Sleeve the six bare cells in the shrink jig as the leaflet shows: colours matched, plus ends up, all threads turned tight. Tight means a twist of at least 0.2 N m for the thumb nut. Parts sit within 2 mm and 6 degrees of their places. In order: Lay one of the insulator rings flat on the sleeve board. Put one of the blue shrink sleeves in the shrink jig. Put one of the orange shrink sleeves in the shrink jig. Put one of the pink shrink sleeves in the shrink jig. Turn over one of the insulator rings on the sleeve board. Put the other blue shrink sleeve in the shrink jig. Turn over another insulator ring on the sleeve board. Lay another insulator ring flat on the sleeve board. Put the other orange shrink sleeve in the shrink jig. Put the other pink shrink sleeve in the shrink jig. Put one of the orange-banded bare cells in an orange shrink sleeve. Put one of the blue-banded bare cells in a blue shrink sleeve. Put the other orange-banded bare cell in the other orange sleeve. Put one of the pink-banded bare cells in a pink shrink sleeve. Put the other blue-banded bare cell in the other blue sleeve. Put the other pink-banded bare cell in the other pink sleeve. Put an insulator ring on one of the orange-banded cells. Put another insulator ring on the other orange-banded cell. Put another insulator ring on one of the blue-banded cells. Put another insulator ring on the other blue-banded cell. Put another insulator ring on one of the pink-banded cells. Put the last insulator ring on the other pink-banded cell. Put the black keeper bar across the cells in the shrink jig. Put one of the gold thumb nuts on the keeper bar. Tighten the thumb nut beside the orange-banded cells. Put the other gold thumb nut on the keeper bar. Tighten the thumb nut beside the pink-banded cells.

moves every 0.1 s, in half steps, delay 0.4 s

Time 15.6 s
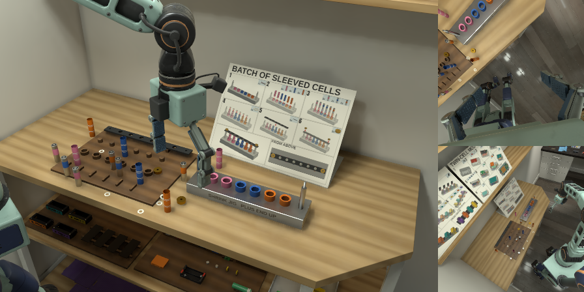C533 R483619416501600500565500424138e401516409

hold
B501498500
B503492500
B506485500
B509478500
B512473500
B514469500
B514468500
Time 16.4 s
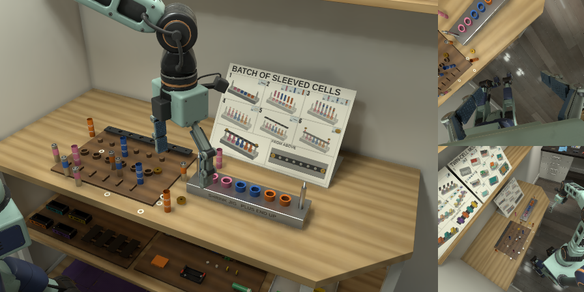C533 R485619415501600500565500424138e403516409

B514468500
B513470501
B511474501
B509479500
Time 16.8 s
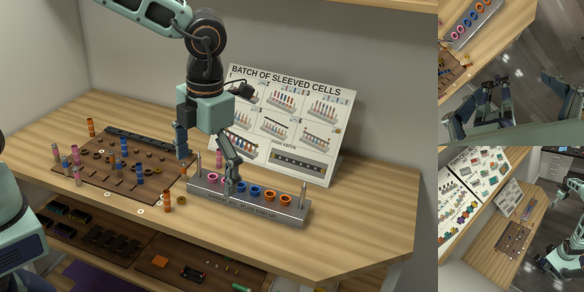C533 R497619409501600500565500424138e414516403

B506486500
B503493500
hold
hold
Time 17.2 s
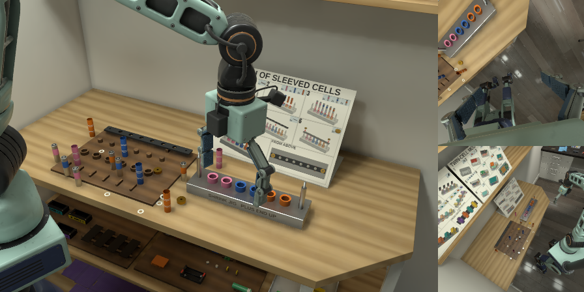C533 R510619403500600500565500424138e427516397

hold
hold
R499502502500500500460
R485506514500504500460
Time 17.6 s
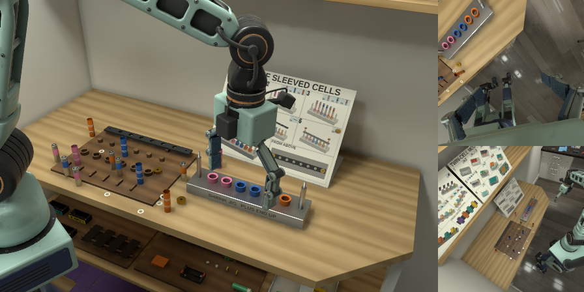C533 R512619401500600500565500424138e431516395

R469510531500508500460
R452516551500510500460
R437524565500514500460
R429528574500516500460
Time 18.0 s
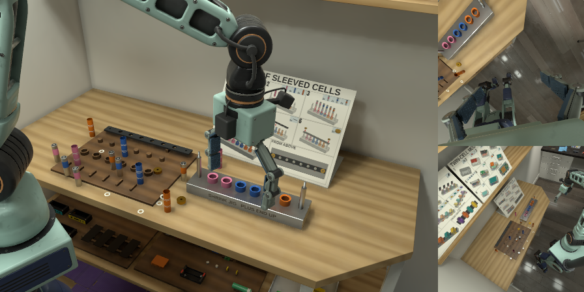C533 R512620402501600500564500423133e430516395

R429526574500516500460
R429526574500516500460
R429528574501516502467
R431528573501516502500
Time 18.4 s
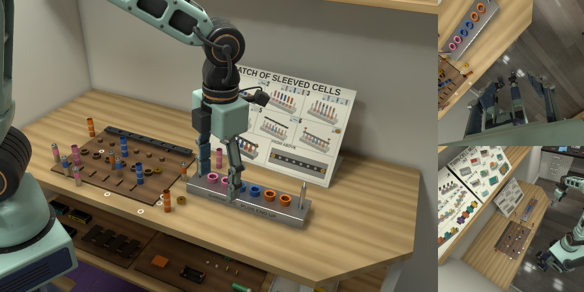C533 R500624414501600500557500418079e424515397

R431526573502516501500
R427526574502516501500
R429528574500516500500
R430528576500516500500
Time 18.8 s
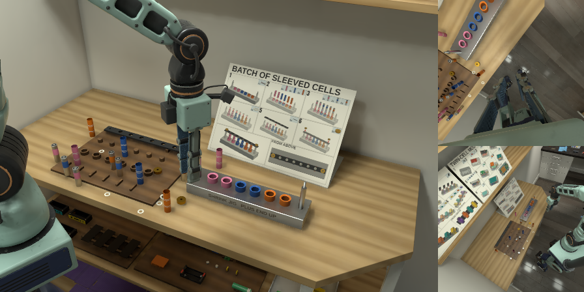C533 R485630430501600500546499411024e417514398

R432528575502516501500
R429528574502516501500
R429528574501516502500
R431526573501516502500
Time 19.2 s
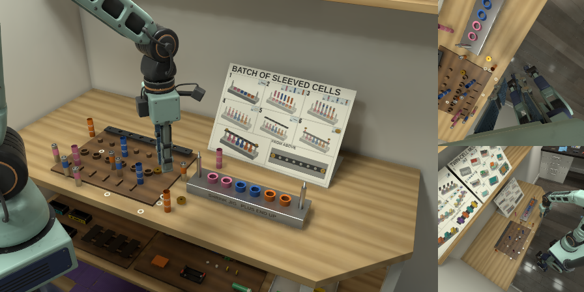C533 R469636447501600499535499406024e415513401

R432526575502516499500
R430528576502516499500
R428528576502516501500
R432528575502516501500
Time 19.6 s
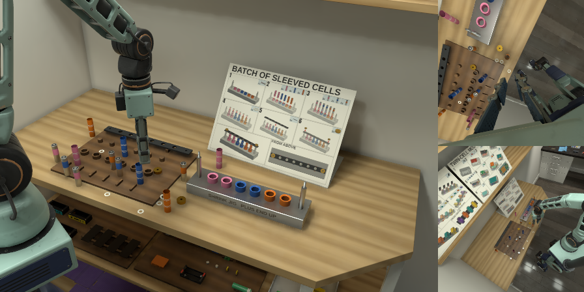C533 R453642463500600499524499403024e418514406

R432526575502516499500
R430528576502516499500
R431528573502516501500
R431526573502516501500
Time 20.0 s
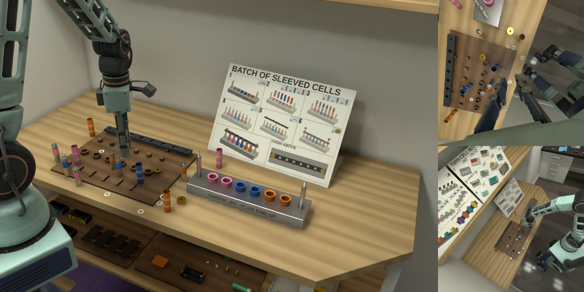C533 R438649480500600499512499401024e421517417

R431526573502516499500e490532563
R430528576502516499500
R430528576502516501500
R430526576502516501500
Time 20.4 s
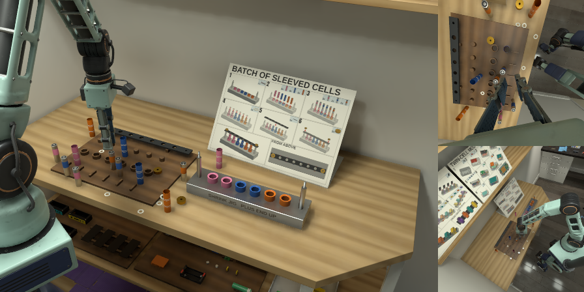C533 R422655496500600499499499400024e421523432

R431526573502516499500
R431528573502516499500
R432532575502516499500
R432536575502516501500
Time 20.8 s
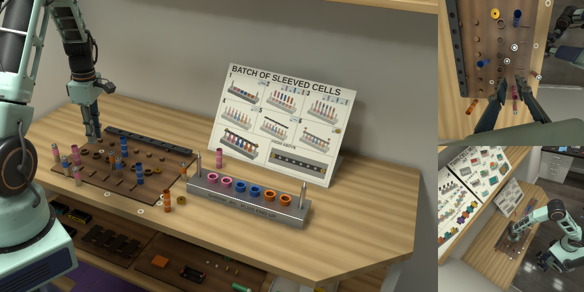C533 R406661513500600499487499401024e418531447

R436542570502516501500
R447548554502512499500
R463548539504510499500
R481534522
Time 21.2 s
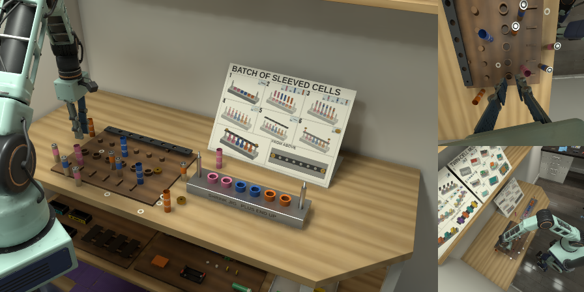C533 R391667529500600499475499403024e409542460

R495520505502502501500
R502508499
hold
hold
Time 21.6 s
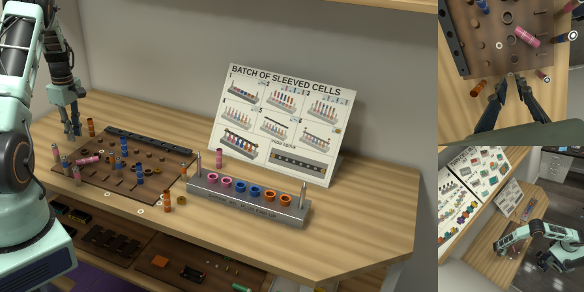C533 R381677540501600499466500406024e401556470

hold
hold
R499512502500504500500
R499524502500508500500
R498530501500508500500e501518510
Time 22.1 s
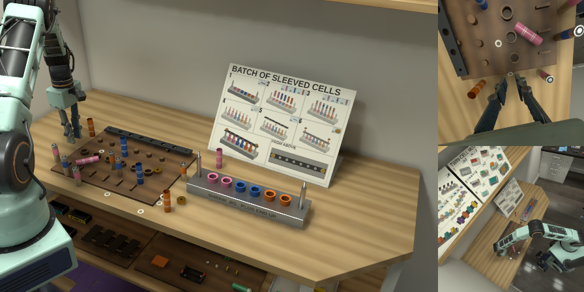C533 R381679540500600500466500406024e401557471

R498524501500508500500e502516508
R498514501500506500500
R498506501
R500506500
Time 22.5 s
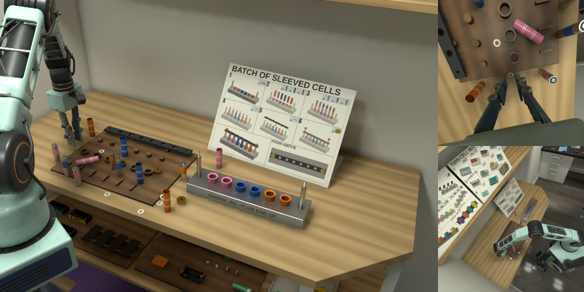C533 R381682540500600500462500407024e400559472

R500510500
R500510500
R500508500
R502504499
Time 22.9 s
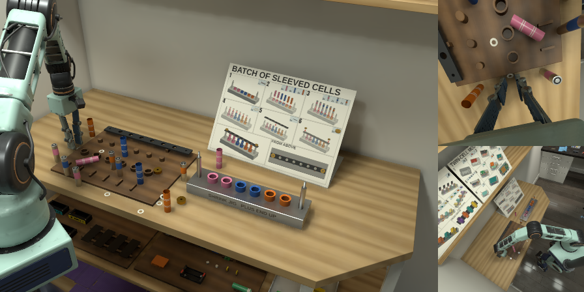C533 R380685540500600500459500409024e400562473

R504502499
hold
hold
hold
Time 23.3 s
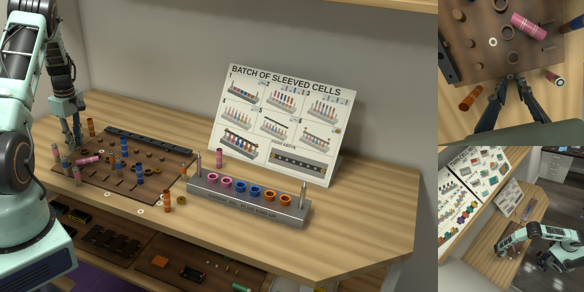C533 R380687540500600500459500409024e400563474

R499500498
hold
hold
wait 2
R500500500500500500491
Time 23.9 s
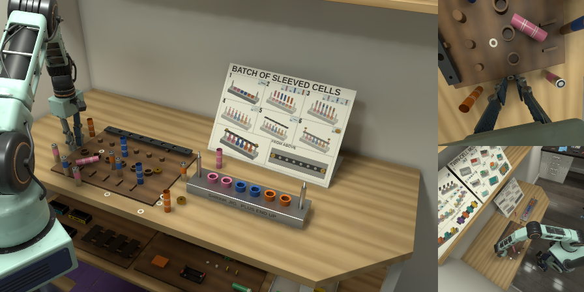C533 R381687540500600500459500409024e400563474

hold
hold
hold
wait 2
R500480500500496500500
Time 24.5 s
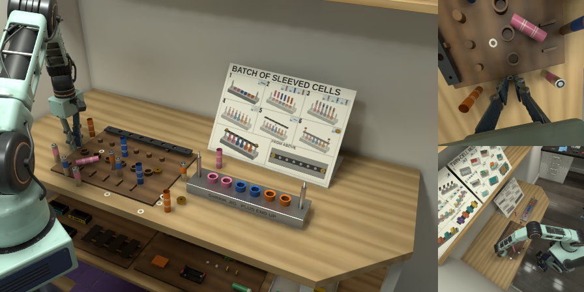C533 R381687540500600500459500409016e400563474

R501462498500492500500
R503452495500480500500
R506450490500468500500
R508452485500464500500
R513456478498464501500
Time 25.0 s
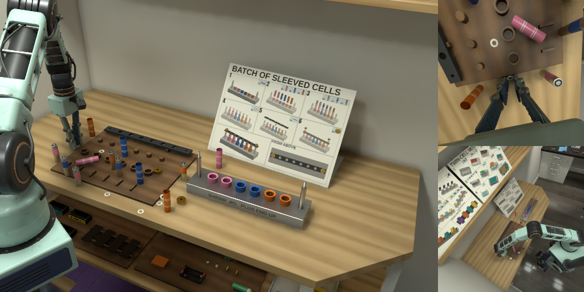C533 R381684540500600500461500408016e400562473

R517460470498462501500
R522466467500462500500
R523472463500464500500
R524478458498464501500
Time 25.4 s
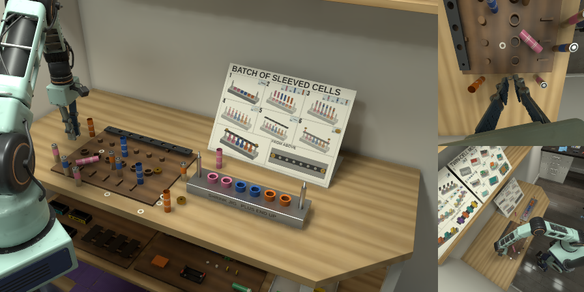C533 R382674537500600501483501401016e403554469

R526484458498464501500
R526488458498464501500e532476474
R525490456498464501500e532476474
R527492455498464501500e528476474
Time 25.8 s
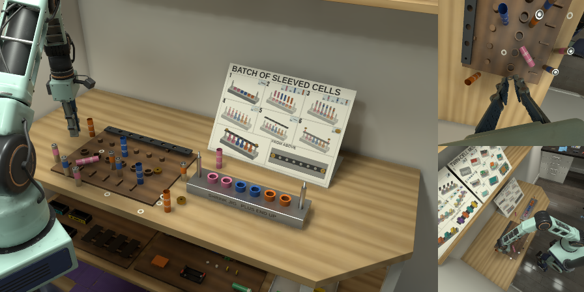C533 R387667529500600501512501401016e409545463

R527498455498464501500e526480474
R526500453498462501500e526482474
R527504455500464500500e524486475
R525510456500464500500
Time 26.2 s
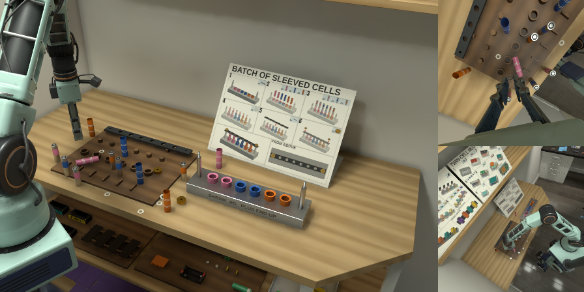C533 R393664520500600501539501408016e415539456

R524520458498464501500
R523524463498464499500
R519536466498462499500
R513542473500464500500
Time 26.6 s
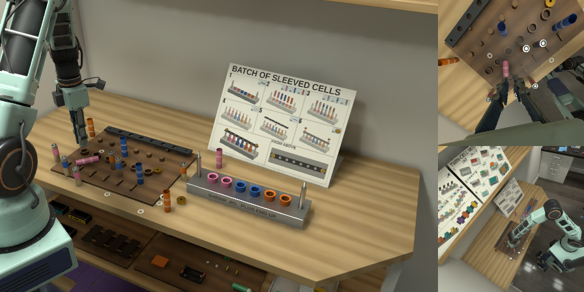C533 R399665510500600501563501422016e421535450

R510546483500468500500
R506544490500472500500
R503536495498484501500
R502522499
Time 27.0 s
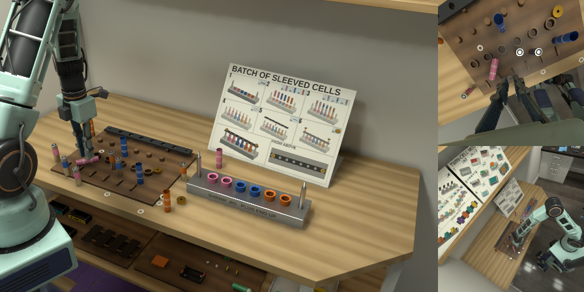C533 R403671502500600500582500443016e425534448

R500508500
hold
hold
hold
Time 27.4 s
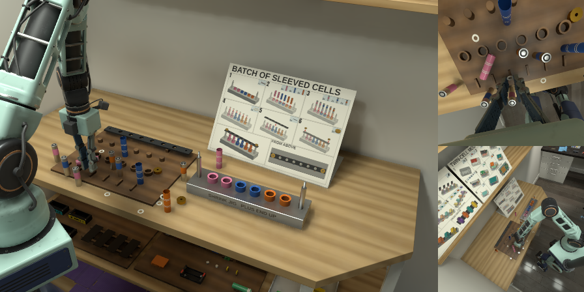C533 R404680500500600500590500457016e427539452

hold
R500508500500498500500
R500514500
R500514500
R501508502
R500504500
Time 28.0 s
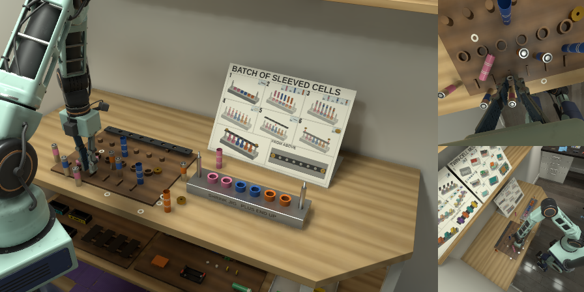C533 R404680500500600500590500457016e427539453

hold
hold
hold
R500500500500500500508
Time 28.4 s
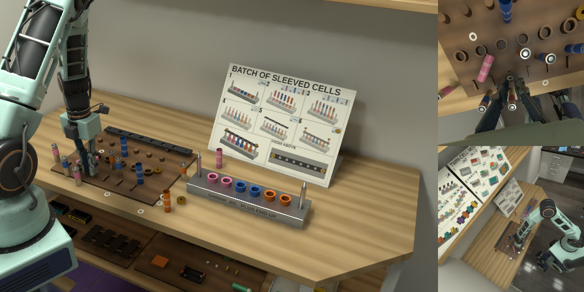C533 R404683500500600500591500458016e427541455

hold
hold
hold
hold
hold
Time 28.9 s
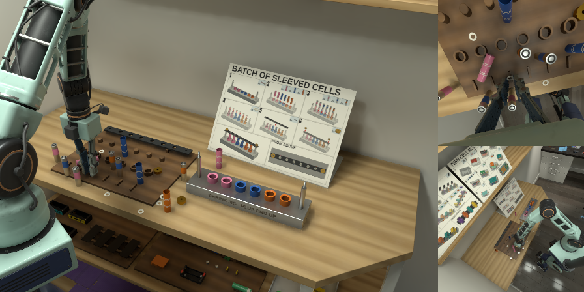C533 R404683500500600500591500458016e427541455

R502476499
R508452500500500500510
R530432496
R553426489
R579434484e541466432
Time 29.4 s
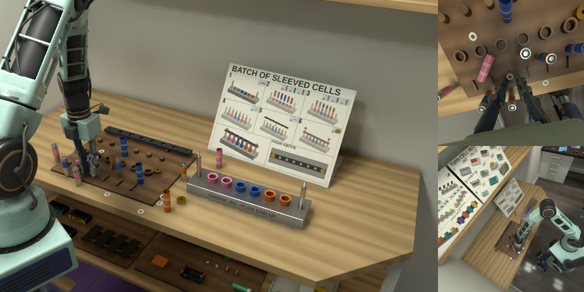C533 R404683500500600500591500458024e427541455

R595456482e546478442
R604474479e545488452
R607484481
R597498481
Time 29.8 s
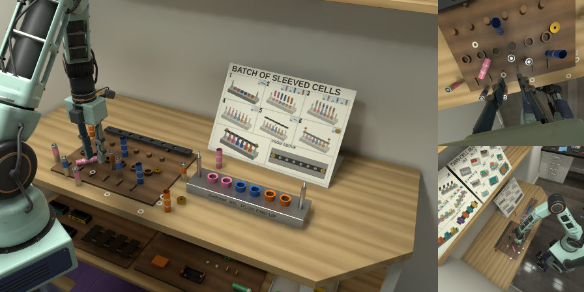C533 R413668498500600500591500458034e430533444

R577510485
R543516492
R516516498
R500510500
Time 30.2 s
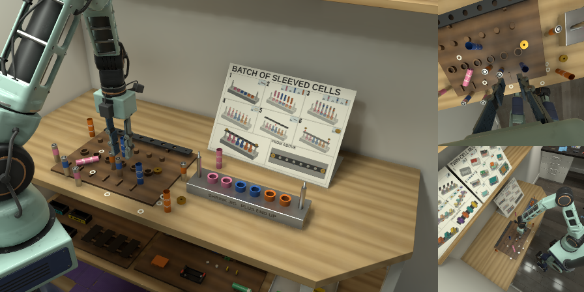C533 R435662494500600500591500458034e439530433

hold
hold
hold
hold
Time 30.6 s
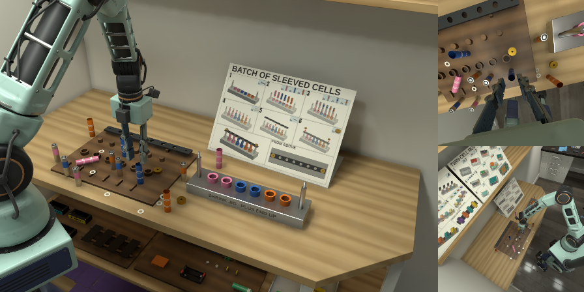C533 R443665493500600500591500458034e445532432

R504518499
R506538500
R502554501
R500558500
R498544499
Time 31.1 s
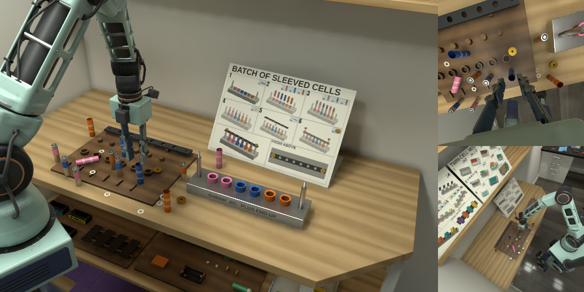C533 R443666493500600500591500458034e444532432

R500524500
R500510500
hold
R500500500
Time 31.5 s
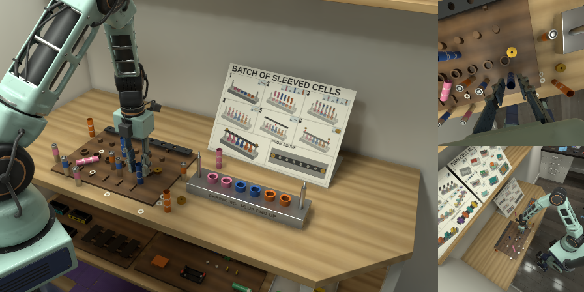C533 R444677493500600500591500458034e447537438

R500500500500500500466
hold
hold
hold
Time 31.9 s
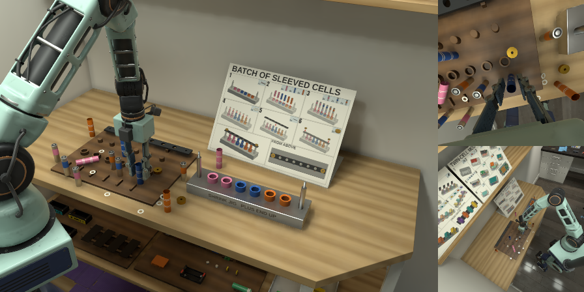C533 R444679493500600500591500458034e447539440

hold
hold
hold
hold
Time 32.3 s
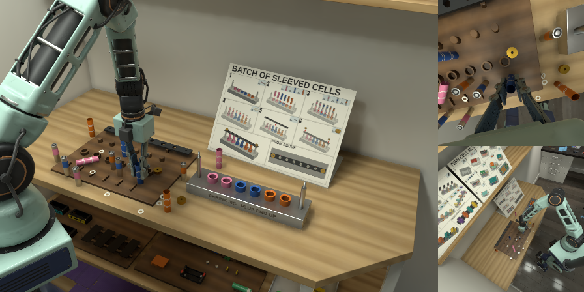C533 R444679493500600500591500458020e447539440

R500486500500494500500
R500472500500484500500
R499466498500474500500
R497468497500468500500
R493470498501466502500
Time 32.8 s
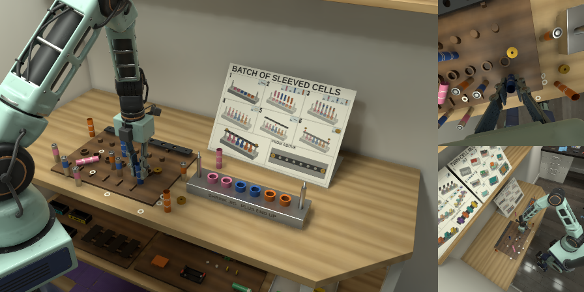C533 R444679493500600500591500458019e447539440

R491470498500464500500
R488474495498464501500e508492477
R484476494498462501500
R479480491501464502500
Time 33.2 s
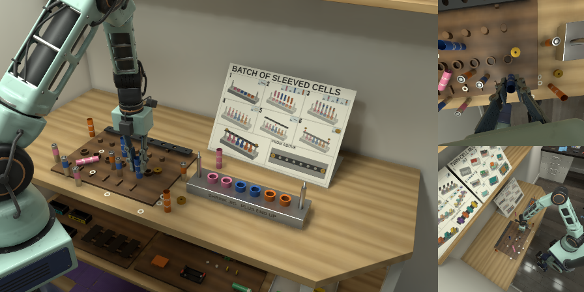C533 R443673492500600500597500475019e447536436

R475486490500464500500
R472494489500464500500
R470500490498462501500
R472506489499464502500
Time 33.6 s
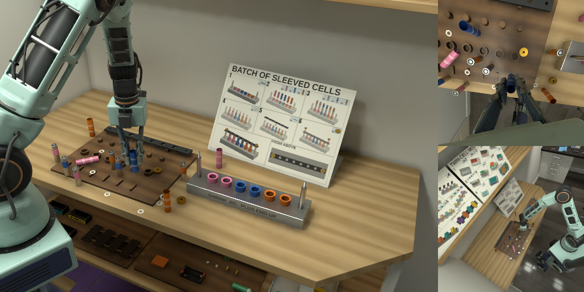C533 R441667491500600500600500503019e448534431

R472510489501464502500
R472512489500464500500
R472510489500464500500
R472512489500464500500
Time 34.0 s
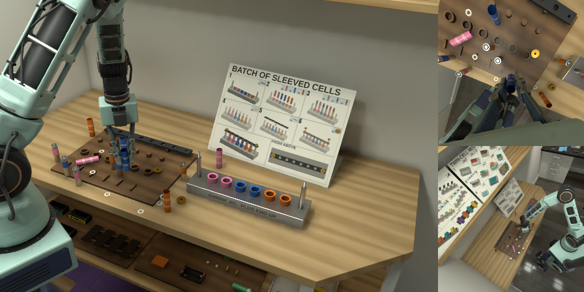C533 R435665489500600500595500530019e447532429

R474514489500464500500
R473516491500464500500
R473516491501464502500e511512511
R476516490501464502500e513514511
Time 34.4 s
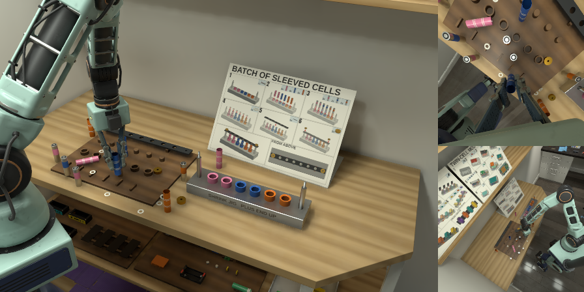C533 R428667487500600500583500555019e447533430

R478520489500464500500e508514514
R479522491500468500500
R481524493500474500500
R491522496500484500500
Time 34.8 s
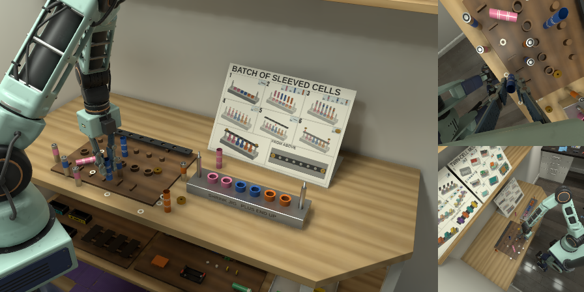C533 R422670485500600500565500576019e448534432

R496516499
R500508500
hold
hold
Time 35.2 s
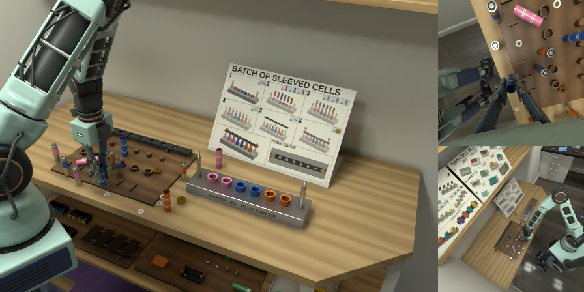C533 R418675483500600500545500589019e450538436

R500500500
hold
hold
R505506480496500501500
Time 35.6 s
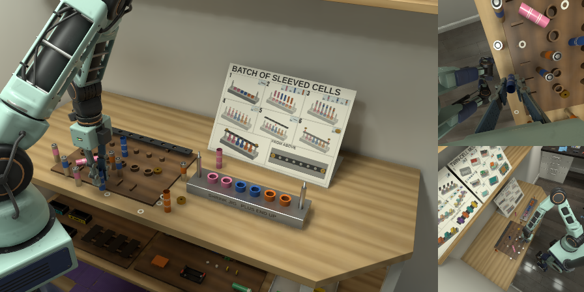C533 R418678482500600500543500590019e450539438

R508512462494500502500
R508514469
R504514484498500501500
R501510496
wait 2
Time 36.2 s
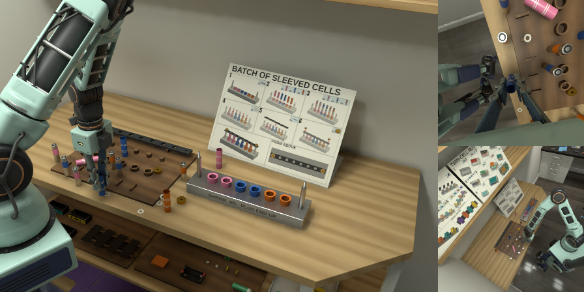C533 R419679477499600498543502590019e450539437

hold
hold
R500502500
hold
R500502500
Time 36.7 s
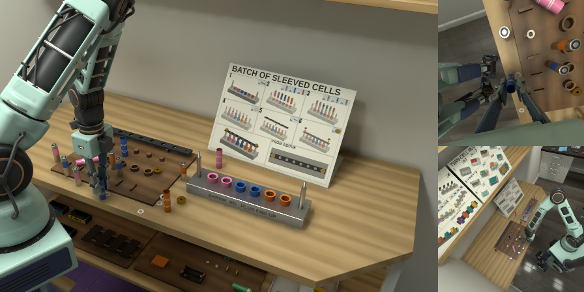C533 R419681476499600497543503590019e451540438

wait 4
R500502500
hold
R500502500
hold
hold
R501502502
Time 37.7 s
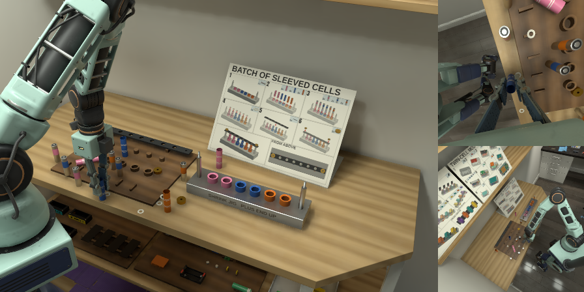C533 R419682476499600497543503590019e451540438

R502502506
R505502509
R505502511
R505502509
hold
R501500502
hold
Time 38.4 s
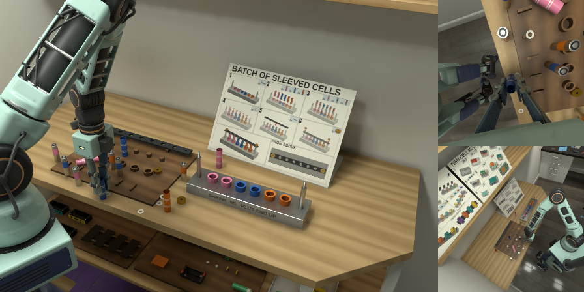C533 R419682477499600497543503590019e451540438

R500500500
hold
hold
R501498502
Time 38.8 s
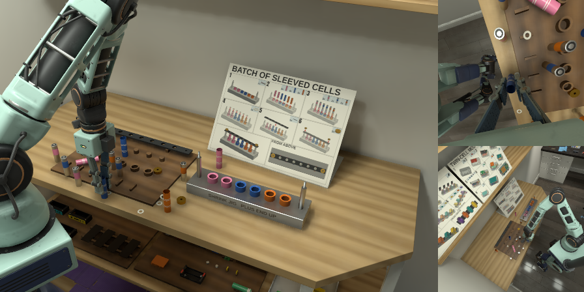C533 R420682478499600497543503590019e452541439

R501494504
R501492504
R502492506
R502494508
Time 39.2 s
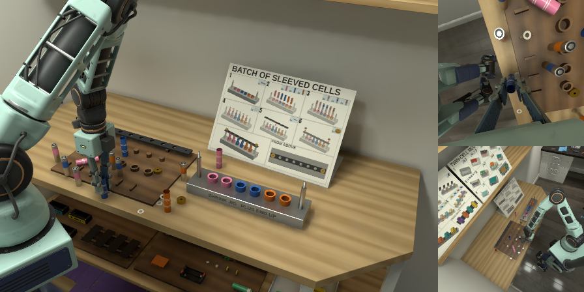C533 R420682478499600497543503590019e452541439

R505494509
R506496515
R509496516
R509498516
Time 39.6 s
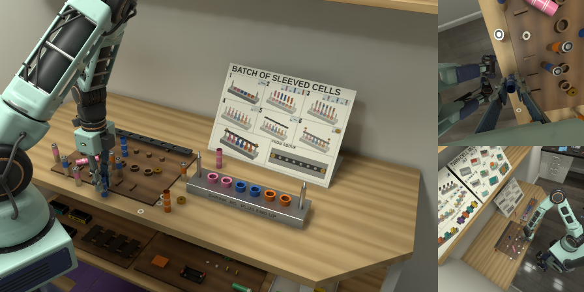C533 R420680479499600497543503590019e452540438

R507496517
R503492512
R497488505
R489490505
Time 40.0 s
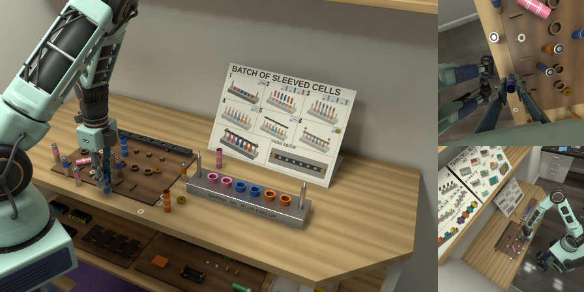C533 R421679482499600497543503590019e452541437

R483496507
R482498509
R484498509
hold
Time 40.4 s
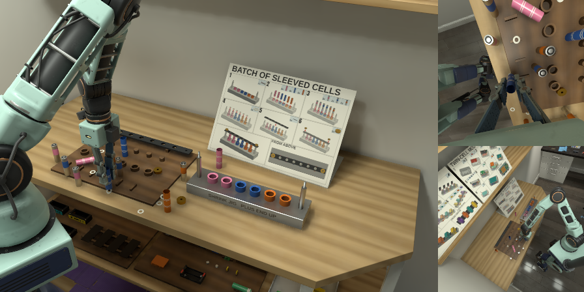C533 R422677484499600497543503590019e453541437

R496500501
hold
hold
hold
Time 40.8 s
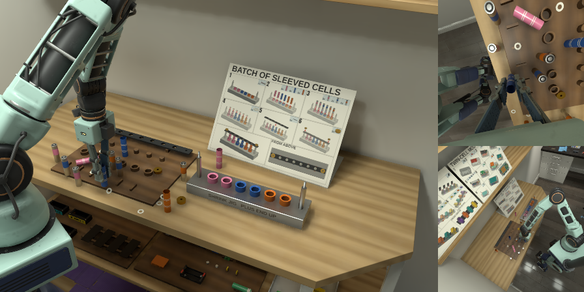C533 R418676486499600497543503590019e451541439

R516498489500508500500
R531496479500516500500
R547492466502524499500
R558492461502530499500
R561492458502534499500
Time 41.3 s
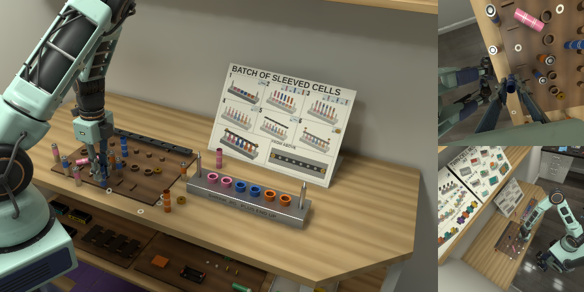C533 R418676486499600497543503590019e451541439

R562492456499534498500e509480450
R561496458499532498500
R561500458499532498500
R551510465501528498500
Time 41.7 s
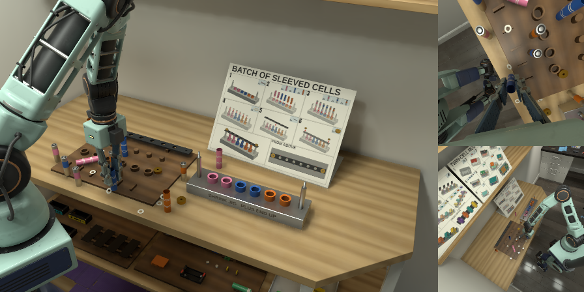C533 R429675478499600499560502580019e452536431

R538520473501520498500
R521520486499510498500
R507512496
R500506500
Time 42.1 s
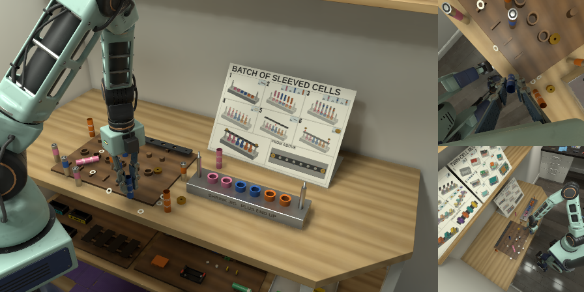C533 R443674469500600500578501563019e454533421

hold
hold
hold
hold
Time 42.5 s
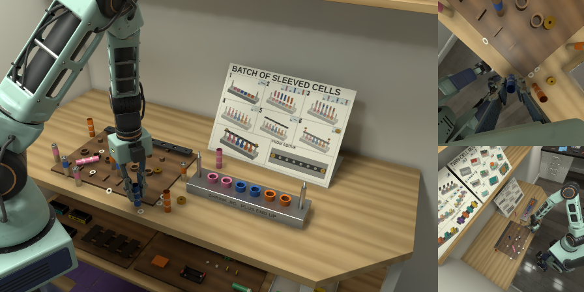C533 R446678466500600500582500557019e455533421

R504506486505500495500
R509510473507500490500
R504512478506500490500
R500510492503500495500
R499508498
hold
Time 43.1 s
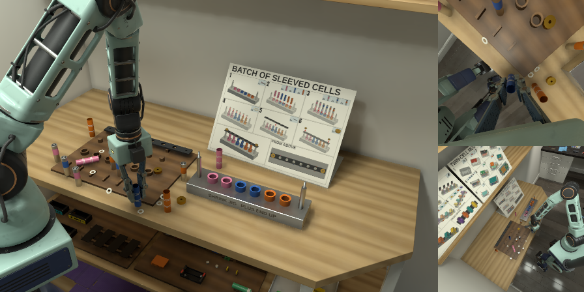C533 R447679465502600501582498557019e453533422

hold
hold
hold
R500502500
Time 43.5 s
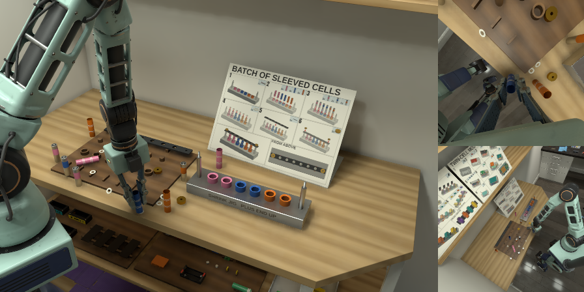C533 R447681462506600504582493557019e449531425

hold
R500502500
hold
hold
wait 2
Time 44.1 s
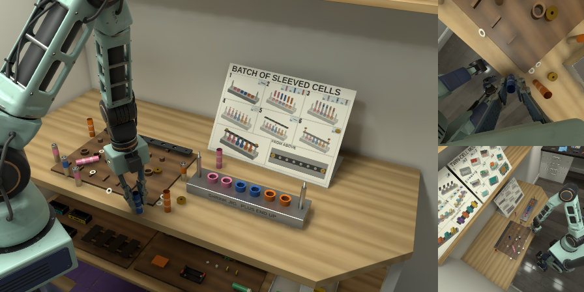C533 R447681462506600504582493557019e449531425

R500502500
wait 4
R502504501
R502504501500496500500
hold
R505502503499494498500
R507502504499490498500
R508502506498486501500
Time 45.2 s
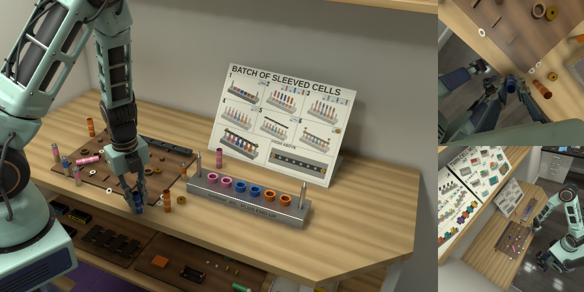C533 R447682462506600504581493558019e449531425

R512504505498482501500
R512502507498478501500
R517502508502480499500
R512502507502482501500
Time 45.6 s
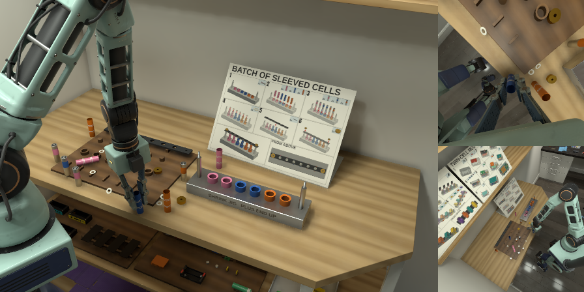C533 R448682463506600503578493563019e450532425

R510502507503486503500
R508502508
R506502507502498501500
R504502505
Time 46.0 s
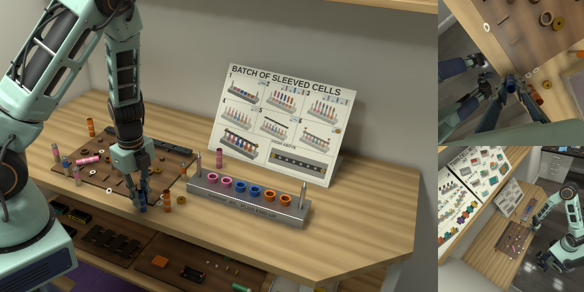C533 R450682464504600503567495574019e454533422

hold
hold
hold
hold
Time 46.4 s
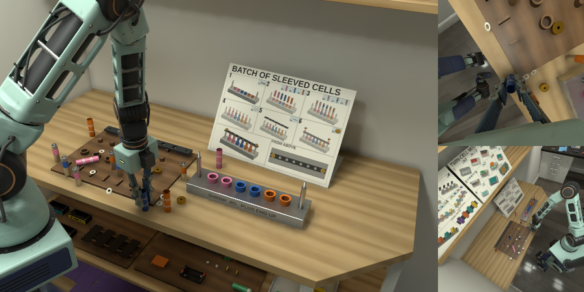C533 R452682465502600504564495577019e457535420

R503504503
R504504507
R507504509
R507504509
hold
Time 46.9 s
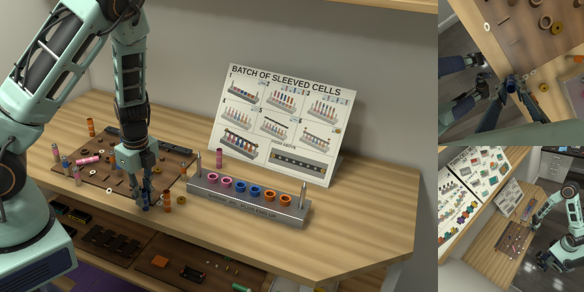C533 R452682465502600505564495577019e457535420

hold
hold
R499500498
R496498495
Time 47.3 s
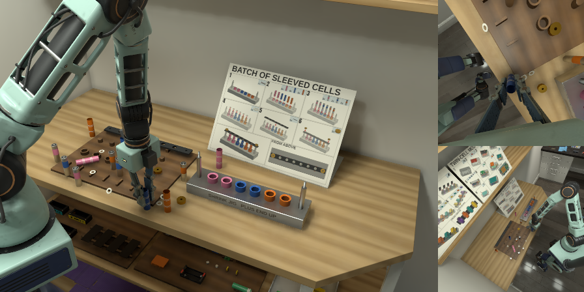C533 R453682466502600504564495577019e458535420

R493496491498492501500
R493494491495482504500
R495496489493474504500
R496498485491470505500
R494500485493476504500
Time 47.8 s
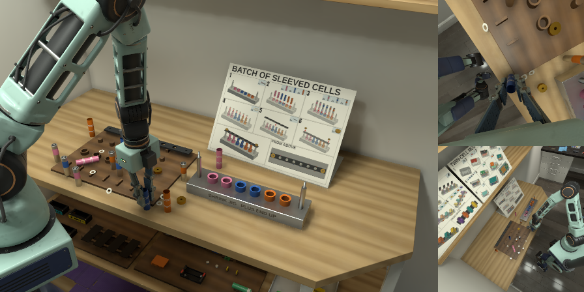C533 R452681466503600505563495577019e457535420

R495502489494484502500
R496502493498492501500
R499500498
R502500499500500500500
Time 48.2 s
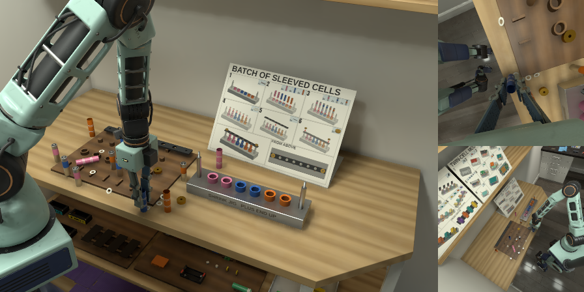C533 R451680463499600499547501588019e460536417

hold
hold
hold
hold
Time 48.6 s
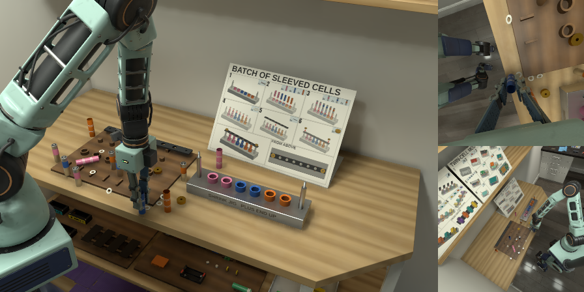C533 R450681462499600498542502591019e461537416

R500502500
hold
R500502500
R500502500
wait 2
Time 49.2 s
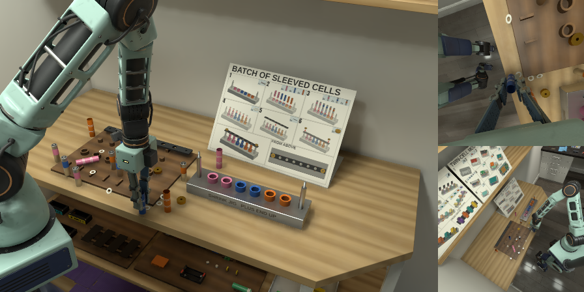C533 R451681462499600498543502590019e462537416

hold
hold
R500502500
hold
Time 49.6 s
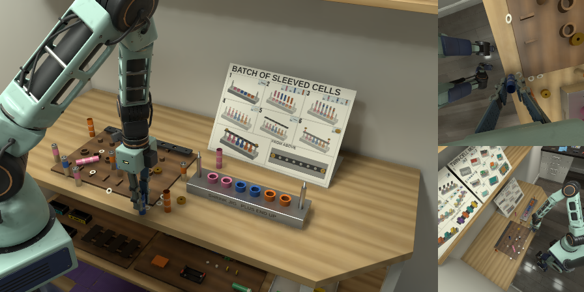C533 R451681462499600498543502590019e462537417

R500502500
hold
hold
hold
hold
R500502500
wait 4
R501502502
R502502508
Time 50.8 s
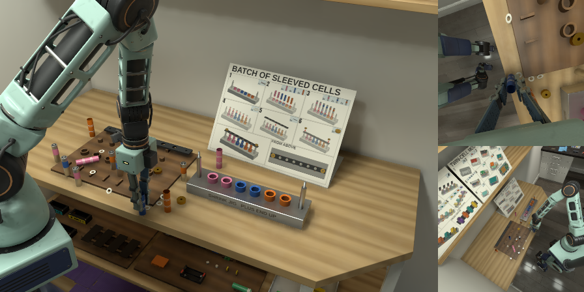C533 R450682462499600498542502590019e462538417

R503502512
R506502513
R505502509
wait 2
R501500502
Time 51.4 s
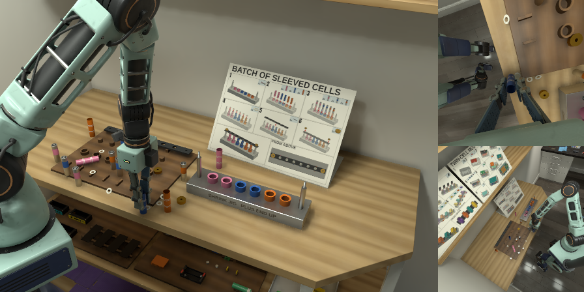C533 R451682463499600498543503590019e462538418

hold
hold
hold
hold
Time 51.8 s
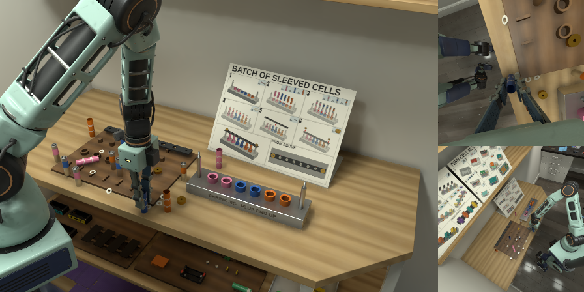C533 R451682464499600498542503590019e463539418

R501496502
R501492504
R502492506
R502494508
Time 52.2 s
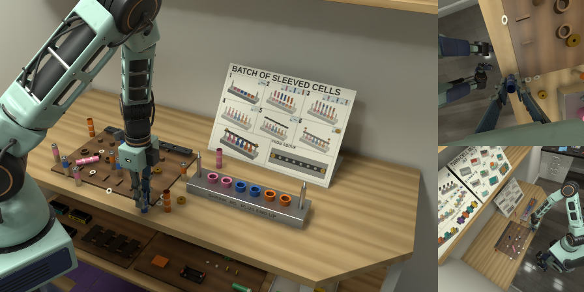C533 R451682464499600498543503590019e463539418

R505494511
R506494515
R507496517
R507496519
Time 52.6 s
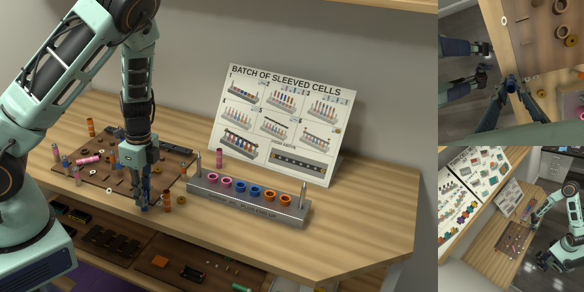C533 R452680464499600497543503590019e462538417

R506492515
R503488510
R494488508
R484494509
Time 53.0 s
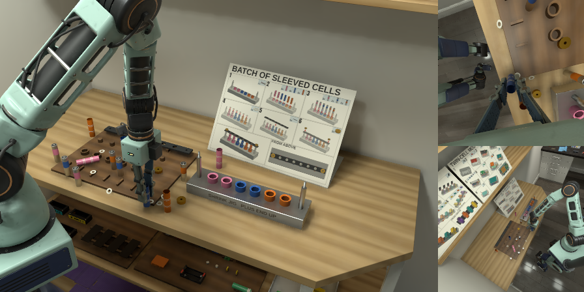C533 R453679468499600498543502590019e463538417

R480498510
R482498509
R489498505
hold
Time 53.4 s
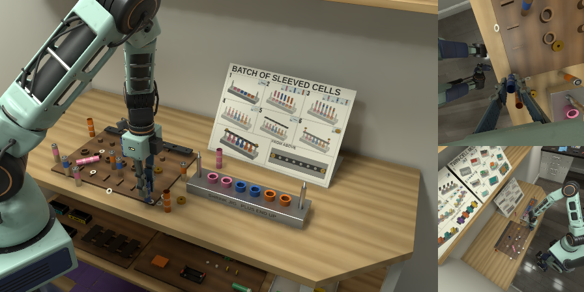C533 R453677470499600498543502590019e462538417

hold
hold
hold
R502498501500516500500
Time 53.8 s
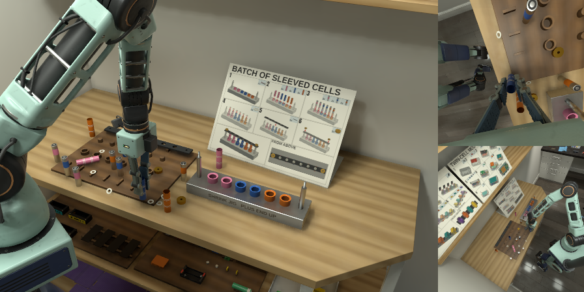C533 R449676472499600498542502590019e461538419

R504496501500532500500
R505496503500536500500
R507496502500538500500
R507496502499536498500
R504496501501536498500
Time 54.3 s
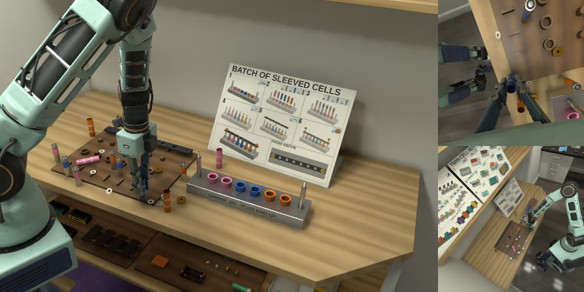C533 R450676472499600498547502588019e461537419

R505496503502538499500
R504496501500536500500
R505496503500536500500
R505496503499536498500
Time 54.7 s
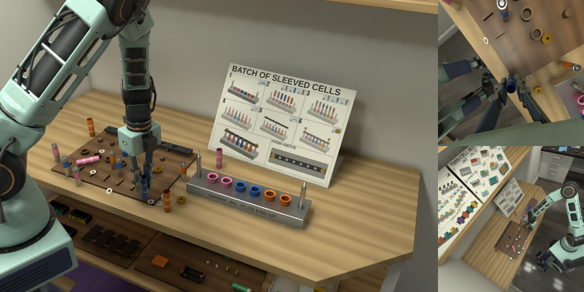C533 R451675472498600498569502572019e458536420

R507494502499538498500e492496500
R507494502500538500500
R504496501500536500500
R505496503500536500500
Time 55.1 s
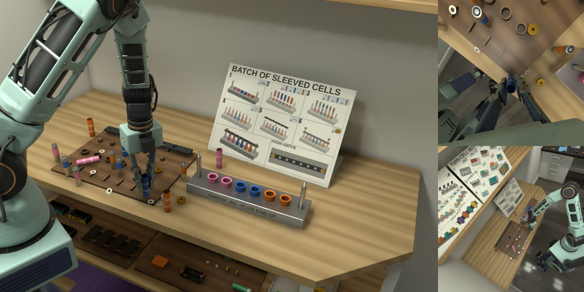C533 R452674473498600500587502549019e455534421

R505496503499538498500
R507496502499538498500
R507498502500536500500
R507498504500536500500
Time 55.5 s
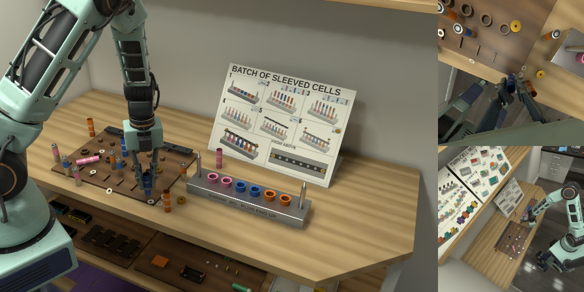C533 R453673473499600500597501523019e453533421

R507500502499538498500
R505502503499536498500
R505504503502536499500
R504504501500534500500
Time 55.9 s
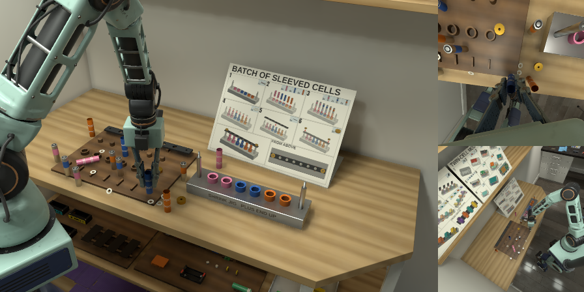C533 R454672474499600500600501494019e451531422

R504506499499528498500
R502510501499518498500
R502514501500508500500
R501514502
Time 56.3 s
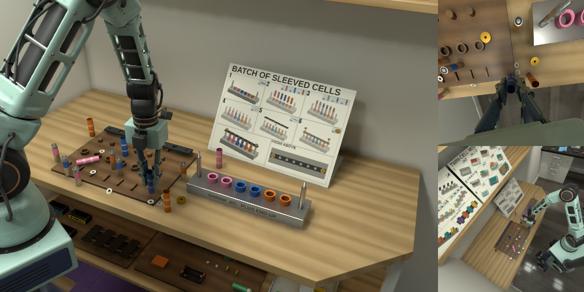C533 R456673474500600500594500466019e448531424

R500508500
hold
hold
hold
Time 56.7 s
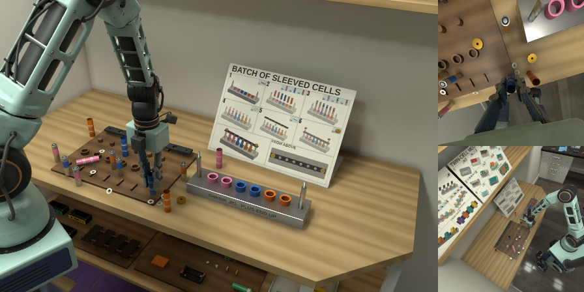C533 R456675474500600500588500452019e448532427

hold
R489506491496502493500
R481510483492502488500
R484510486495500489500
R494510493496498495500
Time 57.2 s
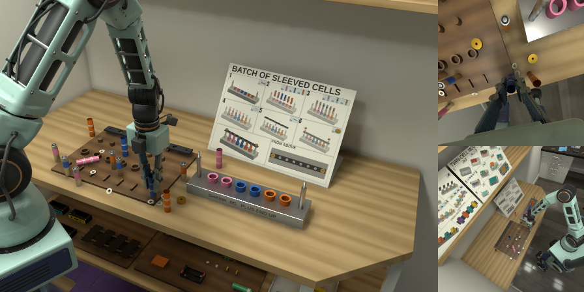C533 R456676474500600500588500452019e448532427

hold
hold
hold
hold
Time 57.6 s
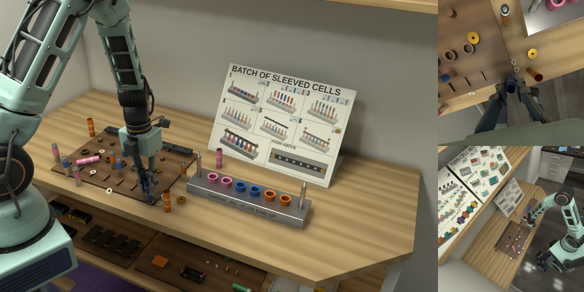C533 R453678472506600497587493452019e442531432

R500504500
R500506500
hold
R500502500
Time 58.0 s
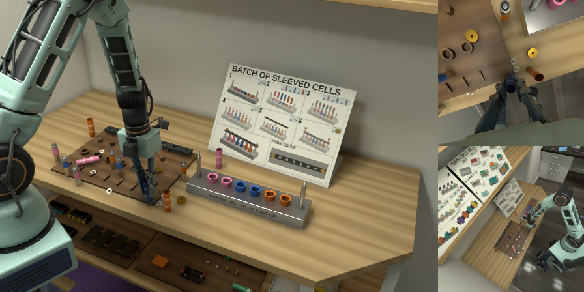C533 R453679472507600496588492453019e442532433

hold
hold
hold
hold
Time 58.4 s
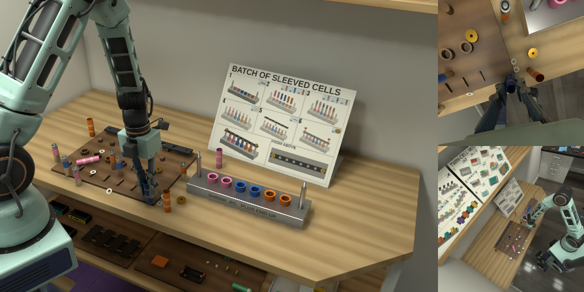C533 R453679472507600496588492453019e443532434

R502504499
R506504498
R507504496
R511504495500502500500
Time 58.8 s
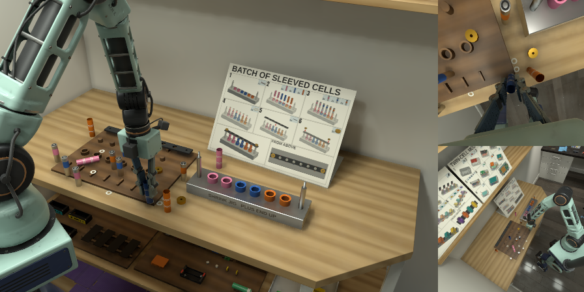C533 R453679472507600496588492453019e443532434

R511504495
R507502496499500498500
R502502499
hold
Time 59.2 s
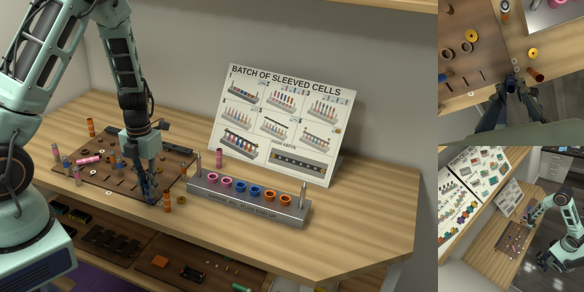C533 R454679472506600496588493453019e443532433

hold
R504502499
R508502498
R512502497
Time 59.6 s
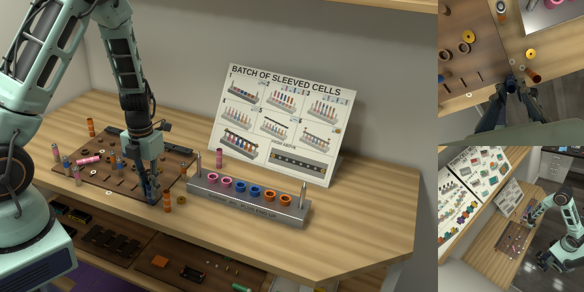C533 R455680471506600496588493452019e444532433

R512502497
hold
R506502498
hold
hold
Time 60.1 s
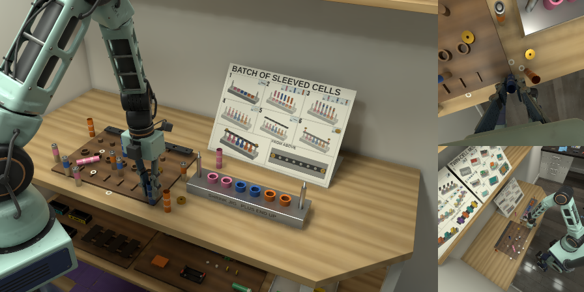C533 R456680471506600497588493452019e444532432

R498500501
R497496503500500500500
R503484510504500507500
R513474515508500512500
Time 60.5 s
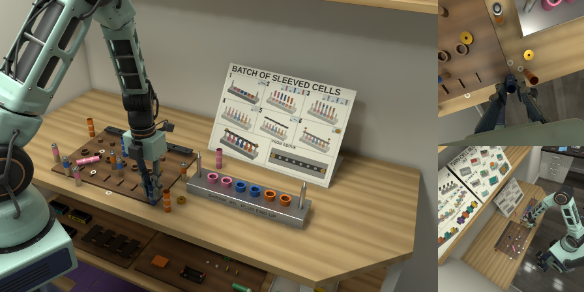C533 R457680471505600497588494452019e445532432

R516484514
R511502509
hold
R501502502
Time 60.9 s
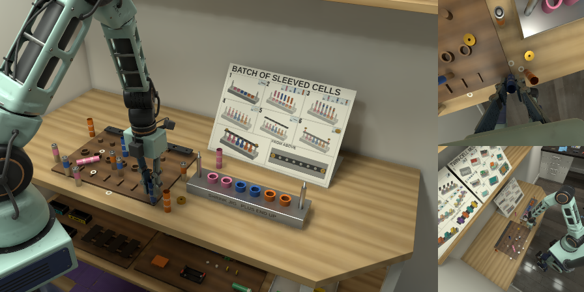C533 R457677472503600498588497452019e446532430

hold
hold
hold
R499478502501498502500
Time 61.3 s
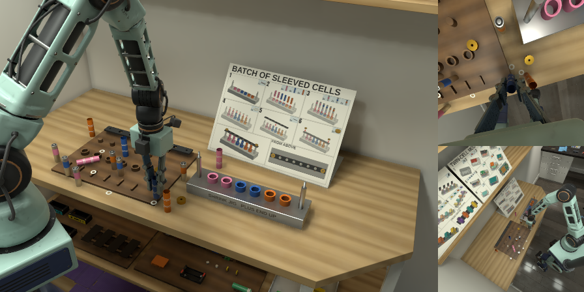C533 R459677473500600500588500452019e449533427

R493454510501496502500
R478436527500492500500
R463434546500490500500
R447448564498490501500
R437466578500490500500
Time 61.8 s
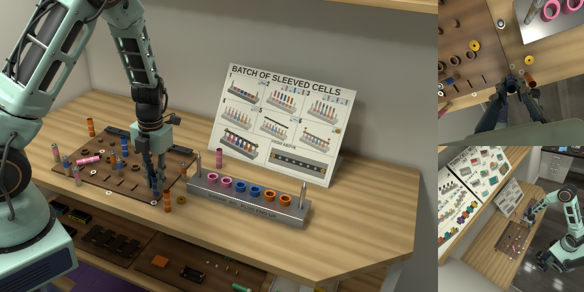C533 R459673474500600500588500453019e449532426

R430486586500488500500
R428498586500488500500
R430504586500490500500e496530559
R432504585502490499500e494532560
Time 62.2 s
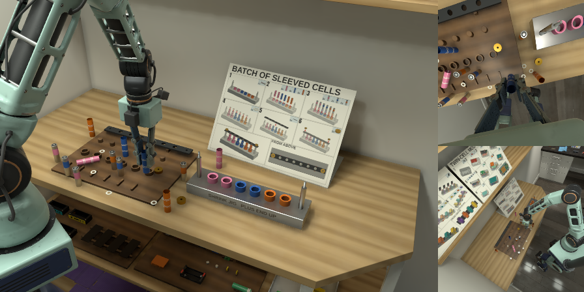C533 R449661485500600500591500459019e442527424

R430504586502488501500
R430504584502488501500
R430508584502490499500
R434514583502490499500
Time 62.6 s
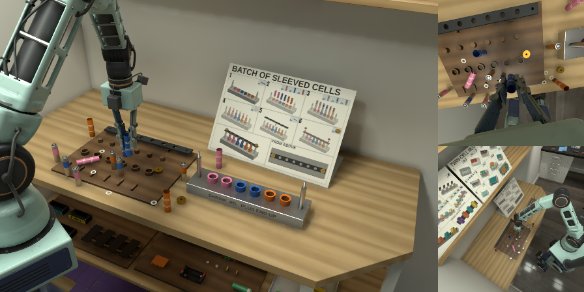C533 R434660504500600499594499467019e439532436

R434528583502488499500
R438542575502490499500
R455554554502492501500
R472560535502492501500
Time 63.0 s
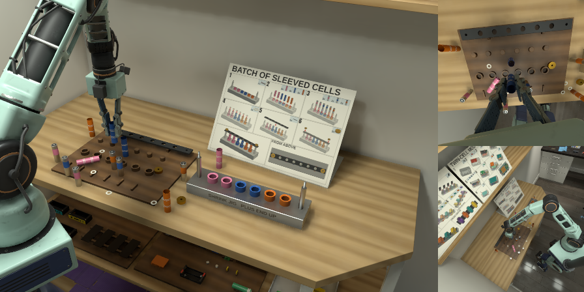C533 R419661522500600499597500475019e435540450

R490544515
R497524503
R499508498
hold
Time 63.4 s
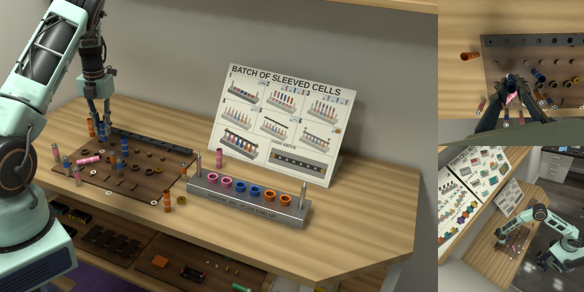C533 R407671536500600499598500482019e429553465

R502502499
hold
hold
hold
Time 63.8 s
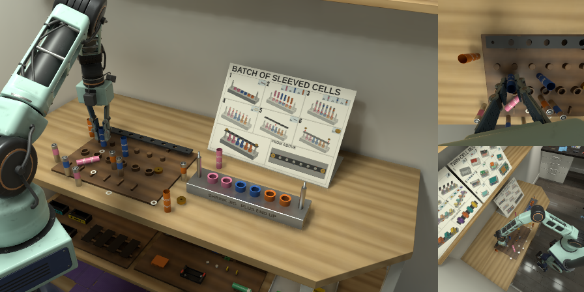C533 R406676538500600500599500483019e428557468

R501502483502500506500
R502506468503500512500
R501510475503500512500
R500514492
R498512501
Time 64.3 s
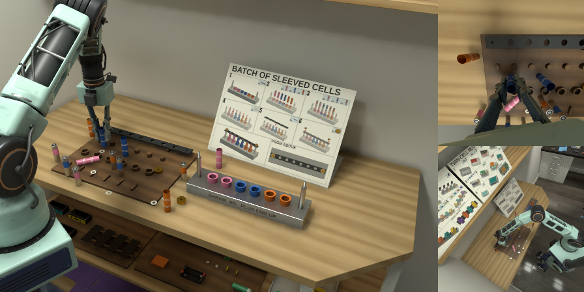C533 R406676538500600500599500483019e428557468

hold
hold
hold
hold
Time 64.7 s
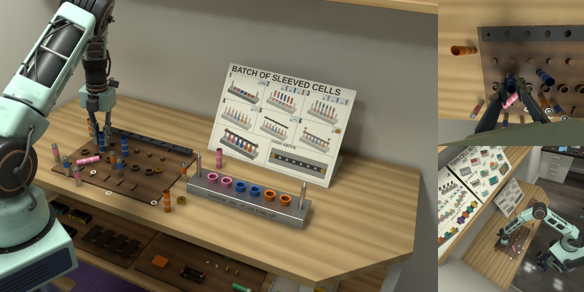C533 R406678533493600502598507483019e433556465

R499504498
R500506500
hold
R500504500
hold
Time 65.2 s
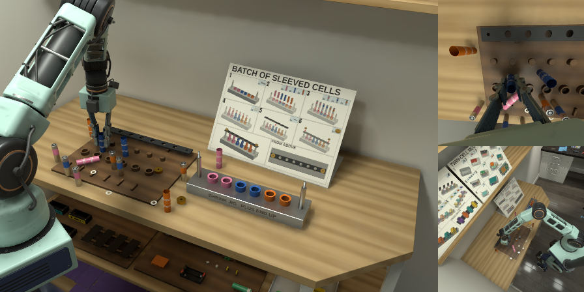C533 R406679533493600502598507483019e432556465

hold
R498504501
R495504504
R489506505
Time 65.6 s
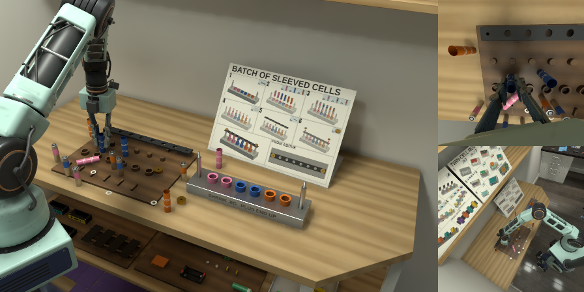C533 R406679533493600501598507483019e432556465

R483506507500500500500
R472504510502500499500
R466504513
R461504515
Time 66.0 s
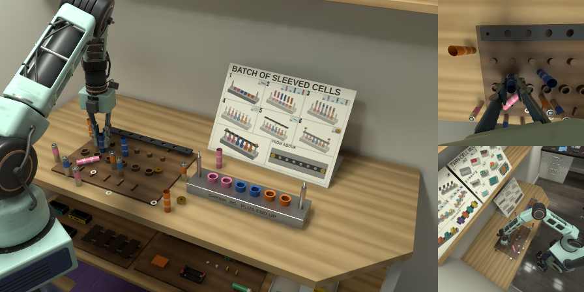C533 R406679533494600501598506483019e432557466

R459504516499500502500
R463502515499496502500
R468502511499490502500
R477502506499484502500
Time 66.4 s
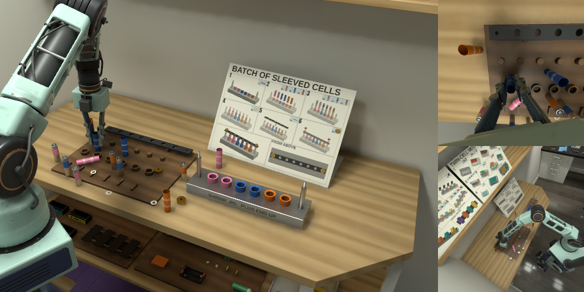C533 R400679535496600501598505483019e428557467

R482504501499478502500
R484504500499474502500
R483504499498472501500
R485504498499472502500
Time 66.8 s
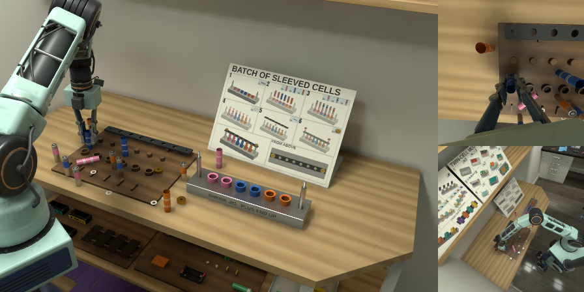C533 R393679538495600499599505488019e424560470

R489504499499474502500
R489504497498474501500
R488504495498472501500
R490504494501472502500
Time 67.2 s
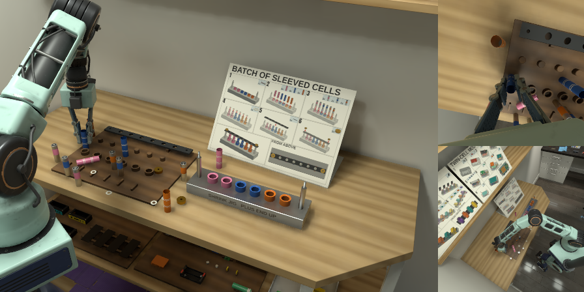C533 R390679538496600497600504507019e423562472

R490504494499472502500
R490504494498472501500
R493504496498472501500
R494504493498472501500
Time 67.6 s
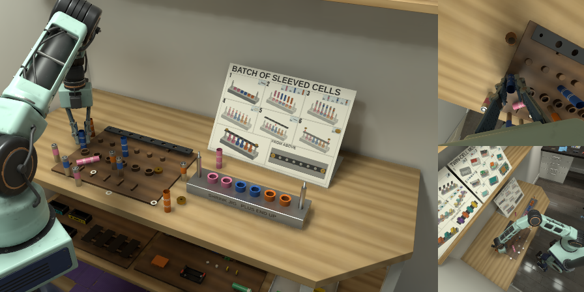C533 R388679537497600496596504527019e423563472

R494506493499472502500
R494506493501472502500
R492504494501472502500
R492504492499474502500
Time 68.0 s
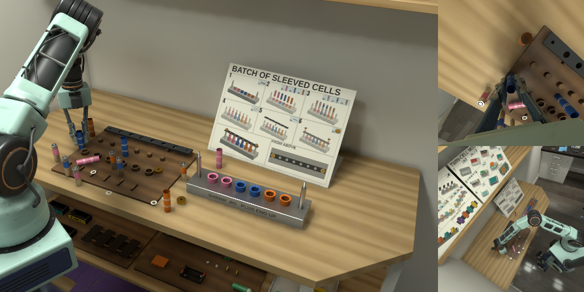C533 R387679537497600496588505547019e423564473

R492504494497472503500
R496504493498472501500
R494506493498474501500
R493504490498472501500
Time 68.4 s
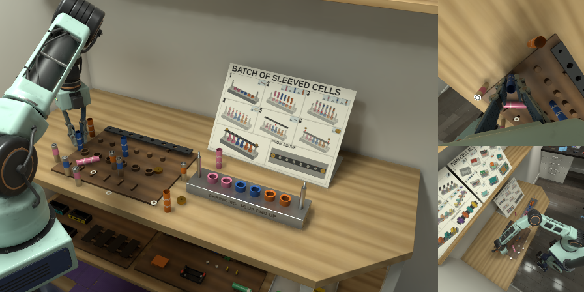C533 R386679536497600496577505564019e424564472

R492504486498472501500
R494504485500474500500
R494504485498474501500
R494504485499474502500
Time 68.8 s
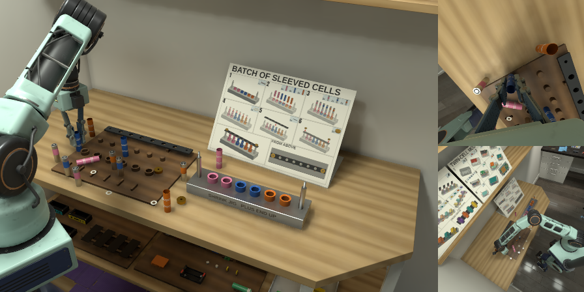C533 R385679535498600495562505578019e425565473

R494504485499474502500
R493504483498472501500
R494504485498472501500
R495504483500474500500
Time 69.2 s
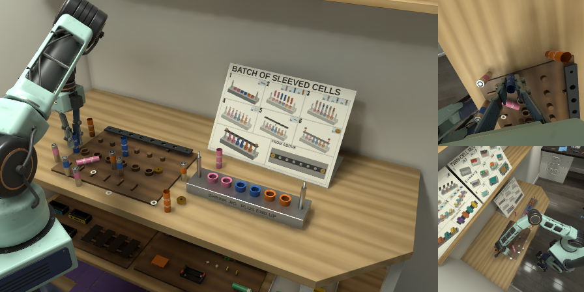C533 R384679532499600495546505589019e425565472

R494504479500478500500
R493504473496484501500
R492504465
R493504460499500498500
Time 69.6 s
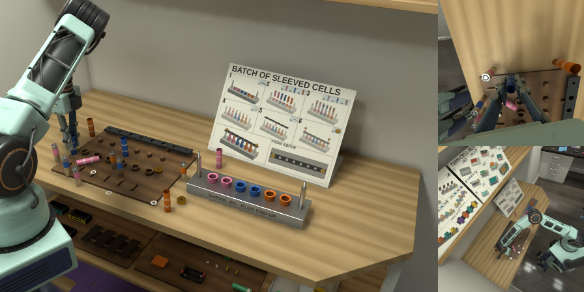C533 R382679530499600495526505596019e427564472

R493504458499504498500
R493504469498510501500
R498502484495516504500
R497502490497524503500
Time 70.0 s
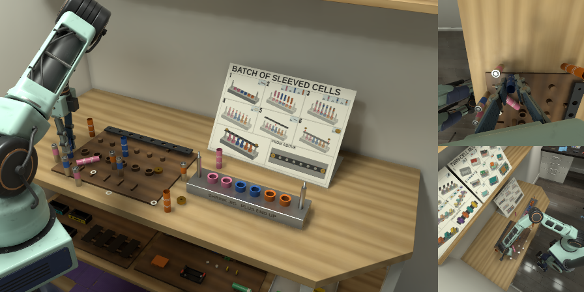C533 R381679524499600494517506598020e428562470

R498504492500528500500
R497504490499528498500
R495504489497526497500
R495504489497526497500
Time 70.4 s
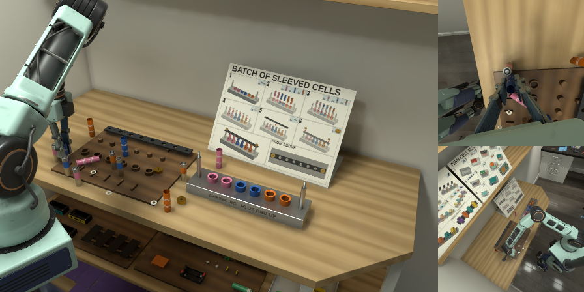C533 R380679519498600495526506596019e428558468

R495504489498528499500
R497502488498528501500
R496504487501528502500
R489504484502522501500
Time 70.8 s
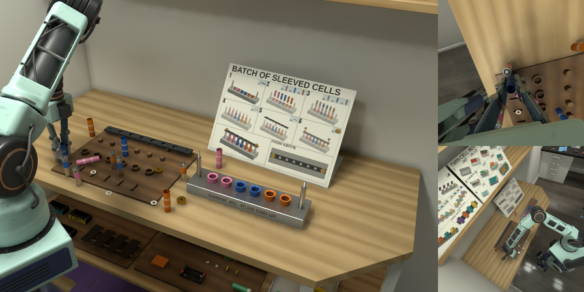C533 R379679517498600495545505589019e425556467

R480504479
R478504479498502501500
R482504486
R484504488498500499500
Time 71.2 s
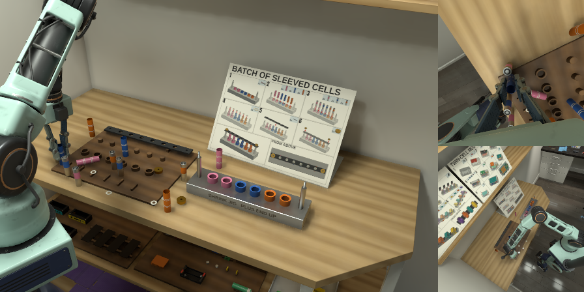C533 R378679515496600496562505578019e424554466

R489502489495500497500
R493502491
R496504495
hold
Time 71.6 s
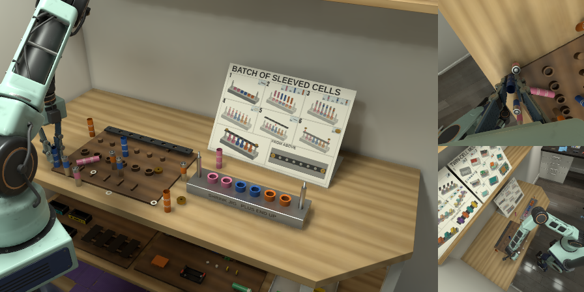C533 R374680512497600496564505577019e421552466

hold
hold
hold
R497504497
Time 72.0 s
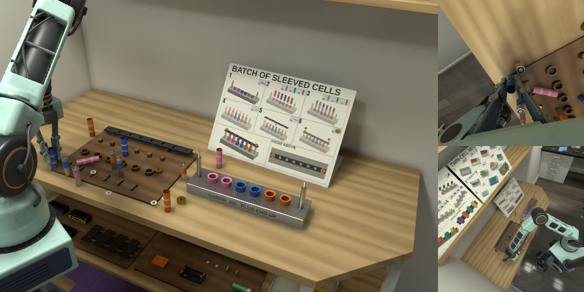C533 R373680511498600495564505577019e419552466

R494504493
R493504490
R493504491
hold
R497504497
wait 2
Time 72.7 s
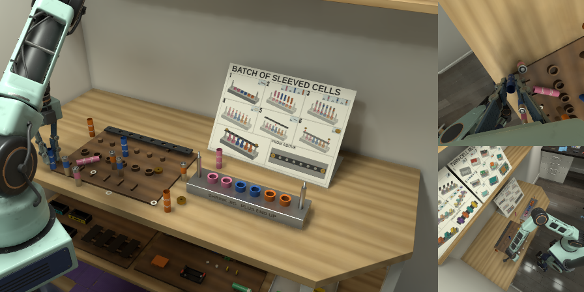C533 R372680509498600495564505577019e419551466

hold
R501502502
R504496505
R504478505502500499500
R499460504506500498500
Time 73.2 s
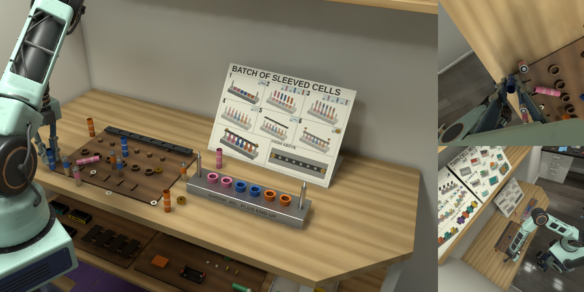C533 R372680509498600495564505577019e418551466

R487448506510500497500
R479452508507500496500
R483474505503500497500
R492500502502500499500
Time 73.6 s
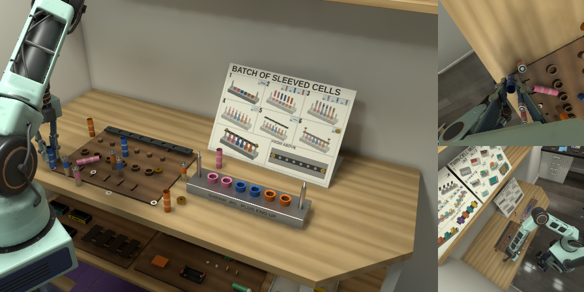C533 R372676510498600495564505577019e419550465

R499506502
hold
hold
hold
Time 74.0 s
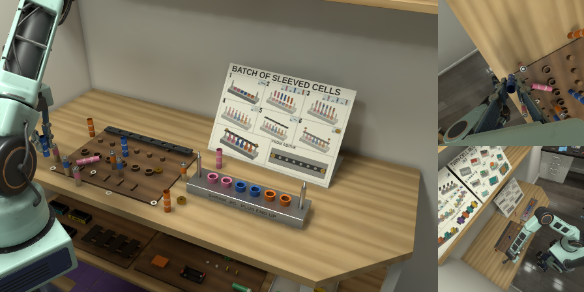C533 R368669511500600500564500577019e416544461

hold
R508482498
R522462496
R549454489
R576458483
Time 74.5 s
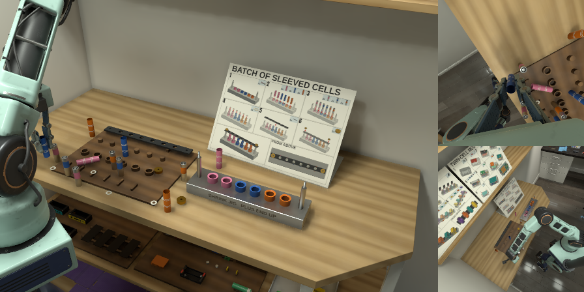C533 R368669511500600500564500577019e416544461

R594468480
R599480477
R602488478e552482454
R604492477
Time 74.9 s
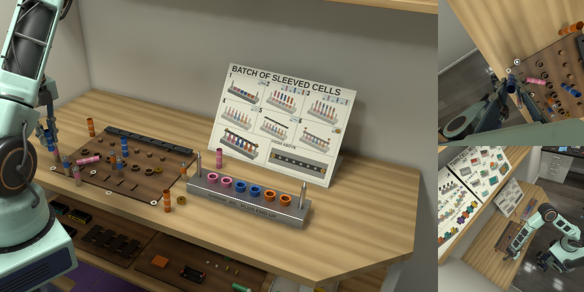C533 R376662509500600501564500577019e419540456

R604496477
R601496476
R602494478
R604494477
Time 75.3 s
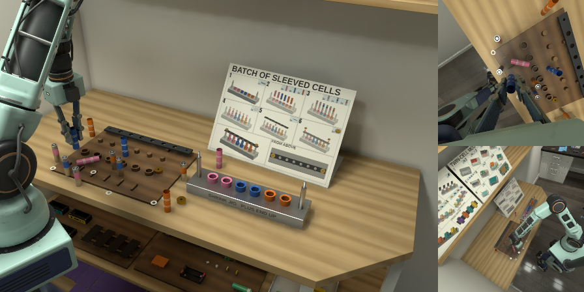C533 R398657504500600500564500577019e430533445

R602496478
R602496478
R602494478
R600494478e538508465
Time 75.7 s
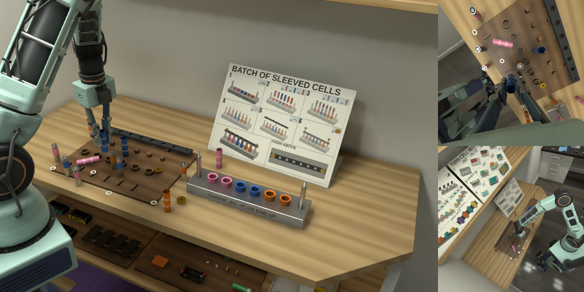C533 R421656500500600500564500577019e439531435

R602494478
R602496478
R602494478
R602494478500500500500
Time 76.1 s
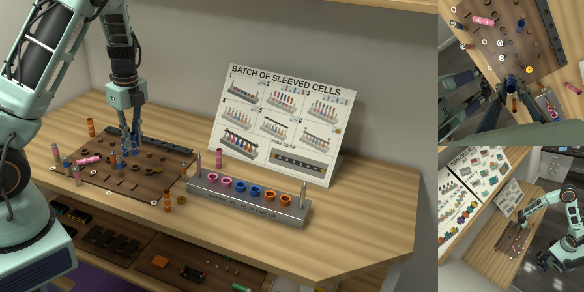C533 R444655495500600500564500577019e447530426

R604496477
R602496478
R602494478
R604494479
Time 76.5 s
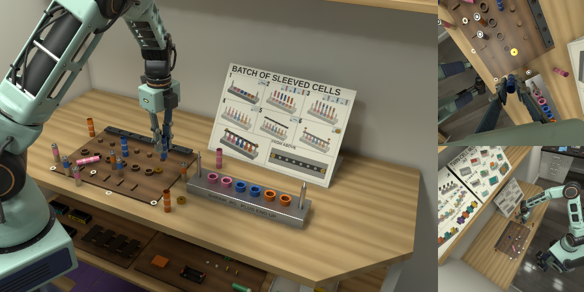C533 R466653490500600500564500577019e455533419

R604500479
R600508478
R596520480
R592534481
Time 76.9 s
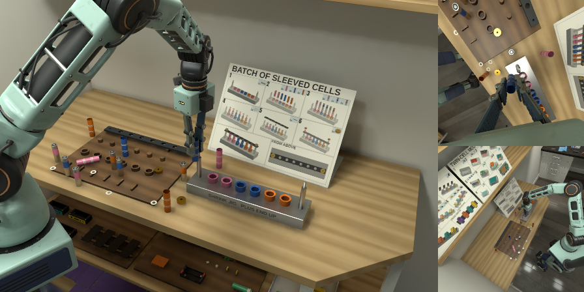C533 R489652484499600500564500577019e463537413

R569550485e539548499
R538554494e530540502
R516542498
R502522499
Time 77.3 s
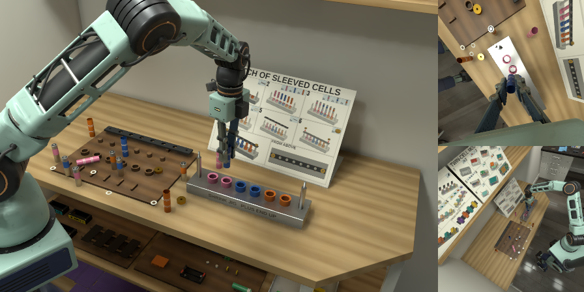C533 R511655480499600500564500577019e471545411

R498508501
hold
hold
hold
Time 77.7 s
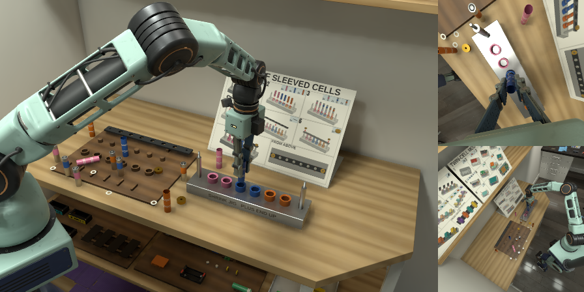C533 R519665478500600500564500577019e478554412

hold
R499510498
R499522498
R500528500
R500524500
R501522502
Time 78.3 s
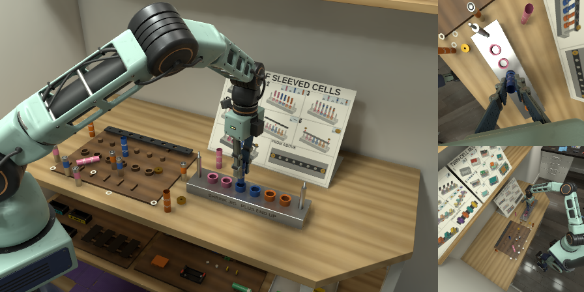C533 R519665478500600500564500577019e478554412

R501514502
hold
hold
hold
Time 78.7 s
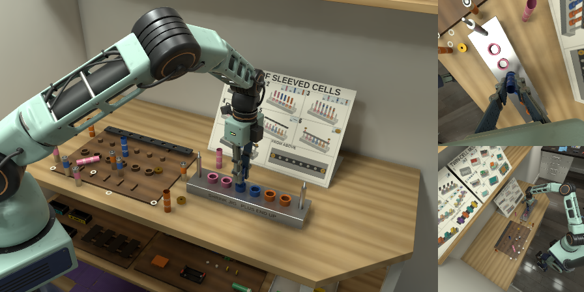C533 R518670478500600500564500577019e479556413

R499502502500500500510
hold
R500500500
hold
hold
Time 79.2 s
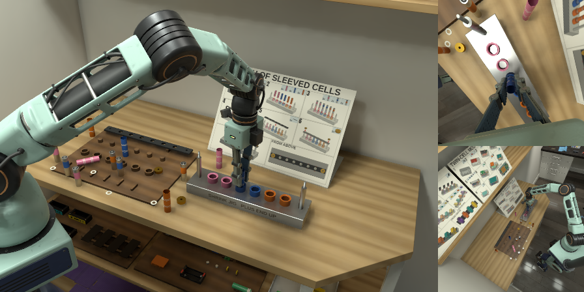C533 R519672478500600500564500577019e479557413

hold
R500478500
R500454500
R500432500500504500500
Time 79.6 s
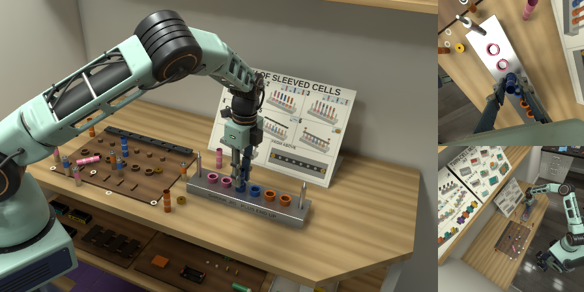C533 R518672478500600500564500577030e479557413

R500426500500512500504
R496426499500522500500
R487436497500532500500
R471454492500538500500
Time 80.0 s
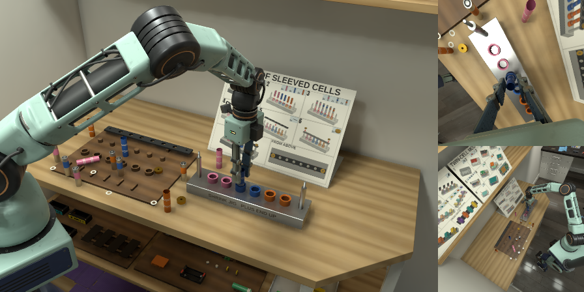C533 R518667478500600500564500577030e478555412

R455478488498538501500
R446498484498538501500
R440512486501538502500e473470491
R439518484501538502500e475474492
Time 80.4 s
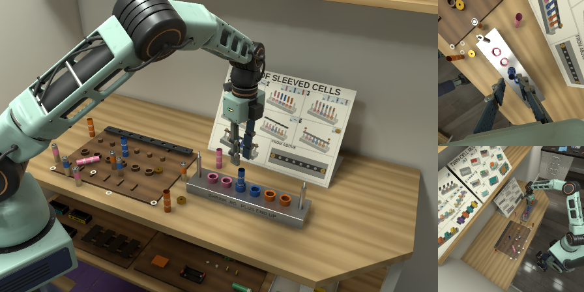C533 R517652478501600500575499566034e472546411

R439518484500538500500
R437518484500538500500
R437518484500536500500
R439518484499536502500
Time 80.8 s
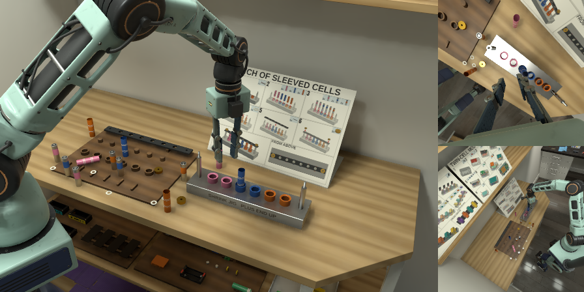C533 R506650475501600500591499542034e465538409

R439516484499538502500
R439516484500538500500
R439516484500536500500
R437518484500538500500
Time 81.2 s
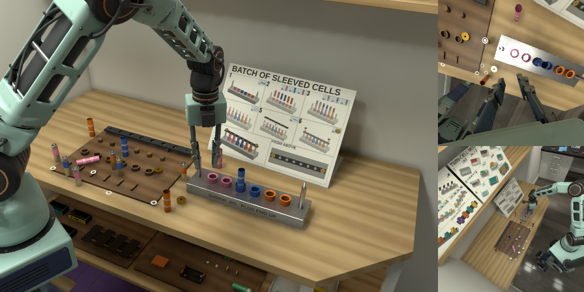C533 R492654471501600500599499514034e457532410

R440520486498538501500
R451530487499534502500
R462538490501528502500
R478534494500518500500
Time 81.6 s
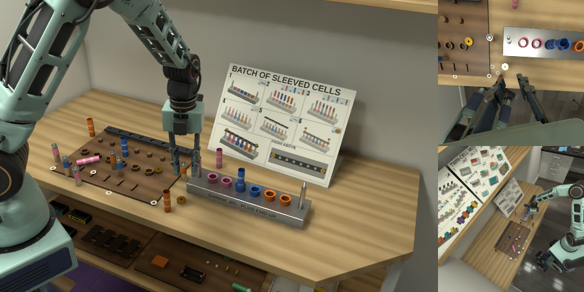C533 R479658468500600500599500485034e450527411

R494520500
R500510500
hold
hold
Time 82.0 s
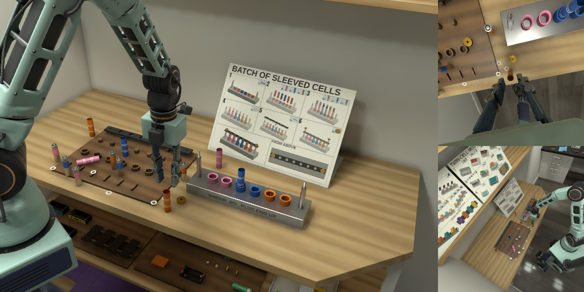C533 R468665465500600500592500460034e446526415

hold
hold
R501518498
R503538497
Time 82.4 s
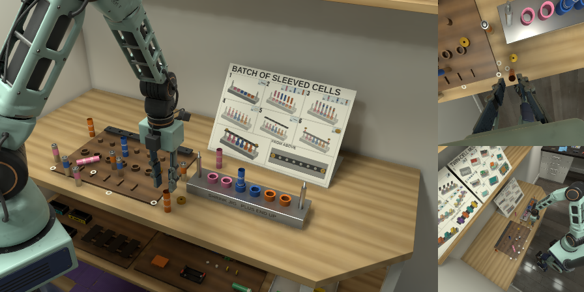C533 R467667465500600500591500458034e446527417

R504554499
R502558499
R500544500
R500524500
hold
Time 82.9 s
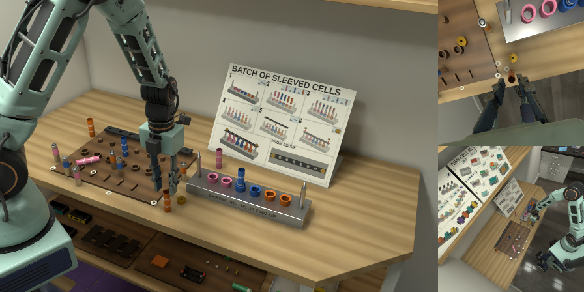C533 R467672465500600500591500458034e449529419

hold
R500500500
R500500500500500500466
hold
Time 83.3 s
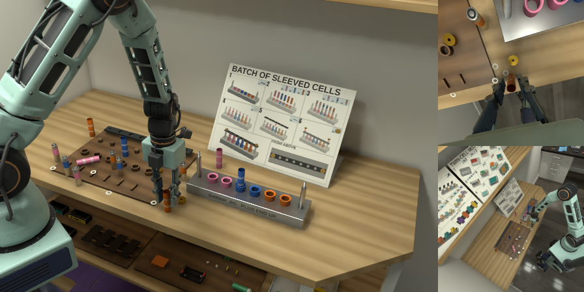C533 R468681465500600500591500458034e453534425

hold
hold
hold
hold
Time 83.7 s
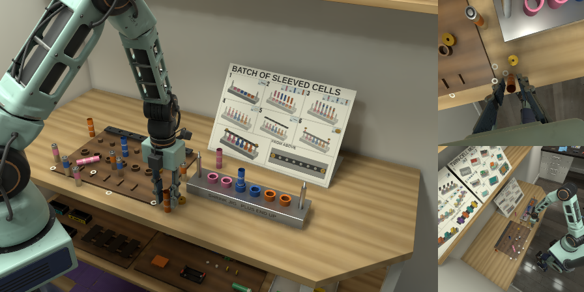C533 R468681465500600500591500458032e453534426

hold
hold
R498484507
R497470519
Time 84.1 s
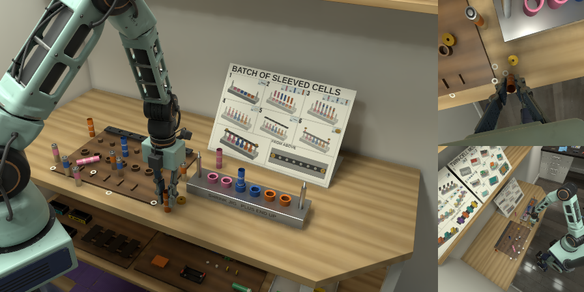C533 R468681465500600500591500458020e453534425

R496464547
R495470570e497504511
R493492566
R495514549
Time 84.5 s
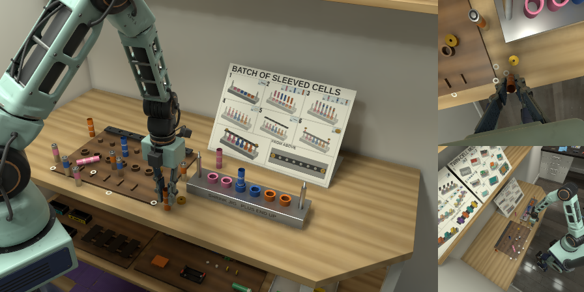C533 R467679466500600500591500458020e452533425

R497520526
R500514508
R500506500
hold
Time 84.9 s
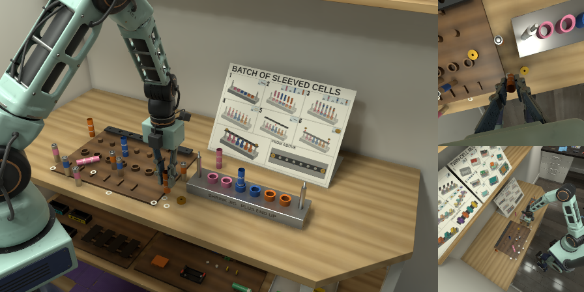C533 R466675479500600499591500458020e451534427

R500500500500498500500
hold
hold
hold
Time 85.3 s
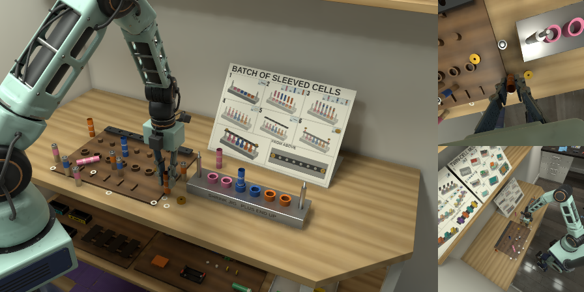C533 R466678481500600500591500458020e452537431

R505500488
R512502476499500498500
R512508476
R509514481498498499500
R506514490498498499500
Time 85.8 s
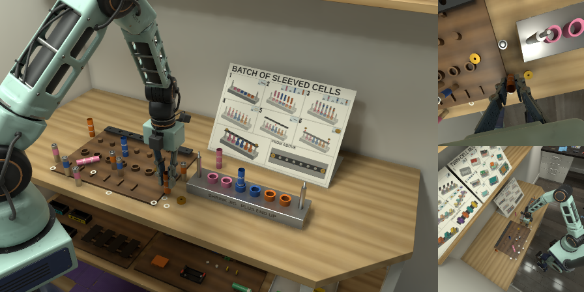C533 R466678481500600500591500458020e453537431

R501510498
R500506500499500498500
hold
hold
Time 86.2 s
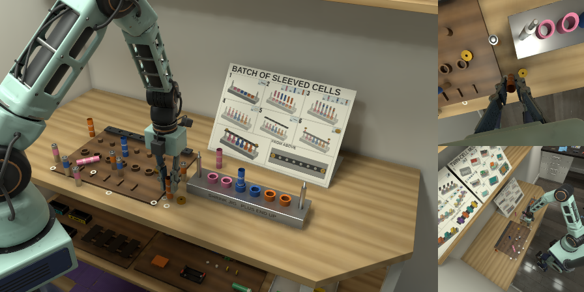C533 R468679476501600499591499459020e453536429

hold
hold
R500502500
hold
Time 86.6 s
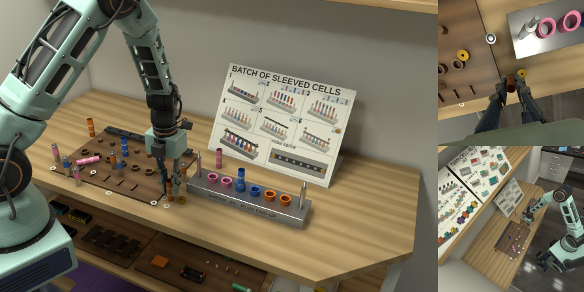C533 R468681476502600499591498459020e453537431

R500502500
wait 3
R500502500
hold
R500502500
hold
hold
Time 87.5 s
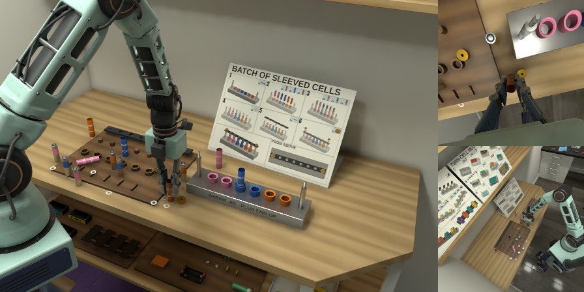C533 R468681476502600499591498459020e453537431

R498502501
R494502502
hold
R496502501
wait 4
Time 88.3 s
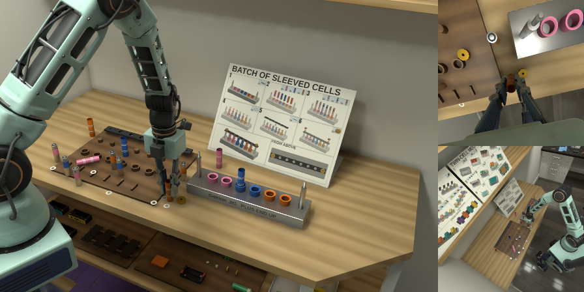C533 R468681476502600499591497459020e453537432

R498498501
R498494501
R497492503
R495492504
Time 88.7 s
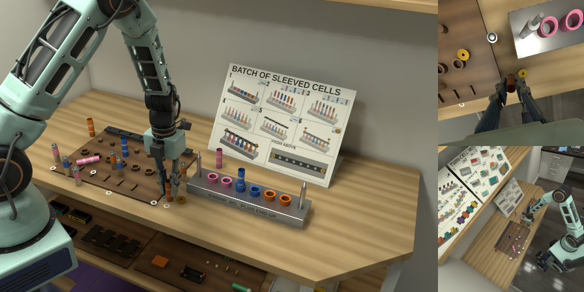C533 R468681476502600499591497459020e453537432

R493494504
R491494505
R485494506
R483494507
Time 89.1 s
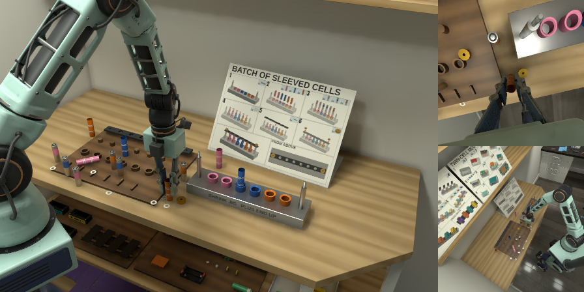C533 R467680476502600498591497459020e452537431

R482496509
R484496509
R491492507
R500488506
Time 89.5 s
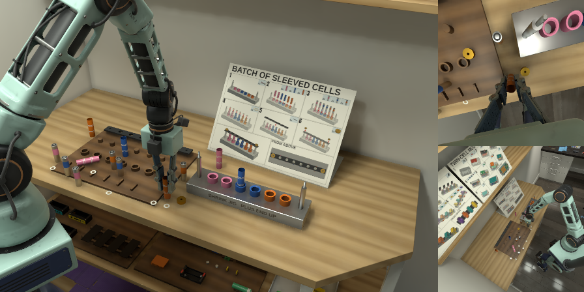C533 R465679477502600499591498459020e451536431

R506490513
R507496517
R509500518
R509498516
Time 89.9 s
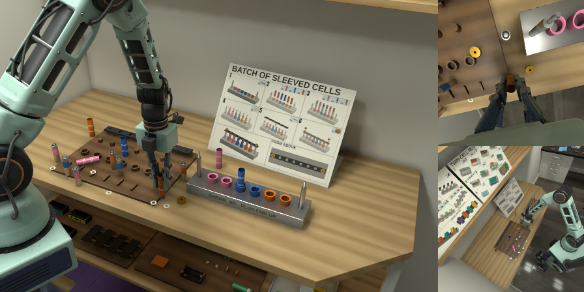C533 R462678478502600498591497459020e449535432

R505498509
hold
hold
hold
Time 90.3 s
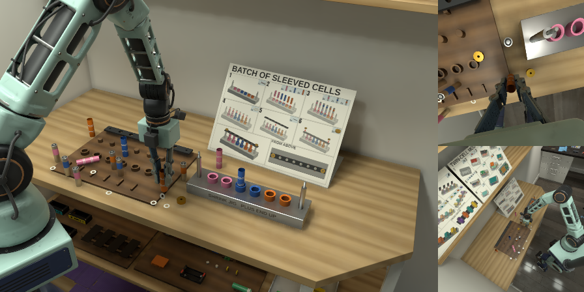C533 R464676482502600498591498459020e450535432

hold
R504480499
R512458499
R534442495
R559436490501500502500
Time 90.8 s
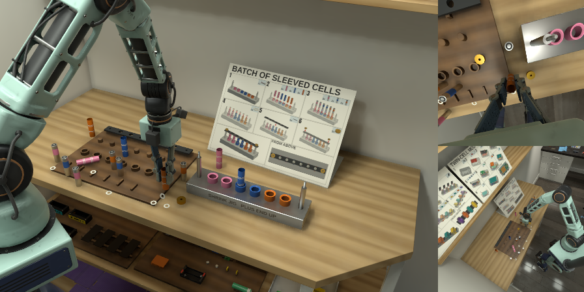C533 R464676483502600499591498459020e450536433

R579444486
R589456484501502502500
R595468482
R600474480
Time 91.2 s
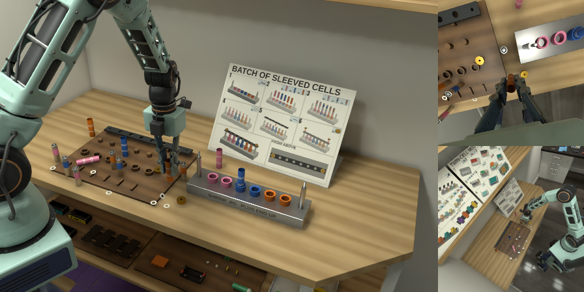C533 R469666482502600499591497459020e448532428

R602478480
R599480483500500500500
R599480483
R601482482e543532484
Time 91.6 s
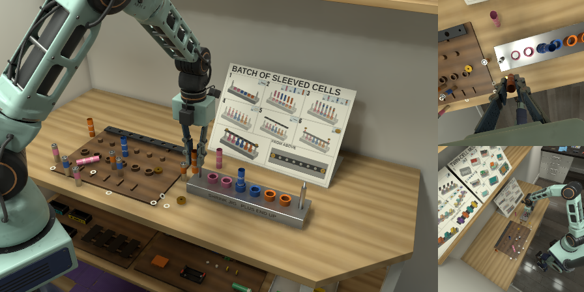C533 R489657478501600499591499459020e453532420

R602488480
R600500480502502499500
R597522483
R585542485
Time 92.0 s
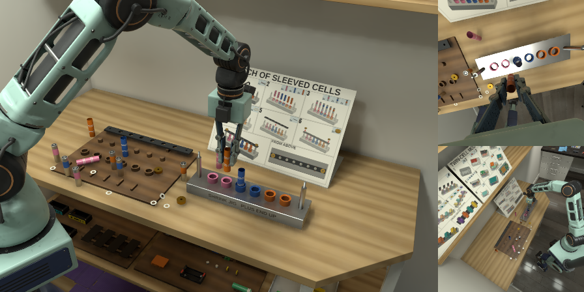C533 R511652474500600499591500459020e461537417

R557558490
R528558496
R508544500
R500522500
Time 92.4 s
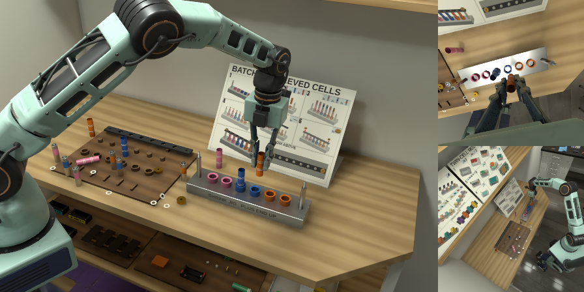C533 R533654470499600500591501458020e472548415

R498510501500500500500
hold
hold
hold
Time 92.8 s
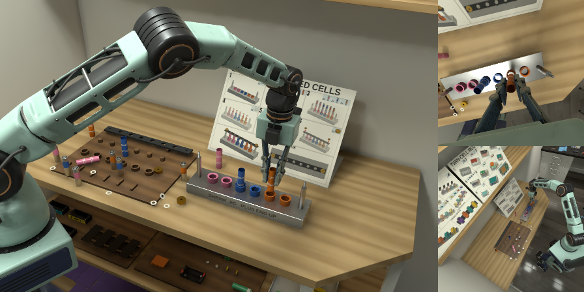C533 R539665469500600500591500458020e478557417

hold
R502510499
R501520498
R499526498
R500524500
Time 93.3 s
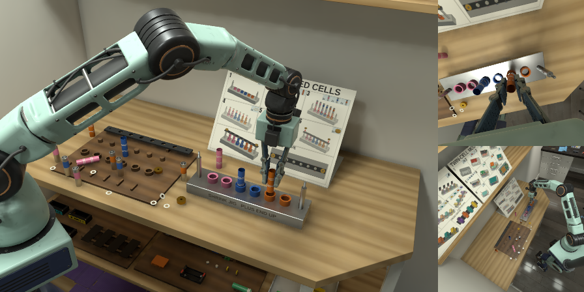C533 R538665469500600500591500458020e478557417

R500520500
R500514500
hold
hold
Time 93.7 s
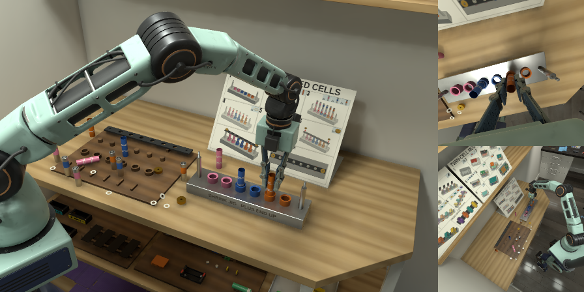C533 R539669468500600500591500458020e479559417

hold
R500500500500500500510
R500500500500500500509
hold
hold
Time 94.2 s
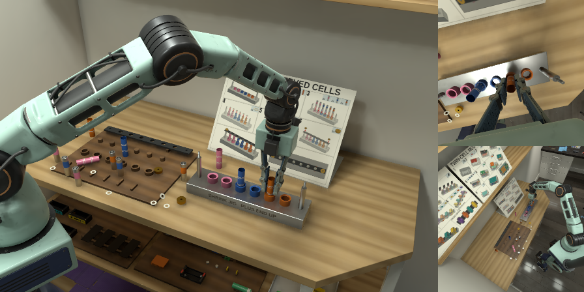C533 R539672468500600500591500458020e480561418

hold
hold
R500478500
R501454502
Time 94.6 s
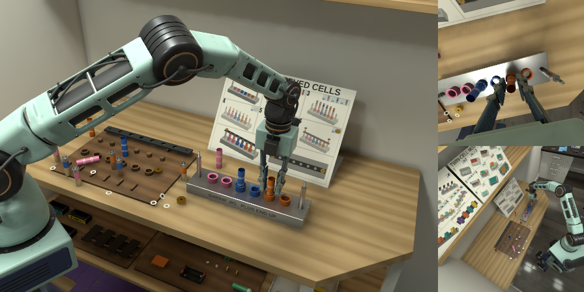C533 R539672468500600500591500458029e480561418

R498430501500506500500
R498420501500512500495
R490420501500522500500
R478430502500532500500
R455452504500536500500
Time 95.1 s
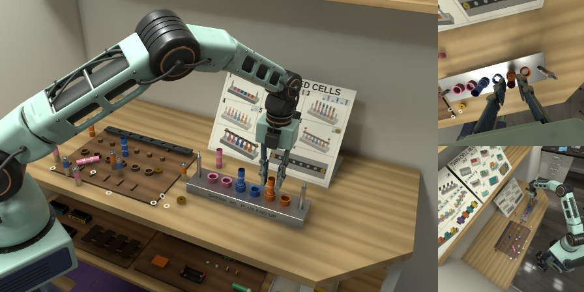C533 R538665469500600500590500457029e479558417

R438476507500538500500
R430502509498538501500
R428520510499538502500e470472504
R429528507501536502500
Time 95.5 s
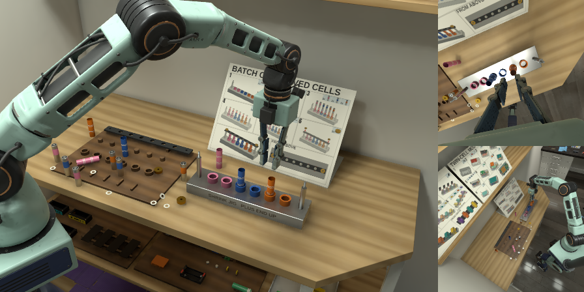C533 R535649469501600500580500441024e473549416

R431528507500536500500
R427526508500538500500
R428526510500536500500
R429528507500536500500
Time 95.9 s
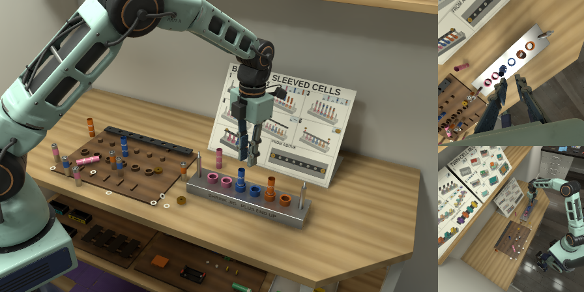C533 R520650471500600500560500420024e464540417

R429528507501536502500
R429528507501538502500
R432526509500538500500
R429528507498536501500
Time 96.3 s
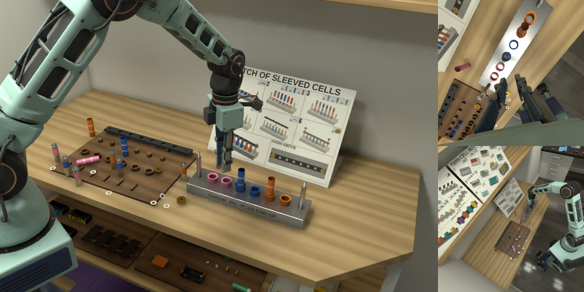C533 R504656473501600500536500407024e457534420

R427528508498536501500
R430528509500538500500
R432530509500538500500
R436538507500536500500
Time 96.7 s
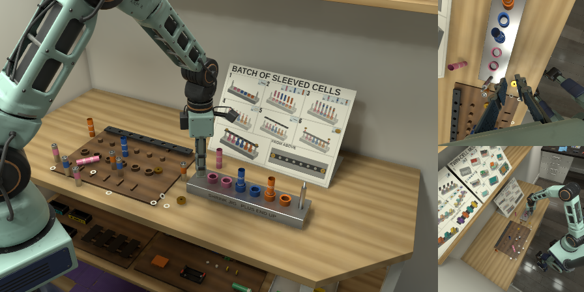C533 R488662474500600500508500400024e450531424

R443548505500536500500
R459556503500532500500
R476556503500526500500
R488540501501516502500
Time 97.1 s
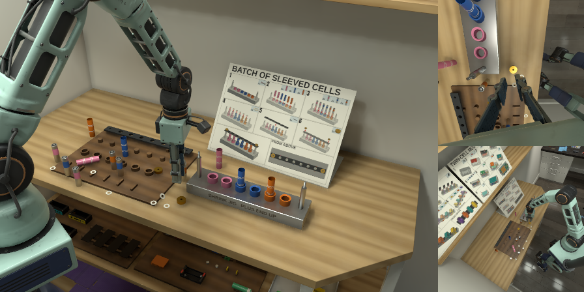C533 R473669476500600500479500402024e443530430

R496524501
hold
R500502500
hold
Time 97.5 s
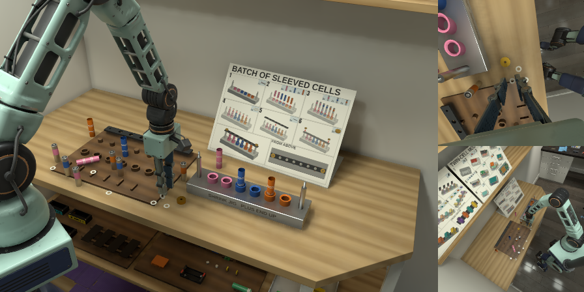C533 R465681477500600499458500409024e441534439

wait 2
R500508500
R500516500
R500518500499498498500
R500514500
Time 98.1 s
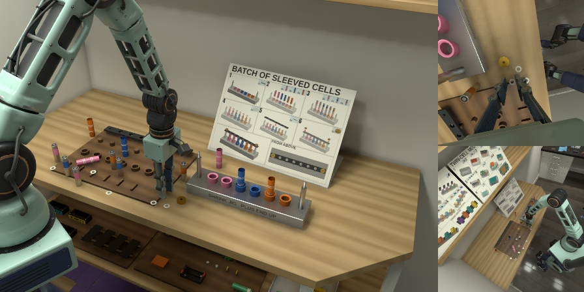C533 R465683477500600500457500410024e443536441

R500510500500500500500
R502508499
R498504501
hold
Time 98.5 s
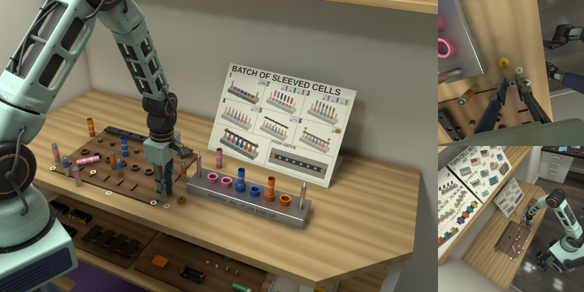C533 R465686477500600500458500409024e443538442

R498500501
hold
hold
R498500501500500500491
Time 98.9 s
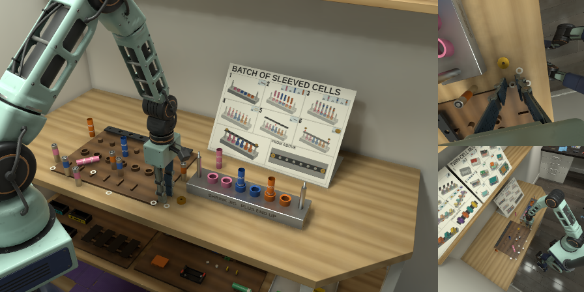C533 R465687477500600500458500409024e444539443

hold
hold
hold
hold
hold
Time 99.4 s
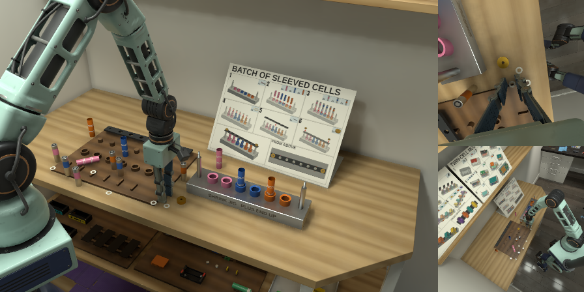C533 R464687477500600500458500409020e444539443

R501500502500500500509
hold
hold
hold
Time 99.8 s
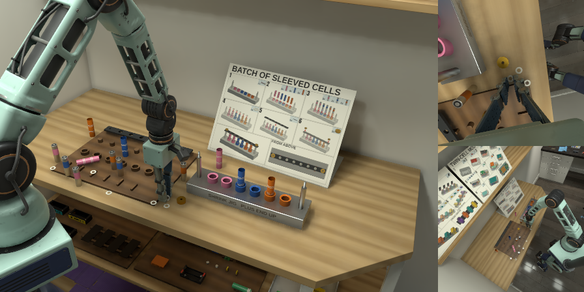C533 R464687477500600500458500409015e444539444

hold
hold
R499480498
R501462498
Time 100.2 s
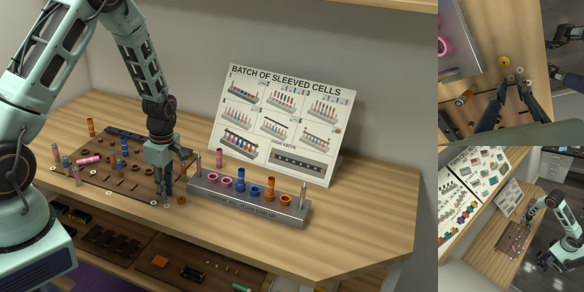C533 R465687478500600500458500409024e443539444

hold
R502496499
hold
hold
hold
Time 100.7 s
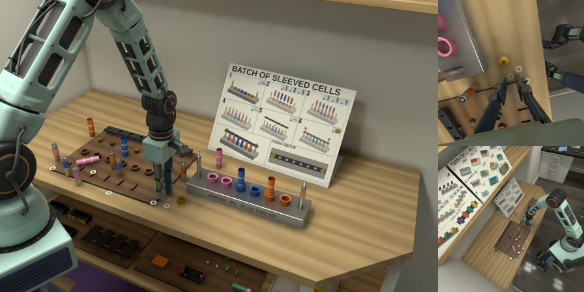C533 R465683477500600500458500409024e442536441

hold
hold
R502480501500496500510e501488481
R503454503500492500500
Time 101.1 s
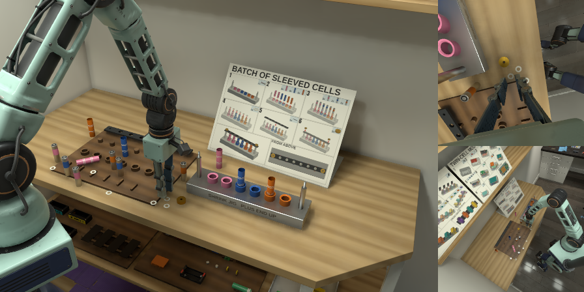C533 R465683477500600500458500409024e442536441

R508428508500486500500
R517412518500482500500
R532412533500482500500
R544422546501480502500
R558438559499480502500
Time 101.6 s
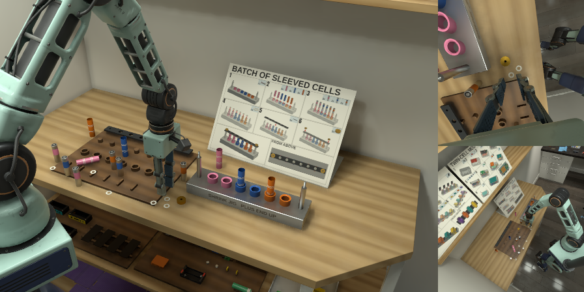C533 R465678477500600500460500408034e441534437

R566456565498482501500
R572472571500480500500
R573484575500480500500
R573496575500480500500
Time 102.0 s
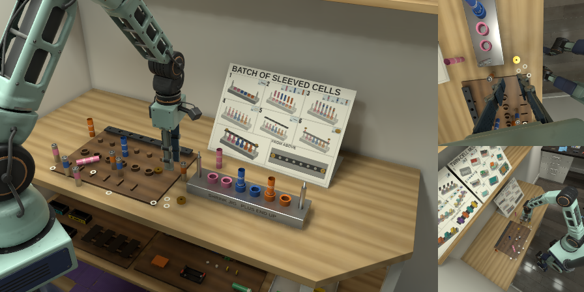C533 R472659484500600500474501403034e439528430

R573508577502480499500
R567530569502482499500
R561550562501480498500
R541564543501484498500
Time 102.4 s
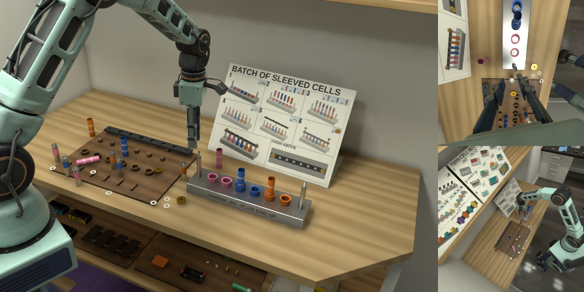C533 R487652499500600499488499401034e446536436

R520562521502488499500
R508544508
R503526503
R500510500501500498500
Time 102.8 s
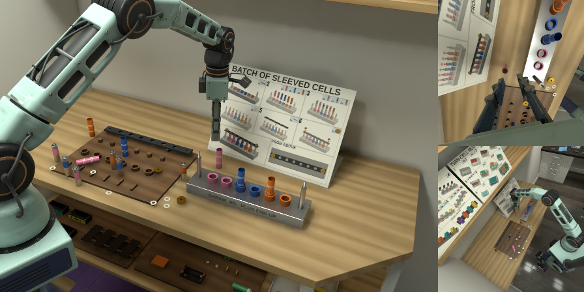C533 R501657514499600499504499400034e457553447

hold
hold
hold
hold
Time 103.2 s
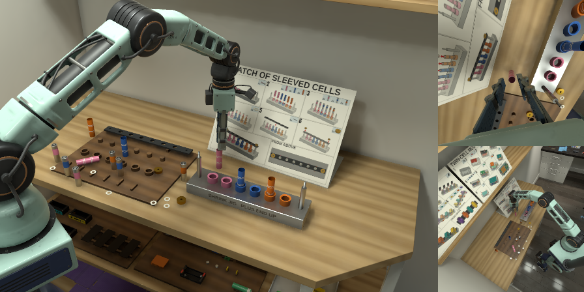C533 R504667517499600499509500400034e460561451

R496518499
R493540498
R495556497e514524504
R498560499
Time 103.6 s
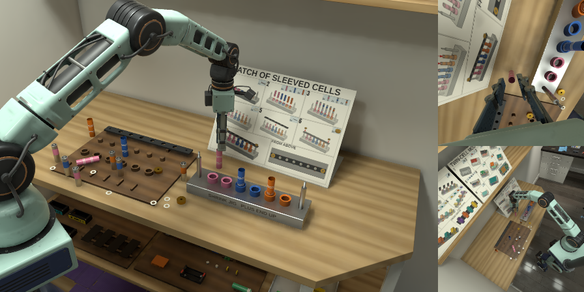C533 R504668517500600500509500400034e459561451

R499546498
R500526500
R500510500
hold
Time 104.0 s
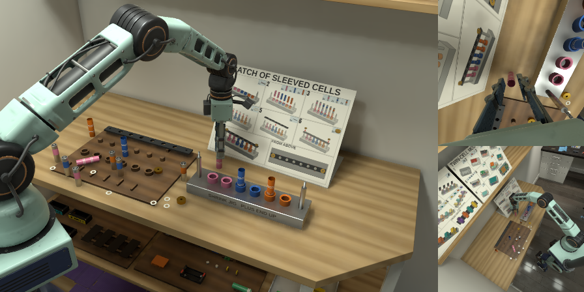C533 R503677517500600500509500400034e461564452

hold
R500498500500500500466
hold
hold
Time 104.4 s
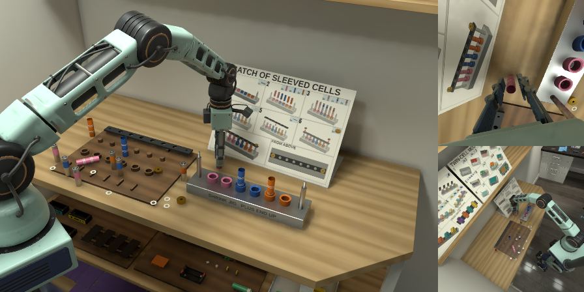C533 R503682516500600500509500400034e462568453

hold
hold
hold
hold
hold
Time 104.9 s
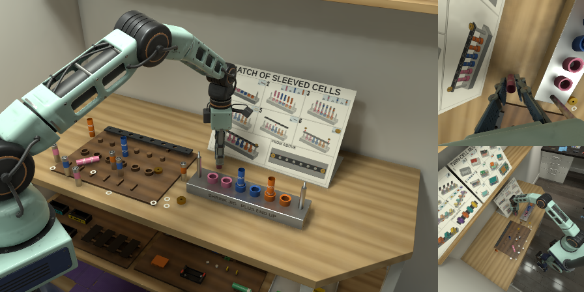C533 R503682516500600500509500400021e462567453

R500478500
R499452498
R496422493
R490406486
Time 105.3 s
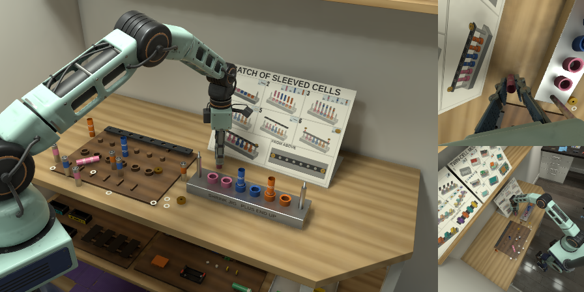C533 R503682516500600500509500400020e462567453

R479398477
R467404463
R455422450
R445438436
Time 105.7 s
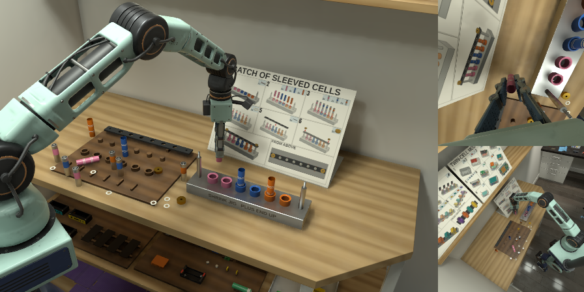C533 R503672516500600500509500400020e460561450

R438458426
R432478419
R430502420
R433522423
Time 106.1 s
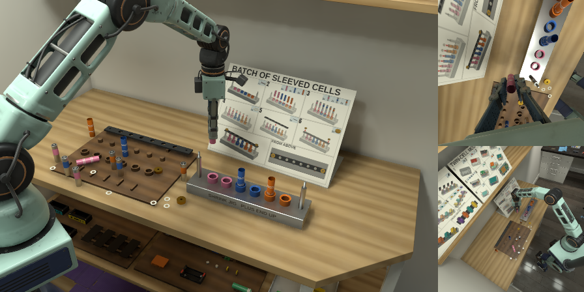C533 R496652508501600501509500400020e453544441

R441548431e483480469
R450572441e499496488
R464588460
R476596473
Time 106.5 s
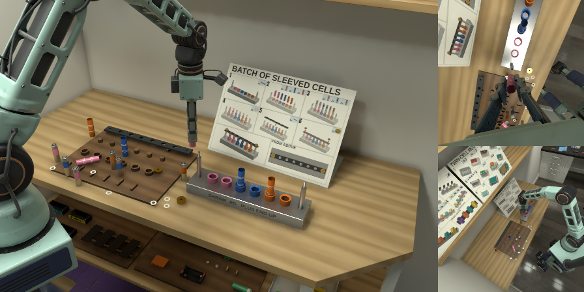C533 R482647491501600500509500400020e442529429

R487590485
R493574491
R497548497502500499500
R500524500
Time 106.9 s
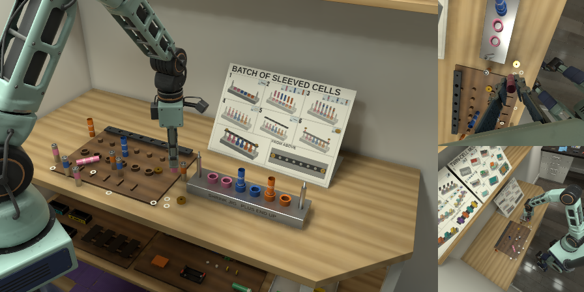C533 R471661479500600500509500400020e441527426

R500510500
hold
hold
hold
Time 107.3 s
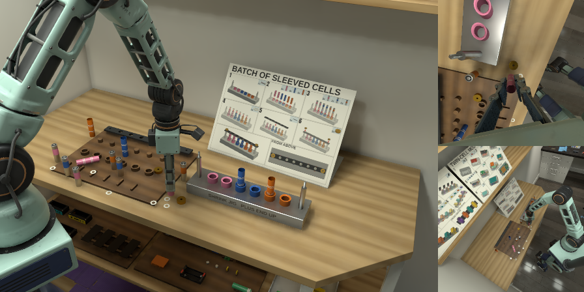C533 R469677477500600500509500400020e446534434

hold
R486502494506500500500
R475506490512500499500
R481512493512500499500
R493514498
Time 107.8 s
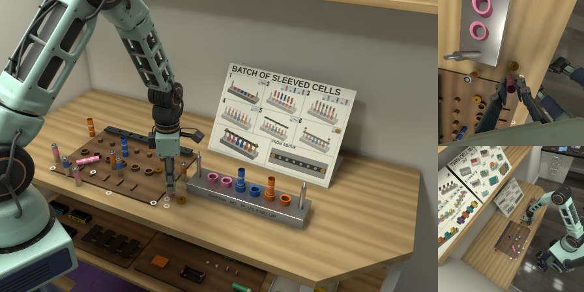C533 R469679477500600500509500400020e447535434

hold
hold
R500500500
hold
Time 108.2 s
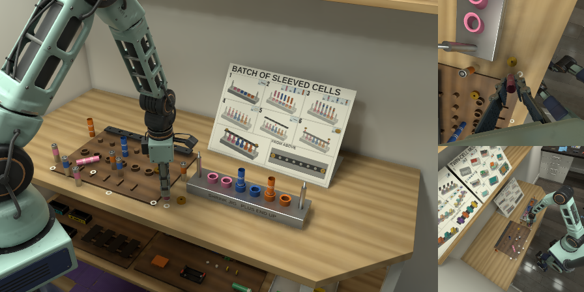C533 R465680475501600507509507401020e446533432

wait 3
R500502500
R500504500
R500504500
hold
hold
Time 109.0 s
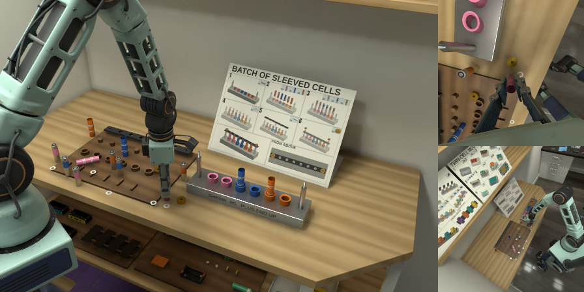C533 R466681475501600507509507401020e447534433

hold
R500502500
hold
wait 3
R501504502
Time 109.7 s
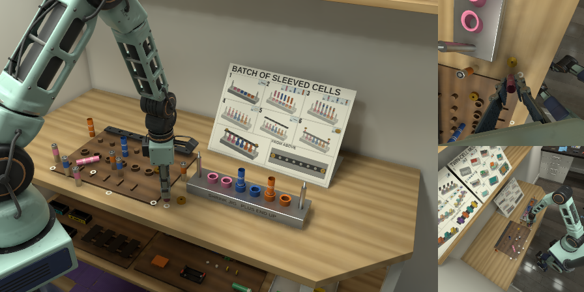C533 R466682475501600507509507401020e447534433

R502504506
R501504510
R501504512
R500504515499500498500
R501504518
R502502516499500498500
R504502513
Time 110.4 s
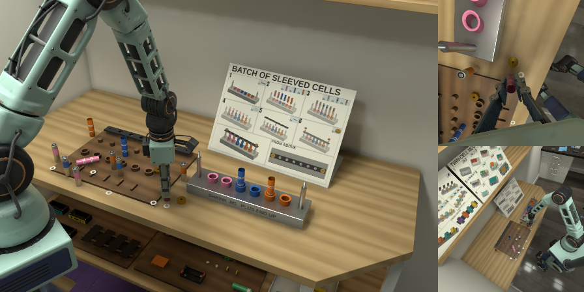C533 R466682476500600506509506401020e447535434

R502504508
R501504504
hold
hold
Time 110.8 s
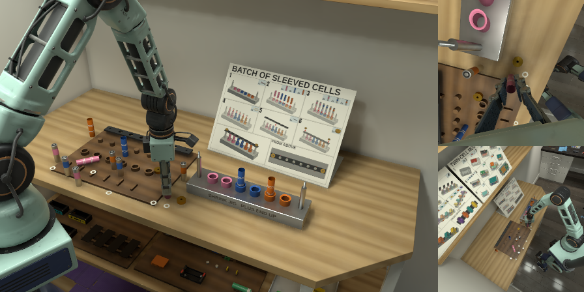C533 R466682479502600506509505401020e446535436

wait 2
R501504504
R502504506
R502504508
R502504508
hold
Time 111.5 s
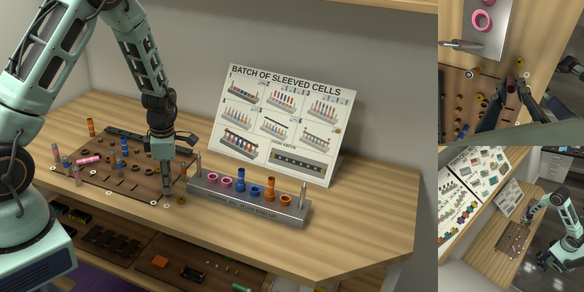C533 R466682480502600506509506401020e446536437

hold
hold
R499502496
R498498492
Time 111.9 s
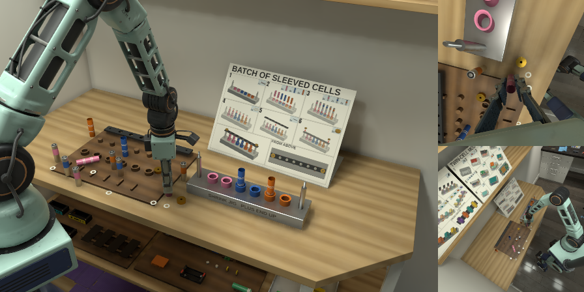C533 R466682481502600506509505401020e446536437

R498496492498494501500
R501494498498486501500
R504496499498476501500
R506498498498468501500
R506500498498464501500
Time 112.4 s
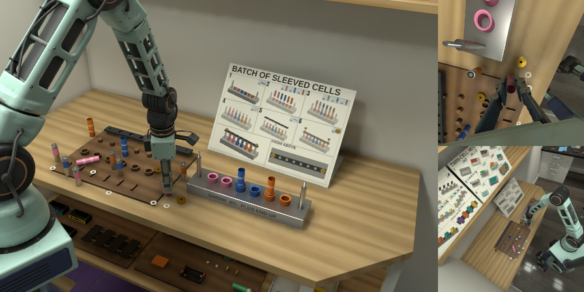C533 R466682481502600506509506401020e446536437

R508500498498464501500
R508500498498464499500
R506500500498464499500
R506500500498464499500
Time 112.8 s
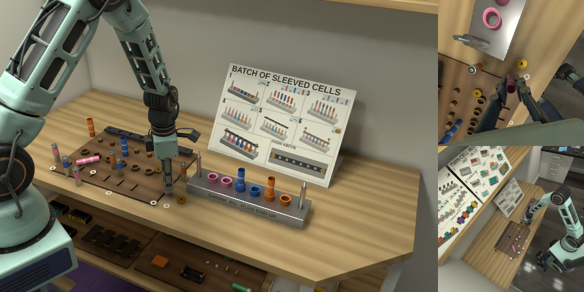C533 R467681480501600505526504403020e448536435

R506500498498466501500
R506500498498466501500
R506500498498464499500
R506500500498464499500
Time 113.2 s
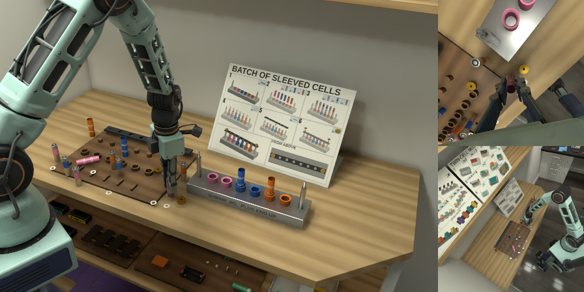C533 R468681480500600503551502414020e451537433

R508500498498464499500
R508502498498464499500
R506502500498466499500
R504502501499476498500
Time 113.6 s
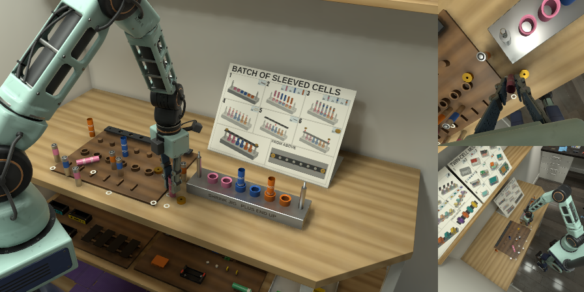C533 R470681480500600501572501431020e453538432

R504504499500488500500
hold
R502500499500498500500
hold
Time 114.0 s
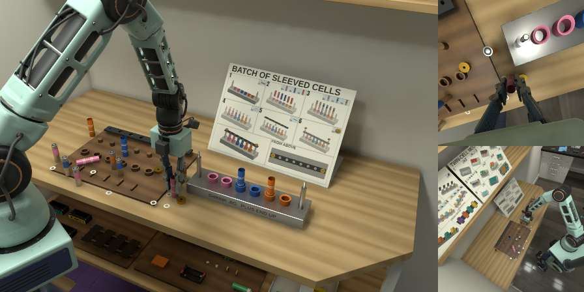C533 R471681479501600500588499453020e455539431

hold
hold
R498502501
hold
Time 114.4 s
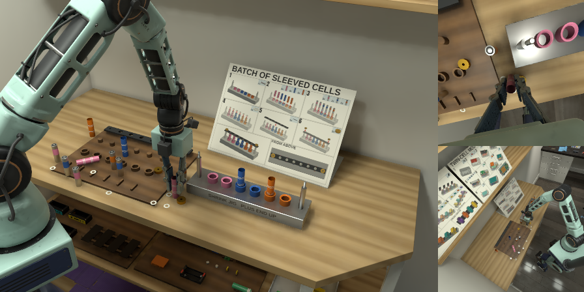C533 R472681479501600500591499458020e456540431

R500504500
hold
hold
hold
R500502500
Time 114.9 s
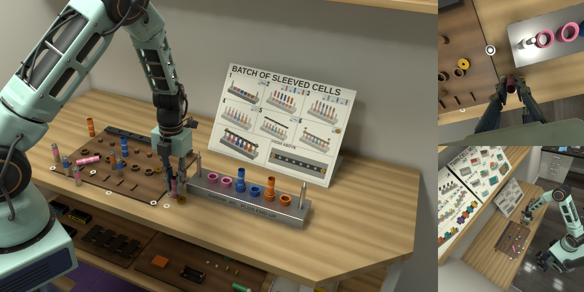C533 R472682479501600500591499459020e456540431

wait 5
R498502501
R494502502
R492502502
R493502504
R493502504
R491502505
R492502502
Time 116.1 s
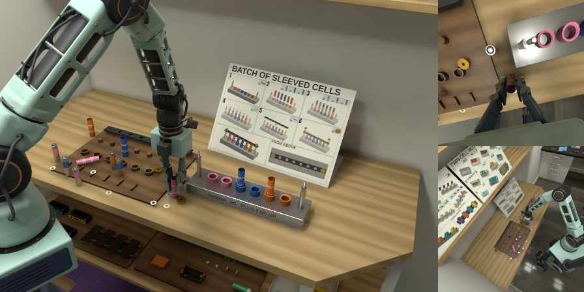C533 R471682479502600500591499458020e456540431

hold
hold
hold
hold
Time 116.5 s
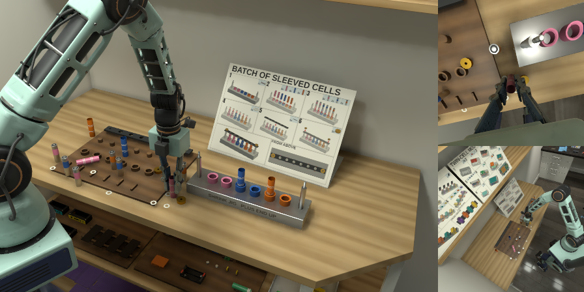C533 R470682480502600500591498459020e455539432

hold
R498498501
R497494503
R495492504
R495492504
R493492504
R490492507
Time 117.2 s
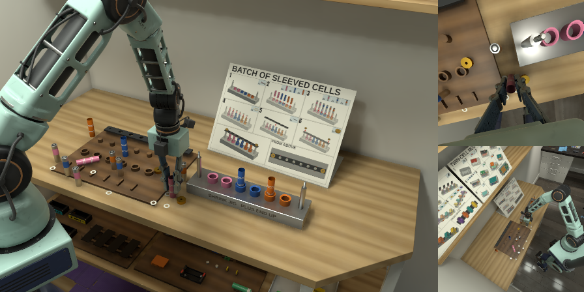C533 R469682480502600500591498458020e455539432

R484494509
R485496506
R483498507
R483500507
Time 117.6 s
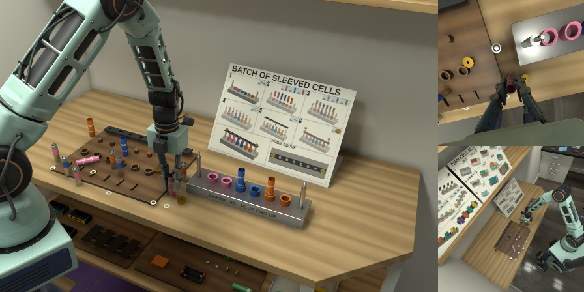C533 R469680480502600499591498458020e454538432

R489500505
hold
R500492500
R502486501
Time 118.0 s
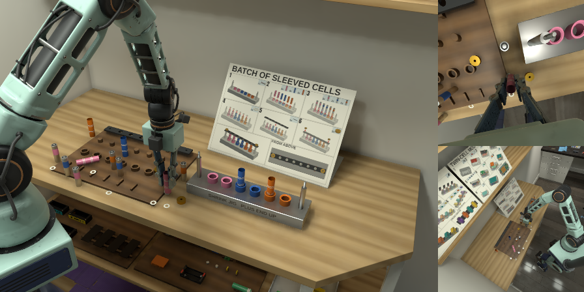C533 R465679482501600500591499459020e452537432

R505488509
R507494517
R508498521
R510498520
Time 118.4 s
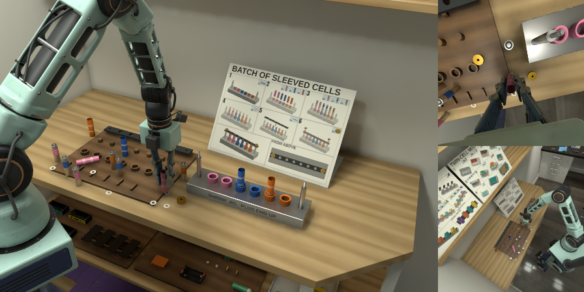C533 R464678483501600500591499459020e451537433

R506498513
hold
hold
hold
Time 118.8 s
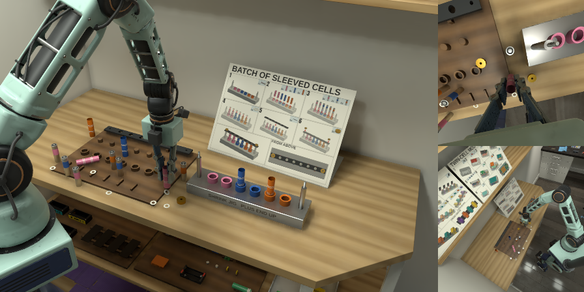C533 R465677486501600500591499458020e452537433

hold
R502480499500508500500
R504456499500516500500
R510432499500524500500
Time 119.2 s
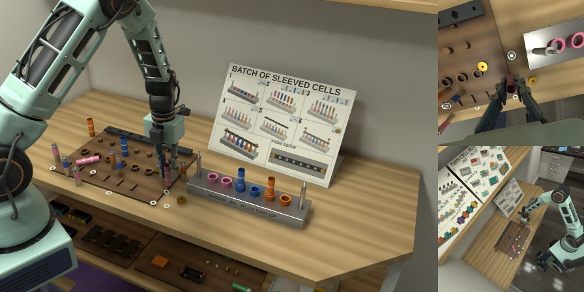C533 R466676487501600500591499459020e452538434

R521414500498530501500
R535410501499532502500
R552416500501534502500
R569430502501536502500
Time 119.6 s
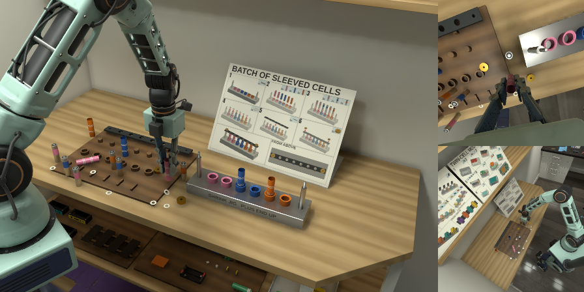C533 R467670487502600500587499451020e450535431

R584444502500536500500
R589478500500534500500
R589510498500534500500
R570550499500534500500e547540520
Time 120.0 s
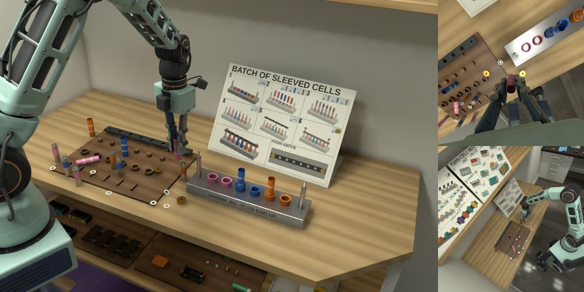C533 R476651487501600500572499431020e445529424

R546580500499534498500e544544525
R521582500501528498500
R506568500501520498500
R501544498
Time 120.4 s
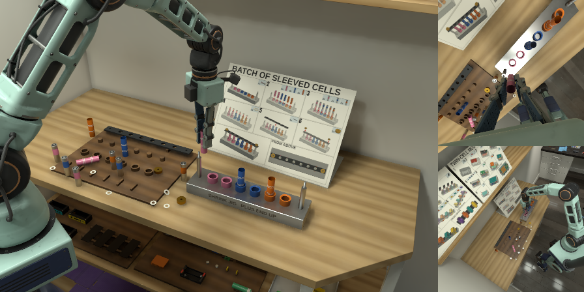C533 R494648487499600500552500414020e451532424

R498524501
hold
R500502500
R502500499500502500500
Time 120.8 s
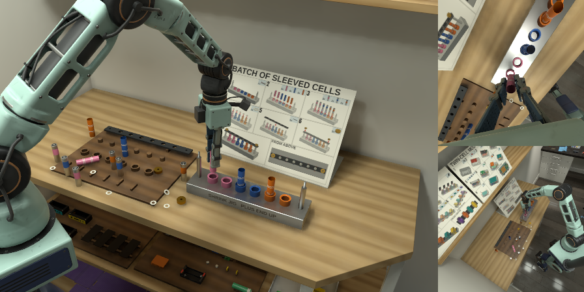C533 R499664487500600499535500406020e458541429

hold
hold
hold
R500510500
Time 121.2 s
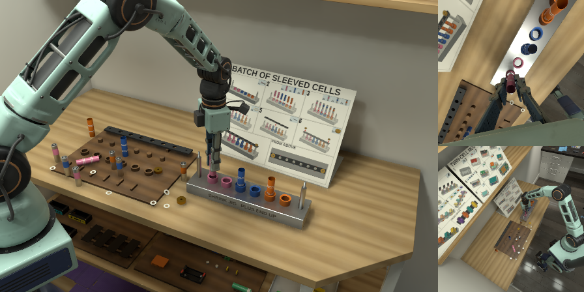C533 R499666487500600500535500406020e459542430

R501520502
R501526502
R501524502
R502522499
R500512500
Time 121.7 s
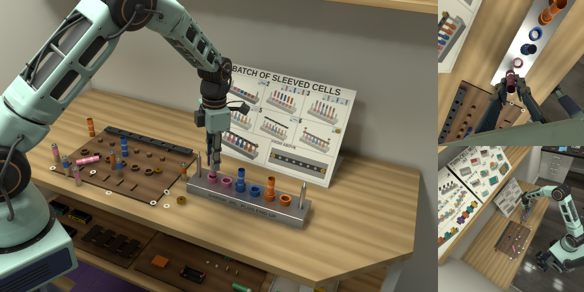C533 R499667487500600500534500406020e459542431

hold
hold
hold
R502500499500500500510
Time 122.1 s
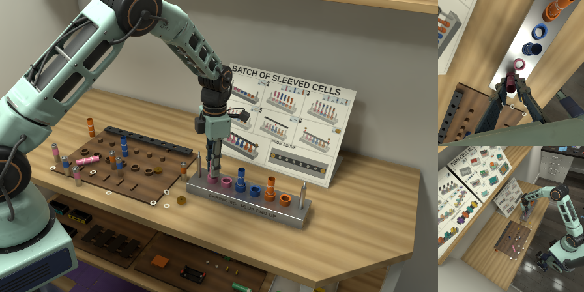C533 R499672487499600500534500406020e461545432

R502500499500500500509
R500500500
hold
hold
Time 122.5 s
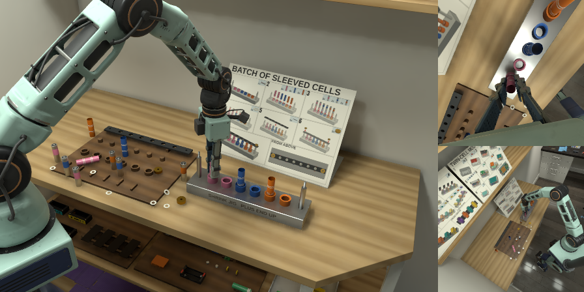C533 R499673487500600500534500406020e461545433

hold
R500480500
R500456500
R500430500500504500500
R498412501500510500495
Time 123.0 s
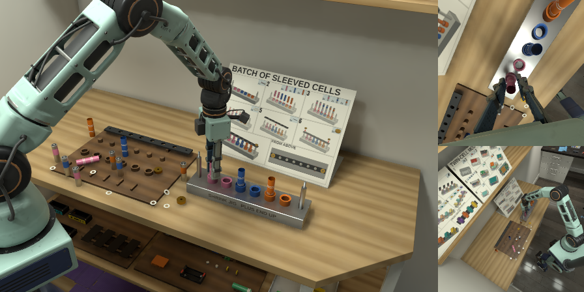C533 R499673487500600500534500406029e461545433

R489404499500520500500
R478414496500530500500
R454458492498534501500
R431506490498536501500
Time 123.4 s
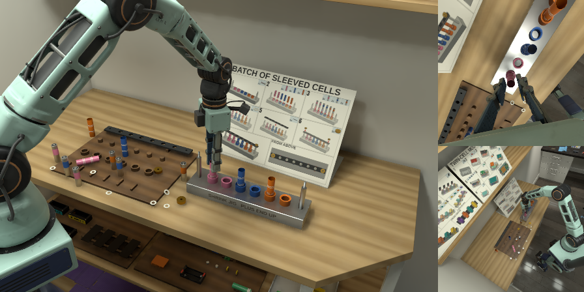C533 R499663487500600500533500406029e458541430

R422544488500536500500
R425560485500536500500
R432566488500536500500
R435572489500534500500
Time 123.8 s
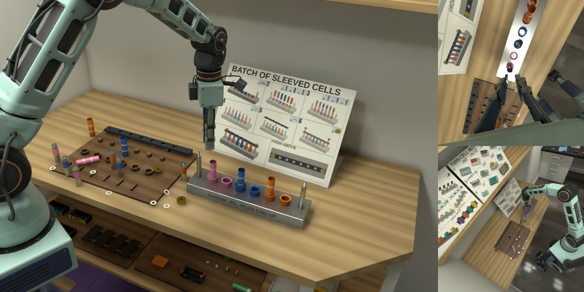C533 R493647486500600500514500401024e448531426

R443580491500534500500
R457586493501534502500e509528541
R474580495501530502500e518534541
R489562497500522500500e514530536
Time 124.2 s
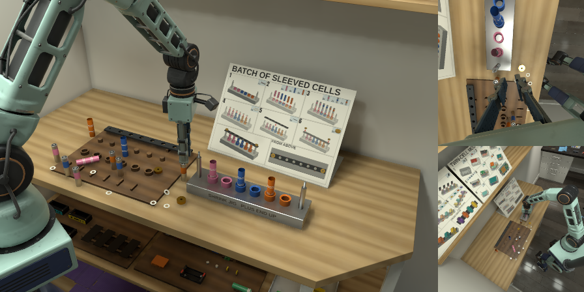C533 R477659484501600500486500401024e442529429

R493540498
R498524499
R500508500500500500500
hold
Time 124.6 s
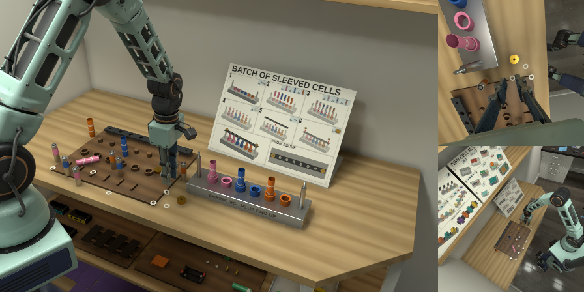C533 R468677482500600500462500408024e443535438

hold
hold
hold
R502508499
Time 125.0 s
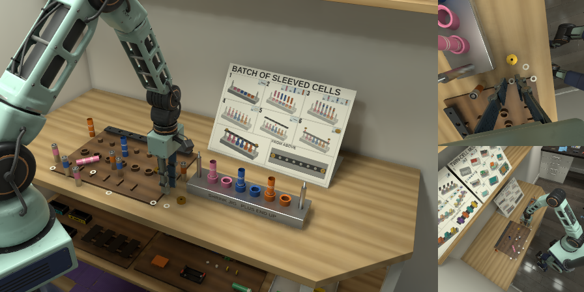C533 R467683482500600500457500410024e444538442

R504518499
R502518499
R501514502
R500510500
R500508500
R498504501
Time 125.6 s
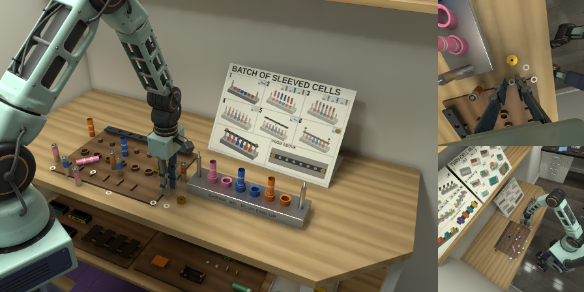C533 R467685482500600500457499410024e445539442

hold
R498500501
hold
hold
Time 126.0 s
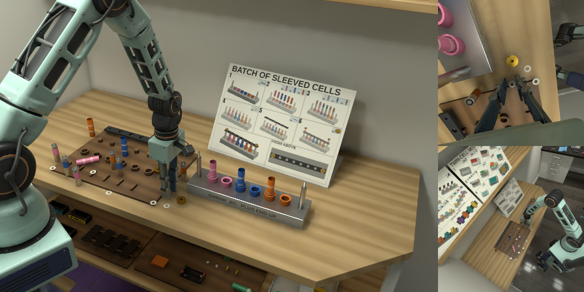C533 R467687482500600500457499409024e446541444

hold
R500500500500500500491
hold
hold
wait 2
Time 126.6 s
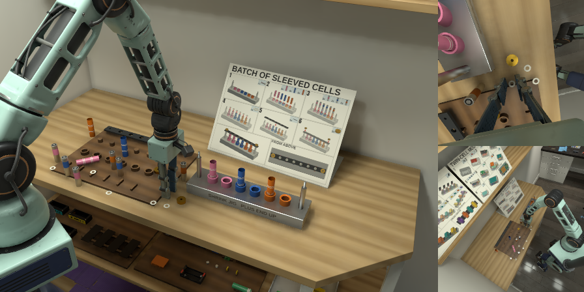C533 R467687482500600500457500409024e446541444

hold
R498484501
R496472501500496500500
R490474503500482500500
R485482504500468500500
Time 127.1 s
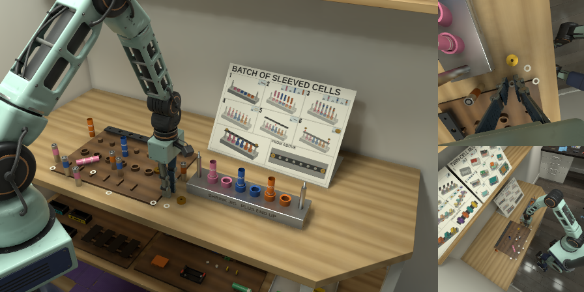C533 R467687482500600500457500409016e446541444

R483488505500462500500
R480490503500462500500
R478492504500462500500
R479492506501462502500
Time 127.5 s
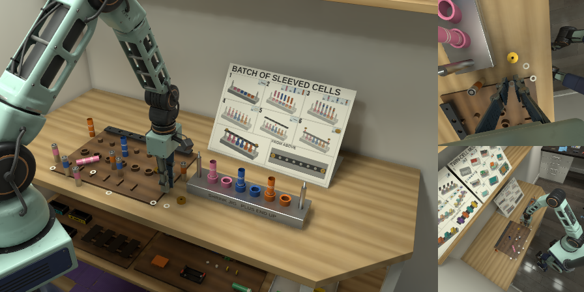C533 R465683483500600500466500406016e444538442

R481492505501462502500
R481494505500462500500
R478494504500462500500
R477494506500462500500
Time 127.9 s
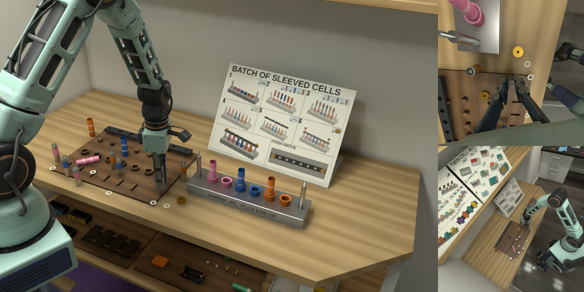C533 R461680483500600500495500400016e443536440

R480494503500462500500
R479494506498462501500e506500492
R479494506498462501500
R479496506501462502500
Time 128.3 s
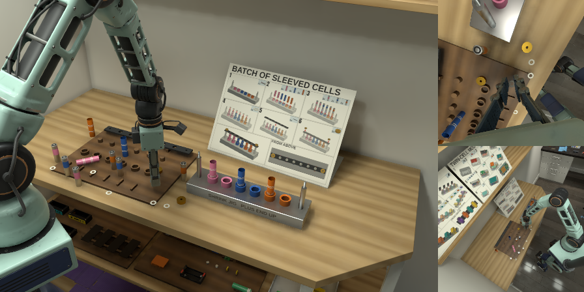C533 R456679485500600500524500403016e443535439

R478496504501462502500
R478496504500462500500
R479498506500462500500
R479500506500464500500
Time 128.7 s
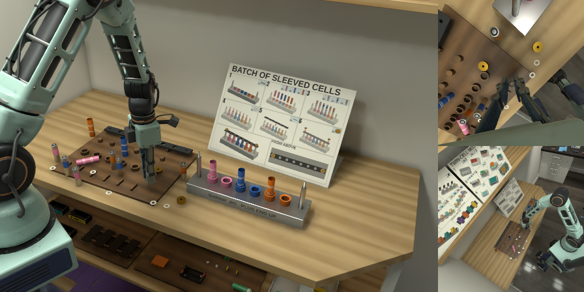C533 R451678486500600500551499414016e443535437

R478502504501464502500
R478502504501462502500
R480506503500466500500
R483512505500472500500
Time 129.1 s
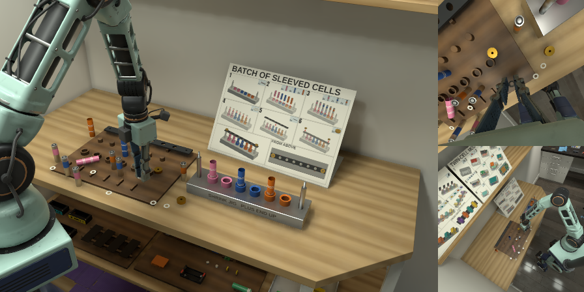C533 R447677487500600500574500432016e443534437

R488516503500484500500
R496516501
R498510501
hold
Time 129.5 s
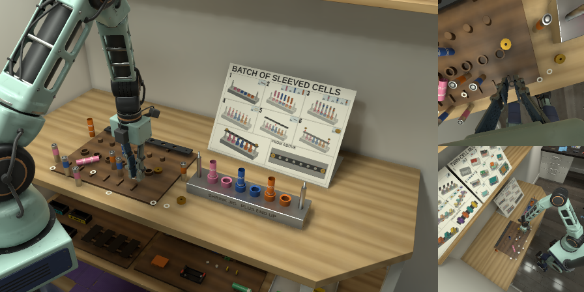C533 R442678488500600500589500454016e444535438

hold
hold
hold
R500506500
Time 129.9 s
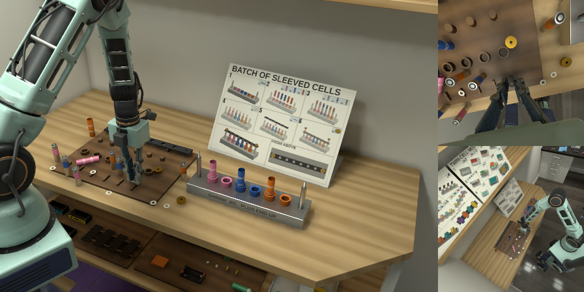C533 R441681488500600500591500458016e444537440

R500514500
R498514501
R498508501
R500504500
hold
R500500500
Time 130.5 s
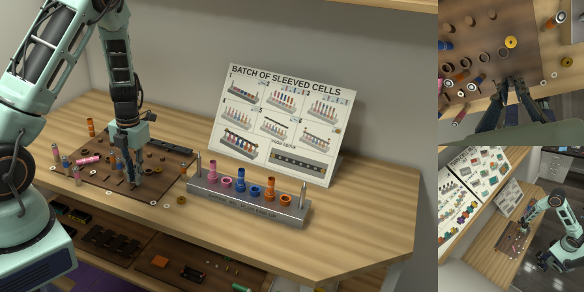C533 R441682488500600500591500458016e444538441

hold
hold
hold
R500500500500500500508
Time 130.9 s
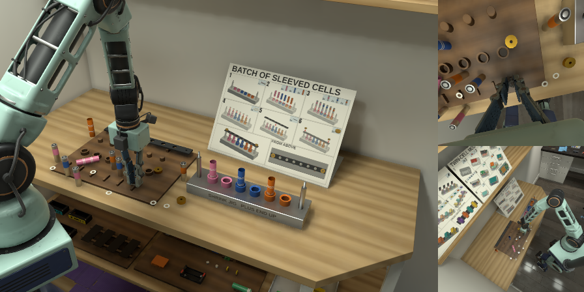C533 R441683488500600500591500458016e444538442

hold
hold
hold
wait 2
R500478500500506500500
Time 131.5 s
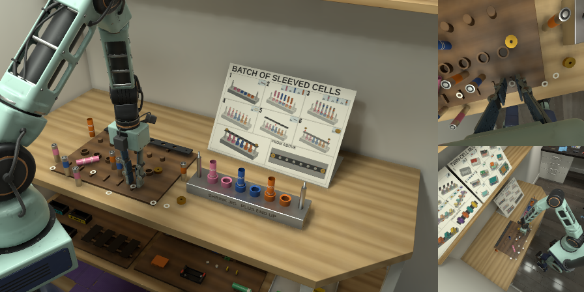C533 R441683488500600500591500458024e444538442

R499454504500512500510
R496438514500522500500
R490434525500532500500
R485438542500538500500
R478448554498538501500
R476464565498538501500e486506523
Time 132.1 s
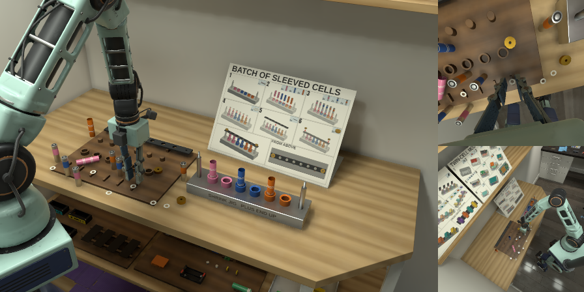C533 R441678489500600500589500454026e443535439

R474478572500538500500
R473488574500538500500
R472494572500536500500
R473498574502538499500
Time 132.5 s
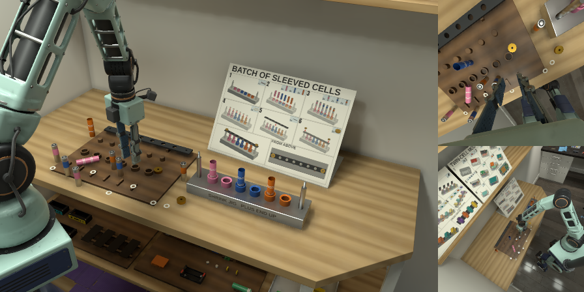C533 R437665497500600500574500433034e437531436

R473502574502536499500
R475510567502532499500
R479518558502528499500
R487520535502516499500
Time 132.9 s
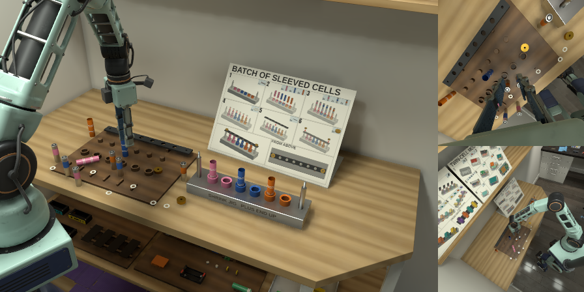C533 R432661513500600499551499414034e433535445

R496518514
R500510500502500499500
hold
hold
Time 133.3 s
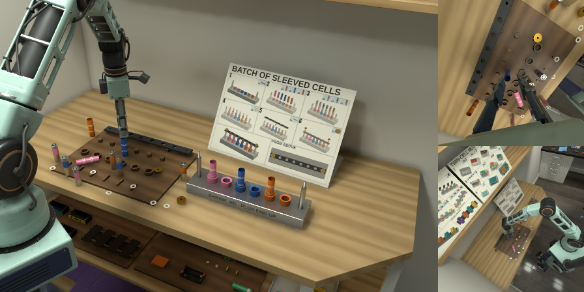C533 R426663527499600499529500404034e429542456

hold
hold
R499518498
R499538496
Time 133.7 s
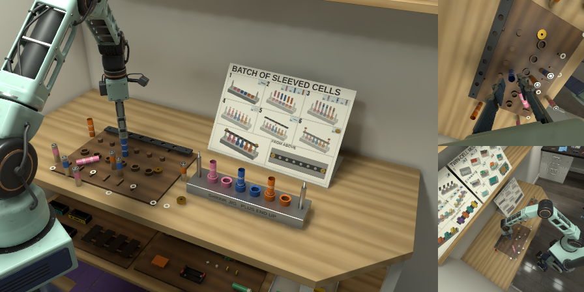C533 R425666529500600500526500403034e428544457

R501556496
R502560499
R500548500
R500526500
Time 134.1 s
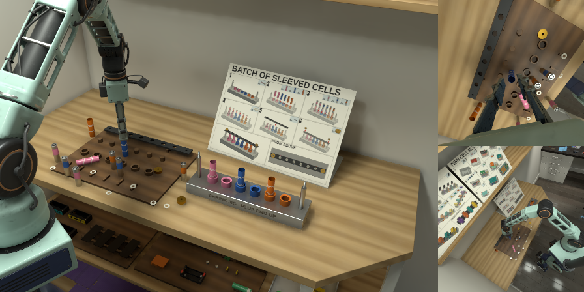C533 R425668528500600500526500404034e428545458

R500510500
hold
hold
R500498500500500500466
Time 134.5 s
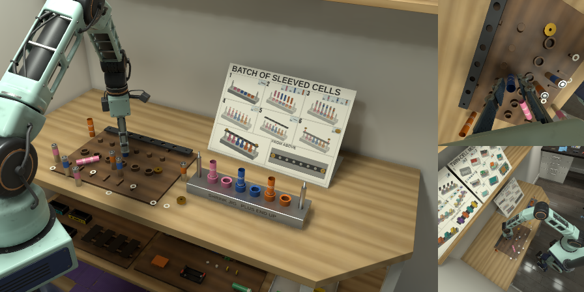C533 R425679528500600500526500404034e429550462

hold
hold
hold
hold
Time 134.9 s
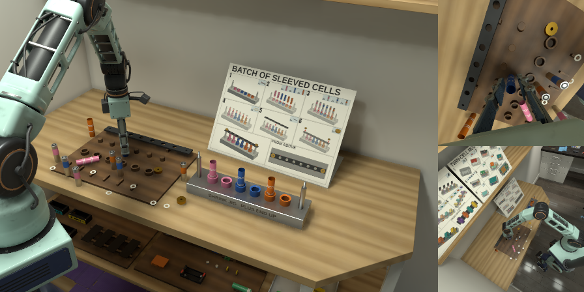C533 R425680528500600500526500404034e429551463

hold
hold
hold
R499480498500504500500e504490491
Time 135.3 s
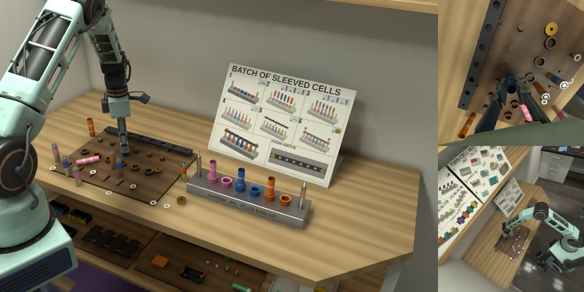C533 R425680528500600500526500404020e429551463

R501454496500510500500e500474479
R501428483500518500500e492454465
R499416467500526500500e488440449
R500426440500530500500
R500444419498532501500
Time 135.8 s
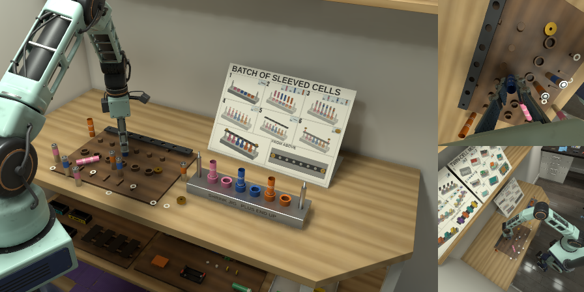C533 R425678528500600500525500403020e429550462

R502468404498532501500
R500490396498532501500
R500510394498532501500
R501524400496530501500
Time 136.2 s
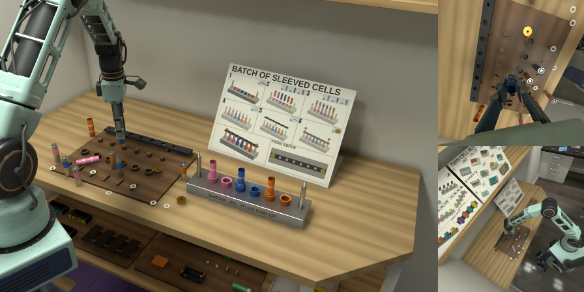C533 R425662521500600501508501400020e427537451

R502546410498530501500
R501564423498530501500
R499568451498526501500
R500562477499520498500
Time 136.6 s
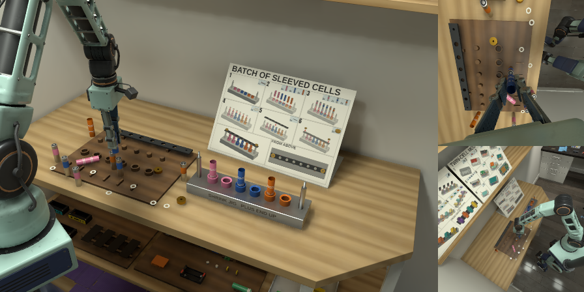C533 R426659499500600501483501401020e422526437

R500544492499510498500
R499524498
hold
R500502500
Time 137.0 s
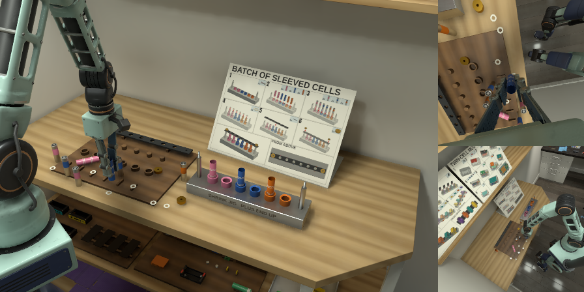C533 R426671482499600500462500407020e422526437

hold
hold
hold
R488504493498500501500
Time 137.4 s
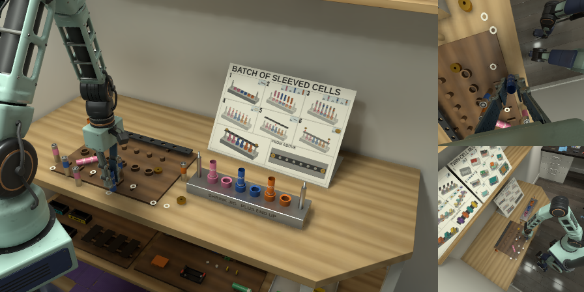C533 R426678481500600500458500409019e422529442

R476508488
R471510485496500501500
R476512488
R485512492
R495510497499500502500
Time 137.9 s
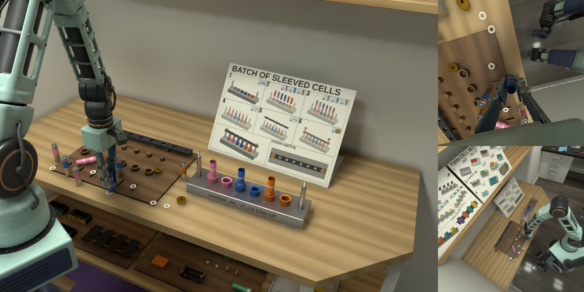C533 R424679480500600499458499409020e421529442

hold
R500502500
hold
hold
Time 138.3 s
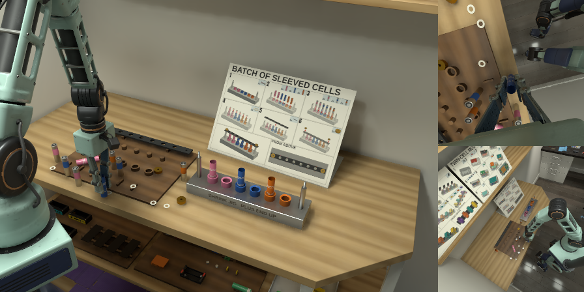C533 R420681478499600498458498409020e419530445

hold
hold
R500502500
hold
R500502500
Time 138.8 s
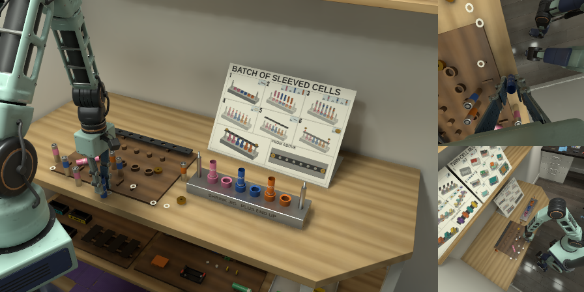C533 R420682478499600497458497409020e420531445

R500502500
hold
hold
hold
hold
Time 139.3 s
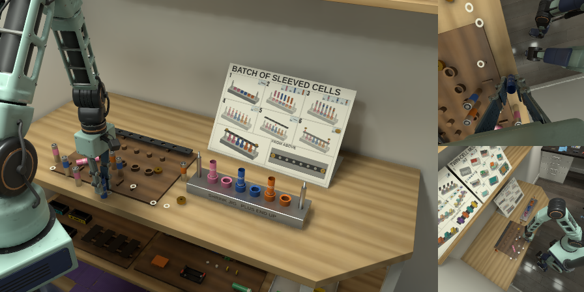C533 R420682478499600497458497409020e420531446

hold
R500502500
hold
R500502500
hold
hold
R501502502
R504502505
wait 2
R501500502
hold
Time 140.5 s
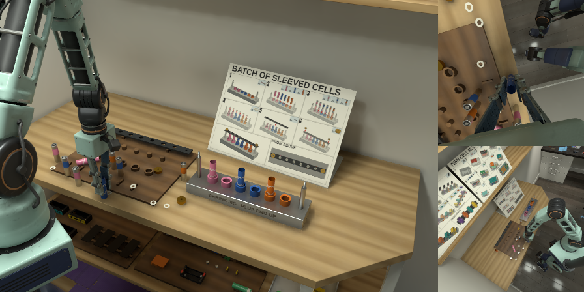C533 R420682478499600497458497409020e420531446

hold
hold
R501498502
R501494504
R501492504
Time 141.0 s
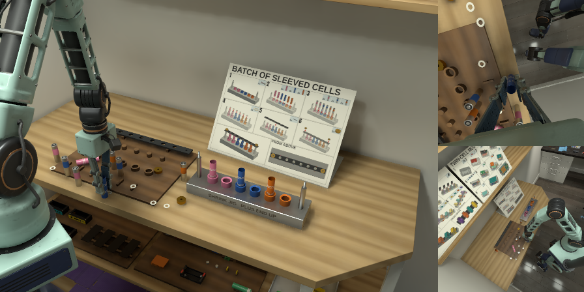C533 R420682479499600497458497409020e420532446

R502494506
R504494507
R505494511
R507494517
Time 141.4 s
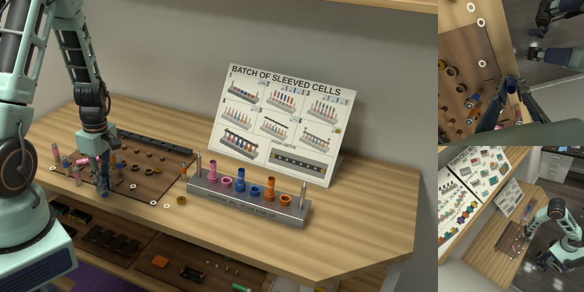C533 R420681479498600497458496409020e420531446

R506498515
R509500516
R509500516
hold
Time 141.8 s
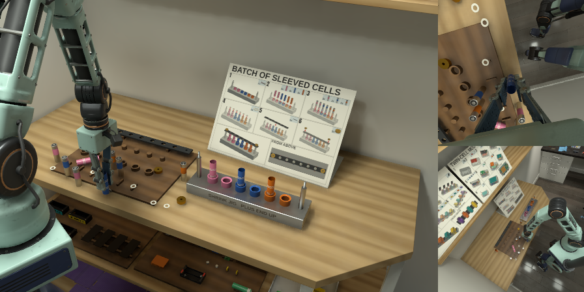C533 R421680481499600497458497409020e420531445

R501498504
R500492500
R502486499
R509488495
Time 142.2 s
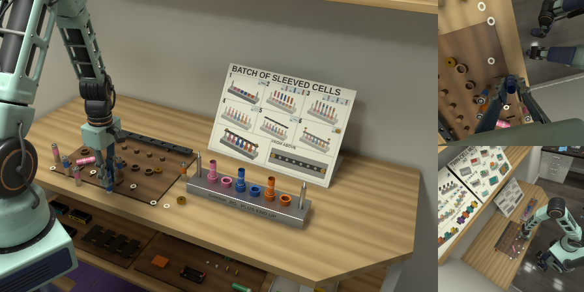C533 R423680484498600497458497409019e421532446

R516494491
R520498490
R518498491
R511498495499500498500
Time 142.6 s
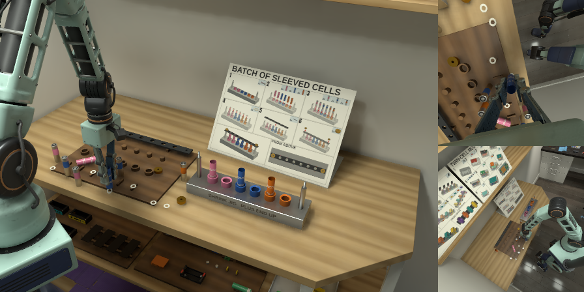C533 R423678484499600497458497409019e421531444

hold
hold
hold
R502500499
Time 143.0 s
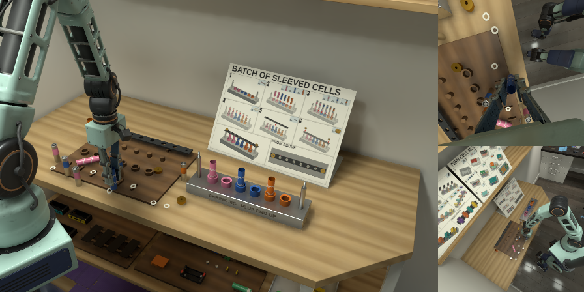C533 R427677482498600497458497409019e423530443

hold
hold
hold
R519494495500488500500
R540488489500476500500
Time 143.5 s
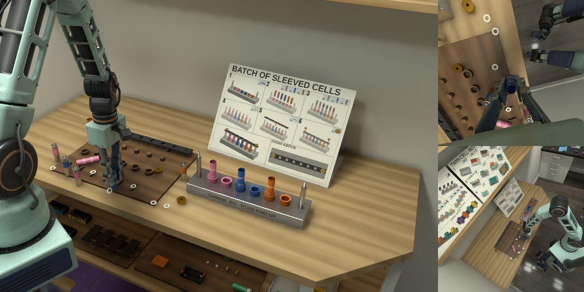C533 R427677482499600497458497409019e423530443

R558488484502470501500
R568490483502466501500
R570492483500464500500
R572494482500462500500
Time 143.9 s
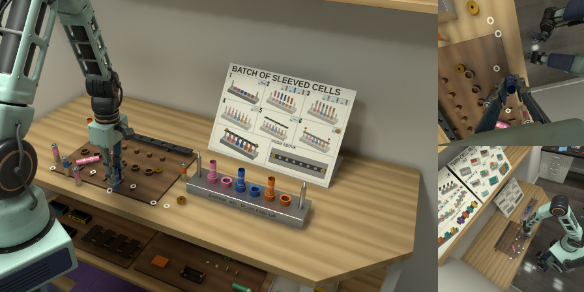C533 R430676482500600497464497407019e424529442

R573494480502462499500
R573496480502462499500
R569498481502462499500
R572502482500462500500
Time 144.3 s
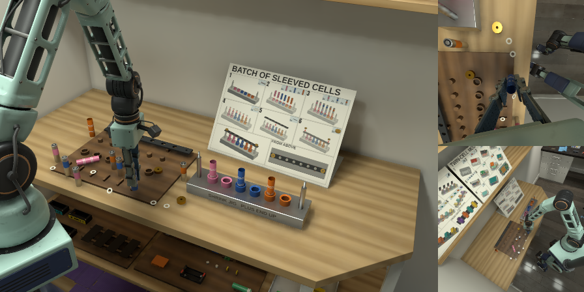C533 R445674478500600498489498401019e432529436

R566510484500466500500e551516475
R556518484502472499500e548520480
R533518491502484499500e528516494
R512516497e512510505
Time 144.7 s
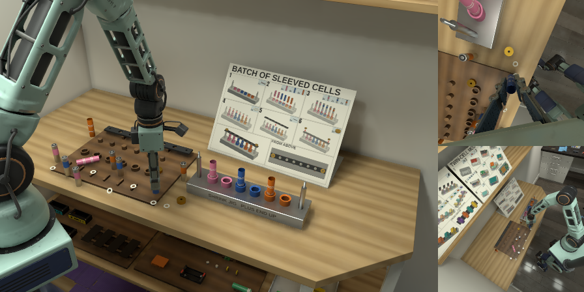C533 R461673473500600499518499402019e442529429

R502508499e502504508
Re499502502
R500500500
hold
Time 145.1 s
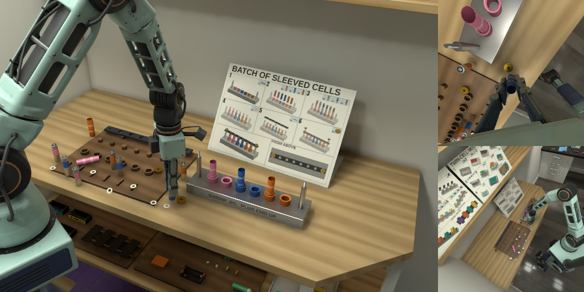C533 R471677471500600500535500406019e451533426

hold
R485508490507500502500
R474518480513500503500
R479520483511500501500
R490516494506500500500
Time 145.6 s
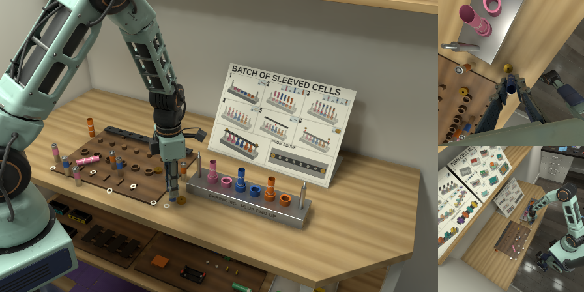C533 R471677471500600500535500406019e451534426

R498510501502500501500
hold
hold
hold
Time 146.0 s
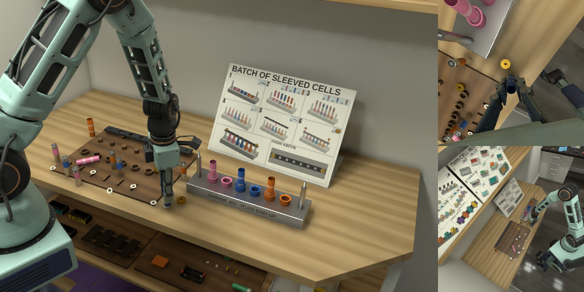C533 R467680468500600507535506406019e452533424

hold
R500502500
R500504500
R500504500
hold
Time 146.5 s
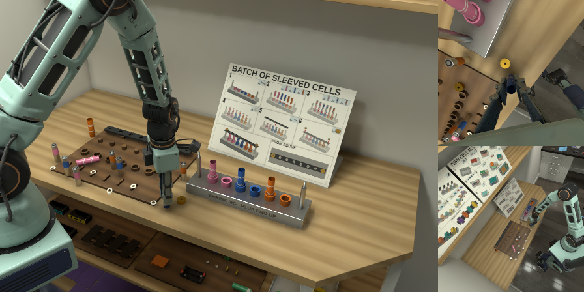C533 R467682468499600508534508406019e453534424

hold
hold
R500502500
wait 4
R500502500500502500500
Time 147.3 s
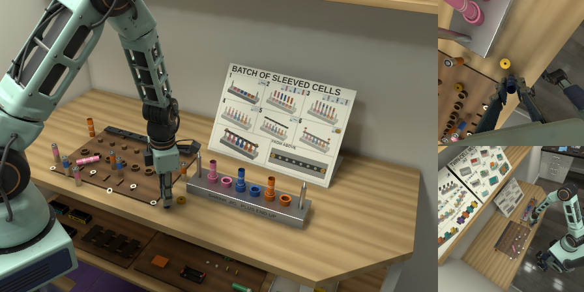C533 R467682468499600508534507406019e453534425

R499504502
R499504504500504500500
R500504506500504500500
R499504511501508502500
R497504519498512501500
R496504522498514501500
R494504524500518500500
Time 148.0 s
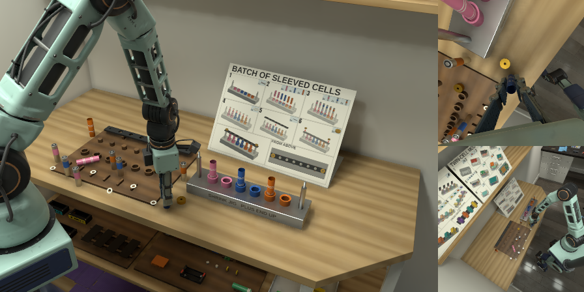C533 R467682468499600507533507406019e452534425

R494504524501520502500
R496502522501518502500
R497502519500514500500
R498502515501510498500
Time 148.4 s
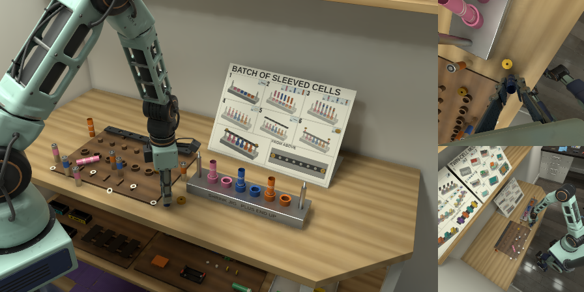C533 R466682471499600505525505403019e451535428

R497504511501508498500
R499504511501504498500
R501502510
R502504506499500498500
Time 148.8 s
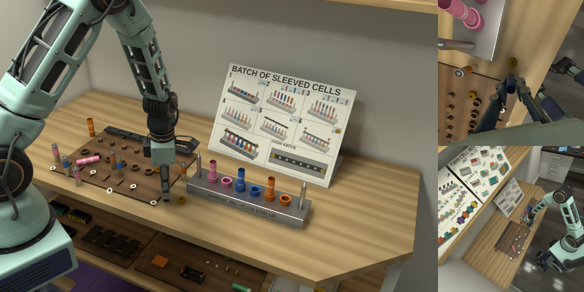C533 R465682475499600505512505401019e450536432

hold
R500504500
hold
hold
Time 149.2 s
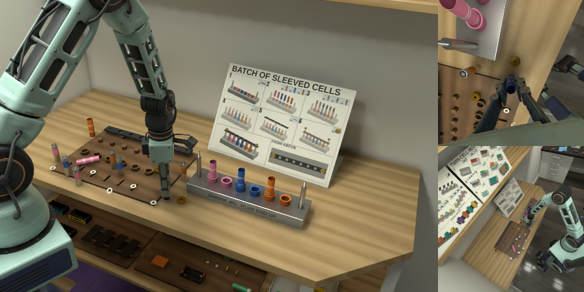C533 R465682478501600506509506401019e448536434

R501504502
R502504506
R500504508
R500504508
R500504506
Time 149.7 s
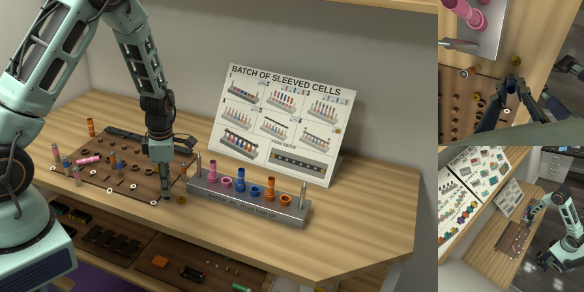C533 R465682478502600505509505401019e447536434

hold
hold
hold
R499500496
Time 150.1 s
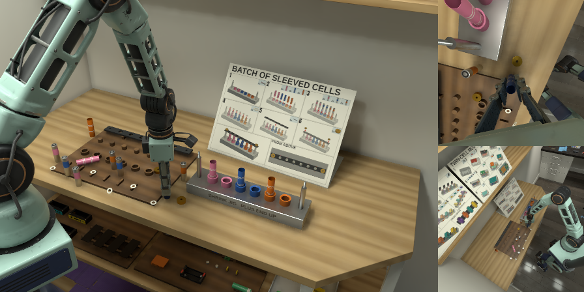C533 R465682479502600505509505400019e447536435

R498498492500498500500
R500494492500492500500
R503492497500484500500
R504496499498474501500
R506500500498468501500
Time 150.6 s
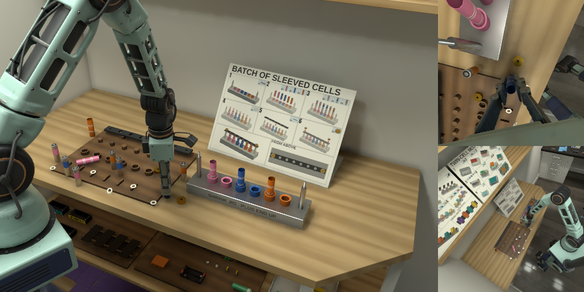C533 R465682479502600505509505401019e447536435

R506500500498464501500
R508500498498462501500
R508500498498464501500
R506502498498464501500
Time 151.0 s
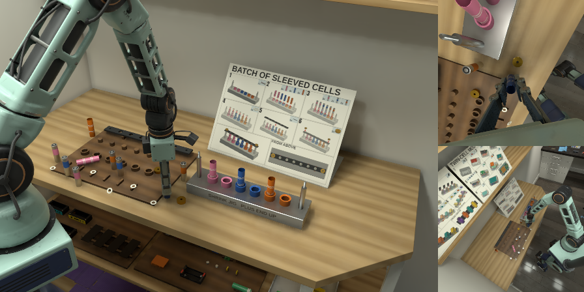C533 R466681478501600505521505402019e448535433

R508500498498464499500
R508500500498464499500
R508500500498464499500
R506500498498464499500
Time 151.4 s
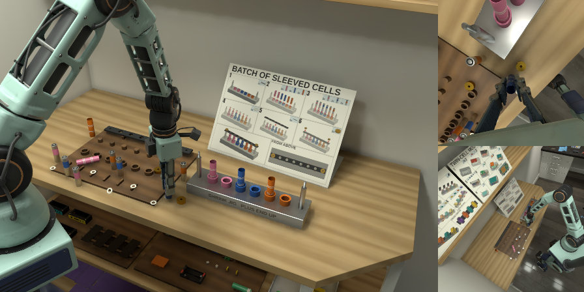C533 R467681478500600504547504412019e452537431

R506500498498462499500
R506500498498464499500
R508502500498464499500
R506500500500466500500
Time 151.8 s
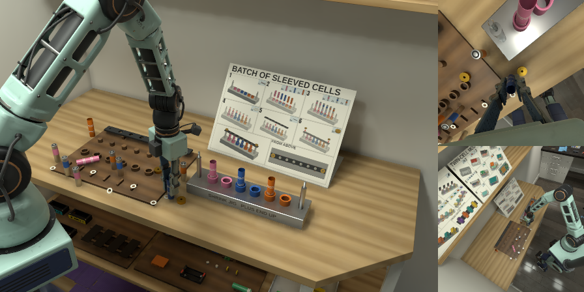C533 R469681477500600502569501428019e455538429

R504500499500478500500
Re507504496
R500502500
R500504500
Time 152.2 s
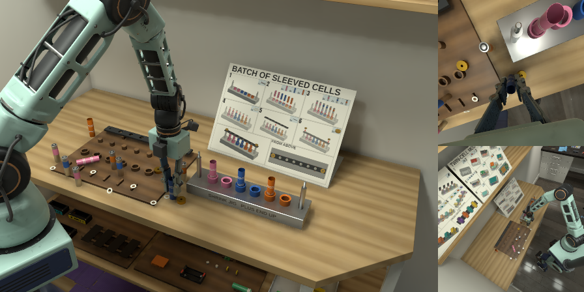C533 R470681477501600500586499450019e457539428

hold
hold
hold
hold
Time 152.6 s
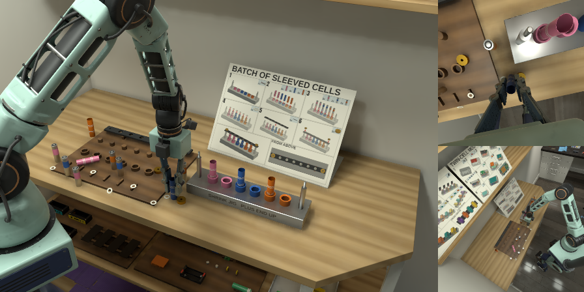C533 R471681477501600500591499458019e459540427

R500502500
R500504500
hold
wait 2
R500502500
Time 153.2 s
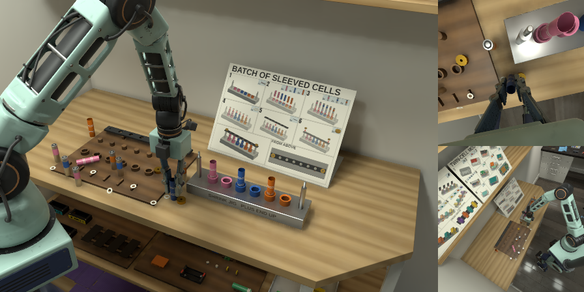C533 R471682477501600500591499458019e459540427

hold
hold
R500504500
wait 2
R498502501
R493502504
R489502505
R487502506
R490502503
hold
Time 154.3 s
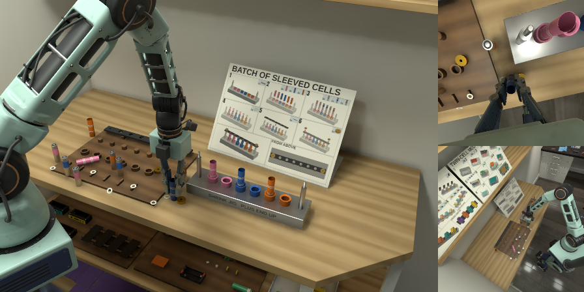C533 R471682477501600500591499458019e459540427

R498500501
hold
R499502502
hold
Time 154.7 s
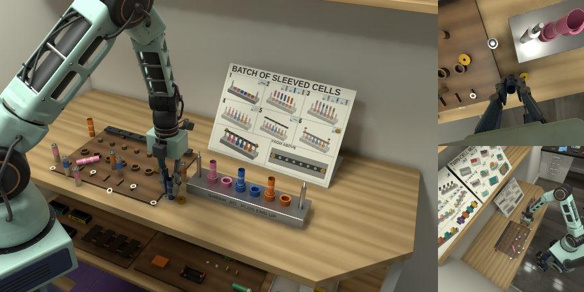C533 R469682478501600500591499458019e458540429

hold
R498498501
R499494502
R497492503
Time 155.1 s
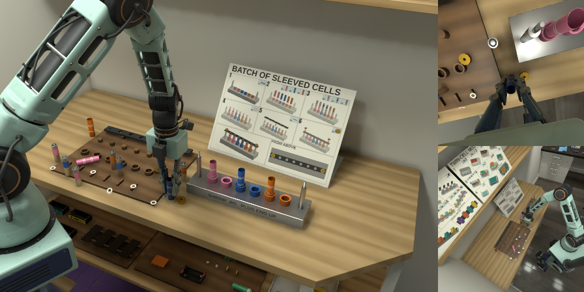C533 R469682478501600500591499458019e458540429

R495492504
R493492504
R491494505
R487496506
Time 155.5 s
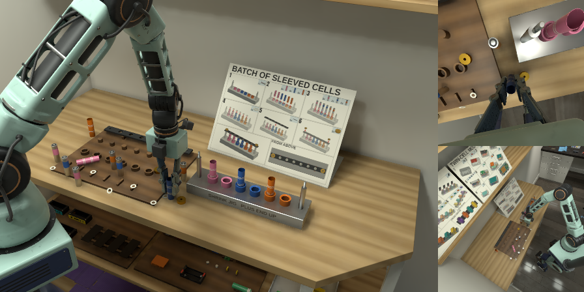C533 R468682478501600500591499458019e457540429

R485496506
R482496509
R484498509
R490500503
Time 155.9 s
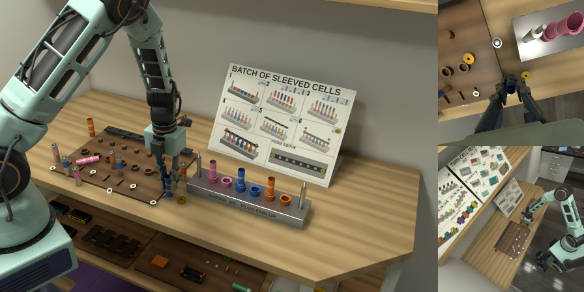C533 R467680479501600500591499458019e457539428

hold
R500492500
R501486502
R505488509
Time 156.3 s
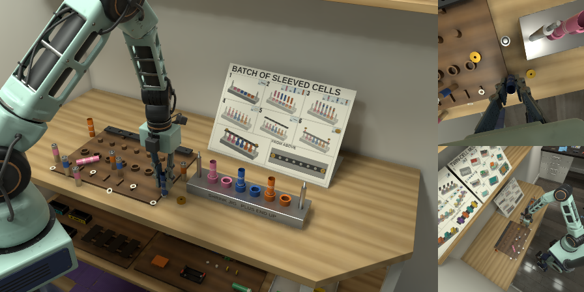C533 R463679481501600500591499458019e455538430

R507494517
R510498520
R510500520
R506500513
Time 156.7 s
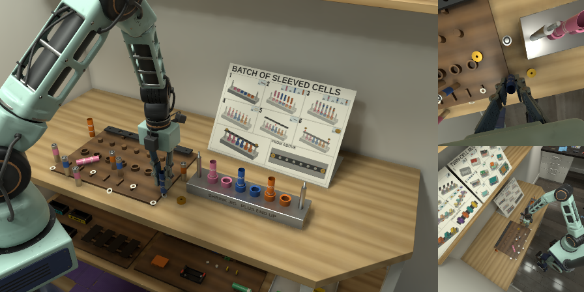C533 R463678481501600500591499458019e454537429

hold
hold
hold
hold
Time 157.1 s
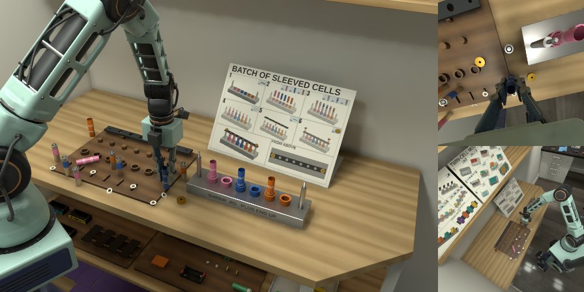C533 R465677485501600500591499458019e455538430

R510480497500506500500
R526462495500516500500
R553452489500526500500
R579450486498532501500
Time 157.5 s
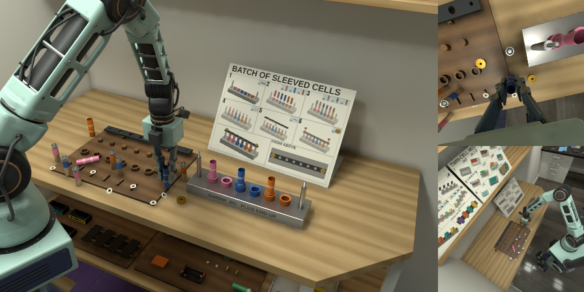C533 R465677485501600500591499458019e455539430

R595452482499534502500
R597456483500536500500
R599456483500536500500
R595458482500534500500e521510480
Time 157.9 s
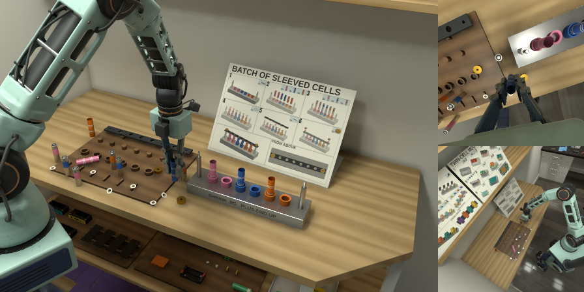C533 R474668483501600500584499446019e454536426

R601458482499536498500e524512483
R601458482499536498500
R599460483499536498500
R597472481500536500500
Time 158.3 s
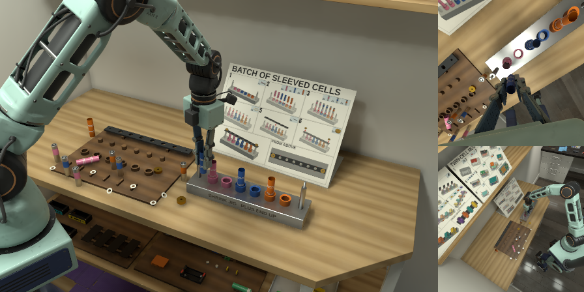C533 R495658480500600500567500426019e458536420

R583514485500536500500
R565558488499534498500
R538578494499528498500
R514572498501522498500
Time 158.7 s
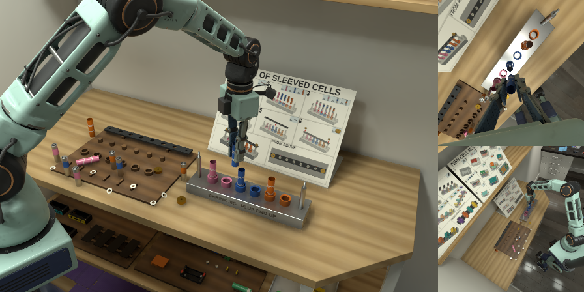C533 R516649476500600500544500410019e463539417

R502552499501512498500
R498528501
R499510502
R500504500
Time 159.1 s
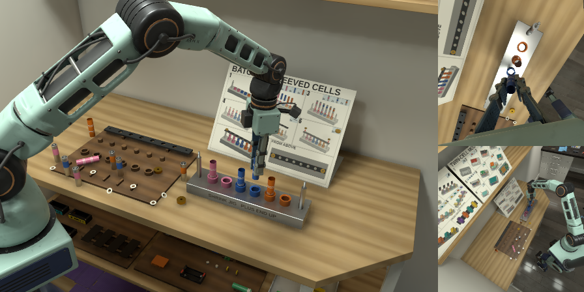C533 R529661473499600499521500402019e471549420

hold
hold
hold
R500510500
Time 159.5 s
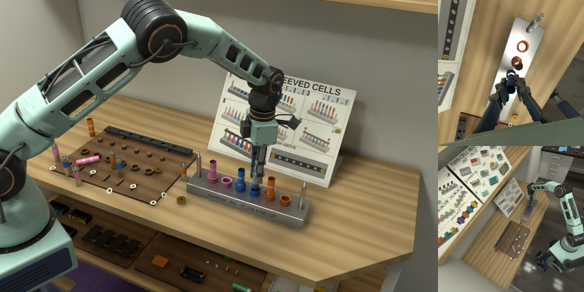C533 R529667473500600500518500402019e473552422

R502520499
R502524499
R500522500
R500518500
R500512500
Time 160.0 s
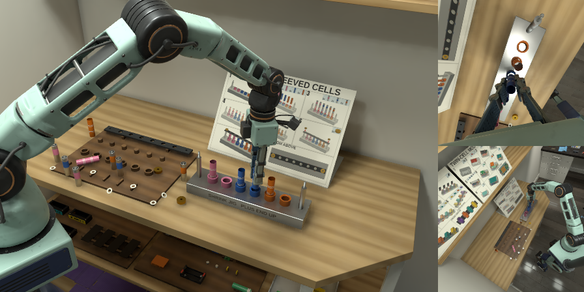C533 R529667473500600500518500402019e473553422

R500506500
hold
hold
R500500500500502500510
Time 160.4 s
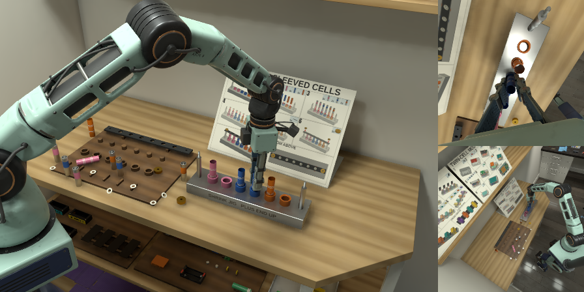C533 R529672473499600500518500402019e475555423

hold
hold
hold
hold
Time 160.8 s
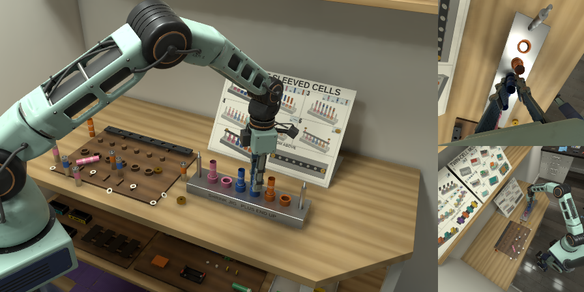C533 R529673473500600500518500402019e475555423

hold
R500480500
R500456500
R500428500e483468484
R498412501500504500494e476462482
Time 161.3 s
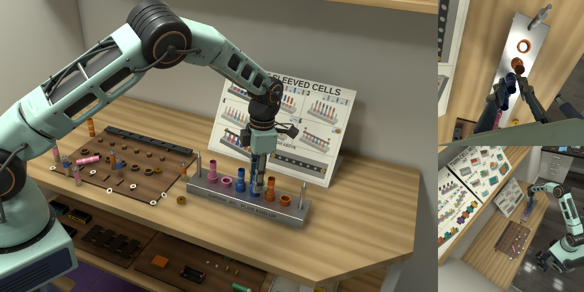C533 R529673473500600500517500402030e475555423

R492402500500512500500e467456486
R476408503498518501500e462454490
R447442504498522501500
R423480507498522501500
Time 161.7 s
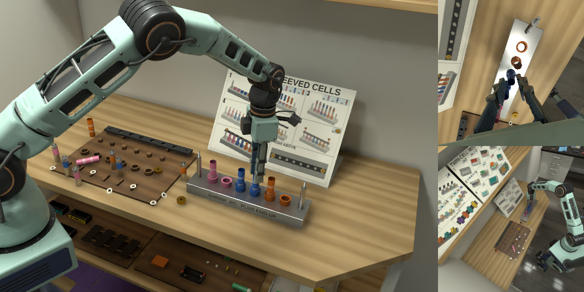C533 R529661473500600500517500401030e472551421

R409518509500522500500
R411542508500520500500
R412552506501520502500
R410552506501522502500
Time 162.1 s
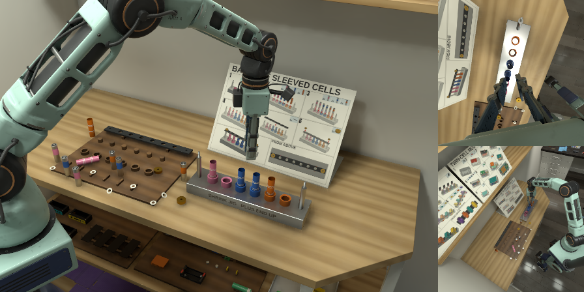C533 R521645474500600500503500400024e464540418

R410550506500522500500
R411550508500520500500
R411550508499520502500
R413550508501520502500
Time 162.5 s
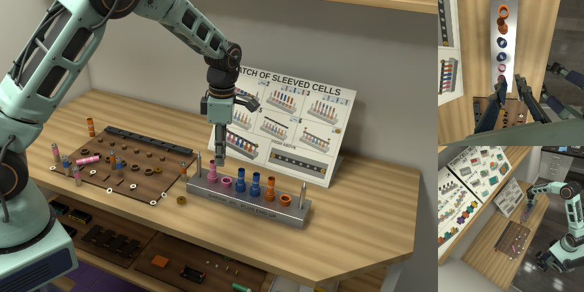C533 R501654475500600500487500401024e455534420

R417554507500520500500
R423560507500520500500
R445560505500516500500
R466556503500512500500
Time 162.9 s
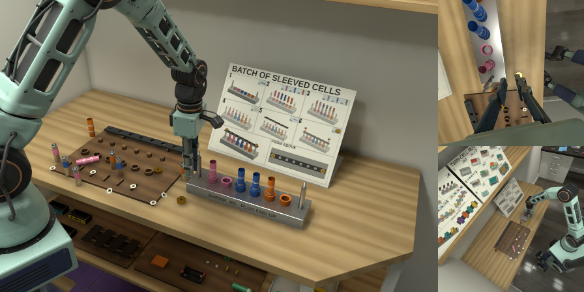C533 R481665477500600500471500404024e449532426

R484538500
R494522500
R500508500
hold
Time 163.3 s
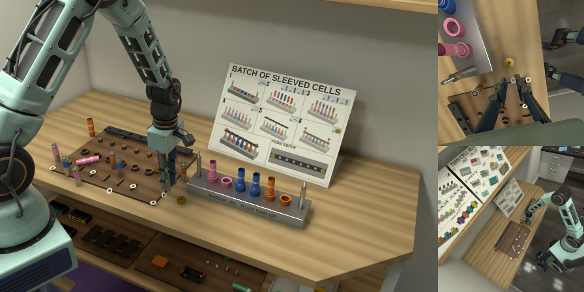C533 R467678479500600500459500409024e445534435

hold
hold
hold
R500508500
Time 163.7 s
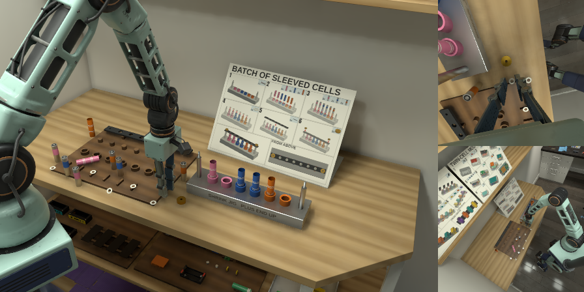C533 R465683479500600500457500410024e446537439

R500516500
R500518500
R500514500
R500510500
R500508500
R498504501
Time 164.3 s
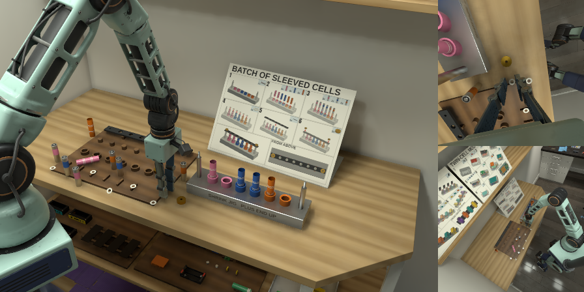C533 R465684479500600500457500410024e446538439

R496502501
hold
hold
hold
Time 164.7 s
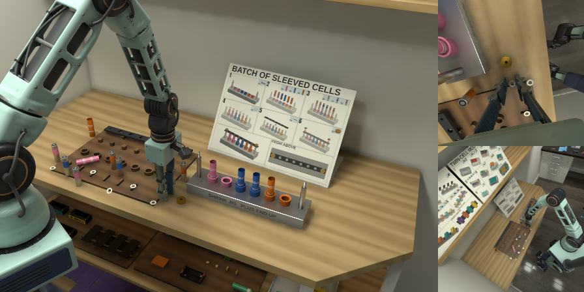C533 R465687479500600500457500410024e447540441

R500500500500500500492
hold
hold
hold
R500500500500500500497
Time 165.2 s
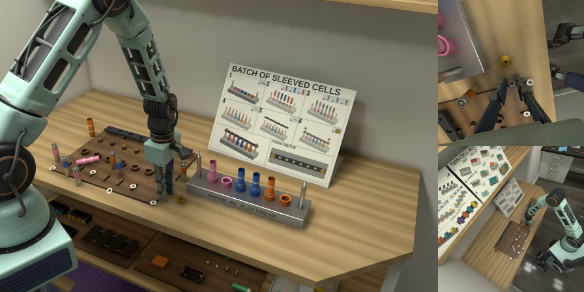C533 R465687479500600500457500410024e447540441

hold
R500500500500500500496
R500500500500500500509
hold
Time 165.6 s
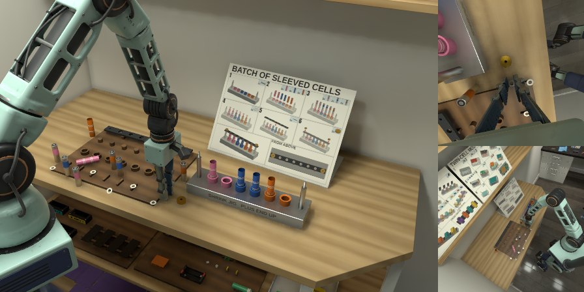C533 R465687479500600500457500410016e447540441

hold
hold
hold
R498484501500502500500e501490487
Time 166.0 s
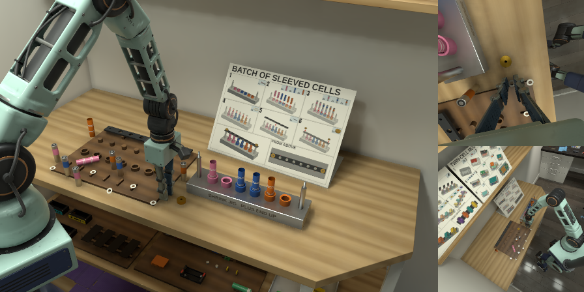C533 R465687479500600500457500410016e447540441

R496468501500508500500
R487468504500520500500
R477480506500530500500
R472488510500536500500
R469490509498538501500
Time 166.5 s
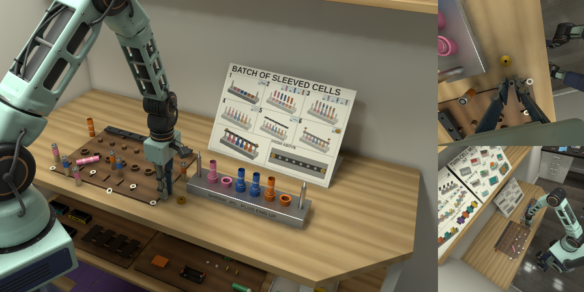C533 R465685479500600500456500410016e447539440

R469492509498536501500
R470494510500538500500
R470494510500538500500
R469494509500538500500
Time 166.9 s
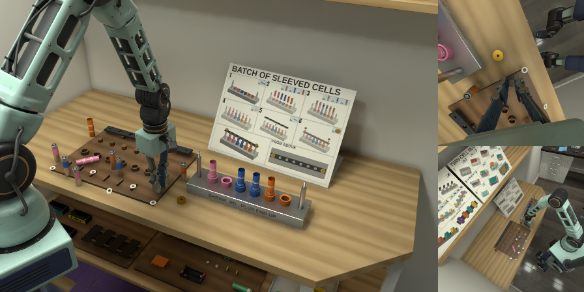C533 R460681480500600500436500423016e441535440

R469494509500536500500
R467494509500536500500
R467494509500538500500
R469494509500536500500
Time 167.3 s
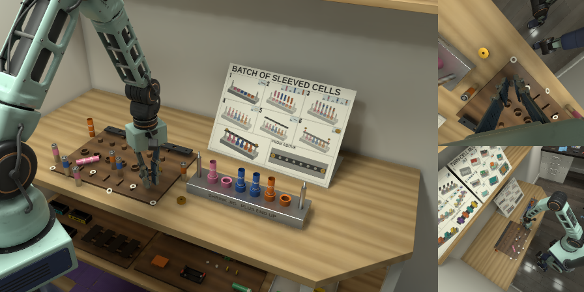C533 R453679483500600500417500444016e434534442

R469494509499536498500
R468494511499538498500
R468494511500536500500
R469496509500536500500
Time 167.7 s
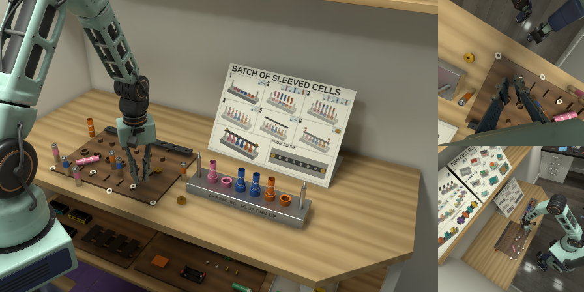C533 R446678485500600500405500470016e427532444

R471496508500538500500
R470494510500536500500e457500508
R470496510500536500500e445502511
R469500509500536500500e444506514
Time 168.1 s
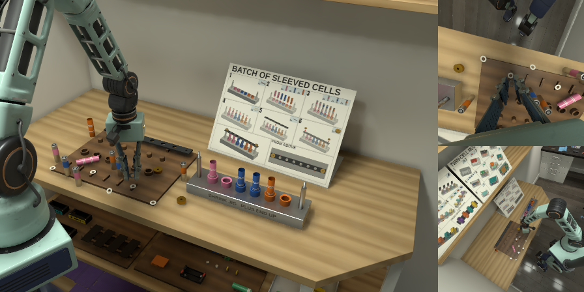C533 R439677487500600500400500497016e420531446

R473512507500534500500e451512518
R481520505499528498500e465518522
R491522505499516498500e479516520
R497516503e491512513
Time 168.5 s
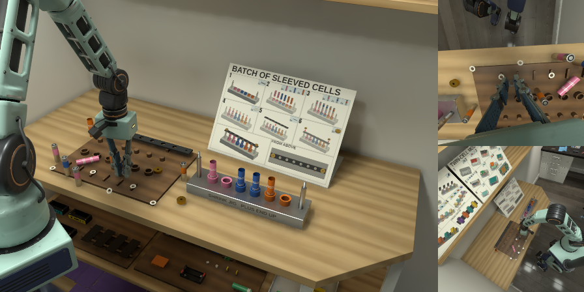C533 R432676489500600500403500526016e411531448

R500510500e498508507
Re501502502
R499500498
hold
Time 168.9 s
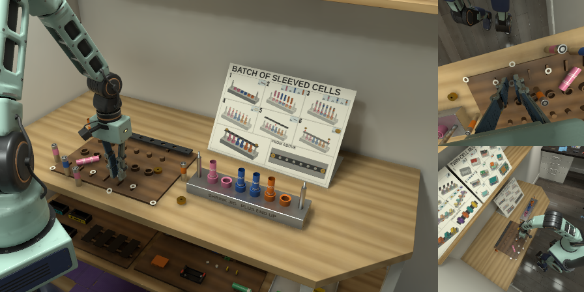C533 R428680490500600500409500542016e402534452

hold
hold
R498508501
R494514500e493510510
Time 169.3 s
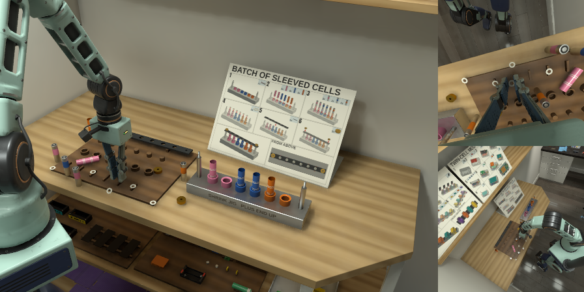C533 R428680490500600500409500542016e402535453

R496514499e489510511
R498508499e491506507
R500504500e497504503
R500502500e498502501
hold
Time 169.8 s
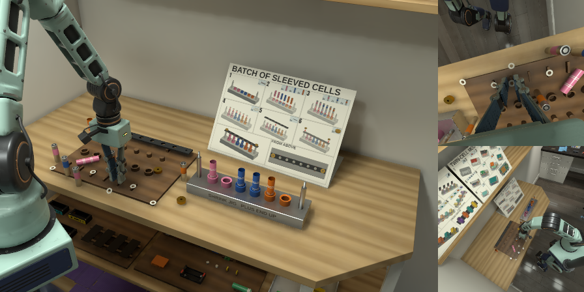C533 R427682490500600500409500542016e401536454

hold
R500500500500500500510
R500500500500500500508
hold
hold
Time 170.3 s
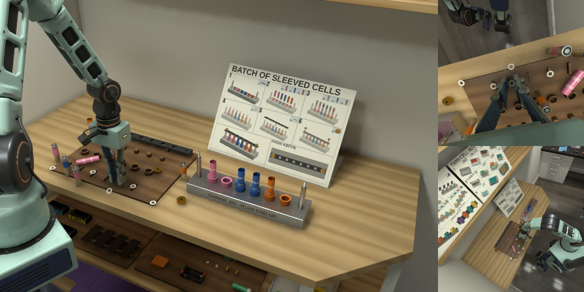C533 R427683490500600500409500541016e400537455

hold
hold
R493482491e486488487
R486470479e470478473
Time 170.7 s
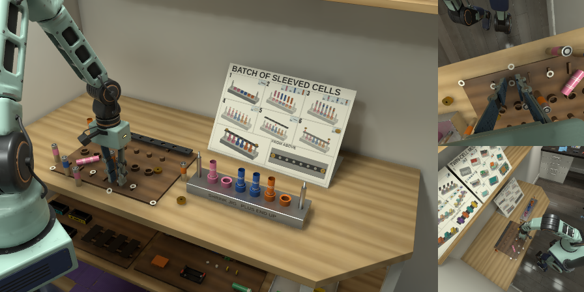C533 R427683490500600500409500541024e400537455

R471486464e464484477
R464510454e473492487
R476518467e489500499
R490518488e500506508
Re505506509
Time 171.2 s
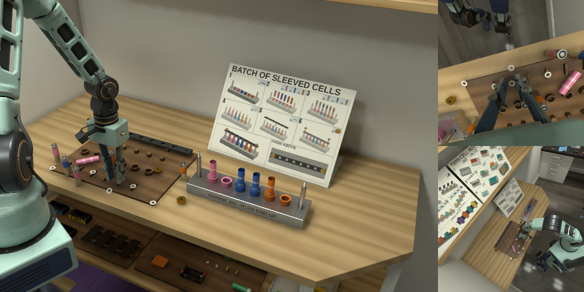C533 R426680488500600500409500541024e397535452

R500504500
hold
R500500500
hold
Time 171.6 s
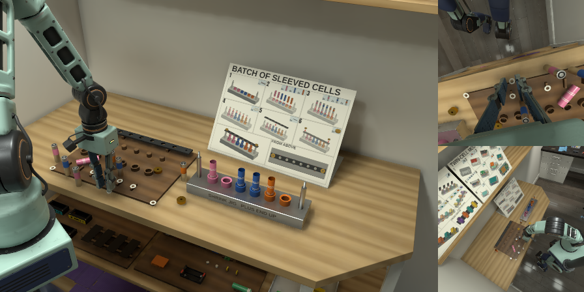C533 R421683481500600500409500541024e394534451

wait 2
R501508502
R502516501
R502512501
R502504499501500502500
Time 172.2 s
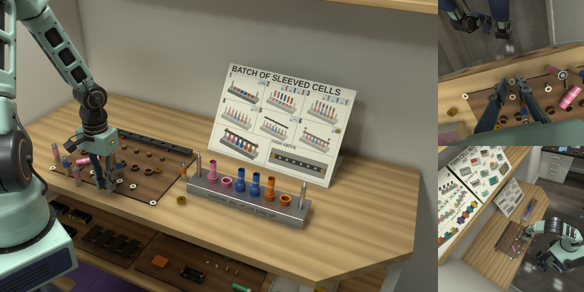C533 R421683481500600500409500541024e395535451

R500506500
R500510500
R500510500
R500508500
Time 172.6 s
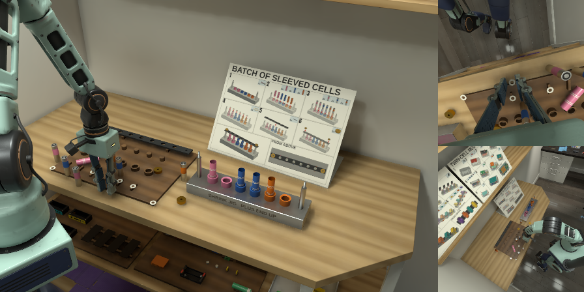C533 R421685481500600500409500541024e396536453

R501504502
R501500504
R501500502
hold
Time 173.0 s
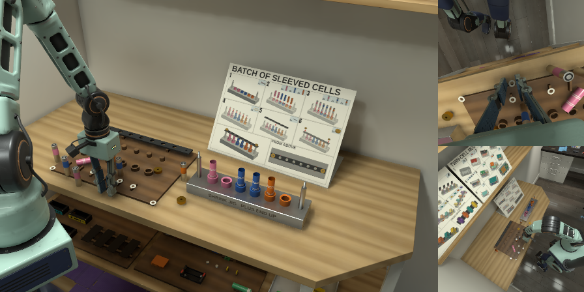C533 R421687481499600500409500541024e397537454

hold
R500500500500500500491
hold
hold
hold
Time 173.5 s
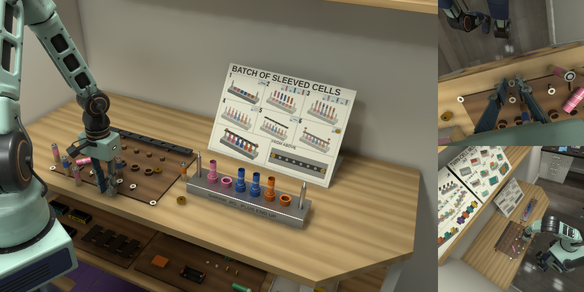C533 R421687482499600500409500541024e397537455

hold
hold
R499482502
R497462511
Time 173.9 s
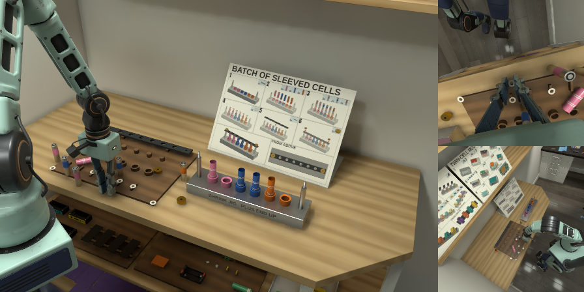C533 R421687482499600500409500541016e397537455

R487452537e454486475
R479456558e437502489
R477478560e447516504
R482504547e472524518
R490516525
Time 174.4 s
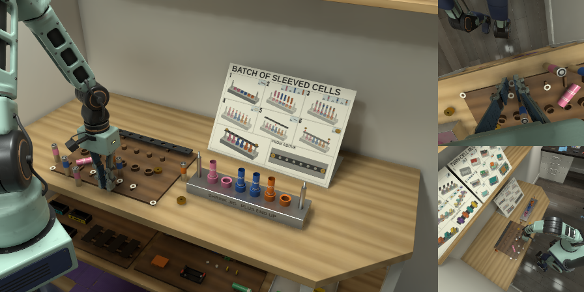C533 R421682484499600500409499541016e395535452

R496514507
R500508500
hold
hold
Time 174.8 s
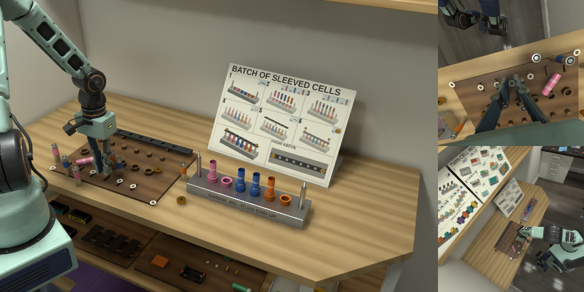C533 R416679495499600499409500541016e385538453

hold
hold
R500508500
R500514500
R501514502
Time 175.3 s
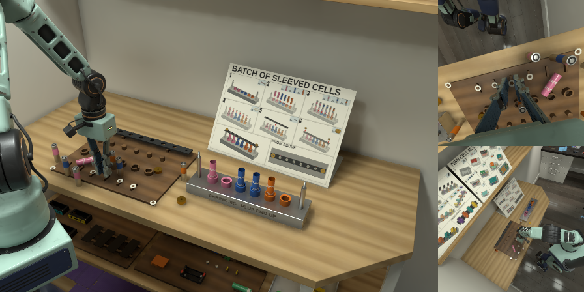C533 R416681495499600500409500541016e385539454

R502508501
R500504500
hold
R500500500
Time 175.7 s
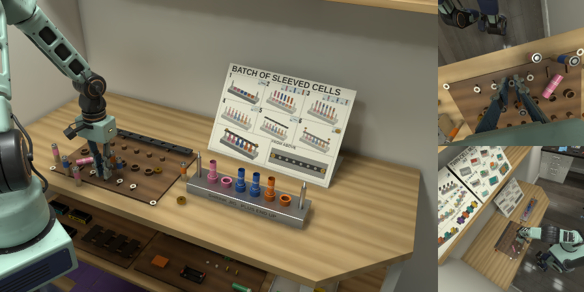C533 R416683495499600500409500541016e385540455

hold
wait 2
R500500500500500500508
hold
hold
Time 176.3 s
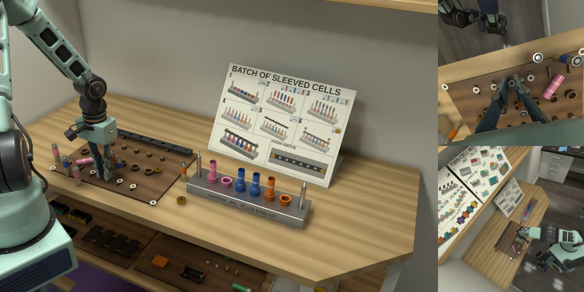C533 R416683495499600500409500541016e386541456

hold
hold
hold
R500480500500498500500
R499456502500494500510
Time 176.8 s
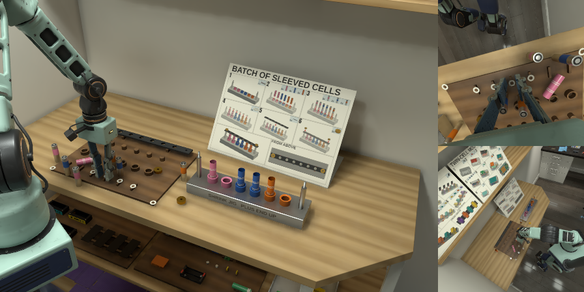C533 R416683495499600500409499541024e386541456

R495432512500484500500
R488418524500474500500
R480424549500468500500
R472444570499466498500
R465468584499468498500
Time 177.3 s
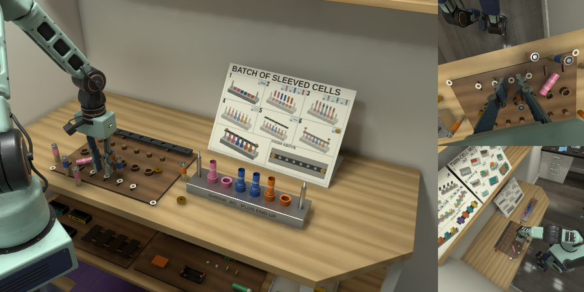C533 R416677495499600500408499538032e385538453

R460484594500468500500
R460492596500466500500
R460492596500466500500
R460490594501468502500
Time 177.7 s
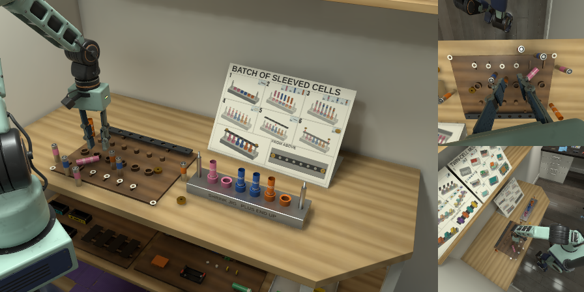C533 R411662507500600500401500515034e383534447

R460490594501468502500
R460492596502468501500
R462494594502468501500
R460504594502466501500
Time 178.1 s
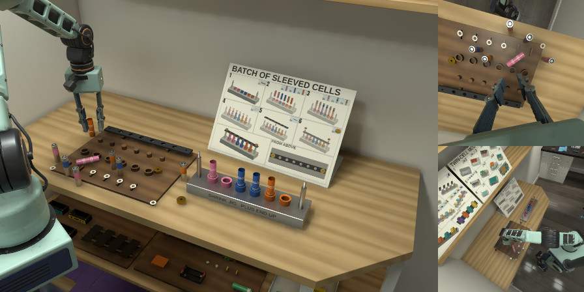C533 R402660528500600499400500490034e381542456

R464518587502468501500
R475536565502474501500
R485548535502482501500
R494538514
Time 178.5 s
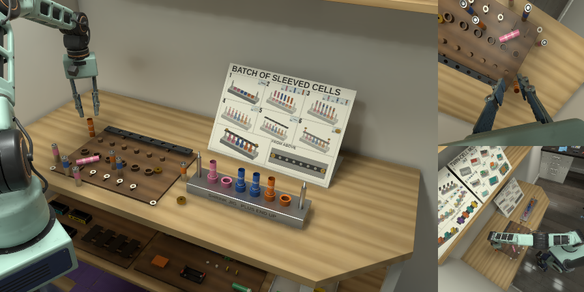C533 R394658548500600499406500466034e382555466

R497522505
hold
hold
hold
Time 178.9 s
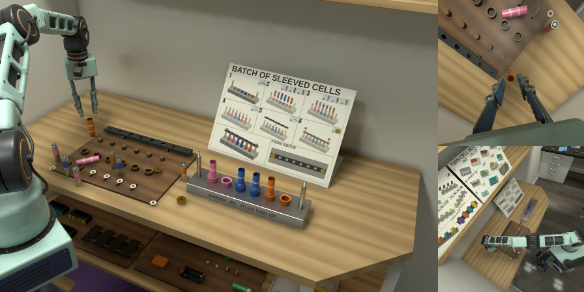C533 R389666560500600499413499450034e385572476

hold
hold
R502522501500498500500
R503540503
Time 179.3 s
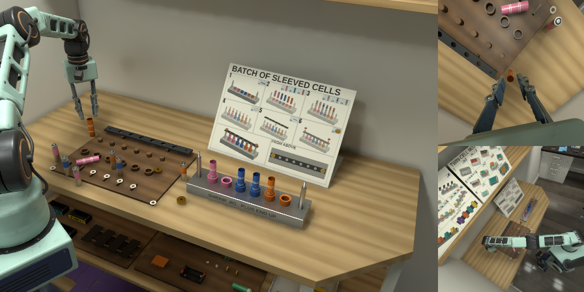C533 R388668560500600500413500450034e385573476

R503542503
R501526502
R500514500
hold
hold
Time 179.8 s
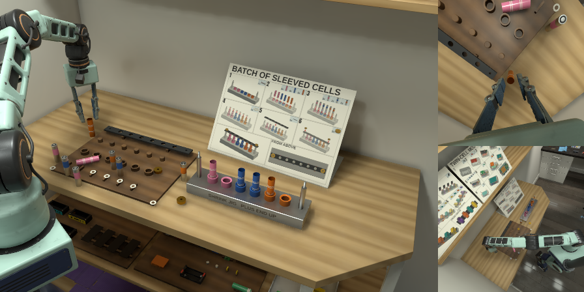C533 R389672560500600500414499450034e385575477

R500500500500500500481
hold
hold
hold
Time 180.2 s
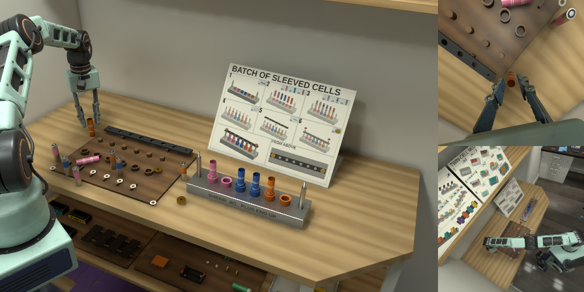C533 R389676561500600500414500450034e385578478

hold
R500500500500500500493
R500500500500500500504
hold
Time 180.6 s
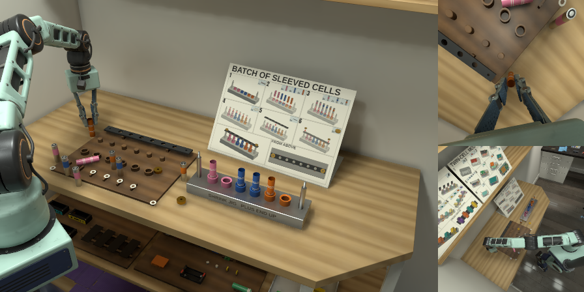C533 R389676561500600500414499450020e385578478

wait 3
R501476498
R507450496
R527428484
R548424470
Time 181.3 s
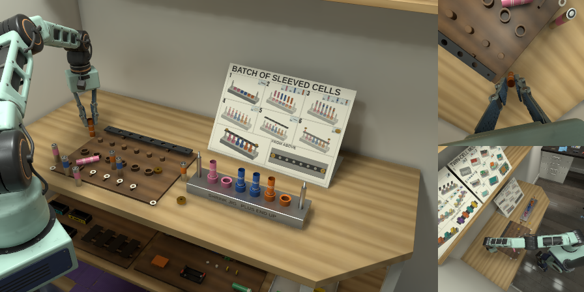C533 R389676561500600500414499450020e385578478

R567434458
R582450450
R591468446
R592478443
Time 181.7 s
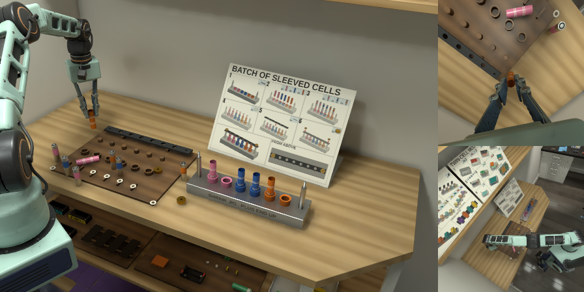C533 R393664558500600500414500450020e385570475

R592486443
R596488442
R596488442e531468477
R594488441
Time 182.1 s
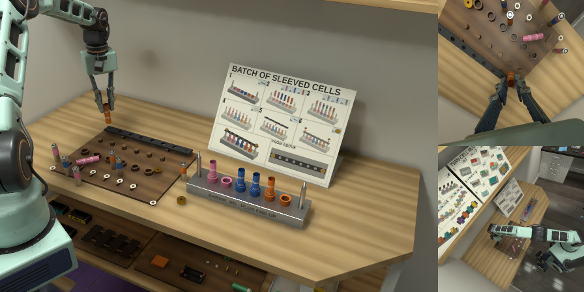C533 R411655547499600501414500450020e391554468

R594488441
R594488443
R596488442
R593488445
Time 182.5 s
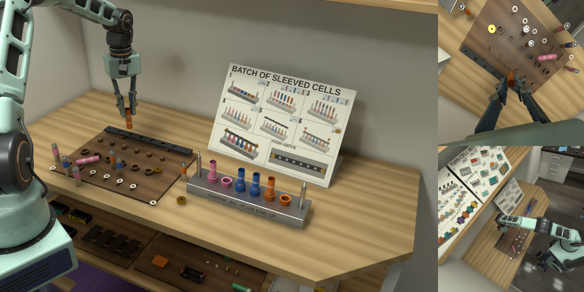C533 R432652535500600500414500449020e399545462

R595488445
R594488443
R595488440
R592488443
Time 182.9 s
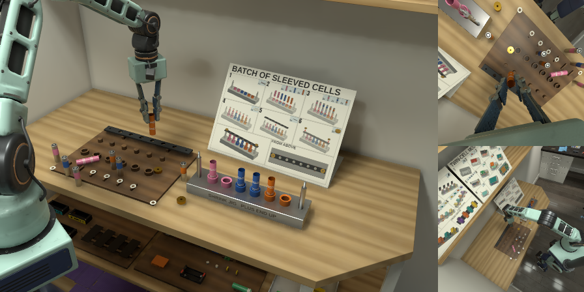C533 R453649522500600500414500450020e408540457

R593488445
R596488442
R594488443
R592488443
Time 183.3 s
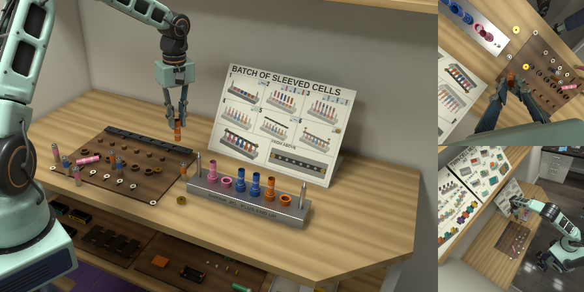C533 R473647509500600500414500449020e417537453

R594488443
R594490443
R595488445
R595488445
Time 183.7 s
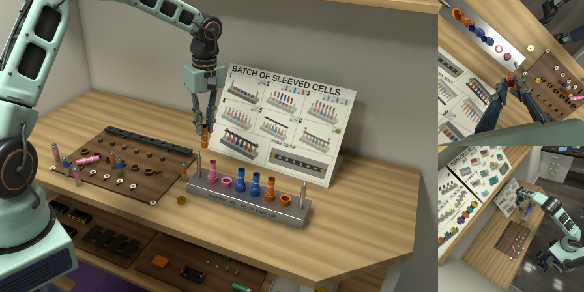C533 R494644497500600500414500450020e428537450

R595490445
R596492442
R592502443
R589518446
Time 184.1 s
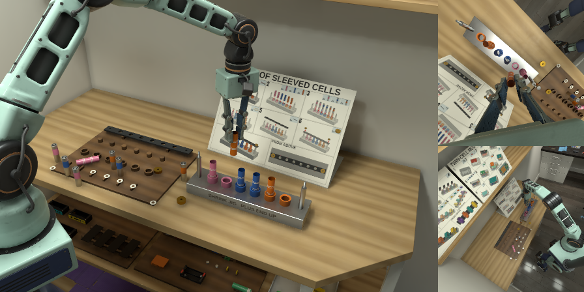C533 R515641484500600500414500450020e440540447

R580544453
R568566460
R543576474
R522572488
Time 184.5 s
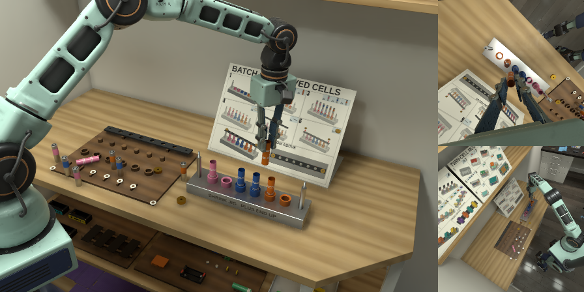C533 R536641472500600500414500450020e454547443

R507550496e510524512
R500526500
hold
R498502501
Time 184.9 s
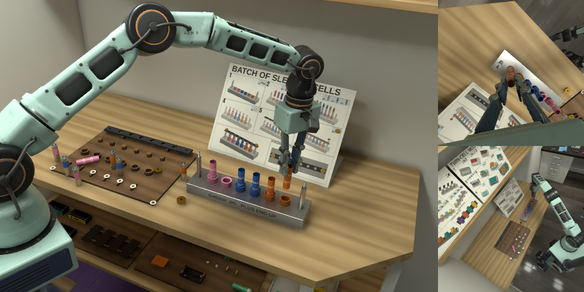C533 R548655464499600500414499450020e467559441

hold
hold
hold
R498510501
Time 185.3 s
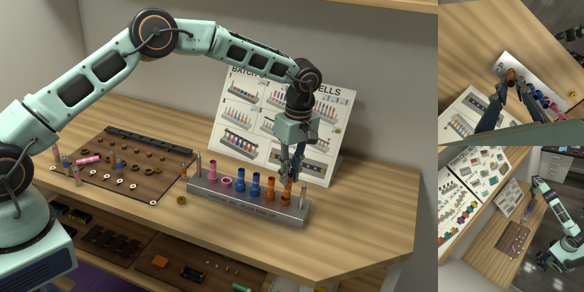C533 R549660464500600500414500450020e468562442

R496520501
R496526501
R501524502
R501518502
R500512500
R500506500
hold
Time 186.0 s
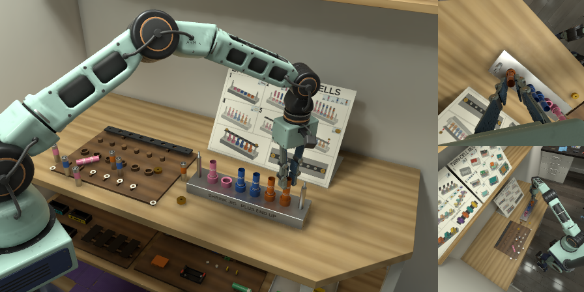C533 R548664464500600500414500450020e468563443

hold
R500502500500500500510
R500502500500500500509
hold
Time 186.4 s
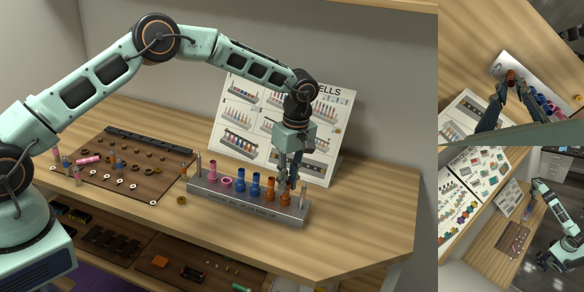C533 R548667464500600500414500450020e469565443

hold
hold
hold
R502482499
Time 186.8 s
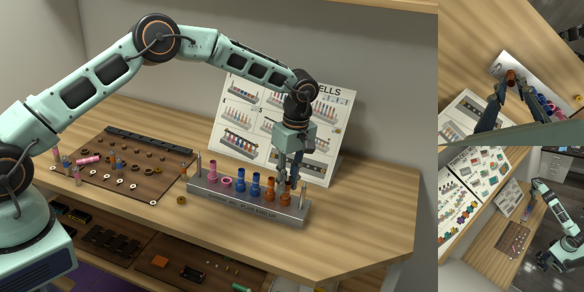C533 R548667464500600500414500450029e469565443

R500466500
R496454501500498500500
R487452506498494501500
R458454514495486497500
R426458525493480496500
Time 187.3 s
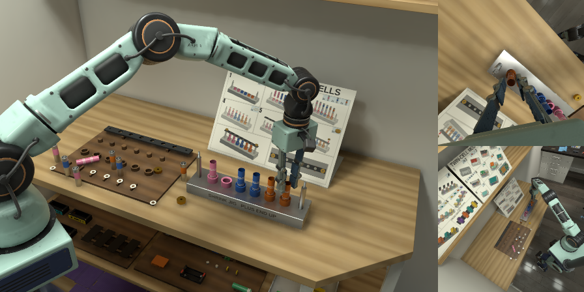C533 R548665464500600500414500450029e469564443

R405470533490476494500
R399486534490474494500
R399498532492474494500
R395500533492474494500
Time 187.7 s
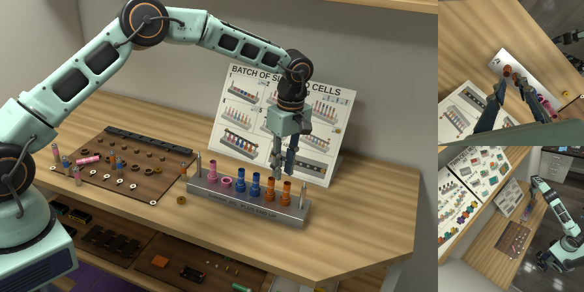C533 R542655466502600498418500443029e463557443

R394498536492474492500
R398500535492474492500
R396500535492474494500
R396500535492474494500
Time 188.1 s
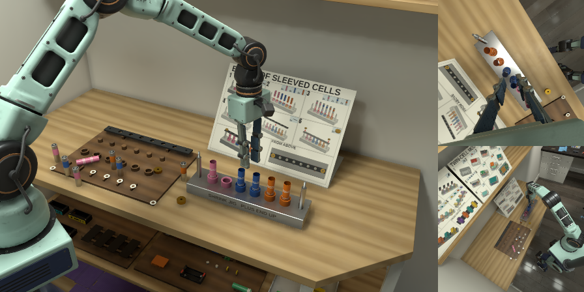C533 R520652474508599493430501428029e445543447

R398500535493474491500
R398500535493474491500
R398498535496476493500
R398500537496476493500
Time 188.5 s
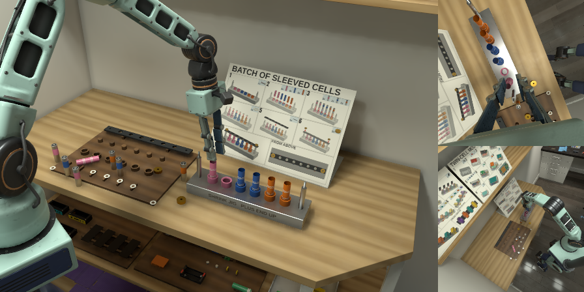C533 R497652481517598490446501416029e427535448

R396500537495474491500
R396500535495474491500
R399498534497474490500
R400500536497474490500
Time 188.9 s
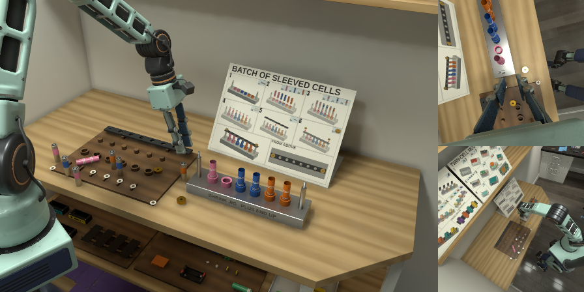C533 R475652489525596490463501407029e410530446

R396500537499474490500
R399500534499476490500
R396500537499474490500
R398500537499474490500
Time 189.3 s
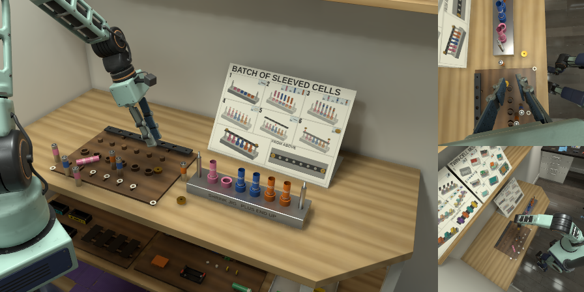C533 R452651497535594494483500402029e396529444

R396500537499474490500e437516489
R400504536502476491500
R404520535502474491500
R410540533503474489500
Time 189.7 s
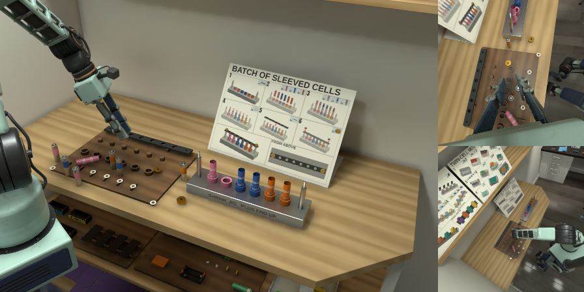C533 R429651505543590501502500400029e382530441

R426566527503474489500
R449584518504474491500
R474586511504476493500
R487574506503480495500
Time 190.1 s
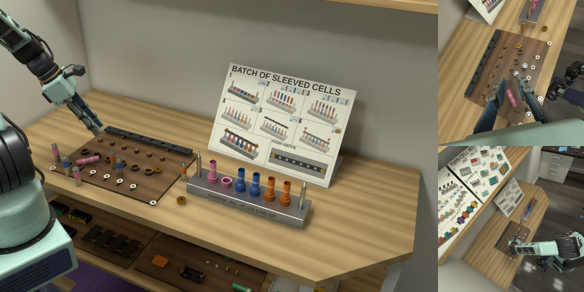C533 R407654513549587511522500402029e369534440

R496548501
R500526500502496499500
hold
R500502500
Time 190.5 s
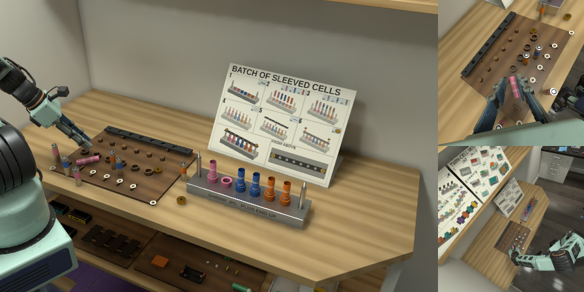C533 R397672516553582521539499408029e354547443

hold
hold
hold
R494520493
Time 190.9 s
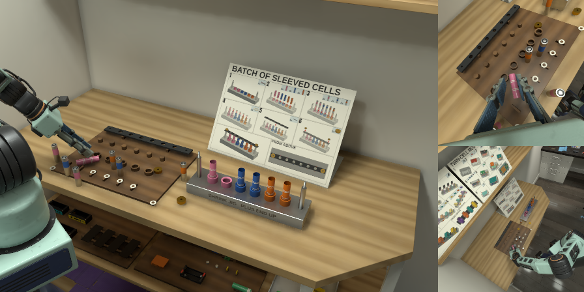C533 R397677517552582524542500409029e350552445

R489536491
R492534492
R498522499
R500512500
hold
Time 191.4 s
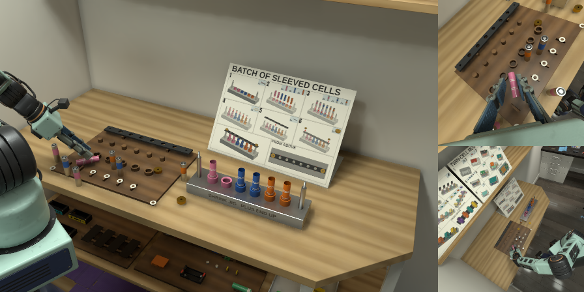C533 R396680516552582524542500409029e349553445

hold
R500498500500500500485
hold
R500500500
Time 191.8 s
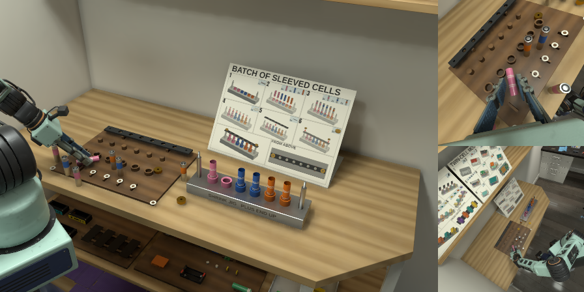C533 R395684515552582524542500409029e347557446

hold
hold
hold
R500500500500500500493
hold
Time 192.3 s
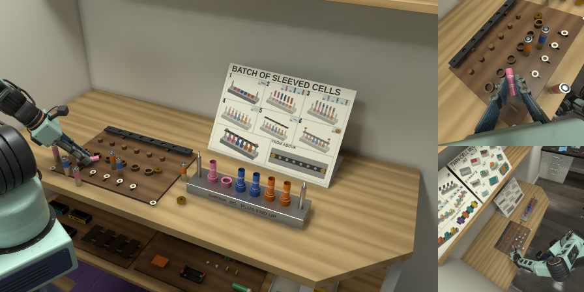C533 R395684515552582524542500409020e347557446

hold
hold
hold
R500500500500500500504
hold
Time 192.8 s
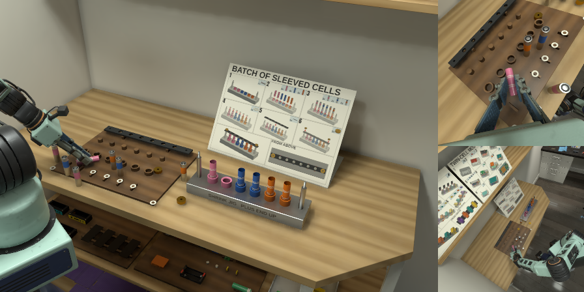C533 R395684515552582524542500409020e347557446

hold
R500484500
R500472500499500502500
R500474500495500512500
R500484500489500522500
R498490501486500531500
R498490501482500534500
R498488501483500536500
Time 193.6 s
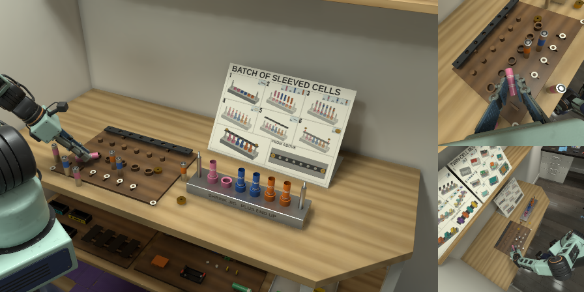C533 R395680515551583523542500409020e348554445

R499488502484502538500
R499488504484502538500
R500490506484500538500
R498492507484500538500
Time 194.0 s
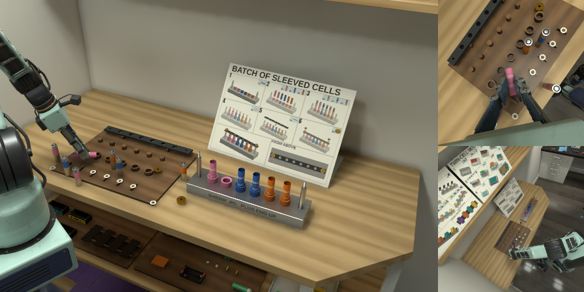C533 R395678515532594514542500409020e368543451

R498492509484500538500
R501494510483500536500
R501498512484500538500
R501500512484500538500
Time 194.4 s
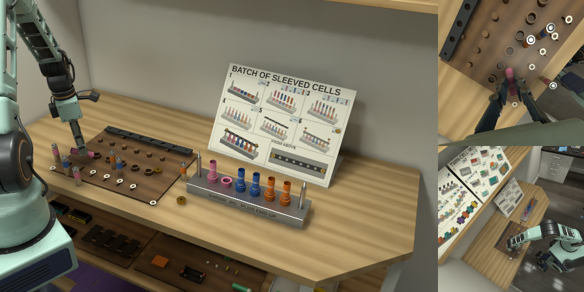C533 R395675516505600502541500409020e392539456

R501500510484500538500
R501502510485500535500
R501504512485500535500
R501506510483500536500
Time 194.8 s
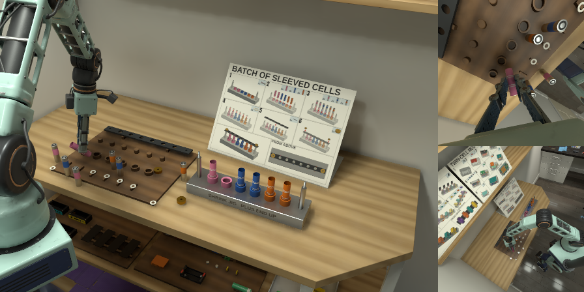C533 R395674518478597490541500409020e411544461

R500508508483502536500
R500510506483502536500
R500510506485500535500
R499512504485500535500
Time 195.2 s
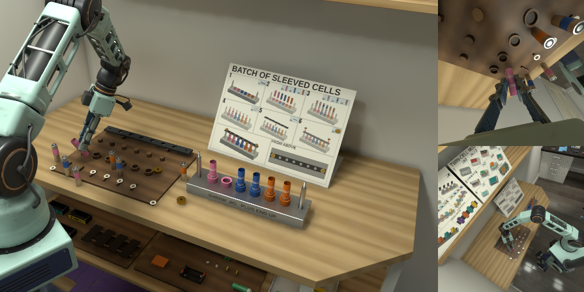C533 R395674521454586479542500409020e425556467

R499512502486500533500
R500514500491502519500
R498514499
R498508501500500500500
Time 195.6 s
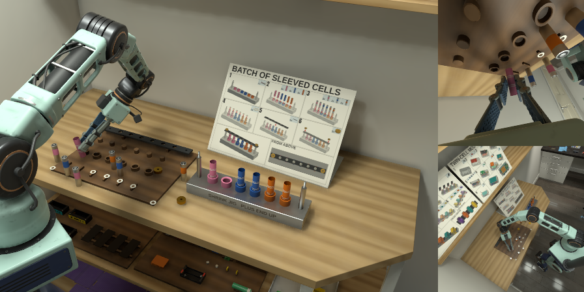C533 R396676522433568469542500409020e436574472

R500504500
hold
hold
hold
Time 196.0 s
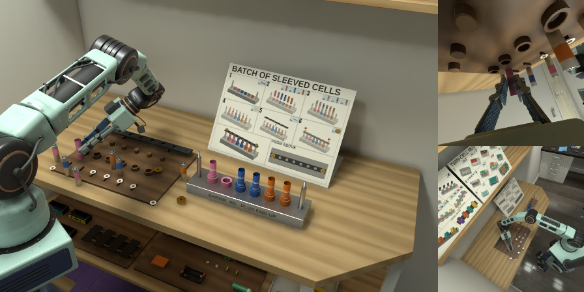C533 R395678522425557466541500409020e440588475

hold
R500504500
R500506500
R500506500
R500504500
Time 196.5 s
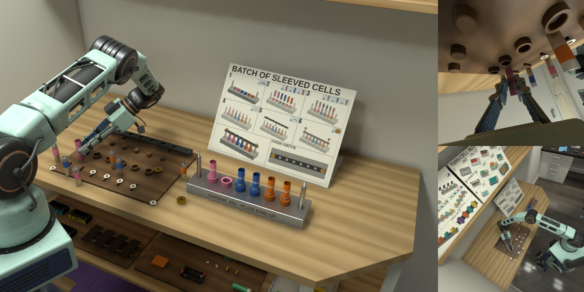C533 R396679522425557466541500409020e440588475

R500504500
R500504500
R500506500
R500500500
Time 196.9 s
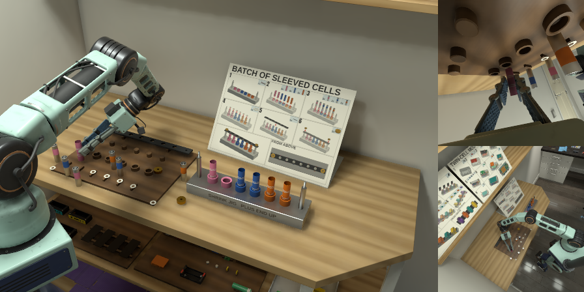C533 R396680522425557466541500409020e440589475

hold
hold
hold
hold
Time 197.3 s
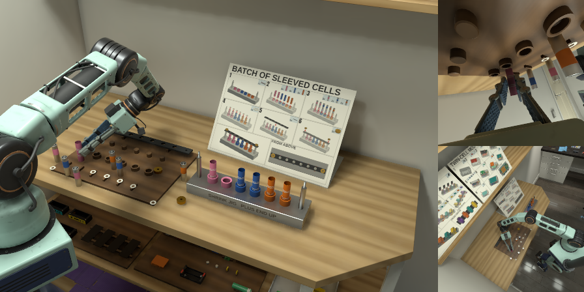C533 R396680522425557466542500409020e440589475

hold
R500500500500500500514
hold
hold
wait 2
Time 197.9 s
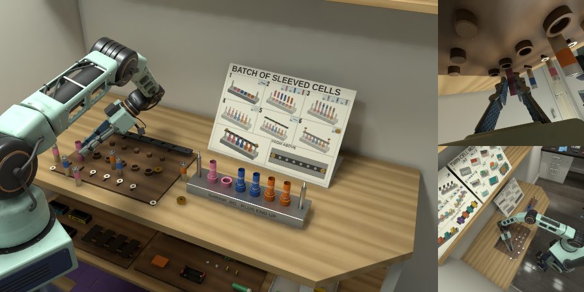C533 R396680522425557466541500409020e440589475

R498498501504500491500
R496494499510500476500
R495492495514500469500
R495492495516500467500
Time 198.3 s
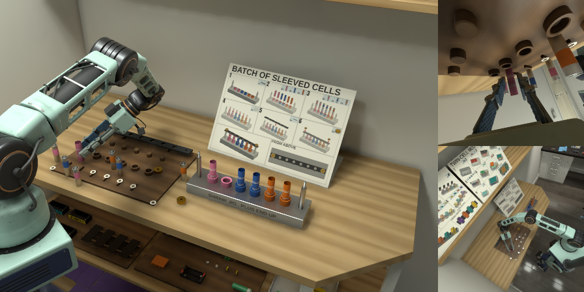C533 R396680522425557466541500409034e440589475

R497492497516500467500
R496490499516498467500
R496490499515500465500
R495492497515500465500
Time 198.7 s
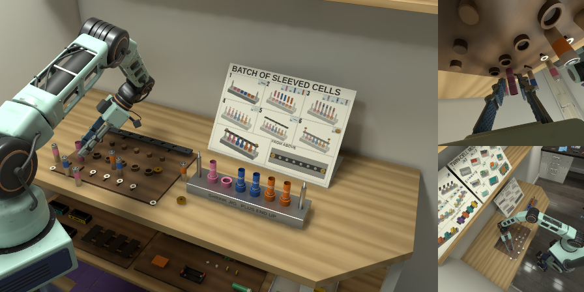C533 R395679522436572471541500409034e436577473

R497492497514500467500
R497490497514498467500
R496490499516498467500
R496490499516500467500
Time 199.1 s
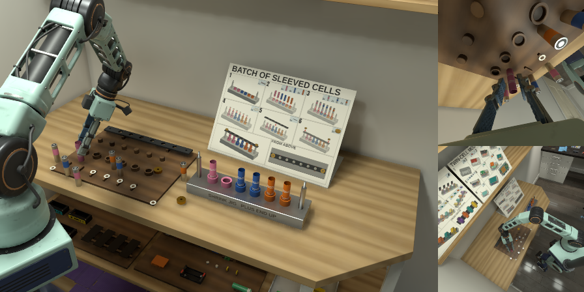C533 R393677522457588481541500409034e426560469

R495490497514500467500
R495492497514500467500
R496494499510500476500
hold
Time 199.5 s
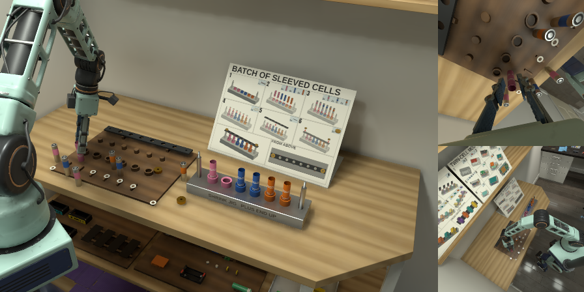C533 R393675521480598491542500409034e412548464

hold
hold
hold
hold
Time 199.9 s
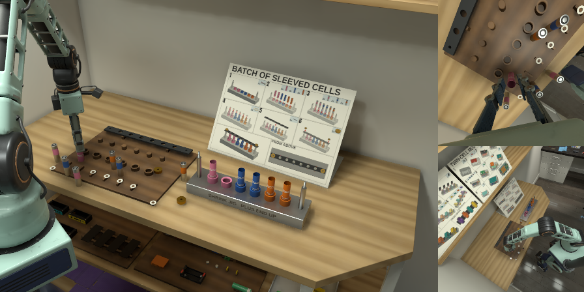C533 R391674521499600500541500409034e398542459

R498504499
R495506497500500500481
hold
hold
hold
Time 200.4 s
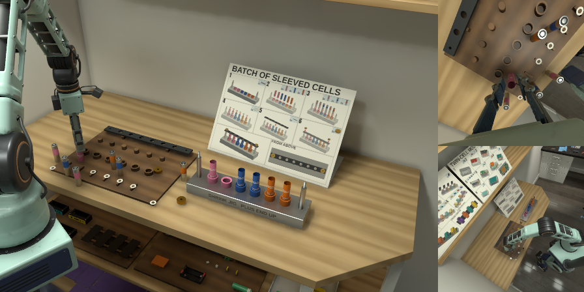C533 R392674521500600500541500409034e397542459

hold
hold
R500500500500500500494
hold
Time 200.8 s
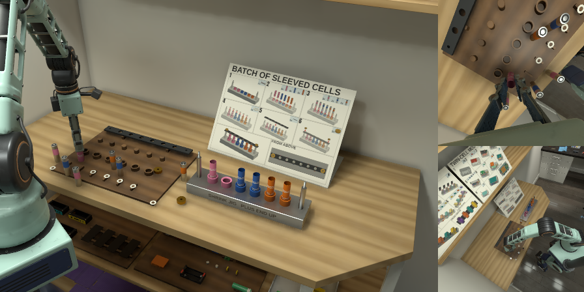C533 R391674520500600500541500409020e397542459

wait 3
R502480499
R504456499
R515430496500502500500
R528416490
R550418484500504500500
R570430476
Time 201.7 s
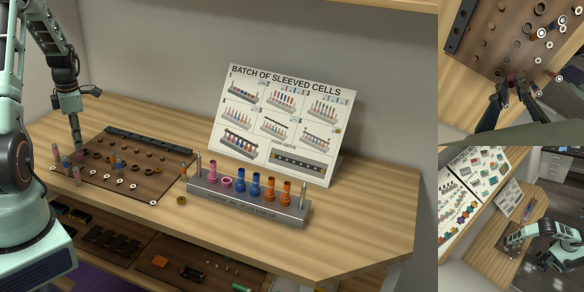C533 R391671520500600500541500409020e397541458

R584452473498504501500
R591466470
R597478469498504499500
R599484468
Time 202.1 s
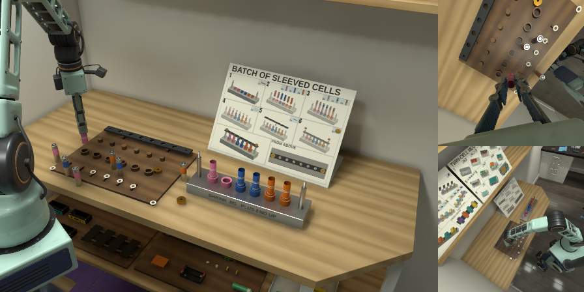C533 R400654517500600501539501408020e400532448

R597490469500504500500
R597490469500504500500
R601488468499504498500
R597490469
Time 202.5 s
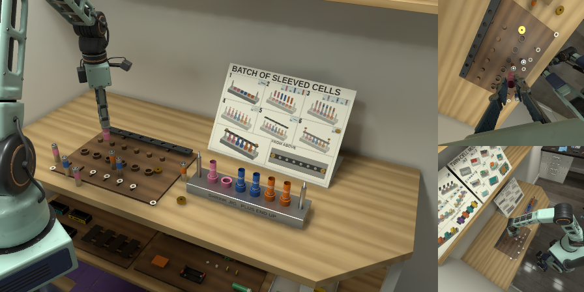C533 R420647511500600500537500407020e408526441

R599490468499504498500
R599490468
R597488469500504500500
R597488469
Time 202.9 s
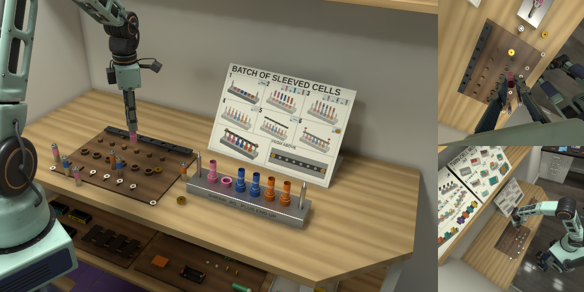C533 R442645504500600500534500406020e415525437

R599490468500504500500
R599490468
R601490468499502498500
R601496468499504498500
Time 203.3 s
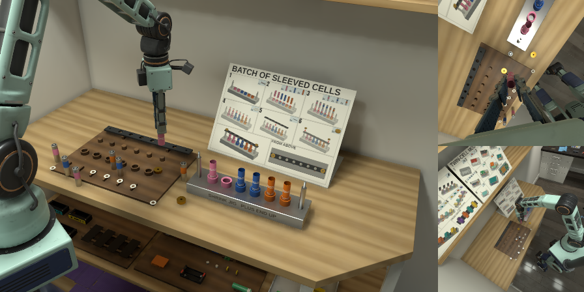C533 R464642497500600500532500405020e423525434

R595508469
R593524470500504500500
R580548476
R565568480499504498500
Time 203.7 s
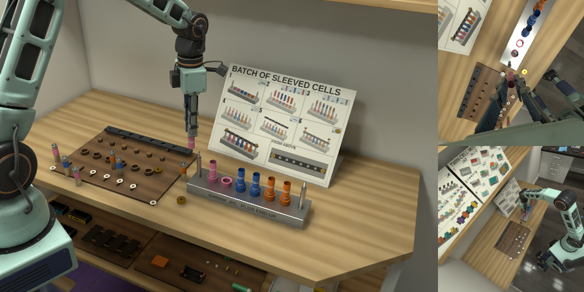C533 R486640490500600500530500405020e431527434

R540574487
R519568495501502498500
R504544499
R500524500
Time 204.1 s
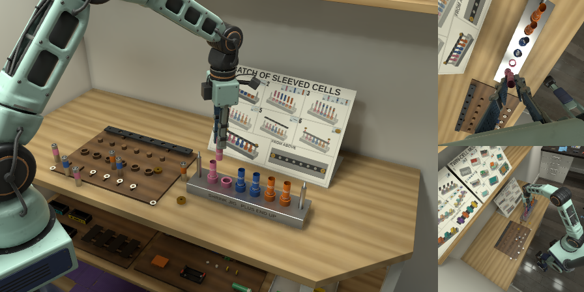C533 R505647484499600500528500404020e443534436

hold
R500502500
hold
hold
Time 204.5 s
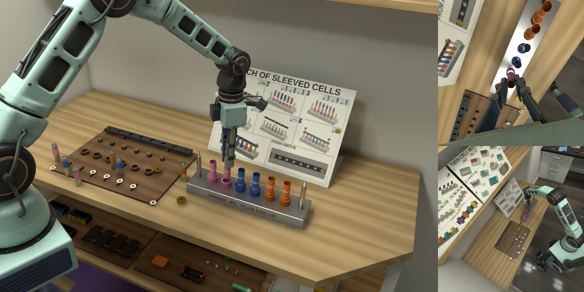C533 R509660482500600500526500403020e450541440

hold
R498510501
R498522501
R500526500
R500524500
R500520500
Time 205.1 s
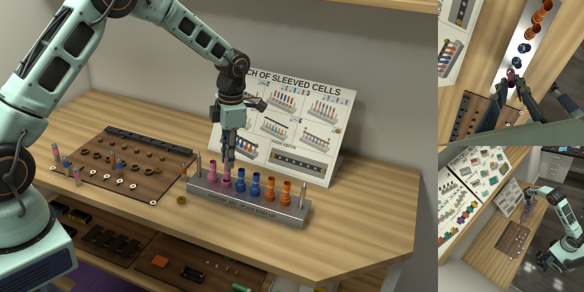C533 R509661482500600500526500403020e450541440

R500514500
R500506500
hold
hold
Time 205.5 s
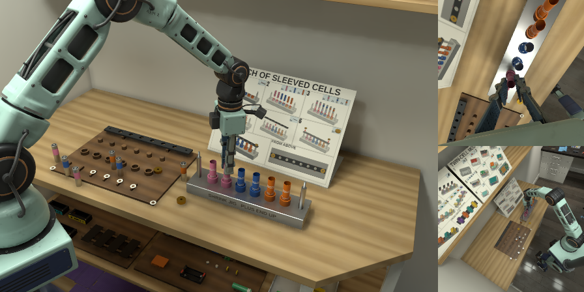C533 R509666482500600500526500403020e451543441

R501500502500500500510
R500500500500500500509
hold
R500500500
hold
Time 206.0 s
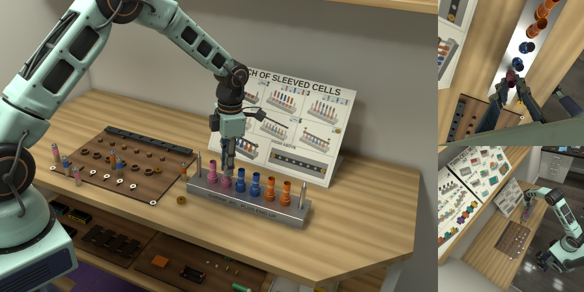C533 R509667482500600500526500403020e452544442

hold
R500480500
R498458501
R495434504
R488420508500500500503
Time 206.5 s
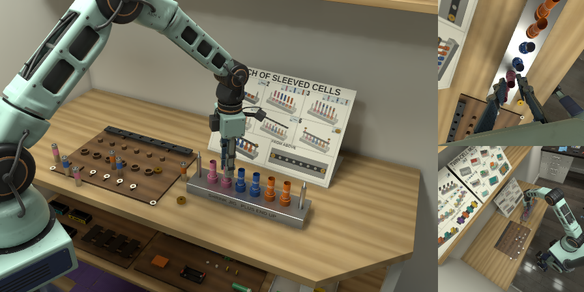C533 R509667483500600500526500403029e452544442

R466424518
R442442531
R422472540
R417500544
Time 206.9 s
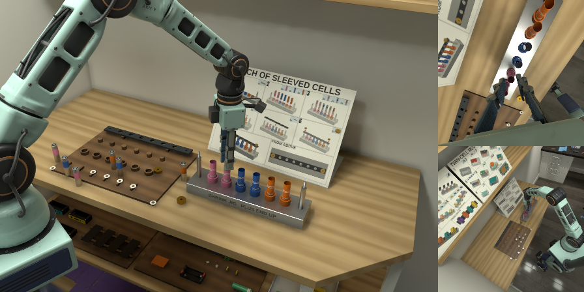C533 R508659483500600500526500403029e449540439

R417524544
R424540540
R436560532
R451574524
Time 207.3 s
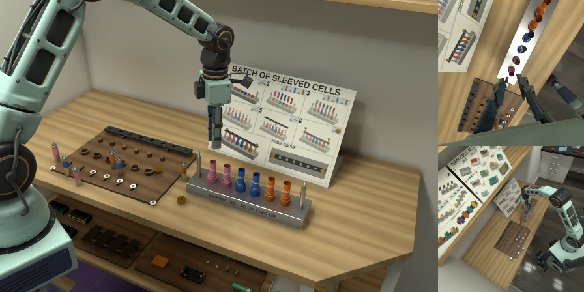C533 R497646489500600500526500403032e439533437

R471572514
R486562508
R497538503
R500518500
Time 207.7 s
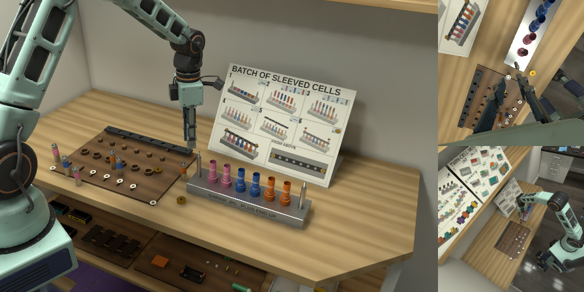C533 R480655497500600500526500403032e434534443

R499506498
R500502500
hold
hold
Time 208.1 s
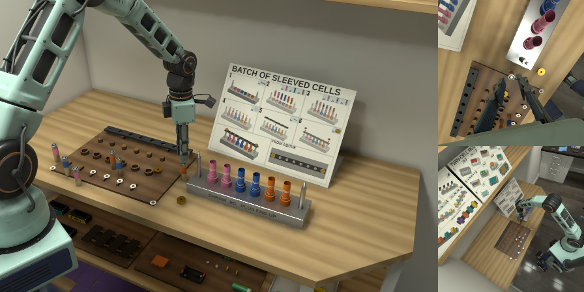C533 R476668500500600500526500403032e435539449

hold
R500512500
R501524498
R501524498
R500516500
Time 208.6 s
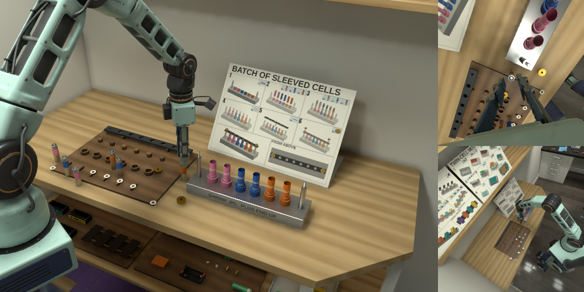C533 R476669500500600500526500403032e436539449

R500508500
hold
hold
R500500500500500500481
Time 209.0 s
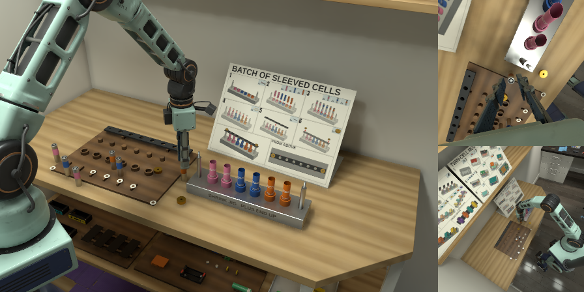C533 R476673499500600500526500403032e437541450

hold
hold
hold
hold
hold
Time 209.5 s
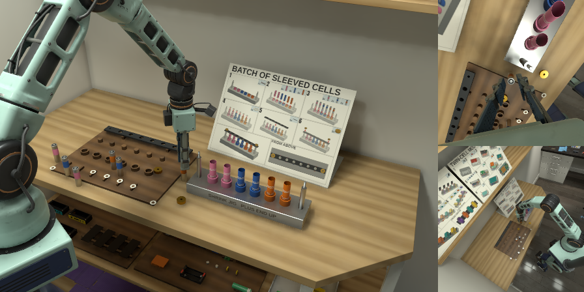C533 R476674499500600500526500403032e437542450

R500500500500500500495
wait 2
R500478500
R500454500
R504426499
R509410495
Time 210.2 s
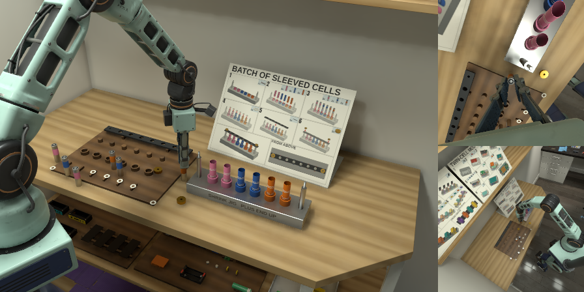C533 R476674499500600500526500403017e437542451

R518402491
R528400488
R541406482
R551416475
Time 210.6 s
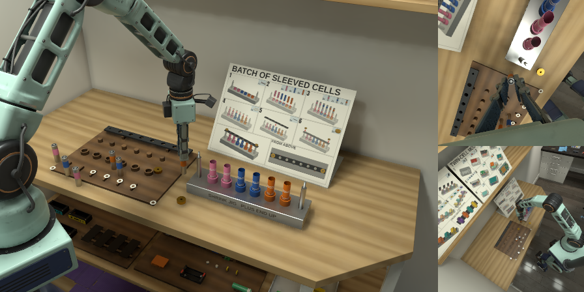C533 R476664499500600501526501403017e435537447

R568434467
R580452459
R588474457
R592490456
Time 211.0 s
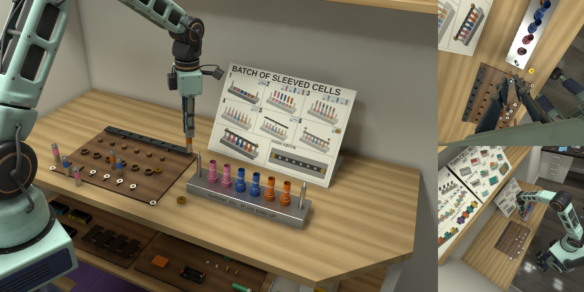C533 R482643496500600500526500403017e432530438

R595498455
R595500455
R593504455
R593510455
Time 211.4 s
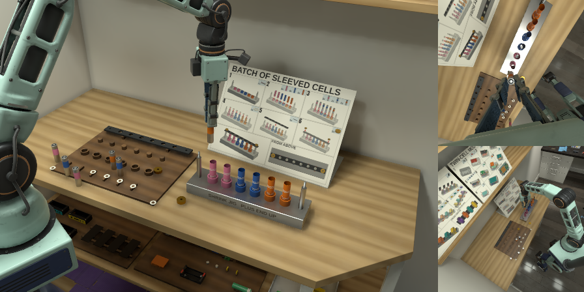C533 R499631488500600500526500403017e438530434

R590524456
R582540459
R557552472
R533554485
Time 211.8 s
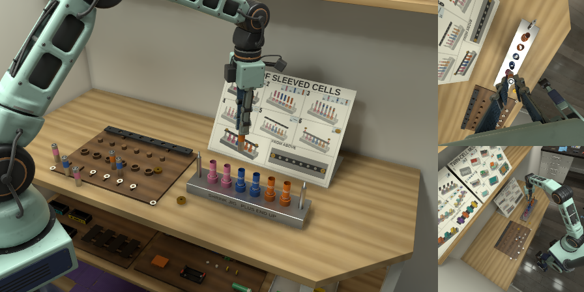C533 R520631478499600500526500403017e449536433

R513542494
R504522499
R500508500
hold
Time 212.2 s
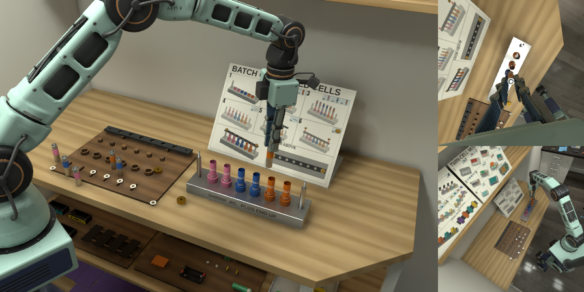C533 R537639469499600500526500403017e461545432

hold
hold
hold
R500502500
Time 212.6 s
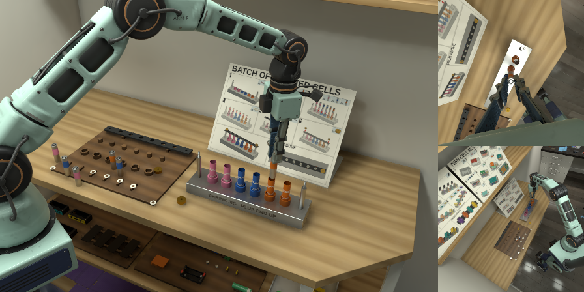C533 R539645469500600500526500403017e463548433

R498506501
R498510499
R498510501
R500510500
R500510500
R500508500
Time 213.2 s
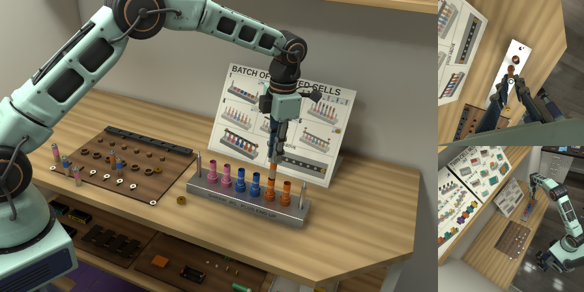C533 R539646469500600500526500403017e463548433

hold
hold
hold
R499518498
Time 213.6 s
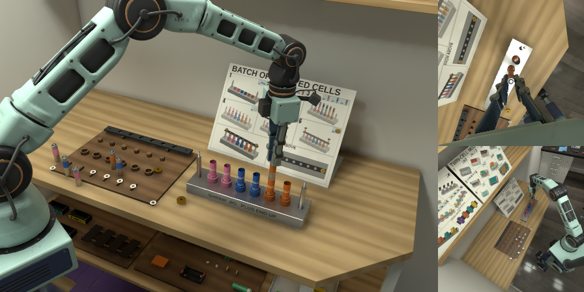C533 R538648469500600500526500403017e464548433

R499538498
R500550500
R500546500
R500534500
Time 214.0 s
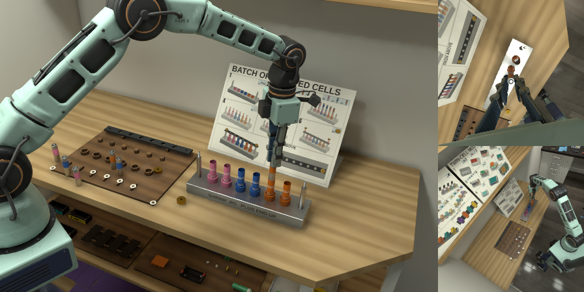C533 R538649469500600500526500403017e464549433

R500522500
hold
hold
hold
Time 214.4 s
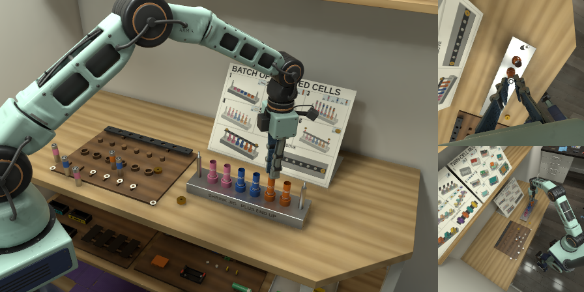C533 R538659468500600500526500403017e466552434

R500500500500500500510
R500500500500500500507
hold
hold
hold
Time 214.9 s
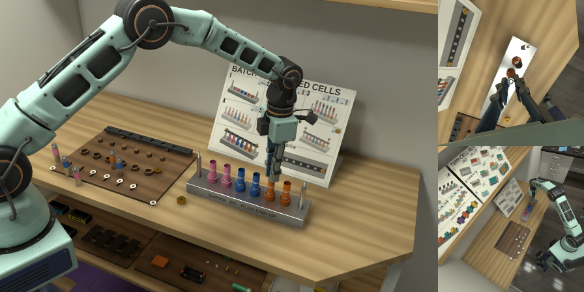C533 R538661468500600500526500403017e466553435

hold
R496480501
R487462504500502500508
R458456512500504500500
R427466520500506500500
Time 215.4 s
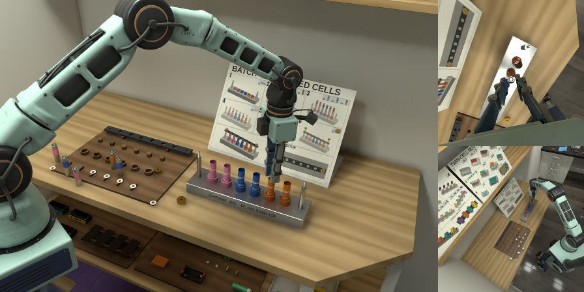C533 R538661468500600500526500403024e466553435

R410478527498508501500
R402490529498510501500
R402500529501510502500e439462513
R402502527501508502500e441468510
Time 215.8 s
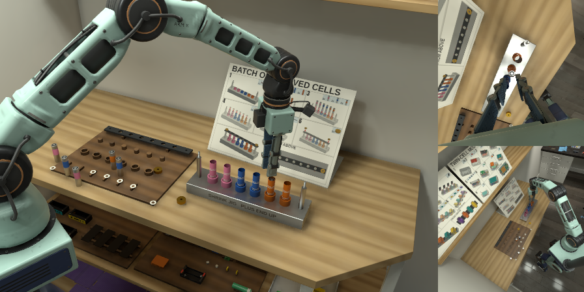C533 R534655470500600500525500403031e462548434

R402502529498508501500e446472507
R400504530498508501500e447474504
R402504529501508502500
R402504527501508502500
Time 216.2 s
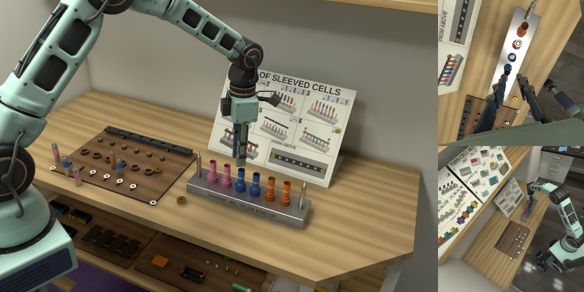C533 R513652476500600500518500402032e448537436

R402504529501508502500
R400504530500508500500
R400504530498510501500
R402502529499510502500
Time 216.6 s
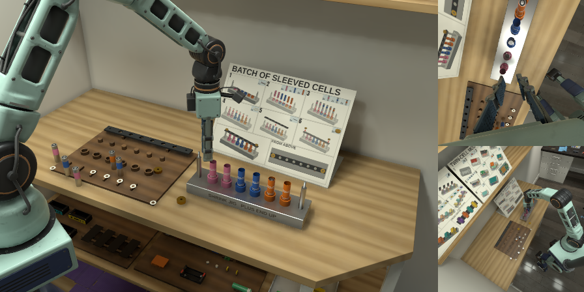C533 R492653482500600500512500401032e436531437

R402504529501508502500
R402504529500508500500
R400508530500508500500
R402512529501508502500
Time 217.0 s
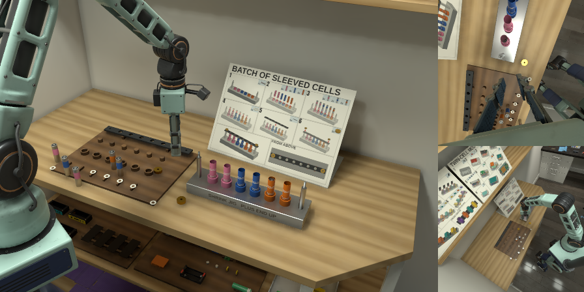C533 R470653489501600500505500400032e425527437

R408520528501508502500
R409530525500508500500
R433542519500506500500
R458546514501504502500
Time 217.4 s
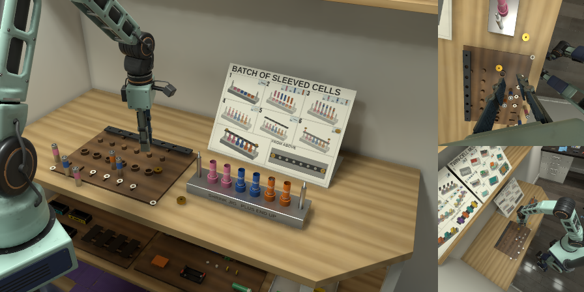C533 R448655495501600500498500400032e416526438

R481536505
R494520502
R500508500
hold
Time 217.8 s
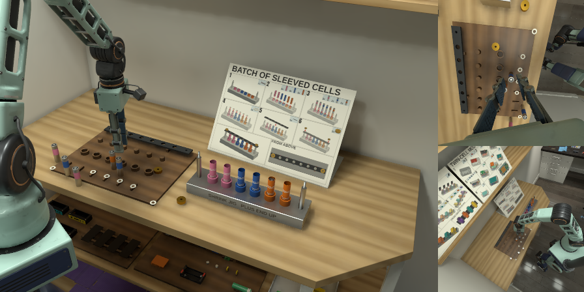C533 R429661501501600500493500400032e408528443

hold
hold
hold
R500514500
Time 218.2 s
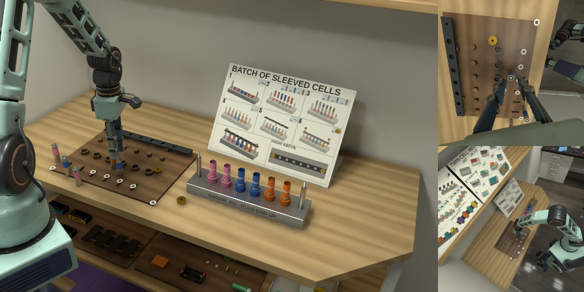C533 R427666502500600500492500400032e408530447

R500526500
R500524500
R500516500
hold
R500502500
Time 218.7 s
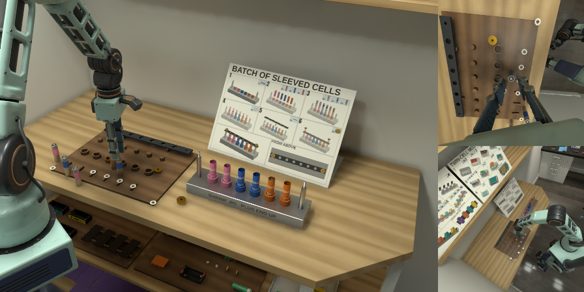C533 R427669502499600500492500400032e409531447

hold
R500500500500502500481
hold
hold
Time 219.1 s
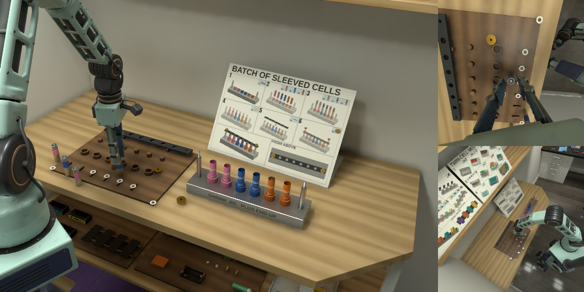C533 R427671502500600500492500400032e409533450

hold
hold
hold
R500500500500498500495
hold
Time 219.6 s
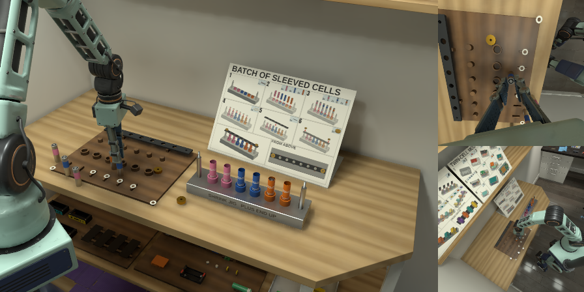C533 R427672502499600500491500400017e409533450

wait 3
R506480498
R517462495
R544452488
R572452482
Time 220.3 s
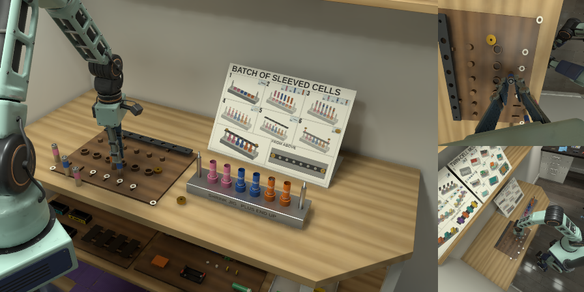C533 R427672502500600500492500400017e409533450

R588454480
R593462476
R594468474
R597472475
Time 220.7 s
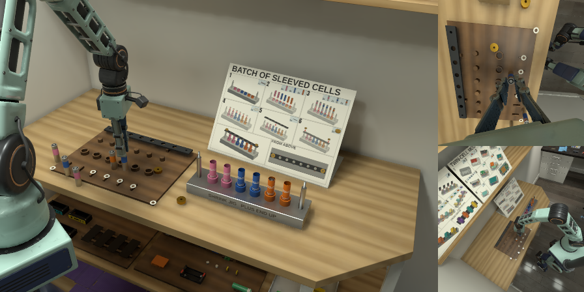C533 R434663500500600500492500400017e410530445

R597472475
R597472475
R597474475
R595474476
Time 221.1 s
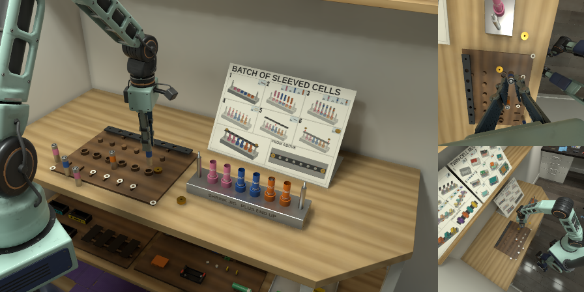C533 R454655495499600500492500400017e418527439

R595474476
R599472475
R597474475
R595478476
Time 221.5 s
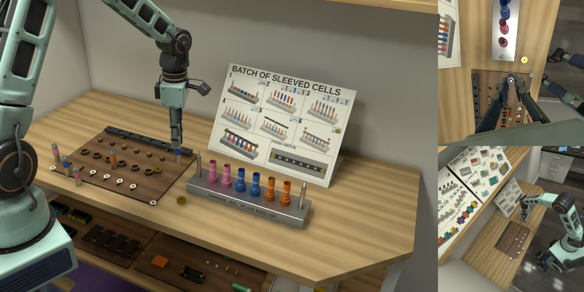C533 R476649489499600500492500400017e426527437

R599480475
R597488475
R581504479
R560520485
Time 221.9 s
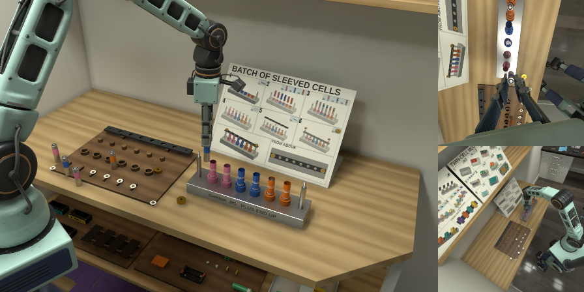C533 R497643483499600500492500400017e435530436

R531522493
R510516499
hold
hold
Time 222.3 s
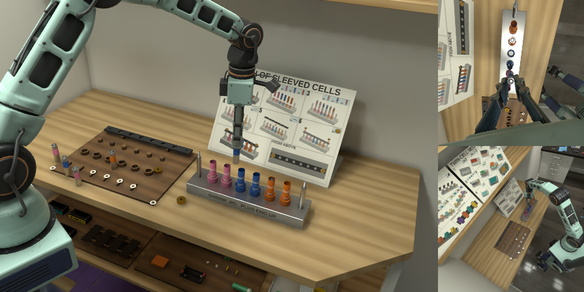C533 R516642478499600500492500400017e446536437

hold
R500500500
hold
hold
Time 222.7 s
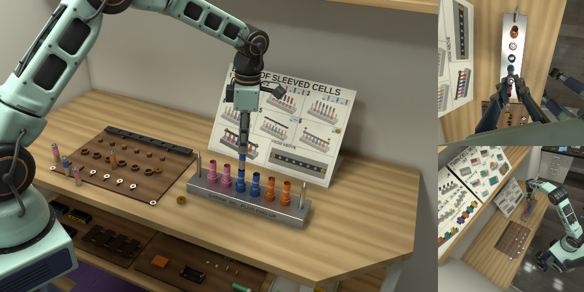C533 R518645478500600500492500400017e449539438

R500502500
R500506500
R500510500
R500510500
R498510501
R498510501
R500508500
hold
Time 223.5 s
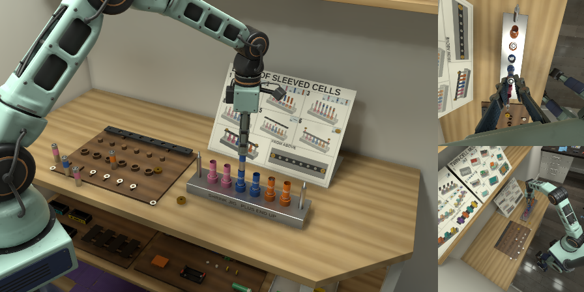C533 R519647478500600500492500400017e450539438

R500500500
hold
hold
R500518500
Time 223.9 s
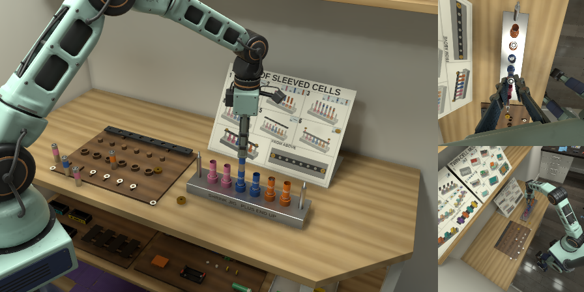C533 R518649478500600500492500400017e450540438

R500538500
R500550500
R501546498
R501536498
R500520500
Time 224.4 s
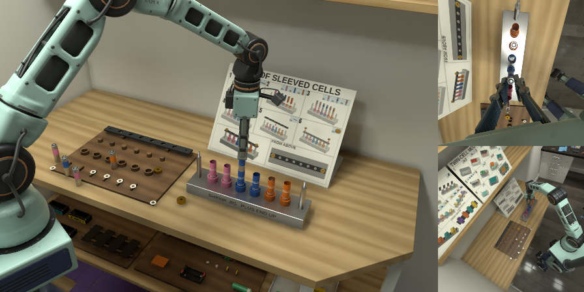C533 R518651478500600500492500400017e450541439

R498508501
hold
hold
R500500500500502500510
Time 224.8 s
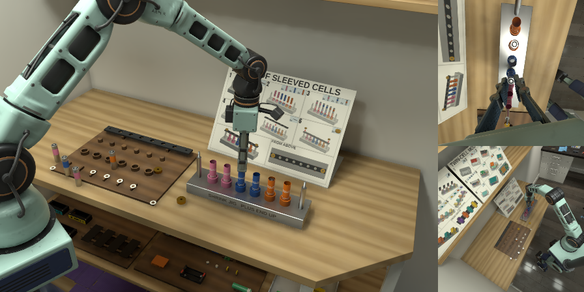C533 R519660478500600500492500400017e453544441

R500500500500502500507
R500500500500500500500
hold
hold
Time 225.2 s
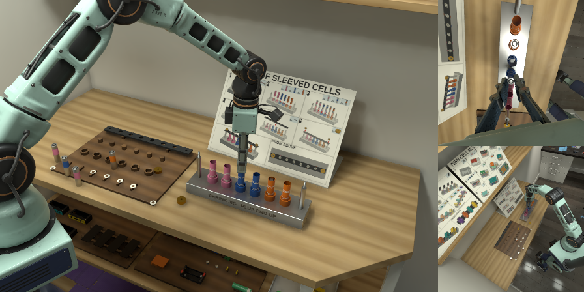C533 R518661478500600500492500400017e453545441

hold
R498476501
R488454503500500500508
R458448514
R424460525
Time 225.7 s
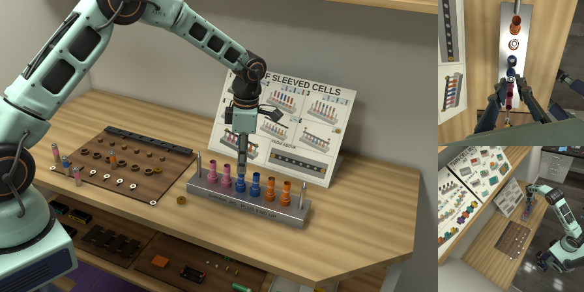C533 R518661478500600500491500400024e453545441

R403478533
R399494532
R395506533
R393512534
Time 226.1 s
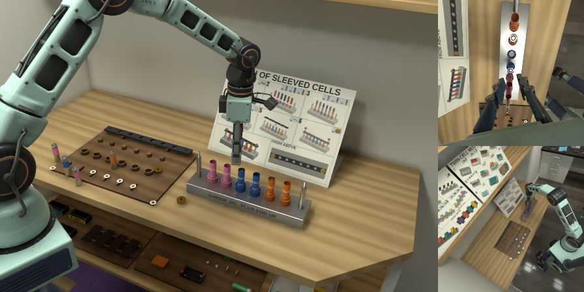C533 R512652480500600500491500400032e449540440

R398514535
R398514535
R397514533
R395514533
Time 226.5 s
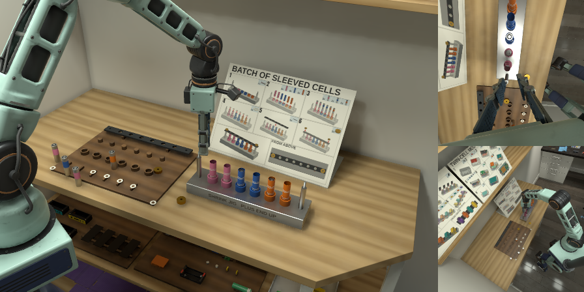C533 R489651487500600500491500400032e436532439

R395514533
R394514536
R396514535
R397514533e450504516
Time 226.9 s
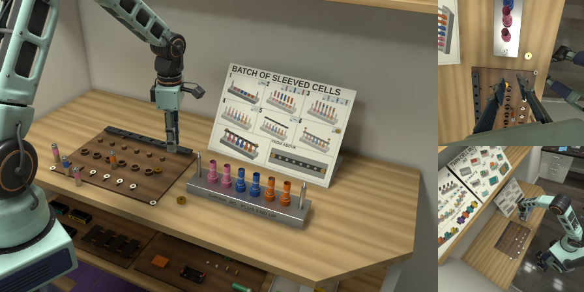C533 R467655495500600500491500400032e426530441

R399518532
R401522534
R415528530
R434530523
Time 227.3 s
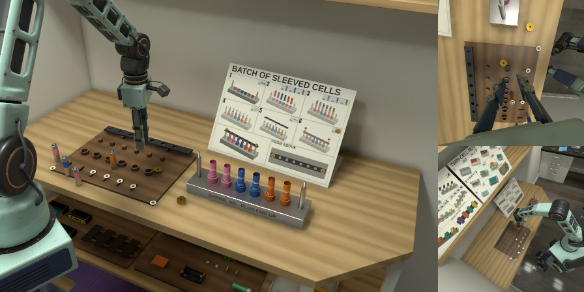C533 R443658503500600500491500400032e416529443

R461526511
R485518504
R498510501
hold
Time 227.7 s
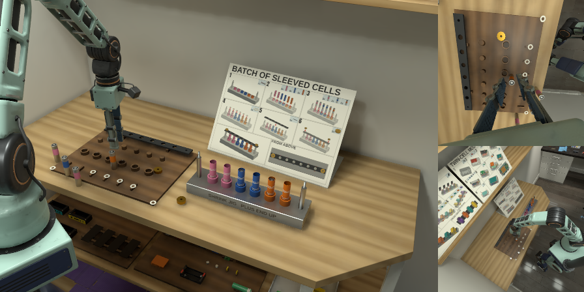C533 R423663509500600499491499400032e406532448

hold
hold
hold
R500514500
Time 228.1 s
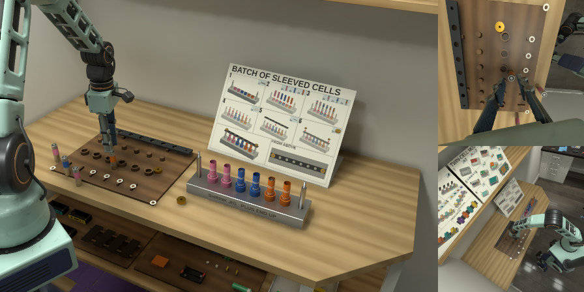C533 R420667510500600500491500400032e404534451

R499526498
R499524498
R499516498
hold
hold
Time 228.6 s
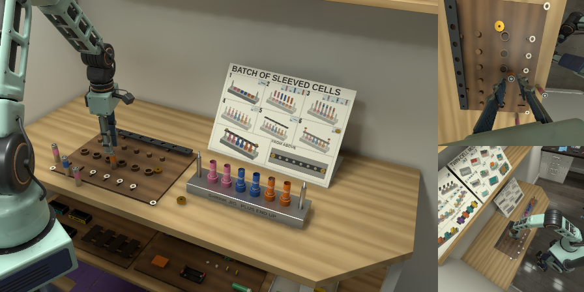C533 R420668510499600500491500400032e404534451

R500500500500500500481
hold
hold
hold
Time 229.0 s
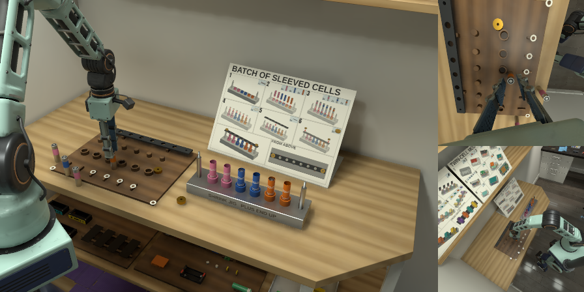C533 R420671510499600500491500400032e404536453

hold
hold
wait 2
R501500502500500500494
hold
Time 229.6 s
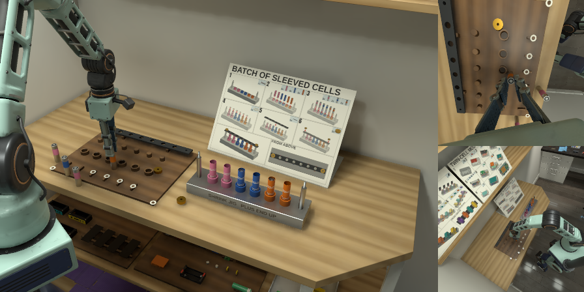C533 R420671510499600500491500400017e404536453

hold
hold
R501478498
R505454496
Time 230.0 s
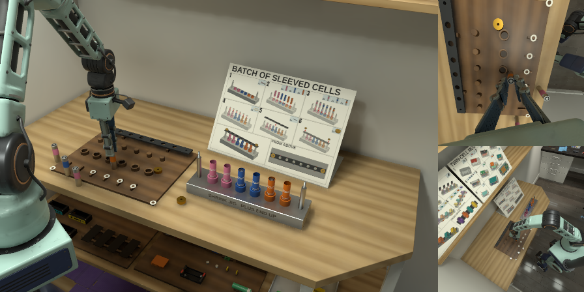C533 R420671510499600500491500400017e404536453

R517428493
R532418489
R555422481500500500500
R574436473
R585456470
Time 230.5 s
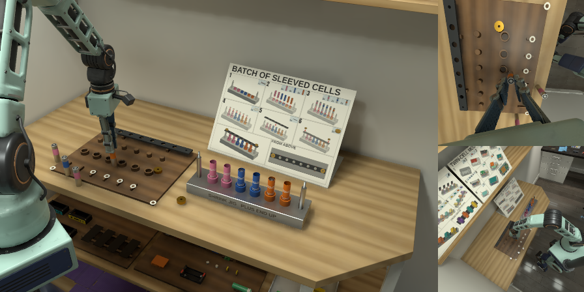C533 R420666510499600500491500400017e404533450

R593472468
R599484466
R598490464
R598494464
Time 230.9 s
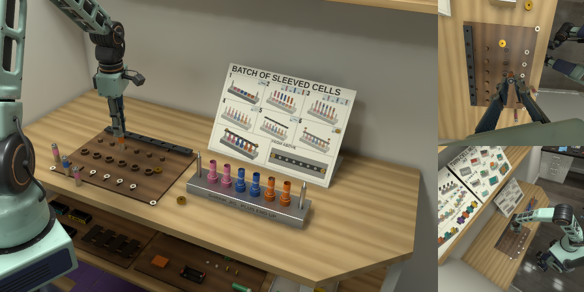C533 R432650505500600501492501400017e408526440

R597494467
R601494466
R598494464
R600494464
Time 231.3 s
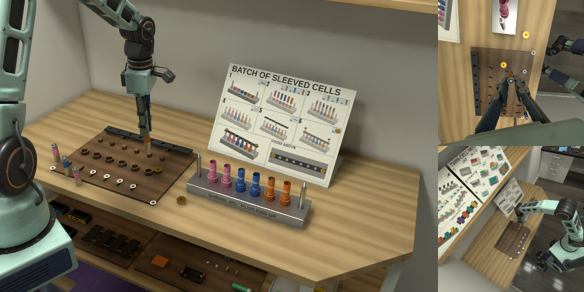C533 R453646498499600500492500400017e416525437

R601494466
R599494466
R598494464
R599494466
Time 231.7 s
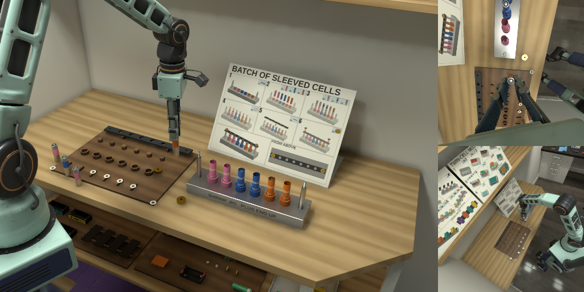C533 R474644490499600500492500400017e424527436

R599492466
R598494464
R600494464
R601494466
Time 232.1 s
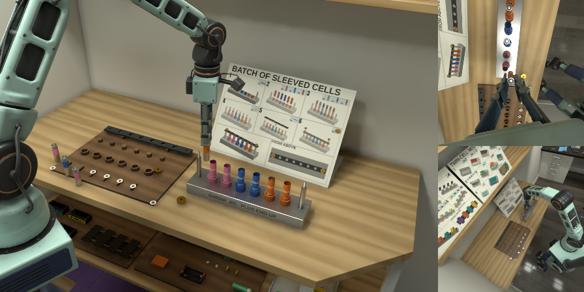C533 R496643483499600500492500400017e435530437

R599496466
R597500467
R597504467
R583512471
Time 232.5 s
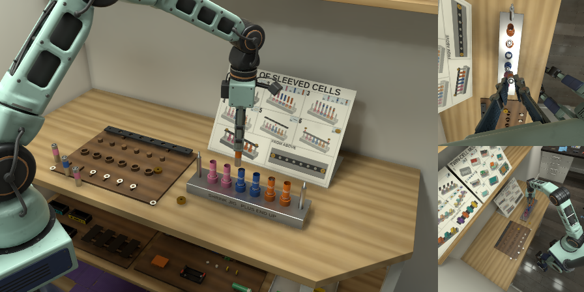C533 R518641475499600500492500400017e447537437

R563518478
R536518488
R513516496
hold
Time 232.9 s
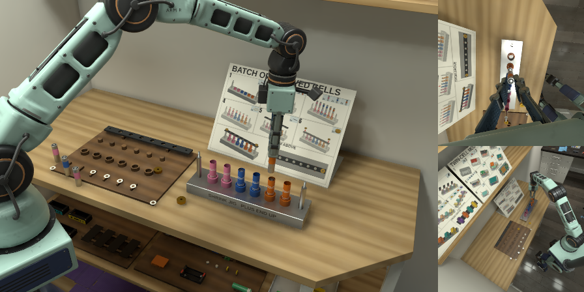C533 R540641467499600500492500400017e462548435

hold
R498500501
hold
hold
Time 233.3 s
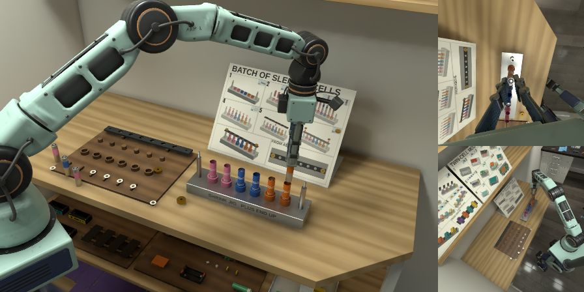C533 R549645464500600500491500400017e469555434

hold
R500502500
R498506499
R497508497
R499508498
R499510498
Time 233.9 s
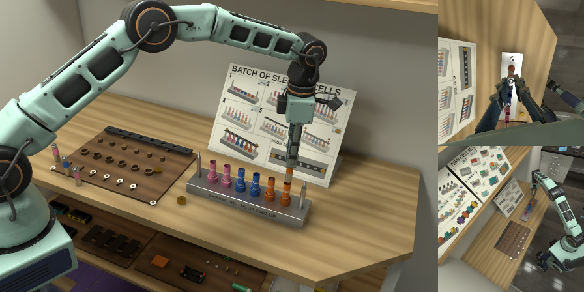C533 R549645464500600500492500400017e468555434

R499512498
R498508501
R500504500
hold
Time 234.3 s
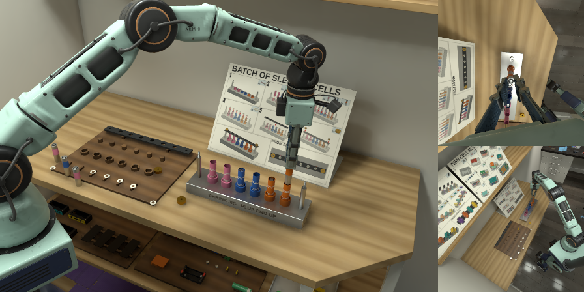C533 R548647464500600500492500400017e468555434

R500500500
hold
R500510500
R500528500
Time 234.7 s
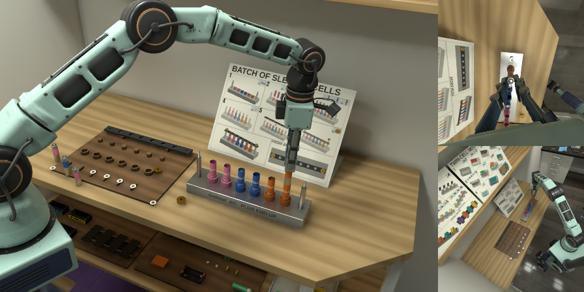C533 R548649464500600500492500400017e468555434

R500542500
R500548500
R500542500
R500530500
R500514500
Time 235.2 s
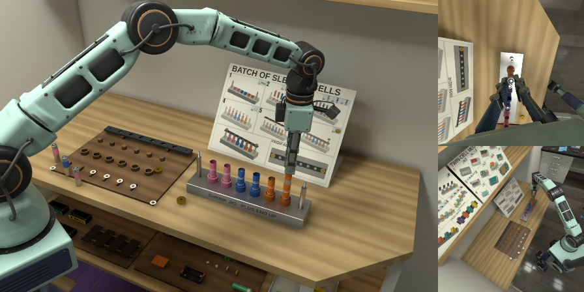C533 R548652464500600500492500400017e469556435

R500504500
hold
hold
R500500500500500500510
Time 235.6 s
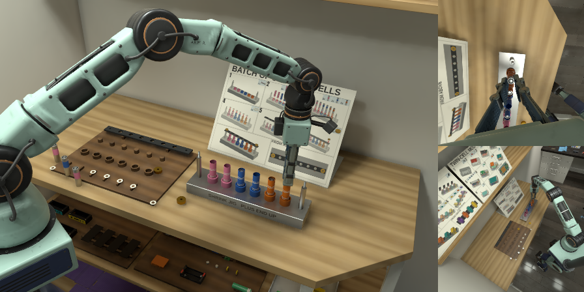C533 R548661464500600500492500400017e471560436

R500500500500500500507
hold
hold
hold
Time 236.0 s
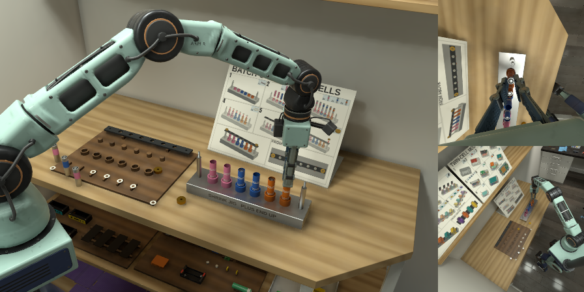C533 R548661464500600500491500400017e471560436

hold
R490484503
R476470504500500500508
R443472510
R411486514
R393496517
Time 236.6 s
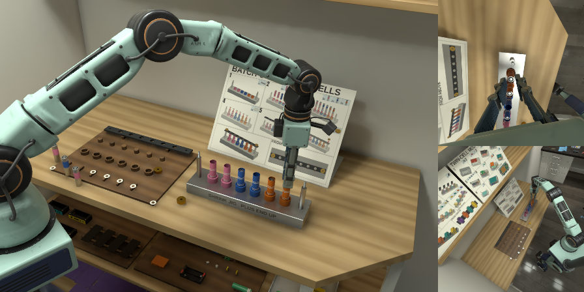C533 R548661464500600500491500400024e471560436

R393500517e433446512
R395504519
R395506519
R391504518
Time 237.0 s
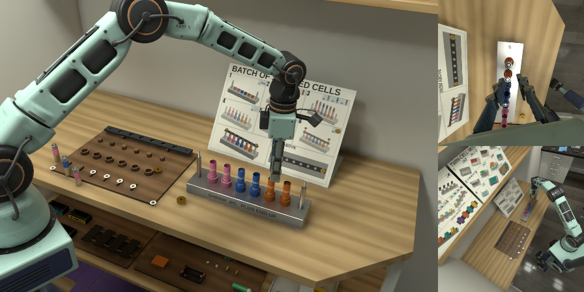C533 R536656466500600500492500400032e462549436

R391504518
R393504519
R395506519
R393506517
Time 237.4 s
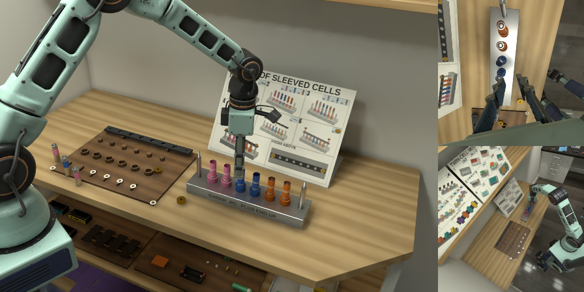C533 R513657470501600500491500400032e447538438

R395504517
R395504519
R393504519
R395504517
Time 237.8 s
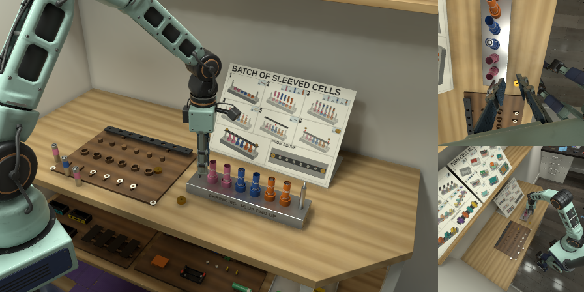C533 R489658474501600500491500400032e434530437

R395506517
R395506519
R395504519
R395504519
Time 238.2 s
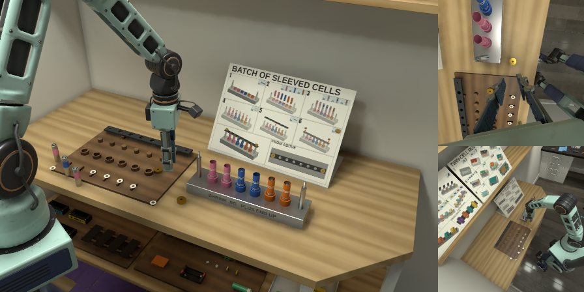C533 R466659478501600500491500400032e423525435

R395506517
R395506519
R395506519
R397508518
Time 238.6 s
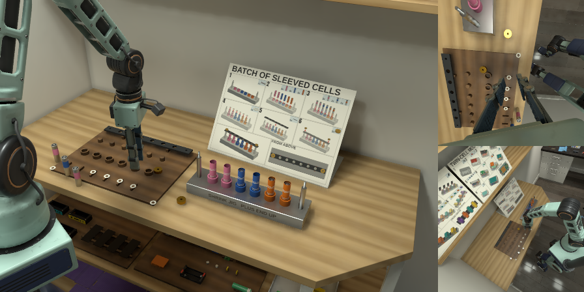C533 R442660482500600500491500400032e412523434

R399514518
R411520516
R435526512
R464524506
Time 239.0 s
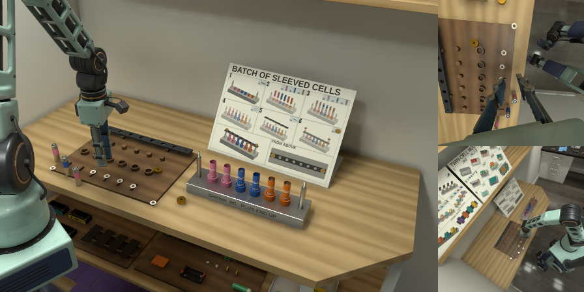C533 R419662486500600500491500400032e403523434

R488516501
R498508501
hold
hold
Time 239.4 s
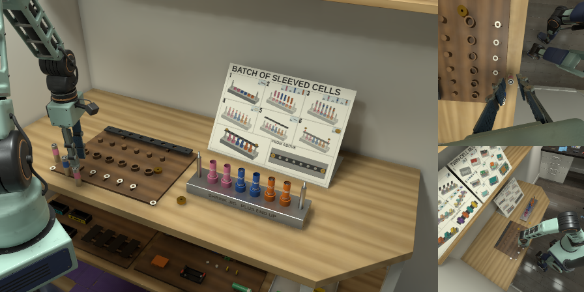C533 R400666490500600500491500400032e395525438

hold
hold
R497514505
R494526508
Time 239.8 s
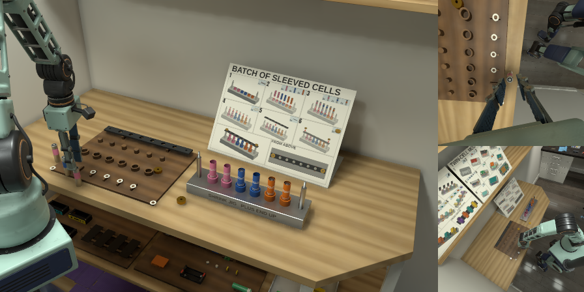C533 R398668490500600500491500400032e394526440

R496526507
R498516501
R500508500
hold
R500500500
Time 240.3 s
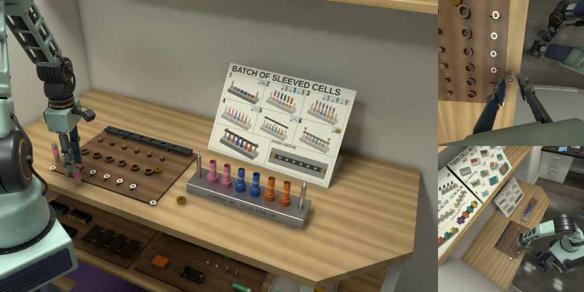C533 R397671491499600500491500400032e394528442

R499498498500500500481
hold
R500500500
hold
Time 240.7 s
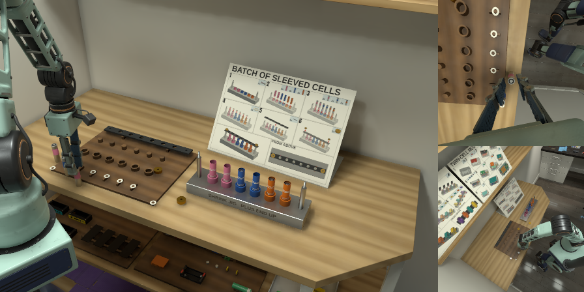C533 R397674491499600500491500400032e394529444

hold
R500500500500500500494
hold
hold
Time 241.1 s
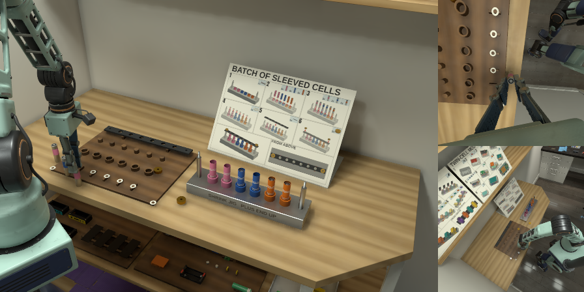C533 R397673491499600500491500400017e394529444

R508482500
R521464500
R549456499
R574458496
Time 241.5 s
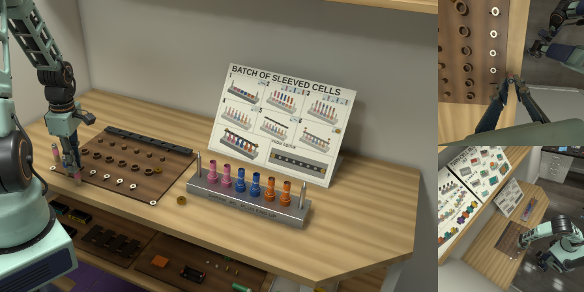C533 R397673491499600500491500400017e394529444

R592460495
R596464496
R595468497
R597468498
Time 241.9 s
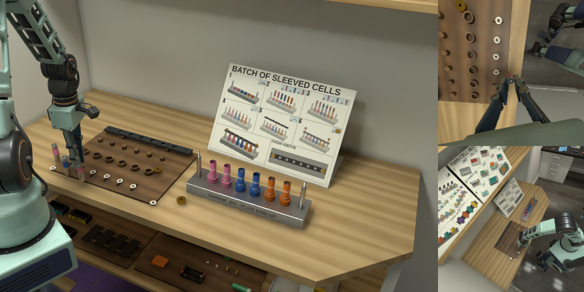C533 R403667491500600500492500400017e396526439

R597468498
R596468496
R596468496
R599468497
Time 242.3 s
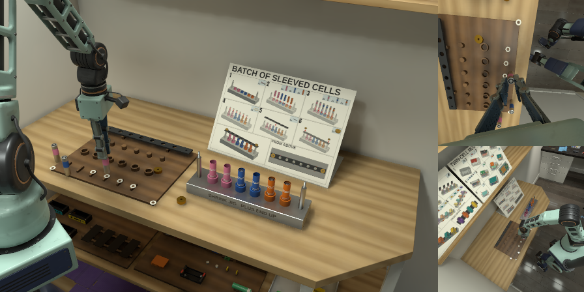C533 R423659490499600500491500400017e405523435

R597468498
R597468498
R596470496
R596470496
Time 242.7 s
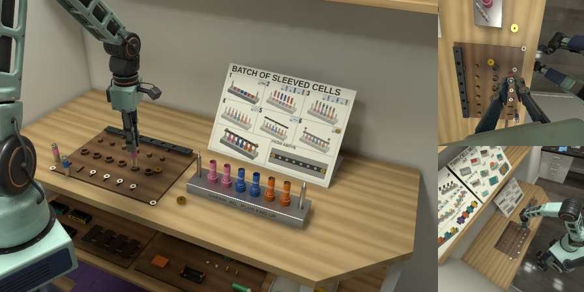C533 R445652489499600500492500400017e413522433

R597468498
R595470497
R599478497
R595492497
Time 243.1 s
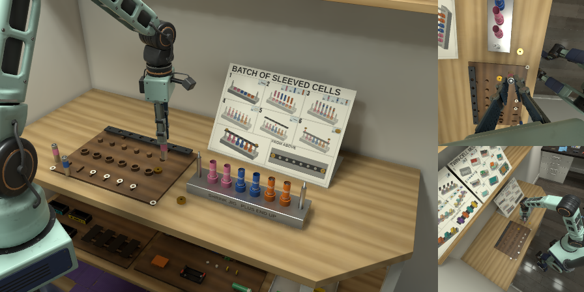C533 R466645488499600500492500400017e420524434

R570518497
R541538499
R516538500e512518520
R504520501
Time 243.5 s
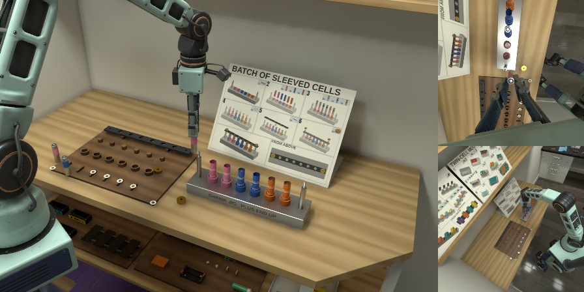C533 R488638488499600500492500400017e429528436

R500508500
hold
R498500501
hold
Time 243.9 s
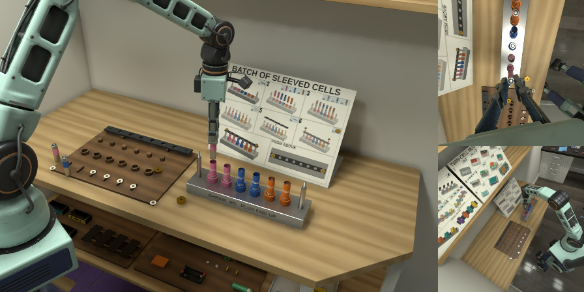C533 R499644487499600500492500400017e436534441

hold
hold
R500502500
R498506501
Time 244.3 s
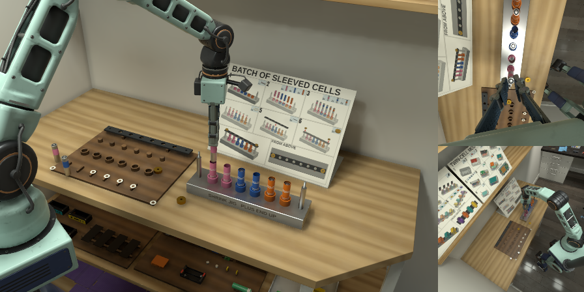C533 R499645487500600500492500400017e436534441

R498508501
R498510501
R500510500
R500510500
R500506500
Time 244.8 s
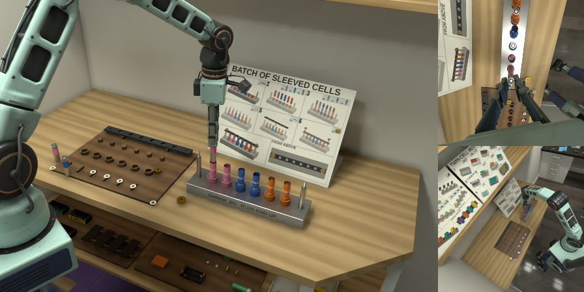C533 R498646487500600500492500400017e436534441

hold
R500500500
hold
hold
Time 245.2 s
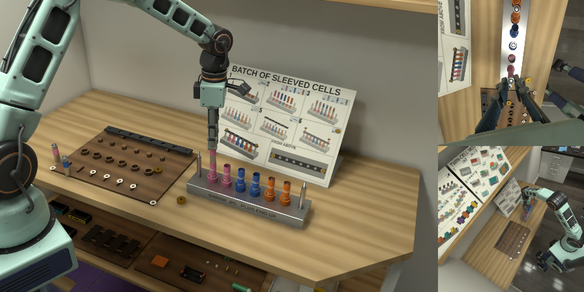C533 R498648487500600500492500400017e436535442

R500518500
R500538500
R502550499
R501550498
R499534498
R498522501
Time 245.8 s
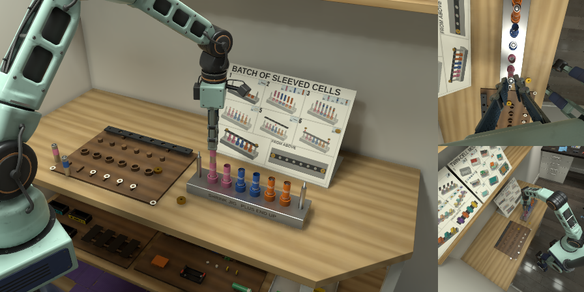C533 R498650487500600500492500400017e437535443

hold
R500502500
hold
hold
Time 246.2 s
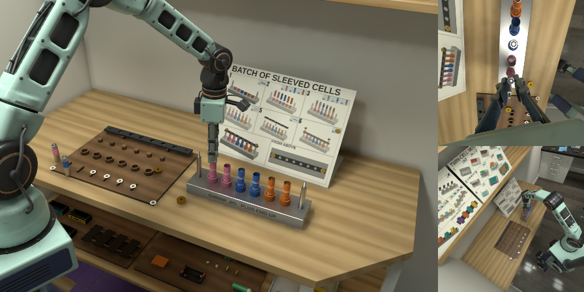C533 R498660487500600500491500400017e440539446

hold
R500500500500500500510
R500500500500500500507
hold
hold
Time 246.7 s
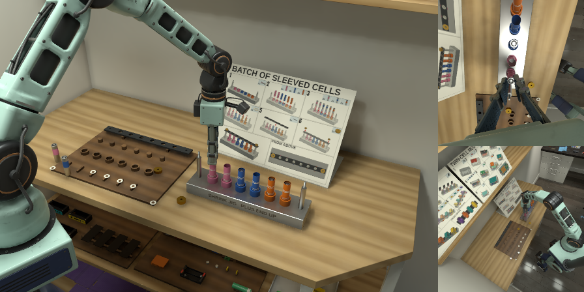C533 R498661487500600500491500400017e440539446

hold
hold
R498476501
R492454500500500500508
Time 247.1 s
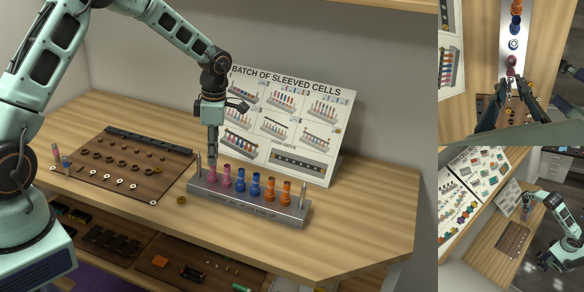C533 R498661487500600500491500400024e440539446

R460454505
R426470510
R404486514
R394502515
R392510513
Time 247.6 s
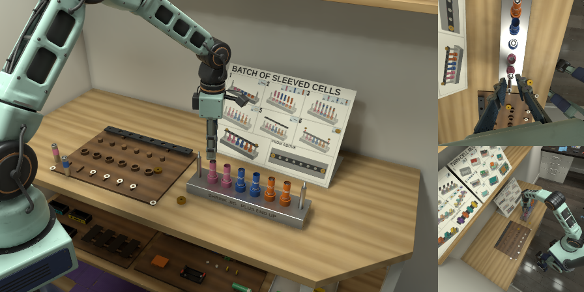C533 R496655487500600500491500400031e438537444

R392510513
R392508515
R392510515
R390510514
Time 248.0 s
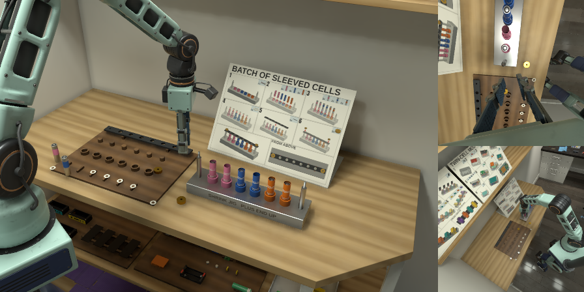C533 R475653490500600500491500400032e427530441

R394510515
R394510515
R392510515
R392508515
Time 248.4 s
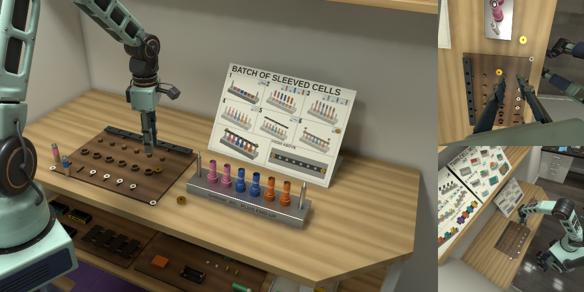C533 R451655494500600500491500400032e416526439

R394508515
R392510513
R392510513
R390510516
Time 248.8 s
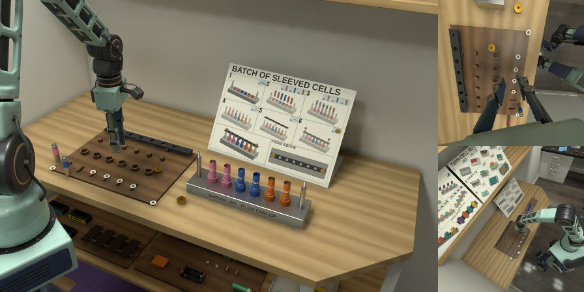C533 R427657497500600500491500400032e406525439

R397512516
R412524512
R440532508
R470528504
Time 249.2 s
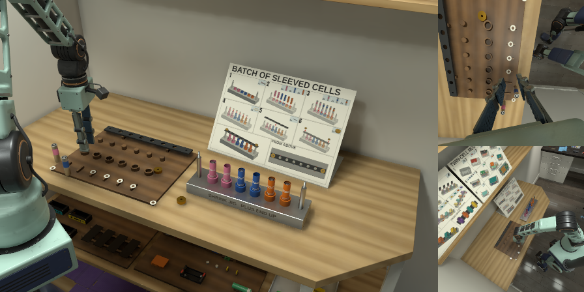C533 R403659500500600500491500400032e397526439

R488520501
R498510501
hold
hold
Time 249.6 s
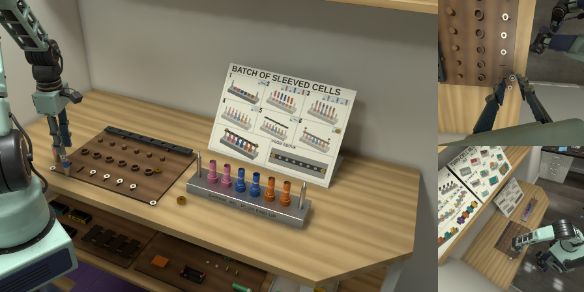C533 R386665503500600500491500400032e388529443

hold
hold
R501512498
R502524493
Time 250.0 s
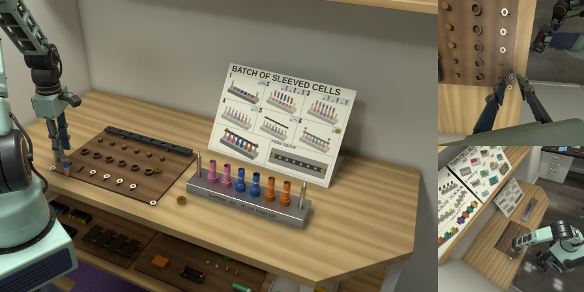C533 R386666503499600500491500400032e387531444

R503526495
R502516499
R500508500
hold
hold
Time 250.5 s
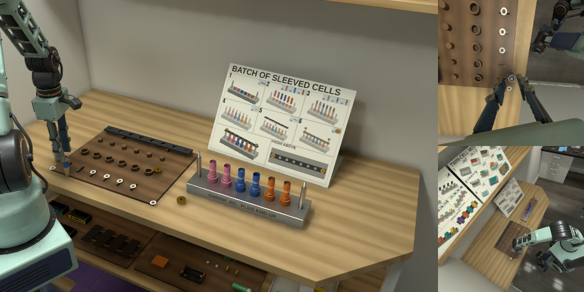C533 R386669502499600500491500400032e387532446

R500498500500500500481
hold
R500500500
hold
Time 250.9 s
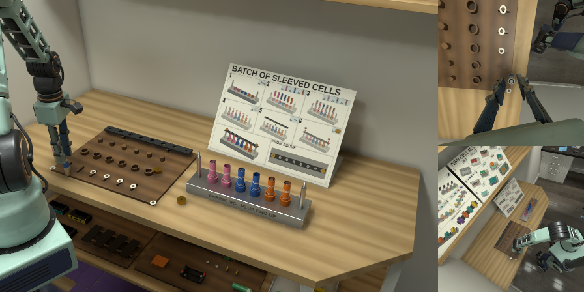C533 R386672502499600500491500400032e387533447

hold
hold
R500500500500500500494
hold
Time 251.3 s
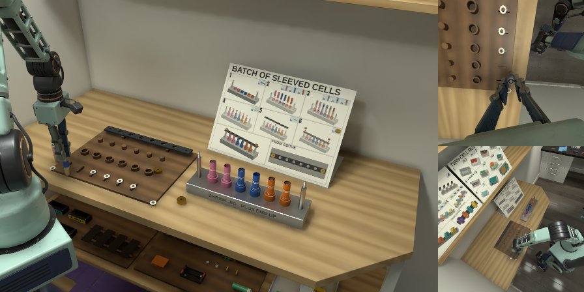C533 R386671502499600500491500400017e387533447

hold
hold
hold
R512484497
R528468494
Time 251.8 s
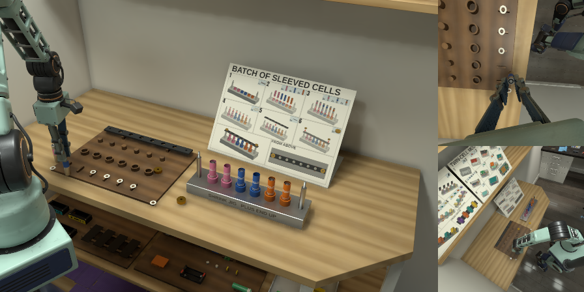C533 R386671502499600500491500400017e387533447

R555462489
R580468482
R595472482
R598476481
R598480479
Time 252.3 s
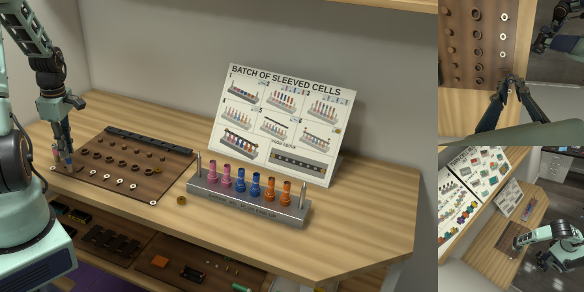C533 R390667501499600500491500400017e389530445

R598482479
R598482481
R598482481
R598482481
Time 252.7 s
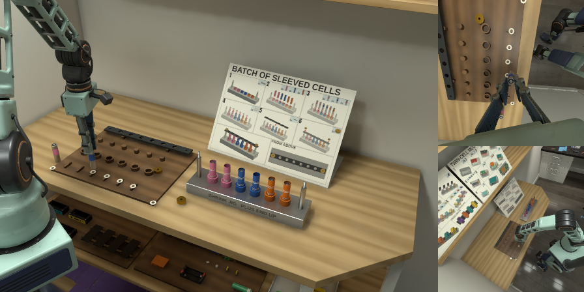C533 R411661497499600500492500400017e399526439

R598482481
R600482480e529502498
R600482480
R598482481
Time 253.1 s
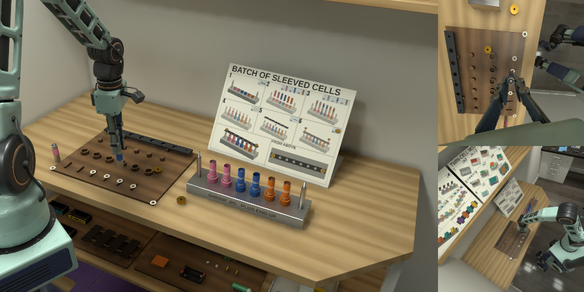C533 R433657492499600500492500400017e408524436

R602482480
R600482480
R600482480
R598482481
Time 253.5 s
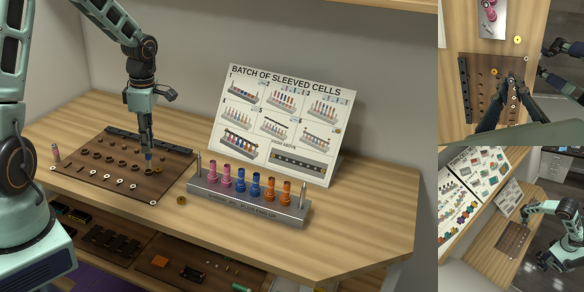C533 R455653488499600500492500400017e415524436

R602482480
R598482481
R600482480
R602482480
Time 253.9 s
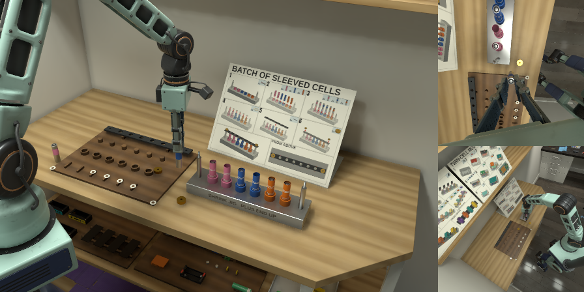C533 R478649484500600500492500400017e424526436

R602484480
R602488480
R599492483
R587502484
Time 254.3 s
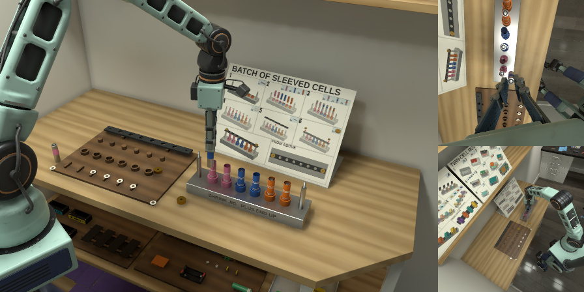C533 R500645479499600500492500400017e434531437

R563512489
R536514494
R512512497
R502508499
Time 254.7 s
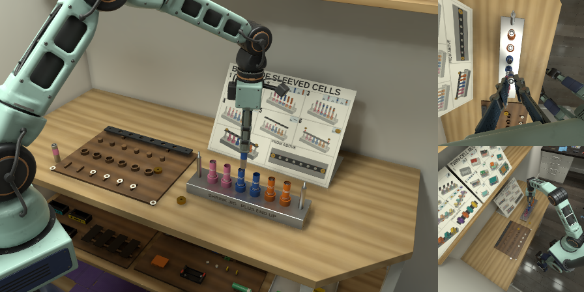C533 R522642475499600500492500400017e447538439

hold
hold
hold
hold
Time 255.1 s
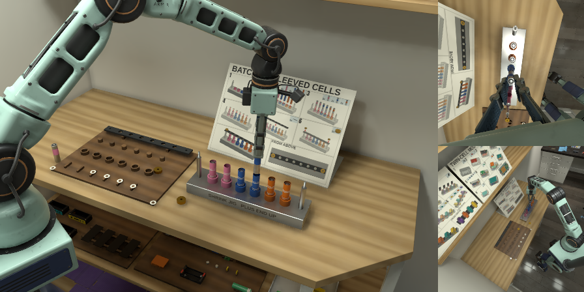C533 R528645473500600500492500400017e454544439

R500502500
R500506500
R500508500
R502510499
R502510499
R500510500
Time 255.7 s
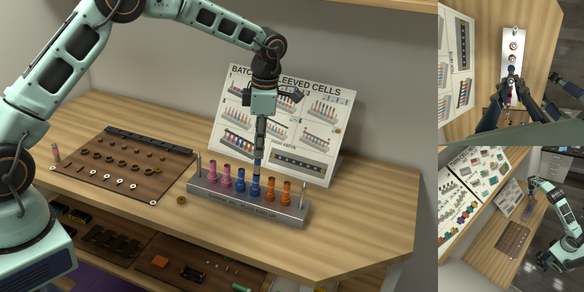C533 R528646474500600500492500400017e454544439

R498506501
hold
R500500500
hold
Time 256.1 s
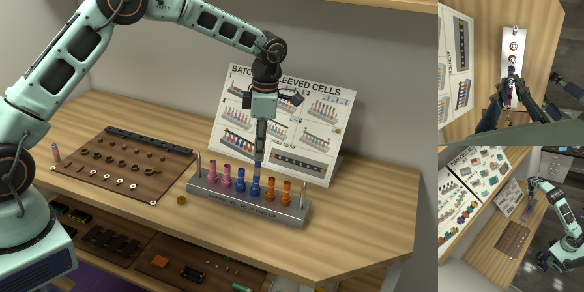C533 R529648474500600500492500400017e455545440

hold
R500518500
R499538498
R501550498
R501550498
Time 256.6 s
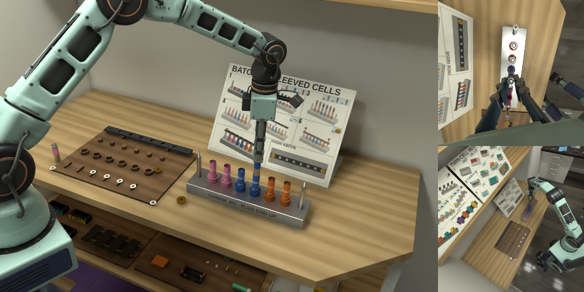C533 R529649474500600500492500400017e455545440

R499536498
R498522501
R500508500
R500502500
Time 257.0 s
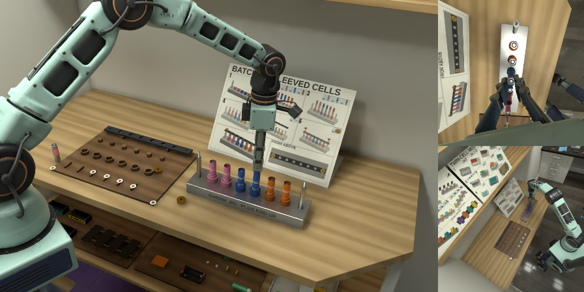C533 R529657473500600500492500400017e456547441

hold
hold
R500500500500500500510
R500500500500500500507
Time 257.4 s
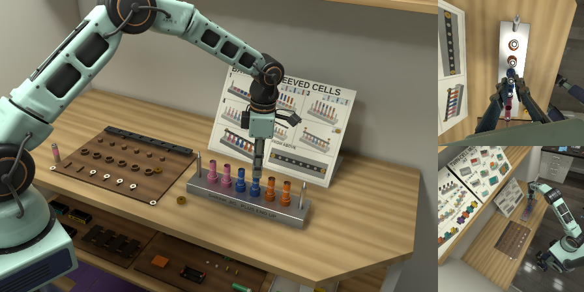C533 R529661473500600500492500400017e458549442

hold
hold
hold
hold
R498478501
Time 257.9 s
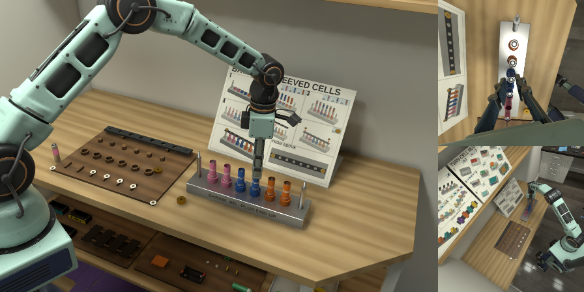C533 R528661473500600500492500400024e458549442

R488454503500500500508
R458446514
R423456523
R404474529
R398490528
R395502531
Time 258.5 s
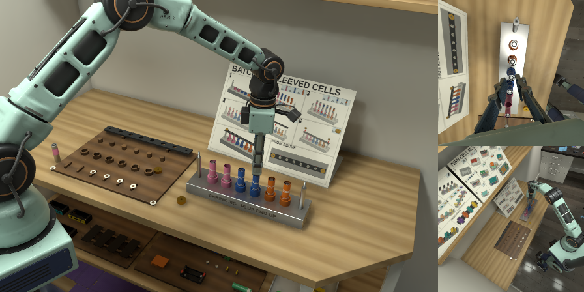C533 R528657473500600500492500400025e456547441

R393508532
R396510531
R396510531
R395510531e445484505
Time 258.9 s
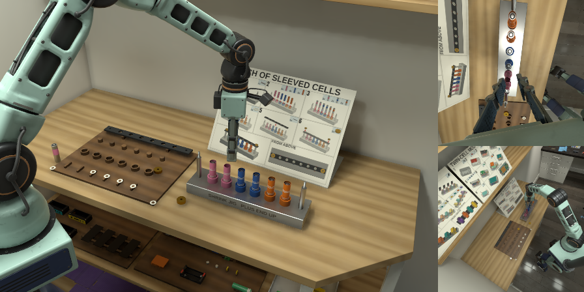C533 R508650479501600500492500400032e442536440

R395508531
R396508531
R396510531
R395510533
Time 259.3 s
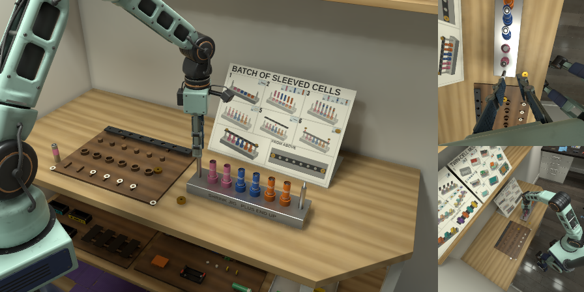C533 R485652486500600500492500400032e430531440

R395510531
R395510531
R395510531
R396510531
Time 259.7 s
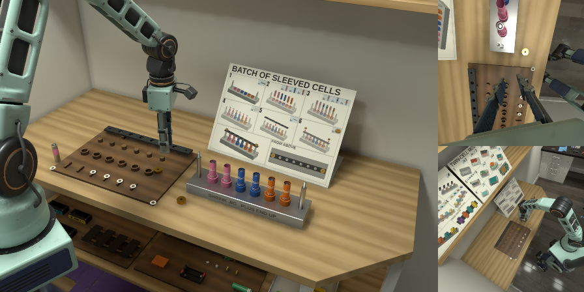C533 R462654493500600500492500400032e419528441

R396510531
R397510533
R395510531
R395508531
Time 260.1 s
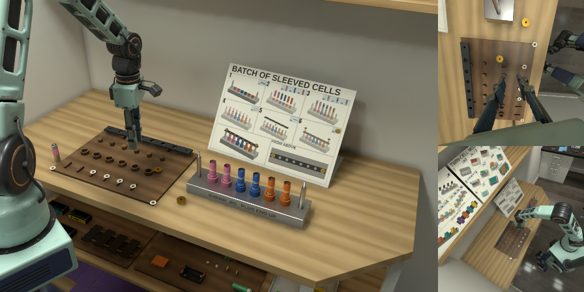C533 R439656500500600500491500400032e409527442

R397508533
R397510533
R395512531
R395514531
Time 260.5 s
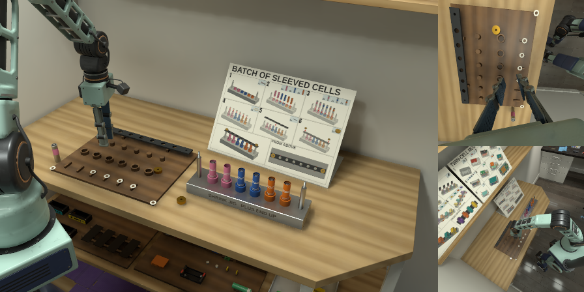C533 R415659507500600500491500400032e399529444

R400518530
R412524527
R431530521
R464526512502500499500
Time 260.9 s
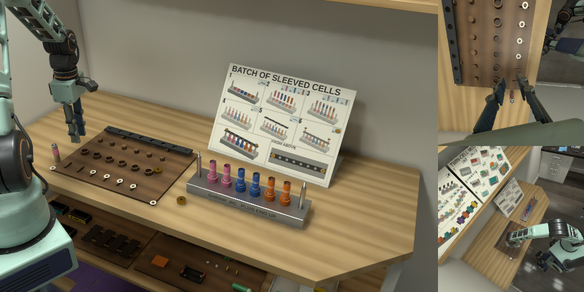C533 R392661514500600500491500400032e389533448

R487518504
R498508501
hold
hold
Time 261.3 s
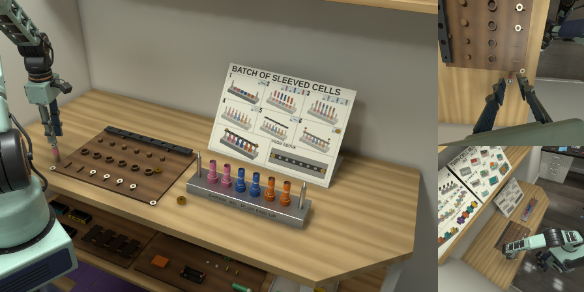C533 R373666520500600499491499400032e380540453

hold
hold
R499512504
R499524504
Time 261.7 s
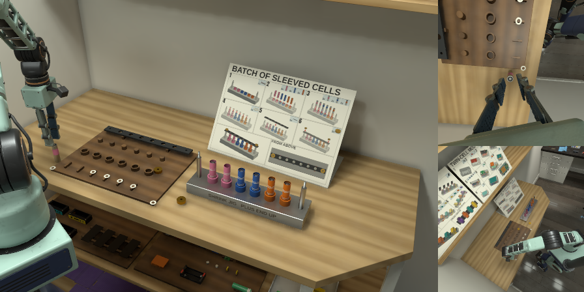C533 R371668520500600500491500400032e378541454

R499526504
R500516500
R500506500
hold
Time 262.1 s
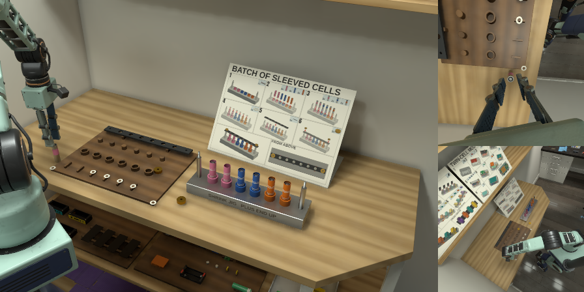C533 R371670521500600500491500400032e378542454

hold
R500500500500500500481
hold
hold
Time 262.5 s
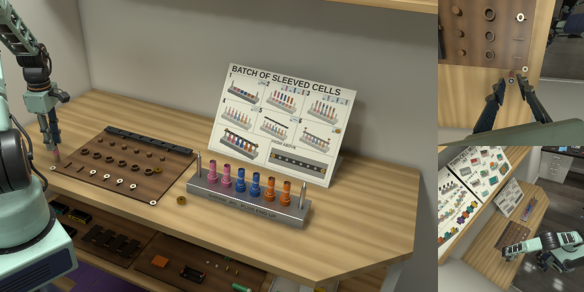C533 R371673521500600500491500400032e378544456

hold
hold
hold
R500500500500500500494
hold
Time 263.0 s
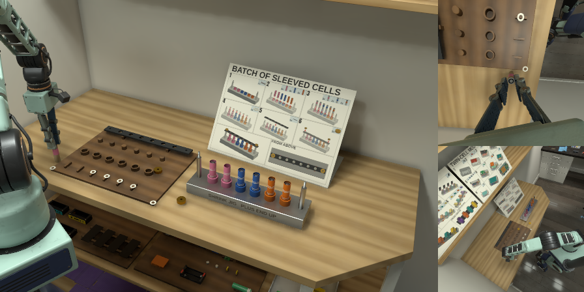C533 R371673521500600500491500400017e378544456

hold
hold
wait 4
R502478499
R508454498
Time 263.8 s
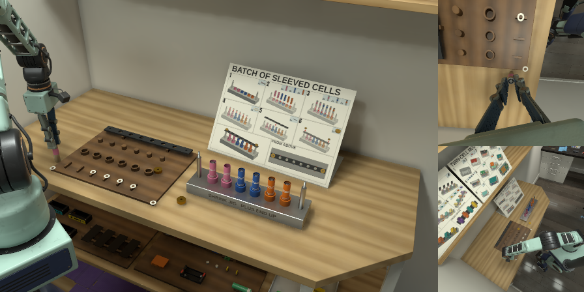C533 R371673521500600500491500400017e378544456

R528432490
R552424486
R577440479
R594464474498500501500
R602478472
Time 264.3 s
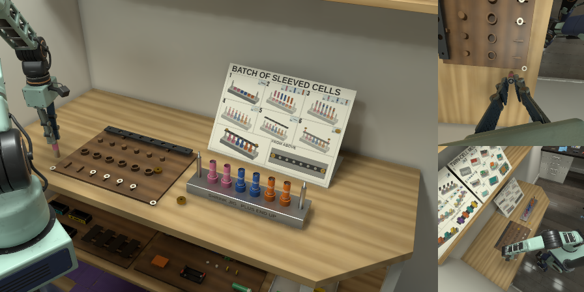C533 R372667521500600500492500400017e379541454

R602480472
R604482469
R604482469e534484482
R606482471
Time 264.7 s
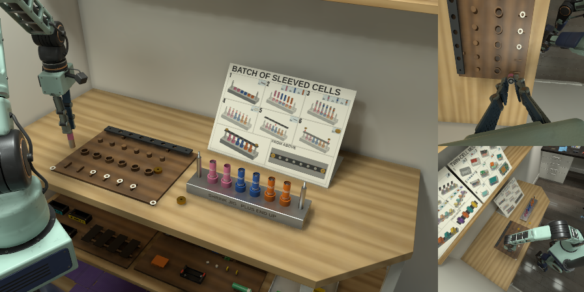C533 R390655516499600501492501400017e388532446

R604482471
R602482472
R604480471
R604480471
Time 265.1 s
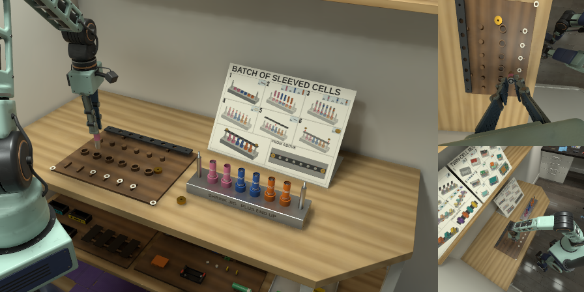C533 R413651509500600500492500400017e397527442

R603482474
R603482474
R604482471
R604482469
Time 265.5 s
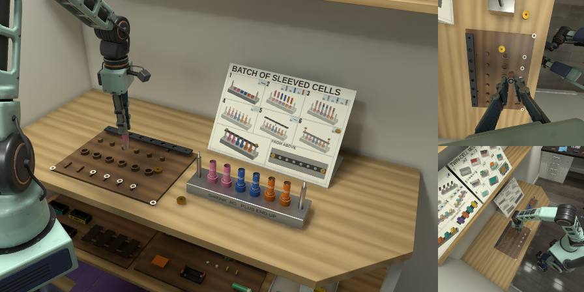C533 R436647503500600500492500400017e406525438

R604482471500500500500
R605482473
R603482474
R604482471
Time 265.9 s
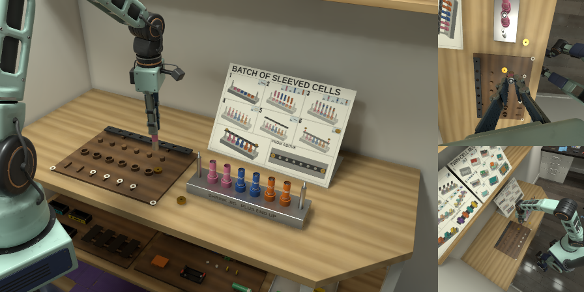C533 R459643497500600500492500400017e414525437

R606482471
R606490471
R598502473
R577526479
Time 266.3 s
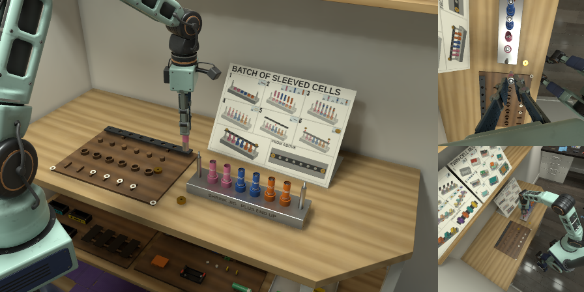C533 R482639490499600500492500400017e424527438

R546546487
R520540497
R506524498
R500510500
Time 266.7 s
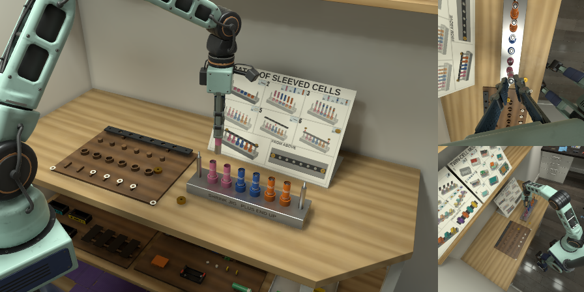C533 R504638484499600500492500400017e436532439

hold
hold
hold
hold
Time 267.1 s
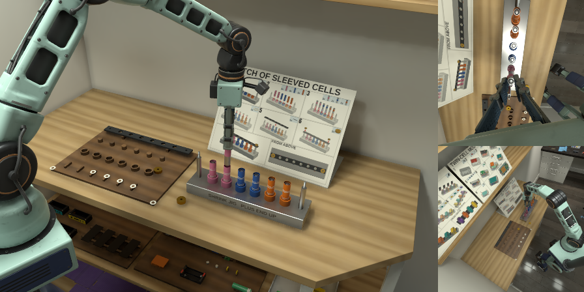C533 R509645483500600500492500400017e441537442

R500502500
R501504502
R501508502
R500508500
R500508500
R500508500
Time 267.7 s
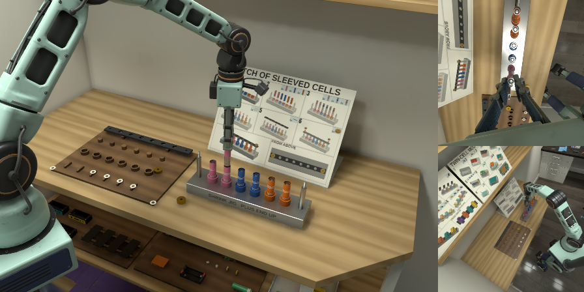C533 R508646483500600500492500400017e441537442

R500508500
hold
hold
hold
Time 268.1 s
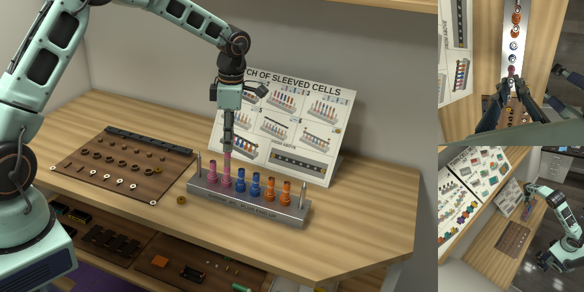C533 R509648483500600500492500400017e441538443

R500518500
R499538498
R499552498e507520519
R499548498
R500536500
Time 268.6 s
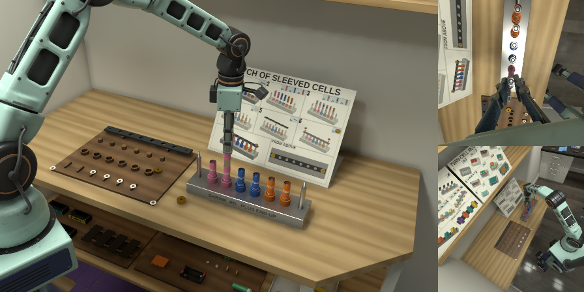C533 R509648483500600500492500400017e442538443

R500522500
hold
hold
hold
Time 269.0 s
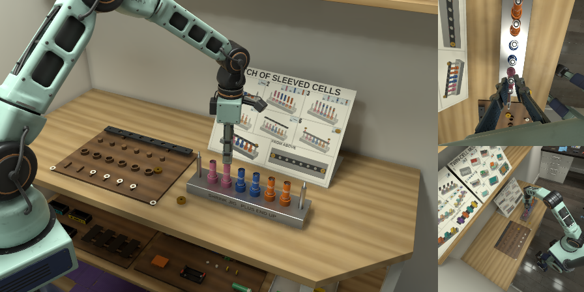C533 R508658483500600500492500400017e444542446

hold
R500500500500500500510
R500500500500500500507
hold
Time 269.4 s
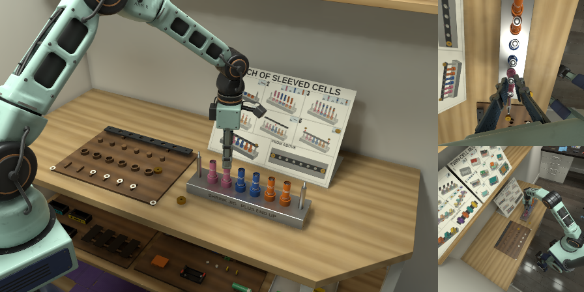C533 R508661483500600500492500400017e444543447

hold
hold
hold
R491486496500504500500
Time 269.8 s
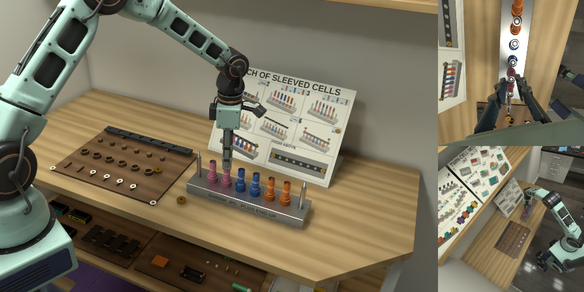C533 R508661483500600500492500400024e444543447

R475474492500510500500
R451480487500522500500
R433496481500534500500
R424506480498538501500
R422508480498538501500
R424510480500538500500
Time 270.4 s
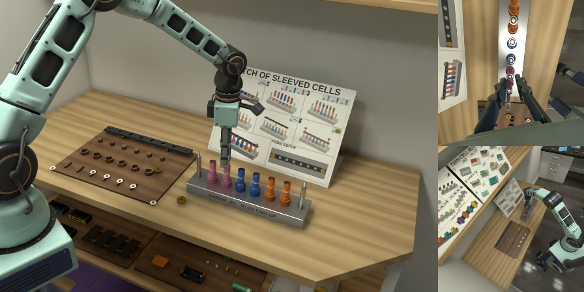C533 R506658482500600500488500401024e442540445

R423514478500538500500
R424518480498538501500
R426522481498538501500
R428528481500538500500
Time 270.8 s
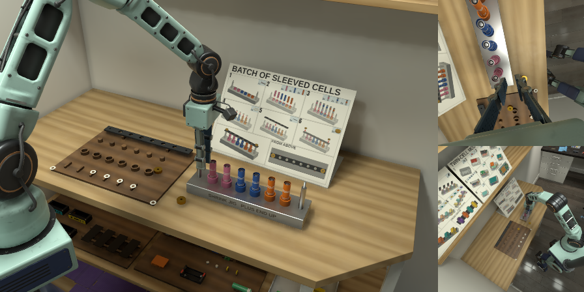C533 R490658478500600500462500408024e431533443

R430536480501540502500
R437546482499540502500
R448558485498538501500
R464564491500534500500
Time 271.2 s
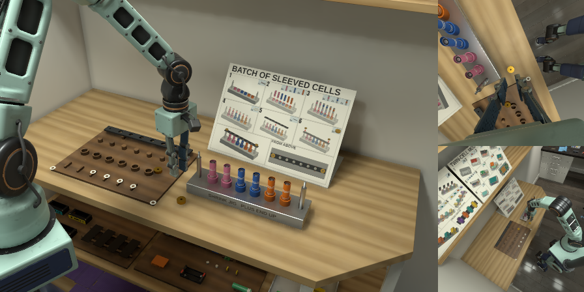C533 R473662474501600500437500423024e421529441

R478562494500530500500
R491544496500516500500
R498524499
R500510500
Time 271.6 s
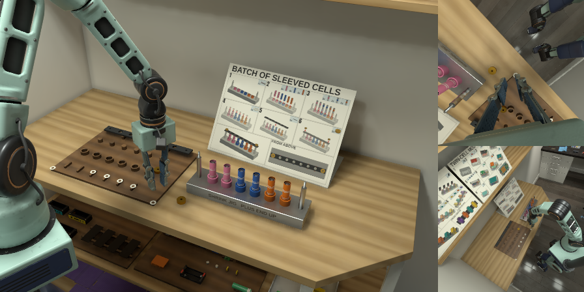C533 R460672470500600500417500445024e417530444

hold
hold
hold
hold
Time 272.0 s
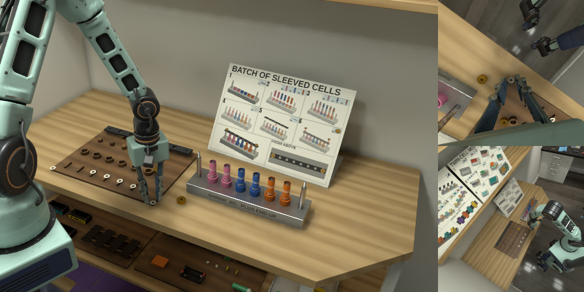C533 R457683469500600500410500457024e419535450

R503510497
R505520496500502500500
R503518497
R501512498
hold
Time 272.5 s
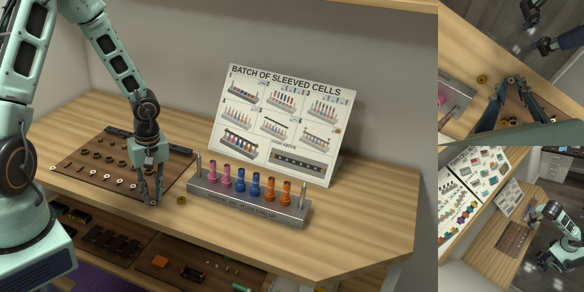C533 R457683469500600500410500456024e420535450

hold
hold
R500500500500500500491
hold
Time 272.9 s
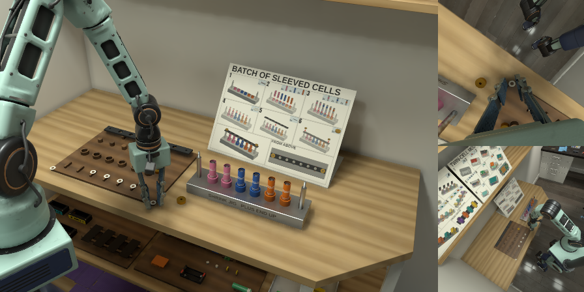C533 R458687468500600500410500457024e423537452

hold
hold
hold
hold
R502480501
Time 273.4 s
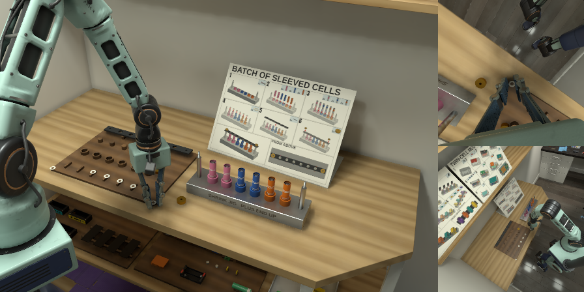C533 R458687468500600500410500457016e423537452

R511460501
R541454497500498500500
R574460496
R594466495501498502500
R597470492
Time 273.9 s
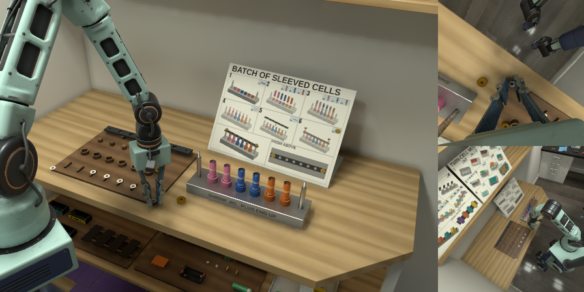C533 R458684468500600500410500457016e422536451

R602470493500496500500
R600472493
R596474494499498498500
R600472493499498498500
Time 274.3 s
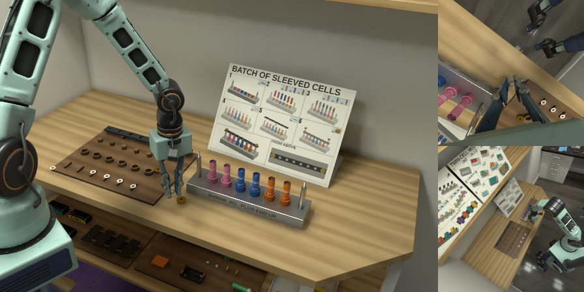C533 R474675467499600500410500456016e425534448

R600472493
R600472493500498500500
R598472494500496500500
R598472495
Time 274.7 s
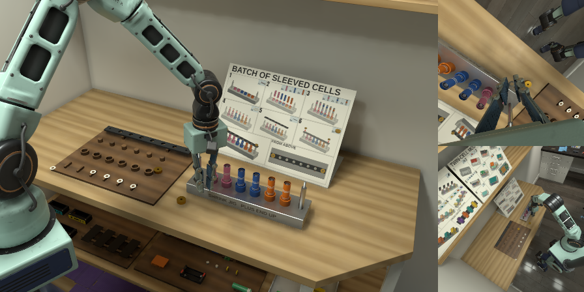C533 R496669466500600500411500454016e434537447

R598472495501498498500
R598472494
R598472494501498498500
R598476494
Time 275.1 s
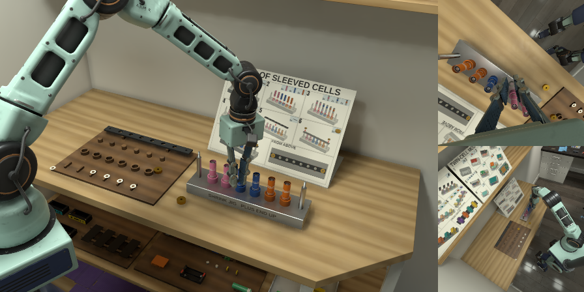C533 R518662464499600499412499452016e446544446

R578496495500498500500
R553514498
R529520500501498498500
R509514502
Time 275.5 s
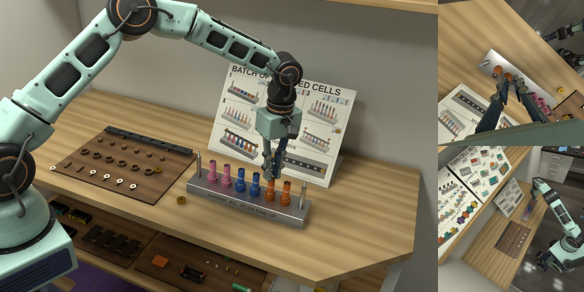C533 R540656463499600500413499451016e459553444

R500508500
hold
hold
hold
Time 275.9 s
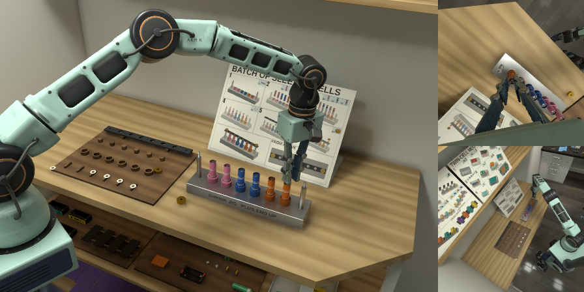C533 R550658462499600500414499450016e468563442

hold
R500508500
R498514501
R498512501
R500504500
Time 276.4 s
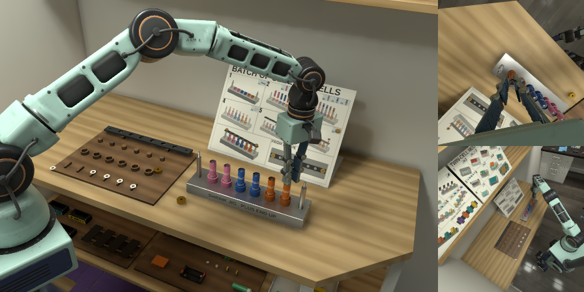C533 R550659462500600500414500450016e468563442

hold
hold
hold
R500500500500500500505
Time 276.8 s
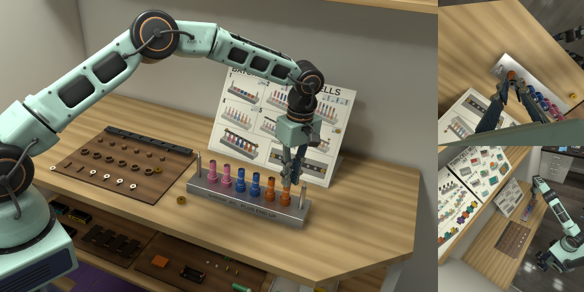C533 R549661462500600500414500450016e468563442

hold
hold
hold
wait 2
R488482503500498500500
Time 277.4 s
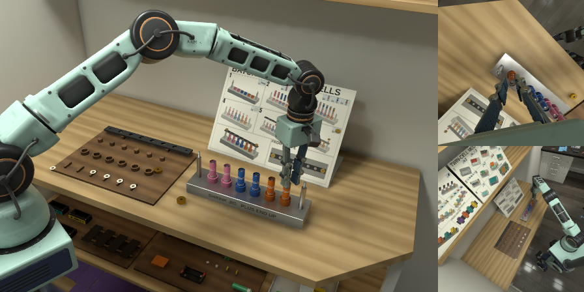C533 R550661462500600500414500450021e468563442

R473468507500492500503
R442468514500486500500e450450516
R413482522500480500500
R399494526500478500500
R395504527499478502500
R397510526499478502500
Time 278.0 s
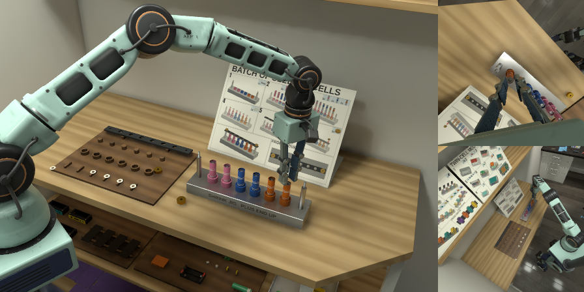C533 R547657463500600500415500447021e466560442

R395512527498478501500
R393512526498476501500
R393512528499476502500
R395512527501476502500
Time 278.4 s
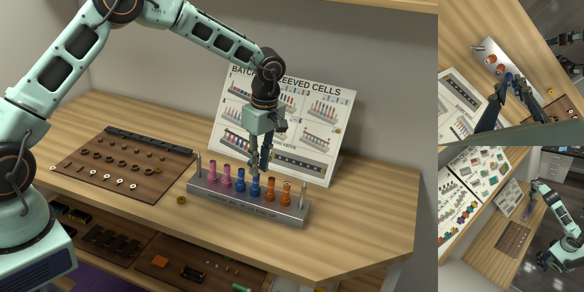C533 R526656468500600500424501434024e450546446

R397512526501478502500
R397512526501478502500
R397512526499478502500
R397512526498478501500
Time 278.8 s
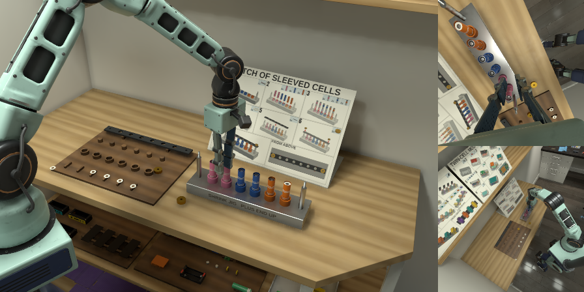C533 R503658474500600500437500422024e437537445

R393512528500476500500
R397512526501476502500
R397512526499476502500
R396512529500478500500
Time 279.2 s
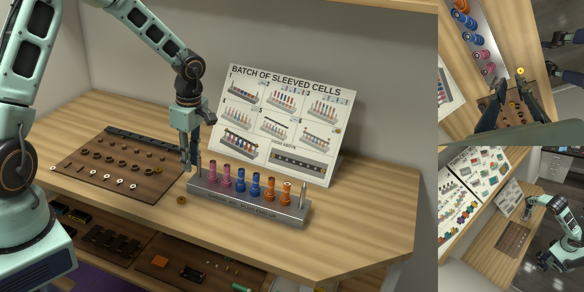C533 R480661480500600500451500413024e426532444

R395512527500478500500
R397512526501478502500
R395514527501476502500
R397512526501476502500
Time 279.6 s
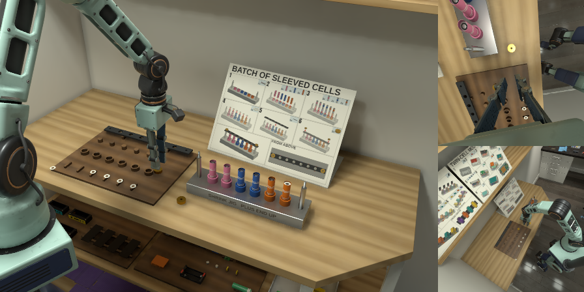C533 R457664486500600500468500405024e416529443

R395512527501478502500
R398512528500478500500
R396512529500476500500
R397512526501478502500
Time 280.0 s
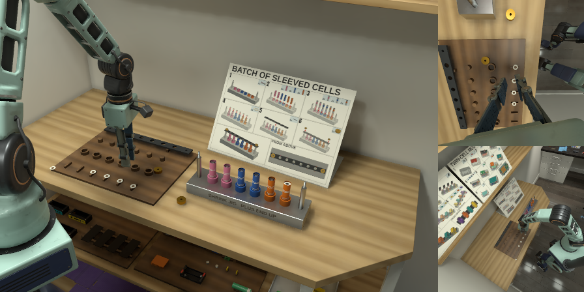C533 R434667492500600500485500401024e406528444

R397512526501478502500
R398514528500476500500
R393516528500476500500
R397522526501478502500
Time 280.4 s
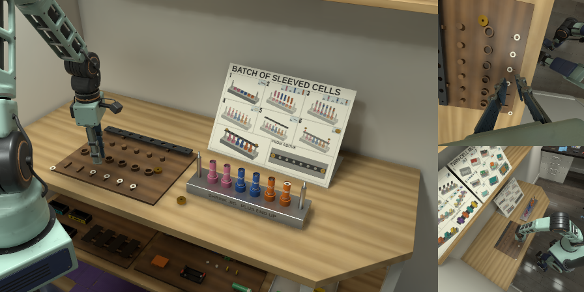C533 R411669498500600500503500400024e396530446

R403528525501478502500
R421536522501480502500
R438540517502484501500
R469532509
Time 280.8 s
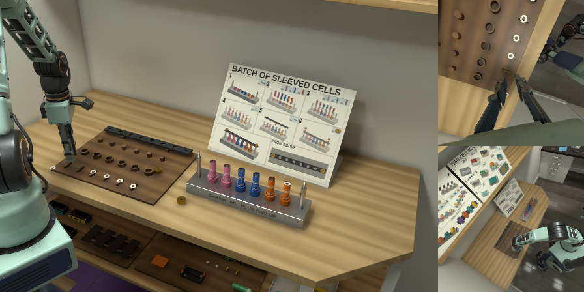C533 R388672504501600500520499402024e386534449

R492520502
R500510500
R500502500500500500500
hold
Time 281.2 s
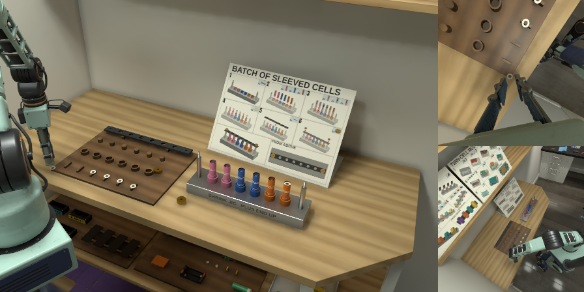C533 R370680509500600500534500406024e378542454

hold
hold
R501510498
R500520494
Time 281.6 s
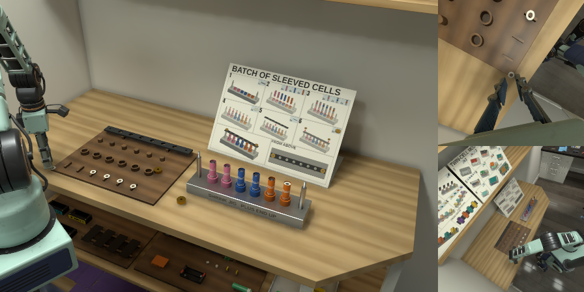C533 R369683509500600500535500406024e377543455

R500520494
R499512498
R500506500
hold
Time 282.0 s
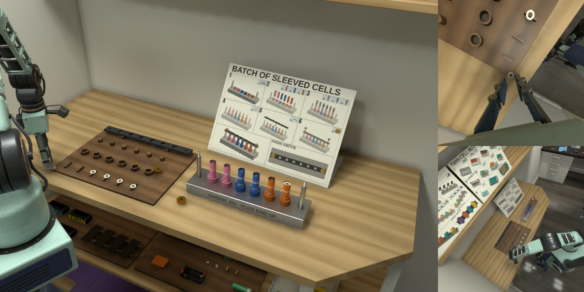C533 R369684508500600500535500406024e377544455

hold
R500500500500500500491
hold
hold
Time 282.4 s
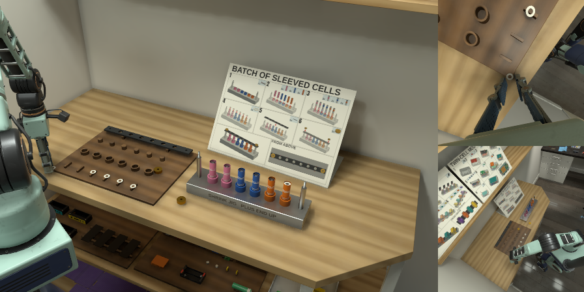C533 R369687508500600500535500406024e376545457

hold
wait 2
R504478499500498500500
R515456496e508470477
R545450490500496500500e525462472
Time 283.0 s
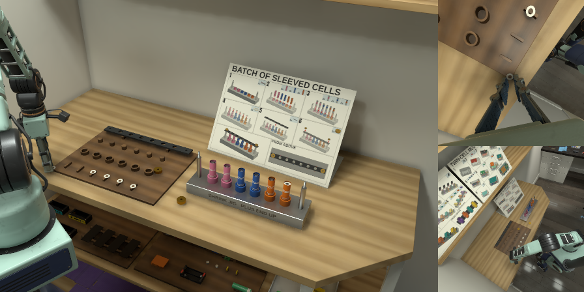C533 R369687508500600500535500406016e376545457

R574456482500494500500e547460475
R597466477498492501500e559462480
R603478474498492501500
R603486474498492501500
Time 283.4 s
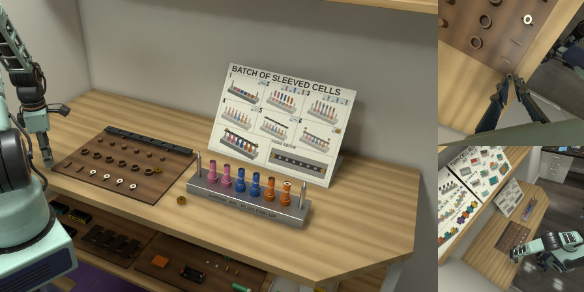C533 R371680507500600500536500407016e377542454

R603486474500492500500
R605486475500494500500
R605486473499494498500
R601486474498492499500
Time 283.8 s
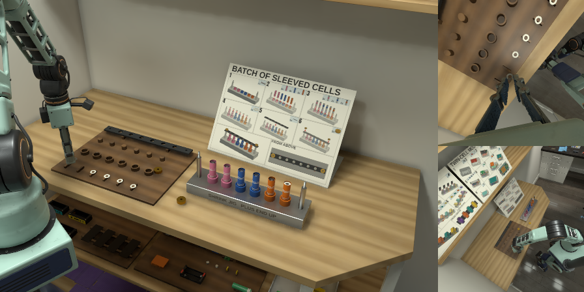C533 R392674502500600500541500409016e389534450

R601484476498492501500
R603484475500492500500
R603486474499492498500
R601486474499494498500
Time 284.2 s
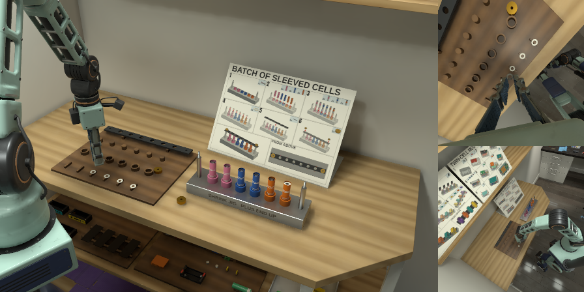C533 R415671496500600500546501411016e402530446

R603486475500494500500
R605484475500492500500
R601486476499492498500
R601486476499494498500
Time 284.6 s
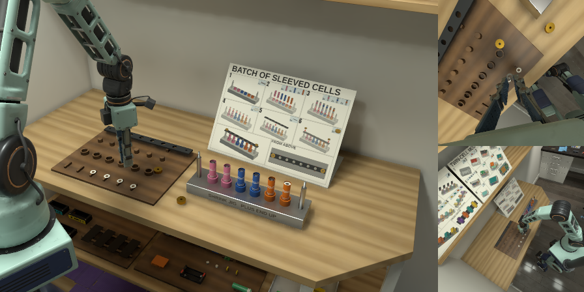C533 R438667491499600500552500414016e414528442

R603486475500494500500
R607484474500492500500
R605486473499492498500
R603486475499492498500
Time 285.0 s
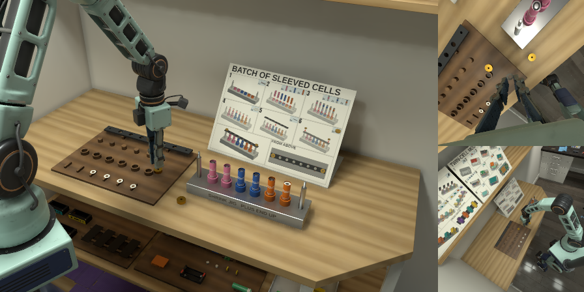C533 R461664485499600500556501417016e425528439

R603484475499492498500
R605486475500494500500
R605486475500494500500
R605486475499492498500
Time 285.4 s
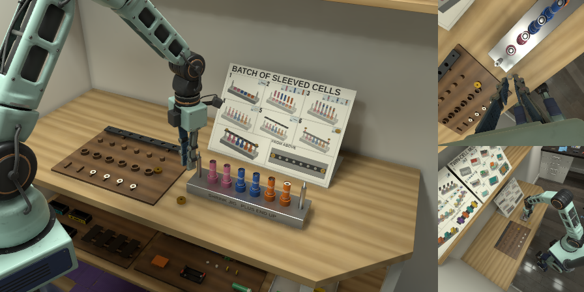C533 R484661480499600500561500421016e435530437

R603486475499492498500
R605486475499492498500
R603490475502492499500
R586504480502494499500
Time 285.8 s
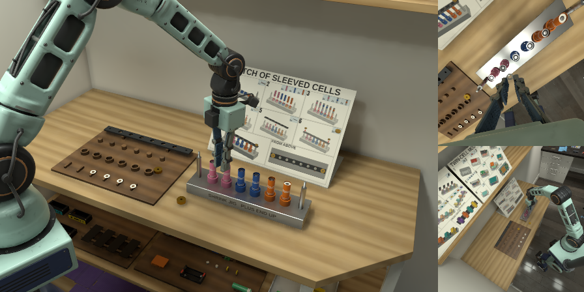C533 R507657474499600500565501424016e447535435

R568518483499496498500
R537522492
R514516498
R501506502501500498500
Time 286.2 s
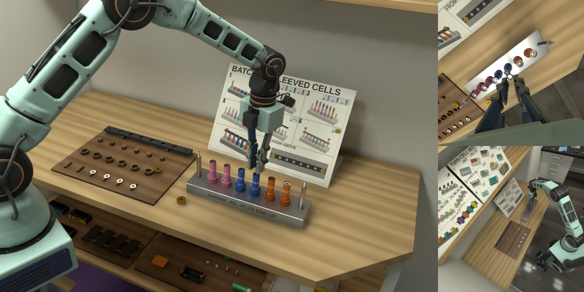C533 R530655469499600500570501428016e459544433

R498502501
hold
hold
hold
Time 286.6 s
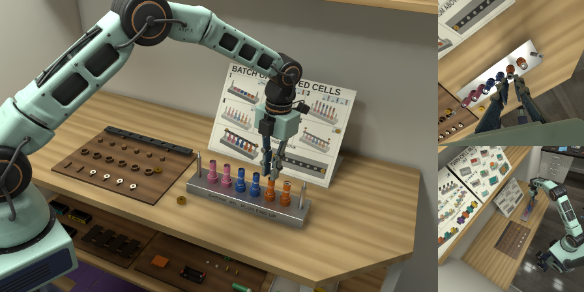C533 R537659467499600500571500429016e466550433

R499506498
R499514496
R499514498
R500508500
R500504500
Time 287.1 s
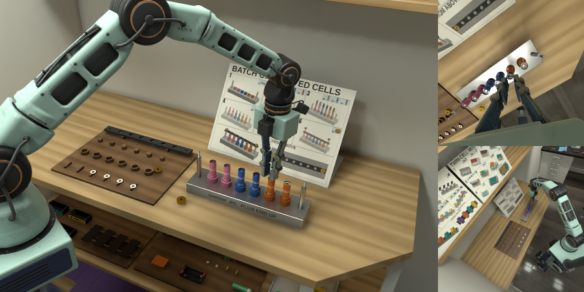C533 R537659467500600500571500429016e465550433

hold
hold
R498500499
hold
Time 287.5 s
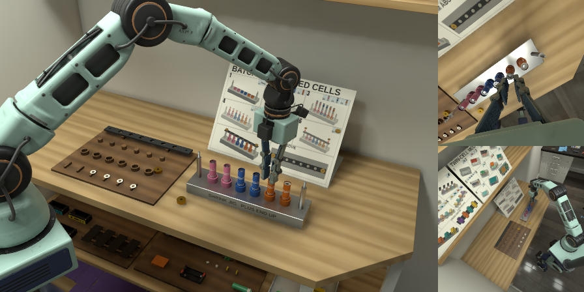C533 R536661467500600500571500429016e466551433

hold
R500500500
hold
hold
R500500500500500500505
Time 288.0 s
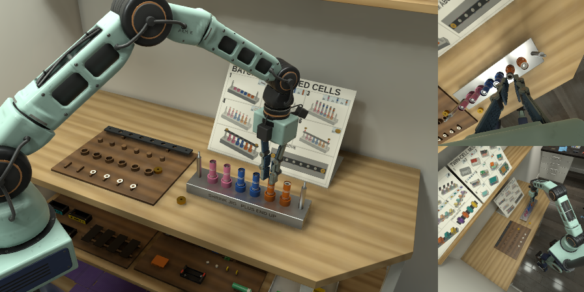C533 R536661466500600500571500429016e466551433

hold
hold
hold
hold
hold
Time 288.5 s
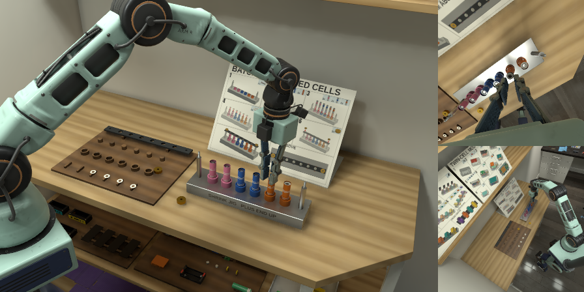C533 R536661466500600500571500429021e466550433

R500498506
R497494511500500500479
R494496516
R495500518
R495502512
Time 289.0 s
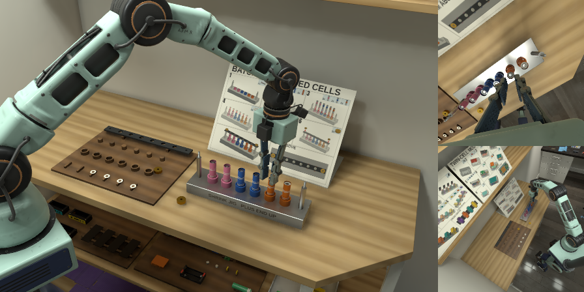C533 R536661466500600500571500429021e466550433

hold
R500500500
hold
hold
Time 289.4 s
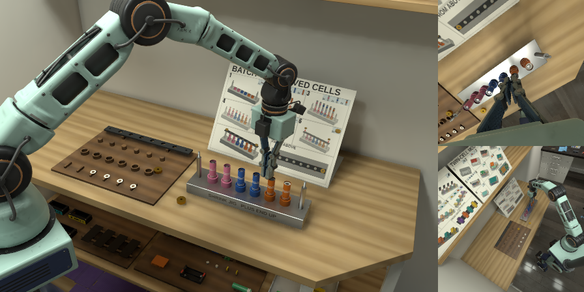C533 R535660470500600500571500429000e465551434

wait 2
R500502500
R500504500
R500504500
R500504500
hold
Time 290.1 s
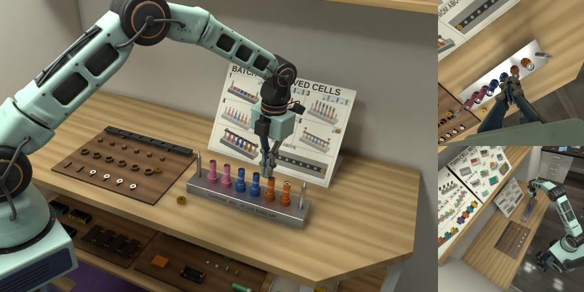C533 R535661470500600500571500429000e465551434

R500504500
hold
R500504500
R500500500
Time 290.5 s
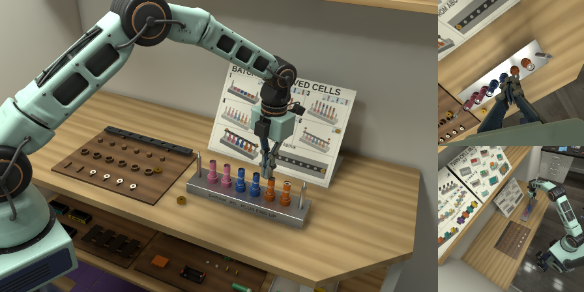C533 R535661470500600500571500429000e465551434

hold
hold
hold
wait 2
R502500499
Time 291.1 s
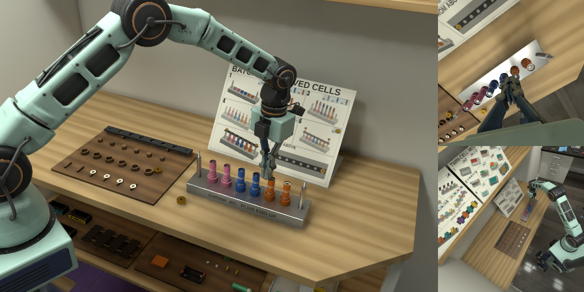C533 R535662470500600500571500429000e465551435

R502502499
R504502499
hold
R504504499
R504502501500500500524
R504496501
R504490499
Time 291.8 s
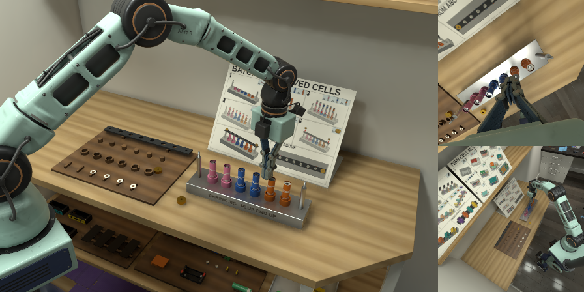C533 R535662470500600500571500429000e466552434

R502492499
hold
hold
hold
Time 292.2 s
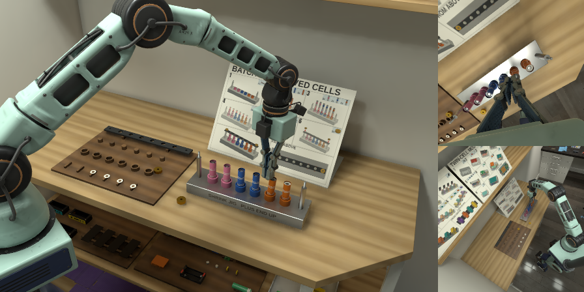C533 R536661470500600500571500429008e466552434

hold
R510498493
R520498488
R516500489
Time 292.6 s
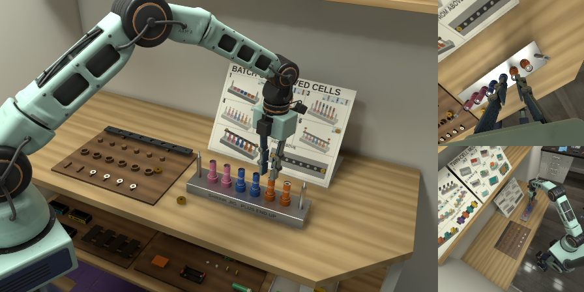C533 R536660470500600500571500429024e466552434

hold
hold
hold
hold
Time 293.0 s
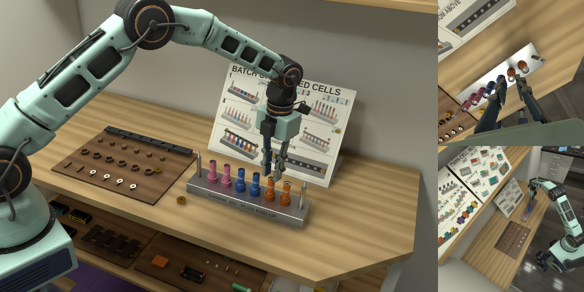C533 R539660468500600500571500429024e467552434

R488482503500498500500
R472468506500496500500
R441474510500494500500
R411492516500492500500
R396504521500490500500
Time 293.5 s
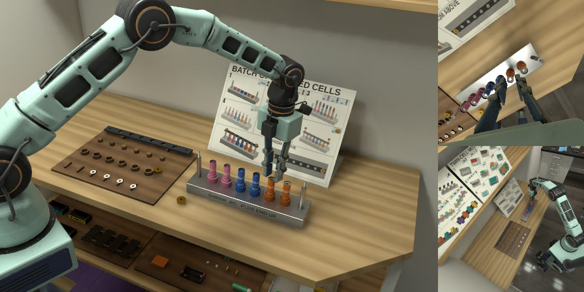C533 R539660468500600500571500429024e467553433

R393512519500490500500
R395518519499490502500
R398520520499490502500
R396522521498488501500
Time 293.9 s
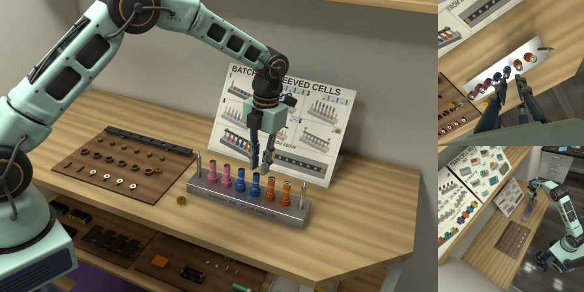C533 R527656470500600500574500433024e459543433

R395522519500488500500
R399520518501490502500
R397522518501490502500
R394522521501490502500
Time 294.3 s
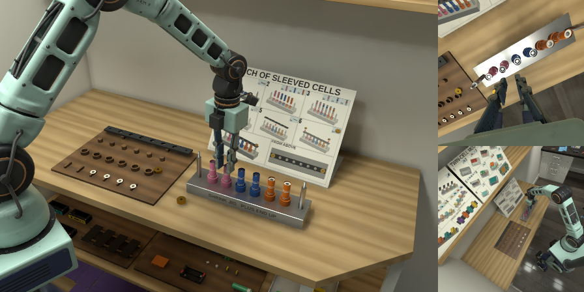C533 R504659475500600500579500439024e448535433

R397522518498490501500
R400522520498490501500
R398524520501490502500
R399528518501490502500
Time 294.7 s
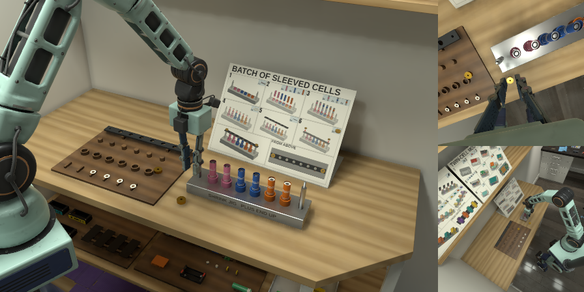C533 R481664479500600500584500446024e438531435

R403536517501490502500
R421544516500490500500
R445546511500492500500
R472534504
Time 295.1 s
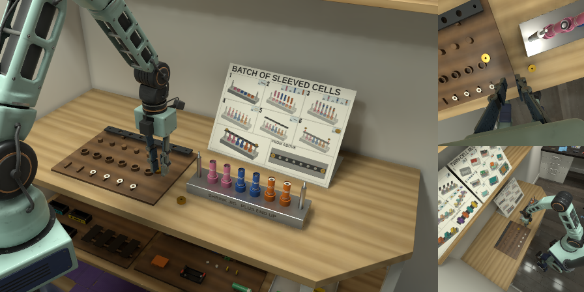C533 R458669484500600500588500452024e429529438

R490520501
R498508501
hold
R500500500
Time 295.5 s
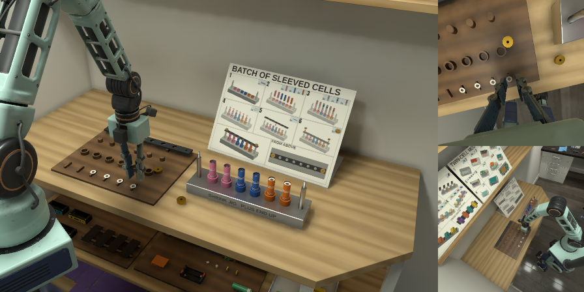C533 R441678487501600500591499458024e423532446

hold
hold
R501506496
R502512493
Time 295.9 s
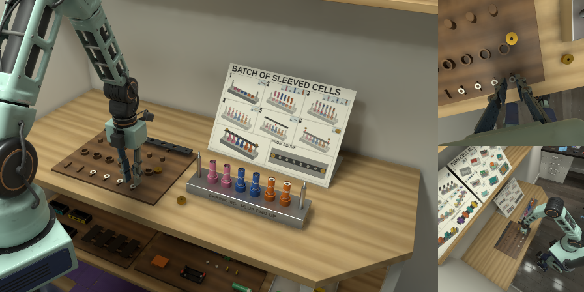C533 R439681487500600500591500459024e424534447

R502510493
R501504498
R500504500
R500508500
R500508500
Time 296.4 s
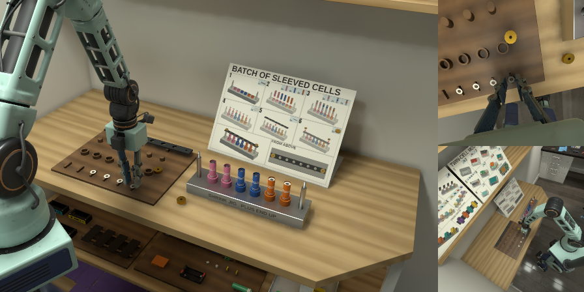C533 R440682486500600500591500459024e424534448

R500506500
R501504502
hold
R500500500
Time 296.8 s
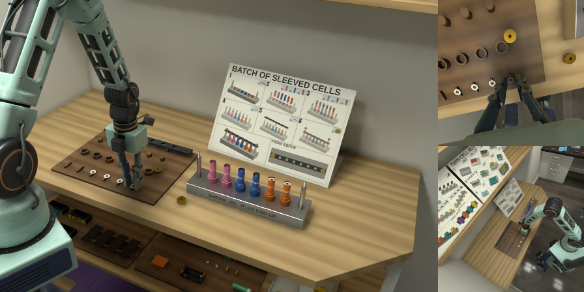C533 R440684486500600500591500459024e425535449

hold
hold
hold
R500500500500500500491
hold
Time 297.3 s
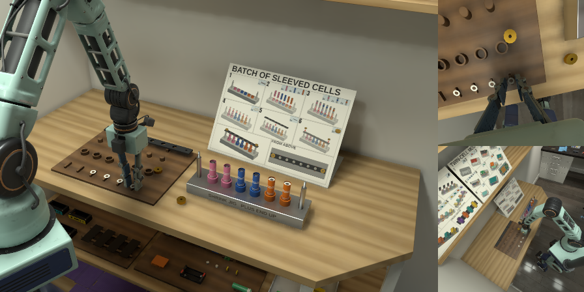C533 R440684486500600500591500459024e425536449

hold
hold
hold
hold
R504478499
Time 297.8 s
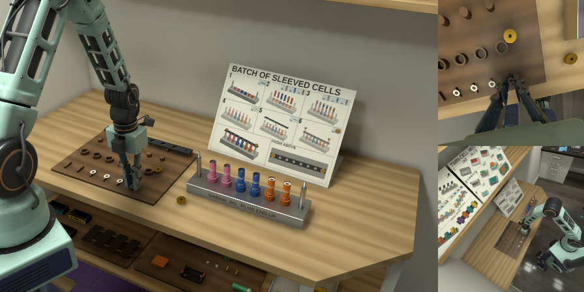C533 R440684486500600500591500459016e425536449

R514454498
R542440495
R570440491
R590452487
R598462485
R604470486
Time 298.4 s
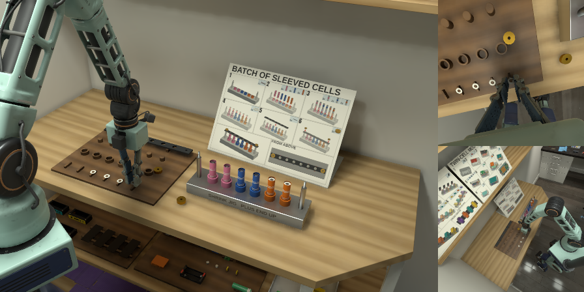C533 R441680486500600500591500459016e424533446

R606476485
R606478485
R608478485500502500500
R606478485
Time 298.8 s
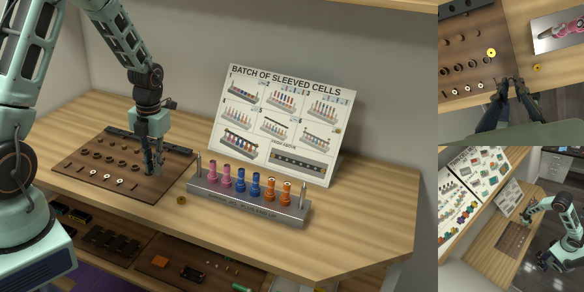C533 R459668483500600500591500459016e431529437

R606478485
R608478487
R606480485
R604482486
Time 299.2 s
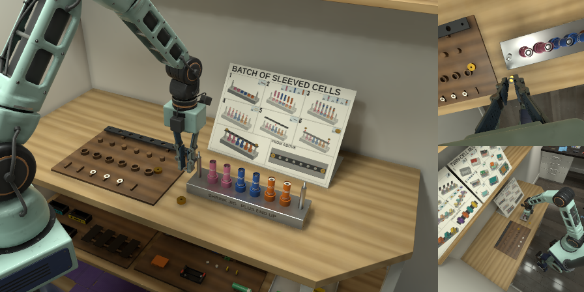C533 R483663480499600500591501458016e441531433

R606486485
R596496488
R576508489
R544514494
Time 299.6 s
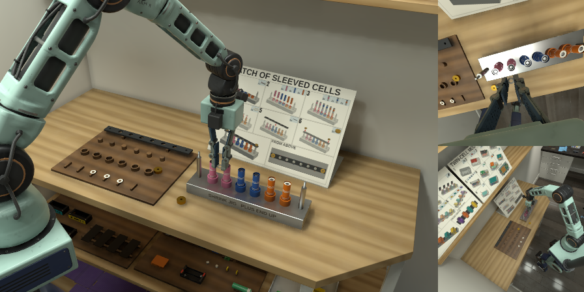C533 R506658476499600500591501458016e451536432

R516514500
R502508501
R498504501
hold
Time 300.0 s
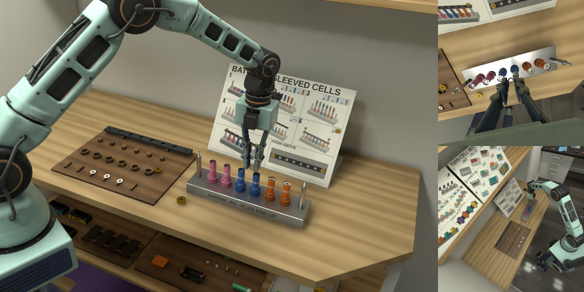C533 R526657473499600500591501458016e462545431

hold
hold
R500508500
R500516500
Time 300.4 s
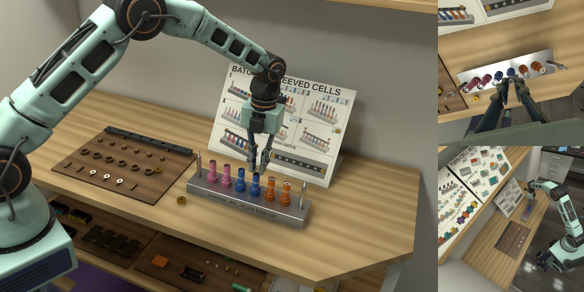C533 R529659473500600500591500458016e463547432

R500514500
hold
hold
R500500500500500500505
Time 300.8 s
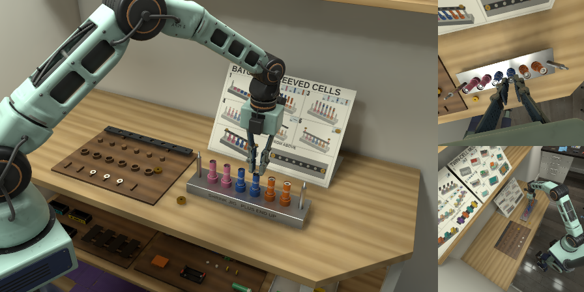C533 R529660473500600500591500458016e463547432

hold
hold
hold
hold
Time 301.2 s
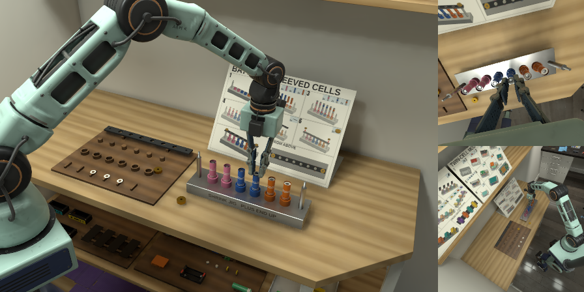C533 R529661473500600500591500458016e464548432

hold
hold
R488484501e485488504
R472470506500500500503
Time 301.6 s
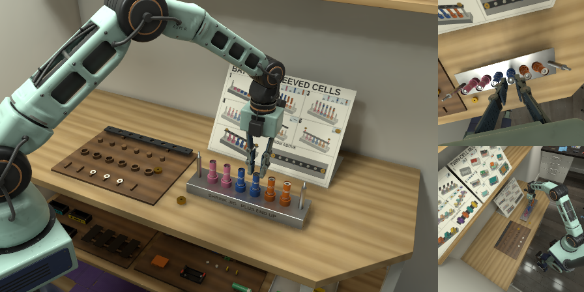C533 R529661473500600500591500458021e464548432

R439472511
R411488516
R397504518
R395514519
R395518519
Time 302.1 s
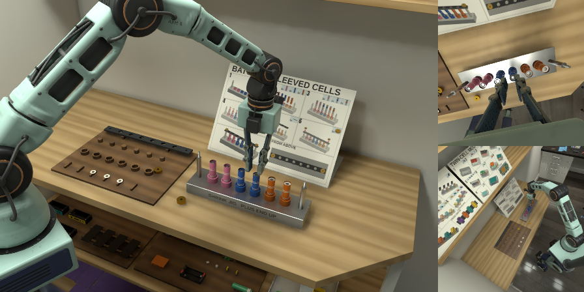C533 R526658474500600500591500458021e461545432

R397518518
R397520518
R397520518
R395520519
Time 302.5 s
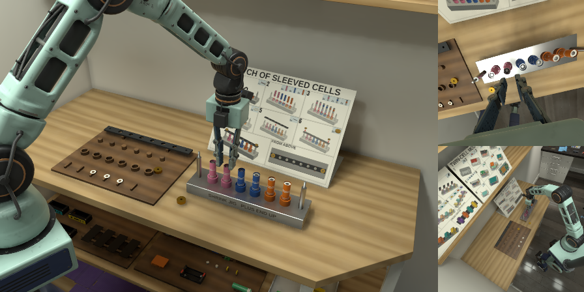C533 R504658478500600500591500458024e449536433

R395520519
R393520519
R395520519
R397522518
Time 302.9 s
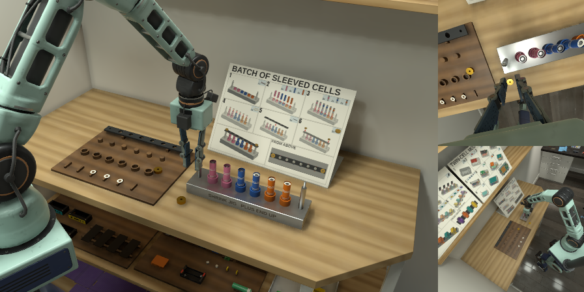C533 R482662482500600500591500458024e439531435

R397524518500498500500
R399528518
R401534517
R421540514
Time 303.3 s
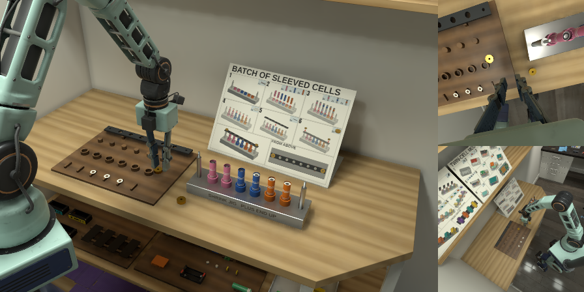C533 R458667486500600500591500458024e429529438

R445544511
R472534506
R490520503
R500508500
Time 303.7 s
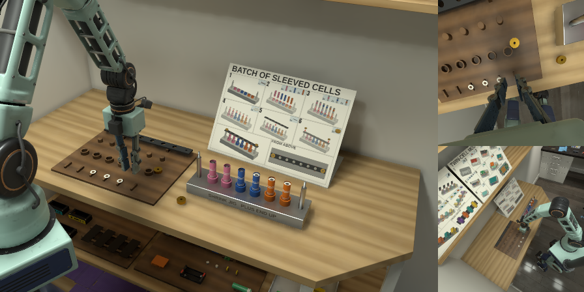C533 R436673490501600500591499459024e420530444

hold
R500500500
hold
hold
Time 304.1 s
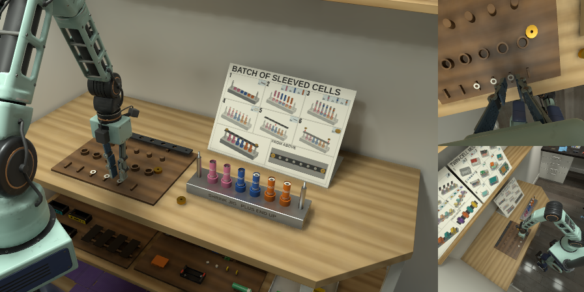C533 R428681491500600500591500458024e417534450

R502510501
R503520503
R501518502
R501510502
R500504500
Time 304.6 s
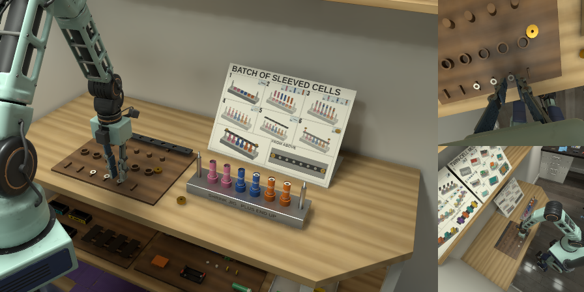C533 R428681491500600500591500459024e417534450

hold
hold
hold
R500500500500500500491
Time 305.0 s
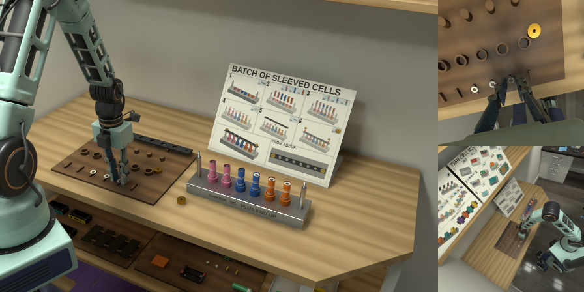C533 R428684492500600500591500459024e418536452

hold
hold
hold
hold
hold
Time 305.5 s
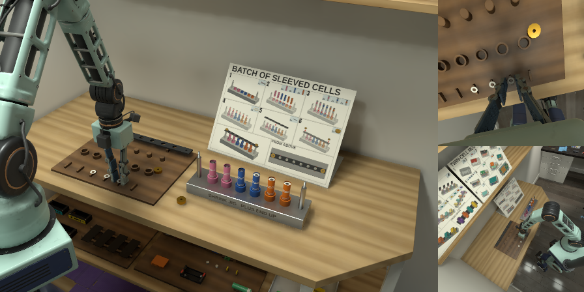C533 R428684492500600500591500459018e418537452

R504478499
R514454498
R542440495
R572440490
R594448486
R603460484
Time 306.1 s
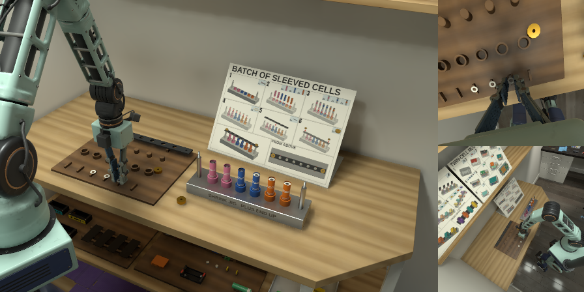C533 R429683492500600500591500459016e418535451

R603472484
R603476484
R607478483
R610478484
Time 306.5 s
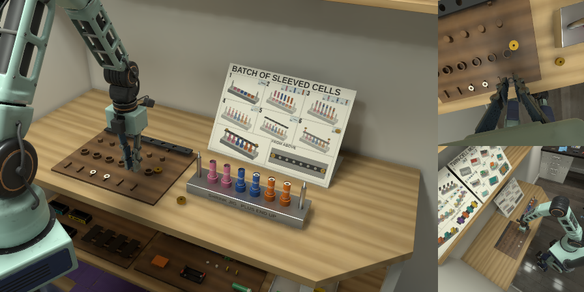C533 R443670490500600501591500459016e423529441

R608478485
R606478485500502500500
R608478485
R607480483
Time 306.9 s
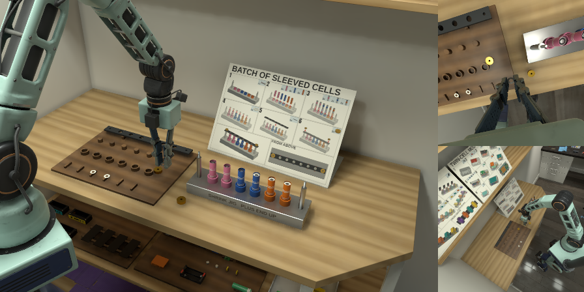C533 R466664486500600500591500459016e433529436

R605482483
R606484485499500498500
R594496486
R575508487
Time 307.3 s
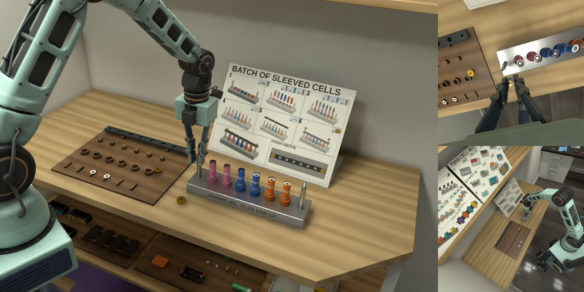C533 R490659482499600500591501458016e443533434

R546514493
R516514498
R501508502
R500502500
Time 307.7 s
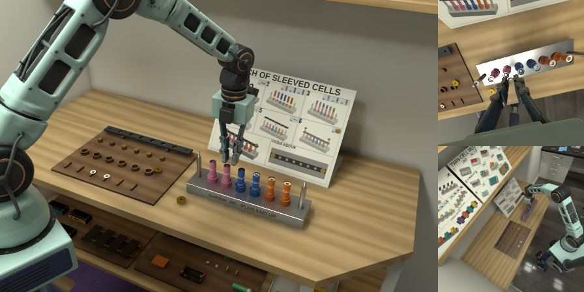C533 R513656479499600500591501458016e454540433

R500500500
hold
hold
R500510500
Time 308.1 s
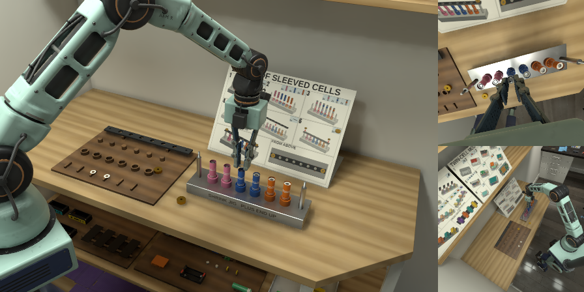C533 R519659478500600500591500458016e458543434

R500516500
R500512500
hold
hold
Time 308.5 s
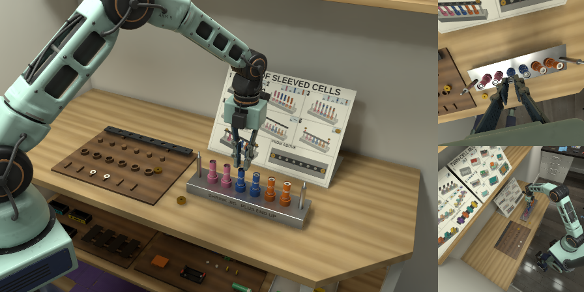C533 R519659478500600500591500458016e458543434

R500500500500500500505
hold
hold
hold
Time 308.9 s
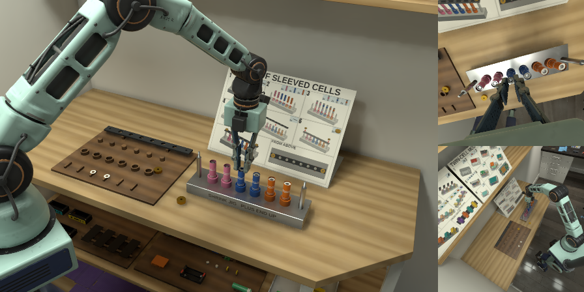C533 R519661478500600500591500458016e458544434

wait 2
R488484501
R470470504500500500503
R439474511
R412490518
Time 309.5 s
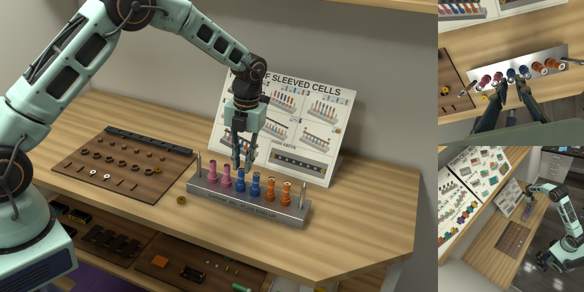C533 R519661478500600500591500458021e458544434

R396504521e443464510
R395512519
R391518520
R395520519
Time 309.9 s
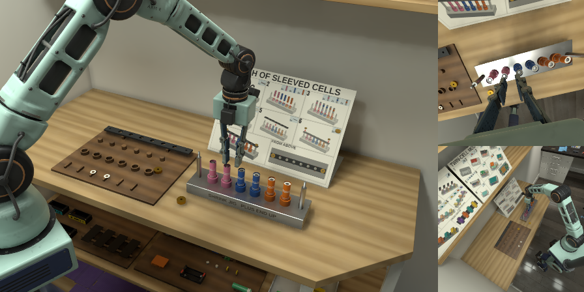C533 R509656480500600500591500458024e453539433

R393520519
R397518518
R393520519
R396520521
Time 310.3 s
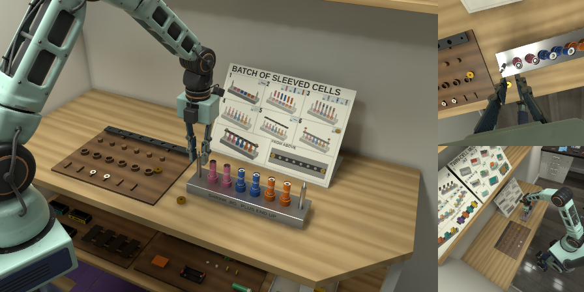C533 R485659484500600500591500458024e441532435

R395522519
R397522518
R398520520
R394522521
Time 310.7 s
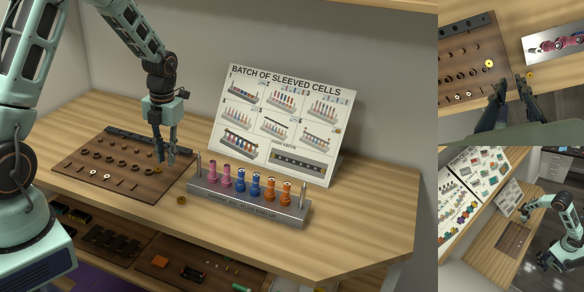C533 R462664488500600500591500458024e431529437

R398528520500498500500
R401536517
R421542514
R443544510
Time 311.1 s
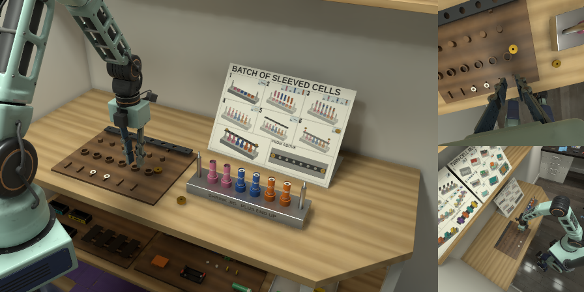C533 R439669493500600500591500458024e422529442

R471534506
R490520503
R498510501
hold
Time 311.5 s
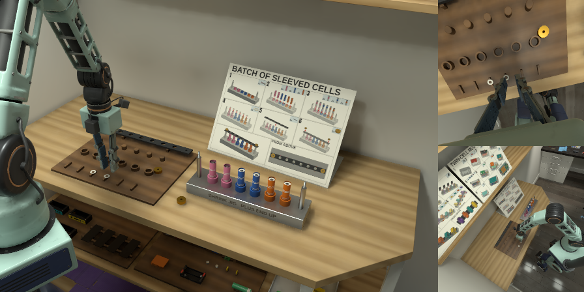C533 R419677496501600499591499459024e412532449

hold
hold
hold
R502510501
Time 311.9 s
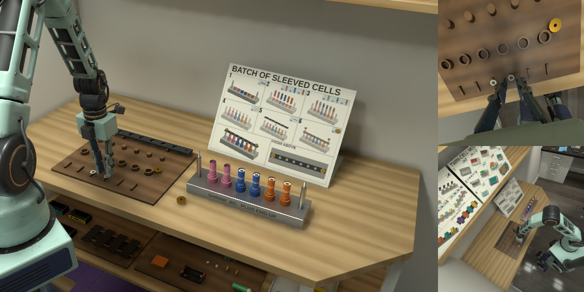C533 R417681497500600500591500459024e411535453

R503518503
R502518501
R500510500
R500504500
hold
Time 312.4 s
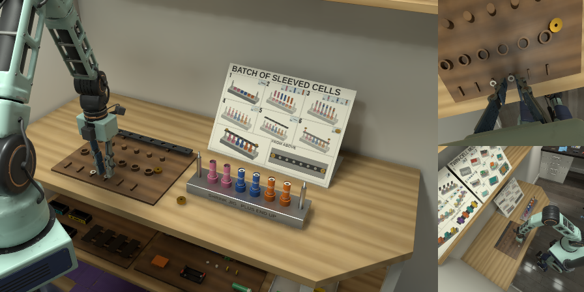C533 R417683497500600500591500459024e411536453

hold
hold
R500500500500500500491
hold
hold
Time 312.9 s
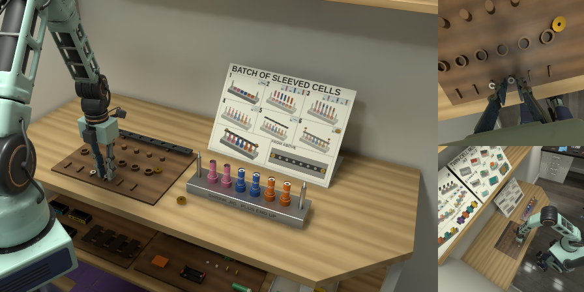C533 R417685497500600500591500459024e412538455

hold
hold
hold
R504480499
R512458499
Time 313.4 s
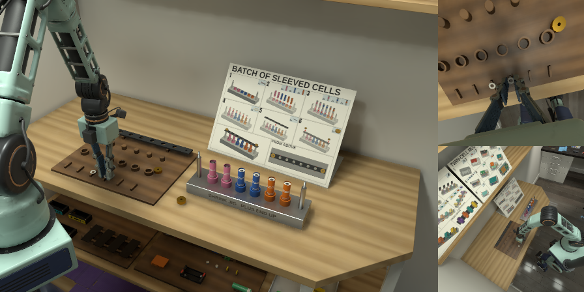C533 R417685497500600500591500459016e412538455

R536442494
R561438489
R581446486
R594456486
R598464485
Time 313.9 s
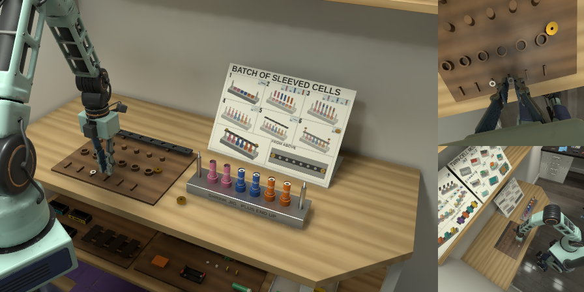C533 R419678497500600500591500459016e412535452

R597470483
R599472483
R600474485500502500500
R600474485
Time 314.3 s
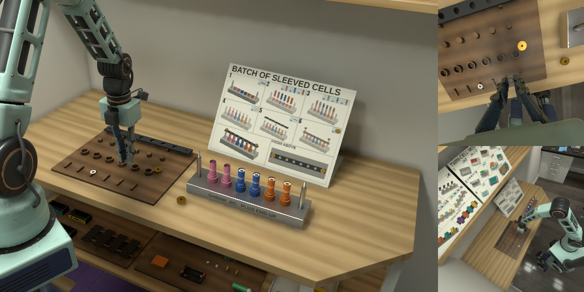C533 R438667494500600500591500459016e419529442

R598474485
R600472485
R601474482
R599476483
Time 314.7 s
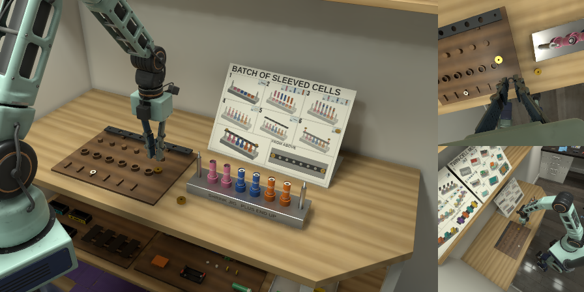C533 R460661490499600500591501458016e428528437

R601478484
R601486484
R600498485
R575520487
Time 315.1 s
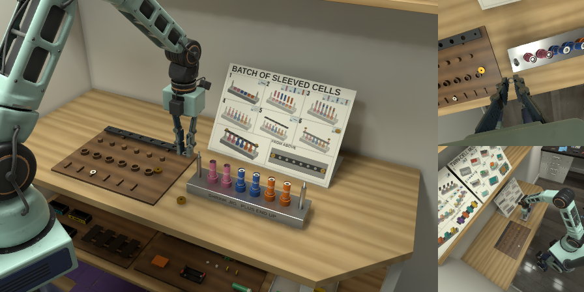C533 R482655487499600500591501458016e437530434

R552534492
R528532496
R508520500
hold
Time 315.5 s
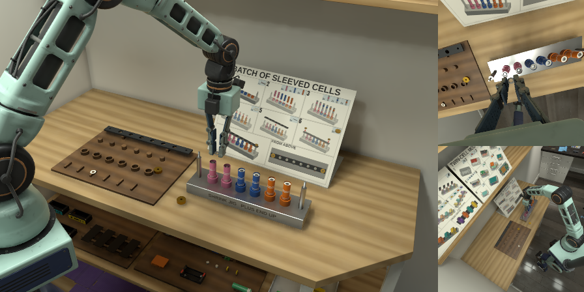C533 R504653483499600500591501458016e447535434

R498502501
hold
hold
hold
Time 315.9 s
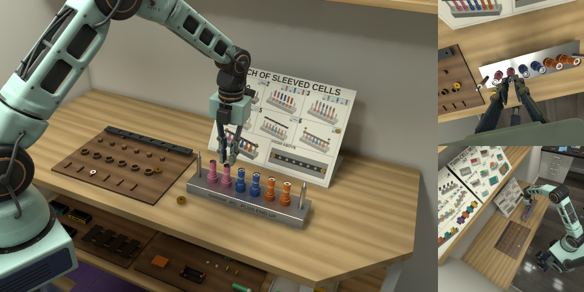C533 R509659482500600500591500458016e453540436

R500508500
R498516501
R498514501
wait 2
R500500500500500500505
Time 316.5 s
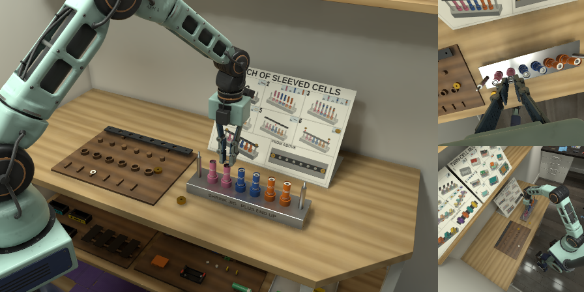C533 R509659482500600500591500458016e453540436

hold
hold
hold
hold
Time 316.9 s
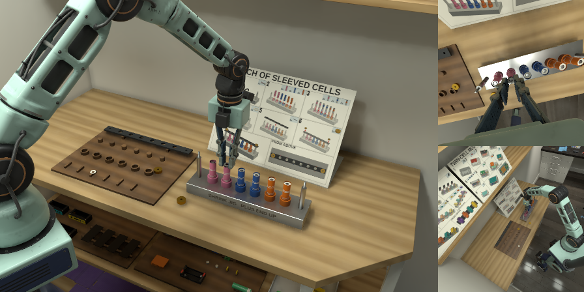C533 R508661483500600500591500458016e453541436

hold
R496480501
R488460501500500500503
R458452507
R429460513
R410480519
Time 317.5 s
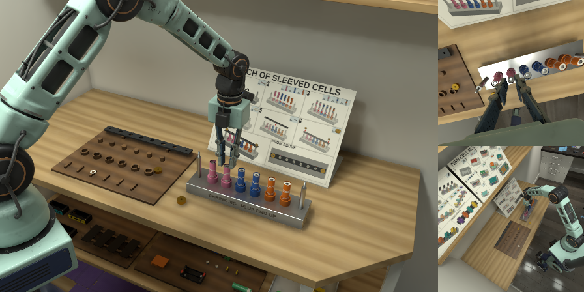C533 R508661483500600500591500458021e453541436

R402502519
R402518519
R400524520
R400526520
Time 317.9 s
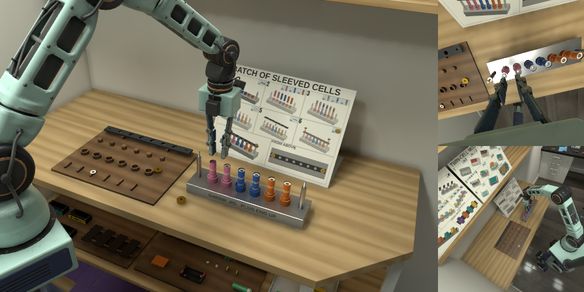C533 R500652484500600500591500458024e446534434

R402528519e457494516
R405528518
R403526519
R402526519
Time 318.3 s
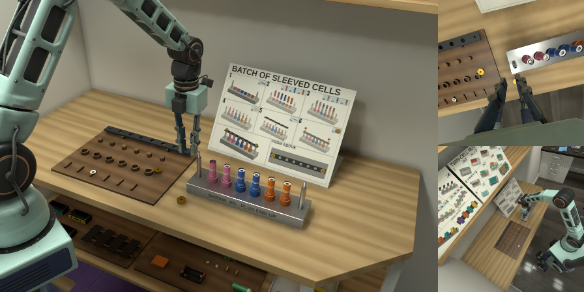C533 R478655488500600500591500458024e436529435

R403528519
R403528519500498500500
R403526519
R401528517
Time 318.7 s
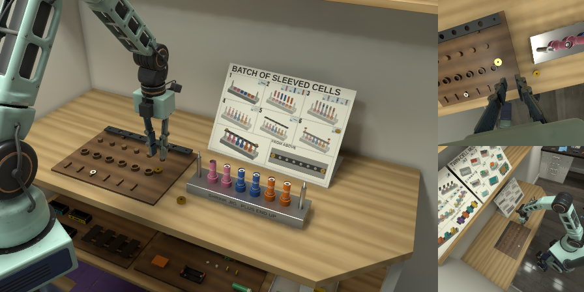C533 R456661493500600500591500458024e427528438

R403530519
R405534518
R407536517
R426536516
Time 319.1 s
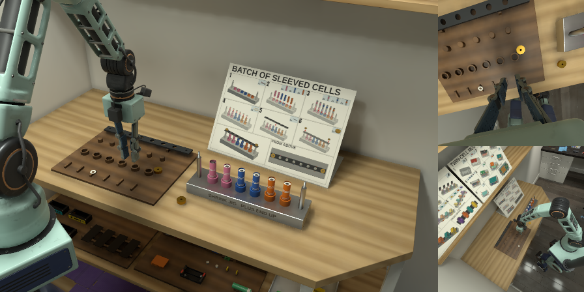C533 R434667497501600500591499459024e418529443

R443536512
R471528506
R490518501
R500508500
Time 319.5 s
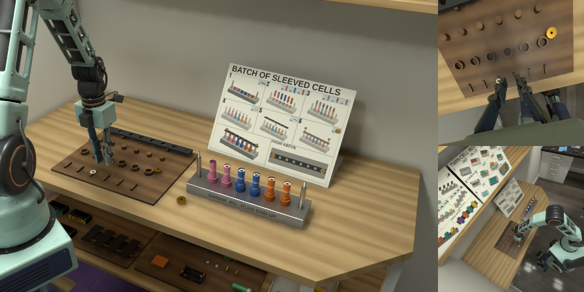C533 R414674501501600500591499459024e409533450

hold
hold
R500500500
hold
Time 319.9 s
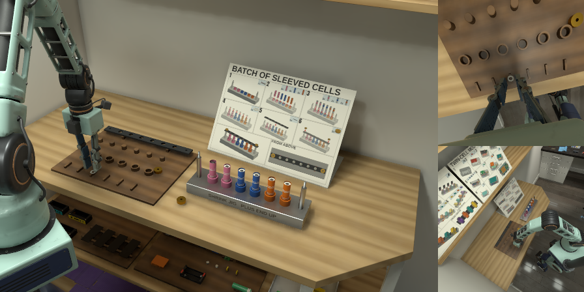C533 R406681502500600500591500458024e405537455

hold
R500510500
R498518499
R498518501
R500512500
hold
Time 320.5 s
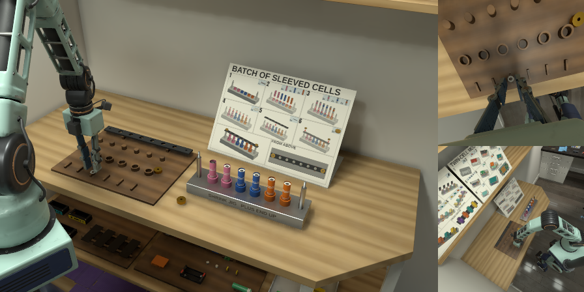C533 R406681502500600500591500458024e405537455

R500500500
hold
hold
R500500500500500500491
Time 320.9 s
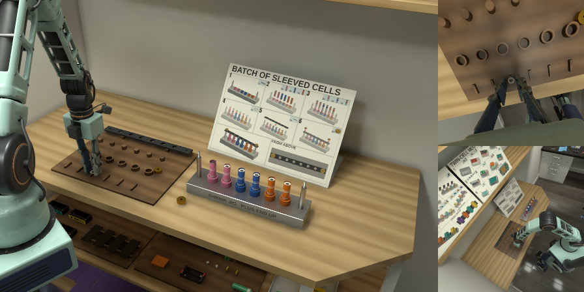C533 R405684502500600500591500458024e405539457

hold
hold
hold
hold
hold
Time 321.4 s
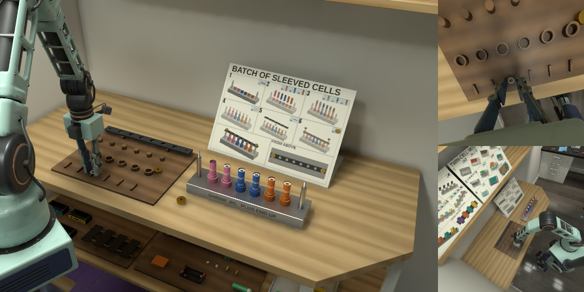C533 R405684502500600500591500458022e405539457

R506480498
R516460498
R543448492
R570448489
R587452486
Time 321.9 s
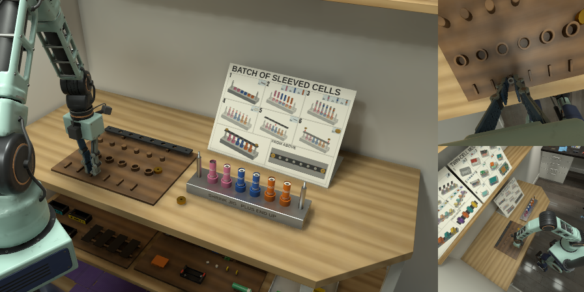C533 R405684502500600500591500459016e405539457

R593460484
R599466483
R597470483
R600470485
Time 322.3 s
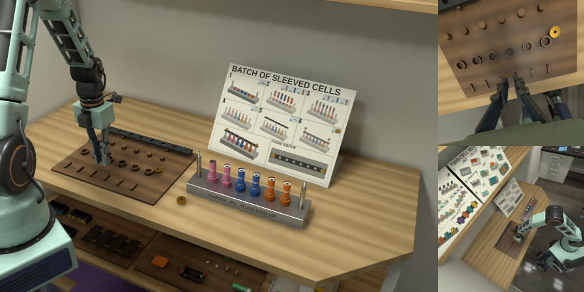C533 R417673501500600500591500459016e410533449

R600470485
R601470484
R601470484
R597472483
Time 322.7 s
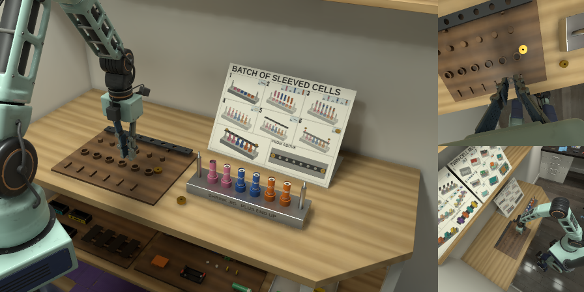C533 R439665497500600500591500459016e419529442

R600472485500502500500
R601472484
R600476485
R600484485
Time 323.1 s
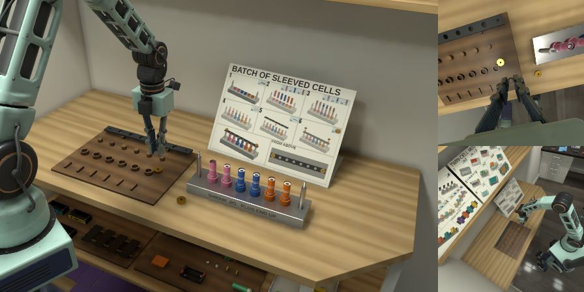C533 R461659493500600500591500459016e428528438

R600494485
R577516487
R556534491
R526532497
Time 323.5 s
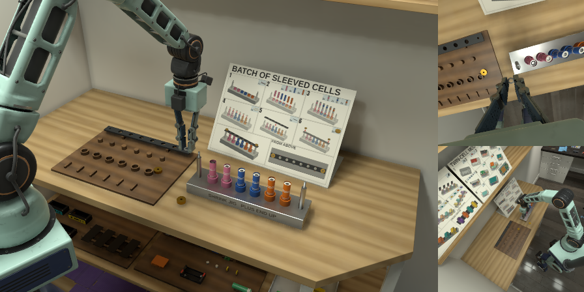C533 R483653490499600500591501458016e437530435

R508520498
R500508500
hold
hold
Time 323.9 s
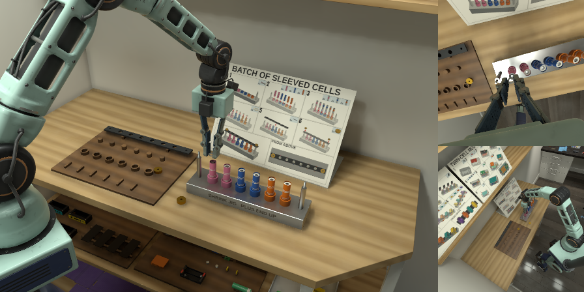C533 R498657487499600500591501458016e446536436

hold
hold
R498510501
R499518502
R501514502
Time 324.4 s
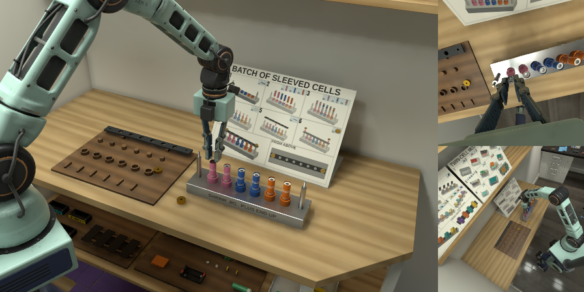C533 R499659487500600500591500458016e447537437

hold
hold
hold
R500500500500500500505
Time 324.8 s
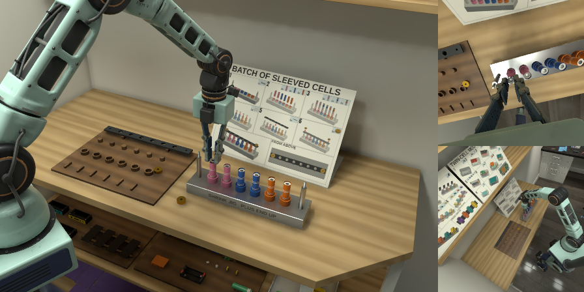C533 R498661487500600500591500458016e448538438

hold
hold
hold
hold
hold
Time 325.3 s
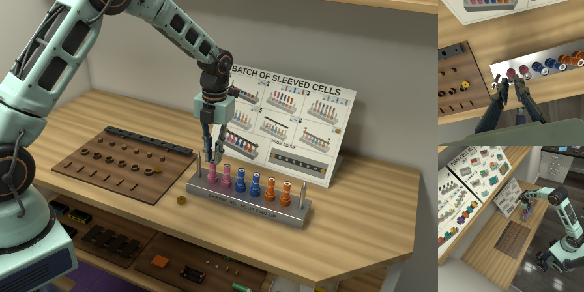C533 R499661487500600500591500458017e448539438

R500478500500506500500
R498454501500514500521
R497430503500524500500
R494420508500532500500
R481430522500536500500
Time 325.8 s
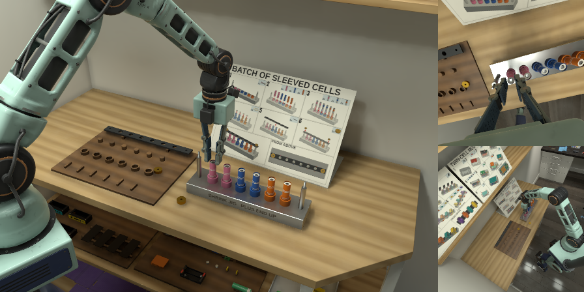C533 R498661487500600500590500457021e448539438

R466452534498538501500
R453488548498538501500
R446520559500536500500
R440534562500538500500
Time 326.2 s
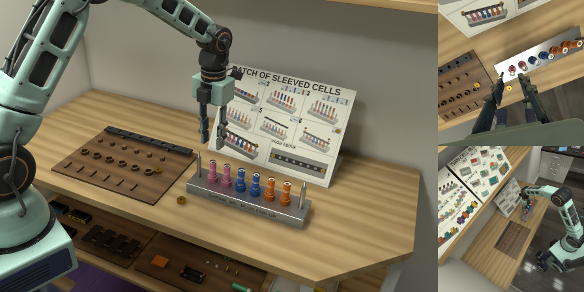C533 R497645489500600501580500440042e443533435

R440534562500538500500
R442532562499536498500
R442534560500536500500
R442532560500536500500e467524545
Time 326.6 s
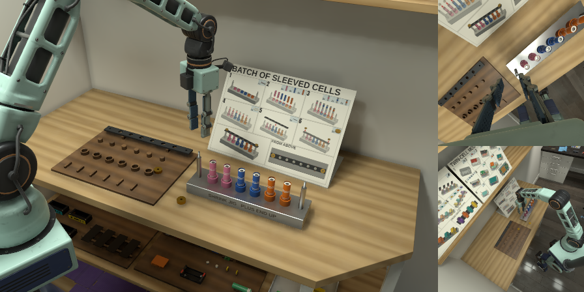C533 R487644500500600500560500420042e437533439

R444532559502538499500
R440532560502538499500
R442532560502536499500
R440534562500536500500
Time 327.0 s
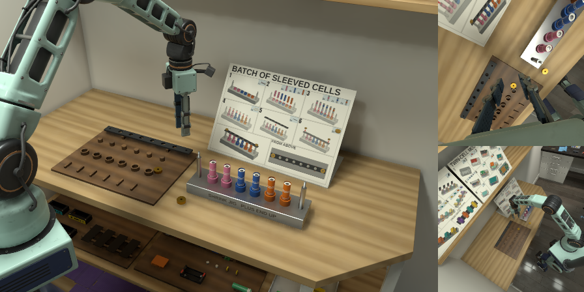C533 R474652513500600499535499406042e431538449

R442534562500536500500
R440534562502538499500
R444532559501538498500
R442534560501536498500
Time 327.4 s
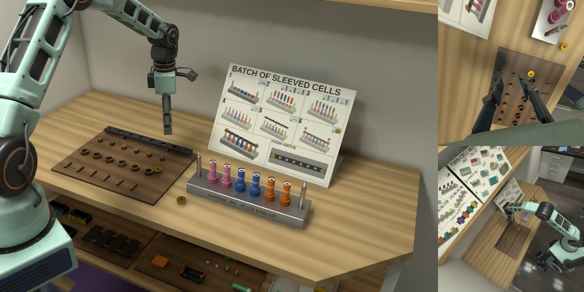C533 R461659526500600500508500400042e424544459

R446538559502536499500
R462548542502532499500
R477554523502524499500
R491542511502514499500
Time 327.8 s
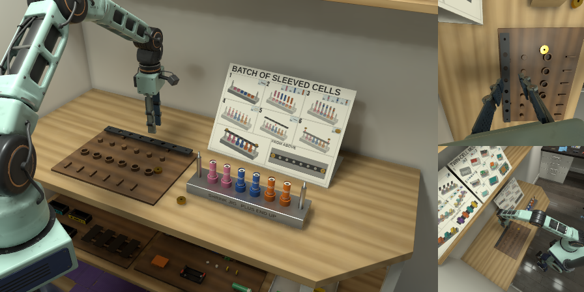C533 R448666540500600499479499402042e417554468

R499522504
R502508499
hold
hold
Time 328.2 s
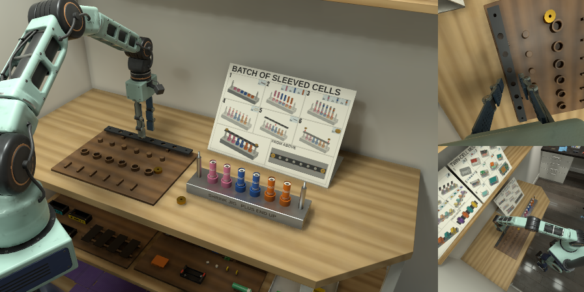C533 R440677548500600499459499409042e412566475

hold
hold
R499514496
R498526492
R498524494
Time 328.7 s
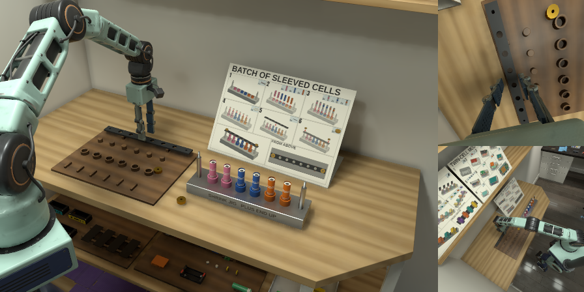C533 R440679548500600500458500409042e412567476

R499516498500498500500
hold
hold
R500500500500500500460
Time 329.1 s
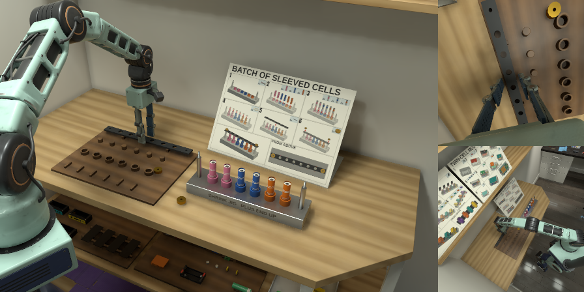C533 R440682547500600500458500409042e412568476

R500500500500500500460
R500500500500500500460
hold
hold
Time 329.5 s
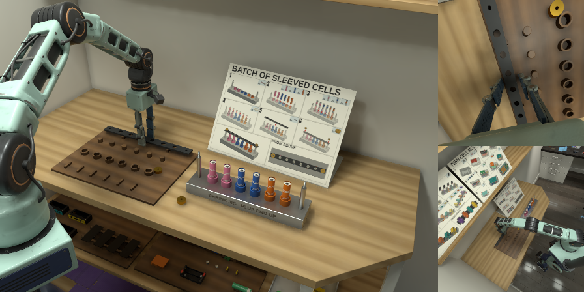C533 R440683547500600500459500409042e412569476

hold
hold
hold
R500478500
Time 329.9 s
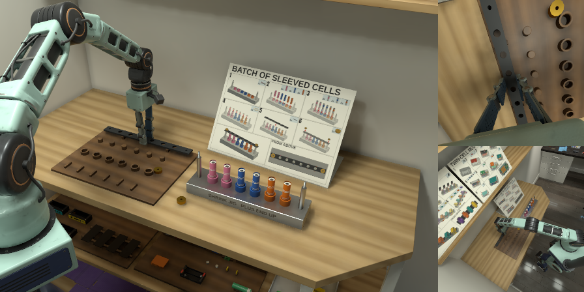C533 R440684547500600500459500409027e412569476

R503454497
R513430488
R525416477
R539418462
R552434448
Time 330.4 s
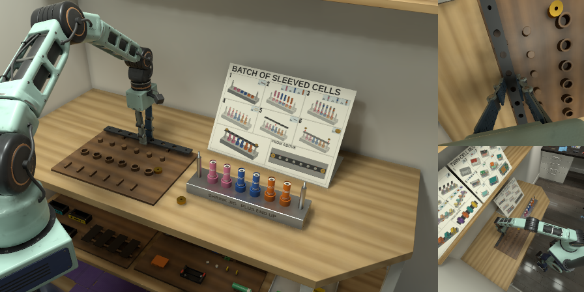C533 R440682547500600500459500409027e412568476

R564450439
R571464433
R572480430499502502500
R573488428
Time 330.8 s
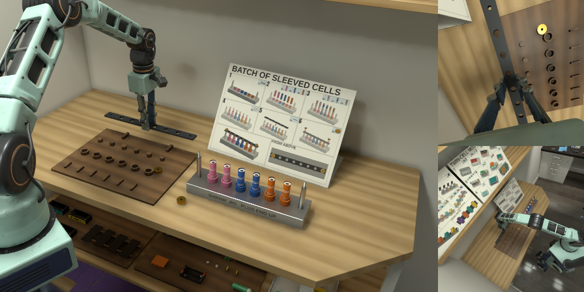C533 R445665542501600500459501409027e413556470

R575490427
R573488428
R573488428
R575490427
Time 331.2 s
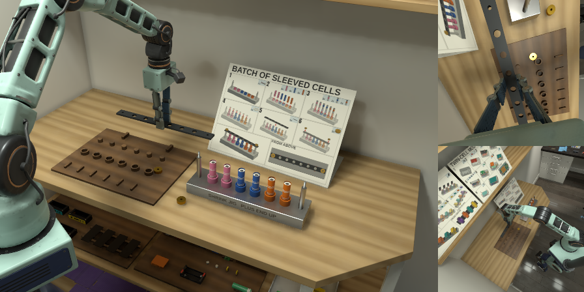C533 R460657528500600500458500409027e419546461

R574490430
R575490427
R576488429
R573490428
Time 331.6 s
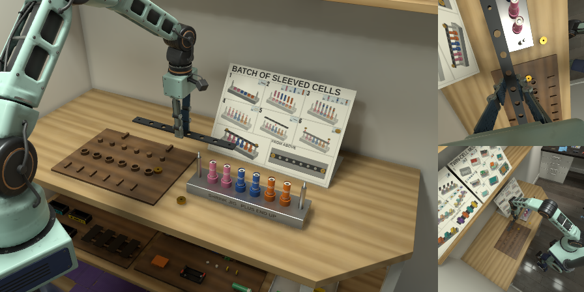C533 R477655511500600500458500409027e427540454

R573490428
R573492428
R575494427e534506482
R572500430
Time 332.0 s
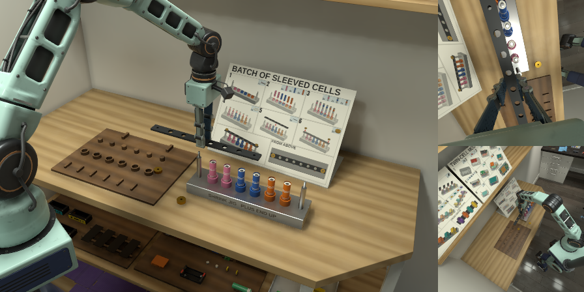C533 R493652496500600500458500409027e435538447

R564508439
R548514456
R527516476
R510514491
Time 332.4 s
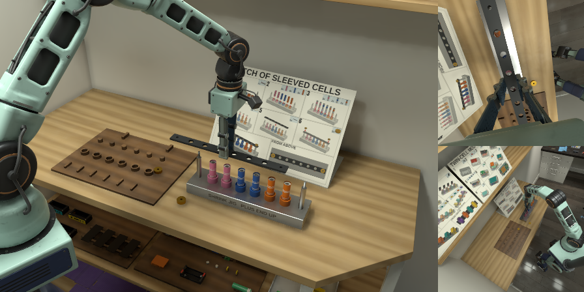C533 R510651480500600500458500409027e443538442

R501508498
R500502500
hold
hold
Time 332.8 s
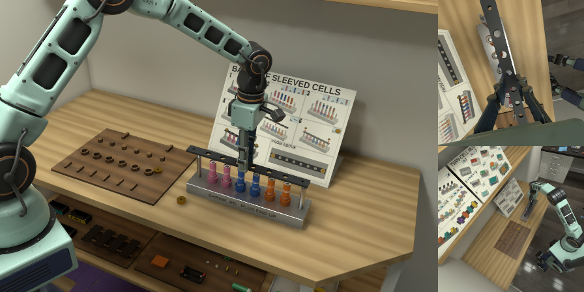C533 R520653469500600500458500409027e450541440

hold
R507500519
R516502535
R513508534
R510512520
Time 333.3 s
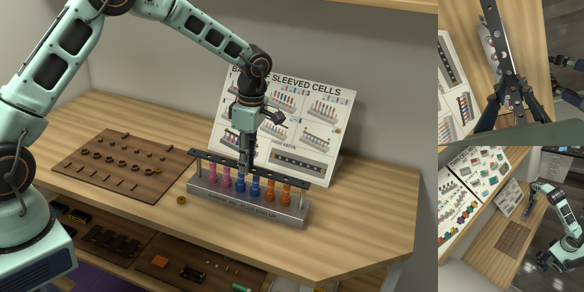C533 R521655469500600500458500409027e450541440

hold
hold
hold
R500504500
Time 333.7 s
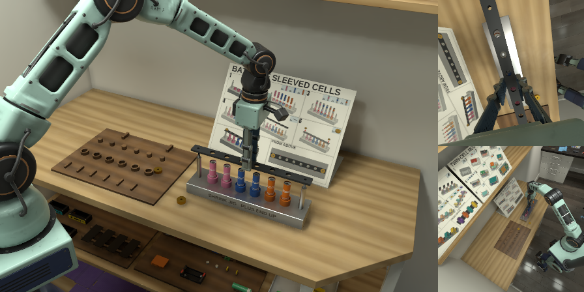C533 R523656475500600500458499409027e452545443

R500508500
R500508500
R500508500
hold
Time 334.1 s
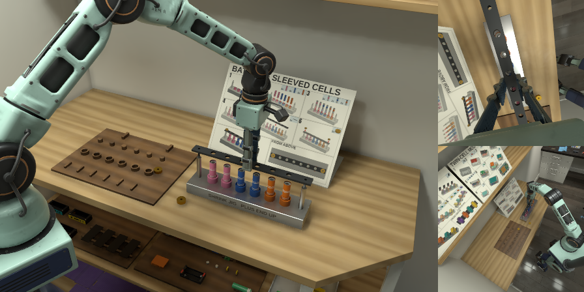C533 R523656476500600500458500409027e452546443

hold
hold
R500510500
R500520500
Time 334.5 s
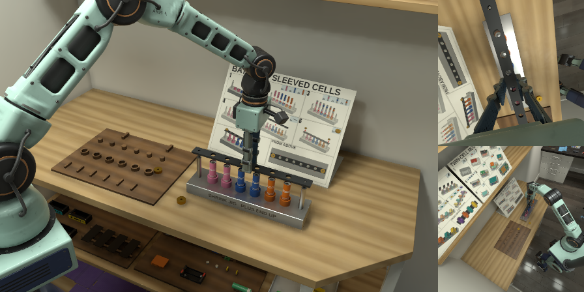C533 R523658476500600500458500409027e453546444

R500520500
R500512500
hold
hold
hold
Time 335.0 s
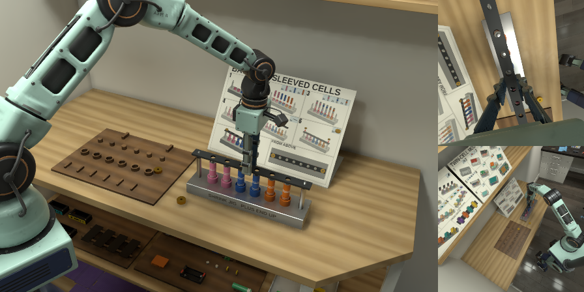C533 R523660476500600500458500409027e454547444

R500502500501500502511
hold
hold
hold
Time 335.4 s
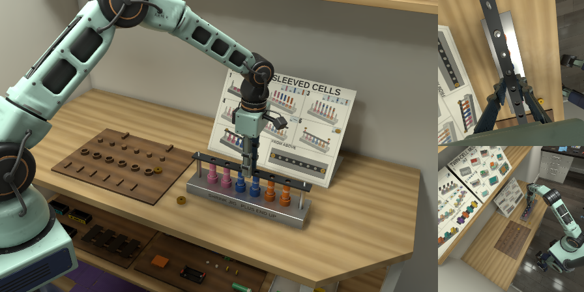C533 R523662476501600500458500409027e454548445

hold
hold
R500478500500498500500
R494454500500494500504
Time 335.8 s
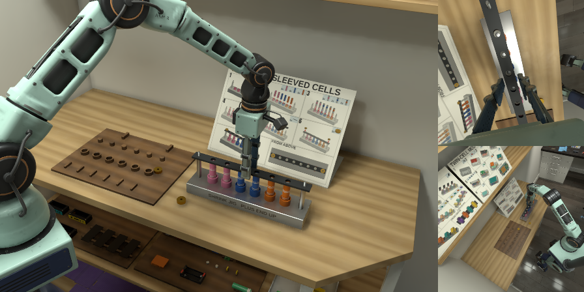C533 R523662476500600500458500409038e454548444

R466442497500484500500
R437446497500474500500
R412470497500468500500
R399498495499468502500
R395520494499468502500
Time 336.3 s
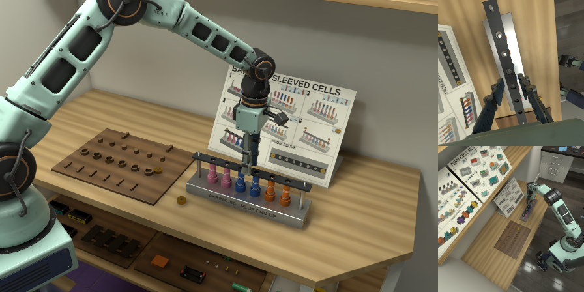C533 R523657476500600500460500408041e453546443

R401532494500470500500
R405546495498468501500
R412560496499468502500
R431576496501468502500
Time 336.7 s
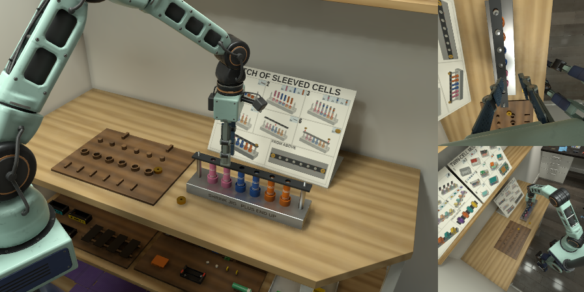C533 R505651475500600500481500402042e441534438

R449586496501468502500
R466584497499474502500
R483568499500482500500
R496544499500490500500
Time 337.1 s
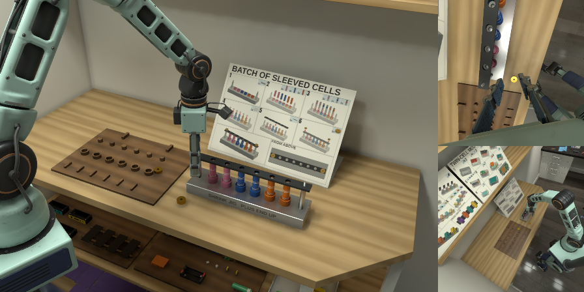C533 R484661474501600500505500400042e434529436

R499524498
R500510500
R500502500502500499500
hold
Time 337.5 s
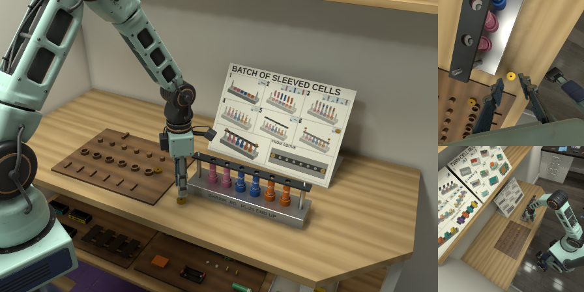C533 R476678473500600500524500403042e438535442

hold
hold
R500508500500490500500
R500516500500478500500
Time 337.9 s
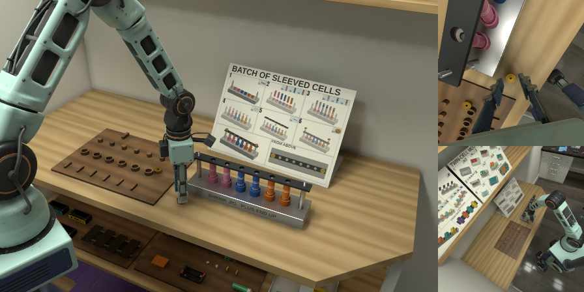C533 R476682473500600500526500403042e440537443

R501518502500474500500
R501516502500474500500
R500516500500480500500
R500512500500488500500
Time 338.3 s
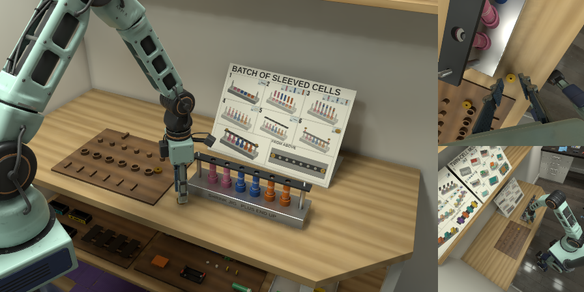C533 R476682473500600500529500404042e441537443

R500506500
hold
R500500500500500500479
hold
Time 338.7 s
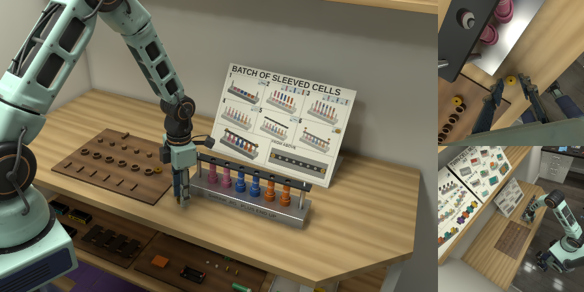C533 R476686473500600500546500411042e444540444

hold
hold
hold
hold
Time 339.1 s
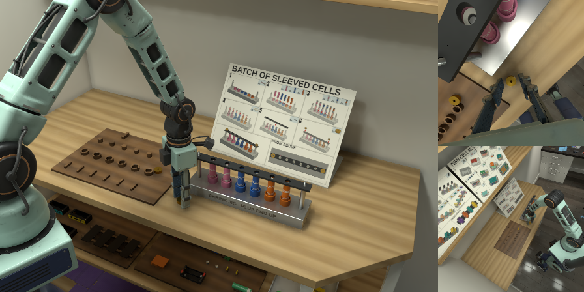C533 R476687473500600500548500412042e444540444

R500500500500500500494
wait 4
R502478499500494500500
R506454498500488500500
R516430498501478502500
R528418496501468502500
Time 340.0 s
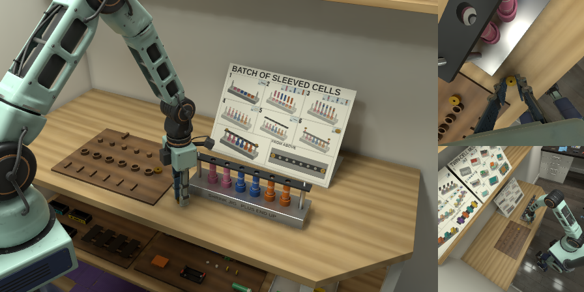C533 R476687473500600500548500412025e444540444

R548420495500464500500
R564430493498462501500
R579444493498462501500
R587458490500464500500
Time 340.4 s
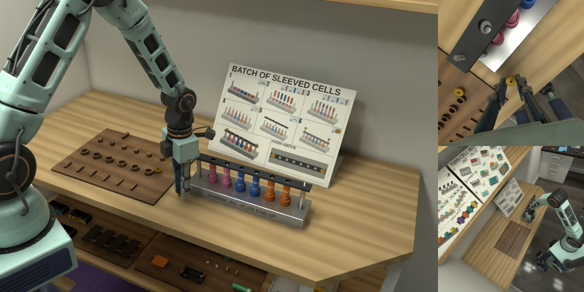C533 R478678473500600500556500417025e442535439

R590470489500464500500
R595476490500464500500
R595480490500464500500
R597480490502462499500
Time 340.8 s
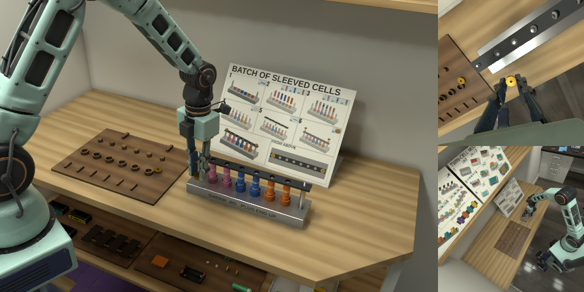C533 R491662471500600500577500436025e444531430

R594482488502464499500
R594480488499464498500
R597480490499462498500
R595482490502462499500
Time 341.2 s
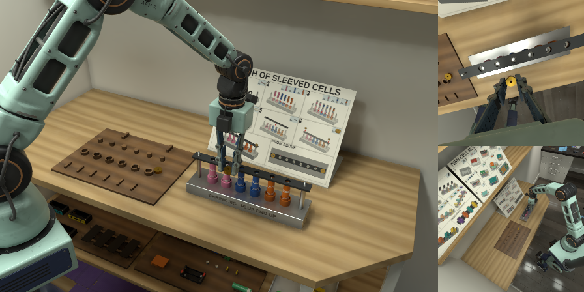C533 R512656469499600499592500460025e454536427

R597486490502464499500
R595490490501464498500
R583500492499470498500
R571508495499476498500
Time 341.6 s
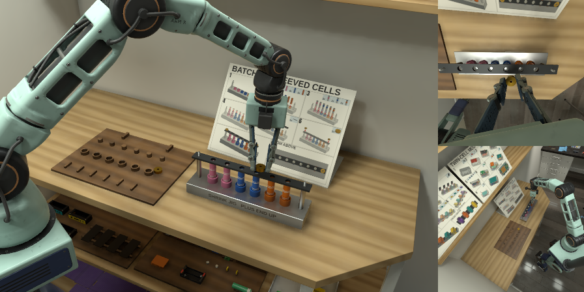C533 R533651467499600499599500488025e465545424

R543514498501486498500
R516514500
R502506499
hold
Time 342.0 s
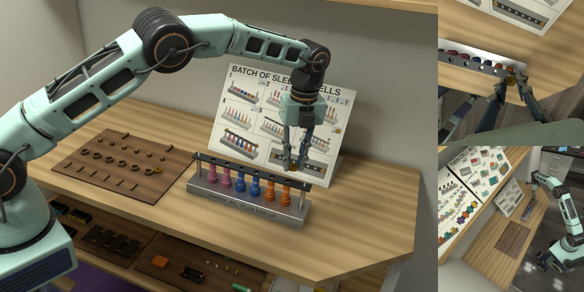C533 R552649464499600500599501514025e477560424

R500500500
hold
hold
R502502485
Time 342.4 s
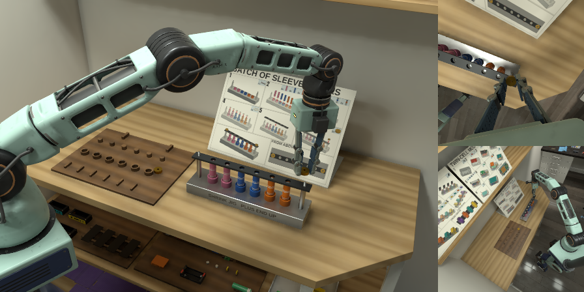C533 R558652464500600500598500520025e481567424

R503506474
R504508476
R501510487
R501508496498500501500
hold
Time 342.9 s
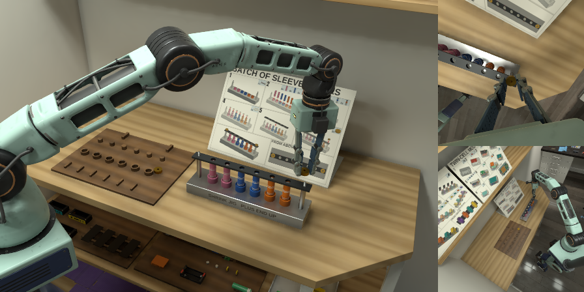C533 R558652462500600500598500520025e481566423

hold
hold
R500502500
R500506500
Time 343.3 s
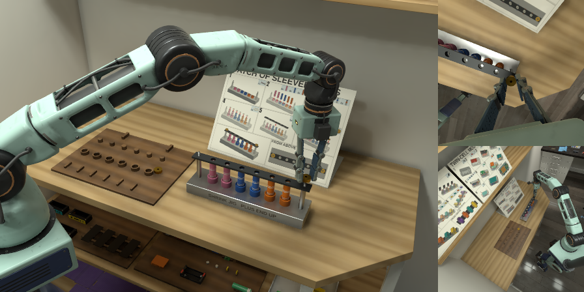C533 R559654459500600500598500520025e481566422

R500510500
R500510500
R500510500
R500510500
R500510500
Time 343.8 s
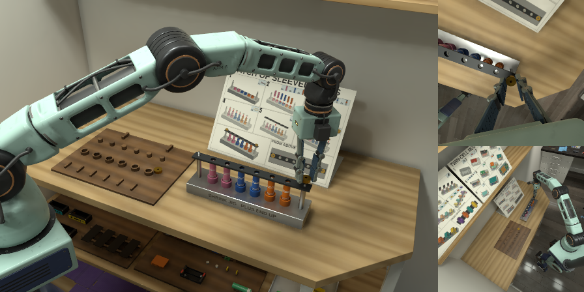C533 R559655459500600500598500520025e481566422

R500500500
hold
hold
hold
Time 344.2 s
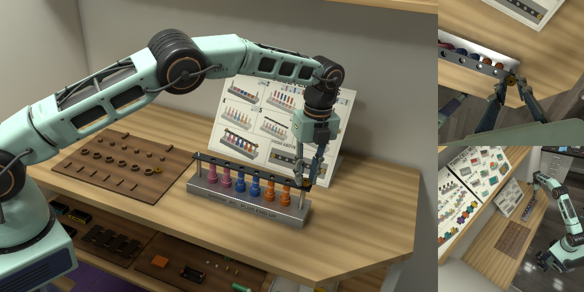C533 R559657459500600499598500520026e482567422

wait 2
R500500500500508500500
R500500500500544500500
R500500500500582500500
R500500500499598498500
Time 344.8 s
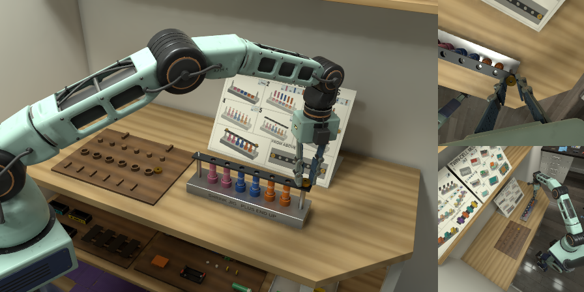C533 R559657459500600499598500520025e482567422

R500500500499600498500
R500500500499602498500
R500500500499602498500
R500500500499602498500
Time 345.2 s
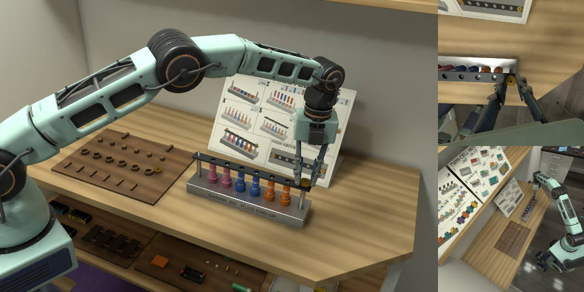C533 R559657459500600500597500478025e481567423

R500500500498604499500
R500500500498602499500
R500500500498604499500
R500500500499602498500
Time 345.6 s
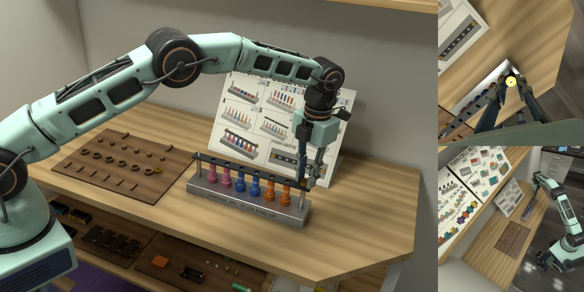C533 R559657459500600500554500416025e480567426

R500500500499602498500
R500500500498600499500
R500500500499604498500
R500500500499602498500
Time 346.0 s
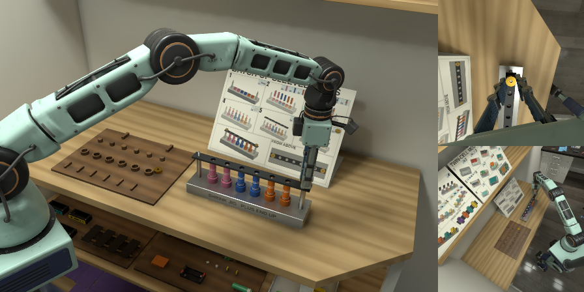C533 R559657459500600500479500402025e478567429

R500500500499604498500
R501500502499602498500
R501500502499602498500
R502500499499602498500
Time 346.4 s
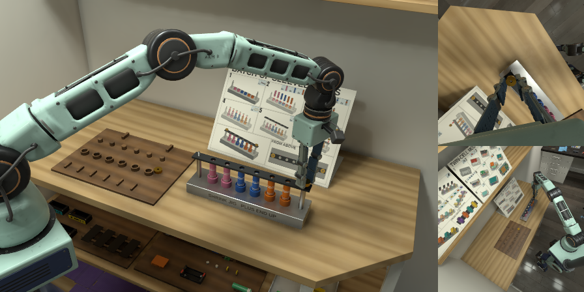C533 R559657459500600500417500445025e477568433

R502498499499600498500
R502498501499574498500
R502498501499548498500
R502498501499534498500
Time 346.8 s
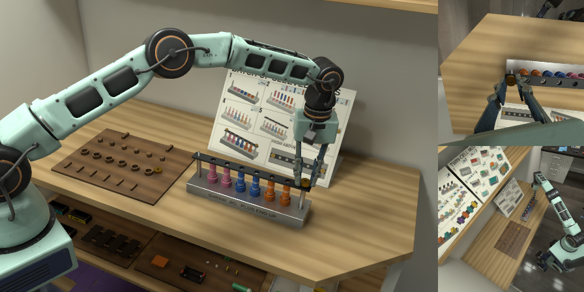C533 R558657459500600500402500520025e476569436

R502498501499534498500
R502498499499534498500
R502498499499532498500
R502498499499530498500
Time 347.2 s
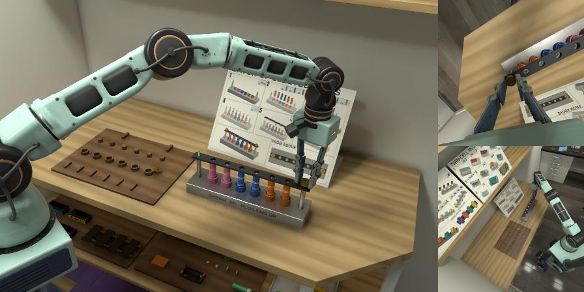C533 R558657459499600500424499565025e475570437

R502498501499530498500
R502498501499530498500
R502498501499528498500
R502498499499528498500
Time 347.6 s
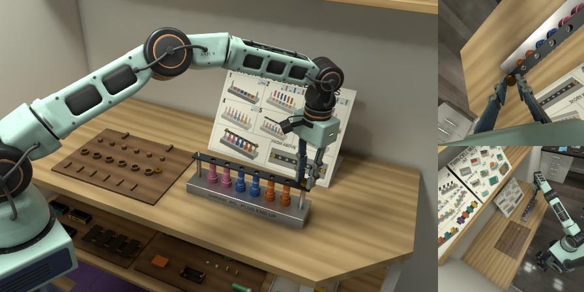C533 R558658459499600500442500581025e475570438

R502500499498528499500e496512516
R502500499498528499500e491528534
R502498499499516498500e490524532
hold
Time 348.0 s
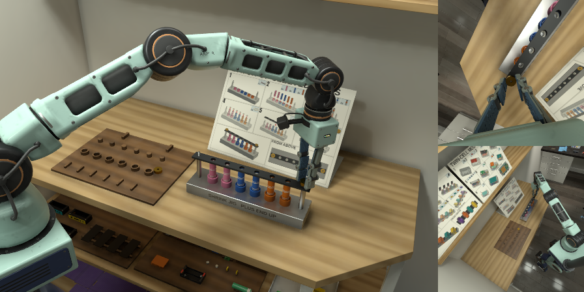C533 R558658459500600500462500592025e475571439

hold
R504498499499500498500
R504498499500500500510
R504498499500500500507
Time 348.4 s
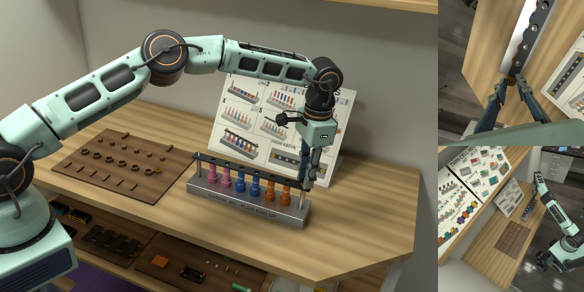C533 R558658459499600500477500597025e473574444

R502498499
hold
R498500501500494500500
R500500500500458500500
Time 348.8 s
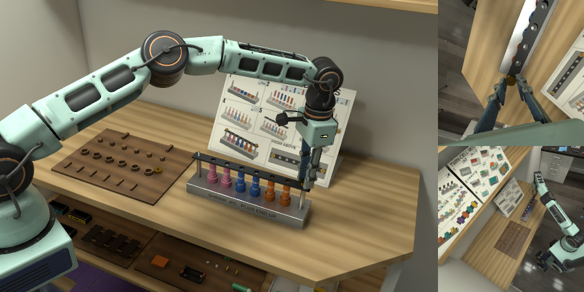C533 R559657459499600500477500597030e473575444

R500500500500418500500
R500500500500396500500
R498502501501392502500
R500502500501390502500
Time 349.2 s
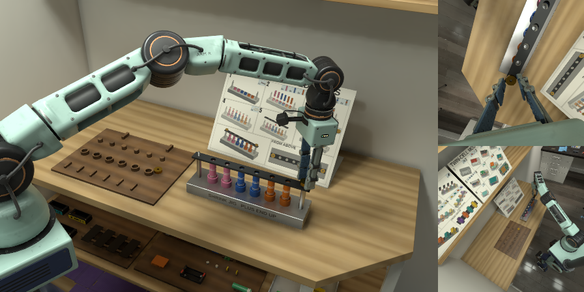C533 R559657459500600500472500596033e473575444

R502500499500392500500e502494493
R500498500500392500500
R498500501501390502500
R499500498501394502500
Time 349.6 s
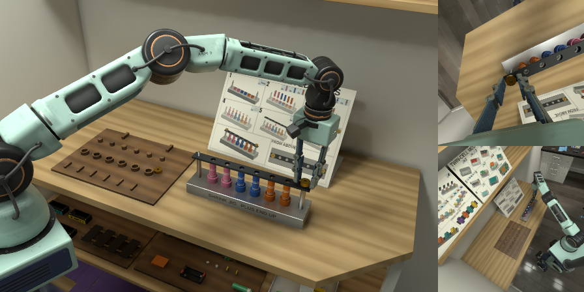C533 R559658459499600500412500548033e474573442

R500500500501392502500
R499500502501392502500
R500502500501390502500
R501500498502390499500
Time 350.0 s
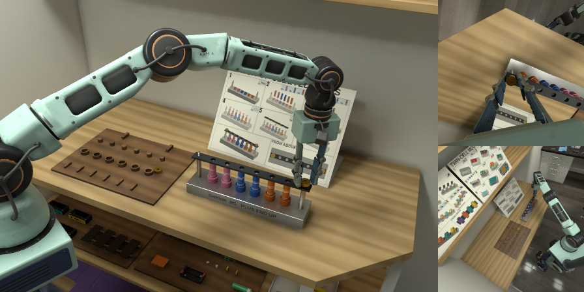C533 R559657459500600500405500469033e475571440

R500500500502392499500e502492493
R498500501501394502500
R499502502499390502500
R500500500500392500500
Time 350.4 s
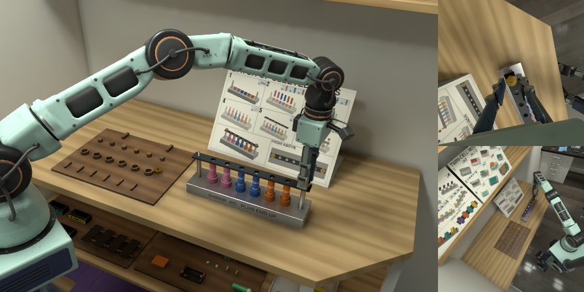C533 R559658459500600500459500409033e476570436

R500498500500394500500
R500500500501392502500
R500500500501392502500
R499500498501394502500
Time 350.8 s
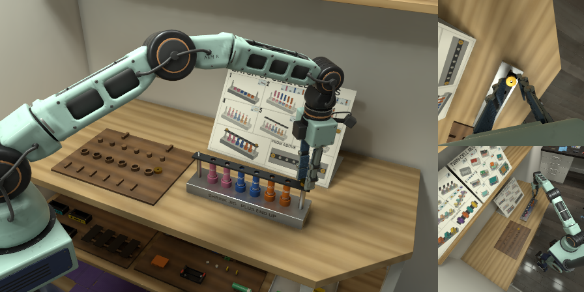C533 R559658459500600500538500408033e477569434

R500500500501394502500
R500502500501392502500
R500500500500390500500
R500498500502390499500
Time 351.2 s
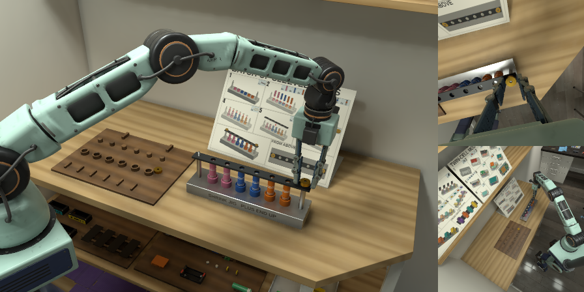C533 R559657459500600500594500465033e478568431

R500500500502390501500
R500502500501394502500e504500493
R500502500500398500500
R499498502500432500500
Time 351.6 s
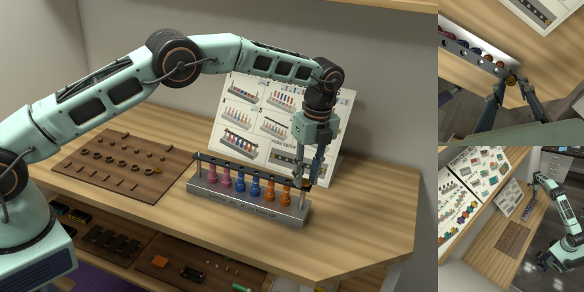C533 R559657459500600500589500545033e479567427

R500500500500474500500
hold
R500500500500500500489
hold
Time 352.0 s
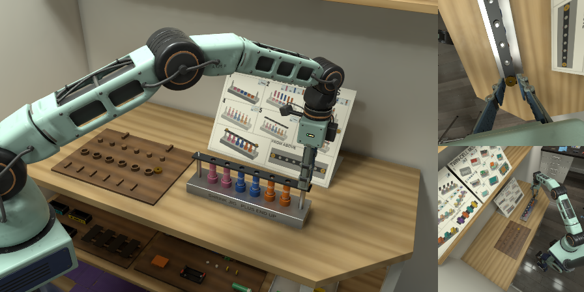C533 R559657459500600500534500594033e481567424

hold
hold
hold
hold
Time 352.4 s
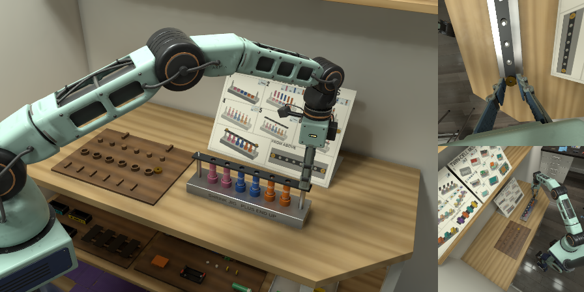C533 R559657459500600500529500596026e481567424

R501500502500544500500
R501500502500588500500
R501500502499602498500
R500500500499602498500
R500500500499604498500
R500500500499600498500
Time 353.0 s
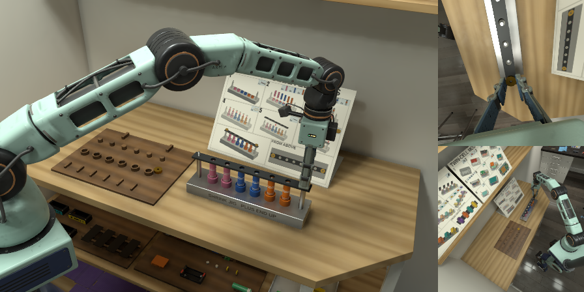C533 R559657459500600500541500591026e481567425

R500500500499602498500
R500500500500602500500
R500500500500602500500
R500500500498604499500
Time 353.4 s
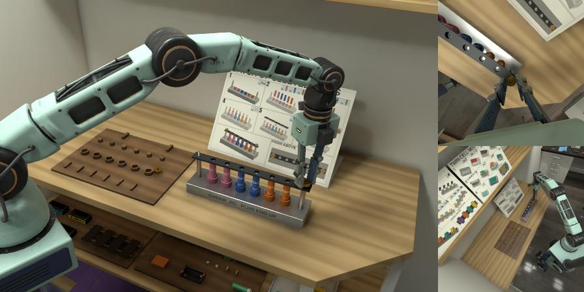C533 R559658459500600500593500536026e479567427

R500500500498602499500
R500500500499602498500
R500500500499604498500
R500500500500602500500
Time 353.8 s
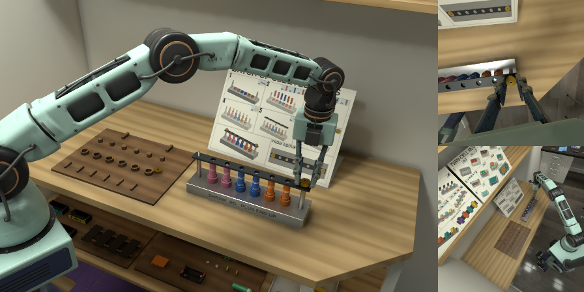C533 R559658459500600500592500460026e478567430

R502500499500604500500
R500498500498604499500
R500498500498602499500e491510521
R500498500499602498500
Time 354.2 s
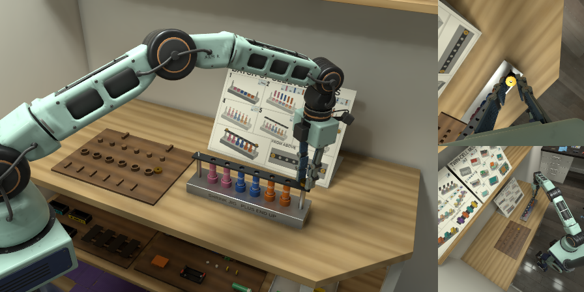C533 R559658459500600500537500407026e477568433

R502498499499602498500
R502498499498602499500
R502498499498602499500
R502498499499604498500
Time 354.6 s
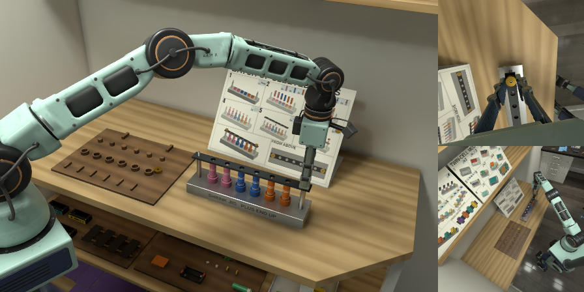C533 R559658459499600500461500408026e476569436

R502498499499604498500
R502498499499604498500
R502498499499602498500
R502498499499602498500
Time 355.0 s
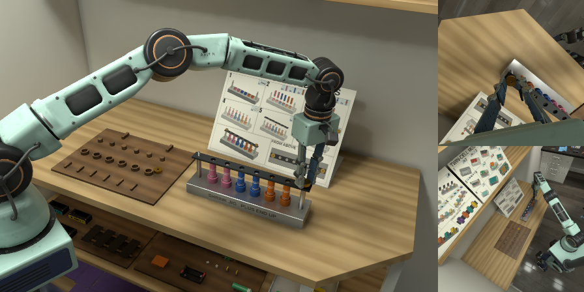C533 R558658459499600500408499461026e475571439

R502498499498604499500
R502498499498594499500
R502498499499558498500
R502498499499522498500
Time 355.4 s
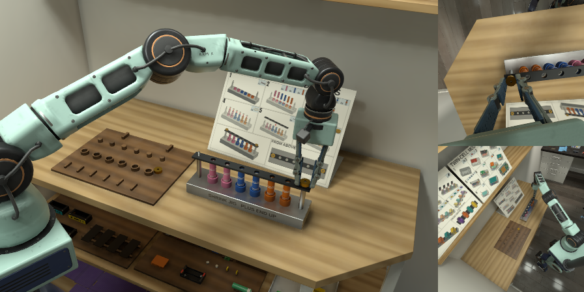C533 R558658459499600500407499538026e474573441

hold
hold
R502498499499498498510
R502498499499498498507
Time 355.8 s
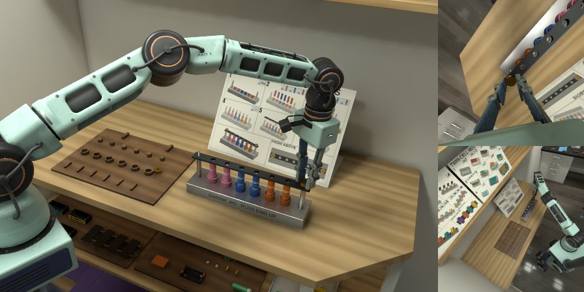C533 R558658459499600500449499586026e474574443

hold
hold
R500502500500492500500
R500500500501454502500e499502498
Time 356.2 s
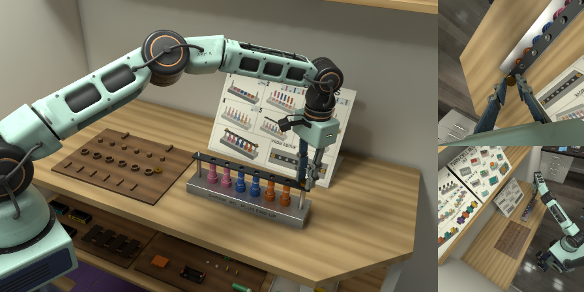C533 R559658459500600500450500587027e473574443

R500500500501414502500
R500502500500396500500
R500500500500390500500
R500498500501390502500
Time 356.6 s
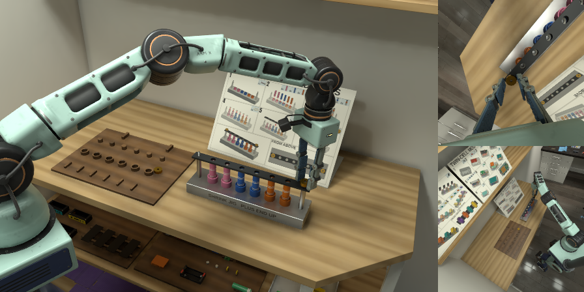C533 R559658459500600500448500585033e473574443

R500500500501390502500
R500502500501392502500
R500500500500392500500
R500498500502392499500
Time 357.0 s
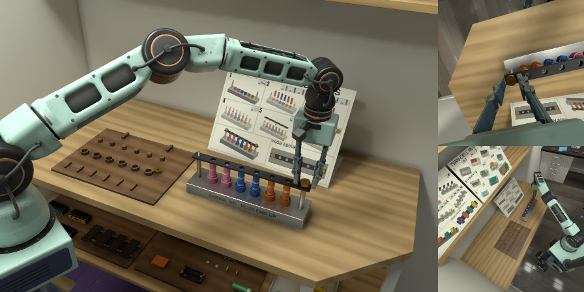C533 R559658459500600500404500530033e474572442

R498500501501390502500e502494491
R499502498501392502500
R501502502501392502500
R500498500501392502500
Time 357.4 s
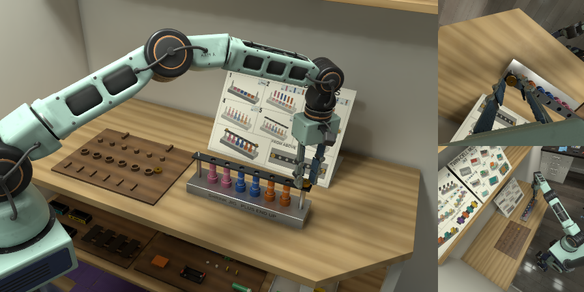C533 R559658459500600499413500450033e475571439

R500498500500394500500
R500500500500390500500
R500500500501390502500
R500502500501392502500
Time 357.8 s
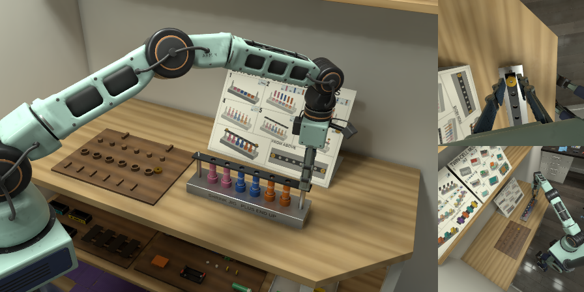C533 R559658459500600500479500402033e476569436

R500502500501392502500
R498500501501392502500
R500500500501392502500e501498489
R500500500502390499500
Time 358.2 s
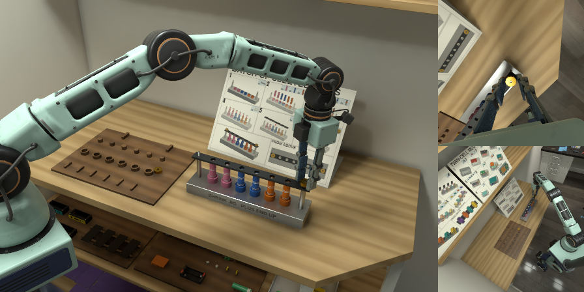C533 R559658459500600500556500417033e477568433

R499500502502392499500
R500498500500392500500
R500500500501392502500
R500500500501392502500
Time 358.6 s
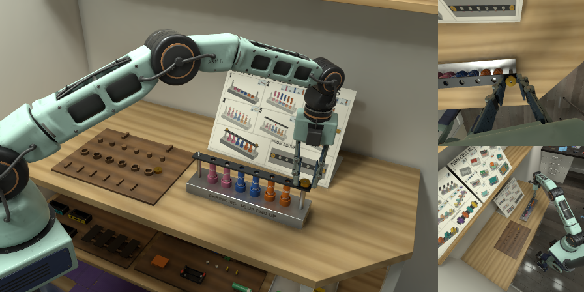C533 R559658459500600500599500486033e479568429

R500502500500390500500
R500500500500392500500
R500500500501398502500
R500500500501438502500
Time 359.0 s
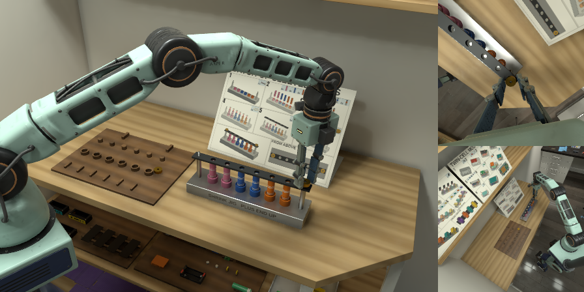C533 R559658459500600500579500562033e480567426

hold
hold
R500500500500500500489
hold
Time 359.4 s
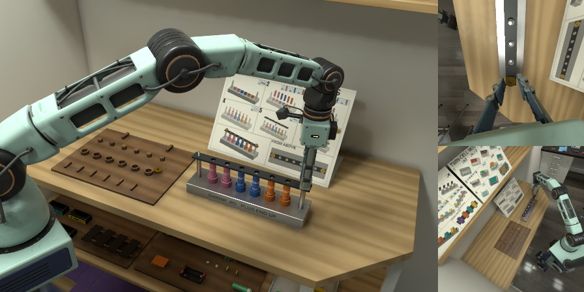C533 R559658459500600500509500600033e482567423

hold
hold
hold
R501500502502500499495
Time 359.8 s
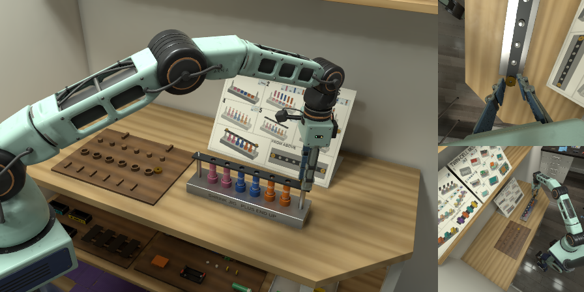C533 R559658459499600500500500600031e482567422

hold
hold
R501500502500544500500
R501500502499586498500
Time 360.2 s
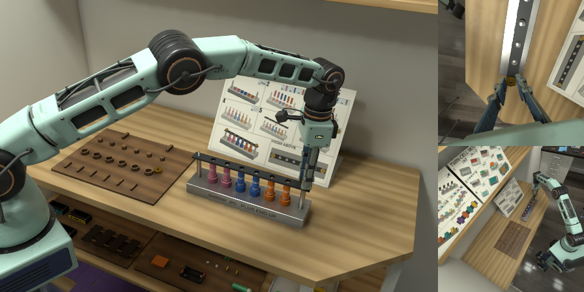C533 R559658459499600500500500600026e482567422

R501500502499600498500
R501500502499602498500
R500500500499604498500e493500521
R500500500499600498500
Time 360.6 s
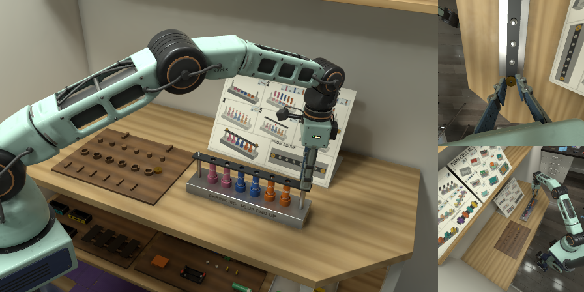C533 R559658459499600500522500597026e482567423

R500500500500576500500
R500500500500546500500
R500500500500536500500
R500500500500534500500
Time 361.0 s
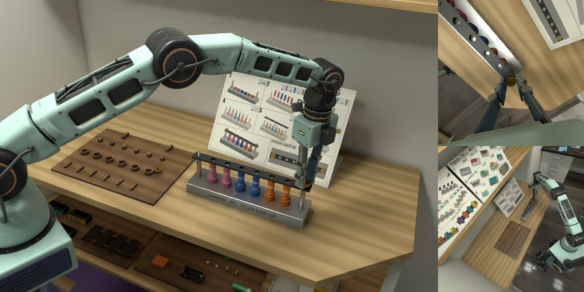C533 R559658459500600500584500554026e480567426

R500500500500534500500
R500500500498538501500
R500500500498562499500
R500500500499588498500
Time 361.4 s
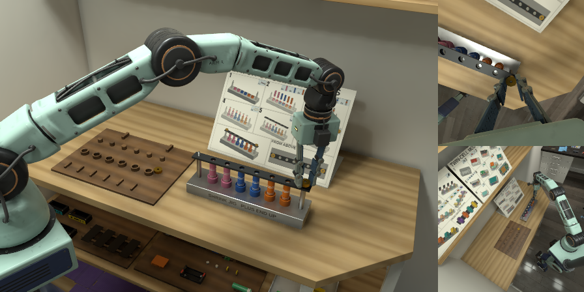C533 R559658459500600500598500520026e479567428

R500500500499602498500
R500500500499598498500
R500500500500574500500
R500500500500548500500
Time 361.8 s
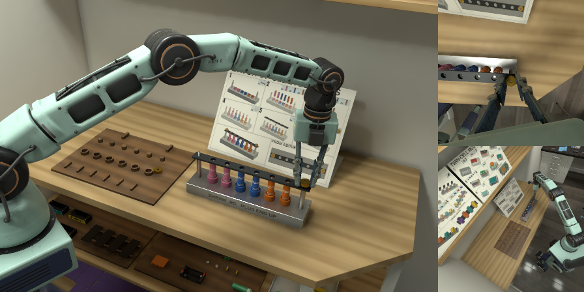C533 R559658459500600500598500479026e479567429

R500500500500536500500
R500500500500534500500
R500500500500534500500
R500500500500538500500
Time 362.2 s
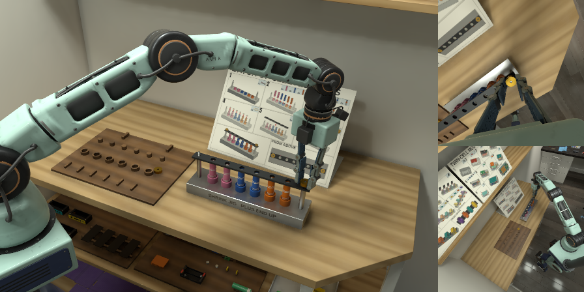C533 R559658459500600500567500425026e478568432

R500500500498562499500
R500498500498588499500e493506521
R500498500499600498500
R500498500499604498500
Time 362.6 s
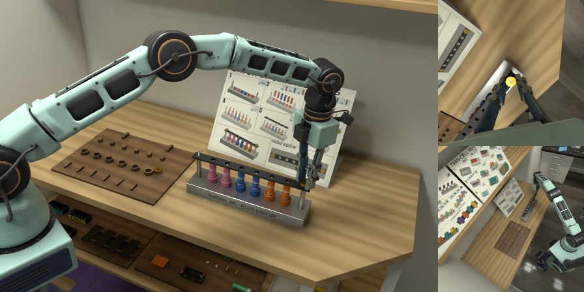C533 R559658459500600500545500410026e477568433

R500498500499604498500
R502498499500598500500
R502498499498574501500
R500498500498548499500
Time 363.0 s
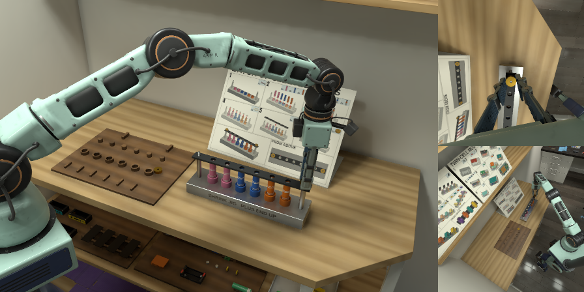C533 R559658459500600500480500402026e476569436

R500498500499536498500
R502498499500532500500
R502498499500534500500
R502498499499538498500
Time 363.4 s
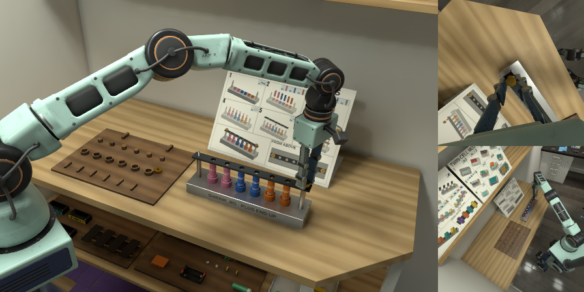C533 R559658459499600500426499433026e476571438

R502498499499562498500
R502498499499588498500
R502498499499600498500
R502498499499600498500
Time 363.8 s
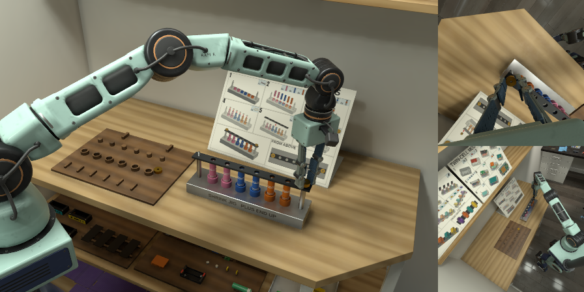C533 R559658459499600500411499455026e475571439

R502498499499576498500
R502498499499550498500
R502498499499536498500e499508511
R502498501499532498500
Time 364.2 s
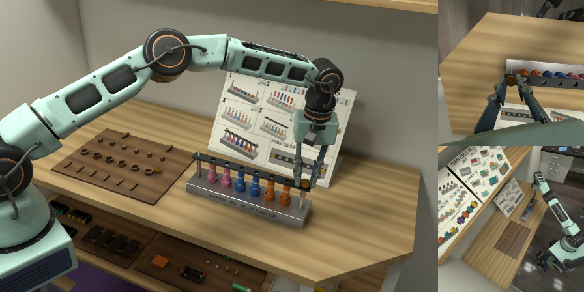C533 R558658459499600500402499518026e474572440

R502498501499534498500
R502498499499532498500
R502498499499520498500
hold
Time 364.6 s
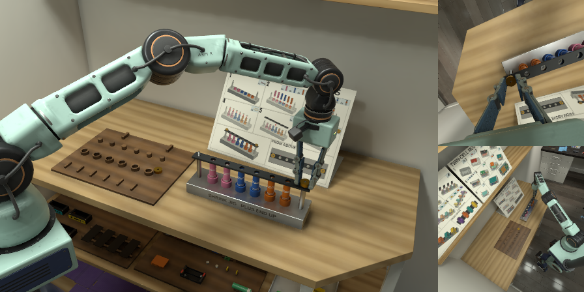C533 R558658459499600500416499554026e474573442

hold
R502498499500498500510
R502498499500498500507
hold
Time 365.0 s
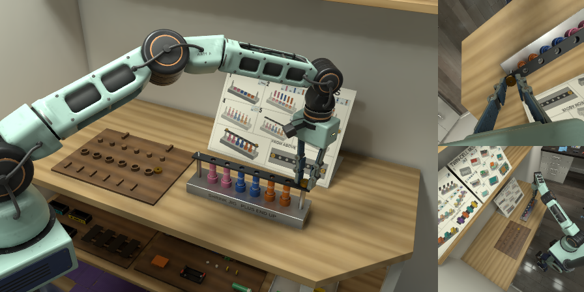C533 R558658459500600500427500568026e473574443

hold
R500502500500492500500
R500500500500456500500
R500500500500416500500
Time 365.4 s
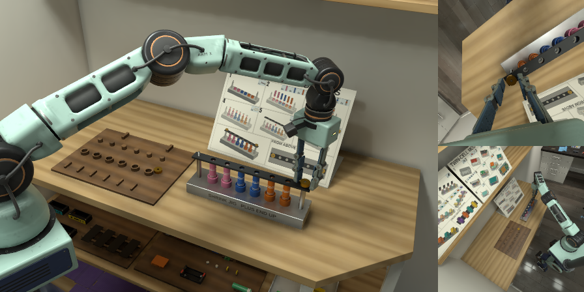C533 R559658459500600500427499568034e474574443

R500500500500398500500
R500500500500394500500
R498500501501394502500
R500500500501394502500
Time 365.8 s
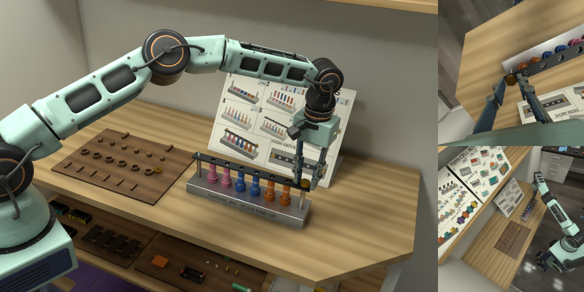C533 R559658459500600500413500549033e474574442

R502500499500394500500
R501500502500392500500
R498500501501396502500e504496491
R499500498501394502500
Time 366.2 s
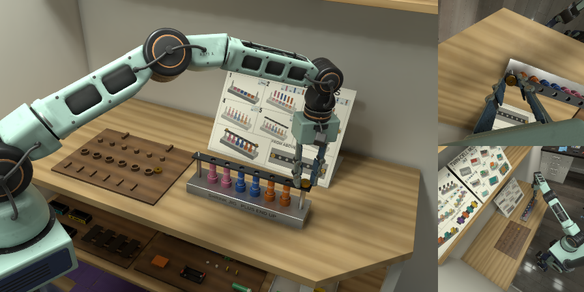C533 R559658459500600500404500472033e475571440

R500500500501394502500
R500500500501394502500
R500500500500394500500
R501500502500394500500
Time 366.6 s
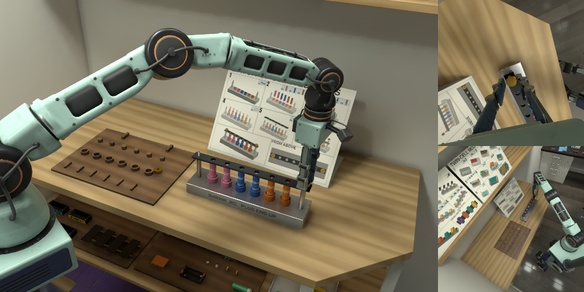C533 R559658459500600500454500411033e476570437

R500500500501394502500
R500502500501392502500
R500500500501394502500
R498500501501394502500e502498491
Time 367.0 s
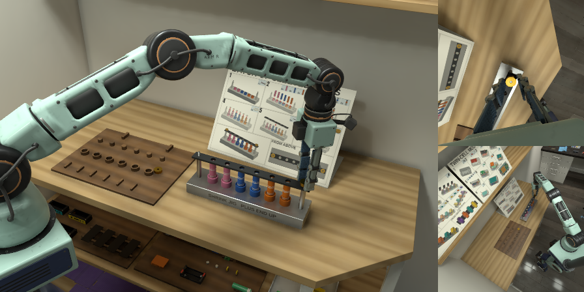C533 R559658459500600500532500405033e477569434

R500500500501394502500
R500500500502394499500
R500500500502396499500
R500500500500396500500
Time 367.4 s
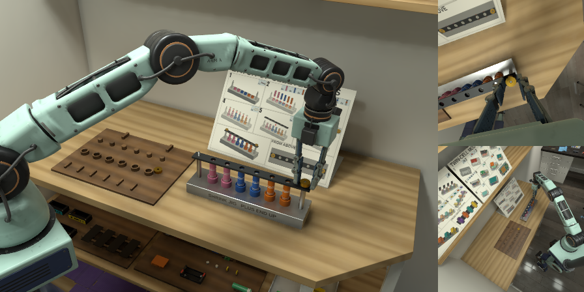C533 R559658459500600500591500458033e478568431

R500500500501396502500
R500500500501392502500
R500500500500394500500
R501500502500402500500
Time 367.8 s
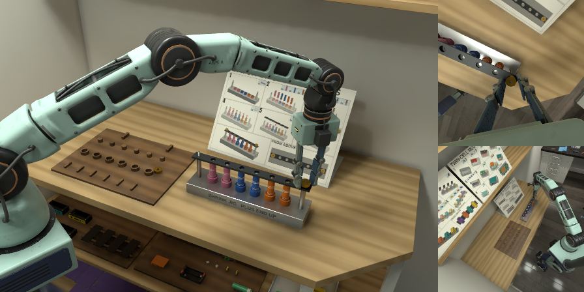C533 R559658459500600500593500536033e479567428

R500500500500440500500
R500500500500478500500
hold
R500500500500500500489
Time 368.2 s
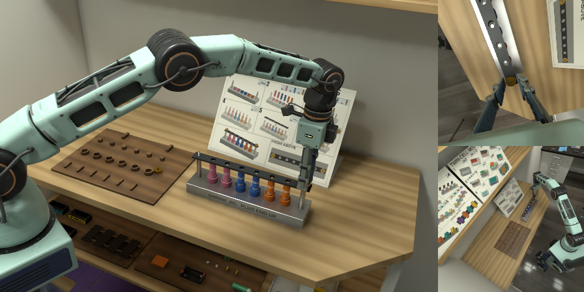C533 R559658459500600500539500592033e481567424

hold
hold
hold
hold
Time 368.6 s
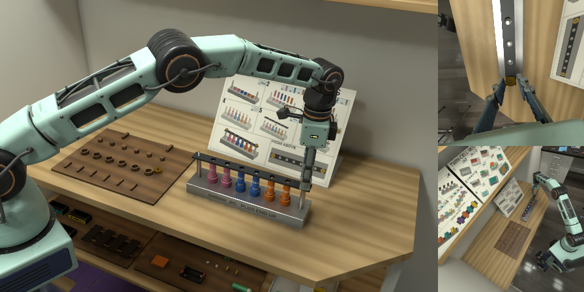C533 R559658459500600500522500598033e481567423

R501500502502502499495
hold
R501500502500500500500
hold
hold
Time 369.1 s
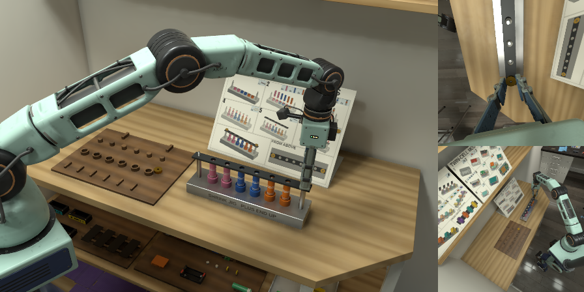C533 R559658459500600499522500598026e481567423

R501500502500542500500
R501500502500586500500
R501500502500602500500
R501500502499602498500
R501500502499604498500
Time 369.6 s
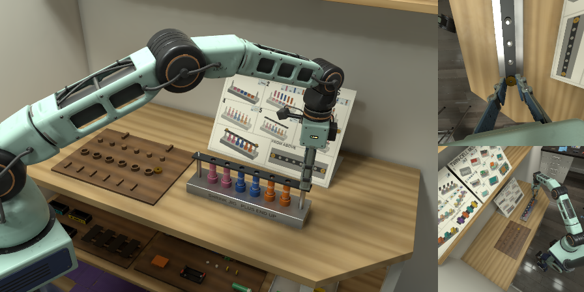C533 R559658459500600500526500596026e481567423

R501500502499602498500e491500521
R501500502499602498500
R501500502499602498500
R501500502499602498500
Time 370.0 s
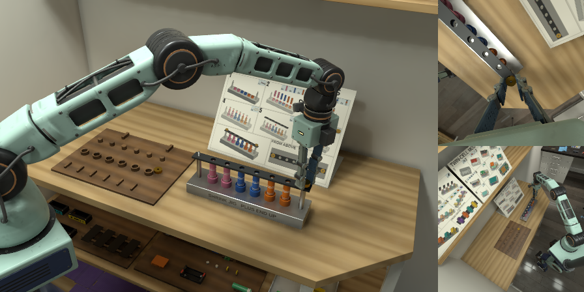C533 R559658459500600500586500551026e480567426

R501500502499602498500
R501500502499602498500
R502500499499604498500
R502500499499604498500
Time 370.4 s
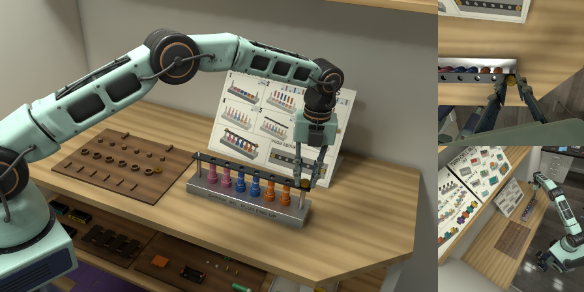C533 R559658459500600500597500475026e478567430

R502500499499602498500
R502500499499600498500
R502500499498602499500
R502500499498606499500
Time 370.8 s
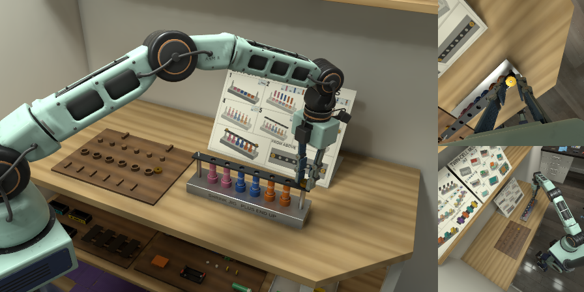C533 R559658459500600500552500414026e477568433

R502500499499602498500
R502498499499602498500e495510520
R502498499499602498500
R502498499498602499500
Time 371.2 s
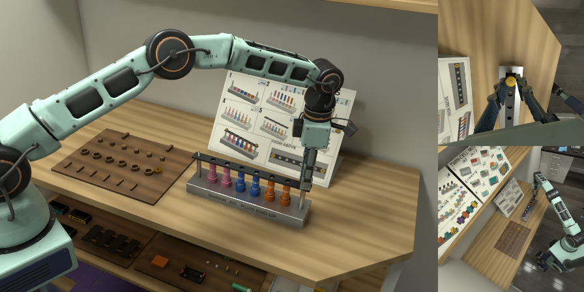C533 R558658459499600500477500403026e476569435

R502498499498604499500
R502498499499602498500
R502498499499602498500
R502498499499604498500
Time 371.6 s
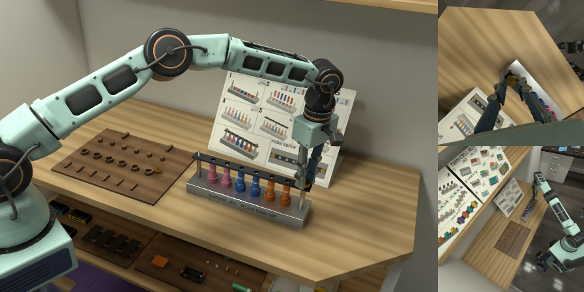C533 R558659459500600500415500447026e475571439

R502498499499604498500
R502498499499604498500
R502498499498594499500
R502498499498560499500
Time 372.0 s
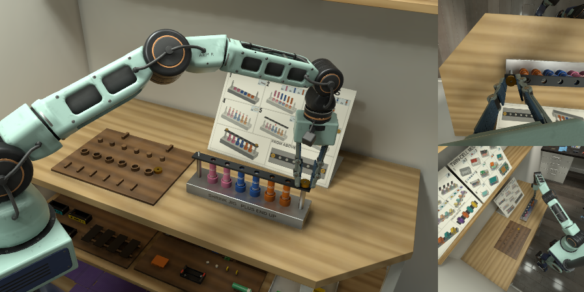C533 R558659459499600500402499521026e474573441

hold
hold
R502498499499500498500
hold
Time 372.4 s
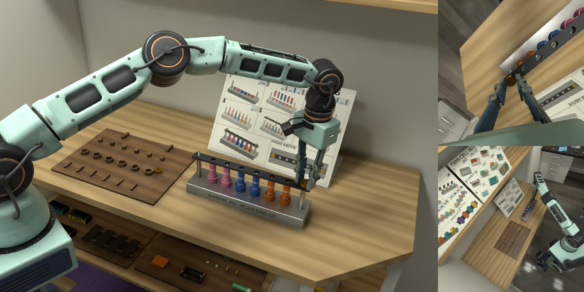C533 R558659459499600500441499581026e474574443

hold
R502498499500498500510
R502498499500498500507
hold
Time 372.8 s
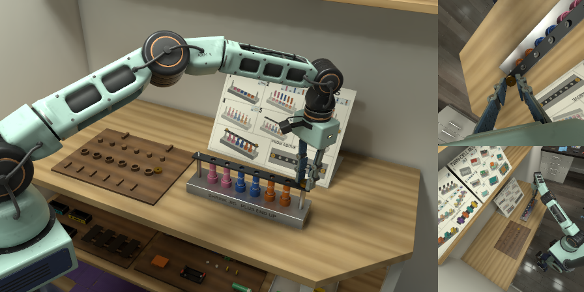C533 R558659459499600500444500583026e474575443

hold
R500502500500492500500
R500500500500456500500
R499500498500416500500
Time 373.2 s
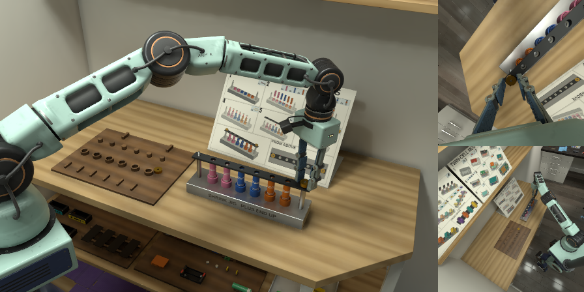C533 R559658459499600500444500583033e474575443

R499500498500398500500e501492496
R500500500500394500500
R501500502501392502500
R500500500501394502500
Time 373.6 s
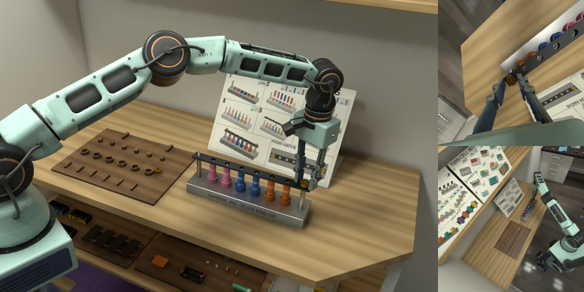C533 R559658459500600500426500568033e474574443

R499500498501394502500
R498500501500394500500
R500500500502392499500
R500500500501394502500
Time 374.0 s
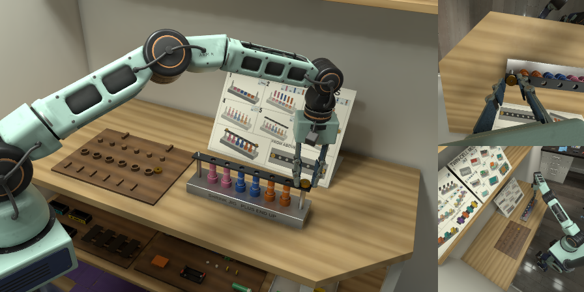C533 R559658459500600500400500494033e474573441

R500500500501394502500e506500490
R499502502501394502500
R498500501501396502500
R501500498500394500500
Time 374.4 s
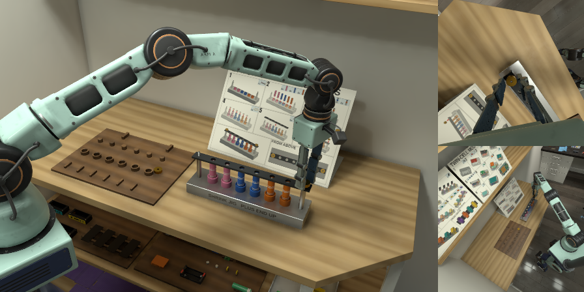C533 R559658459500600500435500424033e475570438

R502500499500396500500
R498500501501394502500
R500500500501392502500
R500500500501394502500
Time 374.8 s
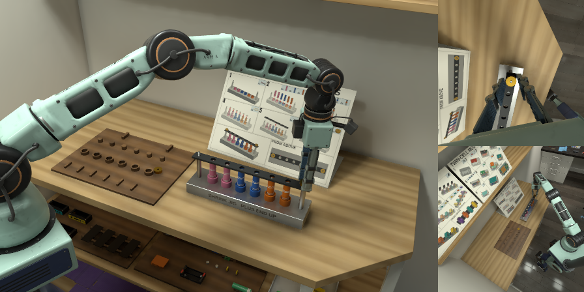C533 R559658459500600500510500401033e476569435

R500500500500394500500
R500500500500394500500
R500500500501394502500
R501500502501394502500e506500490
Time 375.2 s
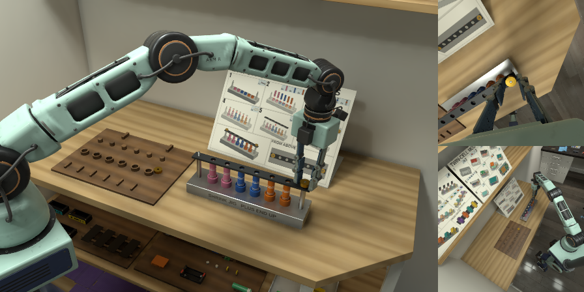C533 R559658459500600500579500438033e478568432

R500500500501394502500
R499500502502394501500
R500502500502394499500
R500500500500402500500
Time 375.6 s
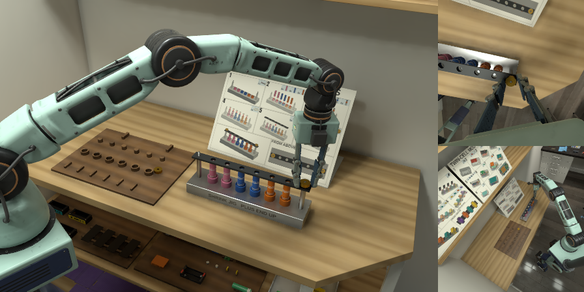C533 R559658459500600500599500514033e479568428

R500498500500438500500
R500500500
R500500500500498500500
R498500501500500500467
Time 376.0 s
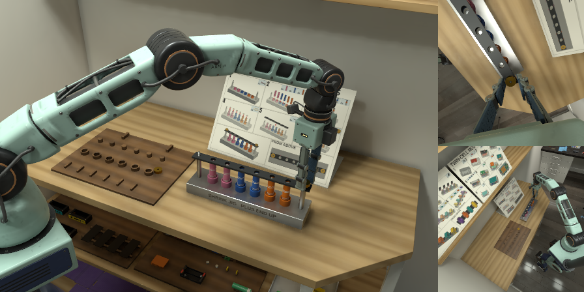C533 R559659459500600500559500580033e480567425

hold
R500500500
hold
hold
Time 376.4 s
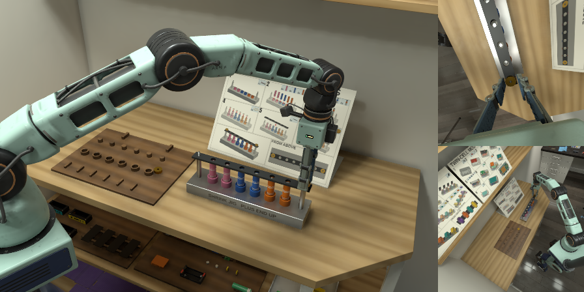C533 R559658459500600500543500590033e481567424

hold
hold
hold
R502500501500544500500
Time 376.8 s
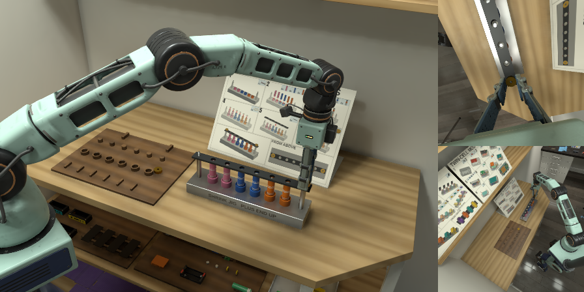C533 R559659459500600500543500590025e481567424

R502500499500586500500
R502500499499600498500
R502500499499602498500
R502500499499602498500
R500500500499598498500
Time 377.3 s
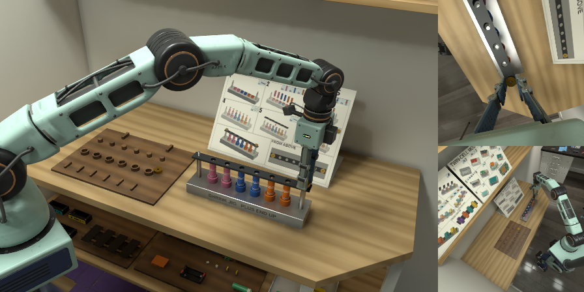C533 R559659459500600500562500579025e481567425

R500500500498598499500
R500500500498600499500
R500500500499600498500e492504523
R500500500499600498500
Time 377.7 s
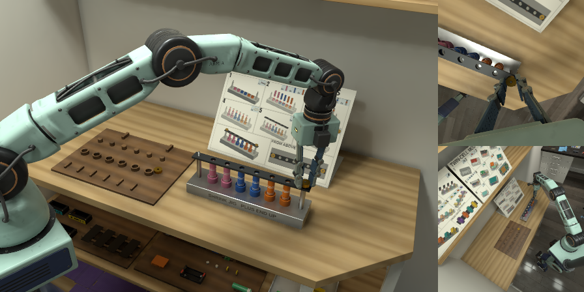C533 R559659459500600500599500514025e479567428

R500500500499598498500
R500500500498598499500
R500498500498600499500
R500498500498602499500
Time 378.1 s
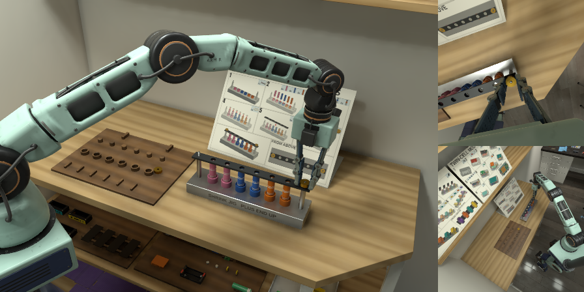C533 R559659459500600500581500441025e478568431

R500498500499602498500
R500498500498600499500
R500498500498600499500
R500498500499600498500
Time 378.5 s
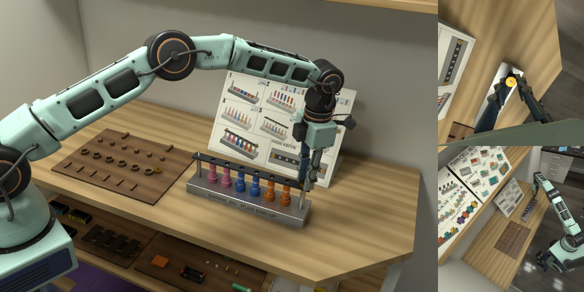C533 R559659459499600500519500402025e477569434

R500498500499598498500
R500498500498596499500
R500498500498580501500
R502498499500564500500
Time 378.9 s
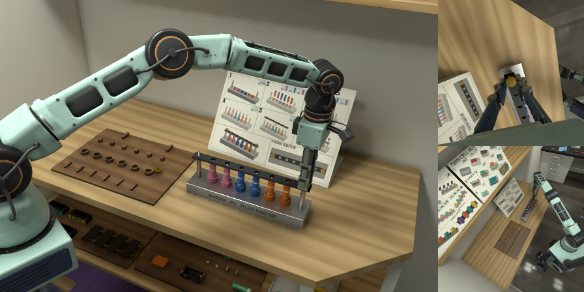C533 R559659459500600500446500416025e476570437

R502498501499556498500
R502498501499556498500
R502498501499554498500
R502498501499552498500
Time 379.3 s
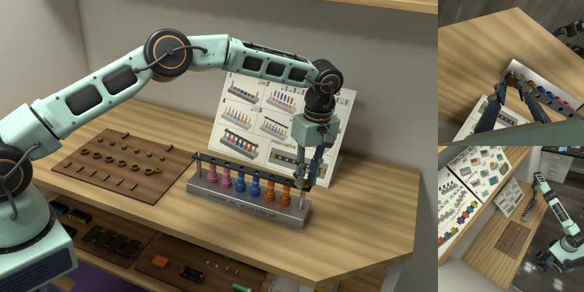C533 R559659459500600500406500466025e475571439

R502498501500540500500
R500500500500496500500
hold
hold
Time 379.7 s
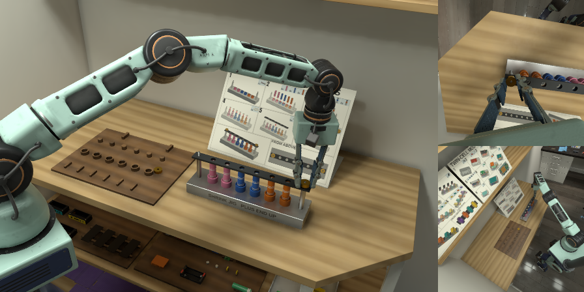C533 R558659459499600500400500507025e474572440

hold
hold
R500500500500508500500
R500500500500518500500
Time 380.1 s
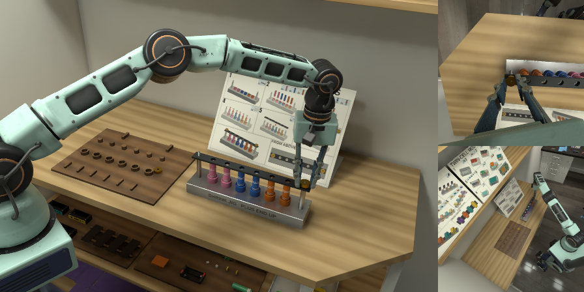C533 R558659459500600500401500511025e474572441

R500500500500524500500
R500500500500522500500
R500500500500514500500
hold
R500500500500504500500
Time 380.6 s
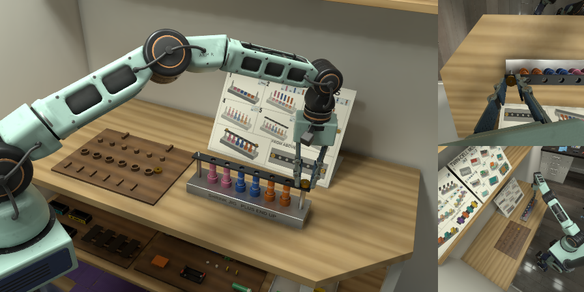C533 R558659459500600500402500518025e474572441

hold
hold
R500500500500502500511
hold
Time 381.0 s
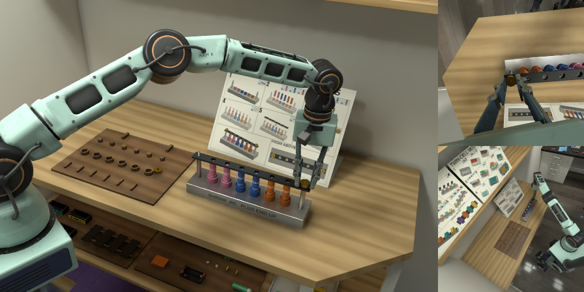C533 R558659459500600500403500525025e474573441

hold
hold
hold
hold
R500476500500498500500
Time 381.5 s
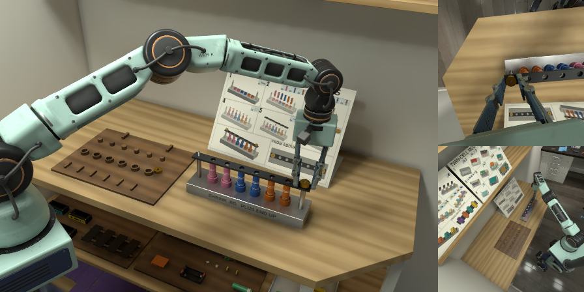C533 R558659459500600500403500526037e474573441

R496450501500492500506
R485426506500480500500
R469416515500468500500
R443430526500462500500
R422456534501462502500
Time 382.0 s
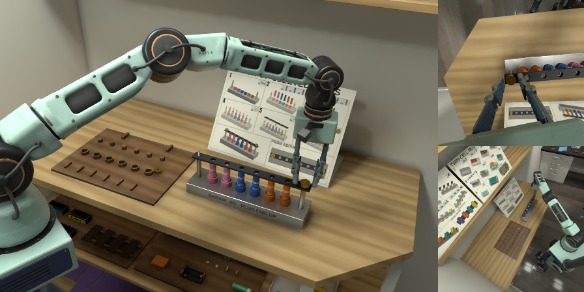C533 R558655459500600500403500525036e474572441

R411484539499462502500
R407504540498462501500
R404516543500462500500
R406520543501462502500e434462516
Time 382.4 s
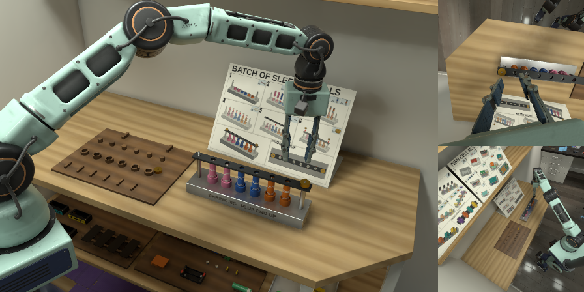C533 R549640463500600500400500501042e466559442

R407524540499462502500
R406526543498460501500
R410524542500462500500
R409524540501462502500
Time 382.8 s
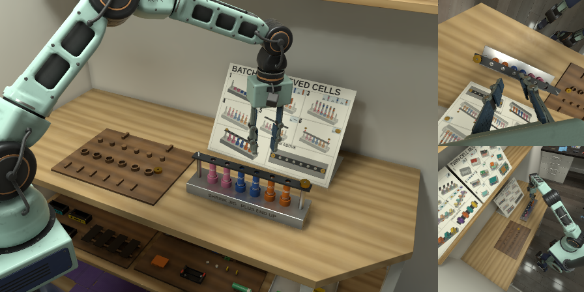C533 R529641472501600500404501472042e450546446

R408524542499462502500
R410522542498462501500
R408524542501462502500
R407524540501462502500
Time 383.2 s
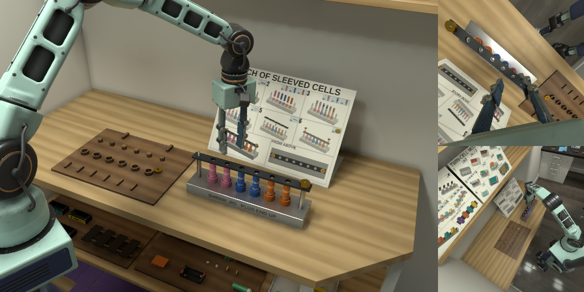C533 R508647482501600500416501445042e437539448

R405526541501460502500
R410526542500462500500
R413534539500462500500
R417542538501462502500
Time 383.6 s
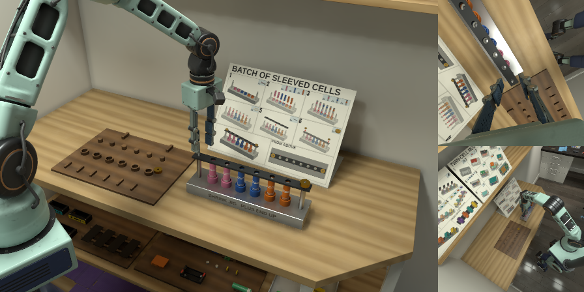C533 R488652491500600500436500423042e428535448

R422558534501462502500
R434570531500462500500
R458574520500468500500
R474570511501474502500
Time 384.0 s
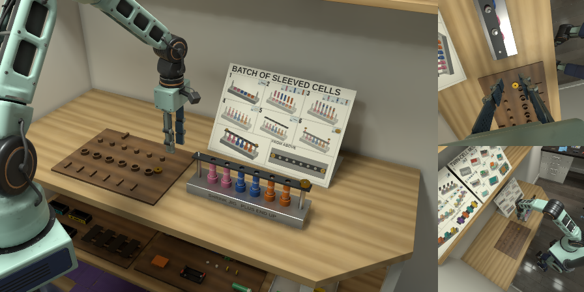C533 R468659500500600500461500408042e421534449

R491548505502484501500
R498526501
R500508500
R500502500
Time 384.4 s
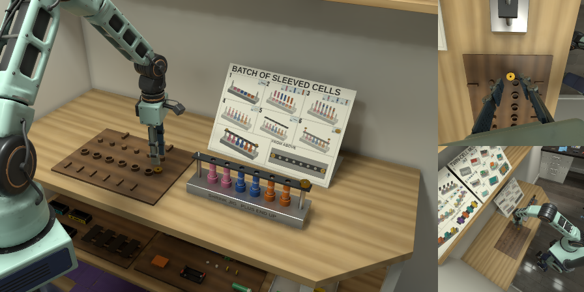C533 R456674505501600499487499401042e418540456

hold
hold
hold
R501514502500502500500
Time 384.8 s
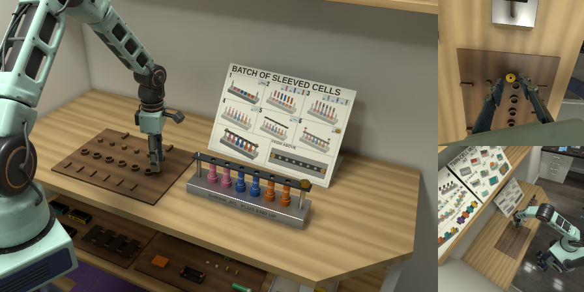C533 R455679506500600500492500400042e420543459

R502528501
R502528501498502501500
R500518500
R498508501
hold
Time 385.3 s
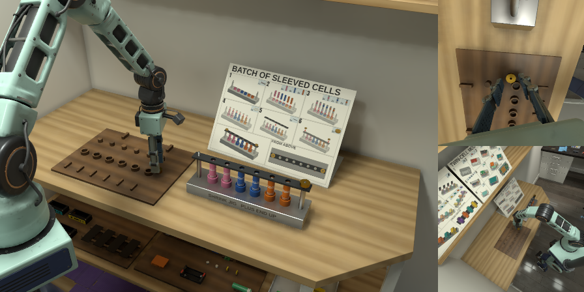C533 R455681506500600500491500400042e421544459

R500500500
R500500500500500500479
hold
hold
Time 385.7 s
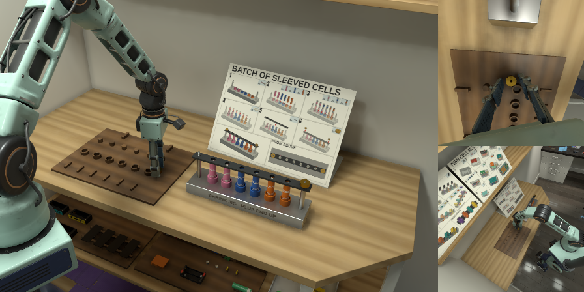C533 R455685506500600499490499400042e422547462

hold
hold
hold
R500500500502500499494
hold
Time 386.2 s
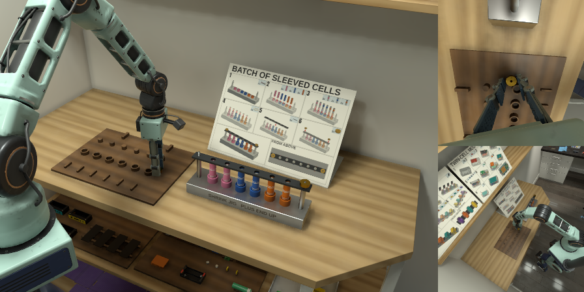C533 R455685506500600499490499400026e422547462

hold
R499488498
R501476498
R502464499498496501500
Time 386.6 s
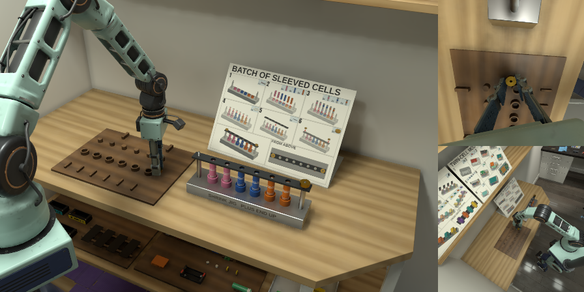C533 R455685506500600500490500400025e422547461

R506454500498492501500
R517438495500482500500
R534424488500472500500
R551424484500468500500
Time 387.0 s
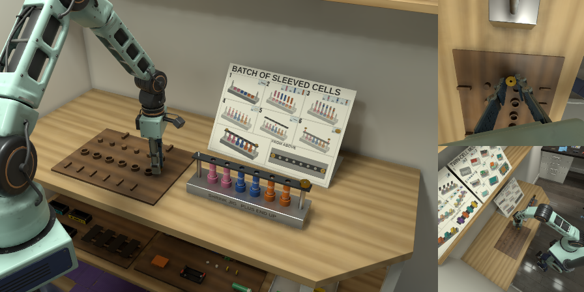C533 R455682506500600500490500400025e421545460

R565432480498466501500
R574442475498466501500
R580448476501466502500
R584454473501466502500
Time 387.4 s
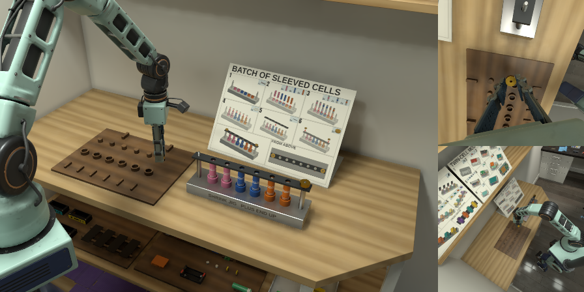C533 R459669504500600500503500400025e422538453

R582462473500468500500
R573476478499472498500
R555494483500482500500
R531508491500490500500
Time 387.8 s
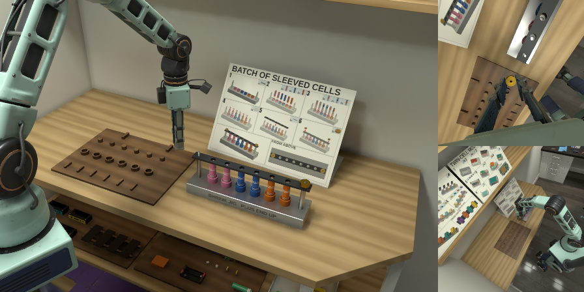C533 R475655499500600500529500404025e429534445

R510512497
R500506500499500498500
hold
R500500500
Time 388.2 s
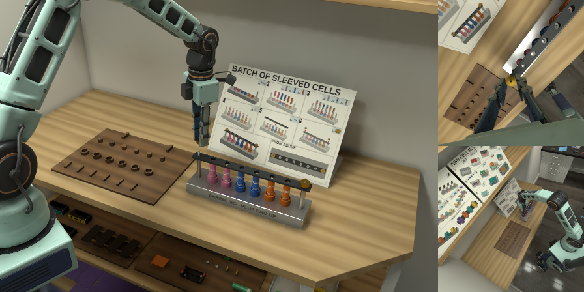C533 R491650494499600500548500412025e437535442

hold
hold
hold
R488504493
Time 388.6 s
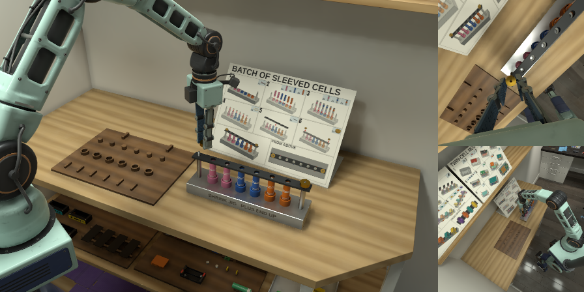C533 R492652494500600500549500413025e438535442

R478508487
R480508489
R488510495
hold
hold
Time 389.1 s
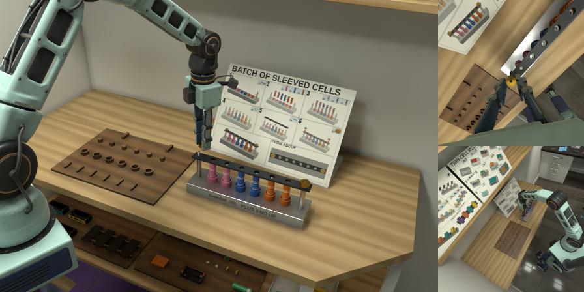C533 R490653493500600500549500413025e438535442

R500500500
hold
hold
hold
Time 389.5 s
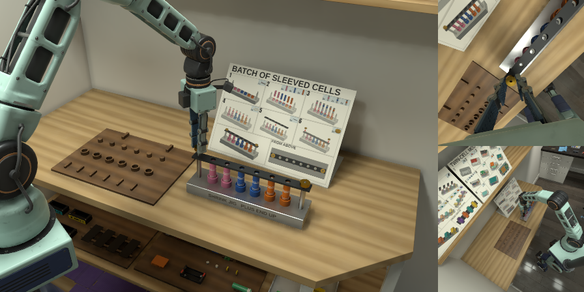C533 R488654492500600500549500413025e436534441

R500502500
R500506500
R500510500
R500510500
R500510500
R500510500
R500510500
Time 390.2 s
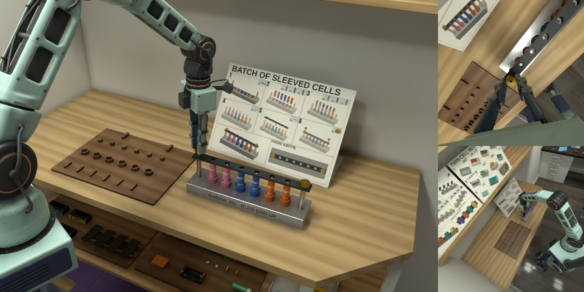C533 R488655492500600500549500413025e436534442

R500508500
R500500500
hold
hold
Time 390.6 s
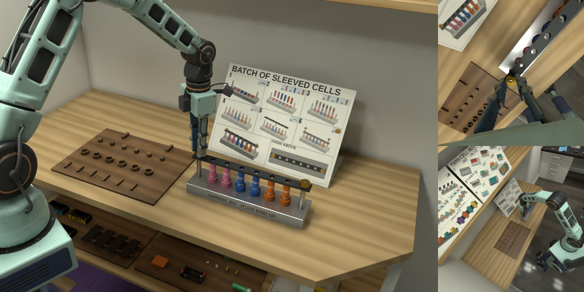C533 R488657492500600500549500413025e437535443

hold
hold
hold
R500500500500546500500
R500500500500592500500
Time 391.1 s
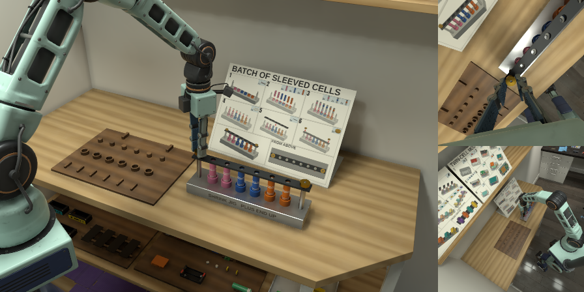C533 R488657492500600500549500413025e437535443

R500500500500608500500
R500500500499612498500
R500500500499608498500
R500500500499610498500
R500500500499612498500
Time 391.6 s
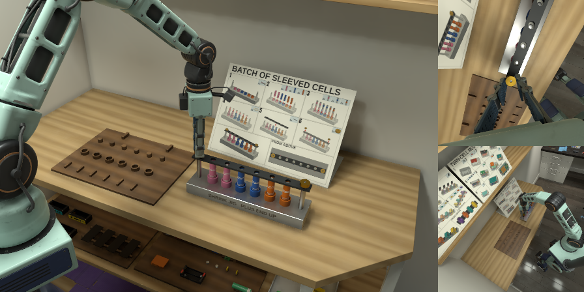C533 R488658492499600500507500400025e435536445

R499500498499612498500
R499500498499608498500
R499498498498608499500
R499498498498610499500
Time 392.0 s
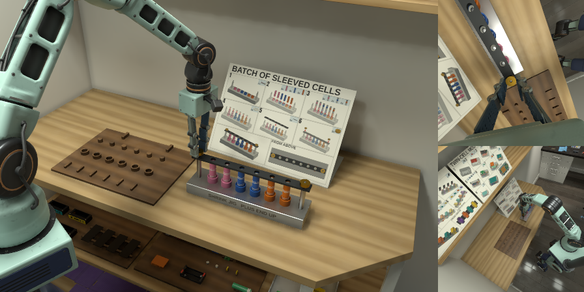C533 R488658492500600500431500428025e430537449

R499498498499608498500
R499498498499610498500
R499498498499604498500
R499498498498566499500
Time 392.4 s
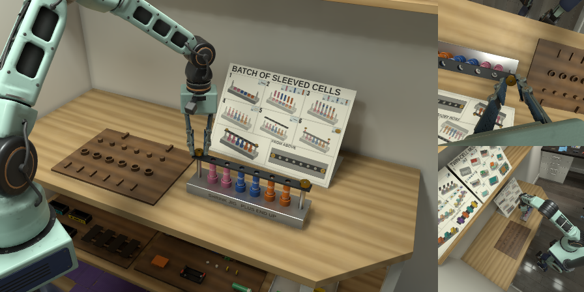C533 R488658492500600500400500503025e425540454

hold
hold
R499498498500500500500
hold
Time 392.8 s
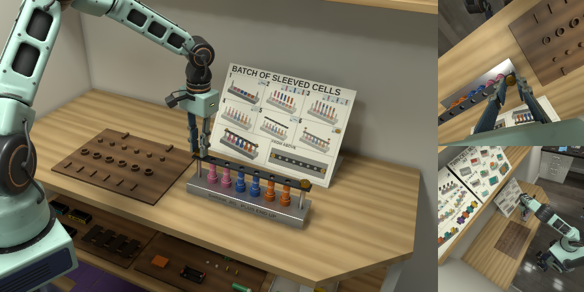C533 R488658492500600501430500571025e419543459

R499498498500500500510
R500498500500500500507
hold
hold
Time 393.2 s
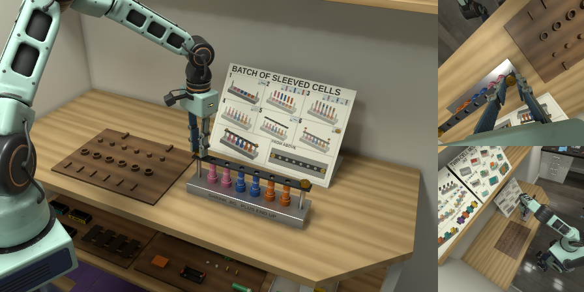C533 R488658492500600500433500574025e419544460

R500502500500490500500
R499502498500452500500
R500500500500412500500
R500498500501392502500e521484480
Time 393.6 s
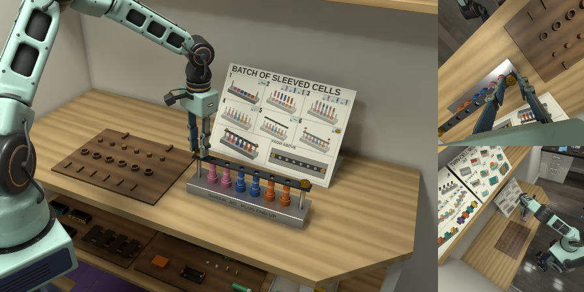C533 R488657492500600500433500575033e418544460

R500500500501390502500
R498500501500390500500
R500500500500390500500
R500500500501388502500
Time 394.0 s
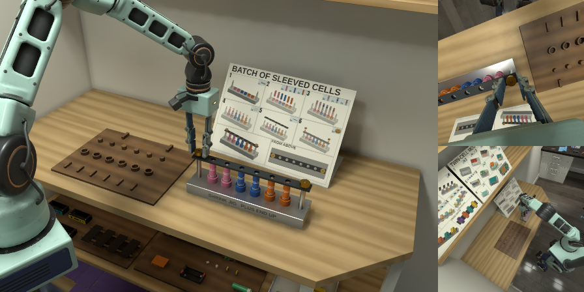C533 R488658492500600500407500538033e421542458

R500500500501390502500
R500500500500392500500
R500500500500388500500
R500500500501388502500
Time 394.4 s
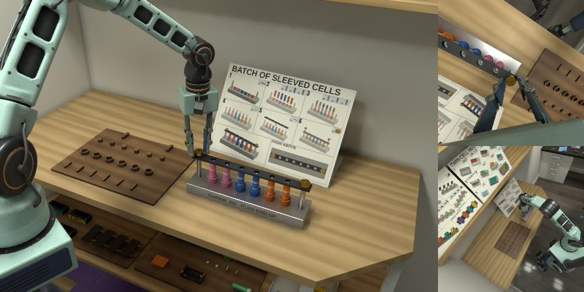C533 R488658492500600500410500456033e426539453

R502500499501392502500
R500500500501392502500
R498500501501390502500
R500500500500390500500
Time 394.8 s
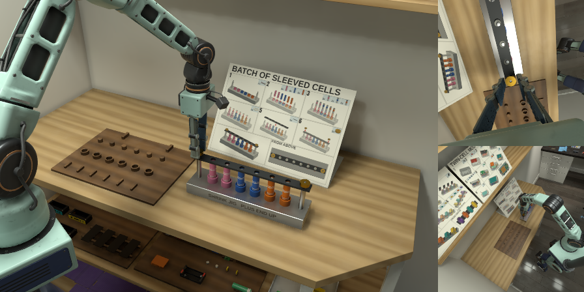C533 R488658492500600500473500404033e432537448

R500500500500388500500
R500500500501390502500
R500500500501392502500
R500500500501390502500
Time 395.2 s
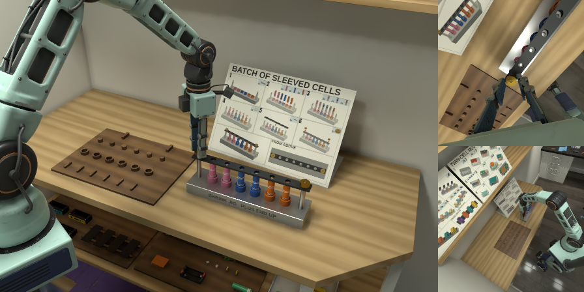C533 R488658492500600500552500415033e437535443

R500500500500390500500
R500500500500390500500
R500500500501392502500
R500500500501388502500e522504483
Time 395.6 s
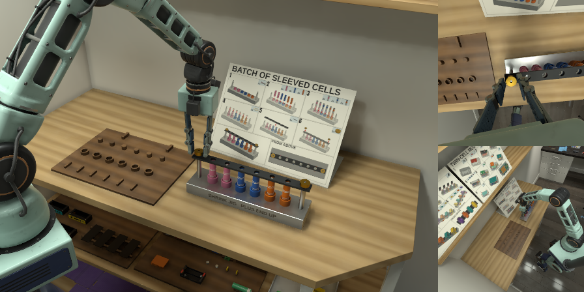C533 R488658492500600500598500482033e443535438

R500502500500390500500
R498502501500388500500
R499500498501392502500
R499500498501390502500
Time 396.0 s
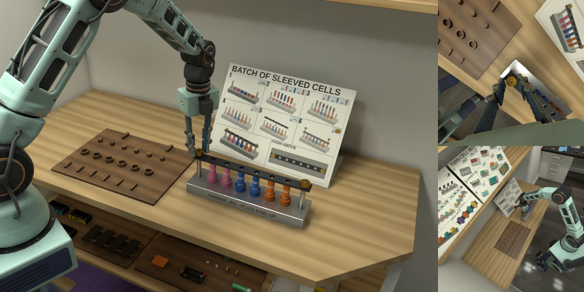C533 R488658492500600500580500561033e448535433

R500500500501390502500
R499500502500390500500
R500500500500396500500
R500500500500438500500
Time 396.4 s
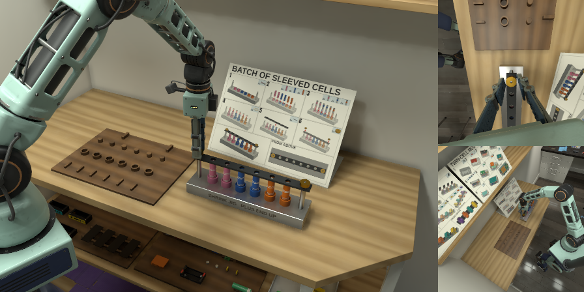C533 R488658492500600500507500600033e453537429

hold
R500502500501498502500
R500500500501500502489
hold
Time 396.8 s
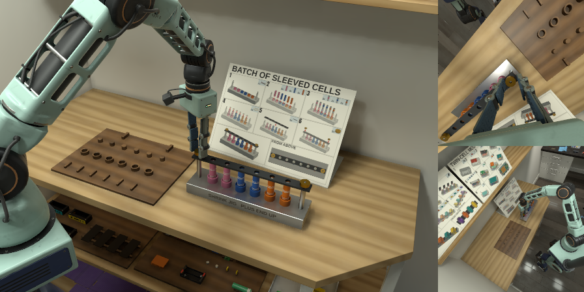C533 R488657492500600500436500577033e459539425

hold
hold
hold
hold
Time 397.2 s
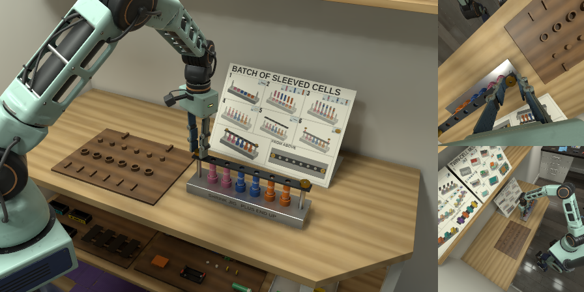C533 R488658492500600500433500574027e460539424

R498500501500544500500
R498500501499588498500
R498500501499602498500
R498500501499604498500
R500500500500604500500
R500500500500604500500
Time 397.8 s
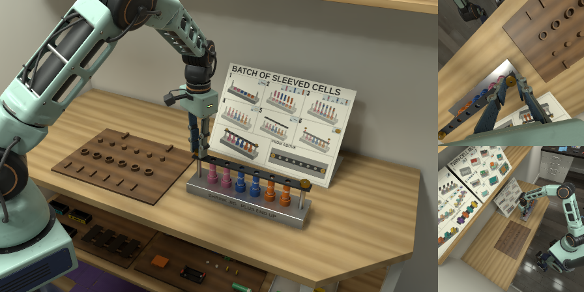C533 R488658492499600500443500582026e459539425

R500500500498604499500
R500500500498604499500
R500500500499604498500
R499500498500604500500
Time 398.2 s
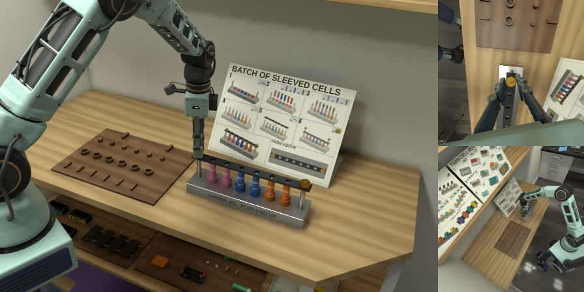C533 R488658492500600500518500598026e454537429

R499500498500606500500
R499500498498604499500
R499500498498602499500
R498500499499604498500
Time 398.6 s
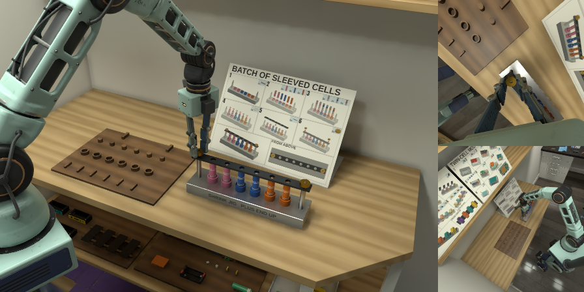C533 R488658492500600500582500557026e449535433

R498500499499604498500
R498500499500602500500
R498500499498604501500
R498500499498600501500e472506526
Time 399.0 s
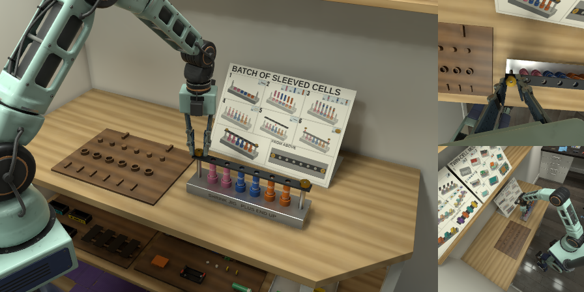C533 R488658492500600500598500482026e444535438

R498500499500602500500
R498500499499600498500
R498500499498572499500
R498500501498548501500
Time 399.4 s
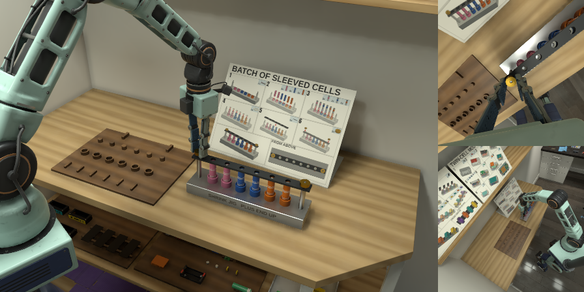C533 R488658492500600500556500417026e439535442

R498500501500536500500
R498500501500534500500
R498500501500534500500
R498500501500540500500
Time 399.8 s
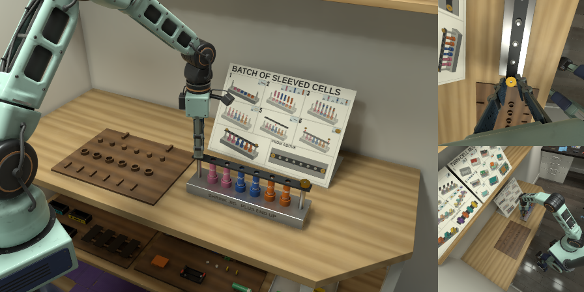C533 R488658492500600500491500400026e433536446

R498500501500564500500
R498500501500588500500
R498500501500598500500
R498498501500602500500
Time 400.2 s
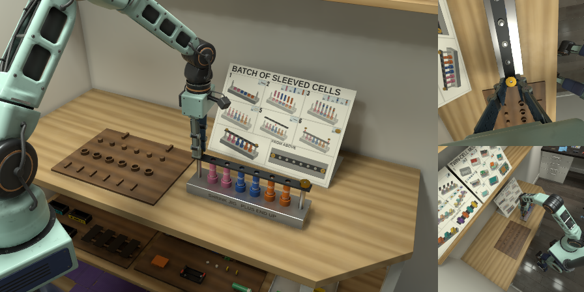C533 R488658492500600500464500407026e432537448

R498498501499602498500
R498498501498604499500
R500498500500606500500
R500498500500596500500
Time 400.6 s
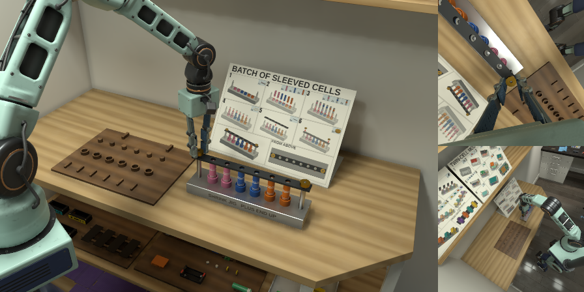C533 R488658492500600500417500444026e428538451

R500498500499558498500
R500498500499520498500
hold
hold
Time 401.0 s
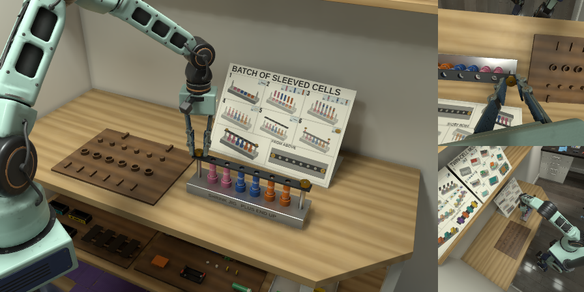C533 R488658492500600500402500519026e423541456

hold
hold
hold
hold
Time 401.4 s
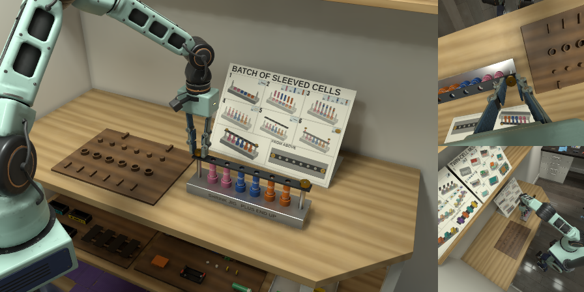C533 R488658492500600500410500544026e421542458

hold
R500496500500500500510
R500496500500500500507
R500498500
hold
R500502500500474500500
R500500500500432500500
R499500498500402500500
R500500500501394502500
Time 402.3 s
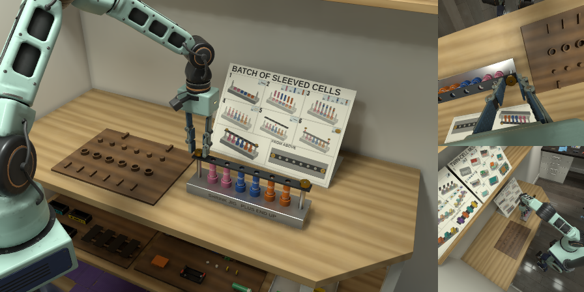C533 R488658492500600500410500544033e421542458

R500500500499392502500
R500500500500390500500
R500500500500392500500
R500498500501392502500e520492482
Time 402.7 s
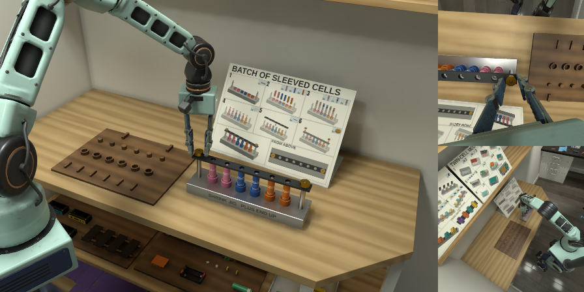C533 R488658492500600500400500502033e424540455

R500500500501392502500
R500500500501392502500
R500500500501394502500
R500500500501392502500
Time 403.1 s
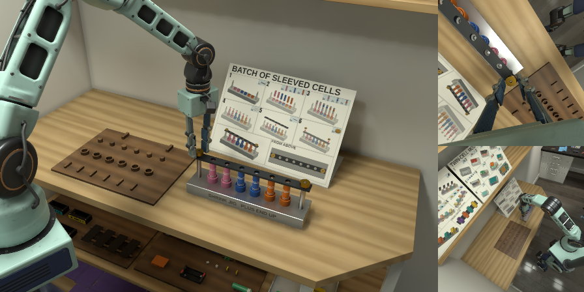C533 R488658492500600500431500428033e429537450

R500500500500390500500
R500500500500394500500
R498500501501394502500
R500500500501392502500
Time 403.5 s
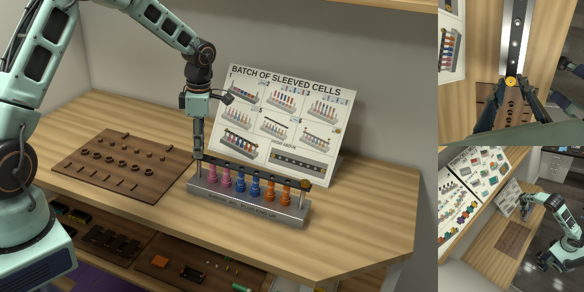C533 R488658492500600500505500400033e434536445

R500500500501390502500
R500500500501392502500
R500500500500392500500
R500500500500392500500
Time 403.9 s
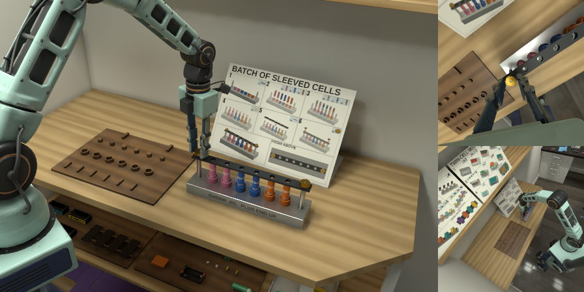C533 R488658492500600500577500436033e440535441

R500500500501392502500
R500502500501390502500
R500502500501390502500
R498500501501392502500
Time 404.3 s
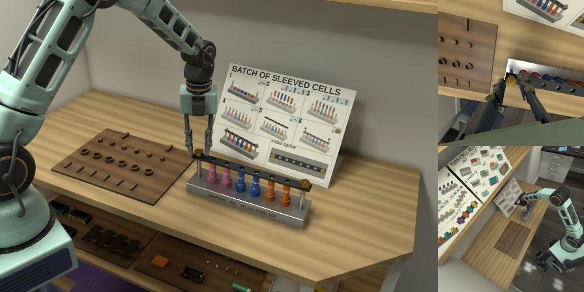C533 R488658492500600500599500513033e445535436

R500500500500390500500
R502500499500392500500
R500500500501392502500
R500500500501394502500
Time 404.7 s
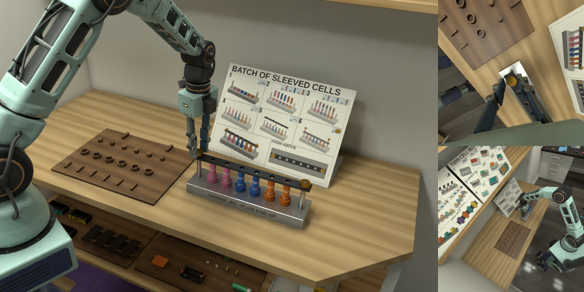C533 R488658492500600500558500582033e451536431

R500502500501420502500
R500500500500458500500
R500500500
hold
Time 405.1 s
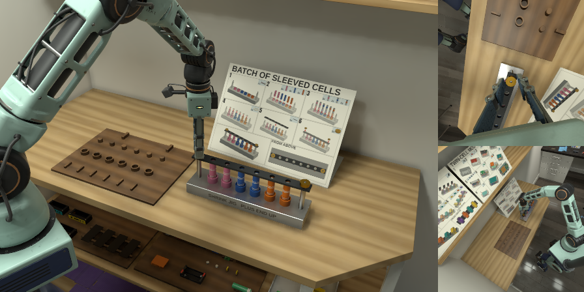C533 R488658492500600500478500598033e457538427

R500500500500502500489
R500500500
hold
hold
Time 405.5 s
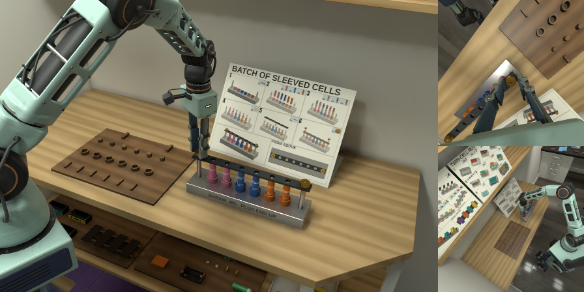C533 R488658492500600500444500583033e459539425

hold
R500500500500500500495
hold
hold
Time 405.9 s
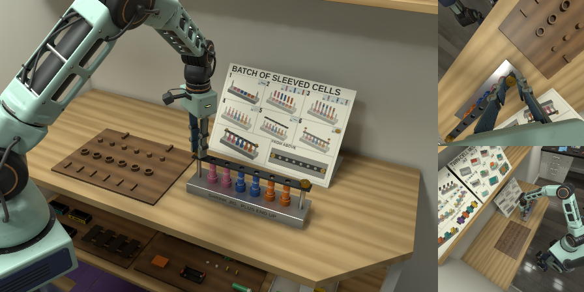C533 R488658492500600500444500583026e459539425

hold
hold
R498502501
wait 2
R498502501500544500500
R498502501500588500500
R498502501500604500500e470488525
R498502501500604500500
R498502501499604498500
R500502500499606498500
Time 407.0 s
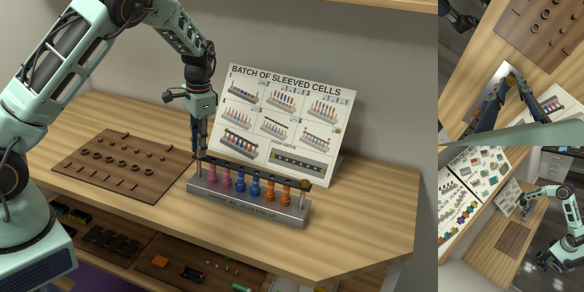C533 R488658492500600500464500593026e458539425

R500502500499604498500
R500502500500604500500
R500502500500604500500
R499502498498604501500
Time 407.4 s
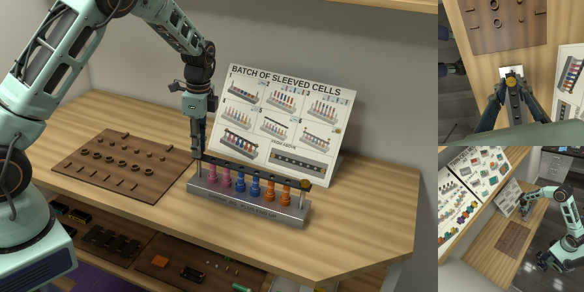C533 R488658492500600500540500591026e452536430

R499502498498602499500
R498502499498602499500
R498502499500602500500
R498502499500604500500
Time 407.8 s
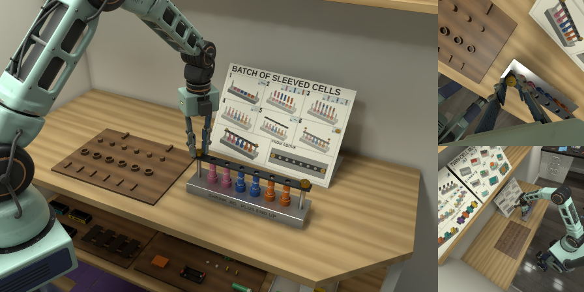C533 R488658492500600500594500535026e447535434

R498502499499606498500
R498502499498602499500
R498502499498602501500
R498502499498604501500
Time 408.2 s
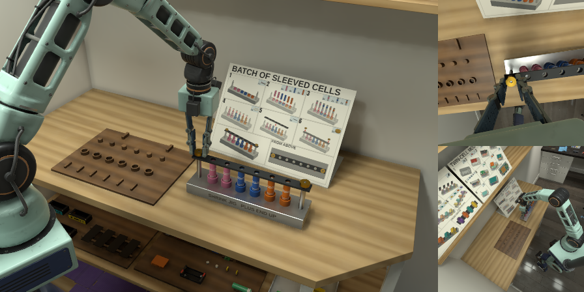C533 R488658492500600501591500459026e442535439

R498502499500606500500
R498502499499604498500
R498502499498602499500
R498502501498604501500
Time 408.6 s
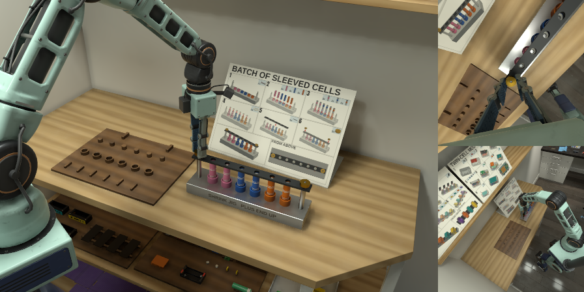C533 R488658492500600500536500407026e438535443

R498502501500604500500
R498500501500602500500
R498500501499602498500e470514527
R498500501499602498500
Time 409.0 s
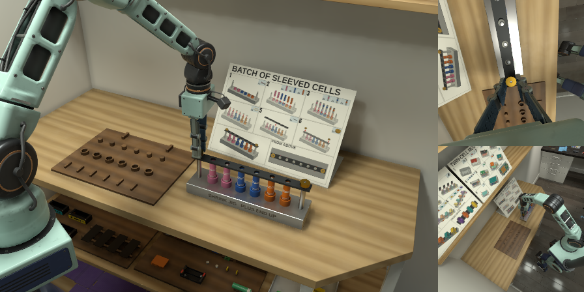C533 R488658492500600500458500409026e432537447

R498500501499604498500
R500500500500606500500
R500500500500604500500
R500500500499596498500
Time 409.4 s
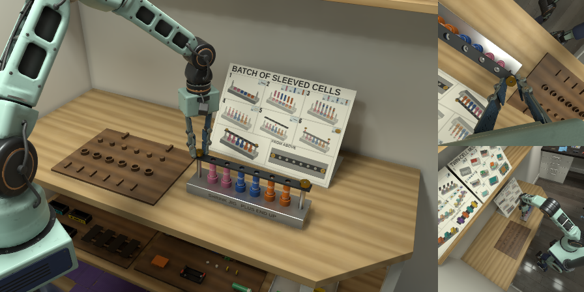C533 R488658492500600500407500464026e427539452

R500500500499560498500
R500500500498522501500
hold
hold
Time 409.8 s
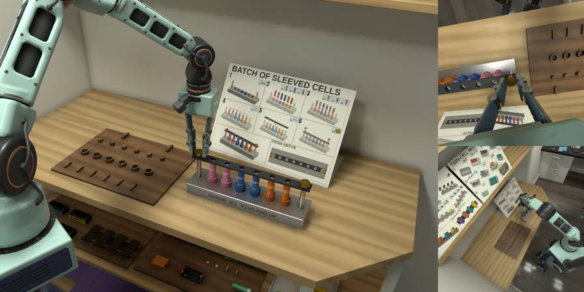C533 R488658492500600500409500541026e422542457

R500500500500498500510
R500500500500498500507
hold
hold
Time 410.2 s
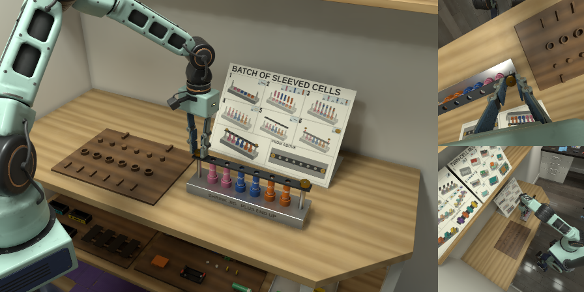C533 R488658492499600500418500557026e420544459

R500500500500492500500
R500500500500454500500
R500500500500414500500
R500500500502398499500
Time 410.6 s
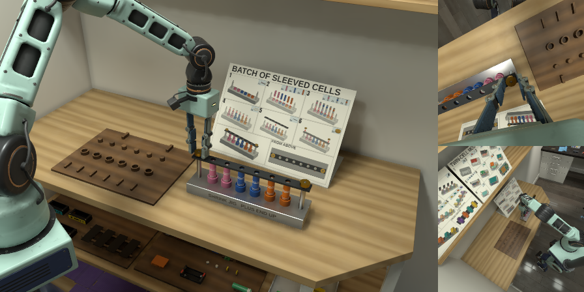C533 R488658492499600500417500556033e420544459

R500500500501394502500
R500500500501392502500
R500500500500390500500
R500500500500392500500
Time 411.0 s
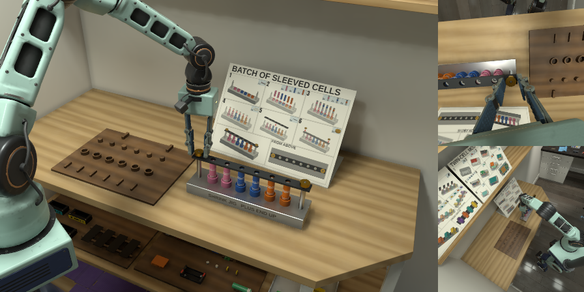C533 R488658492500600500401500515033e422542457

R500500500501390502500
R502500499501390502500
R500500500501394502500e520494482
R498500501501392502500
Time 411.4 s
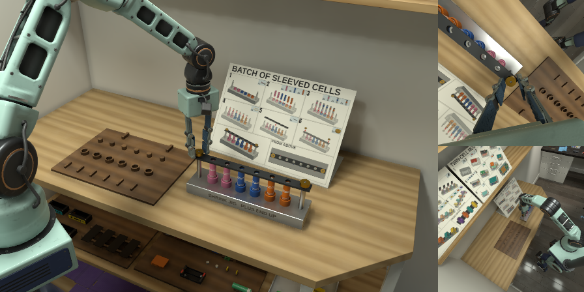C533 R488658492500600500421500439033e428539452

R500500500501394502500
R500500500501392502500
R500500500500390500500
R500500500500390500500
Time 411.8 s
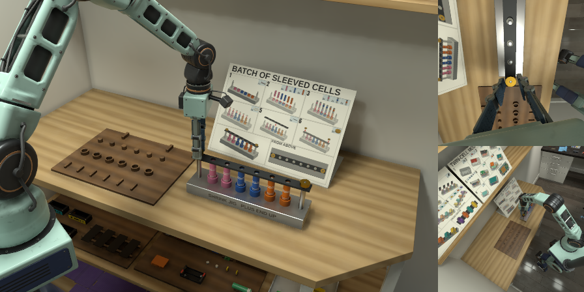C533 R488658492500600500492500400033e433537447

R500500500501390502500
R500500500501392502500
R500500500501392502500
R500500500501392502500
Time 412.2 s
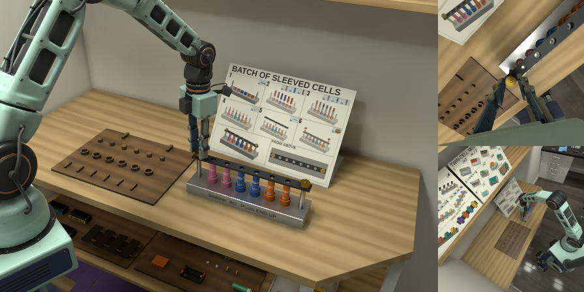C533 R488658492500600500567500426033e438536442

R500502500501392502500
R500502500500394500500
R500500500500392500500
R498500501501392502500
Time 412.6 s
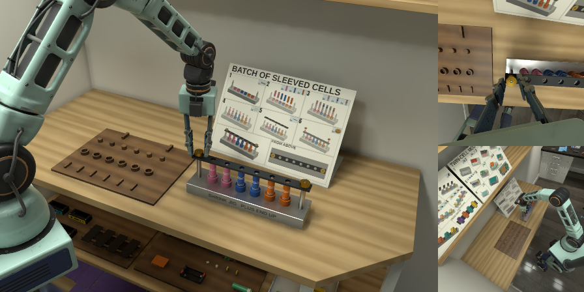C533 R488658492500600500600500500033e444535438

R500500500501392502500
R500500500501392502500
R500500500501394502500
R500500500500392500500
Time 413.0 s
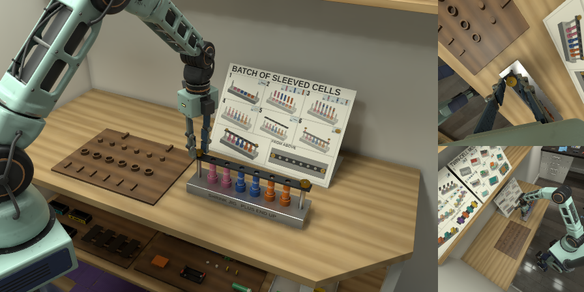C533 R488658492500600500568500573033e449536433

R500502500500400500500e519506484
R500502500501438502500
R500500500501478502500
hold
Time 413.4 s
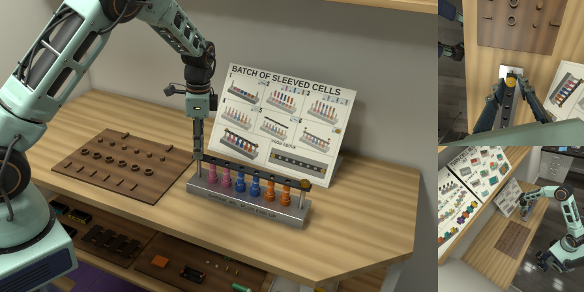C533 R488658492500600500493500600033e455538428

R498500501500502500489
hold
hold
hold
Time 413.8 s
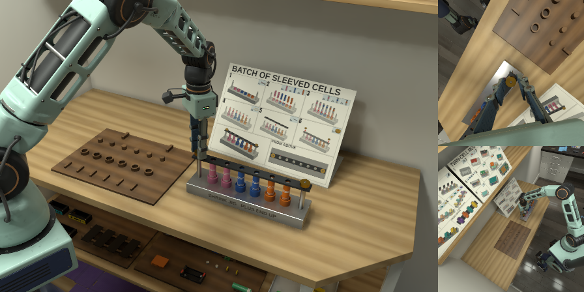C533 R488658492500600500456500590033e458539426

hold
R501500502502500499496
hold
hold
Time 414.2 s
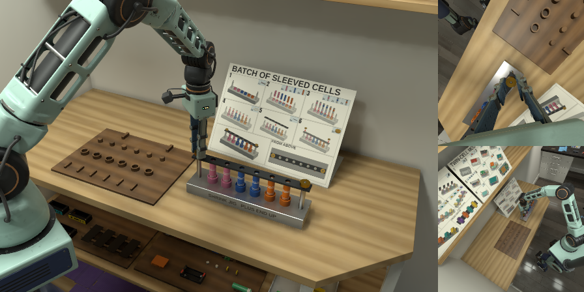C533 R488658492500600500457500590025e458539426

R501500502500544500500
R501500502500588500500
R501500502499604498500
R500500500499602498500
R500500500499604498500
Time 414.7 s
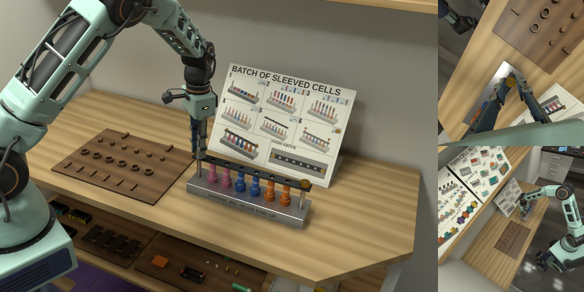C533 R488658492500600500460500592025e458539426

R500500500498604499500
R500500500498604499500
R499500498499604498500
R499500498500602500500
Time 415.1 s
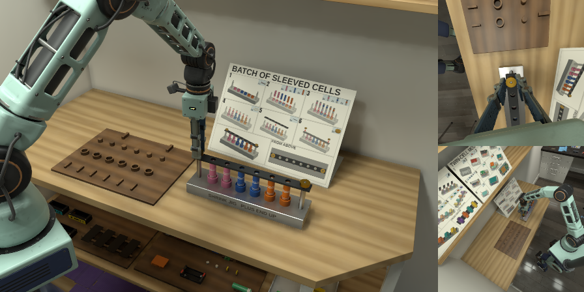C533 R488659492500600500535500594025e453537430

R499498498500600500500
R499498498498574501500
R499498498498548501500
R499498496498536501500
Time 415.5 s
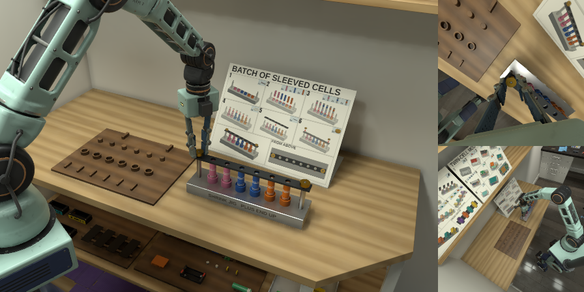C533 R488659492500600500591500541025e448536434

R499498496500534500500
R497498497500534500500
R497498497498538499500
R497498497498564499500
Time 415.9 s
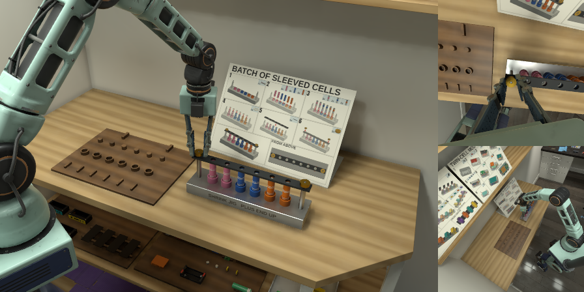C533 R488659492500600500600500491025e445535437

R497498497498590501500
R497498497498602501500
R497498497498602501500
R497498497500602500500
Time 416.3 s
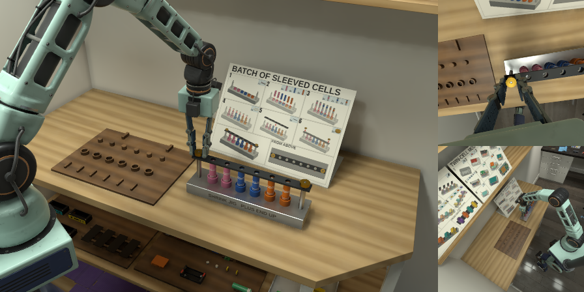C533 R488659492500600500593500462025e443535439

R498498499499602498500
R496498499498604499500e468506528
R496498499498604501500
R496498499498602501500
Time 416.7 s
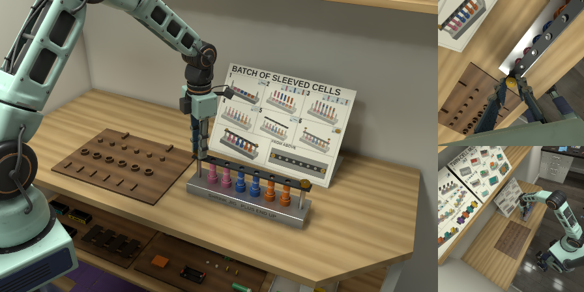C533 R489659492500600500540500409025e438536443

R496498501498604501500
R496498501500604500500
R496498501500598500500
R498498501500574500500
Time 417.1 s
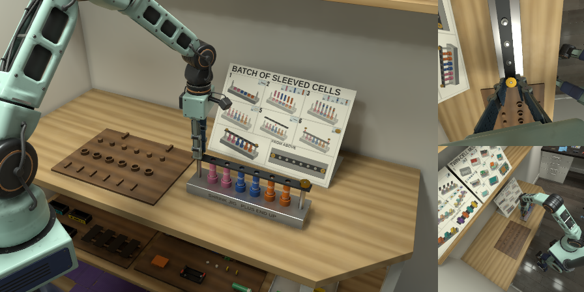C533 R488659492500600500464500407025e433537448

R499498502499548498500
R499498502499536498500
R499498502500534500500
R499498502500534500500
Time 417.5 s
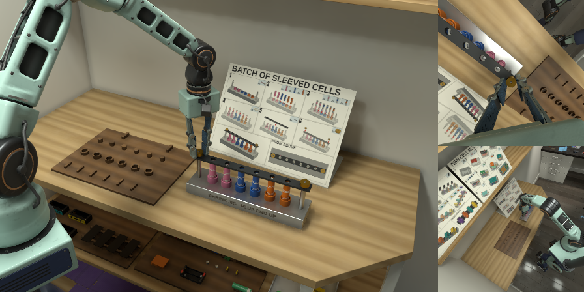C533 R488659492500600500410500456025e428539452

R499498502500538500500
R499498502500564500500
R499498502500590500500
R501498502499600498500
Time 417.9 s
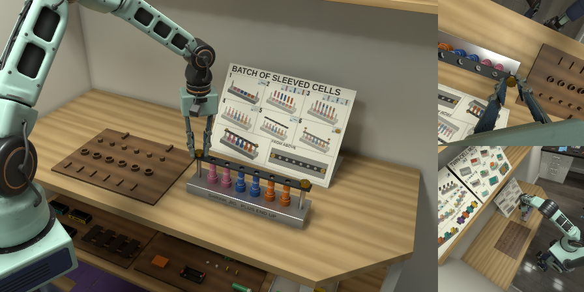C533 R488659492500600500401500483025e425540454

R501498502499594498500
R501498502499560498500
R501496502499520498500
hold
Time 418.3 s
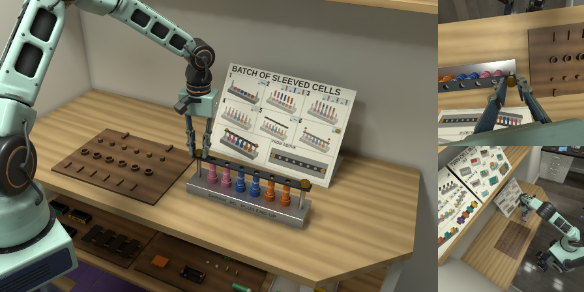C533 R488659492499600500407499536025e422542457

hold
R502496501500498500510
R502496501500498500508e495504504
hold
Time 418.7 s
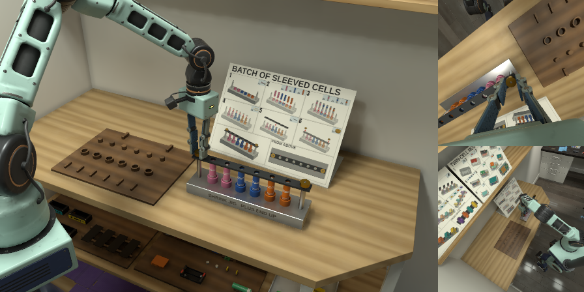C533 R488659492499600500426500568025e419544460

hold
hold
hold
R498502501500492500500
R498502501500454500500
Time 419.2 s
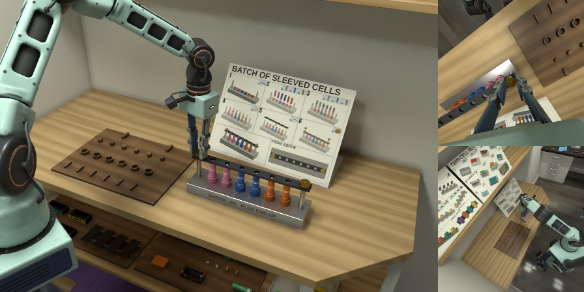C533 R488659492499600500426500568025e419545461

R499502498500414500500
R501500498500396500500
R500500500500392500500
R500500500501394502500
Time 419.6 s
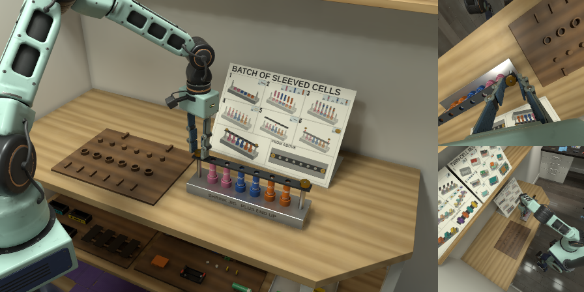C533 R488659492500600500424500566034e419545461

R500500500501392502500
R500500500501392502500
R500500500500392500500
R500500500500394500500
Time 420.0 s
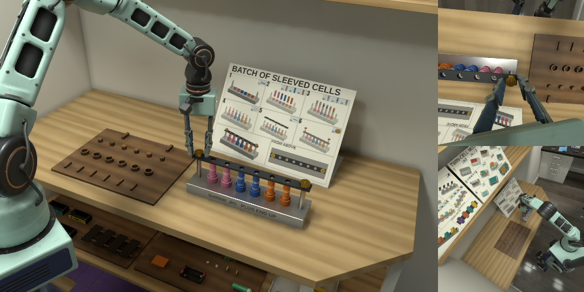C533 R488659492500600500400500499034e424541456

R500500500501392502500
R500500500501392502500
R500500500501394502500
R498500499501392502500
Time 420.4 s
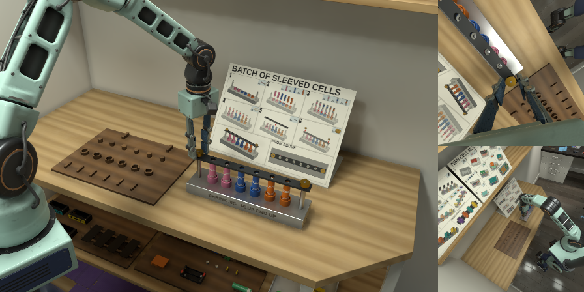C533 R488659492500600500433500426034e429538451

R500500500501394502500
R500500500500394500500
R500500500500392500500
R500500500501390502500
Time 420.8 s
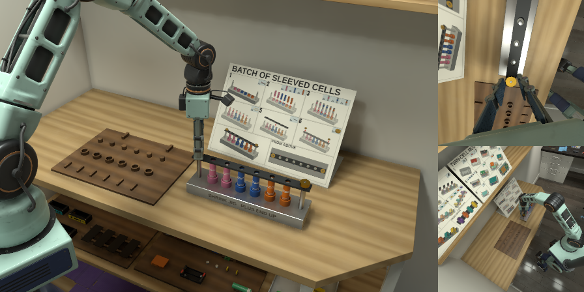C533 R488659492500600500509500400034e435536445

R500500500501394502500
R500500500501392502500e519500484
R500500500500390500500
R500500500500392500500
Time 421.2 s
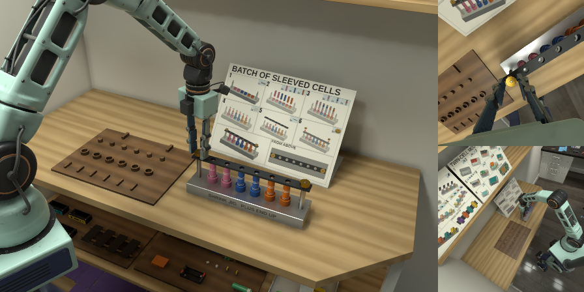C533 R488659492500600500579500439034e440535441

R500500500501392502500
R500500500501392502500
R500502500501390502500
R500502500500392500500
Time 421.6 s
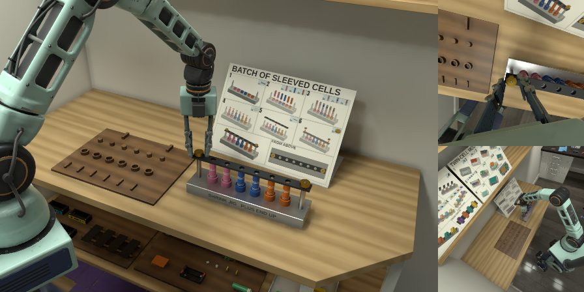C533 R488659492500600500599500516034e445535437

R500500500500392500500
R498500501501392502500
R500500500501400502500
R500500500500436500500
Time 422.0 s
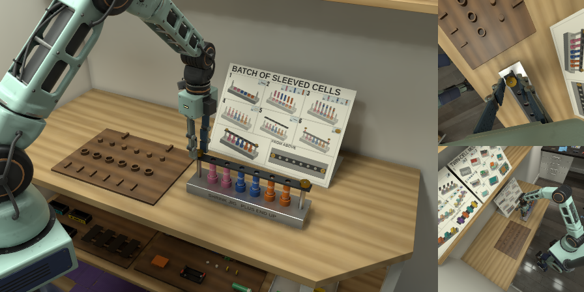C533 R488659492500600500555500583034e451536432

R500500500500478500500
hold
R500500500500500500467
hold
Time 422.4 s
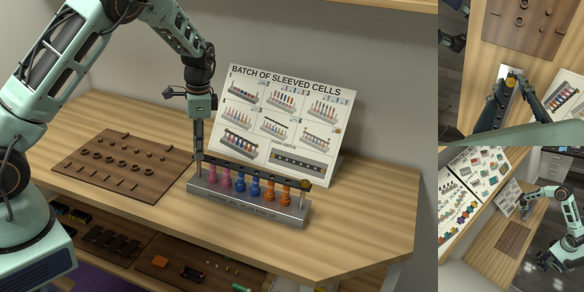C533 R488659492500600500479500598034e457538427

hold
hold
hold
hold
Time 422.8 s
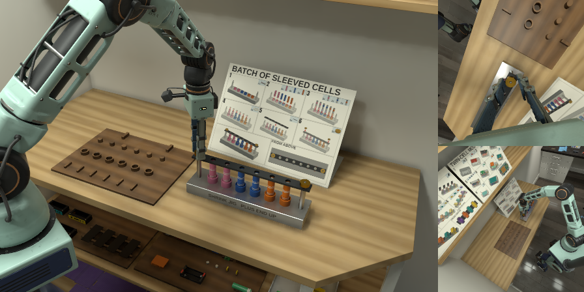C533 R488659492500600500469500595032e457538427

hold
hold
R500500500500544500500
R500500500500586500500
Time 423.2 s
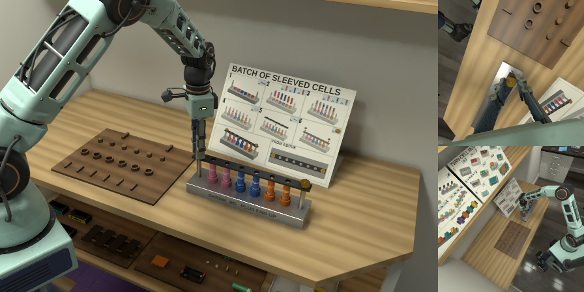C533 R488659492500600500469500595025e457538427

R500500500500600500500
R500500500499600498500
R500500500499600498500
R500500500499602498500
R499500498499602498500
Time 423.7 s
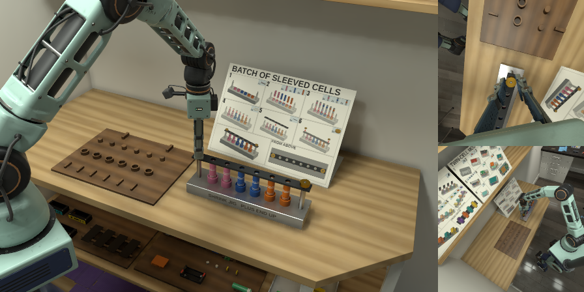C533 R488659492500600500501500600025e455538429

R499500498499602498500
R499500498499602498500
R499500498498604499500
R499500498498602499500
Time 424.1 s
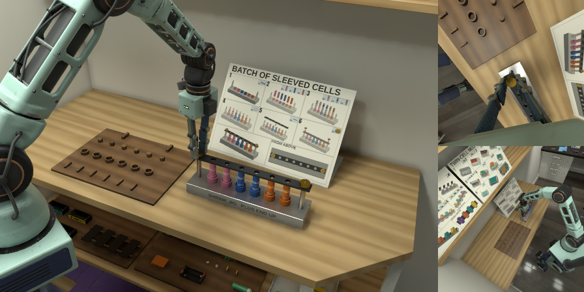C533 R488659492500600500570500572025e450536433

R499500498499600498500
R498500499499602498500
R498500499499600498500
R498498499498600501500
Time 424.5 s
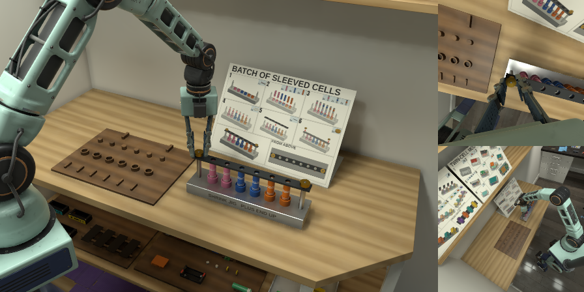C533 R488659492500600500600500501025e445536437

R498498499498602501500
R498498499498602499500
R498498499499602498500e468504526
R498498499499600498500
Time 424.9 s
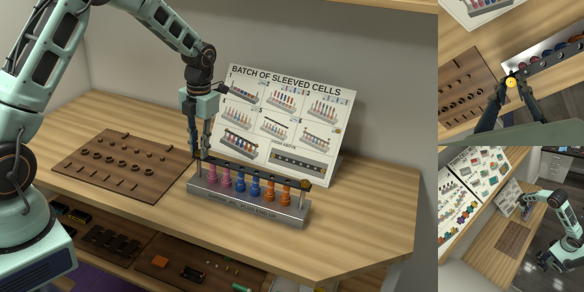C533 R488659492500600501573500432025e440536441

R498498499498602499500
R498498501498604501500
R498498501498600501500
R498498501498580501500
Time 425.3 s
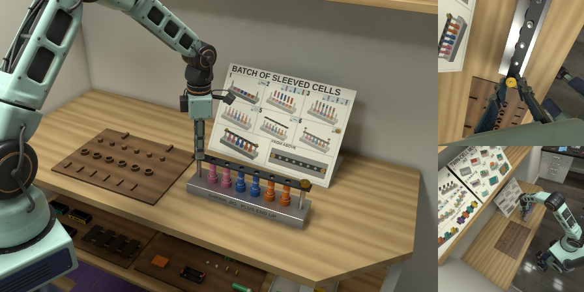C533 R488659492500600501505501400025e435536446

R498498501499560498500
R498498501499552498500
R498498501500550500500
R499498502500550500500
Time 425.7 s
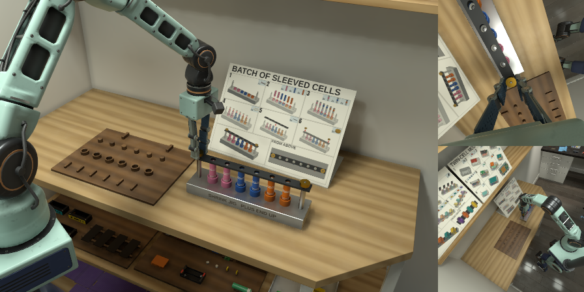C533 R488659492500600500434500425025e430538451

R499498502500550500500
R499498502500552500500
R499498502500550500500
R500500500500482500500
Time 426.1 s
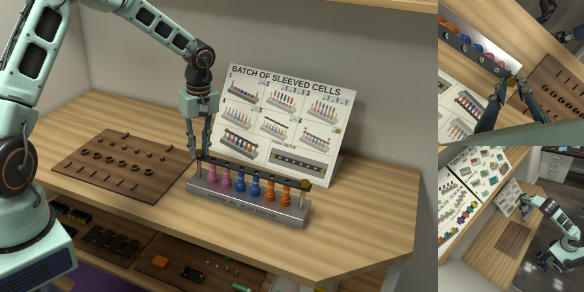C533 R488659492500600500409500459025e427539453

hold
hold
hold
hold
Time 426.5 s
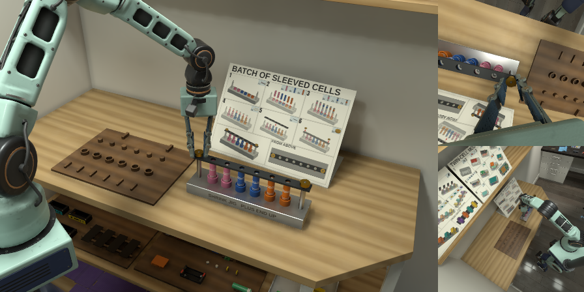C533 R488659492500600500400500495025e424541456

R500500500500510500500
R500500500500522500500
R500500500500528500500
R499500498500526500500
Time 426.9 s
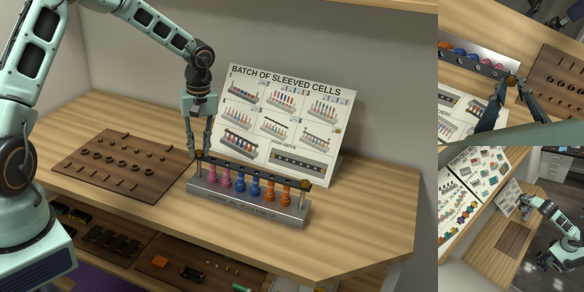C533 R488659492500600500402500479025e425540455

R500500500500518500500
hold
hold
R500500500500504500511
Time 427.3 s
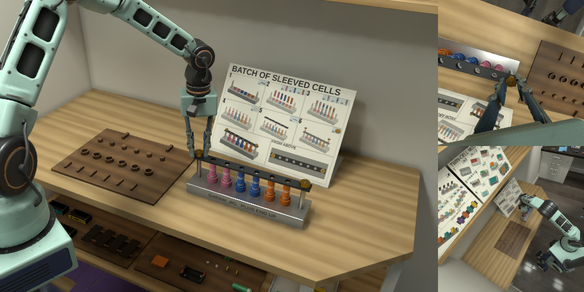C533 R488659492500600500400500490025e425541455

hold
hold
hold
hold
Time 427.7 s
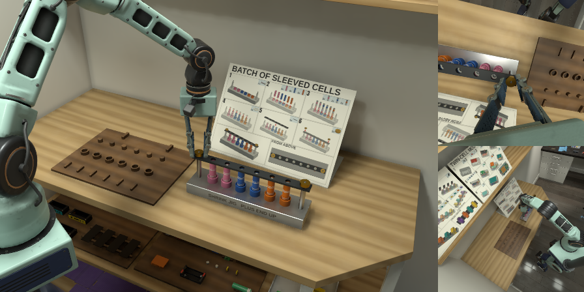C533 R488659492500600500400500497025e424541456

hold
R499480498500498500500
R501460498500494500524
R501448496500482500500
R502444493500470500500
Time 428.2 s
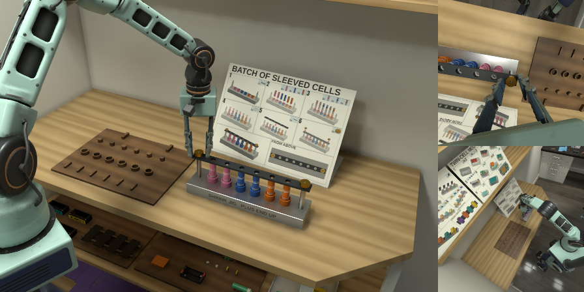C533 R488659492500600500400500499036e424541456

R505442488500464500500
R507442481499464502500
R508444477499464502500
R508446477500466500500
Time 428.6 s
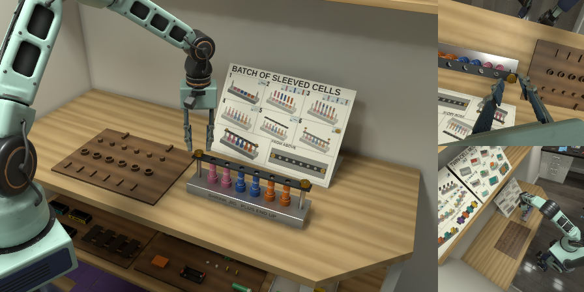C533 R488652491500600500400500492044e423538452

R507446473500466500500
R508448471498464501500
R510448470498464501500
R510450470501466502500
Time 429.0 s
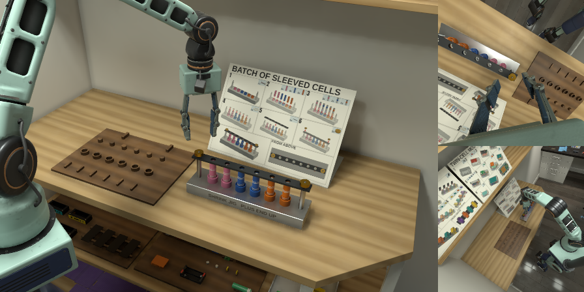C533 R490640488500600500406500466060e423531445

R510460468501470502500
R512472468498476501500
R507492479498486501500
R502506493
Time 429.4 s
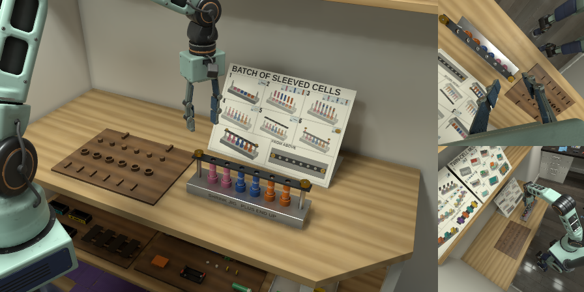C533 R492628481500600500419500442060e423526436

R500508500500500500500
hold
hold
hold
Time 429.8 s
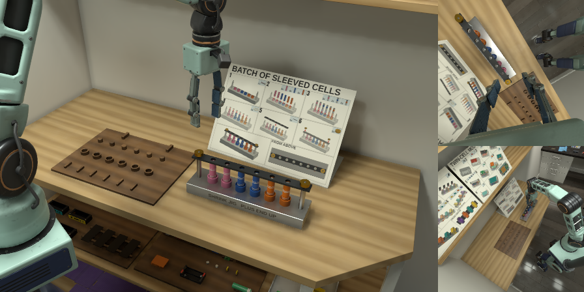C533 R494622475500600500430500428060e423523431

hold
hold
hold
hold
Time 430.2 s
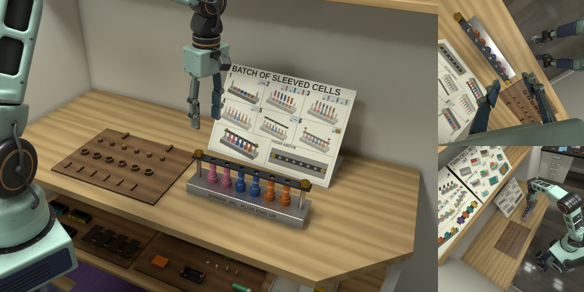C533 R494623475500600500431500428060e423523431

hold
hold
hold
hold
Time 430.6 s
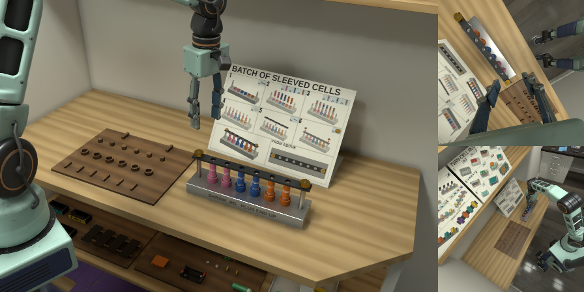C533 R494623475500600500430500428060e423523431

hold
hold
hold
hold
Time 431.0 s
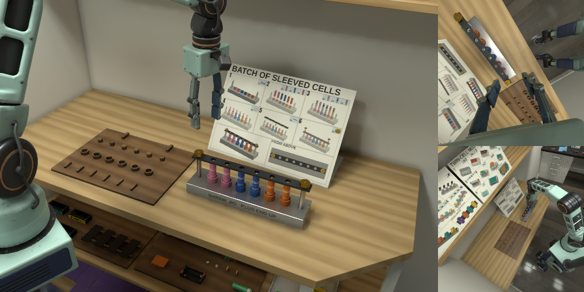C533 R494623475500600500430500428060e423523431

done
